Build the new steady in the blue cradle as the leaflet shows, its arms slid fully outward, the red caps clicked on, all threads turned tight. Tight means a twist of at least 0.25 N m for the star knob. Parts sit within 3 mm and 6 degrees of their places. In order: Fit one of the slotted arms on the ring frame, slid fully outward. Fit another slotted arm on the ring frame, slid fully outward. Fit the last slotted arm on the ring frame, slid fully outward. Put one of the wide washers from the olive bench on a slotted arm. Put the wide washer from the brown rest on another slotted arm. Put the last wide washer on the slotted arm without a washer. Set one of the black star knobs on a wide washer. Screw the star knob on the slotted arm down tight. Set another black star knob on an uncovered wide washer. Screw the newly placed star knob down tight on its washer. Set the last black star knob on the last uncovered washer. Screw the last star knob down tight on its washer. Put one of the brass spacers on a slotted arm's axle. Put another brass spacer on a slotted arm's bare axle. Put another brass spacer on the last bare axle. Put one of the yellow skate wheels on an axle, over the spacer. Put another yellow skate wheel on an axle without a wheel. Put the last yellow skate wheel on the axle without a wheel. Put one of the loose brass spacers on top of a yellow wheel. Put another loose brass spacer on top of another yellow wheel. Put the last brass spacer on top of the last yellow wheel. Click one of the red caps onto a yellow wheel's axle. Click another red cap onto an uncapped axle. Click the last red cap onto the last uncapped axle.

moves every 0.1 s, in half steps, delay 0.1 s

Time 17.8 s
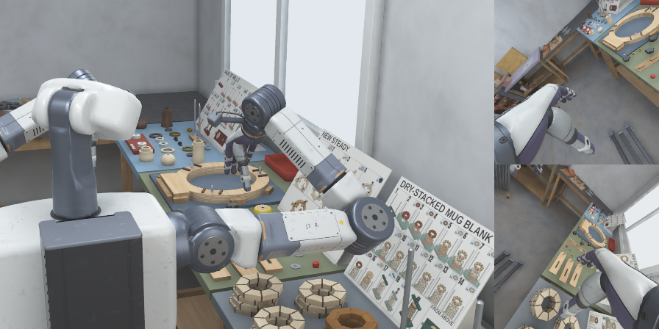C519 R497639624500600500465500594096t515488623i521606624m504606625r487607622l472604602e561643570 L406638654500600500536500407096t515512623i521394624m504394625r487393622l472396602e356620578

hold
R500496500 L500494500
R500482500e500482500 L500482500e500482500
R500464500e500464500 L500464500e500464500
R500448500e500448500 L500448500e500450500
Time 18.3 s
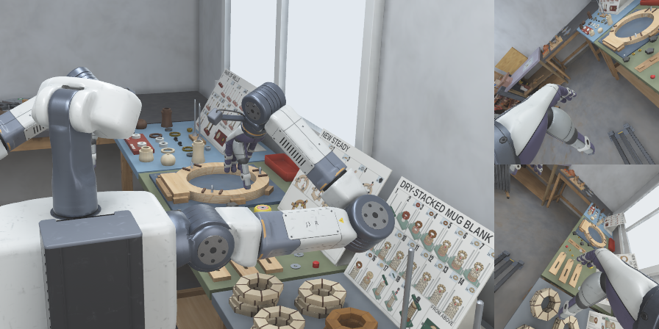C519 R497636625500600500465500594096t515488623i521606624m504606625r487607622l472604602e561642570 L406636654500600500536500407096t515512623i521394624m504394625r487393622l472396602e357619578

R501440498e500440500 L498440499e503446500
R500446500e500446500 L500446500e503450500
R500454500e500454500 L500454500e500454500
R499456502e500456500 L502458501e500454500
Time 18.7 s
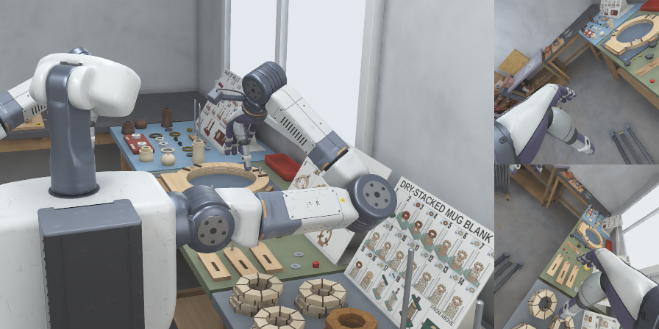C519 R497626624500600500465500594096t515488623i521606624m504606625r487607622l472604602e561631570 L406625653500600500536500407096t515512623i521394624m504394625r487393622l472396602e357609578

R500456500e500456500 L500456500e500454500
R500462500e500462500 L500462500e499460502
R500476500e498478499 L500476500e496470499
L500492500e497484500
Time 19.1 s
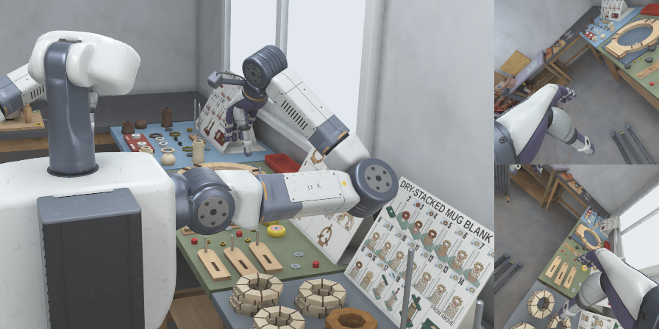C519 R497618624500600500465500594096t515488623i521606624m504606625r487607622l472604602e561623570 L406617654500600500536500407096t515512623i521394624m504394625r487393622l472396602e357600578

Le497498500
hold
hold
hold
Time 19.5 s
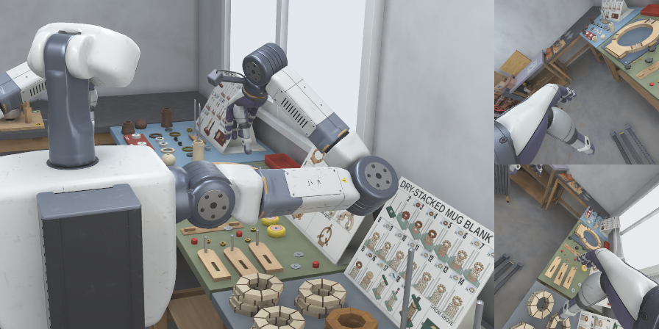C519 R497617625500600500465500594096t515488623i521606624m504606625r487607622l472604602e561622570 L406617654500600500536500407096t515512623i521394624m504394625r487393622l472396602e356598578

hold
B501500497
R500500500 B502500492
B503500486
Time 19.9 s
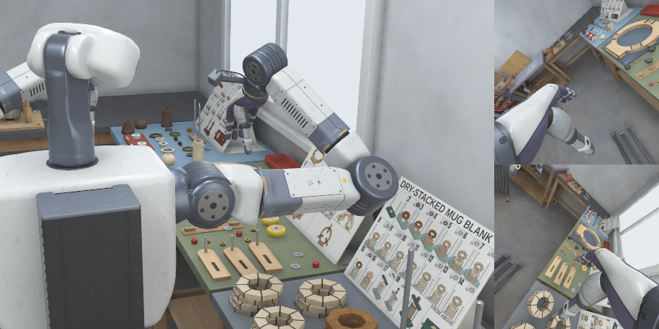C519 R498617624500600500465500594096t515488623i521606624m504606625r487607622l472604602e561622570 L406617654500600500535500406096t515512623i521394624m504394625r487393622l472396602e356598578

B505500481
B507500476
B508500470
B509500465
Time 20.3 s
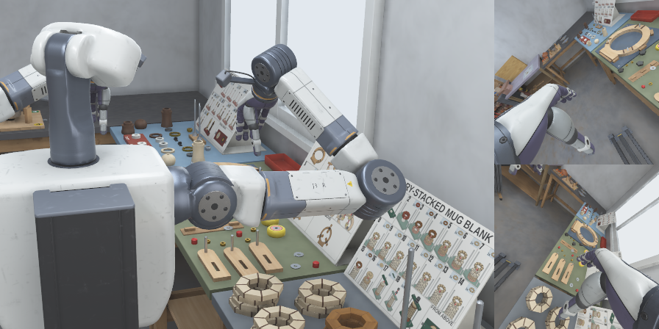C519 R504617623500600500471500596096t515488623i521606624m504606625r487607622l472604602e564622565 L414617657500600500530500405096t515512623i521394624m504394625r487393622l472396602e360598584

B512501459
B514502455
B516502449
B518502445
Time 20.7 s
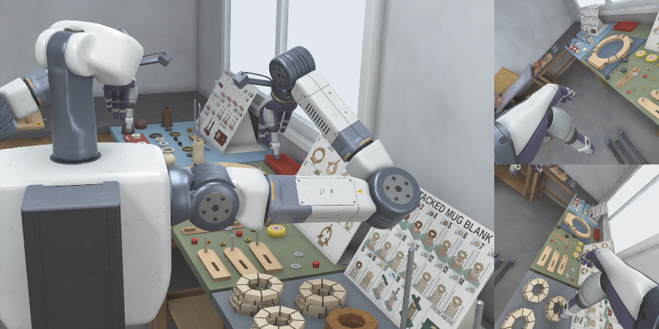C519 R516617618500600500482500598096t515488623i521606624m504606625r487607622l472604602e568622555 L431617663500600500518500402096t515512623i521394624m504394625r487393622l472396602e368598596

B520503441
B523505437
B525507433
B527509429
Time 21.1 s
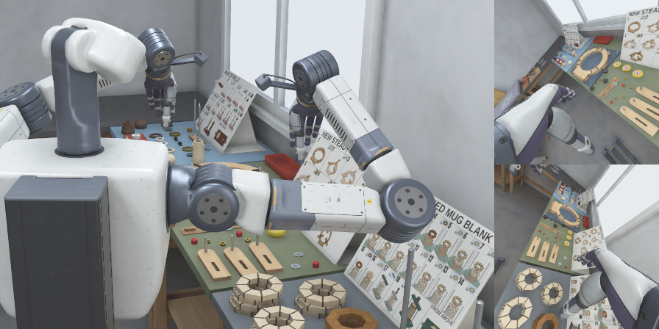C519 R532617611499600500500500600096t515488623i521606624m504606625r487607622l472604602e572622539 L456617670500600500501500400096t515512623i521394624m504394625r487393622l472396602e381598614

B528511426
B530514422
B532516419
B534519417
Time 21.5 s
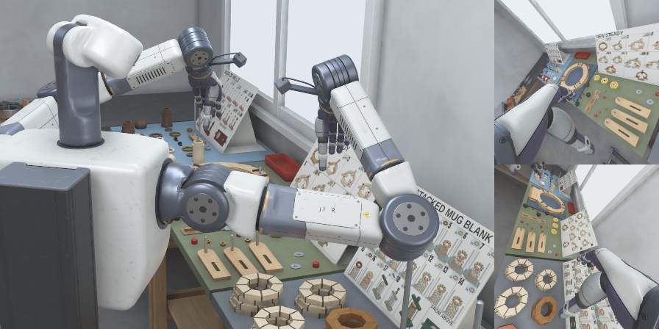C519 R545617599500600500521500598096t515488623i521606624m504606625r487607622l472604602e570622521 L483617673500600500480500402096t515512623i521394624m504394625r487393622l472396602e398598633

B534522415
B534526412
B533529411
B533531410
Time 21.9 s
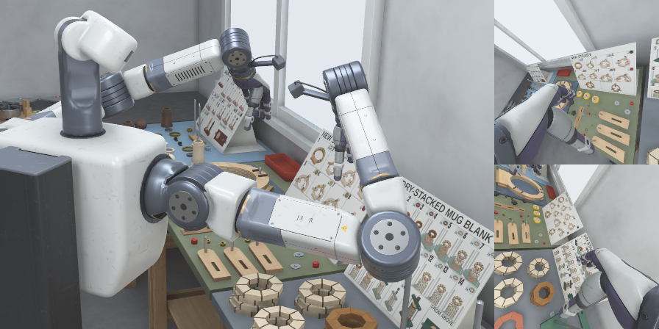C519 R553617584499600500544500590096t515488623i521606624m504606625r487607622l472604602e559622503 L511617671500600500457500410096t515512623i521394624m504394625r487393622l472396602e420598653

B532534407
B529537407
B527539407
B525540409
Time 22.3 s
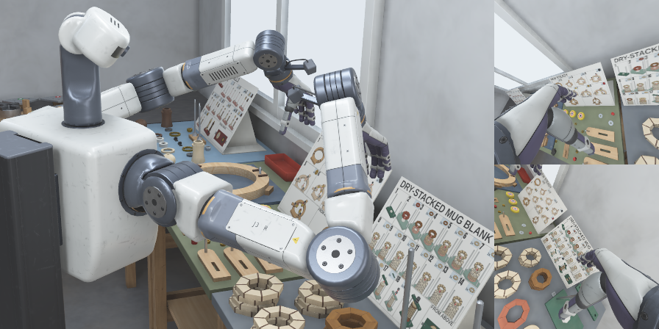C519 R553617566500600500566500575096t515488623i521606624m504606625r487607622l472604602e538622486 L535617661500600500435499424096t515512623i521394624m504394625r487393622l472396602e442598667

B521541410
B518542410
B515542410
B513542410
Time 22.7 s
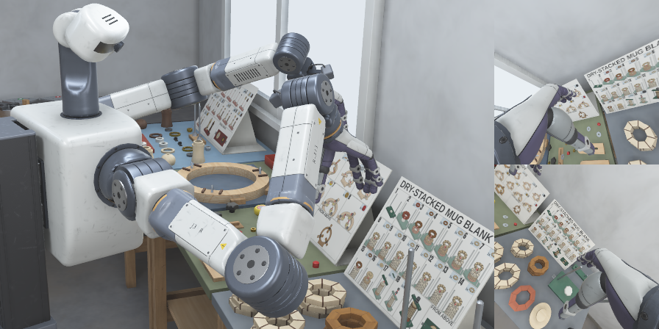C519 R543617549500600501583500556096t515488623i521606624m504606625r487607622l472604602e509622475 L550617645500600500418500443096t515512623i521394624m504394625r487393622l472396602e463598674

B509541412
B506539416
B503537418
B501535421
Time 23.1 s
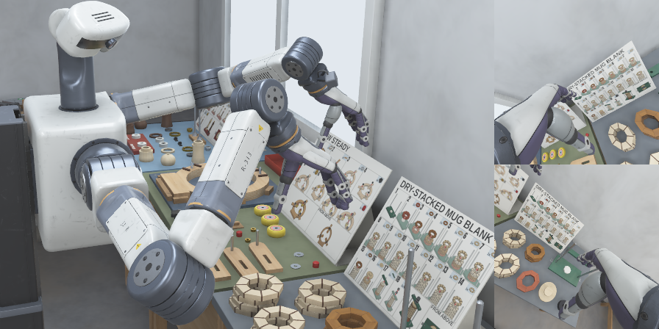C519 R526617533500600501594500534096t515488623i521606624m504606625r487607622l472604602e475622470 L556617624500600500406500465096t515512623i521394624m504394625r487393622l472396602e479598674

B499533423
B498530427
B497527432
B496524435
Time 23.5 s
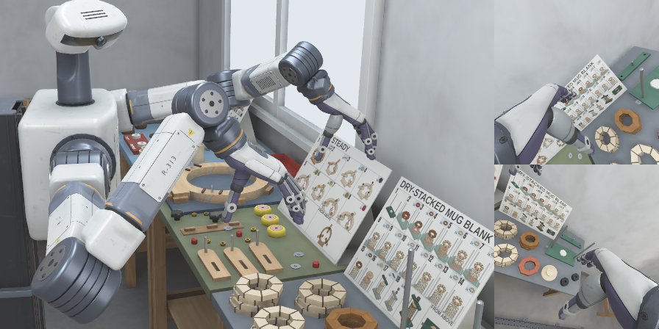C519 R508617521500600501599500515096t515488623i521606624m504606625r487607622l472604602e441622470 L555617605500600500401500484096t515512623i521394624m504394625r487393622l472396602e491598669

B494521438
B494519442
B495516448
B495514452
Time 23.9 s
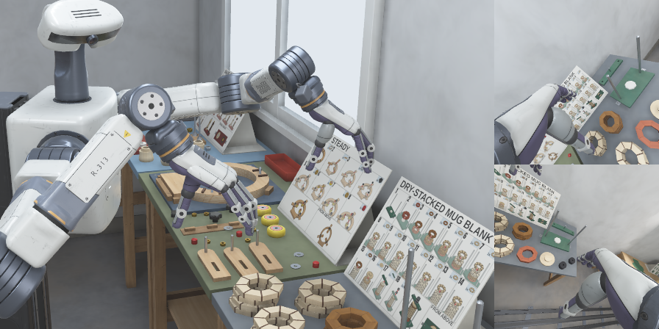C519 R485617511500600501600500496096t515488623i521606624m504606625r487607622l472604602e414622473 L548617584500600500400500503096t515512623i521394624m504394625r487393622l472396602e497598660

B495512458
B495510462
B496508467
B498504473
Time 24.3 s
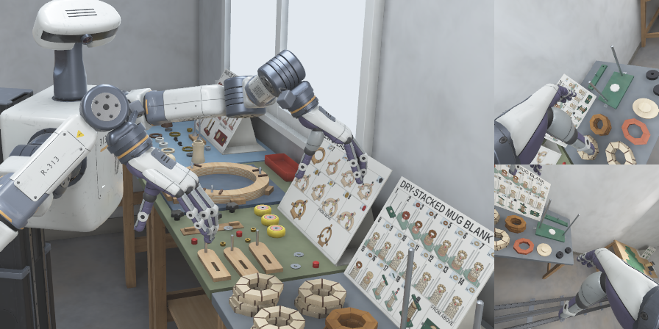C519 R471617506500600500599500484096t515488623i521606624m504606625r487607622l472604602e394622477 L542617571500600500401500515096t515512623i521394624m504394625r487393622l472396602e500598652

B499501478
B500500484
B500500489
hold
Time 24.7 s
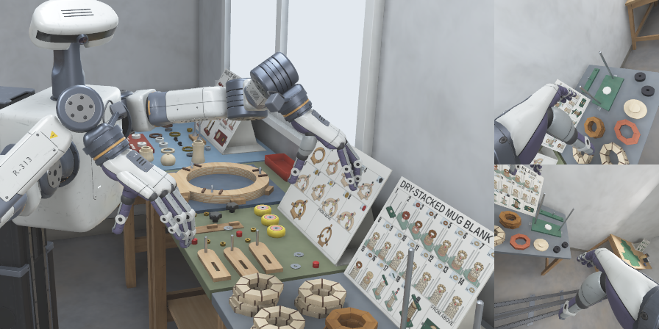C519 R464617502500600500598500478096t515488623i521606624m504606625r487607622l472604602e384622479 L538617563500600500402500521096t515512623i521394624m504394625r487393622l472396602e502598646

hold
hold
hold
hold
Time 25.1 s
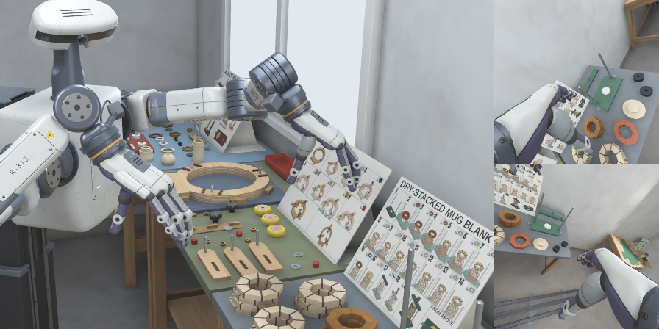C519 R463617502500600500598500478096t515488623i521606624m504606625r487607622l472604602e383622479 L538617563500600500402500521096t515512623i521394624m504394625r487393622l472396602e502598645

hold
hold
hold
hold
hold
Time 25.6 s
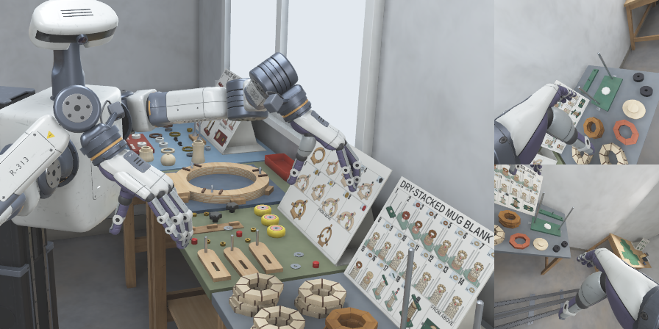C519 R463617502500600500598500478096t515488623i521606624m504606625r487607622l472604602e383622479 L538617563500600500402500521096t515512623i521394624m504394625r487393622l472396602e502598645

hold
Li501500500r500505501
Lm501500500r500528499l501515506
Li502500500m502500500r501560477l505546502
Lr502558452l507563477
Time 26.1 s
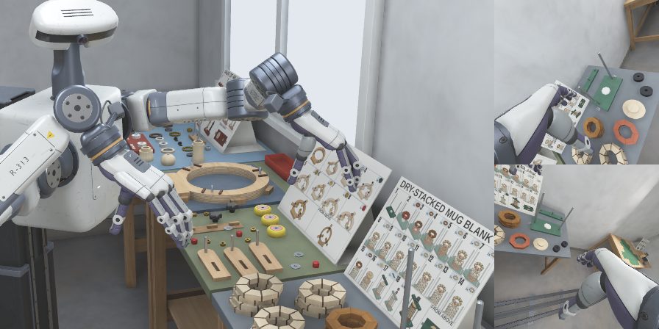C519 R463617502500600500598500478096t515488623i521606624m504606625r487607622l472604602e383622479 L538617563500600500402500521096t515512623i522394624m505394625r487413622l473405607e502598645

Lr505533448l506547454
Ll504518458
Lr500500489l500500480
Ll501500496
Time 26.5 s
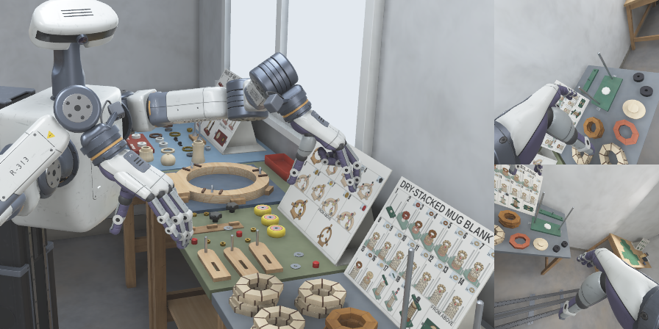C519 R463617502500600500598500478096t515488623i521606624m504606625r487607622l472604602e383622479 L538617563500600500402500521096t515512623i523394624m506394625r490460568l478462564e502598645

L499498504500502500500t500491501i501513501m500509500r500500499l501500497
L498490513500506500500t500488501i501515501m500512500
L495490531500514500500t500487501i500513500m500512500l500499498
L489500559500528500500t500488500i500510500m500512500
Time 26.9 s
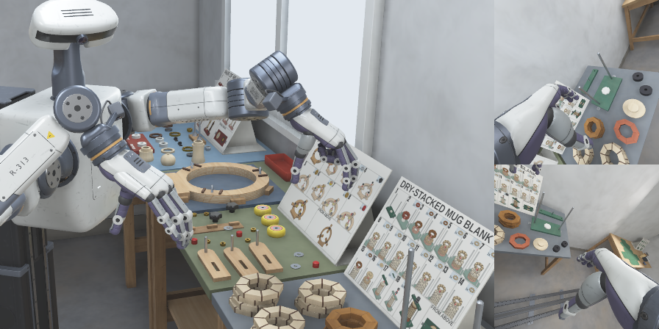C519 R463617502500600500598500478096t515488623i521606624m504606625r487607622l472604602e383622479 L538616564500600500403500524082t515502624i524408625m506403625r490460566l479461560e502598647

L485516585500540500500t500493500i500505500m500511500
L482528606499548502500t500495500i500505500m500505500
L480532612499550502500i500501500
L479536613500552503500t500485499i499507500m500505499r500500498l500500498e502552640
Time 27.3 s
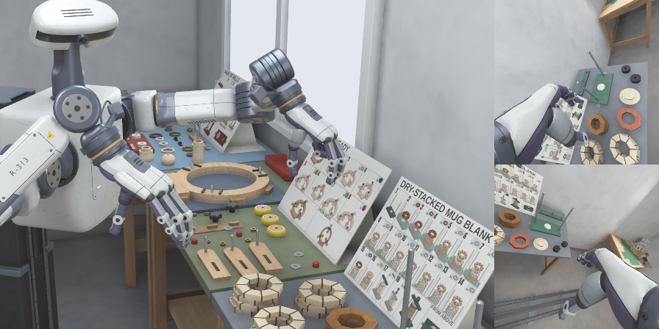C519 R463617502500600500598500478096t515488623i521606624m504606625r487607622l472604602e383622479 L535619581500600499413500549064t515493624i524415625m506414625r490460566l479461560e507604665

L479538611502554501500t500498500i500501500m500501500r500500499l500500499
L477540610502554501500t501486499i500507500m500508499r500500498l500500499
L479544611502554501500t500505500i500497500m500499500r500500501l500500501
L480542609499554502500
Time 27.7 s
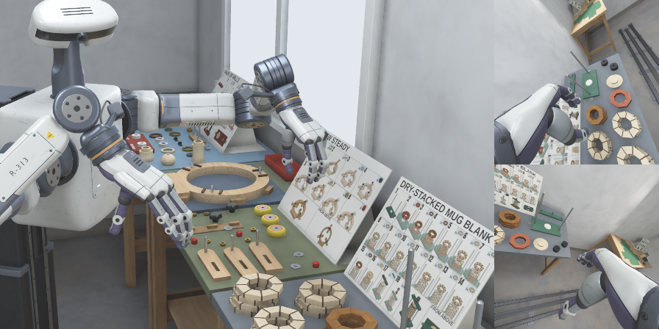C519 R463617502500600501598500478096t515488623i521606624m504606625r487607622l472604602e383622479 L530626602501600500435500576048t515483624i524420625m506419625r490460565l479461559e506615691

L481544610499554502500i500496500
L480546609499554502500
L479548606502552501500
L479550606502552501500
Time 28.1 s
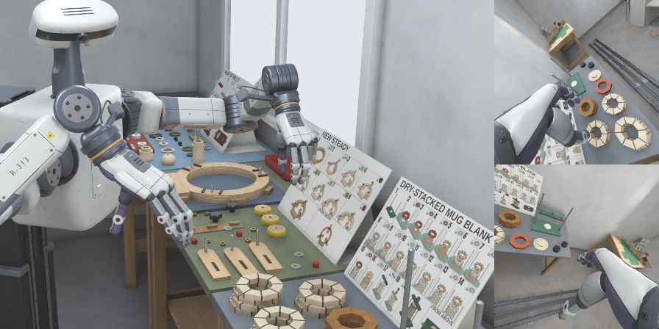C519 R463617502500600500598500478096t515488623i521606624m504606625r487607622l472604602e383622479 L527635623500600499466501594059t515490624i523417625m506416625r490460566l478461560e497624713

L481552605502554501500
L482552603500554503500
L483556601500554503500
L482560603500552503500
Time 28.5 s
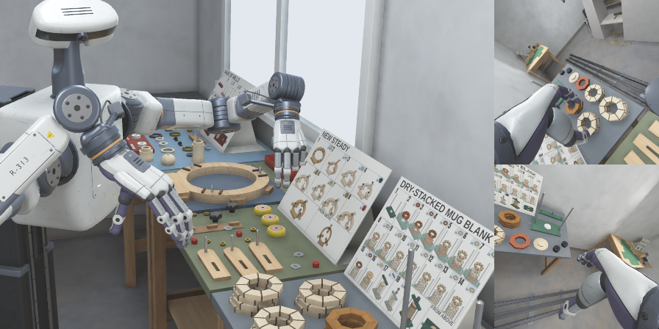C519 R463617502500600500598500478096t515488623i521606624m504606625r487607622l472604602e383622479 L522645644500600500502500600059t515490624i524417625m506416625r490460566l478461560e485630727

L483562601500552500500
L483564599500554500500
L482568596500554500500
L483572591502554501500
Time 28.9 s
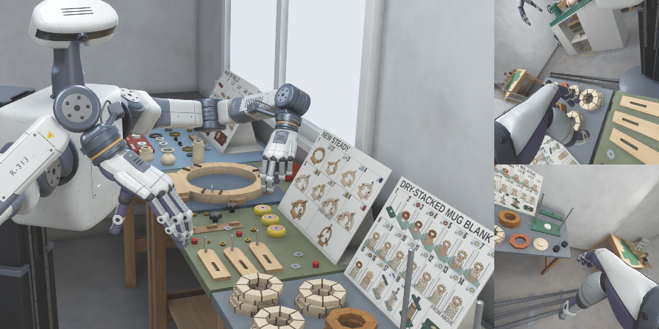C519 R463617502500600500598500478096t515488623i521606624m504606625r487607622l472604602e383622479 L519657663500600499537501593059t515490624i524417625m506416625r490460566l478461560e475632736

L484576590502552501500
L486580584502552501500
L485586581503554500500
L487592572501554498500e492510504
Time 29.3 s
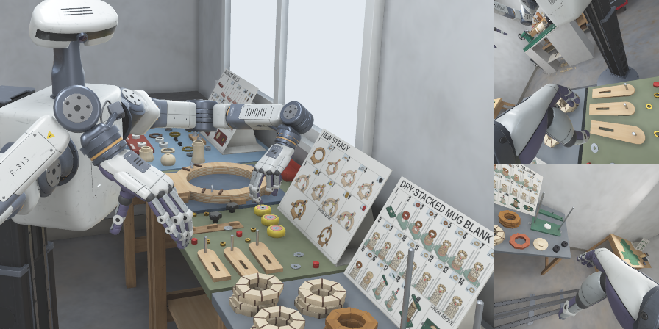C519 R463617502500600500598500478096t515488623i521606624m504606625r487607622l472604602e383622479 L516672681500600499567501574059t515490624i524417625m506416625r490460566l478461560e469634740

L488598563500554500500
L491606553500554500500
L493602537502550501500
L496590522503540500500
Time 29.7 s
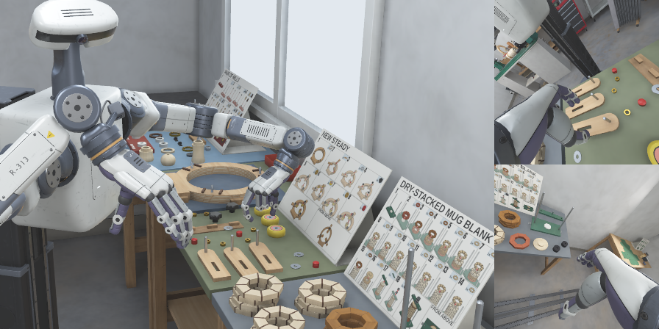C519 R463617502500600500598500478096t515488623i521606624m504606625r487607622l472604602e383622479 L513692693500600499589501546059t515490624i524417625m506416625r490460566l478461560e468637740

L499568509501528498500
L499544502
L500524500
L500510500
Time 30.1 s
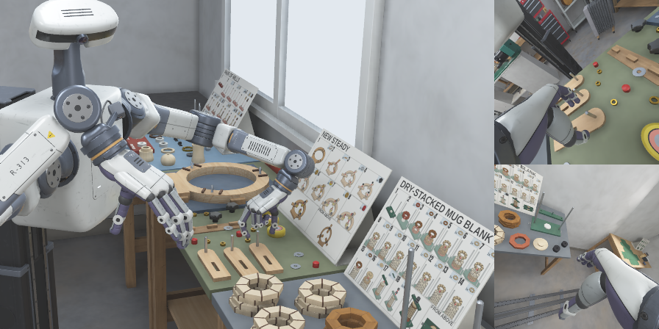C519 R463617502500600500598500478096t515488623i521606624m504606625r487607622l472604602e383622479 L513704695500600500595500530059t515490624i524417625m506416625r490460566l478461560e470642737

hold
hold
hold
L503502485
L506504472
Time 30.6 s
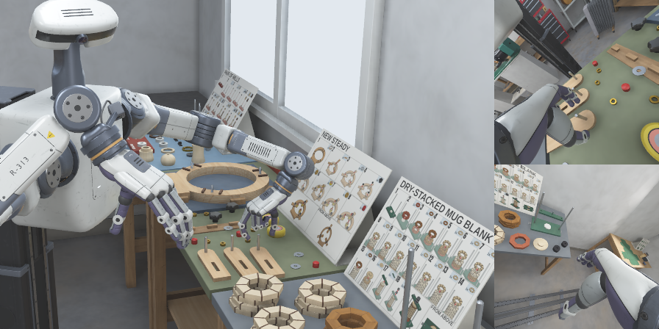C519 R463617502500600500598500478096t515488623i521606624m504606625r487607622l472604602e383622479 L513705695500600500595500531059t515490624i524417625m506416625r490460566l478461560e470643737

L506504468
L506502478
L504500488
L501500496
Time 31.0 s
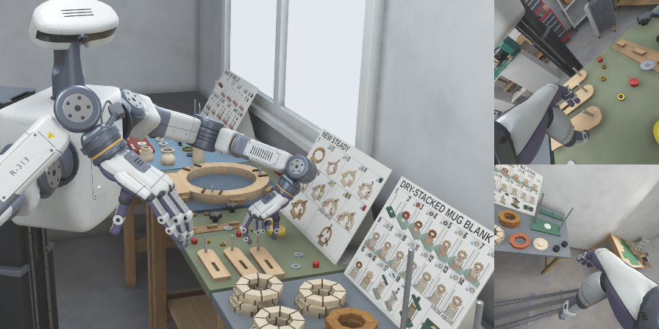C519 R463617502500600500598500478096t515488623i521606624m504606625r487607622l472604602e383622479 L514706689500600500595500531059t515490624i524417625m506416625r490460566l478461560e472645735

hold
hold
hold
L500510497
L500520493
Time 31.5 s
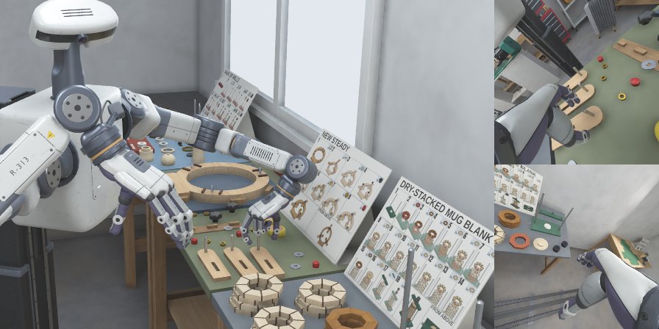C519 R463617502500600500598500478096t515488623i521606624m504606625r487607622l472604602e383622479 L514706689500600500595500531059t515490624i524417625m506416625r490460566l478461560e472645734

L500530490
L501532488
L500524493
hold
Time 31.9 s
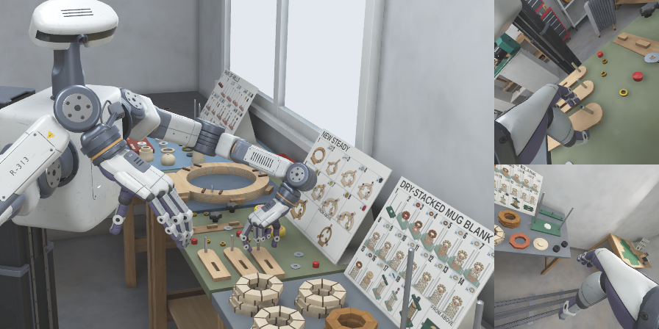C519 R463617502500600500598500478096t515488623i521606624m504606625r487607622l472604602e383622479 L514711687500600500595500531059t515490624i524417625m506416625r490460566l478461560e473648733

hold
hold
L500512500
L500524500
L498530499
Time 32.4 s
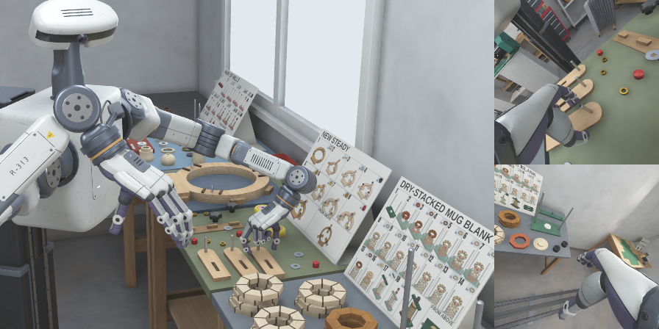C519 R463617502500600500598500478096t515488623i521606624m504606625r487607622l472604602e383622479 L514713687500600500595500531059t515490624i524417625m506416625r490460566l478461560e473648732

L500522500
L500514500
L500510500m501500501
hold
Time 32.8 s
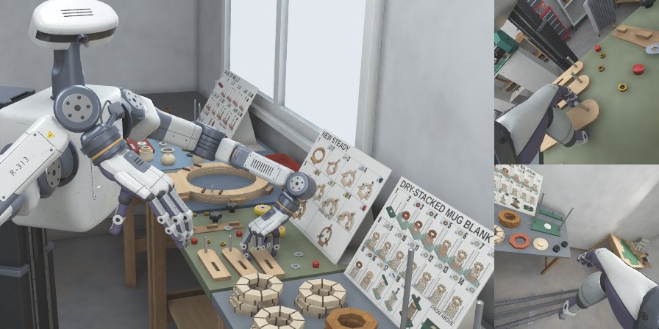C519 R463617502500600500598500478096t515488623i521606624m504606625r487607622l472604602e383622479 L514717687500600500595500531058t515490624i524417625m506417625r490460566l478461560e473650731

Lm501498501
L500506500500500500500m500498501
hold
Lm500497501
L498504499
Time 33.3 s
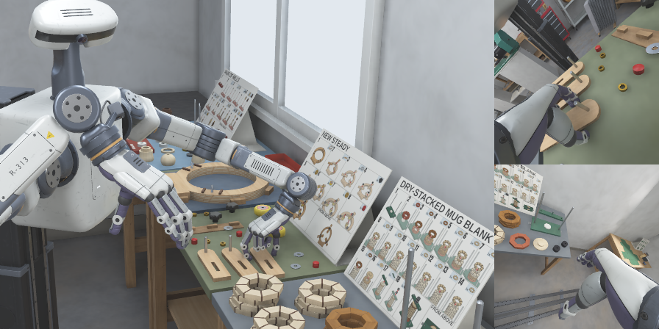C519 R463617502500600500598500478096t515488623i521606624m504606625r487607622l472604602e383622479 L514717687499600500595501531058t515490624i524417625m506418625r490460566l478461560e473650731

L498500499e502492504
Lt500494500i500505500m500505500
L500498500
Li500505500
Lt500496500i500505500m500505500
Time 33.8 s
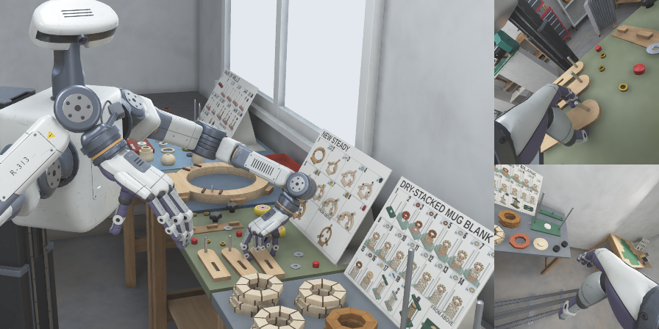C519 R463617502500600500598500478096t515488623i521606624m504606625r487607622l472604602e383622479 L514717687499600500595501531051t515486624i524420625m506421625r490460566l478461560e473649731

Lt500496500i500505500m500505500
Lt500501500i500505500m500505500
Lt500492499m500503499
Lt502474495i499511498m499510497r500500498l501500498
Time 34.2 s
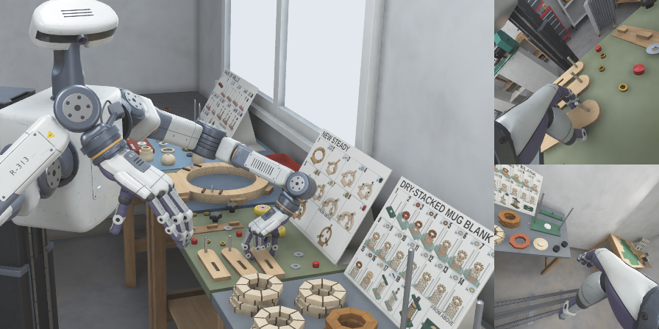C519 R463617502500600500598500478096t515488623i521606624m504606625r487607622l472604602e383622479 L514717687500600500595500531045t515485624i524425626m507425626r490460566l478461560e473649731

Lt504458486i498518495m499517493r500500497
Lt504456484i498521494m499520492l501500497
Lt505455483i498524493m499523491r500500497
Lr500500497l501500497
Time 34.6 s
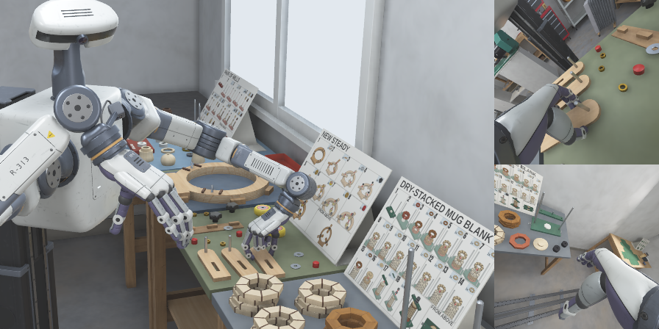C519 R463617502500600500598500478096t515488623i521606624m504606625r487607622l472604602e383622479 L514717687500600500595500531042t515482624i524425625m506425625r490460563l479461557e473649731

hold
Lt504456483m500523492r500500497l500500498
Ll500500498
Lr500500497l500500498
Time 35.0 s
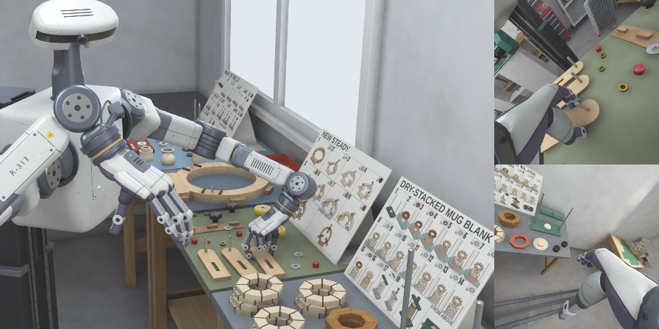C519 R463617502500600500598500478096t515488623i521606624m504606625r487607622l472604602e383622479 L514717687500600500595500531041t515482624i524426625m506426625r491460560l479461554e473649731

L499490502500498500500
L498478503500494500500
L496462512500480500500r499499499l500499499
L491454526500466500500
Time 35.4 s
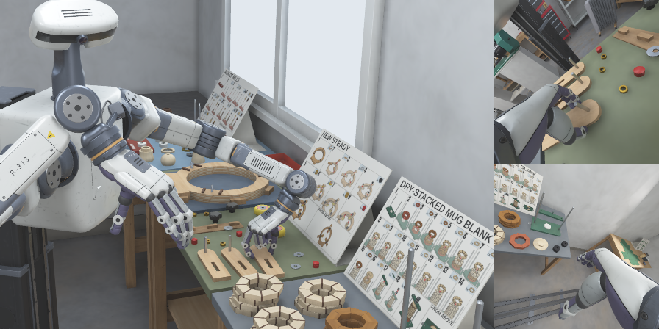C519 R463617502500600500598500478096t515488623i521606624m504606625r487607622l472604602e383622479 L514715687500600500595500532041t515482624i525426625m507425625r491460558l479461553e473648732

L481452553500448500500
L472452576500436500500t505456482r500499499l500499499
L468458591499430502500
L468466595499430502500
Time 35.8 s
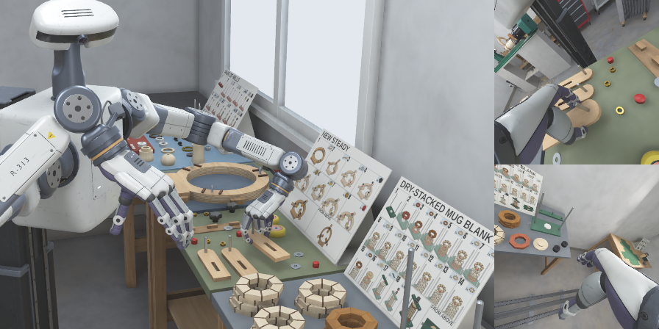C519 R464617502500600500598500478096t515488623i521606624m504606625r487607622l472604602e383622479 L511706696500600501580500560041t515482624i525426625m507425625r490459557l479460552e463640742

L467474597500430500500t506456483r500498499l500499500
L465476598500428500500
L465480598500428500500
L465482598500428500500
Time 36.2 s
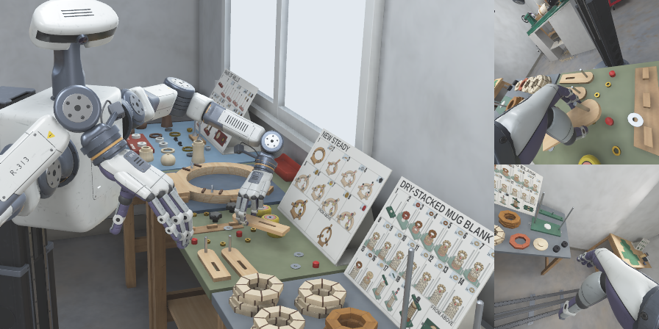C519 R463617502500600500598500478096t515488623i521606624m504606625r487607622l472604602e383622479 L504700714499600500543500590041t515482624i525426625m507425625r490457556l478458551e447620753

L467484600500428500500
L467486600500428500500
L464488600501430498500e447440498
L464488600501428498500e437462501
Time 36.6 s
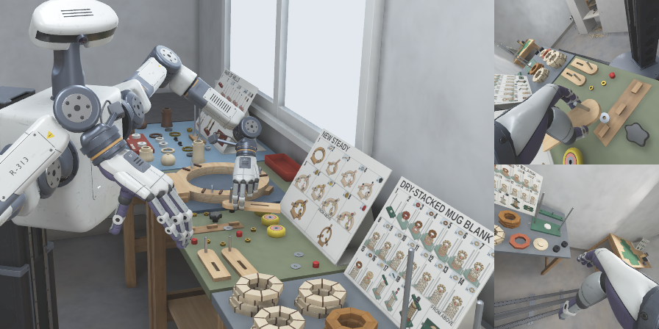C519 R463617502500600500598500478096t515488623i521606624m504606625r487607622l472604602e383622479 L498697734499600500496500600041t516482624i525426625m507426625r490457556l478458551e438599755

L464490600501428498500e429480503
L464492600500428500500e429494503
L464492600500430500500e424504502
L465492598500430500500e426510500
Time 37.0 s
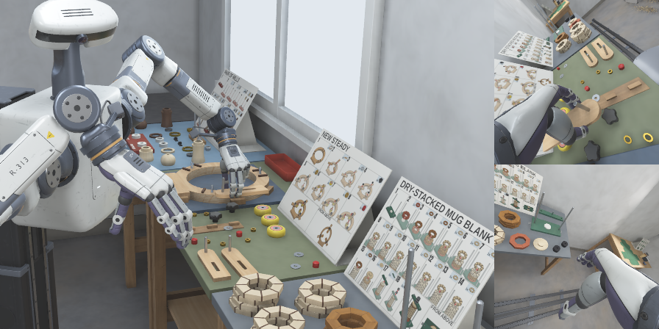C519 R463617502500600500598500478096t515488623i521606624m504606625r487607622l472604602e383622479 L491695754499600500449500586041t516482624i525426625m507426625r490457556l478458551e425594755

L465494598500430500500e430514498
L465494598500428500500e436512496
L464494600501428498500e439516495
L464496600503428500500e445518494
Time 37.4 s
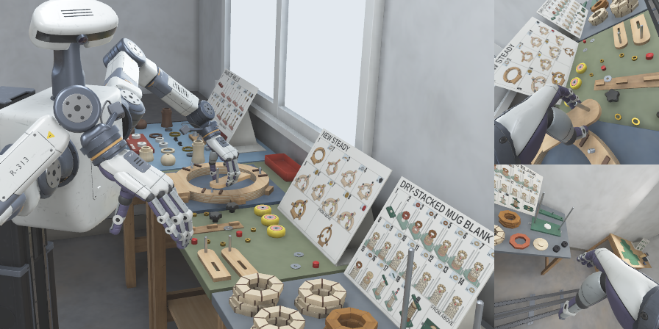C519 R463617502500600500598500478096t515488623i521606624m504606625r487607622l472604602e383622479 L484694773500600499415500553041t516482624i525426625m507426625r490457556l478458551e411597755

L465496598503430500500e450520493
L465496598502428501500e459522495
L464496600500428500500e471518496
L464498600500428500500e484514498
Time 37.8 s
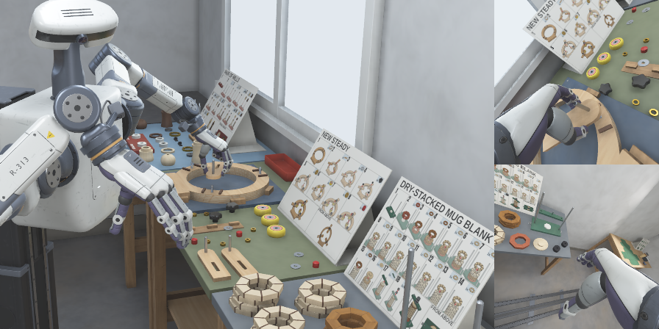C519 R463617502500600500598500478096t515488623i521606624m504606625r487607622l472604602e383622479 L477693792500600499400500507041t516482624i525426625m507426625r490457556l478458551e401601753

L467500600503430500500e494506498
L467500600503430500500e508504503
L467502600502428501500e524496505
L468502595502430501500e537496510
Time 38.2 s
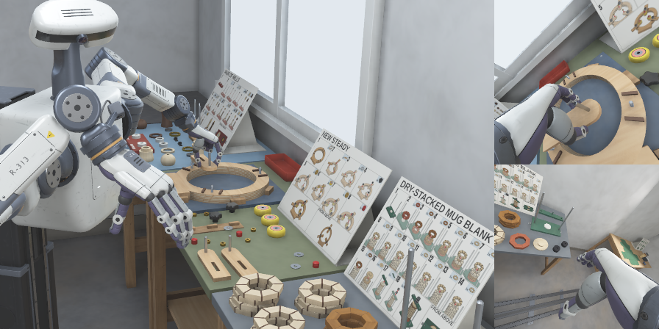C519 R463617502500600500598500478096t515488623i521606624m504606625r487607622l472604602e383622479 L470693812501600499409500459041t516482624i525426625m507426625r490457556l478458551e400603753

L474508580502442501500
L482512559503458500500
L489518532502476501500
L496518512
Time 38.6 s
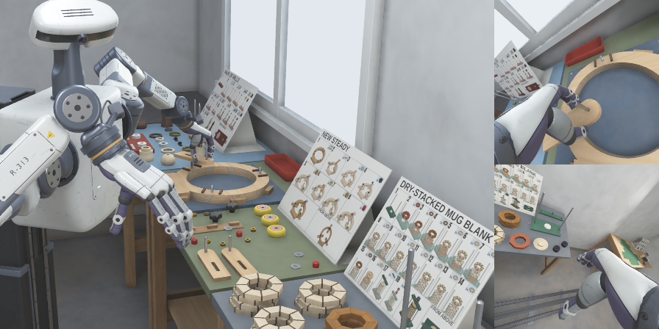C519 R463617502500600500598500478096t515488623i521606624m504606625r487607622l472604602e383622479 L464695828501600499432500427041t516482624i525426625m507426625r490457556l478458551e407603755

L499514502
hold
hold
hold
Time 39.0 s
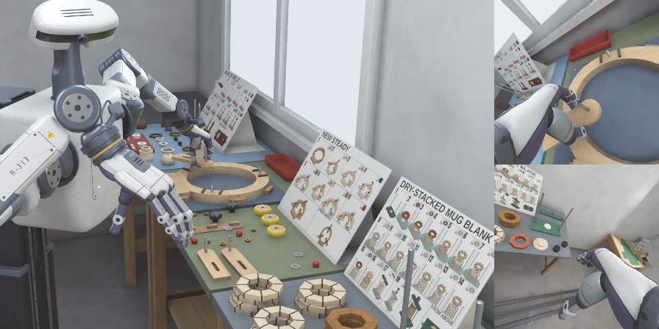C519 R463617502500600500598500478096t515488623i521606624m504606625r487607622l472604602e383622479 L464698830501600500435500424041t516482624i525426625m507426625r490457556l478458551e409604756

hold
L499498519504500505500
L497498538507500508500
L498498533507500508500
hold
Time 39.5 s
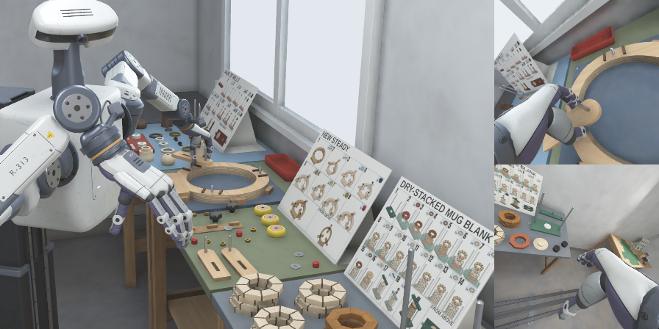C519 R463617502500600500598500478096t515488623i521606624m504606625r487607622l472604602e383622479 L463697834497600502435500424041t516482624i525426625m507426625r490457556l478458551e411605756

hold
hold
hold
hold
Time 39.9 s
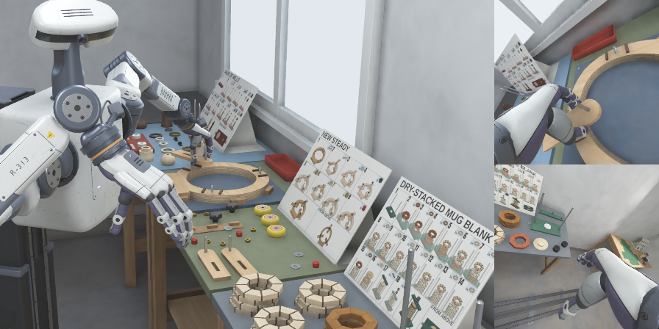C519 R463617502500600500598500478096t515488623i521606624m504606625r487607622l472604602e383622479 L463697835496600503435500424041t516482624i525426625m507426625r490457556l478458551e412606756

L499506502
L499510502497500500500
L500510500
L502508501
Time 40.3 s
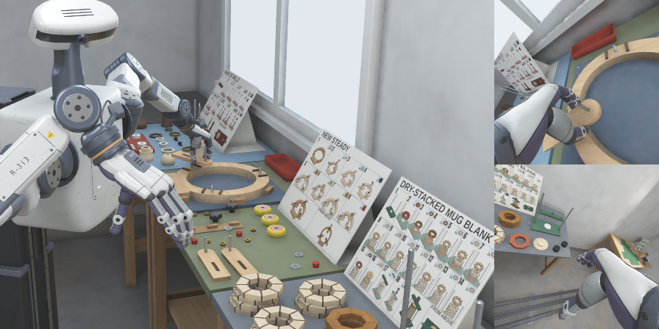C519 R463617502500600500598500478096t515488623i521606624m504606625r487607622l472604602e383622479 L463699835496600502435499424041t516482624i525426625m507426625r490457556l478458551e412607756

L500506500
L500506500
L500506500
L500510500
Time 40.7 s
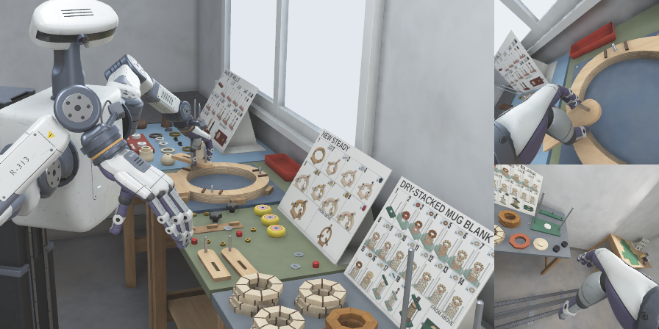C519 R463617502500600500598500478096t515488623i521606624m504606625r487607622l472604602e383622479 L463700835496600502435499424041t516482624i525426625m507426625r490457556l478458551e413608756

L500522500
L500532500
L500528500
L500516500
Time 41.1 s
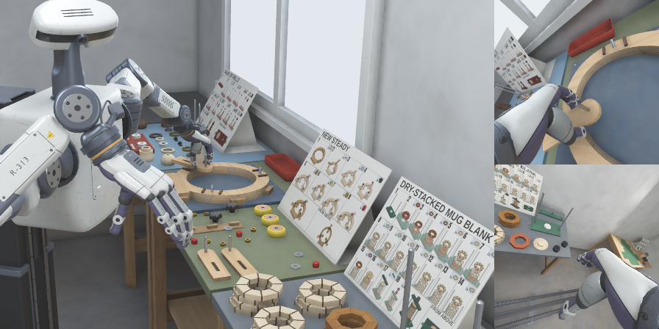C519 R463617502500600500598500478096t515488623i521606624m504606625r487607622l472604602e383622479 L463705835496600502435499424041t516482624i525426625m507426625r490457556l478458551e414612757

hold
hold
hold
L497500500
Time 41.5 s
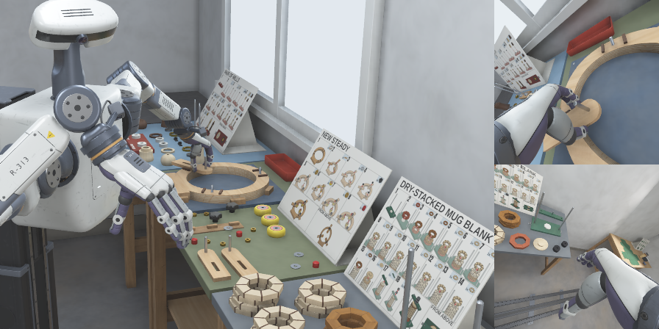C519 R463617502500600500598500478096t515488623i521606624m504606625r487607622l472604602e383622479 L463706835496600502435499424041t516482624i525426625m507426625r490457556l478458551e414613757

L495500504
L492500504
Lt503465490i497518496m499517494
L496500502500498500500t501488498i499506499m500506498
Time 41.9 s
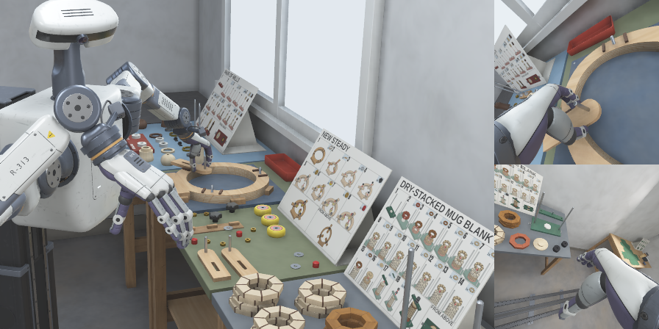C519 R463617502500600500598500478096t515488623i521606624m504606625r487607622l472604602e383622479 L462706836496600502435499424041t516482624i525426625m507425625r490457556l478458551e414614757

Lt500501500i500499500m500499500
Lt500503500i501497500m500497500
Lt500505500i500495500m500496500
Lt500511500i500489500m499489500r500502504l501502502
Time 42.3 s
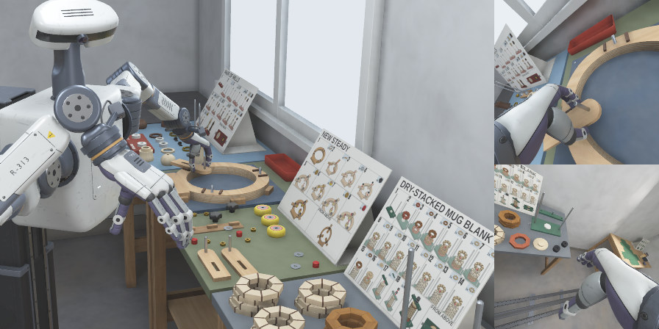C519 R463617502500600500598500478096t515488623i521606624m504606625r487607622l472604602e383622479 L462706836496600502436499424047t516485624i525423626m507422626r490457556l478458551e414614757

Lt499507500i499492500m499492500r500501504l500501503
Lt499503500i499497500m499497500r500502507l500502506
Lt500498500i499502500l500500504
Lt500498500r500500504l500500502
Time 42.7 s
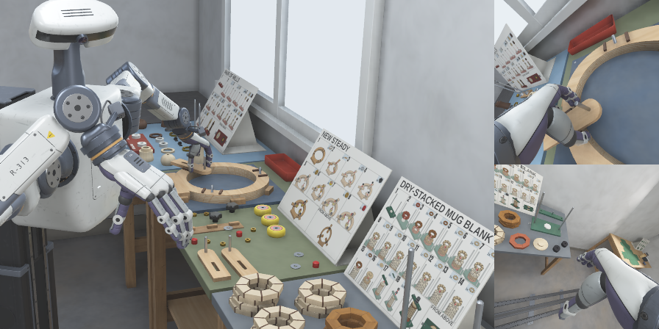C519 R463617502500600500598500478096t515488623i521606624m504606625r487607622l472604602e383622479 L462706836496600502436499423062t515492624i524415626m506415626r490459562l478460556e414614757

Lr500500502l500500502
Lr500500502
hold
Lr500500501l501500501
R500496500 L500494500l501501501
R500482500e500482500 L500482500e493488500
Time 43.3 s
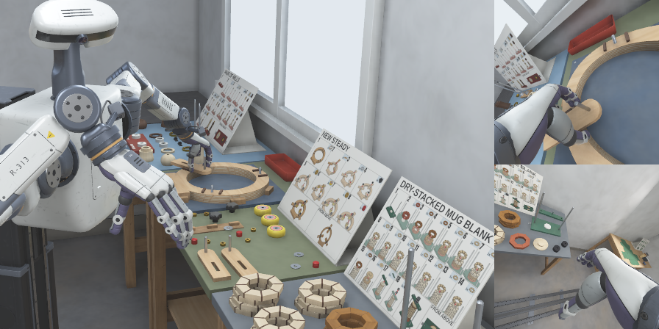C519 R463617502500600500598500478096t515488623i521606624m504606625r487607622l472604602e383622479 L462706836496600502436499423059t515491624i523416626m506416626r490459565l478460559e414614757

R500464500e500464500 L498464499e493470500
R500450500e500450500 L500450500e496452499
R500444500e500444500 L500444500e498444499
R500440500e500440500 L501440498e498442499
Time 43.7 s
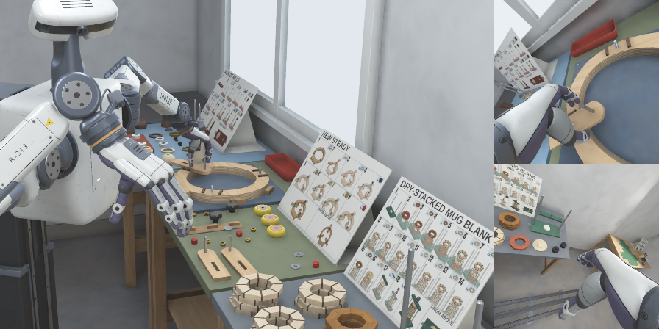C519 R463611502500600500598500478096t515488623i521606624m504606625r487607622l472604602e383616479 L462700836496600502436499423059t515491624i523416626m506416626r490459566l479461559e413608757

R500446500e500446500 L501446498e498446499
R500460500e500460500 L500460500e502458501
R500478500e502478501 L499476502e503474502
Re497494500
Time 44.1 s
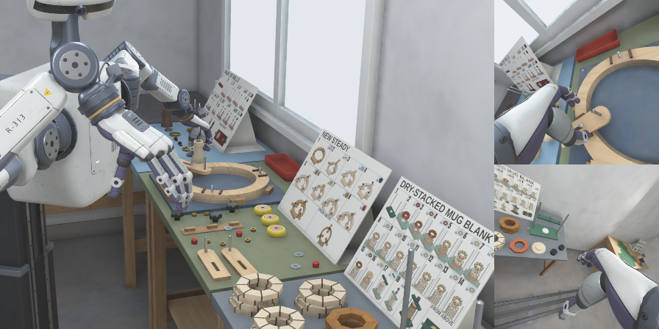C519 R463601502500600500598500478096t515488623i521606624m504606625r487607622l472604602e383605479 L462689836496600502436499423059t515491624i523416626m506416626r490459566l479461559e412598757

hold
R500500500
L500500500
hold
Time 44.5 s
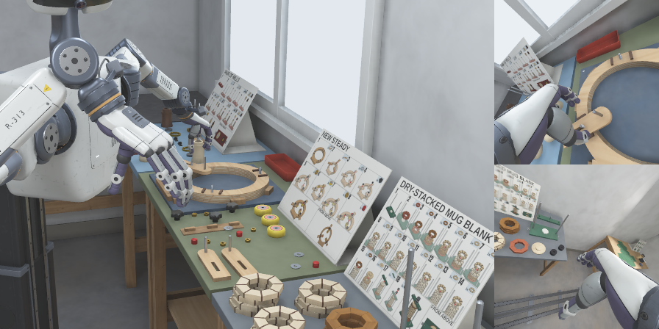C519 R463600502500600500598500478096t515488623i521606624m504606625r487607622l472604602e383604479 L462688836496600502436499423059t515491624i523416626m506416626r490459566l479461559e413597757

hold
Le493506500
Re500500500 Le487514498
Le481518496
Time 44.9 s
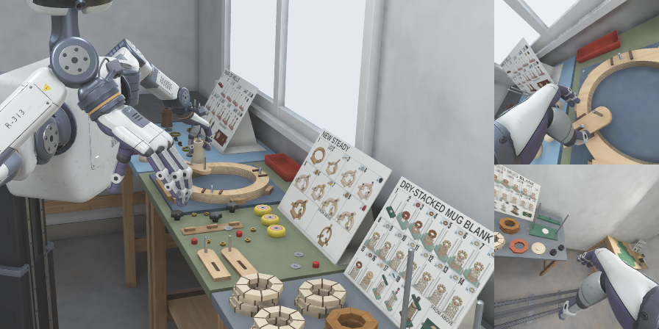C519 R463600502500600500598500478096t515488623i521606624m504606625r487607622l472604602e383604479 L462688836496600502436499424059t515491624i523416626m506416626r490459566l479461559e412597757

L500498500t500499500i500501500m500502500e482518497
L502496494t500495500i500502500m500503499e484508498
L509486484500502500500t501485499i500507500m500508499r500500498l500499498e487482498
L518480461500504500500t500494500i500503500m500504500r499500500l500499500
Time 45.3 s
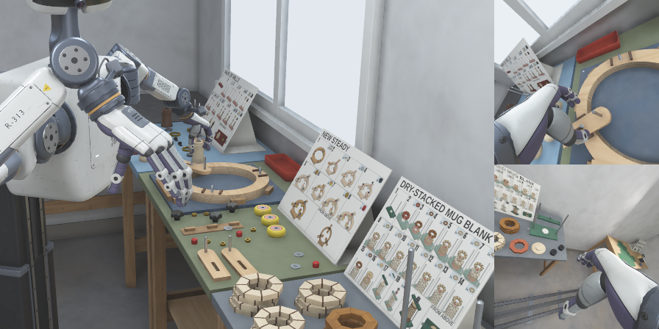C519 R463600502500600500598500478096t515488623i521606624m504606625r487607622l472604602e383604479 L462688835496600502436499423055t515488624i523418626m506418625r490459566l479461559e409600756

L528484434500506500500t499503500i500499500m500499500r500500501l500500501
L532492415500508500500
L531496406498508499500i500498500e512426494
L528498411498508499500t500502500e526428492
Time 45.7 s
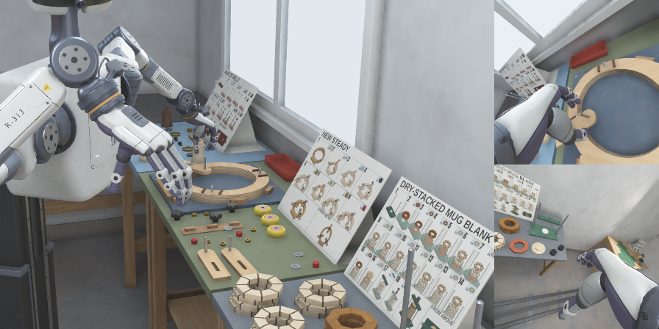C519 R463600502500600500598500478096t515488623i521606624m504606625r487607622l472604602e383604479 L467685822496600503432500426053t515487624i524419626m506419625r490459566l479461560e409588756

L523498425498506499500e533440492
L517502436497506500500e502472494
L516502445
L513500448498504499500
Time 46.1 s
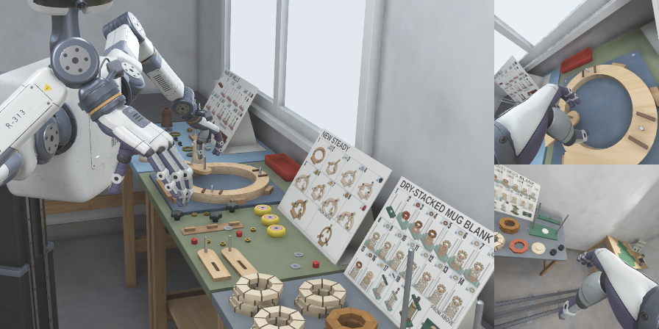C519 R464600502500600500598500478096t515488623i521606624m504606625r487607622l472604602e383604479 L472685808496600502429499430054t515488624i524418626m506419625r490459566l479461560e413577754

L514500441498506499500
L520502415498508499500
L528502394498508499500
L530500381500510500500
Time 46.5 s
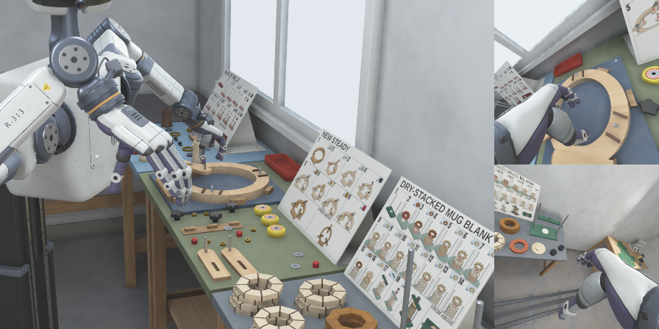C519 R463600502500600500598500478096t515488623i521606624m504606625r487607622l472604602e383604479 L475685794498600502426499432054t515488624i524418626m506419625r490459566l479461560e402582753

L527500381500510500500
L526502380497510500500
L524504382497510500500
L524506382497510500500e500532503
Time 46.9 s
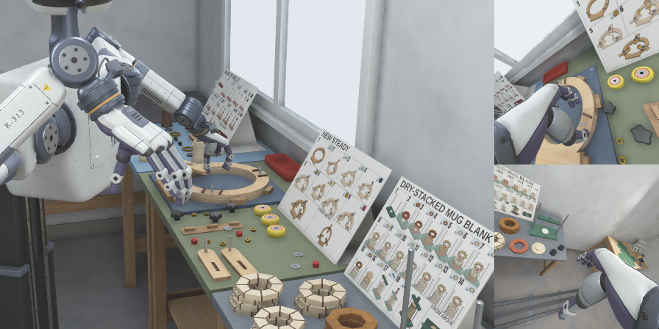C519 R463600502500600500598500478096t515488623i521606624m504606625r487607622l472604602e383604479 L481685771498600502422499437054t515488624i524418626m506419625r490459566l479461560e395588752

L524506379498510499500
L524506379498510499500
L521506379500512500500
L522508382500512500500
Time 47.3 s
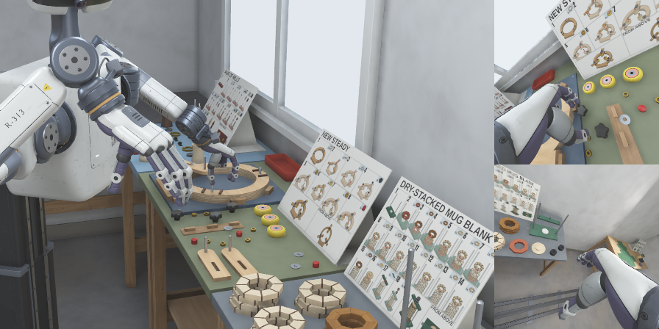C519 R463600502500600500598500478096t515488623i521606624m504606625r487607622l472604602e383604479 L486686748499600501418500442054t515488624i524418626m506419625r490459566l479461560e396594753

L520508381497510500500
L517508381497510500500e587510516
L516508383500510500500e615500515
L513512381500510500500e642496509
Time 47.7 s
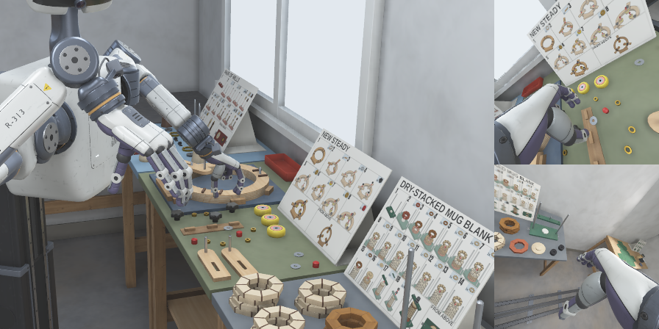C519 R463600502500600500598500478096t515488623i521606624m504606625r487607622l472604602e383604479 L489687724499600501414500449054t515488624i524418626m506419625r490459566l479461560e409598756

L514514379500510500500e654506499
L511516379497510500500e653520483
L508516377497510500500e652534468
L504518379499510502500e650546451
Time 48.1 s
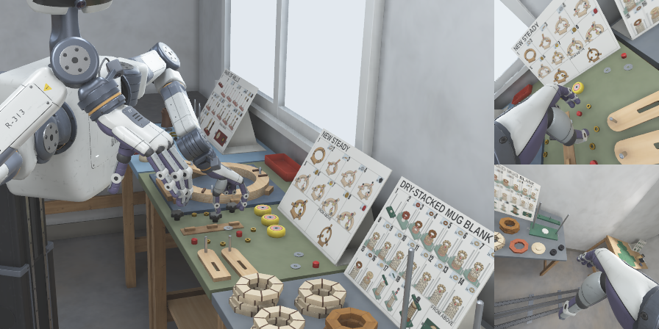C519 R463600502500600500598500478096t515488623i521606624m504606625r487607622l472604602e383604479 L492690701500600501411500454054t515488624i524418626m506419625r490459566l479461560e437599756

L500520381500510500500e646554436
L496524380500510500500e639560421
L489528383500512500500e627562407
L479536386500512500500e611570398
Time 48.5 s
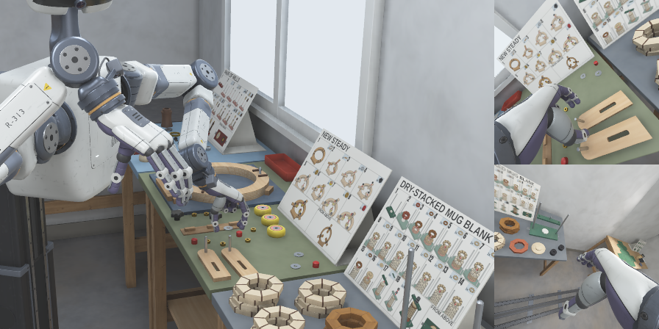C519 R463600502500600500598500478096t515488623i521606624m504606625r487607622l472604602e383604479 L492694677500600500408500460054t515488624i524418626m506419625r490459566l479461560e466609745

L471540400500510500500e585572401
L465542425498508499500e554566418
L470538456
L480532480
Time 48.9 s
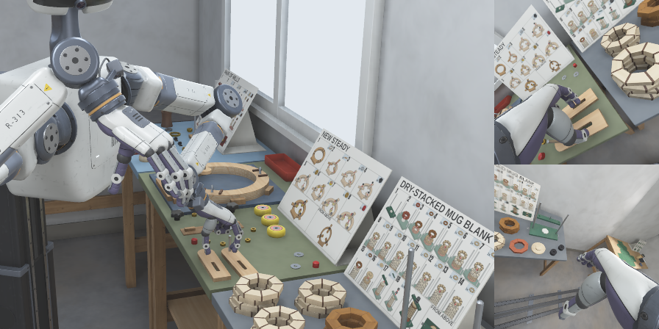C519 R464600502500600500598500478096t515488623i521606624m504606625r487607622l472604602e383604479 L486702659500600500406500466054t515488624i524418626m506419625r490459566l479461560e483622726

L495522494
hold
hold
hold
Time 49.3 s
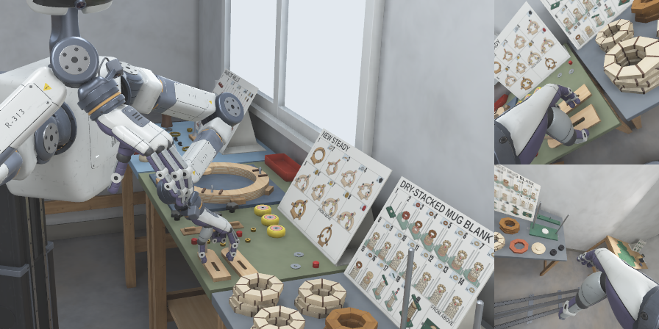C519 R463600502500600500598500478096t515488623i521606624m504606625r487607622l472604602e383604479 L485706658501600500406500466054t515488624i524418626m506419625r490459566l479461560e485627722

L498508506
L499518512
L497530518502502501500
L500536517
L499538512
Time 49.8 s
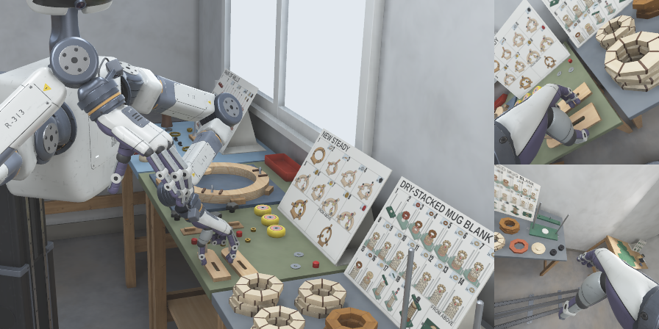C519 R463600502500600500598500478096t515488623i521606624m504606625r487607622l472604602e383604479 L485709660500600500406500467054t515488624i524418626m506419625r490459566l479461560e484627723

L501536506e500510493
L499526502
L500518500
hold
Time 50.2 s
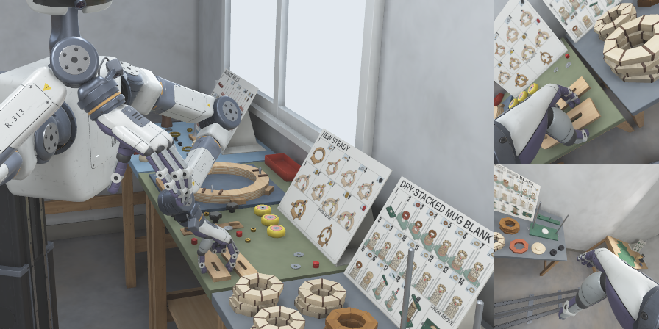C519 R463600502500600500598500478096t515488623i521606624m504606625r487607622l472604602e383604479 L485716661500600500405500467054t515488624i524418626m506419625r490459566l479461560e483629723

L500504500
hold
Lt500495500i500505500m500505500
hold
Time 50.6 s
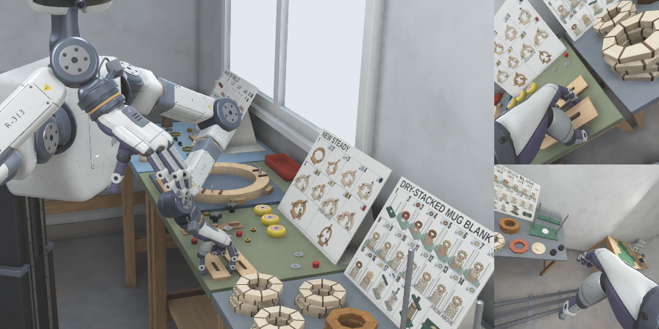C519 R463600502500600500598500478096t515488623i521606624m504606625r487607622l472604602e383604479 L485717661500600500405500467054t515488624i524418626m506419625r490459566l479461560e483630722

Lt500495500i500505500m500505500
Lt500496500i500506500m500505500
Lt500501500m500499500
Lt501492499i500504499m500503499r500500499l500500499
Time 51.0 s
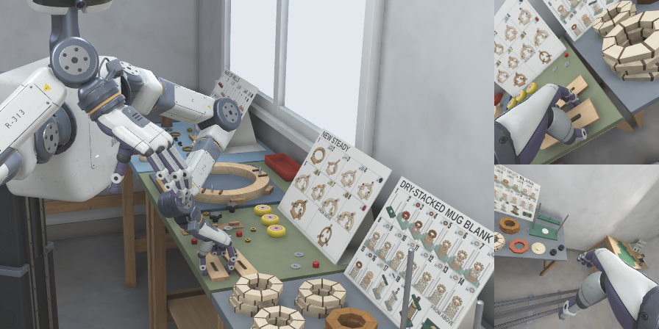C519 R463600502500600500598500478096t515488623i521606624m504606625r487607622l472604602e383604479 L485717661500600500405500467045t515484625i524424626m506424625r490459566l479461560e483630722

Lt502473494i499511498m500511497r500500497l500500498
Lt504458486i498519495m499519494l501500497
Lt504456484i498522494m499521493r500500497
Lt505456483i498524493m499523492r500500497l501499497
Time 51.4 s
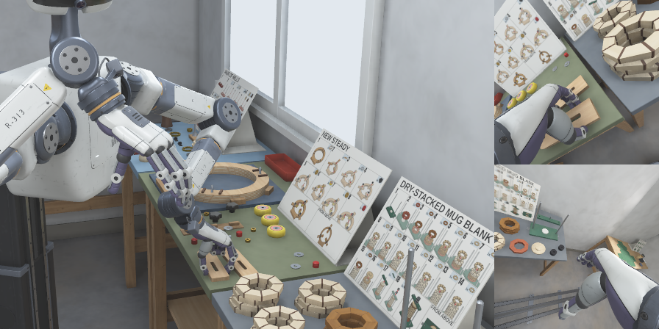C519 R463600502500600500598500478096t515488623i521606624m504606625r487607622l472604602e383604479 L485717661500600500405500467042t515481624i524425626m506424625r490459563l479461557e483630722

hold
Lr500500497l500500498
Lr500500497l500500498
L500498500
L500488500r499499497l500499498
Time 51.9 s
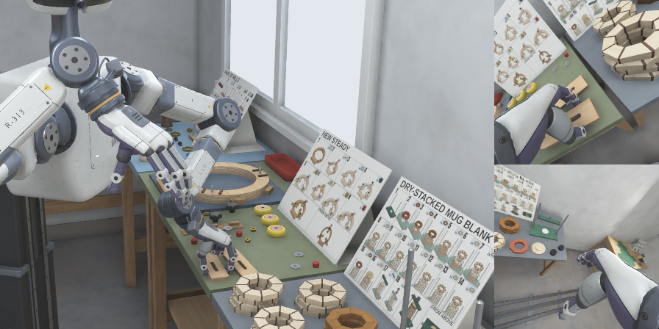C519 R463600502500600500598500478096t515488623i521606624m504606625r487607622l472604602e383604479 L485717661500600500405500467041t515481624i524425625m506425625r491460560l479460554e483630722

L500474500
L500454500
L503438502r500499499l500499499e501466518
L517424515500502500500e494446535
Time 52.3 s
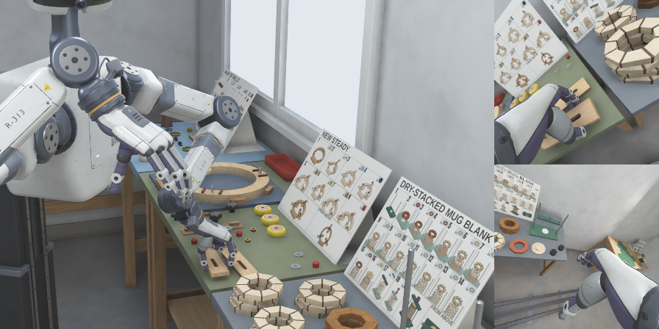C519 R463600502500600500598500478096t515488623i521606624m504606625r487607622l472604602e383604479 L485712661500600500405500467041t515482624i524425625m506425625r490459557l478459552e483628724

L532418531500506500500e476428557
L542430561500510500500r500499499
L542446588500512500500e389424608
L534462609500512500500
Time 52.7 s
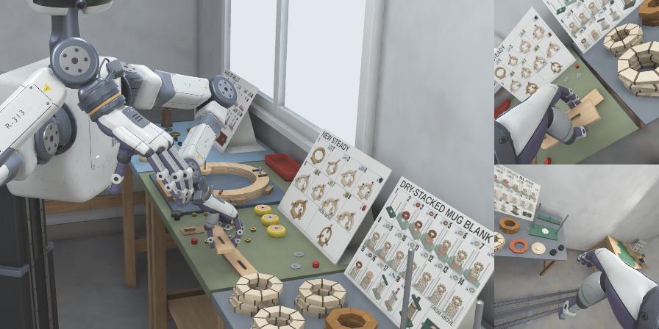C519 R464600502500600500598500478096t515488623i521606624m504606625r487607622l472604602e383604479 L490697667500600500404500471041t515482624i524425625m506425625r490458556l478459551e478615735

L523470618498514499500
L514476619498514499500
L508478622501514498500
L503482621501512498500
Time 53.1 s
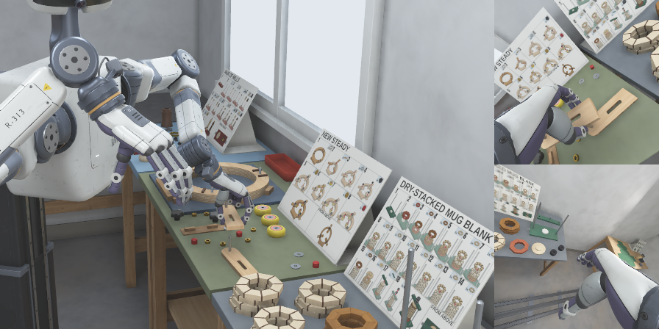C519 R463600502500600500598500478096t515488623i521606624m504606625r487607622l472604602e383604479 L495691690500600500402500480041t515482624i524425625m506425625r490457556l478459551e447602753

L498486625500512500500e355456516
L494488624498514499500
L491490625498514499500
L488492622500514500500
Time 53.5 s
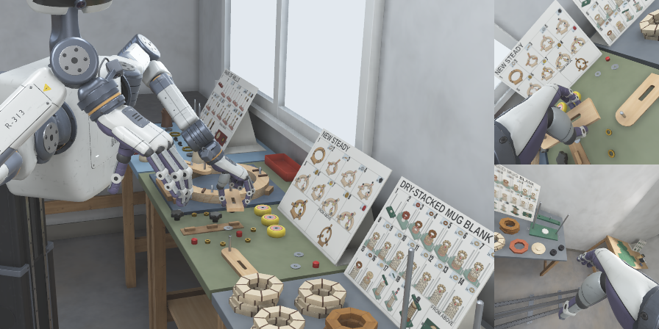C519 R463600502500600500598500478096t515488623i521606624m504606625r487607622l472604602e383604479 L495688713500600500401500488041t515482624i524425625m506425625r490457556l478459551e420593757

L486492621500512500500
L486492621501512498500
L482494623501512498500
L479496623501514498500
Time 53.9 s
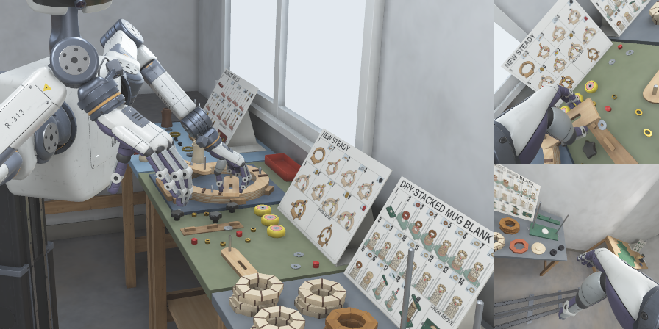C519 R463600502500600500598500478096t515488623i521606624m504606625r487607622l472604602e383604479 L492687737500600500400500497041t515482624i524425625m506425625r490457556l478459551e411581755

L476498621500514500500
L476498621500512500500
L474500620500512500500
L471502618500512500500
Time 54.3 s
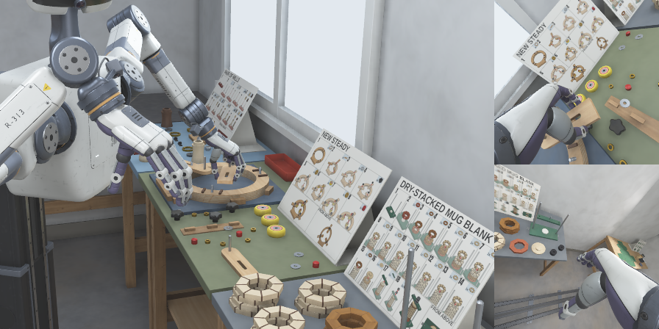C519 R463600502500600500598500478096t515488623i521606624m504606625r487607622l472604602e383604479 L487686762500600500400500506041t515482624i524425625m506425625r490457556l478459551e418572753

L466504618500514500500
L462510616500514500500
L462518603502512501500
L474538566
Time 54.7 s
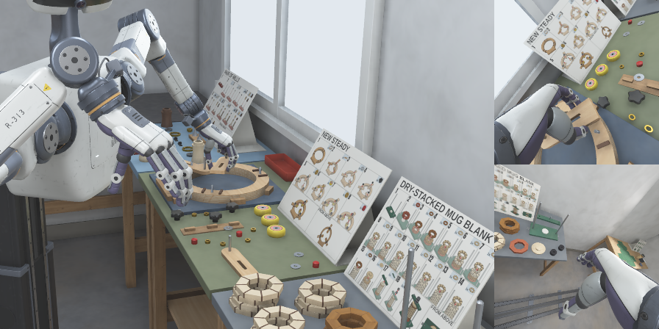C519 R463600502500600500598500478096t515488623i521606624m504606625r487607622l472604602e383604479 L481687785500600499401501516041t515482624i524425625m506425625r490457556l478459551e425575754

L489552529
L500550503
L501532498
L501516498
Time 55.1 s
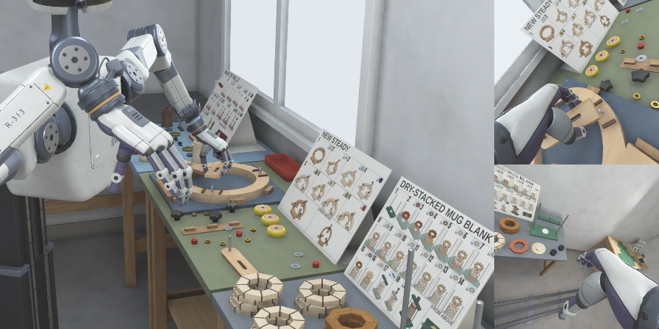C519 R463600502500600500598500478096t515488623i521606624m504606625r487607622l472604602e383604479 L478695793500600500402500518041t515482624i524425625m506425625r490457556l478459551e430585756

hold
hold
L498498499500502500500
hold
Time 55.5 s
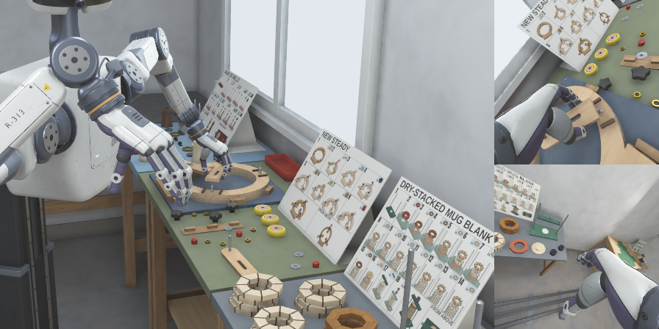C519 R463600502500600500598500478096t515488623i521606624m504606625r487607622l472604602e383604479 L478698793500600500402500518041t515482624i524425625m506425625r490457556l478459551e431587756

hold
L500500500
L498500489
L496500472501498498500
L491498451503498500500
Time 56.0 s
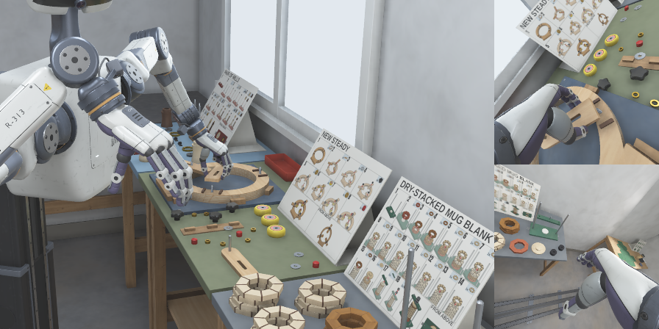C519 R463600502500600500598500478096t515488623i521606624m504606625r487607622l472604602e383604479 L478698792500600500402500519041t515482624i524425625m506425625r490457556l478459551e431586756

L486498435504498501500
L484498424504498501500
L483498421506498499500
L486498438
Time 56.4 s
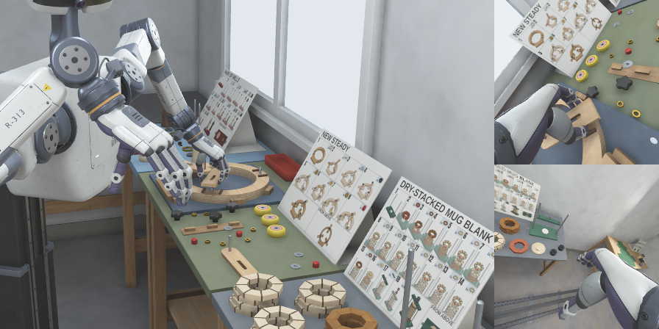C519 R463600502500600500598500478096t515488623i521606624m504606625r487607622l472604602e383604479 L475697779500600503402499517041t515482624i524425625m506425625r490457556l478459551e424580756

L493498465
L497500490
hold
hold
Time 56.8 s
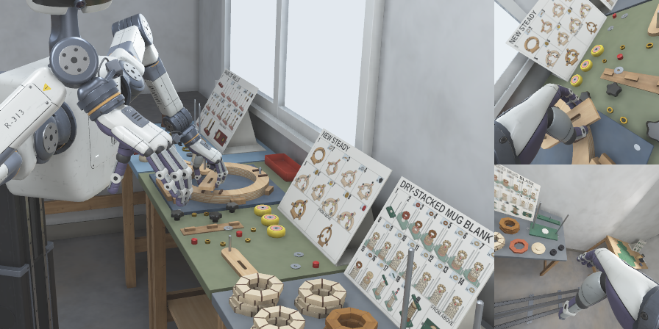C519 R463600502500600500598500478096t515488623i521606624m504606625r487607622l472604602e383604479 L474697773500600504401499517041t515482624i524425625m506425625r490457556l478459551e419578755

L501506498
L502510497
L502512497
L500510500
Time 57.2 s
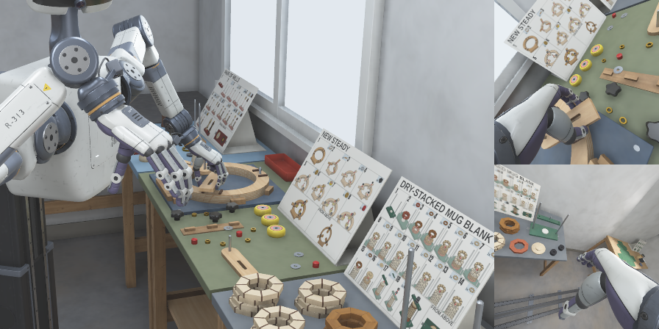C519 R463600502500600500598500478096t515488623i521606624m504606625r487607622l472604602e383604479 L474699773500600504402499517041t515482624i524425625m506425625r490457556l478459551e419579755

L500508500
L500506500
L500508500
L500512500
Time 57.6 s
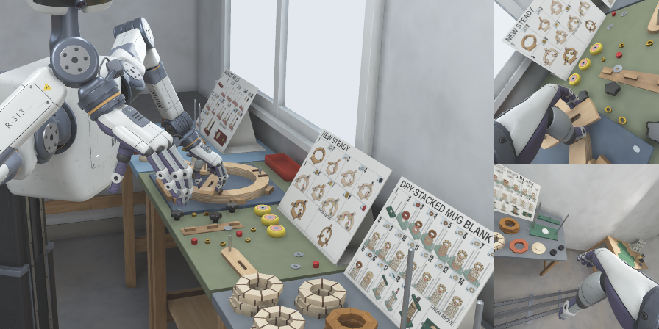C519 R463600502500600500598500478096t515488623i521606624m504606625r487607622l472604602e383604479 L474700773500600504402499517041t515482624i524425625m506425625r490457556l478459551e420580756

L500522500
L500530500
L500526500502500501500
L500516500
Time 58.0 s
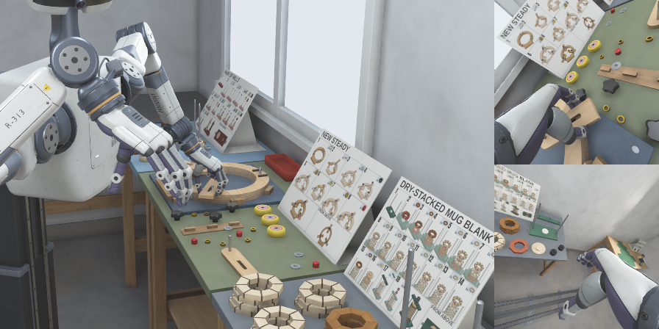C519 R463600502500600500598500478096t515488623i521606624m504606625r487607622l472604602e383604479 L474705773500600504402499517041t515482624i524425625m506425625r490457556l478459551e421583756

hold
hold
hold
L500498497
L498500496
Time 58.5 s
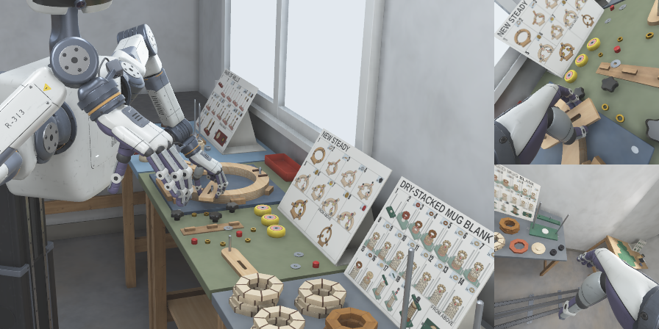C519 R463600502500600500598500478096t515488623i521606624m504606625r487607622l472604602e383604479 L474706773499600505402499517041t515482624i524425625m506425625r490457556l478459551e422585756

L498500493500498500500t505455482i496524493m500522492
L498500493t503465489i497518496m500517495
Lt501488498i499506499m500506499
Lt501501500i502499500m499499500
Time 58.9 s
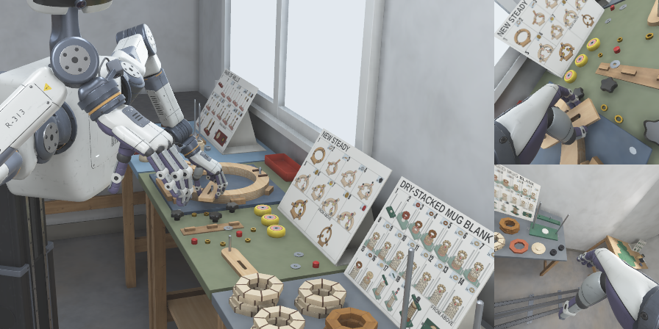C519 R463600502500600500598500478096t515488623i521606624m504606625r487607622l472604602e383604479 L474706772499600505401499516042t514482624i523425625m507425625r490457556l478459551e421585756

Lt501503500i501497500m499497500
Lt501505500i501495500m500496500
Lt501511500i500489500m500489500r500500503l500501502
Lt501508500i500493500m500492500r500501504l501502506
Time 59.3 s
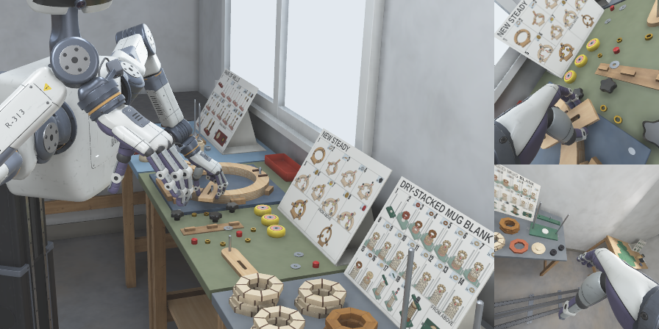C519 R463600502500600500598500478096t515488623i521606624m504606625r487607622l472604602e383604479 L473706772499600505401499516048t515485624i524422625m506421625r490457556l478459551e421585756

Lt500503500i499498500m500498500r500502507
Lr500501504l500501502
Lt500498500r500499503l500500502
Lr500500502
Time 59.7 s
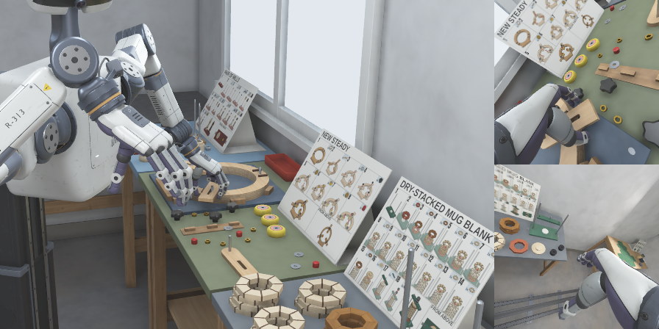C519 R463600502500600500598500478096t515488623i521606624m504606625r487607622l472604602e383604479 L473706772499600504401499516061t515492625i524416625m506416625r490459562l479461557e421585756

Lt500499500
Lr500500502l500500502
Lr500500502
L500490500r500501501
L500472500r500501501
L503464482498498499500l501500500
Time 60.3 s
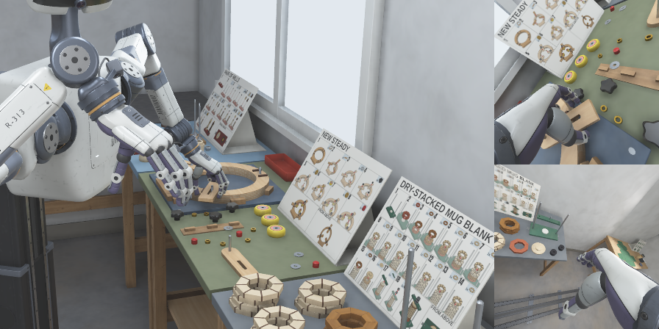C519 R463600502500600500598500478096t515488623i521606624m504606625r487607622l472604602e383604479 L474705772499600505401499516059t515491625i523416626m506416625r490459566l478461559e421584756

L512470449494492498500
L520482418492488497500
L529490400491486496500
L529494392490484497500
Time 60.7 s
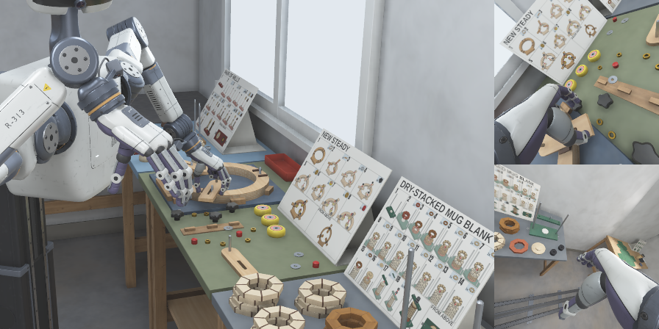C519 R463600502500600500598500478096t515488623i521606624m504606625r487607622l472604602e383604479 L476700761501600501401500511059t515491625i523416626m506416625r490460566l479461560e415580755

L527496391490484497500e405580490
L526498393490486497500e409600486
L530498391490486497500e427612479
L532498388488484496500e447616474
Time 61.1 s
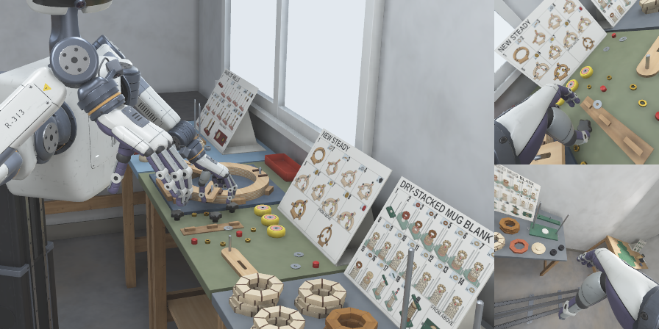C519 R463600502500600500598500478096t515488623i521606624m504606625r487607622l472604602e383604479 L482699740503600495400503500059t515491625i523416626m506416625r490460566l479461560e398594754

L534498386488484496500e465618470
L529500400490486497500e486598475
L520500425493490500500e509554491
L511498461497492500500e542482521
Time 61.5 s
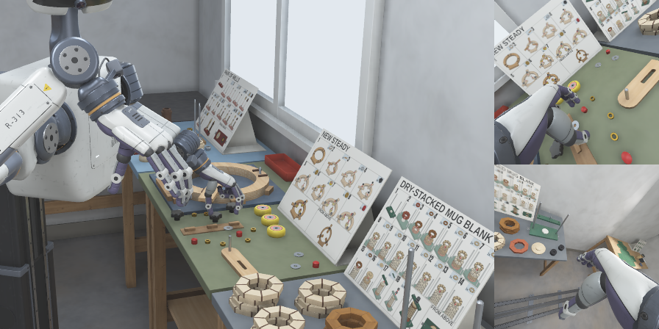C519 R463600502500600500598500478096t515488623i521606624m504606625r487607622l472604602e383604479 L488699719505599488401504490059t515491625i523416626m506416625r490460566l479461560e390616748

L509500474497494500500e583424546
L508502469496496499500e597422543
L508504461494498501500e580456526
L508502466496496499500e561476515
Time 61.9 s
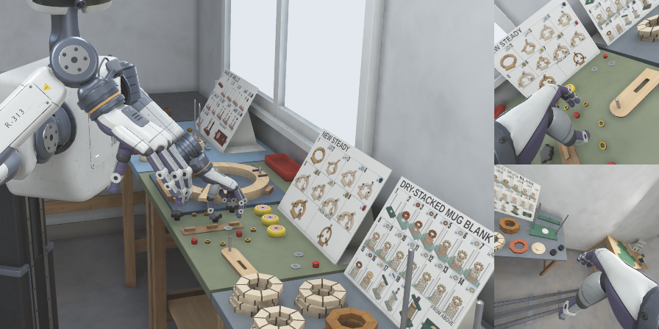C519 R463600502500600500598500478096t515488623i521606624m504606625r487607622l472604602e383604479 L489699712506599486401504486059t515491625i523416626m506416625r490460566l479461560e402608754

L508500461496494499500e577472514
L516502437493490500500e628468511
L526504407490486500500e678474501
L533506390490484500500
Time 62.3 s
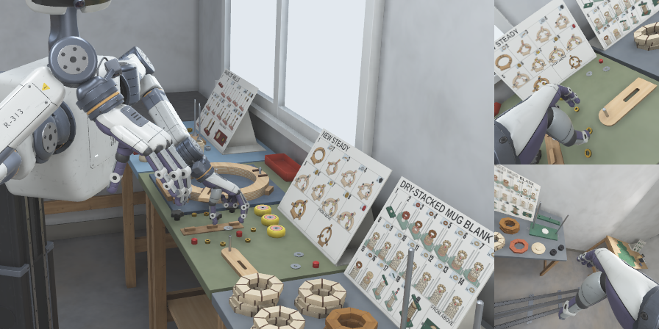C519 R463600502500600500598500478096t515488623i521606624m504606625r487607622l472604602e383604479 L492699702507598483402504481059t515491625i523416626m506416625r490460566l479461560e419603757

L534506386489484502500e687506458
L530506388489484502500e662526445
L525510392489484502500e628548440
L519516410490488500500e592554446
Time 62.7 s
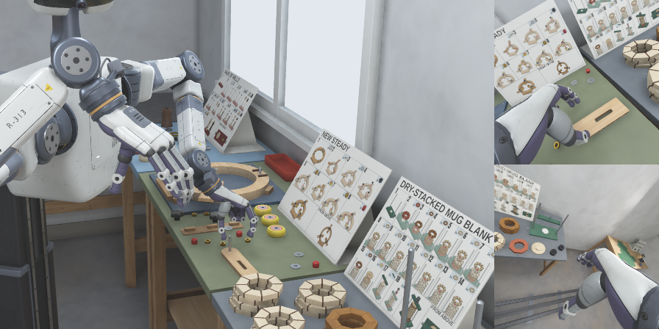C519 R464600502500600500598500478096t515488623i521606624m504606625r487607622l472604602e383604479 L498701680509597476404502471059t515491625i523416626m506416625r490460566l479461560e455603751

L516524437493492500500e558546461
L510524470e525536476
L503520490497498500500
L499512502
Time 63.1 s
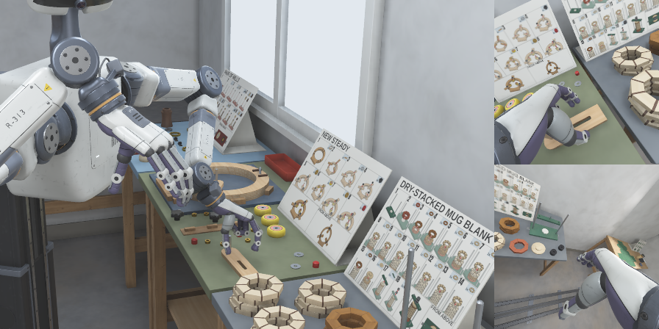C519 R464600502500600500598500478096t515488623i521606624m504606625r487607622l472604602e383604479 L501705669510596473406500466059t515491625i523416626m506416625r490460566l479461560e469613742

L499504502500500500500
hold
hold
hold
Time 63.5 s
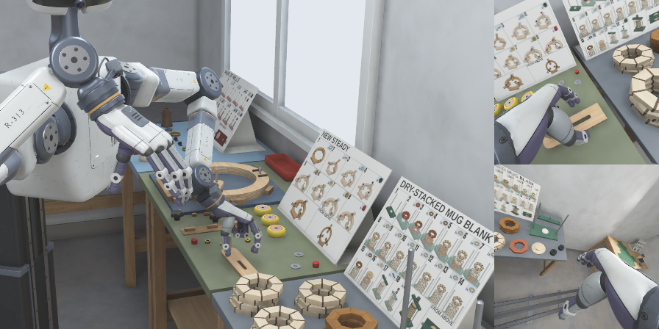C519 R463600502500600500598500478096t515488623i521606624m504606625r487607622l472604602e383604479 L501706669510596472406500466059t515491625i523416626m506416625r490460566l479461560e469614742

L501508498500498500500
L504516495e503518492
L506526495501496498500e504530488
L508532493501496498500
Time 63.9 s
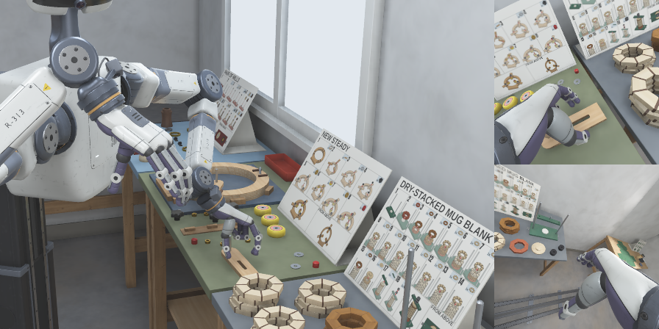C519 R463600502500600500598500478096t515488623i521606624m504606625r487607622l472604602e383604479 L501708668511596473406500465059t515491625i523416626m506416625r490460566l479461560e469615741

L506536492
L507534490
L505526494
L502518494
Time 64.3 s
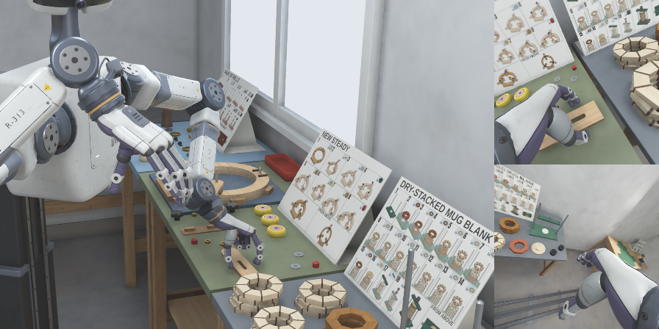C519 R463600502500600500598500478096t515488623i521606624m504606625r487607622l472604602e383604479 L503714667512596473407501463059t515491625i523416626m506416625r490460566l479461560e471620738

hold
hold
L500500500
Lt500495500i500505500m500505500
hold
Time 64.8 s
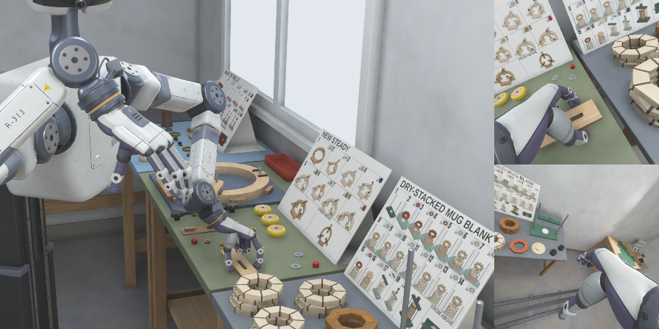C519 R463600502500600500598500478096t515488623i521606624m504606625r487607622l472604602e383604479 L503716666512596473407501463059t515490625i523417626m506417625r490460566l479461560e472622737

Li500505500m500505500
Lt500496500i500505500m500505500
Lt500496500i500505500m500505500
Lt500496500i500505500m500505500
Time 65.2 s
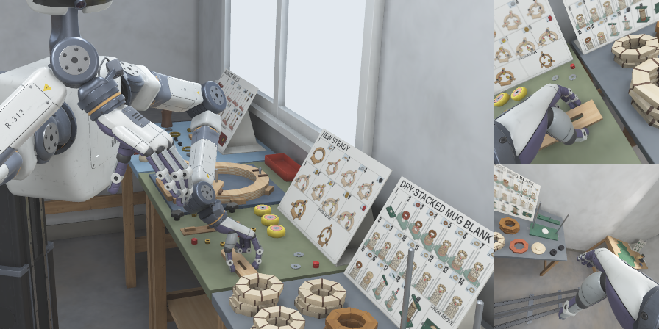C519 R463600502500600500598500478096t515488623i521606624m504606625r487607622l472604602e383604479 L503716666512596473407501463047t515485625i523423626m506423626r490460566l479461560e472622737

Lt500499500i500501500m500501500
Lt501482497i499508499m500508498r500500498l500500499
Lt503466490i499516496m500515494r500500497l500500497
Lt504455484i498522494m499521492
Lt504457484m499521492r500500497l501500497
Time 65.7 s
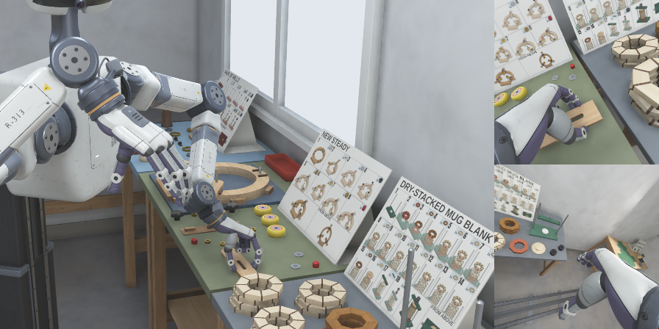C519 R463600502500600500598500478096t515488623i521606624m504606625r487607622l472604602e383604479 L503716666512596473407501463041t515482624i524426625m506425625r490460564l479461558e472622737

Lt504456483i498520495m499526491r500500497
Li498520494m500524491r500500497l501499498
Li498521493r500500497l500500498
hold
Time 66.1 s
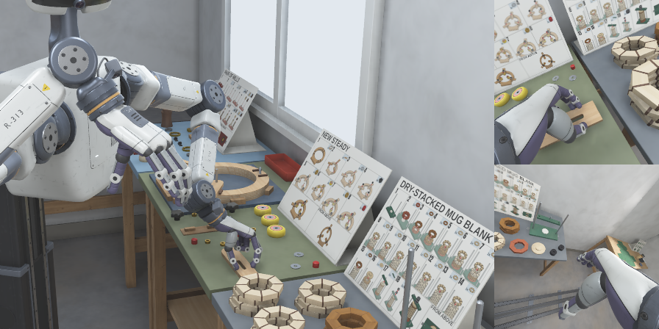C519 R463600502500600500598500478096t515488623i521606624m504606625r487607622l472604602e383604479 L503715666512595473407501463032t517476624i523431625m506426626r490460561l479460555e472622737

L499508502501500498500t503461484r500500498l500500498
Lt501472491i499512497m500516494r499500500l500499500
Lt499495498i500497500m500501498r499500503l500500503
Lt498512500i500486500m500491499r500500504
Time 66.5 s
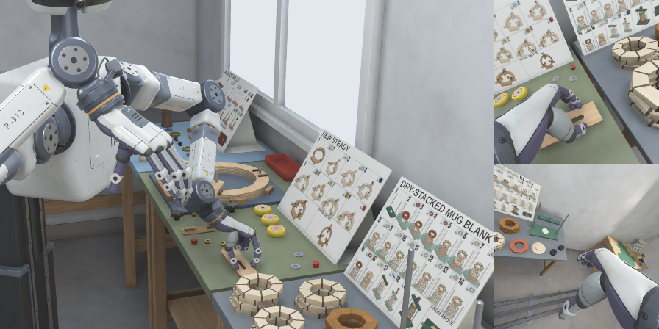C519 R463600502500600500598500478096t515488623i521606624m504606625r487607622l472604602e383604479 L503715666512595472407501463032t517476624i524431625m506426626r490460559l479460553e472622737

Lt498515500i500484500m500490499r500501504
Lt497518501m500490500r500500502l500500502
Lt497518501i500496501m500496501r500500502
Lt498508500r500500502l500500502
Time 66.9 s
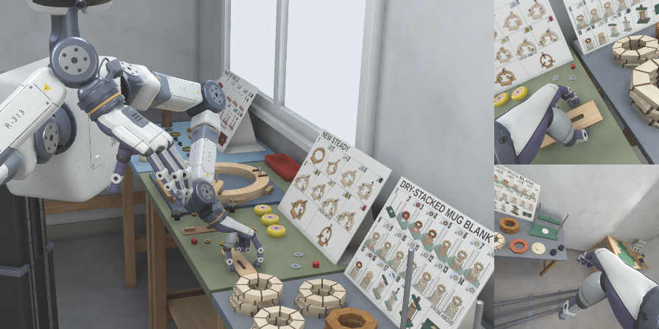C519 R463600502500600500598500478096t515488623i521606624m504606625r487607622l472604602e383604479 L503716666512596473407501463060t515490624i524416625m506415625r490461564l478460557e472622737

Lt500499500i500501500m500501500r500500502
Lt501495500
Lm500501500r500499501l501500501
hold
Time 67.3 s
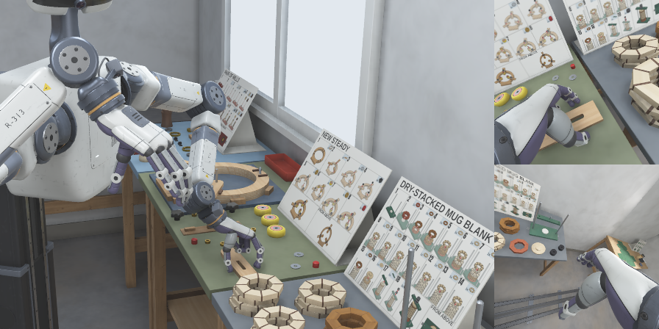C519 R463600502500600500598500478096t515488623i521606624m504606625r487607622l472604602e383604479 L503716666512596473407502463060t515492624i524416625m506416625r490460566l478460559e472622737

hold
L498502496511500498500
L496504492521498495500t500495500i500505500m500505500
L496504492
L498502496507500498500t500495500i500505500m500505500
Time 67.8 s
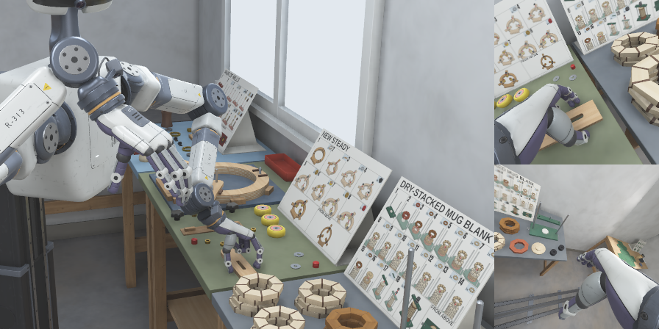C519 R463600502500600500598500478096t515488623i521606624m504606625r487607622l472604602e383604479 L502716666514597479407505463057t515490624i524417625m506417626r490460566l479460559e474624734

Lt500496500i500505500m500505500
Lt500496500i500505500m500505500
Lt500496500i500505500m500505500
Lt499500500i500505500m500501500
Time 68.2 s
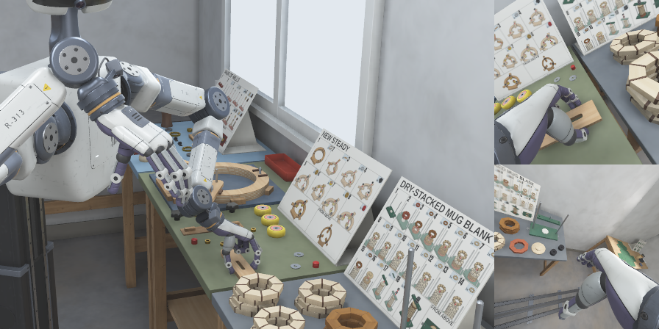C519 R463600502500600500598500478096t515488623i521606624m504606625r487607622l472604602e383604479 L502716665515597482407507463047t515486624i524424625m506424626r490460566l479460559e475625733

Lt500491499m500504498r500500499
Lt502473495i499511498m500512496r500500497l500500498
Lt504458487i498518495m500519493
Lt504456484i498521493m499521492r500500497l500500497
Lt504455483i497523493m499523492r500500497
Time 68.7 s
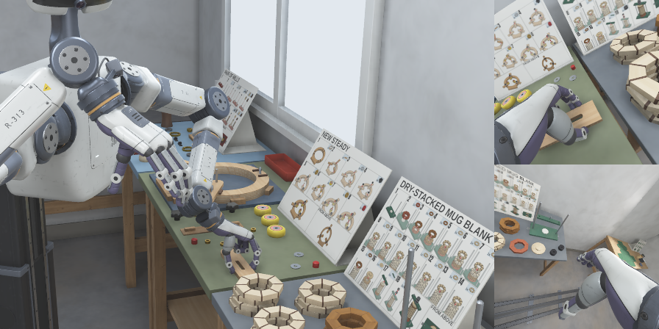C519 R463600502500600500598500478096t515488623i521606624m504606625r487607622l472604602e383604479 L502716665515597482407507463042t515483624i524427625m507426625r490460564l479460558e475625733

Lr500500497l501499498
Lr500500497l501499498
Li498518495m499526490r500500497l500499498
hold
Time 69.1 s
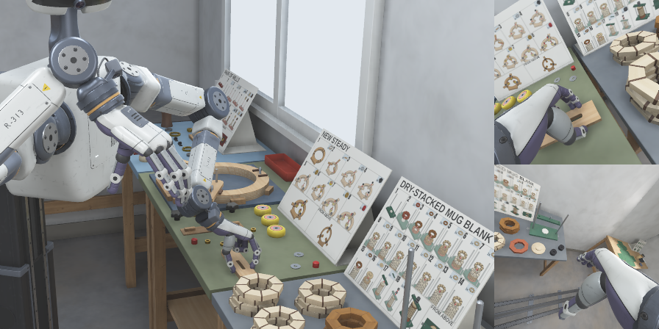C519 R463600502500600500598500478096t515488623i521606624m504606625r487607622l472604602e383604479 L502716665515597482407508463039t515481624i523430624m506425626r490460560l479459554e475625733

Lt502477495i499509498m500514496r500500499
Lt500499500i500499500m501500500r500500501l501500501
Lt500502500i500498500m501498500
Lt500504499i500495500m500496499
Lt500509499i500488501m500490499r500500502l500501501
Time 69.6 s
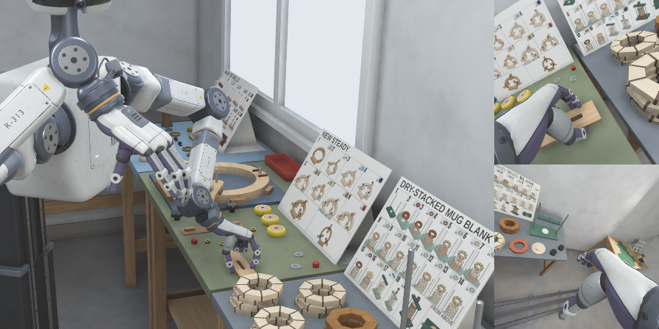C519 R463600502500600500598500478096t515488623i521606624m504606625r487607622l472604602e383604479 L502716665515597482407508463043t515484624i523430624m506423626r491460560l479459555e475625733

Li500484501l500500502
Lt500504501i500483501m500497500r500500502l500500502
Lt500500501i500496500r500500502l500500502
L498502499503500502500t501499501i500502500r500500502
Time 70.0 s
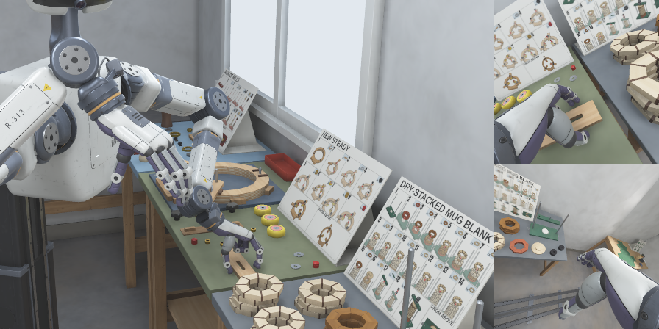C519 R463600502500600500598500478096t515488623i521606624m504606625r487607622l472604602e383604479 L502716666515597482407507463061t514491624i523413625m506415625r491460562l479459556e475625733

L497506498508502506500r500500502l500500502
L498506496508504506500t500499500i500503500r500500502l500500501
Ll500501501
Lr499500502
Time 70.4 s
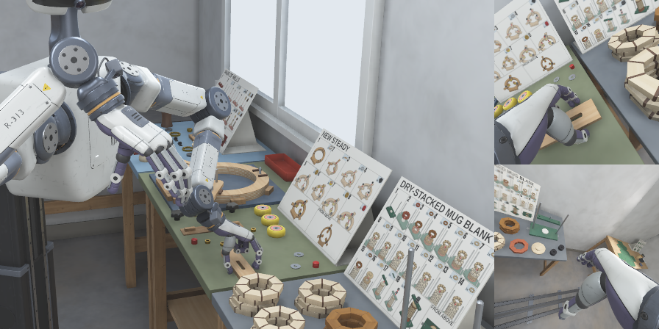C519 R463600502500600500598500478096t515488623i521606624m504606625r487607622l472604602e383604479 L502716665511598486407506465056t515488624i523417625m506417626r491460565l479460558e476625732

Ll500501501
Lt500502501
Lt500496500i500505500m500505499
Lm500505500
Lt500496500i500505500m500505500
L500504500501500498500t500496500i500505500m500505500
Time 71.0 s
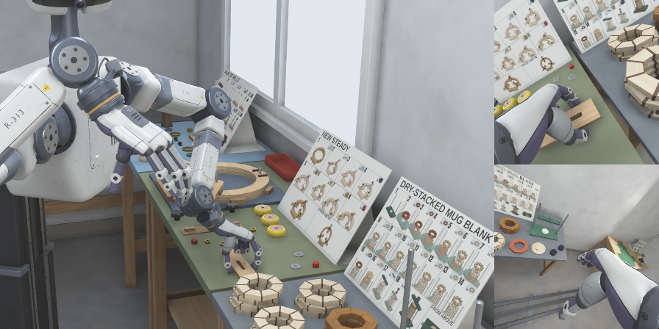C519 R463600502500600500598500478096t515488623i521606624m504606625r487607622l472604602e383604479 L502716665511598486406505465051t515487624i523421625m506420625r490460566l478461559e476625732

Lt500495500m500505500
L502506501i500504500m500505500
Lt500499500i500504500m501500500
Li500499500m500501500
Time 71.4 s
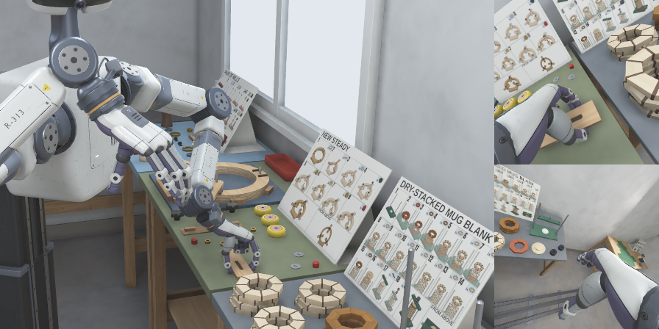C519 R463600502500600500598500478096t515488623i521606624m504606625r487607622l472604602e383604479 L501716665511598486406506465046t515487625i523426625m506425626r490460566l478461559e476625732

Lt501482498i500506499m500508498r500499498l501500499
Lt503465492i499514497m499516495r500500497l501500497
Lt504453484i498521494m499521492
Lr500500497l501500497
Lt504454483i498523494m499523492r500500497
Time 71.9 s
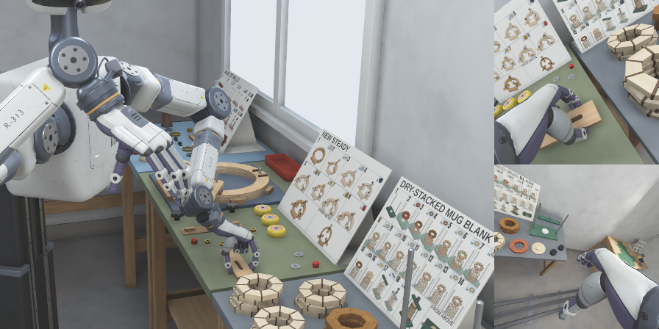C519 R463600502500600500598500478096t515488623i521606624m504606625r487607622l472604602e383604479 L501716665511598486406505465042t515484624i524427625m506427625r490460564l479461557e476625732

Lm499523491l501499498
Lr500500497l500500498
Ll500500498
L503500502e505496496
L503488502503498500500r500499498l500499498
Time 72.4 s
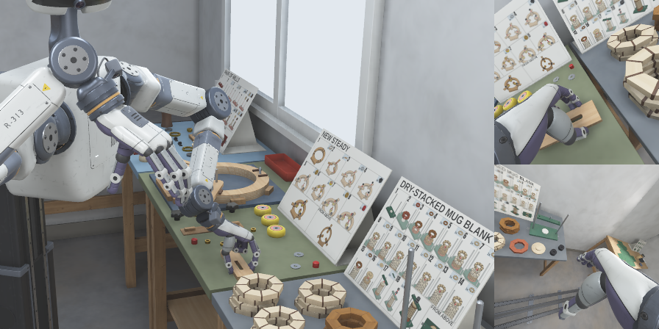C519 R463600502500600500598500478096t515488623i521606624m504606625r487607622l472604602e383604479 L501716665511598486406506465041t515484625i524428625m506427625r490460560l479460554e476625732

L506470505503494500500
L509450509500490500500t503461487i497519495m500519493r500499498l500499498
L513428519500484500500t502466490i498516496m500517494r500499498
L516408532502478501500t503462488i498519495m500519493l500499499e482452531
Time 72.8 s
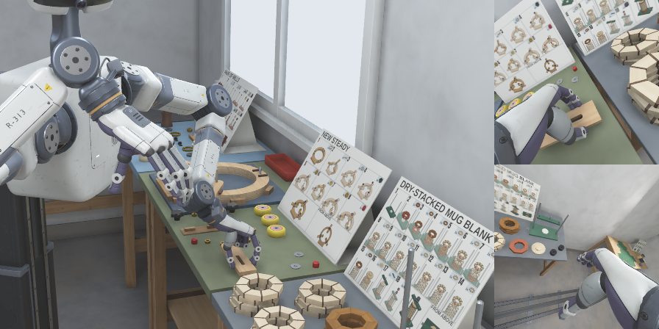C519 R464600502500600500598500478096t515488623i521606624m504606625r487607622l472604602e383604479 L502712666512599487408506462041t515484625i524428625m506427625r490460558l478459552e476623733

L517400547502474501500t503458485i498521494m500521492r500499499e473440540
L520400561502472501500t504454483i497523493m499523491r500498499
L516408573502472501500
L513414581502472501500
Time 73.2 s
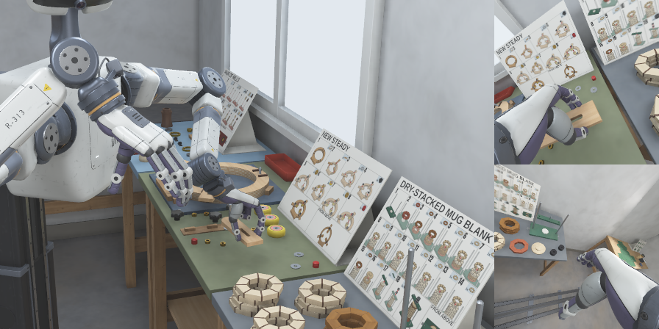C519 R463600502500600500598500478096t515488623i521606624m504606625r487607622l472604602e383604479 L506693675513599490415506447041t515484625i524428625m507427626r490458556l478458551e470612741

L511422587502472501500
L509428593502472501500
L508434597502472501500
L507438602500472500500
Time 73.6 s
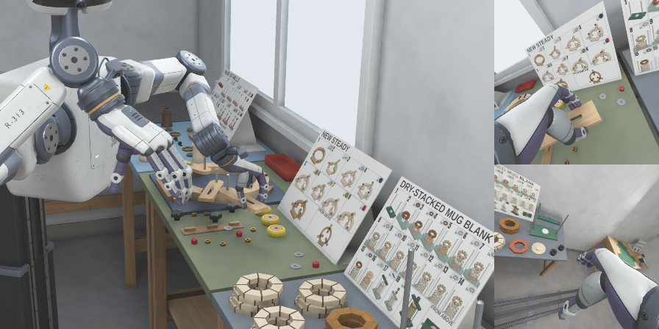C519 R463600502500600500598500478096t515488623i521606624m504606625r487607622l472604602e383604479 L508677692514599493427505432041t515483625i523427625m505427626r490457556l478458551e455603751

L508440605501470498500
L505444608501470498500
L504450607503472500500
L505454608503472500500e427494511
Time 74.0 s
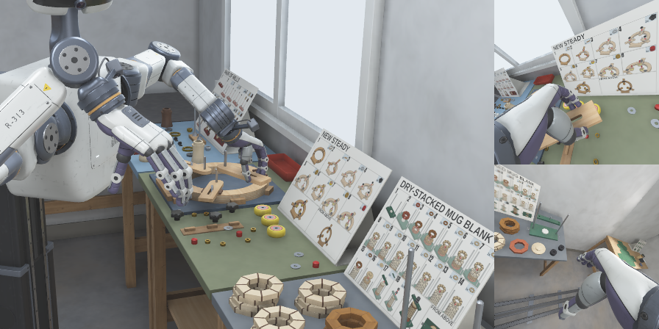C519 R463600502500600500598500478096t515488623i521606624m504606625r487607622l472604602e383604479 L509665712515599496442506419041t515483625i523427625m505427626r490457556l478458551e436597756

L504456610501472498500e435500504
L503460611501472498500
L501460614501472498500
L499464613501472498500
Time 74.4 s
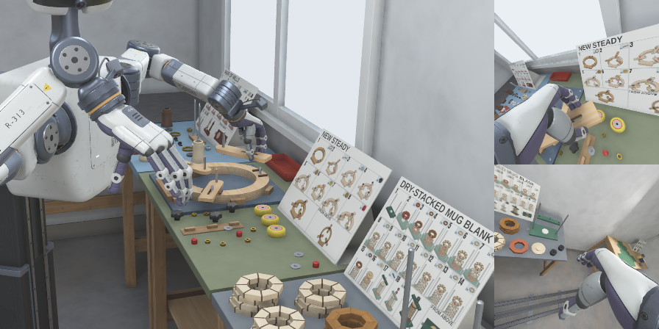C519 R463600502500600500598500478096t515488623i521606624m504606625r487607622l472604602e383604479 L510657734516599499458506410041t515483625i523427625m505427626r490457556l478458551e423596757

L499464613501472498500
L501468614501472498500e478504499
L500468616500472497500e484506498
L500470616501472496500e491506499
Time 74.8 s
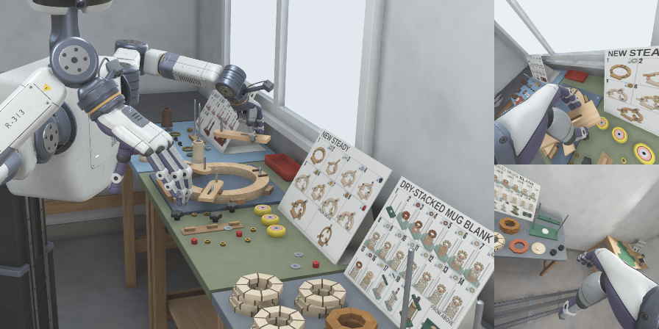C519 R463600502500600500598500478096t515488623i521606624m504606625r487607622l472604602e383604479 L510650756517599502476507403041t515483625i523427625m505427626r490457556l478458551e416596757

L497472616501472496500e497504500
L497474616502472497500
L497476616501472498500
L498478615501472498500
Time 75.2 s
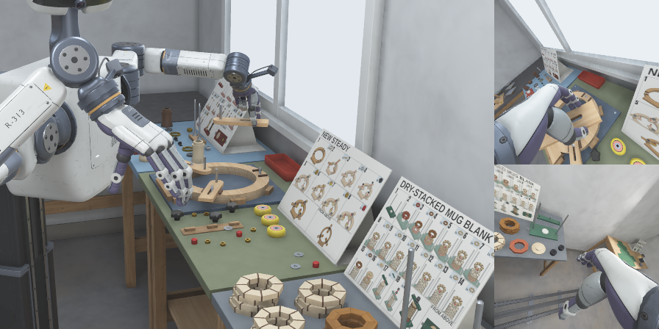C519 R463600502500600500598500478096t515488623i521606624m504606625r487607622l472604602e383604479 L509644779519598505495506400041t515483625i523427625m505427626r490457556l478458551e415597757

L496480618501472496500
L496482618502472494500
L493486619501472496500
L493486619501472496500
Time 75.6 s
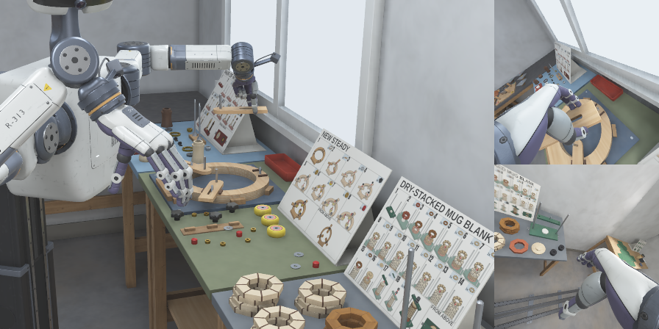C519 R463600502500600500598500478096t515488623i521606624m504606625r487607622l472604602e383604479 L508640803520598508513506401041t515483625i523427625m505427626r490457556l478458551e420596757

L492492606501474496500
L490502585502480497500
L494510552501486498500
L497516525
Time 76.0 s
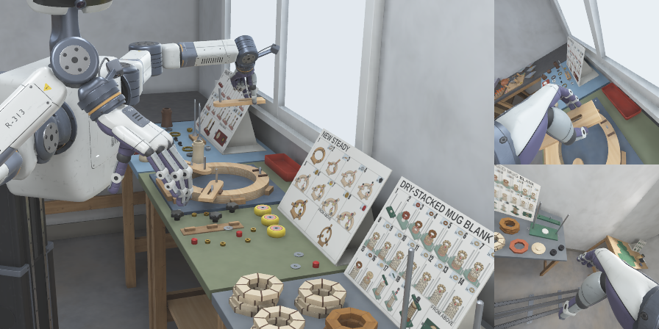C519 R463600502500600500598500478096t515488623i521606624m504606625r487607622l472604602e383604479 L506639823520597511530505405041t515483625i523427625m505427626r490457556l478458551e428596757

L499516504
hold
hold
hold
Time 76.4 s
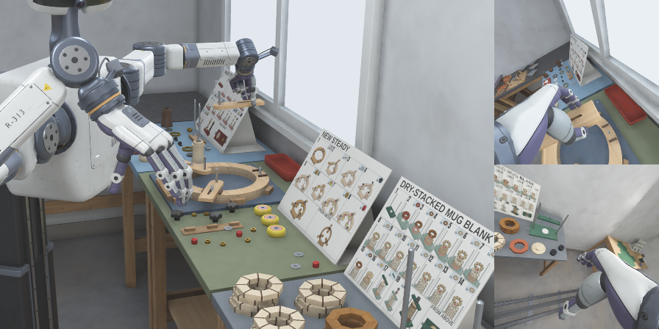C519 R463600502500600500598500478096t515488623i521606624m504606625r487607622l472604602e383604479 L506642826520597512533505406041t515483625i523427625m505427626r490457556l478458551e430596757

L500500500
R500506500 L500504500e499510502
R500516500e500516500 L500514500e500522500
R500528500e500528500 L500526500e500532500
R500536500e500538500 L500536500e500538500
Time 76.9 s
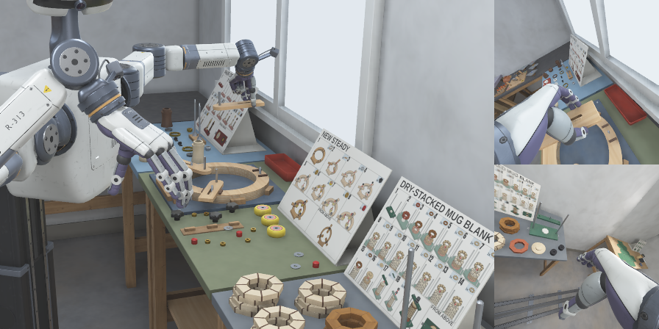C519 R463601502500600500598500478096t515488623i521606624m504606625r487607622l472604602e383605479 L506643826521597512533505406041t515483625i523427625m505427626r490457556l478458551e430598757

R500546500e502548501 L500546500t503455483m500523491e500540500
R500548500e502550501 L500548500e500538500
R500544500e500544500 L500544500e500534500
R500544497e500544500 L500544500e500540500
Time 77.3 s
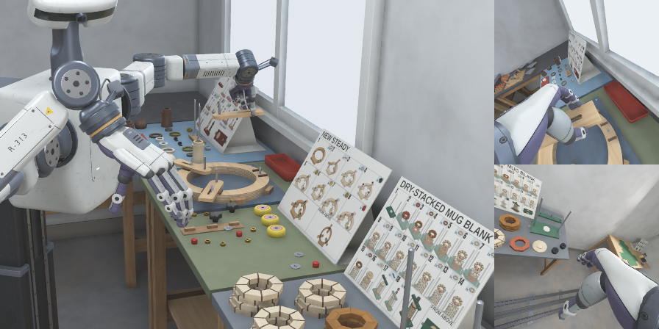C519 R463609502500600500598500478096t515488623i521606624m504606625r487607622l472604602e383614479 L506651826521597512533505406041t514483624i523428625m506427626r490457556l478458551e430605757

R500544497e500544500 L501544498e500548500
R500546500e500546500 L501544498e500548500
R500542500e500542500 L501542498e500544500
R500542500e500540500 L500540500e498542499
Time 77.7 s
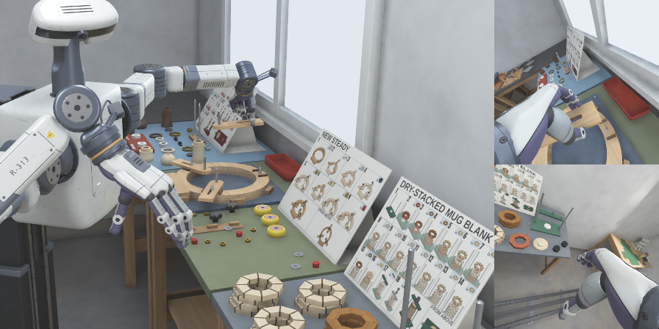C519 R463618502500600500598500478096t515488623i521606624m504606625r487607622l472604602e383623479 L506660826520597512533505406041t513483624i523428625m506426626r490457556l478458551e430614757

R500544500e500544500 L500544500e498546499
R500544500e500544500 L500544500e498544499
R500542500e500542500 L500542500e498542499
R500542500e500540500 L500540500e498542499
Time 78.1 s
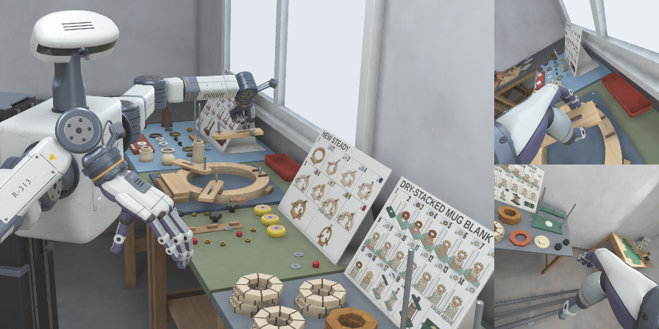C519 R463627502500600500598500478096t515488623i521606624m504606625r487607622l472604602e383631479 L506669826521597512533505406041t513483624i523428625m506426626r490457556l478458551e430622757

R500544500e500544500 L498542499t506455483e497544500
R500542500e500542500 L500542500e497542500
R498540499e500540500 L500540500e500540500
R500544500e500544500 L500544500e500544500
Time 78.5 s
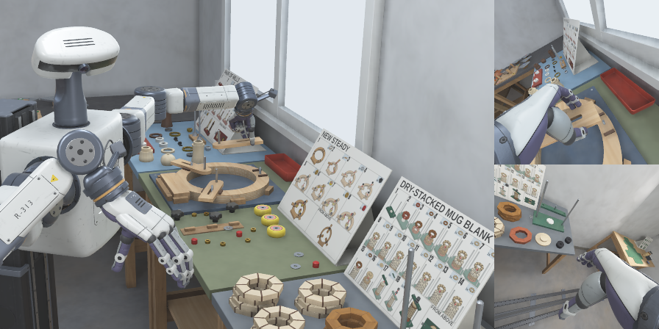C519 R463635502500600500598500478096t515488623i521606624m504606625r487607622l472604602e383640479 L506677826521597512533505406041t514483624i523427625m506427626r490457556l478458551e430631757

R500542500e500542500 L500540500e498544499
R500540500e500540500 L500538500e498540499
R500540500e500540500 L500540500e500538500
R500540500e500540500 L500540500e500540500
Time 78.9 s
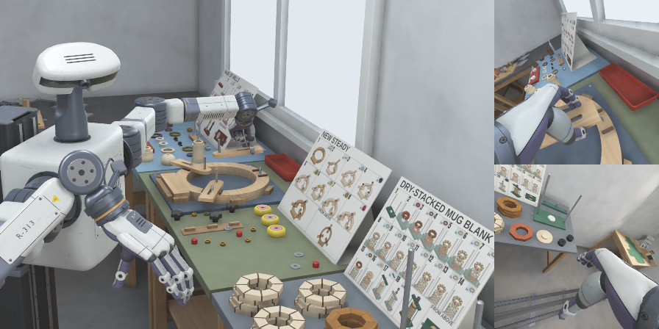C519 R463643502500600500598500478096t515488623i521606624m504606625r487607622l472604602e383648479 L506685826521597512533505406041t514483624i523427625m506427626r490457556l478458551e430639757

R500538500e500538500 L500538500e498540499
R500536500e500536500 L500536500e497538500
R498534499e500534500 L498532499e497536500
R498528499e498526499 L500524500e497538500
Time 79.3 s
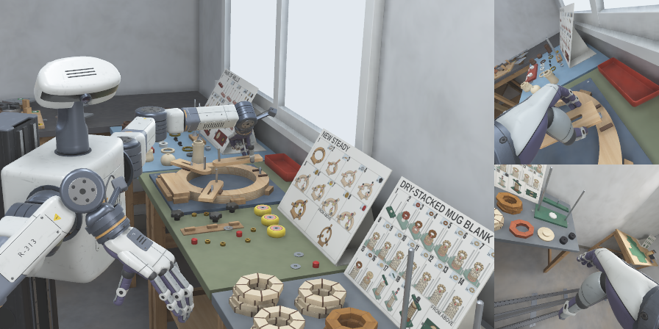C519 R463651502500600500598500478096t515488623i521606624m504606625r487607622l472604602e383655479 L506693826520597512533505406041t514483624i523427625m506427626r490457556l478458551e430646757

R501516498e498512499 L500514500e499530502
Re501504498 Le500512500
R500500500
hold
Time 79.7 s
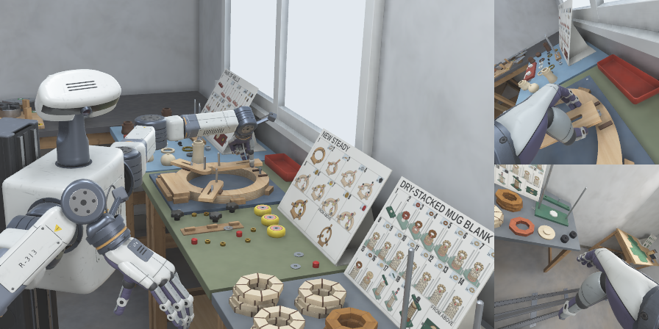C519 R464654502500600500598500478096t515488623i521606624m504606625r487607622l472604602e383658479 L506696826521597512533505406041t514483624i523427625m506427626r490457556l478458551e430652757

hold
hold
L521502508500498500500
L546502519501496498500
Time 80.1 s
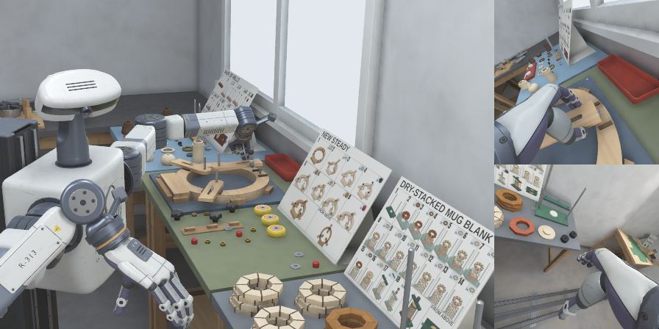C519 R463654502500600500598500478096t515488623i521606624m504606625r487607622l472604602e383659479 L506696826520597512533505406041t514483624i523427625m506427626r490457556l478458551e430651757

L574502527501494498500
L584502534501492498500
L573500529501494498500
L550500519501496498500
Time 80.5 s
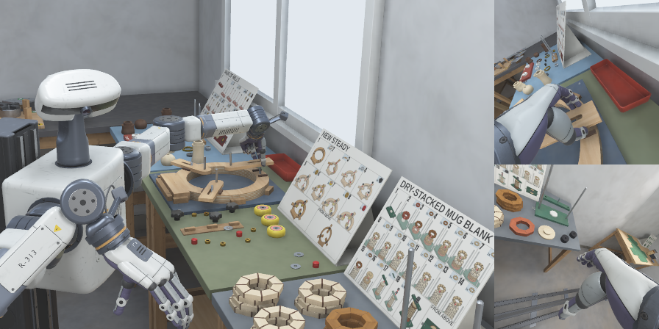C519 R463654502500600500598500478096t515488623i521606624m504606625r487607622l472604602e383659479 L518697831521597513536504407041t514483624i523427625m506427626r490457556l478458551e448652753

L523498509
hold
hold
hold
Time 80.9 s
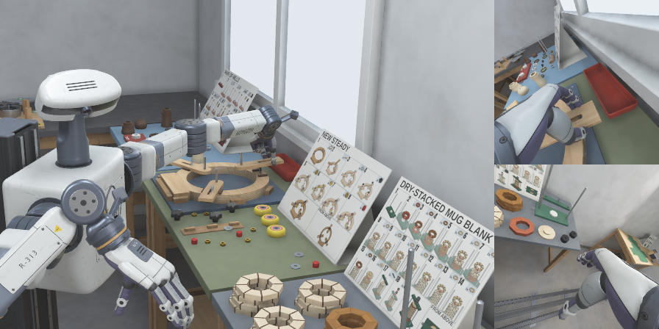C519 R463654502500600500598500478096t515488623i521606624m504606625r487607622l472604602e383659479 L524697834522597513538504408041t514483624i523427625m506427626r490457556l478458551e461652748

hold
L500502503
R500500500 L502506504503500500500
L502508504
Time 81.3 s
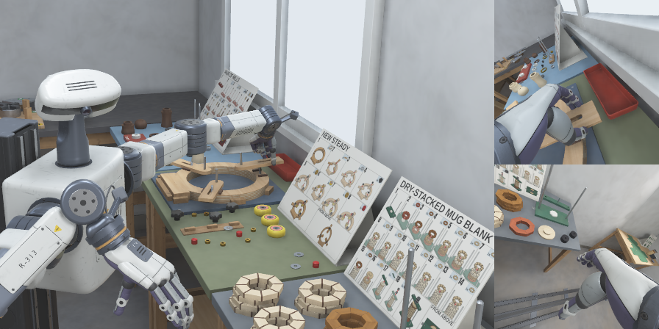C519 R463654502500600500598500478096t515488623i521606624m504606625r487607622l472604602e383659479 L524697834522597514538505408041t514483624i523427625m506427626r490457556l478458551e461652748

L500510500500500500500
L498512499
L501514498t506455483m499524490
L500520500
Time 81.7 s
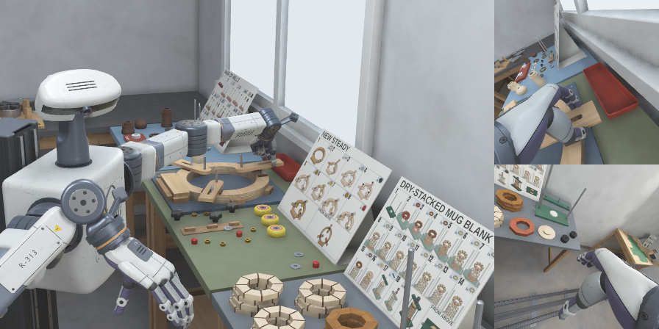C519 R463654502500600500598500478096t515488623i521606624m504606625r487607622l472604602e383659479 L525699834522597514538505408041t514483624i523427625m506427626r490457556l478458551e461653748

L500524500
L497524500
L500518500
hold
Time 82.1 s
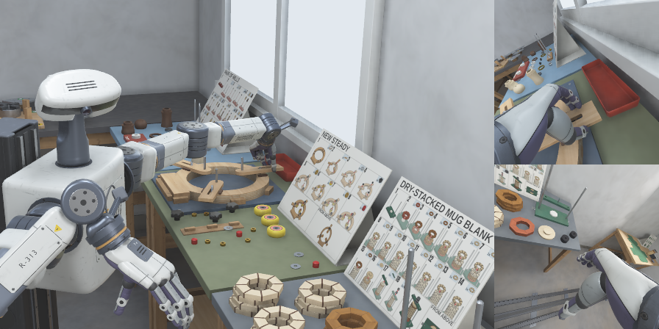C519 R463654502500600500598500478096t515488623i521606624m504606625r487607622l472604602e383659479 L525704835522597514538505408039t516482624i523431625m505426626r490457556l478458551e462654748

Li499518494m501525489
hold
hold
L498502499500506500500
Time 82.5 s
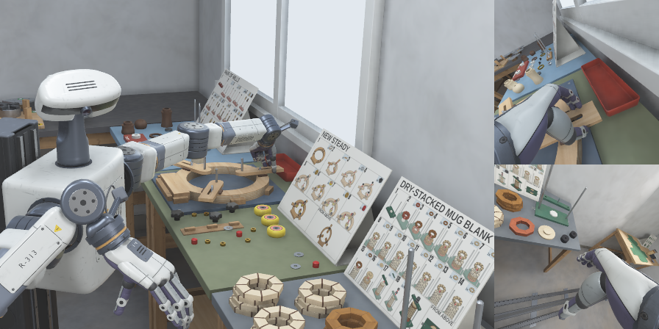C519 R463654502500600500598500478096t515488623i521606624m504606625r487607622l472604602e383659479 L525704834522597514538505408039t516482624i524431625m507426626r490457556l478458551e462655747

L500502497500510500500
L498506499500508500500
L500508500
Lt501476488i499510498m498516495
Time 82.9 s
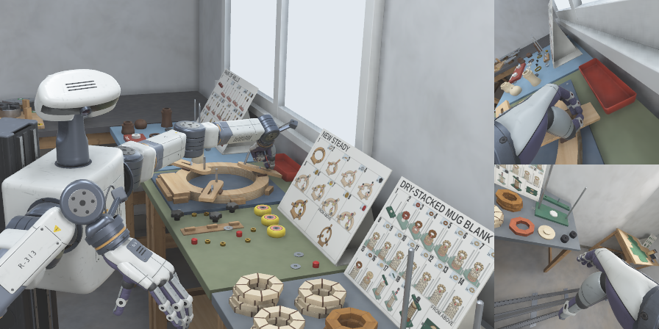C519 R463654502500600500598500478096t515488623i521606624m504606625r487607622l472604602e383659479 L525705834522597513534505406000t518453616i522444621m506446618r490457556l478458551e459654749

L502504501t501484493i498514497m499508501
Lt497516510i501494504m501491509r500503510l501503509
Lt497515509i501497503m501486508
Lt498511507i502500502m501486506
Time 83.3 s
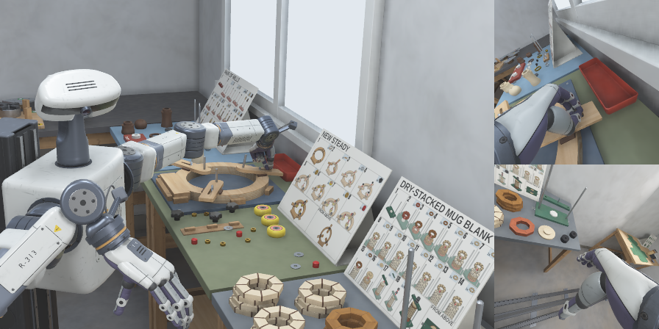C519 R463654502500600500598500478096t515488623i521606624m504606625r487607622l472604602e383659479 L525705834523597513534505406000t517453620i523441624m506450621r490460561l479461555e459655749

Lt498503503i501504500
Lt498502502i500506499
L500504503t498502502i500506500
hold
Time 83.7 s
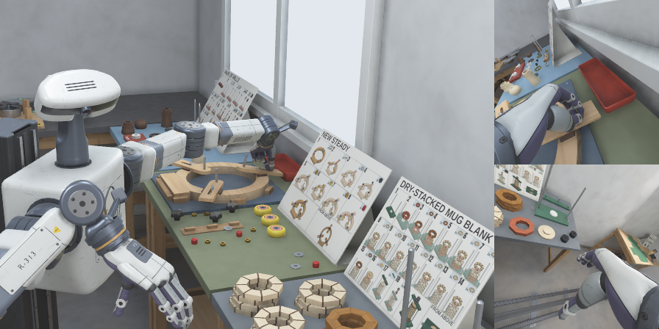C519 R463655501500600500598500478096t515488623i521606624m504606625r487607622l472604602e383659479 L525705833523597513534505406000t517454623i524444625m506446622r490460566l479461560e460655749

Lt498502501i499505500m500495503
Lt500486493i497510495m500504499r500499499l500499498
Lt503471484i495518491m499511495r500500497l501500497
Lt505462475i494522487m499516491l501500497
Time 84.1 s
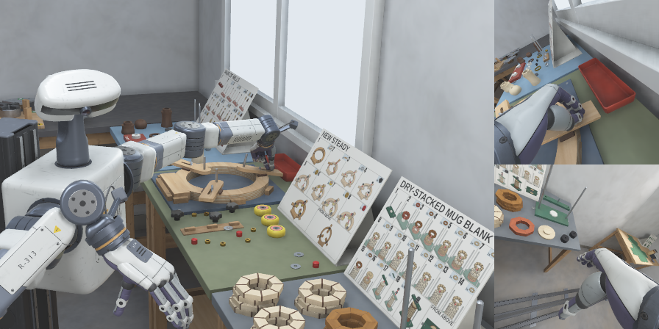C519 R463654502500600500598500478096t515488623i521606624m504606625r487607622l472604602e383659479 L525705833523597513534505406000t516453623i524446626m506446623r490460565l479461559e459655749

L500502503t505467479i495521490m500513493r500500497l501500497
L502500501t504474485i496518492m500509496r500500497
L504500501t503482490i496514494m501505498r500500497l500500498
L506498499t504489494r500500497l500499498
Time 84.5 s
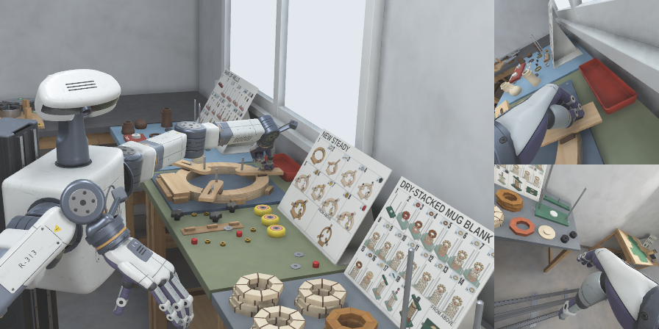C519 R463654502500600500598500478096t515488623i521606624m504606625r487607622l472604602e383659479 L525705834522597513534505406000t514440617i521450624m504453620r490460561l479461555e460655749

L506496499t504488492i498512494r500499498
L504496501t503487491l500499499
Lt502487491i497512495m500503499r499499499l500499499
L504496498t501494495i499508497m500498502r499499497l500499498
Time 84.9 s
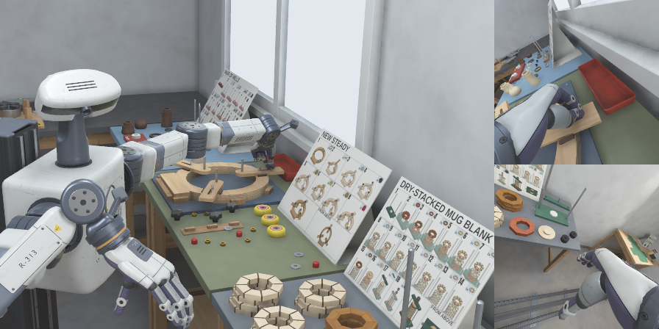C519 R463654502500600500598500478096t515488623i521606624m504606625r487607622l472604602e383659479 L526704834523597513534505406000t515441618i522451624m505455617r491459559l479460553e461655748

L500494500t500501499i500503500m500493505
L500494500t498509504i500498502m500489506l500499498
Lt497513505i501497501m500487506r500499499
Li500499500r500499501l500500501
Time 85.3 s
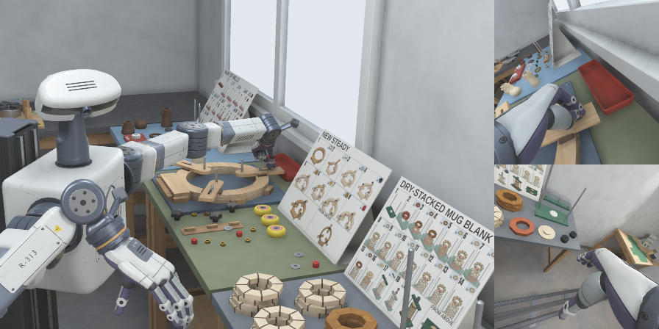C519 R463654502500600500598500478096t515488623i521606624m504606625r487607622l472604602e383659479 L526703834522597513534505406000t516443618i526449626m505455619r490459556l478458551e462654748

Lr500500502l501501502
Lt496511504i501499501m500489506r500500503l501501503
L499500502t496511503i502499501m499489506
L495498504t495515504i501497501m499487507r500500502
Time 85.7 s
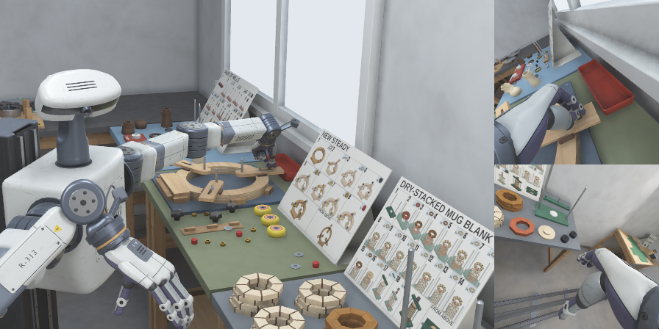C519 R463654502500600500598500478096t515488623i521606624m504606625r487607622l472604602e383659479 L526703834523597513534505406000t516443618i526448626m505454618r490458559l479459553e462654748

L490496507t495516504i502493502m499488507r500500503l501501503
L490496507t495529504i502486502m499481505r500499504l500501504
Lt496539504i502472503m500471504r500501506l500500503
Lt499534502i500472501m501474501r500502504l500500502
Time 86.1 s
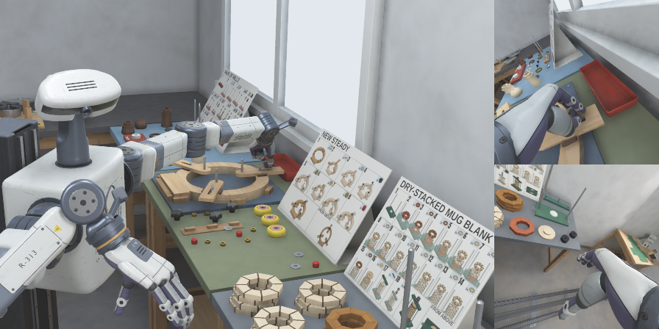C519 R463654502500600500598500478096t515488623i521606624m504606625r487607622l472604602e383659479 L525703835522597513534505406009t512464621i528441628m504438625r490458563l479460557e461654748

Li500479500m502483500l500500502
Li499486498
Lt501503501i498492498l500501501
Lt501501501i498493498
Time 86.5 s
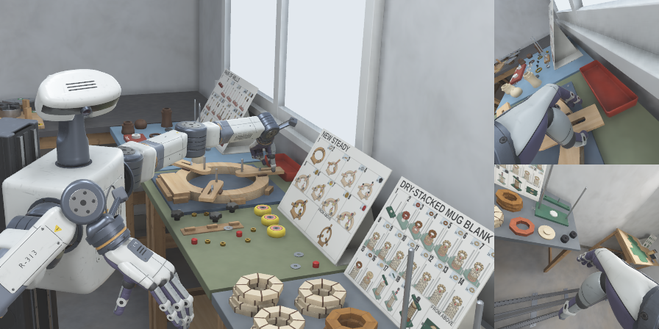C519 R463654502500600500598500478096t515488623i521606624m504606625r487607622l472604602e383659479 L525703835522597513534505406058t512490623i527418629m506416625r490460566l478460559e461654748

Lt502500501i499499498
Li499502498
hold
hold
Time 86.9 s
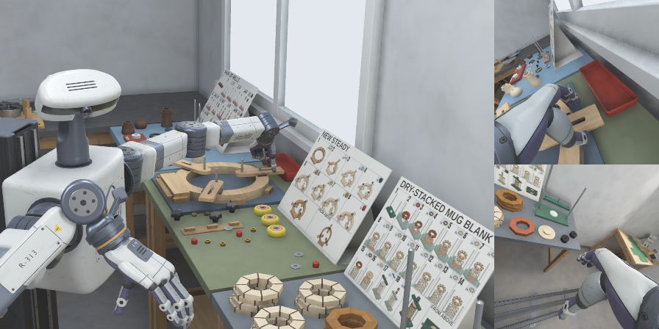C519 R463654502500600500598500478096t515488623i521606624m504606625r487607622l472604602e383659479 L525703835522597513534505406059t514491624i525417626m506416625r490460566l478461559e461654748

Lt501499501i499500500m501501500
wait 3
L499510502
L499522502
L500526500
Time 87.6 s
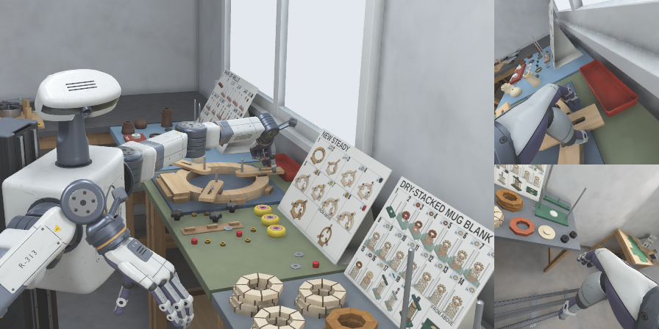C519 R463654502500600500598500478096t515488623i521606624m504606625r487607622l472604602e383659479 L525704835523597513534505406058t515490625i524417626m507417625r490460566l478461559e461654748

L500520500
L500512500
hold
hold
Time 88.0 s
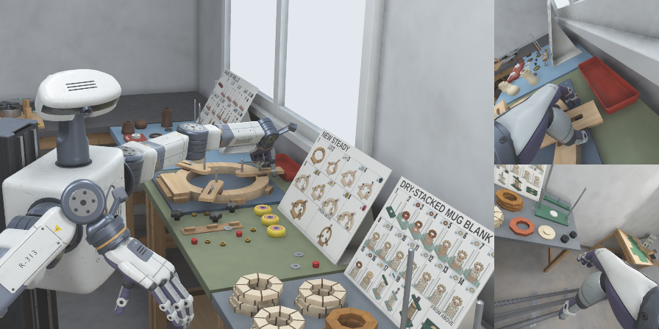C519 R463654502500600500598500478096t515488623i521606624m504606625r487607622l472604602e383659479 L525708835523597513534505406058t515490625i524417626m507417625r490460566l478461559e461656748

Lt500496500i500504500m500505500
hold
Lt500496500i500504500m500505500
Lt500496500i500506500m500505500
Lt500496500m500505500
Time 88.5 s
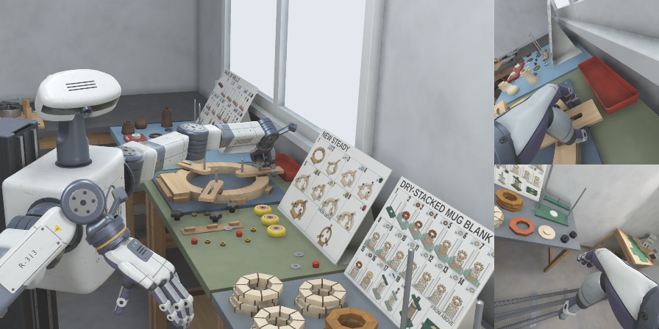C519 R463654502500600500598500478096t515488623i521606624m504606625r487607622l472604602e383659479 L525707835523597513534505406051t515487625i524420626m507422625r490460566l478461559e461656748

Lt500496500i500506500m500505500
Lt500499499i500502499m500501499
Lt500493499i500504499m500503499r500499499
Lt501487498i499506498m500505498r500500497l501500497
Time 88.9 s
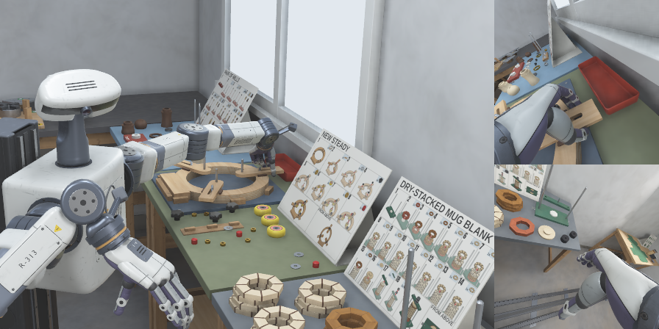C519 R463654502500600500598500478096t515488623i521606624m504606625r487607622l472604602e383659479 L525707835523597513534505406046t515486624i524425626m507425625r490460566l478461559e461656748

Lt501484498i499507499m499506499
Lr500500497
Lt501485498i499508499m500507498r500500497l501499497
hold
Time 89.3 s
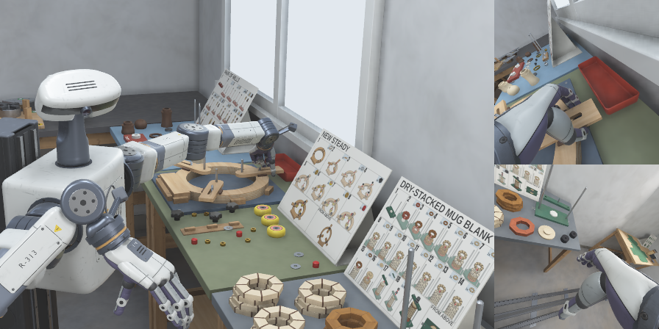C519 R463654502500600500598500478096t515488623i521606624m504606625r487607622l472604602e383659479 L525707835523597513534505406043t515484624i523425625m506425625r490460562l479461556e461656748

Lr500500497
Lr500500497l500500498
hold
hold
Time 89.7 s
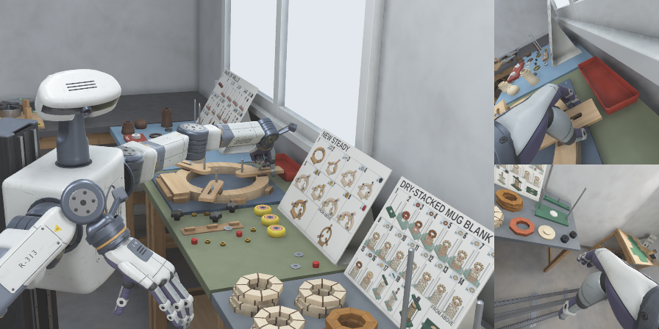C519 R463654502500600500598500478096t515488623i521606624m504606625r487607622l472604602e383659479 L525708835523597513534505406043t515484624i523426625m507426625r490460559l479460553e461656748

L502500501i500508499r500499498l500499498
hold
L504498501
L504498501t500492499i499504499m500503499
Lt499500500i499500500m499500500r500501501l500501501
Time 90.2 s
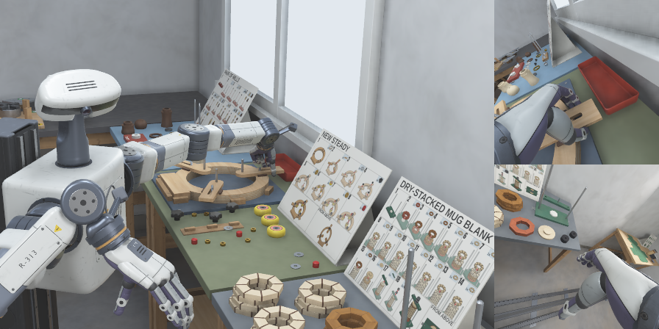C519 R463654502500600500598500478096t515488623i521606624m504606625r487607622l472604602e383659479 L525707835522597513534505406043t515484624i524426626m507426625r491459557l479459551e462656747

Lt500502500i500498500m500498500
Lt501504500i500496500m500496500
Lt501507500i500491500m501491500r500500502l500500502
Lt501505500m500492500r500500503l501502503
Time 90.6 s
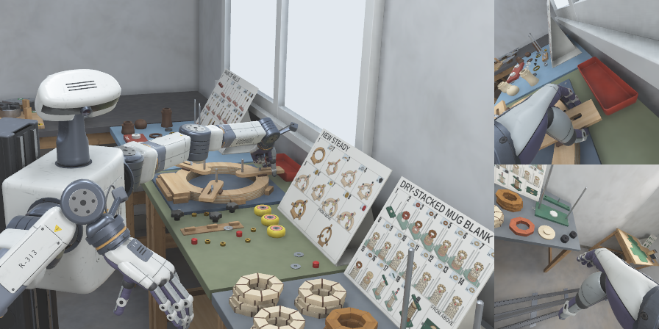C519 R463654502500600500598500478096t515488623i521606624m504606625r487607622l472604602e383659479 L525707835523597513534505406048t515487624i523424625m506424625r491460558l478460552e463656747

Lt500502500i500495500m500495500r500501503l501501504
Lt500499500r499499505l500500503
Ll500500502
Lr500499503l500500502
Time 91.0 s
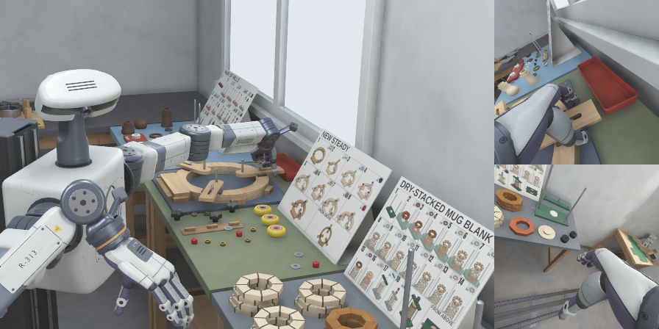C519 R463654502500600500598500478096t515488623i521606624m504606625r487607622l472604602e383659479 L525707835523597513534505406060t515491624i523416626m507416625r491461562l479461556e463656747

Lr500500502
Lr500500502l500500502
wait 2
R500494500e500492500 L500494500e504492498
R500480500e500480500 L500482500e503482500
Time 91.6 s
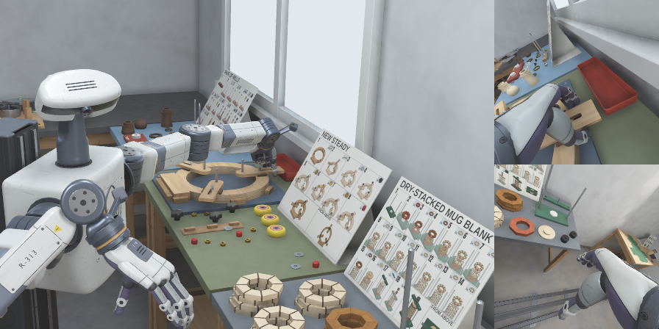C519 R463654502500600500598500478096t515488623i521606624m504606625r487607622l472604602e383659479 L525707835523597513534505406059t515490624i523416626m507416625r490460566l478461559e463656747

R500466500e500466500 L500466500e503466500
R500454500e500456500 L500454500e500454500
R500442500e500442500 L500442500e500444500
R500434500e500434500 L500434500e499442502
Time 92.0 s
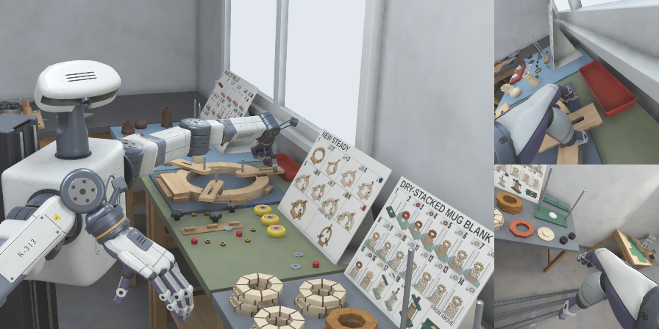C519 R463648502500600500598500478096t515488623i521606624m504606625r487607622l472604602e383653479 L526701835522597513534505406059t515490624i523416626m507416625r490460566l478461559e464650747

R500442500e500442500 L497442500e499446502
R500446500e500446500 L500446500e500448500
R500450500e500448500 L500450500e500450500
R500452500e500452500 L501452498e501450498
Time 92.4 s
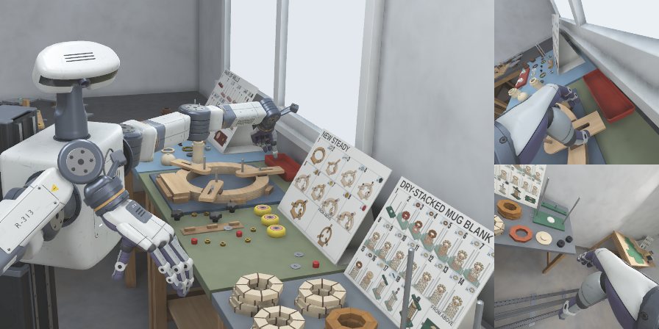C519 R463637502500600500598500478096t515488623i521606624m504606625r487607622l472604602e383641479 L525690836522597513534505406059t515490624i523416626m507416625r490460566l478461559e463639747

R500450500e500450500 L500450500e500450500
R500450500e500450500 L500450500e501450498
R500448500e500448500 L500448500e500450500
R500452500e500454500 L500454500e501450498
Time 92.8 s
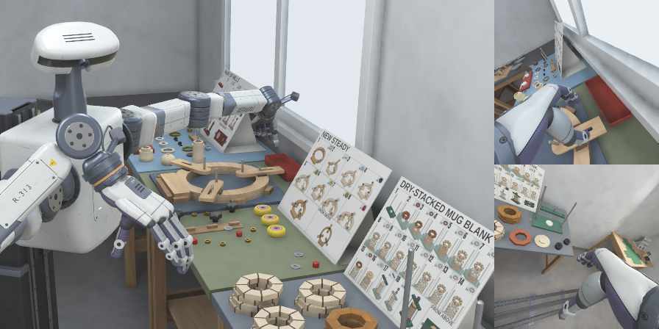C519 R463627502500600500598500478096t515488623i521606624m504606625r487607622l472604602e383631479 L525680835523597513534505406059t515490624i523416626m507416625r490460566l478461559e463629747

R500458500e500458500 L500458500e503452500
R500470500e500470500 L500470500e504460498
R500486500 L500484500
hold
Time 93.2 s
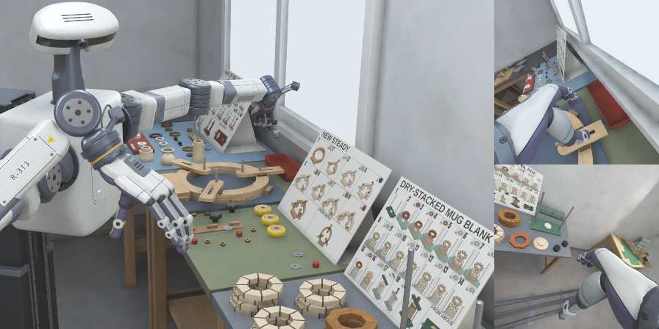C519 R463618502500600500598500478096t515488623i521606624m504606625r487607622l472604602e383623479 L525672835523597513534505406059t515490624i523416626m507416625r490460566l478461559e464620747

hold
hold
hold
hold
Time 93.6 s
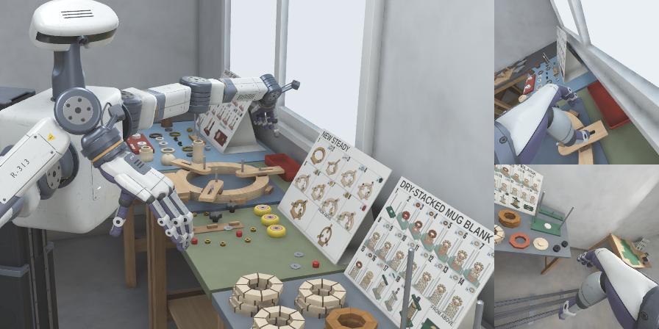C519 R463618502500600500598500478096t515488623i521606624m504606625r487607622l472604602e383623479 L526671835522597513534505406059t515490624i523416626m507416625r490460566l478461559e464620747

hold
Lt500504501i499495501m499509498
Lt500511501i496487501m498526485
Lt500518499i494482499m499535467
Lt500517498i494485497m501529455
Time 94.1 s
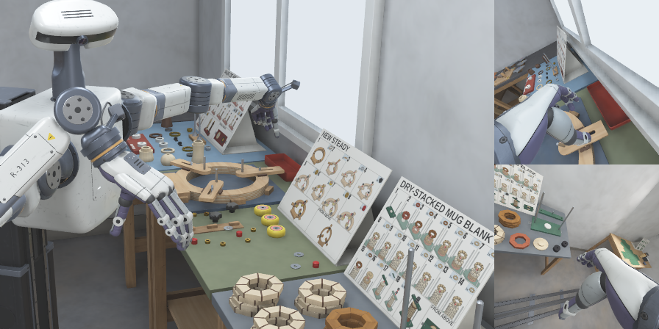C519 R463618502500600500598500478096t515488623i521606624m504606625r487607622l472604602e383623479 L525671835522597513534505406062t515498625i521406627m505435616r490460566l478461559e464620747

Li496492498m501514470
hold
Li499498499m500501494
Lt500501500
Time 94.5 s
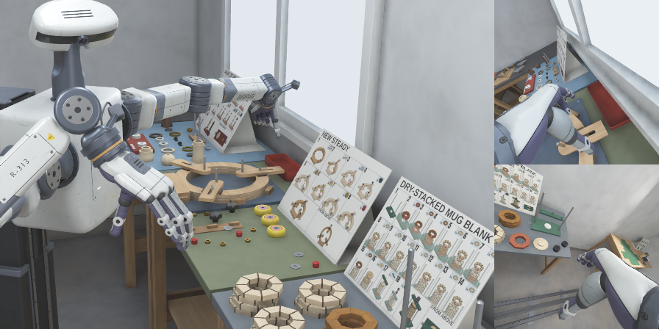C519 R463618502500600500598500478096t515488623i521606624m504606625r487607622l472604602e383623479 L525671835522597513534505406071t515512623i516395624m506457579r490460566l478461559e464620747

hold
Lm500500499
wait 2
L501490488500502500500t500496501i500504501
L503482475500504503500t500486501i500518498
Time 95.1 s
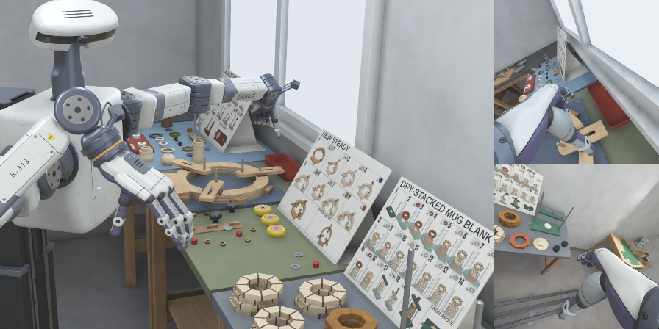C519 R463618502500600500598500478096t515488623i521606624m504606625r487607622l472604602e383623479 L525671835523597513534505406072t515512623i515395624m506457574r490460566l478461559e464620747

L504480446500508503500t500486501
L509490420501512506500t500488501i500515491
L510496398501516506500t500495499i501513485
L514500386500518507500t500499497i501511487
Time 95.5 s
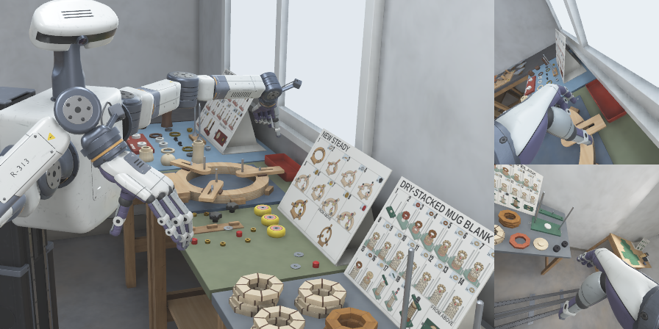C519 R463618502500600500598500478096t515488623i521606624m504606625r487607622l472604602e383623479 L526668827521597513529506405047t515497626i516414621m506457574r490460566l478461559e453617752

L513502381498518506500t500495493i501509492
L514504379499518509500t501489485i500502498
L513508381499518509500t501489484i500503500
L516510380499518509500t501490488i500501500
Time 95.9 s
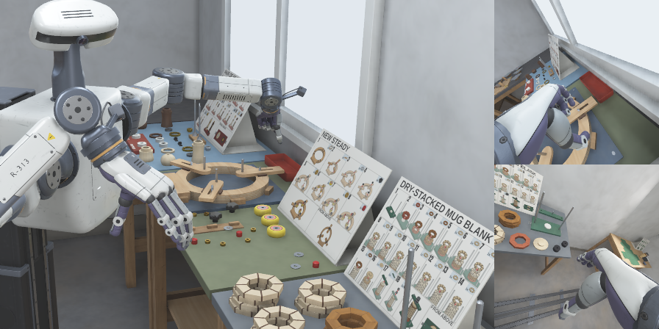C519 R463618502500600500598500478096t515488623i521606624m504606625r487607622l472604602e383623479 L529668804518598511518508402033t516490618i517427608m506457574r490460566l478461559e443615755

L514510382497518508500t499500500i500502500
L514510382498518506500t499499500i500504499m500500499r500500499
L514512382498520506500t500499499i500501500m500499500r500500501
L516516380497520508500t501495496i501503499m500500499r500500499
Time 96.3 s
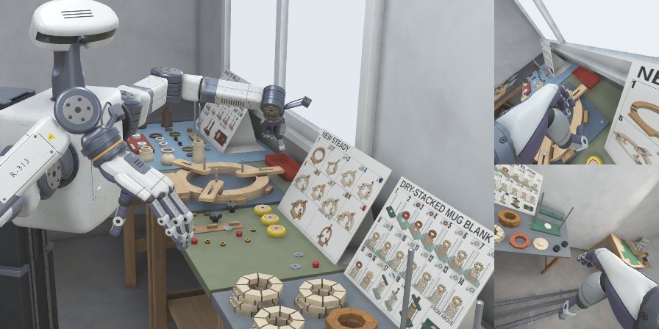C519 R463618502500600500598500478096t515488623i521606624m504606625r487607622l472604602e383622479 L531669781515598509505509401026t516484610i517429608m506457574r490460566l478461559e442615755

L514516382499518509500t501492496i501505498m500500497r500500497l501499498
L514518382499518509500t501497499i500498500m500500501r500500501l501500501
L513520383498520506500i499496501m500500501r500500501
L513522383498518506500t500502501
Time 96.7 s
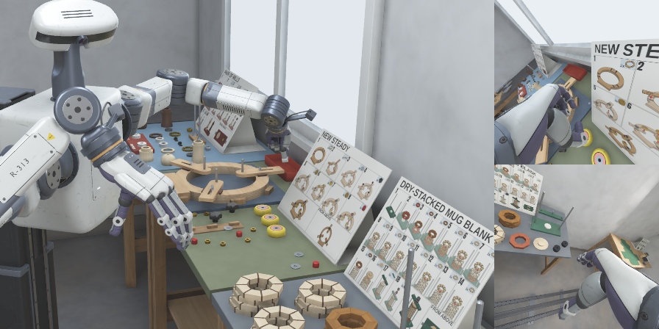C519 R463618502500600500598500478096t515488623i521606624m504606625r487607622l472604602e383622479 L534672758511599507492508401017t517477605i518432606m506457572r490460564l479461558e447616754

L513524383498518506500e550510482
L513528383497518508500e558508478
L514532386497518508500
L512536388498520506500
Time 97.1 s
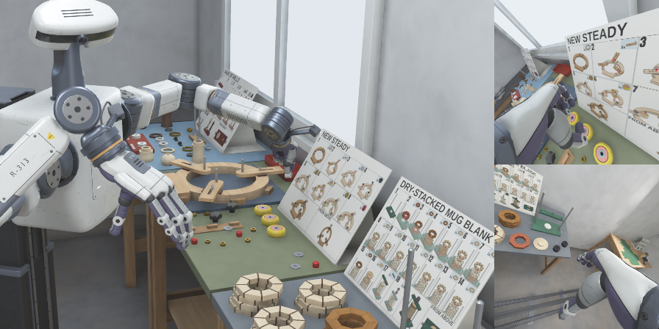C519 R463618502500600500598500478096t515488623i521606624m504606625r487607622l472604602e383622479 L537677735508600505480507402021t517478606i517428607m506457574r490460566l479461560e457618750

L513540391498518506500
L513546393496518505500
L514554396496518505500
L511562404496518505500
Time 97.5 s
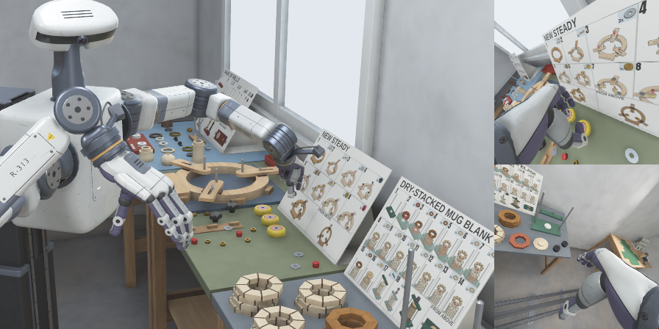C519 R463618502500600500598500478096t515488623i521606624m504606625r487607622l472604602e383622479 L539685713505600503467504406021t517478606i517428607m506457574r490460566l479461560e469622743

L508578414498520506500e553526454
L507588429498518506500e543532457
L506582455498514503500e528530468
L501570478498510503500
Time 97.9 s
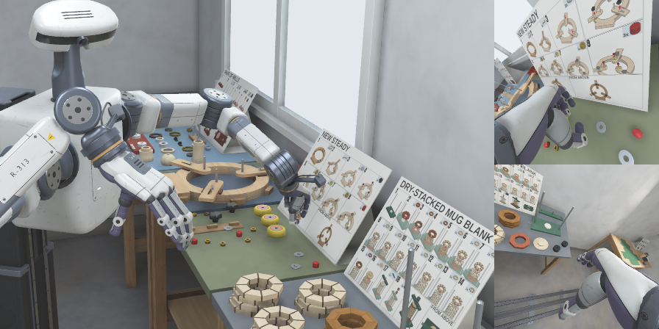C519 R463618502500600500598500478096t515488623i521606624m504606625r487607622l472604602e383622479 L541699696501600502455502411021t517478606i517428607m506457574r490460566l479461560e479628735

L501550496
L500532500
L500514500498502499500
hold
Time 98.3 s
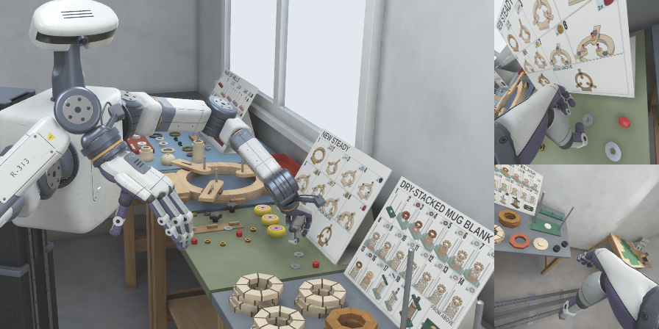C519 R463618502500600500598500478096t515488623i521606624m504606625r487607622l472604602e383623479 L541710693500600501452500413021t517478606i517428607m506457574r490460566l479461560e481632732

L500500500
hold
hold
L498526499
L500548497
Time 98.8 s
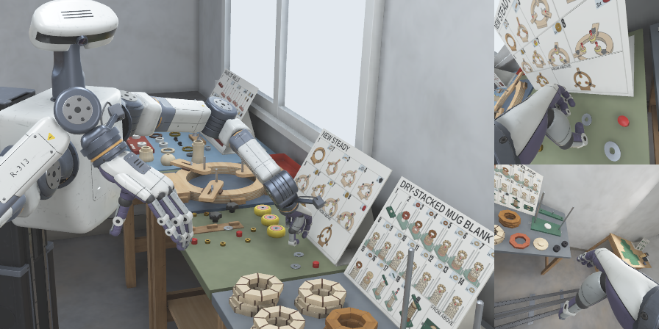C519 R463618502500600500598500478096t515488623i521606624m504606625r487607622l472604602e383623479 L541711693500600500451500413021t517478606i517428607m506457574r490460566l479461560e481633732

L497556498
L498542499
L498528499
L498518499
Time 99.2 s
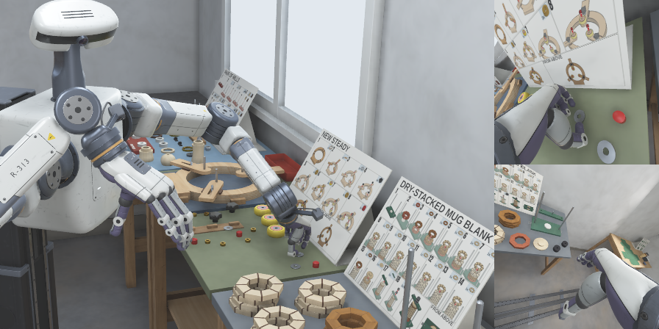C519 R464618502500600500598500478096t515488623i521606624m504606625r487607622l472604602e383623479 L541720693500600500451500413021t517478606i517428607m506457574r490460566l479461560e481637730

hold
hold
hold
hold
Lt500495500i500504501
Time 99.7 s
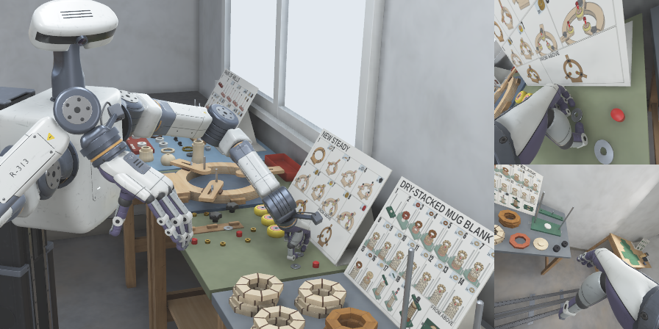C519 R463618502500600500598500478096t515488623i521606624m504606625r487607622l472604602e383623479 L541722692500600500451500413021t517478606i517428607m506457574r490460566l479461560e482638729

hold
hold
Li501504501
Li500504501
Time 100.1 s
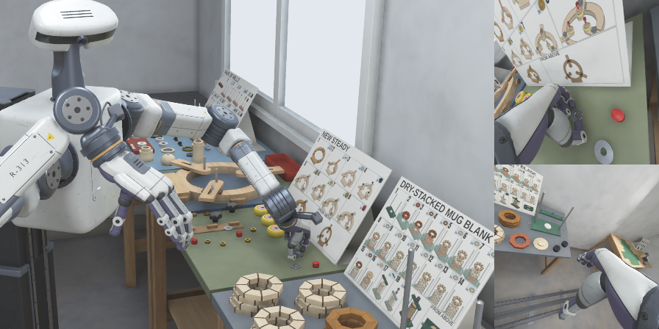C519 R463618502500600500598500478096t515488623i521606624m504606625r487607622l472604602e383623479 L541722693500600500451500413015t517474606i517431607m506457574r490460566l479461560e482638729

Lt501498500i501504501
Lt501497500i500504500
Lt501498500i500500501
Lt500499499i500502499l500500499
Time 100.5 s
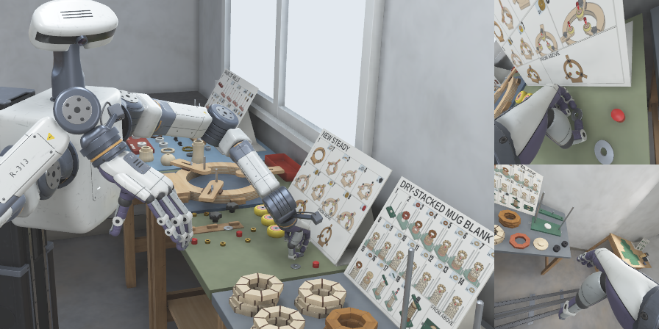C519 R463618502500600500598500478096t515488623i521606624m504606625r487607622l472604602e383623479 L541722693501600500451500413012t517473606i518434608m506457574r490460566l479461560e482638729

Lt500498499i501504499m500500497r500500497l500500497
hold
Lt500497499m500500497r500500497l501500497
Lm500500497r500500497l501499497
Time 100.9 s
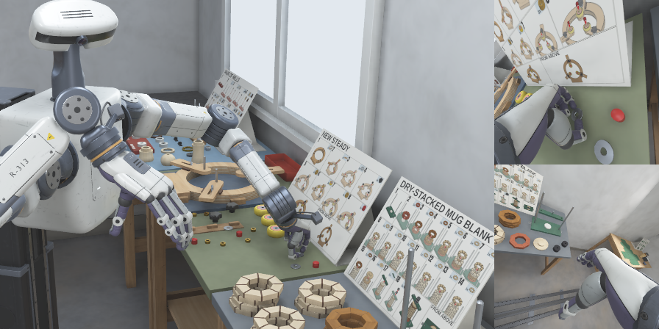C519 R463618502500600500598500478096t515488623i521606624m504606625r487607622l472604602e383623479 L541722693500600500451500413012t518472606i518434607m506457571r490460563l479461557e482638729

Lm500500497
Lm500500497r500500497l500500498
Lm500500497r500500497l500499498
L501500498
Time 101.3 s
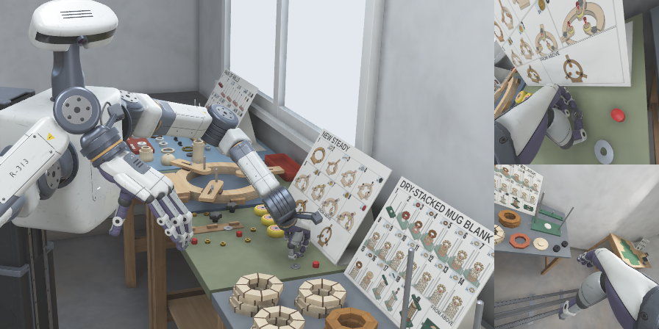C519 R463618502500600500598500478096t515488623i521606624m504606625r487607622l472604602e383623479 L541722693500600500451500413012t518472606i518434607m506456568r490460560l479461554e482638729

L501492498i500505499m500499498r500499498
L500484500
L499474504m500499498r499499499l500499499e499482509
L493464510
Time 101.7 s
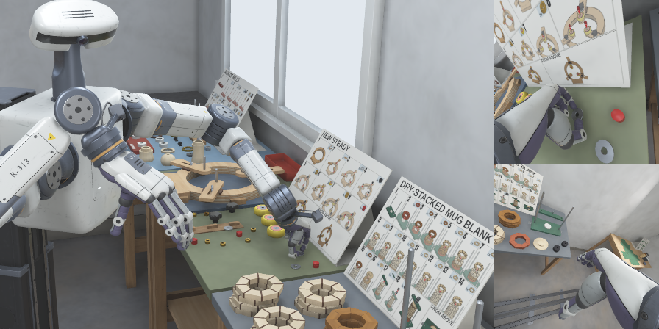C519 R464618502500600500598500478096t515488623i521606624m504606625r487607622l472604602e383623479 L541720692500600500451500413012t518472606i517435608m506455565r490459558l479459553e482637730

L485452521
L471444540
L457442563
L444446580
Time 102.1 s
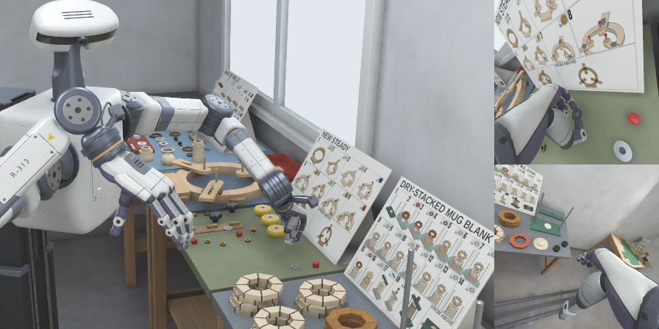C519 R464618502500600500598500478096t515488623i521606624m504606625r487607622l472604602e383622479 L537710698500600500451500413012t518472606i517435608m506455564r490459558l478459552e478632735

L437454590
L433464592
L433470592
L432476594
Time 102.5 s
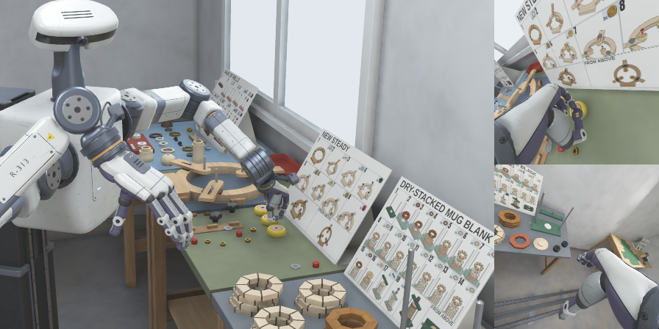C519 R463618502500600500598500478096t515488623i521606624m504606625r487607622l472604602e383623479 L525702715500600500451500413012t518472606i517435608m506455564r490459558l478459552e461624748

L430480595
L430482595
L430484595
L432486597e395458512
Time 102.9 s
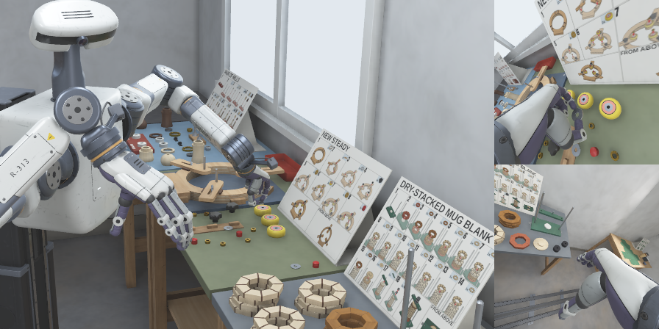C519 R463618502500600500598500478096t515488623i521606624m504606625r487607622l472604602e383623479 L511698734500600500451500413012t518472606i517435608m506455564r490459558l478459552e440615755

L432490597e395462505
L432492597
L430494595
L430494595
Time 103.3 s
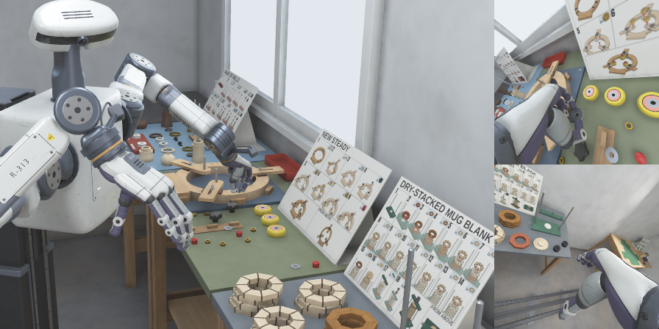C519 R463618502500600500598500478096t515488623i521606624m504606625r487607622l472604602e383623479 L498696753500600500451500413012t518472606i517435608m506455564r490459558l478459552e420607757

L430496595
L431498598e436470483
L431500598t499497499i501505498r500499500e441476482
R500500500 L438506588
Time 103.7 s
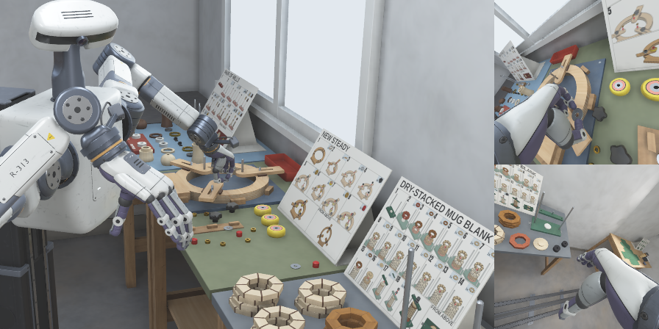C519 R463618502500600500598500478096t515488623i521606624m504606625r487607622l472604602e383623479 L484695771500600500451500413012t518472607i517435608m506455564r490459558l478459552e405600754

L451512568500498500500
L469516542
L487520518
L499518504
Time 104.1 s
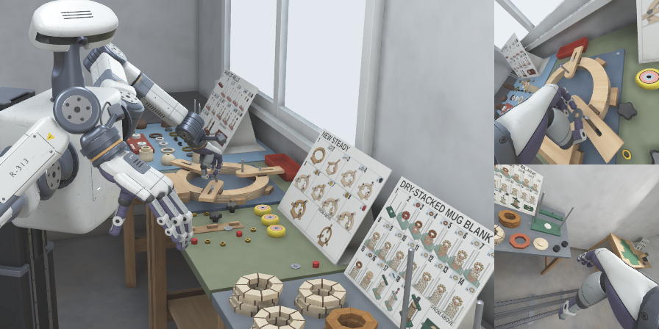C519 R463618502500600500598500478096t515488623i521606624m504606625r487607622l472604602e383623479 L475698783500600500451500413012t517472607i518435608m506455564r490458558l478459552e399597752

hold
L500502500
hold
hold
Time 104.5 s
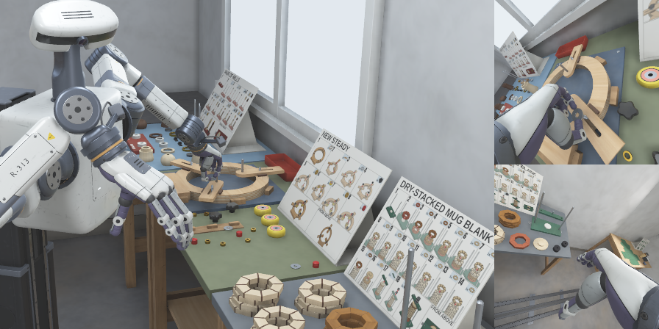C519 R463618502500600500598500478096t515488623i521606624m504606625r487607622l472604602e383623479 L475699784500600500451500413012t517472607i518435608m506455564r490458558l478459552e400598752

L502516501
L502528501
L503528500
L502518501
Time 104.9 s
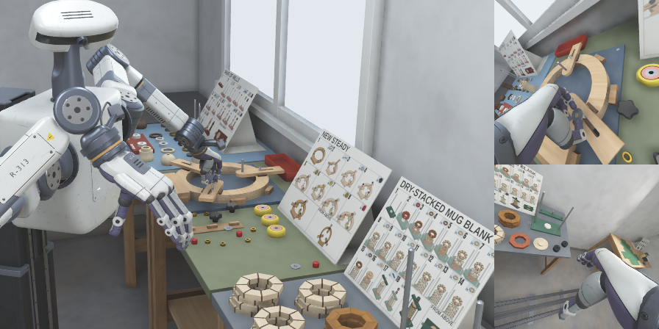C519 R463618502500600500598500478096t515488623i521606624m504606625r487607622l472604602e383623479 L475703784500600500451500413012t517472607i518435608m506455564r490458558l478459552e401600753

L500510500
L500508500
L500510500
L500512500
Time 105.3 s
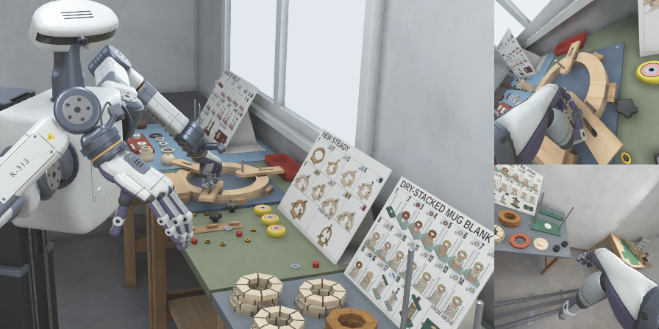C519 R463618502500600500598500478096t515488623i521606624m504606625r487607622l472604602e383623479 L476705784500600500451500413012t517472607i518435608m506455564r490458558l478459552e402601753

L500510500
hold
hold
L500500497
hold
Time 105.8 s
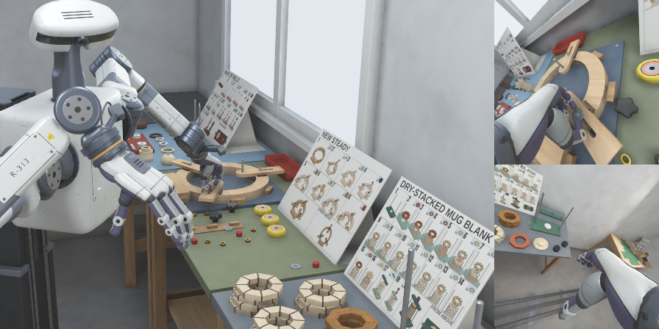C519 R463618502500600500598500478096t515488623i521606624m504606625r487607622l472604602e383623479 L476706784500600500451500413012t517472607i518435608m506455564r490458558l478459552e403602754

L501502498
L500506500
L500506500t500498499i501503499
Lt500499500i500501500
Lt500502500i500498500
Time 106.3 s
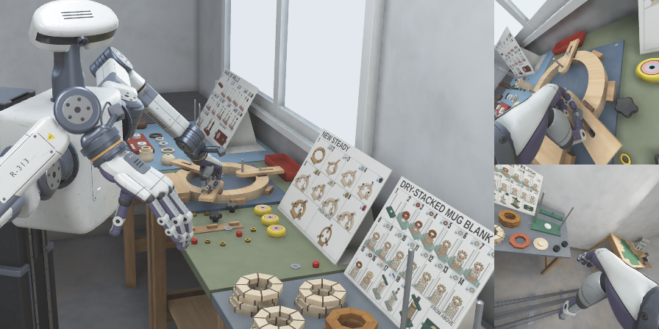C519 R463618502500600500598500478096t515488623i521606624m504606625r487607622l472604602e383623479 L476707784500600500451500413012t517472607i518435608m506455564r490458558l478459552e403603754

Lt499505500i499495500
Lt499506500i499492500m500501503r500500502l500501502
L500500500i499495500m500501505r500500503l500502504
Lt500502500m500500506r500501504l500501503
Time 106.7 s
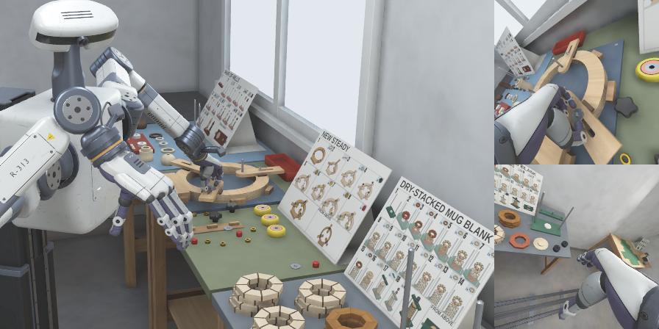C519 R463618502500600500598500478096t515488623i521606624m504606625r487607622l472604602e383623479 L476707784500600500451500413018t516476607i517430608m506456565r490458558l478459552e403603754

Li500500499m500500506r500500504l500500503
Lm500500505r500500502l500500503
Lr500500502l500500502
Lm500500502r500500502l501500502
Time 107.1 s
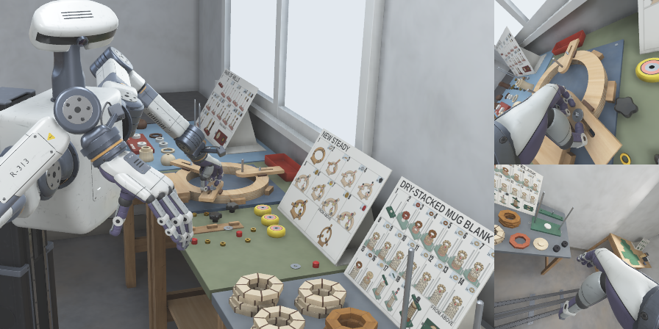C519 R463618502500600500598500478096t515488623i521606624m504606625r487607622l472604602e383623479 L476707784500600500451500413021t516478607i517428607m506456572r490458563l478460557e403603754

Ll501500501
Lr500500502
L501498498r500501501l500501501
L501484496500502500500
L504470488500508500500r500501501
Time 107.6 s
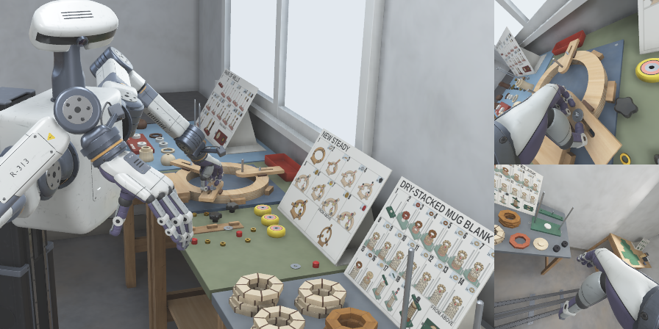C519 R463618502500600500598500478096t515488623i521606624m504606625r487607622l472604602e383623479 L476707784500600500451500413021t516478607i517428607m506456574r490459565l478461559e403603754

L509464464500516500500
L515468439500526500500l501500500
L522476415500532500500
L526484403500536500500
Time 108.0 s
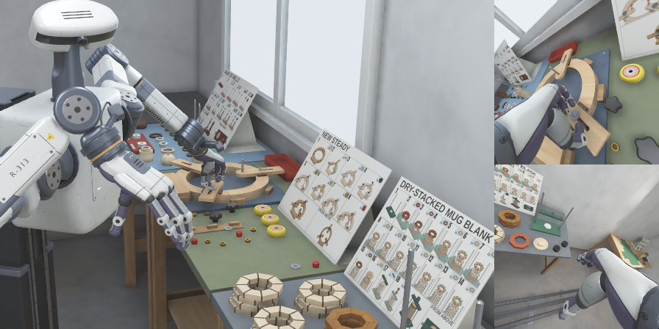C519 R463618502500600500598500478096t515488623i521606624m504606625r487607622l472604602e383623479 L478701776500600500441500420021t516478607i517428607m506456574r490460566l479461560e400599753

L530492398500538500500
L530498398500538500500
L530504398498538499500
L528510397497538500500
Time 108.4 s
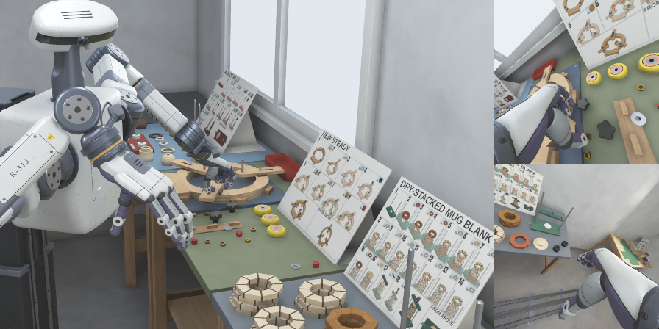C519 R463618502500600500598500478096t515488623i521606624m504606625r487607622l472604602e383622479 L483699756500600501422500437021t516478607i517428607m506456574r490460566l479461560e401598753

L527518398497538500500
L527526406500536500500
L519536430500528500500
L514544453500522500500
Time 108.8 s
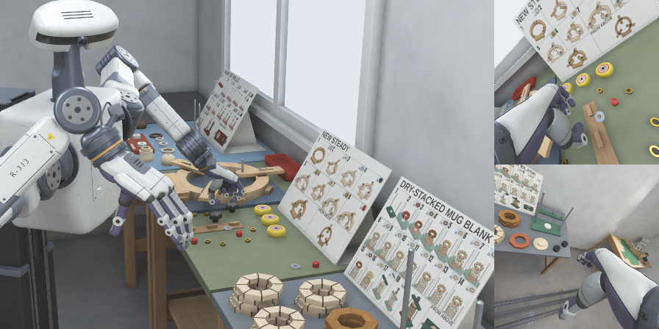C519 R463618502500600500598500478096t515488623i521606624m504606625r487607622l472604602e383622479 L489703737500600501409500458021t516478607i517428607m506456574r490460566l479461560e407602755

L504538481e522526506
L502526494
L500512500498500499500
L500506500
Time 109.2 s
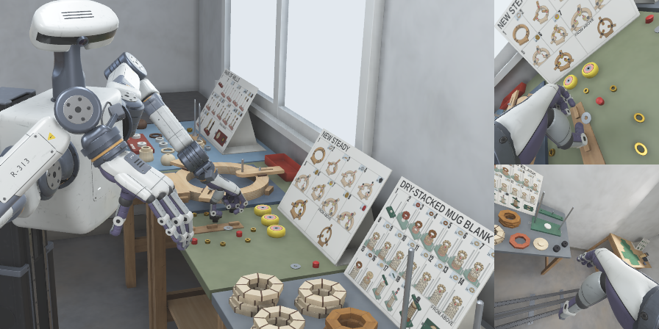C519 R463618502500600500598500478096t515488623i521606624m504606625r487607622l472604602e383622479 L490709733500600501407500464021t516478607i517428607m506456574r490460566l479461560e413607756

hold
hold
hold
L500522500
L502544501
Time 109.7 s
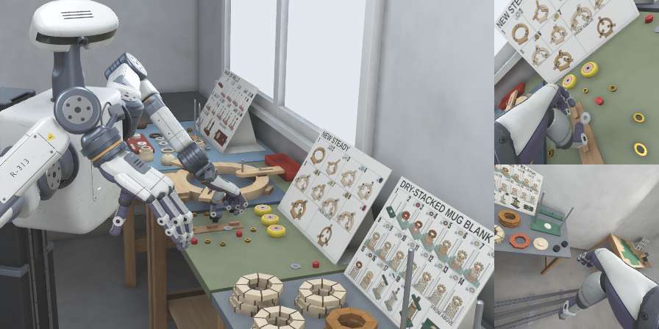C519 R463618502500600500598500478096t515488623i521606624m504606625r487607622l472604602e383623479 L490710733500600500406500465021t516478607i517428607m506456574r490460566l479461560e413607756

L503554502
L503544502
L502530501
L500520500
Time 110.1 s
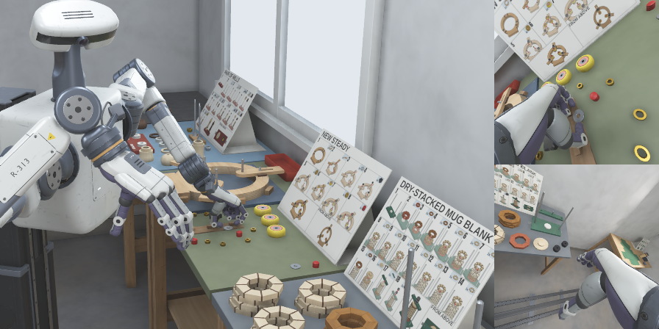C519 R464618502500600500598500478096t515488623i521606624m504606625r487607622l472604602e383623479 L491719733500600500406500465021t516478607i517428607m506456574r490460566l479461560e419611757

hold
L500504500
Lt501500500
Lt501495500i500504501
hold
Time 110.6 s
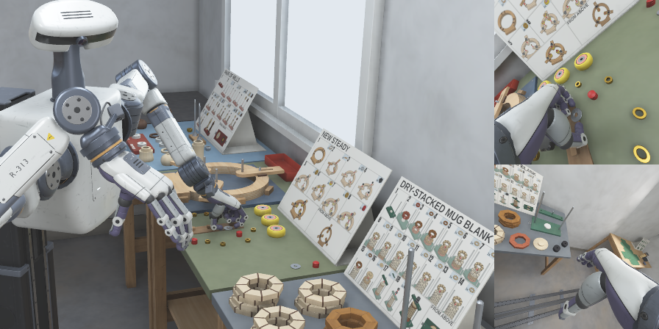C519 R463618502500600500598500478096t515488623i521606624m504606625r487607622l472604602e383623479 L491721733500600500406500465021t516478606i517428607m506456574r490460566l479461560e421612757

Li500504500
Li501505500
hold
Lt500498500i500504500
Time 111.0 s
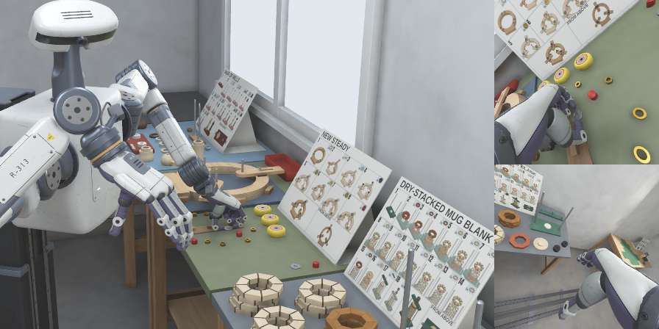C519 R463618502500600500598500478096t515488623i521606624m504606625r487607622l472604602e383623479 L491721733500600500406500465014t517474606i518434607m506456574r490460566l479461560e421612757

Lt500500501i499500500
Lt500499500i500502500m500500499r500500499l500500499
Lt500498499i500503499m500500497r500500497l500500497
Ll501500497
Lt501497499i501505499m500500497r500500497
Lm500500497r500500497l501499497
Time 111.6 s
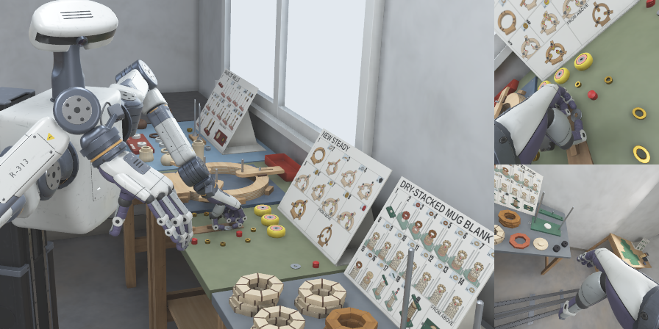C519 R463618502500600500598500478096t515488623i521606624m504606625r487607622l472604602e383623479 L491721733500600500406500465013t517473606i517434607m506456572r490460564l479461557e421612757

Lm500500497
Lm500500497r500500497l500500498
L500500500m500500497r500499497l500499498
L500492500
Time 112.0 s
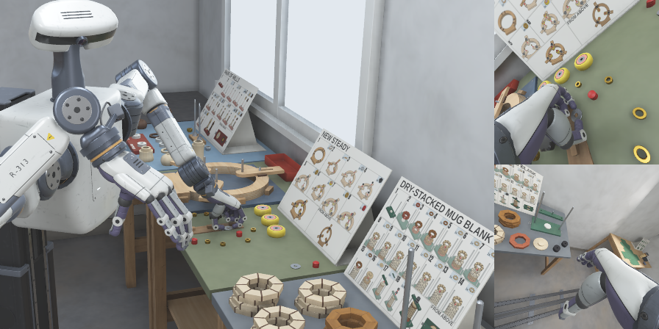C519 R463618502500600500598500478096t515488623i521606624m504606625r487607622l472604602e383623479 L491721733500600500406500465013t517473606i518435607m506456568r490460561l479460554e421612757

L500484500m500500497
L500474500
L498462503m500499499r500499499l500499499
L498444506500496500500
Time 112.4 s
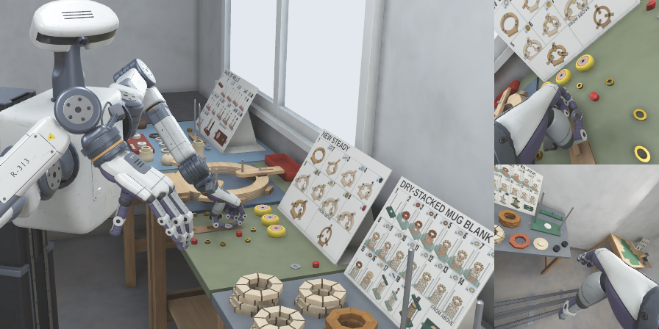C519 R463618502500600500598500478096t515488623i521606624m504606625r487607622l472604602e383623479 L491718733500600500407500465012t518473607i518435608m506456565r490459558l479459553e418611757

L494428522500492500500
L485416544500490500500
L477418570500488500500
L471428588500486500500
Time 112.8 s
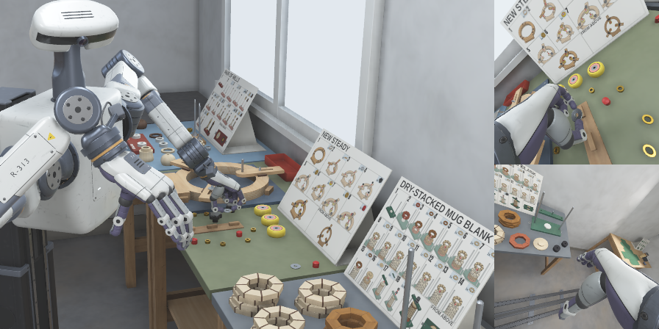C519 R464618502500600500598500478096t515488623i521606624m504606625r487607622l472604602e383623479 L489705737500600500408500461013t518473607i518435608m506455565r490458558l478458552e409603755

L469444601500486500500
L465454608500486500500
L465464608500486500500
L463470612500484500500
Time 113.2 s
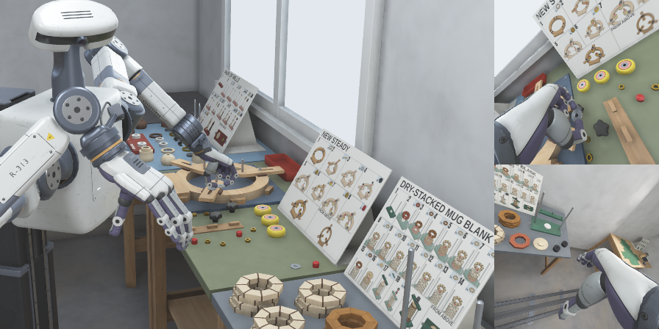C519 R463618502500600500598500478096t515488623i521606624m504606625r487607622l472604602e383623479 L483693755500600500412500452013t518473607i518435608m506455565r490458558l478458552e400590750

L463476612500486500500
L464480615500486500500
L464484615500486500500
L464488615502486501500
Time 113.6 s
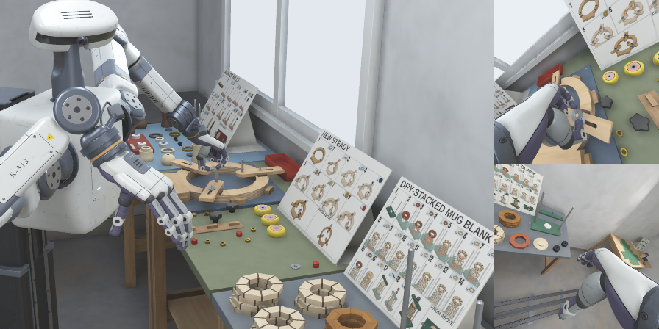C519 R463618502500600500598500478096t515488623i521606624m504606625r487607622l472604602e383623479 L476688778500600500417500444013t518473607i518435608m506455565r490458558l478458552e402579746

L462492613502486501500
L462496613501486498500
L461500615501484498500t499497498
L461504615500484500500
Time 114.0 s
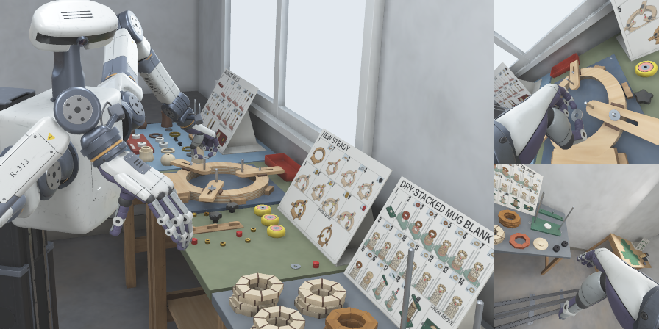C519 R463618502500600500598500478096t515488623i521606624m504606625r487607622l472604602e383623479 L468686800500600500423500437013t518473607i518435608m506455565r490458558l478458552e414575747

L462508616502486501500
L464512615502486501500
L463520612502486501500
L460530612500484500500
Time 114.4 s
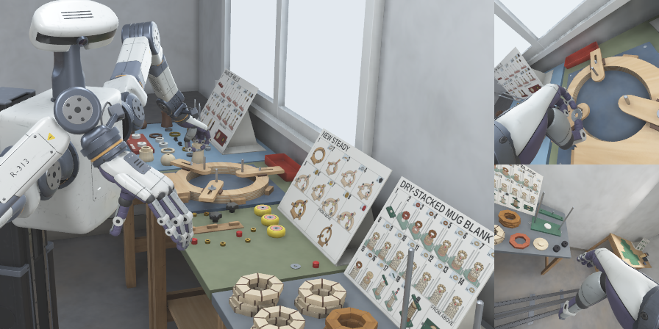C519 R463618502500600500598500478096t515488623i521606624m504606625r487607622l472604602e383623479 L461687822500600500429500429013t517473607i518435608m506455565r490458558l478458552e427582750

L469540594501486498500
L479548566503490500500
L491546536
L497536515
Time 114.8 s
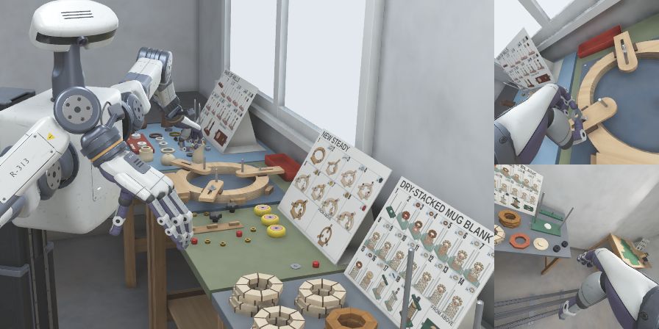C519 R463618502500600500598500478096t515488623i521606624m504606625r487607622l472604602e383623479 L454694840500600499436500424013t517473607i518435608m506455565r490458558l478458552e434602755

L500520503
L500510500
hold
L500500500500498500500
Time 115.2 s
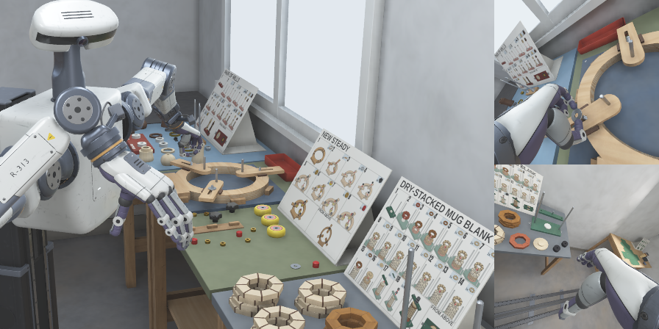C519 R463618502500600500598500478096t515488623i521606624m504606625r487607622l472604602e383623479 L454699842500600500436500423013t517473607i518435608m506455565r490458558l478458552e436609756

L500500500
hold
L500502500
L502514501
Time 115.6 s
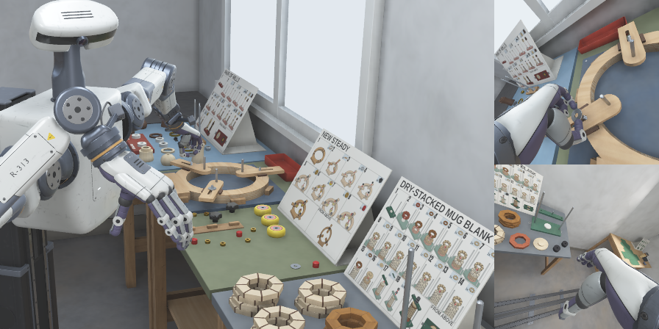C519 R463618502500600500598500478096t515488623i521606624m504606625r487607622l472604602e383623479 L454699842500600500437500422013t517473607i518435608m506455565r490458558l478458552e436609756

L503528500
L503530500
L500518500
L499510502
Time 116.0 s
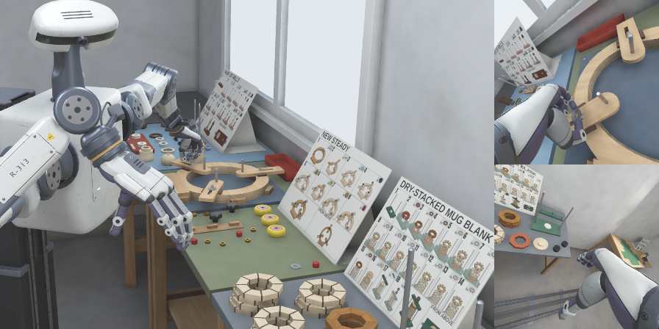C519 R463618502500600500598500478096t515488623i521606624m504606625r487607622l472604602e383623479 L455703842500600500437500423013t517473607i518435608m506455565r490458558l478458552e437613756

L498508499
L500510500
L500512500
L500512500
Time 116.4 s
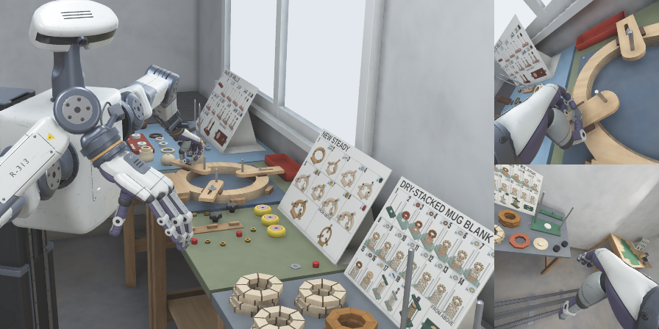C519 R463618502500600500598500478096t515488623i521606624m504606625r487607622l472604602e383623479 L454705842500600500437500422013t517473607i518435608m506455565r490458558l478458552e438615756

hold
hold
hold
L500504500
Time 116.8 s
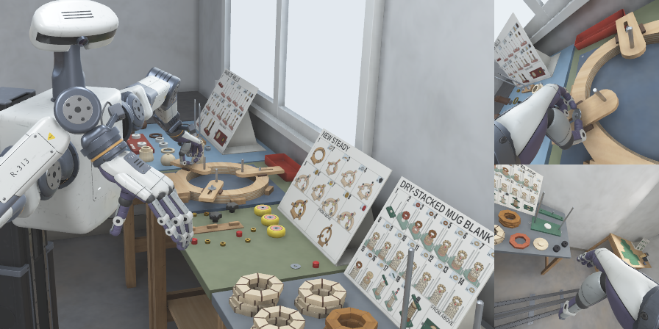C519 R463618502500600500598500478096t515488623i521606624m504606625r487607622l472604602e383623479 L454707842500600500437500423013t517473607i518435608m506455565r490458558l478458552e438617756

L500508500t500498499i500504498
L500508500t500499500i500501500
Lt500501500i500499500
Lt500504500i500496500
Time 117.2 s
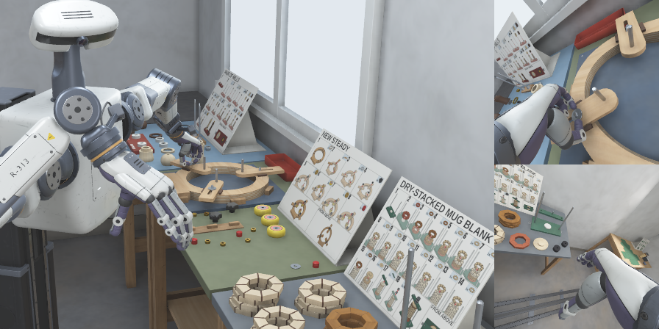C519 R463618502500600500598500478096t515488623i521606624m504606625r487607622l472604602e383623479 L454708842500600500437500423013t517473607i517435608m506455565r490458558l478458552e439618756

Lt499506500i499494500
Li499494500m500501504r500500502l500500502
Lt500502500m500501507l500502505
Lm500501507r500501506l500501504
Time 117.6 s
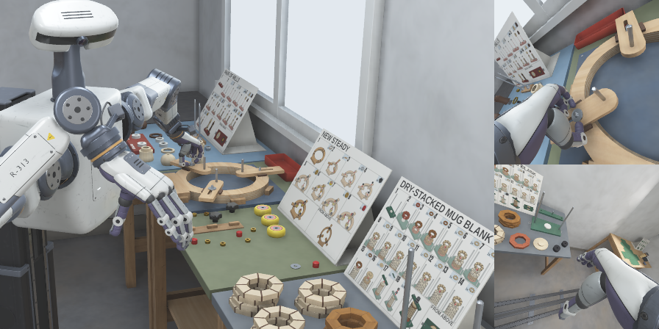C519 R463618502500600500598500478096t515488623i521606624m504606625r487607622l472604602e383623479 L454708842500600500437500423020t516478607i517429608m506456566r490458558l478458552e439618756

Lm500500505
Lm500500503r500501505l500500502
hold
hold
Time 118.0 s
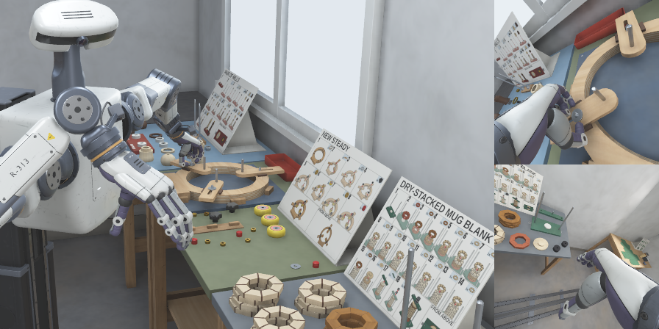C519 R463618502500600500598500478096t515488623i521606624m504606625r487607622l472604602e383623479 L454708842500600500437500423021t517478607i517428608m506456573r490459564l478460557e439618756

L500482500l500500501
L500458500l501501502
L499428502e488430499
L502414494
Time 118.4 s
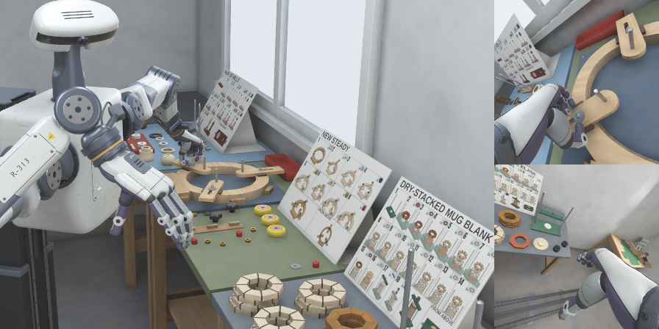C519 R464618502500600500598500478096t515488623i521606624m504606625r487607622l472604602e383623479 L455704842500600500437500423021t517478607i517428608m506456574r490460565l478460559e437614756

L514424468
L533450435500502500500
L547476405
L553486393500504500500
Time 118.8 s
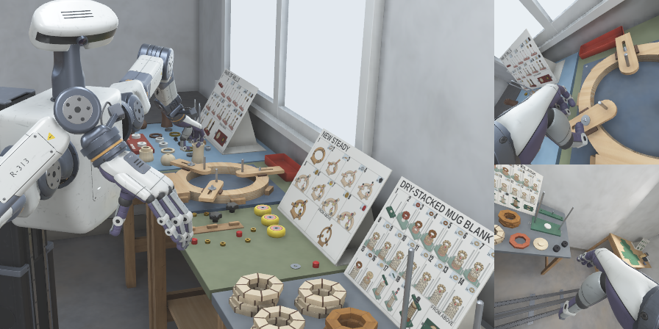C519 R463618502500600500598500478096t515488623i521606624m504606625r487607622l472604602e383623479 L457691837500600501437501423021t517478607i517428608m506456574r490460566l479461560e434595754

L554496388497504500500
L554498388497504500500
L554502388497504500500
L554502388498504499500
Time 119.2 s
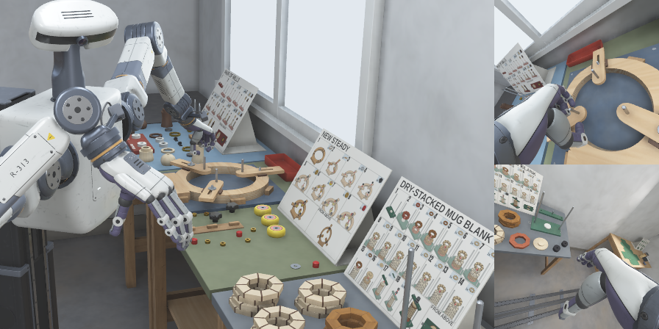C519 R463618502500600500598500478096t515488623i521606624m504606625r487607622l472604602e383622479 L468689816500600501435500424021t517478607i517428608m506456574r490460566l479461560e427580750

L554502388498504499500e427508499
L554502388498504499500
L554502388499504502500
L554502388499504502500
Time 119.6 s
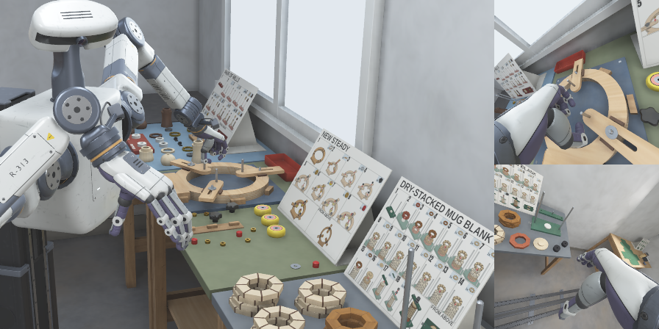C519 R463618502500600500598500478096t515488623i521606624m504606625r487607622l472604602e383623479 L478689794500600501433501426021t517478607i517428608m506456574r490460566l479461560e412581749

L553504390
L554504388498504499500
L554504388
L555504391500504500500
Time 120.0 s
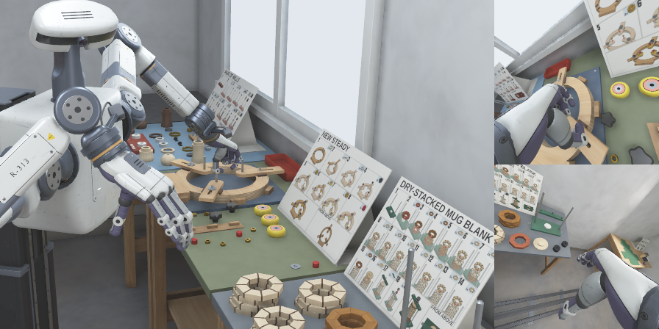C519 R463618502500600500598500478096t515488623i521606624m504606625r487607622l472604602e383622479 L489689772500600500432500427021t517478607i517428608m506456574r490460566l479461560e410586751

L555504387
L555504391500504500500
L553506390500504500500
L553506390499504502500
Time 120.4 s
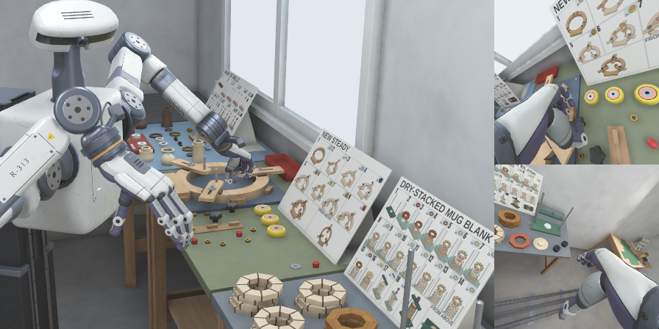C519 R463618502500600500598500478096t515488623i521606624m504606625r487607622l472604602e383622479 L500690751500600501430501428021t517478607i517428608m506456574r490460566l479461560e418593754

L554506388499504502500
L555506391500504500500
L553508390500504500500
L554508388500504500500
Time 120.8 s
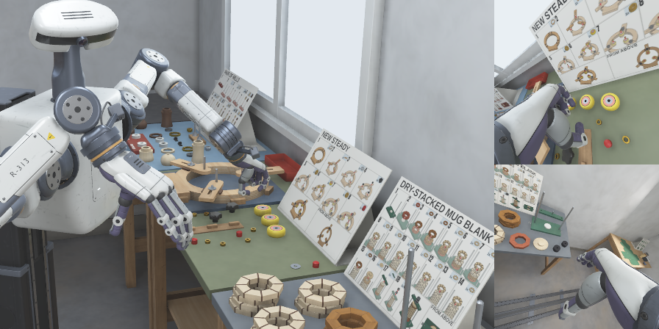C519 R463618502500600500598500478096t515488623i521606624m504606625r487607622l472604602e383622479 L510691729500600500428500430021t517478607i517428608m506456574r490460566l479461560e432605756

L555510391
L556510390500504500500
L556512390
L554514388500504500500e599574446
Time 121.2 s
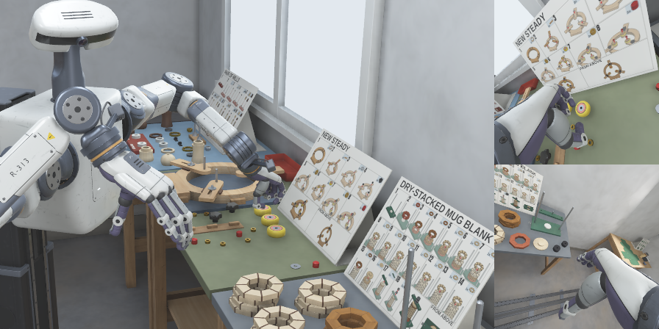C519 R463618502500600500598500478096t515488623i521606624m504606625r487607622l472604602e383622479 L521692708500600500427500432021t517478607i517428608m506456574r490460566l479461560e451622752

L553516390
L553520393500504500500
L550534398500504500500
L543548410
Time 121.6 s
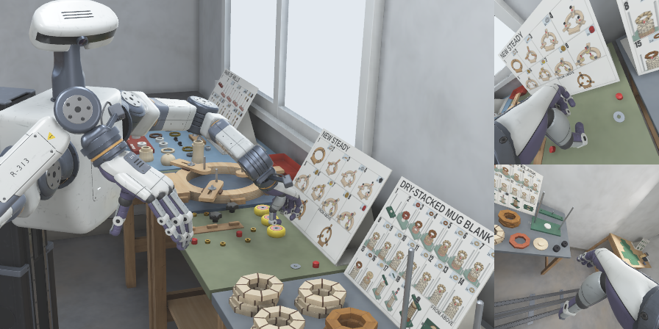C519 R463618502500600500598500478096t515488623i521606624m504606625r487607622l472604602e383622479 L531695686499600500425500433021t517478607i517428608m506456574r490460566l479461560e469636740

L527562443
L511566478
L500552500
L498532503498502499500
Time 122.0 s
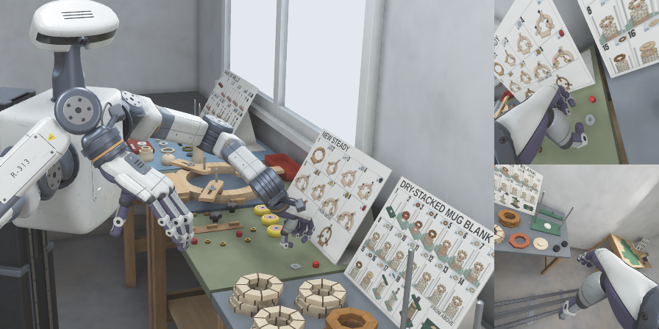C519 R464618502500600500598500478096t515488623i521606624m504606625r487607622l472604602e383622479 L538706674499600501425500434021t517478607i517428608m506456574r490460566l479461560e478646729

L499514502
hold
hold
hold
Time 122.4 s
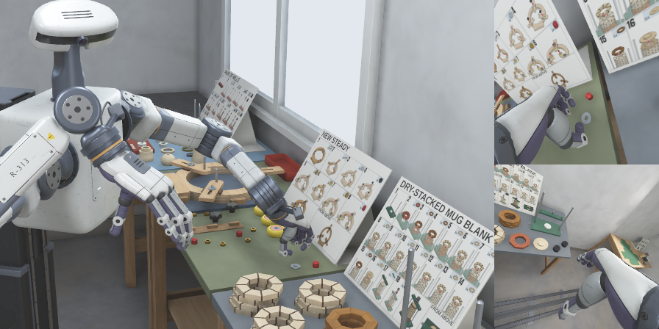C519 R463618502500600500598500478096t515488623i521606624m504606625r487607622l472604602e383623479 L537711674500600500424500435021t517478607i517428608m506456574r490460566l479461560e477647729

L500500500
L500512500
L501536498e503508492
L500550500
L503548500
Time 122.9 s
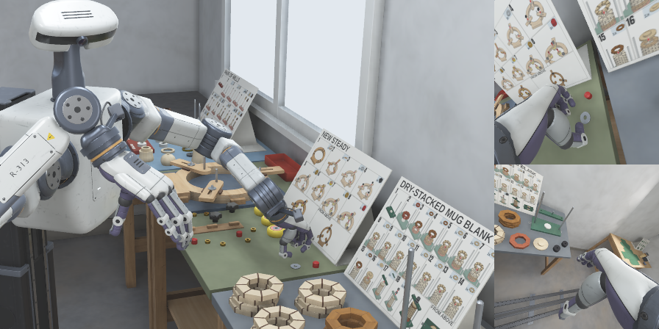C519 R463618502500600500598500478096t515488623i521606624m504606625r487607622l472604602e383623479 L537713674500600500424500435021t517478607i517428608m506456574r490460566l479461560e477648729

L502536501
L500526500
L500514500
L500506500
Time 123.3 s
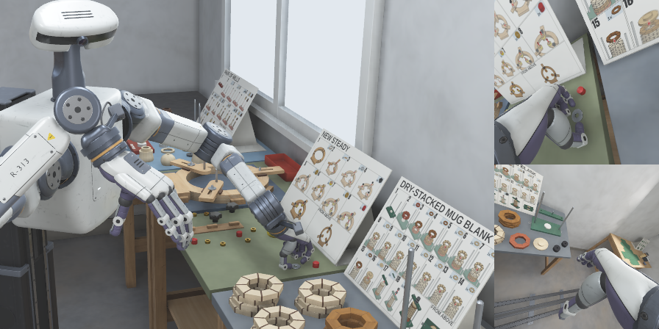C519 R463618502500600500598500478096t515488623i521606624m504606625r487607622l472604602e383623479 L538721674500600500424500435021t517478607i517428608m506456574r490460566l479461560e477651727

hold
hold
Lt501495499i501505500
hold
hold
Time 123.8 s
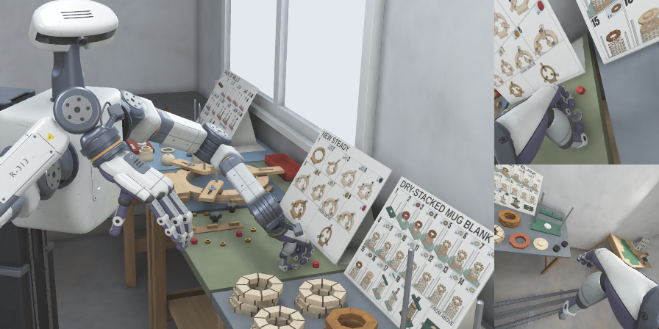C519 R463618502500600500598500478096t515488623i521606624m504606625r487607622l472604602e383623479 L538722674500600500424500435020t517477607i517429607m506456574r490460566l479461560e477651727

Lt500498500i500504500
Li500504501
Lt500498501i500504501
Lt500497500i500499500
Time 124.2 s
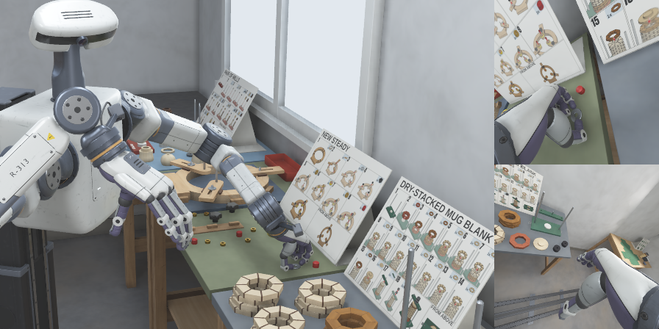C519 R463618502500600500598500478096t515488623i521606624m504606625r487607622l472604602e383623479 L538722674500600500424500435012t517473606i518434607m506456574r490460566l479461560e477651727

Lt500499499i500501499
Lt500498498i500503498m500500497r500500497l500500497
hold
Lt500497499i500504499m500500497
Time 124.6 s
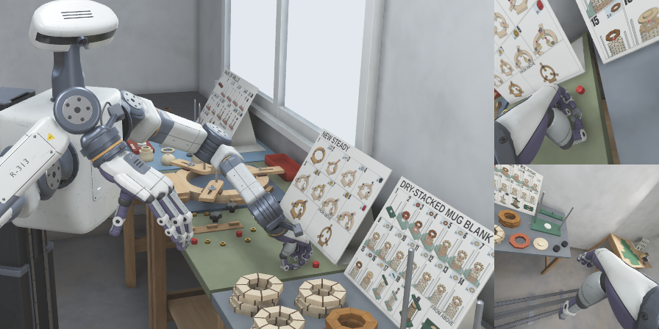C519 R463618502500600500598500478096t515488623i521606624m504606625r487607622l472604602e383623479 L538722674500600500424500435012t517472606i518434607m506456572r490460564l479461558e477651727

Lm500500497r500500497l501499498
Lm500500497l501499498
Lm500500497r500500497l500499498
hold
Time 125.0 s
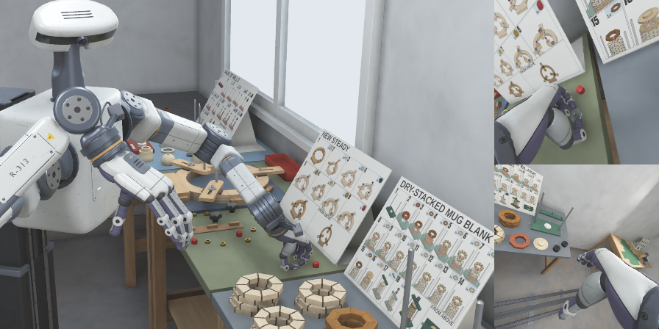C519 R463618502500600500598500478096t515488623i521606624m504606625r487607622l472604602e383623479 L538722674500600500424500435012t517472606i518434607m506456568r491460560l479460555e477651727

L500500500m500500497r499499498l500500498
L500494500
L500486500
L502478501i501504499m500499499r500499499l500499499
L500470503500498500500
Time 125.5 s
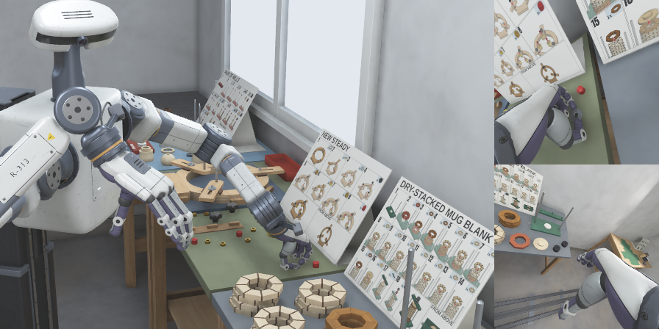C519 R463618502500600500598500478096t515488623i521606624m504606625r487607622l472604602e383623479 L537721674500600500424500435012t517472606i517435607m506456565r490459559l479460553e477651727

L500454507500496500500
L498438516500496500500
L496420536500496500500
L492412556500494500500e479442546
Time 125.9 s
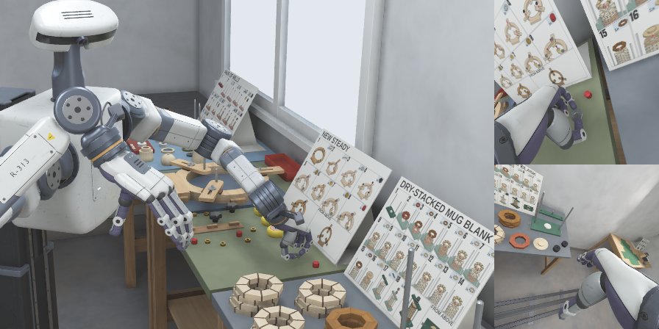C519 R463618502500600500598500478096t515488623i521606624m504606625r487607622l472604602e383623479 L537712676500600500425500434012t517472606i518435607m506455565r490458558l478459552e477647730

L490412575500492500500e466438554
L488422585502494501500e453438557
L488432595502494501500
L486440601500494500500
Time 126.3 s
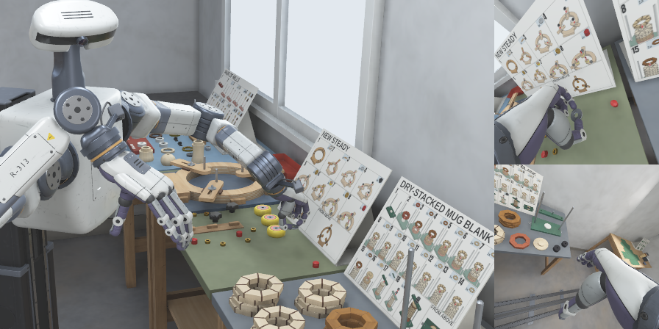C519 R463618502500600500598500478096t515488623i521606624m504606625r487607622l472604602e383623479 L535696689500600500428500431012t517472606i518435608m506455565r490458558l478459552e470636740

L487448607500492500500
L485454608500492500500
L484460610500494500500
L483464611500494500500
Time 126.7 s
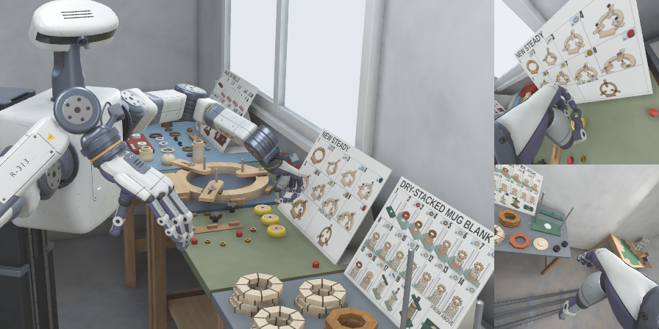C519 R463618502500600500598500478096t515488623i521606624m504606625r487607622l472604602e383623479 L533685709500600500431500427012t517472606i518435608m506455565r490458558l478459552e457625749

L485466613500494500500
L486470614500492500500
L485474615500492500500
L484476614500492500500
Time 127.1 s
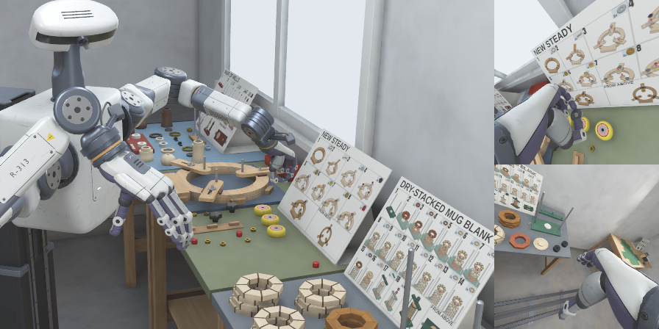C519 R463618502500600500598500478096t515488623i521606624m504606625r487607622l472604602e383623479 L530678731500600500435500424012t517472606i518435608m506455565r490458558l478459552e443614755

L484478617500494500500e445468507
L484480617500494500500
L485482615501494498500
L484484617503492500500
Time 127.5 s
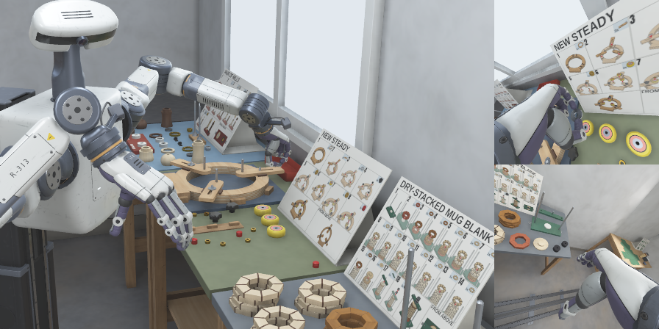C519 R463618502500600500598500478096t515488623i521606624m504606625r487607622l472604602e383623479 L526674753500600499438499422012t517472606i518435608m506455565r490458558l478459552e432607756

L485486615500492500500
L484486617500494500500
L484488617500494500500
L484490617503494500500
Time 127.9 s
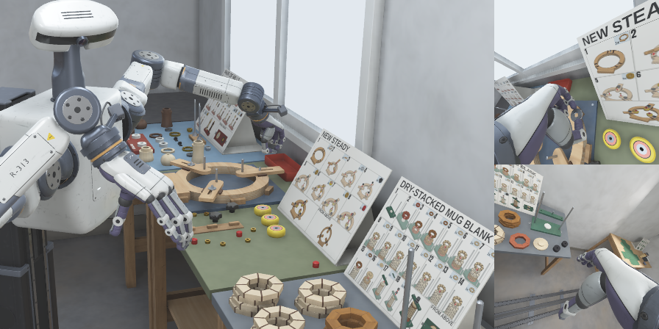C519 R463618502500600500598500478096t515488623i521606624m504606625r487607622l472604602e383623479 L523671776500600499442499419012t517472606i518435608m506455565r490458558l478459552e427603756

L484492617501492498500
L484494617501492498500
L484496617500492500500
L484496617502494501500
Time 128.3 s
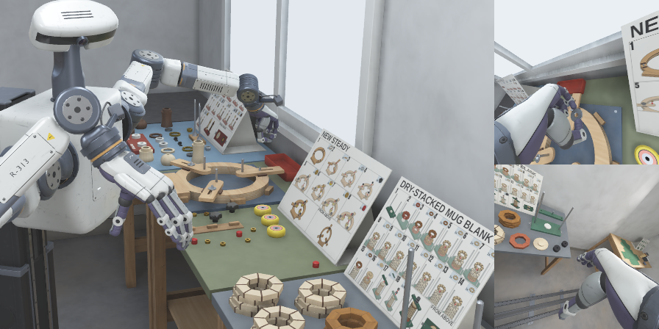C519 R463618502500600500598500478096t515488623i521606624m504606625r487607622l472604602e383623479 L520669799500600500446500416012t517472606i518435608m506455565r490458558l478459552e428604756

L486498618503494500500
L486500614503494500500
L489508593501494498500
L492514569
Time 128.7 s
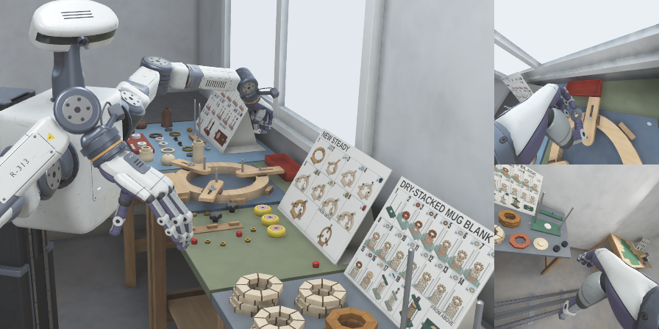C519 R463618502500600500598500478096t515488623i521606624m504606625r487607622l472604602e383623479 L517669822500600500449500414012t517472606i518435608m506455565r490458558l478459552e435609756

L496518536
L499518514503498500500
L499514502
hold
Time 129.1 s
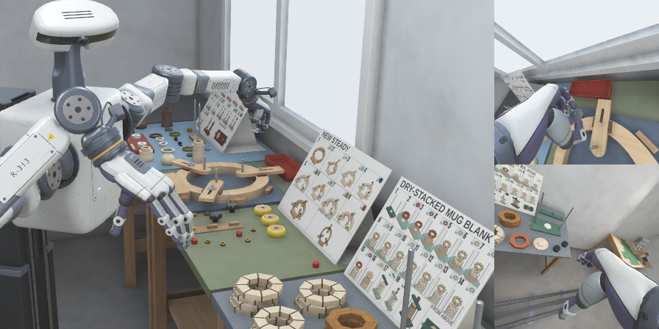C519 R464618502500600500598500478096t515488623i521606624m504606625r487607622l472604602e383623479 L515672831500600500451500413012t517472606i518435608m506455565r490458558l478459552e442614755

hold
hold
hold
R500508500e500508500 L500508500e503512500
R500522500e500522500 L500522500e503526500
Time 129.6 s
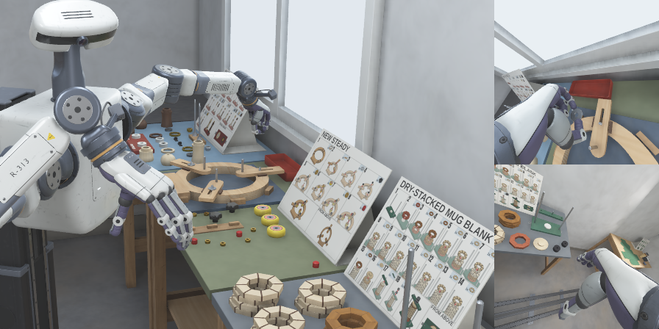C519 R463618502500600500598500478096t515488623i521606624m504606625r487607622l472604602e383623479 L515673831500600500451501413012t517472606i518435608m506455565r490458558l478459552e442614755

R500540500e500540500 L501540498e503542500
R500552500e500552500 L501552498e503550500
R500564500e500564500 L501562498e503556500
R500562500e500562500 L500562500e503556500
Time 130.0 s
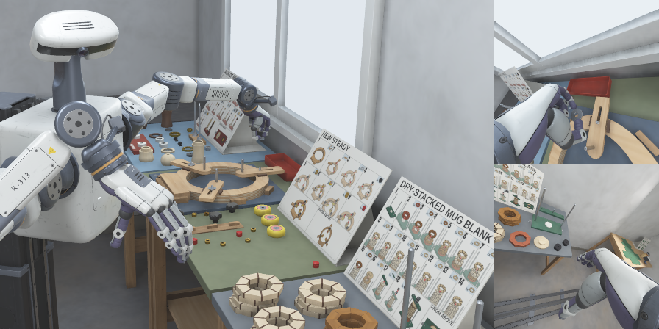C519 R463625502500600500598500478096t515488623i521606624m504606625r487607622l472604602e383629479 L515680831500600500451500413012t517472606i518435608m506455565r490458558l478459552e442621755

R500556500e500556500 L500556500e503554500
R500550500e500550500 L499550502e503550500
R500548500e500548500 L499548502e500548500
R500546500e500546500 L500546500e500548500
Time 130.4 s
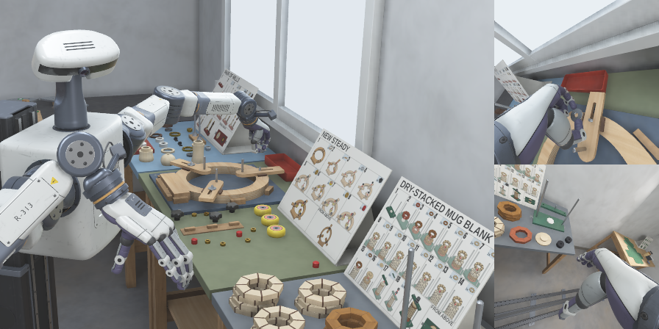C519 R463636502500600500598500478096t515488623i521606624m504606625r487607622l472604602e383641479 L516691831500600500451500413012t517472606i518435608m506455565r490458558l478459552e442631755

R500538500e500538500 L500538500e499546502
R500524500e500524500 L498524499e497536500
R500510500
hold
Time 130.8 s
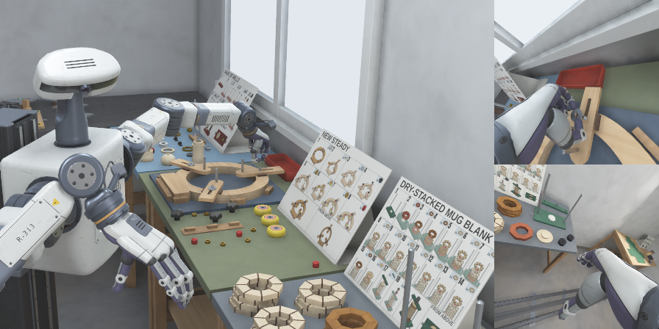C519 R463644502500600500598500478096t515488623i521606624m504606625r487607622l472604602e383649479 L516699831500600500451500413012t517472606i518435608m506455565r490458558l478459552e442640755

L500500500t501498499r500499499
hold
hold
L500502500494500495500
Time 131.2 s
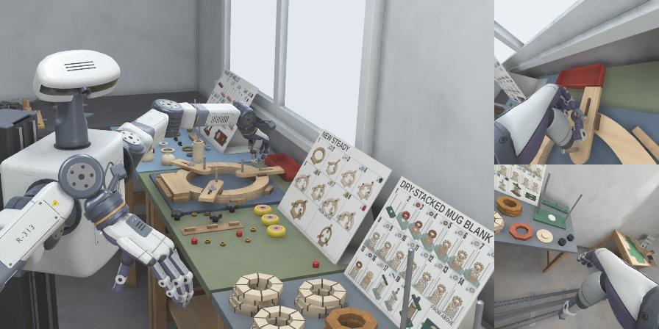C519 R463644502500600500598500478096t515488623i521606624m504606625r487607622l472604602e383649479 L515699831500600500451501413012t518472607i518435607m506455565r490458557l478459552e442640755

L499502502488500489500
L499502502483500480500
L499502502482500477500
L499502502486500482500
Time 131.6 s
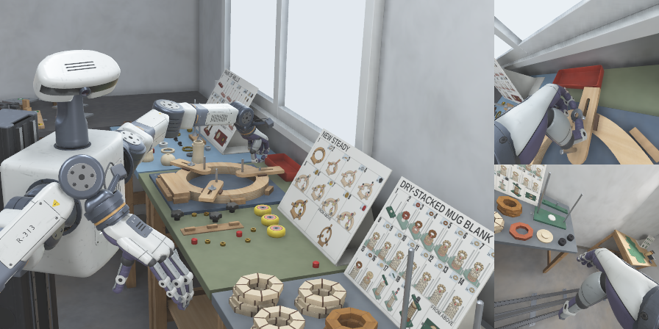C519 R463644502500600500598500478096t515488623i521606624m504606625r487607622l472604602e383649479 L516700831507600494451498413012t518472607i518435607m506455565r490457557l478459552e442641755

hold
hold
hold
hold
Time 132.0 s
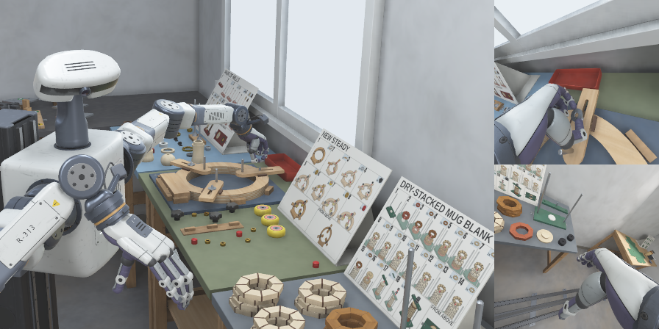C519 R463644502500600500598500478096t515488623i521606624m504606625r487607622l472604602e383649479 L516700831515598488451496413012t518472607i518435607m506455565r490457557l478459552e442641755

L500514500
L500528500
L502528501
L502518501
L500510500
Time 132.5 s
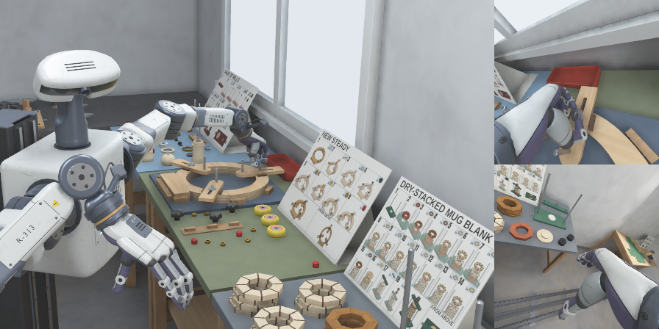C519 R463644502500600500598500478096t515488623i521606624m504606625r487607622l472604602e383649479 L516704831515598488451496413012t518472607i518435607m506455565r490457557l478459552e443642755

L498508499
L500510500
L500514500
hold
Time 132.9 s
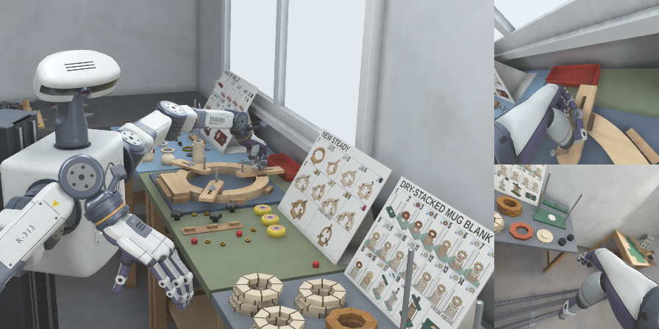C519 R463644502500600500598500478096t515488623i521606624m504606625r487607622l472604602e383649479 L516705831515598488451497413012t518472607i518435607m506455565r490457557l478459552e444642755

hold
hold
hold
hold
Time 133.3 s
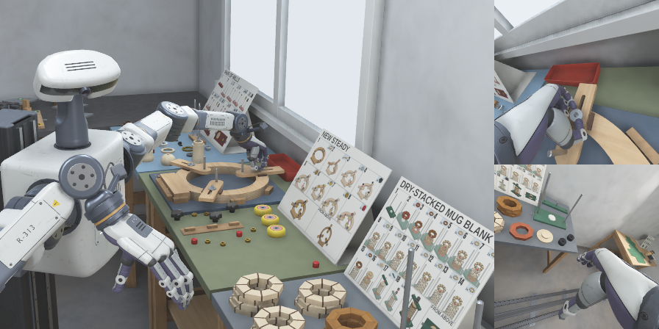C519 R463644502500600500598500478096t515488623i521606624m504606625r487607622l472604602e383649479 L516707831515598488451496413012t518472607i518435607m506455565r490457557l478459552e444643755

hold
L500504500
L500508500t499498499i500503499
Lt500499500i500501500
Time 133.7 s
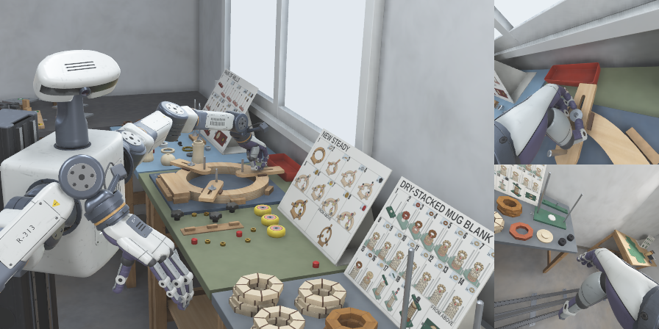C519 R463644502500600500598500478096t515488623i521606624m504606625r487607622l472604602e383649479 L516707831515598488451496413012t518472607i518435608m506455565r490457557l478459552e444643755

Lt500501500i500499500
Lt500504500i500497500
Lt500506501i500494500
Lt499505500i499494500m500501504r500500503l500502502
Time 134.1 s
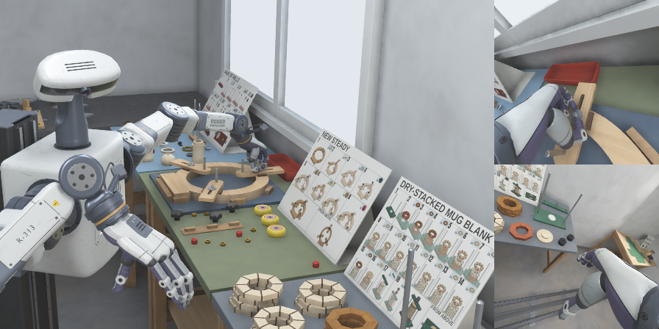C519 R463644502500600500598500478096t515488623i521606624m504606625r487607622l472604602e383649479 L516708831515598488451496413014t518473607i518434608m506455565r490457557l478459552e444643754

Lm500501507r500500504l500502503
Lt499501499m500501507r500500504l500501502
Lm500500505r500502505l500500502
Lm500500503
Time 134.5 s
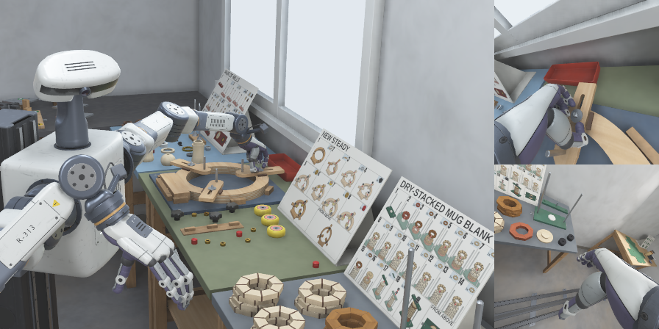C519 R463644502500600500598500478096t515488623i521606624m504606625r487607622l472604602e383649479 L516708831515598488451496413021t517478607i517428608m506457571r490458561l478461555e444643754

Lr500502503l501500502
Lr500500502
Ll500500502
Lr500500501l500500502
L500492500
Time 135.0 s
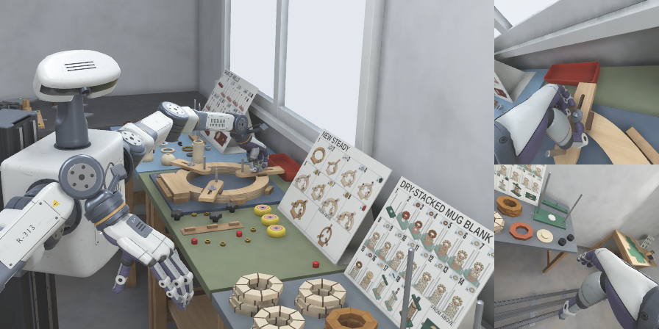C519 R463644502500600500598500478096t515488623i521606624m504606625r487607622l472604602e383649479 L516708831515598488451496413021t517479606i517428608m506457574r490459566l478460558e444643754

L500478500
L500462500l500500501
L500454500
L500460500
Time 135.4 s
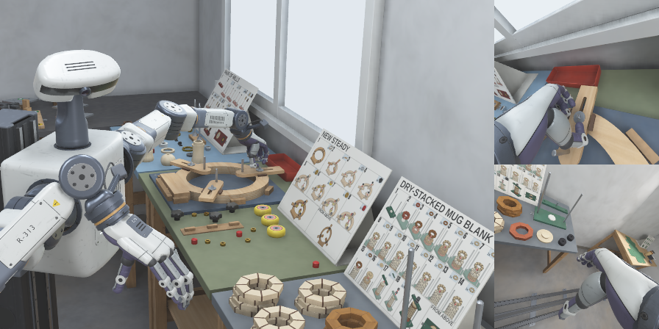C519 R463644502500600500598500478096t515488623i521606624m504606625r487607622l472604602e383649479 L516703831515598488451497413021t517479606i517428608m506457574r490460566l478461559e443642755

L500478500
L500494500
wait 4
L501502498
hold
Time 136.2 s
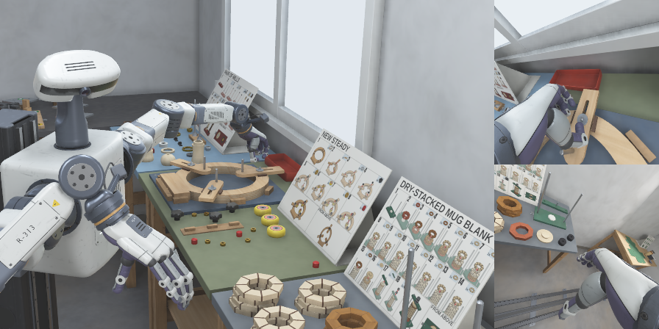C519 R463644502500600500598500478096t515488623i521606624m504606625r487607622l472604602e383649479 L516699831515598488451496413021t517479606i517428608m506457574r490460566l478460559e442641755

hold
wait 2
Lt500502504i500496506m500500505
Lt501510513i501486515m499495523
Lt501522517i501474516m499472544
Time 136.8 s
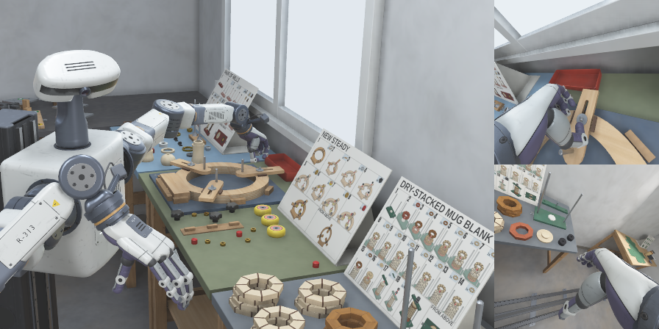C519 R463644502500600500598500478096t515488623i521606624m504606625r487607622l472604602e383649479 L516699831515598488451496413022t517479607i517427609m506457575r490460566l478460559e442641755

Lt500529512i504473509m500448543
Lt500523504i506485502m501445526
Lt497512499i506493499m502466506
Lm501483500
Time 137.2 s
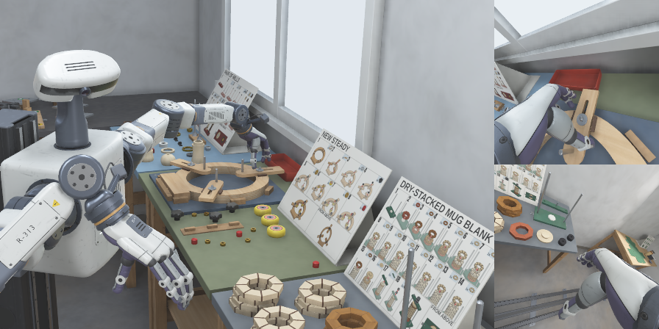C519 R463644502500600500598500478096t515488623i521606624m504606625r487607622l472604602e383649479 L516699831515598488451496413090t518508624i520396625m506410625r490460566l478460559e442641755

hold
Lt499501500
hold
hold
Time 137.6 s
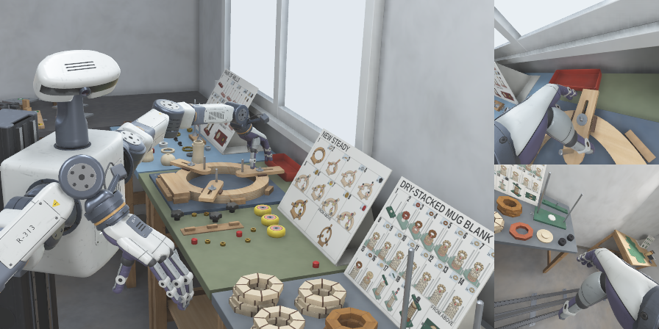C519 R463644502500600500598500478096t515488623i521606624m504606625r487607622l472604602e383649479 L516699831515598488451496413096t515512623i524394624m506394625r490460566l478460559e442641755

hold
L497488490500504500500t500493501i500510501m500508500
L490478476502508501500t500488501i500515501m500513500
L478476449504516501500t500487501i500514500m500512500
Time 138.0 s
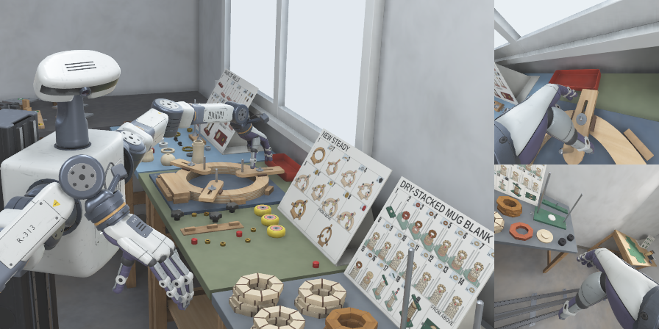C519 R464644502500600500598500478096t515488623i521606624m504606625r487607622l472604602e383649479 L516698830514598488449496414094t515508624i524400625m506398625r490460566l478460559e441640755

L465486422506524502500t500487500i500512500m500512500
L454494400506532502500t500487500i500513500m500512500
L451496387506536502500t500487500i500513500m500512500
L450498385506536502500t500489500i500505500m500512500
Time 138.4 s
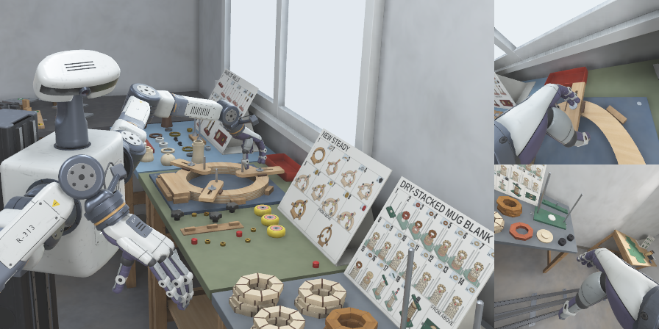C519 R463644502500600500598500478096t515488623i521606624m504606625r487607622l472604602e383649479 L509695814511599490436500423060t515491624i524418625m506414625r490460566l478460559e424629756

L450500385508536503500t500496500i500504500m500505500
L452502383506536502500t500497500m500504500
L452502383505538504500t501500500i500502500m500501500
L452502383505538504500t501494500i499503500m500504500r500500498l501500498
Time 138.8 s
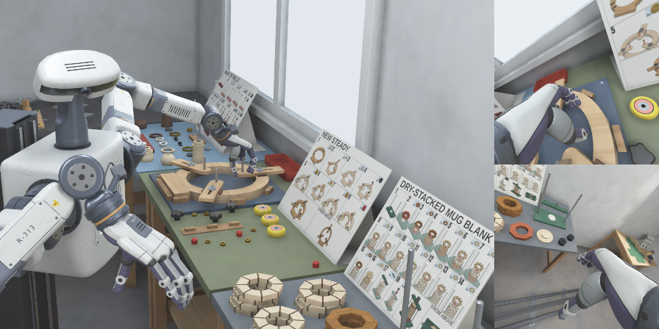C519 R463644502500600500598500478096t515488623i521606624m504606625r487607622l472604602e383649479 L499695792508600494419503441046t515484624i524424625m506423625r490460566l478460559e406619753

L450504385506538505500t500499500i500501500m500501500r499500500l501500500
L450506385505538504500t500494500i500503500m500503500r500500498l501500499
L450508385504538505500t499501500i500499500m500499500r500500501l500500501
L453510384504536505500
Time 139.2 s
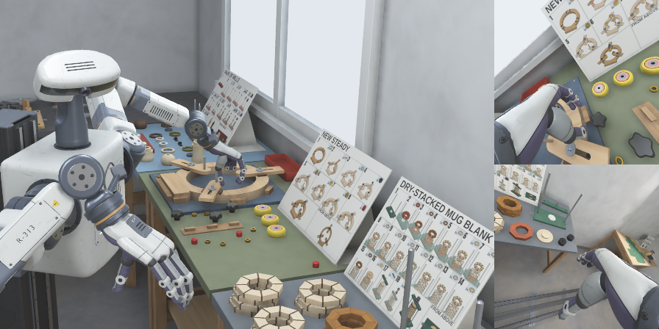C519 R463644502500600500598500478096t515488623i521606624m504606625r487607622l472604602e383649479 L490696770504600497407502463039t515480624i524426625m506425625r490460565l479460559e394613747

L454514387504536505500t500503500i500498500
L462522410504530505500
L473528436502524504500
L486530465
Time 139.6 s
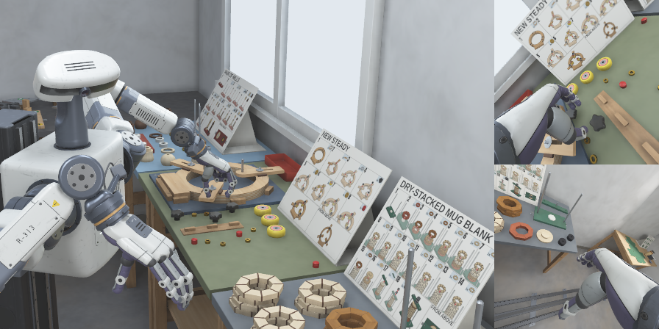C519 R463644502500600500598500478096t515488623i521606624m504606625r487607622l472604602e383649479 L481699750500600500401500484043t515483624i524424625m506424625r490460566l479461559e387609742

L495526486
L500516497
L502506501
hold
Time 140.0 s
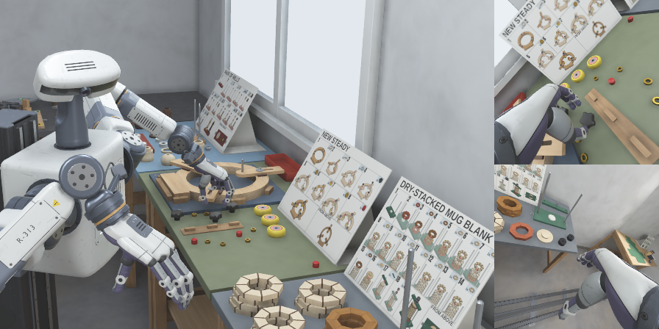C519 R463644502500600500598500478096t515488623i521606624m504606625r487607622l472604602e383649479 L480703747499600500401499488044t515483624i524424625m506424625r490460566l479460559e387610743

hold
L500500500
L500512500
L499534502
L499548502
L499548502
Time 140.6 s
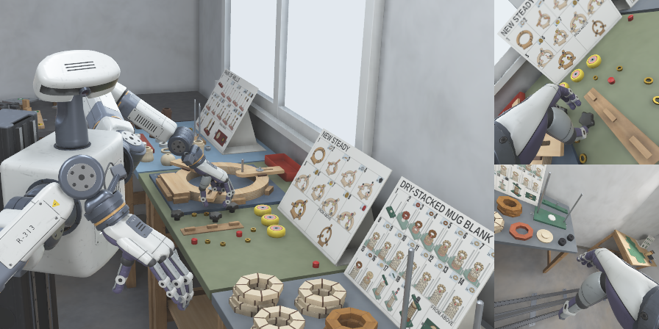C519 R463644502500600500598500478096t515488623i521606624m504606625r487607622l472604602e383649479 L480705747500600500401500488044t515483624i524424625m506424625r490460566l479460559e388611744

L499536502
L499524502
L500514500502502501500
hold
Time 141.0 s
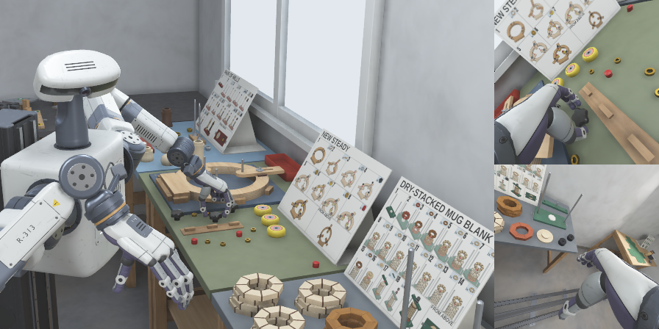C519 R463644502500600500598500478096t515488623i521606624m504606625r487607622l472604602e383649479 L480713748500600500401499488044t515483624i524424625m506424625r490460566l479460559e389617746

hold
hold
Lt500494500i500505500m500505500
hold
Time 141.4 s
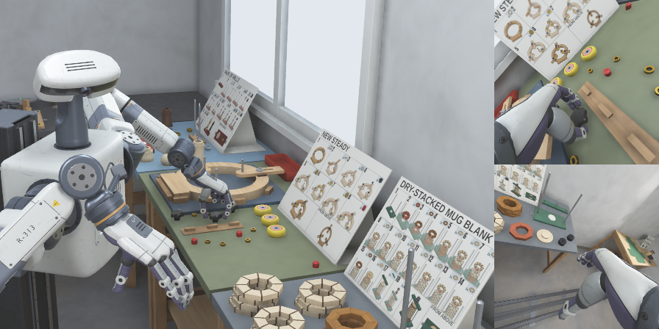C519 R463644502500600500598500478096t515488623i521606624m504606625r487607622l472604602e383649479 L480714748499600500401499489043t515483624i524424625m506424625r490460566l479460559e390617747

Li500505500m500505500
Lt500501500i500505500m499500500
Lt500499500i500501500m500501500
Lt500491498i500502499m500504499r500500499l500500499
Lt501485497i499504499m500506498r500500497l500500497
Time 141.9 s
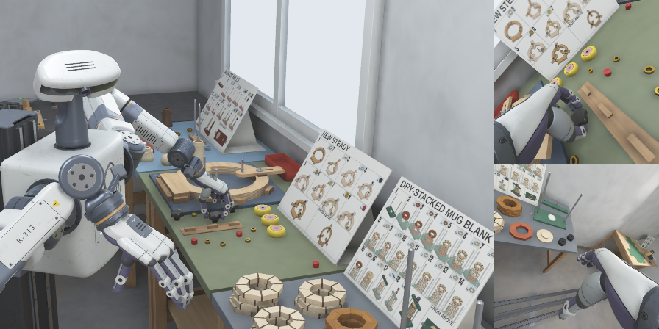C519 R463644502500600500598500478096t515488623i521606624m504606625r487607622l472604602e383649479 L480714748499600500401499489036t515480625i524430626m506428625r490460566l479460559e390617747

Lt501488498i499504499m500505499l501500497
Lt501489498i499505499m500506498r500500497
Li499506499r500500497l501499498
Ll500500498
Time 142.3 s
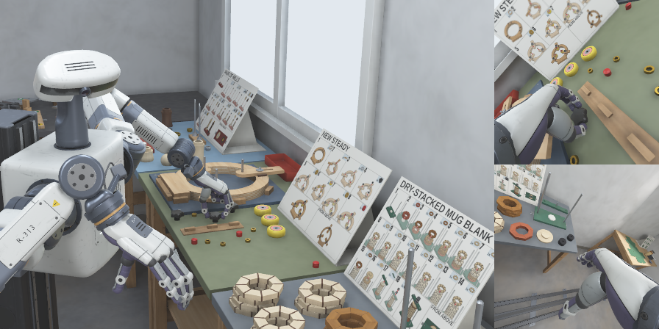C519 R463644502500600500598500478096t515488623i521606624m504606625r487607622l472604602e383649479 L480714748499600500401499489033t515477624i524429625m506428625r490460563l479460556e390617747

Lr500500497l500500498
Lr500500497l500500498
L500498500
L500488500r500499498l500499498
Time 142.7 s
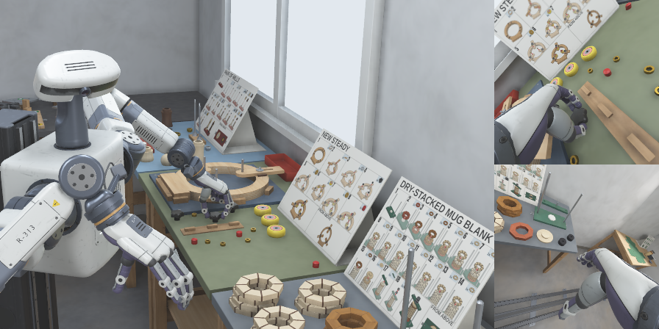C519 R463644502500600500598500478096t515488623i521606624m504606625r487607622l472604602e383649479 L480714748499600500401499489033t515477624i524429625m506428625r490460559l479460553e390617747

L499476502e494482491
L498458503500498500500
L499440509r499499498l500499499
L498424523500496500500e484452471
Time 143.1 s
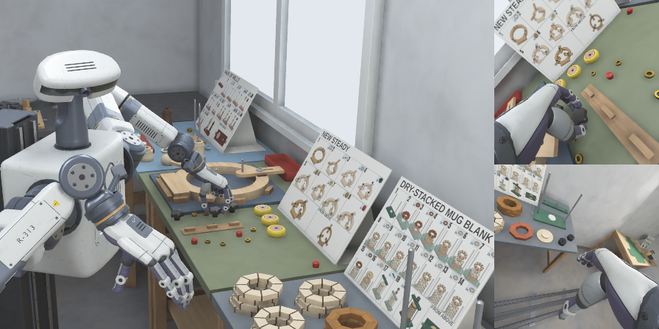C519 R463644502500600500598500478096t515488623i521606624m504606625r487607622l472604602e383649479 L480708748499600500401499488033t515477624i524429625m506428625r490459558l478459552e389614745

L498416540500496500500e466476472
L496420556r500498499e453512480
L493430571498496499500
L492448586
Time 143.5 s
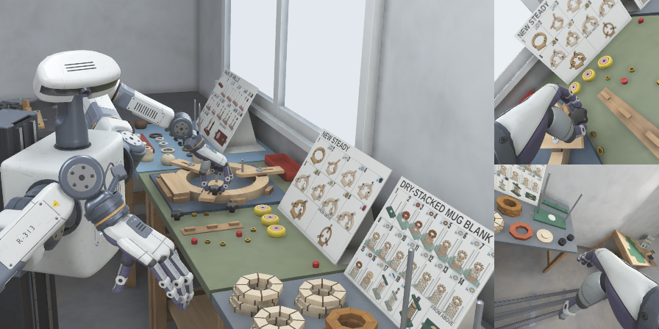C519 R463644502500600500598500478096t515488623i521606624m504606625r487607622l472604602e383649479 L479693756499600500401499486033t515477624i524429625m506428625r490458556l478458551e384608740

L490464595500496500500
L491486600500496500500
L491504597t501487497m500506498
L493526574500498500500t501486497i499507499m500507498
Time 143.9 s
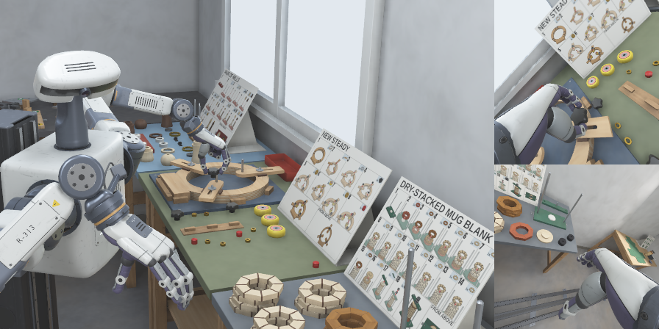C519 R463644502500600500598500478096t515488623i521606624m504606625r487607622l472604602e383649479 L477687775500600499401499483033t515477624i524429625m506428625r490457556l478458551e380617741

L494538545t501484496i499508498m500508498
L499536519502498501500
L498524506
L500512500
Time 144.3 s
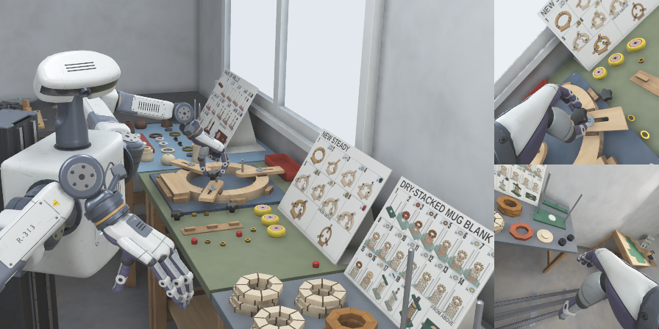C519 R463644502500600500598500478096t515488623i521606624m504606625r487607622l472604602e383649479 L476693783499600499402499482033t515477624i524430625m506429625r490457556l478458551e382623745

hold
hold
hold
L497510500
L497518500
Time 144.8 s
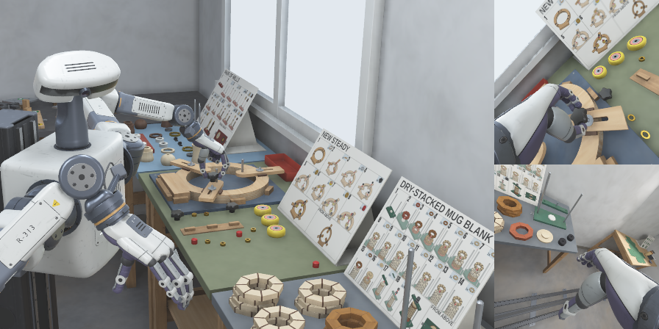C519 R463644502500600500598500478096t515488623i521606624m504606625r487607622l472604602e383649479 L476694783499600500402499482033t515477624i524430625m506429625r490457556l478458551e383623745

L497520500
L500514500
L500512500
L500512500
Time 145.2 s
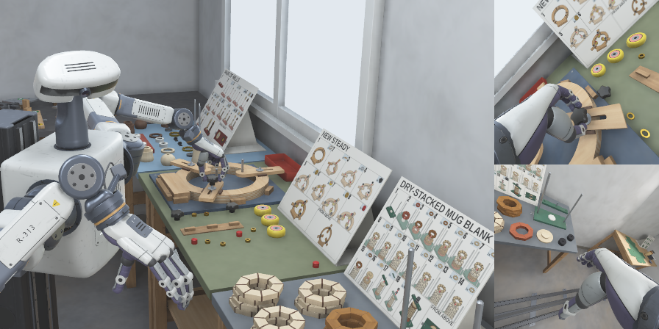C519 R463644502500600500598500478096t515488623i521606624m504606625r487607622l472604602e383649479 L476697783499600500402499482033t515477624i524430625m506429625r490457556l478458551e383624745

hold
L500504500
hold
hold
L500502500500536503500
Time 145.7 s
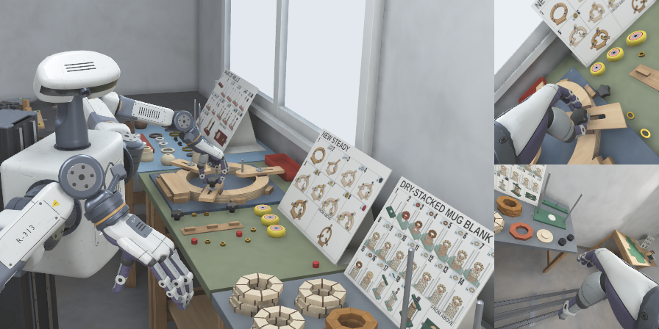C519 R463644502500600500598500478096t515488623i521606624m504606625r487607622l472604602e383649479 L476699783499600500402499482033t515477624i524430625m506429625r490457556l478458551e383625746

L500502500500574503500
L500502500498578499500t500492499i500504500m500504499
L500500500498544499500t499500500i500501500m500501500
Lt499502500i500498500m500498500
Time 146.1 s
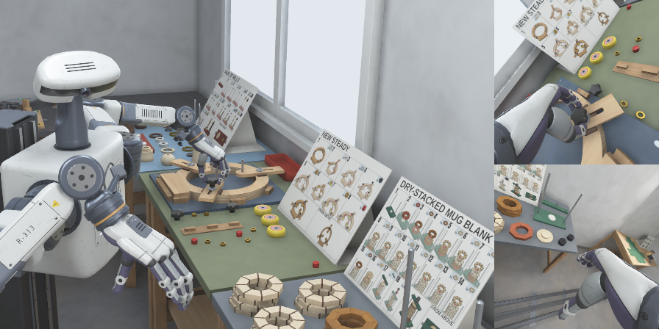C519 R463644502500600500598500478096t515488623i521606624m504606625r487607622l472604602e383649479 L476699783499600500401499517033t516477624i524430625m506429625r490457556l478458551e385636748

Lt499504500i500496500m500496500
Lt500510500i500489500m500489500r500501502l500501501
L500502500t500511500i500490500m500488500r500503503l500500503
Lt500508500m500493500r500501505l500501504
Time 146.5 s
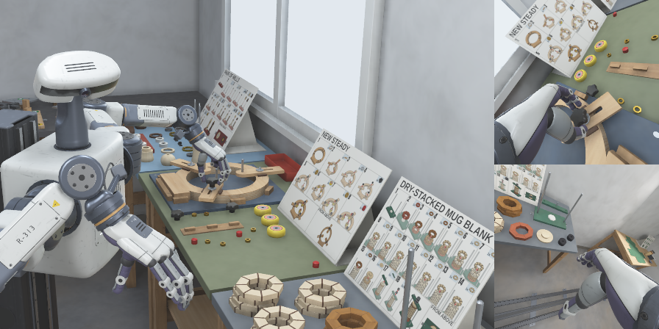C519 R463644502500600500598500478096t515488623i521606624m504606625r487607622l472604602e383649479 L476699783499600500403499523043t515482624i524424625m506423625r490457556l478458551e386637749

Lt500503500r500501503
Li500499500r500499505l501502505
Lr500501505l501502503
L506498499r500501505l501501503
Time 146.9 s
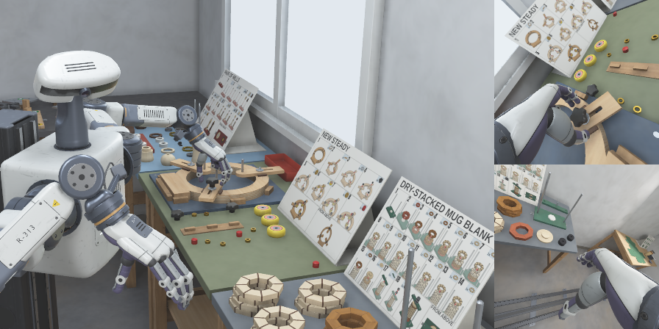C519 R463644502500600500598500478096t515488623i521606624m504606625r487607622l472604602e383649479 L476699783499600500403499523058t515490624i524418625m506416625r490459561l478460556e386637749

L518498496r500500502
L530498502r500500501l500500501
L535500516l500500501
L538500523t500499500
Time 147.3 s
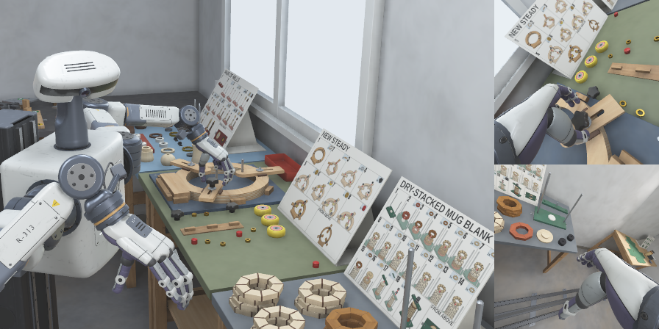C519 R463644502500600500598500478096t515488623i521606624m504606625r487607622l472604602e383649479 L479699783499600500403499523058t515490624i524417625m506416625r490460566l479461559e388637750

L545500516500500497500
L547500497t498492500
L542500476t500490500
L527498460t503488500
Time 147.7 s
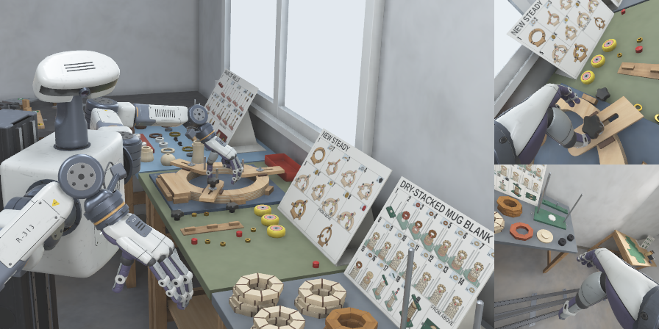C519 R463644502500600500598500478096t515488623i521606624m504606625r487607622l472604602e383649479 L486699786499600500403499523065t511497624i524417625m506416625r490460566l478461560e395638753

L509498450t509488501
L488500452t513491501
L468502462t513499501
L456502483t510505501
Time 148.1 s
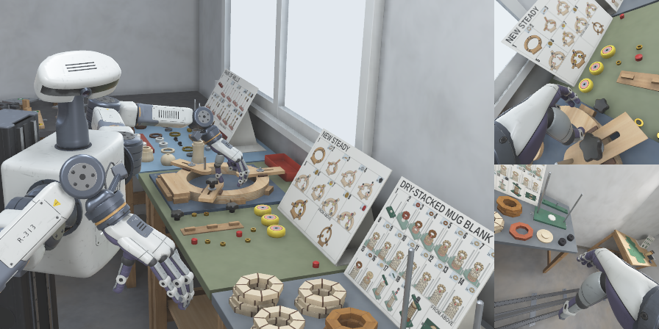C519 R464644502500600500598500478096t515488623i521606624m504606625r487607622l472604602e383649479 L489698778500600500403500524048t511480623i524417625m506416625r490460566l478461560e394637752

L452504505t506509501
L458504524t502511501
L470504538t497512501
L490502545t494511500
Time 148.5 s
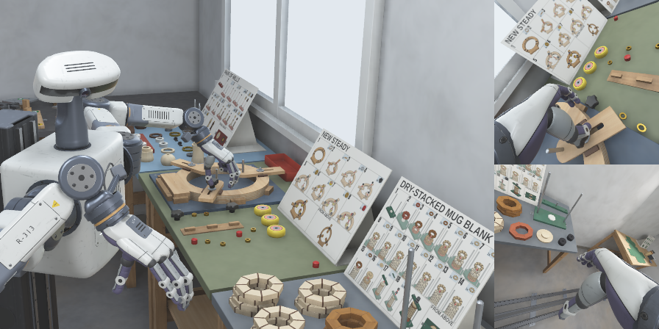C519 R463644502500600500598500478096t515488623i521606624m504606625r487607622l472604602e383649479 L481698777500600500403500523050t525482624i524417625m506416625r490460566l478461560e388636750

L511502545t493509500
L530502534t491504500
L541502518t490498500
L544500497t490493500
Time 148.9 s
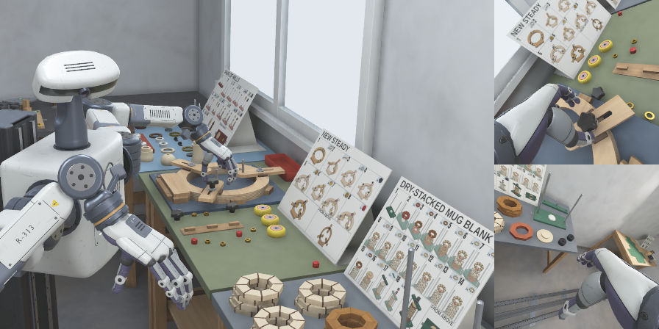C519 R463644502500600500598500478096t515488623i521606624m504606625r487607622l472604602e383649479 L482699785500600500403500523066t521498624i524417625m506416625r490460566l478461560e391638751

L540500479t494490500
L527500463t499489500
L510498453t504488500
L490498453t509490501
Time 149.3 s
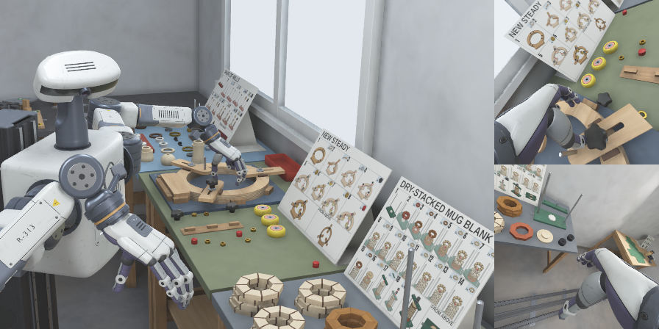C519 R463644502500600500598500478096t515488623i521606624m504606625r487607622l472604602e383649479 L489699783500600500403500523062t505494623i524417625m506416625r490460566l478461560e396638753

L468500462t513496502
L454502481t513503502
L449504502t510509501e460494483
L457506525t505512501e475500490
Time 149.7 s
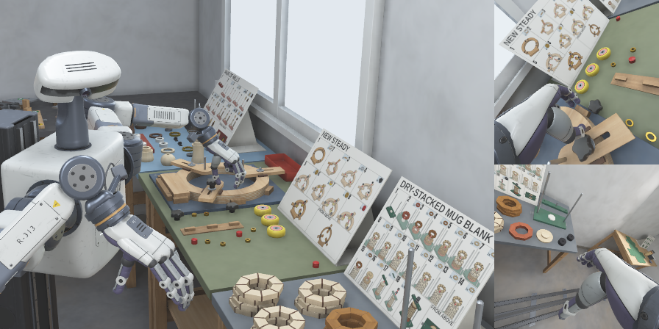C519 R464644502500600500598500478096t515488623i521606624m504606625r487607622l472604602e383649479 L486698776500600500403500524045t515477624i524417625m506416625r490460566l478461560e390636751

L469506539t500514501
L490504547t495514501
L510502547t493511500
L528502536t492505500
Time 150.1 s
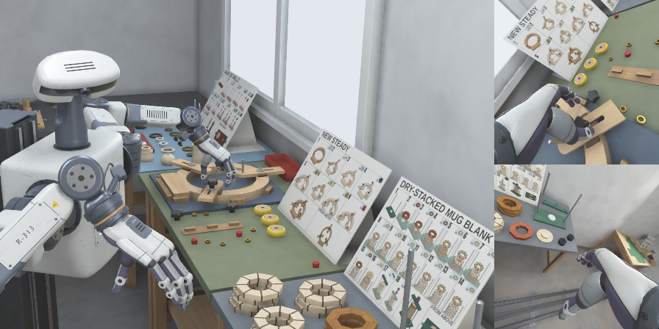C519 R463644502500600500598500478096t515488623i521606624m504606625r487607622l472604602e383649479 L480699781499600500403499523059t526491625i524417625m506416625r490460566l478461560e388637750

L541502518t490498500
L544500497t490493500
L541500478t492489500
L527500463t498487500
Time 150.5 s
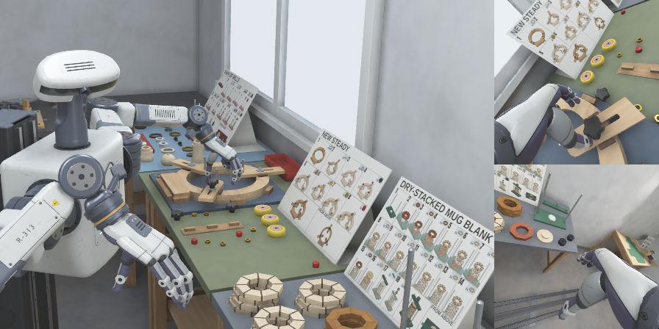C519 R463644502500600500598500478096t515488623i521606624m504606625r487607622l472604602e383649479 L486699786499600500403499523069t513501624i524417625m506416625r490460566l478461560e395638753

L510500453t503487500
L490500453t510488501
L469500460t514494502
L460502476t514502502
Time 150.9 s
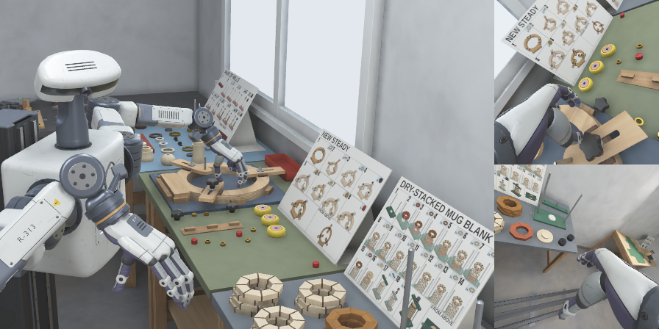C519 R464644502500600500598500478096t515488623i521606624m504606625r487607622l472604602e383649479 L489699779500600500403500524050t503482622i524417625m506416625r490460566l478461560e394637752

L460504493t512509502
L472504504t507511501
L482504507t503513501
Lt498513500
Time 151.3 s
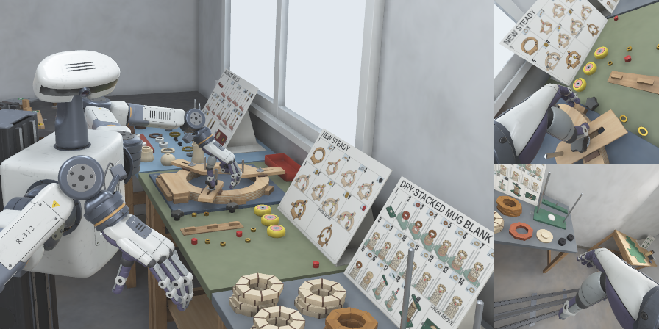C519 R463644502500600500598500478096t515488623i521606624m504606625r487607622l472604602e383649479 L483699776500600500403500523048t522480624i524417625m506416625r490460566l478461560e388636750

Lt495511500
Lt494509500
Lt493506500
Lt492504500
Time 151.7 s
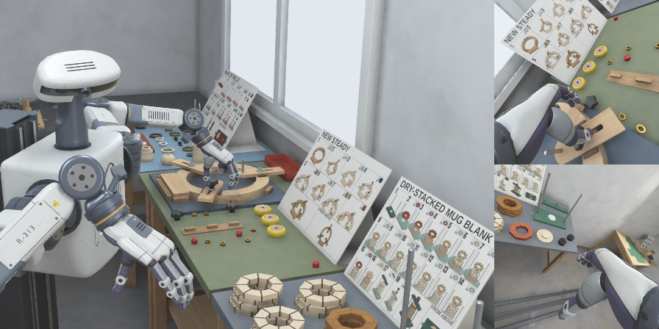C519 R463644502500600500598500478096t515488623i521606624m504606625r487607622l472604602e383649479 L482699776500600500403500523059t521491624i524417625m506416625r490460566l478461560e388636750

Lt492502500
Lt491501499
Lt491500499
L496500505t491499499
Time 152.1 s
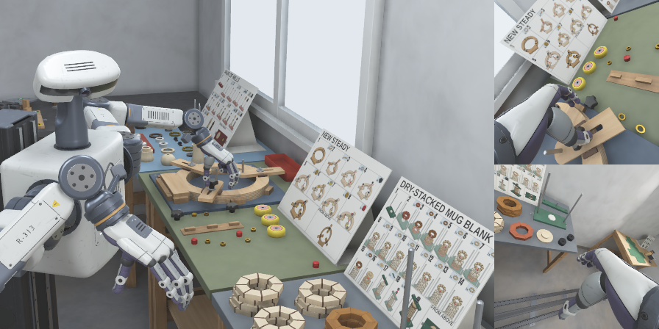C519 R463644502500600500598500478096t515488623i521606624m504606625r487607622l472604602e383649479 L482699776500600500403500523062t519493625i524417625m506416625r490460566l478461560e388636750

L490500510t491498500
L483500517t491498500
L480502527t491498499
L487502535t491498499
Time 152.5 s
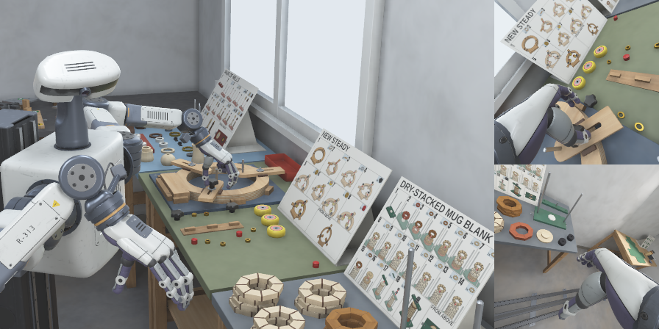C519 R463644502500600500598500478096t515488623i521606624m504606625r487607622l472604602e383649479 L481699777500600500403500522060t517491625i524417625m506416625r490460566l478461560e387636749

L505502538
R502500501 L522500538t494496499
L537500527t496495500
L546500511t499493500
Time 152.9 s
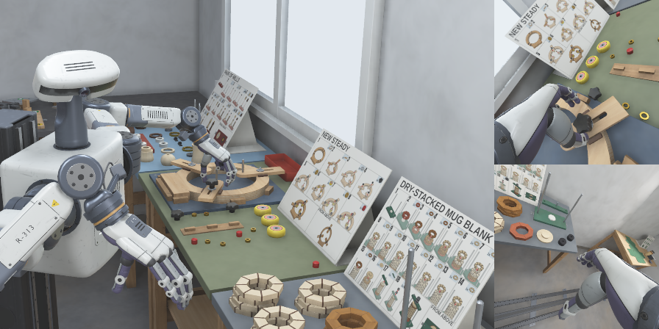C519 R463644502500600500598500478096t515488623i521606624m504606625r487607622l472604602e383649479 L480699784500600500403500522062t510494624i524417625m506416625r490460566l478461560e389638750

L544500490t501492500
L536500472t504491501
L519500460t507492501
L503500452t510494501
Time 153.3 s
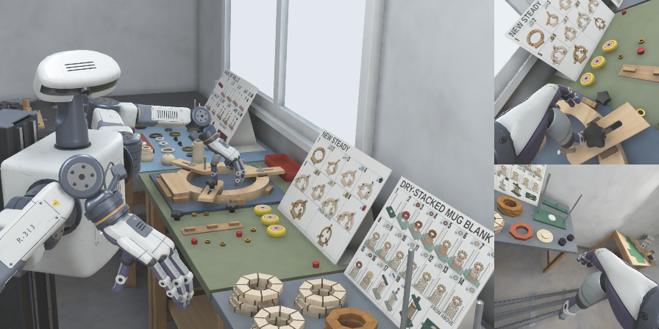C519 R463644502500600500598500478096t515488623i521606624m504606625r487607622l472604602e383649479 L488699784500600500403500523058t505490623i524417625m506416625r490460566l478461560e396638753

L479500457t512498501
L464500468t511503501
L454502489t509506501
L452504507t505509501
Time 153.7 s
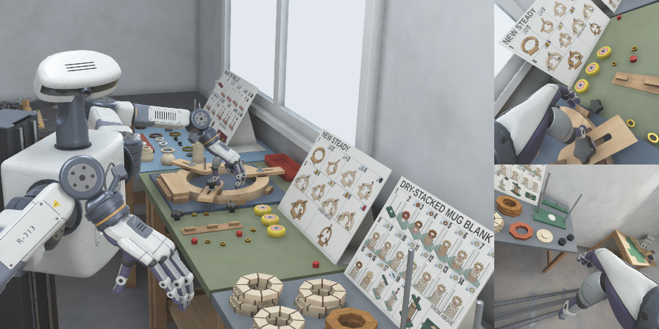C519 R464644502500600500598500478096t515488623i521606624m504606625r487607622l472604602e383649479 L487699776500600500403500523048t515480624i524417625m506416625r490460566l478461560e391636751

L463504527t502510500
L477502542t497511500
L497502545t494509500
L515502543t492506500
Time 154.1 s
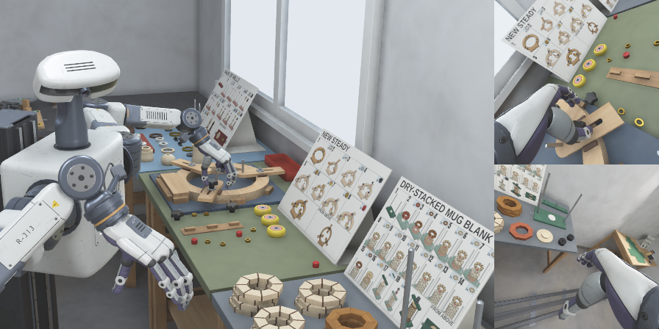C519 R463644502500600500598500478096t515488623i521606624m504606625r487607622l472604602e383649479 L480699779500600500403500523056t525488624i524417625m506416625r490460566l478461560e387637749

L533502529t491501500
L545502513t490495500
L546500491t491491500
L540500475t492487500
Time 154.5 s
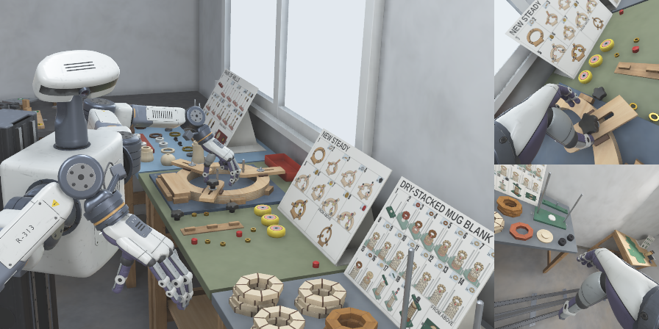C519 R463644502500600500598500478096t515488623i521606624m504606625r487607622l472604602e383649479 L484700785499600500403499523069t518501624i524417625m506416625r490460566l478461560e393639752

L528498458t497483500
L516498447t502479500
L502498447t510475501
L489496450t517473501
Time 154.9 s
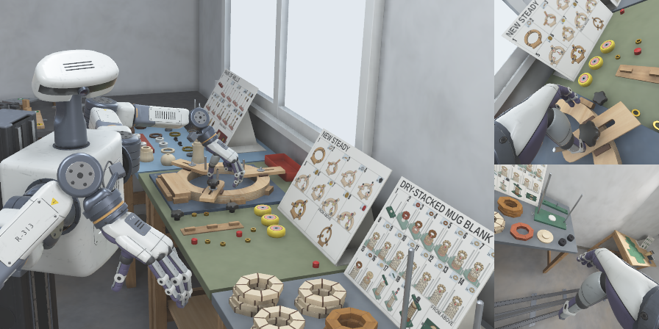C519 R463643503500600500598500478096t515488623i521606624m504606625r487607622l472604602e383649479 L486700782499600501403499522072t498504621i524417625m506416625r490460566l478461560e393637752

L479496465t525472502
L474496478t531471502
L476496495t535472501
L485496511t536475500
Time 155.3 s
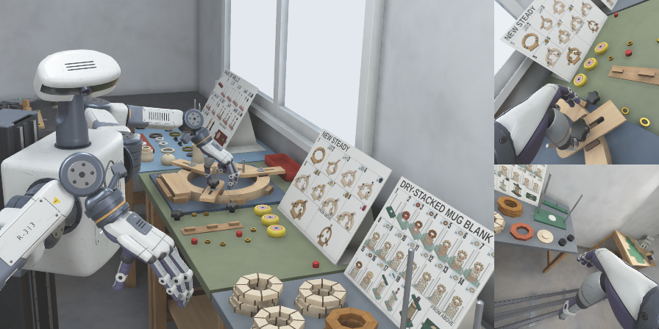C519 R463644503500600500598500478096t515488623i521606624m504606625r487607622l472604602e383649479 L481700780500600501403500524062t492494620i524417625m506416625r490460566l478461560e388637750

L486498519t526475496
L477502521t510485496
L476500512t502492499
Lt498500501
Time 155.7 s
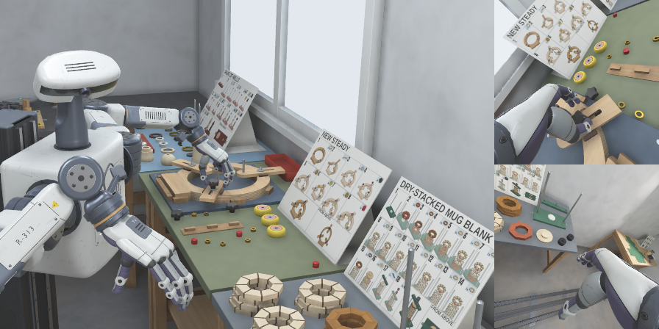C519 R464644502500600500598500478096t515488623i521606624m504606625r487607622l472604602e383649479 L477700782499600500403500523040t531472620i524417625m506416625r490460566l478461560e386638749

Lt491513504
Lt486517504
L502502501t487515503
Lt492509501
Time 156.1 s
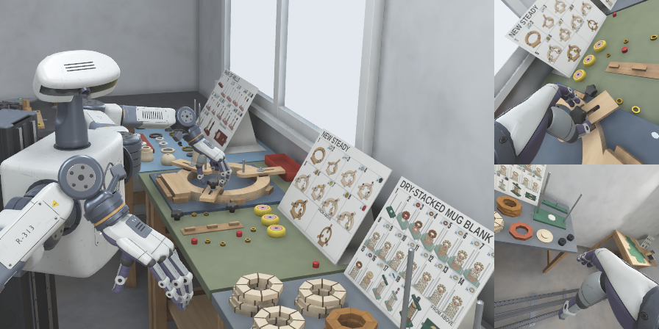C519 R463644502500600500598500478096t515488623i521606624m504606625r487607622l472604602e383649479 L475700782500600500403500523048t523480624i524417625m506416625r490460566l478461560e385638748

Lt497502500i500502500m501503500
L503500502
L505500504500510500500t499495500i500505500m500505500
L504500505500550500500i500505500m500505500
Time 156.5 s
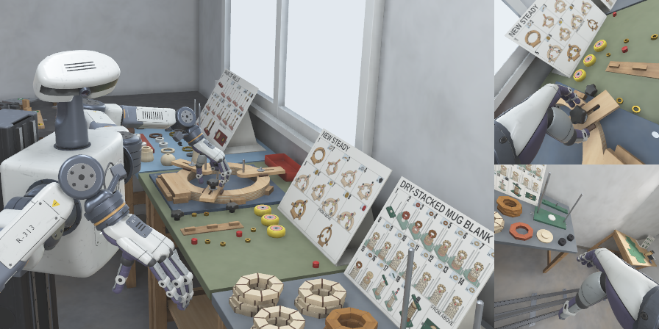C519 R463644502500600500598500478096t515488623i521606624m504606625r487607622l472604602e383649479 L475700783500600500403500523054t516488625i524419625m507418625r490460566l478461560e385638749

L500500503500582500500i500502500m500502500
L502500501500568500500t501489499i499505500m500505499r500500498l500500498
Lt500496499i500503500m500503499r500500499l501500500
Lt501488498i499507499m500507499r500500498l501500498
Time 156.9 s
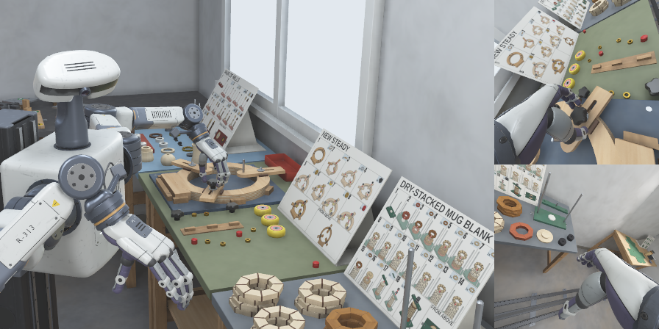C519 R463644502500600500598500478096t515488623i521606624m504606625r487607622l472604602e383649479 L476700783500600500419500558044t515482625i524423625m506423625r490460566l478461559e394643752

Lt500498500i500505500m500504501r500500501l500500501
L500500500t500503501i500499500m500499501
Lt501495499i500503500m500503499l500500501
Lt501485496i499507498m500507497r500500497l501500498
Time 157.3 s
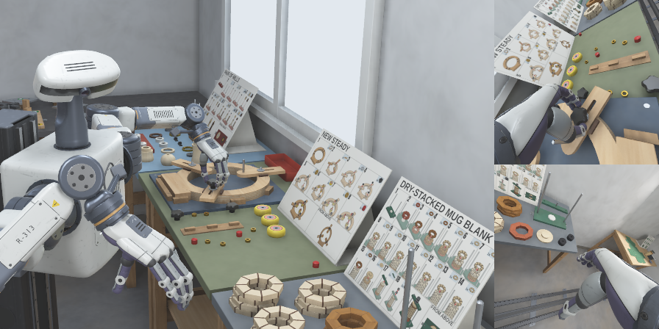C519 R463644502500600500598500478096t515488623i521606624m504606625r487607622l472604602e383649479 L476700783500600500420500560036t515478624i524427625m506426626r490460565l478461559e395643753

L500500500500510500500t502479494i499511498m500510497
L500500500500544500500t501484496i499509498m500508498l501500497
L500500500500580500500t501487497r500500497l501500497
L500500500500602500500t501486497
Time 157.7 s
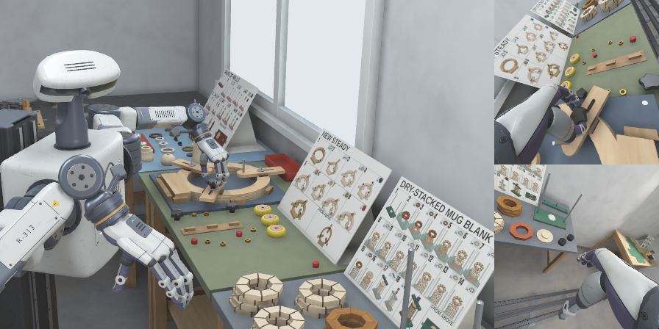C519 R463644502500600500598500478096t515488623i521606624m504606625r487607622l472604602e383649479 L476700783500600500426500568033t516475623i524428625m506427625r490460563l479461557e397643753

L500500500502606501500r500500497l500500498
L498500499502608501500t500484496m500508498r500500497l500500498
L498500499500598503500t501483496i499509499m500509498l500500498
L498500499499564502500r500499498l500499498
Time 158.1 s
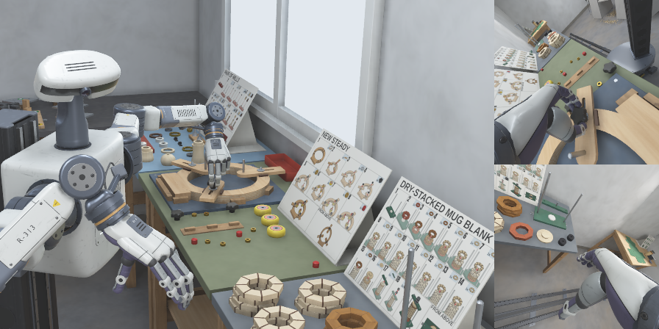C519 R464644502500600500598500478096t515488623i521606624m504606625r487607622l472604602e383649479 L476700783501600501487499599033t516476624i523428625m506427625r490460559l479461554e416643757

Lt501480494i499509498
L497500500500504500500t500478494i499510498m500509497r499499499
Lr499499499l500499499
L498500499t500479494
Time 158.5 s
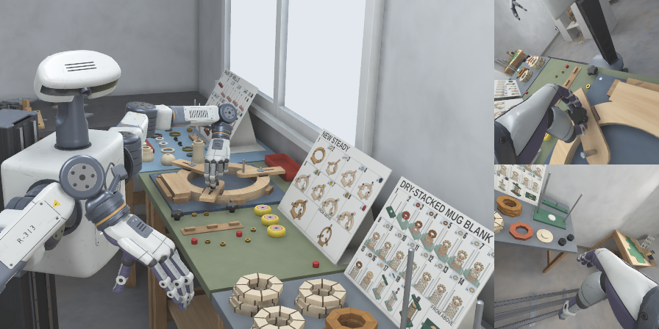C519 R463644502500600500598500478096t515488623i521606624m504606625r487607622l472604602e383649479 L476700783500600500515500599032t516476624i523429625m506428625r490459557l479460552e422642757

L498500499502524501500
L498500499500564500500r500499499l500499499
Re500498500 L498500499500592500500e541484498
Re500500500 L498500499500596500500e534472498
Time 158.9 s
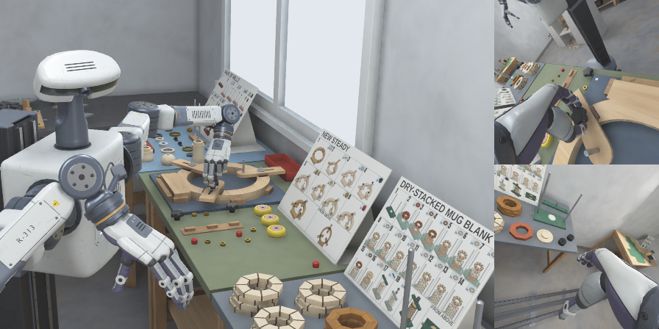C519 R463644502500600500598500478096t515488623i521606624m504606625r487607622l472604602e383649479 L476700783500600501532499595032t516476624i524430625m505428625r490458557l478459551e425642757

L498500499502582501500
L497500500500550500500t497479494r500499500e511482498
L499500502500520500500
Lt494479494
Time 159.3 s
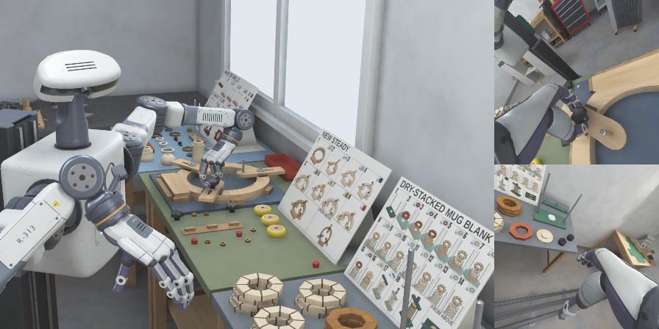C519 R464644502500600500598500478096t515488623i521606624m504606625r487607622l472604602e383649479 L476700783500600500576499565032t519476624i524429625m505429625r490458556l478458551e430638757

hold
Lt495482495i499509498m501507498
Lt497492498i500504499m501503499
Lt500501500i500499500m500499500
Lt500503500i500497500m500498500
Lt500504500i500496500m500496500
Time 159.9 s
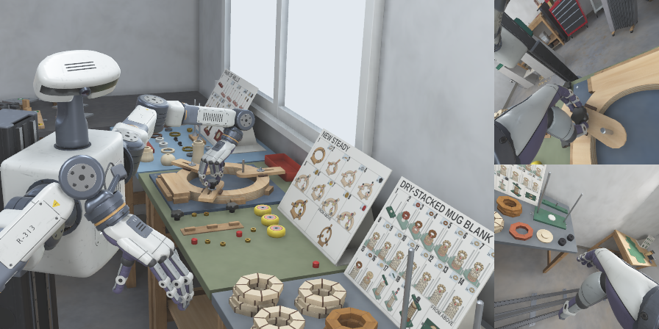C519 R463644502500600500598500478096t515488623i521606624m504606625r487607622l472604602e383649479 L476700783500600500577500564034t520477624i524428625m505428625r490457556l478458551e430637757

Lt498510500i500492500m501491500r500501502l500501501
Lt497509500m501490500r500501504l501502505
Lt497506500i500496500m501496500l500502504
Lr500501506l500500504
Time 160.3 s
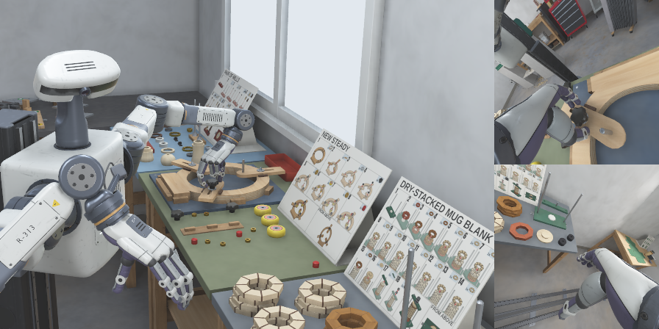C519 R463644502500600500598500478096t515488623i521606624m504606625r487607622l472604602e383649479 L476700783500600501577500564052t517486624i524420626m505418625r490458559l478460553e430637757

Lt498500500l500501504
Lr500501504l501501504
Lr500501503
Lr500500502l501500502
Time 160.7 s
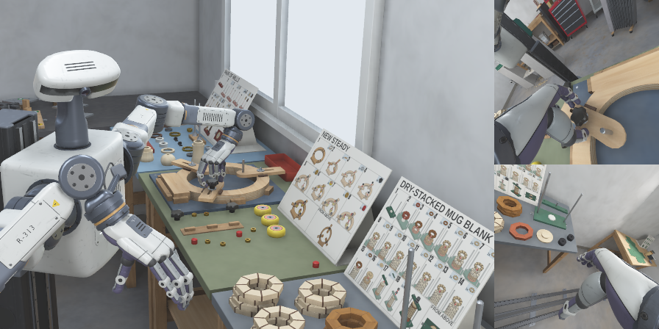C519 R463644502500600500598500478096t515488623i521606624m504606625r487607622l472604602e383649479 L476700783500600500577499564052t515487624i524420626m506419625r490460565l479461559e430637757

Lr500500501
hold
L498500499
L500500497500488500500
L498500499500454500500
L500500500500418500500
L499500502500400500500
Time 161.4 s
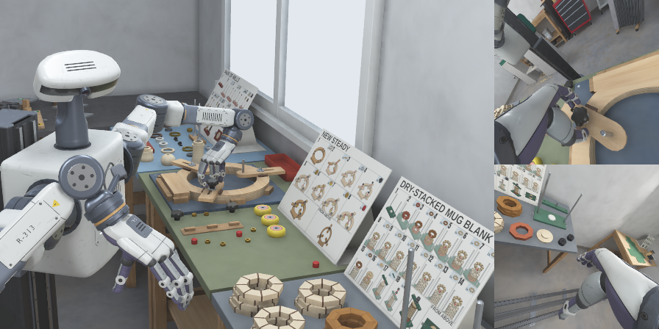C519 R463644502500600500598500478096t515488623i521606624m504606625r487607622l472604602e383649479 L476700783500600501569499572052t515487624i524420626m506419625r490460566l479461560e430637757

L500500500500396500500
L498498499498396499500
L498498499500396497500m501501500
L497500500501396498500t500493500i500504500m500503500r500500499l500500499
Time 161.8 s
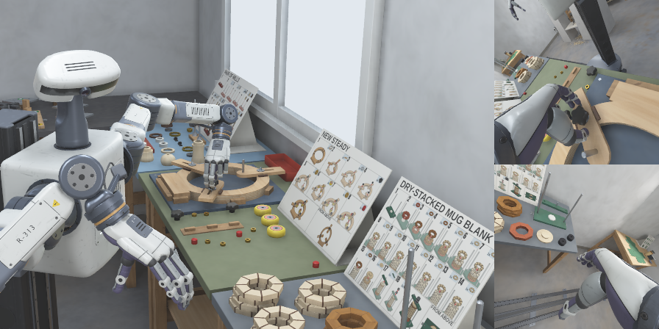C519 R463644502500600500598500478096t515488623i521606624m504606625r487607622l472604602e383649479 L476700783499600501508499600052t515487624i524420626m506419625r490460566l479461560e422636757

L500500500500406500500t500496500m500505500r500501500l499500500
L500500500498440499500t500492499i500505499r500500499l500500499
Lt500501500i500501500m500501500r500500501
Lt500501500m501500500l501500500
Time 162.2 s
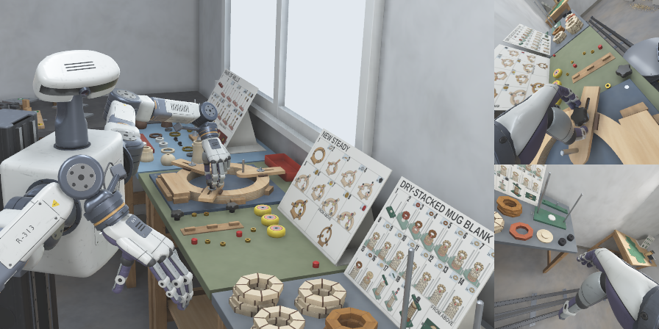C519 R463644502500600500598500478096t515488623i521606624m504606625r487607622l472604602e383649479 L476700783499600500451499587043t515482624i524424625m506424625r490460566l478461559e408633756

Lt500498500i500504500m500504500
Lt500496500i500505500l500500501
Li500505500m500505500
Lt500497500i500505500m500504500
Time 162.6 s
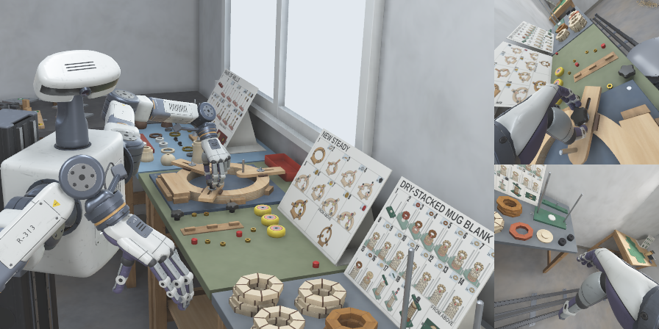C519 R463644502500600500598500478096t515488623i521606624m504606625r487607622l472604602e383649479 L476700783499600500449500586038t515480624i524427625m506427625r490460566l479461559e408633756

Lt500499500i500501500m500501500
Lt501490499i499504499m500504499r500500498l500500498
Lt501482496i499508498m500507497r500500497l501500497
Lt502478494i499511497m500510496
L500500500500514500500r500500497l501499497
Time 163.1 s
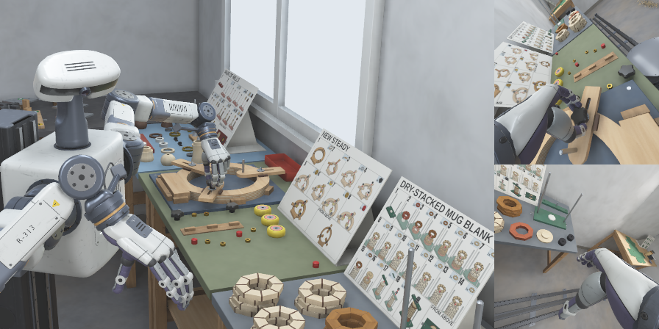C519 R463644502500600500598500478096t515488623i521606624m504606625r487607622l472604602e383649479 L476700783500600500450500586033t515477624i524429625m506429625r490460564l479461557e408633756

L500500500500554500500t502479494i498512497m500511497r500500497
L501500498500596500500r500500497l500500498
L501500498500616500500t498479494r500500497l500500498
L498498499502608501500
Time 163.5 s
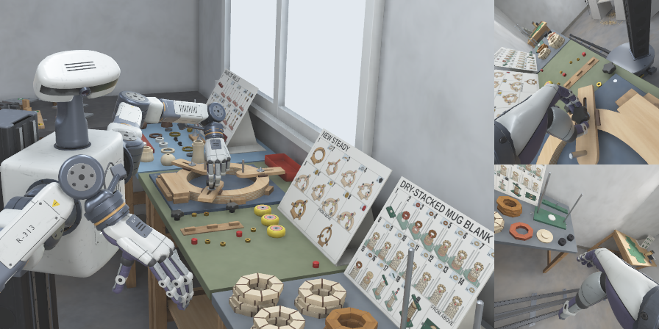C519 R463644502500600500598500478096t515488623i521606624m504606625r487607622l472604602e383649479 L476700783500600500489500599031t522476624i523429625m505431625r490460561l479460555e416635757

L497498500502568501500t491479494i499513497m501508497r500499497l500499498
L497498500499528502500t488479494l500499498
L497500500499506502500
L497500500t485479494r499499498l500499499
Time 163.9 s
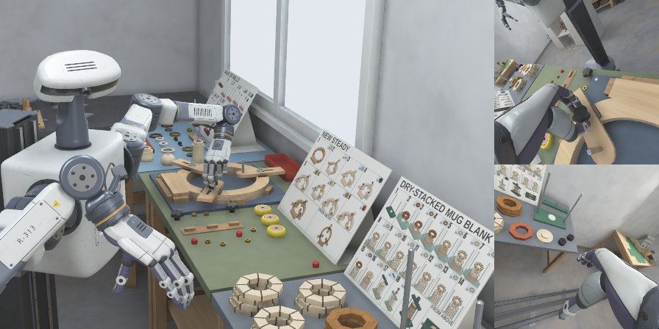C519 R464644502500600500598500478096t515488623i521606624m504606625r487607622l472604602e383649479 L476700783500600500528500596031t525476624i523429625m505431625r490459558l479459552e425637757

Lt491482495i499512497
Lt493492498i500505499m501504499r500499500
Lt501500500i500499500m500499500r501501501l500501501
Lt500503500i500497500m500497500
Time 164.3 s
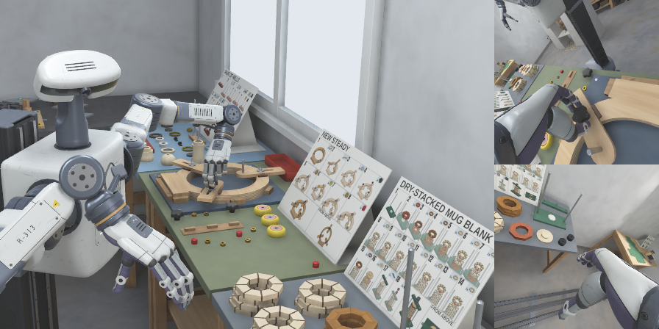C519 R464644502500600500598500478096t515488623i521606624m504606625r487607622l472604602e383649479 L476700783500600500528500596032t525476624i524429625m505431625r490458557l478459551e426637757

Lt500504500i500496500m500496500
Li500496500m500497500
Li500498500
Lt498502500r500500502l501500501
Lt494502500m501499500l501502503
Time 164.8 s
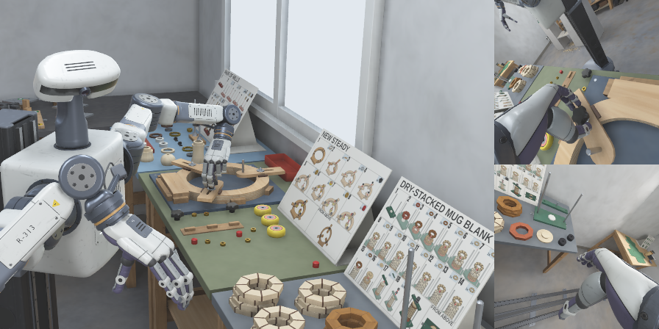C519 R463644502500600500598500478096t515488623i521606624m504606625r487607622l472604602e383649479 L476700783500600500529500596040t525480624i524424625m505426625r491459558l478460552e426637757

Lt493502500m501498500r499499504l501501505
Lt494501500r499500503
Lt496501500m501499500l500500503
Lr500500502
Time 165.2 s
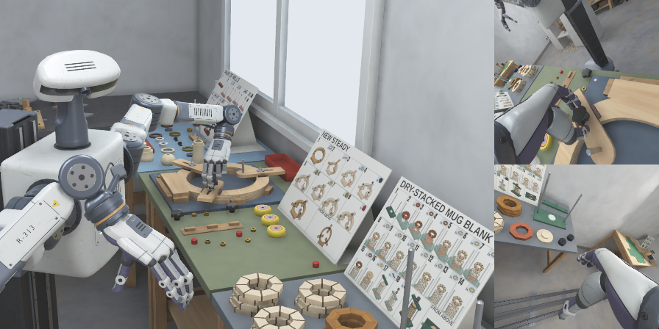C519 R463644502500600500598500478096t515488623i521606624m504606625r487607622l472604602e383649479 L476700783500600500529500596043t518482624i524424625m506424625r490459562l479461557e426637757

Lt498500500r500500502l500500502
L500494500r500500502
L500478500r500500502
L500464500501496498500
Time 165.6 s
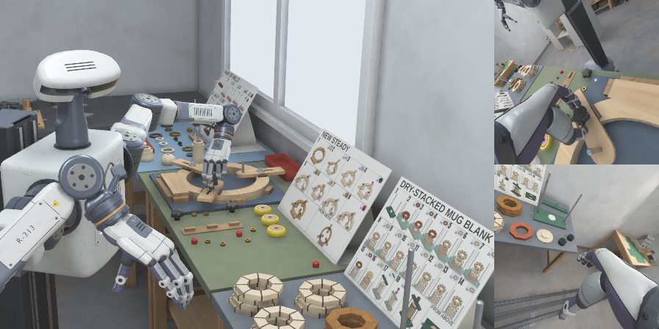C519 R463644502500600500598500478096t515488623i521606624m504606625r487607622l472604602e383649479 L476699783500600500529500596044t515482624i524424625m506424625r490459564l479461559e426637757

L502456497500482500500r500500501
L508458493500464500500
L515468486500448500500
L521480481500440500500
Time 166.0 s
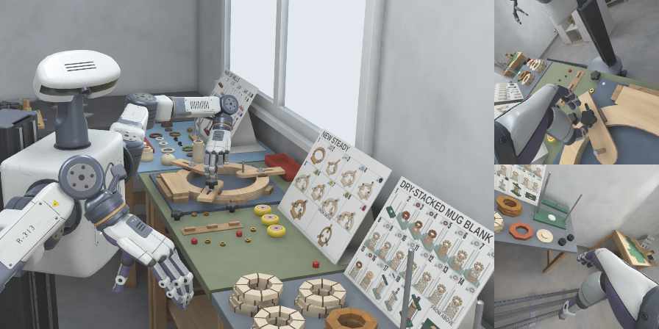C519 R463644502500600500598500478096t515488623i521606624m504606625r487607622l472604602e383649479 L477691782500600501513499599043t515482624i524424625m506424625r490459565l479461559e423635757

L525488476500436500500
L526494474498436499500
L527498473498434499500
L529502474500434497500
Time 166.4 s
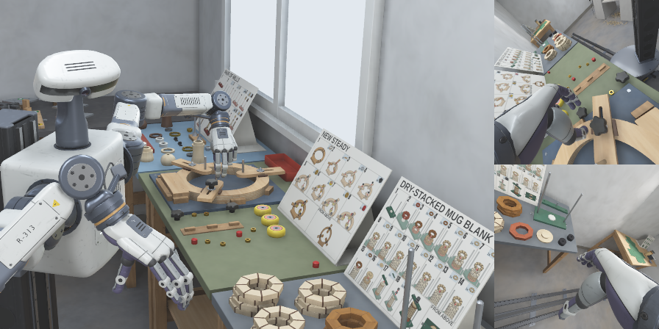C519 R463644502500600500598500478096t515488623i521606624m504606625r487607622l472604602e383649479 L482689778499600501471499596043t515482624i524424625m506424625r490459565l479461559e415634757

L529506474501436498500
L527510473500436500500
L526514474500436500500
L524518478500434497500
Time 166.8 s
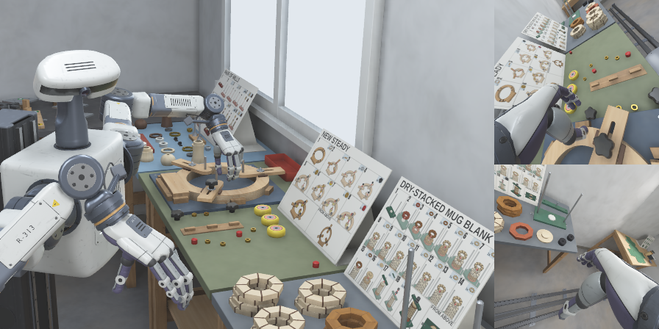C519 R463644502500600500598500478096t515488623i521606624m504606625r487607622l472604602e383649479 L487690772499600500433499574043t515482624i524424625m506424625r490459565l479461559e405632755

L521522481501434498500
L517526483501436498500
L515532483500436500500
L511534488501438498500
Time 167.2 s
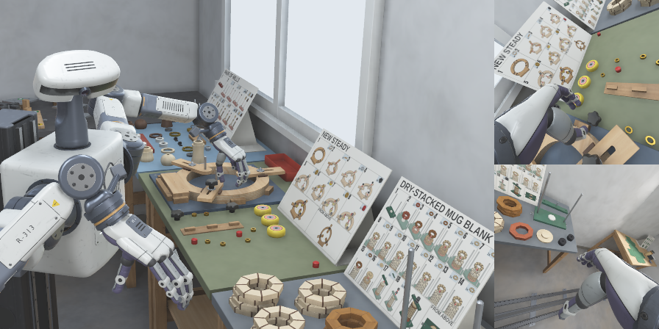C519 R463644502500600500598500478096t515488623i521606624m504606625r487607622l472604602e383649479 L491695769499600500408499539043t515482624i524424625m506424625r490459565l479461559e398627752

L505534494501450498500
L502530497501466498500
L500526500500482500500
L500520500
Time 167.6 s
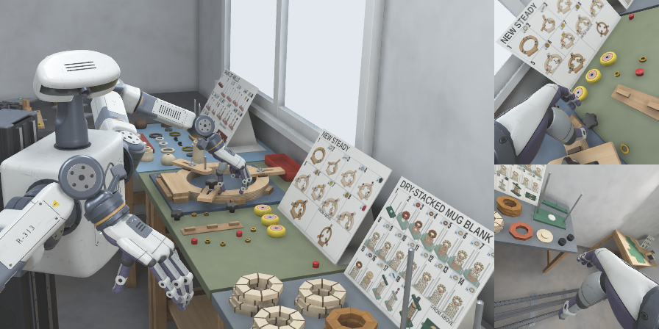C519 R463644502500600500598500478096t515488623i521606624m504606625r487607622l472604602e383649479 L493701767499600500400499509043t515482624i524424625m506424625r490459565l479461559e398620750

L500512500
hold
hold
L500524500
L499548502
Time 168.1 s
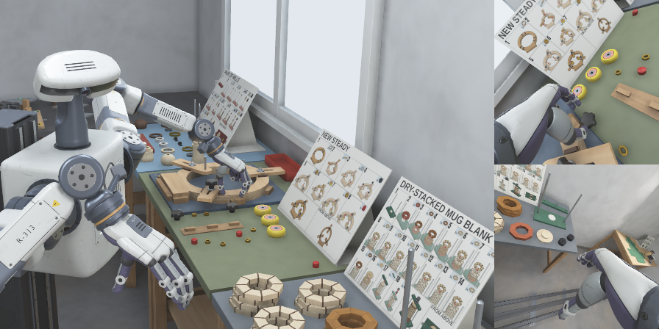C519 R463644502500600500598500478096t515488623i521606624m504606625r487607622l472604602e383649479 L493703767499600500400499508043t515482624i524424625m506424625r490459565l479461559e399619751

L497556500
L499544502
L498530499
L498520499
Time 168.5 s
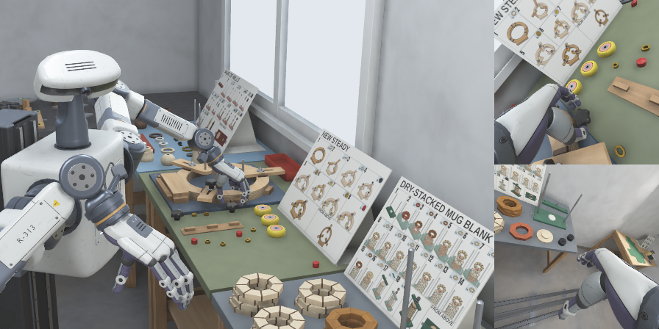C519 R463644502500600500598500478096t515488623i521606624m504606625r487607622l472604602e383649479 L492712768499600500400499508043t515482624i524424625m506424625r490459565l479461559e401623752

L500510500
hold
hold
Lt500495500i500505500m500505500
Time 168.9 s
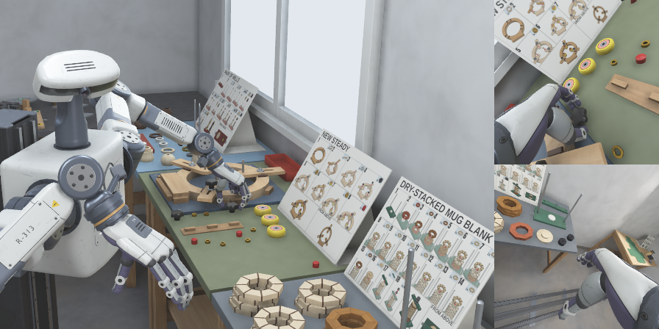C519 R463644502500600500598500478096t515488623i521606624m504606625r487607622l472604602e383649479 L492714767499600500400499508044t515483624i524424625m506424625r490459565l479461559e401624753

hold
Li500505500
Lt500496500i500505500m500505500
Lt500496500i500505500
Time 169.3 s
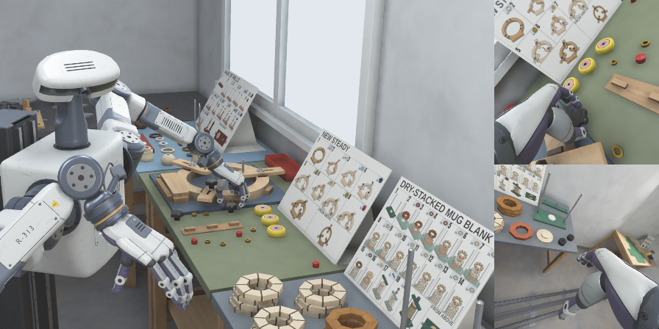C519 R463644502500600500598500478096t515488623i521606624m504606625r487607622l472604602e383649479 L492714767499600500400499508037t515481624i524429625m506429625r490459565l479461559e402624753

Lt500501500i500505500m500505500
Lt500495500i500501500m500501500
Lt501488498i499503498m500503498r500500498l500500498
Lt501481496i499506498m500505497r500500497l501500497
Lt501481496i499507498m500506497
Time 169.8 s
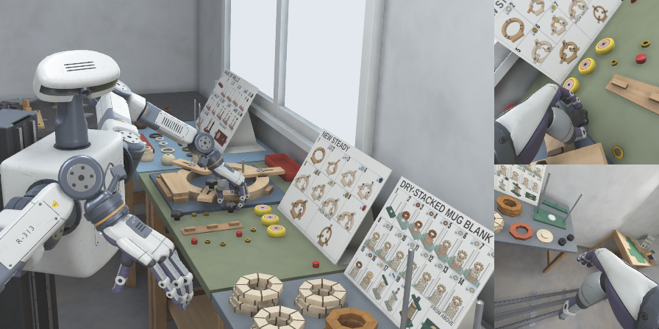C519 R463644502500600500598500478096t515488623i521606624m504606625r487607622l472604602e383649479 L492714767499600500400499508035t515482624i524432625m506431625r490459565l479461559e402624753

Li499508498m500507498r500500497l501499497
Lr500500497
Ll500500498
Lr500500497l500500498
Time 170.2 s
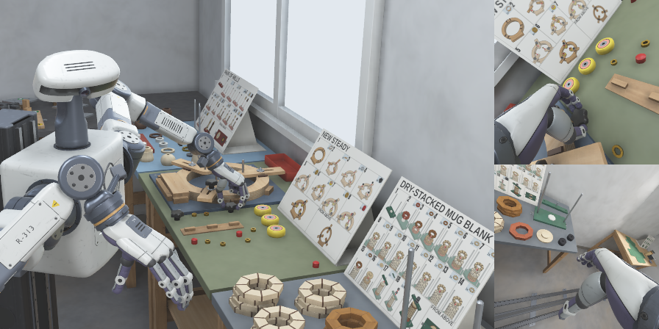C519 R463644502500600500598500478096t515488623i521606624m504606625r487607622l472604602e383649479 L492714767499600500400499508033t515480624i524432625m506431625r490459561l479460555e402624753

hold
Lr500499497l500499498
L502496501
L502484501
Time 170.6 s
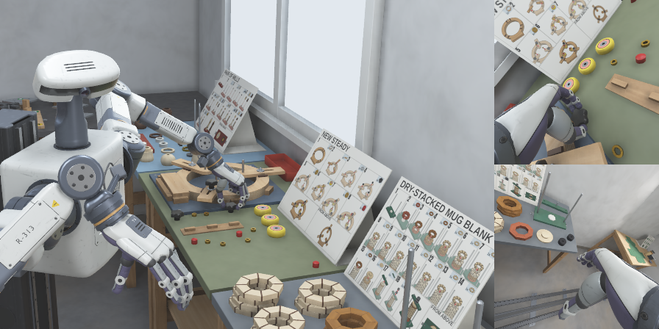C519 R463644502500600500598500478096t515488623i521606624m504606625r487607622l472604602e383649479 L492714767499600500400499508033t515480624i524432625m506431625r490459558l479460553e402624753

L502464501r499499499l500499499
L498442499e488470489
L495422504500488500500e483446480
L493404512500466500500
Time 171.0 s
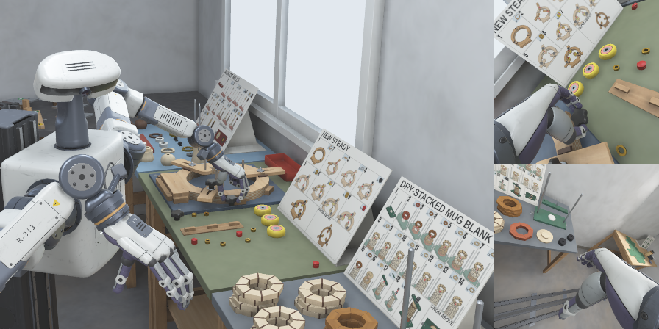C519 R463644502500600500598500478096t515488623i521606624m504606625r487607622l472604602e383649479 L492706768499600500400499507033t515479624i524432625m506431625r490458557l478459552e400621752

L487398528500448500500
L480402545500440500500
L468414564500438500500
L463430577500436500500
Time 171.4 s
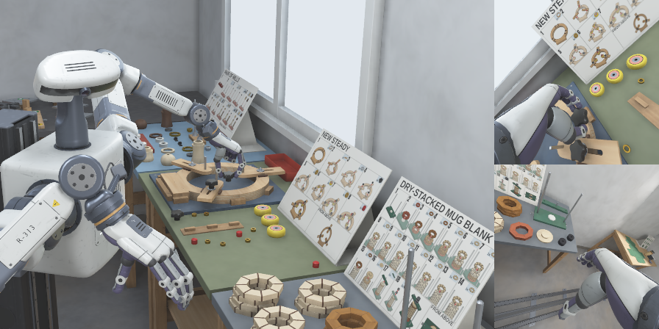C519 R463644502500600500598500478096t515488623i521606624m504606625r487607622l472604602e383649479 L489687774499600500404499473033t515479624i524432625m506431625r490458556l478458551e399603744

L458444588500436500500
L456456594500438500500e542438463
L453466599500438500500e551450471
L451474601500438500500e561462480
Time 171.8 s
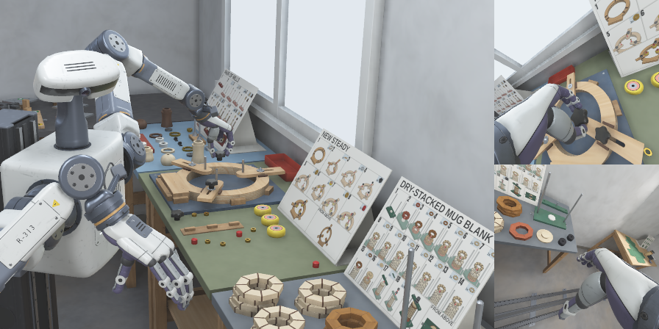C519 R463644502500600500598500478096t515488623i521606624m504606625r487607622l472604602e383649479 L481677791499600499423499436033t515479624i524432625m506431625r490458556l478458551e404588735

L450482602500438500500
L449490604502438501500
L450502602502438501500
L450510602502438501500
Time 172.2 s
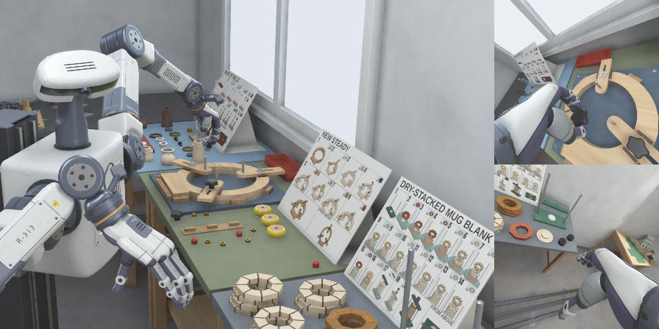C519 R463644502500600500598500478096t515488623i521606624m504606625r487607622l472604602e383649479 L471673811500600499456499410033t515479624i524432625m506431625r490458556l478458551e415583733

L451518601502438501500
L450528599502438501500
L453544595502438501500
L458560585500438500500
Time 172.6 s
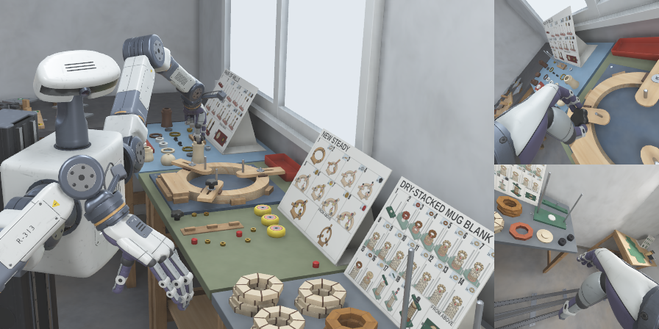C519 R463644502500600500598500478096t515488623i521606624m504606625r487607622l472604602e383649479 L461677831500600499497499400033t515479624i524432625m506431625r490458556l478458551e429589738

L466572567500442500500
L479572539502456501500
L490560517500472503500
L498540503
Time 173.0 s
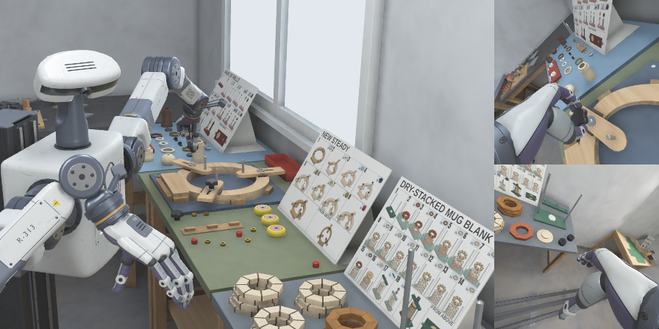C519 R463644502500600500598500478096t515488623i521606624m504606625r487607622l472604602e383649479 L456690842501600499531499405033t515479624i524432625m506431625r490458556l478458551e440604746

L500522500500496500500t502483497r500499499
hold
hold
L500500500502500501500
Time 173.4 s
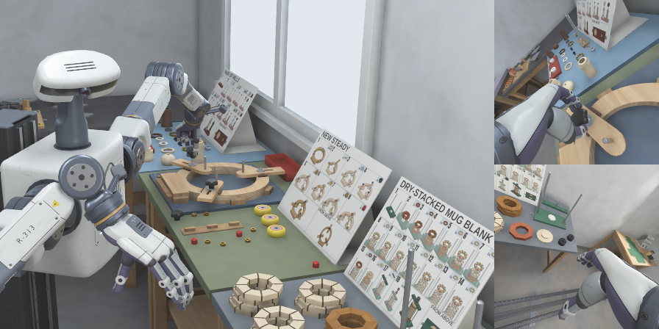C519 R463644502500600500598500478096t515488623i521606624m504606625r487607622l472604602e383649479 L456694842501600499535499406033t515479624i524432625m506431625r490457556l478458551e442609748

hold
hold
L498508499
L497516500
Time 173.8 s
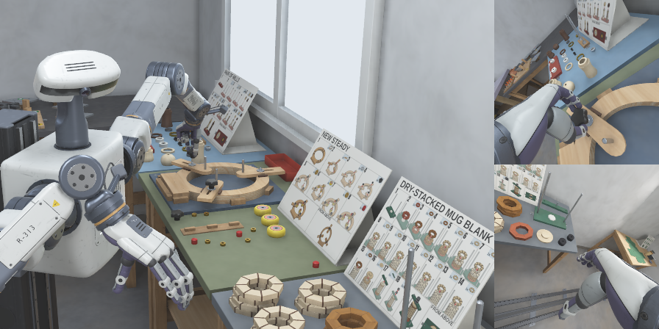C519 R463644502500600500598500478096t515488623i521606624m504606625r487607622l472604602e383649479 L456694842500600500535500406033t515479624i524432625m506431625r490457556l478458551e443608748

L497520500
L499514502
L500512500498500499500
L500512500
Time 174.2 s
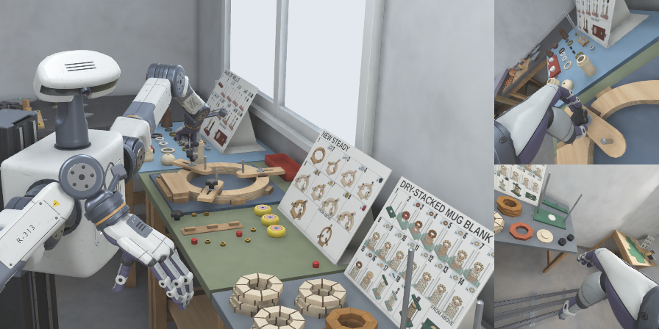C519 R463644502500600500598500478096t515488623i521606624m504606625r487607622l472604602e383649479 L455697842500600500535500406033t515479624i524432625m506431625r490457556l478458551e443610748

L500510500
hold
hold
hold
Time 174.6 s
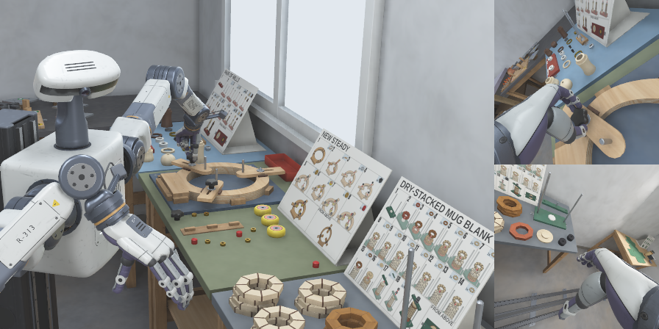C519 R463644502500600500598500478096t515488623i521606624m504606625r487607622l472604602e383649479 L455699843501600499535499406033t515479624i524432625m506431625r490457556l478458551e443611749

L500500500500526500500
L500500500500552500500
L498500499500566500500
L498500499500556500500t501490498i499505499m500504499
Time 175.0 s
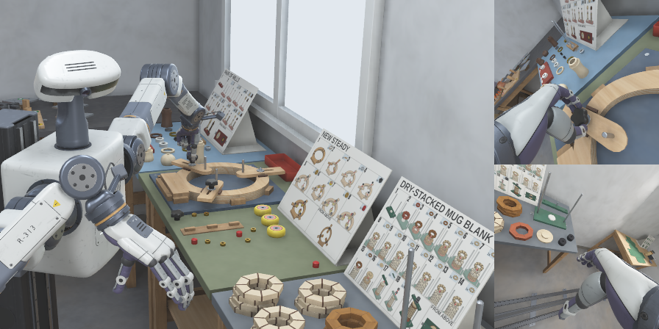C519 R464644502500600500598500478096t515488623i521606624m504606625r487607622l472604602e383649479 L455699843500600499514499401033t515479624i524432625m506431625r490457556l478458551e438610750

L500500500500532500500t500499500i500501500m500501500
Lt500502500i500498500m500498500
L500500500t500504500i500496500m500496500
Lt500509500i500490500m500490500r500501502l500500502
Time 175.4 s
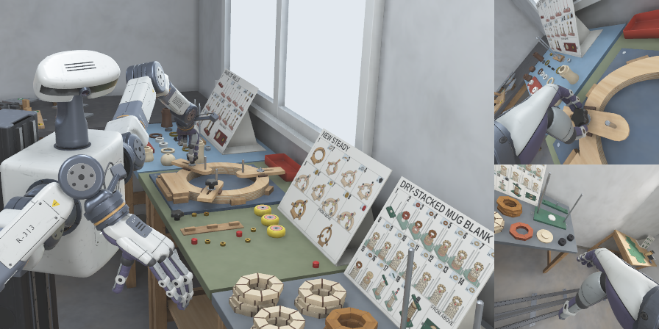C519 R463644502500600500598500478096t515488623i521606624m504606625r487607622l472604602e383649479 L455699843500600499494499400036t515481624i524430625m506429625r490457556l478458551e428610751

Lt500510500i500487500m500487500r500501504
Lt500506500i500491500m500491500l501502505
Lr500501506l500501503
Ll500501502
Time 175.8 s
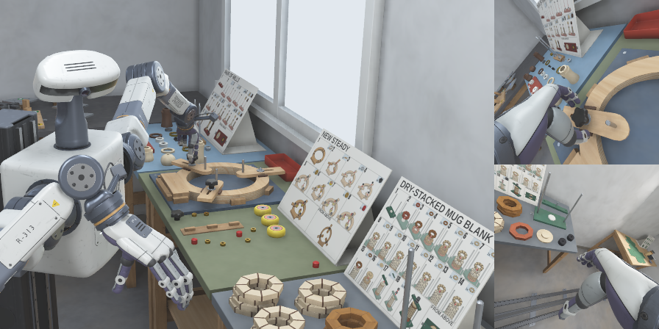C519 R463644502500600500598500478096t515488623i521606624m504606625r487607622l472604602e383649479 L455699842500600499494499400058t515490624i524418625m506417625r490458560l478460555e428610751

Lr500501505l500500502
L501500506r500500502
L503500517r500500502
L497500525l501500502
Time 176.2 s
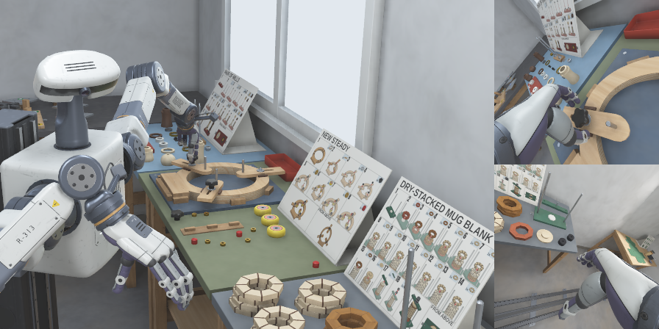C519 R463644502500600500598500478096t515488623i521606624m504606625r487607622l472604602e383649479 L455698843500600499494499400058t515490624i524418625m506417625r490459565l478460557e428610751

L482500529
L472500532
L475498541503500500500t498495500l500501501
L490500547t498491500e493558517
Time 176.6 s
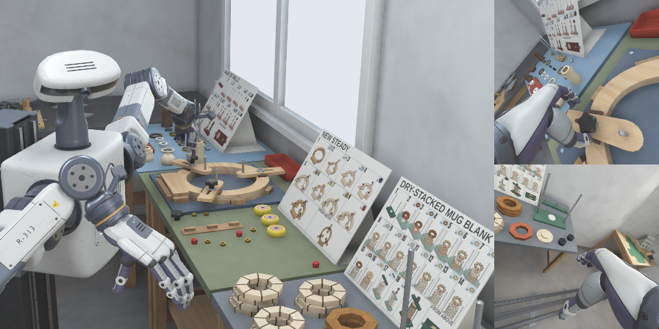C519 R463644502500600500598500478096t515488623i521606624m504606625r487607622l472604602e383649479 L452698848500600498494498400065t516498624i524418625m506417625r490459566l479460559e426616753

L513500547t500488500e508566516
L532502534t504487500
L545502516t507489501
L548504495t509493501
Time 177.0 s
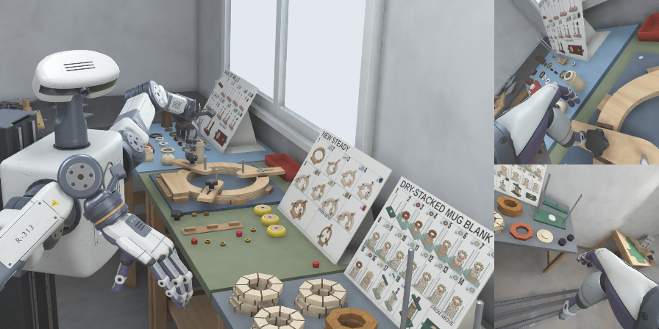C519 R463644502500600500598500478096t515488623i521606624m504606625r487607622l472604602e383649479 L454698856500600500494500400054t509486623i524417625m506417625r490459566l478461560e427627756

L542504476t509500501
L529504464t508505501
L509504457t505509501
L489504457t502512501
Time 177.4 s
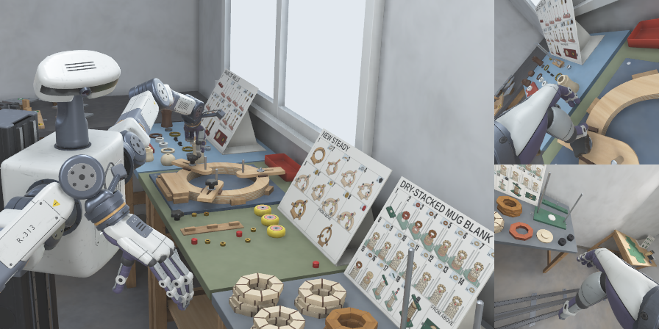C519 R463644502500600500598500478096t515488623i521606624m504606625r487607622l472604602e383649479 L461698852500600500494500400046t519478624i524417625m506417625r490459566l478461560e430625755

L469502465t498513500
L457500481t495512500
L453500500t492509500
L459500522t491504500
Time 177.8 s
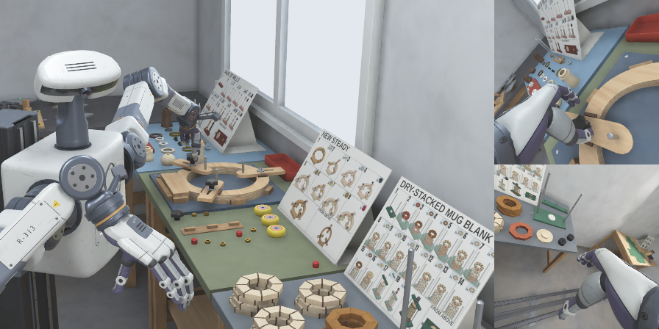C519 R464644502500600500598500478096t515488623i521606624m504606625r487607622l472604602e383649479 L456699846501600500495500400061t523494624i524417625m506417625r490459566l478461560e426616753

L472500539t490498500
L491502546t492493500
L513502544t495489500
L531502532t501488500
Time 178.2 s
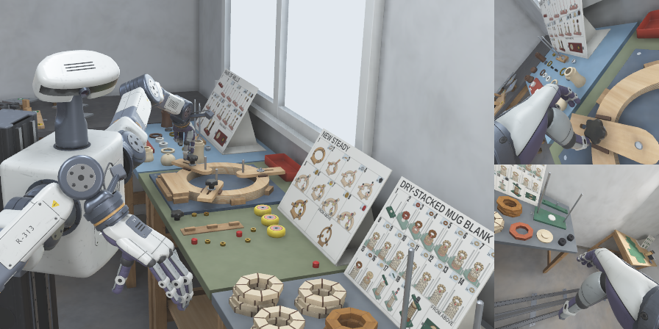C519 R463644502500600500598500478096t515488623i521606624m504606625r487607622l472604602e383649479 L451699853500600499494499400067t509499624i524417625m506417625r490459566l478461560e423622755

L544500515t505488500
L547502497t509491501
L544504477t511496501
L530504462t511503502
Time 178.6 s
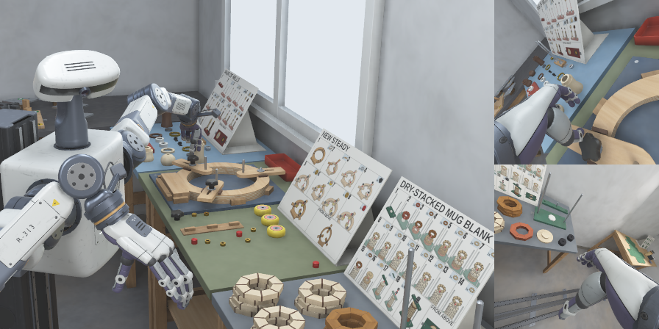C519 R463644502500600500598500478096t515488623i521606624m504606625r487607622l472604602e383649479 L458698856500600500494500400048t508480623i524417625m506417625r490459566l478461560e429629756

L511506454t510509502
L490506453t505514502
L470504463t500515501
L457500481t496513500
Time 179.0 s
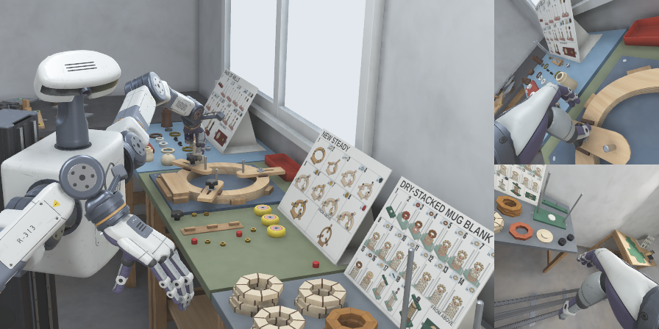C519 R464644502500600500598500478096t515488623i521606624m504606625r487607622l472604602e383649479 L460699848500600500495500400051t523484625i524417625m506417625r490459566l478461560e427620754

L453500503t493509499
L459500522t492504499
L472500539t491499500
L490500545t491494500
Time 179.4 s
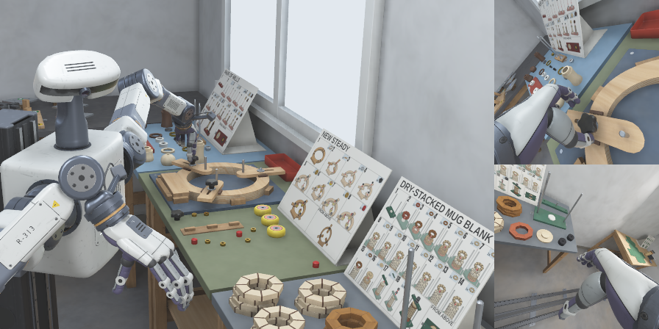C519 R463644502500600500598500478096t515488623i521606624m504606625r487607622l472604602e383649479 L452699848500600499495499400067t519499624i524417625m506417625r490459566l478461560e422618754

L511500545t495491500
L532502534t500489500
L544502517t504489501
L548502495500500500500t508491501
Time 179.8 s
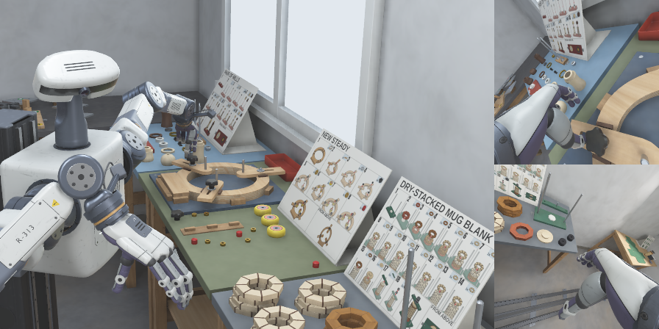C519 R463644502500600500598500478096t515488623i521606624m504606625r487607622l472604602e383649479 L454699856500600499494500400060t505492623i524417625m506417625r490459566l478461560e425628756

L544504477t511496501
L534504468t512503501
L520506465t511510502e501456491
L507506470t507514502e499462492
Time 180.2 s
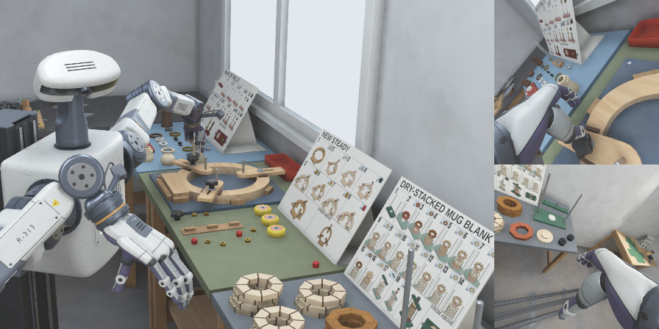C519 R463644502500600500598500478096t515488623i521606624m504606625r487607622l472604602e383649479 L461699853500600499494499400044t516477623i524417625m506417625r490459566l478461560e428627756

L497502483t502514501
L497500490t498512500
Lt496508499
Lt495505499
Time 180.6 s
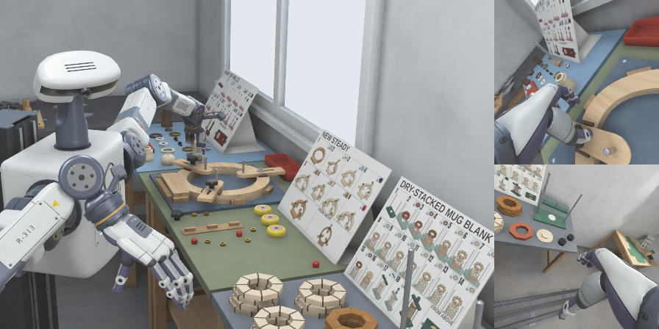C519 R463644502500600500598500478096t515488623i521606624m504606625r487607622l472604602e383649479 L461699849500600499494499400059t521492625i524417625m506417625r490459566l478461560e428622755

Lt494502500
Lt494500500
Lt493499500
L493500490t493498500
L485502479t492498500
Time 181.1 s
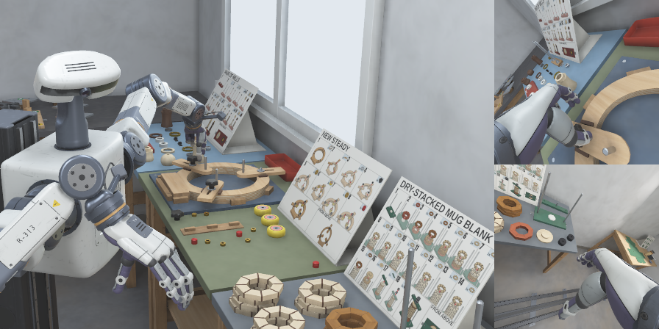C519 R463644502500600500598500478096t515488623i521606624m504606625r487607622l472604602e383649479 L462699849500600499495499400061t519493624i524417625m506417625r490459566l478461560e428621755

L474500478t492498500
L466500485t492498499
L459500502t493496499
L458500517
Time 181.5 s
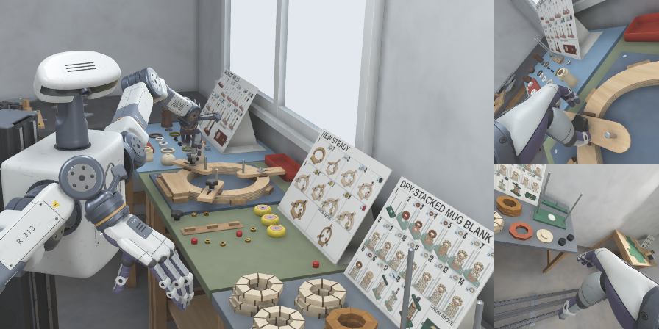C519 R463644502500600500598500478096t515488623i521606624m504606625r487607622l472604602e383649479 L457699846500600499495499400062t515494624i524417625m506417625r490459566l478461560e425616753

L466500532t496493500
L483500540t500493500
L505502544t501492500
L523502539t504493501
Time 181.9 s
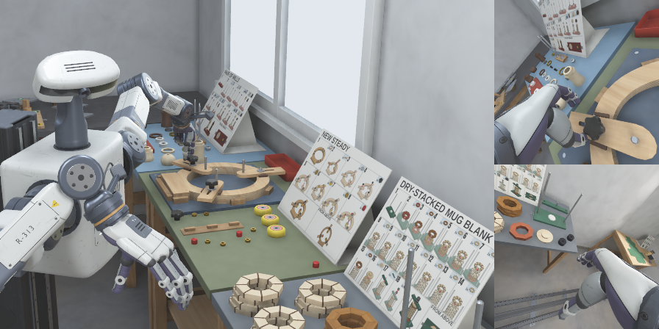C519 R463644502500600500598500478096t515488623i521606624m504606625r487607622l472604602e383649479 L451699852500600499494499400060t508492624i524417625m506417625r490459566l478461560e422621755

L540502524t506493501
L547502507t508495501
L545504486t509499501
L538504468t510504501
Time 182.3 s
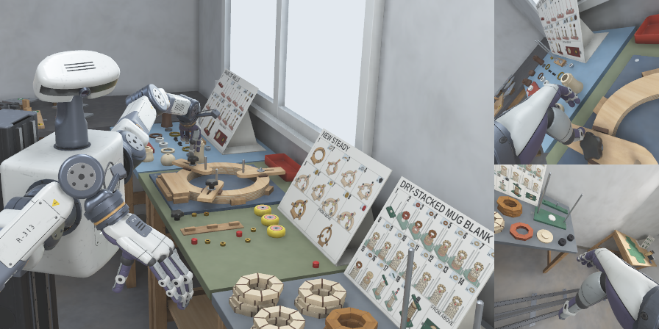C519 R463644502500600500598500478096t515488623i521606624m504606625r487607622l472604602e383649479 L457699856500600499494499400048t509480624i524417625m506417625r490459566l478461560e428630756

L522504456t509509501
L503506452t505513501
L478504459t500514500
L462502470t496513500
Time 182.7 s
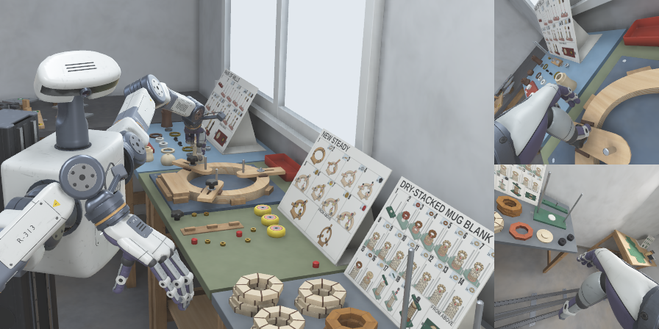C519 R464644502500600500598500478096t515488623i521606624m504606625r487607622l472604602e383649479 L461699848500600500494500400052t522484625i524417625m506417625r490459566l478461560e426622755

L456500493t494510499
L457500511t493505499
L466500530t492500500
L479500542t492496500
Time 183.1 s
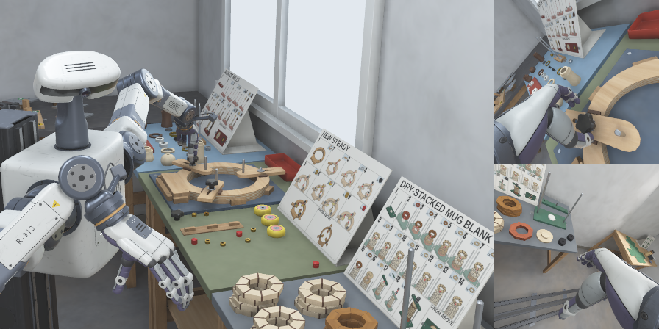C519 R463644502500600500598500478096t515488623i521606624m504606625r487607622l472604602e383649479 L453700847500600499494499400066t519498624i524417625m506417625r490459566l478461560e422618754

L503500544t494493500
L523502539t498490500
L540502524t502489501
L549502508t507489501
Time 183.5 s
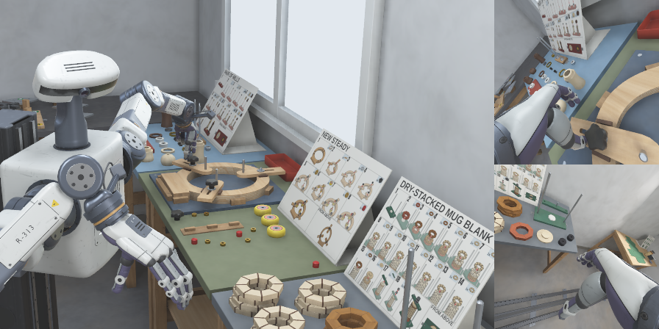C519 R463644502500600500598500478096t515488623i521606624m504606625r487607622l472604602e383649479 L453699855500600499494499400064t505496623i524417625m506417625r490459566l478461560e423627756

L549502487t512490501
L544506470t517493502
L532506456t522498502
L520508448t525505503e489440487
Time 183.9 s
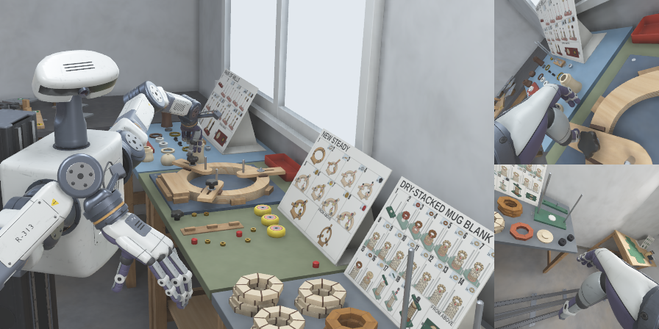C519 R463644502500600500598500478096t515488623i521606624m504606625r487607622l472604602e383649479 L457699854499600500493500400045t497477621i524417625m506417625r490459566l478461560e426628756

L507508450t527513504
L496508455t528522505
L498508452t529532505
L506508445t524540505
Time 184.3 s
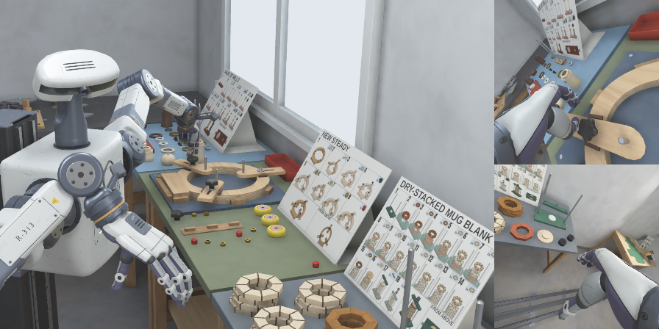C519 R463643503500600500598500478096t515488623i521606624m504606625r487607622l472604602e383649479 L454699849499600501493501400026t508458618i524417625m506417625r490459566l478461560e422618754

L518508449t524549504
Lt524557503
Lt524563500
Lt524543494
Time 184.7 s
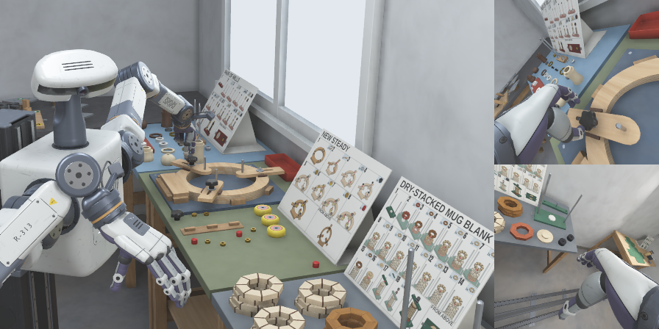C519 R462644501500600500598500478096t515488623i521606624m504606625r487607622l472604602e383649479 L455698842501600500493500400063t521495625i524417625m506417625r490459566l478461560e420612752

Lt495495501
Lt486477505
Lt486475504
L497494498t493485501
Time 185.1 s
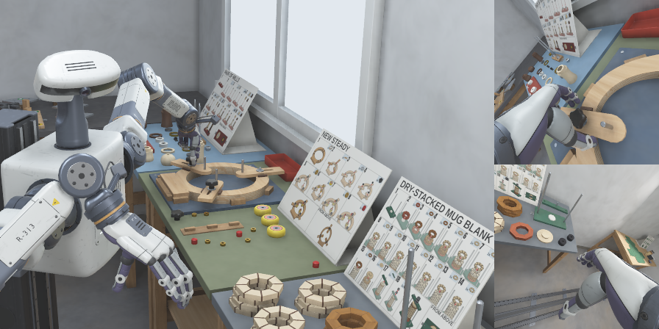C519 R463644502500600500598500478096t515488623i521606624m504606625r487607622l472604602e383649479 L456700842500600499494499400067t521499624i524417625m506417625r490459566l478461560e422613752

L497498500t496494500
L492500504
L492502504t498499500
hold
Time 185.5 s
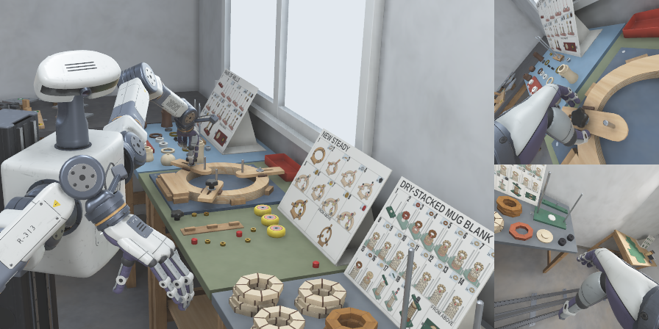C519 R463644502500600500598500478096t515488623i521606624m504606625r487607622l472604602e383649479 L455700842500600499494499400058t516490624i524417625m506417625r490459566l478461560e421613752

L500498500
hold
hold
L497502498t500498500i500501500m500501500
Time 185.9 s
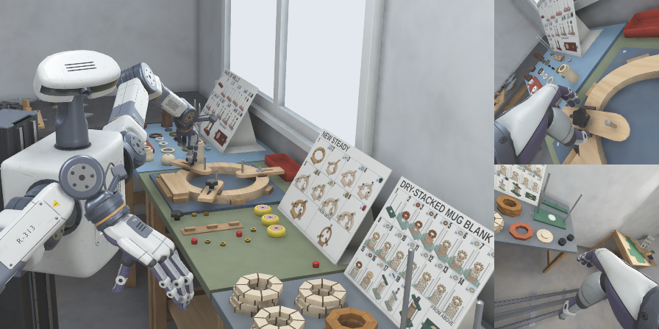C519 R464644502500600500598500478096t515488623i521606624m504606625r487607622l472604602e383649479 L455700842500600499494499400058t515490624i524417625m506417625r490459566l478461560e421613752

L495500494500494500500t500490499i500505500m500505499r500500499l501500499
L496500495500470500500t500496500i500502500m500502500r500501500l501500500
L500500497500440500500t501489499i499506500m500506499r500500497l501499498
L500502500500422500500t500499500i500501500m500501500r500500501l500500501
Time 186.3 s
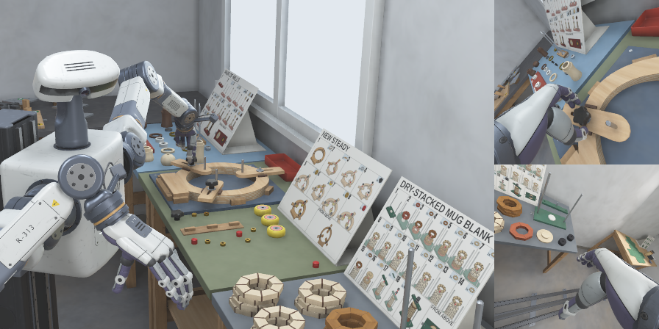C519 R463644502500600500598500478096t515488623i521606624m504606625r487607622l472604602e383649479 L454699842500600500506499400048t515484624i524421625m506420625r490460566l479461559e423611752

L502502501500424500500t500492499i500505499m500504499r500500499l500500499
L499500502500448500500t501485497i500507499m500507499r500500497l500500498
Lt501483497i499509499m500508499r500500497
Lt501504501i500498501m500499501r500500502l500500502
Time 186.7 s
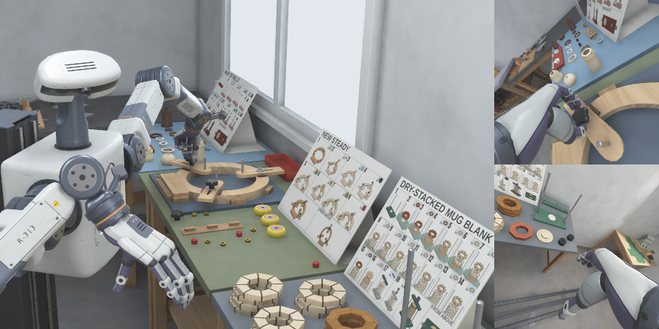C519 R464644502500600500598500478096t515488623i521606624m504606625r487607622l472604602e383649479 L454700841501600500547499412036t514478623i524427625m506427624r490460563l479461557e435613751

Lt501504501i500498501m500502502
Lm500502501
hold
Lm500505500
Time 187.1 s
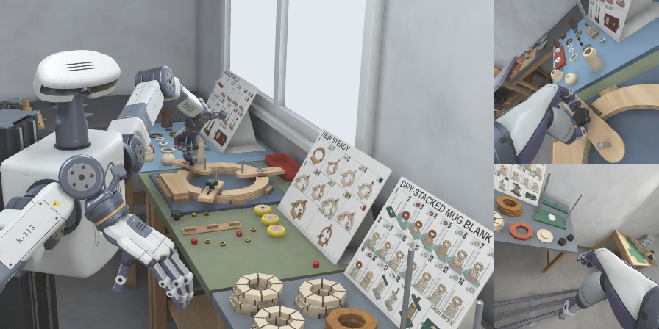C519 R463644502500600500598500478096t515488623i521606624m504606625r487607622l472604602e383649479 L454700842501600500548499412040t515482624i524425626m506429625r490460566l478461560e435614752

Lm500505500
Lm500505500
Lt500498500i500501500m500501500
Lt500491499i500505499m500503499r500500499l501500499
Lt501488498i500506499m500504498r500500497l501500497
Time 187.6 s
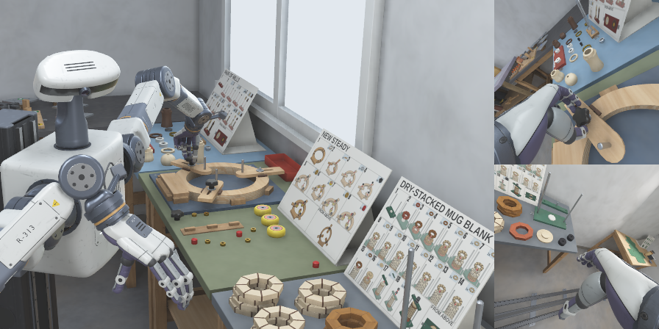C519 R463644502500600500598500478096t515488623i521606624m504606625r487607622l472604602e383649479 L454700842501600500548499412037t515481624i524425626m506433626r490460566l478461560e435614752

Lm500505498
L502500501500506500500t501488498i499505499m500507497r500500497l501500497
L502500501500540500500t501486497i499506499m499508497r500500497l501500497
L502500501500576500500t501484497i499507499m499509497
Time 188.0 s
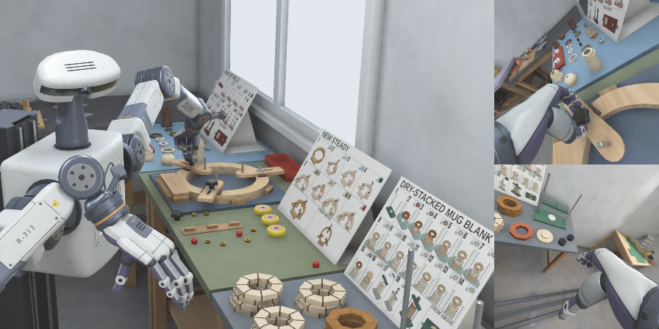C519 R463644502500600500598500478096t515488623i521606624m504606625r487607622l472604602e383649479 L454700842500600500545499411033t515479624i523428625m506433625r490460563l479461556e435614752

L500498500500588500500r500500497l500500498
L500500500500582500500r500500497l500500498e415506505
L500500500500574500500t500485497l500500498
L501500498500570500500r500499498l500499498
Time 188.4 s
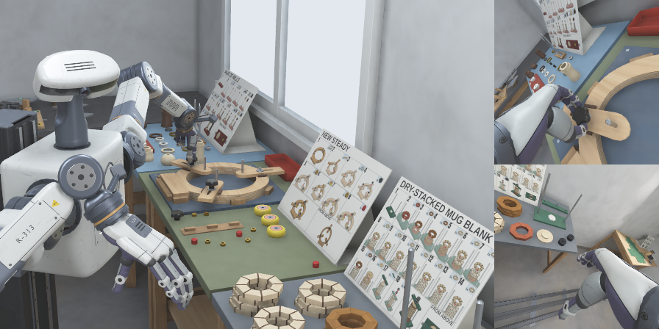C519 R463644502500600500598500478096t515488623i521606624m504606625r487607622l472604602e383649479 L454700842500600499491499400032t516478624i523428625m505433625r490460559l479461553e422612752

L501500498500568500500
L500500497500566500500t499483496i499509498m501510496r500499499
L500500497500548500500t499481495i499510498m501512496r499499499l500499499
Lt499479494i499512497m500513495
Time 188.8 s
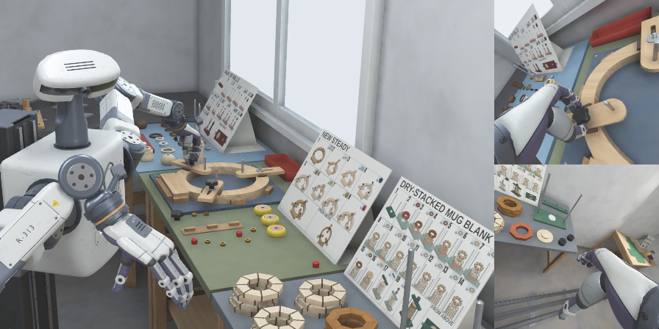C519 R463644502500600500598500478096t515488623i521606624m504606625r487607622l472604602e383649479 L454700842500600500449500414032t516477624i524428625m506433625r490459558l479460552e405623753

L501500496500506500500r500499499l500499499
Lr500499499
hold
L500500497499514502500
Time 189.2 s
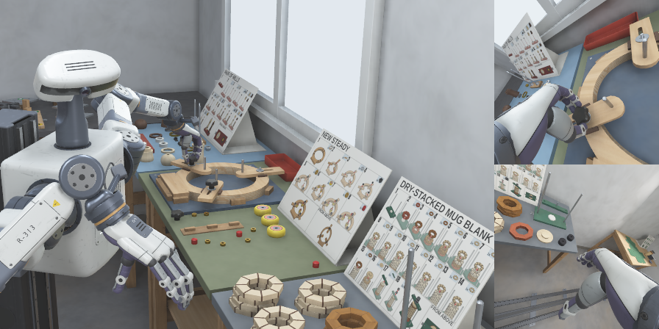C519 R463644502500600500598500478096t515488623i521606624m504606625r487607622l472604602e383649479 L454700842500600500445500417031t516477624i524428625m505433625r490458556l478458551e402627754

L500498497499546502500
L501500498499572502500
L501500496498560499500
L501498496500530500500
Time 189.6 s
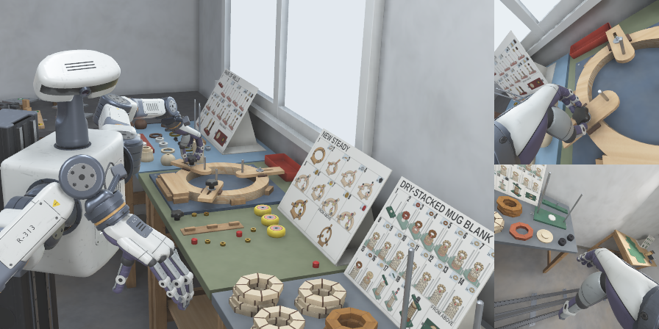C519 R463644502500600500598500478096t515488623i521606624m504606625r487607622l472604602e383649479 L454700842500600500422500438031t516477624i524428625m505433625r490458556l478458551e402636755

Lt498480495r500499499
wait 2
Lt498488497i499507498m501508497
Lt500498500i500501500m500501500
Lt500502500i500498500m500498500
Lt500504500i500497500m500497500
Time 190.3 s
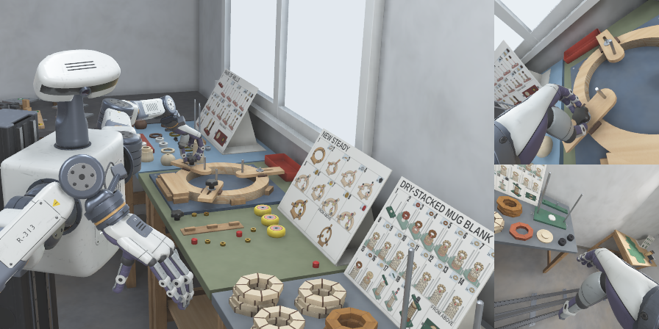C519 R463644502500600500598500478096t515488623i521606624m504606625r487607622l472604602e383649479 L454700842500600500418500443033t517477624i524427625m505432625r490457556l478458551e404640755

Lt500508500i500493500m500490500r500501502l500501501
Lt499508500i500490500m501487499r500502504
Li500495500m501488499l500501504
Li499500500m501496500r500501506
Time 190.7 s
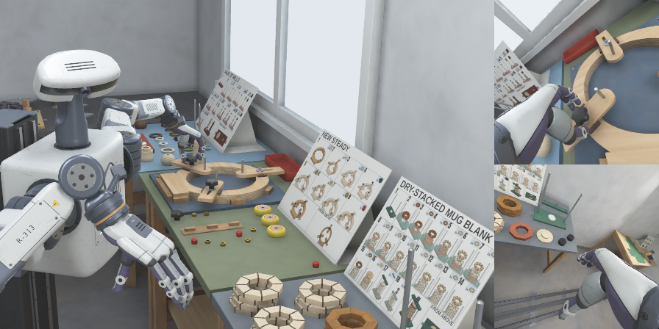C519 R463644502500600500598500478096t515488623i521606624m504606625r487607622l472604602e383649479 L454700842500600500418500443048t516484624i524420625m505422626r490459557l478459552e404640755

Lt499501500i500503500m501501500l501501506
Lr500500504l500500503
Lr500500502l500500503
Lm500501500r500500502l500500502
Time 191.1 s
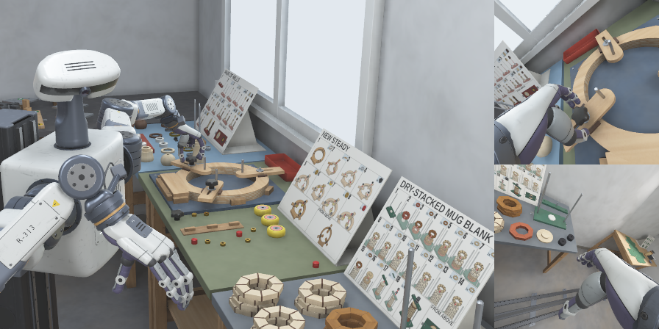C519 R463644502500600500598500478096t515488623i521606624m504606625r487607622l472604602e383649479 L454700842500600500418500443053t515487624i524420625m506419625r490460564l478460557e404640755

Lr500500502
hold
Ll501501501
hold
L504502498
L508502499
L508502499
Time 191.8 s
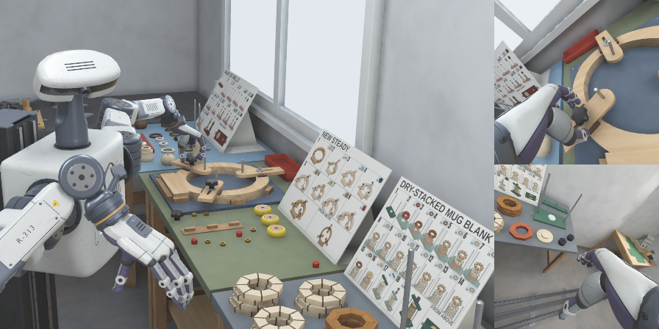C519 R463644502500600500598500478096t515488623i521606624m504606625r487607622l472604602e383649479 L455700841500600500418500443052t515487624i524420625m506420625r490460566l479461560e404640755

hold
L501500498
hold
hold
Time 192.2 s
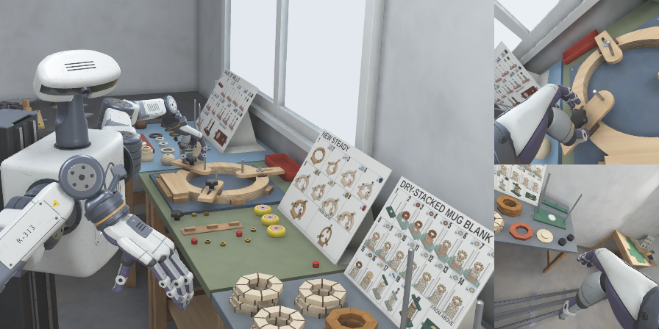C519 R463644502500600500598500478096t515488623i521606624m504606625r487607622l472604602e383649479 L455700841500600500418500443052t515487624i524420625m506420625r490460566l479461560e404640755

L497500500
L496500499500494500500
L496500499500468500500e484460495
L497500500500436500500
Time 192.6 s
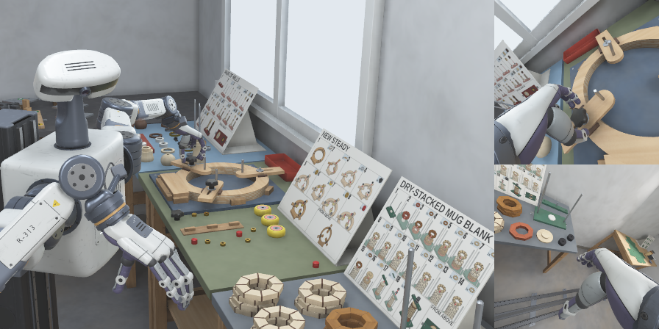C519 R463644502500600500598500478096t515488623i521606624m504606625r487607622l472604602e383649479 L455700841500600500419500441052t515487624i524420625m506420625r490460566l479461560e403639755

L498500499500420500500
L501498498500422500500
L503498500498428499500e563416492
L502500501498428499500
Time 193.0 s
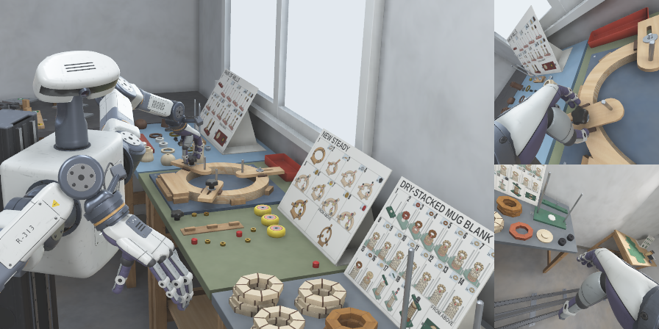C519 R463644502500600500598500478096t515488623i521606624m504606625r487607622l472604602e383649479 L455700841499600500458499409052t515487624i524420625m506420625r490460566l479461560e405623753

L500502500501428498500e587446492
L500502500500424500500m500501500
L501500498500414500500t500493500i499503500m500503500r500500499l500500499
L500498503500414500500t500495500i500504500m500504500r499500500l500499500
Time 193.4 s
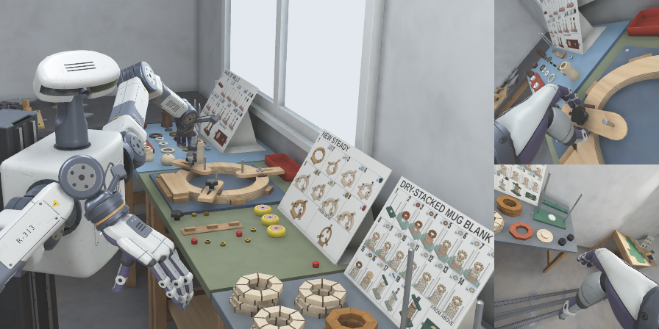C519 R463644502500600500598500478096t515488623i521606624m504606625r487607622l472604602e383649479 L455700841500600499506499400052t515487624i524420625m506420625r490460566l479461560e421612752

L500500500502440501500t500491499i500504499m500504499r500500499l500500499
L499500502t500499500i500501500m500501500r500500501l500500501
Lt500492499i499504500m500504500r500500499l500500499
Lt500498501i500504501m500504501r500500501l500500501
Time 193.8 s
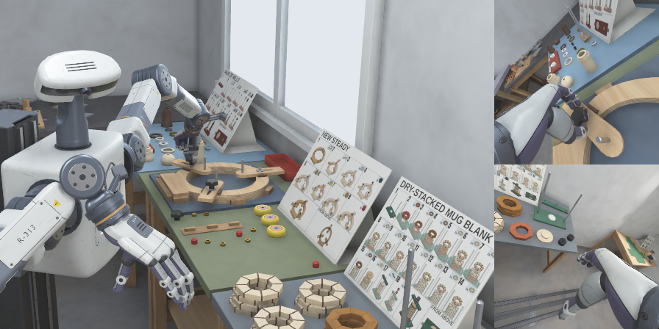C519 R464644502500600500598500478096t515488623i521606624m504606625r487607622l472604602e383649479 L455700841500600500539500408041t515480624i524424625m506424625r490460566l479461560e432613752

Lt500497500i500504500
Lt500503500i500499500m500505500
Lm500505500
Lt500494499i500504499m500502499r500500499l500500499
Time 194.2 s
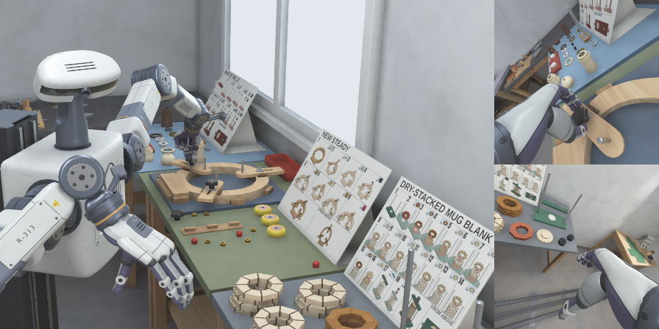C519 R463644502500600500598500478096t515488623i521606624m504606625r487607622l472604602e383649479 L455700841500600500539500408037t515479624i524426625m506428626r490460566l478461560e432613752

Lt501486498i500508499m500505498r500500497l501500497
Lt501480496i499511499m500508497
Lt501485497i499508499r500500497l501499497
L500500500500508500500t501485496i499509498r500500497l501500497
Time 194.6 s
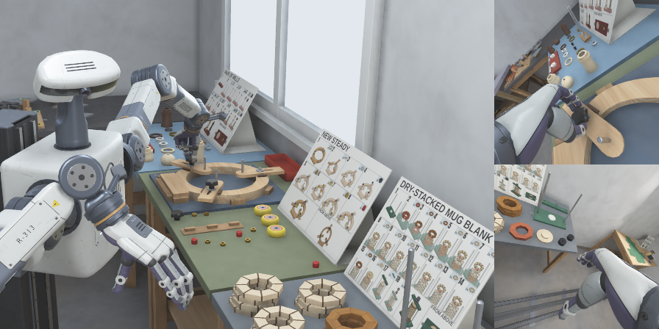C519 R463644502500600500598500478096t515488623i521606624m504606625r487607622l472604602e383649479 L455700841500600500539500408033t515476624i524428626m506429625r490460564l479461558e432613752

L502500501498540499500r500500497l501500498
L503500500498576499500t501484496r500500497l500500498
L501500498501590498500t500482496i499509498m500509497r500500497l500500498
L501500498501584498500t499480495i499511498m500510497l500500498
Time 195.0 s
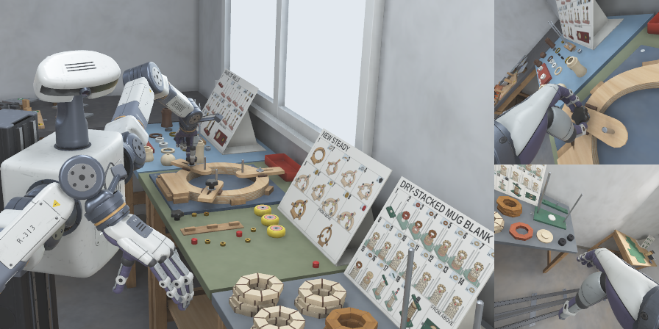C519 R463644502500600500598500478096t515488623i521606624m504606625r487607622l472604602e383649479 L454700841500600499507499400032t517476624i524428625m506430625r490460560l479460555e426612752

L503500500500576500500t498479494i498512497m500511496r500499497l500499498
L503500500500562500500t496480494l500499498
L504500498500538500500
Lt494479494r499499499l500499499
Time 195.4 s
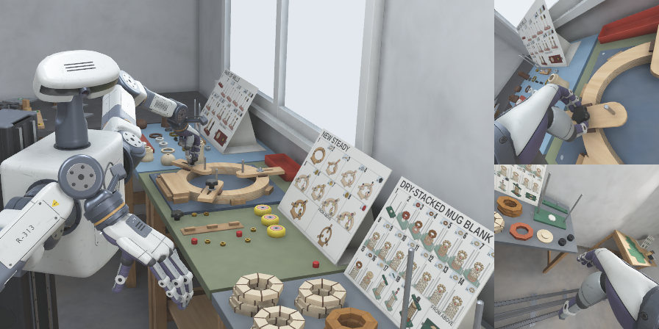C519 R463644502500600500598500478096t515488623i521606624m504606625r487607622l472604602e383649479 L454700842500600500462500407031t520475624i523428625m505430625r490459557l479460552e408619753

hold
Lt492480494m502510497r500499499l500499499
L504500498500504500500
L504500498500526500500
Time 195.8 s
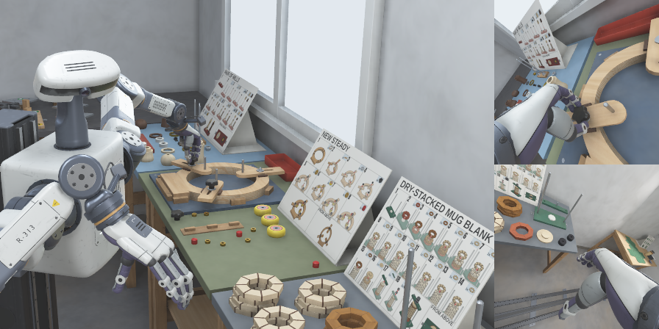C519 R463644502500600500598500478096t515488623i521606624m504606625r487607622l472604602e383649479 L454700842500600500460500408031t520475624i523428625m505430625r490458556l478458551e406621753

L505500496500552500500t491479494r499499500
L504500495498550499500
L504500495498528499500t489480494i500512498m502509497
hold
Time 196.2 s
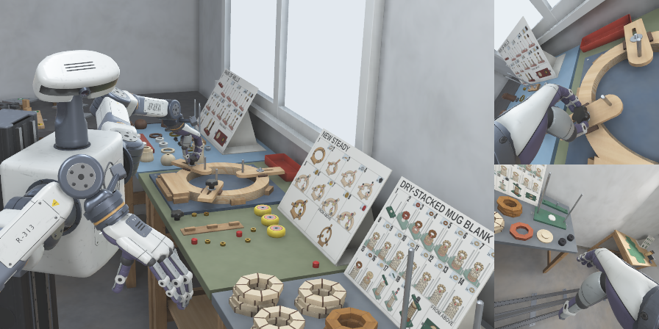C519 R463644502500600500598500478096t515488623i521606624m504606625r487607622l472604602e383649479 L454700842500600500439500421031t520475624i523427625m505430625r490458556l478458551e401630754

hold
Lt488480493
L505500496500512500500
L505500496500528500500
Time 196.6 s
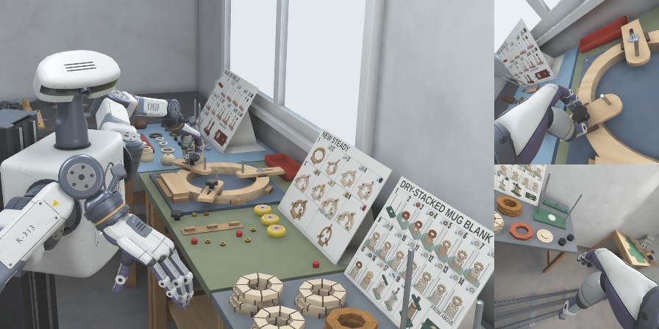C519 R463644502500600500598500478096t515488623i521606624m504606625r487607622l472604602e383649479 L454700842500600500438500421031t520475624i524428626m505430625r489457556l478458551e401631754

L505500496500538500500
L504500495497530500500
L505500494
hold
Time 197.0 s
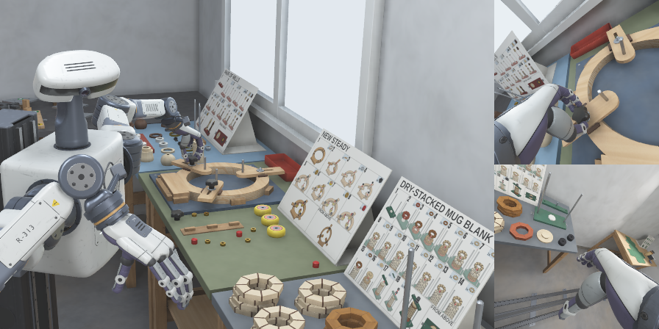C519 R463644502500600500598500478096t515488623i521606624m504606625r487607622l472604602e383649479 L454700842500600500426500433031t519475624i524428626m505430625r489457556l478458551e401637754

hold
Lt491483495i499510498m502508498
Lt495493498i499504499m501503499
Lt500501500i500499500m500499500
Lt500503500i500497500m500497500
Lt500505500i500496500m500495500
hold
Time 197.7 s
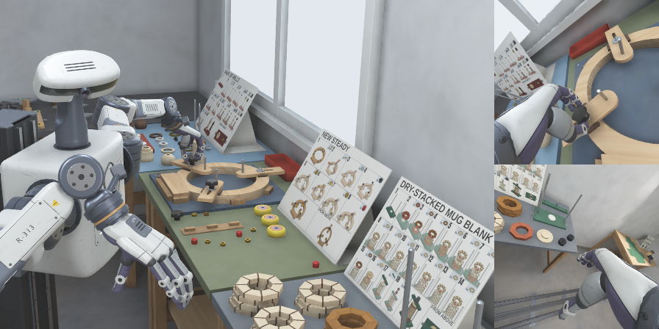C519 R463644502500600500598500478096t515488623i521606624m504606625r487607622l472604602e383649479 L454700842500600500425500434037t520477624i524425626m504427626r489457556l478458551e401637754

Li500499500
L500500500500500500500
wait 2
Lt498501500m501500500r500500503l500501504
Lt497502500r500501504l500501503
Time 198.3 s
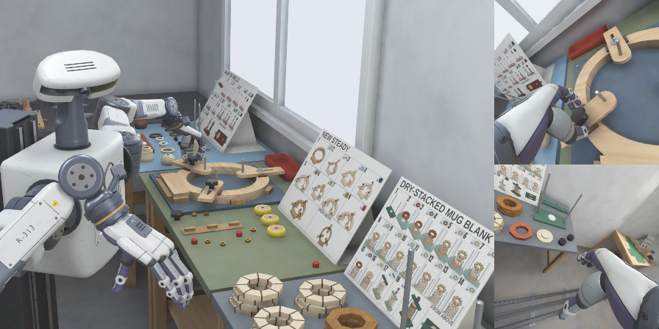C519 R463644502500600500598500478096t515488623i521606624m504606625r487607622l472604602e383649479 L455700841500600500424500434042t520481624i524423626m504424625r489457556l478458551e401638754

Lt496502501m502500500r501502507l501502505
Lm501500500l500500503
L500492500t499500500r500501504l500500503
L500476500l500500502
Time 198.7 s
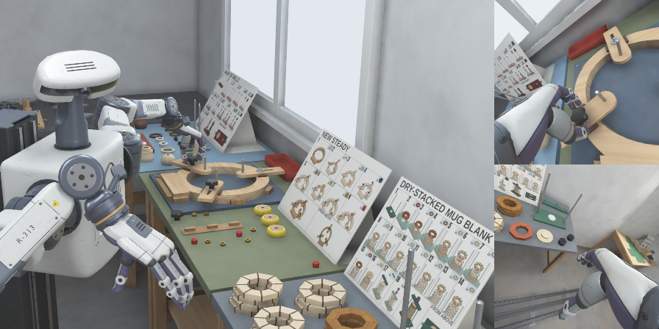C519 R463644502500600500598500478096t515488623i521606624m504606625r487607622l472604602e383649479 L455700841500600500424500434044t516483625i524423626m506424625r490459563l478460556e401638754

L497462490500494500500e484460491
L496462465500478500500r500500501
L494468436500464500500i499501500r500500501l501500501
L495480419500454500500t499500500r500500501
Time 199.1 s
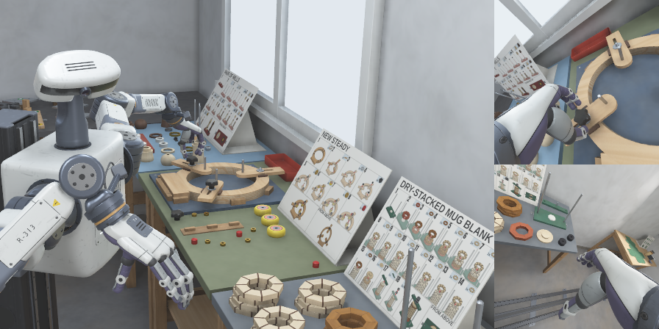C519 R463644502500600500598500478096t515488623i521606624m504606625r487607622l472604602e383649479 L455694839500600500428500430044t516482624i524423626m506424625r490460565l478460558e398630753

L494490414500452500500r500500501e503366455
L498498414498452499500l500501501e532374456
L499500420498456499500e552388459
L499500427498458499500e582396458
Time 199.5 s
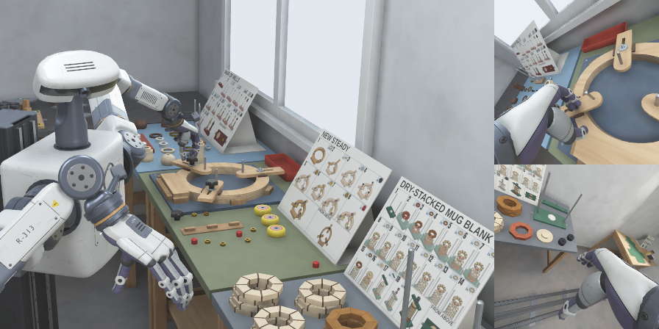C519 R463644502500600500598500478096t515488623i521606624m504606625r487607622l472604602e383649479 L453691823499600500453500412043t515482624i523424626m506424625r490460566l479460559e397605744

L496502428498458499500e601406457
L496504428497458500500e578430461
L496504428497458500500e537456470
L496502428498458499500e506474475
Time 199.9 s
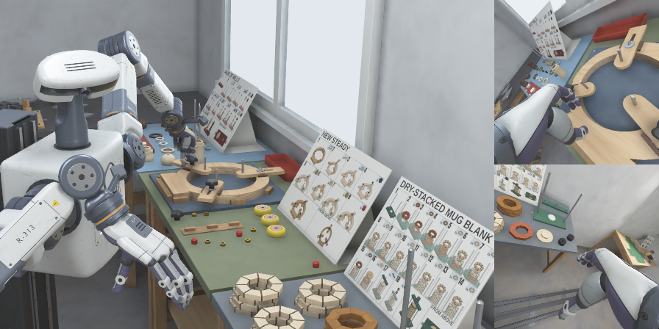C519 R464644502500600500598500478096t515488623i521606624m504606625r487607622l472604602e383649479 L453692808499600500479500402043t515482624i523424626m506424625r490460566l478461559e414586736

L494502414498450499500e500476476
L494504396500440500500e510476475
L493506384500432500500e520476480
L493508381500432500500e529482484
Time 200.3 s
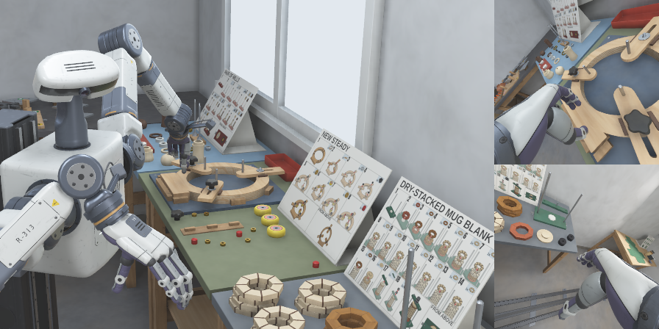C519 R463644502500600500598500478096t515488623i521606624m504606625r487607622l472604602e383649479 L452692792500600500512500401043t515482624i523424626m506424625r490460566l478461559e415581731

L493510384497432500500e534488490
L492514385497432500500e521506505
L492520385497432500500e511522523
L494526389497434500500e516528529
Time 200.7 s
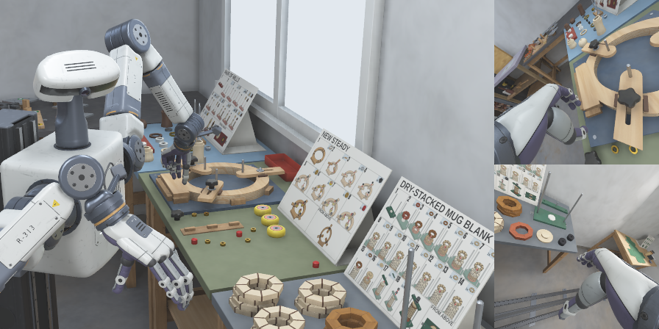C519 R463644502500600500598500478096t515488623i521606624m504606625r487607622l472604602e383649479 L451694769501600501555500416043t515482624i523424626m506424625r490460566l478461559e420578729

L495534412497444500500e529530531
L496538440497458500500
L498536469497476500500
L501528488
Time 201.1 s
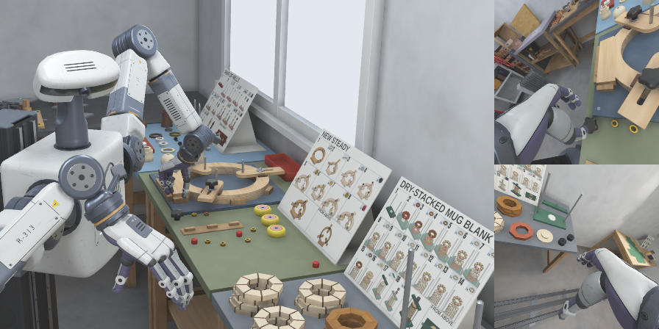C519 R463644502500600500598500478096t515488623i521606624m504606625r487607622l472604602e383649479 L450699752501600501582500442043t515482624i523424626m506424625r490460566l478461559e424584734

L501516498
hold
hold
hold
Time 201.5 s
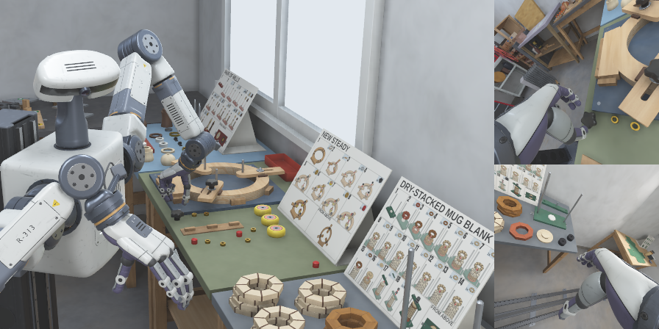C519 R463644502500600500598500478096t515488623i521606624m504606625r487607622l472604602e383649479 L450703750501600500584499445043t515482624i523424626m506424625r490460566l478461559e427586737

L500522500
L502544501
L502546501e533528519
L503528502e532510504
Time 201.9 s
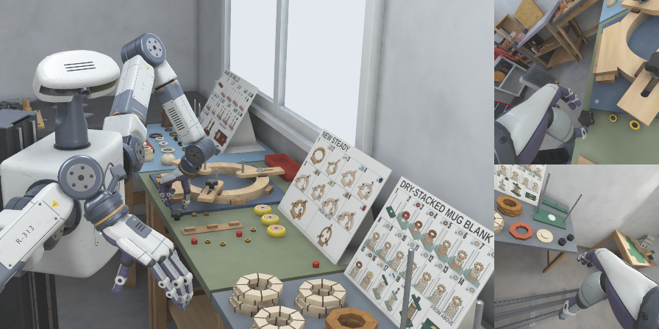C519 R463644502500600500598500478096t515488623i521606624m504606625r487607622l472604602e383649479 L450708750501600500584499446043t515482624i523424626m506424625r490460566l478461559e429589739

L499514502e553484479
L497510500500498497500e595466448
L500512500e635464423
L504516498500500500500e629482428
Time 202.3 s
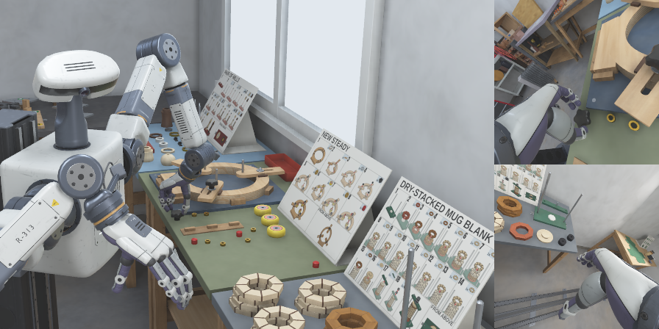C519 R463644502500600500598500478096t515488623i521606624m504606625r487607622l472604602e383649479 L450712751502600500584498446043t515482624i523424626m506424625r490460566l478461559e440588736

L504516498e599500446
L500510500e551504471
L499504502
hold
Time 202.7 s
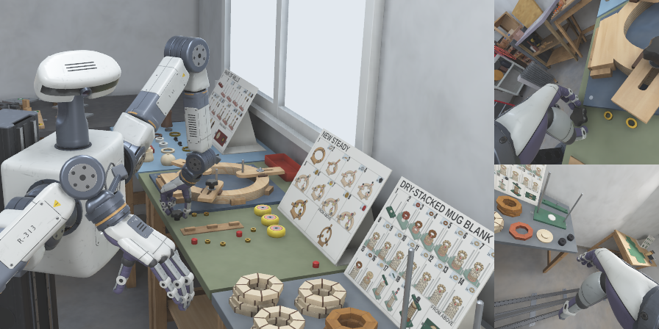C519 R464644502500600500598500478096t515488623i521606624m504606625r487607622l472604602e383649479 L450714750501600500584499446043t515482624i523424626m506424625r490460566l478461559e460586725

Lt500496500i500505500m500505500
hold
Lt500496500i500506500m500505500
Lt500501500i500506500m500501500
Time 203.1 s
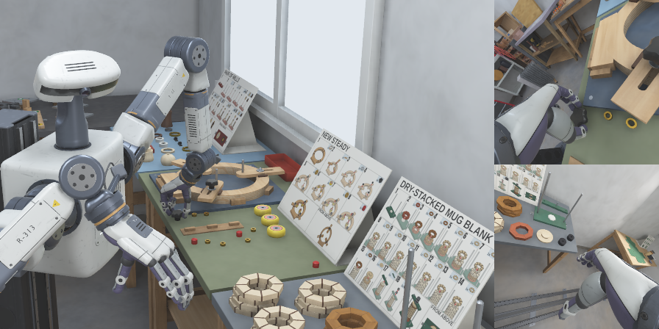C519 R463644502500600500598500478096t515488623i521606624m504606625r487607622l472604602e383649479 L451714750501600500584499446037t515480624i523428626m506428626r490460566l478461559e460586725

Li500506500
Lt500494499i500502499m500503499
Lt501486498i500503499m500506498r500500497l501499498
Lt501489499i500501499m500504499
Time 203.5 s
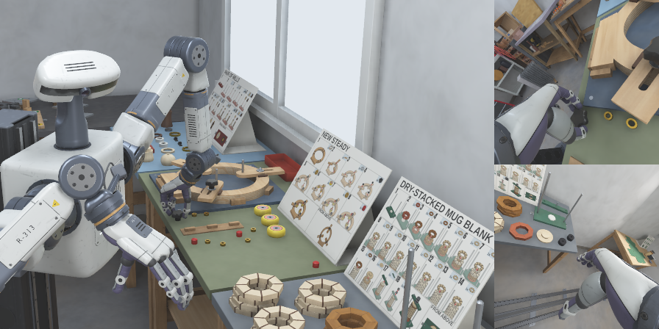C519 R463644502500600500598500478096t515488623i521606624m504606625r487607622l472604602e383649479 L450714750501600500584499446035t515480624i524431626m506429625r490460566l478461559e460586725

Li499504499m500504499r500500497l501499497
Lt501490498i499505499m500505499r500500497
Lt501488497m500506498r500500497l500500498
Lt501487497i499507498m500508498r500500497l500500498
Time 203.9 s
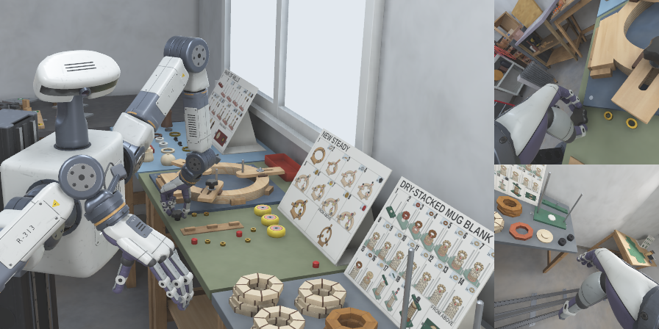C519 R463644502500600500598500478096t515488623i521606624m504606625r487607622l472604602e383649479 L450714750501600500584499446034t515478624i524430625m506429625r490460562l479460556e460586725

Li499508498r500500497l500500498
Lt501487498l500499498
L500494500t501486497r500499497l500499498
L500482500t501485497l500499498
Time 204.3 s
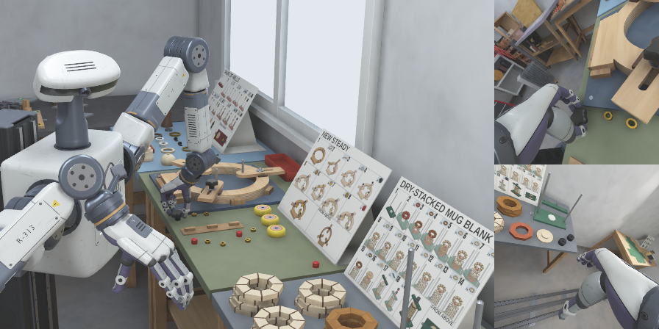C519 R463644502500600500598500478096t515488623i521606624m504606625r487607622l472604602e383649479 L450714750501600500584499446033t515479624i524431625m506430625r490460559l478459553e460586725

L502462501500504500500l500499498
L502442504500508500500t501484497r500499499e451452479
L512426514500514500500m500508498e415448488
L528414533500522500500i499508498r500499499e383456504
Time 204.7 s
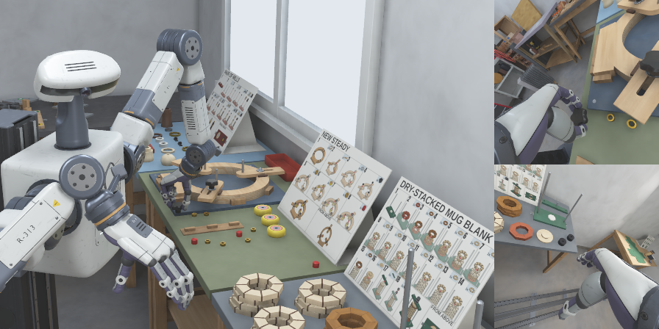C519 R464644502500600500598500478096t515488623i521606624m504606625r487607622l472604602e383649479 L451706751501600500582499443033t515478624i524431625m506430625r490459557l478458551e456581722

L544416555500528500500t501483496m500509497r499499499e376478521
L559426572500530500500t502482496i499509498e387504539
L566440583500530500500r500499500e408530554
L572454587502530501500e428550564
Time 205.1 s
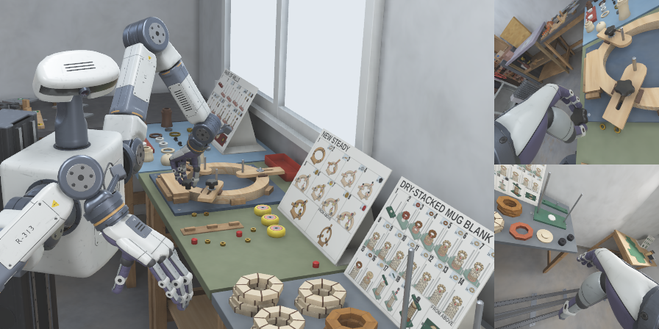C519 R463644502500600500598500478096t515488623i521606624m504606625r487607622l472604602e383649479 L460690761501600499570499429032t515478624i524431625m506430625r490458556l478458551e433575725

L576462590503528500500e456556560
L577470591503528500500e490550547
L577476591501528498500e515538533
L579482592500530500500
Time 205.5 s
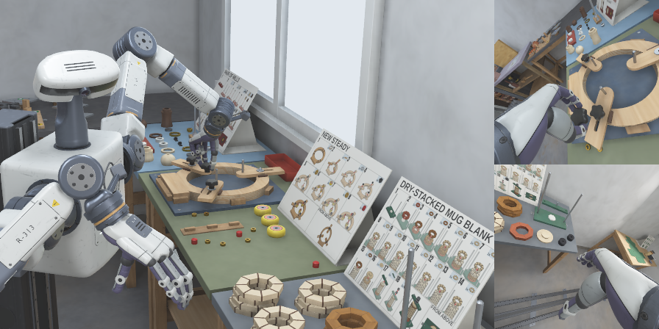C519 R463644502500600500598500478096t515488623i521606624m504606625r487607622l472604602e383649479 L474683779501600499556499417032t515478624i524431625m506430625r490457556l478458551e423585736

L579488592500530500500
L579492595503530500500
L578496594503530500500
L580500593503530500500
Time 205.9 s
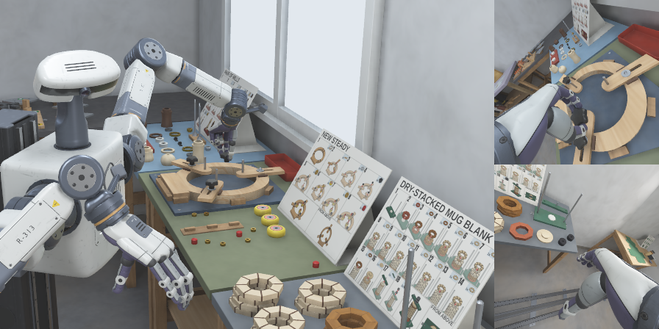C519 R463644502500600500598500478096t515488623i521606624m504606625r487607622l472604602e383649479 L489680797500600499538499408032t515478624i524431625m506430625r490457556l478458551e429594742

L580506593501530498500
L580512593502530497500
L574516586502528497500e558580522
L558520567503522500500e553568512
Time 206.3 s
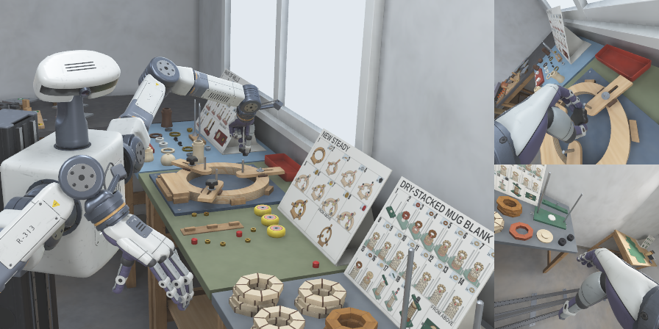C519 R463644502500600500598500478096t515488623i521606624m504606625r487607622l472604602e383649479 L504681815500600498519498402032t515478624i524431625m506430625r490457556l478458551e438609749

L545520550503516500500e547560507
L541520542503514500500
L535524540501514498500
L526538536501514498500
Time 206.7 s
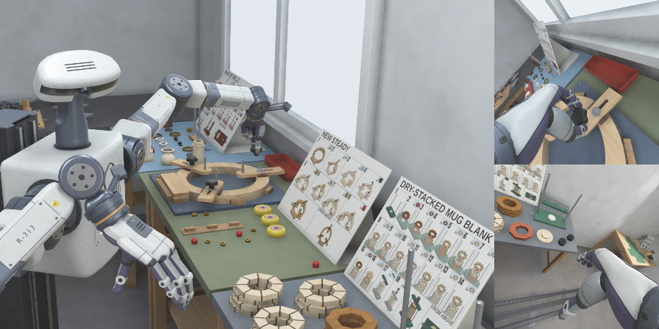C519 R463644502500600500598500478096t515488623i521606624m504606625r487607622l472604602e383649479 L513685825500600499508499400032t515478624i524431625m506430625r490457556l478458551e448622751

L519546529501512498500
L513540517503508500500
L507526508
L503512500
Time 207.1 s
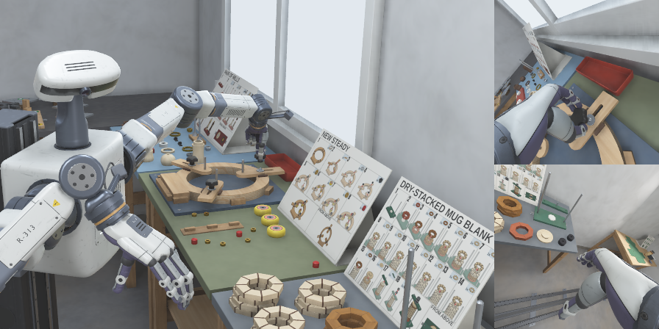C519 R463644502500600500598500478096t515488623i521606624m504606625r487607622l472604602e383649479 L516693830499600499501499400032t515478624i524431625m506430625r490457556l478458551e455630750

hold
hold
hold
L503510500
L503520500
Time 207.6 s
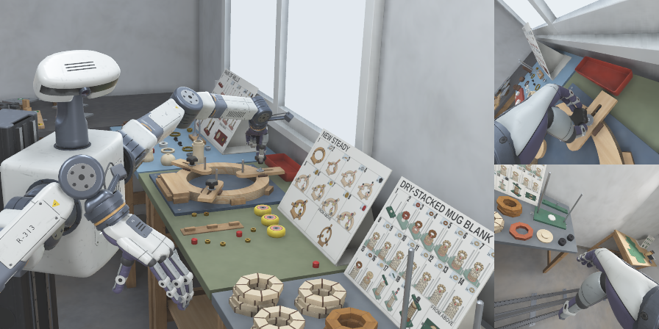C519 R463644502500600500598500478096t515488623i521606624m504606625r487607622l472604602e383649479 L516694830500600500501500400032t515478624i524431625m506430625r490457556l478458551e455631750

L503520500
L502514501
L502510501
L500512500
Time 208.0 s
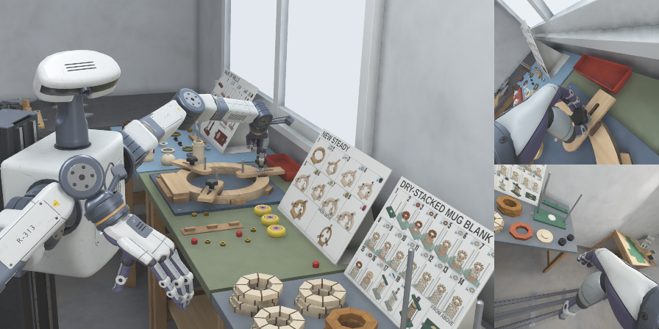C519 R463644502500600500598500478096t515488623i521606624m504606625r487607622l472604602e383649479 L517697830500600500501500400032t515478624i524431625m506430625r490457556l478458551e456632750

L500510500
hold
L503502500498500499500
hold
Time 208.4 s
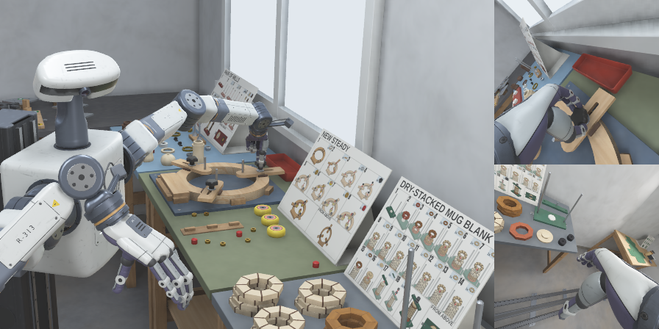C519 R463644502500600500598500478096t515488623i521606624m504606625r487607622l472604602e383649479 L516699830500600500501500400032t515478624i524431625m506430625r490457556l478458551e457633749

hold
hold
L501498498500516500500
L501498498500530500500e452520522
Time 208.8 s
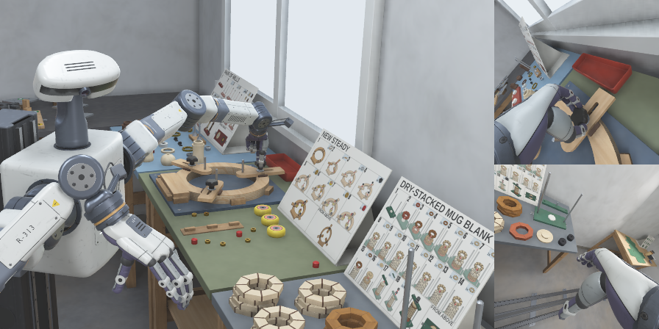C519 R463644502500600500598500478096t515488623i521606624m504606625r487607622l472604602e383649479 L516699830500600499501499400032t515478624i524431625m506430625r490457556l478458551e457633749

L501498498500540500500
L503498500500540500500e442570522
L504498498501540498500e457590515
L504498498501538498500t500485496i498508498m500508497e471586506
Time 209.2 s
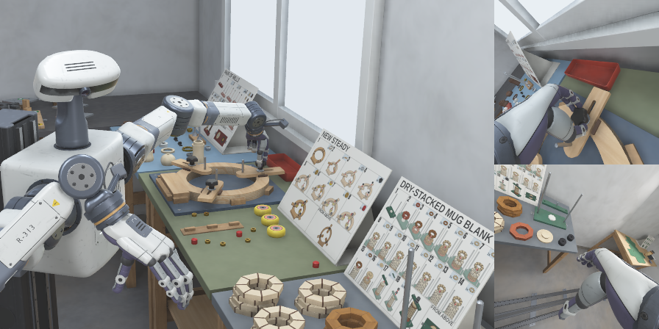C519 R463644502500600500598500478096t515488623i521606624m504606625r487607622l472604602e383649479 L516699830499600499478499402032t516478624i524431625m506430625r490457556l478458551e447639754

L503498500501526498500t501494499i499503499m500504499
L503498500500514500500t501501500i500499500m500499500
Lt501502500i501497500m500497500
Lt501504500i501495500m500495500
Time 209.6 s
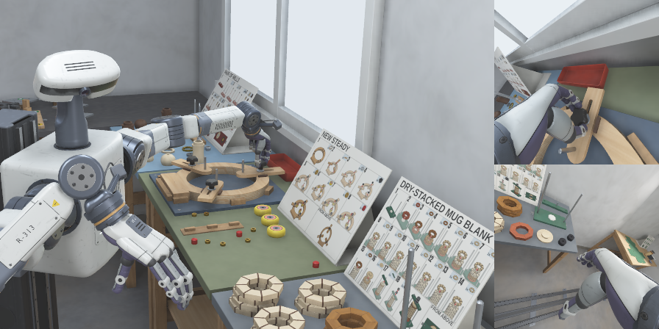C519 R463644502500600500598500478096t515488623i521606624m504606625r487607622l472604602e383649479 L517699830499600499460499408034t515479624i524431625m506429625r490457556l478458551e444650754

L500500500t500506500i500492500m501494500r500501502l501502502
Lt500504500m501495500r500502506l500501503
Lt499502500r500501505l500502506
Lm500499500r500501503l500500504
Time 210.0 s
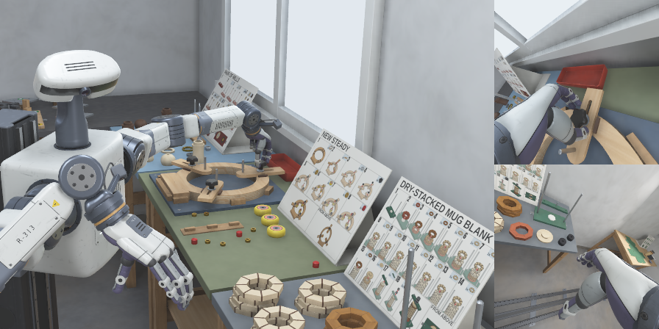C519 R463644502500600500598500478096t515488623i521606624m504606625r487607622l472604602e383649479 L517699830499600499460499408047t516485624i524423625m506422626r490459559l478460553e444650754

L502498504508500496500m500501500r500500502l500500502
L503494510517500490500m500501500r500500502l500500502
L493492520521500485500t500499500r500500502
L482492529521500485500r500500502
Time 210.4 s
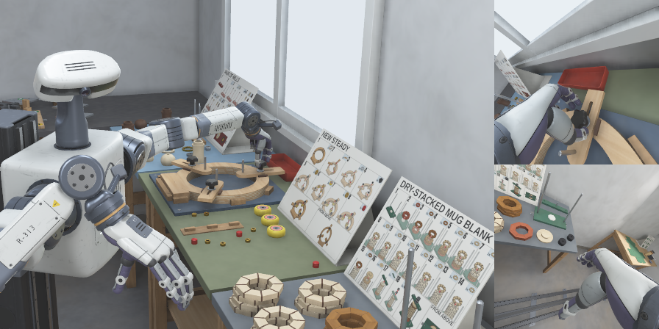C519 R463644502500600500598500478096t515488623i521606624m504606625r487607622l472604602e383649479 L517698831502600504460504409048t515485624i524422625m506422625r490459563l478460557e442654754

L482496539516500492500r500500502l501500501
L494500542t498494500
L508502536503500500500t498492500r500501501
L517504525t499488500r500501501l500501501
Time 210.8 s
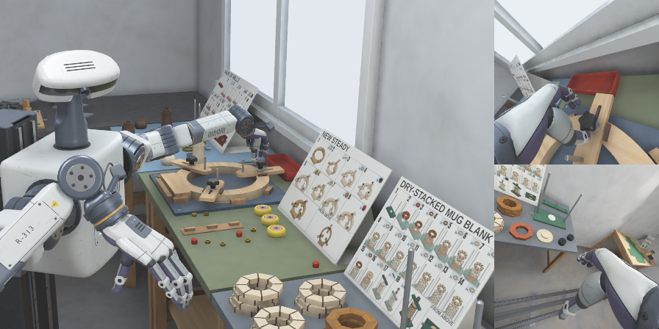C519 R463644502500600500598500478096t515488623i521606624m504606625r487607622l472604602e383649479 L515697837508599514460516410055t515492625i524422625m506422625r490459565l479460559e439658754

L520504517t504486499e532478496
L521504513t508485500e534488495
L523502512t512484500e534486490
L527498507t515485500e537490490
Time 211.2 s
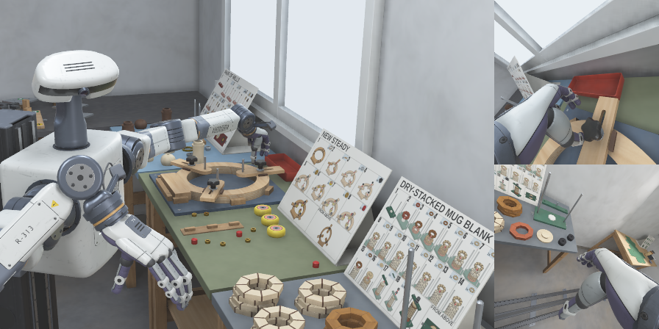C519 R463644502500600500598500478096t515488623i521606624m504606625r487607622l472604602e383649479 L516697841508599514460516410052t504489623i524422625m506422625r490460566l478461560e445654754

L535498496t518489500e537502487
L540498482t517497500e528508488
L531502471t513505501e499494502
L518500466t507509502e471468513
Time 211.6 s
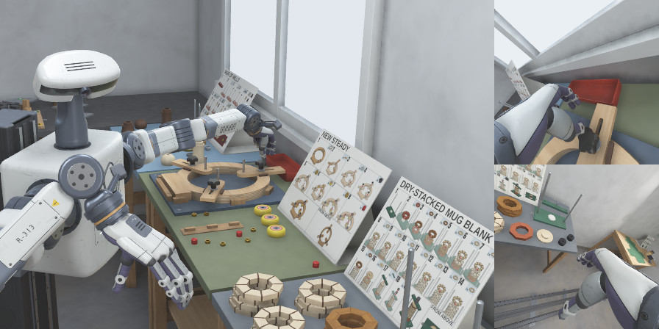C519 R463644502500600500598500478096t515488623i521606624m504606625r487607622l472604602e383649479 L522697841509599514460516410033t518470622i524422625m506422625r490460566l478461560e451653751

L504496468501500498500t497509502
L494500468t492508501
L486504468498500499500t492506500
L469506478t495503500
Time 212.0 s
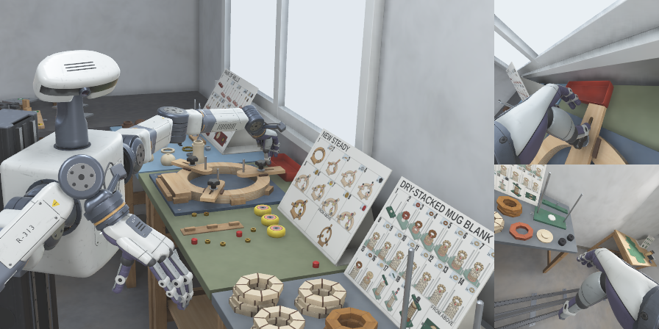C519 R463644502500600500598500478096t515488623i521606624m504606625r487607622l472604602e383649479 L525697835510598515460518410044t520481625i524422625m506422625r490460566l478461560e446641754

L458502489497498500500t497502500
L454498509
L459500522
L477500535t499499500
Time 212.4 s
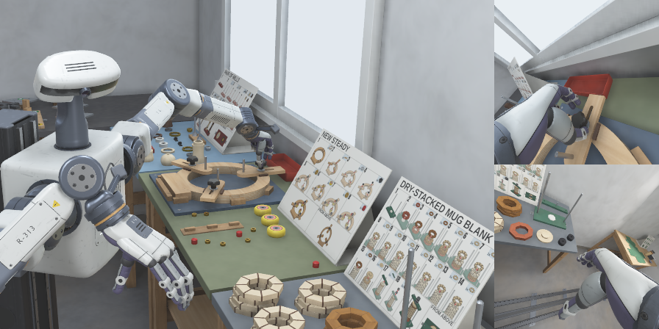C519 R463644502500600500598500478096t515488623i521606624m504606625r487607622l472604602e383649479 L518697832509598515461517410048t516485624i524422625m506422625r490460566l478461560e444625753

L495500544
L515498541t500496500
L524498532t501493500
L528498526503500500500t505488500
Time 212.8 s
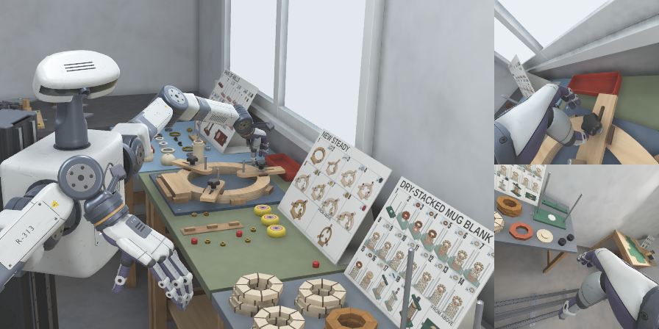C519 R463644502500600500598500478096t515488623i521606624m504606625r487607622l472604602e383649479 L515697839509599514460516410055t510492624i524422625m506422625r490460566l478461560e444633754

L532502514501498498500t510486500
L542506493t514486500
L544504473t515491500e521516491
L533504458t515501501e484478508
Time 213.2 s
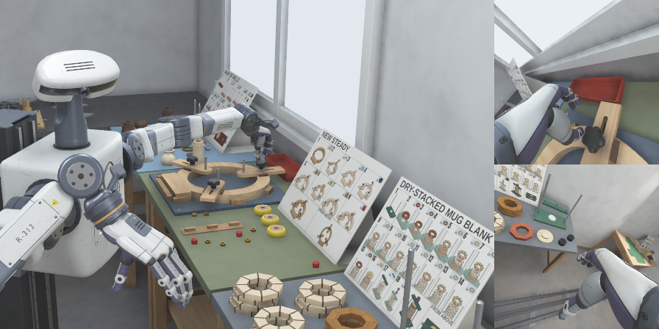C519 R463644502500600500598500478096t515488623i521606624m504606625r487607622l472604602e383649479 L520697842509599514460516410039t507476623i524422625m506422625r490460566l478461560e450651752

L510502455t510508502e456432520
L490504456t504510502e458396514
L472504467t497508501
L457504481t494506500
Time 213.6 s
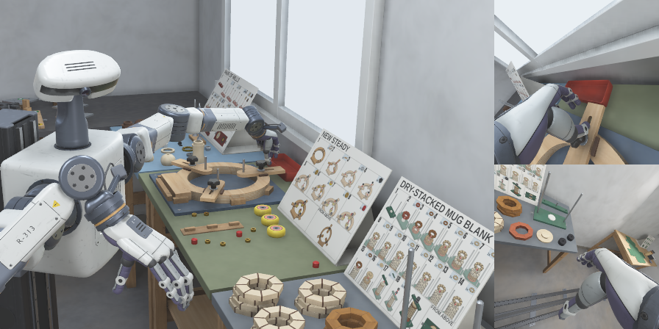C519 R463644502500600500598500478096t515488623i521606624m504606625r487607622l472604602e383649479 L524697834509598515460517410041t523478624i524422625m506422625r490460566l478461560e446640754

L454502501t493503500
L460498521
L475500534
L493498544
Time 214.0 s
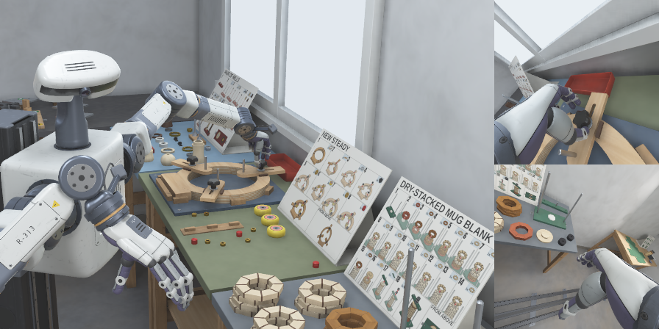C519 R463644502500600500598500478096t515488623i521606624m504606625r487607622l472604602e383649479 L516698833509598515461517410048t517486624i524422625m506422625r490460566l478461560e442627754

L514498542t498496500
L530496537t499492500
L536500526t503488500
L540506507t510485500
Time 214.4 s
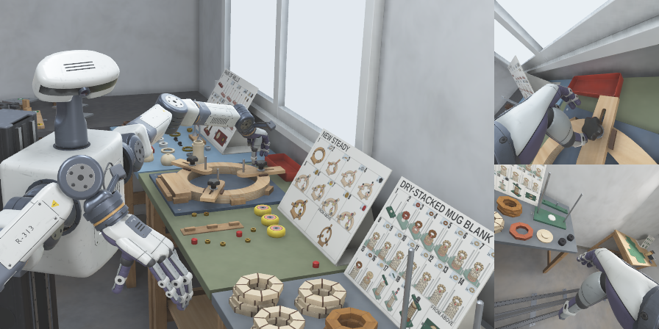C519 R463644502500600500598500478096t515488623i521606624m504606625r487607622l472604602e383649479 L517697841508599514460517410057t506494624i524422625m506422625r490460566l478461560e445640754

L545504483t514486500
L541502461t516494500
L524506453t514504502
L504508461t509509502
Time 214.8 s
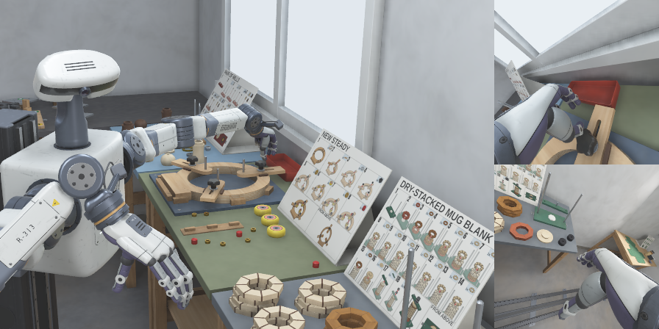C519 R463644502500600500598500478096t515488623i521606624m504606625r487607622l472604602e383649479 L524697840509599514460517410034t514471622i524422625m506422625r490460566l478461560e451650752

L493506475t502510502
L493502485t496507501
L496502492t494505500
L498500496t494502500
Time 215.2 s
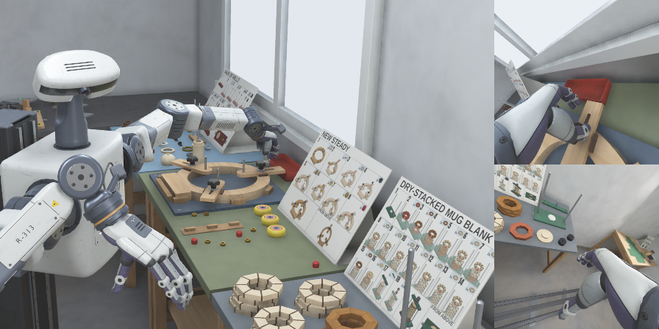C519 R463644502500600500598500478096t515488623i521606624m504606625r487607622l472604602e383649479 L524698834509598515461517410045t521482625i524422625m506422625r490460566l478461560e445640754

hold
hold
L492498494
L480498490
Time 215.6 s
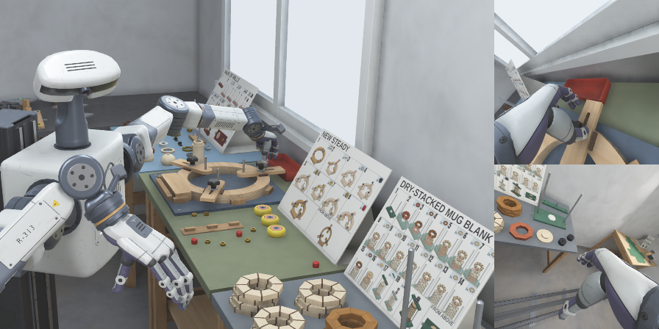C519 R463644502500600500598500478096t515488623i521606624m504606625r487607622l472604602e383649479 L524698833509599515461517410047t516484625i524422625m506422625r490460566l478461560e445638754

L469498492
L462500502t497501499
L464500516
L469500529
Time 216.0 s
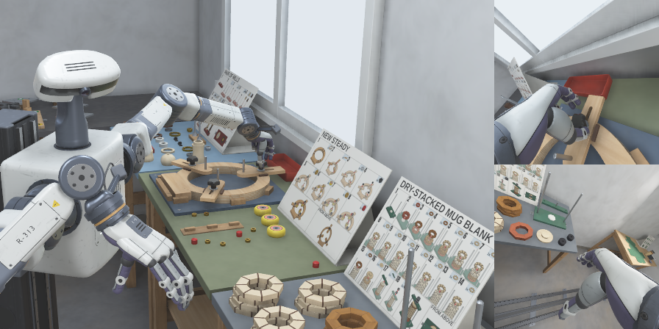C519 R463644502500600500598500478096t515488623i521606624m504606625r487607622l472604602e383649479 L519698832509598515461517410048t516485625i524422625m506422625r490460566l478461560e443629754

L486500539t498499500
L503498544t498496500
L521498540t499493500
L532498534501500498500t502490500
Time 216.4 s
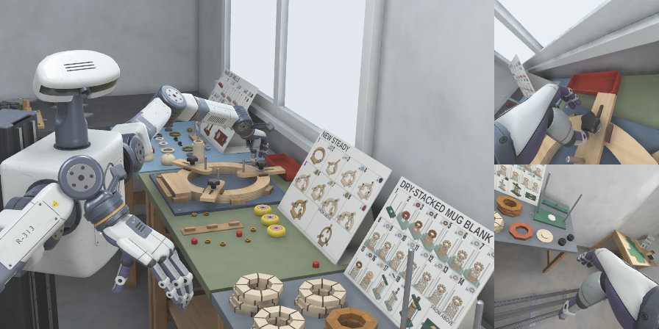C519 R463644502500600500598500478096t515488623i521606624m504606625r487607622l472604602e383649479 L515697838509599514461517410054t511491624i524422625m506422625r490460566l478461560e443633754

L538502515t506488500
L545506493500498500500t511489501
L541504471t513494501
L535504456t513501501
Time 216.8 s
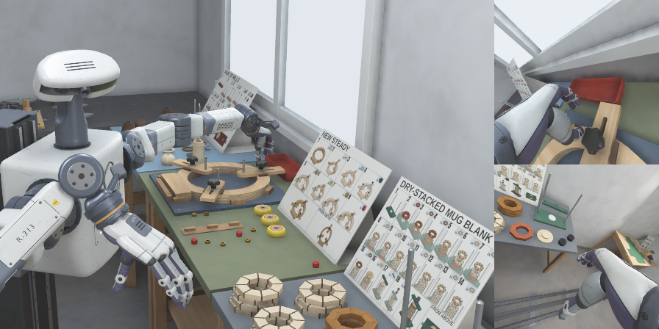C519 R463644502500600500598500478096t515488623i521606624m504606625r487607622l472604602e383649479 L520697843509599515460517410040t507477623i524422625m506422625r490460566l478461560e451650752

L507506453t510509502
L487506456t505512501e455400514
L466504468t501511501e464396508
L456502483t497508500e474414501
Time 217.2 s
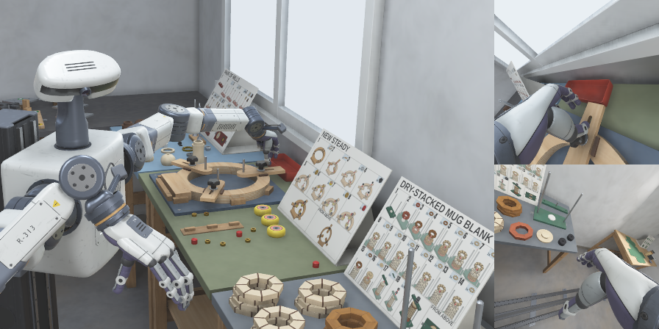C519 R463644502500600500598500478096t515488623i521606624m504606625r487607622l472604602e383649479 L524697835509598515461518410039t522476624i524422625m506422625r490460566l478461560e445640754

L458502504t495503500e484448498
L464500523497500500500t494500500
L478500536t494498500
L495500544
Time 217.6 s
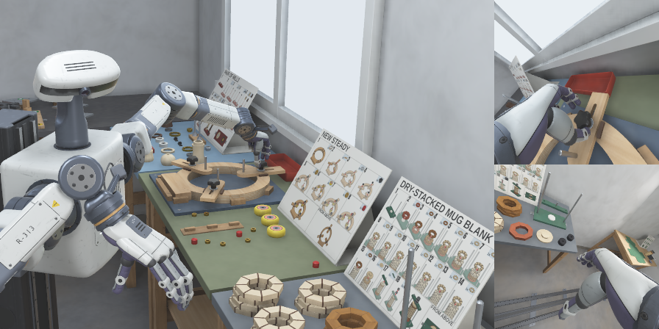C519 R463644502500600500598500478096t515488623i521606624m504606625r487607622l472604602e383649479 L516698834509599515461517410050t518487624i524422625m506422625r490460566l478461560e442628754

L517498542t496494500
L533496536503500500500t499491500
L539502521t504488500
L544506497t509487500
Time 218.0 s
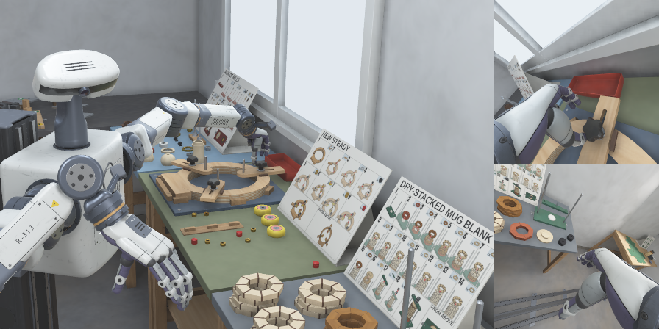C519 R463644502500600500598500478096t515488623i521606624m504606625r487607622l472604602e383649479 L517697842508599514460517410054t505491624i524422625m506422625r490460566l478461560e446642754

L543506475t512491500
L535504459t513499501
L514506453t512508502
L491506454t507512502
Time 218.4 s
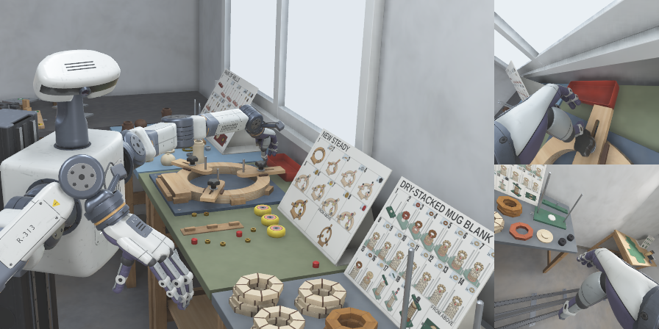C519 R463644502500600500598500478096t515488623i521606624m504606625r487607622l472604602e383649479 L524697839509598515461517410034t514471622i524422625m506422625r490460566l478461560e450649752

L472506464497500500500t503513502e460404508
L458506479t499512501e472416502
L456502500t497507500
L460502518t495501500
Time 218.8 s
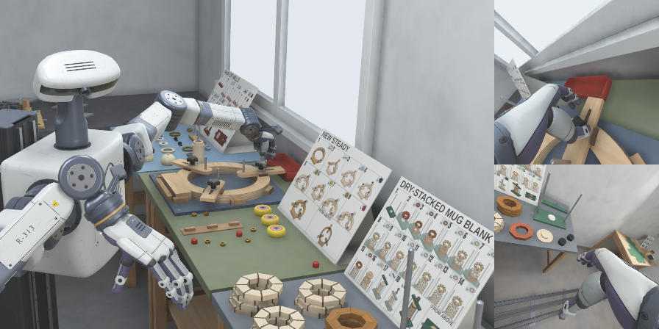C519 R463644502500600500598500478096t515488623i521606624m504606625r487607622l472604602e383649479 L520698832509598515461517410047t521484625i524422625m506422625r490460566l478461560e443633754

L475500534t494498500
L493500544t494495500
L514500542500500500500t496494500
L532496538503500500500t498490499
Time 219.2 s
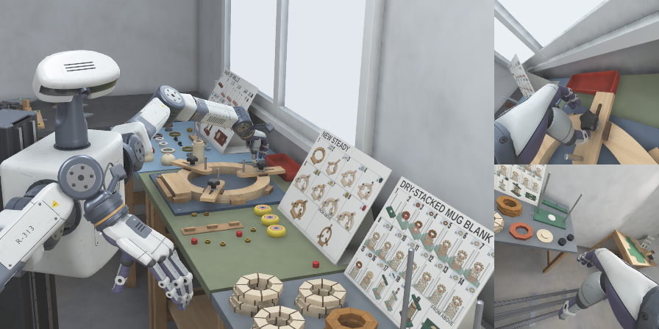C519 R463644502500600500598500478096t515488623i521606624m504606625r487607622l472604602e383649479 L515698837509599514461517410054t515491625i524422625m506422625r490460566l478461560e442632754

L540502524501498498500t503488499
L544508500t509488500
L544506477t511492500
L537504460t512499501
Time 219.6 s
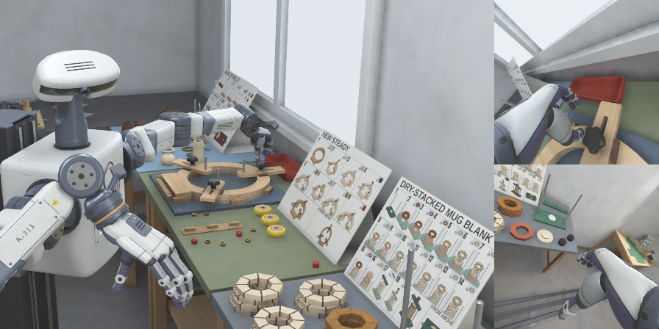C519 R463644502500600500598500478096t515488623i521606624m504606625r487607622l472604602e383649479 L520698843509599514461517409042t506479623i524422625m506422625r490460566l478461560e450649752

L518504451t511507502
L495506452t507511502
L473508463495500504500t503513502
L459510482487500508500t499512502
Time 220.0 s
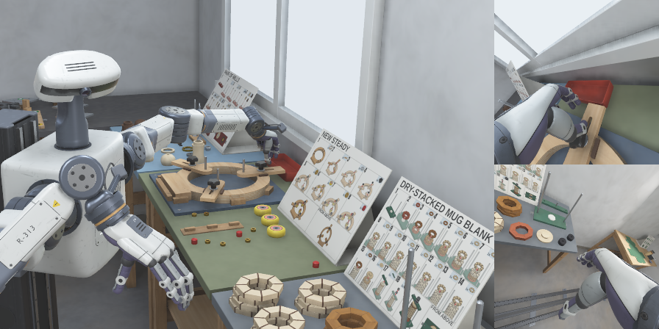C519 R463644502500600500598500478096t515488623i521606624m504606625r487607622l472604602e383649479 L524698835509598515461518410038t520475623i524422625m506422625r490460566l478461560e446642754

L461508492479500512500t497508501
L475508490478500514500t495502500
L488506486482500511500t495499499
L495504489490500507500t497497499
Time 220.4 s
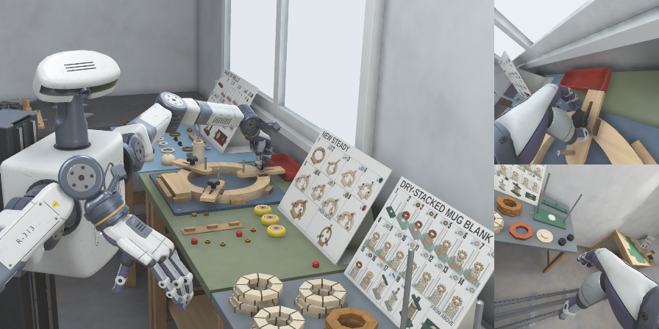C519 R463644502500600500598500478096t515488623i521606624m504606625r487607622l472604602e383649479 L517699831503600504460505408050t518487625i524422625m506422625r490460566l478461560e444636754

hold
hold
Li500501500
Lt500502500i500498500m500497500
L500498503505500496500
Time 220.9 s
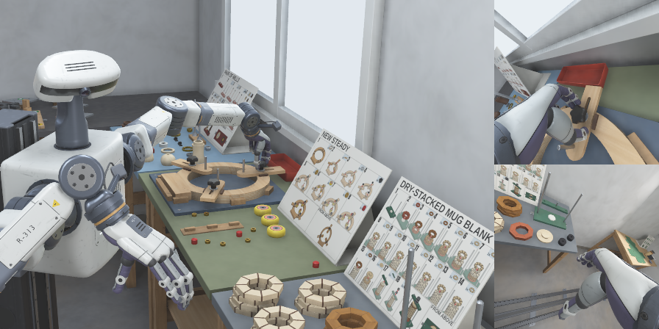C519 R463644502500600500598500478096t515488623i521606624m504606625r487607622l472604602e383649479 L516700830500600500460500408047t515484624i524422625m506422626r490460566l478461560e444638754

L498498503510498493500
L496500502508476493500
L498502499502448494500
L503502500498432496500t500499500i500501500m500501500
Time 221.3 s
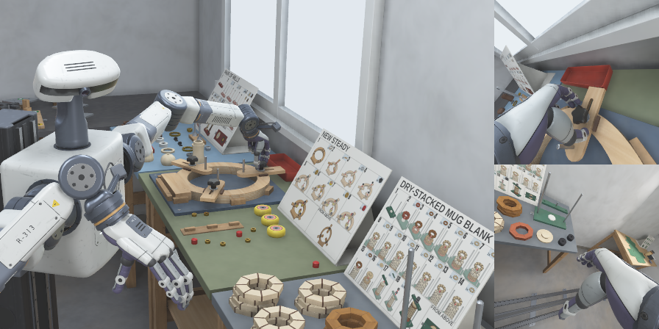C519 R463644502500600500598500478096t515488623i521606624m504606625r487607622l472604602e383649479 L516699830503600504469505405051t515486624i524420625m506419626r490460566l478461560e443634754

L500500503500434497500t500493500i499503500m500504499r500500499l500500499
L498500503500442497500t500497500i500504500m500504500r499500500l501500500
L498500503500448497500t500492499i500504499m500504499r500500499l501500499
L498500499498452499500t500499500i500501500m500501500r500500501l500500501e581548460
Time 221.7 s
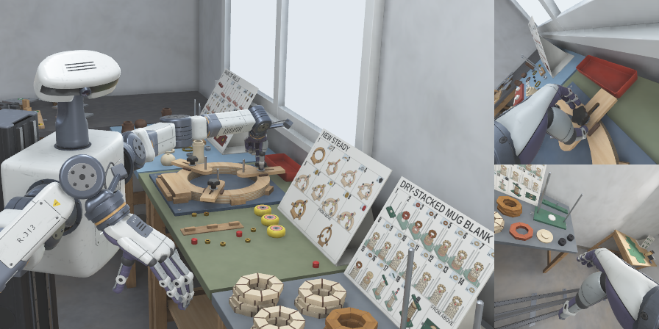C519 R463644502500600500598500478096t515488623i521606624m504606625r487607622l472604602e383649479 L516699831504600505511504401044t515482624i524423625m506423625r490460566l479461559e450650753

L501500496498466499500t500501500
L502502497499484502500t500502501i500500501
hold
Lt500496500i500505500m500504500
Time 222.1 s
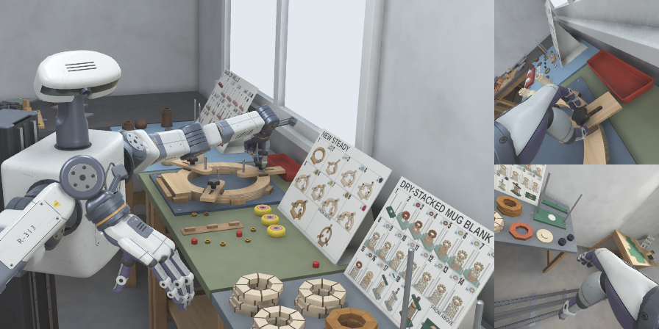C519 R464644502500600500598500478096t515488623i521606624m504606625r487607622l472604602e383649479 L516700831504600504530503405044t515482624i524424626m506424625r490460566l478461560e461655747

Lt500494500i500506500
Li500506500m500504501
Lt500496500i500501500m500499500
Lt500494499i500504499m500503499r500500499l501500499
Lt501485497i499509498m500507498r500500497l501500497
L500502500500502500500t502478494i498513497m499512497
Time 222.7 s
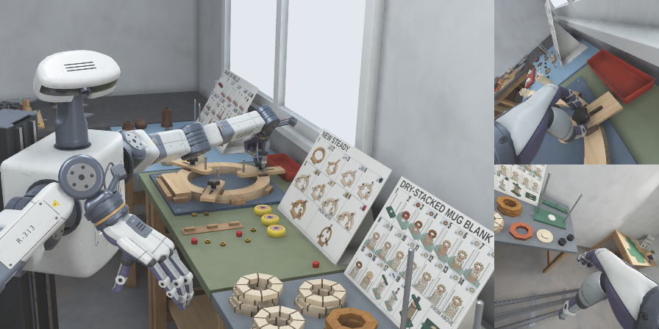C519 R463644502500600500598500478096t515488623i521606624m504606625r487607622l472604602e383649479 L516700831503600504530503405036t515478625i524427626m506426625r490460566l479461560e462655747

L500500500502518501500r500500497l501500497
L500500500502534501500t502478494i499514497m500512497r500500497l501500497e435482532
L500500500502548501500t501478494i499514497r500500497
L500500500500550503500r500500497l500500498e432428532
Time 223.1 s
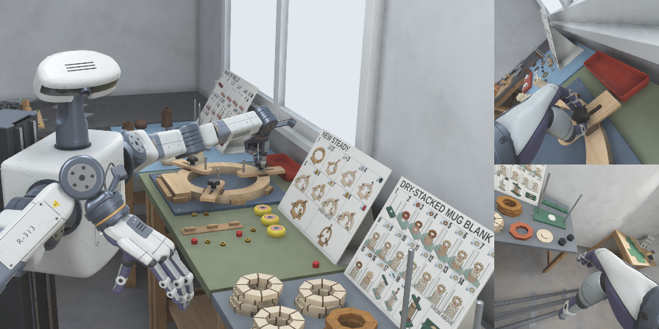C519 R464644502500600500598500478096t515488623i521606624m504606625r487607622l472604602e383649479 L516700831503600505520504402033t516476624i524429626m506428625r490460562l479461556e456655749

L502502497500558503500r500500497l500500498
L502502497500566503500e463396513
L501502496500572503500m500512496r500499498l500499498
L500502497500572503500
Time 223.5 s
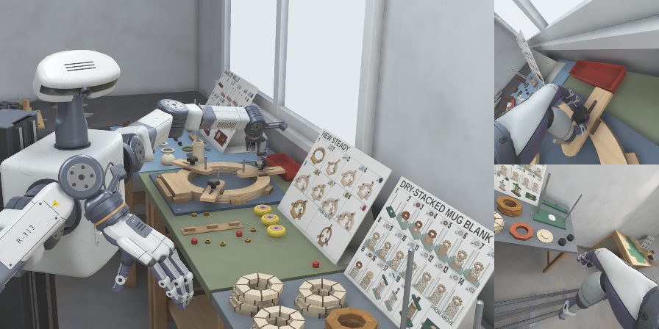C519 R463644502500600500598500478096t515488623i521606624m504606625r487607622l472604602e383649479 L516700831503600505482506402033t515476624i524428626m506427626r491461559l479461553e445638754

L500502500502572504500
L500502500502570504500r499499499l500499499
L500502500502550501500
L501502498500526500500
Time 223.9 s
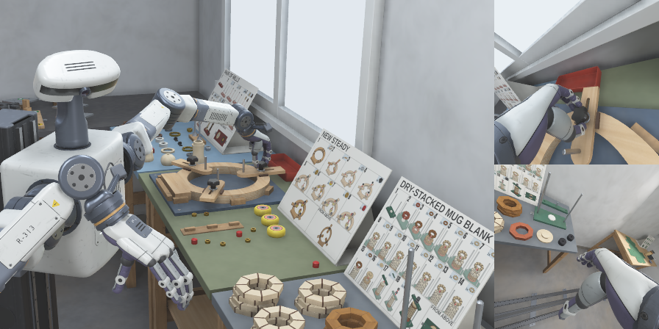C519 R463644502500600500598500478096t515488623i521606624m504606625r487607622l472604602e383649479 L516700831502600505439505421033t514476624i524428626m506427626r490459558l479460552e441633755

L501502498500508500500t503479494r500499499l500499499
hold
hold
L501502498500522503500r500498499
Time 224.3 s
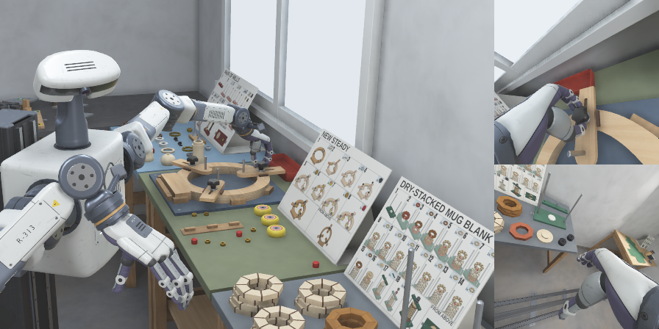C519 R463644502500600500598500478096t515488623i521606624m504606625r487607622l472604602e383649479 L516700831503600505430505429033t515476624i524429626m506427626r490458556l478459551e441634755

L500502500502546504500
L502500501502560504500
L503498500503558502500
L501502498502538501500
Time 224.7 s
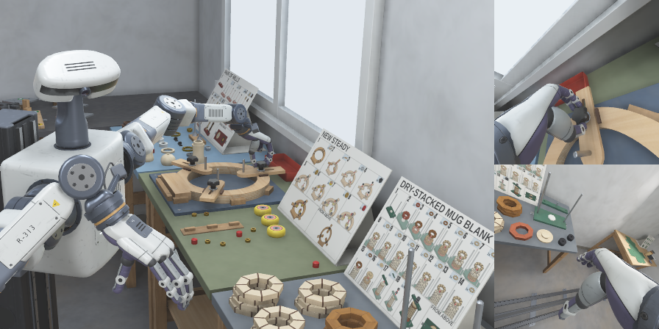C519 R463644502500600500598500478096t515488623i521606624m504606625r487607622l472604602e383649479 L516699831502600505415504447033t515476624i524429626m506427626r490457556l478458551e443640755

L500502497500518500500
hold
hold
hold
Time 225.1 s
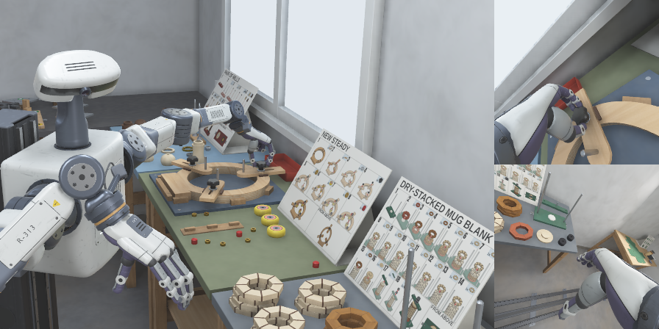C519 R463644502500600500598500478096t515488623i521606624m504606625r487607622l472604602e383649479 L516700831503600505407505463033t515476624i524429626m506428626r490457556l478458551e449646753

Lt502489498i499507499m500506498
Lt500501500i500501500m500501500
Lt500502500i500498500m500498500
Lt500504500i500496500m500496500
Lt500509500i500490500m500491500r500501502l500501501
Li499491499m500491499r500504504l501502505
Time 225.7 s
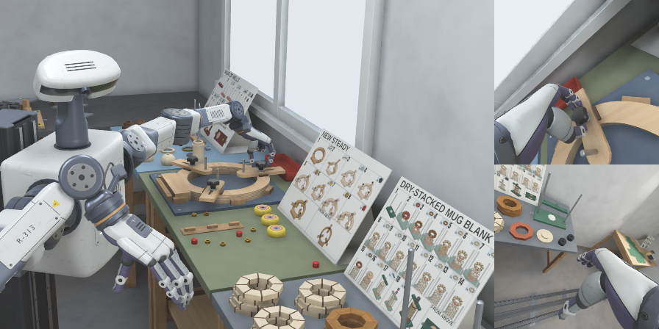C519 R463644502500600500598500478096t515488623i521606624m504606625r487607622l472604602e383649479 L516700831503600505407504463040t514480624i524426626m506424626r490457556l478458551e449646753

Li499495499m500497499r500501505l500501504
Lt501502500i499500500r500501503l501502504
Li500501500r500499504l500501504
Ll501501504
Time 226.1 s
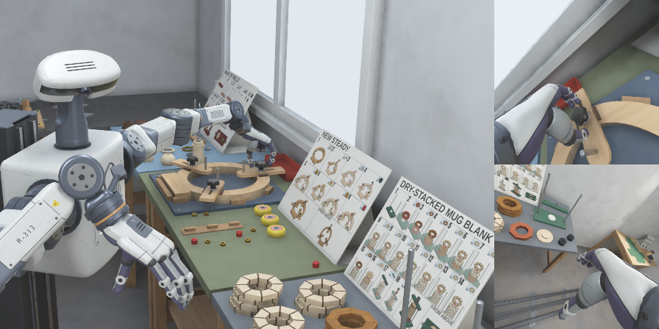C519 R463644502500600500598500478096t515488623i521606624m504606625r487607622l472604602e383649479 L516700831503600505407504463053t515487624i523419625m506419625r490459561l479461556e449646753

Lr500499503
Lr500500502
Ll500500501
Lr500501501
L501500498r500501501
L502498497500496500500
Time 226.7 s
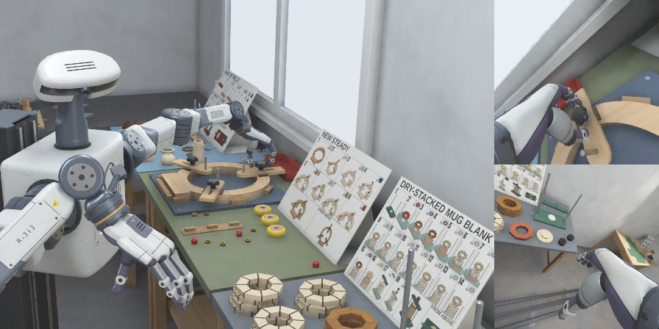C519 R463644502500600500598500478096t515488623i521606624m504606625r487607622l472604602e383649479 L516700831503600505407504463053t515487624i524420625m506419625r490459565l479461559e449646753

L504498498500476500500
L500500500500456497500r500500501
L497502498498442496500
L497502498496438495500e473458503
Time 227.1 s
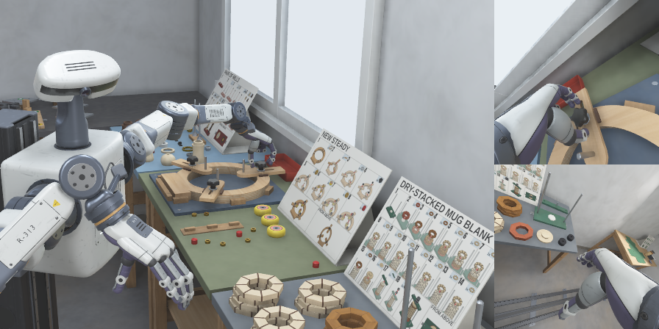C519 R463644502500600500598500478096t515488623i521606624m504606625r487607622l472604602e383649479 L517700831502600505414504450053t515487624i524420625m506419625r490460566l479461560e444640755

L501500498496434495500
L504500501496432495500
L503500500498428496500
L504500498498420496500
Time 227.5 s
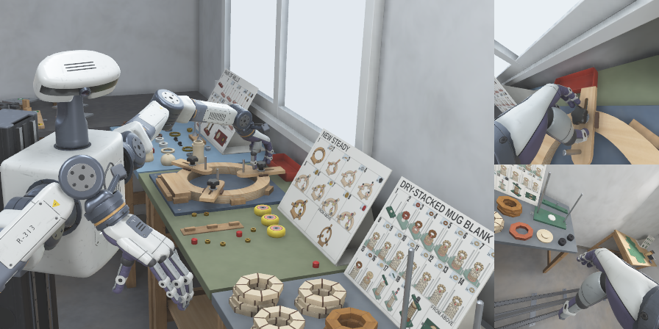C519 R463644502500600500598500478096t515488623i521606624m504606625r487607622l472604602e383649479 L516700830503600504443505418053t515487624i524420625m506419625r490460566l479461560e441633755

L503498500498414496500t500496500i500504500m500504500
L500500503498420496500
L496500505498430496500t500499500i500501500m500500501
L498502503498438496500t500493499i500503500m500502500r500500499l500499499
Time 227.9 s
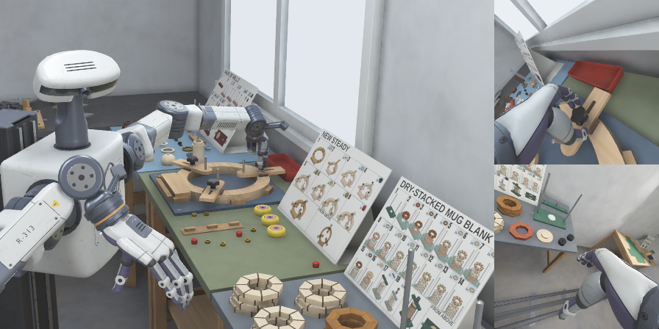C519 R463644502500600500598500478096t515488623i521606624m504606625r487607622l472604602e383649479 L517699830503600505493505400047t515485624i524422625m506422625r490460566l479461560e446643754

L498502499500450497500t500496500i500502500l500499500e571556467
L502502494500472500500t500488498i499506499m500507498r500500498l500499498
Lt500502500i500499500m500501500r500500501l500500501
Lr500500501
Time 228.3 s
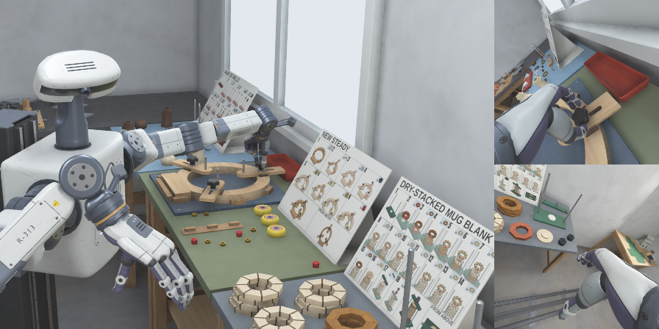C519 R464644502500600500598500478096t515488623i521606624m504606625r487607622l472604602e383649479 L517699830504600505526504404038t515478624i524425625m506425625r490460565l479460559e458654749

Lt500499500i500501500m500500501
L500502500t501488498i500507499m500505499r500500498l501500498
Lt501479495i499511498m500510497r500500497
Lt501480495i499511498m500509497l501500497
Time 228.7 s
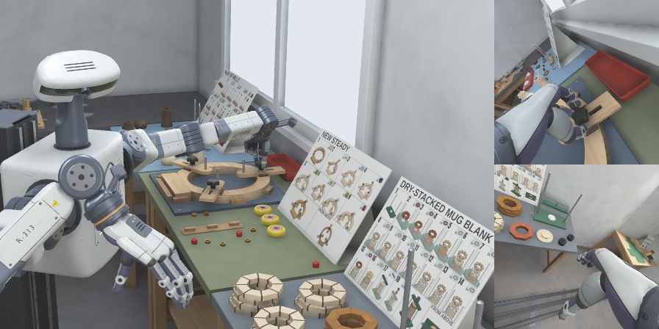C519 R463644502500600500598500478096t515488623i521606624m504606625r487607622l472604602e383649479 L516700830504600505526504404036t515477624i524426625m506426625r490460566l479461559e458655748

L499500502500510500500t501484496m500508498r500500497l501500497
L499500502500530503500t502483496r500500497e454474523
L500500500500548503500t502482495m500508498l500500498
L501500498500558503500t502480495i499510498m500509498r500500497l500500498
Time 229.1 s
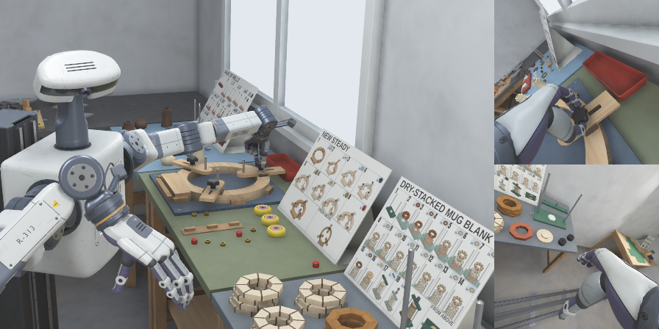C519 R463644502500600500598500478096t515488623i521606624m504606625r487607622l472604602e383649479 L517700830503600505519504402033t515475623i524428625m506428624r491460562l480461556e455653750

L501502498500570503500l500500498e445404522
L501502498501584506500r499500497l500499498
L498502499500588503500r499499498l500499498
L499502502503582502500
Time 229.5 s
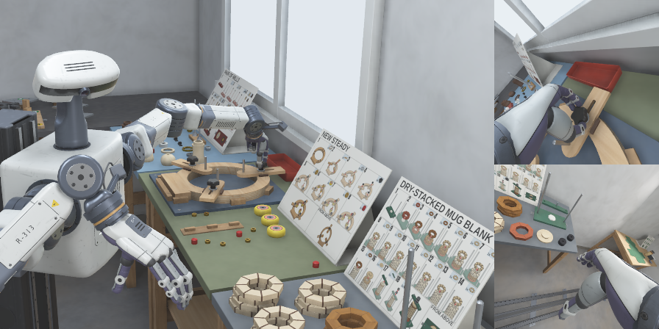C519 R463644502500600500598500478096t515488623i521606624m504606625r487607622l472604602e383649479 L517699830502600504474505403032t515474623i524427625m506427625r491460559l479460553e444638755

L500502500503572502500
L502502501503558502500i498511498m500510497r500499499l500499499
L503502500502534501500
hold
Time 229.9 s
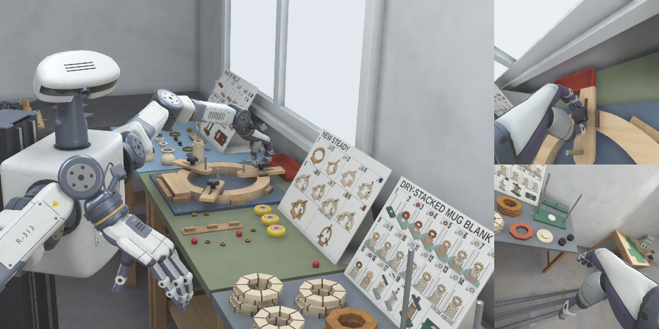C519 R463644502500600500598500478096t515488623i521606624m504606625r487607622l472604602e383649479 L516699830503600505431506428032t516474624i524427625m506427625r490459557l479459552e440634755

Lr500499499
hold
L501502498500502500500
L501502498499522502500
L503502500500546503500
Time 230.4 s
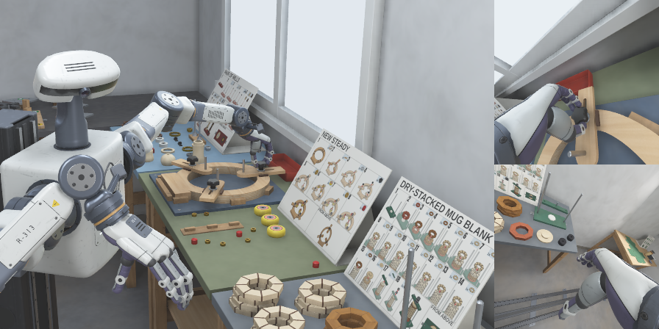C519 R463644502500600500598500478096t515488623i521606624m504606625r487607622l472604602e383649479 L516699830503600505427506432032t516474624i524427625m506428625r490458556l478458551e440635755

L504500501502562504500
L503500500503550502500
L501502498502526501500
hold
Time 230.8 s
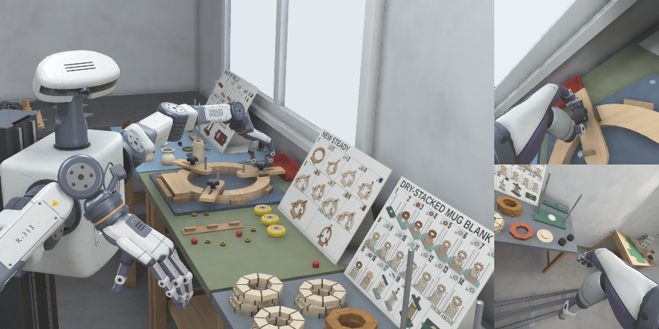C519 R463644502500600500598500478096t515488623i521606624m504606625r487607622l472604602e383649479 L516699831503600505409504459032t516475624i523428625m506428625r490458556l478458551e446644754

hold
Lt501482495i499509498m500508497r500499500
Lt500492498i500504499m500504499
Lt500501500i500499500m500499500r500501500
Lt500503500i500497500m500498500r500501500
Lt501504500i500495500m500496500
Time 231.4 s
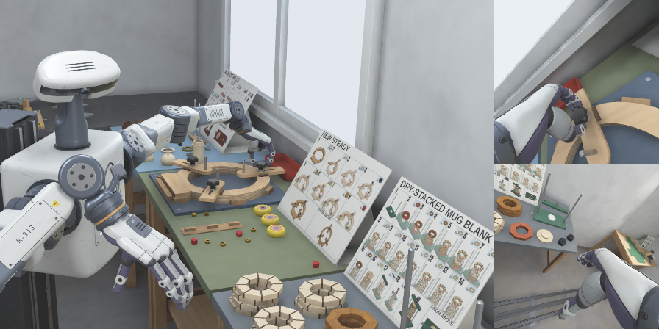C519 R463644502500600500598500478096t515488623i521606624m504606625r487607622l472604602e383649479 L516700830503600505408504462034t515476624i524427625m505427625r490457556l478458551e447644754

Lt501510500i500492500m501492500r500501502l500501502
L500500500500500500500i500495500m501492500r500501506l500501503
Lt500506500m501496500l500501503
Ll501501505
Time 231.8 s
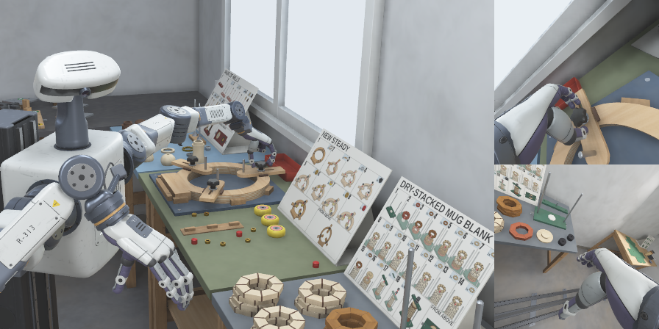C519 R463644502500600500598500478096t515488623i521606624m504606625r487607622l472604602e383649479 L517700830502600505408504462050t516485624i524420625m506419625r490459559l478459553e447644754

Lm500501500r500500502
Lm500501500r500500502l501501504
Lr500500502l500500502
Lr500500502
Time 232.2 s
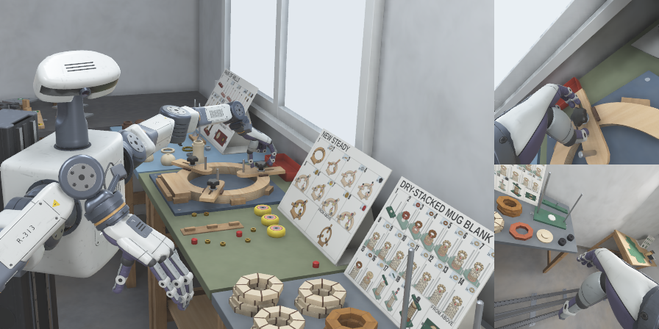C519 R463644502500600500598500478096t515488623i521606624m504606625r487607622l472604602e383649479 L517700830503600505408504462052t515487624i524420625m506419625r490459564l479461559e447644754

Lr500500502l500500501
L499500502
hold
L500498503500494500500
L500500503498472499500
L499500502498450496500
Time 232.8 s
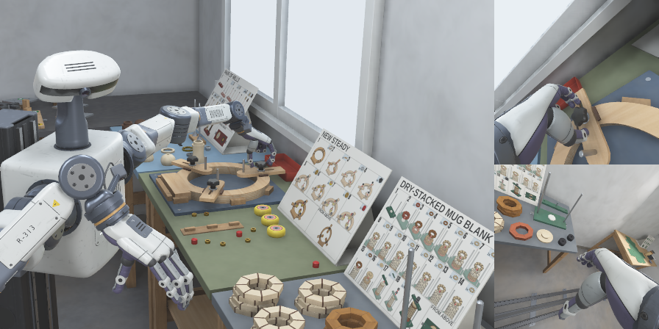C519 R463644502500600500598500478096t515488623i521606624m504606625r487607622l472604602e383649479 L516700830502600505408504461052t515487624i524420625m506419625r490459566l479461560e447644754

L497502498498438496500
L500500497498436496500
L501500498498432496500
L503500500496428495500
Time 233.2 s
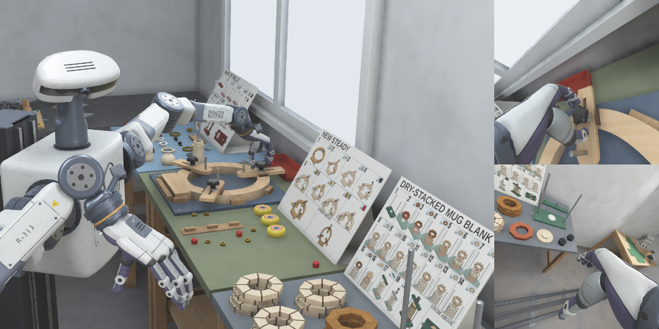C519 R463644502500600500598500478096t515488623i521606624m504606625r487607622l472604602e383649479 L516700830502600505429505430052t515487624i524420625m506419625r490459566l479461560e441635755

L504500498496422495500
L503500500498418496500t500498500i500501500
L500500503498422496500t500492500i500504500m500504499r500500499l500500499
L499500504499426494500t500498500i500501500m500501499r500501500l501500500
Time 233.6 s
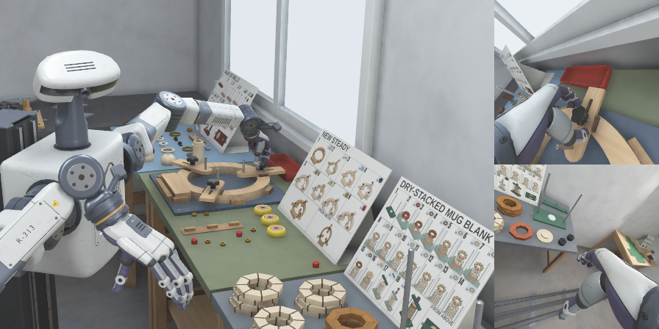C519 R463644502500600500598500478096t515488623i521606624m504606625r487607622l472604602e383649479 L517700830503600504472505404052t515486624i524420625m506419625r490459566l479461560e444636754

L499500502498444496500t500490499i500505500m500505499r500500499l500500499
L498502499498470499500t500497500i500502500m500502500r500500501l500500501
L498502499t500488498i499506499m500506499r500500498l500500498
Lt500503501i500501500m500500501r500500501l500500501
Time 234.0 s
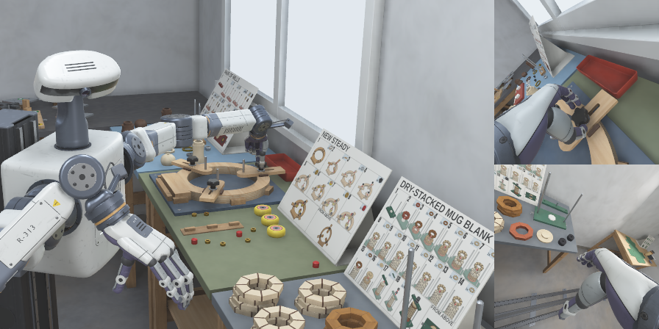C519 R464644502500600500598500478096t515488623i521606624m504606625r487607622l472604602e383649479 L517700831504600504509504400040t515479624i524424625m506424624r490460565l479461559e450650752

Li500503501m500503501
Li501498501m500503501
Li500498500m500505500
Lm500505500
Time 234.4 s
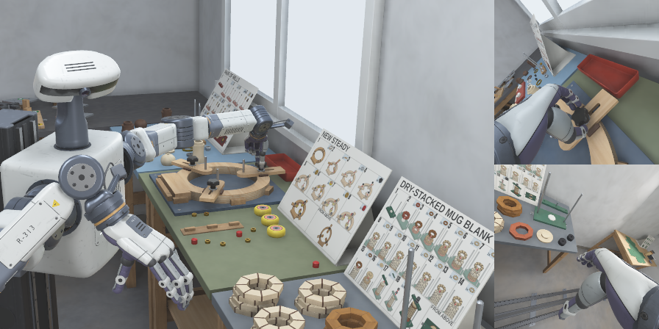C519 R463644502500600500598500478096t515488623i521606624m504606625r487607622l472604602e383649479 L516700831504600505510504401039t515481625i524426626m506427625r490460566l479461560e451650752

Lm500502500
Lt500490499i500505500m500503499r500500499l500500499
L501500498t501481496i499510499m500507497r500500497l501500497
Lt502476494i499512498m499510496
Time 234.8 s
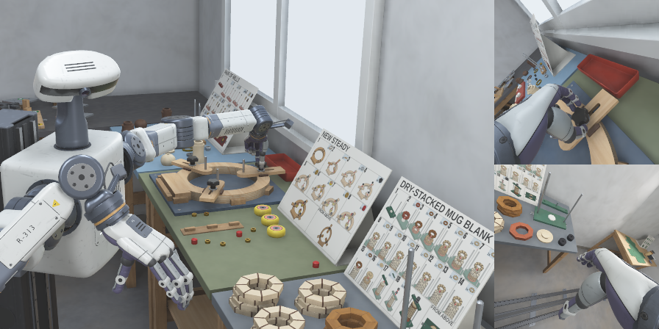C519 R463644502500600500598500478096t515488623i521606624m504606625r487607622l472604602e383649479 L516700831504600504510504401035t515478624i524427625m506429625r490460566l478461559e451650752

Lt501486497i499506499m500508498r500500497l501499497
Lr500500497l501500497
L500498500502518501500
L500500500502542504500r500500497l500500498
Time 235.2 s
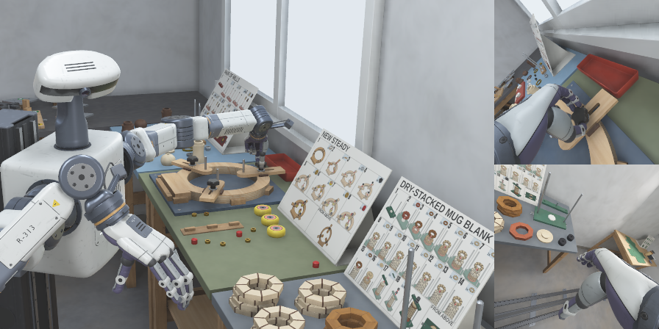C519 R463644502500600500598500478096t515488623i521606624m504606625r487607622l472604602e383649479 L516700831504600504509504401033t515477624i523428625m506429625r491460561l479460555e451650752

L501500498502564504500t502486496m500508497r500500497l500500498
L501500498500572503500t501487497l500500498e467418508
L501500498500576503500t500485496i500507498m500509497r499499498l500499498
L500500500500576503500r499499498
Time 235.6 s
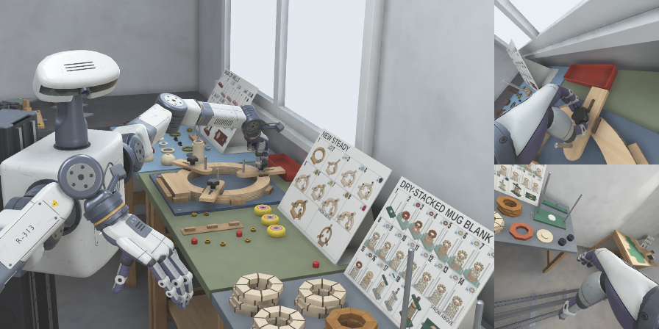C519 R463644502500600500598500478096t515488623i521606624m504606625r487607622l472604602e383649479 L516700831503600505468505405033t516476624i523427625m506429625r491460558l479460553e444636754

L500500500503576502500t500483496i499509498m500510497l500499499
L500500500503570502500t500481495i499510498m500511496r500499499l500499499
L500500500502568504500t499483495i499509498
L501500498500550503500t499485496i499508499m500509497r500499499l500499499
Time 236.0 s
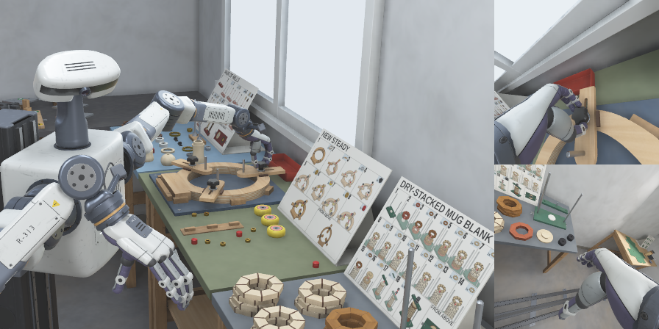C519 R463644502500600500598500478096t515488623i521606624m504606625r487607622l472604602e383649479 L516700831503600505427505432032t517476624i524428625m506429625r490459557l478459552e441635755

L502498497502526501500t498483495i499509498m500510496r500499499
Lt498481495i499510498m500511496
Lr500499499
Lt497482495
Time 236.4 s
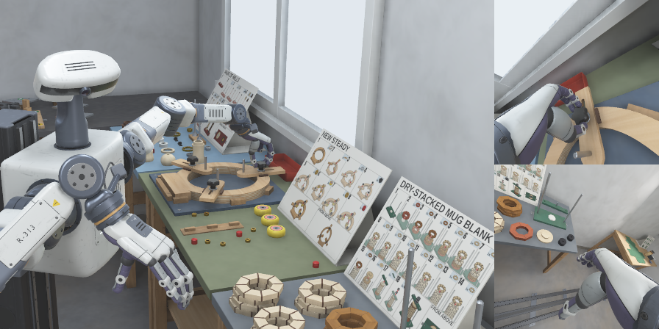C519 R463644502500600500598500478096t515488623i521606624m504606625r487607622l472604602e383649479 L516700831503600505417505445032t517476624i524428625m505430625r490457555l478458551e442638755

Lt498489497i499506499m501507498
Lt500498500i500501500m500501500
Lt500502500i500498500m500498500r500501500
Lt500504500i500496500m500496500
L501500498t500508500i500492500m500492500r500501502l500501501
Lt499508500m501491500r500501504
Lt498506500i500496500r499499505l501502505
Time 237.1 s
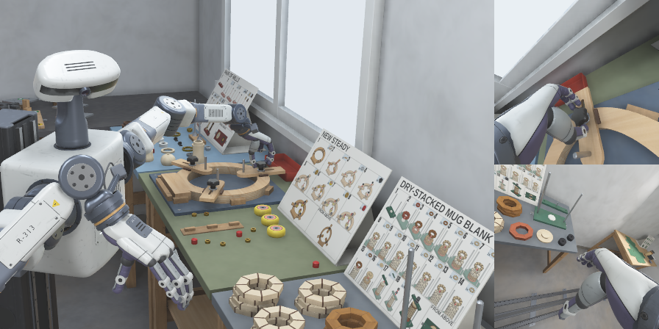C519 R463644502500600500598500478096t515488623i521606624m504606625r487607622l472604602e383649479 L517700830503600505417505445045t517482624i524422625m505423625r490459557l478459551e442638755

Lm501498500r500501506l500501504
Lr500501503l500500504
Lr500500502l500501504
Lm500501500r500500502l501501503
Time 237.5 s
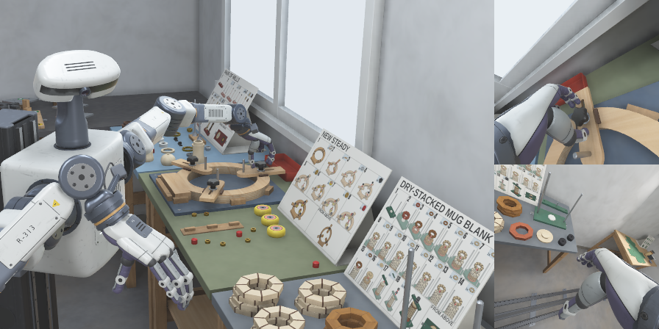C519 R463644502500600500598500478096t515488623i521606624m504606625r487607622l472604602e383649479 L516700831503600505417505445052t515486624i524420625m506419625r490460563l478460556e442639755

Ll501501503
Lr500500502
Lr500500502
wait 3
L500500500501498498500
L500500500501480498500
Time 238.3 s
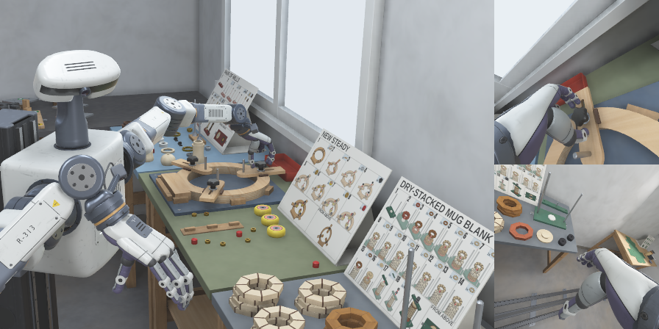C519 R463644502500600500598500478096t515488623i521606624m504606625r487607622l472604602e383649479 L516700831503600505417505445052t515486624i524420625m506420625r490459566l479461560e442639755

L498500499500454497500
L500498497498438496500
L501500498496432495500e509470494
L503500500496430495500
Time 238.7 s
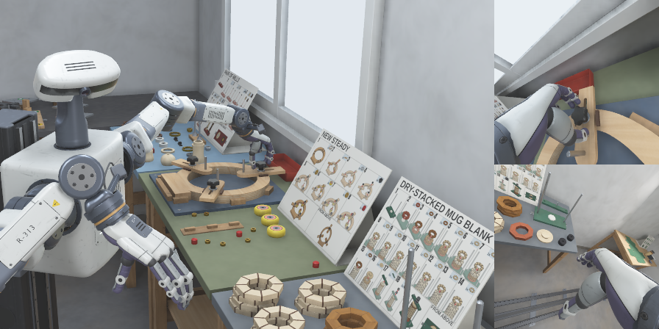C519 R463644502500600500598500478096t515488623i521606624m504606625r487607622l472604602e383649479 L516700830503600505433506426052t515486624i524420625m506420625r490459566l479461560e441633755

L503502500496428495500
L503500500499430494500
L502500501499430494500
L499498504498434496500t500496500i500504500m500504500e530608492
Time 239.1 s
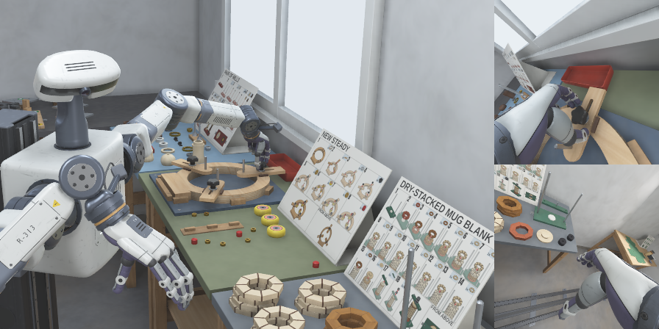C519 R463644502500600500598500478096t515488623i521606624m504606625r487607622l472604602e383649479 L517700830504600505474506404052t515486624i524420625m506420625r490459566l479461560e444634754

L496500505498440496500t500494500i500503500m500503499l500500499
L502500501500446497500t500497500i500504500m500503500l500499500
L502500497498450499500t500493500i499503500m500504500r500500499l500500499e578560461
L501500498498456499500t501485498i499507499m500508499r500500497l500500498
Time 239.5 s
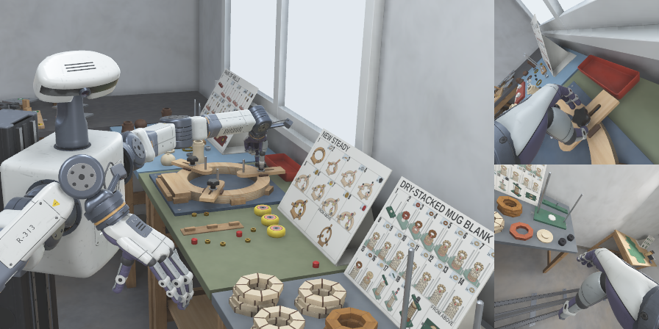C519 R463644502500600500598500478096t515488623i521606624m504606625r487607622l472604602e383649479 L516699831505600506514505401045t515483624i524423625m506423625r490459566l479461559e452652752

L502502497498464499500t500501500i500500501m501500500r500501500l501500500
Li501498500m500497500r500500501l500500501
Lt501505501r500500502
L500502500
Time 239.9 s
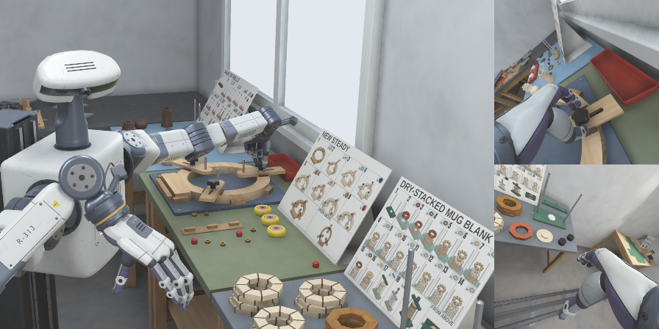C519 R463644502500600500598500478096t515488623i521606624m504606625r487607622l472604602e383649479 L517699830504600505538503407041t515481624i524425626m507425625r490460565l479461559e465655745

Lt500495500i500505500m500505500
Lt500493499i500504500m500505500
Li500504500
Lt500496500i500504500
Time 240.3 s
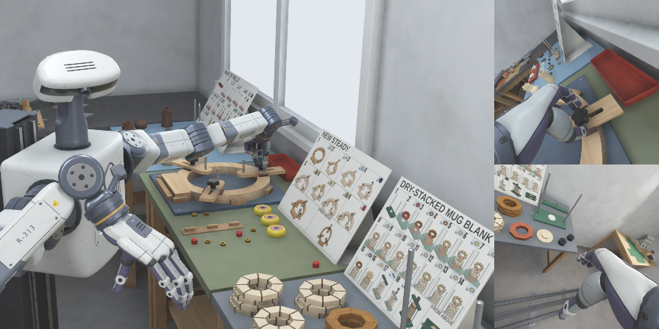C519 R463644502500600500598500478096t515488623i521606624m504606625r487607622l472604602e383649479 L516700831504600506537504407037t515479624i524427625m506427625r490460566l478461560e465655745

Lt500498500i499501500
Lt501489498i499505499m500506498r500500498l501500498
Lt501484496i499507498m500508497r500500497
Lm500507498l501499497
L499500502500506500500t501484496i499508498m500508498r500500497
L499500502502522501500i499507499r500500497l501500498
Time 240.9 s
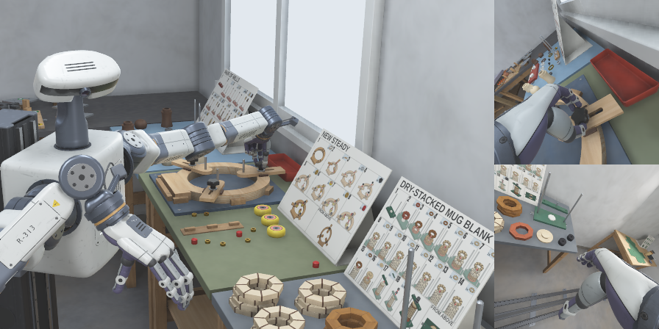C519 R463644502500600500598500478096t515488623i521606624m504606625r487607622l472604602e383649479 L517700830504600506537504407033t515477624i524429625m506429625r490460563l479460557e465655745

L499498502500536503500t501484496i499508499r500500497l500500498
L500498500500544503500t500481495i499509498m500509497r500500497l500500498e426476537
L502500501500544503500t498479494i499510498m500509497l500500498
L503500500502546504500t498478494i499510498m500510497r500499497l500499498e444430529
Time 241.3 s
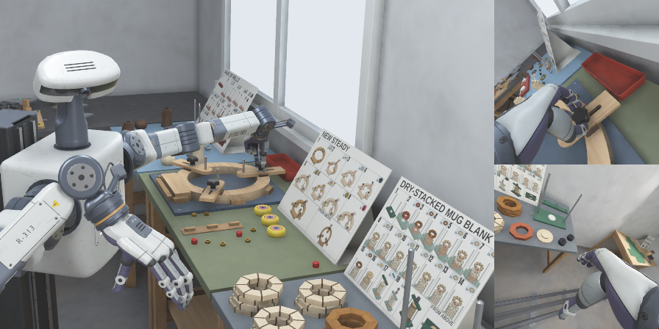C519 R463644502500600500598500478096t515488623i521606624m504606625r487607622l472604602e383649479 L516700831504600506515505401032t518477624i524430625m506430625r490460560l479460554e454654750

L504500498500554503500t497478494l500499498
L501500498500564503500l500499498
L501502498500570503500t496479494r499499498
L500500500500558503500
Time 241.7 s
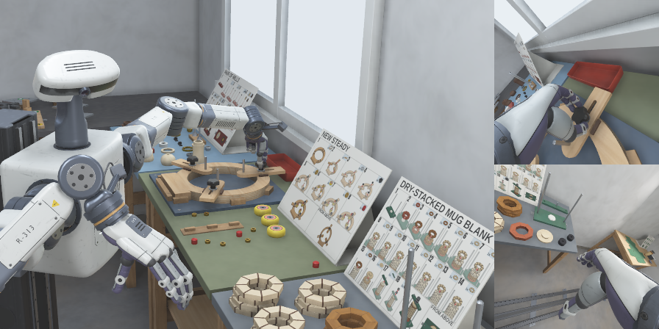C519 R463644502500600500598500478096t515488623i521606624m504606625r487607622l472604602e383649479 L516700831503600506478506403031t519476624i524429625m505430625r490459557l478459552e445638754

L503500500500534500500t493480494i499512497r499499499l500499499
hold
Lt491480494m502510497r500499499
hold
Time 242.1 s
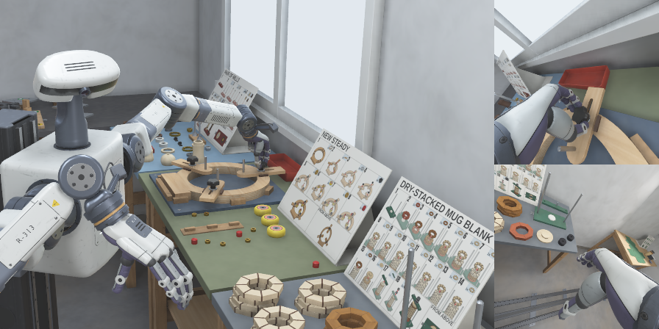C519 R463644502500600500598500478096t515488623i521606624m504606625r487607622l472604602e383649479 L516700831503600505459506409031t521475624i524429625m504430625r490458556l478458551e443632754

L504500498500506500500
L502502497502528501500t489480494r500499500
L503500500502552504500
L503500500503548502500
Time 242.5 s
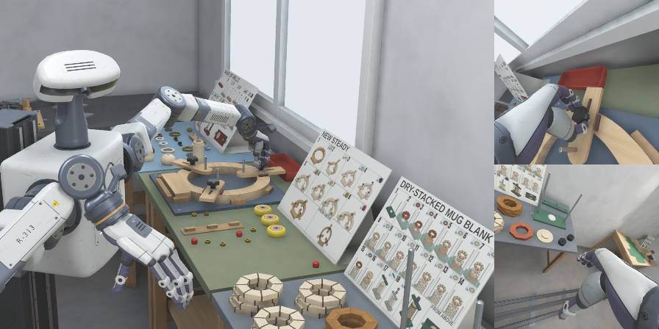C519 R463644502500600500598500478096t515488623i521606624m504606625r487607622l472604602e383649479 L516700831503600505450506414031t520475624i524429625m505429625r490457556l478458551e442631754

Lt488480493
hold
L504500498500504500500
hold
hold
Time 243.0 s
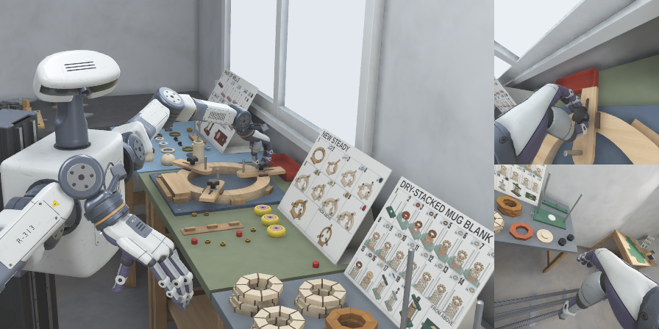C519 R463644502500600500598500478096t515488623i521606624m504606625r487607622l472604602e383649479 L516700831503600506437507422031t520476624i524429625m505430625r490457556l478458551e441632755

Lt493488497i499506499m501506498
Lt499498500i500501500m500501500
Lt500502500i500498500m500498500
Lt499504500i500496500m500496500
Lt499504500i500496500m500496500
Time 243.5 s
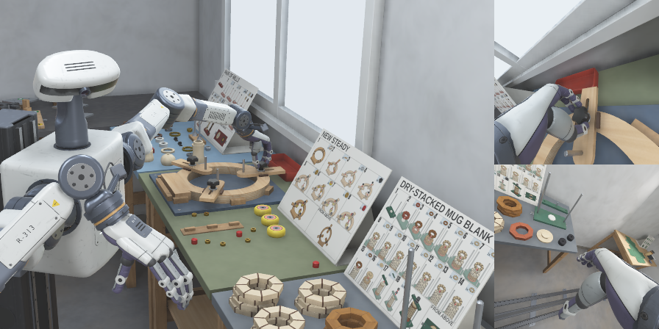C519 R463644502500600500598500478096t515488623i521606624m504606625r487607622l472604602e383649479 L516700831503600506437507423034t521477624i524428625m504429626r490457556l478458551e441632755

hold
hold
Lt498501500m501499500r500502504l500502504
Lt497501500m502499500l500501503
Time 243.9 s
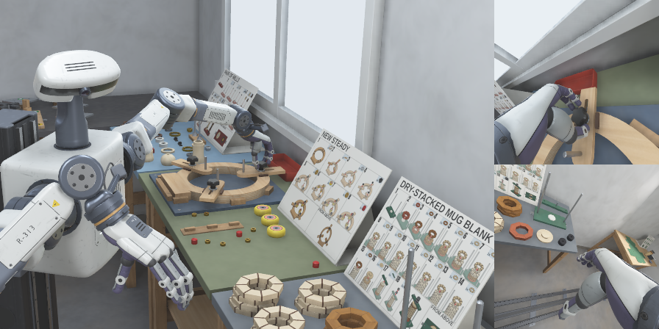C519 R463644502500600500598500478096t515488623i521606624m504606625r487607622l472604602e383649479 L517700830504600506436507423041t520481624i524424625m504425626r490457556l478458551e441633755

Lt496501500i499500500r500502507l501502506
Lr500500504l500500503
Lr500500504l500500503
Lr500500502l500500502
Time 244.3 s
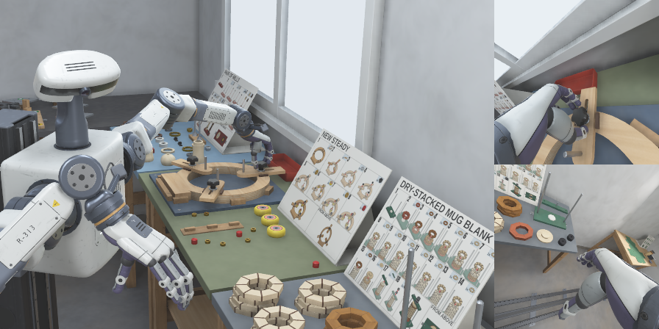C519 R463644502500600500598500478096t515488623i521606624m504606625r487607622l472604602e383649479 L517700831504600506436507423043t516482624i523424625m506424626r490459563l478460557e441633755

Lr500500502
R500494500 L500494500r500500502
R500482500e498480499 L500482500l501500501e500482500
R500466500e498466499 L500466500r500501501e500468500
R500452500e500450500 L500452500l501501501e497456500
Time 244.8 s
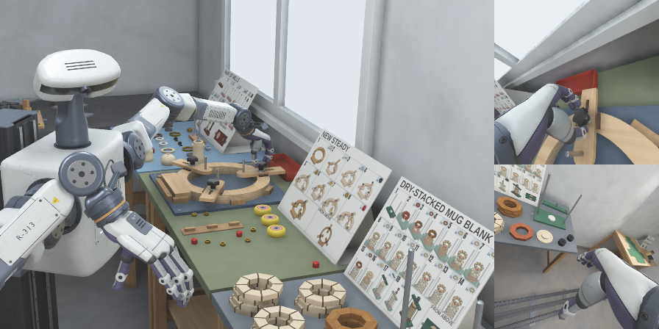C519 R463642502500600500598500478096t515488623i521606624m504606625r487607622l472604602e383647479 L517697831503600506436507423043t516482624i523424625m506424626r490459566l479460559e441632755

R500448500e500448500 L498448499e497454500
R500452500e500452500 L500454500e497456500
R500456500e500456500 L500456500e500456500
R500456500e500456500 L500456500e502456501
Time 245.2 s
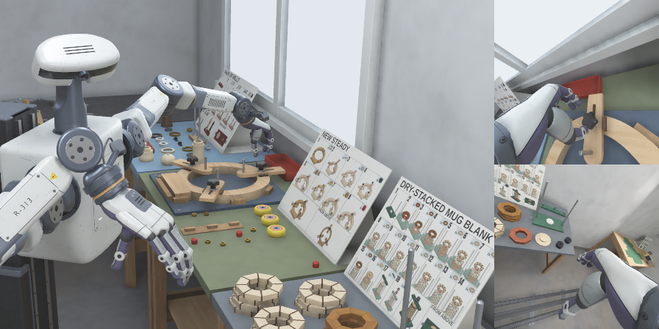C519 R463632502500600500598500478096t515488623i521606624m504606625r487607622l472604602e383638479 L516688831503600506436507423043t516482624i523424625m506424626r490460566l479461559e441623755

R500458500e500458500 L500458500e500458500
R500464500e500464500 L500464500e500462500
R500458500e500458500 L500458500e500456500
R500456500e500456500 L500456500e500454500
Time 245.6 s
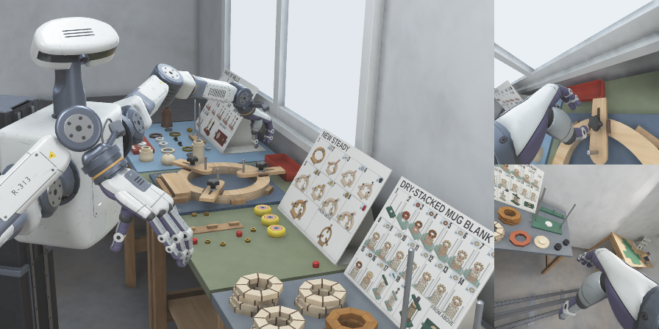C519 R463624502500600500598500478096t515488623i521606624m504606625r487607622l472604602e383629479 L516680831504600506436507423043t516482624i523424625m506424626r490460566l479461559e441615755

R500454500e500454500 L500454500e500454500
R500456500e500456500 L500456500e500456500
R500462500e500462500 L500460500e500456500
R500474500e500476500 L500474500e502468501
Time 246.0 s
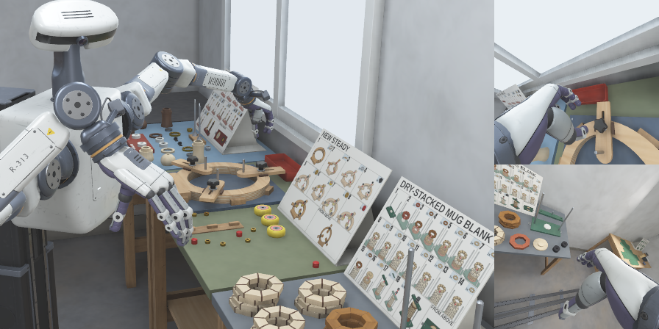C519 R463615502500600500598500478096t515488623i521606624m504606625r487607622l472604602e383621479 L516671831504600506436507423043t516482624i523424625m506424626r490460566l479461559e441605755

Le503482500
hold
hold
hold
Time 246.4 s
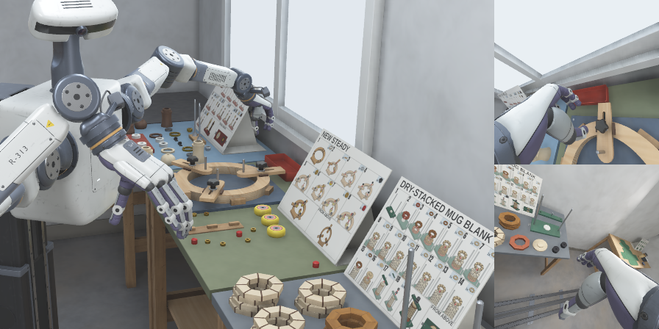C519 R463613502500600500598500478096t515488623i521606624m504606625r487607622l472604602e383618479 L517669831503600506436507423043t516482624i523424625m506424626r490460566l479461559e441601755

L500498500
hold
Lt499502501i500497501m500502499
Lt499510502i498489502m499514491
Lt499520501i495479500m499529474
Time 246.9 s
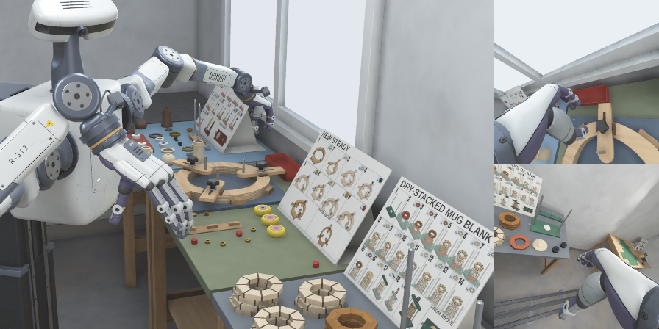C519 R463613502500600500598500478096t515488623i521606624m504606625r487607622l472604602e383618479 L517668831504600506436507423045t515483625i523422626m506425625r490460566l479461559e441601755

Lt500525499i494476498m500528462
Lt501520497i494482496m501516461
Lm501504476
Li498497499
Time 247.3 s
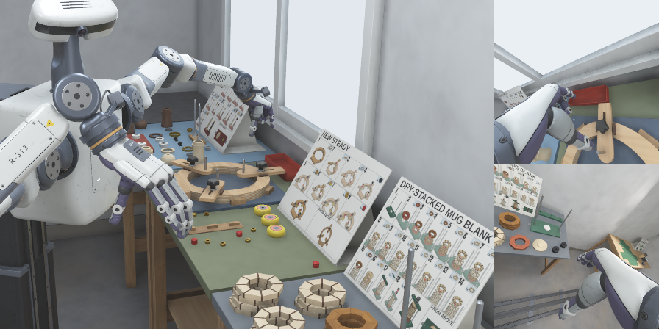C519 R463613502500600500598500478096t515488623i521606624m504606625r487607622l472604602e383617479 L517668831503600506436507423068t515509624i517396624m506456581r490460566l479461559e441601755

Lm500500496
hold
Lt500496501i500503501
L500492493t500485501i500512502
L499482482500502500500t500484500
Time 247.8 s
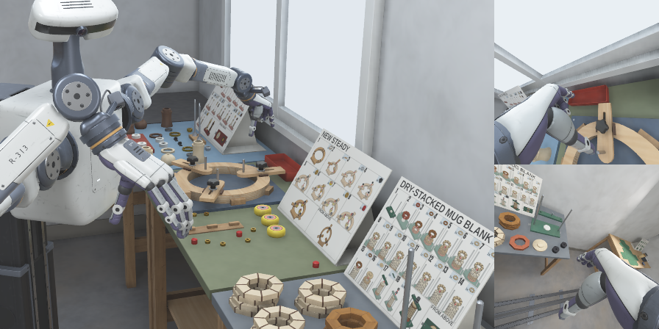C519 R463613502500600500598500478096t515488623i521606624m504606625r487607622l472604602e383617479 L517668831503600506436507423071t516511623i515395624m506456574r490460566l479461559e441601755

L495480456500506500500t500488496i500514496
L491486427499508502500t500491491i500511491
L487494402499510502500t500489484i500513483
L488498387499512502500t501490486i501511486
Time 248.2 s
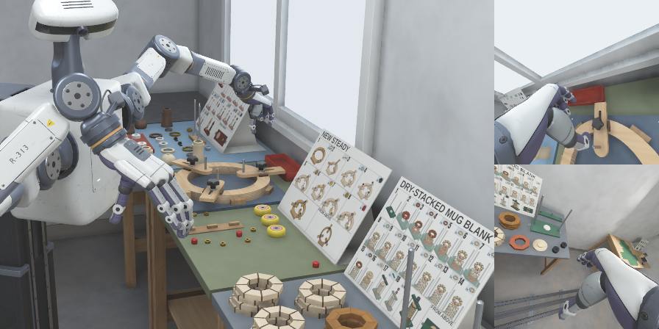C519 R463613502500600500598500478096t515488623i521606624m504606625r487607622l472604602e383617479 L516666823503600506434507425043t516493620i515414621m506456574r490460566l479461559e437591754

L487504382499514502500t500489491i501510492
L488508380496514502500t500490497i501510498e515408456
L489510383496514502500t500493499i500505500e529414450
L490510389496512502500t501493500i501505500e508444466
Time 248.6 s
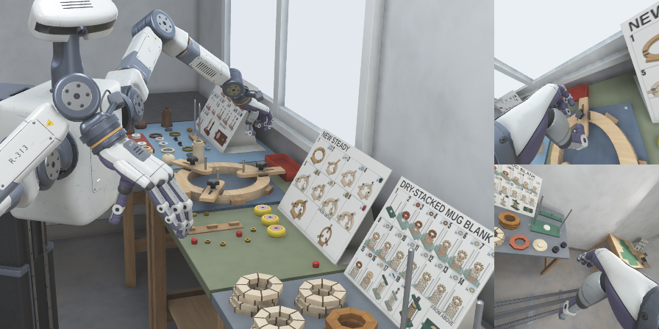C519 R463613502500600500598500478096t515488623i521606624m504606625r487607622l472604602e383617479 L513666801503600505428506431022t516479607i517428608m506456574r490460566l479461559e436572747

L489514386496512502500t500503499i500502499e468480494
L489516386497512500500t500500499i501506498m500500498r500499498l500500499e442508515
L488520385497514500500t500499500i500502500m500500501r500499500l500500501
L488522385499514502500m500500501l500500501
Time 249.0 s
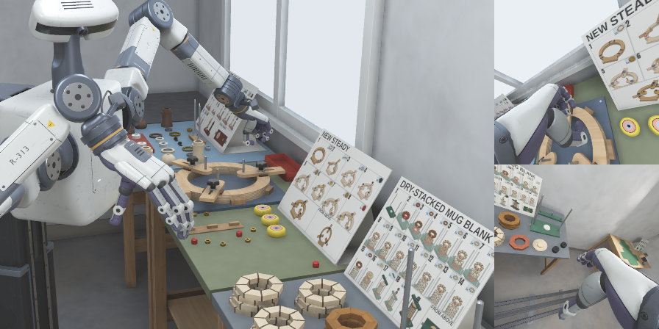C519 R464613502500600500598500478096t515488623i521606624m504606625r487607622l472604602e383617479 L511668779502600504422504437017t517477606i517433607m506456574r490460566l479461559e432566744

L490526381498514503500r500500501l500500501
L490528381498514503500t501496498i501505498m500500499r500500499l500500498
L488532387497512500500t501498500i500501500m501500500r500501500l500500499
L488538387497512500500i500499500m500500501
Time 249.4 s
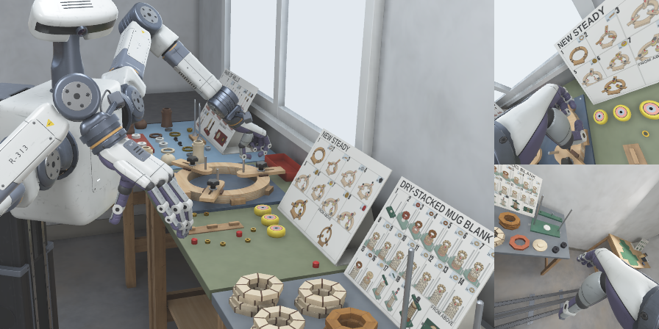C519 R463613502500600500598500478096t515488623i521606624m504606625r487607622l472604602e383617479 L509673756501600503417503445013t517473606i517434607m506456574r490459566l479461560e426571747

L489544390497514500500m500500501l500500501
L491550394498514503500e534544518
L491558397498514503500e544554517
L489566403499512502500
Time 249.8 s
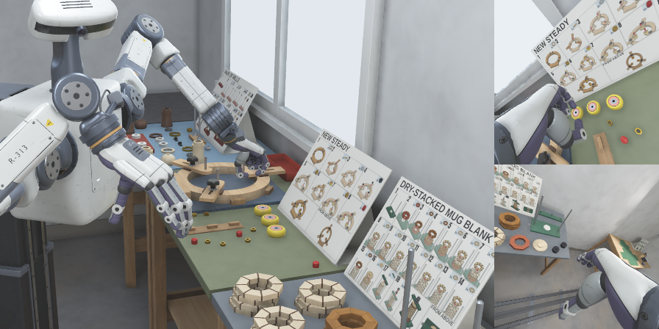C519 R463613502500600500598500478096t515488623i521606624m504606625r487607622l472604602e383617479 L507681734501600501412502452012t518472607i517433607m506456575r490460566l478461559e428580751

L490578411497514500500
L493592428497514500500
L495596449499512502500
L497586470499510502500
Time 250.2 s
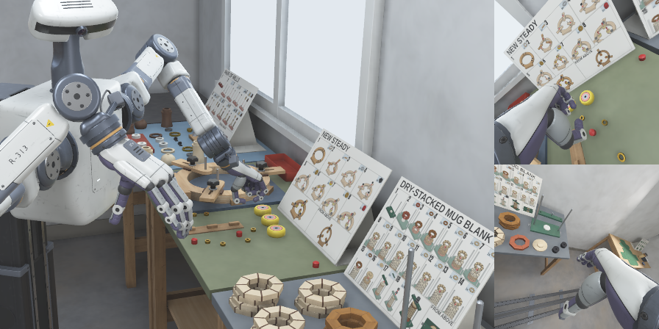C519 R463613502500600500598500478096t515488623i521606624m504606625r487607622l472604602e383617479 L505695717500600500408500460012t518472607i517433607m506456575r490460566l478461560e437596755

L498566486
L498544496
L498524499
hold
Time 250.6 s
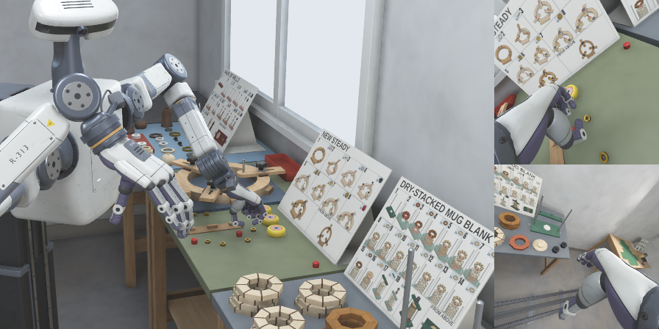C519 R464613502500600500598500478096t515488623i521606624m504606625r487607622l472604602e383617479 L505709713500600500406499465012t518472607i517433607m506456575r490460566l478461560e442608755

hold
hold
L500524500
L500546500
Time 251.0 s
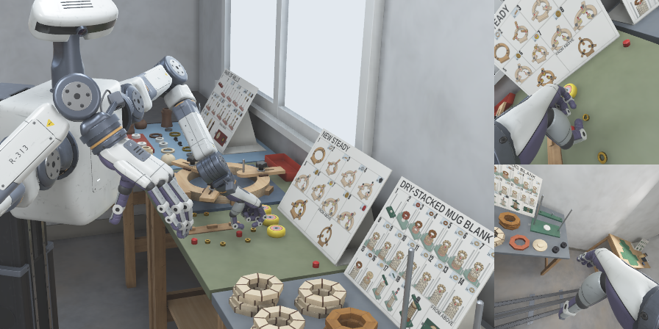C519 R463613502500600500598500478096t515488623i521606624m504606625r487607622l472604602e383617479 L505711713500600500407500464012t518472607i517433607m506456575r490460566l478461560e443609755

L500556500
L503544500
L501532498
L500520500
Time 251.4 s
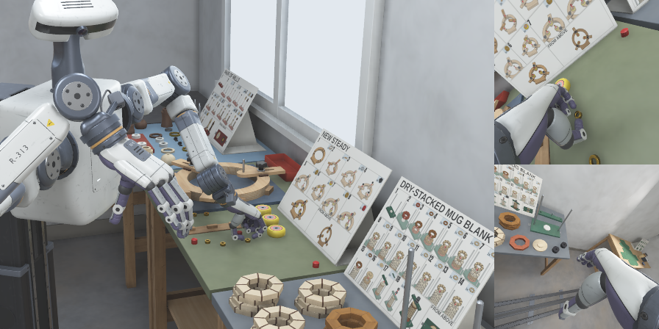C519 R464613502500600500598500478096t515488623i521606624m504606625r487607622l472604602e383617479 L505720713500600500407499464012t518472607i517433607m506456575r490460566l478461560e445616754

L500510500498502499500
hold
L500504500500500500500i500500501
Lt499495500i500504501
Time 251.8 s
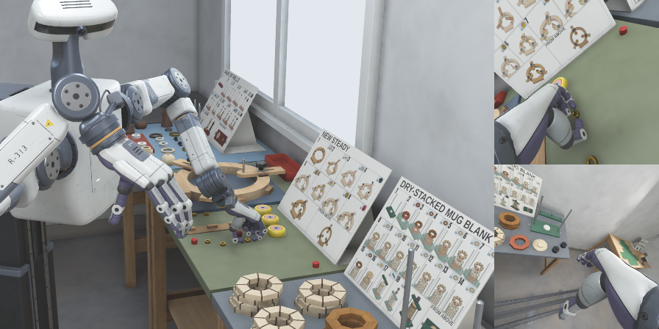C519 R463613502500600500598500478096t515488623i521606624m504606625r487607622l472604602e383617479 L505722713500600499406500465012t518472606i518434607m506456575r490460566l478461560e445617754

Lt500495500
Li500504501
Li500504501
Li500504501
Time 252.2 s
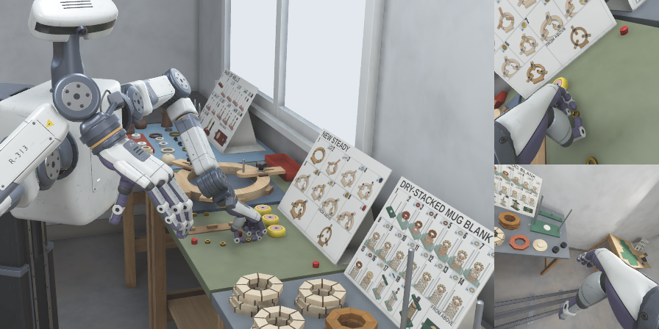C519 R463613502500600500598500478096t515488623i521606624m504606625r487607622l472604602e383617479 L506722713500600500406500465006t518467606i518437607m506457574r490460566l478461560e445618754

Lt500499500i501504500
Lt500501500i500501500
Lt500499499i500502499m500500499r500500499l501500499
Lt500497498i500504498m500500497r500500497l501500497
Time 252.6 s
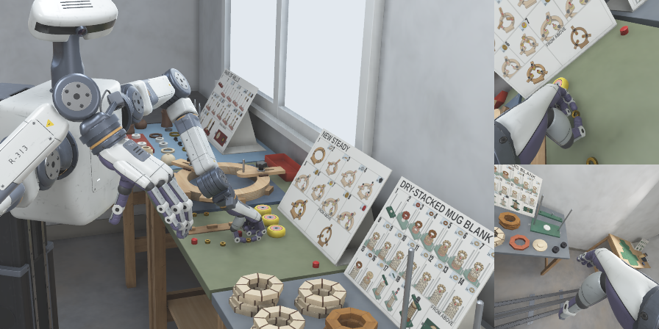C519 R463613502500600500598500478096t515488623i521606624m504606625r487607622l472604602e383617479 L506722713501600500406500465005t518467606i518439607m506457574r490460566l478461560e445618754

L497504500t501495497i501505498
Lm500500497r500500497l501500497
Li501506499m500500497r500500497l501500497
Lt500496499m500500497r500500497
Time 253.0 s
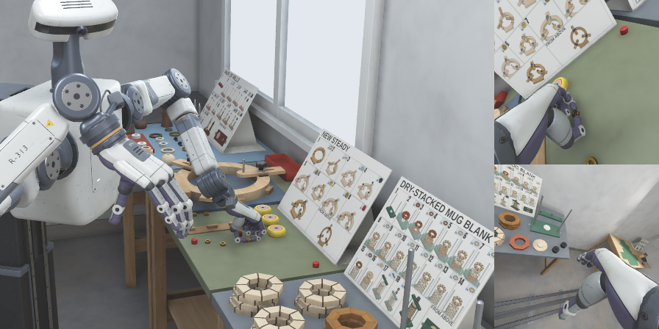C519 R463613502500600500598500478096t515488623i521606624m504606625r487607622l472604602e383617479 L506722713500600499406500465003t519466605i518440607m506456571r490460563l479461556e445618754

Li501506498m500500497r500500497l500500498
Lt500495499m500500497r500500497l500500498
Lm500500497l500499498
L497500500
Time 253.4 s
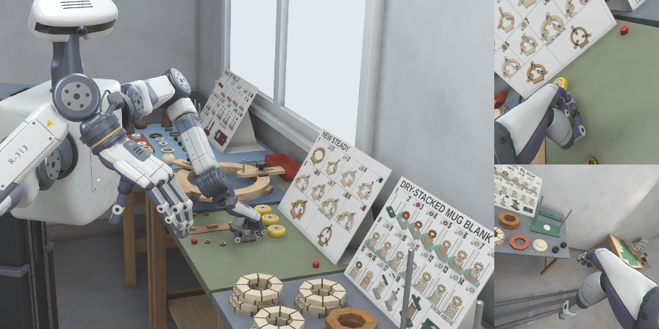C519 R463613502500600500598500478096t515488623i521606624m504606625r487607622l472604602e383617479 L506722713501600500406500465003t519466606i518440607m506456567r491461559l479461553e445618754

L497490500i501506498m500500497r500499499l500499499
L497478500
L500466503500498500500
L497452510500496500500m500499499r499499499l500499499
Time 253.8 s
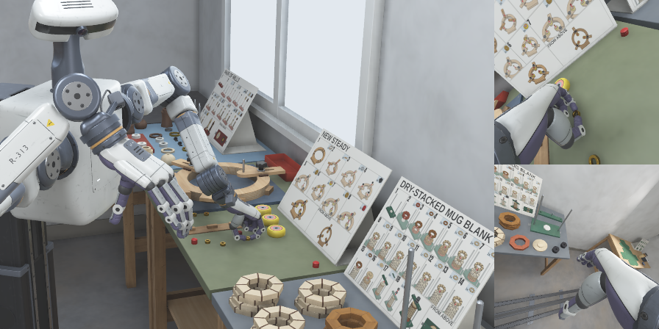C519 R463613502500600500598500478096t515488623i521606624m504606625r487607622l472604602e383617479 L505719713500600499406500465003t519466606i518440608m506456564r491460558l479460552e445616754

L494438522500494500500
L487426545500492500500
L479422569500488500500r500498499
L474428590500488500500
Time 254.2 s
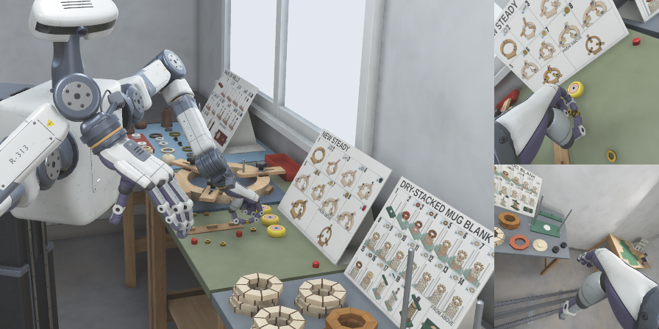C519 R464613502500600500598500478096t515488623i521606624m504606625r487607622l472604602e383617479 L504707719500600500408500461003t519466606i518440608m506455563r490459557l478459551e441604755

L470438602500488500500
L469450606499488502500
L469458611499488502500
L468466612500488500500
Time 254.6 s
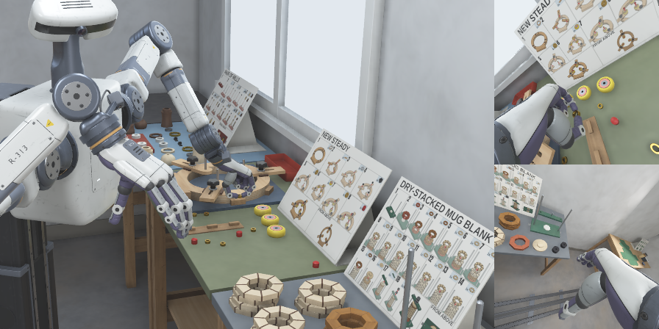C519 R463613502500600500598500478096t515488623i521606624m504606625r487607622l472604602e383617479 L498695739500600499412500453003t519466606i518440608m506455563r490457556l478459551e432583752

L465472616500488500500
L465478616500488500500
L466482618502488501500
L467486617502488501500
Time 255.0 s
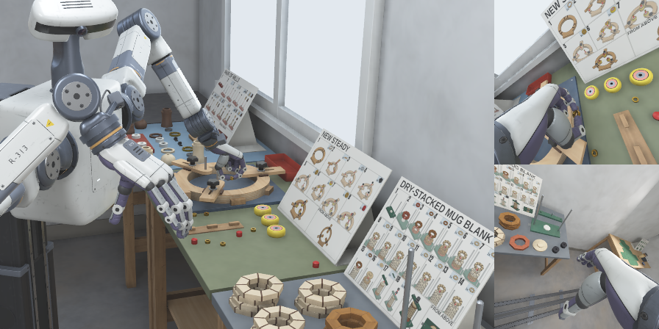C519 R463613502500600500598500478096t515488623i521606624m504606625r487607622l472604602e383618479 L491690761500600499416500446003t519466606i518440608m506455563r490457556l478459551e425574749

L466490618502488501500
L467494617501488498500
L466498618501488498500
L469504606500488500500
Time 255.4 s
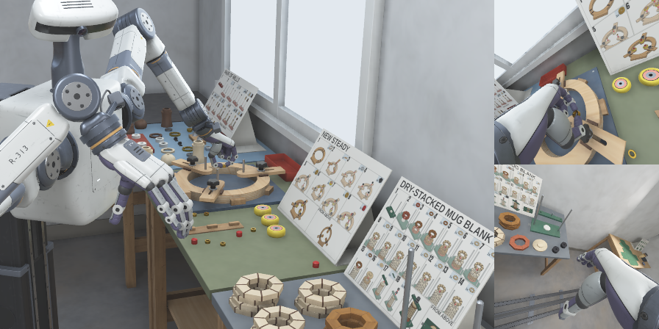C519 R463613502500600500598500478096t515488623i521606624m504606625r487607622l472604602e383618479 L484688784500600500420500439003t519466606i518440608m506455563r490457556l478459551e421573749

L475510586502490501500
L484516553
L492520524
L498516506
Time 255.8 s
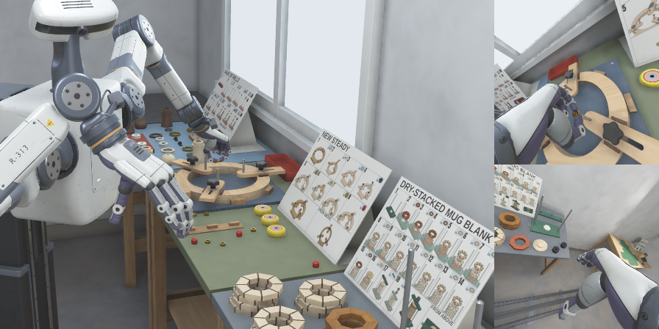C519 R464613502500600500598500478096t515488623i521606624m504606625r487607622l472604602e383618479 L480690799500600500424500435003t519466606i518440608m506455563r490457556l478459551e420578751

L500510500
hold
hold
hold
L502512501
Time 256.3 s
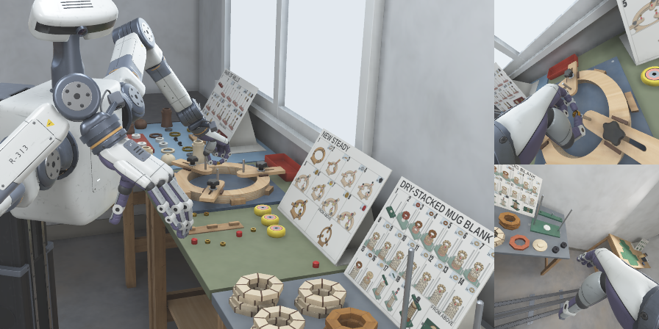C519 R463613502500600500598500478096t515488623i521606624m504606625r487607622l472604602e383617479 L480692799500600500424500435003t519466606i518440608m506455563r490457556l478459551e420581752

L502522504
L500524503
L502516501
L500510500
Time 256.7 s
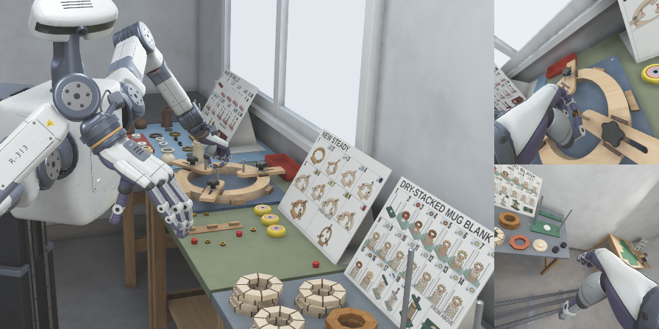C519 R463613502500600500598500478096t515488623i521606624m504606625r487607622l472604602e383617479 L480695800500600500424500435003t519466606i518440608m506455563r490457556l478459551e420583753

L500508500
L500512500
L500514500
L500512500
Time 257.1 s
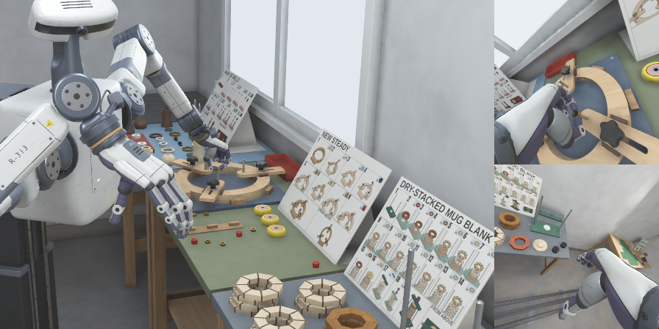C519 R463613502500600500598500478096t515488623i521606624m504606625r487607622l472604602e383617479 L480697800500600500424500435003t519466606i518440608m506455563r490457556l478459551e420585753

hold
Lt499495498i501507496l500499500
hold
hold
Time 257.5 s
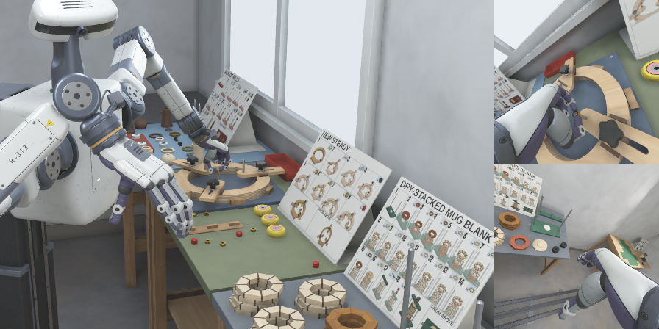C519 R463613502500600500598500478096t515488623i521606624m504606625r487607622l472604602e383617479 L480699800500600500424500435003t518466606i518440608m506455563r490457556l478458551e420587754

L500508500
L500520500
L500540500
L500550500
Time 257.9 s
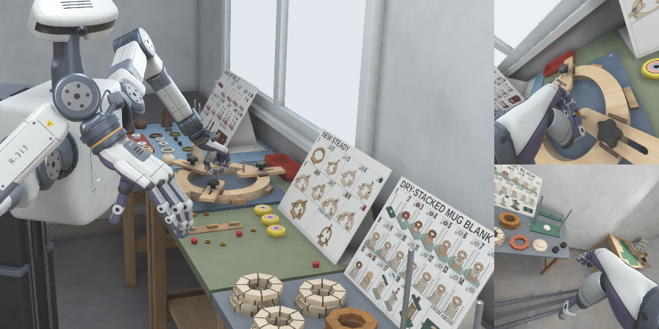C519 R463613502500600500598500478096t515488623i521606624m504606625r487607622l472604602e383617479 L480701800500600500424500435003t518466606i518440608m506455563r490457556l478458551e420588754

L500540500
L500522500t500496498i501505497
Lt500499499i500502499
Lt500501500i500499500
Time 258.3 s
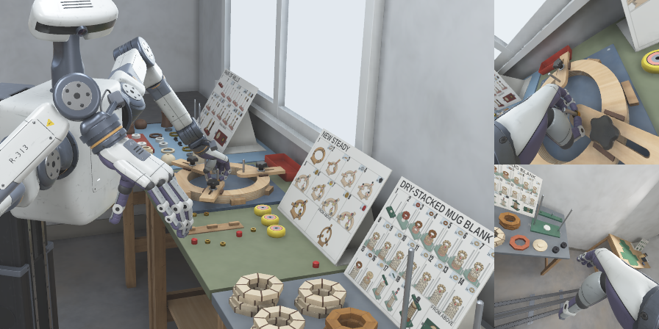C519 R463613502500600500598500478096t515488623i521606624m504606625r487607622l472604602e383617479 L480708800500600500424500435003t518467606i518441608m506455563r490457556l478458551e419595756

Lt500503500i500497500
Lt500505501i500495500
Lt500506501i499494500m500502504r500501502l501502502
L501500498t500503500i499496500m500501509r500502506l500501503
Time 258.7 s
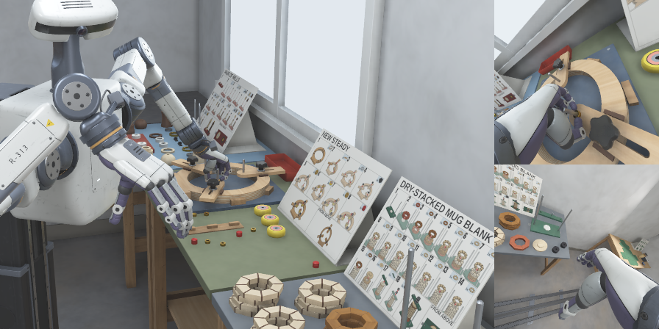C519 R463613502500600500598500478096t515488623i521606624m504606625r487607622l472604602e383617479 L480708800500600500424500435009t518470607i518437608m506455563r490457556l478458551e420595756

Lm500500508r500501504l500501504
Lm500500506r500501503l500501503
Lm500499507r500500502l501503504
Lm500499507l501502503
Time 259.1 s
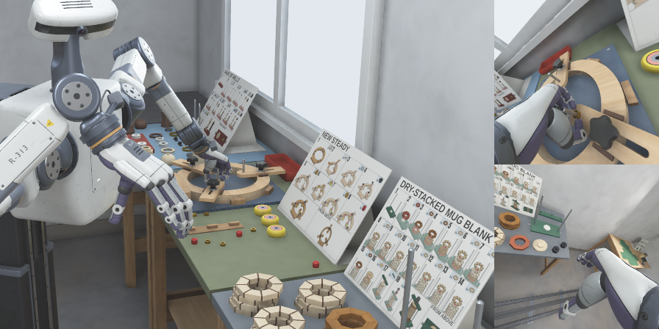C519 R463613502500600500598500478096t515488623i521606624m504606625r487607622l472604602e383617479 L480708800500600500424500435012t518473606i517434608m506457572r490459561l478460555e420595756

Lm499499506r500500502l501500503
Lr500500502l500500502
Lm500499502r500500502
Lm500499500r500500502l500500501
hold
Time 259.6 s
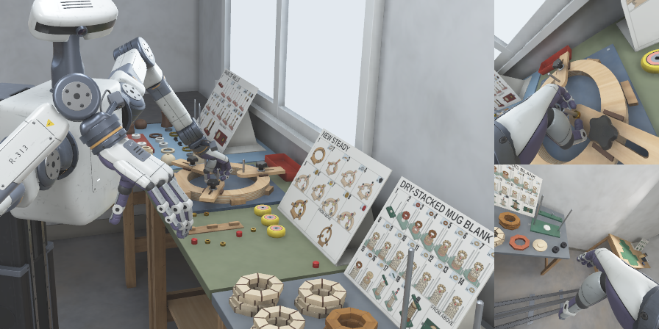C519 R463613502500600500598500478096t515488623i521606624m504606625r487607622l472604602e383617479 L480708800500600500424500435013t518473606i517433608m506456579r490459565l478462559e420595756

Lm500499499e493502500
Lm500499499
Lm500500499e487508501
Lm500500498
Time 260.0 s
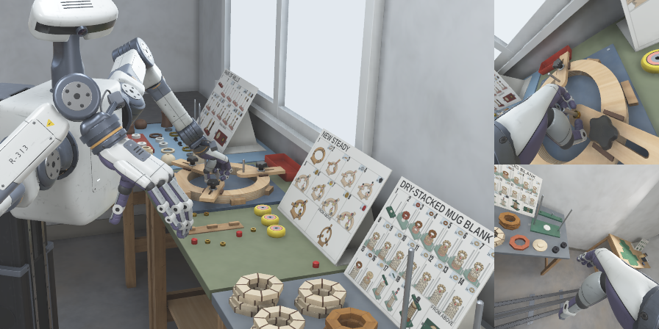C519 R463613502500600500598500478096t515488623i521606624m504606625r487607622l472604602e383617479 L480708800500600500424500435013t518473606i517433608m506455578r490459565l479461560e419596756

Le484510501
Lm500501497e482514501
hold
L500500500m500501497e480514500
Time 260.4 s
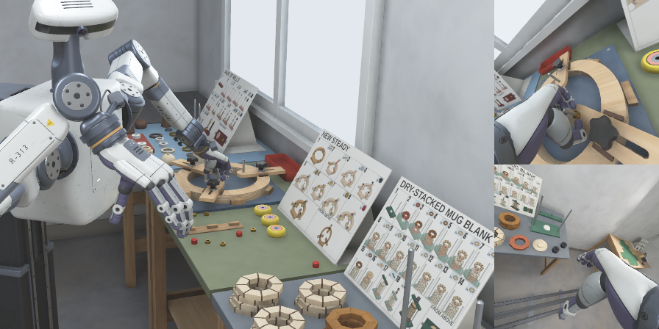C519 R463613502500600500598500478096t515488623i521606624m504606625r487607622l472604602e383617479 L480708800500600500424500435013t518473606i517433608m506456576r490459565l479461560e416597756

Lm500501498e476516500
Le470526500
L500500500m500501499e468530499
Le462534497
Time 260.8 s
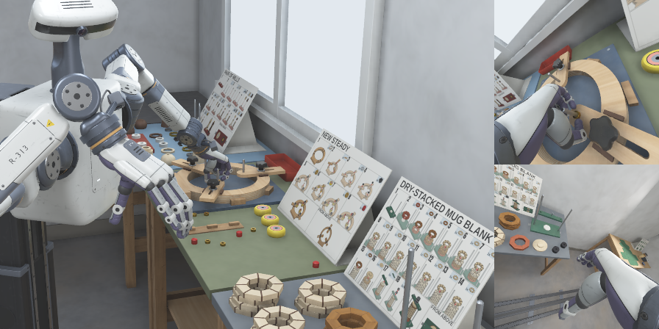C519 R463613502500600500598500478096t515488623i521606624m504606625r487607622l472604602e383618479 L480708800500600500424500435013t518473606i517433608m506457573r490459565l479461560e411601756

Le461540496
L500498500m500500501e453550493
Re500500500 Le451560489
Le447572484
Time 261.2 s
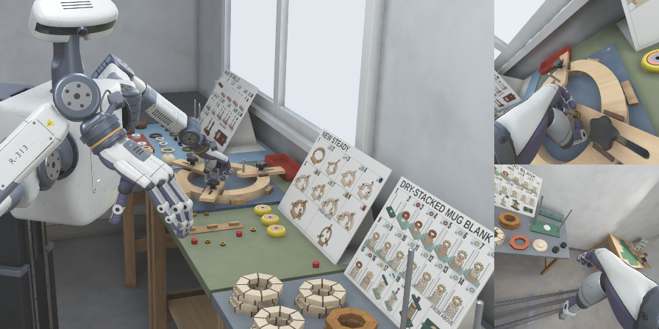C519 R463613502500600500598500478096t515488623i521606624m504606625r487607622l472604602e383617479 L480708800500600500424500435012t518473606i517433608m506457573r490459565l479461560e404608755

L502500501e453576480
Le460584476
L503500500e467590471
Lm500499501e478568476
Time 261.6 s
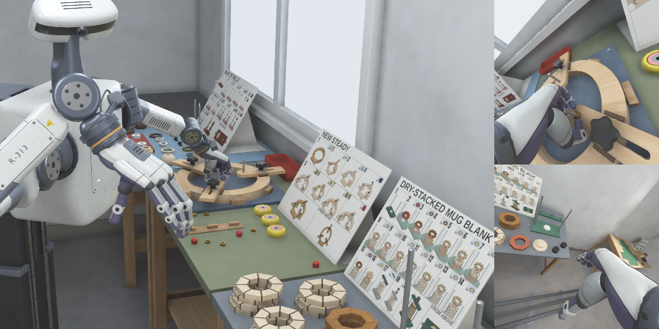C519 R463613502500600500598500478096t515488623i521606624m504606625r487607622l472604602e383617479 L480708800500600500424500435012t518473606i517433608m506457574r490459565l479461560e395623752

hold
hold
hold
hold
L500480500
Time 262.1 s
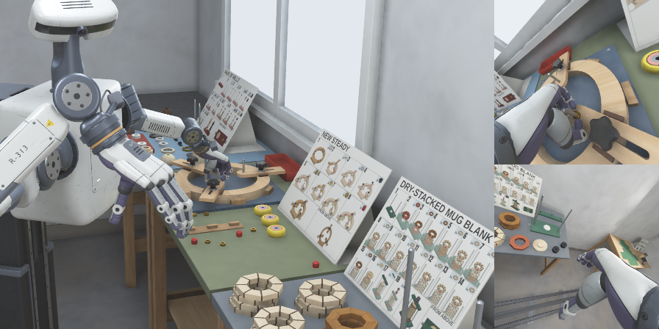C519 R463613502500600500598500478096t515488623i521606624m504606625r487607622l472604602e383617479 L480708800500600500424500435013t518473606i517433608m506456575r490459565l479461560e392632749

L501460498
L504434491501498498500
L509426477500492500500
L522438442500484500500e488494496
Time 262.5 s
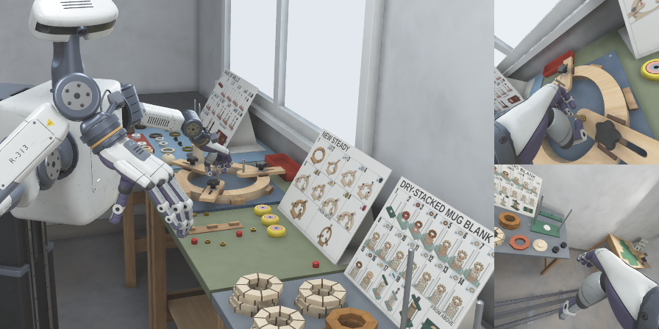C519 R463613502500600500598500478096t515488623i521606624m504606625r487607622l472604602e383617479 L480699799500600500424500435013t518473606i517433608m506456575r490459565l479461560e390629749

L536460410499474502500e500512497
L547480391500470500500e514524501
L550490388500470500500e530522507
L550498388500470500500e548520513
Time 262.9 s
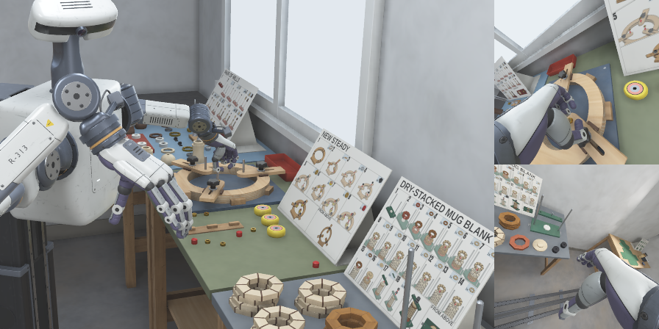C519 R463613502500600500598500478096t515488623i521606624m504606625r487607622l472604602e383617479 L487691782500600500437501423013t518473606i517433608m506456575r490459565l479461560e389630748

L547504388499470502500e563514519
L547510388499470502500e580506523
L548514387497470500500e600482529
L549520389497470500500e630448533
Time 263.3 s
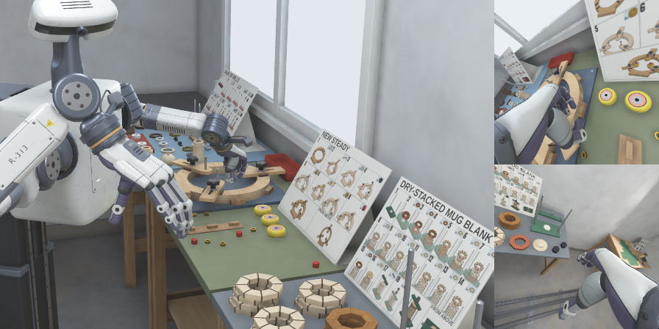C519 R463613502500600500598500478096t515488623i521606624m504606625r487607622l472604602e383617479 L497692760500600500454500411013t518473606i517433608m506456575r490459565l479461560e401633751

L546528393499470502500e659416529
L542542395499468502500e687402512
L540552405500470500500
L528562431500474500500e661444469
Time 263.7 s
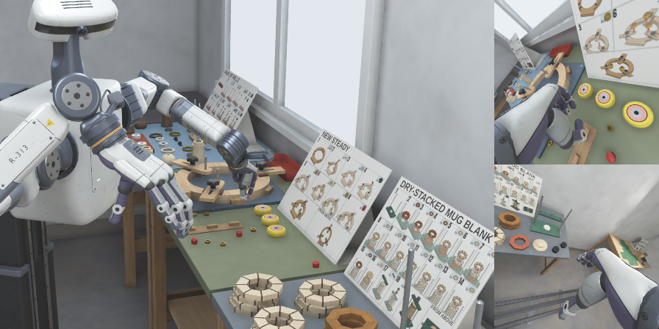C519 R463613502500600500598500478096t515488623i521606624m504606625r487607622l472604602e383617479 L506699739500600500473500404013t518473606i517433608m506456575r490459565l479461560e430619757

Re499502502 L517562460500480500500e610480469
L506548482e555500478
L502532494497496500500e524506488
L502514501
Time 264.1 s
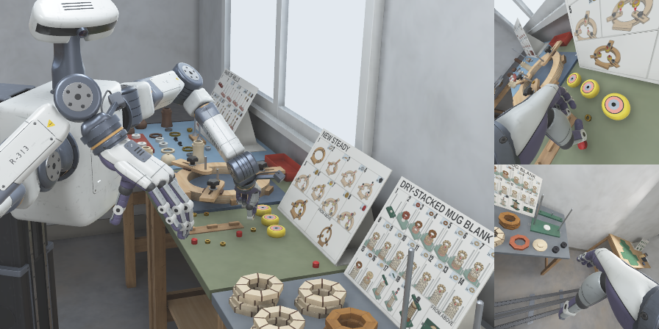C519 R464613502500600500598500478096t515488623i521606624m504606625r487607622l472604602e383617479 L509709731500600501484501401013t518473606i517433608m506456575r490459565l479461560e454613751

hold
hold
hold
hold
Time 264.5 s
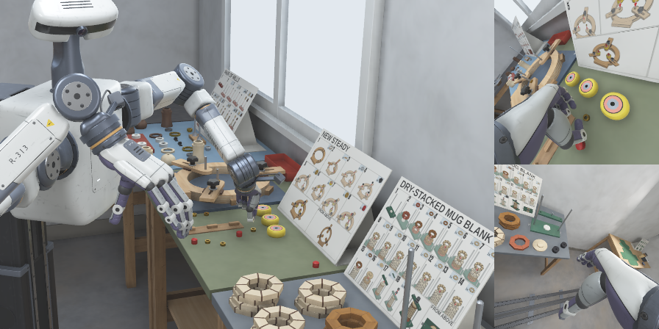C519 R463613502500600500598500478096t515488623i521606624m504606625r487607622l472604602e383617479 L509711731500600500484500401013t518473606i517433608m506456575r490459565l479461560e455613751

L500522500
L500544500e524512488
L502552501e525522486
L503544500e516520492
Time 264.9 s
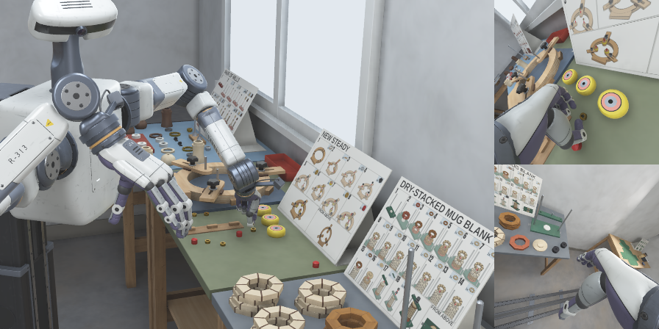C519 R463613502500600500598500478096t515488623i521606624m504606625r487607622l472604602e383617479 L509716731500600500483500401013t518473606i517433608m506456575r490459565l479461560e458614750

L502530501
L500518500
L500508500
hold
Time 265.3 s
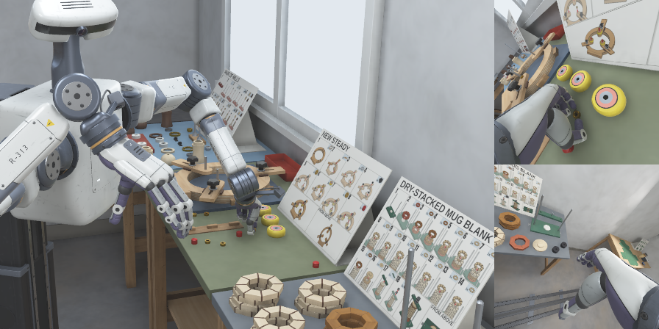C519 R463613502500600500598500478096t515488623i521606624m504606625r487607622l472604602e383617479 L509721731500600500483500401013t518473606i517433608m506456575r490459565l479461560e461617748

hold
Lt500495500i501505500
hold
hold
Li500505500
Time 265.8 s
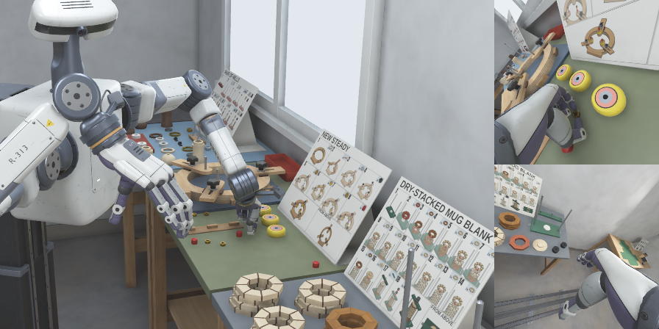C519 R463613502500600500598500478096t515488623i521606624m504606625r487607622l472604602e383617479 L509722731500600500483500401008t518469606i518437607m506456575r490459565l479461560e461617748

Lt500499500
Lt500498500i500504500
Lt500501499i500501499m500500499
Lt500498498i500502498m500500498r500500499l500499498
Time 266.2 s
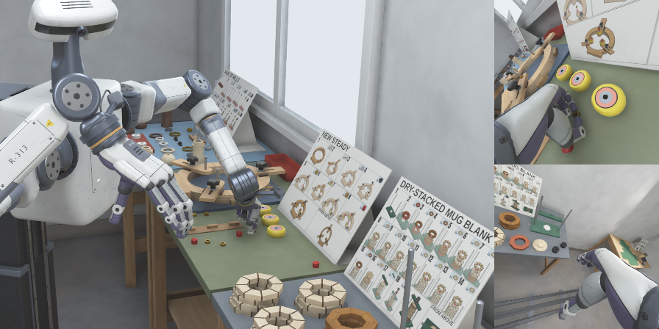C519 R463613502500600500598500478096t515488623i521606624m504606625r487607622l472604602e383617479 L509721731500600500483500401004t518468607i518440608m506456575r490459565l479461560e461617748

Lt501496497i501504497m500500497r500500497l501500497
Li501504498m500500497l501500497
Lt500495498i501506498m500500497r500500497l501499497
Lm500500497r500500497l501500497
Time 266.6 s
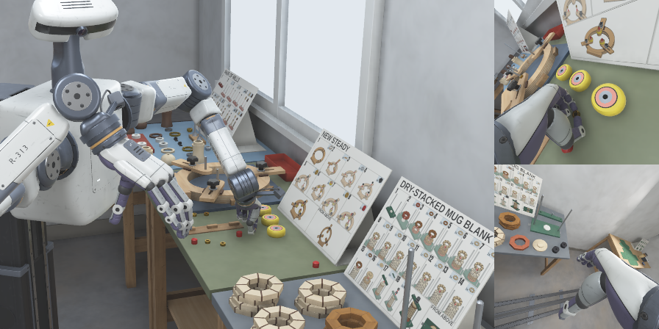C519 R463613502500600500598500478096t515488623i521606624m504606625r487607622l472604602e383617479 L509722731500600500483500401003t518467605i518441607m506456572r490459563l479461557e461617748

Lm500500497l500500498
Lm500500497r500500497l500500498
hold
Lm500500497r500499497l500499498
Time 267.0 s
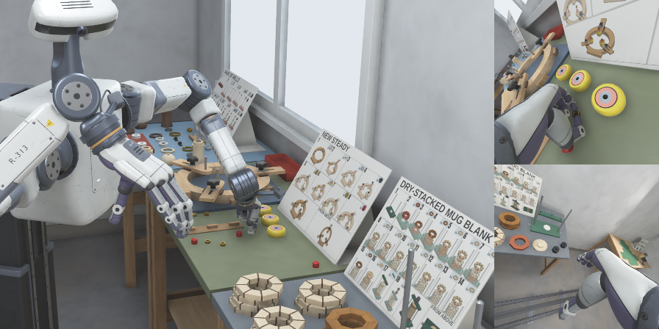C519 R463613502500600500598500478096t515488623i521606624m504606625r487607622l472604602e383617479 L509722731500600500483500401003t518467606i518441607m506456568r490459559l479460554e461617748

L500496500
L500488500m500500497l500499498
L500478500r499499499e479502509
L500468503
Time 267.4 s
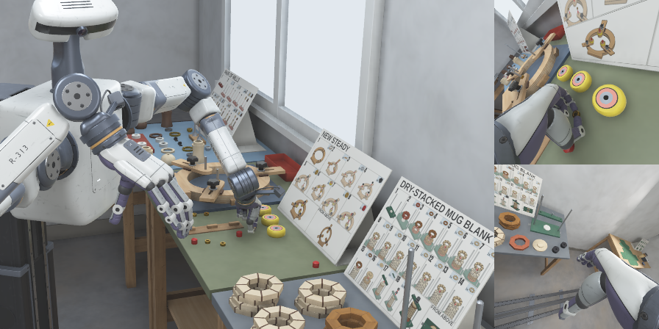C519 R463613502500600500598500478096t515488623i521606624m504606625r487607622l472604602e383617479 L509720731500600500484500401003t518467606i518441607m506456564r490459557l479459552e460617748

L497456510m500499499r499499499l500499499
L499442522
L497432542
L496428566
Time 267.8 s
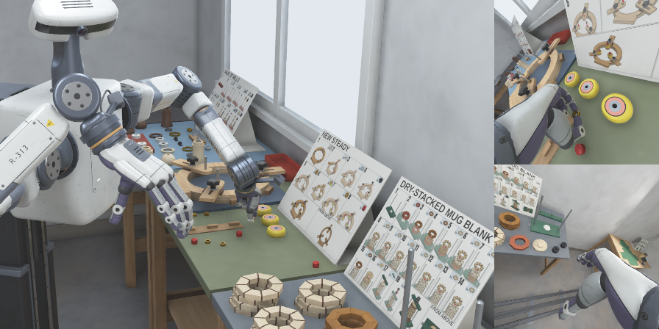C519 R463613502500600500598500478096t515488623i521606624m504606625r487607622l472604602e383617479 L509711734500600500483500401004t518467606i518441607m506455563r490458556l478458551e453616751

L493434584
L492442596
L492452603
L491460607e430494511
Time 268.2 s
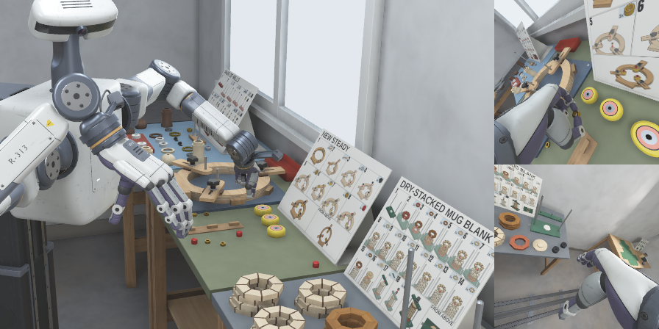C519 R463613502500600500598500478096t515488623i521606624m504606625r487607622l472604602e383617479 L507698751500600500484500401004t518467606i518441607m506455563r490458556l478458551e438612756

L491466610501500498500e440498508
L490472612e450498503
L492474613e463496503
L489480613e472498502
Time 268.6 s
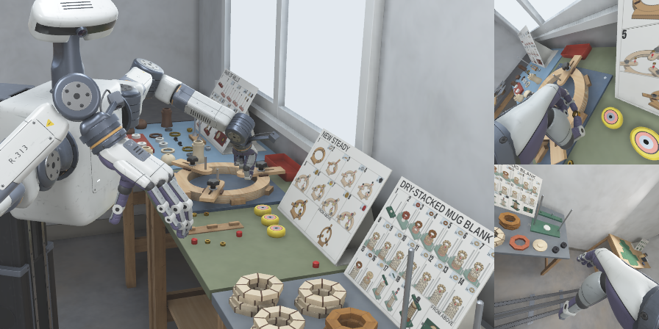C519 R463613502500600500598500478096t515488623i521606624m504606625r487607622l472604602e383617479 L506692772500600500483500401004t518467606i518441607m506455563r490458556l478458551e426611757

L490484612e483502500
L489488613e492502501
L491490615e503502500
L491492615e513502499
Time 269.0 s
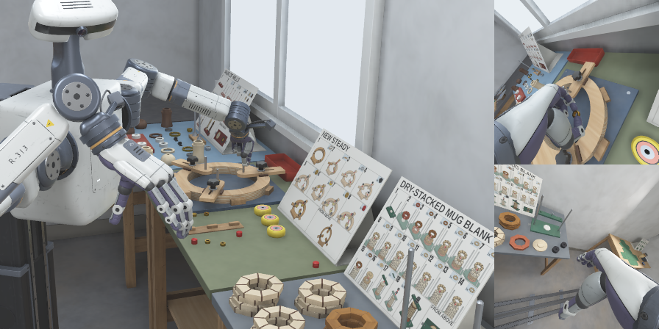C519 R463613502500600500598500478096t515488623i521606624m504606625r487607622l472604602e383617479 L503689794500600499483499401004t518467606i518441607m506455563r490458556l478458551e422610757

L492494613e524502498
L492498613e534504498
L492504603e541506498
L494512580
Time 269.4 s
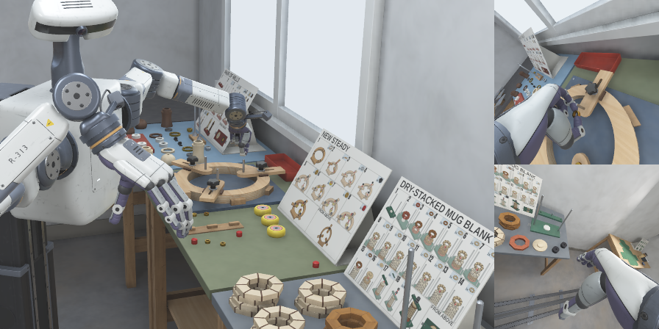C519 R463613502500600500598500478096t515488623i521606624m504606625r487607622l472604602e383617479 L501688817500600499483499401004t518467606i518441608m506455563r490458556l478458551e426611757

L496518549
L499520522
L501516506
hold
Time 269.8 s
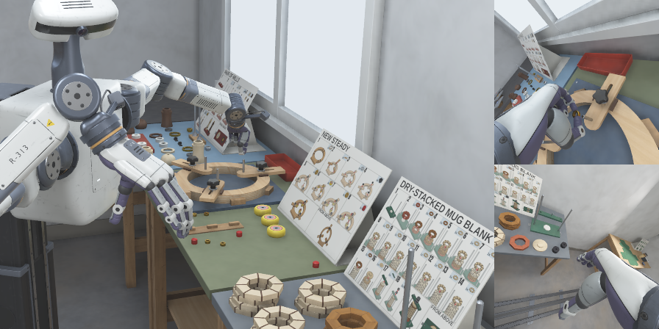C519 R463613502500600500598500478096t515488623i521606624m504606625r487607622l472604602e383617479 L501691826501600499483499401004t518467606i518441608m506455563r490458556l478458551e433612757

hold
hold
L500514500
L501526498
L503526500
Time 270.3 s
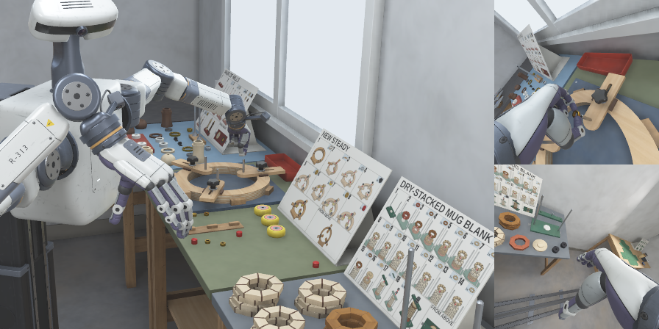C519 R463613502500600500598500478096t515488623i521606624m504606625r487607622l472604602e383617479 L501692826501600500484500401004t518467606i518441608m506455563r490458556l478458551e434612757

L503516500
L500510500
L498510499
L500512500
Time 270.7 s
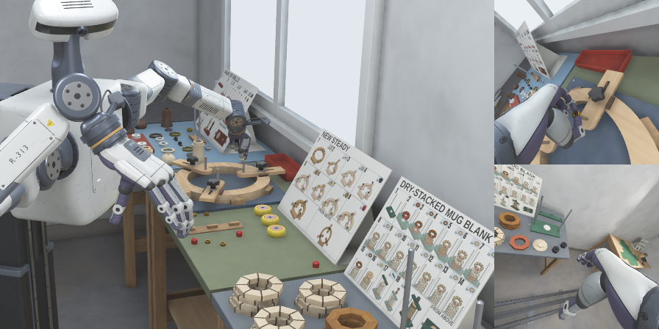C519 R464613502500600500598500478096t515488623i521606624m504606625r487607622l472604602e383617479 L501696826501600500483500401004t518467606i518441607m506455563r490458556l478458551e436612756

L501514498
L501510498
hold
hold
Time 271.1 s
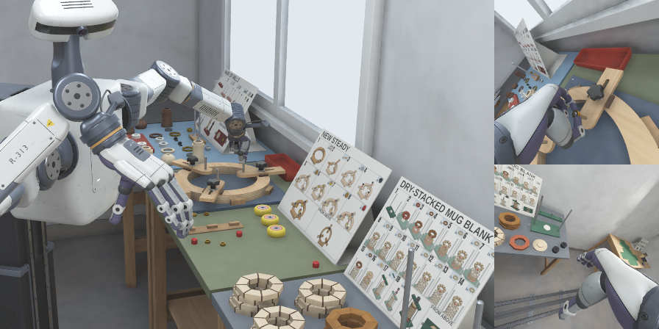C519 R464613502500600500598500478096t515488623i521606624m504606625r487607622l472604602e383617479 L501699826500600500484500401004t518466606i518441608m506455563r490458556l478458551e438613756

hold
L500510500
L500520500
L500538500t501496499r500499500
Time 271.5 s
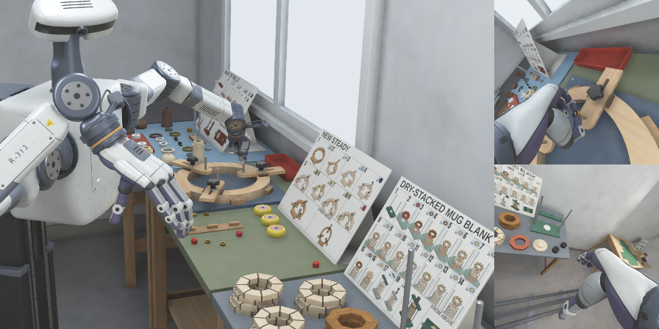C519 R463613502500600500598500478096t515488623i521606624m504606625r487607622l472604602e383617479 L501699826501600500484500401004t517466606i518441608m506455563r490458556l478458551e438613756

L500548500
L501542498
L503522500t500497499i501505498
Lt500499499i500502499
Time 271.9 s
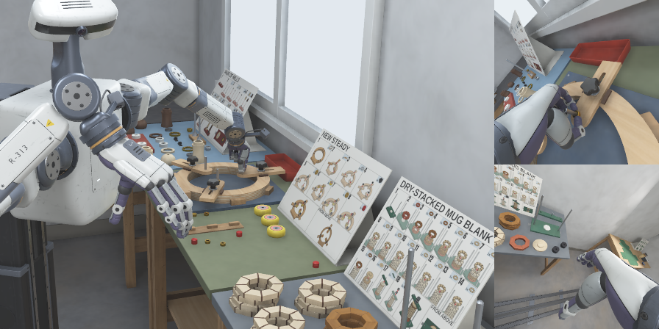C519 R463613502500600500598500478096t515488623i521606624m504606625r487607622l472604602e383617479 L501707826501600500483500401004t518467606i518441608m506455563r490457556l478458551e444614754

L501502498t500501500i500499500
Lt500504501i500496500
Lt500506502i500495500
Lt499505500i499494500m500502504r500502503l500502504
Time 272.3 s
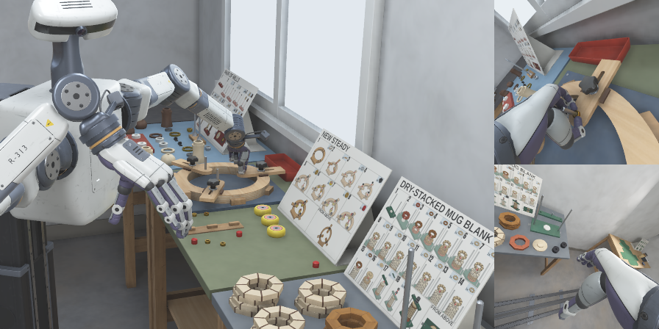C519 R463613502500600500598500478096t515488623i521606624m504606625r487607622l472604602e383617479 L501708825501600500483500401006t518468606i518439608m506455563r490457556l478458551e445615754

L500500500i499496500m500501505r500501503l500501503
Lm500501510r500502506l501502506
Lm500499509r500501504l501501503
Lm500500507
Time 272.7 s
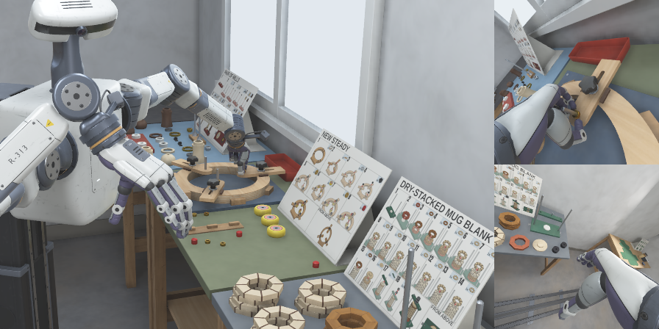C519 R463613502500600500598500478096t515488623i521606624m504606625r487607622l472604602e383617479 L501708825501600500483500401013t517473607i517434608m506457568r490459560l478460554e445615754

Lm500499507r500500502l500500502
Lt500499500r500500502
Lr500500502
Lr500500502l501500502
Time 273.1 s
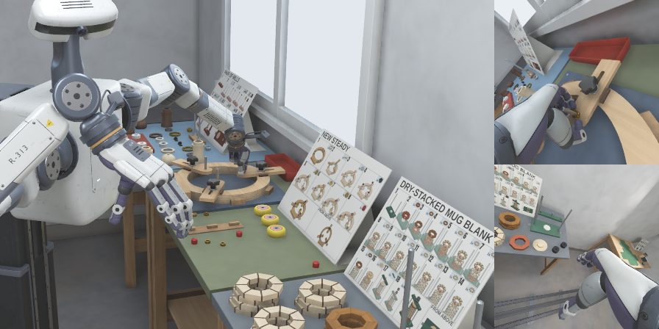C519 R463613502500600500598500478096t515488623i521606624m504606625r487607622l472604602e383617479 L501708825501600500483500401013t517473606i517433608m506456578r490459564l478461558e445615754

L500490500m500499501
L500472500m500499500
L502448501
L500426500m499499499
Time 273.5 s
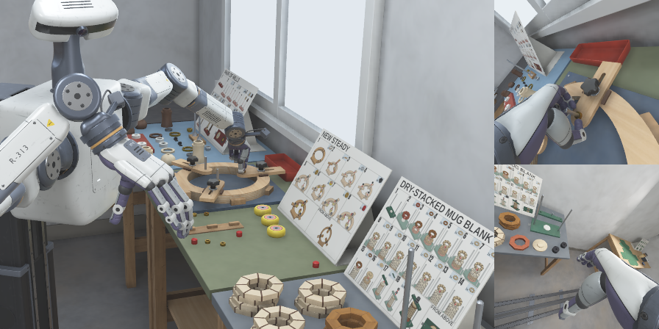C519 R464613502500600500598500478096t515488623i521606624m504606625r487607622l472604602e383617479 L501705825501600500484500401013t517472606i517433608m506455579r490459566l479461559e443614755

L499418484m499500498
L494428461m500500498
L492448430m500501498
L488472405m500501498
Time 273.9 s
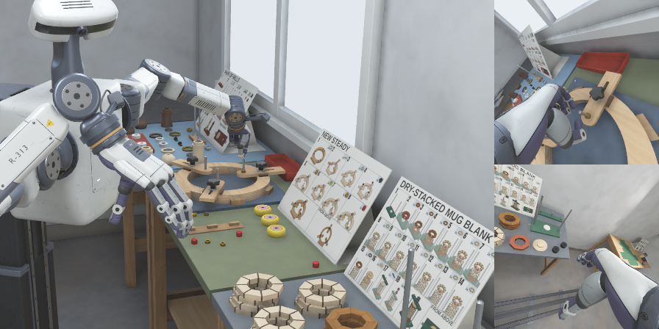C519 R463613502500600500598500478096t515488623i521606624m504606625r487607622l472604602e383617479 L501690821501600500484500401013t517472606i517433608m506455577r490459566l479461559e431611757

L485490388m500501498
L486500381
L486504381
L486506381
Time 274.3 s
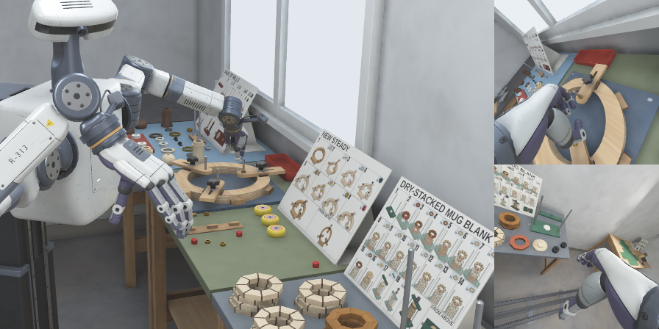C519 R463613502500600500598500478096t515488623i521606624m504606625r487607622l472604602e383617479 L498687800501600501484501401012t517472606i517433608m506456575r490459566l479461559e419608757

L483506381m500500499
L482508378
L484508379
L485510378e504506501
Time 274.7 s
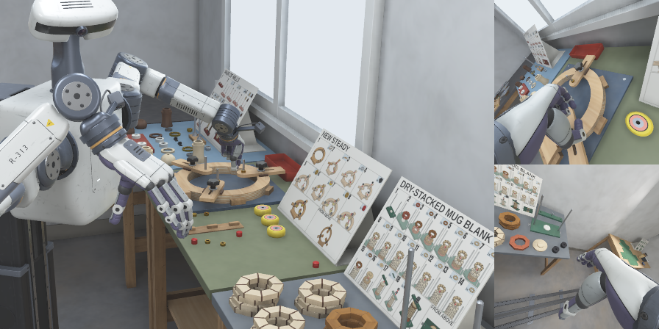C519 R463613502500600500598500478096t515488623i521606624m504606625r487607622l472604602e383617479 L495688777501600501484501401012t517472606i517433608m506456574r490459566l479461559e414606757

L486510381
L484514379
L484514382
L484516382498500503500
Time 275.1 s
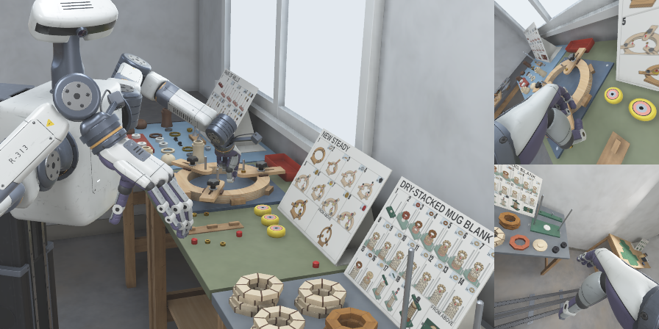C519 R463613502500600500598500478096t515488623i521606624m504606625r487607622l472604602e383617479 L493690754501600501484501401012t517472606i517433608m506456574r490459566l479461559e416607757

L484516382
L484518382
L483522384
L485526385
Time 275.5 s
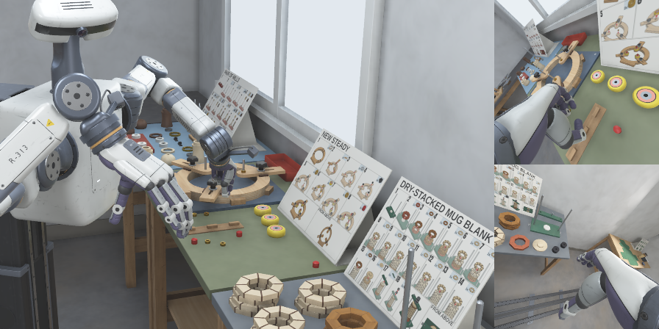C519 R463613502500600500598500478096t515488623i521606624m504606625r487607622l472604602e383617479 L490693731501600500484500401012t517472606i517433608m506456574r490459566l479461559e428609757

L487534389
L488546395e626536463
L489556420
L494562454
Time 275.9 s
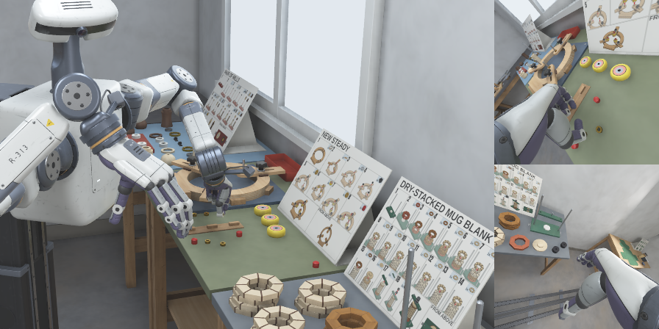C519 R463613502500600500598500478096t515488623i521606624m504606625r487607622l472604602e383617479 L487700710500600500483500401012t517472606i517433608m506456574r490459566l479461559e450615753

L497558483
L500542497
L500522500
hold
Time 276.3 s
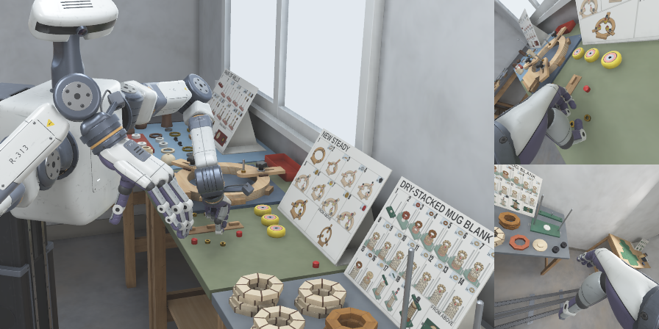C519 R463613502500600500598500478096t515488623i521606624m504606625r487607622l472604602e383617479 L487710706500600500483500401012t517472606i517433608m506456574r490459566l479461559e461620747

hold
hold
hold
L502522501
L502544501
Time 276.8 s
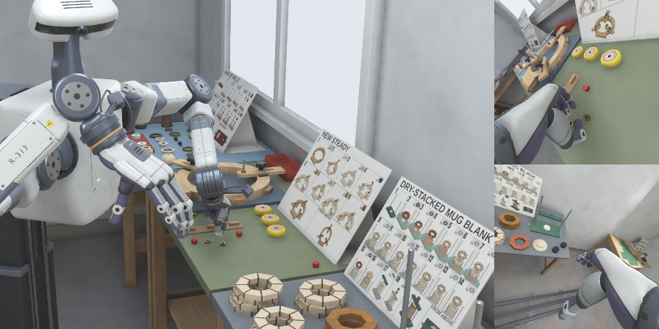C519 R463613502500600500598500478096t515488623i521606624m504606625r487607622l472604602e383617479 L487711706500600500483500401012t517472606i517433608m506456574r490459566l479461559e461621747

L502554501
L502544501
L500530500
L500518500501500498500
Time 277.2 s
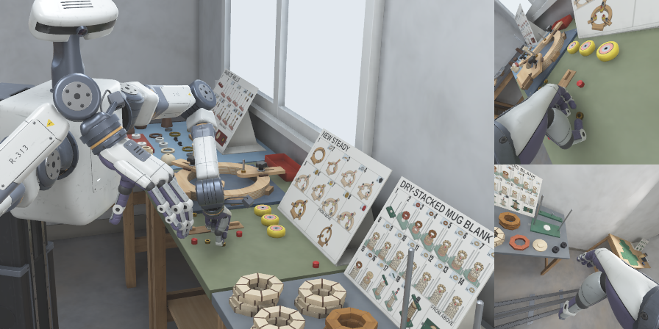C519 R464613502500600500598500478096t515488623i521606624m504606625r487607622l472604602e383617479 L487719706500600500483500401012t517472606i517433608m506456574r490459566l479461559e465624745

L500510500
L500504500
hold
Lt500495500i500504501
hold
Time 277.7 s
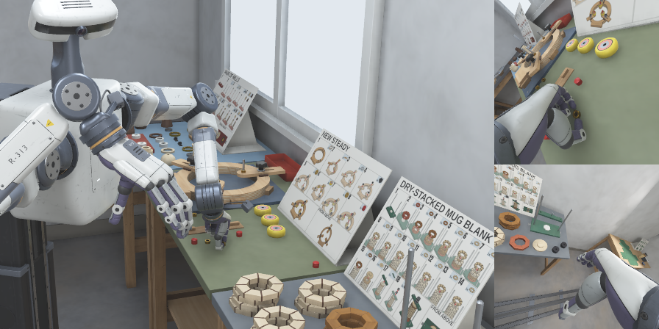C519 R463613502500600500598500478096t515488623i521606624m504606625r487607622l472604602e383617479 L487722706501600500483501401012t517472606i517434607m506456574r490459566l479461559e466626744

Li501505500
Li501505500
Li500505500
Lt501499500i500502500
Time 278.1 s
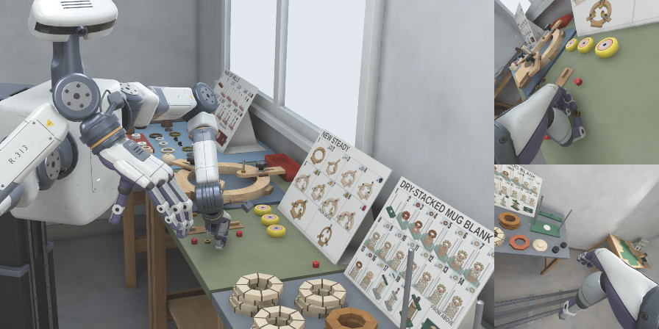C519 R463613502500600500598500478096t515488623i521606624m504606625r487607622l472604602e383617479 L487722706501600500483501401005t517467607i518439608m506456574r490459566l479461559e466626744

Lt501501499
Lt501498498i501503498m500500498r500500498l500500498
Lt501496497i501505497m500500497r500500497
Lt500496498m500500497l501500497
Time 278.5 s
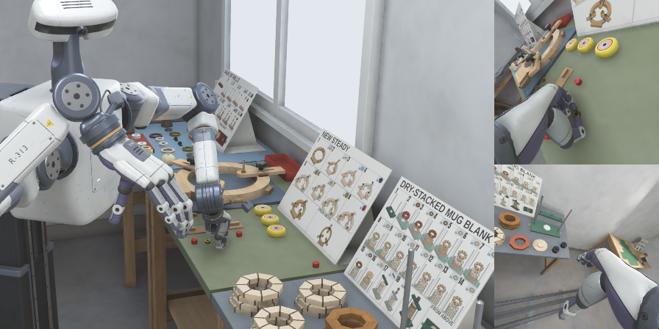C519 R463613502500600500598500478096t515488623i521606624m504606625r487607622l472604602e383617479 L487722706501600500483500401005t518468606i518440607m506456573r490459565l479461559e466626744

Lt500495498i501506498m500500497r500500497
Lm500500497r500500497l501499498
Lm500500497l500500498
Lm500500497r500500497l500500498
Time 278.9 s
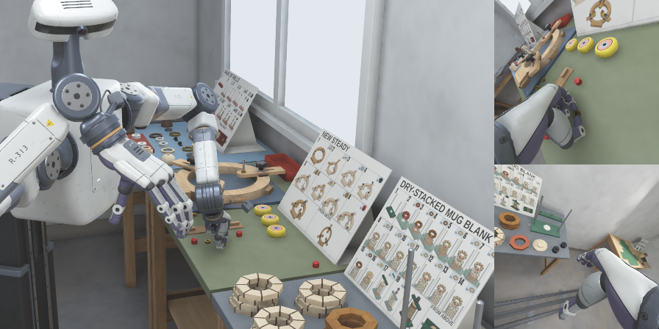C519 R463613502500600500598500478096t515488623i521606624m504606625r487607622l472604602e383617479 L487722706501600500483500401003t518467606i519441607m506456569r490459561l479461556e466626744

L500496500
L500486500m500500497r500499497l500499498
L502476501500502500500
L499468504500504500500m500500497r500499498l500499498
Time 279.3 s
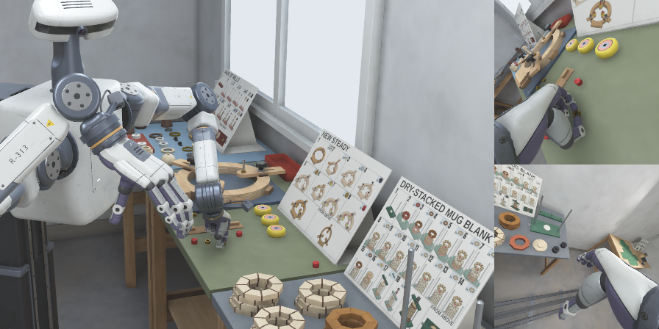C519 R463613502500600500598500478096t515488623i521606624m504606625r487607622l472604602e383617479 L487721706501600500483500401003t518466606i519441608m506456566r490459559l479460554e465625744

L497456515500508500500
L495442531500512500500
L493434554500516500500m500499499r500499499l500499499
L489434579500520500500
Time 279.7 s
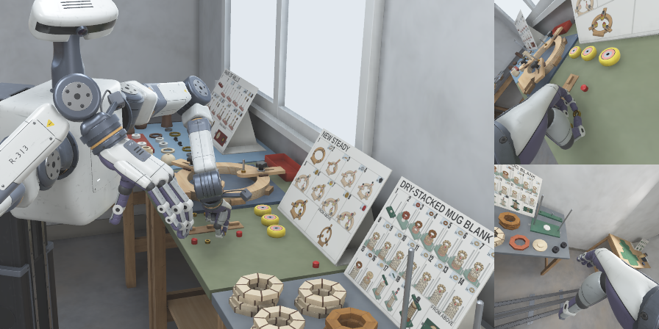C519 R464613502500600500598500478096t515488623i521606624m504606625r487607622l472604602e383617479 L487712708501600500479500402003t518466606i519441608m506456563r490458557l478459552e459620749

L485438598500522500500
L484448607500522500500e333444529
L484454614500522500500e331450511
L482464616500522500500
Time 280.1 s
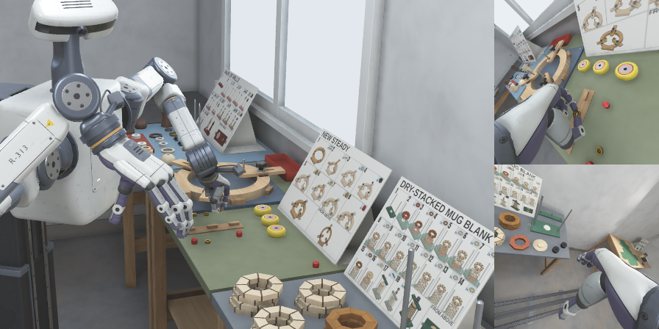C519 R463613502500600500598500478096t515488623i521606624m504606625r487607622l472604602e383618479 L484700726500600500465500406003t518466606i519441608m506455562r490458556l478458551e431609757

L482468616501522498500
L482474616501522498500
L484476620501522498500
L482480620500522500500e438460477
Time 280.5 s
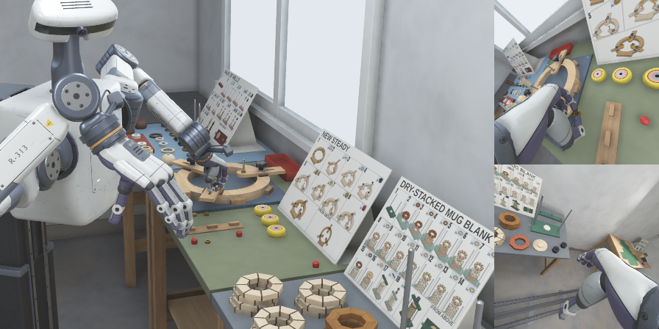C519 R463613502500600500598500478096t515488623i521606624m504606625r487607622l472604602e383617479 L481694749500600500452500412003t518466606i519441608m506455562r490458556l478458551e405599755

L482482620498522499500
L482486620498522499500
L483488619501522498500
L484488620501522498500
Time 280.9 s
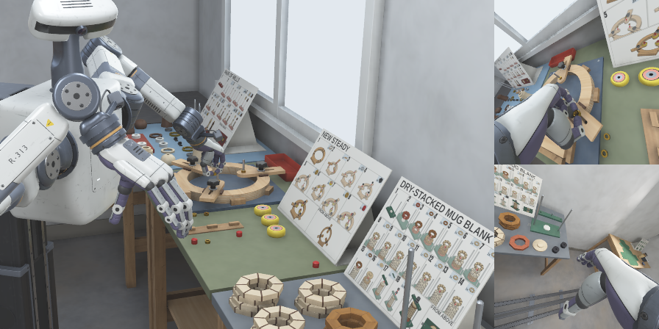C519 R463613502500600500598500478096t515488623i521606624m504606625r487607622l472604602e383617479 L477690772500600499439499421003t518466606i519441608m506455562r490458556l478458551e396591751

L486490611501520498500
L487492592500518500500
L490494575500514500500
L491494570501512498500
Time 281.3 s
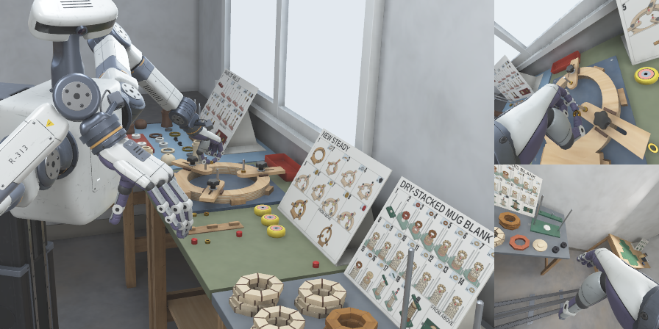C519 R463613502500600500598500478096t515488623i521606624m504606625r487607622l472604602e383617479 L474689794500600499429499430003t518466606i519441608m506455562r490458556l478458551e405581750

L492496576501512498500
L488498581501514498500e596502503
L486500587500516500500e577528509
L485502598500518500500
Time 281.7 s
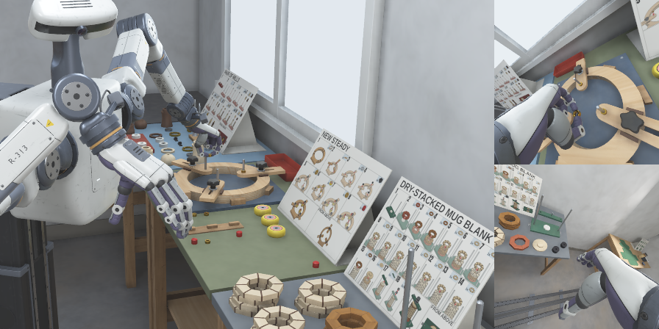C519 R463613502500600500598500478096t515488623i521606624m504606625r487607622l472604602e383617479 L472688808500600500423500437003t518466606i519441608m506455562r490458556l478458551e425577750

L483504609500520500500
L483510594500516500500
L489514569502512501500
L496518536
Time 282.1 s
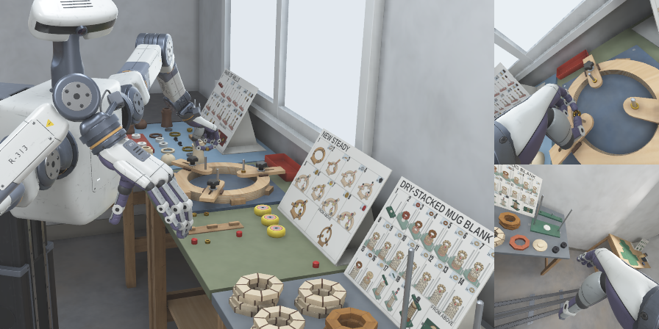C519 R463613502500600500598500478096t515488623i521606624m504606625r487607622l472604602e383617479 L469689827500600499415500447003t518466606i519441608m506455562r490458556l478458551e435591754

L501518513503502500500
hold
hold
L500500500
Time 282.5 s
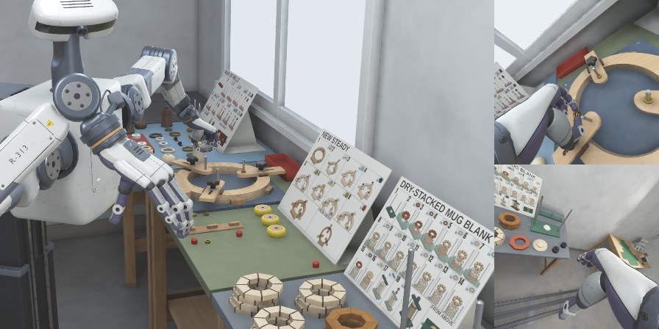C519 R463613502500600500598500478096t515488623i521606624m504606625r487607622l472604602e383617479 L468692832500600500414500449003t518466606i519441608m506455562r490458556l478458551e437599755

Lt500496499i501507497r499499500
hold
L497506500
L497516500
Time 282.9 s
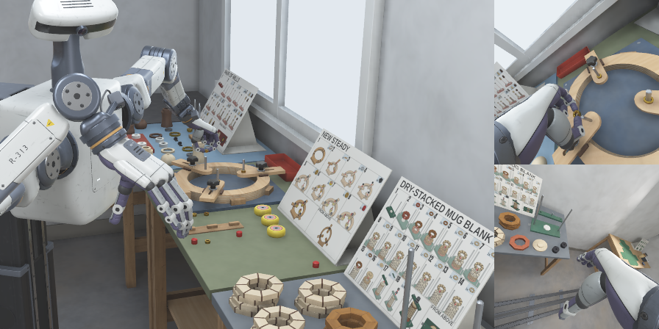C519 R463613502500600500598500478096t515488623i521606624m504606625r487607622l472604602e383617479 L468692832500600500414500449003t518467606i519441608m506455562r490457556l478458551e437599755

L497522500
L497518500
L497512500
L500510500
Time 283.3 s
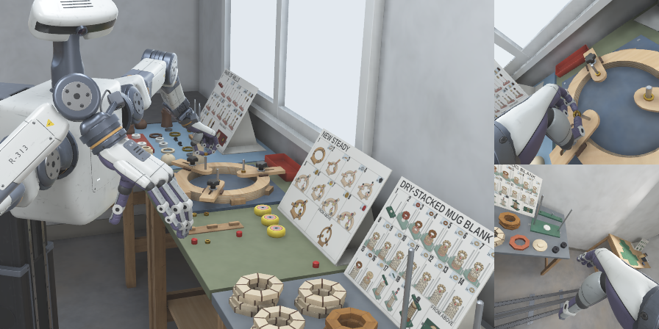C519 R463613502500600500598500478096t515488623i521606624m504606625r487607622l472604602e383617479 L468695832500600500414500449004t518467606i519442608m506455562r489457556l478458551e437602756

L501512498
L500514500
L500512500
hold
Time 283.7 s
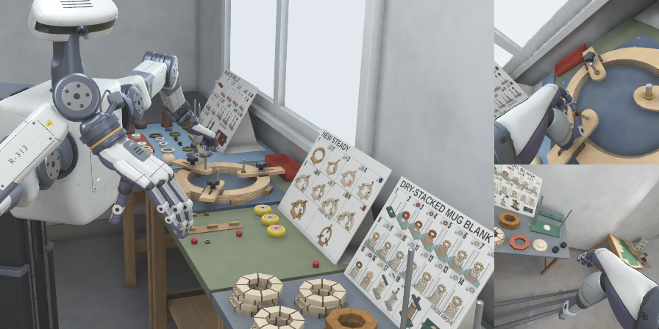C519 R463613502500600500598500478096t515488623i521606624m504606625r487607622l472604602e383617479 L468697832500600500414500449004t518467606i519441608m506455562r489457556l478458551e438604756

hold
L498500499
hold
hold
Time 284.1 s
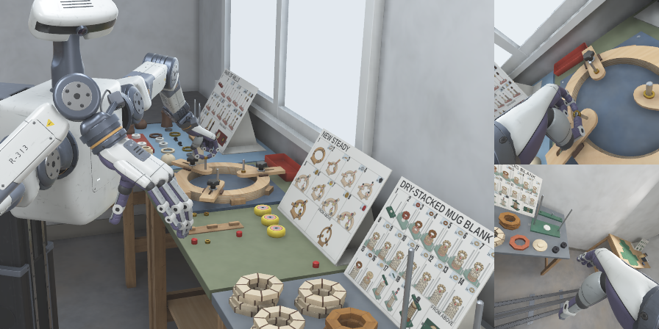C519 R463613502500600500598500478096t515488623i521606624m504606625r487607622l472604602e383617479 L468698832500600500414500449004t518467606i519441608m506455562r489457556l478458551e438604756

L500510500
L500520500
L500540500
L500548500
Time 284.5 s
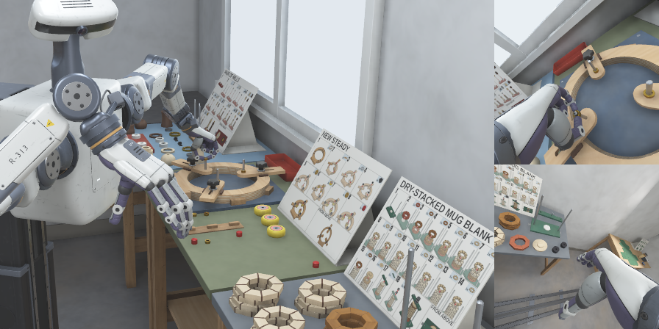C519 R463613502500600500598500478096t515488623i521606624m504606625r487607622l472604602e383617479 L468700832500600500414500449004t518467606i519441608m506455562r489457556l478458551e438606756

L498542499
L500522500t500496499i501505497
L498508499t500499500i500502499
Lt500501500i500499500
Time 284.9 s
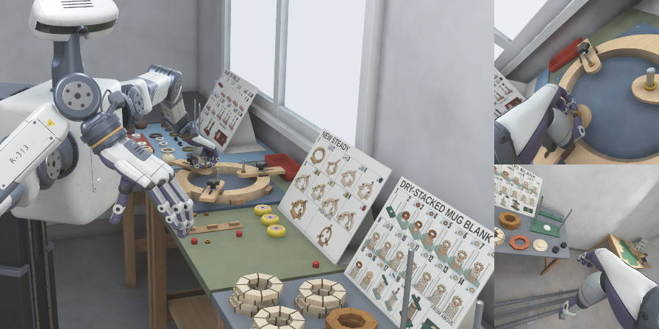C519 R464613502500600500598500478096t515488623i521606624m504606625r487607622l472604602e383617479 L468707832500600500414500449004t517467607i519441608m506455562r489457556l478458551e440614755

Lt500504501i499497500
Lt500506501i500495500
Lt500505499i499493499m500501505r500502503l500502504
Lt500502499m500501506r500501503l500501503
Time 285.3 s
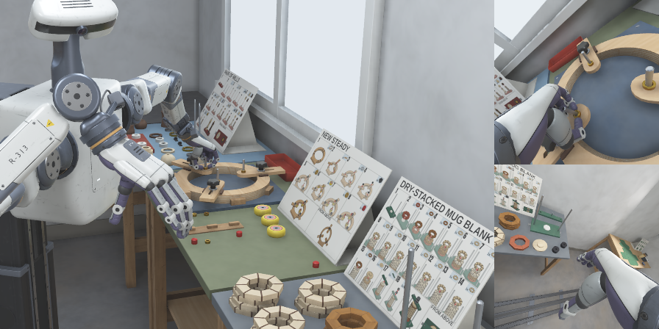C519 R463613502500600500598500478096t515488623i521606624m504606625r487607622l472604602e383617479 L468708832500600500414500449009t517471608i518438608m506455562r489457556l478458551e440614755

Li499498500m500500506r500502506l501502506
Lm500500506r500500504l501500503
Lm500500505r500500504l500500503
Lm500500504r500500502l500500502
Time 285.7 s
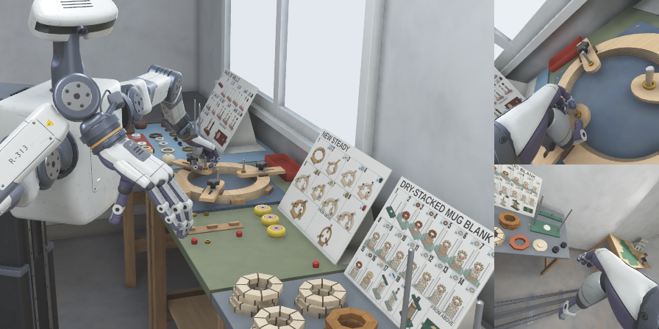C519 R463613502500600500598500478096t515488623i521606624m504606625r487607622l472604602e383617479 L468708832500600500414500449013t517473607i517433608m506456570r490459562l478461556e440614755

Lr500500502
hold
Lm500500501r500500501l501500501
L500490500r500501501
L500474500
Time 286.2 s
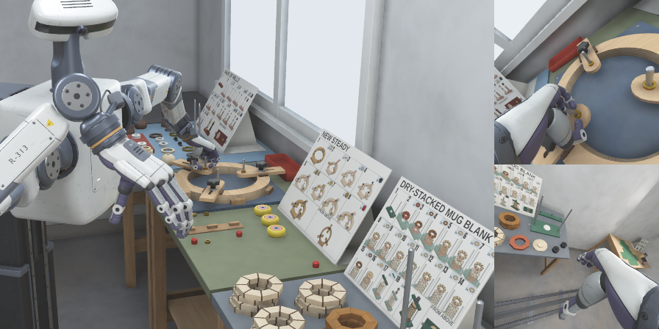C519 R463613502500600500598500478096t515488623i521606624m504606625r487607622l472604602e383617479 L468708832500600500414500449013t517473607i517433608m506456574r490459565l478461559e440614755

L502452501r500501501
L500432500
L500424500
L500432500
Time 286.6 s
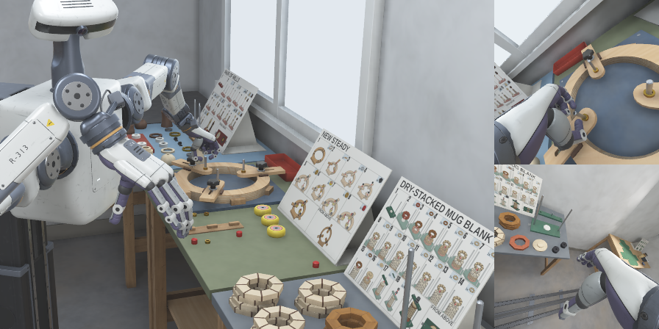C519 R463613502500600500598500478096t515488623i521606624m504606625r487607622l472604602e383617479 L468698832500600500414500449013t517473607i517433608m506456574r490460566l479461559e438606756

L500452500
L500478500
hold
hold
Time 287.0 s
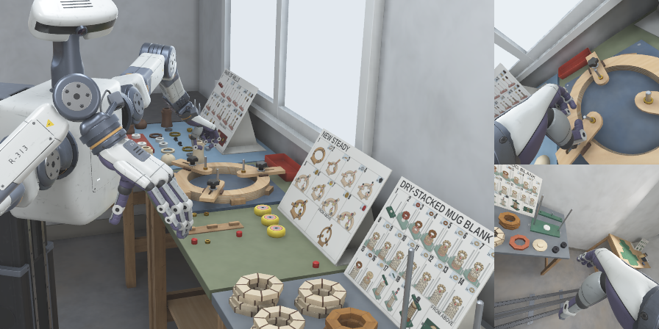C519 R463613502500600500598500478096t515488623i521606624m504606625r487607622l472604602e383617479 L468689832500600500414500449013t517473607i517433608m506456574r490460566l479461559e436597755

hold
hold
Lt500502504i500496506m500500504
Lt501512514i498485515m499496522
Lt501525517i502471516m498474543
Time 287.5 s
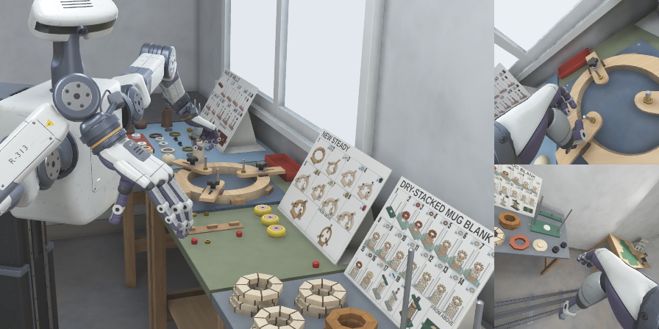C519 R463613502500600500598500478096t515488623i521606624m504606625r487607622l472604602e383617479 L468690832500600500414500449015t517474609i517431612m506457577r490460566l479461559e436597755

Lt499530512i505469509m500448544
Lt499527503i504478501m499449527
Lt497516499i505492499m502462507
Li503497499m501482500
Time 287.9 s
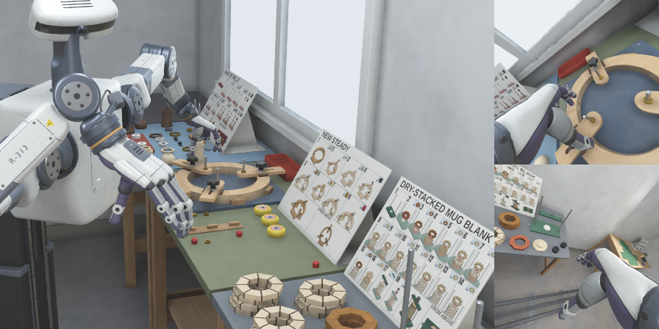C519 R463613502500600500598500478096t515488623i521606624m504606625r487607622l472604602e383617479 L468690832500600500414500449091t517507624i520396625m505406626r490460566l479461559e436597755

hold
hold
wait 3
L505484494500504500500t500496501i500503501m500503500
L512468484500510500500t500484501i500517501m500512500
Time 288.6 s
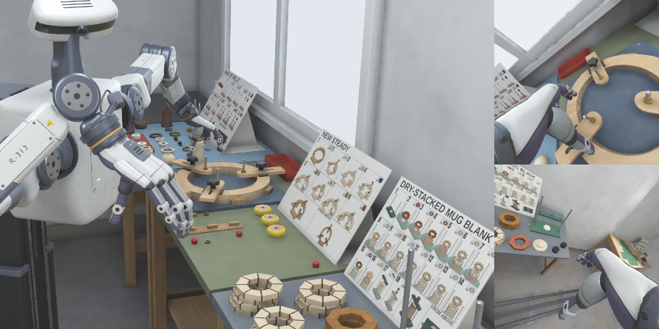C519 R463613502500600500598500478096t515488623i521606624m504606625r487607622l472604602e383617479 L468690832500600500414500449096t515512623i523394624m506394625r490460566l479461559e436597755

L528462461500518500500m500512500
L547470435500528500500t500488500i501512500m501512500
L562480414500536500500i501505500m501505500
L571488406498540499500t500497500m500505500
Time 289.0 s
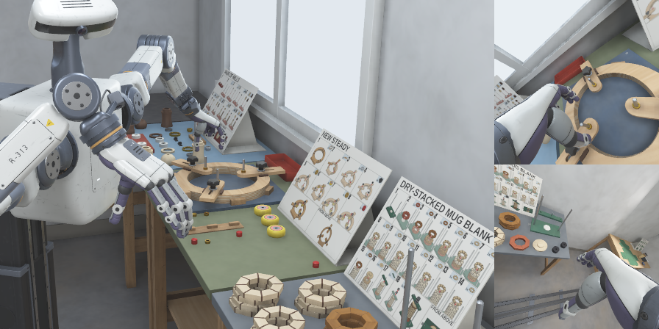C519 R463613502500600500598500478096t515488623i521606624m504606625r487607622l472604602e383617479 L473684825500600500409500459072t515496624i523411625m506406625r490460566l479461559e435588753

L572496401497540500500t500497500i500501500m500501500
L573500400497540500500t500493500i499502500m500502500r500500499
L573504400500540500500t500499500i499500500m500503500r500500501
L576510399498542499500t500501500
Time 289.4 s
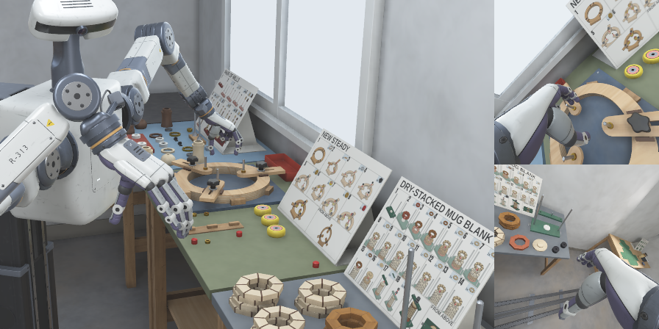C519 R463613502500600500598500478096t515488623i521606624m504606625r487607622l472604602e383617479 L487682806499600500401500484065t515492624i524414625m506410625r490460566l479461559e436581751

L573514403498542499500i500499500r500500501
L572520401498540499500
L571526403500540500500
L571536403500540500500
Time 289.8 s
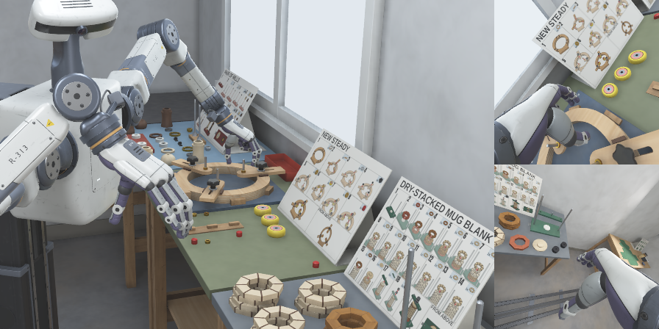C519 R463613502500600500598500478096t515488623i521606624m504606625r487607622l472604602e383617479 L501685787500600500401500512064t515492624i523414625m506413625r490460566l479461559e439580750

L567550408498542499500
L560562418498540499500
L543568445498532499500
L524566470500524500500
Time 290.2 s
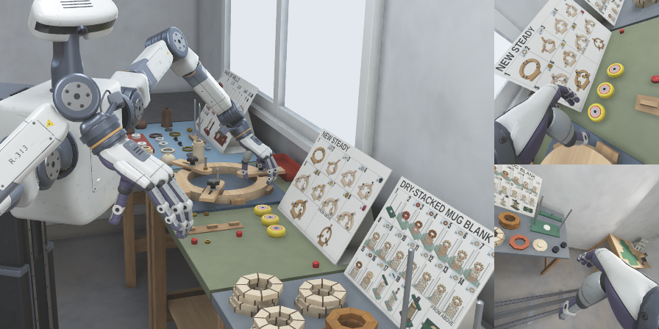C519 R463613502500600500598500478096t515488623i521606624m504606625r487607622l472604602e383617479 L514694769500600500408500539064t515492624i523413625m506413625r490460566l479461559e445588751

L508550489
L501532496500506500500
hold
L500504500
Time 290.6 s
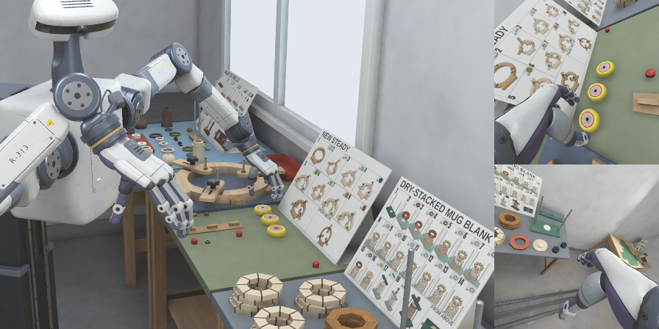C519 R463613502500600500598500478096t515488623i521606624m504606625r487607622l472604602e383617479 L517704765500600500413500549064t515492624i523413625m506413625r490460566l479461559e446599753

hold
hold
hold
L500524500
L500544500
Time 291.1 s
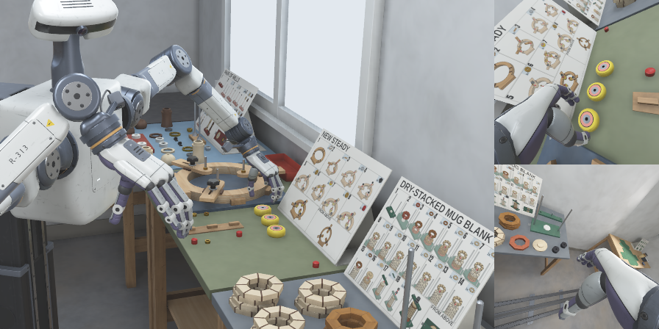C519 R463613502500600500598500478096t515488623i521606624m504606625r487607622l472604602e383617479 L517705765500600500413500549064t515492624i523413625m506413625r490460566l479461559e446600753

L500554500
L503542500
L503530500
L500520500
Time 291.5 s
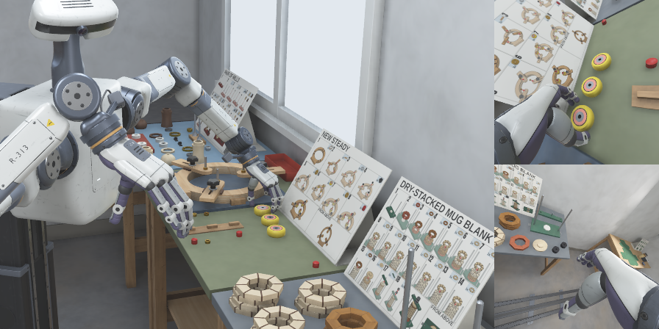C519 R464613502500600500598500478096t515488623i521606624m504606625r487607622l472604602e383617479 L517714765500600500413500549064t515492624i523413625m506413625r490460566l479461559e445609754

L500508500501500498500
hold
L500500500
Lt500495500i500505500m500505500
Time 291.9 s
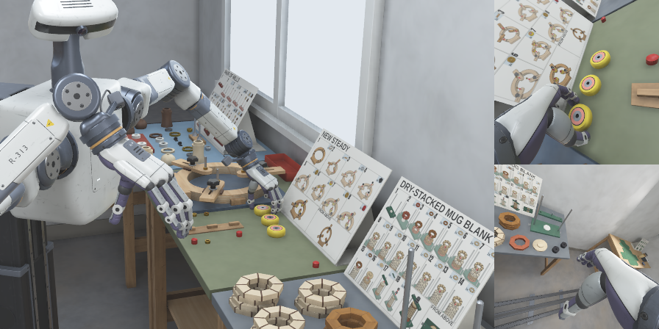C519 R463613502500600500598500478096t515488623i521606624m504606625r487607622l472604602e383617479 L518716765500600500413500549064t515492624i523413625m506413625r490460566l479461559e445612754

hold
Lt500495500i500505500m500505500
Lt500496500i500505500m500505500
Lt500496500i500505500m500505500
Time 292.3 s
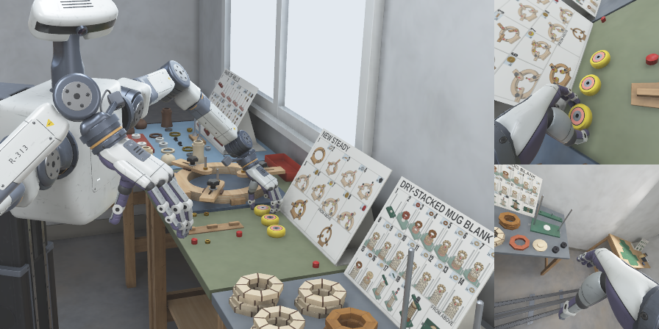C519 R463613502500600500598500478096t515488623i521606624m504606625r487607622l472604602e383617479 L517716765500600500413500549054t515488624i523419625m506418625r490460566l479461559e445612754

Lt500496500i500505500m500505500
Lt500498500i500501500m500501500r500500499
Lt501491499i500503499m500503499r500500498l500500499
Lt501486498i500505499m500505498r500500497l500500497
Lt501485498i500506499m500506498r500500497l501500497
Lt501485498i499508499m500508498r500500497
Lm500508499r500500497l501499498
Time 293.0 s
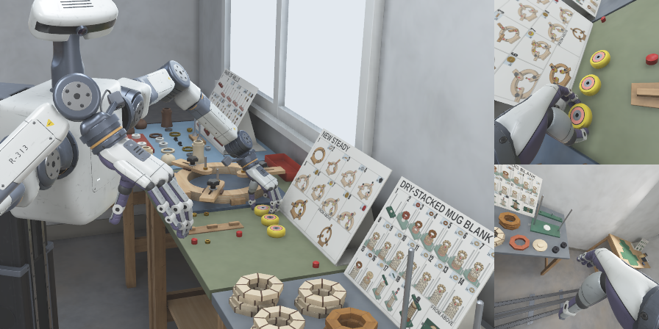C519 R463613502500600500598500478096t515488623i521606624m504606625r487607622l472604602e383617479 L517716765500600500413500549049t515485624i524421625m506421625r490460563l479460556e445612754

Lr500500497l500500498
Lr500500497l500500498
Lr500499497l500500498
hold
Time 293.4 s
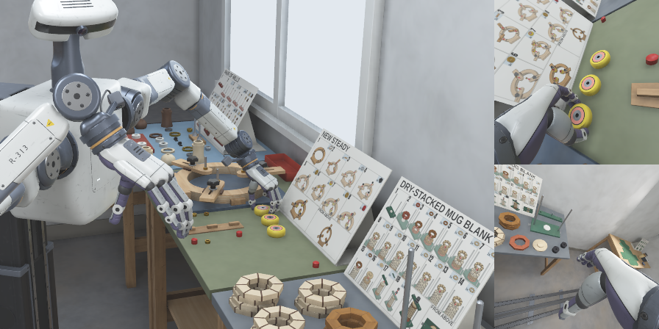C519 R463613502500600500598500478096t515488623i521606624m504606625r487607622l472604602e383617479 L518716765500600500413500549049t515485624i523422625m506422625r490460560l479460554e445612754

L500494500r500499498l500499498
L500482500
L499464502t500485498r500499498
L495448506
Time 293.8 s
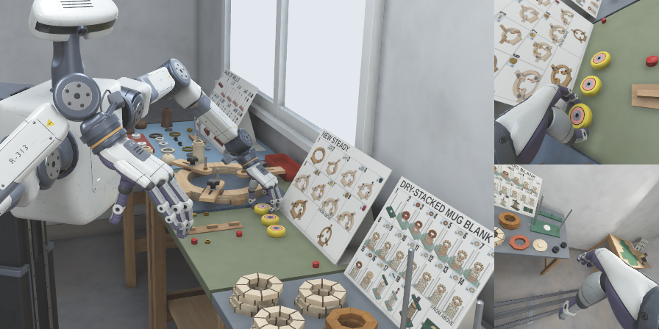C519 R463613502500600500598500478096t515488623i521606624m504606625r487607622l472604602e383617479 L517714765500600500413500549049t515485624i523422625m506422625r490459558l478459552e445610754

L484430515
L470420528r500499499l500499499
L456418540
L445426552
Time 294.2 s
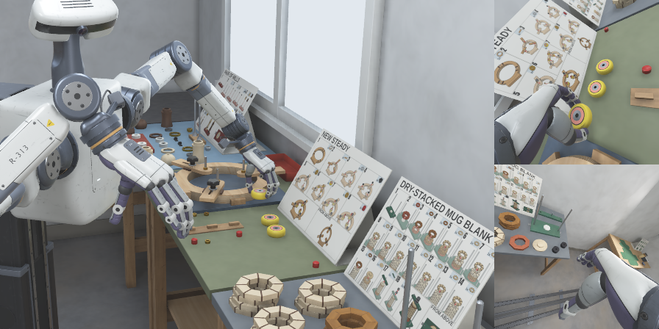C519 R464613502500600500598500478096t515488623i521606624m504606625r487607622l472604602e383617479 L514700768500600501413500549049t515485624i523422625m506422625r490458556l478458551e446597753

L436438560
L431450564
L429460567499500502500
L427468570
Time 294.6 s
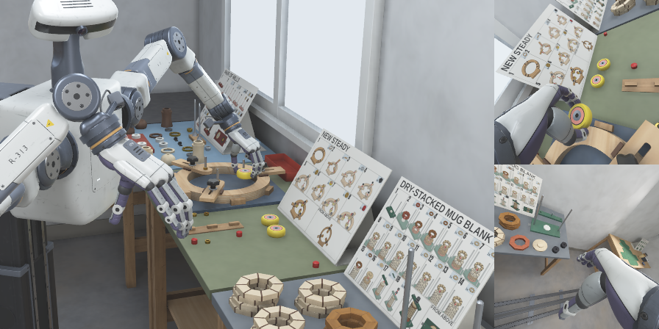C519 R463613502500600500598500478096t515488623i521606624m504606625r487607622l472604602e383617479 L501688780501600501413500549049t515485624i523422625m506422625r490458556l478458551e443585751

L424476571
L424484571
L431494564
L446508550
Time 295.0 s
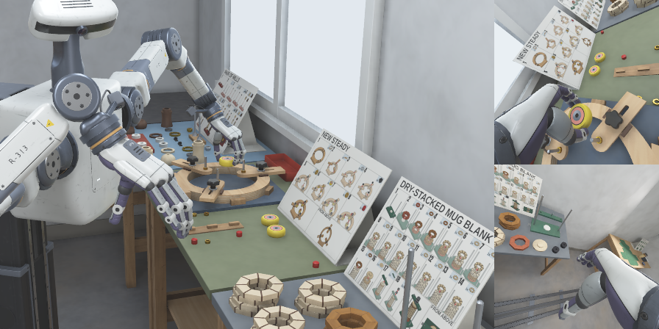C519 R463613502500600500598500478096t515488623i521606624m504606625r487607622l472604602e383618479 L486684794500600500413500549049t515485624i523422625m506422625r490458556l478458551e440585752

L466516530
L485520514
L498516503
hold
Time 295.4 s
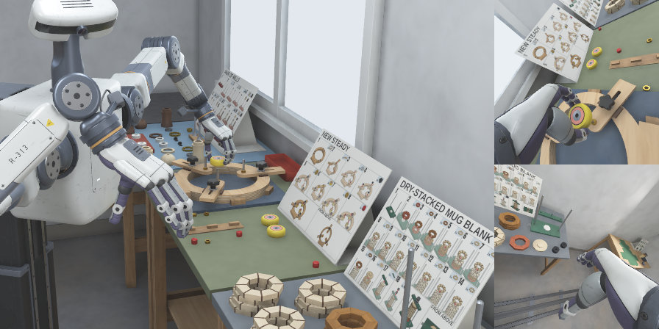C519 R463613502500600500598500478096t515488623i521606624m504606625r487607622l472604602e383617479 L480687799500600500413500549049t515485624i523422625m506422625r490458556l478458551e439591753

L500502500
hold
hold
L499508502
L497514500t502485498r499499500
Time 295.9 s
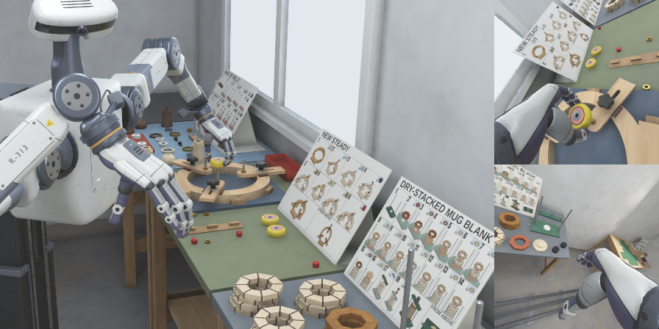C519 R463613502500600500598500478096t515488623i521606624m504606625r487607622l472604602e383617479 L480688799500600500413500549049t515485624i523422625m506422625r490458556l478458551e440592754

L497516500
L499512502
L500510500
L501510498
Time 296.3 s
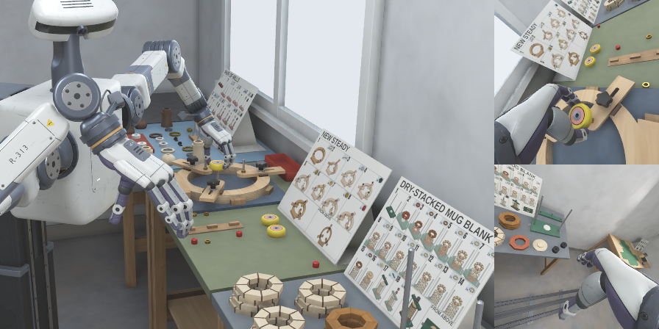C519 R463613502500600500598500478096t515488623i521606624m504606625r487607622l472604602e383617479 L480691800500600500413500549049t516486624i523422625m506422625r490457556l478458551e440594754

L501512498
L500516500
L500512500
hold
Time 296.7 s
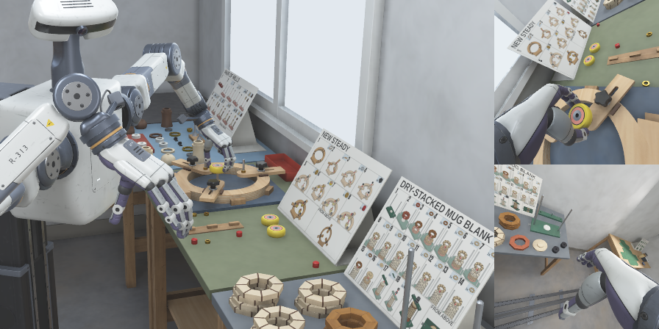C519 R463613502500600500598500478096t515488623i521606624m504606625r487607622l472604602e383617479 L480693799500600500413500549049t516486624i523422625m506422625r489457556l478458551e440596754

hold
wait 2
L500500500
L500506500
L500514500
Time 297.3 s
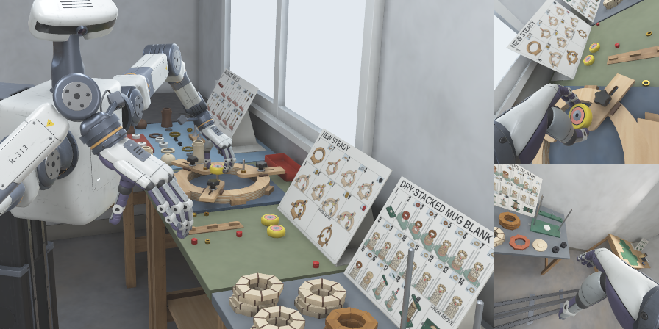C519 R463613502500600500598500478096t515488623i521606624m504606625r487607622l472604602e383617479 L480693799500600500413500549049t516486624i523422625m506422625r489457556l478458551e440596754

L500528500
L500536500
L500532500
L500518500t500489499i500506500m500506499
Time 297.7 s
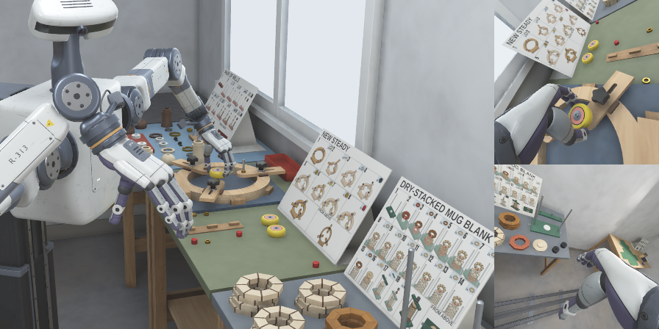C519 R463613502500600500598500478096t515488623i521606624m504606625r487607622l472604602e383617479 L480698799500600500413500549049t516486624i523422625m506422625r489457556l478458551e440600755

Lt500496500i500502500m500502500
Lt500501500i500499500m500499500
Lt500503500i500497500m500497500
Lt500505500i500495500m500495500
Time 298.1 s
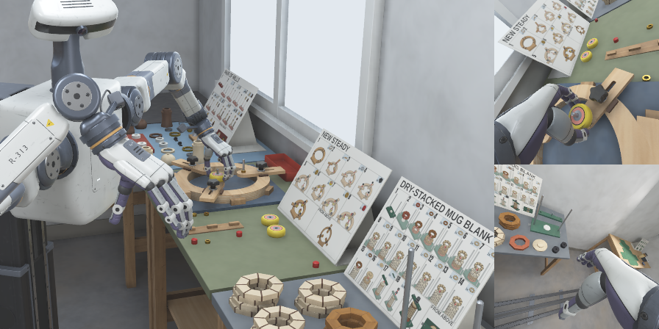C519 R463613502500600500598500478096t515488623i521606624m504606625r487607622l472604602e383617479 L480700799500600500413500549052t515487624i524421625m506421626r489457556l478458551e441602755

Lt500507500i500493500m500492500r500502503l501502504
Lt500505500i500495500m500494500r501503504l500501503
Lt500502500m500497500r500501505l501502506
Lr500501503l500501503
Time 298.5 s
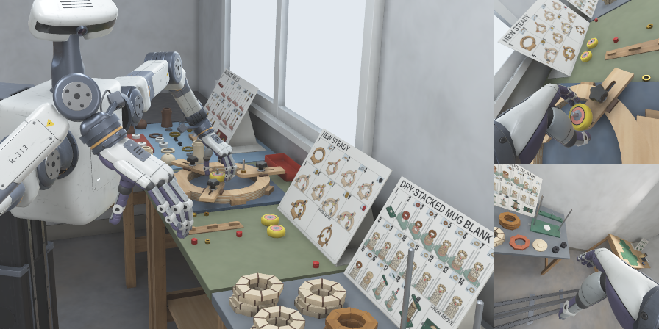C519 R463613502500600500598500478096t515488623i521606624m504606625r487607622l472604602e383617479 L480700799500600500413500549065t515494624i524414625m506413625r490459559l478460554e441602755

Ll500500503
Lr500500502l500500502
Lr500500502
Lr500500502
Lr500500502l501500501
L500490500r500500502
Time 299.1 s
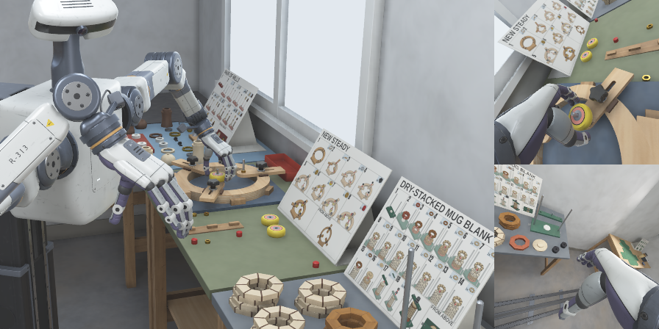C519 R463613502500600500598500478096t515488623i521606624m504606625r487607622l472604602e383617479 L480700799500600500413500549065t515493624i524414625m506413625r490460564l478460558e441602755

L500470500r500500502
L505454486l500501501
L514448461
L529454430
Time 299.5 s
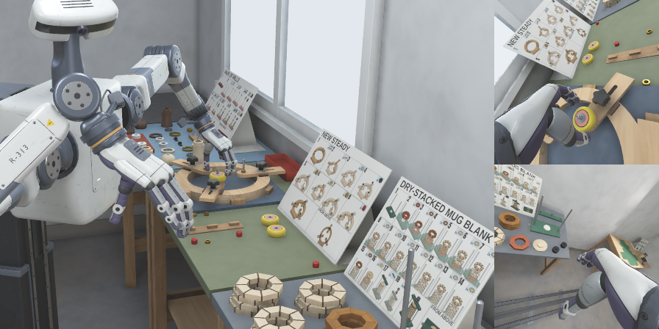C519 R463613502500600500598500478096t515488623i521606624m504606625r487607622l472604602e383617479 L480695798500600500413500549065t515493624i524414625m506413625r490460566l479461559e440597754

L546464407
L558478394
L565490391
L565500394
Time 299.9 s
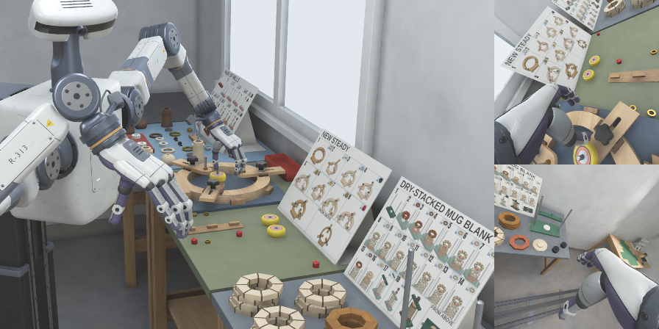C519 R463613502500600500598500478096t515488623i521606624m504606625r487607622l472604602e383617479 L490688780500600501413499549065t515493624i524414625m506413625r490460566l478461560e439582751

L568506396
L573512400
L577520405
L581532413
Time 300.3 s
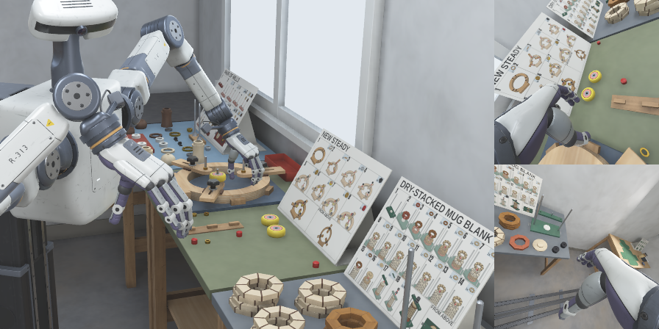C519 R463613502500600500598500478096t515488623i521606624m504606625r487607622l472604602e383617479 L503690760500600500413499549065t515493624i524414625m506413625r490460566l478461560e441577748

L584546422
L577552445
L562554469
L543546489
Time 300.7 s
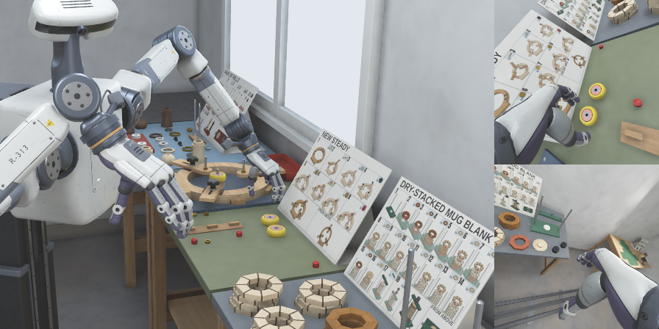C519 R464613502500600500598500478096t515488623i521606624m504606625r487607622l472604602e383617479 L519698746499600500413499549065t515493624i524414625m506413625r490460566l478461560e449585749

L518534499
L506520502
hold
L500502500
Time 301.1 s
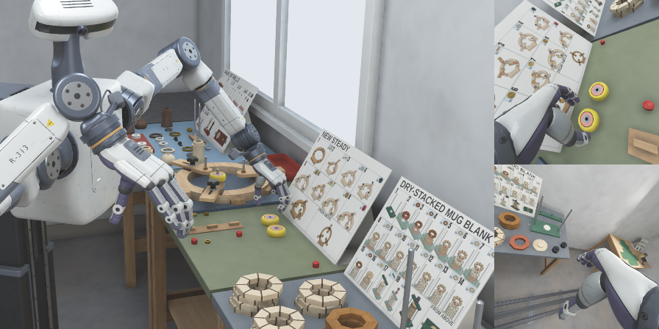C519 R463613502500600500598500478096t515488623i521606624m504606625r487607622l472604602e383617479 L523705746500600500413500549065t515493624i524414625m506413625r490460566l478461560e453594750

hold
hold
L501524498
L501546498
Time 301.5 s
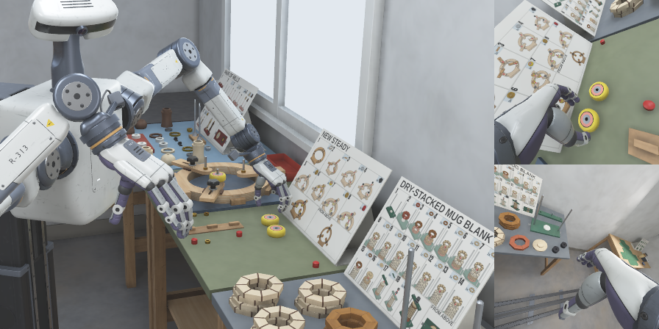C519 R463613502500600500598500478096t515488623i521606624m504606625r487607622l472604602e383617479 L523705746500600500413500549065t515493624i524414625m506413625r490460566l478461560e452594750

L500554500
L502542501
L502530501
L500520500
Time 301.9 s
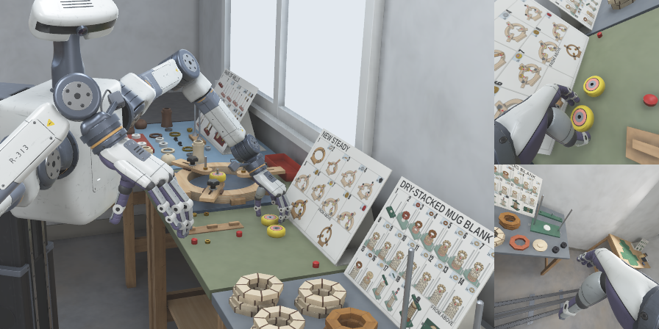C519 R464613502500600500598500478096t515488623i521606624m504606625r487607622l472604602e383617479 L523714746500600500413500549065t515493624i524414625m506413625r490460566l478461560e452603752

hold
hold
hold
Lt500495500i500505500m500505500
hold
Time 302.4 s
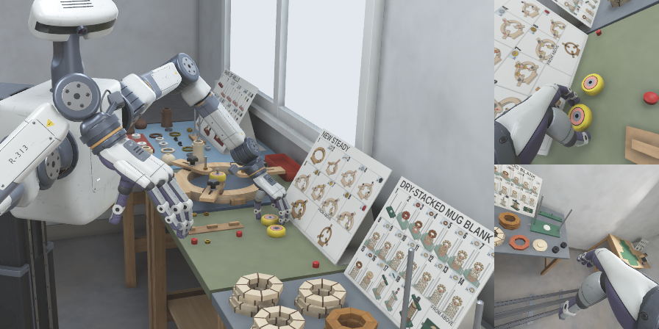C519 R463613502500600500598500478096t515488623i521606624m504606625r487607622l472604602e383617479 L523716746500600500413500549065t515493624i524414625m506413625r490460566l478461560e451606752

Lt500495500i500505500m500505500
Lt500496500i500505500m500505500
Lt500496500i500505500m500505500
Lt500496500i500505500m500505500
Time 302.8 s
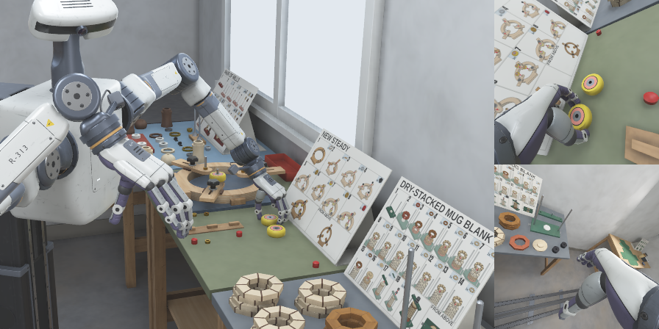C519 R463613502500600500598500478096t515488623i521606624m504606625r487607622l472604602e383617479 L523716746500600500413500549054t515488624i524420625m506419626r490460566l478461560e451606752

Lt500498500i500501500m500501500
Lt500492500i499502500m500503499r500500499l501499499
Lt500486498i499505499m500505498r500500497l501500497
Lt501485498i499506499m500507498l501500497
Lt501485498i500508499m500508498r500500497l501500497
Lm500509498r500500497l501500497
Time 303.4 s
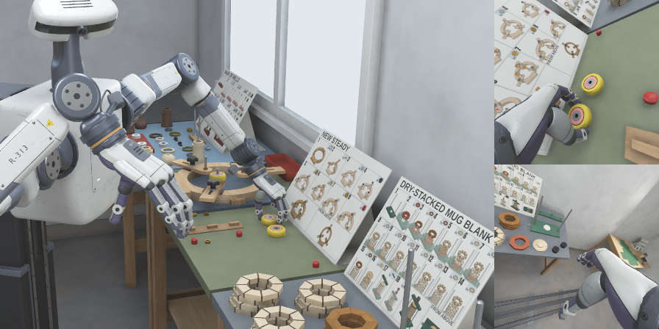C519 R463613502500600500598500478096t515488623i521606624m504606625r487607622l472604602e383617479 L523716746500600500413500549049t515486624i523422625m506421625r490460563l479461557e451606752

hold
Li499508499r500500497l500500498
hold
L500498500r500499497l500499498
L500488500
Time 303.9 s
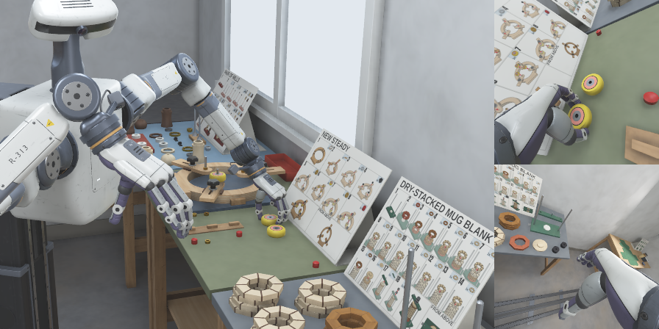C519 R463613502500600500598500478096t515488623i521606624m504606625r487607622l472604602e383617479 L523716746500600500413500549049t516486624i524423625m507422625r490460559l479461554e451606752

L499472502500496500500
L496448509500490500500t500485498r500499498l500499499
L487432521500482500500
L473422544500474500500
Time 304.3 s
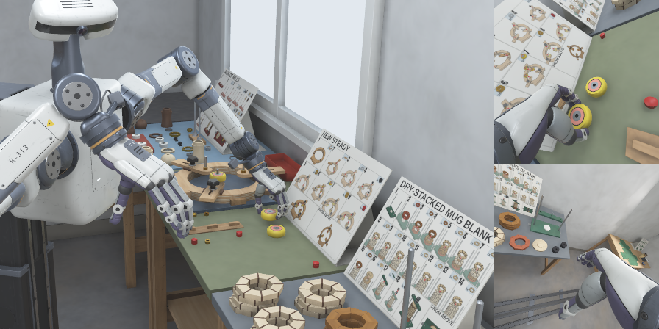C519 R464613502500600500598500478096t515488623i521606624m504606625r487607622l472604602e383617479 L522709747500600500411500546049t516486624i524423625m507422625r490459557l479459552e452600752

L456422567500468500500r499498499l500499499
L445432586500468500500
L439444594500468500500
L437456600499466502500
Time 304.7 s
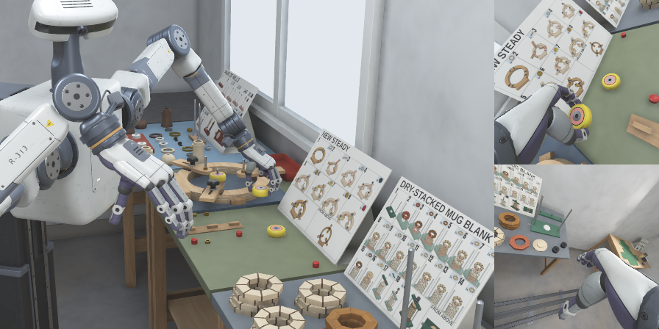C519 R463613502500600500598500478096t515488623i521606624m504606625r487607622l472604602e383618479 L514695760501600500404501526049t515486624i524423625m507422625r490457556l478458551e445585750

L437462600499466502500
L436470602502468501500
L436474602502468501500
L435480603500468500500
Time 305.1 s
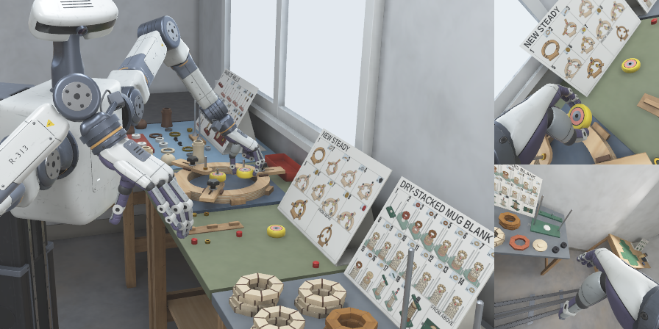C519 R463613502500600500598500478096t515488623i521606624m504606625r487607622l472604602e383618479 L501688780500600500400500504049t515486624i524423625m507422625r490457556l478458551e439578749

L435482606500466500500
L433486605500466500500
L433488605502466501500
L433492605502468501500
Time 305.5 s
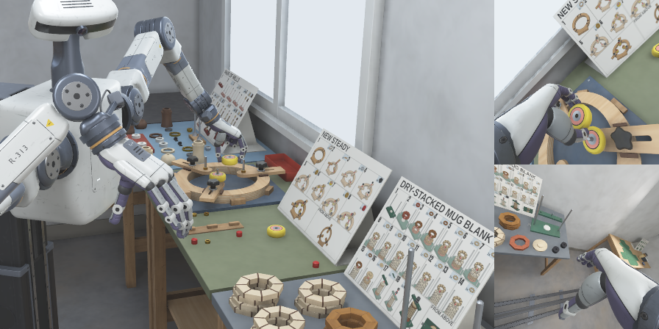C519 R463613502500600500598500478096t515488623i521606624m504606625r487607622l472604602e383618479 L488684800501600499402500481049t515486624i524423625m507422625r490457556l478458551e436578750

L433494605502468501500
L433498605500466500500
L435500603500466500500
L449508584502474501500
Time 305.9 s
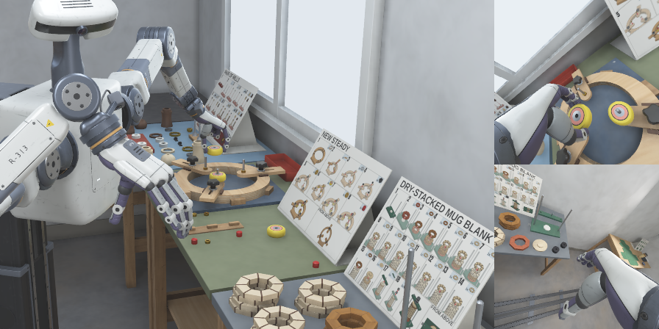C519 R463613502500600500598500478096t515488623i521606624m504606625r487607622l472604602e383618479 L475683821501600499408500460049t515486624i524423625m507422625r490457556l478458551e436584752

L461514563502480501500
L479520532
L491520513
L499514502
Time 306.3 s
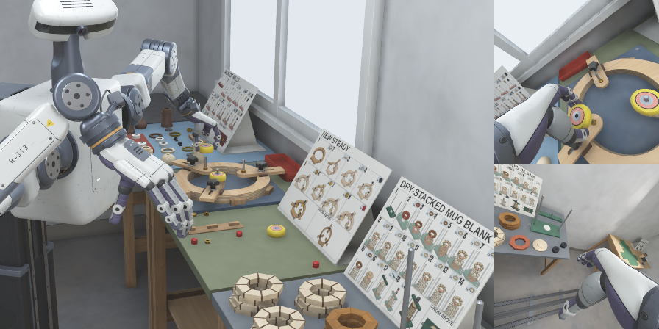C519 R463613502500600500598500478096t515488623i521606624m504606625r487607622l472604602e383617479 L468686831500600499414500450049t515486624i524423625m507422625r490457556l478458551e437594754

hold
hold
hold
L501510498
L501518498
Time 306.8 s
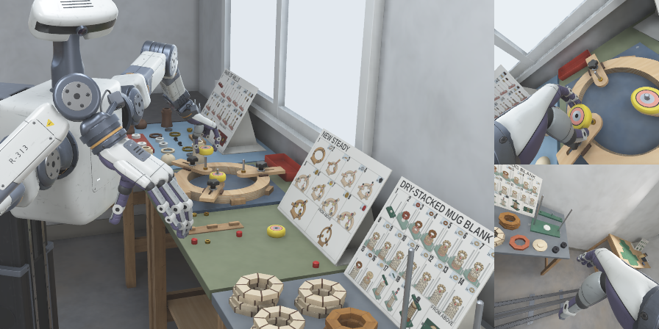C519 R463613502500600500598500478096t515488623i521606624m504606625r487607622l472604602e383617479 L468688831500600500414500450049t515486624i524423625m507422625r490457556l478458551e437595755

L501520498
L500514500
L498512499
L498510499
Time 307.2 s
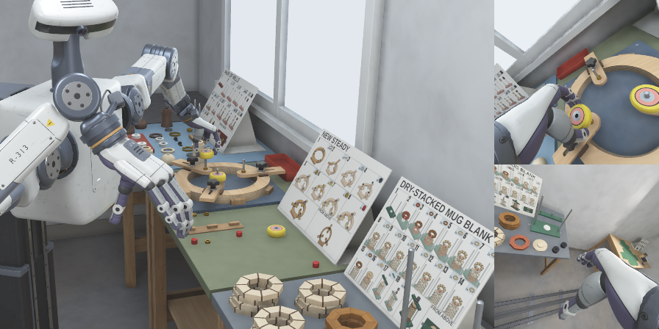C519 R463613502500600500598500478096t515488623i521606624m504606625r487607622l472604602e383617479 L468691831500600500414500450049t515486624i524423625m507422625r490457556l478458551e438598755

L500514500
L502514501
L500512500
hold
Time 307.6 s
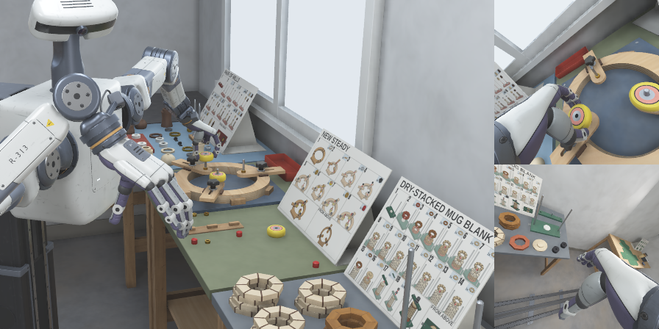C519 R463613502500600500598500478096t515488623i521606624m504606625r487607622l472604602e383617479 L468694831500600500414500450049t515486624i524423625m507422625r490457556l478458551e438600755

hold
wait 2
L500518500t502485498m499508499
L500534500
L501538498
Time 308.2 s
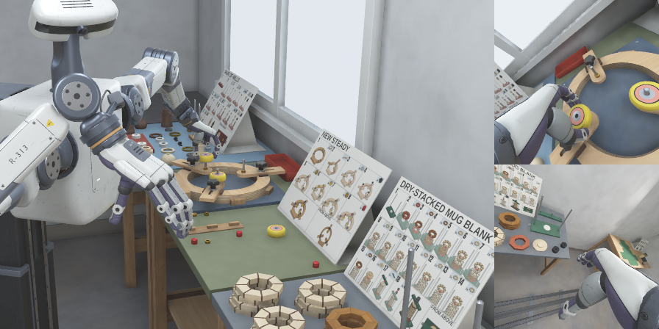C519 R463613502500600500598500478096t515488623i521606624m504606625r487607622l472604602e383617479 L468695831500600500414500450049t516486624i524423625m506422625r490457556l478458551e438601755

L500526500t500488499i499506500m500506499
L500512500t500496500i500502500m500502500
Lt499501500i500499500m500499500
Lt500503500i500497500m500496500
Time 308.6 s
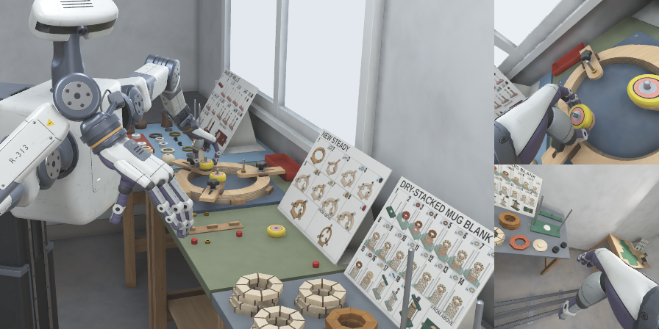C519 R463613502500600500598500478096t515488623i521606624m504606625r487607622l472604602e383617479 L468700831500600500414500450049t516487625i524422626m506422626r490457556l478458551e439606756

Lt500505500i500495500m500495500
Lt499507500i500492500m500492500r500502504l500502504
Lt499504500i500494500m500495500r500501504l500501503
Lr500502507l501502506
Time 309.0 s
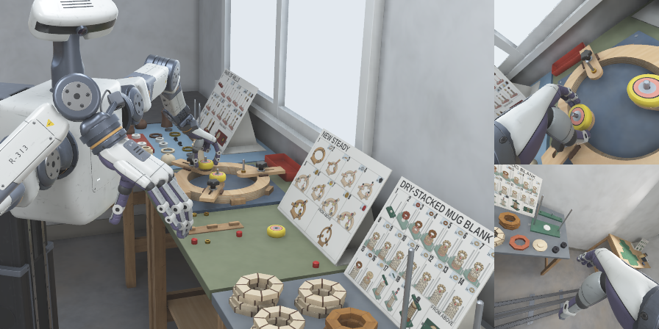C519 R463613502500600500598500478096t515488623i521606624m504606625r487607622l472604602e383617479 L468700831500600500414500450060t516492625i524417626m506416626r490458557l478459552e439606756

Ll501500503
Lr500500503l500500503
Lr500500502l500500502
Lr500500502
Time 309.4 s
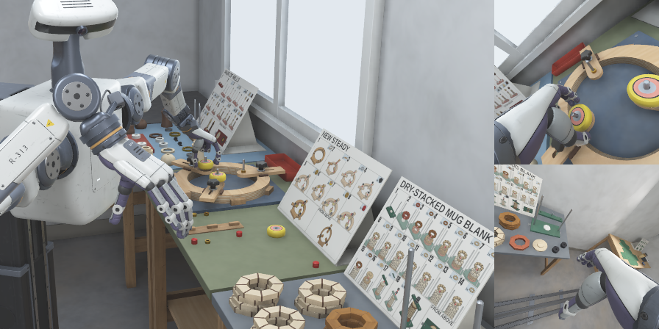C519 R463613502500600500598500478096t515488623i521606624m504606625r487607622l472604602e383617479 L468700831500600500414500450065t515494625i524414626m506413626r490459564l478460558e439606756

hold
Lr500500502l501500501
L500490500
L500472500
L506452492
L514438473
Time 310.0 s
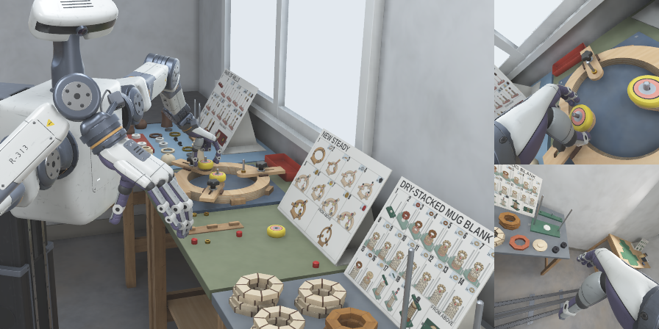C519 R463613502500600500598500478096t515488623i521606624m504606625r487607622l472604602e383617479 L468698831500600500414500450065t515494625i524414626m506413626r490459566l479460559e439604756

L528438448
L542450422
L552464404
L558474396
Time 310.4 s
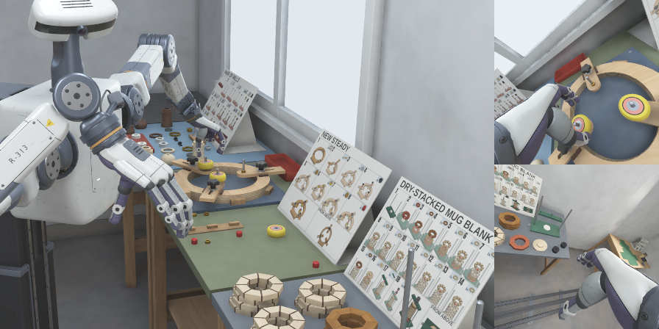C519 R463613502500600500598500478096t515488623i521606624m504606625r487607622l472604602e383617479 L473687823500600500414500449065t515494625i524414626m506413626r490459566l479460559e436587753

L558482396
L557490395
L557494395
L557496395
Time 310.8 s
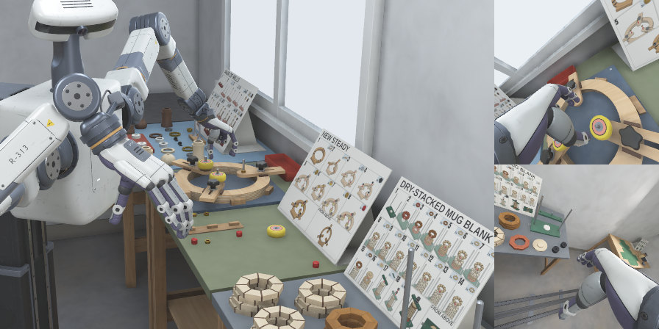C519 R463613502500600500598500478096t515488623i521606624m504606625r487607622l472604602e383617479 L484683802500600501414500449065t515494625i524414626m506413626r490459566l479460559e432574748

L557498395
L557500395
L557504395e472530514
L555506397e492534514
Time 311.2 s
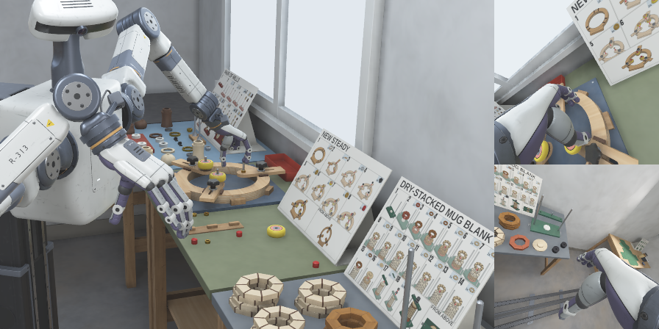C519 R463613502500600500598500478096t515488623i521606624m504606625r487607622l472604602e383617479 L496683782500600500414500449065t515494625i524414626m506413626r490459566l479460559e423574749

L557510395e505542516
L558512396
L559516395
L557520398
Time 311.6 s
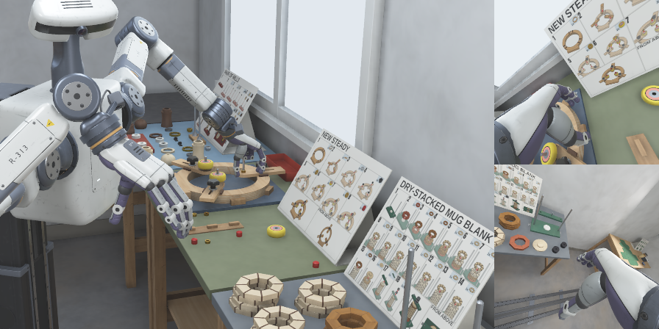C519 R463613502500600500598500478096t515488623i521606624m504606625r487607622l472604602e383617479 L507684761500600500414500449065t515494625i524414626m506413626r490459566l479460559e423582752

L555524397
L555530397
L555540401
L551552406
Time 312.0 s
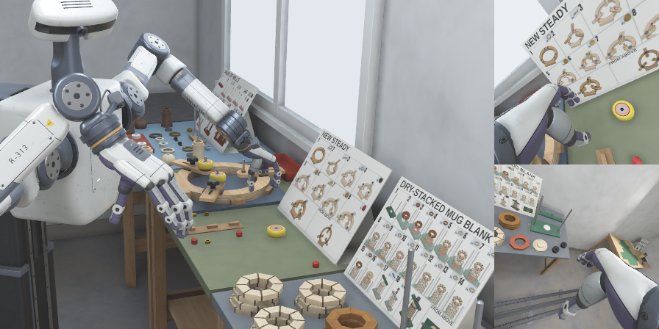C519 R463613502500600500598500478096t515488623i521606624m504606625r487607622l472604602e383617479 L518688741500600500414500449065t515494625i524414626m506413626r490459566l479460559e432594755

L540560425
L527562450
L514554478
L503540492
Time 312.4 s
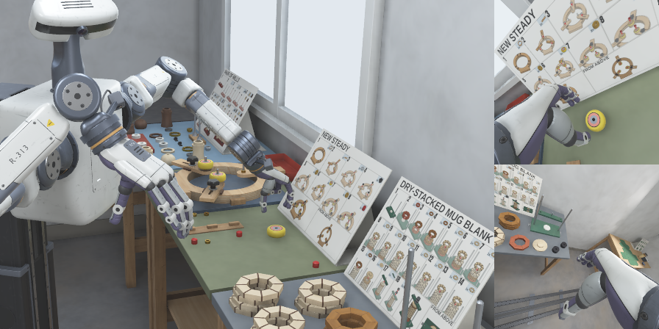C519 R464613502500600500598500478096t515488623i521606624m504606625r487607622l472604602e383617479 L526699726500600500414500449065t515494625i524414626m506413626r490459566l479460559e444610755

L500522500500500500500
hold
L500502500
hold
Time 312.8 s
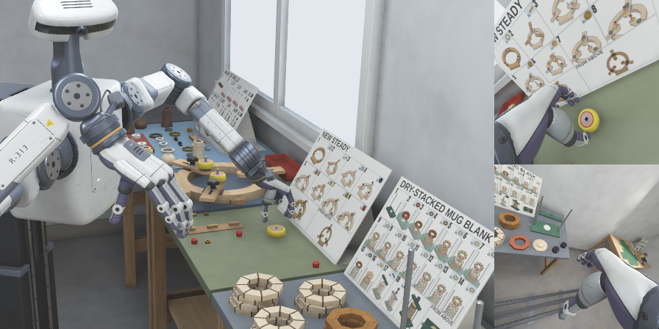C519 R463613502500600500598500478096t515488623i521606624m504606625r487607622l472604602e383617479 L527705725500600500414500449065t515494625i524414626m506413626r490459566l479460559e446614754

hold
L500522500
L500544500
L500554500
L500544500
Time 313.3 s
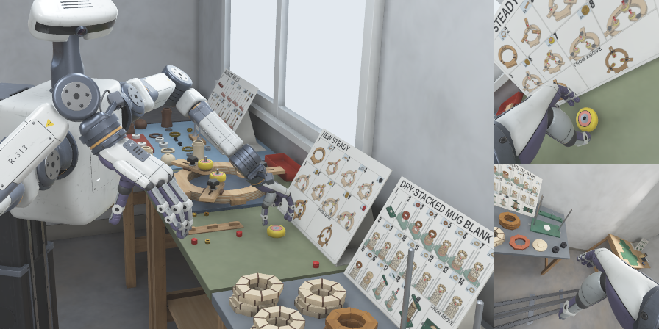C519 R463613502500600500598500478096t515488623i521606624m504606625r487607622l472604602e383617479 L527709725500600500414500449065t515494625i524414626m506413626r490459566l479460559e447616753

L500530500
L500520500
hold
L500504500
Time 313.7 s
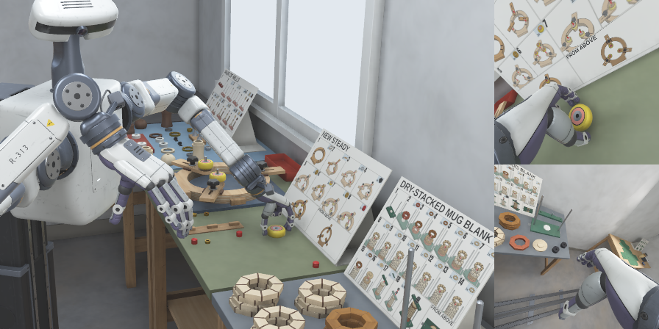C519 R463613502500600500598500478096t515488623i521606624m504606625r487607622l472604602e383617479 L527715725500600500414500449065t515494625i524414626m506413626r490459566l479460559e449620753

hold
Lt500496500i500504500m500505500
hold
Lt500496500i500504500m500505500
Lt500496500i500505500m500506500
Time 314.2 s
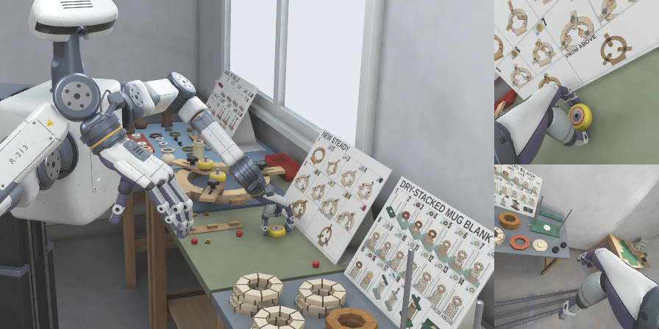C519 R463613502500600500598500478096t515488623i521606624m504606625r487607622l472604602e383617479 L527716725500600500414500449059t515491625i524416626m506417626r490459566l479460559e449620752

Lt500496500i500505500m500506500
Lt500496500i500505500m500506500
Lt499501500i500505500m501500499
Lt499500500i500501500m501502499
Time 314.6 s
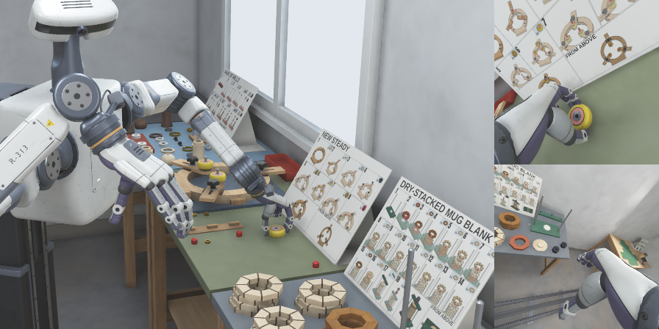C519 R463613502500600500598500478096t515488623i521606624m504606625r487607622l472604602e383617479 L527716725500600500414500449052t516488625i524422626m506422626r490459566l479460559e449620752

Lt500493500i500502500m500504499r500500499
Lt501487499i499504500m500507499r500500497l500500497
Lt501483498i499506499m499508498
Lt501485498r500500497
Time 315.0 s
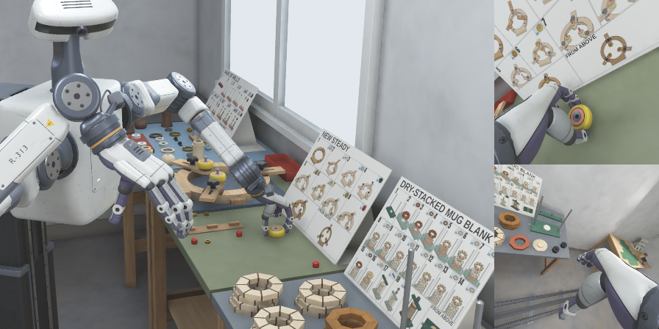C519 R463613502500600500598500478096t515488623i521606624m504606625r487607622l472604602e383617479 L527716725500600500414500449050t515488625i524423626m506423626r490459565l479460559e449620752

Lt501484498i500508499m500509498r500500497l501499498
Ll501499498
Lr500500497l501499498
Ll500500498
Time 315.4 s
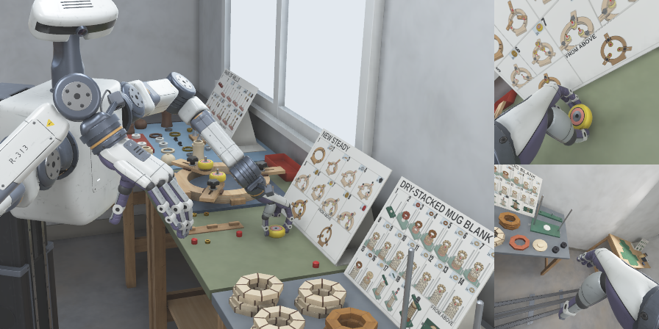C519 R463613502500600500598500478096t515488623i521606624m504606625r487607622l472604602e383617479 L527716725500600500414500449049t515487625i524423626m506423625r490460561l479460555e449620752

Lr500499497l500500498
L500498500
L500488500500498500500r500499497l500499498
L499472502
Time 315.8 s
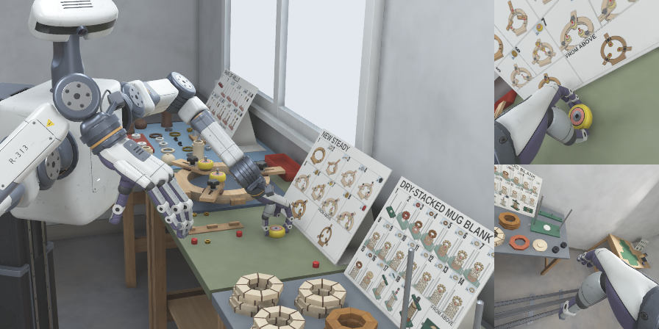C519 R463613502500600500598500478096t515488623i521606624m504606625r487607622l472604602e383617479 L527716725500600500414500449049t515487625i524423626m506423625r490459558l479459553e449620753

L499452509500494500500
L495436521500488500500t502484498r500499499
L490426545500484500500
L482426569500482500500
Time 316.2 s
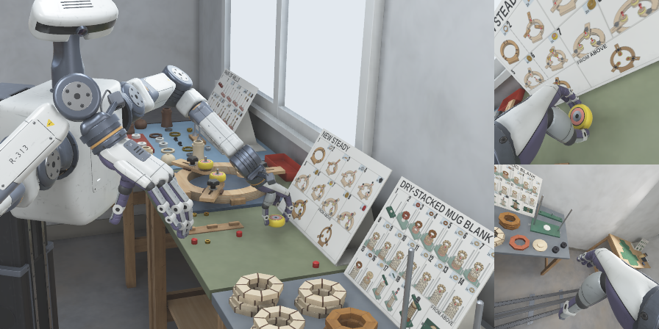C519 R463613502500600500598500478096t515488623i521606624m504606625r487607622l472604602e383617479 L526706728500600500417500444049t516487625i524423626m506423625r490458556l478458551e447615754

L479434586500482500500
L477444597500480500500
L475454603500480500500
L475462606500480500500
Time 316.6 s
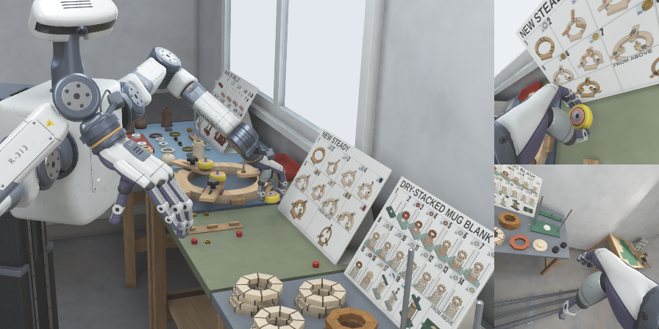C519 R463613502500600500598500478096t515488623i521606624m504606625r487607622l472604602e383617479 L522694745501600500425500434049t516487625i524423626m506423625r490458556l478458551e438602755

L474468607499480502500
L473474609500480500500e472468497
L473478609500480500500e477478498
L473480609502480501500
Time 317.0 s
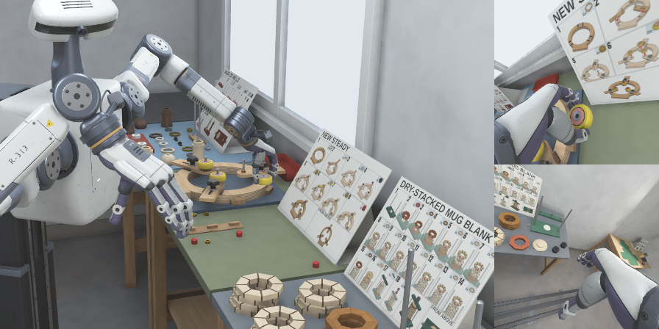C519 R463613502500600500598500478096t515488623i521606624m504606625r487607622l472604602e383617479 L516688766500600500434500425049t516487625i524423626m506423625r490458556l478458551e432593755

L473482612502480501500
L474486610502480501500
L473488612500480500500
L473490612501480498500
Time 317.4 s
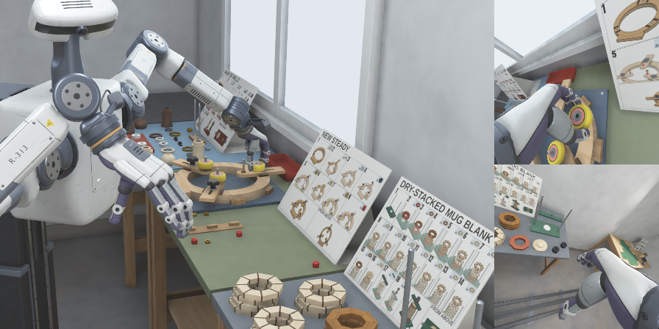C519 R463613502500600500598500478096t515488623i521606624m504606625r487607622l472604602e383617479 L511685787500600500445500417049t516487625i524423626m506423625r490458556l478458551e429590755

L471492610501480498500
L474494610502480501500
L473498612502480501500
L474502607502480501500
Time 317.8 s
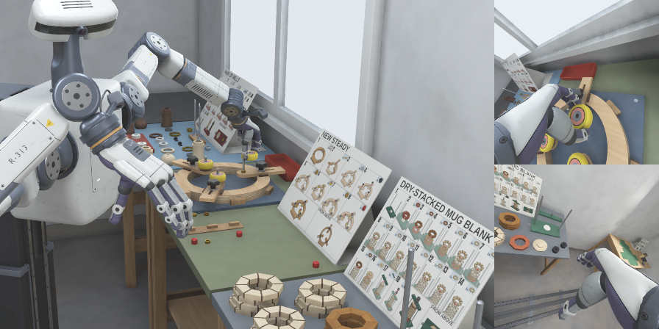C519 R463613502500600500598500478096t515488623i521606624m504606625r487607622l472604602e383617479 L506683809500600499457499410049t516487625i524423626m506423625r490458556l478458551e431592755

L478508591501484498500
L486514564501488498500
L492520534
L496518512502496501500
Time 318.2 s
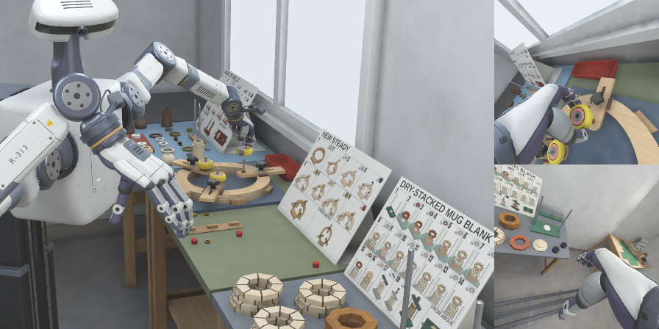C519 R463613502500600500598500478096t515488623i521606624m504606625r487607622l472604602e383617479 L502685825501600499466500406049t516487625i524423626m506423625r490458556l478458551e435599756

L499512502
hold
hold
hold
L498508499
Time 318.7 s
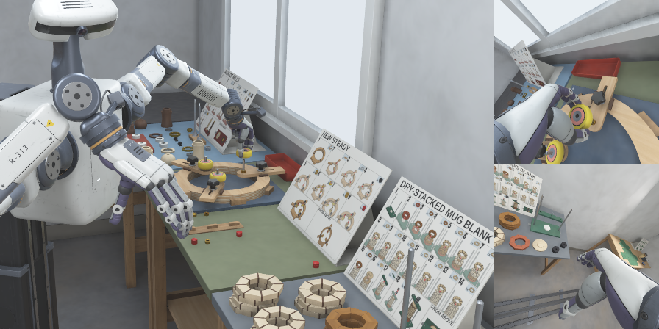C519 R463613502500600500598500478096t515488623i521606624m504606625r487607622l472604602e383617479 L502688826500600500467500406049t516487625i524423626m506423625r490458556l478458551e437601756

L497516500
L500518500t500484498i498508499m500508499r499499499
L500512500
L500510500
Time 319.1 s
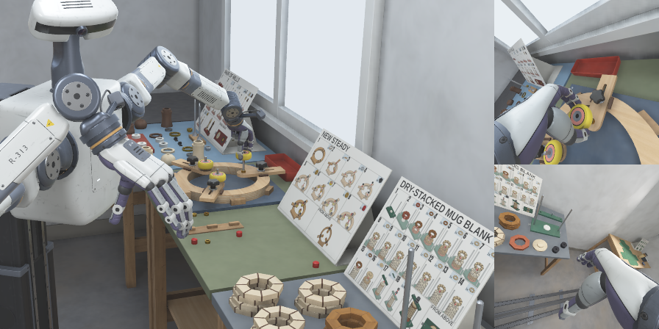C519 R463613502500600500598500478096t515488623i521606624m504606625r487607622l472604602e383617479 L501690826500600500467500406049t516487625i524423626m506423626r490458556l478458551e437602756

L500510500
L500514500
L500516500
hold
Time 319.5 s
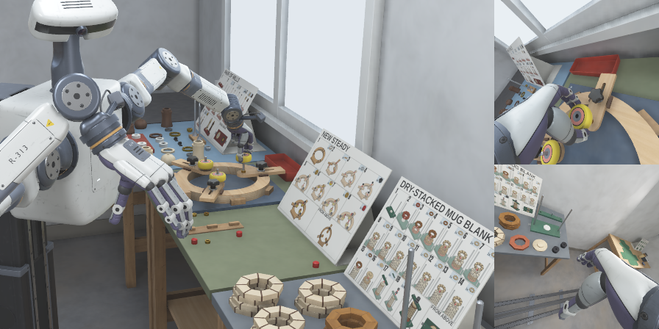C519 R463613502500600500598500478096t515488623i521606624m504606625r487607622l472604602e383617479 L501692826500600500467500406049t516487625i523423626m506423626r489457556l478458551e438603756

L500504500
hold
hold
L500506500
L500516500
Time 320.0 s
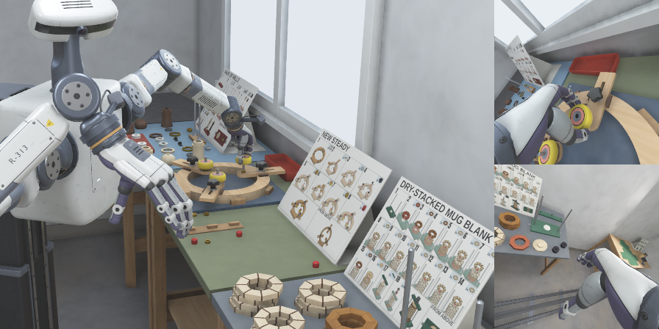C519 R463613502500600500598500478096t515488623i521606624m504606625r487607622l472604602e383617479 L501694826500600500467500406049t516487625i523423626m506423626r489457556l478458551e439604756

L500530500
L500538500
L500532500
L500518500t500488499i500506499m500506499
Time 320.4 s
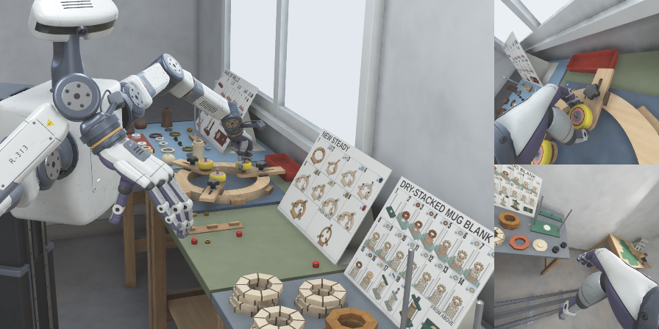C519 R463613502500600500598500478096t515488623i521606624m504606625r487607622l472604602e383617479 L501699826500600500467500406049t516487625i523423626m506423626r489457556l478458551e440607755

Lt500496500i500502500m500502500
Lt500501500i500499500m500499500
Lt500503500i499497500m500497500
L500502500t500505500i499495500m500495500
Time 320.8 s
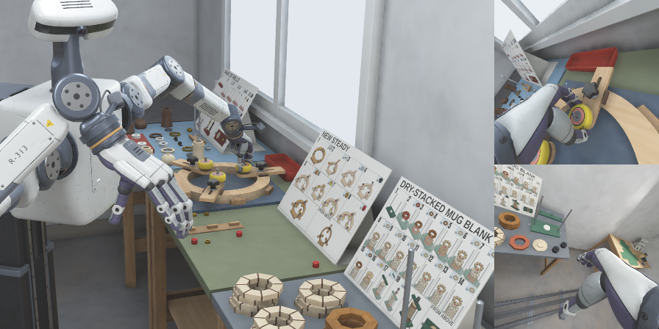C519 R463613502500600500598500478096t515488623i521606624m504606625r487607622l472604602e383617479 L501701826500600500467500406052t516489625i524422626m506422626r489457556l478458551e441609755

Lt500508499i500491499m500490499r500502504l500501502
Lt499504500m500493499r500501504l501502505
Lt499501500i501496500r500502507l500501504
Lt499498500
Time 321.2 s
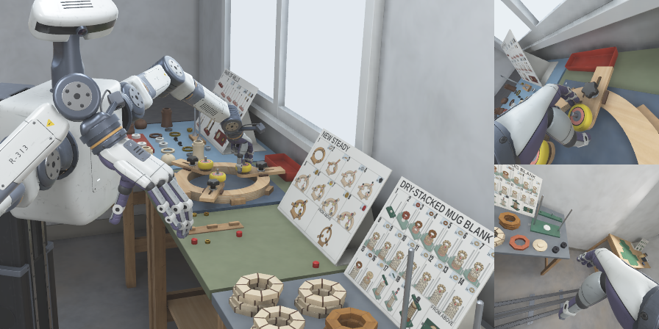C519 R463613502500600500598500478096t515488623i521606624m504606625r487607622l472604602e383617479 L501701826500600500467500406067t515495624i523413625m506413625r490459559l478460555e441609755

Lt500498500r500500503l500500502
Lr500500502
Lr500500502
Ll500500502
Lr500500502
L500494500l501500501
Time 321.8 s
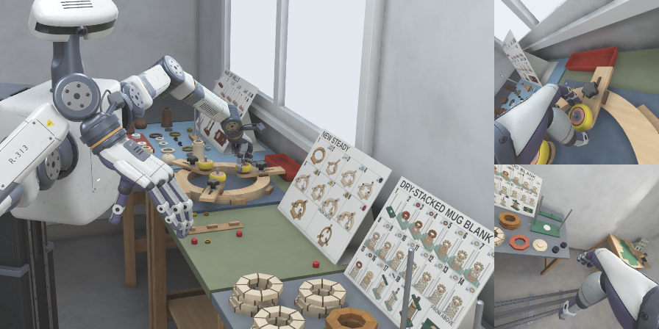C519 R463613502500600500598500478096t515488623i521606624m504606625r487607622l472604602e383617479 L501701826500600500467500406065t515493624i524413626m506413625r490460565l478460558e441609755

L500480500l501500501
L500468500l501501501
L500460500
L501468498
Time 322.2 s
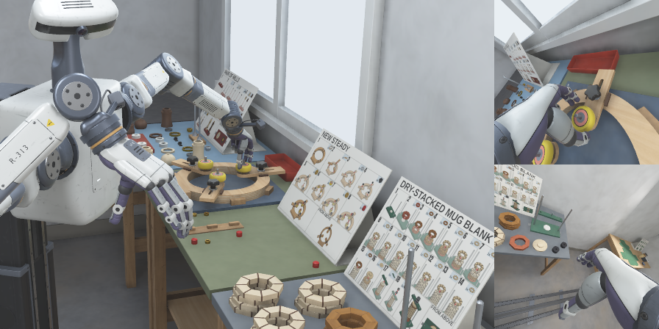C519 R463613502500600500598500478096t515488623i521606624m504606625r487607622l472604602e383617479 L501697826500600500467500406065t515493624i524413626m506413625r490460566l479461559e440606755

L500482500
hold
hold
hold
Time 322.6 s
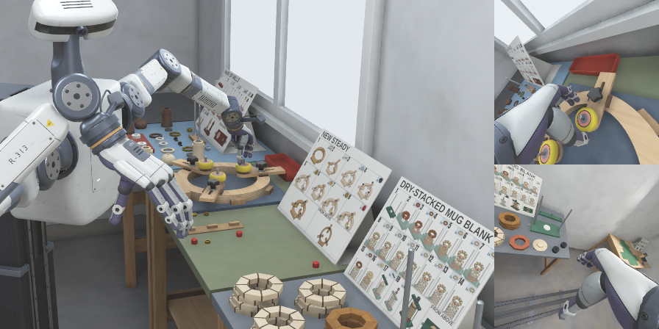C519 R463613502500600500598500478096t515488623i521606624m504606625r487607622l472604602e383617479 L501693826500600500467500406065t515493624i524413626m506413625r490460566l479461560e439604756

hold
L500498500t500502500i499497500m500506499
Lt500508500i496491500m499522490
Lt500514500i494485500m499536472
Lt500516499i493485498m500535460
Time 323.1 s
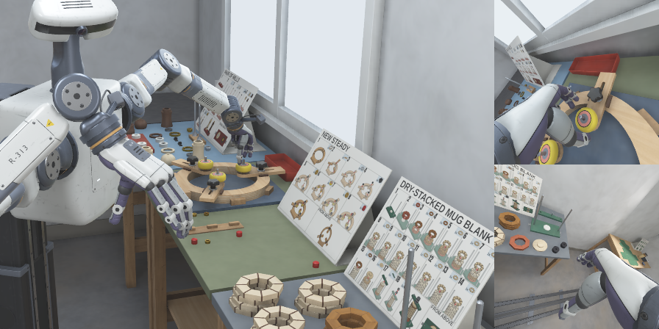C519 R463613502500600500598500478096t515488623i521606624m504606625r487607622l472604602e383617479 L501693826500600500467500406065t515498625i522407626m505429619r490460566l479461560e438604756

Lt500512498i495491498m503520462
Lm502507478
Lm500502493
Lm500500497
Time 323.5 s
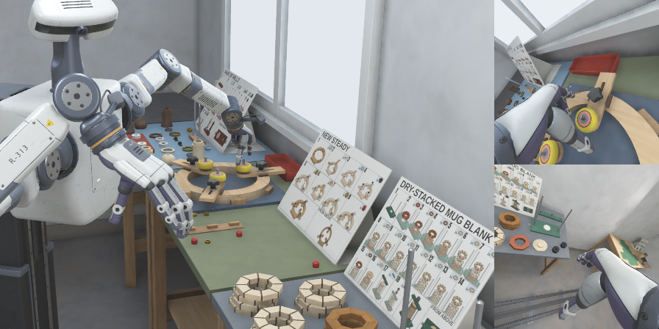C519 R463613502500600500598500478096t515488623i521606624m504606625r487607622l472604602e383617479 L501693826500600500467500406072t515512623i516394624m507456577r490460566l479461560e438604756

L500498500t500495502i499505502
L500484493t500488502i499511502
L502470484t500489501i500511501
L501458458500498500500t500488500i500512496
L496458430i500510492
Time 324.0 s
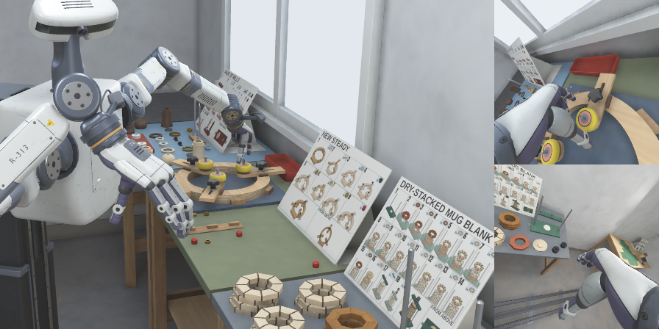C519 R464613502500600500598500478096t515488623i521606624m504606625r487607622l472604602e383617479 L502690825500600500467500406058t515504624i515405626m507456575r490460566l479461560e437601756

L492462405500496500500i501514483
L489470393500496500500t500499497i501511486e459442492
L488480385497496500500t500495493i501510491
L485486385497496500500t501489485i501509498
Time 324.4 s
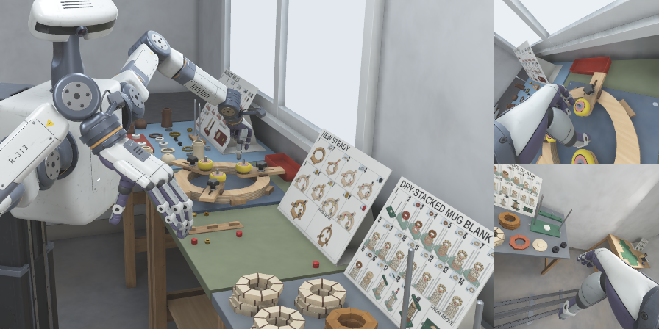C519 R463613502500600500598500478096t515488623i521606624m504606625r487607622l472604602e383617479 L501683808500600501469501405041t515496624i516422610m507456575r490460566l479461560e430589754

L483492384497494500500t501490484i501505499
L483494384t501491489i501505500
L482500383499496502500t501491495i501504500
L482502383499496502500t501489498
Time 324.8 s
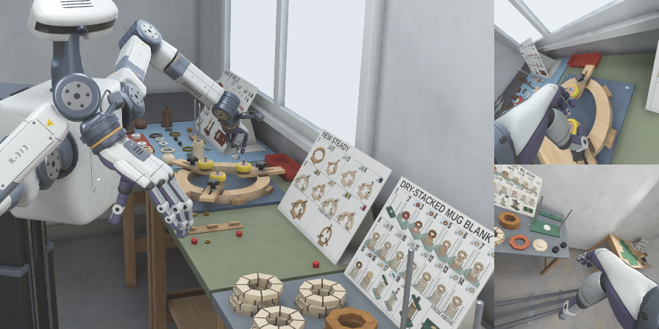C519 R463613502500600500598500478096t515488623i521606624m504606625r487607622l472604602e383617479 L498681786500600500472501404025t516483608i517430607m507456575r490460566l479461560e424582753

L480506384499496502500t500499499i500502499m500500499r500500499
L478510385497496500500t499500500i500501500r501500500
L476514384497496500500t500499500
L478516385499494502500
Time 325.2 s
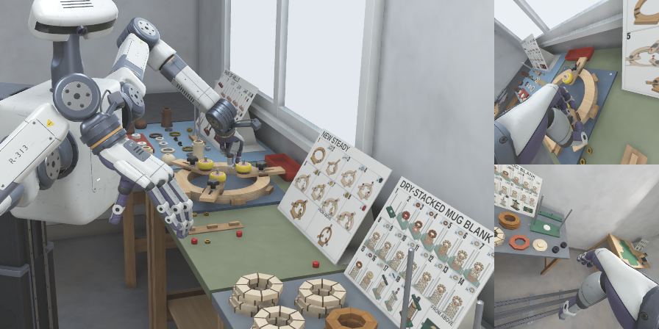C519 R463613502500600500598500478096t515488623i521606624m504606625r487607622l472604602e383617479 L494681763500600501475501403017t517477606i518434607m507456574r490460566l479461560e423581752

L476520386t501497500
L475526388499496502500t500498499i500503499r499500499l500500499
L473532391498496499500t500498500i499500500r499500500l501500500
L469536393500496500500l500500501
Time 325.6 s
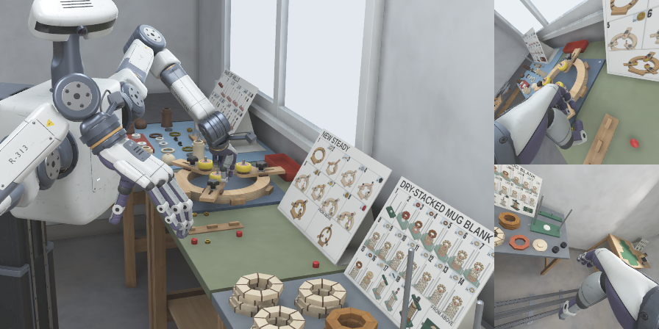C519 R463613502500600500598500478096t515488623i521606624m504606625r487607622l472604602e383617479 L489685741500600500478500403013t517474606i518435608m507456574r491460566l479461559e428587754

L467544396500496500500i500498500l500500501
L466552401499496502500i500499500
L462566413499494502500
L460574426
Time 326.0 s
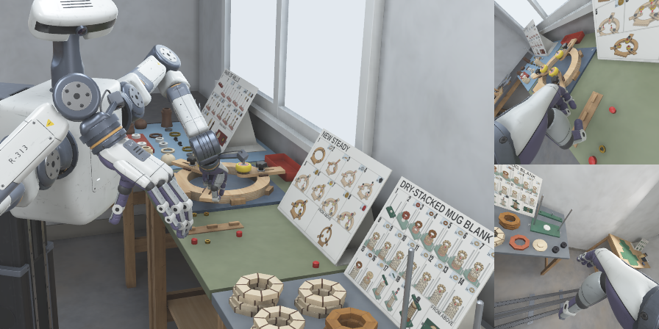C519 R463613502500600500598500478096t515488623i521606624m504606625r487607622l472604602e383617479 L483693721501600500481500402012t517472606i517434607m507456574r490460566l479461560e440603755

L465572450500496500500
L471564472
L484546491
L492532497
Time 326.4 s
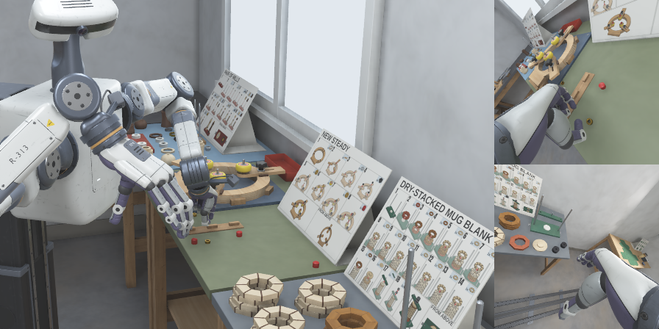C519 R464613502500600500598500478096t515488623i521606624m504606625r487607622l472604602e383617479 L476707710500600500483500401012t517472606i517434608m507456574r490460566l479461560e448621753

L500514500
hold
hold
L503526500
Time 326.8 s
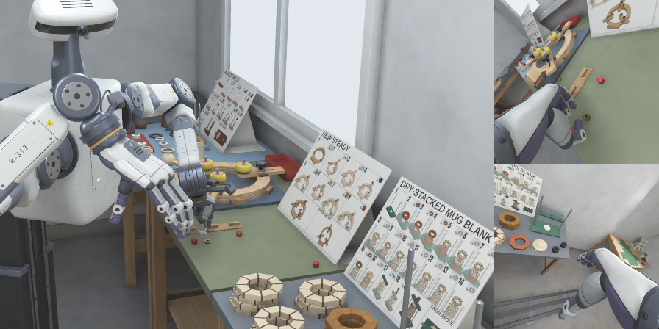C519 R463613502500600500598500478096t515488623i521606624m504606625r487607622l472604602e383617479 L475711709500600500483500401012t517472606i517434608m507456574r490460566l479461560e448624752

L506550499498500499500
L506556499
L503542500
L501528498
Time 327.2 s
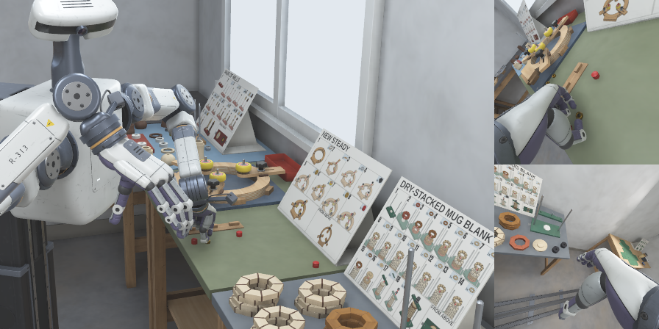C519 R463613502500600500598500478096t515488623i521606624m504606625r487607622l472604602e383617479 L476719709501600499483500401012t517472606i517434608m507456574r490460566l479461560e449629751

L498520499
hold
hold
L500504500
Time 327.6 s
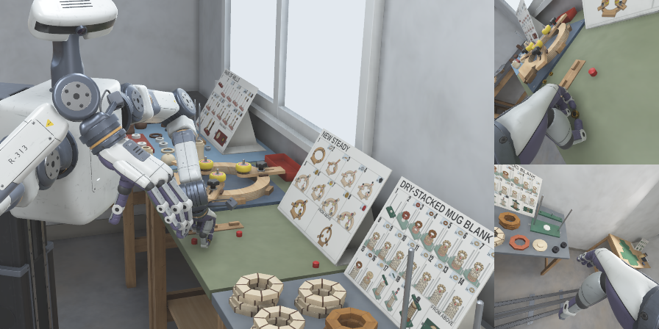C519 R463613502500600500598500478096t515488623i521606624m504606625r487607622l472604602e383617479 L476722709501600500483500401012t517472606i518434607m507456574r490460566l479461560e450631750

Lt500495500i500504501
hold
hold
Li500504501
Li500504501
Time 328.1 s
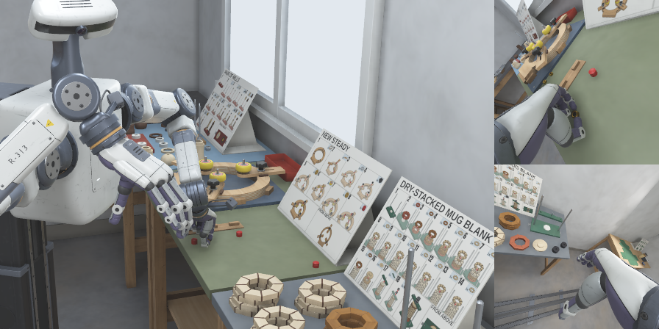C519 R463613502500600500598500478096t515488623i521606624m504606625r487607622l472604602e383617479 L476722709501600500484500401006t517468606i518437607m507456574r490460566l479461560e449631750

Lt500503501i500504501
Lt500504500i500504500
Li500504500
Li500504501
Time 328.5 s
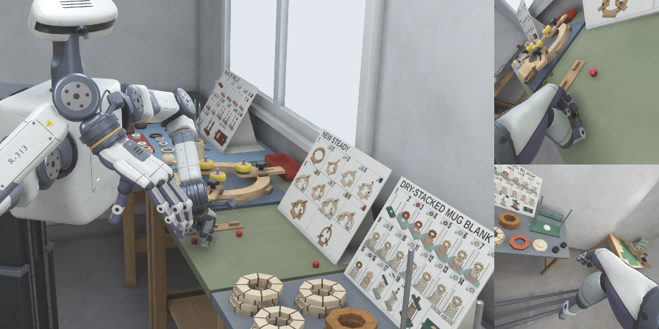C519 R463613502500600500598500478096t515488623i521606624m504606625r487607622l472604602e383617479 L476722709501600500484500401006t517470606i518441607m507456574r490460566l479461560e449631750

Li500504501
Li500504501
Li500504500
Li501504500
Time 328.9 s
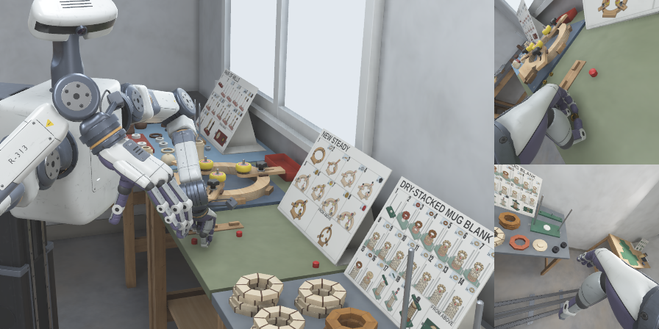C519 R463613502500600500598500478096t515488623i521606624m504606625r487607622l472604602e383617479 L476722709501600500484500401005t517471606i519445607m507456574r490460566l479461560e449631750

Lt501498500i500501500l500500499
Lt501495499i500502499m500500498r500500498l500500498
Lt501493498i501504498m500500497r500500497l501500497
Lt501494498m500500497r500500497
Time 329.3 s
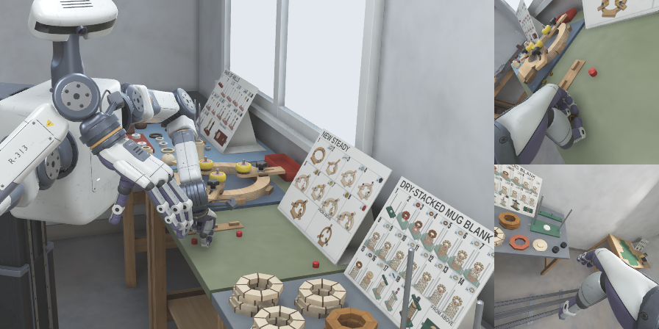C519 R463613502500600500598500478096t515488623i521606624m504606625r487607622l472604602e383617479 L476722709501600500483500401001t518468606i519448606m507456573r490460565l478461559e450631750

Lt500495498i500504499m500500497r500500497l501499497
Lt500496499i500504500m500500497r500500497
Lm500500497r500500497l501500498
Lt500495499m500500497r500500497l500500498
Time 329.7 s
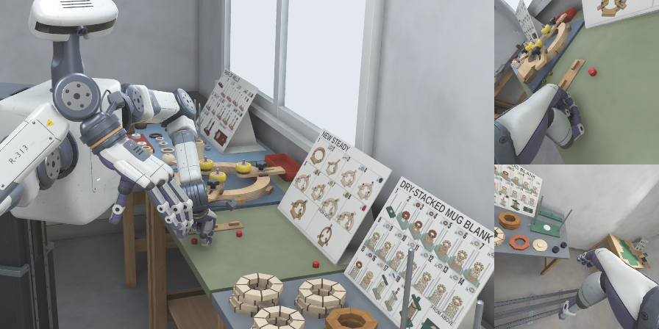C519 R463613502500600500598500478096t515488623i521606624m504606625r487607622l472604602e383617479 L476722709501600500483500401000t518463604i520452605m507456569r490460561l479460555e450632750

hold
Lt500497500i500499500r500500499
Lt500503502i499490501m500501503r500500503l500500502
Lt500508501i498483502m499500505r500500504l500501506
Lt500509501i498483502r500501504
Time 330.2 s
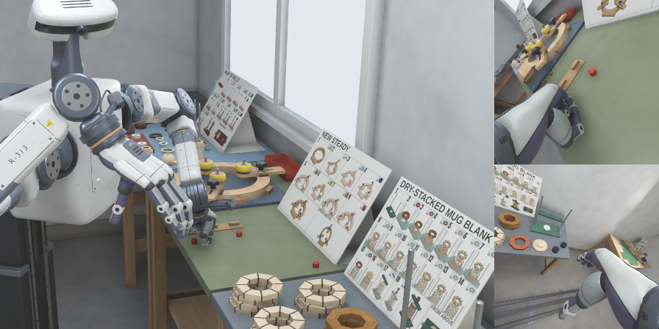C519 R463613502500600500598500478096t515488623i521606624m504606625r487607622l472604602e383617479 L476722709501600500483500401000t518463605i520450606m507456567r490460560l478460554e450632750

Lt500510502i498486502m500500502r500500502
Lt500508502i498490502m500500502r500500502
Lt500506501m500500503
L500502500499500502500i499495501r500499502
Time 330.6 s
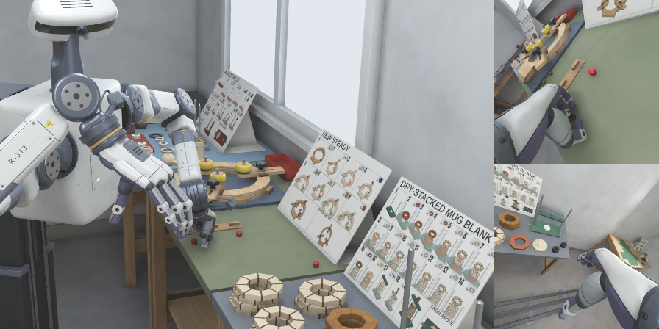C519 R463613502500600500598500478096t515488623i521606624m504606625r487607622l472604602e383617479 L476722709501600500483500401013t517472606i518433607m506457572r490460564l478461559e450631750

L500480500t500497500i500502500m500500501r500499501
L499454502t500493499i501505499m500500497r500499498l501499498
L500442503t500491498i501508498r500500497
L500450500m500500497r500500497l501499497
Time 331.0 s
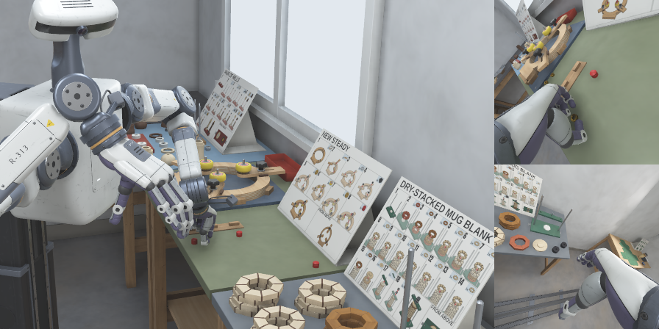C519 R464613502500600500598500478096t515488623i521606624m504606625r487607622l472604602e383617479 L476718709500600499483499401012t518472606i517433607m506457573r490459565l479461559e449629751

L500470500t500504500i500499501m500500503r500500502l500501502
Lt500505501m500500502r500500502l500500502
Lm500500502l500500502
L500500500m500500501r500500501l500500501
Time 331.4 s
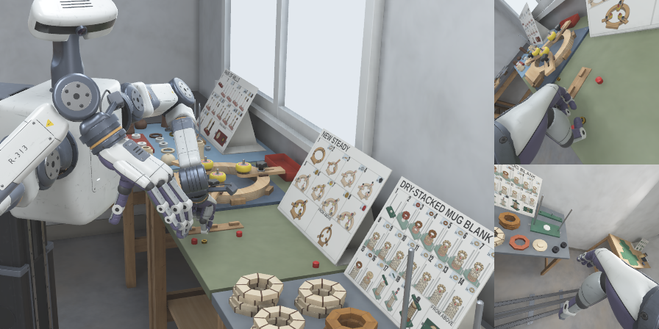C519 R463613502500600500598500478096t515488623i521606624m504606625r487607622l472604602e383617479 L476711709500600499483499401010t518471605i518435607m506457573r490460565l479461559e448624752

hold
hold
L488498499
L480496500502500501500
L480498500
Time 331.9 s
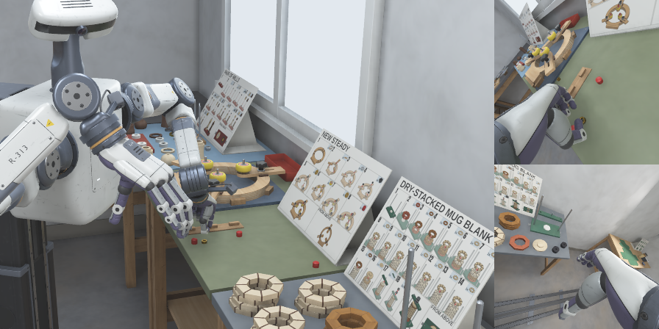C519 R463613502500600500598500478096t515488623i521606624m504606625r487607622l472604602e383617479 L476711709500600499483499401011t518472606i518434607m506457574r490460566l479461560e448624752

hold
hold
hold
L500522500500510500500
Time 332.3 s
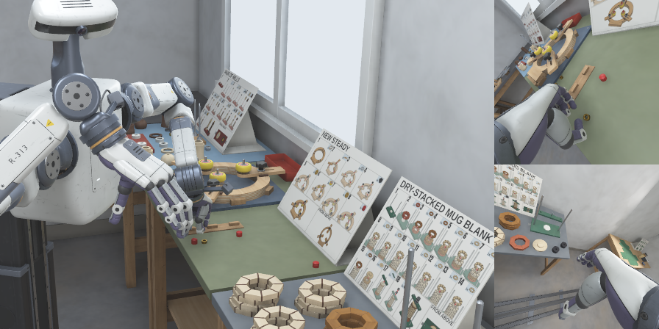C519 R463613502500600500598500478096t515488623i521606624m504606625r487607622l472604602e383617479 L473711709500600500483500401011t518472606i518434607m506457574r490460566l479461560e448624752

L499544502500520500500
L495552504500522500500
L498542503500518500500
L499530502500514500500
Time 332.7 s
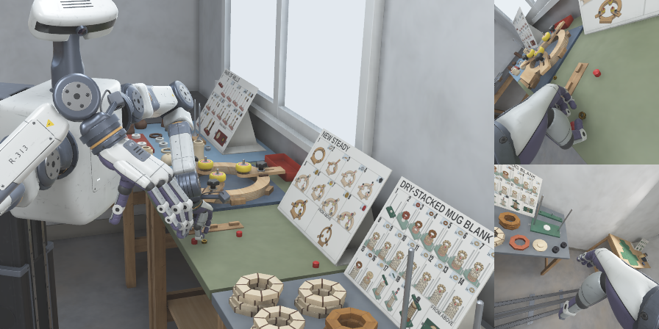C519 R463613502500600500598500478096t515488623i521606624m504606625r487607622l472604602e383617479 L473717709500600500474500404011t518472606i518434607m506457574r490460566l479461560e448627752

L500518500
L500508500500504500500
hold
hold
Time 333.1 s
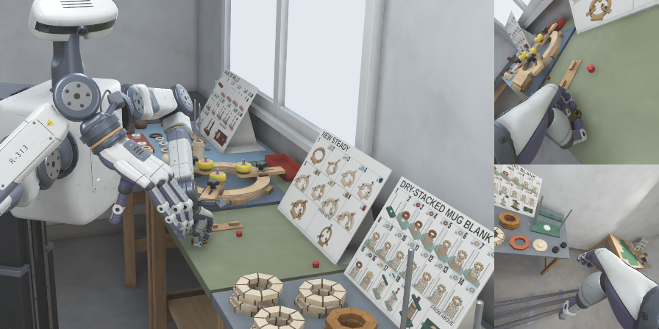C519 R463613502500600500598500478096t515488623i521606624m504606625r487607622l472604602e383617479 L473721709500600500467500405011t518472606i518434607m506457574r490460566l479461560e447628752

Lt500495500i500504500
hold
Li500504500
Li501504500
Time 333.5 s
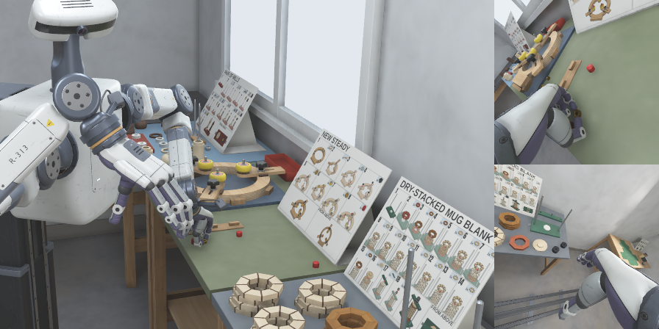C519 R463613502500600500598500478096t515488623i521606624m504606625r487607622l472604602e383617479 L473722710500600500467500406006t518468606i518437607m506457574r490460566l479461560e447628752

Lt500499500i501504500
Lt500502500i499500500
Lt500500499i500501499r500500499l500500499
Lt500497498i500503498m500500497r500500497l501500497
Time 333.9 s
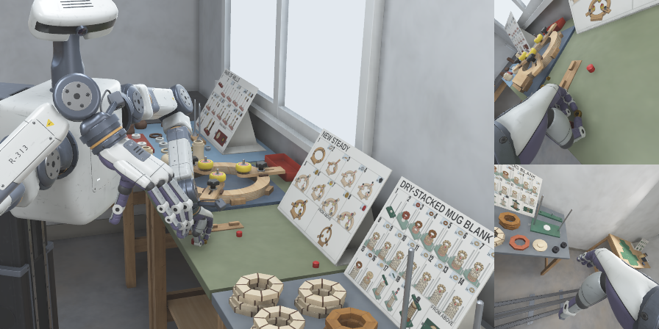C519 R463613502500600500598500478096t515488623i521606624m504606625r487607622l472604602e383617479 L473721710500600500467500406005t518468606i518439608m506457574r490460566l479461560e447628752

Li501505498
Lt501496499m500500497r500500497l501500497
Lm500500497r500500497l501500497
Li500504499m500500497
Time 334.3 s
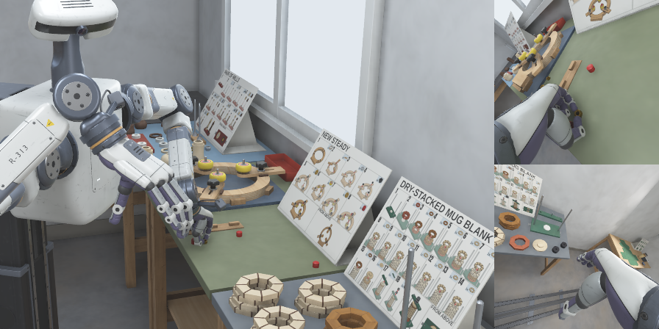C519 R463613502500600500598500478096t515488623i521606624m504606625r487607622l472604602e383617479 L473721710500600500467500406003t518467605i518441607m506457570r490460562l479461556e447628752

Lt500496499m500500497r500500497l500500498
Li501505498m500500497r500500497l500500498
L500496500t500495498m500500497l500500498
L500488500m500500497r499499498l500499498
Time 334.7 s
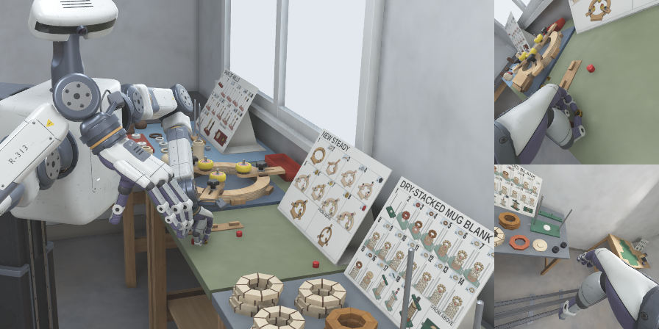C519 R463613502500600500598500478096t515488623i521606624m504606625r487607622l472604602e383617479 L473721710500600500467500406003t518467606i518441608m506457566r491460559l479461554e447628752

L502476501
L503466502i501506498m500499498r500499499
L510454510r500499499l500499499
L521440523500498500500i501506497m500499499
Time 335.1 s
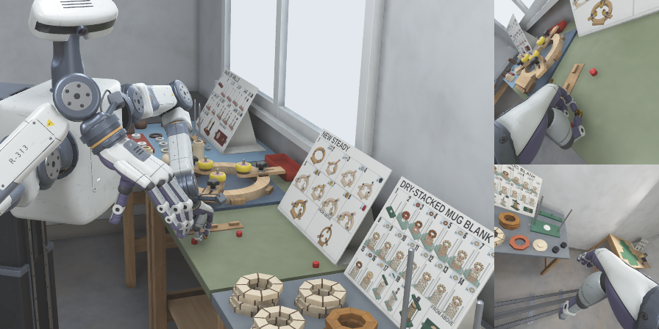C519 R463613502500600500598500478096t515488623i521606624m504606625r487607622l472604602e383617479 L473716710500600500467500406003t518466606i518441608m506456564r490459557l479460552e447625752

L528430543500496500500t500494498m500499499r500499499l500499499
L531424567500494500500r500499499
L527428589500494500500t500494497e444378509
L523436604500494500500t501494497i501506497r499499499
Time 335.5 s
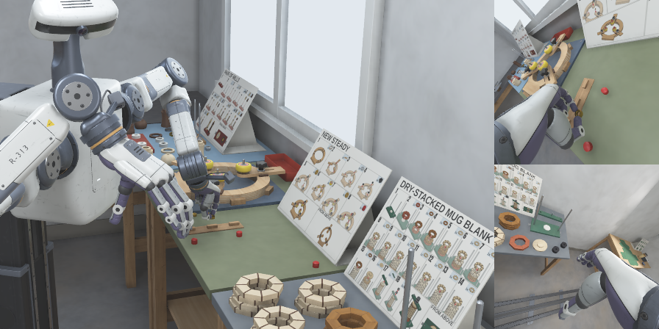C519 R464613502500600500598500478096t515488623i521606624m504606625r487607622l472604602e383617479 L478703720500600500470500405003t517466606i518442608m506455562r490458556l478459551e443610755

L516448613500494500500t501495498i501504499
L513458618500494500500
L509466620501494498500t500500503i500502503m500502512r500502510l501502509
L509472620501494498500t499499502
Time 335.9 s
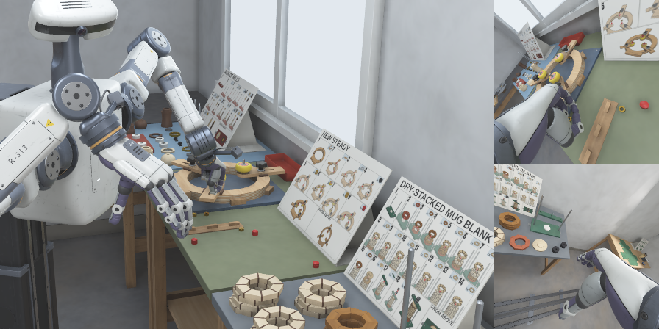C519 R463613502500600500598500478096t515488623i521606624m504606625r487607622l472604602e383617479 L481693742499600500474500404000t518460604i520447606m506455563r490457556l478459551e431588754

L504478617500494500500t500498502
L503486581t500498500
L498494536500498500500t500498499i500503498m500499500l500500499
L500500503t500498498m500500498r500500498l500500498
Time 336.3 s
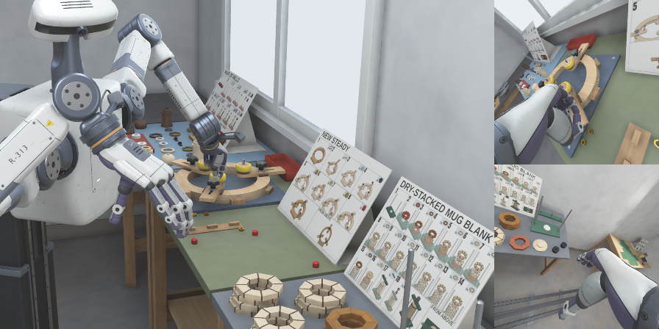C519 R463613502500600500598500478096t515488623i521606624m504606625r487607622l472604602e383617479 L482689760499600500477500403000t518460607i519448609m506457574r490459566l479461560e425578751

Lm500500497r500500497l500500497
L500500500r500500498
L502490497500504500500t500500499i500500499
L507480490500510500500t500506500i499493500m500500501r500500501l501500501
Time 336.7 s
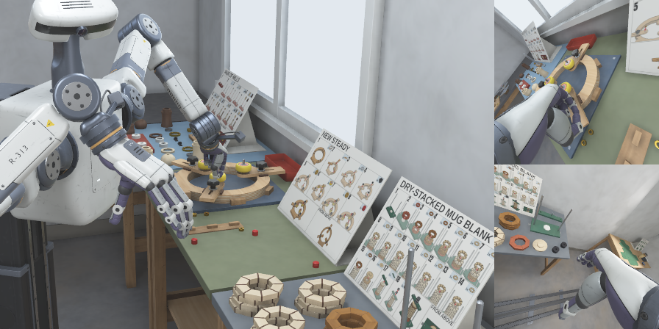C519 R463613502500600500598500478096t515488623i521606624m504606625r487607622l472604602e383617479 L482689761500600500477500403000t517460606i519449608m507457571r490459563l479461557e425578751

L520480470500524500500t500511502i498487500m500500502r500500502l500500502
L533490448500538500500t500511501i498487500
L543504430500552500500m500500502r500500502l500500502
R500500500 L551516421498558499500
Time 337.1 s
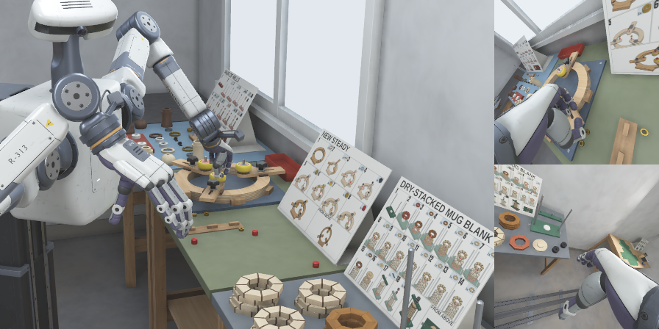C519 R463613502500600500598500478096t515488623i521606624m504606625r487607622l472604602e383617479 L486686754500600500459500409009t517471607i518436608m507457573r490459565l478461559e424576750

L553532417498564499500
L552546422498564499500
L543562435500564500500
L536578447498564499500
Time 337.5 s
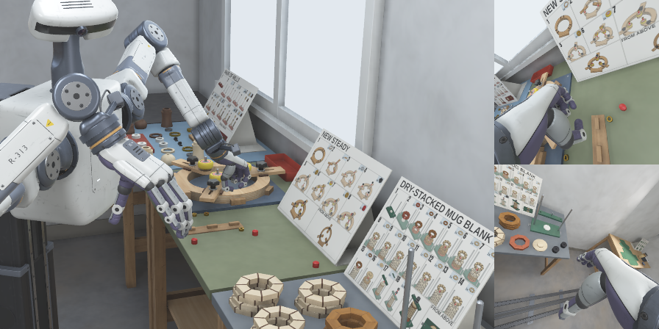C519 R463613502500600500598500478096t515488623i521606624m504606625r487607622l472604602e383618479 L497693738500600500425500434012t517472607i517434608m507457574r490459566l479461560e429583752

L522578466498554499500
L510570483498542499500
L502552494501524498500
L498534499
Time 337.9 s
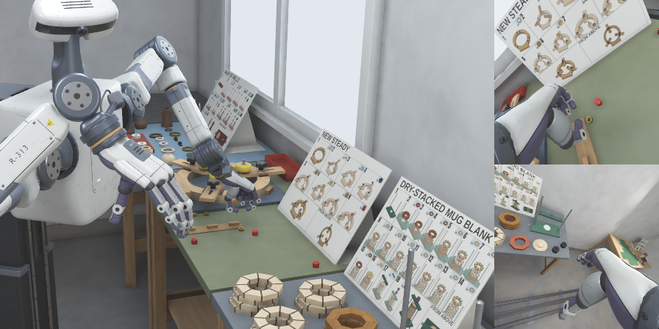C519 R463613502500600500598500478096t515488623i521606624m504606625r487607622l472604602e383618479 L501707732500600500407499463012t517472607i517434608m507457574r490459566l479461560e435594755

L500518500500502500500
hold
hold
hold
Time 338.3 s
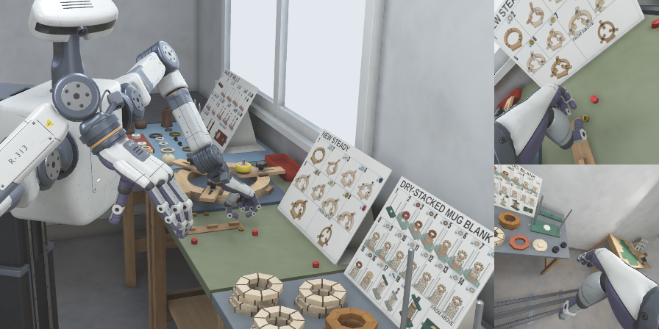C519 R463613502500600500598500478096t515488623i521606624m504606625r487607622l472604602e383618479 L501711732500600500406500465012t517472607i517434608m507457574r490459566l479461560e437598755

L499522502
L499544502
L498554499
L500544500
L500530500
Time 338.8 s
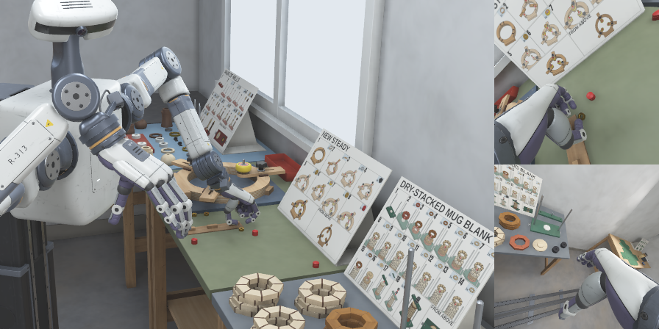C519 R463613502500600500598500478096t515488623i521606624m504606625r487607622l472604602e383618479 L501717732500600500406500465012t517472607i517434608m507457574r490459566l479461560e439603755

L500518500
L500510500
hold
hold
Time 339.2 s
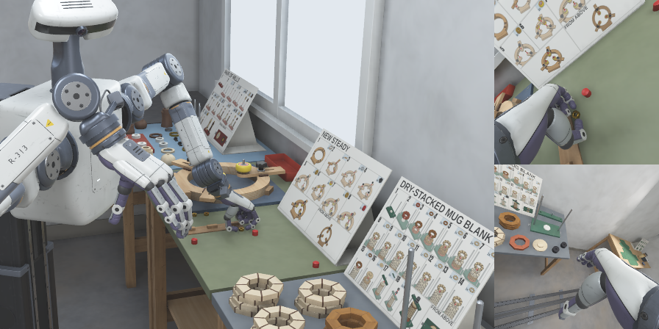C519 R463613502500600500598500478096t515488623i521606624m504606625r487607622l472604602e383618479 L501722732500600500406500465012t517472607i517434607m507457574r490459566l479461560e440607755

Lt500495500i500504501
hold
Li500504501
L498502499t500498500i500505501
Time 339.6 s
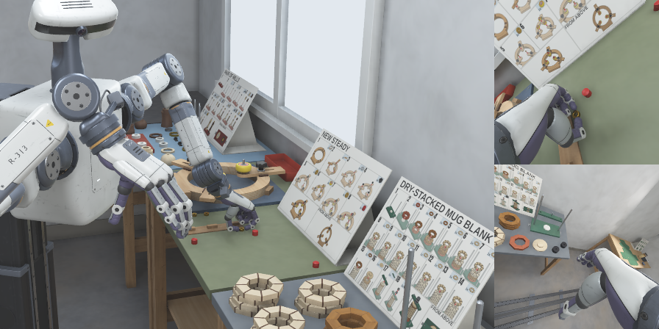C519 R463613502500600500598500478096t515488623i521606624m504606625r487607622l472604602e383618479 L501722732500600500406500465006t517468607i518437608m507457574r490459566l479461560e440606755

Li501505500
Li500501500
Lt500500499i500501499l500500499
Lt501497497i501503498m500500497r500500497l500500498
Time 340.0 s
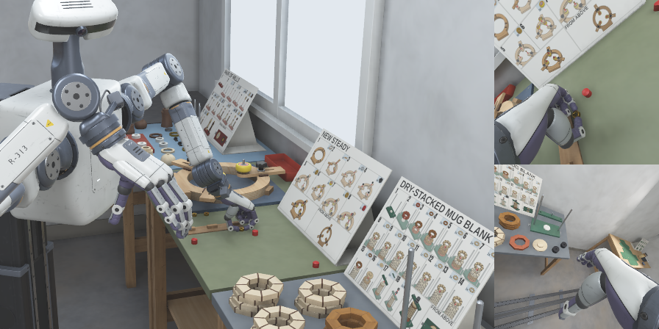C519 R463613502500600500598500478096t515488623i521606624m504606625r487607622l472604602e383618479 L501722732500600500406500465004t517468607i518440608m507457574r490459566l479461560e440606755

Lt501495497i501505498l501500497
Lm500500497r500500497
Lt500495499i501506498m500500497r500500497l501499497
Lm500500497
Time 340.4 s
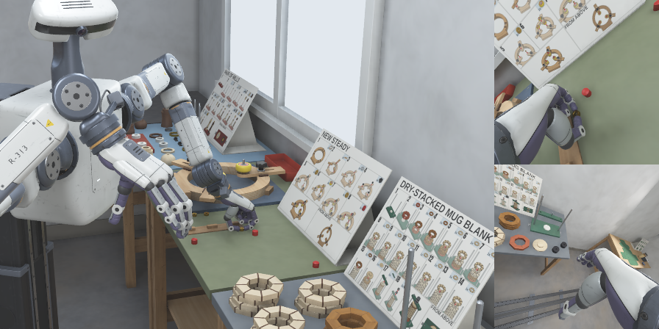C519 R463613502500600500598500478096t515488623i521606624m504606625r487607622l472604602e383618479 L501722732500600500406500465003t518467605i518440607m507457571r490460563l479461557e440606755

Lm500500497r500500497l500500498
Lt500495498i501506498m500500497r500499497l500500498
L500498500
L500488500m500500497r500499497l500499498
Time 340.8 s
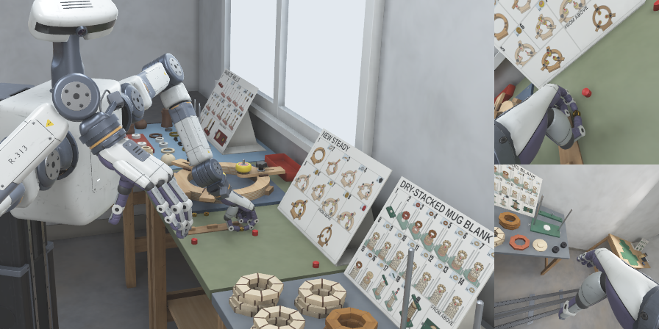C519 R463613502500600500598500478096t515488623i521606624m504606625r487607622l472604602e383618479 L501722732500600500406500465003t518467606i519441608m507457567r490459559l479460554e440606755

L500478500
L500466500500498500500
L498454506500496500500i501506497m500499498r500499499l500499498
L495438516500492500500
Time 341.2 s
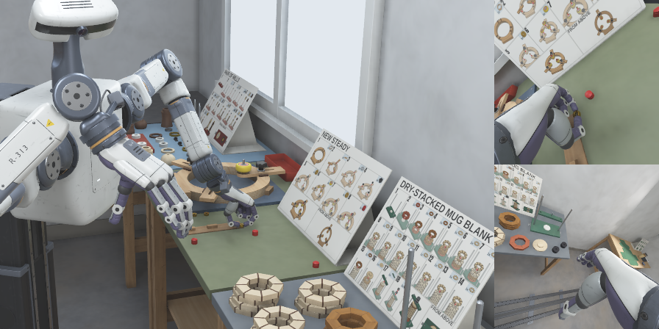C519 R463613502500600500598500478096t515488623i521606624m504606625r487607622l472604602e383618479 L500717732500600500407500464003t518467606i519441608m507457565r490458557l478459552e439603755

L491426533500490500500
L484420553500488500500
L476424574500488500500
L472432589500486500500
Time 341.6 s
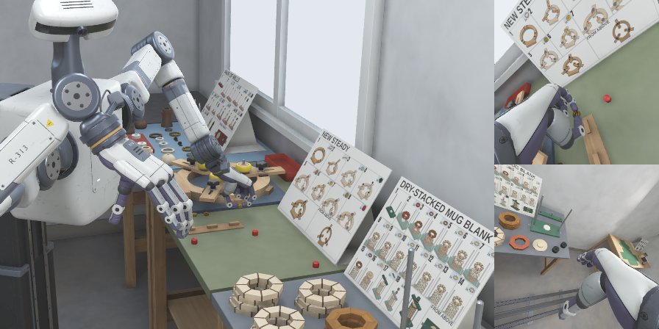C519 R463613502500600500598500478096t515488623i521606624m504606625r487607622l472604602e383618479 L498703740500600500409500458003t518467606i519441608m507456563r490458556l478458551e433591754

L470446599500486500500
L469458604500486500500
L467466607500486500500
L465472608500486500500
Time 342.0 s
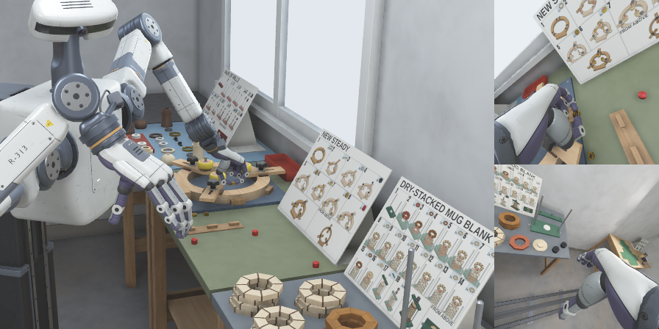C519 R463613502500600500598500478096t515488623i521606624m504606625r487607622l472604602e383618479 L492692759500600500414500449003t518467606i519441608m507456563r490458556l478458551e425577751

L465478608500486500500
L466484611500486500500
L466490611500486500500
L466496611500486500500
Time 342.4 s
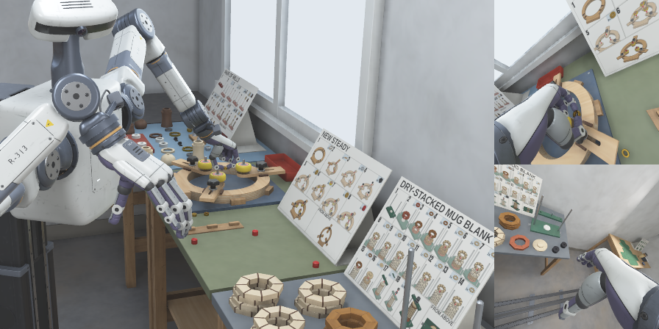C519 R463613502500600500598500478096t515488623i521606624m504606625r487607622l472604602e383618479 L485688781500600500419500442003t518467606i519441608m507456563r490458556l478458551e420574749

L469502596500488500500
L475510578502490501500
L486518547502494501500
L494522522
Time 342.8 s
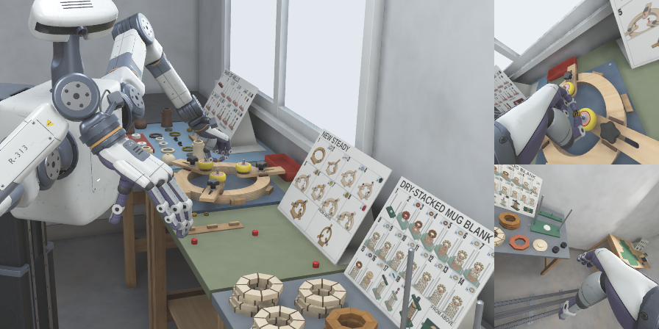C519 R463613502500600500598500478096t515488623i521606624m504606625r487607622l472604602e383618479 L479689798500600499423499436003t518467606i519441608m507456563r490458556l478458551e420577750

L499516504
L500510500
Li501507496m500499500r500499499
L500500500
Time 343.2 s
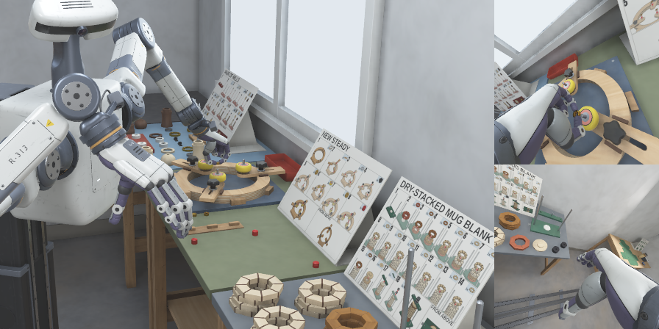C519 R463613502500600500598500478096t515488623i521606624m504606625r487607622l472604602e383618479 L479692800500600500424500435003t518467606i519441608m507456563r490458556l478458551e420580752

hold
L500500500
L502510501
L503520502
L502522501
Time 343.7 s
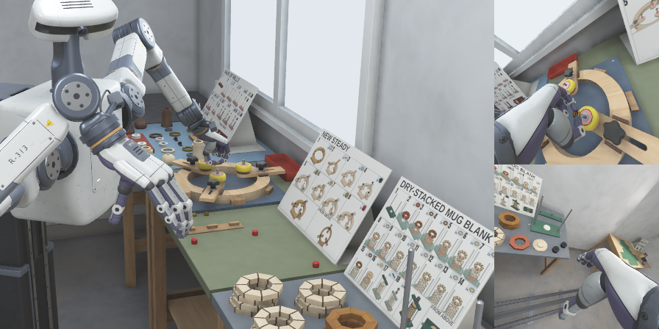C519 R463613502500600500598500478096t515488623i521606624m504606625r487607622l472604602e383618479 L479692800500600500424500435004t518467606i519441608m507455563r490457556l478458550e420581752

L502516501
L500510500
L500510500
L500512500
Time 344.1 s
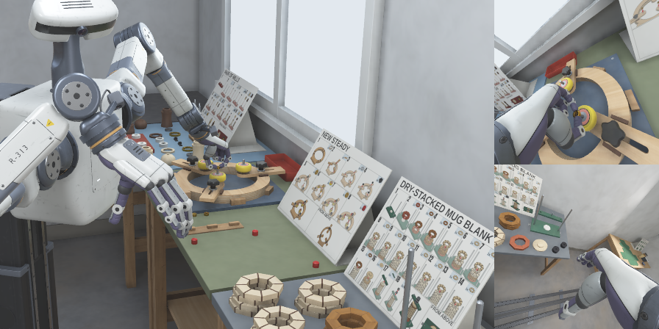C519 R463613502500600500598500478096t515488623i521606624m504606625r487607622l472604602e383618479 L480696800499600500424500435004t518467606i519441608m507455563r490457556l478458550e421584753

L501514498
L501510498
hold
hold
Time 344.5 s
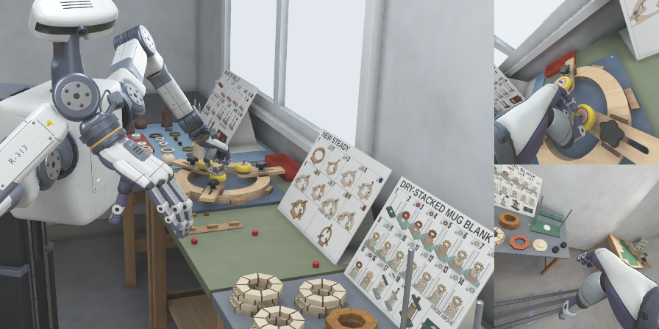C519 R463613502500600500598500478096t515488623i521606624m504606625r487607622l472604602e383618479 L480698800500600500424500435004t518467606i519441608m507455563r490457556l478458550e420586754

L498500499
hold
hold
L500506500
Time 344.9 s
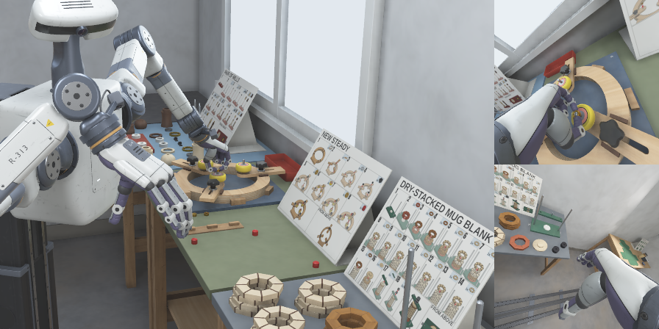C519 R463613502500600500598500478096t515488623i521606624m504606625r487607622l472604602e383618479 L480698800500600500424500435004t518467606i519441608m507455563r490457556l478458550e420586754

L501512498t501497499i501505497
L501510498t500499500i500502499
Lt500501500i500499500
Lt500504501i500497500
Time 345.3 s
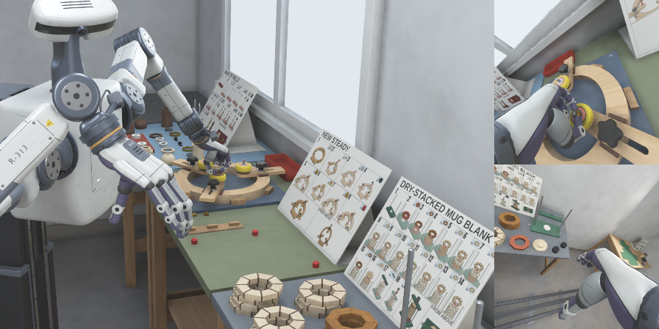C519 R463613502500600500598500478096t515488623i521606624m504606625r487607622l472604602e383618479 L480700800499600500424499435004t518467606i519441608m507455563r490457556l478458550e420588754

Lt500505501i500495500
Lt499506500i499493500m500501505r500502504l500501504
Lt499502499i498496500m500500506l500501503
Li499498500m500500506r500502507l501502506
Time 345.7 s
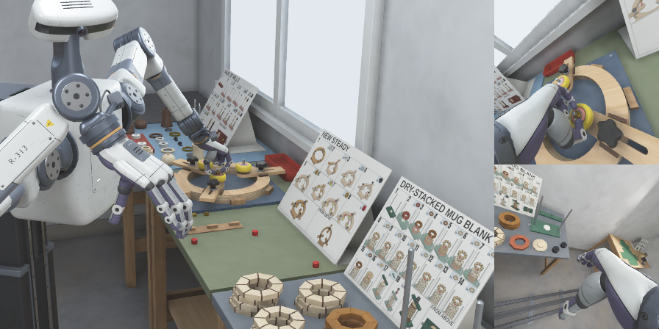C519 R463613502500600500598500478096t515488623i521606624m504606625r487607622l472604602e383618479 L480700800500600500424500435013t518473607i518434608m507456566r490458558l478459552e420588754

Lm500500506r500500504l500501502
Lr500500504l501502503
Lm499501504l501501503
Lr500500502
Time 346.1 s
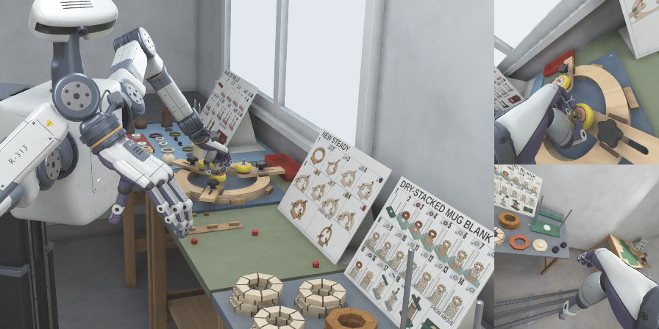C519 R463613502500600500598500478096t515488623i521606624m504606625r487607622l472604602e383618479 L480700800500600500424500435013t517472606i518434608m507456573r490459563l479461557e420588754

Lr500500502
Ll500500501
Lr500501501
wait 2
Le492506501
hold
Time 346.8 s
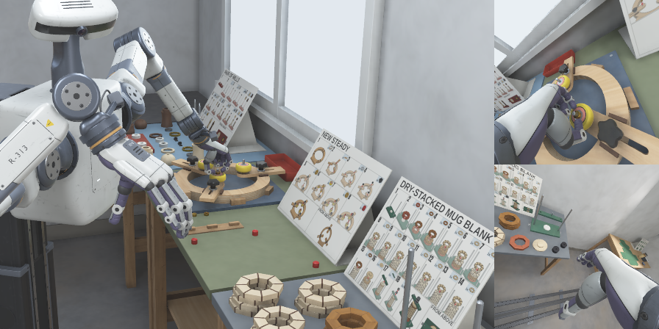C519 R463613502500600500598500478096t515488623i521606624m504606625r487607622l472604602e383618479 L480700800499600500424500435012t517472606i518434608m506456574r490460566l479461559e420588754

hold
Le489506502
hold
Le484508501
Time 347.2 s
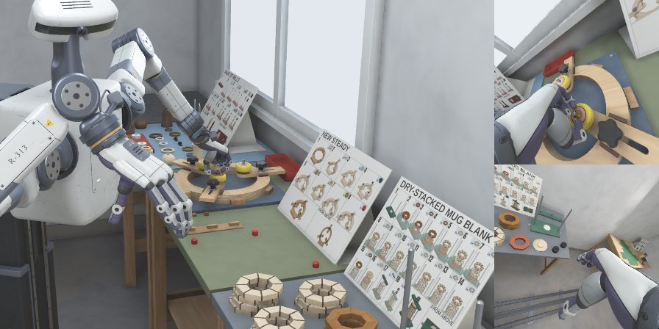C519 R463613502500600500598500478096t515488623i521606624m504606625r487607622l472604602e383618479 L480700800499600500424500435012t517472606i518434608m506456574r490460566l479461559e419588754

hold
Le482512501
Le476516502
Le469522502
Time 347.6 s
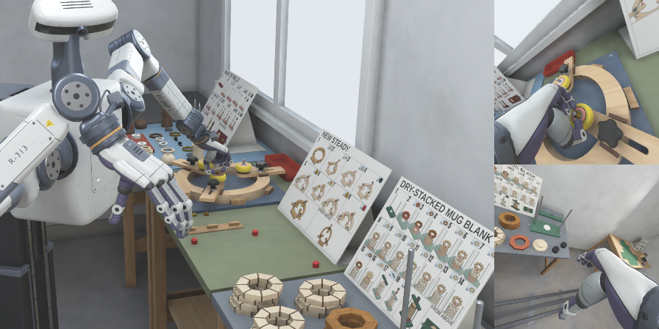C519 R463613502500600500598500478096t515488623i521606624m504606625r487607622l472604602e383618479 L480700800499600500424499435012t517472606i518434608m506456574r490460566l479461559e416590755

Le469526502
Le460532501
Le456540500
L502500501e448550497
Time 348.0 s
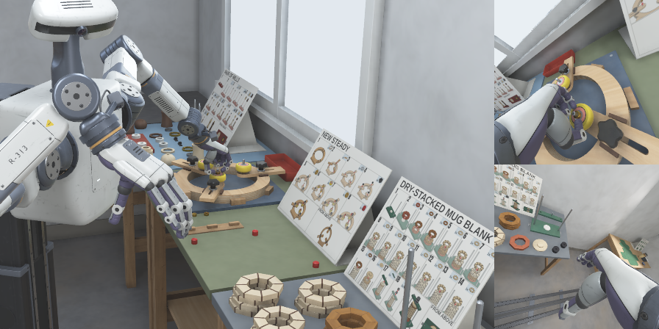C519 R463613502500600500598500478096t515488623i521606624m504606625r487607622l472604602e383618479 L479700800499600500424499435012t517472606i518434608m506456574r490460566l479461559e409595755

Le449558495
Le449564492
Re500500500 Le451570489
Le458578487
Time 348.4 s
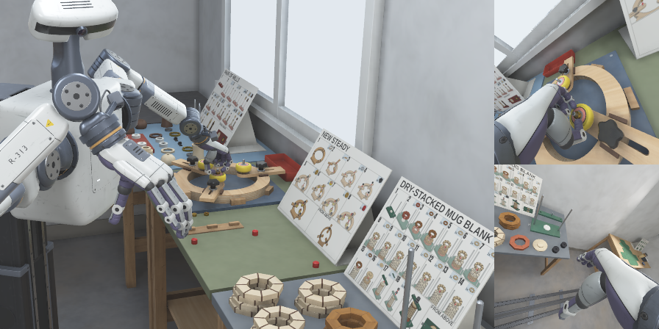C519 R463613502500600500598500478096t515488623i521606624m504606625r487607622l472604602e383618479 L480700800499600500424499435012t517472606i518434608m506456574r490460566l479461559e400606754

Le461584482
Le470580480
hold
hold
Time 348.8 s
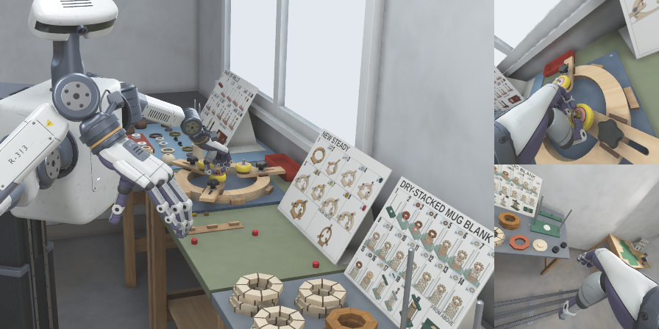C519 R463613502500600500598500478096t515488623i521606624m504606625r487607622l472604602e383618479 L479700800499600500424499435012t517472606i518434608m506456574r490460566l479461559e392621751

hold
L501482496t499509501i498491499e494502498
L501466488500502500500t497515508i497481510
L494458464500506500500t497517510
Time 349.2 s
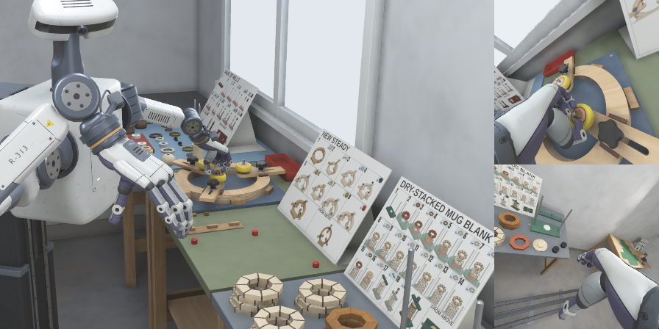C519 R463613502500600500598500478096t515488623i521606624m504606625r487607622l472604602e383618479 L480699800499600500424499435015t517474606i517432608m506456574r490460566l479461559e391624750

L487462433499508502500t498511508
L477472409499512502500t498506504
L469480396498512503500t499502502e444490472
L462494393498514503500t500501501e442476470
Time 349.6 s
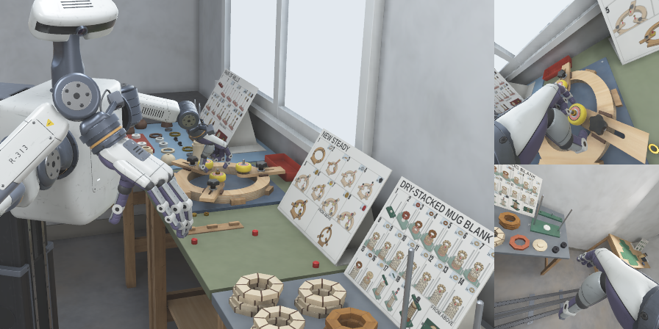C519 R463613502500600500598500478096t515488623i521606624m504606625r487607622l472604602e383618479 L477692789498600500421499439041t514491616i515415618m506456574r490460566l479461559e384620747

L457504392498512503500t502500500e455448477
L451518397496514502500e466426482
L446530401495514504500e476426485
L437544417495514504500e485438487
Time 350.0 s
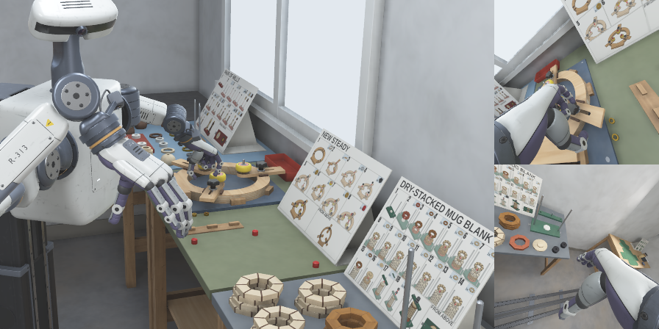C519 R463613502500600500598500478096t515488623i521606624m504606625r487607622l472604602e383618479 L469692768496600499416497446041t515492617i515414618m506456574r490460566l479461559e374612742

L435556430495512504500e490450490
L442558458496510502500e498468496
L456554478496508502500e509486504
L476542495e513496509
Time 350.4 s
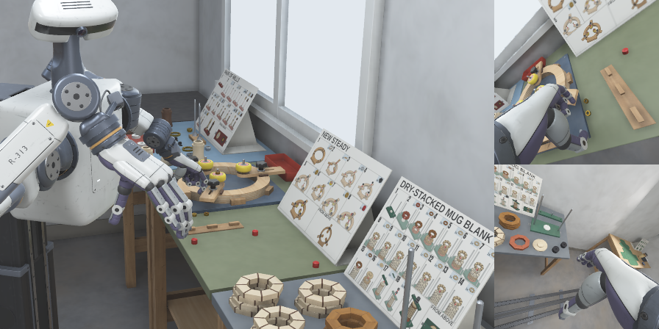C519 R463613502500600500598500478096t515488623i521606624m504606625r487607622l472604602e383618479 L457702754494600497412494453041t515492617i515415618m506456574r490460566l479461559e372603740

L490530500e513504509
L500514500e508504506
Le503502502
L500500500
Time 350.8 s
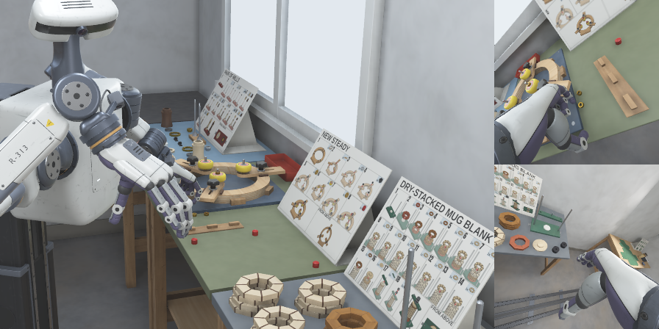C519 R463613502500600500598500478096t515488623i521606624m504606625r487607622l472604602e383618479 L454708754494600496411493455041t515492617i515415618m506456574r490460566l479461559e373603741

hold
hold
L502518501
L503534502
L503540502
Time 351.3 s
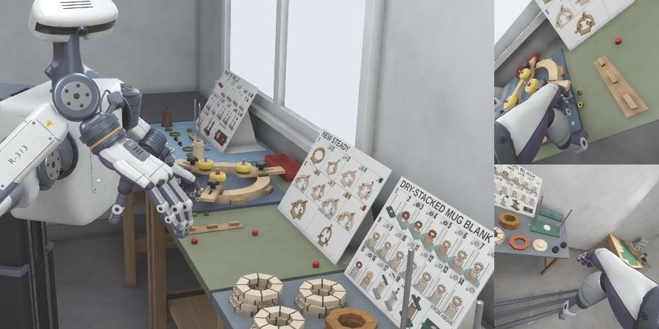C519 R463613502500600500598500478096t515488623i521606624m504606625r487607622l472604602e383618479 L454709754494600496411493455041t515492617i515415618m506456574r490460566l479461559e374604741

L500532503
L499520502
L500512500
L499506494
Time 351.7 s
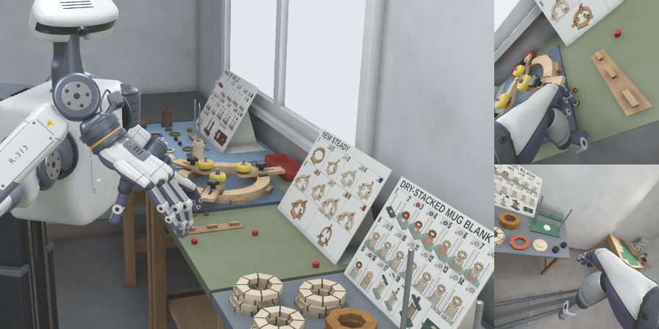C519 R463613502500600500598500478096t515488623i521606624m504606625r487607622l472604602e383618479 L454716754494600496411493455041t515492617i515415618m506456574r490460566l479461559e374610742

L497504490
L494500481
L493498475e487504491
L492498470e487502491
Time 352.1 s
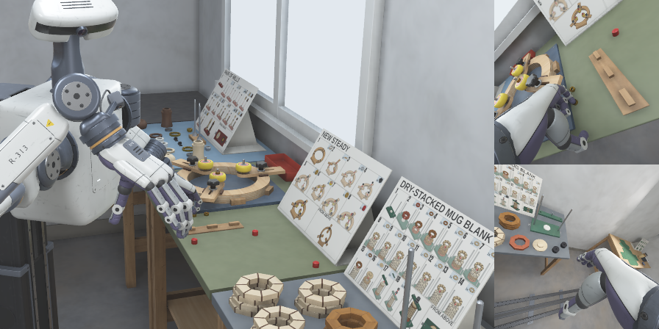C519 R463613502500600500598500478096t515488623i521606624m504606625r487607622l472604602e383618479 L454716752494600496411493455041t515492617i515415618m506456574r490460566l479461559e373612741

L491500471e490500493
L493500475e492500494
L495502484e500496500
L497500490e498498499
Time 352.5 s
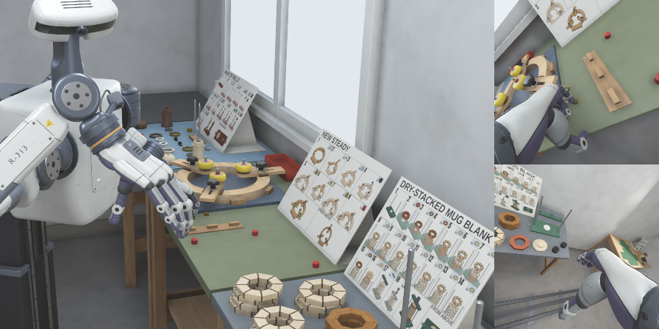C519 R463613502500600500598500478096t515488623i521606624m504606625r487607622l472604602e383618479 L452716747494600497411493455041t515492617i515414618m506456574r490460566l479461559e371612740

Le503496502
hold
hold
hold
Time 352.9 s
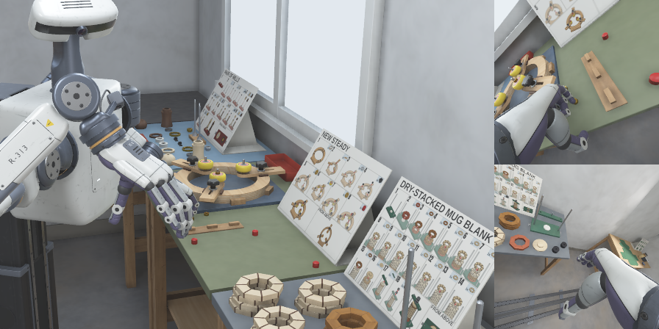C519 R463613502500600500598500478096t515488623i521606624m504606625r487607622l472604602e383618479 L452716746494600496411493455041t515492617i515414618m506456574r490460566l479461559e371612740

Re500500500 L499486502e503482502
L502470501501496498500t500497497i501505493e508462506
L516456509504482495500t501488489i502512489e506466505
L533456516506468492500i501511491e512490507
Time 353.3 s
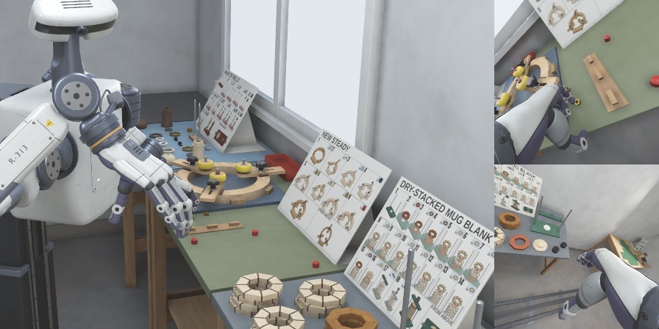C519 R463613502500600500598500478096t515488623i521606624m504606625r487607622l472604602e383618479 L452713746494600497412494454037t515490615i515418614m506456574r490460566l479461559e371608740

L541474522506464492500t501491493i501510496e516514512
L537498520505472494500t501493498e526522519
L523514512502484497500t501497500i501505500e523522516
L509518504i500504500e516512512
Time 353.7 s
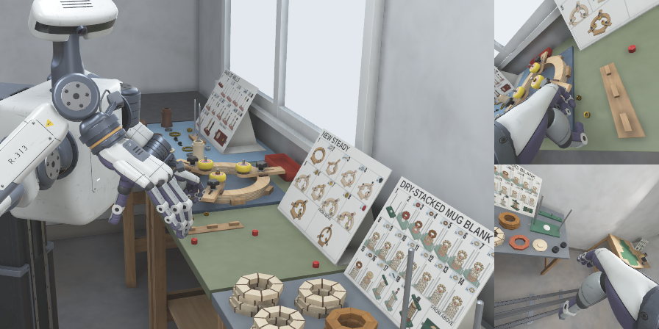C519 R463613502500600500598500478096t515488623i521606624m504606625r487607622l472604602e383617479 L460709750500600500423500436018t517477607i517430608m506456574r490460566l479461559e375609742

L502510501i500503500e508504506
Lt500497500e503502502
Lt500496500i500501500
Lt500498499i501503499
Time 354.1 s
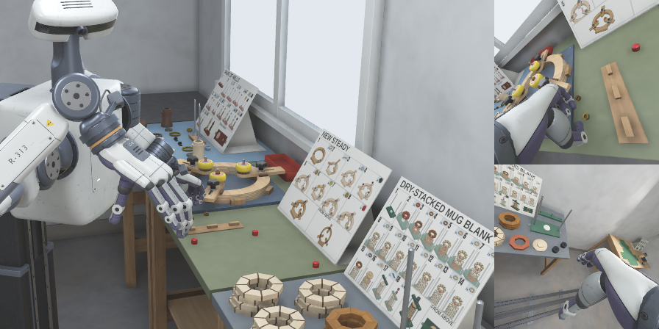C519 R463613502500600500598500478096t515488623i521606624m504606625r487607622l472604602e383618479 L460710750500600500424500435015t517475607i517433608m506456574r490460566l479461559e377610744

Lt500498500i500501500
L502514501t500499499i500502499l500499500e513504509
Re500502500 L504536501t500499500i499499500e527516517
L506550502i500499500e528528516
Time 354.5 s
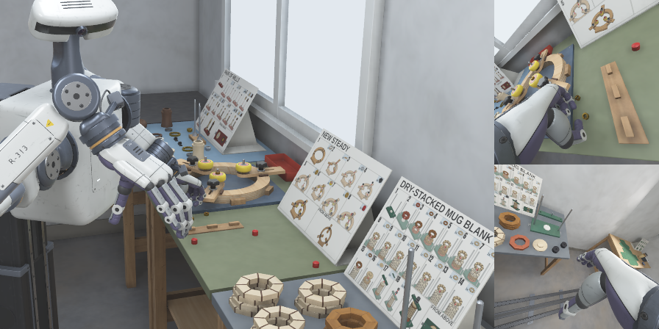C519 R463613502500600500598500478096t515488623i521606624m504606625r487607622l472604602e383618479 L460712750500600500424500435012t517473606i518435607m506456574r490460566l479461559e377610744

L505548504e517536507
L503536502e508530503
L500524500e504522501
L498514499e503514500
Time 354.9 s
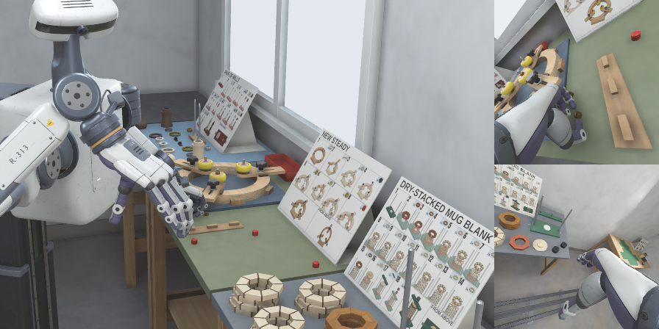C519 R463613502500600500598500478096t515488623i521606624m504606625r487607622l472604602e383618479 L461721751500600500424500435012t517472606i518434607m506456574r490460566l479461559e381616746

Le498504499
hold
hold
Lt500495500i500504501
hold
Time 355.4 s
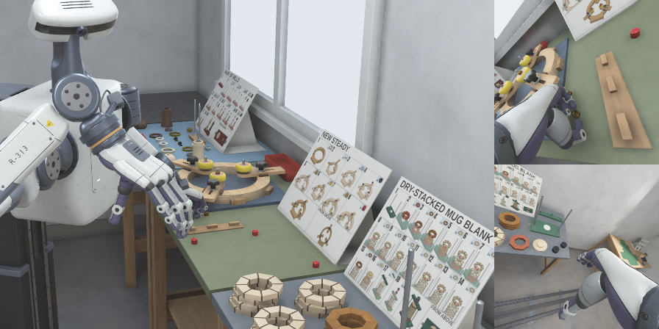C519 R463613502500600500598500478096t515488623i521606624m504606625r487607622l472604602e383618479 L461722751500600500424500435012t517472606i518434607m506456574r490460566l479461559e381618746

Li500504500
Li500505500
L500502500
Lt500503500i500505500
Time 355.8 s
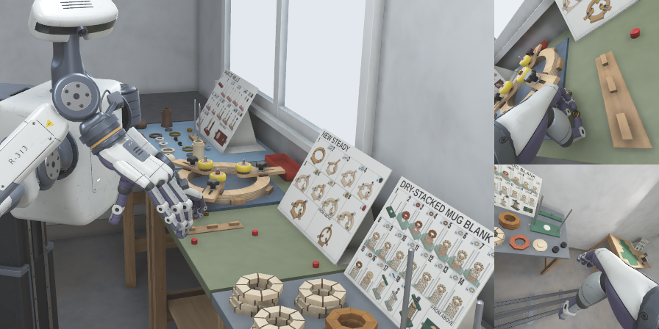C519 R463613502500600500598500478096t515488623i521606624m504606625r487607622l472604602e383618479 L461722751500600500424500435005t517467606i518438607m506457574r490460566l479461559e381618746

Lt500502500i500501500
Lt501498499i501502499m500500499r500500499
Lt501494498i501504498m501500497r500500497l500500497
Lt501493497i501505497
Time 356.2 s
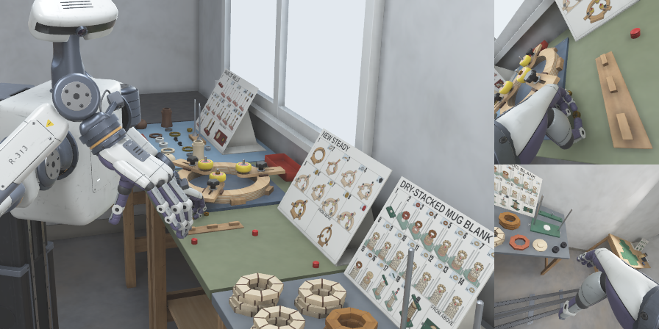C519 R463613502500600500598500478096t515488623i521606624m504606625r487607622l472604602e383618479 L461722751500600500424500435005t517469606i518440607m506457574r490460566l479461559e381618746

Lt500495498m500500497r500500497l501500497
Li501506498m500500497r500500497l501499498
Lm500500497l501499498
Lt501495498m500500497r500500497l500500498
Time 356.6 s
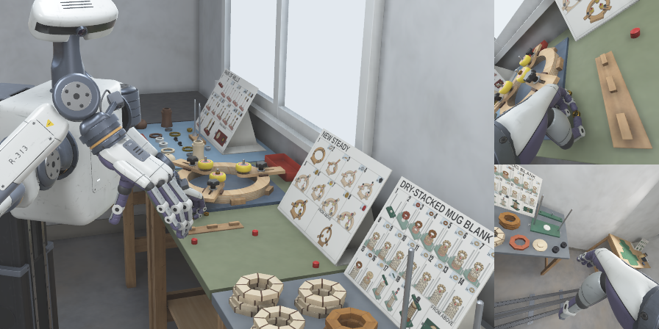C519 R463613502500600500598500478096t515488623i521606624m504606625r487607622l472604602e383618479 L461722751500600500424500435003t518467606i519441607m506456570r491460562l479460556e382618746

Lm500500497r500500497l500500498
L500500500
L500492500t500495498m500500497r499499498l500499498
L500482500
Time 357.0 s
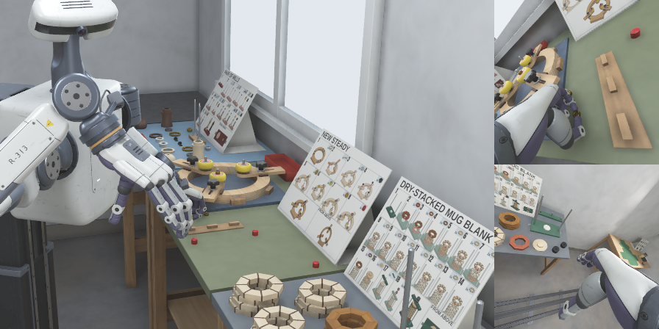C519 R463613502500600500598500478096t515488623i521606624m504606625r487607622l472604602e383618479 L461722751500600500424500435003t518467606i519441607m506456566r491460559l479460553e382618746

L500470500
L500460500m500499498r500499499l500499499
L501442506500498500500
L502426514500496500500
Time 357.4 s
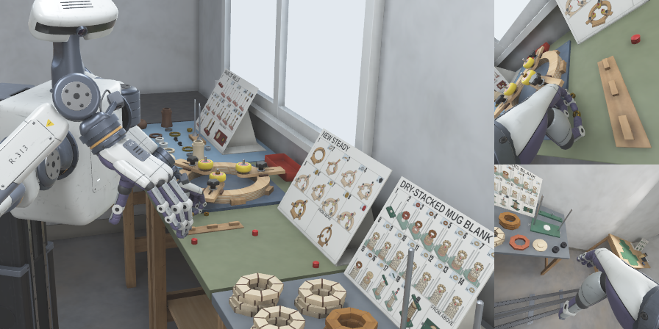C519 R463613502500600500598500478096t515488623i521606624m504606625r487607622l472604602e383618479 L461716751500600500424500435003t518467606i519441608m506456564r490459557l478459552e381613746

L503416540500494500500r500499499
L506414564500494500500
L507424589500494500500
L507436602500494500500
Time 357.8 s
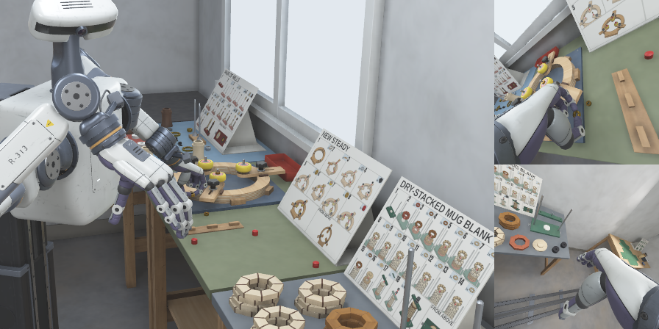C519 R463613502500600500598500478096t515488623i521606624m504606625r487607622l472604602e383618479 L462701757500600500426500433003t518467606i519441608m506455563r490458556l478458551e381598745

L509450613501494498500
L511460614501494498500
L510468619500492500500
L510474619500492500500
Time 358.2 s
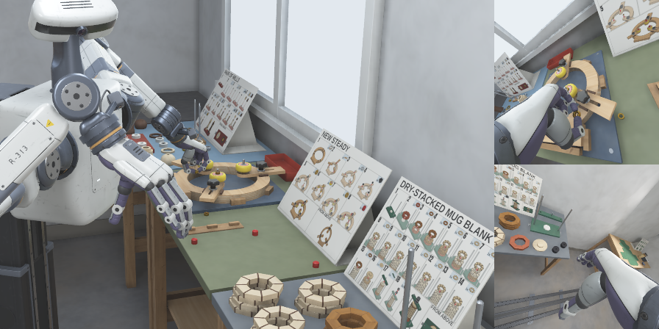C519 R463613502500600500598500478096t515488623i521606624m504606625r487607622l472604602e383618479 L463690778500600500429500430003t518467606i519441608m506455563r490458556l478458551e389583746

L510480621500494500500
L509484623503494500500
L509486623503494500500
L509490623501492498500
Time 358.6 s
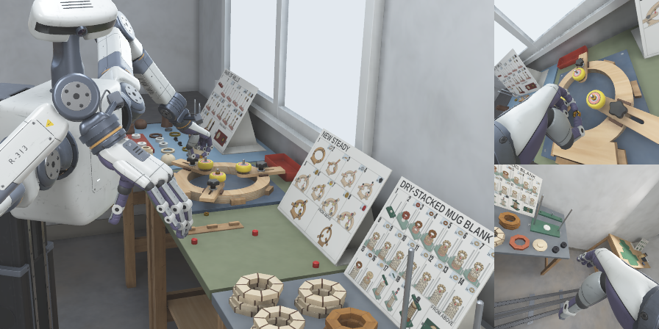C519 R463613502500600500598500478096t515488623i521606624m504606625r487607622l472604602e383618479 L465686801500600499432499427003t517467606i519441608m506455563r490458556l478458551e409575748

L508496625500492500500
L508504617502492501500
L506520586
L503536550
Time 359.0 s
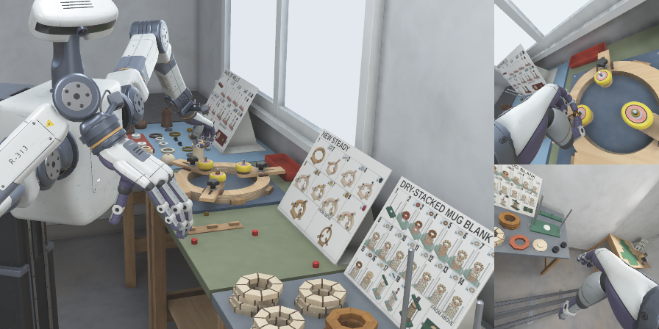C519 R463613502500600500598500478096t515488623i521606624m504606625r487607622l472604602e383618479 L467685825500600499436499424003t517467606i519441608m506455563r490458556l478458551e434581751

L499538522
L500528507
hold
hold
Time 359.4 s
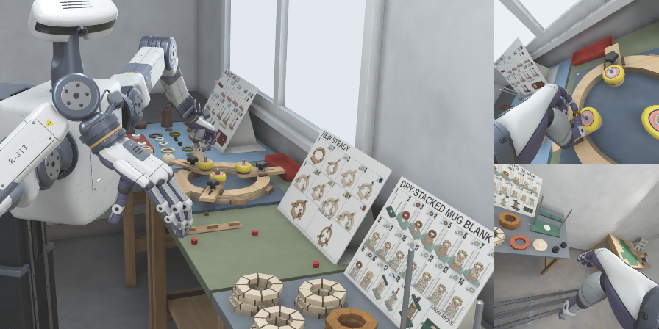C519 R463613502500600500598500478096t515488623i521606624m504606625r487607622l472604602e383618479 L467691832500600500436500423003t517467606i519441608m506455563r490458556l478458551e437591754

hold
hold
L500514500
L501524498
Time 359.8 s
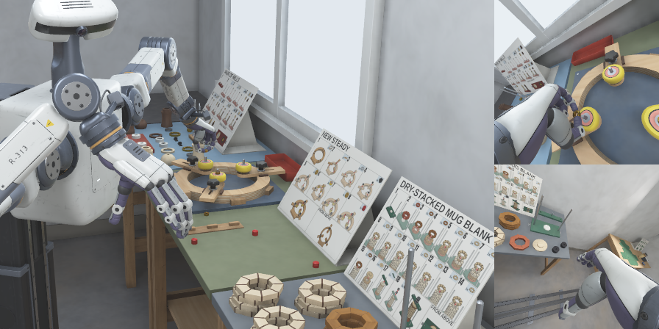C519 R463613502500600500598500478096t515488623i521606624m504606625r487607622l472604602e383618479 L467692832500600500436500423003t517467606i519441608m506455563r490458556l478458551e437591754

L502526497
L501514498
L500510500
L498510499
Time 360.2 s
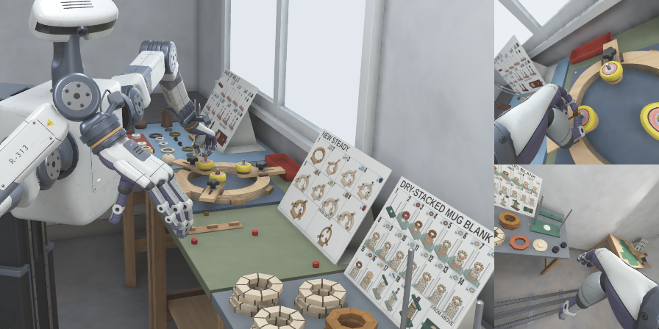C519 R463613502500600500598500478096t515488623i521606624m504606625r487607622l472604602e383618479 L468696832500600500436500423003t517467606i519441608m506455563r490458556l478458551e437594754

L500512500
L500514500
L500514500
hold
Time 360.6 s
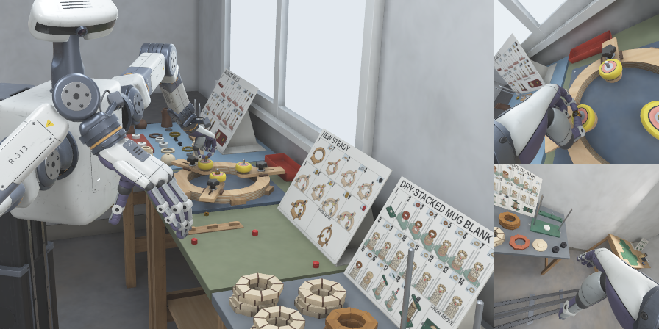C519 R463613502500600500598500478096t515488623i521606624m504606625r487607622l472604602e383618479 L468698832500600500436500423003t517466606i519441608m506455563r490458556l478458551e437596755

hold
hold
hold
L500506500
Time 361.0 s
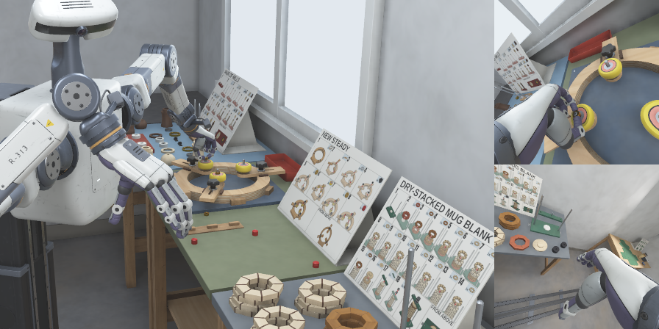C519 R463613502500600500598500478096t515488623i521606624m504606625r487607622l472604602e383618479 L468699832500600500436500423003t517467606i519441608m506455563r490458556l478458551e437597755

L500510500t501497499i501505497r500499500
L501510498t500499499i500502499
Lt500501500i500499500r500501500
Lt500504501i500497500r500501500
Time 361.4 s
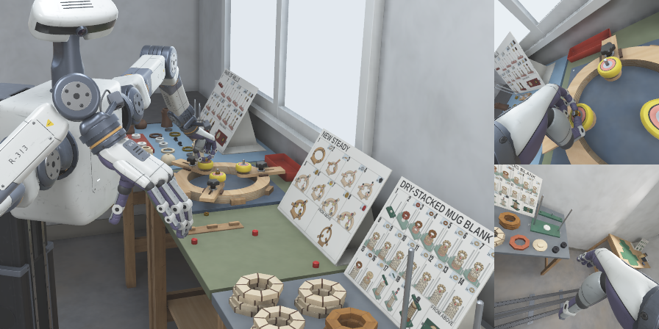C519 R463613502500600500598500478096t515488623i521606624m504606625r487607622l472604602e383618479 L468700832500600500436500423004t518467606i519441608m506455563r490457556l478458551e437598755

L500500500t500506501i500495500
Lt500506501i499493500m500501505r500500503l501502502
Lt500502500i499496500m500502507r500501504l500501503
Li499498500m500501509r500501507l500502506
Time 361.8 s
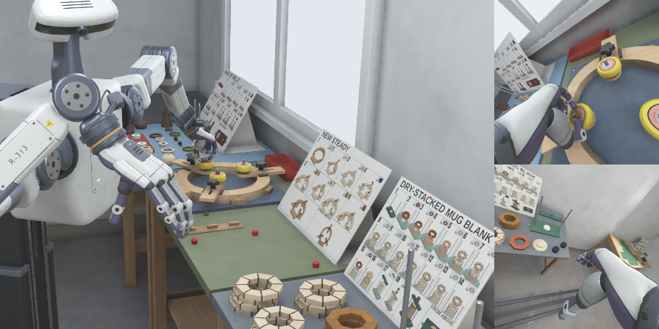C519 R463613502500600500598500478096t515488623i521606624m504606625r487607622l472604602e383618479 L468700831500600500436500423013t517473607i518434608m506456565r490459558l479459552e437598755

Lm500500506
Lm500499504r500500504l500500503
Ll500500502
Lr500500502
Lm500500501
Ll501500501
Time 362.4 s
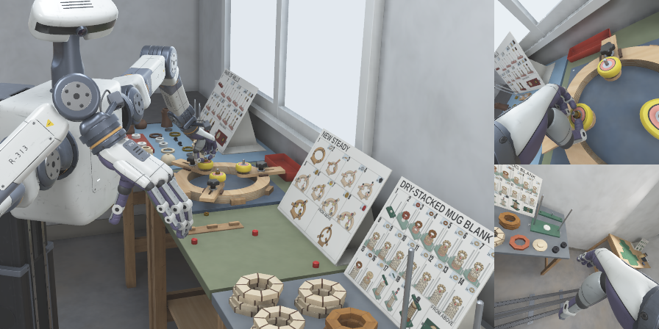C519 R463613502500600500598500478096t515488623i521606624m504606625r487607622l472604602e383618479 L468700831500600500436500423012t517472607i518434608m506456573r490459565l478460559e437598755

L500490500
L500474500
L499456492502490501500t498510500i498489499
L498442476500472503500t497517509i497481510
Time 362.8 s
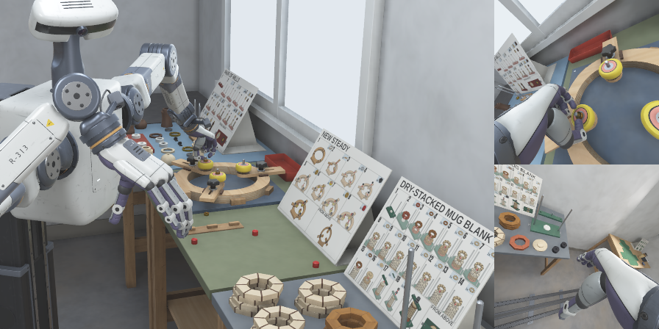C519 R463613502500600500598500478096t515488623i521606624m504606625r487607622l472604602e383618479 L468697832500600500436500423013t517473607i518433608m506456574r490459566l479460559e437596755

L497440453502456504500t497517510
L499448430504446505500t498511508
L499466410505440506500t498505503
L496478403505438506500e502432467
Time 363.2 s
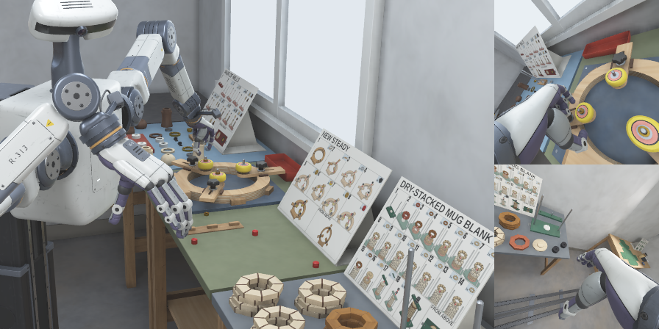C519 R463613502500600500598500478096t515488623i521606624m504606625r487607622l472604602e383618479 L467686822497600502463501407040t514491617i515415618m506456574r490459566l479460559e437579750

L494488399505438506500t501500500e504450474
L493496398508438506500t502500500e513468479
L494502396508436506500e515484489
L494510399508438506500e520502497
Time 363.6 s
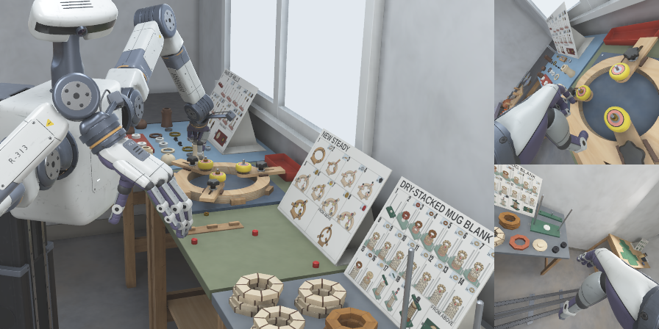C519 R463613502500600500598500478096t515488623i521606624m504606625r487607622l472604602e383618479 L466684802493600506504506400041t515492617i515414618m506456574r490459566l479460559e437568745

L496514400509438504500e521516505
L495522402509438504500e521532513
L495530405510438503500e523548519
L496540408510436503500
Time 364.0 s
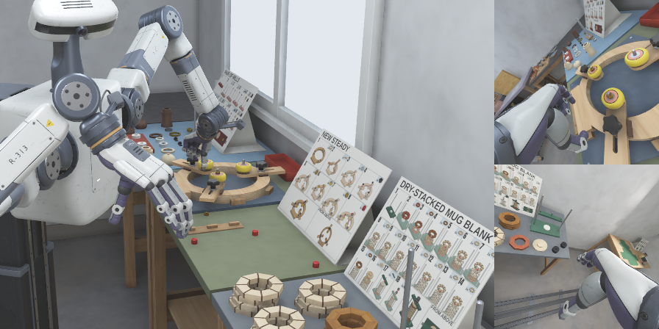C519 R463613502500600500598500478096t515488623i521606624m504606625r487607622l472604602e383618479 L465686783487599508543513411041t515492617i515414618m506456574r490459566l479460559e441570745

L495554415512436501500
L497566426512438501500
L497568446512446501500
L498558469509462501500
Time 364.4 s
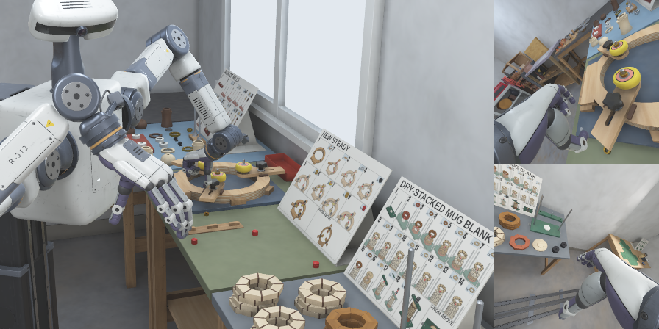C519 R463613502500600500598500478096t515488623i521606624m504606625r487607622l472604602e383618479 L464696767483598511575520437041t515492617i515415618m506456574r490459566l479460559e444585750

L498544489504474501500e487576518
L499536494503484500500e482566514
L502528494e483550510
L501520498e488530506
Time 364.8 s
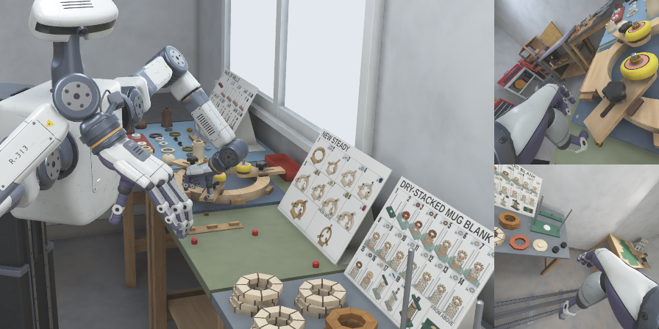C519 R463613502500600500598500478096t515488623i521606624m504606625r487607622l472604602e383618479 L464705764481597511585522452041t515492617i515415618m506456574r490459566l479460559e443601754

L502510501500500500500e496514502
hold
hold
hold
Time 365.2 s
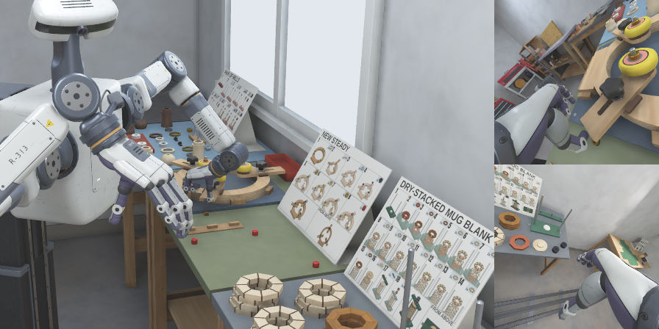C519 R463613502500600500598500478096t515488623i521606624m504606625r487607622l472604602e383618479 L464707764480597511585523452041t515492617i515415618m506456574r490459566l479460559e442605755

hold
hold
Le493508502
hold
L501500498e489510505
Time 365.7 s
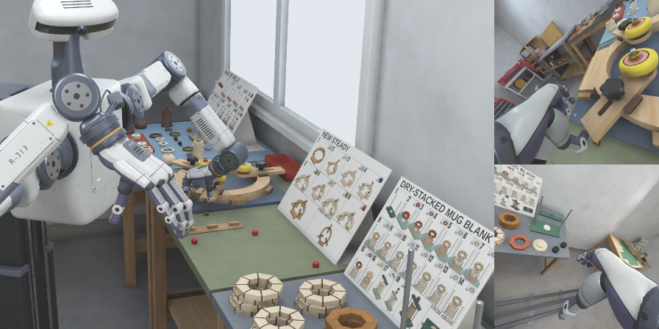C519 R463613502500600500598500478096t515488623i521606624m504606625r487607622l472604602e383618479 L464707765480597511585523452041t515492617i515415618m506456574r490459566l479460559e442605755

Le490506503
L501500498
Le493506502
hold
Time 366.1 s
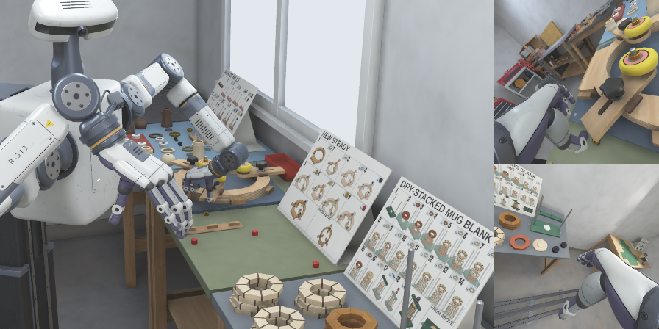C519 R463613502500600500598500478096t515488623i521606624m504606625r487607622l472604602e383618479 L464707764480597511585522452041t515492617i515415618m506456574r490459566l479460559e440607755

Re499500502 Le490510503
hold
Le492508504
hold
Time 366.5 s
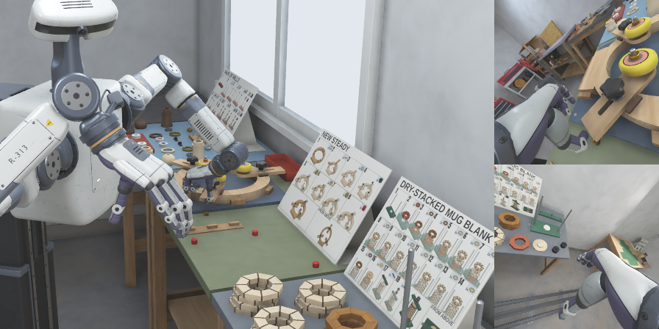C519 R463613502500600500598500478096t515488623i521606624m504606625r487607622l472604602e383617479 L464706764481597511585522452041t515492617i515415618m506456574r490459566l479460559e438608756

Re499500502 L500504500e493510502
L500520500e507512498
L502538501e519518494
Re499500502 L500544500e521522495
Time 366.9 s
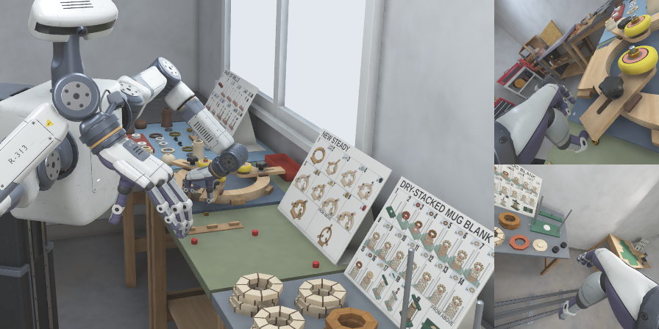C519 R463613502500600500598500478096t515488623i521606624m504606625r487607622l472604602e383617479 L464709764481597511585522452041t515492617i515415618m506456574r490459566l479460559e438610756

L502534501e515516496
L503520500500500497500e511508498
L500512500e508502499
L499506494e506502499
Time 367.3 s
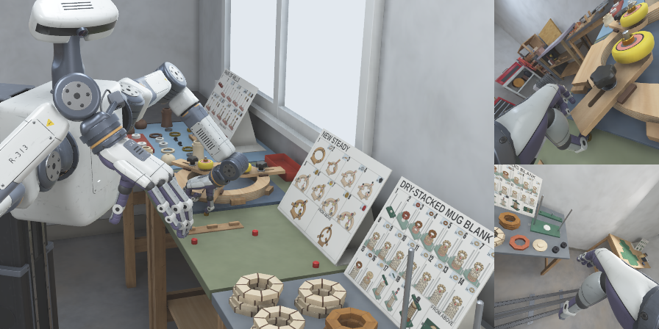C519 R463613502500600500598500478096t515488623i521606624m504606625r487607622l472604602e383617479 L464715765481598511585522452041t515491617i515415618m506456574r490459566l479460559e442613755

L500504493499500502500e506502499
Le504502498
Le503502500
Lt499502500e503502500
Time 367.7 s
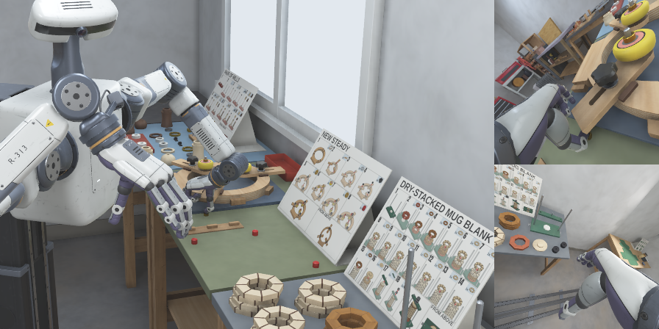C519 R463613502500600500598500478096t515488623i521606624m504606625r487607622l472604602e383617479 L464715764481598511585522452040t516490617i515415618m506456574r490459566l479460559e442613755

Lt499503501e503502500
Le503502500
Lt498503501e503502500
hold
Lt498504501
hold
L500504500499502502500
L500506503500504503500t498504500
L502508504500506503500t498505500
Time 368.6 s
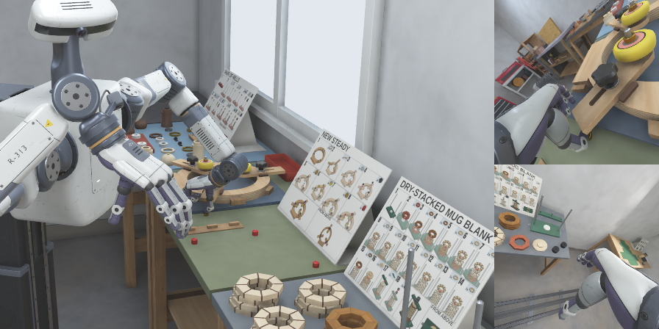C519 R463613502500600500598500478096t515488623i521606624m504606625r487607622l472604602e383617479 L464715764481598510585521452040t516491617i515415618m506456574r490459566l479460559e442613755

L502508504500506503500
L500508500500512503500
L498508493500518503500
L492508487500528503500
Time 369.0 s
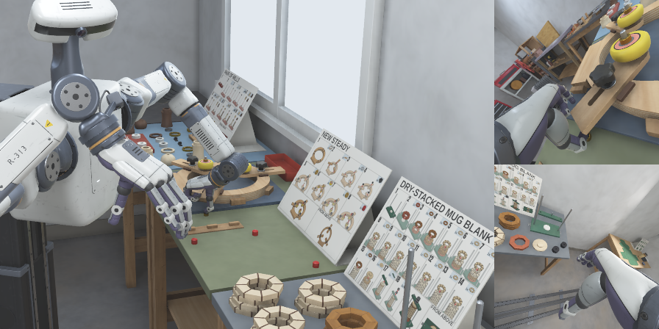C519 R463613502500600500598500478096t515488623i521606624m504606625r487607622l472604602e383617479 L465715764481598512583522448041t514491617i515415618m506456574r490459566l479460559e442613755

L487508481499536502500t498505501
L483508475500542503500t497505501
L484508471500542503500t496505501
L486508472500542503500
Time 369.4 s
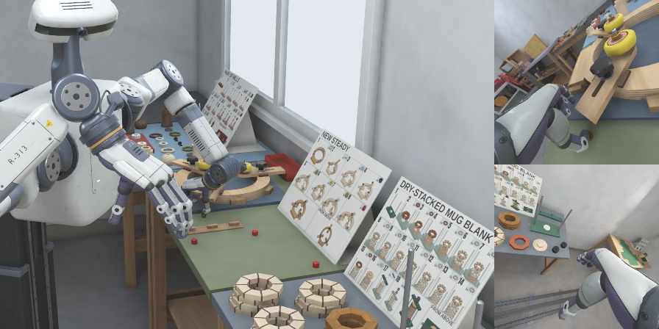C519 R463613502500600500598500478096t515488623i521606624m504606625r487607622l472604602e383617479 L463715762485598516570522432041t517491617i515415618m506456574r490459566l479460559e439612756

L487508473500542503500t495506501
L488508476500540503500
L491508479500538503500t494506501
L495508486500526503500
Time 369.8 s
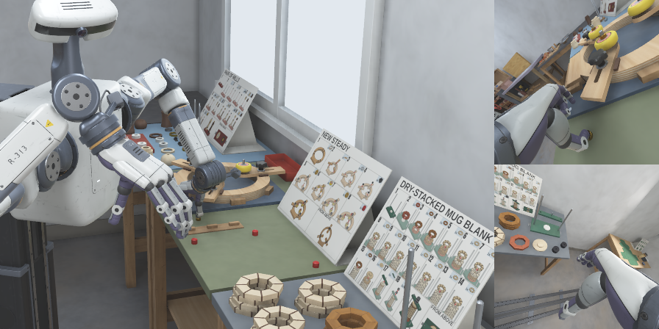C519 R463613502500600500598500478096t515488623i521606624m504606625r487607622l472604602e383617479 L461715757489598519549522416040t517491617i515415618m506456574r490459566l479460559e438611756

L498508493500514503500t494507500
Lt494507500
hold
hold
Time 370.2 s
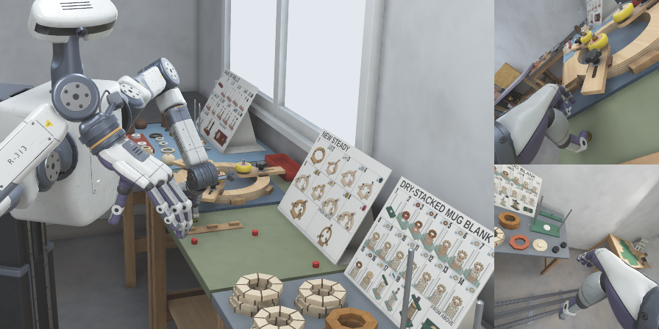C519 R463613502500600500598500478096t515488623i521606624m504606625r487607622l472604602e383617479 L461715755491598520539522411041t514491617i515415618m506456574r490459566l479460559e437610756

Re499500502 L498494499500504503500e489502502
L498480499499508502500t499500497i501505493
L501474498495522504500t504486490i502512490
L501476496489538505500t505484489i502511491
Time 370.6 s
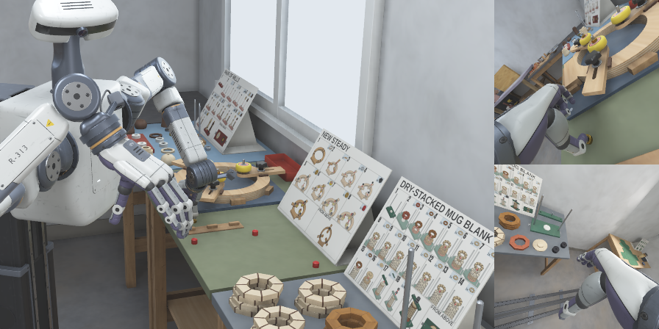C519 R463613502500600500598500478096t515488623i521606624m504606625r487607622l472604602e383617479 L461712755491598520536521409041t512493616i515418614m506456574r490459566l479460559e434610756

L504480491485552504500t503488492i501510496
L505482486483560503500t501493497
L507486483483562500500t501498500i501505500
L509490481484562498500t501499500i501504500
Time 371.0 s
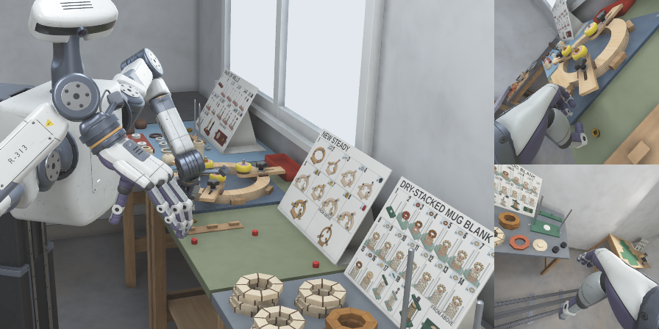C519 R463613502500600500598500478096t515488623i521606624m504606625r487607622l472604602e383617479 L462709753494599512501512401019t516477606i517430608m506456574r490459566l479460559e425603757

L510494480484560498500i500503500
L511498478485558497500t500497500
L509504481488550496500t500496500
L504510488491536496500t500499500i500501500
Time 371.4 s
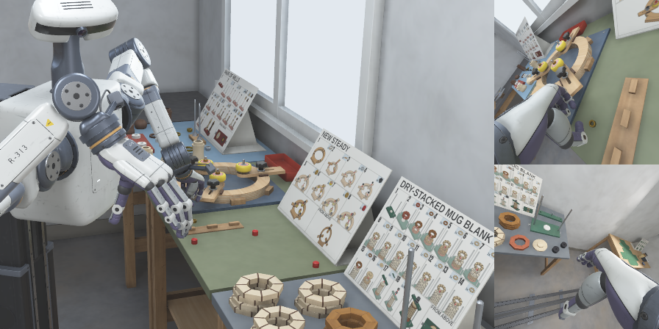C519 R463613502500600500598500478096t515488623i521606624m504606625r487607622l472604602e383617479 L464708749498600504462503408016t517476606i517434608m506456574r490459566l479460559e416596756

L502516494494520498500t500498499i501504499m500500498r500500499l500500499
L500518500t500500499i500501500m499500500r500501500l500501500
L500514500t500497499i500502499m500500499r500500499l500500499
Lt500499501i499498501m500500501r500500501l500500501
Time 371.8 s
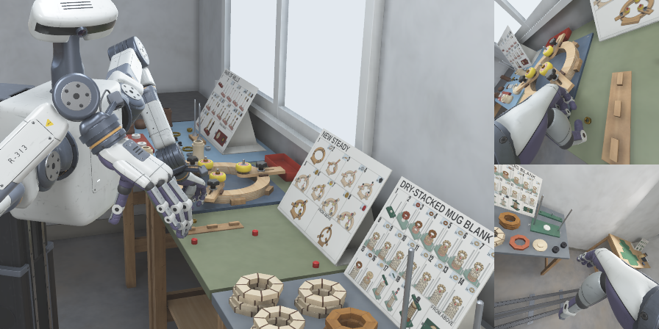C519 R463613502500600500598500478096t515488623i521606624m504606625r487607622l472604602e383617479 L464711748500600500450500413012t517474606i518436607m506457573r490460566l479461559e416594755

hold
Lm500500501
Li500499500
L500512497e503512502
L496534492
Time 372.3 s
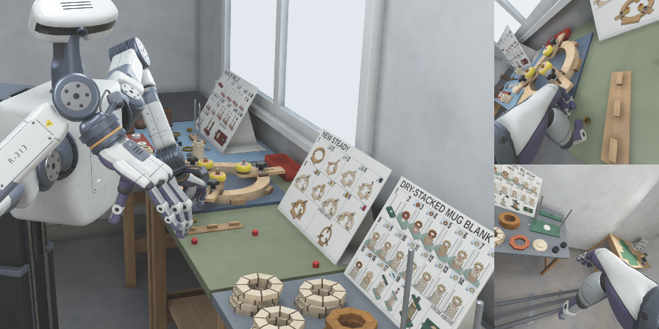C519 R463613502500600500598500478096t515488623i521606624m504606625r487607622l472604602e383617479 L464711747500600500451500413012t517472607i517434608m506457574r490460566l479461560e416595756

L495548489501500498500
L498548493
L500536497
L500524500
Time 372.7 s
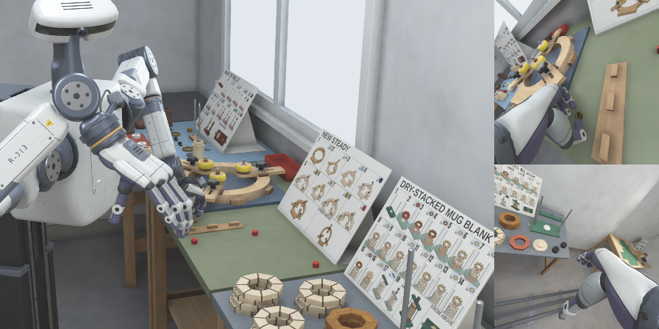C519 R463613502500600500598500478096t515488623i521606624m504606625r487607622l472604602e383617479 L464720746501600501451501413012t517472607i517434608m506457574r490460566l479461560e422601757

L500514500
hold
hold
hold
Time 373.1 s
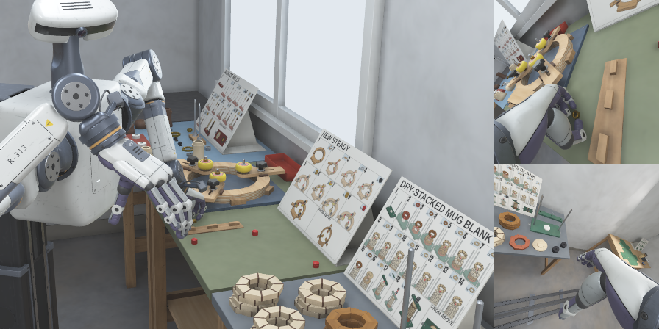C519 R463613502500600500598500478096t515488623i521606624m504606625r487607622l472604602e383617479 L464722746501600501451501413012t517472606i518434607m506457574r490460566l479461560e425603757

Lt500495500i500505500
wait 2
Li500504500
Li500504501
Lt500502500i500502500
Lt501500499r500500499
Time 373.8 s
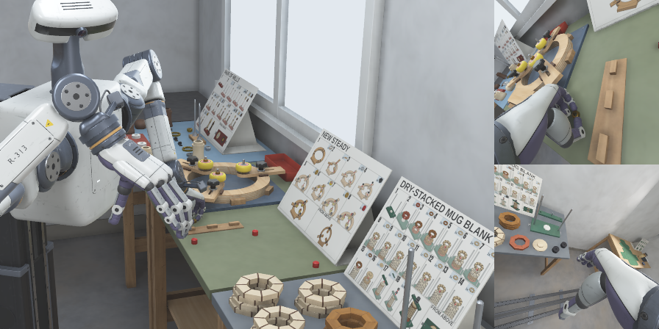C519 R463613502500600500598500478096t515488623i521606624m504606625r487607622l472604602e383617479 L464722746501600501451501413005t517468606i518440608m506457574r490460566l479461560e425603757

Lt501497498i501502498m500500497r500500497l500500498
Lt501495498i501504498
Lm500500497r500500497l501500497
Lt500495498i500506498m500500497r500500497
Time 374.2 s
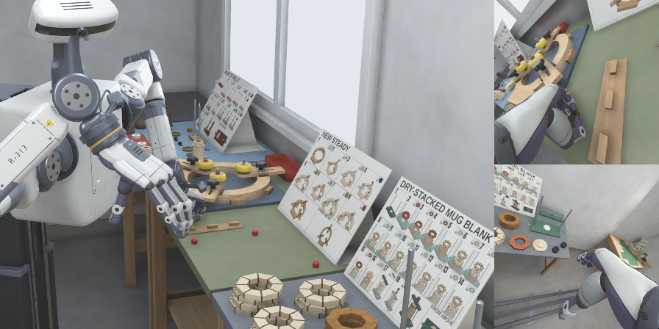C519 R463613502500600500598500478096t515488623i521606624m504606625r487607622l472604602e383617479 L464722746501600501451501413004t518467605i519440607m506456572r490460564l479461558e425603757

Li501506498m500500497l501499498
Lm500500497r500500497l500500498
Lm500500497l500500498
Lm500500497r499500497l500500498
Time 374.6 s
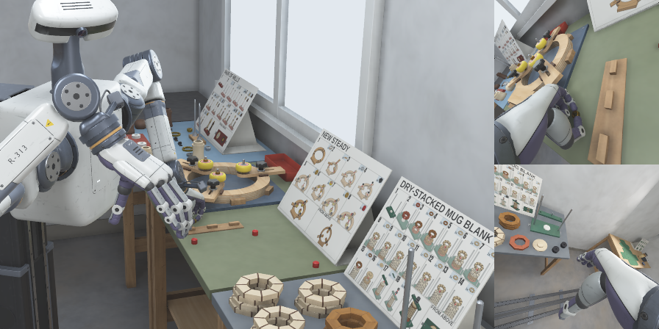C519 R463613502500600500598500478096t515488623i521606624m504606625r487607622l472604602e383617479 L464722746501600501451501413004t518467606i518440607m506456568r491460561l479460555e425603757

L500500500
L500492500m500500497r500499498l500499498
L500482500
L502472501
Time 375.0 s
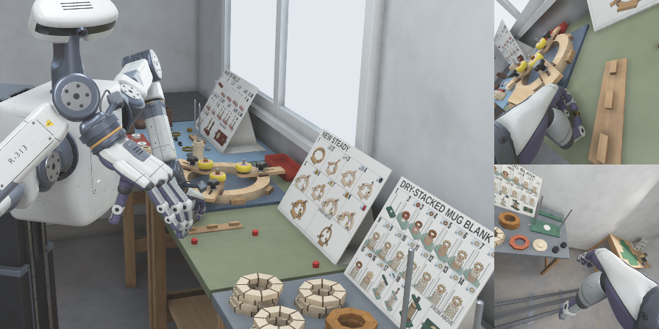C519 R463613502500600500598500478096t515488623i521606624m504606625r487607622l472604602e383617479 L464721746501600501451501413003t518467606i519440608m506456565r490460558l479460553e425603757

L502462504m500499499r499499499l500499499
L507446515
L513432529
L526426553r500499499l500500499
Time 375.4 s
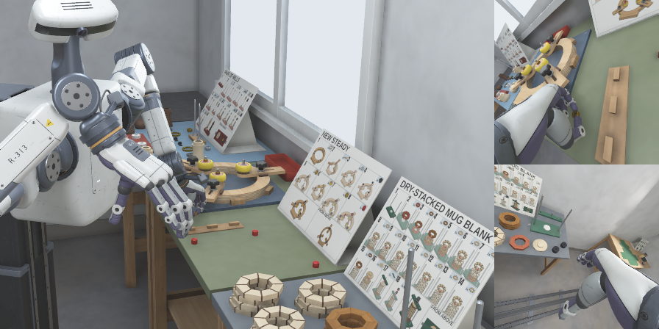C519 R463613502500600500598500478096t515488623i521606624m504606625r487607622l472604602e383617479 L464714747500600501451501413004t518467606i519440608m506456563r490458557l478459552e418598756

L536426573
L541434589
L547444596
L547456601
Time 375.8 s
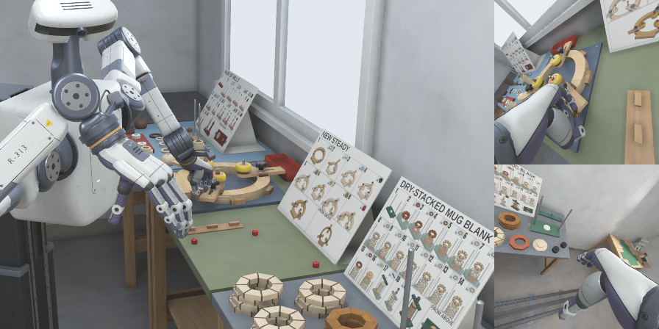C519 R463613502500600500598500478096t515488623i521606624m504606625r487607622l472604602e383617479 L470700760500600501451501413004t518467606i519440608m506455563r490458556l478459551e409587753

L549464605
L549470605
L551474607
L551480609
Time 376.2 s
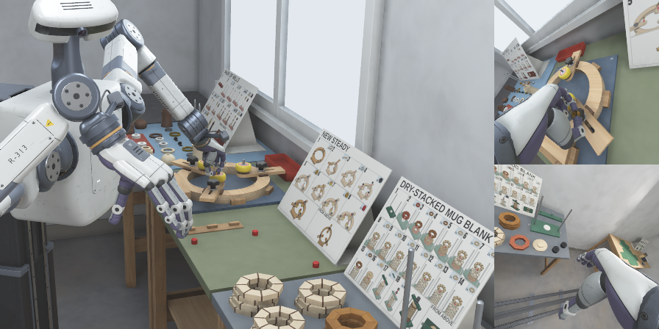C519 R463613502500600500598500478096t515488623i521606624m504606625r487607622l472604602e383617479 L480692780500600500451500413004t518467606i519440608m506455563r490458556l478459551e413582752

L550484608
L553488610e561520508
L551490609e560532509
L551496609e555554513
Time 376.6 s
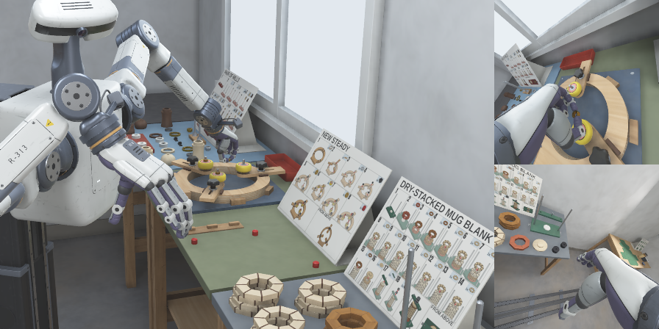C519 R463613502500600500598500478096t515488623i521606624m504606625r487607622l472604602e383617479 L490689802500600500451500413004t518467606i519440608m506455563r490458556l478459551e424583753

L549498610
L543508591
L531514567
L515522533
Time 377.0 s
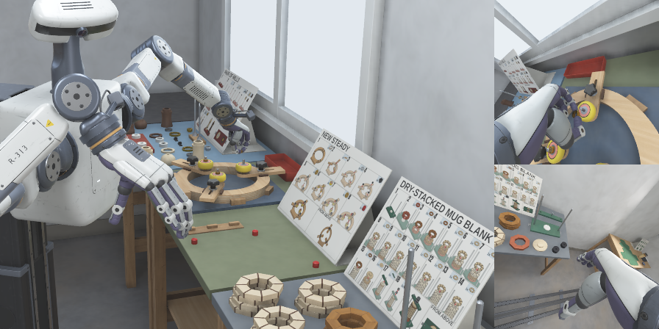C519 R463613502500600500598500478096t515488623i521606624m504606625r487607622l472604602e383617479 L499688822500600500451500413004t518467606i519440608m506455563r490458556l478459551e434596755

L505520514
L500514500
hold
hold
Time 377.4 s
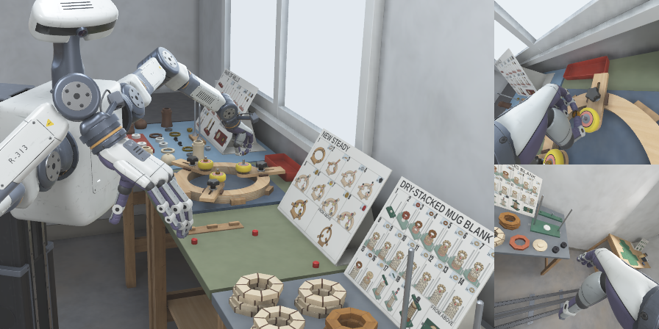C519 R463613502500600500598500478096t515488623i521606624m504606625r487607622l472604602e383617479 L501692826500600500451500413004t518467606i519440608m506455563r490458556l478459551e437602756

hold
L501512496
L500522493502502501500t500496498i501507496r500499500
L500526493
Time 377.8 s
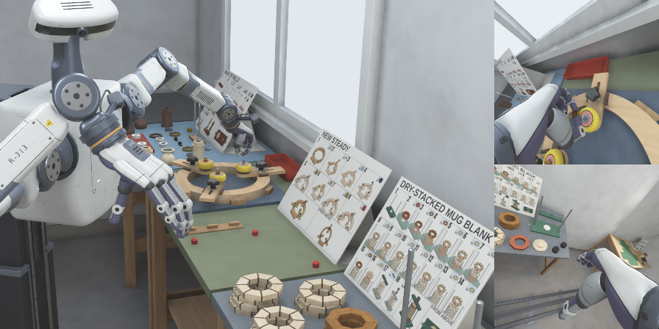C519 R463613502500600500598500478096t515488623i521606624m504606625r487607622l472604602e383617479 L501693826500600500451501413004t518467606i519440608m506455563r490458556l478459551e437603756

L500516497
L500512500
L499510502
L500514500
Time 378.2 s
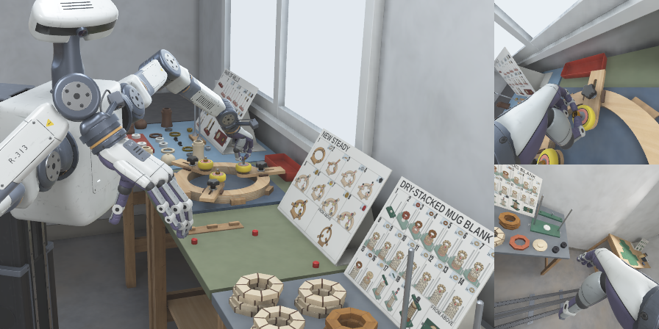C519 R463613502500600500598500478096t515488623i521606624m504606625r487607622l472604602e383617479 L501696825500600501450501413004t518467606i519440607m506455563r490457556l478459551e438604756

L500518497
hold
L500508497t500497499i500504499
hold
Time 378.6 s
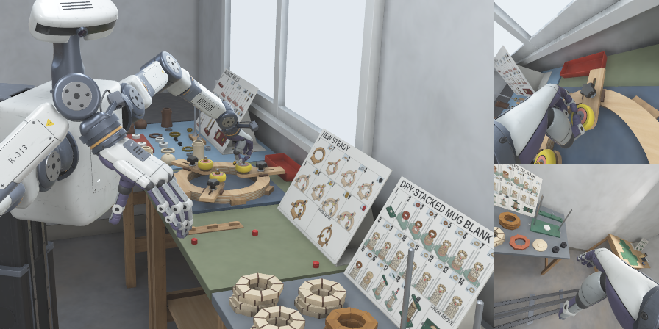C519 R463613502500600500598500478096t515488623i521606624m504606625r487607622l472604602e383617479 L501699826500600501450501413000t518463604i519443605m506455563r490457556l478459551e439606756

hold
Li501505499
L500506497
L500510497
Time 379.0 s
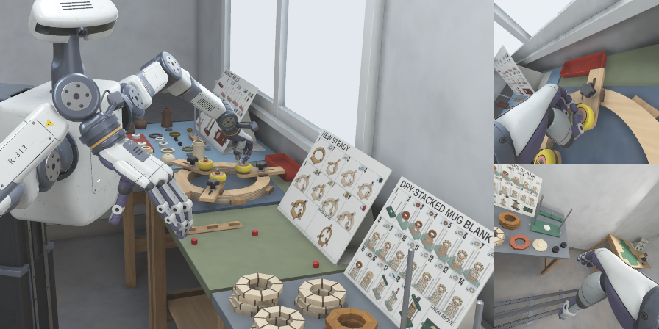C519 R463613502500600500598500478096t515488623i521606624m504606625r487607622l472604602e383617479 L501698825500600501450501413000t518462604i519443606m506455563r490457556l478459551e439606756

L500516497t500499500i500504499
Li500501499
Lt500501500i500499499
L498504499t500504500i500497499
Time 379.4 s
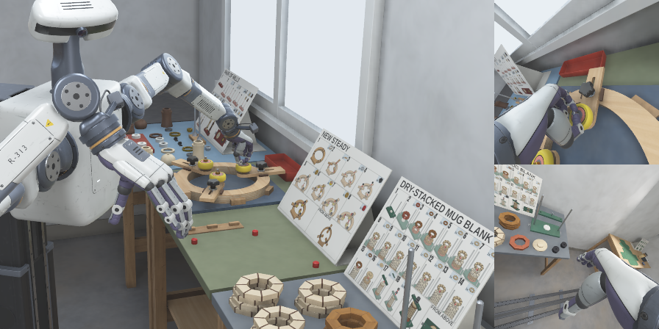C519 R463613502500600500598500478096t515488623i521606624m504606625r487607622l472604602e383617479 L501700825500600501450501413000t518462604i519443607m506455563r490457556l478459551e440607755

Lt500506501i499494500m500500501
Lt500508502i499492501m500501505r500500503l500501501
Lm500500506r500502506l501502505
Lt500504501m500500506r500501504l501501504
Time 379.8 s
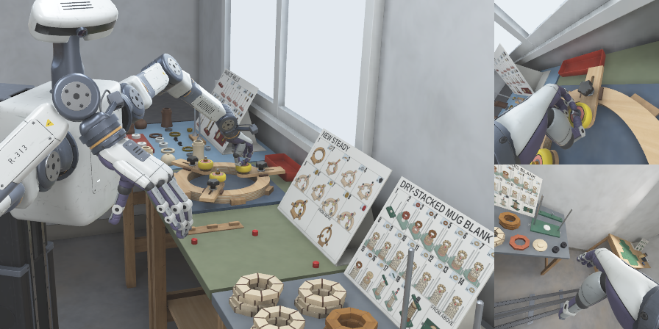C519 R463613502500600500598500478096t515488623i521606624m504606625r487607622l472604602e383617479 L501701825500600501450501413007t518468605i518437607m506456564r490457557l478459551e440607755

Lm500500506r500502505
Lm500501505r500502504l500500502
hold
Lr500500502l500500502
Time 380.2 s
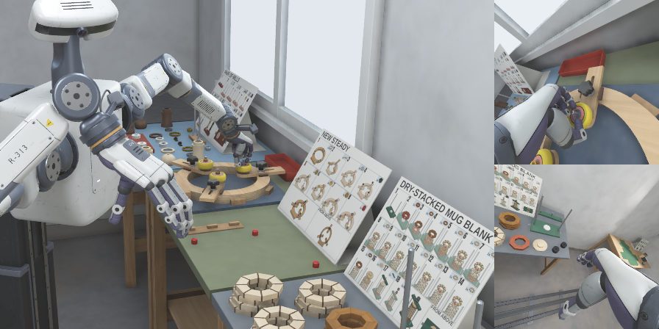C519 R463613502500600500598500478096t515488623i521606624m504606625r487607622l472604602e383617479 L501701825500600501450501413012t518472606i518434607m506456573r490460563l478460555e440607755

Lr500500502l500500502
hold
L500488500l500500502
L500470500
L500452500l501500501
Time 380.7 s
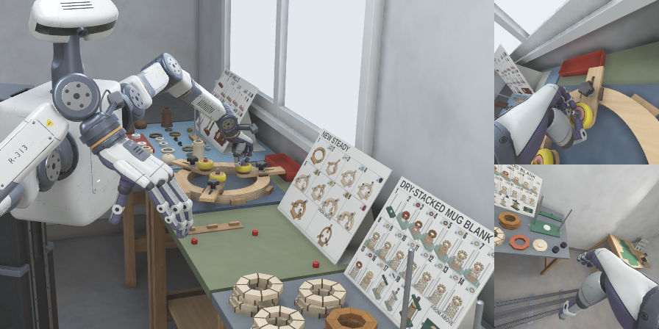C519 R463613502500600500598500478096t515488623i521606624m504606625r487607622l472604602e383617479 L501699825500600501450501413012t518472606i518434607m506457574r490460566l478460559e439607755

L501446498l501501501
L500456500
L500476500
hold
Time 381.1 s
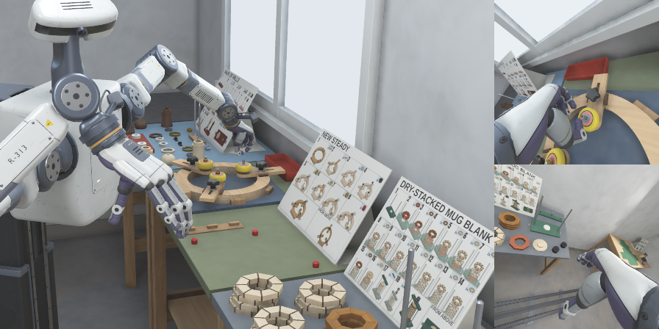C519 R463613502500600500598500478096t515488623i521606624m504606625r487607622l472604602e383617479 L501690825500600501450501413012t518472606i518434607m506457574r490460566l479461560e436601756

hold
hold
Li500500501
Lt500503505i498495507
Lt500515515i497483516
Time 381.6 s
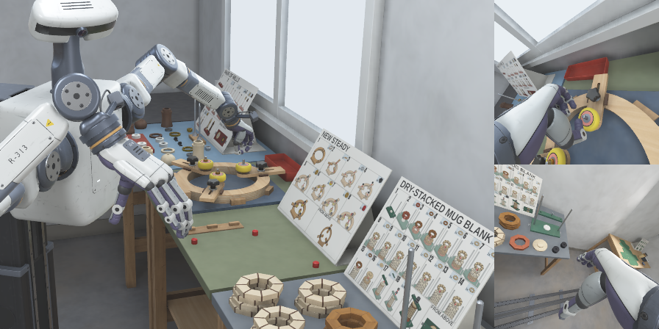C519 R463613502500600500598500478096t515488623i521606624m504606625r487607622l472604602e383617479 L501690825500600501450501413012t518472606i518433608m506457574r490460566l479461560e436600756

Lt501528518i497469516
Lt499532511i500471508
Lt499524503
Lt497512499i501492498
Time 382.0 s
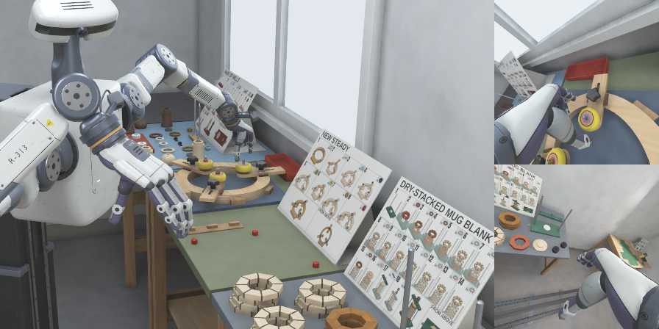C519 R463613502500600500598500478096t515488623i521606624m504606625r487607622l472604602e383617479 L501690825500600501450501413059t518503624i515400625m506457574r490460566l479461560e436600756

Lt498506499
hold
Li500499500
L500498500t500489501i500512501
L493488502500500503500i500517502
L482482507505502506500t500486501i500515501
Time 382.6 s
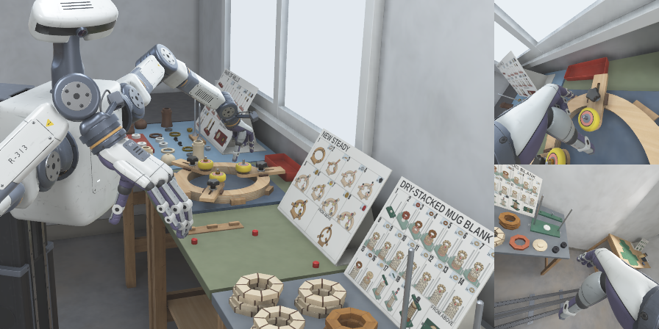C519 R463613502500600500598500478096t515488623i521606624m504606625r487607622l472604602e383617479 L501690825500600501450501413067t515509624i515398625m506457574r490460566l479461560e436600756

L461492513511504515500t500488500i500512500
L443512518515508523500t500488500i500511500
L436544520518508530500t500488500i500511500
L446562520519508531500t500489500i500512500
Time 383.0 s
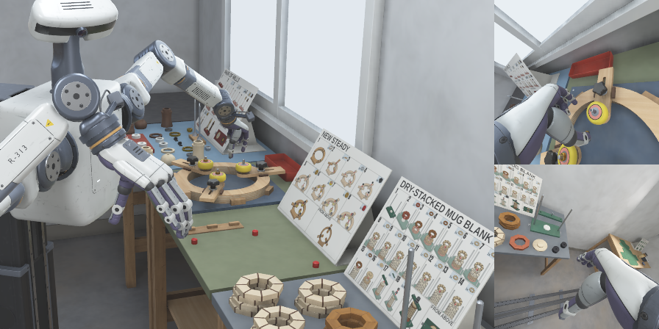C519 R463613502500600500598500478096t515488623i521606624m504606625r487607622l472604602e383617479 L494689827491599507448501415040t515492625i515417626m506457574r490460566l479461560e435597755

L467570511516508529500t500490500i500512500
L486560505512506521500t500491500i500506500
L497544500t500491500i500505500
L500528500t500499499i500505499r500500499l500500499
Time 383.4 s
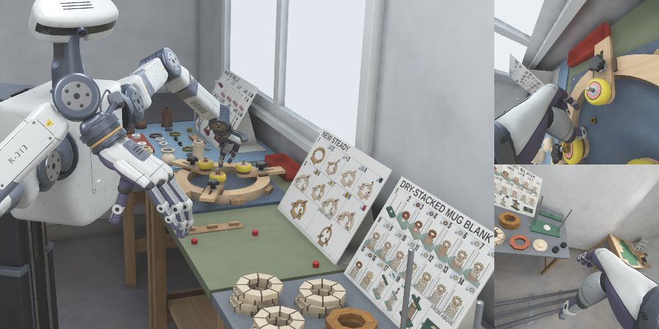C519 R463613502500600500598500478096t515488623i521606624m504606625r487607622l472604602e383617479 L486701831473595518443500418021t515480625i515431626m506457574r490460566l479461560e439603755

Lt500495499i501510498m500500498r500500498l500500498
Lt500498500i500502500m500500501r500499500l500499500
Lt500493499i500503499m500500499r500499499l500500499
L500500500t499500500i500498500m500500501r500500501l500500501
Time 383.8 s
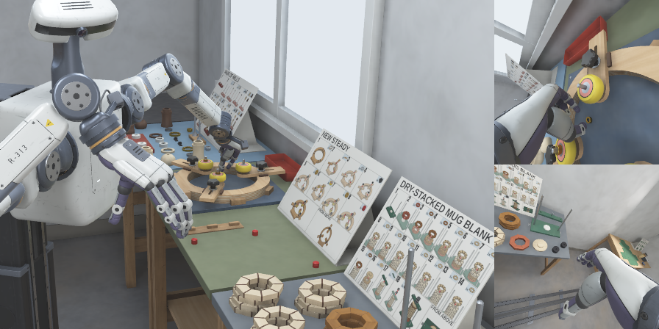C519 R463613502500600500598500478096t515488623i521606624m504606625r487607622l472604602e383617479 L486704831472594519443500418012t515474624i516438624m507457573r490460565l479461559e440606755

Lt499500500i499497500
L496514502i499496501
L488536506
L486548509m500500501
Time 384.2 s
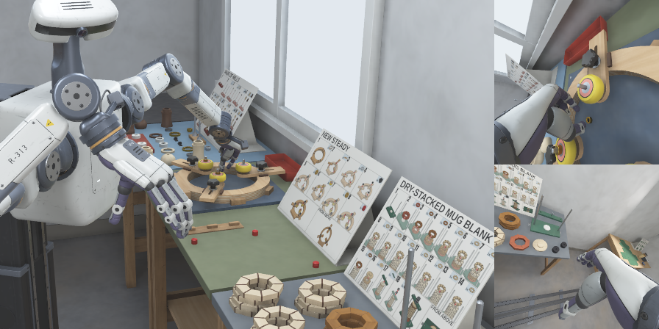C519 R463613502500600500598500478096t515488623i521606624m504606625r487607622l472604602e383617479 L485705831472594520443500418012t515473624i515435625m507457574r490460566l479461559e441607755

L487546511
L491532509
L494520505
L496510502
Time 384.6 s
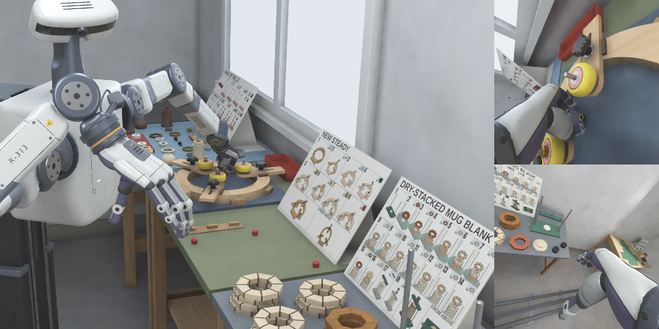C519 R463613502500600500598500478096t515488623i521606624m504606625r487607622l472604602e383617479 L483713833472594519443500418013t515473624i515434625m507457574r490460566l479461560e443614755

hold
hold
Lt501500500
hold
Lt501500501
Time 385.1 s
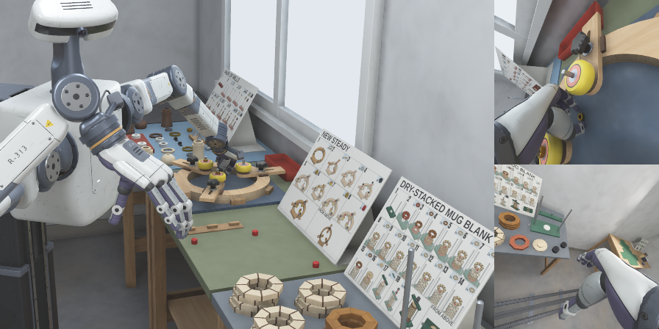C519 R463613502500600500598500478096t515488623i521606624m504606625r487607622l472604602e383617479 L483714833472594520443500418013t515473624i515434625m507457575r490460566l479461560e443615755

L498506499503498500500
Lt500496500i500504500
L498506499503500500500t500495500
Lt500495500i500505500
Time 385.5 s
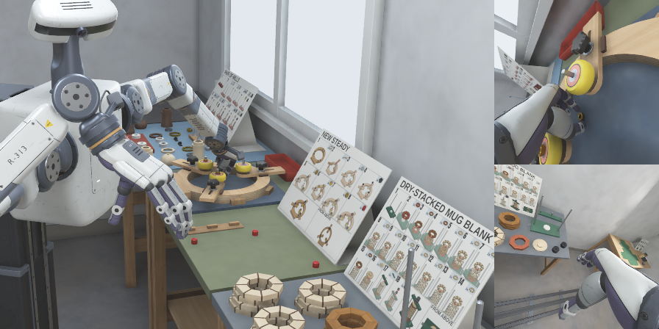C519 R463613502500600500598500478096t515488623i521606624m504606625r487607622l472604602e383617479 L483714832473594521444502417010t514472625i515435625m507457575r490460566l479461560e443614755

Lt501495500i501505500
Lt501494500i501505500
Lt501494500i500505500
Lt501497499i500502499
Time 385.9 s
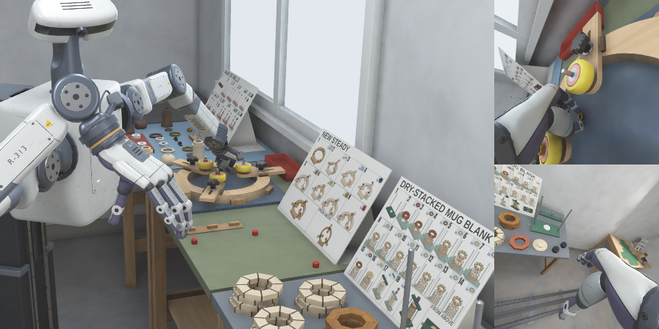C519 R463613502500600500598500478096t515488623i521606624m504606625r487607622l472604602e383617479 L482714832473594521443502418005t514468625i516440626m507457575r490460566l479461560e443614755

Lt502493498i501505498m500500498r500500498l500500499
Lt502490497i501508497m500500497r500500497l501500497
Lm500500497
Lt503490497i501507498m500500497r500500497l501499497
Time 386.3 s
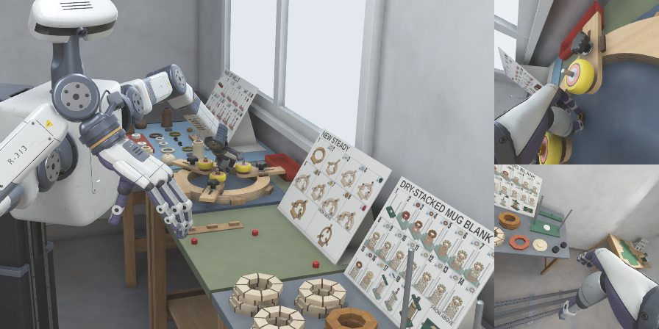C519 R463613502500600500598500478096t515488623i521606624m504606625r487607622l472604602e383617479 L482714832473594521443502418003t513468625i516442625m507457572r490460564l479461558e443614755

Lt503490497m500500497r500500497l501500497
Lm500500497r500500497l500500498
Lm500500497r500500497l500500498
L500502500
L503498500m500500497r500499497l500499498
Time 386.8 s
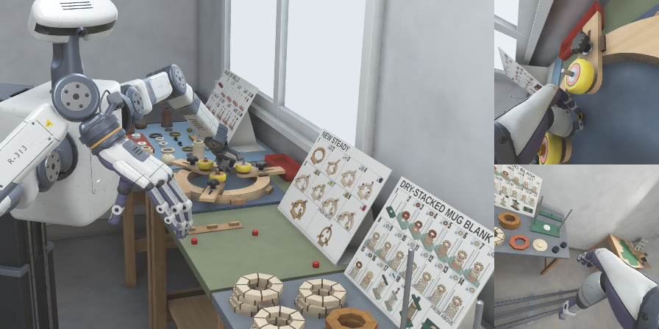C519 R463613502500600500598500478096t515488623i521606624m504606625r487607622l472604602e383617479 L482714833473594521443502418003t513467624i516442625m507456568r491460560l479460554e443614755

L503492500
L504484498t502494499i501505499m500500497
L502480497t501497499i500503499m500499499r499498500l500499500
L502480497t500501500i500499500m500499501r499499501l500500501
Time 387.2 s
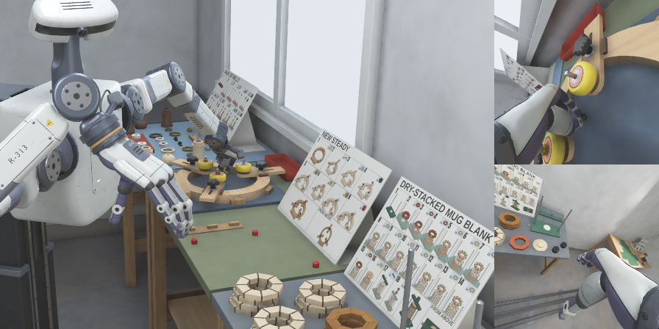C519 R463613502500600500598500478096t515488623i521606624m504606625r487607622l472604602e383617479 L483712832473594521443502418000t515461623i517446624m507456565r491459557l479460552e442612755

L503482500t500499500i500501500
L501486498t500500502i500500502m499501509r500501508l500502507
L501492498r500501508
Lt500498501i500502501
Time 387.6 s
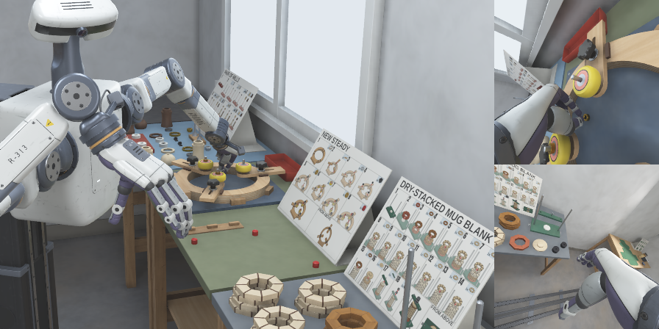C519 R463613502500600500598500478096t515488623i521606624m504606625r487607622l472604602e383617479 L483709832473594521443502418000t515461624i516446626m506457570r490459562l478461557e441609755

Lt500496500i500504500
Lt500494498i501507498r500500499l501500500
Lt501490497i502512496m500500497r500500497l501500497
Lt500494498i501505498
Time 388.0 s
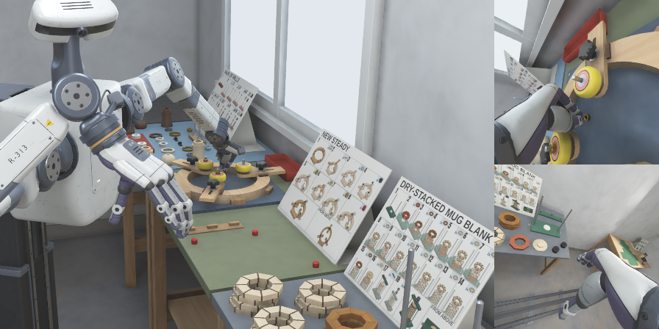C519 R463613502500600500598500478096t515488623i521606624m504606625r487607622l472604602e383617479 L483708832473594521443502418000t515460625i517449625m506457574r490460565l479461559e441609755

Lt500495499i500501500m500500497r500500497
Lt500496499i500499500m500500499r500500499l500499500
Lt500496499m500500501r500500501l500500501
Lt501494498i501502499
Lt500496499i501500500m500500502
Lt500497499i500499500r500500501l500500501
Lm500500502r500500502
Ll500500501
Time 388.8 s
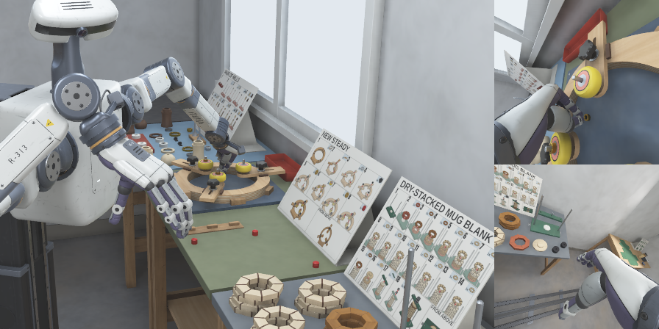C519 R463613502500600500598500478096t515488623i521606624m504606625r487607622l472604602e383617479 L483708832473594521443502418000t515461625i517450625m506457573r490460565l478461558e441609755

hold
Ll501500501
hold
hold
hold
hold
hold
hold
hold
Lt500497499
hold
hold
hold
Lt500496499
hold
hold
Lt500497499
hold
hold
hold
Lt500496499i500499500
hold
hold
Lt500497499
hold
hold
hold
hold
Ll500500499
Lr500500499
Lm500500499
hold
hold
hold
hold
hold
hold
hold
hold
hold
Li500498500
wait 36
Le492504504
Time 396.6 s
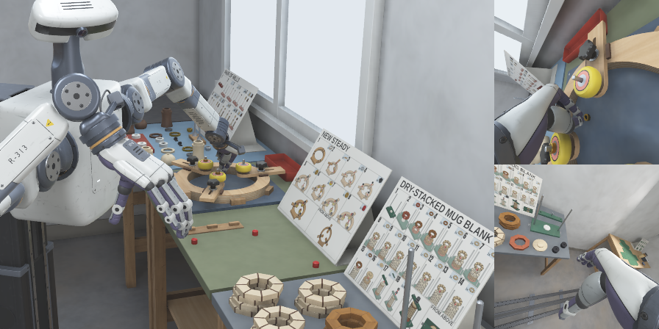C519 R463613502500600500598500478096t515488623i521606624m504606625r487607622l472604602e383617479 L483708832473594521443502418000t515461625i517450625m506457573r490460565l479461559e441609755

hold
hold
Re499500502 Le493504502
hold
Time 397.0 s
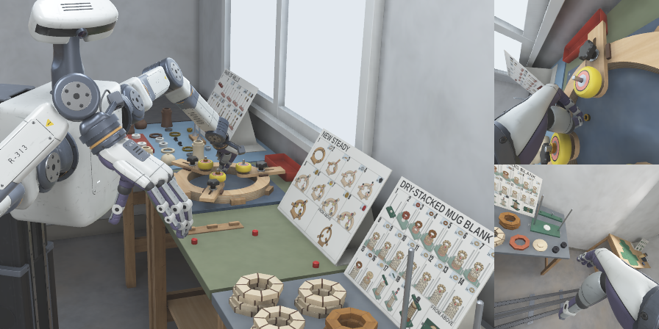C519 R463613502500600500598500478096t515488623i521606624m504606625r487607622l472604602e383617479 L483708832473594521443502418000t515461625i517450625m506457573r490460565l479461559e440609755

hold
hold
Re499500502 Le492504501
hold
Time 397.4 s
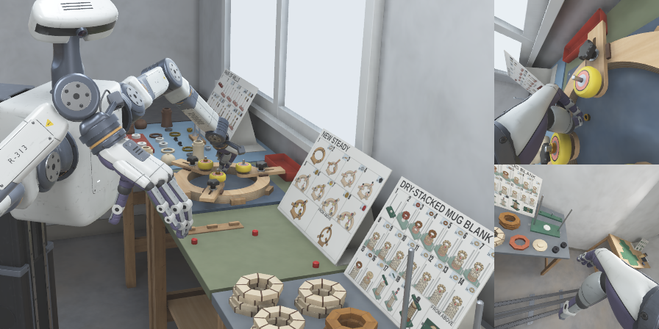C519 R463613502500600500598500478096t515488623i521606624m504606625r487607622l472604602e383617479 L483708832473594521443502418000t515461625i517450625m506457573r490460565l479461559e439610756

hold
Re499500502 Le492504501
hold
hold
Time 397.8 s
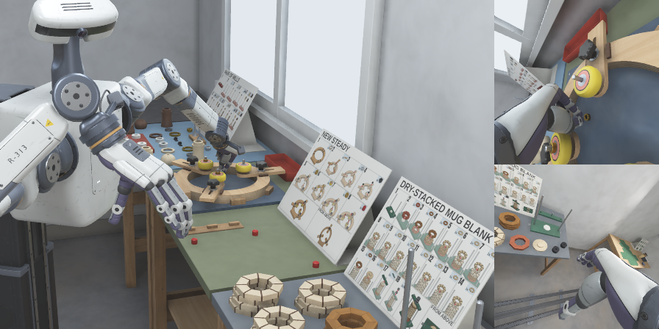C519 R463613502500600500598500478096t515488623i521606624m504606625r487607622l472604602e382617479 L483708832473594521443502418000t515461625i517450625m506457573r490460565l479461559e438611756

Re499500502 Li500498500e492506501
hold
hold
hold
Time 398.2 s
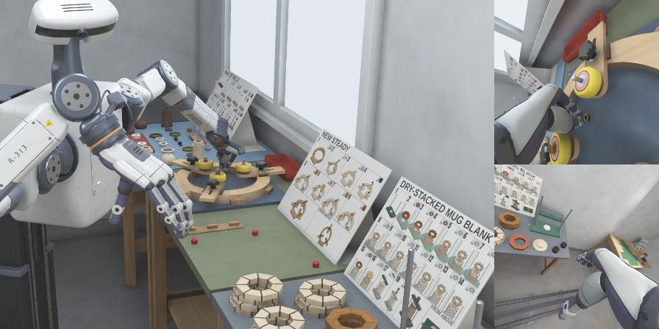C519 R463613502500600500598500478096t515488623i521606624m504606625r487607622l472604602e382617479 L483708832473594521443502418000t515461625i518450625m506457573r490460565l479461559e436612756

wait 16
L501500498
hold
hold
hold
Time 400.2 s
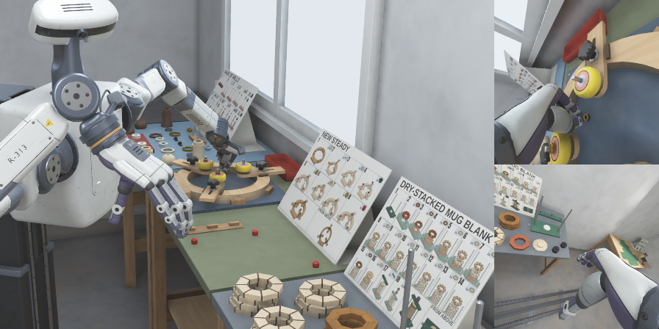C519 R463613502500600500598500478096t515488623i521606624m504606625r487607622l472604602e382617479 L483708832473594521443502418000t515461625i518450625m506457573r490460565l479461559e436612756

hold
L502500501
hold
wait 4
L493510500495506496500
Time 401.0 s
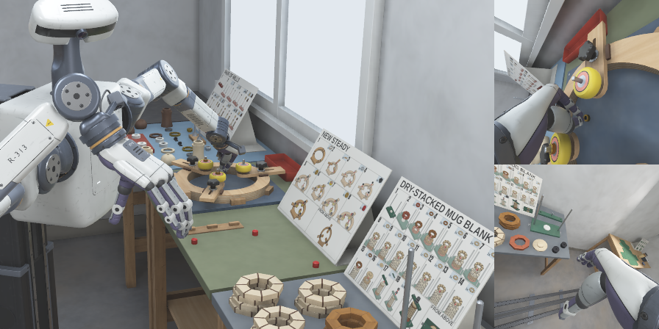C519 R463613502500600500598500478096t515488623i521606624m504606625r487607622l472604602e382617479 L484708832473594521443502418000t515461625i518450625m506457573r490460565l479461559e437612756

L487518501492510494500
L486520502492510494500
L494514501495508494500
L503508500493506490500
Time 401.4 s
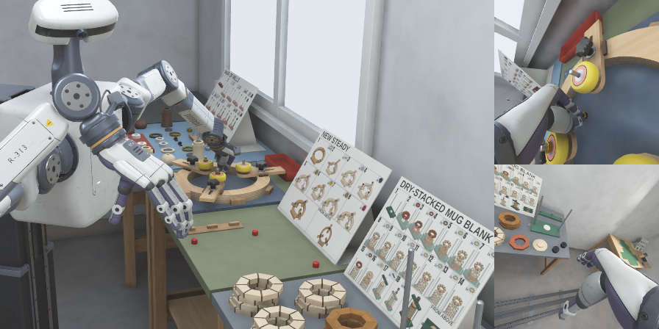C519 R463613502500600500598500478096t515488623i521606624m504606625r487607622l472604602e382617479 L482711832476595519439500421000t515461625i518450625m506457573r490460565l479461559e437612756

L511502498487504483500
L517500497481504479500
L520498497479506475500e458532504
L520500497480506476500e385622498
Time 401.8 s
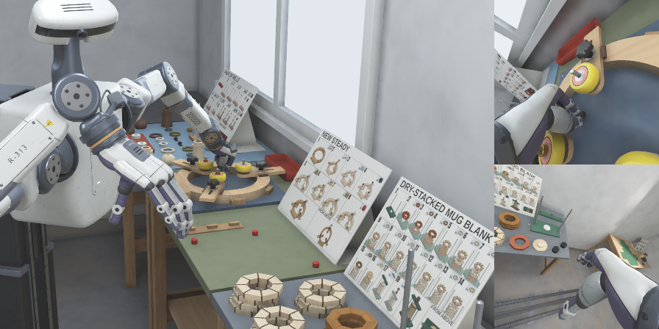C519 R463613502500600500598500478096t515488623i521606624m504606625r487607622l472604602e382617479 L484712831486598512437500423000t515461625i518450625m506457573r490460565l479461559e437613756

L515500496481506479500e378740453
L509506491483504483500e418762433
L505542479481502486500
L505570466
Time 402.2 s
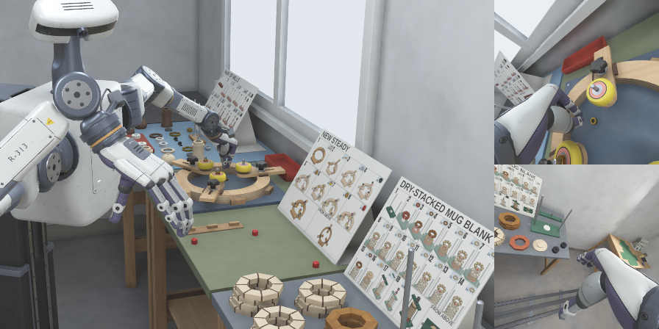C519 R463612502500600500598500478096t515488623i521606624m504606625r487607622l472604602e382617479 L486701835496600509433504426000t515461625i518450625m506457573r490460565l479461559e424618757

L509572460
L517552460
L517514470
L511480491
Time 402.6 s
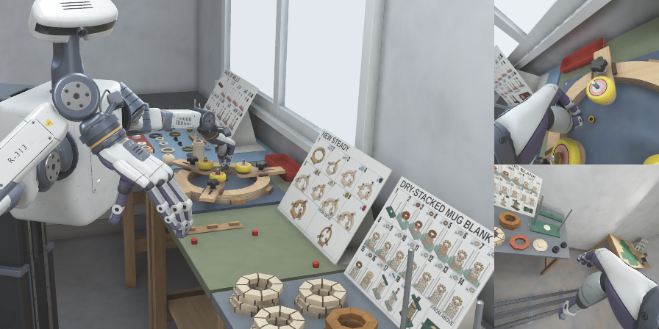C519 R463613502500600500598500478096t515488623i521606624m504606625r487607622l472604602e382617479 L486706833500600502434501425000t515461625i518450625m506457573r490460565l479461559e420644751

L502470504t500498498
L499486502i500497500
L502494501t500496499i500499500
Lt500494498i500501499m500500498r500500499l500499499
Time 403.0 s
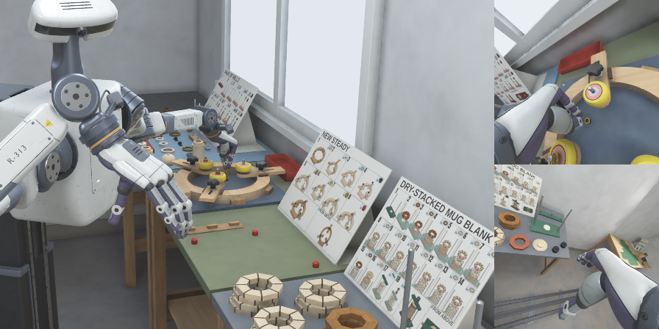C519 R463613502500600500598500478096t515488623i521606624m504606625r487607622l472604602e382617479 L487703831500600500434500425000t515462624i518450625m506457573r490460565l479461559e420645750

Lm500500497r500500497l500499498
Lt500495499i500499500
Lt500497499i500497500
Lt500505501i499485503
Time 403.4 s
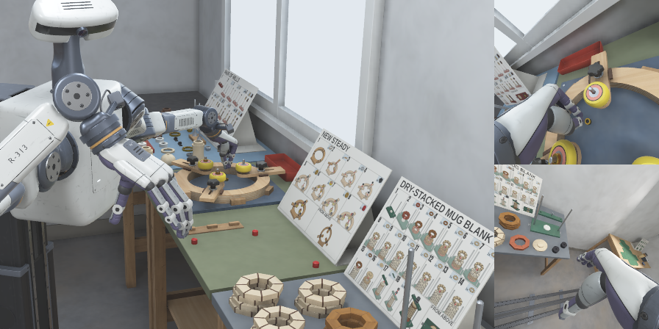C519 R463613502500600500598500478096t515488623i521606624m504606625r487607622l472604602e382617479 L487703832500600500434500425000t514461624i518451625m506457570r490460563l478460557e420645750

Lt500526503i498467504m500500501r500500501
Lt499537502i498450499m500500503r500500502l501500501
Lt501543497i499454495m500500504l500500502
Lt501530495m500500502r500500502
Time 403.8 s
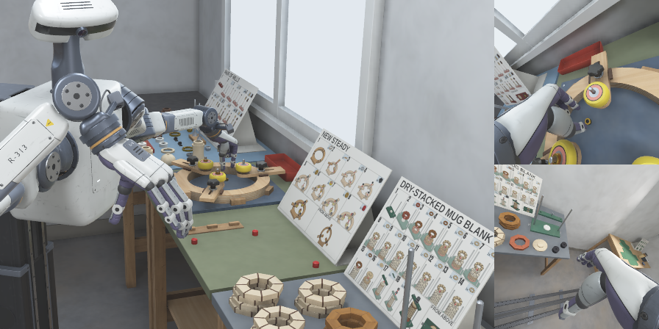C519 R463613502500600500598500478096t515488623i521606624m504606625r487607622l472604602e382617479 L487703832500600500434500425029t514483627i516421629m506457571r490460563l479460557e420645750

Lt501518496m500500501r500500502
Lt500507498l500500501
Li500496499
Ll501501501
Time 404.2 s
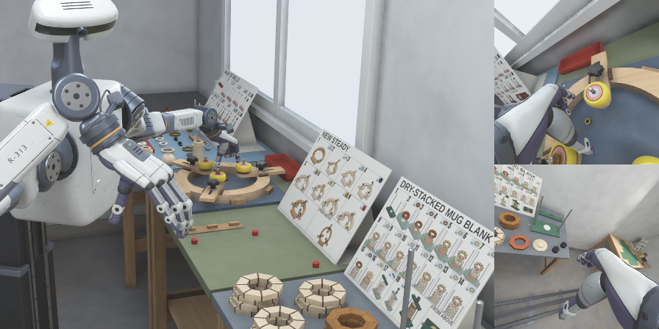C519 R463613502500600500598500478096t515488623i521606624m504606625r487607622l472604602e382617479 L487703832500600500434500425072t515513622i516397624m506457574r490460566l478460559e420645750

hold
Lt500499501
hold
Li499501501
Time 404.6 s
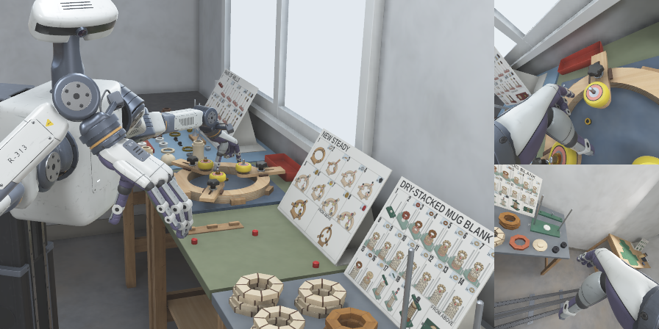C519 R463613502500600500598500478096t515488623i521606624m504606625r487607622l472604602e382617479 L487703832500600500434500425073t515513623i516393623m506457574r490460566l479461560e420645750

hold
Lt500491502i499505502
Lt501484501i500512502
Lt500485499i500512501
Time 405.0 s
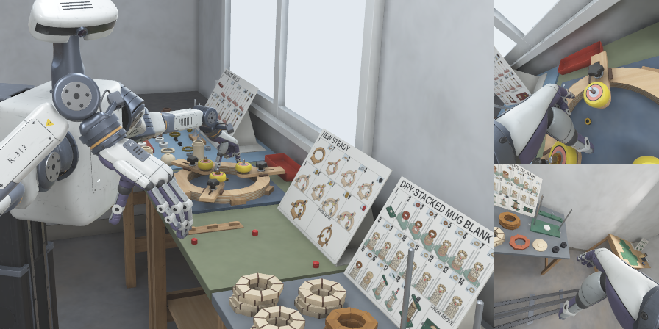C519 R463613502500600500598500478096t515488623i521606624m504606625r487607622l472604602e382617479 L487703832500600500434500425066t515508624i515397625m506457574r490460566l479461560e420645750

Lt500489495i500512497
Lt500490489i500510491
Lt501489485i501513483
Lt501490487i501510485
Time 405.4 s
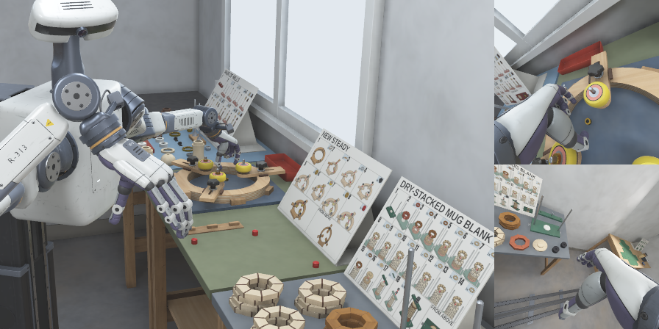C519 R463613502500600500598500478096t515488623i521606624m504606625r487607622l472604602e382617479 L487703832500600500434500425038t515490617i515416620m506457574r490460566l479461560e420645750

Lt501488492i501509491
Lt501490497i501510498
Lt501495499i501505500
Lt500499500i500505500
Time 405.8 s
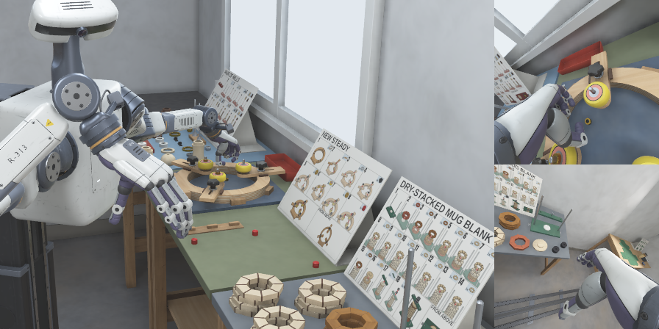C519 R463613502500600500598500478096t515488623i521606624m504606625r487607622l472604602e382617479 L487703832500600500434500425018t517476606i517429608m506457574r490460566l479461560e420645750

Lt500501500i501504500
hold
Lt500497500i500502500
hold
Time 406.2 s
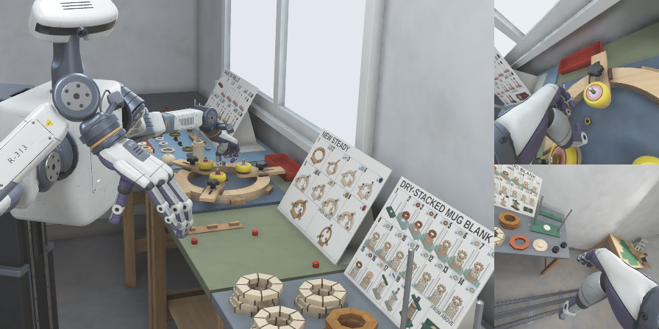C519 R463613502500600500598500478096t515488623i521606624m504606625r487607622l472604602e382617479 L487703832500600500434500425016t517477606i518434608m506457574r490460566l479461560e420645750

Lt500498499i500503499r500500499l500500499
Lt500498500i500501500r500500501l500499500
Li500502499r500500499l500500499
Li500499500r500500501l500500501
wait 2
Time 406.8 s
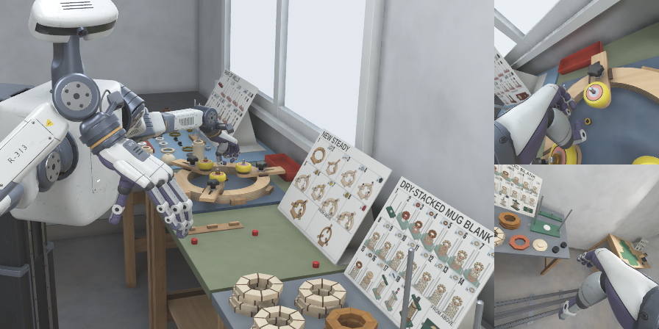C519 R463613502500600500598500478096t515488623i521606624m504606625r487607622l472604602e382617479 L487703832500600500434500425012t517472606i518434607m506457574r490460566l479461560e420645750

L497510500
L495522504500498500500
L492538504
L494542505500496500500
L495546504
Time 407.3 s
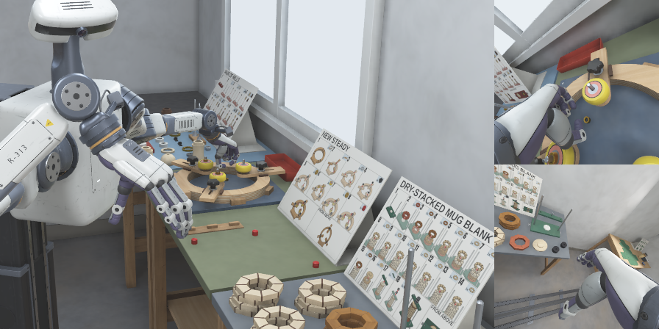C519 R463613502500600500598500478096t515488623i521606624m504606625r487607622l472604602e382617479 L486706832500600500435500424012t517472606i518434607m506457574r490460567l479461560e421646750

L499544502
L500540500
L500534500
L500524500
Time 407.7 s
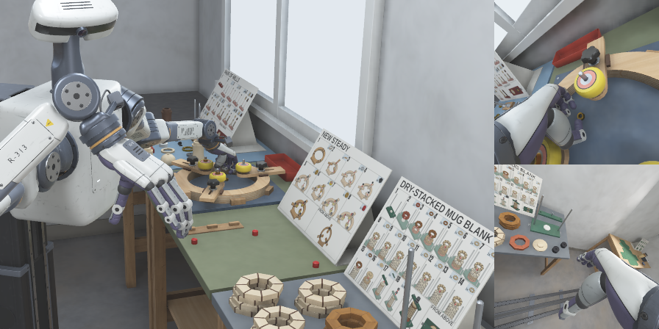C519 R463613502500600500598500478096t515488623i521606624m504606625r487607622l472604602e382617479 L486715832500600500435500424012t517472606i518434607m506457574r490460567l479461560e425649748

L500516500
L500508500
hold
hold
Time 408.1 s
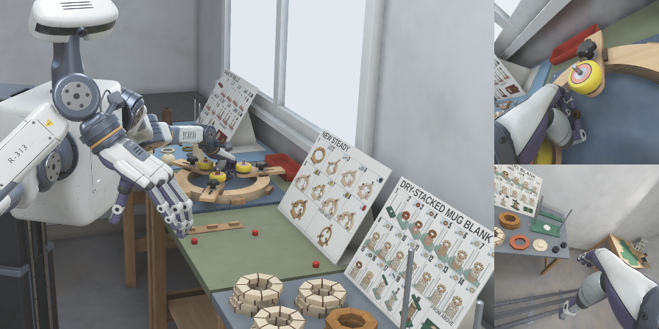C519 R463613502500600500598500478096t515488623i521606624m504606625r487607622l472604602e382617479 L486719832500600500435500424012t517472606i518434607m506457574r490460567l479461560e428650747

hold
L500502500
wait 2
Lt501495500i500504501
hold
Li500504500
Lt500498500i501505500
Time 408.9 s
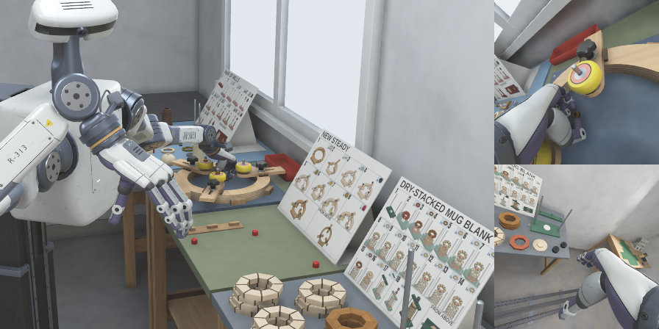C519 R463613502500600500598500478096t515488623i521606624m504606625r487607622l472604602e382617479 L486719832500600500435500424007t517469606i518437608m506457574r490460567l479461560e428650747

Li501505500
Lt500498500
Lt500501499i500501499r500500499l500500499
Lt500498498i500502498m500500499r500500498l500500498
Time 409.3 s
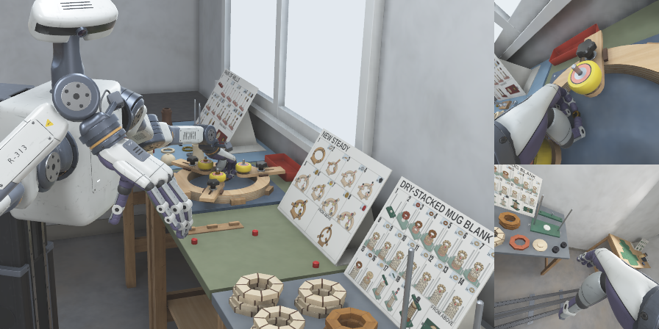C519 R463613502500600500598500478096t515488623i521606624m504606625r487607622l472604602e382617479 L486719832500600500435500424004t517468607i519440608m506457574r490460567l479461560e428650747

Lt501496497i501504497m500500497r500500497l501500497
Lt501495498r500500497
Lt501495498i501506498m500500497r500500497l501499497
Lm500500497r500500497
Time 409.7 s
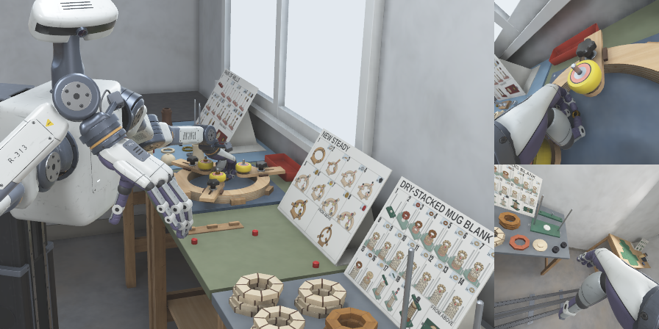C519 R463613502500600500598500478096t515488623i521606624m504606625r487607622l472604602e382617479 L486719832500600500435500424003t518467605i519441607m506457571r490460564l479461557e428650747

Lm500500497r500500497l500500498
Lt500495498m500500497r500500497l500500498
Lm500500497l500500498
Lm500500497r500499497l500499498
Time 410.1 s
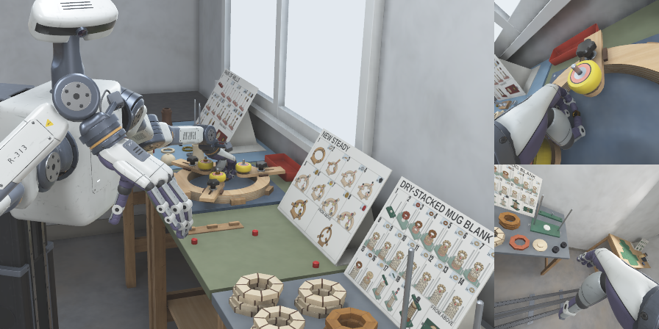C519 R463613502500600500598500478096t515488623i521606624m504606625r487607622l472604602e382617479 L486719832500600500435500424003t518467606i519441607m506457568r490460560l479460554e428650747

L499498502
L500488500m500499498l500499498
L500478500r499499499
L500468500
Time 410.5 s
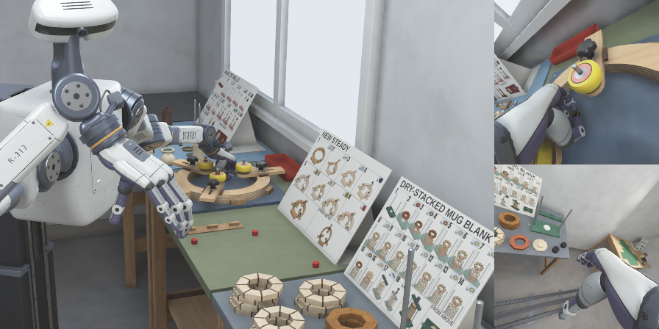C519 R463613502500600500598500478096t515488623i521606624m504606625r487607622l472604602e382617479 L486718832500600500436500424003t518467606i519441607m506457565r490459558l479459552e427650748

L500456500m500499499r500499499l500499499
L504438498
L511420495
L521404491r499498499
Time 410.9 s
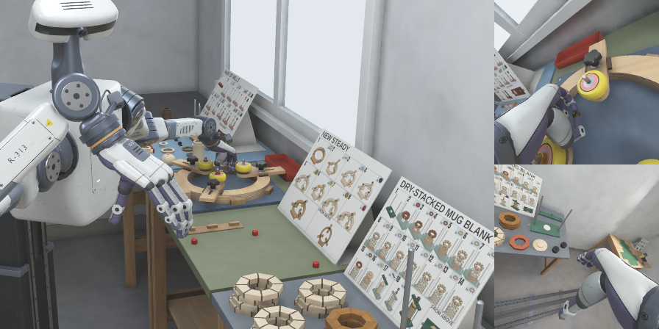C519 R463613502500600500598500478096t515488623i521606624m504606625r487607622l472604602e382617479 L486710832500600500436500424004t518467606i519441607m506455563r490458556l478458551e422647749

L539402484500498500500
L559412474
L564444473
L556482477
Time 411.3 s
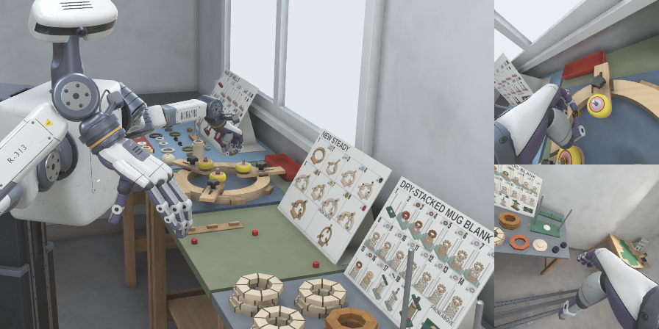C519 R463613502500600500598500478096t515488623i521606624m504606625r487607622l472604602e382617479 L493692829500600500436500423004t518467606i519441607m506455563r490457556l478458551e420641752

L538512485
L518522493
L506516499
L500508500
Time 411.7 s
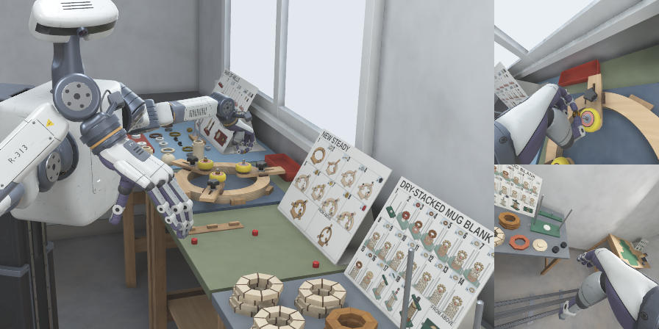C519 R463613502500600500598500478096t515488623i521606624m504606625r487607622l472604602e382617479 L501691826500600500436500423004t518467606i519441607m506455563r489457556l478458551e424639752

hold
hold
hold
L498512499
L498522496
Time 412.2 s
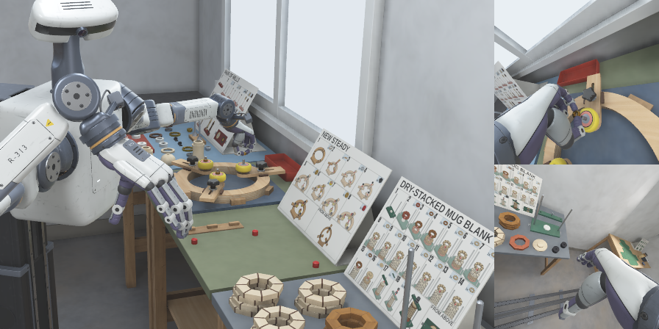C519 R463613502500600500598500478096t515488623i521606624m504606625r487607622l472604602e382617479 L501692826500600500436500423004t518467606i519441607m506455563r489457556l478458551e424639752

L498524496
L500516497
L500510500
L500510500
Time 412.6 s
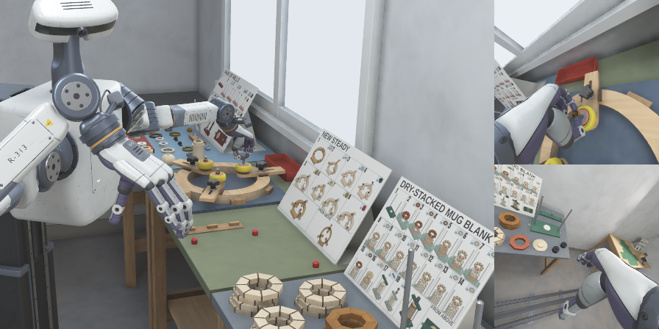C519 R463613502500600500598500478096t515488623i521606624m504606625r487607622l472604602e382617479 L501696825500600500436500423004t518467606i519441607m506455563r489457556l478458551e424641752

L500512500
L500516500
L498514499
hold
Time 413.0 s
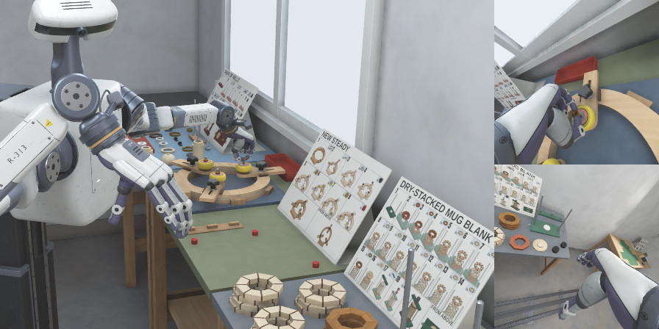C519 R463613502500600500598500478096t515488623i521606624m504606625r487607622l472604602e382617479 L501698825500600500436500423003t518466606i519441607m506455563r489457556l478458551e425641752

hold
hold
L500506500
L500512500
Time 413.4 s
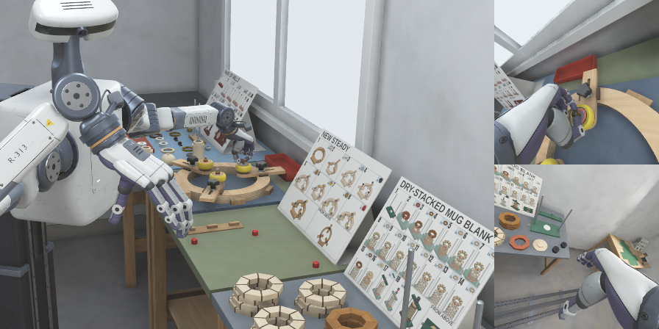C519 R463613502500600500598500478096t515488623i521606624m504606625r487607622l472604602e382617479 L501699825500600500436500423003t517466605i519441607m506455563r489457556l478458551e425641752

L500514500
L500510500t501497499i500505498
Lt500499500i500502500
Lt500501500i500499500
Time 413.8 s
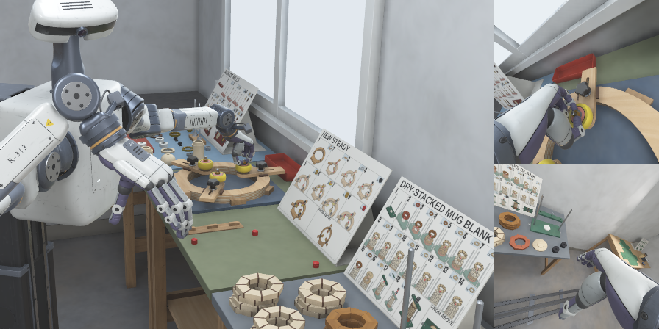C519 R463613502500600500598500478096t515488623i521606624m504606625r487607622l472604602e382617479 L501701826500600500436500423003t517466606i518441607m506455563r489457556l478458551e425642751

Lt500503500i500497500
Lt500505500i500495499
Lt500507501i500494500m500501505r500502504l500502503
Lt500503500i499494500m500500506r500501503l500501503
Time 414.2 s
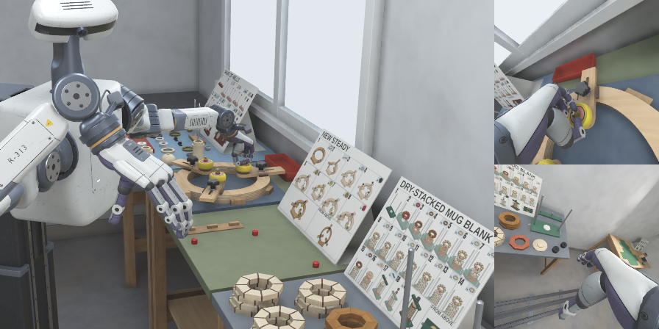C519 R463613502500600500598500478096t515488623i521606624m504606625r487607622l472604602e382617479 L501701826500600500436500423008t517469606i518438607m506455563r489457556l478458551e425642751

Lt500501500m500500506r500502507l501502506
Lm500500506r500500504l501501503
Li500500501m500501505r500500503l501502504
Lm500501504r500501504l501501504
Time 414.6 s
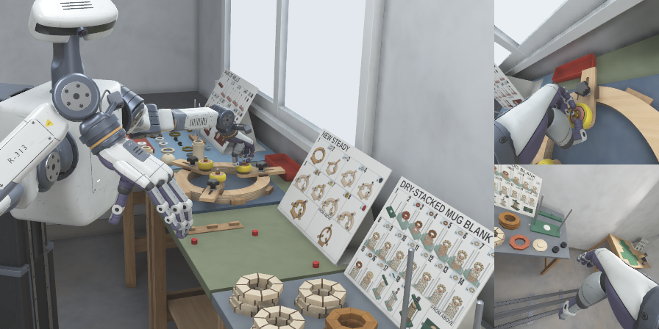C519 R463613502500600500598500478096t515488623i521606624m504606625r487607622l472604602e382617479 L501701825500600500436500423013t517472606i517433607m506456570r490459562l478460556e425642751

Lt500497499i500502499m500500501r500501503l500500502
Lt500494499i500505498m500500497r500500499l500499498
Lt500500501i500501500m500500501r500500501l500500501
L500496500
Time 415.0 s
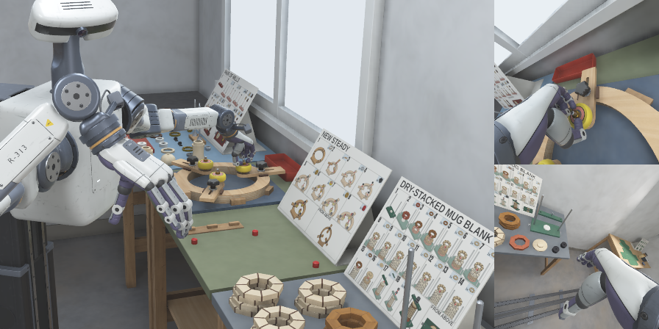C519 R463613502500600500598500478096t515488623i521606624m504606625r487607622l472604602e382617479 L501701826500600500436500423009t517470605i518435607m506456573r490459565l478461558e425642751

L500478500t500504501m500500502l500500502
L500460500
L500446500
L498450499l501500500e492492504
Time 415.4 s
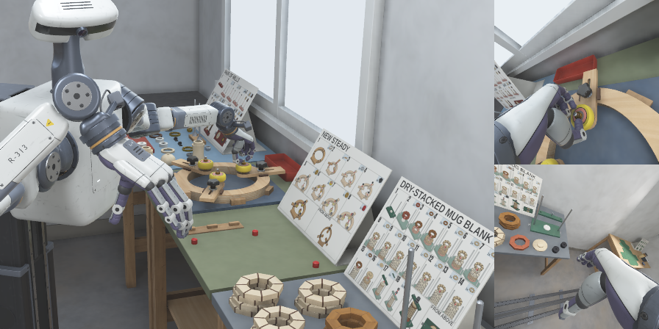C519 R463613502500600500598500478096t515488623i521606624m504606625r487607622l472604602e382617479 L501697826500600500436500423012t517472607i518434608m506457574r490460566l478461560e424641752

L500466500
hold
hold
hold
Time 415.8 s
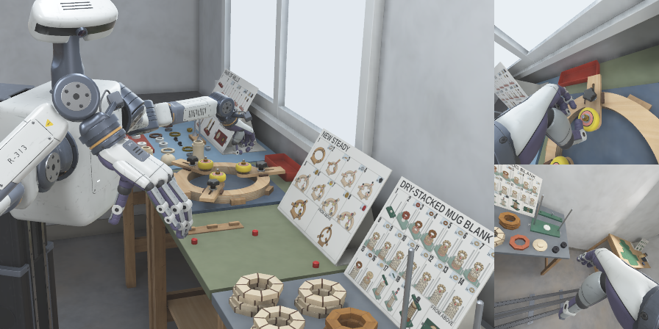C519 R463613502500600500598500478096t515488623i521606624m504606625r487607622l472604602e382617479 L501690825500600500436500423012t517473607i518434608m506457574r490460566l479461560e423640752

hold
Lt500501502i500499502m500500502
Lt501508510i499488513m499501513
Lt500522517i501474517m498485536
Lt499532514i504466512m499453547
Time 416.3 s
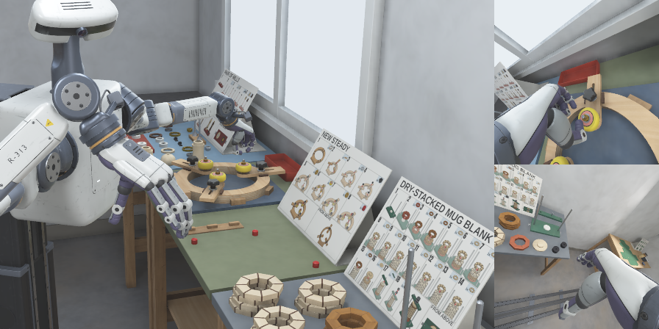C519 R463613502500600500598500478096t515488623i521606624m504606625r487607622l472604602e382617479 L501690825500600500436500423016t518475610i517431613m506457578r490460566l479461560e423640752

Lt498530506i506477504m501440534
Li505490500m502452514
Lt498508499m502478501
Li501499500m501493500
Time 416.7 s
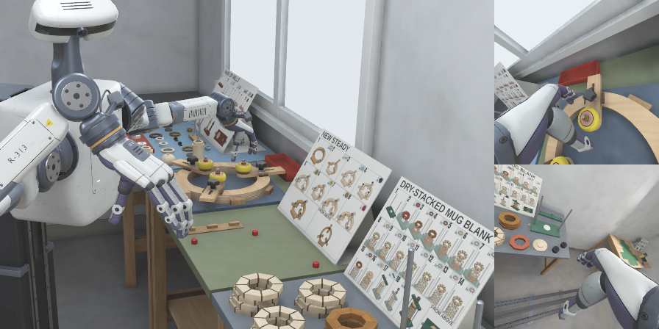C519 R463613502500600500598500478096t515488623i521606624m504606625r487607622l472604602e382617479 L501690825500600500436500423095t516509624i522398625m506401626r490460566l479461560e423640752

Li501498500m500498500
hold
Lt500498501i500501501m500502500
L500492493t500489502i500513501m500512500
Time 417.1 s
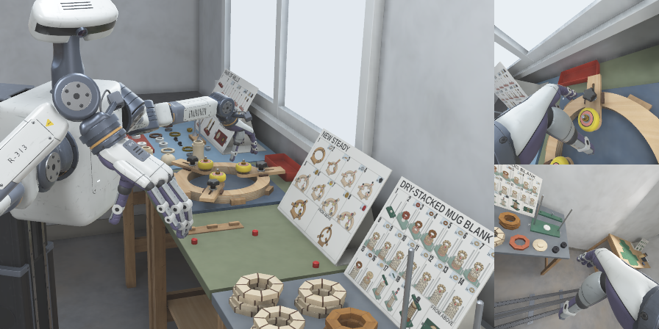C519 R463613502500600500598500478096t515488623i521606624m504606625r487607622l472604602e382617479 L501690825500600500436500423096t515512623i524395625m506394626r490460566l479461560e423640752

L502482484t500488501
L505480459t500487501i500511500m500511500
L505486432i500509500m500511500
L507494406i500510500m500512500
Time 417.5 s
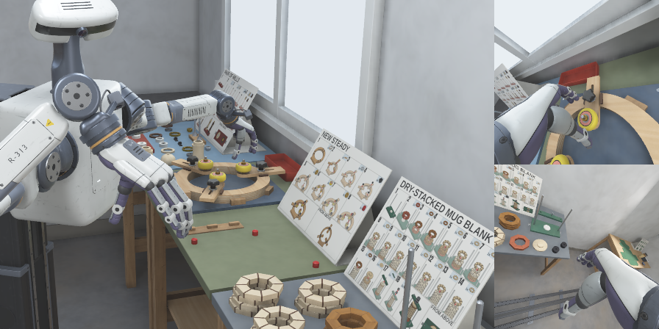C519 R463613502500600500598500478096t515488623i521606624m504606625r487607622l472604602e382617479 L501688822500600500436500423078t515500626i524409626m506406626r490460566l479461560e421640752

L509496393t500498498i500510500m500512500e455528484
L511498387t500493499i500510500m500512500e463530483
L512502385t500491500i500512500m500512500e469526485
L511504387t500489500i500512500m500512500e475520487
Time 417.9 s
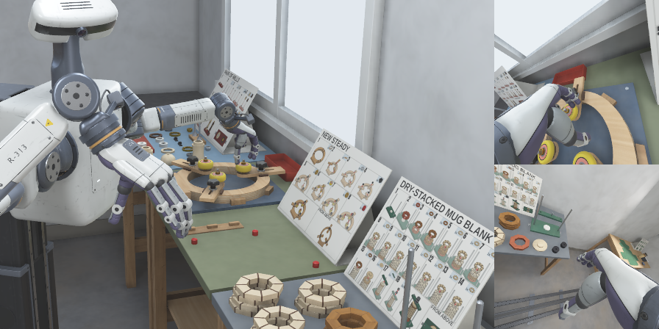C519 R463613502500600500598500478096t515488623i521606624m504606625r487607622l472604602e382617479 L503687803500600501436501423057t515493625i524421626m506421626r490460566l479461560e412645749

L511506387t500489500i500507500m500506500e481516489
L512506385t500489500i500504500m500504500e487514491
L511508387t500493500e495512494
L511508387t500497499i500503499m500504499r500500499l500500499e502512494
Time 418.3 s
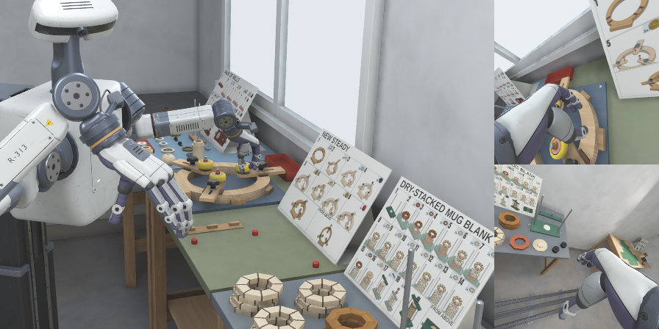C519 R463613502500600500598500478096t515488623i521606624m504606625r487607622l472604602e382617479 L505688780500600501437501423033t515480625i524432626m506432626r490460566l479461560e407648747

L511510387t500496500i500500499m500501500r501500500l500501500e508510496
L511512387497500500500t500496499i500502499m500502499l500500499e514508498
L511516389t500499500i500499500m500499500r500500501l500500501e522506501
L510514405t500499500e522506501
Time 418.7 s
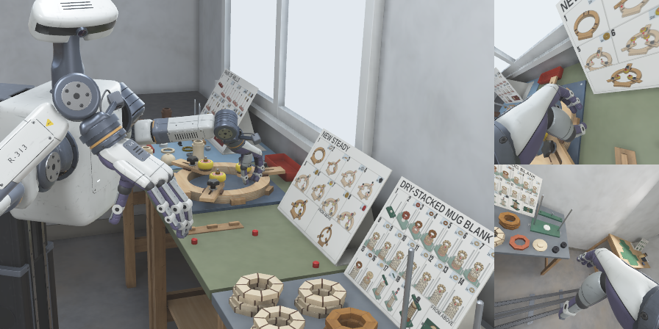C519 R463613502500600500598500478096t515488623i521606624m504606625r487607622l472604602e382617479 L507689758500600501437501423026t515475624i524434625m506434625r491460566l479461559e408651746

L506514428e519504501
L504512446t500499500e517504500
L504510454e522460524
L506512448e549382555
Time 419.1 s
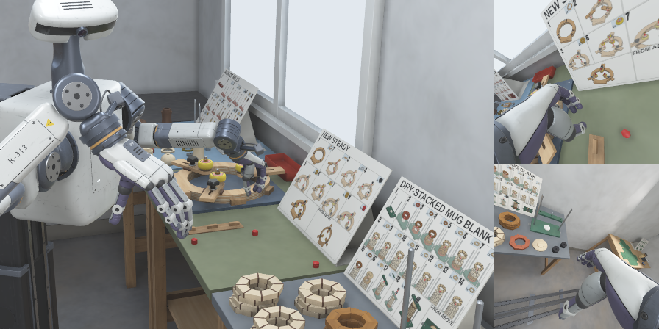C519 R463613502500600500598500478096t515488623i521606624m504606625r487607622l472604602e382617479 L509692743500600500437500423025t515474624i524434625m506433625r490460567l478461560e412651746

L507524429e591324566
L507540416e628330541
L505550432e621386511
L505550456e595434495
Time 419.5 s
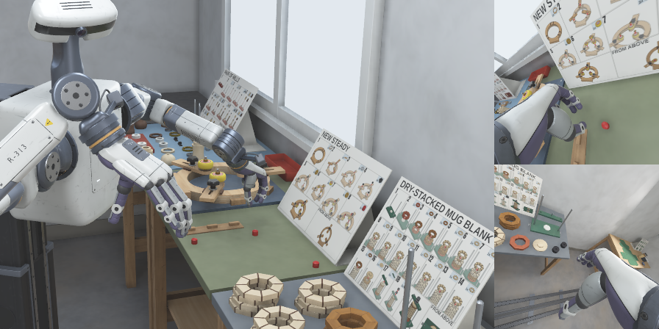C519 R463613502500600500598500478096t515488623i521606624m504606625r487607622l472604602e382617479 L510697730500600501436501423025t515474624i524434625m506433625r490460567l478461560e428624756

L502540484e558468492
L499526494
L497514500
L500504500
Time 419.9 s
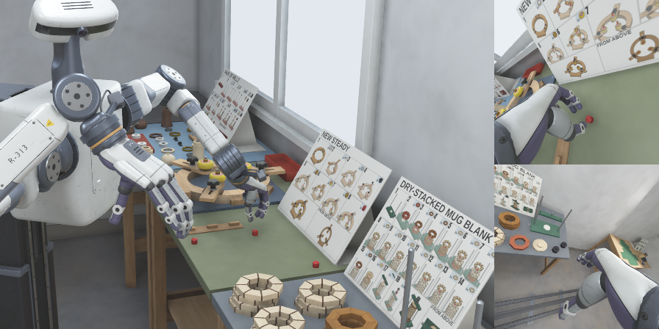C519 R463613502500600500598500478096t515488623i521606624m504606625r487607622l472604602e382617479 L510705724500600500436500423025t515474624i524434625m506433625r490460567l478461560e442615755

hold
hold
L500502500
L500522503
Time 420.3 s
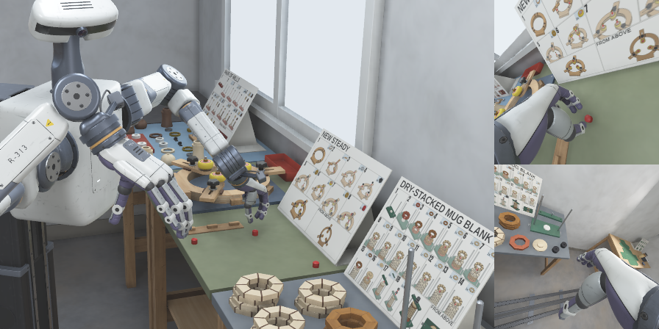C519 R463613502500600500598500478096t515488623i521606624m504606625r487607622l472604602e382617479 L510705724500600500436500423025t515474624i524434625m506433625r490460567l478461560e442615755

L500544503
L502550501
L503542500e539498487
L502528501e521504491
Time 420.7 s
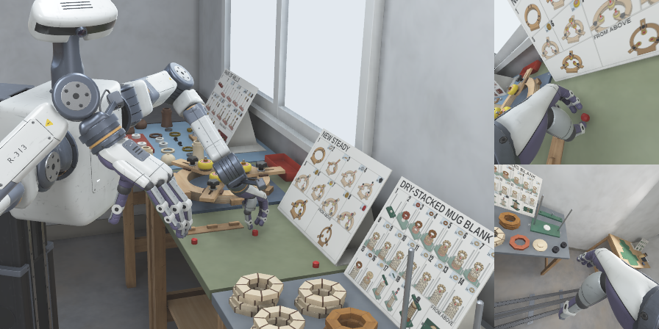C519 R463613502500600500598500478096t515488623i521606624m504606625r487607622l472604602e382617479 L511712724500600500436500423025t515474624i524434625m506433625r490460567l478461560e449613753

L500520500e512504494
L500508500e505502496
Le502502497
hold
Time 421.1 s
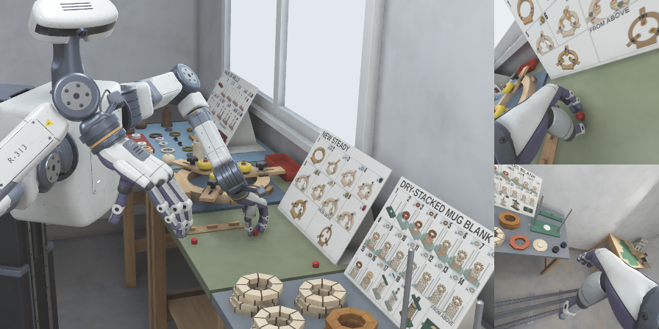C519 R463613502500600500598500478096t515488623i521606624m504606625r487607622l472604602e382617479 L511716724501600500436500423025t515474624i524434625m506433625r490460567l478461560e452614752

Lt500495500i500505500m500505500
Lt500490500i500509500
Lt500496500i500504500m500505500
Lt500496500i500505500m500505500
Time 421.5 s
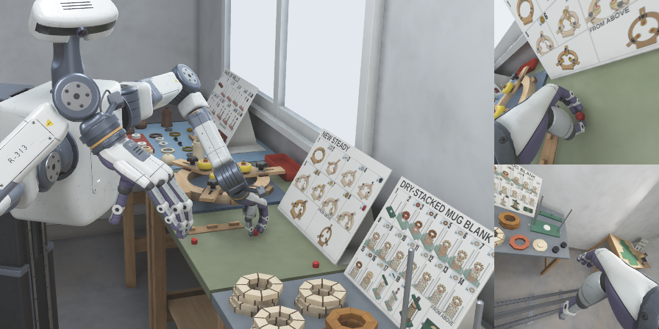C519 R463613502500600500598500478096t515488623i521606624m504606625r487607622l472604602e382617479 L511716724501600500436500423017t515469624i524438625m506437625r490460567l478461560e452614752

Lt500499500i500501500m500501500l500500499
Lt501494498i500503499m500501499r500500498
Lt501489497i499504499m500503498r500500497l501500497
Lt501491497r500500497
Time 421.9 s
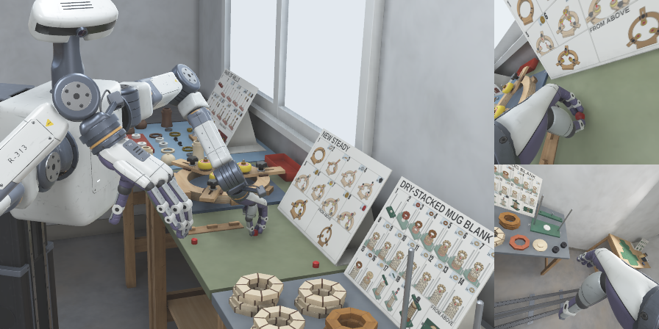C519 R463613502500600500598500478096t515488623i521606624m504606625r487607622l472604602e382617479 L511716724500600500436500423013t515467624i524440625m506439625r490460566l478461559e452614752

Lt500493498i499504499r500500497l501499497
Lr500500497l501499497
Lr500500497
Lr500500497l500500498
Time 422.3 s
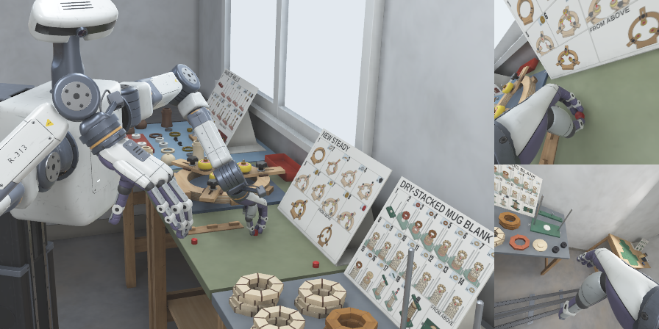C519 R463613502500600500598500478096t515488623i521606624m504606625r487607622l472604602e382617479 L511716724500600500436500423011t515466624i524440626m506439625r490460562l479460556e452614752

hold
Lr500499497l500500498
L500494500
L500482500
L498464503r499499499l500499499
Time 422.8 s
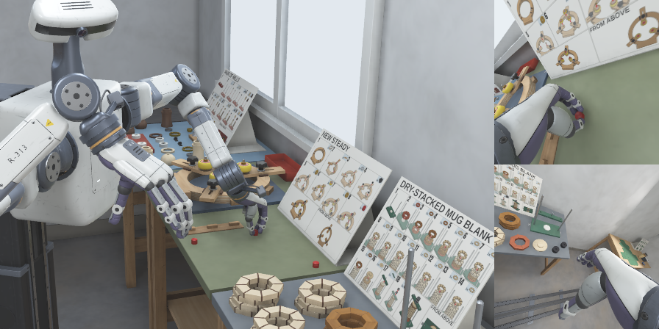C519 R463613502500600500598500478096t515488623i521606624m504606625r487607622l472604602e382617479 L511716724500600500436500423011t515466624i524441626m506439625r490459558l479460553e452614752

L496444509
Re501500498 L488428526e416498523
L480418547r500499499l500499499e394494524
L471420570
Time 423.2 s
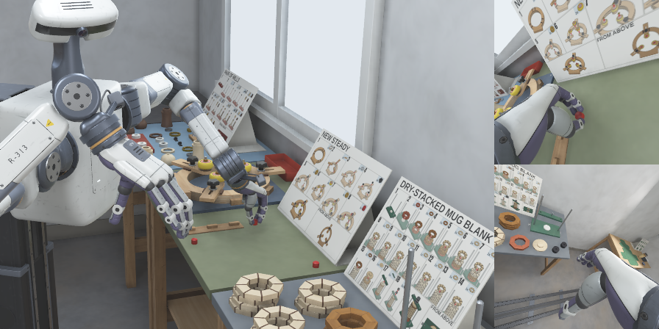C519 R463613502500600500598500478096t515488623i521606624m504606625r487607622l472604602e382617479 L510706726501600500436500423011t515466624i524441626m506439625r490458557l478459552e441614755

L466430584t501492498i499505498m499504498r500499499
L462442593t501491497i499506498m499505498
L461454598t501494499i499504499m500503499
L460464602t501494498
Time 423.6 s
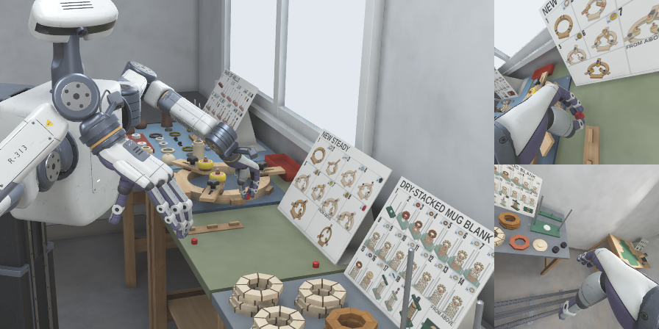C519 R463613502500600500598500478096t515488623i521606624m504606625r487607622l472604602e382617479 L503692742500600500436500423011t515466624i524441625m506439625r490457556l478458551e418613757

L459470604e416492486
L455476606t501492498m500504499e423494483
L456480604t501493498m500503499
L455484609
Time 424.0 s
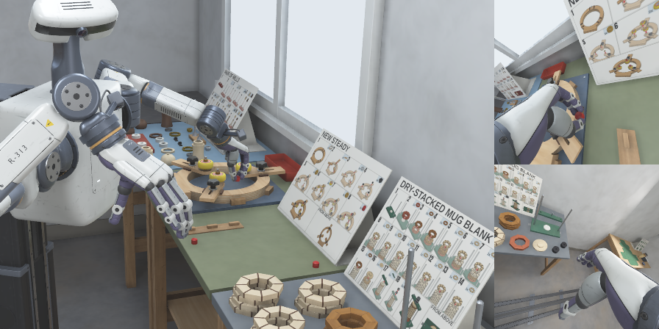C519 R463613502500600500598500478096t515488623i521606624m504606625r487607622l472604602e382617479 L495686762500600500436500423011t515466624i523441626m506439625r490457556l478458551e401611754

L457488607t501492498i499505498m500504498
L457492607t501491497e471488489
L455496609t501490497i499506498m500505498
L460504595
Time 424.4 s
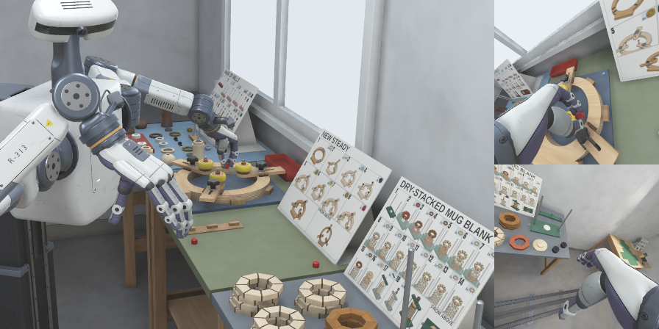C519 R463613502500600500598500478096t515488623i521606624m504606625r487607622l472604602e382617479 L486683783500600500436500423011t515466624i523441625m506440625r490457556l478458551e393608752

L467510575
L480518547
L492520521
L499518504t501491498m499504499
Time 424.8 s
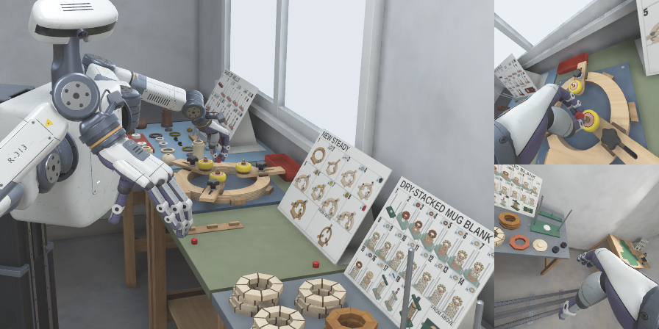C519 R463613502500600500598500478096t515488623i521606624m504606625r487607622l472604602e382617479 L480685798500600499436500423011t515466624i523441625m507440625r490457556l478458551e392606751

Lt501494498i500504498m499503499
Li500504499
Lt501493498
hold
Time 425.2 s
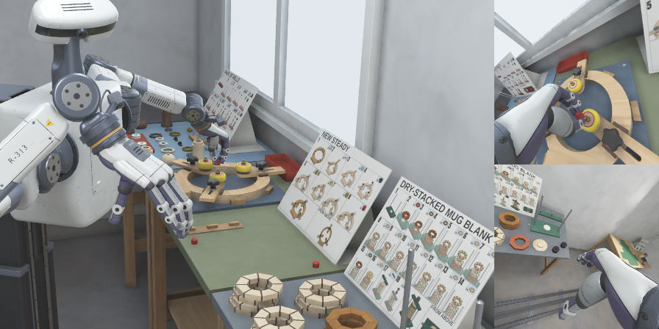C519 R463613502500600500598500478096t515488623i521606624m504606625r487607622l472604602e382617479 L480687799500600500436500423011t515466624i524441625m506440625r490457556l478458551e392607752

L500502500
L500510500
L500520500
L500522500
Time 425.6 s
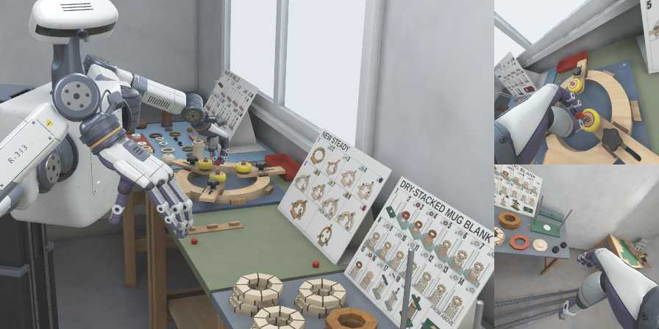C519 R463613502500600500598500478096t515488623i521606624m504606625r487607622l472604602e382617479 L480688799500600500436500423011t515466624i524441625m506440625r490457556l478458551e393607752

L499516502
L502510501
L500508500
L500510500
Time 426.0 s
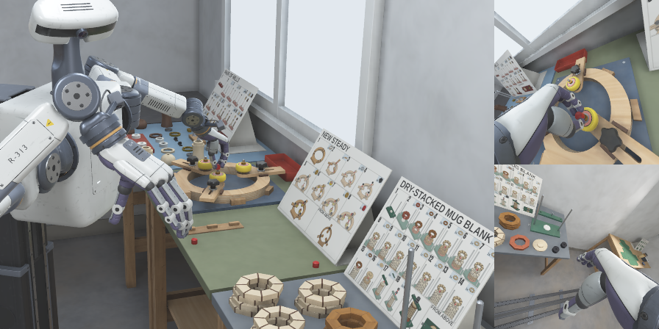C519 R463613502500600500598500478096t515488623i521606624m504606625r487607622l472604602e382617479 L480691799500600500436500423011t515466624i524441625m506440625r490457556l478458551e394608752

L500512500
L500510500
hold
hold
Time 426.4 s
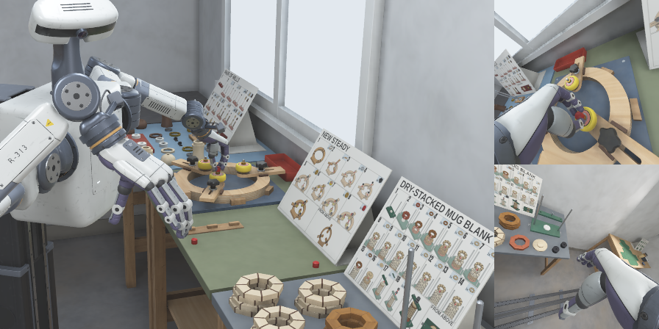C519 R463613502500600500598500478096t515488623i521606624m504606625r487607622l472604602e382617479 L480693799500600500436500423010t515466624i524441625m506440625r490457556l478458551e394609752

Lt500496499i499502499m500501499
Lt500501500i500501500m500501500
Lt500502500i500498500m500498500
Lt500504500i500496500m500496500
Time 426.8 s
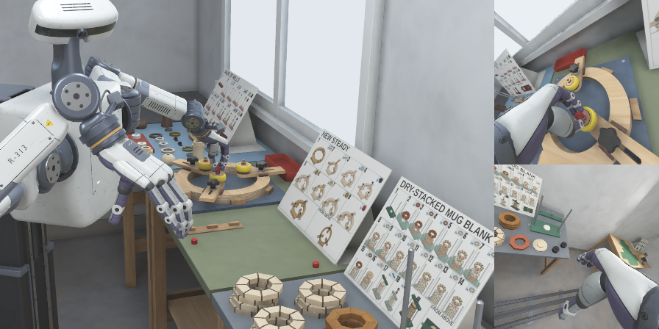C519 R463613502500600500598500478096t515488623i521606624m504606625r487607622l472604602e382617479 L480693799500600500436500423011t515467624i524441625m506439625r490457556l478458551e394609752

Lt500506500i500492500m500493500r500501502l500501501
Lt500505500i500493500r500501504l500500503
Li500496500m500498500l500501503
Lr500501506l501502506
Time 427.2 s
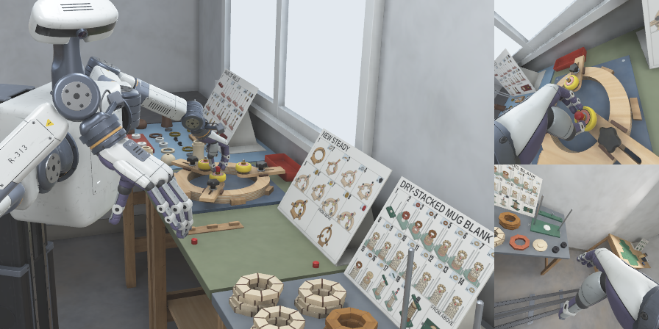C519 R463613502500600500598500478096t515488623i521606624m504606625r487607622l472604602e382617479 L480693799500600500436500423024t515472624i524434625m506433625r490458558l478459552e394609752

L500492500m501501500r500501505
L500476500r500501505l500500503e488498496
L507470510r500500502l500500502
L523480526r500500502
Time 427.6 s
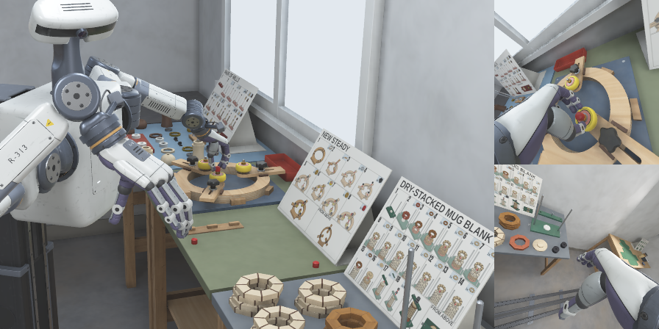C519 R463613502500600500598500478096t515488623i521606624m504606625r487607622l472604602e382617479 L479692799500600500436500423025t515473624i524433625m506433625r490459564l478461558e394609752

L526498532r500500501
L519508521
L505514506
L497516500
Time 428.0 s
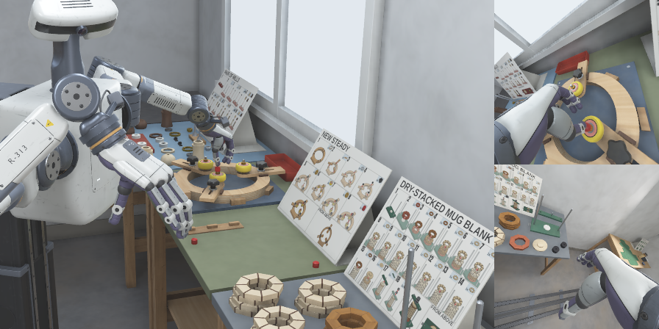C519 R463613502500600500598500478096t515488623i521606624m504606625r487607622l472604602e382617479 L484689804500600500436500423025t515474624i524433625m507434625r490460566l478461559e398609754

L497522500
L500526503t500500501
L500528503
hold
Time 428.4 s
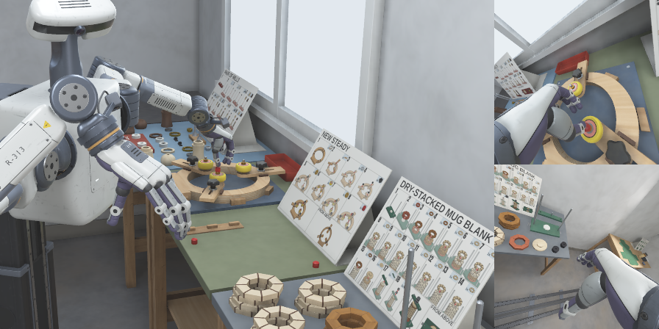C519 R463613501500600501598500478096t515488623i521606624m504606625r487607622l472604602e382617479 L484690803501600500436500423024t515473623i524433625m507434625r490460566l478461559e399609754

L498520506
L498504506t501502502
L492496497t501503502
L478496476t501503501
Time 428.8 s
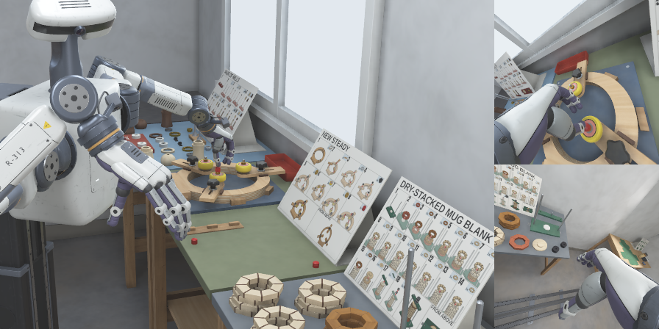C519 R463613501500600501598500478096t515488623i521606624m504606625r487607622l472604602e382617479 L483690803500600499436499423023t515472624i524433625m507434625r490460566l478461559e399608754

L472506467
L479524477
L494532491t500499499
L503524500
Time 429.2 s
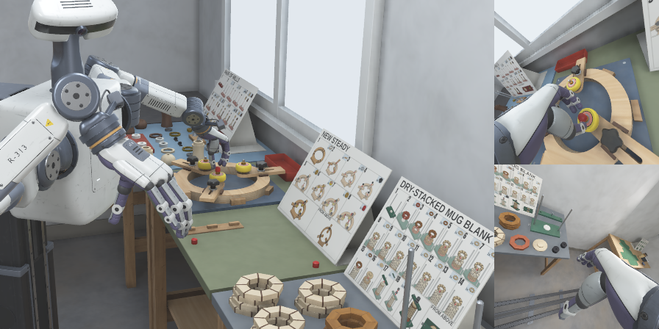C519 R463613502500600500598500478096t515488623i521606624m504606625r487607622l472604602e382617479 L479691799500600500437500423026t515474625i524433625m507434625r490460566l478461559e394608752

L502510504e500510500
hold
Lt499495500i500505500m500504500
hold
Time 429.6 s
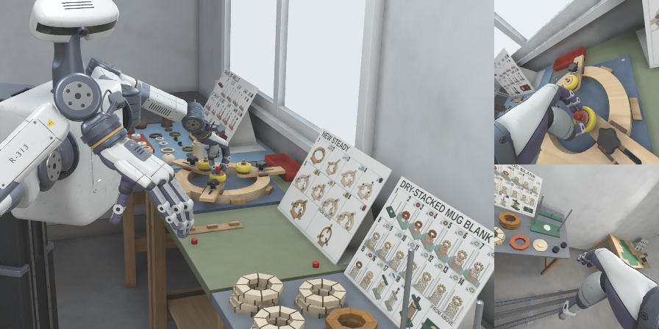C519 R463613502500600500598500478096t515488623i521606624m504606625r487607622l472604602e382617479 L480694799500600500436500423025t516473624i524433625m507434625r490460566l478461559e394610752

Li500505500m500504500
Lt500496500i500505500m500505500
Lt500496500i500505500
Lt500496500i499506500m500499500
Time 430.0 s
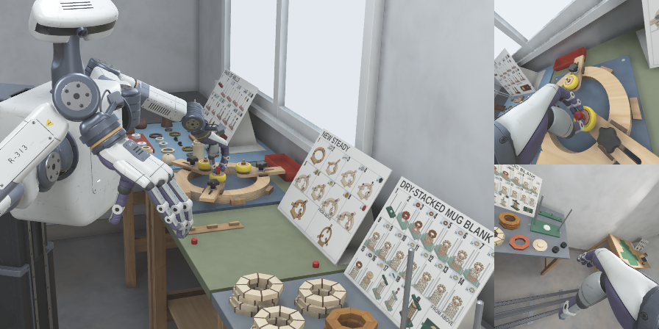C519 R463613502500600500598500478096t515488623i521606624m504606625r487607622l472604602e382617479 L480694799500600500436500423014t515468624i524439626m507438625r490460566l478461559e394610752

Lt500501500i499506500
Lt500496499i499502499m499503499
Lt501491497i499504497m499506498r500500498l501500499
Li499503498m500505499r500500497l501500497
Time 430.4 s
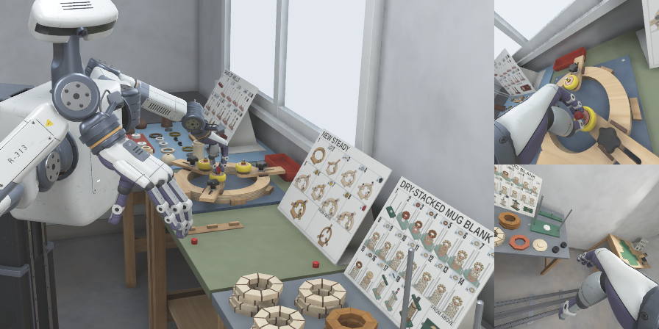C519 R463613502500600500598500478096t515488623i521606624m504606625r487607622l472604602e382617479 L480694799500600500436500423012t515467625i524442626m506438625r490460566l478461559e394610752

Lt501491497i499504498
L500498500t501490497i499505498m500505498r500500497l501500497
L500494500t501490497i499506498m500506498r500500497
L500492500l501499498
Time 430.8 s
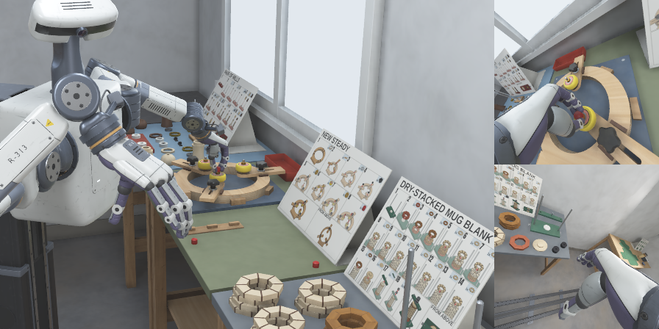C519 R463613502500600500598500478096t515488623i521606624m504606625r487607622l472604602e382617479 L480694799500600500436500423010t515465624i524442625m506439625r490460563l479461556e394610752

L500490500t501489497r500500497l500500498
Lt501487496i498507498m499507497l500500498
Lt501485495r500499497l500500498
Lt501484494i498508497m499508496l500499498
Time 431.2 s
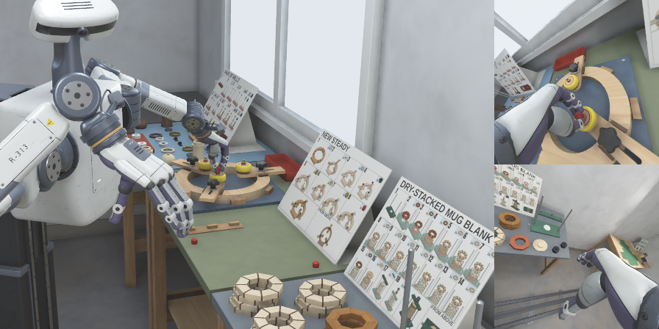C519 R463613502500600500598500478096t515488623i521606624m504606625r487607622l472604602e382617479 L480694799500600500436500423010t515466624i524442625m507440626r490460560l479460554e394610752

Lt501484495m500507497r500499498
Lt501488496i499506498m500505498
L500496500t500496499i500502499m500502499r500500501
L498500499t500501500i500499500m500499500l500501501
Lt500503500i500496500m500497500
Lt500505500i500494500m500495500
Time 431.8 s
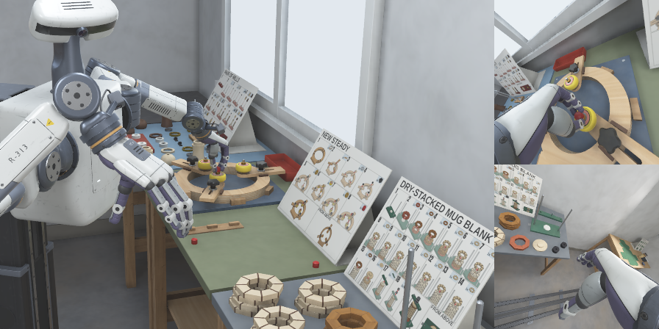C519 R463613502500600500598500478096t515488623i521606624m504606625r487607622l472604602e382617479 L480694799500600500436500423012t515467625i524442625m506439625r490459558l479460552e394610752

Lt500507500i500491500m500493500r500500502l501501502
L500502500t500504500i500494500m500496500r500500504l501501505
hold
Lr500500503l500500503
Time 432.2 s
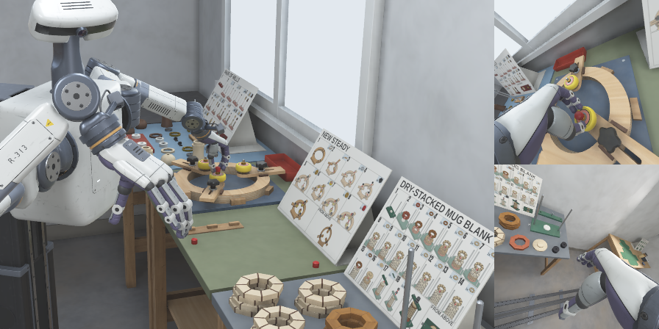C519 R463613502500600500598500478096t515488623i521606624m504606625r487607622l472604602e382617479 L480694799500600500436500423025t515473625i524433625m506433625r490459561l479461555e394610752

Lr500500502l500500502
L500490500r500500502
L500472500r500500502
L513460489l500499501
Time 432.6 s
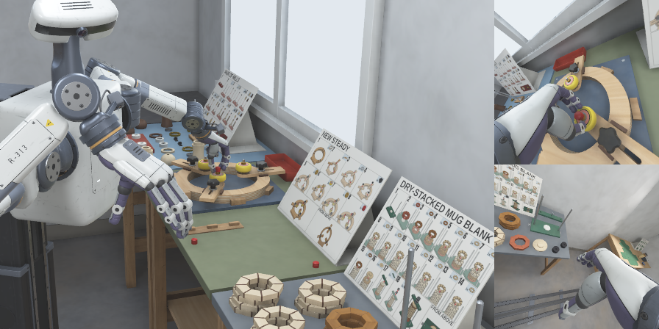C519 R463613502500600500598500478096t515488623i521606624m504606625r487607622l472604602e382617479 L480693799500600500436500423026t515473624i524433625m506433625r490459564l479462558e394609752

L538464471500502500500r500501501
L563476447500504500500
L577488425500504500500
L579494409500504500500e542516513
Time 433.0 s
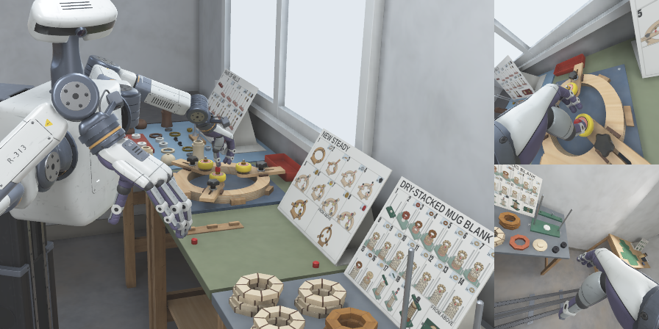C519 R463613502500600500598500478096t515488623i521606624m504606625r487607622l472604602e382617479 L486687794500600500436500424026t515473624i524433625m506433625r490460566l479461559e396608753

L577498401500504500500
L571498399500504500500
L570500397500504500500
L570502397499504502500
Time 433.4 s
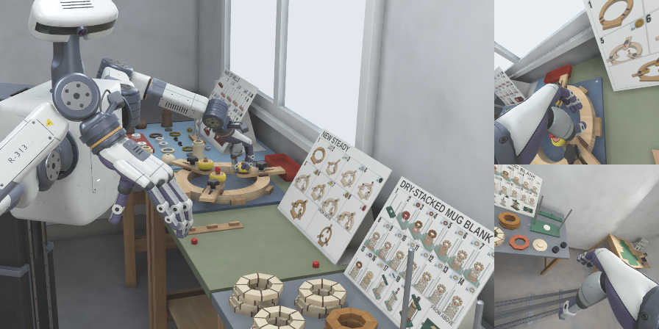C519 R463613502500600500598500478096t515488623i521606624m504606625r487607622l472604602e382617479 L501686776500600500434500425026t515473624i524433625m506433625r490460566l479461559e405610755

L569504395499504502500
L567504395500506500500
L562504394
L562506394500504500500
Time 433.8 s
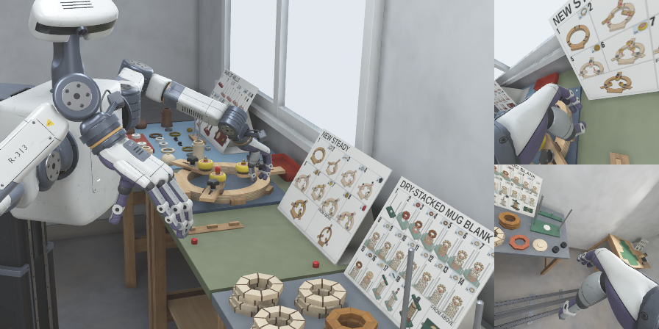C519 R463613502500600500598500478096t515488623i521606624m504606625r487607622l472604602e382617479 L514686755500600500432500427026t515473624i524433625m506433625r490460566l479461559e420611757

L561506393499504502500
L563508393500506500500
L561508393
L560510390500504500500
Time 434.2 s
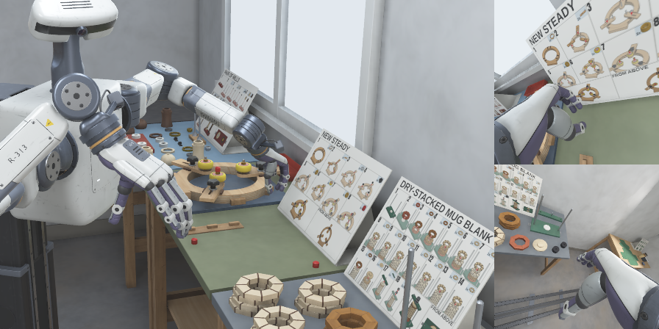C519 R463613502500600500598500478096t515488623i521606624m504606625r487607622l472604602e382617479 L526687735500600500429500429026t515473624i524433625m506433625r490460566l479461559e439612756

L557512391499504502500
L556514390500504500500e609506453
L553516390500504500500e604504445
L552518392500504500500
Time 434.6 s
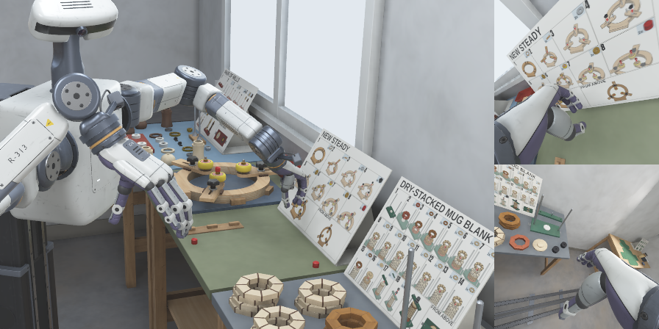C519 R463613502500600500598500478096t515488623i521606624m504606625r487607622l472604602e382617479 L538690713500600500428500431026t515473624i524433625m506433625r490460566l479461559e461614748

L547522388500504500500
L544528386500506500500
L537536388
L526542403498504499500e567518428
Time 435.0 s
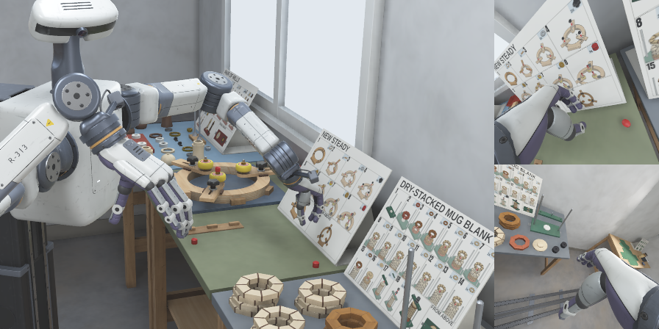C519 R463613502500600500598500478096t515488623i521606624m504606625r487607622l472604602e382617479 L548694691500600500426500433026t515473624i524433625m506433625r490460566l479461559e480616735

L510546425e547520443
L500540456500502500500
L497534480
L498522496
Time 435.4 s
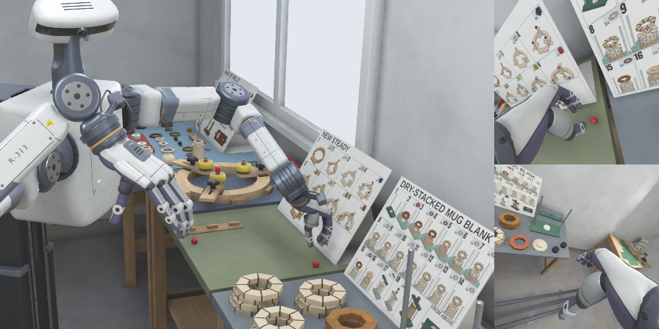C519 R463613502500600500598500478096t515488623i521606624m504606625r487607622l472604602e382617479 L551702676500600500424500435026t515473624i524433625m506433625r490460566l479461559e490620723

hold
hold
hold
hold
hold
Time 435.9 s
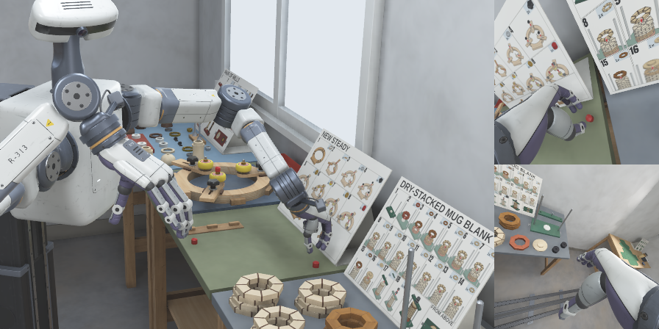C519 R463613502500600500598500478096t515488623i521606624m504606625r487607622l472604602e382617479 L551705675500600500424500435026t515473624i524433625m506433625r490460566l479461559e491622722

L502524501
L503546500
L501554498
L503544500500500497500
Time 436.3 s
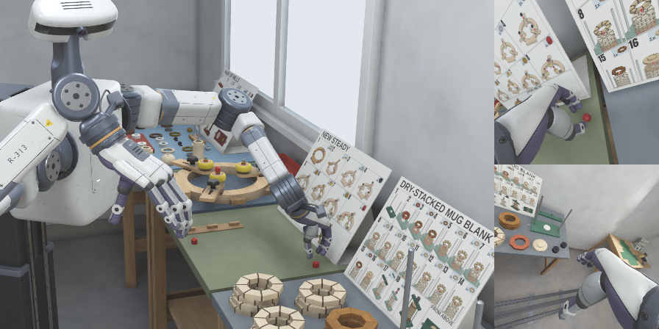C519 R463613502500600500598500478096t515488623i521606624m504606625r487607622l472604602e382617479 L551711675500600500424500435026t515473624i524433625m506433625r490460566l479461559e491624721

L500530500
L500520500
L500510500
hold
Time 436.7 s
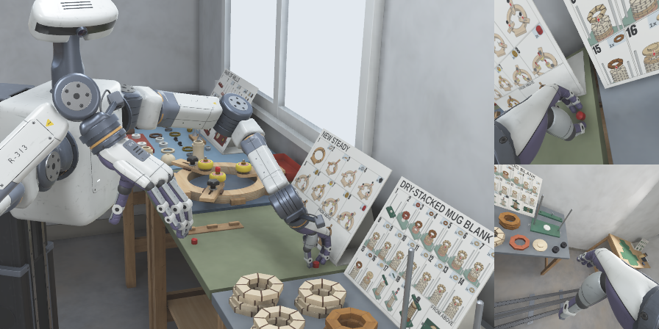C519 R463613502500600500598500478096t515488623i521606624m504606625r487607622l472604602e382617479 L551716675501600500424500435026t515473624i524433625m506433625r490460566l479461559e491627720

hold
Lt500494500i500505500m500505500
hold
Li500505500m500505500
Lt500495500i500505500m500505500
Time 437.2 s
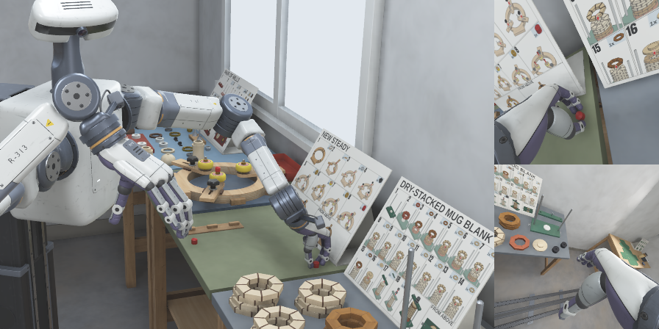C519 R463613502500600500598500478096t515488623i521606624m504606625r487607622l472604602e382617479 L551717675501600500424500435018t515469625i524436625m506436626r490460566l479461559e491628719

Lt500499500i500501500m500501500
Lt501495498i499503499m500502499
Lt501491497i499504498m500503498r500500497l500500497
Lt501489496i499505498m500504498l501500497
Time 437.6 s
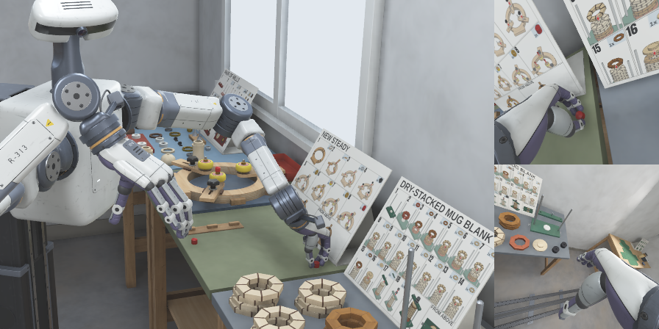C519 R463613502500600500598500478096t515488623i521606624m504606625r487607622l472604602e382617479 L551717675501600500424500435013t515467625i524439626m506439625r490460566l479461559e491628719

Lt501490497m500504498r500500497
Li499506498r500500497l501499498
Ll500500498
Lr500500497l500500498
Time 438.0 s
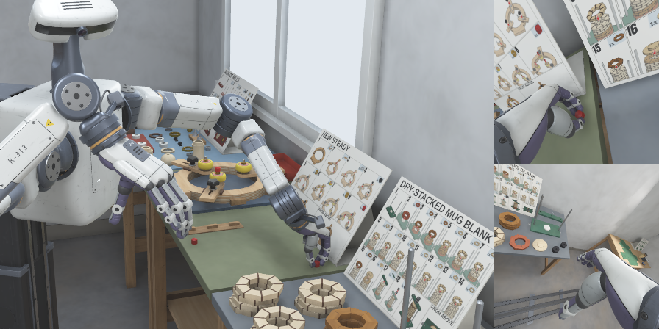C519 R463613502500600500598500478096t515488623i521606624m504606625r487607622l472604602e382617479 L551717675501600500424501435010t515465624i524439625m506440624r491460562l479460556e491628719

Lr500500497l500500498
hold
L500492500r499499498l500499498e503490500
L500480500
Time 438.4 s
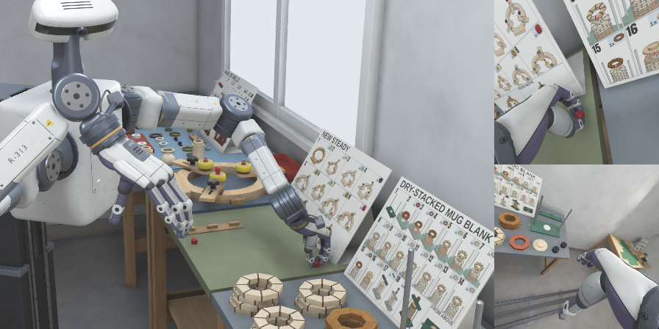C519 R463613502500600500598500478096t515488623i521606624m504606625r487607622l472604602e382617479 L551717675501600500424500435010t515465624i524439625m506440624r491460559l479460553e491628719

L498462506
L493446520r500499499l500499499
L487436542
L478434568
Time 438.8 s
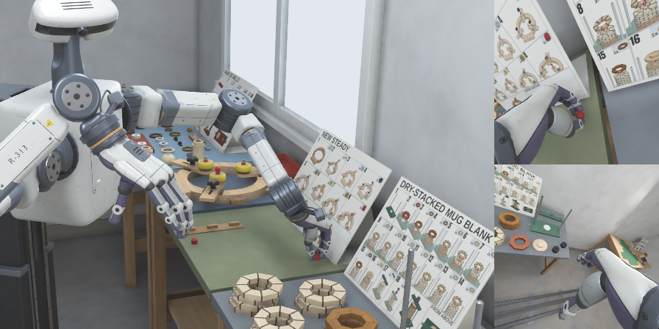C519 R463613502500600500598500478096t515488623i521606624m504606625r487607622l472604602e382617479 L551710676501600500424501435010t515465624i524439625m506440624r490459557l478459552e490624722

L471436590r500499499e432462579
L467444602e422462579
L463456605
L464464607
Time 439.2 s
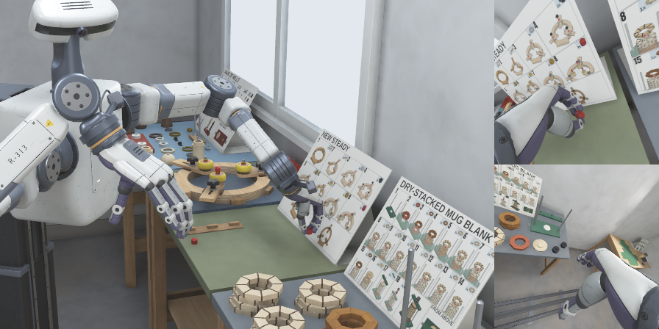C519 R463613502500600500598500478096t515488623i521606624m504606625r487607622l472604602e382617479 L546698692501600500424501435010t515465624i524439625m506440624r490458556l478458551e478617736

L464470610
L464474610
L463476612
L463478612
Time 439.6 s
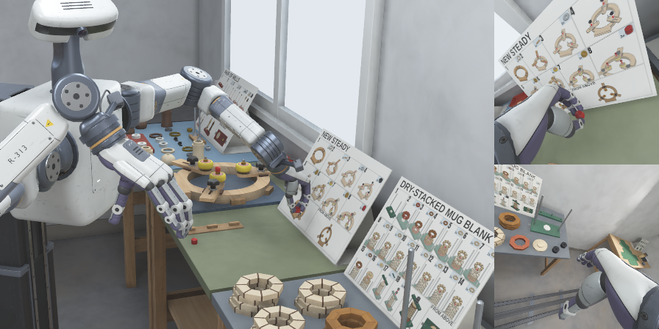C519 R463613502500600500598500478096t515488623i521606624m504606625r487607622l472604602e382617479 L539691713501600500424500435010t515465624i524439625m506440624r490458556l478458551e460614749

L463480612
L462484613
L464486615
L464488615e419500513
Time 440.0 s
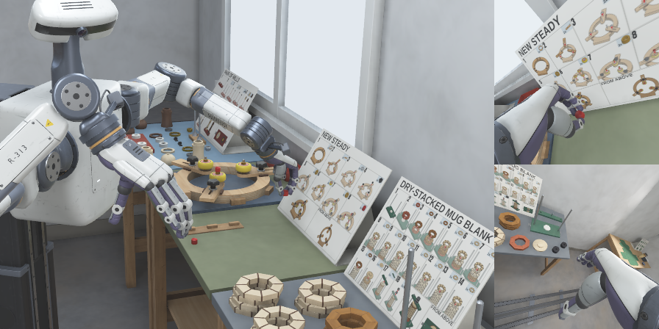C519 R463613502500600500598500478096t515488623i521606624m504606625r487607622l472604602e382617479 L531687735501600500424500435010t515465624i524439625m506440624r490458556l478458551e441612755

L464488615e424504506
L465488613e430506504
L464490615
L462492613
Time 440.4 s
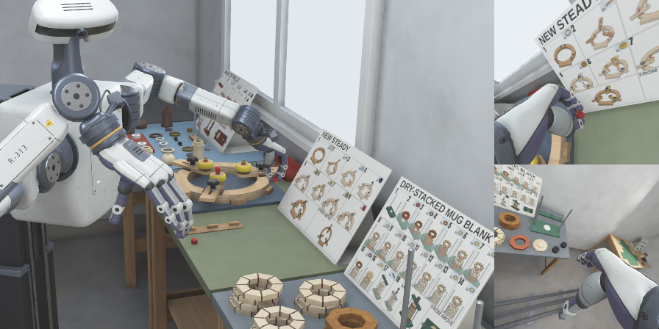C519 R463613502500600500598500478096t515488623i521606624m504606625r487607622l472604602e382617479 L524685758501600500424500435010t515465624i524439625m506440624r490458556l478458551e426613757

L461494615
L464492615
L462496616e477502498
L464496615e486504499
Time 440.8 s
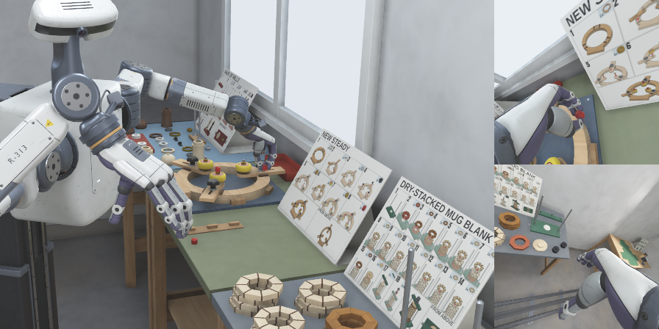C519 R463613502500600500598500478096t515488623i521606624m504606625r487607622l472604602e382617479 L516684780500600499424500435010t515465624i524439625m506440624r490458556l478458551e418612757

L462498613e493506500
L464498615e503504500
L462500613e510508500
L464500615e526510502
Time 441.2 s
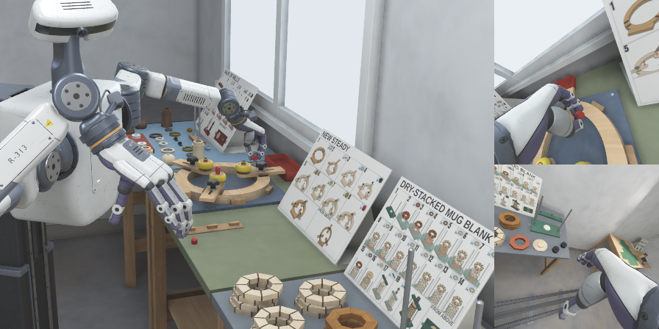C519 R463613502500600500598500478096t515488623i521606624m504606625r487607622l472604602e382617479 L509683803500600499424500435010t515465624i524439625m506440624r490458556l478458551e416612757

L466506604e530518500
L476512581e534518500
L483518550e529514501
L492518524e520502500
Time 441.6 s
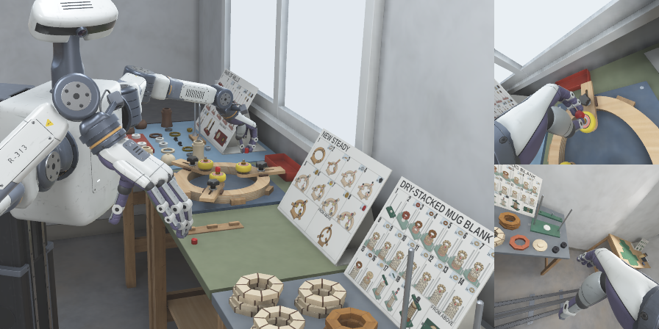C519 R463613502500600500598500478096t515488623i521606624m504606625r487607622l472604602e382617479 L502684822501600499424500435010t515465624i524439625m506440624r490458556l478458551e422615757

L497514508e510500500
L500508500502500501500e501502498
Le498504499
hold
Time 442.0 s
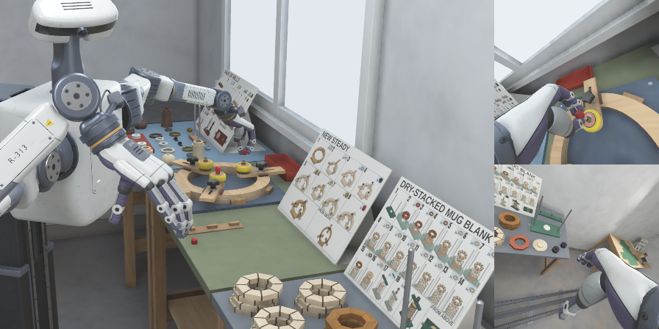C519 R463613502500600500598500478096t515488623i521606624m504606625r487607622l472604602e382617479 L501687826500600499424500435010t515465624i524439625m506440624r490458556l478458551e424616757

hold
L497512498
L494522495
L494524495
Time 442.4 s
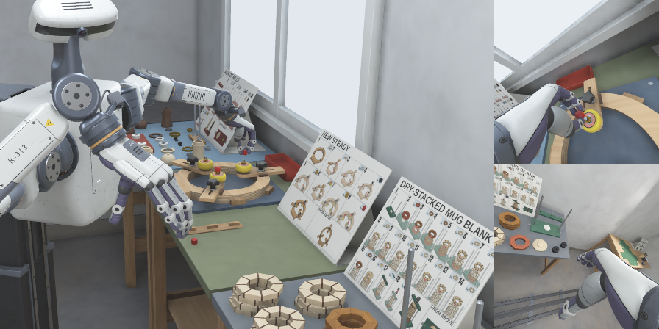C519 R463613502500600500598500478096t515488623i521606624m504606625r487607622l472604602e382617479 L501687825500600500424500435010t515465624i524439625m506440624r490458556l478458551e424616757

L497516498
L500510500
L502508501
L500510500
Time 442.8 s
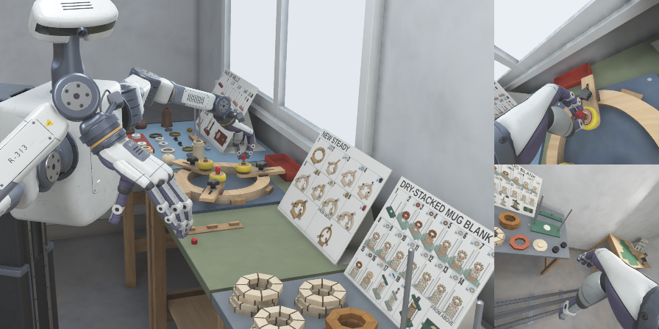C519 R463613502500600500598500478096t515488623i521606624m504606625r487607622l472604602e382617479 L500691825500600500424500435010t515465624i524439625m506440624r490458556l478458551e424617757

L500512500
L500510500
hold
hold
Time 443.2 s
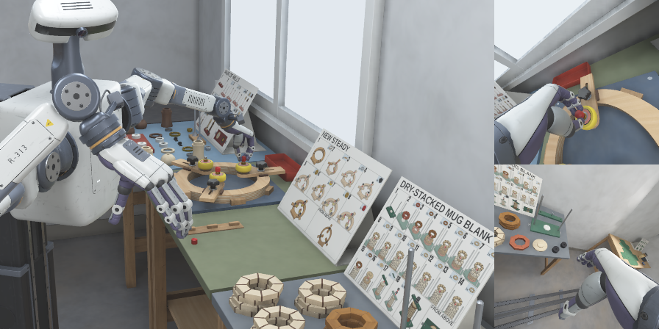C519 R463613502500600500598500478096t515488623i521606624m504606625r487607622l472604602e382617479 L501693825500600500424500435010t515465624i524439625m506440624r490458556l478458551e425617757

hold
hold
hold
Lt500496499i499503499m500502499
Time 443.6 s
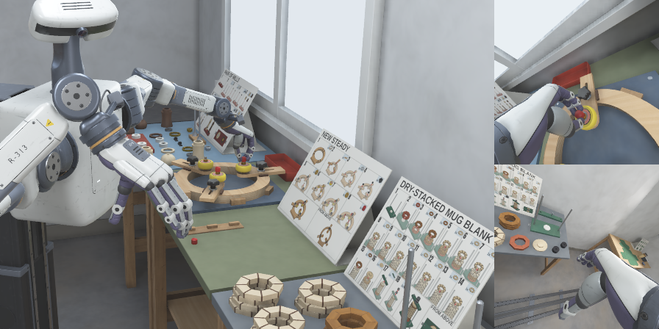C519 R463613502500600500598500478096t515488623i521606624m504606625r487607622l472604602e382617479 L501693825500600500424500435010t515465624i524439625m506440624r490458556l478458551e425617757

Lt501500500i500501500m500501500
Lt500502500i500498500m500498500
Lt500504500i500496500m500496500
Lt500504500i500496500m500496500
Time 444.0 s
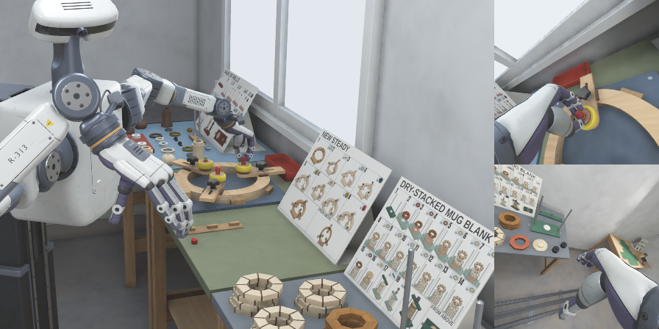C519 R463613502500600500598500478096t515488623i521606624m504606625r487607622l472604602e382617479 L501693825500600500424500435013t515466624i524438625m506439625r490458556l478458551e425617757

Lm500497500
Lt500503500i500499500m500498500r500501502l500501502
Lt500503500m500498500r500502506l500501503
L500492500r500501506
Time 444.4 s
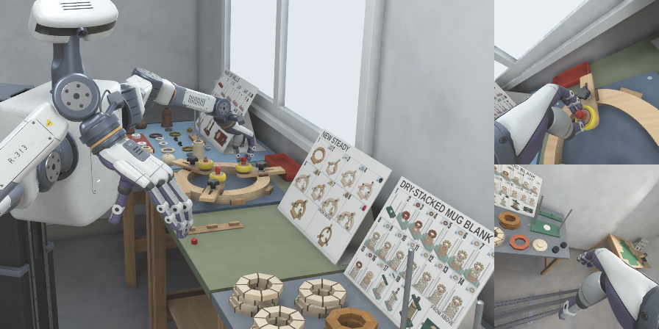C519 R463613502500600500598500478096t515488623i521606624m504606625r487607622l472604602e382617479 L501693825500600500424500435021t515470624i524434625m506435625r490458557l478459552e425617757

L500474500i500499500l501501505
L510468507r500500502
L526480519r500500502l500501504
L535494523r500500502
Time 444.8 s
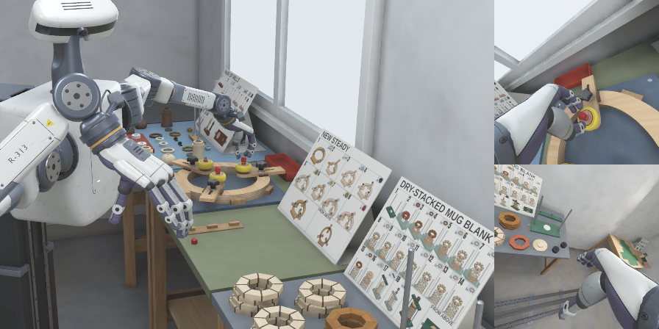C519 R463613502500600500598500478096t515488623i521606624m504606625r487607622l472604602e382617479 L501690825500600500424500435024t514472624i524433625m506434625r490460563l479460557e425617757

L523506516r500500502
L507514508r500500502l501500501
L497516500
L497518500
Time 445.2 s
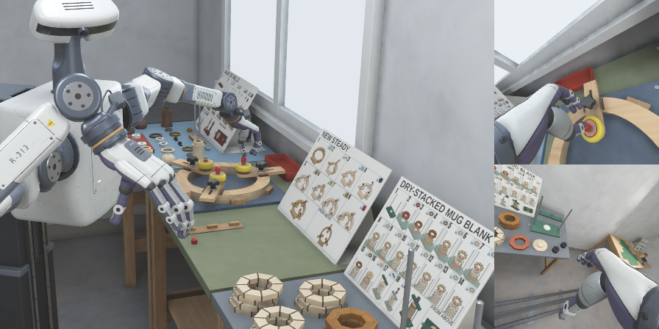C519 R464613502500600500598500478096t515488623i521606624m504606625r487607622l472604602e382617479 L506690828500600499424500435024t515473624i524433625m506434625r490460565l478461559e433617756

L499524502t500502501e511494498
L499524504
hold
L498514503t501503502
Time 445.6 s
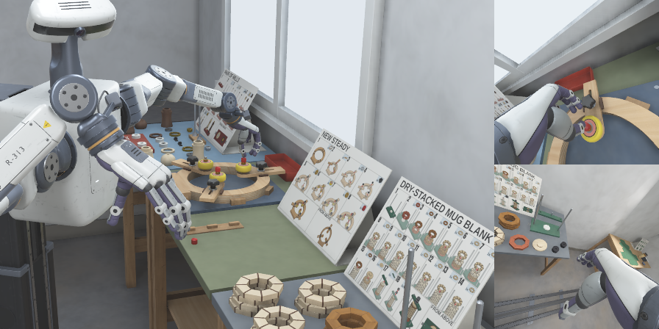C519 R463613501500600501598500478096t515488623i521606624m504606625r487607622l472604602e382617479 L505690828500600500424500435023t514472623i524433625m506434625r490460566l479461560e436616756

L499500502
L489494495t501504502
L473494480
L463504476
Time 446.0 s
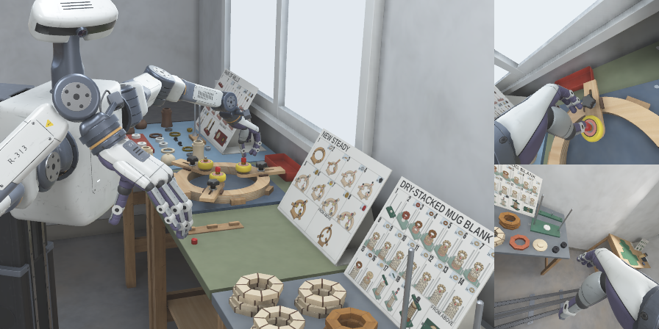C519 R463613502500600500598500478096t515488623i521606624m504606625r487607622l472604602e382617479 L505690828500600499424499435024t515472625i524433625m506434625r490460566l479461560e433616757

L476522482t500500499
L495530494t500499499
L504524501t500498499
hold
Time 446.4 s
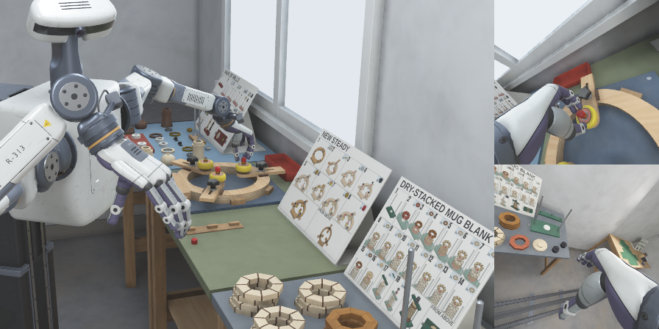C519 R463613502500600500598500478096t515488623i521606624m504606625r487607622l472604602e382617479 L500693824500600500424500435026t515474625i524433625m506434625r490460566l479461560e426616757

hold
Lt500495500i500504500m500504500
hold
Lt500495500i500504500m500504500
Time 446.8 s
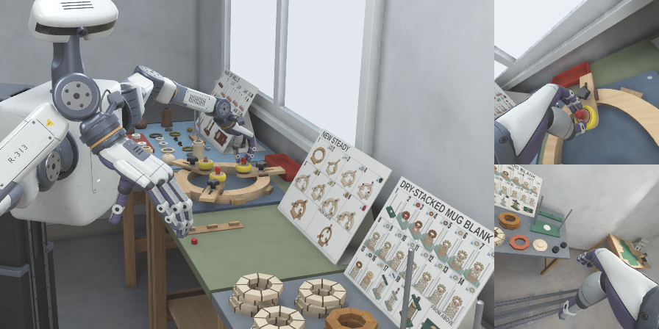C519 R463613502500600500598500478096t515488623i521606624m504606625r487607622l472604602e382617479 L500694825500600500424500435023t515472624i524434625m506434625r490460566l479461560e426616757

Lt500495500i500505500m500501500
Lt499495500i500505500m500499500
Lt499495500i500503500
Lt500499499m500500501
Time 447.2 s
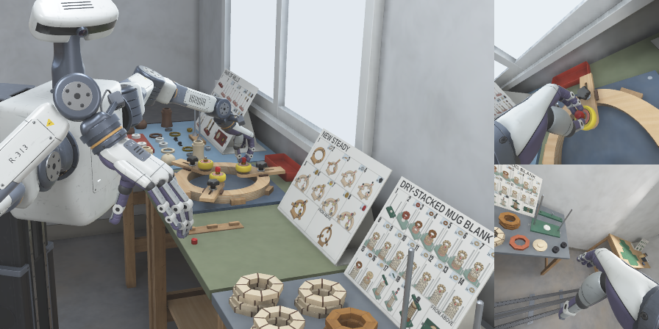C519 R463613502500600500598500478096t515488623i521606624m504606625r487607622l472604602e382617479 L501694825500600500424500435013t515466625i524439626m506437625r490460566l479461560e426616757

Lt501494498i499505498m500503499r500500499l500500499
Lt501489496i498508497m500506498r500500497l500500497
Lt502485495i498509497m500507497
Lt501488496i498507498m500505498r500500497l501500497
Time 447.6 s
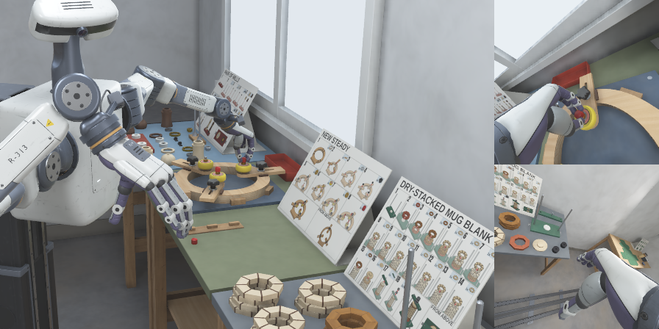C519 R463613502500600500598500478096t515488623i521606624m504606625r487607622l472604602e382617479 L501694825500600500424500435011t515464624i524440625m506438625r490460565l479461559e426616757

L498496499t501491497i499506498m500503499r500500497l501500498
L500494500l501500498
L499490502r500500497l500500498
Lt501490497i498508498m500505499l500500498
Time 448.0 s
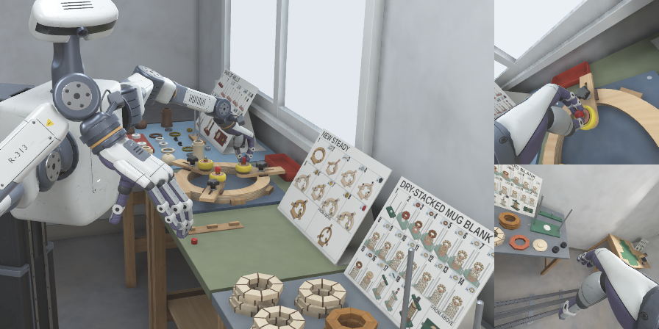C519 R463613502500600500598500478096t515488623i521606624m504606625r487607622l472604602e382617479 L501694825500600500424500435010t515464624i524439625m506438625r490460561l479461555e426616757

Lt501487496m500505498r500499497l500500498
L498492499t501486495i498509497m500505498l500499498
hold
Lr499499498l500499499
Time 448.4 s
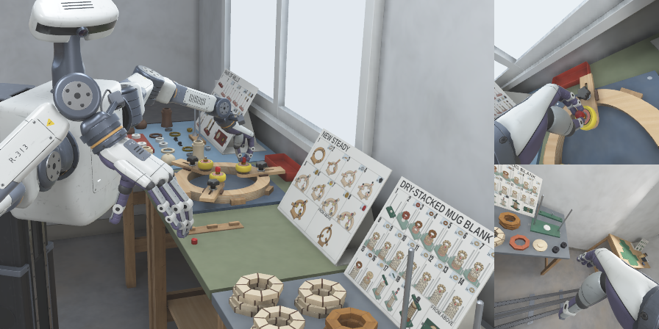C519 R464613502500600500598500478096t515488623i521606624m504606625r487607622l472604602e382617479 L501693825500600500424500435010t516464624i524439626m506438625r491459558l479460553e426616757

Lt501488496i498508497r499499499
L498496499t500495498i499503499m500502499r500499500
L498500499t500501500i500499500m500499500r501501501
L498500499t500503500i500497500m500497500
Lt500505500i500496500m500495500
L500502500t500508500i499494500m500494500r500501502l500502502
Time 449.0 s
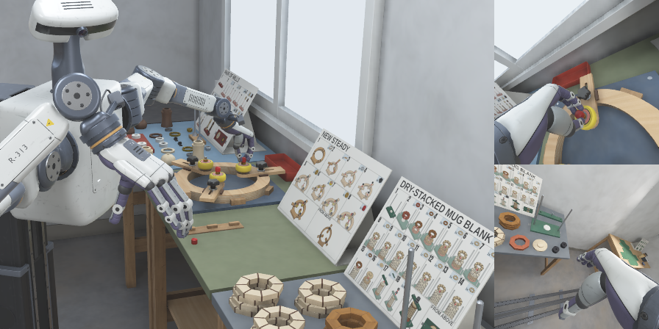C519 R463613502500600500598500478096t515488623i521606624m504606625r487607622l472604602e382617479 L500693825500600500424500435013t516465624i525437626m506437625r491459558l479459552e426616757

Lm500496500r499500506l501503503
Li499498499m499500500r499500505l500501505
Li500501499m500502500r499501503
Li500501500r500500502l500500502
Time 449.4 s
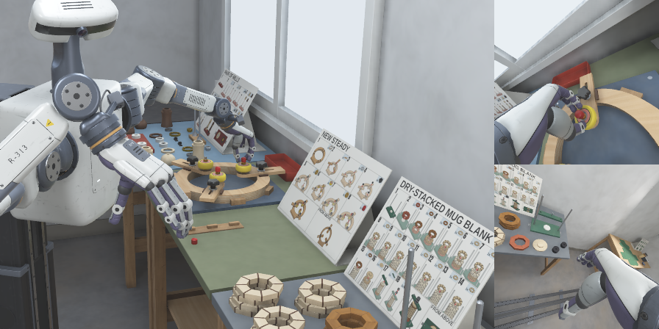C519 R463613502500600500598500478096t515488623i521606624m504606625r487607622l472604602e382617479 L500694825500600500424500435026t515473624i524432626m506432625r490460562l479462555e426616757

L500492500r500500502l500500502
L500476500r500500502
L497464490500504500500r500500502
L489464465500510500500l501500501
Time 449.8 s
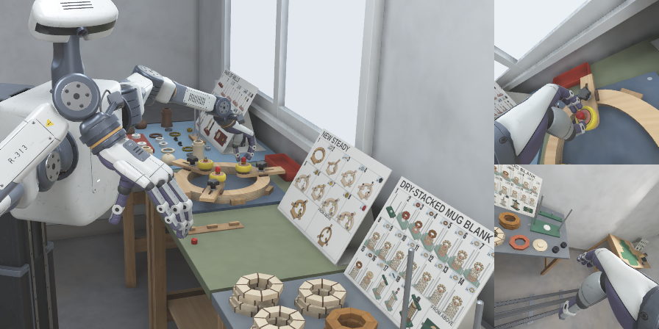C519 R463613502500600500598500478096t515488623i521606624m504606625r487607622l472604602e382617479 L501692825500600500424500435025t515473624i524433626m506433625r490460565l478461558e425615757

L480470436500518500500
L472480410500526500500
L469490396498530499500
L468498388498532499500e416494486
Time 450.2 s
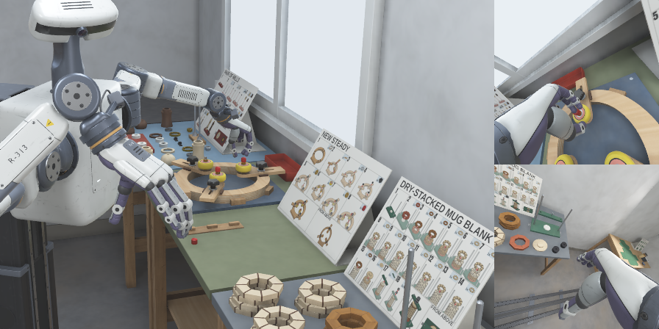C519 R463613502500600500598500478096t515488623i521606624m504606625r487607622l472604602e382617479 L497686815500600500418500443025t515473624i524433626m506433625r490460566l479461559e413613757

L468502388497534500500e421496482
L466504386497534500500e429498483
L466504386497532500500e438494480
L466504386498532499500e439496478
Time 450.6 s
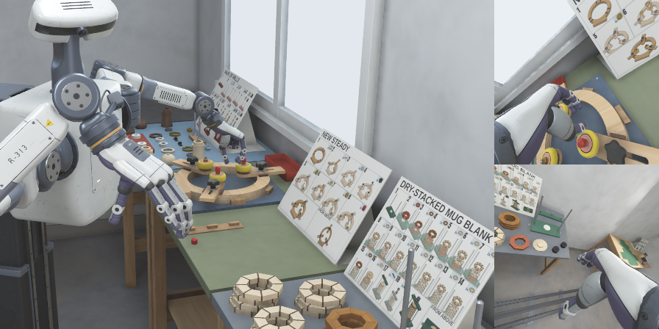C519 R463613502500600500598500478096t515488623i521606624m504606625r487607622l472604602e382617479 L491685793500600500407500463025t515473624i524433626m506433625r490460566l479461559e397611753

L468504388500532500500e447496478
L466508386497534500500
L466510386497534500500
L466512386497534500500
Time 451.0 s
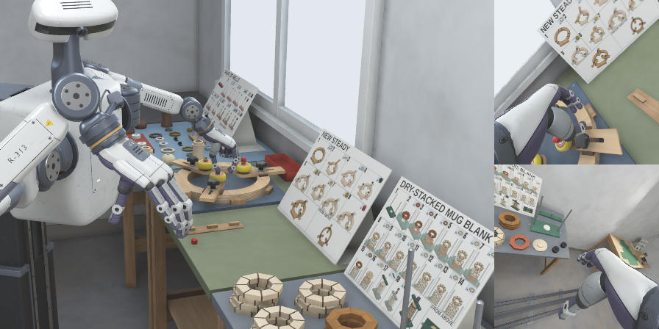C519 R463613502500600500598500478096t515488623i521606624m504606625r487607622l472604602e382617479 L485686771500600501401501483025t515473624i524433626m506433625r490460566l479461559e386609749

L466512386499532502500e469496482
L468512388499532502500
L467514389497532500500
L469514390498532499500
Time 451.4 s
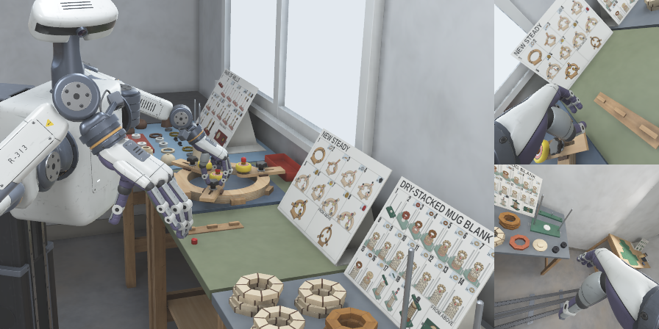C519 R463613502500600500598500478096t515488623i521606624m504606625r487607622l472604602e382617479 L478688749500600501400500506025t515473624i524433626m506433625r490460566l479461559e379608745

L467518389497534500500e501470498
L470522392500532500500e525450510
L469528393499532502500e534464515
L469536393497532500500e527496514
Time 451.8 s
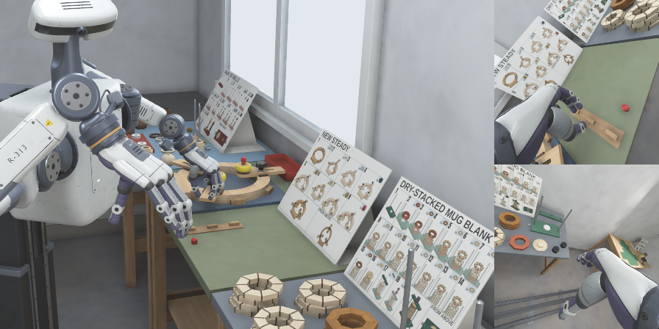C519 R463613502500600500598500478096t515488623i521606624m504606625r487607622l472604602e382617479 L472691728500600501404500527025t515473624i524433626m506433625r490460566l479461559e379602745

L473544408497530500500e519528514
L481550434500524500500
L490550463500516500500
L496538485
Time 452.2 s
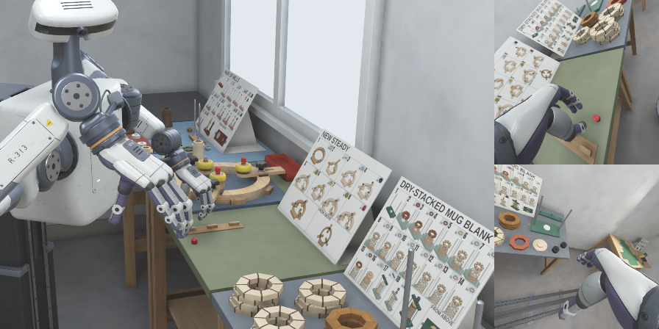C519 R463613502500600500598500478096t515488623i521606624m504606625r487607622l472604602e382617479 L467700710500600500411500546025t515473624i524433626m506433625r490460566l479461559e383605747

L498524496
L500512500500502500500
L500504500
hold
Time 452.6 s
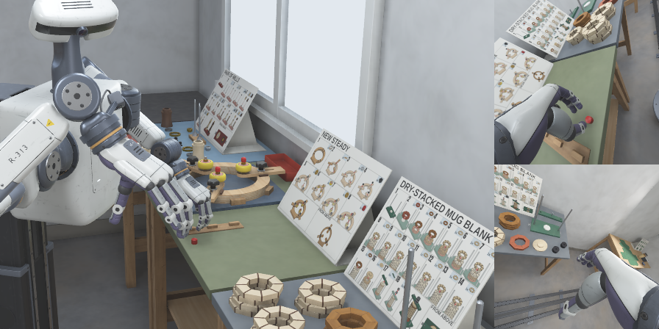C519 R463613502500600500598500478096t515488623i521606624m504606625r487607622l472604602e382617479 L466705708500600500413500549025t515473624i524433626m506433625r490460566l479461559e386609749

hold
L500522500
L500544500
L499552502
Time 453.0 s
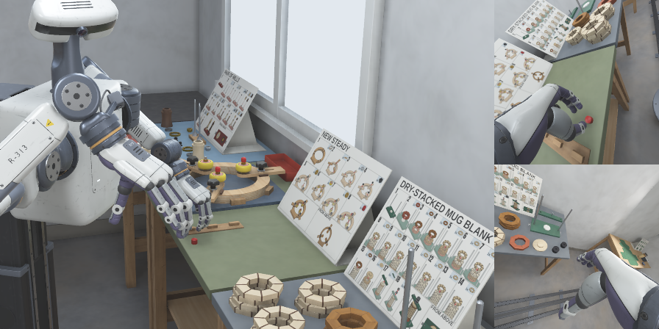C519 R463613502500600500598500478096t515488623i521606624m504606625r487607622l472604602e382617479 L466706708500600500413500549025t515473624i524433626m506433625r490460566l479461559e386610749

L499544502e501540498
L498530499e500530497
L498518499
hold
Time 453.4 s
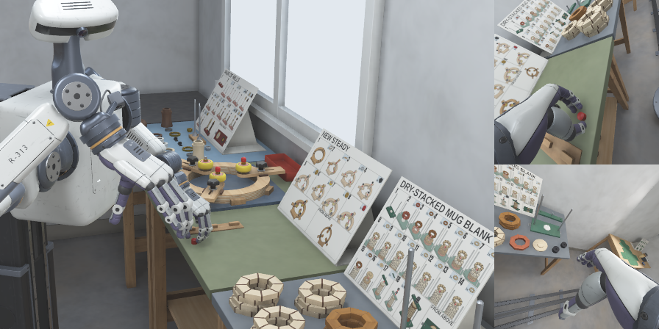C519 R463613502500600500598500478096t515488623i521606624m504606625r487607622l472604602e382617479 L466715708500600500413500549025t515473624i524433626m506433625r490460566l479461559e387618749

L500504500
hold
Lt500491500i500506500m500505500
hold
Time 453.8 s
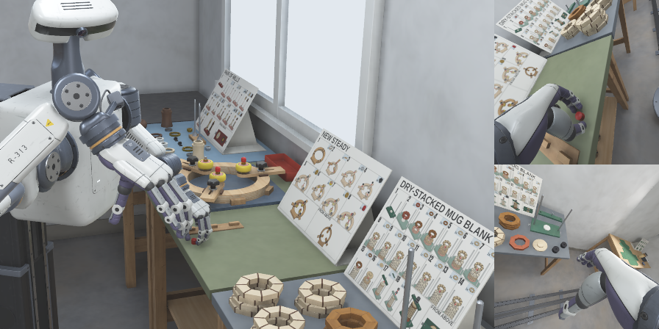C519 R463613502500600500598500478096t515488623i521606624m504606625r487607622l472604602e382617479 L466716708500600500413500549025t515473624i524433626m506433625r490460566l479461559e387618749

Lt499496500i500506500m500505500
Lt500497500i500505500m500505500
Lt500498499i500502499m500502499
Lt501492497i499503498m500502498r500499498l500499499
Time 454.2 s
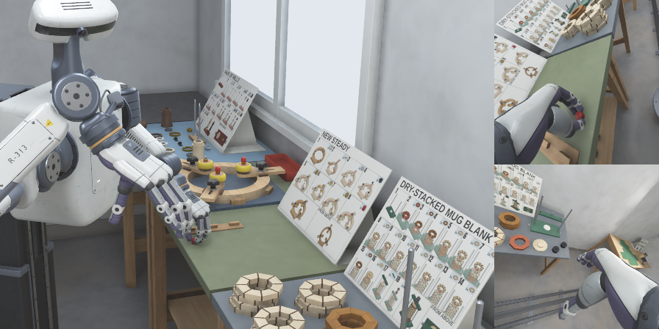C519 R463613502500600500598500478096t515488623i521606624m504606625r487607622l472604602e382617479 L466716708500600500413500549013t515467624i524439626m506439626r490460566l479461559e387618749

Lt501488496i499504498m500503498r500500497l500500497
Lt501490497m500504498
Lr500500497l501500497
Lt500495499i499503499m499503499r500500497
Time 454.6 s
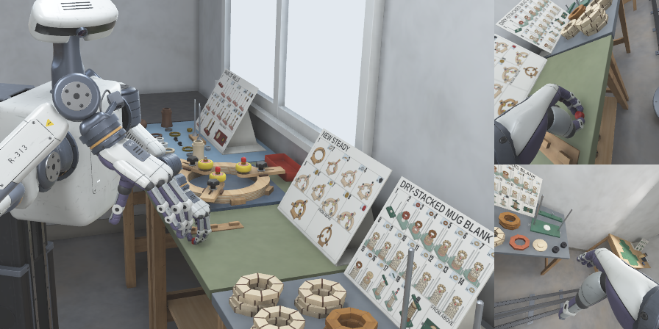C519 R463613502500600500598500478096t515488623i521606624m504606625r487607622l472604602e382617479 L466716708500600500413500549011t516465623i524440625m507438625r490460563l479461557e387618749

Lr500500497l501499498
Lr500500497l500500498
Lm500503499l500500498
L500498500
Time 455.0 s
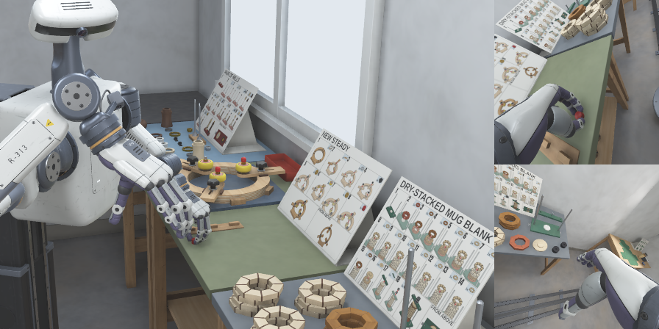C519 R463613502500600500598500478096t515488623i521606624m504606625r487607622l472604602e382617479 L466716708500600500413500549011t515466624i523440625m506439625r490460560l479461554e387618749

L500486500500498500500t500494498r500499498l500499499
L500472503500494500500
L501452513500488500500
L500438527500480500500r499499499l500499499
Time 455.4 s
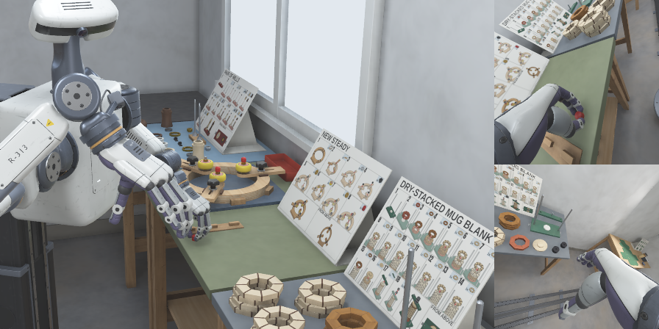C519 R463613502500600500598500478096t515488623i521606624m504606625r487607622l472604602e382617479 L466713709500600500412500547011t515465624i523440625m506439625r490459558l479460552e386617749

L498428553500472500500e473422486
L501428577500468500500t500493498i500504499m500504499r500499499l500499499e481406486
L503436598500466500500t501491497m500505498r500499499e491404486
L504448610500464500500t501490497i499505499e496420485
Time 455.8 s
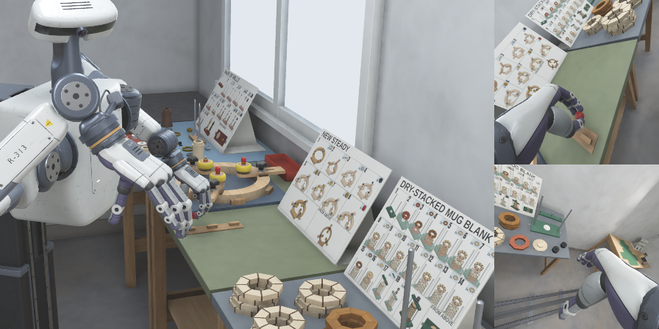C519 R463613502500600500598500478096t515488623i521606624m504606625r487607622l472604602e382617479 L466699720500600500405500530011t515465624i524440625m506439625r490458557l478459551e381604746

L504458614500462500500r500499499e504430488
L502464616500464500500e501450488
L500470619500464500500e489478487
L502472620500464500500e483500490
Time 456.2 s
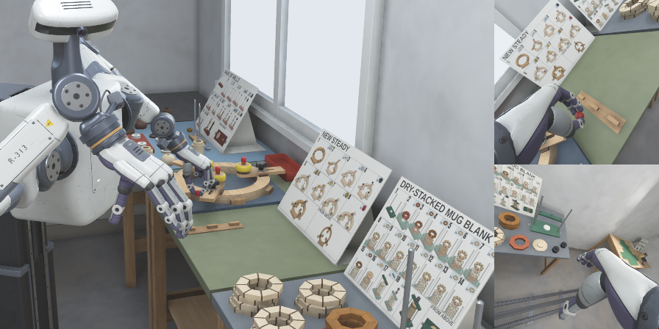C519 R463613502500600500598500478096t515488623i521606624m504606625r487607622l472604602e382617479 L467691742500600499400500506010t515465624i523440625m506439625r490457556l478458551e381590743

L502476623501462498500e491508496
L502480623503462500500e500508503
L500484622502464501500e511506508
L502486620502464501500
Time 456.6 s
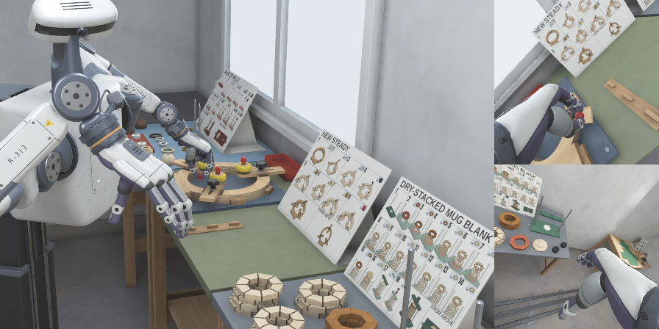C519 R463613502500600500598500478096t515488623i521606624m504606625r487607622l472604602e382617479 L467686765500600500402500481010t515465624i523440625m506439625r490457556l478458551e379591742

L503488621500464500500
L502490623500464500500
L502492623500464500500
L500494622503464500500
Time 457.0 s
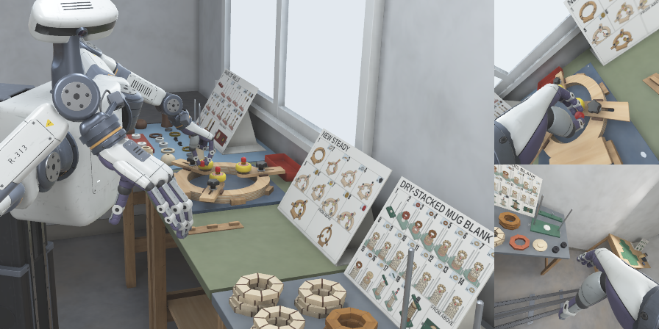C519 R463613502500600500598500478096t515488623i521606624m504606625r487607622l472604602e382617479 L467684789500600499409500458010t515465624i523440625m506439625r490457556l478458551e383593745

L502494620503462500500
L502496620502464501500
L502500620502464501500
L503504618502464501500
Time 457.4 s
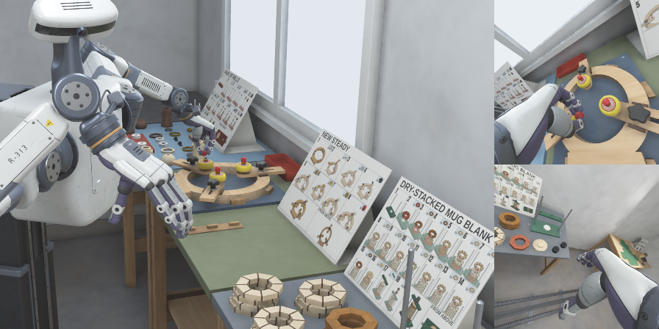C519 R463613502500600500598500478096t515488623i521606624m504606625r487607622l472604602e382617479 L467683813501600499423500437010t515465624i523440625m506439625r490457556l478458551e391596750

L501510600502470501500
L503516574502478501500
L501520540503488500500
L499520514
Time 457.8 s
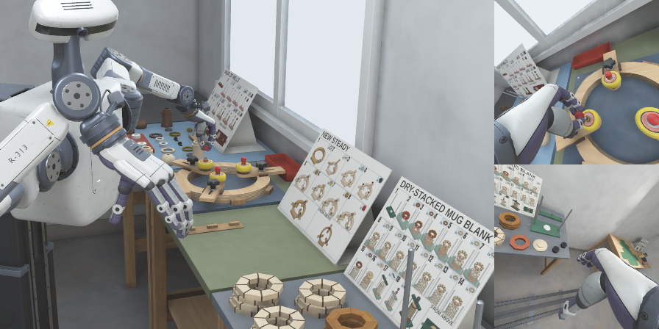C519 R463613502500600500598500478096t515488623i521606624m504606625r487607622l472604602e382617479 L468685830501600499436499423010t515465624i523440625m506439625r490457556l478458551e403603754

L499514502
L500506500502500501500
hold
hold
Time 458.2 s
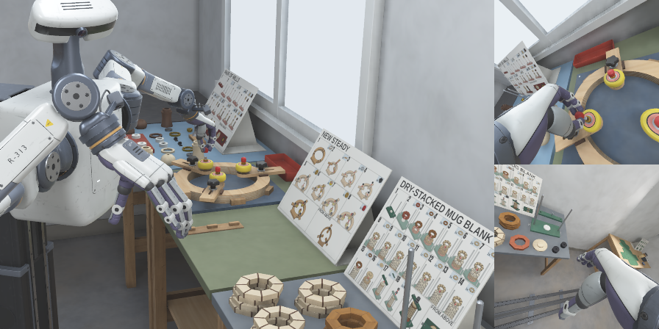C519 R463613502500600500598500478096t515488623i521606624m504606625r487607622l472604602e382617479 L468687831501600500437500423010t515465624i523440625m506439625r490457556l478458551e405605755

hold
L500512497t500491497m500505498
L499522494
L501522496
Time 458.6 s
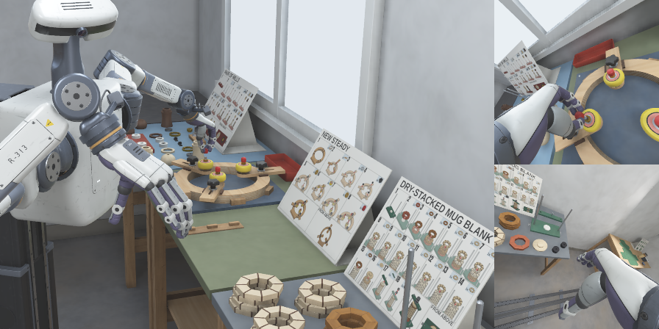C519 R463613502500600500598500478096t515488623i521606624m504606625r487607622l472604602e382617479 L468688831500600500436500423010t515465624i523440625m506439625r490457556l478458551e405605755

L501514498
L500510500
L500510500
L500512500
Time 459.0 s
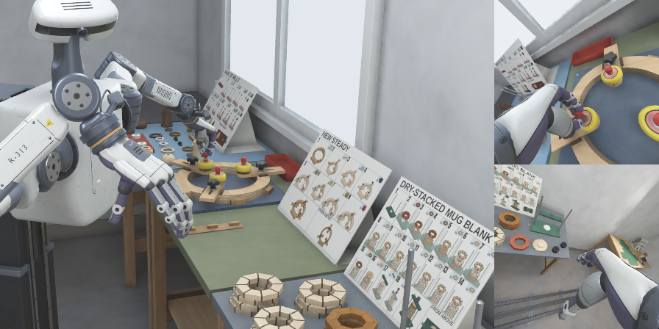C519 R463613502500600500598500478096t515488623i521606624m504606625r487607622l472604602e382617479 L468691831500600500436500423010t515465624i523440625m506439625r490457556l478458551e406606755

L501512498
L501510498
hold
hold
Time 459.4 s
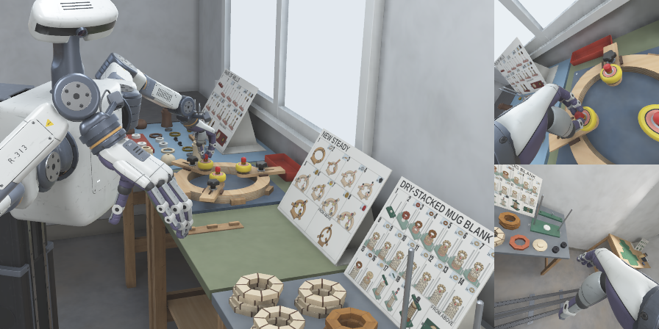C519 R463613502500600500598500478096t515488623i521606624m504606625r487607622l472604602e382617479 L468693831501600500437500423010t515465624i523441625m506439625r490457556l478458551e406607756

hold
Lt500493498i500503499m500504499
Lt500498500i500501500m500501500
Lt500501500i500499500m500499500
Lt500503500i500496500m500497500
Lt500505500i500495500m500495500
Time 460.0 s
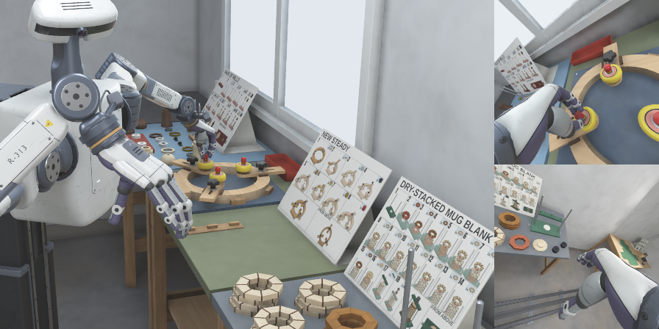C519 R463613502500600500598500478096t515488623i521606624m504606625r487607622l472604602e382617479 L468693831501600500437500423012t515466624i524440625m506438625r490457556l478458551e406607756

Lt500504500
Li500496500m500498500r500501502l500501501
Lt500502500r500501504l501503503
L500496500r500503505l500502505
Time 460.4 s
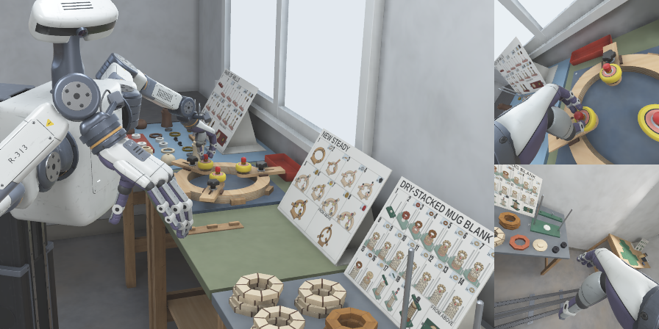C519 R463613502500600500598500478096t515488623i521606624m504606625r487607622l472604602e382617479 L468694830500600500436500423021t515471624i524435625m506434625r490458556l478459551e406607756

L500480500t500502500r500501506l500501503
L502466504m500499500l500500502
L511470518r500499503l501500502
L522486531t501501501r500500502
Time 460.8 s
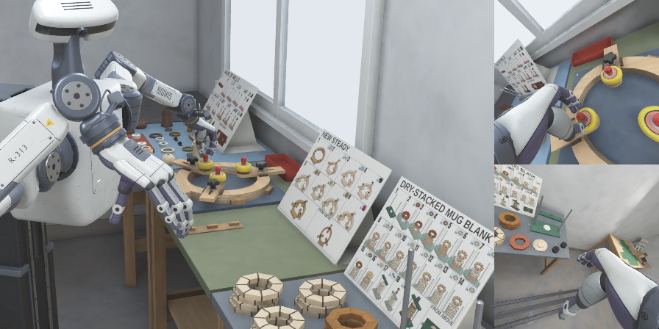C519 R463613502500600500598500478096t515488623i521606624m504606625r487607622l472604602e382617479 L468690831500600500436500423024t514472624i524433625m506434625r490460563l478461556e405606755

L522502528r500500502l500500502
L512512514l500500502
L500516503
L498516499
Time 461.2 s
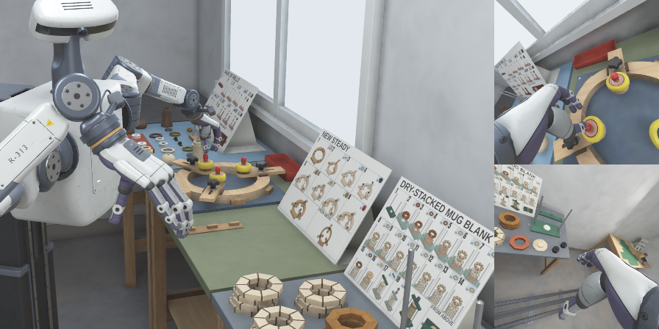C519 R464613502500600500598500478096t515488623i521606624m504606625r487607622l472604602e382617479 L471689835500600499436500423025t515474625i524433625m506433625r490459565l479461558e410609756

L498520499l500500501
L502524501
L502524504t499501500
L500520503t499502500
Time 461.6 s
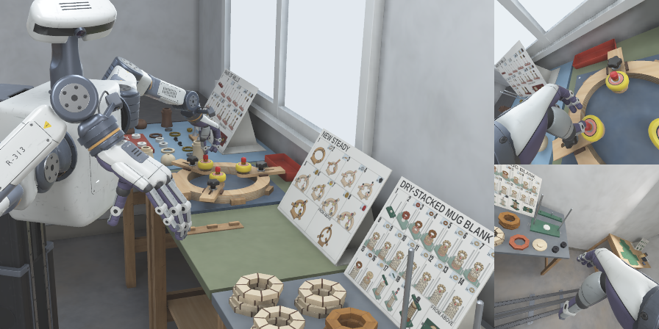C519 R463613501500600501598500478096t515488623i521606624m504606625r487607622l472604602e382617479 L471690835501600500437500423024t515472624i524433625m506433625r490459566l478461559e411610756

L500506503
L499492502
L488490486t500502501
L475494470
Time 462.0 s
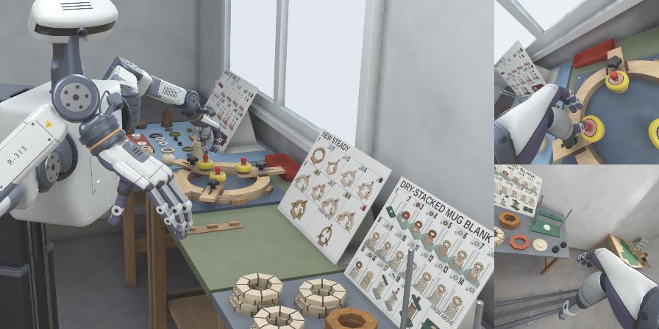C519 R463613502500600500598500478096t515488623i521606624m504606625r487607622l472604602e382617479 L471690835500600499436499423025t515473624i524433625m506433625r490459566l478461560e410610756

L475512470
L489528485t500499500
L501532498
hold
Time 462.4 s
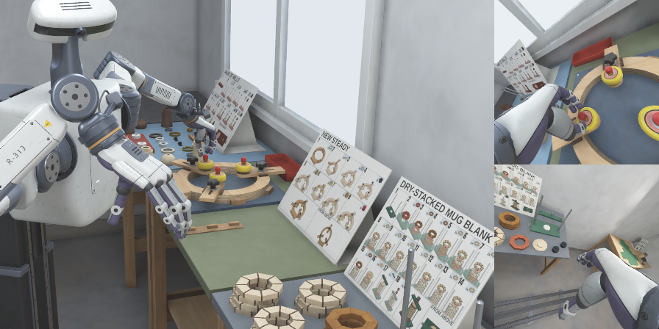C519 R463613501500600501598500478096t515488623i521606624m504606625r487607622l472604602e382617479 L467691830501600500436500423026t515474625i524433625m506433625r490459566l478461560e406607755

L502504501
Lt500494500i500505500m500505500
hold
Lt500495500i500505500m500505500
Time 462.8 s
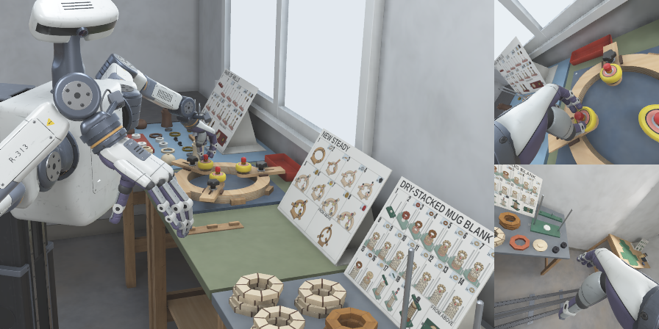C519 R463613502500600500598500478096t515488623i521606624m504606625r487607622l472604602e382617479 L468693831500600500436500423023t515472625i524434625m506434625r490459566l478461560e406608756

Lt500495500i500505500m500505500
Lt500495500i500505500m501500500
Lt500499500i500505500m500499500
Lt500496499i500501499m500502499
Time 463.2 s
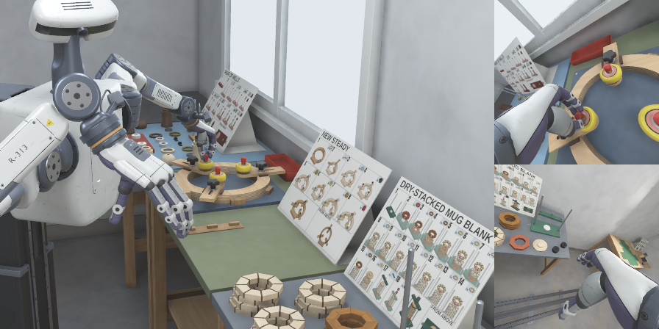C519 R463613502500600500598500478096t515488623i521606624m504606625r487607622l472604602e382617479 L468693831500600500436500423012t515467625i524441626m506438626r490459566l478461560e406608756

Lt501491497i499504498m499507498r500500499l501500499
Lt501488496i499506498m500508497r500500497l501500497
hold
L500498500r500500497l501500497
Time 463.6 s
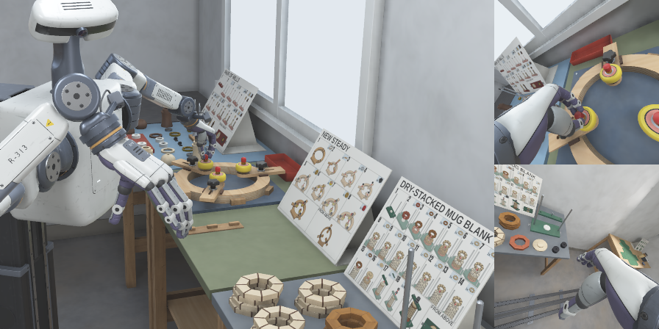C519 R463613502500600500598500478096t515488623i521606624m504606625r487607622l472604602e382617479 L468693831500600500436500423010t515465624i524441625m506439625r490459565l479461558e406608756

L500494500r500500497l501500497
L500492500
Lt501488496i498506498m499507497r499500497l500500498
Lt501486495i498506497m499508497r499500497l500500498
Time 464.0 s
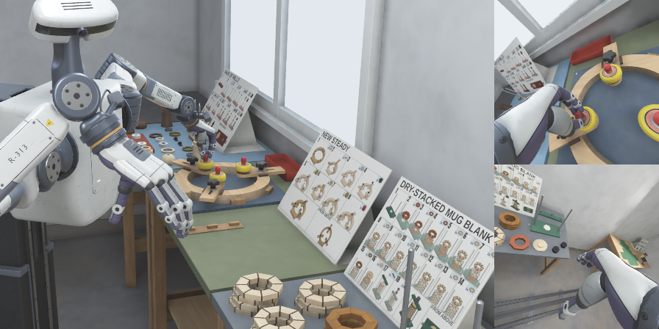C519 R463613502500600500598500478096t515488623i521606624m504606625r487607622l472604602e382617479 L468693831500600500436500423010t515465624i524442626m507439625r491460561l480461555e406607756

Lt501484494i498507497
Lr500499498l500499498
Lt501485495m500509496
L500496500t501492498i499504499m500504498
L500500500t500500501i500499500m499500500r500501501l500501501
Lt500502500i500498500m500498500
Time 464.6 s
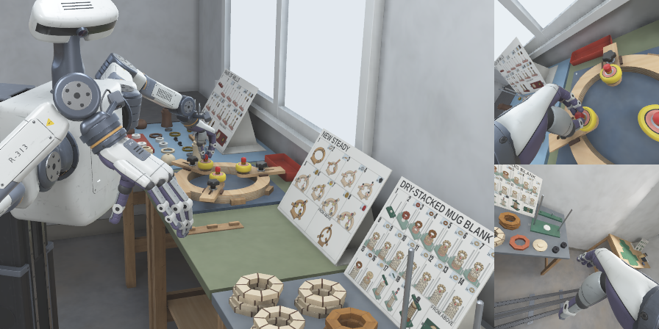C519 R463613502500600500598500478096t515488623i521606624m504606625r487607622l472604602e382617479 L468693831500600500436500423010t515465624i524442625m506439626r490459557l479460552e406607756

L498502499t500503500i500496500m500495500
Lt500507499i500493500m500493500r500500502l501500502
Li500493500m500495500r500500503l501500503
Lt500504500i500496500m500499500r500501503l501501503
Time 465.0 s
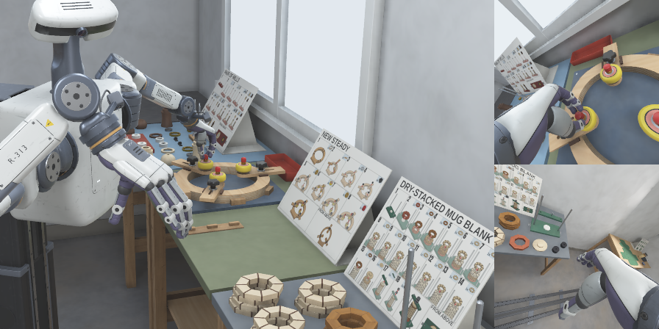C519 R463613502500600500598500478096t515488623i521606624m504606625r487607622l472604602e382617479 L468693831500600500437500423018t515469625i524437625m506434626r490460559l479461553e406608756

Lr500500502l500500502
Lr500500502l500500502
L500496500r500500502l500500502
L500484500r500500502
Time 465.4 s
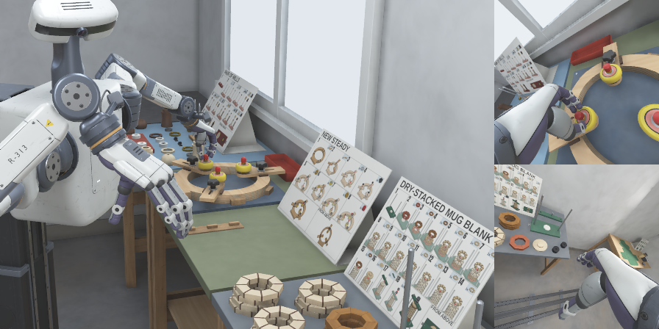C519 R463613502500600500598500478096t515488623i521606624m504606625r487607622l472604602e382617479 L468693830500600500436500423025t515473625i524433625m506433626r490460563l479461557e406608756

L500466500t500505500i500495500m500495500r500500502l500500502e495472496
L500444493t500517500i500483500m501483500r500500502e489458495
L502428484t500518500i500482500m500482500
L504422464r500499501
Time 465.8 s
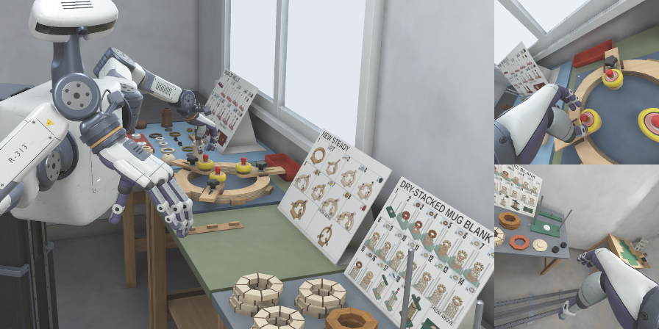C519 R463613502500600500598500478096t515488623i521606624m504606625r487607622l472604602e382617479 L468686830500600500436500423045t515483625i524423626m506423626r490460565l479462559e405603755

L510424443
L512438422
L516452410
L516470403
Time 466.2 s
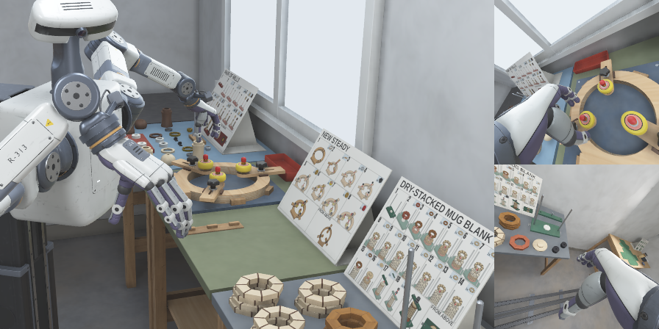C519 R463613502500600500598500478096t515488623i521606624m504606625r487607622l472604602e382617479 L470672818500600501437501423063t515492625i524415625m506414626r490460566l479461559e400588751

L517482401
L514494413
L512500429
L507508453
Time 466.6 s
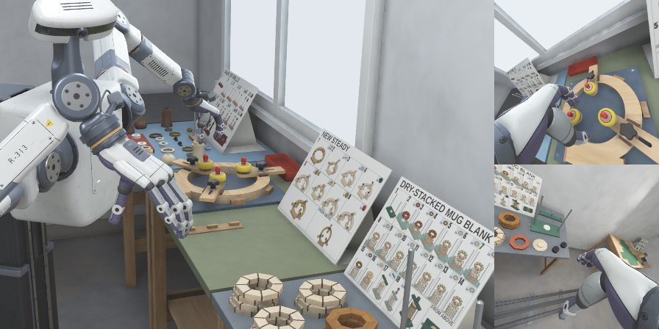C519 R463613502500600500598500478096t515488623i521606624m504606625r487607622l472604602e382617479 L473668800500600501436501423063t515492625i524415625m506414626r490460566l479461559e403571745

L506510475
L501508491
L500504497
hold
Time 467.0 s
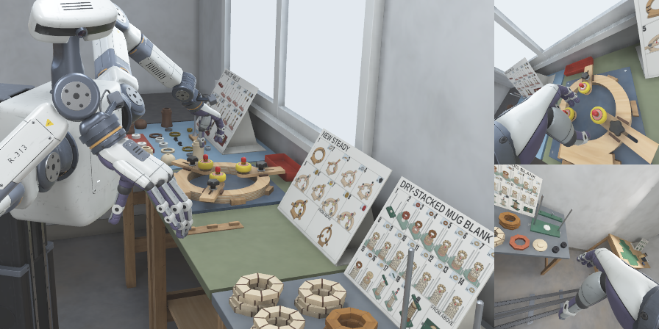C519 R463613502500600500598500478096t515488623i521606624m504606625r487607622l472604602e382617479 L474670796500600500436501423063t515492625i524415625m506414626r490460566l479461559e403569744

hold
hold
L493496502499502502500
L484496508496504505500
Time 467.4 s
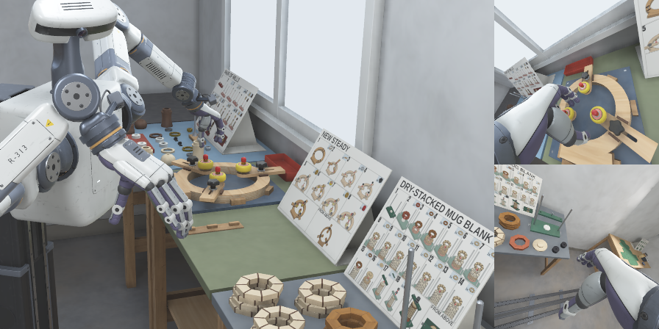C519 R463613502500600500598500478096t515488623i521606624m504606625r487607622l472604602e382617479 L473670795500600500436500423063t515492625i524415625m506414626r490460566l479461559e403569744

L470512518494506508500
L455538524491510513500
L447564528487514515500
L443578530484518518500
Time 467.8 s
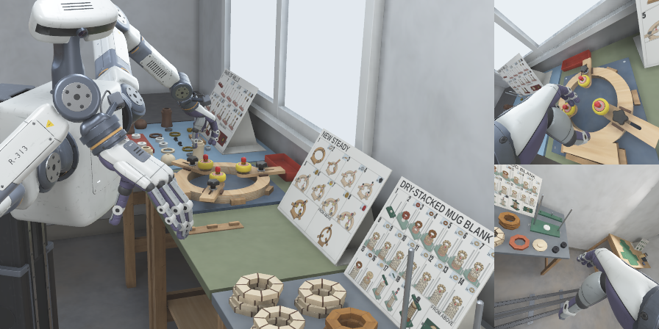C519 R464613502500600500598500478096t515488623i521606624m504606625r487607622l472604602e382617479 L467674799494600495433492426063t515492625i524415625m506414626r490460566l479461559e403570744

L447586528484518518500
L455590524484518518500
L463596520484518518500
L471596516484516518500
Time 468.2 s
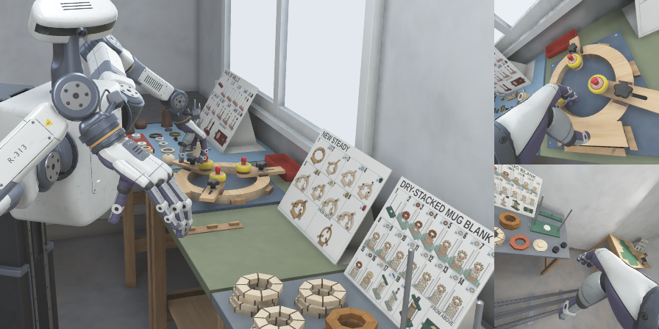C519 R463613502500600500598500478096t515488623i521606624m504606625r487607622l472604602e382617479 L456691803481597485427476436063t515492625i524415625m506414626r490460566l479461559e397589750

L482582511488514513500
L491568506490510510500
L498544503
L497526500
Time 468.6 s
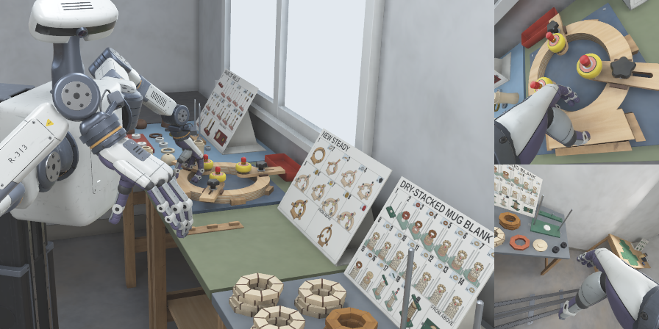C519 R463613502500600500598500478096t515488623i521606624m504606625r487607622l472604602e382617479 L453706805471593478424464446063t515492625i524415625m506414626r490460566l479461559e402603754

L490512497
L485504494
L485500494
L486500495
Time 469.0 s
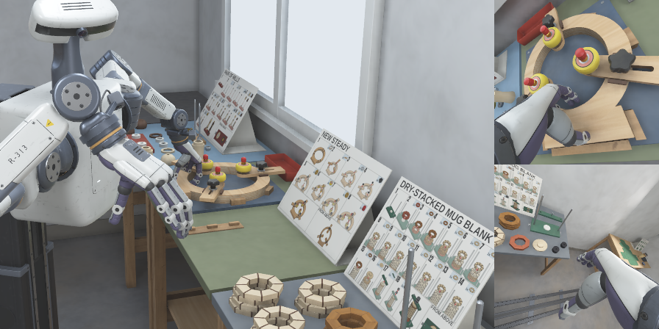C519 R463613502500600500598500478096t515488623i521606624m504606625r487607622l472604602e382617479 L451708804471593479424464445063t515492625i524415625m506414626r490460566l479461559e402605755

L491500496
L492500497
hold
Lm501502500
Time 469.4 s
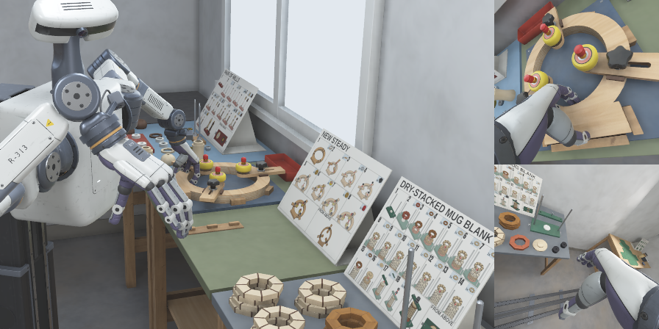C519 R463613502500600500598500478096t515488623i521606624m504606625r487607622l472604602e382617479 L449708804471593479424464445064t515492625i524415625m506413626r490460566l479461559e401604754

hold
Lm500503499
hold
Lm500504499
Lm500504500
hold
L496500499m499504500
hold
L494500498m499505500
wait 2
Lm499506500
Lm499507500
hold
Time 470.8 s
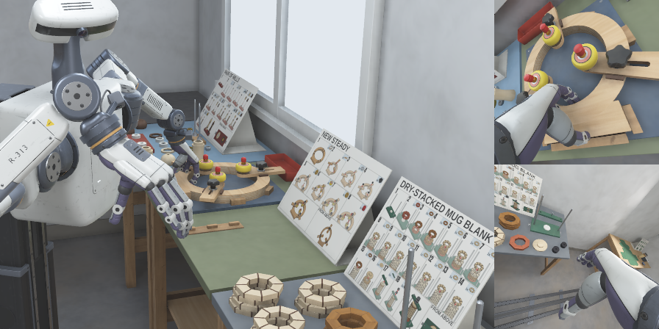C519 R463613502500600500598500478096t515488623i521606624m504606625r487607622l472604602e382617479 L449708804471594479424465446064t515492625i524415625m507413625r490460566l479461559e400604754

Lm500508499
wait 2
L493500500m499508499
L491500499
L490500497m499508499
Lm499509499
hold
Lm499510499
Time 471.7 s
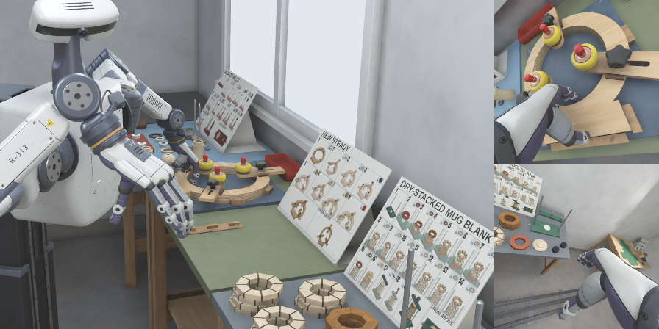C519 R464613502500600500598500478096t515488623i521606624m504606625r487607622l472604602e382617479 L449708803472594479424465446064t515492625i524414625m506413625r490460566l479461559e400604754

hold
Lm499511499
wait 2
L499500502
L509500504m500510499
L515498506
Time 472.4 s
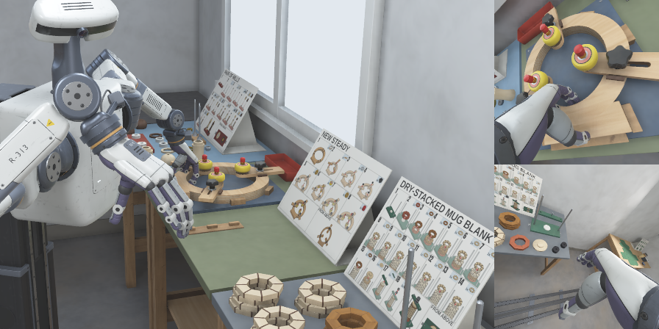C519 R463613502500600500598500478096t515488623i521606624m504606625r487607622l472604602e382617479 L449708804471594479424465446063t515492625i524414625m506415625r490460566l479461559e400604754

L515496506
L510484503m500502499
L504466501m500496500
L502442501502500497500m500492501
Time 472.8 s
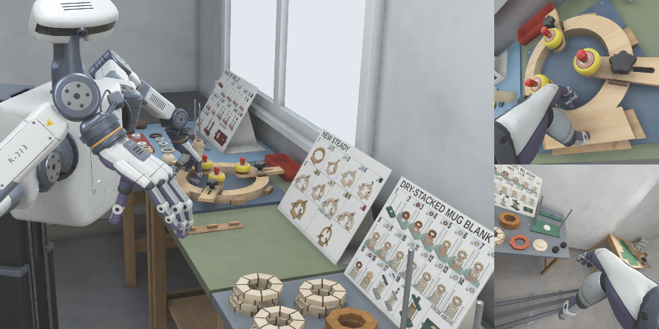C519 R463613502500600500598500478096t515488623i521606624m504606625r487607622l472604602e383617479 L451707805471593479424464445058t515492625i524414625m506424624r490460566l479461559e402605754

L504424501506500492500m500492501
L511412498508500489500
L522406496511500485500
L537406497509500484500
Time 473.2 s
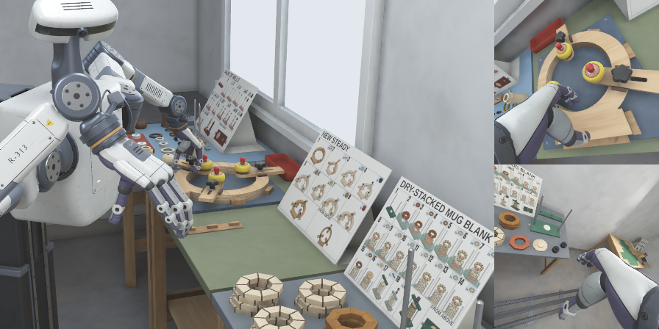C519 R463613502500600500598500478096t515488623i521606624m504606625r487607622l472604602e382617479 L452694805475595482423469444062t515492625i524414625m506415625r490460566l479461559e396597752

L544412500509500484500e485458484
L546428501508500486500e495466489
L540446499508500489500e498478493
L530468500506500492500e500490497
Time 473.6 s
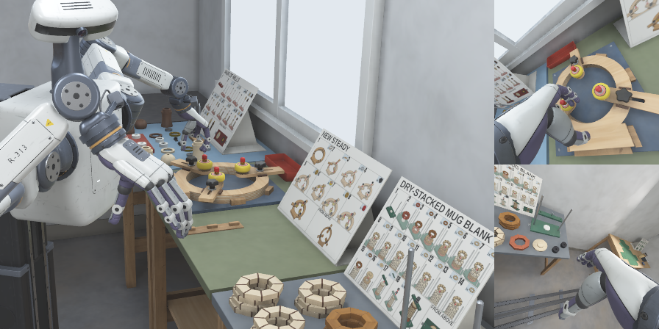C519 R463613502500600500598500478096t515488623i521606624m504606625r487607622l472604602e382617479 L460677805485598489420481443063t515492625i524414625m506415625r490460566l479461559e393589749

L520482500
hold
hold
L500500500
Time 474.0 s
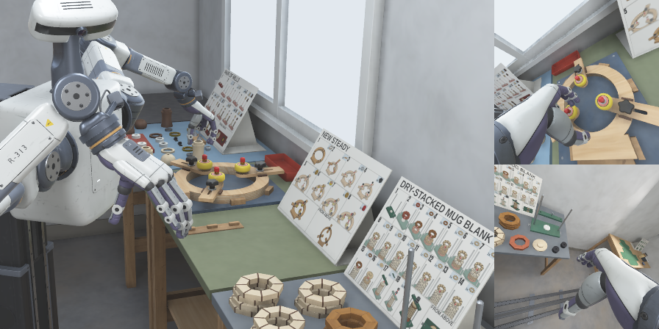C519 R463613502500600500598500478096t515488623i521606624m504606625r487607622l472604602e382617479 L465672805488599492420486442063t515492625i524414625m506414625r490460566l479461559e393587748

hold
hold
hold
hold
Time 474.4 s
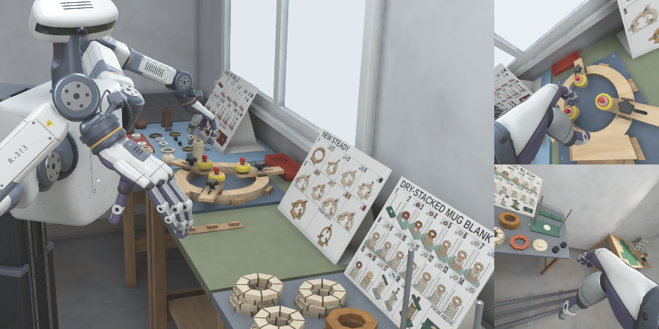C519 R463613502500600500598500478096t515488623i521606624m504606625r487607622l472604602e382617479 L465672805488599492420486442063t515492625i524414625m506415625r490460566l479461559e393587748

hold
hold
hold
hold
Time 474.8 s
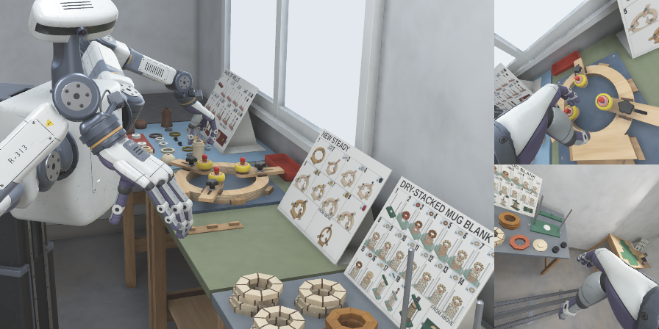C519 R463613502500600500598500478096t515488623i521606624m504606625r487607622l472604602e382617479 L465672805488599492420486442063t515492625i524414625m506414625r490460566l479461559e393587748

done
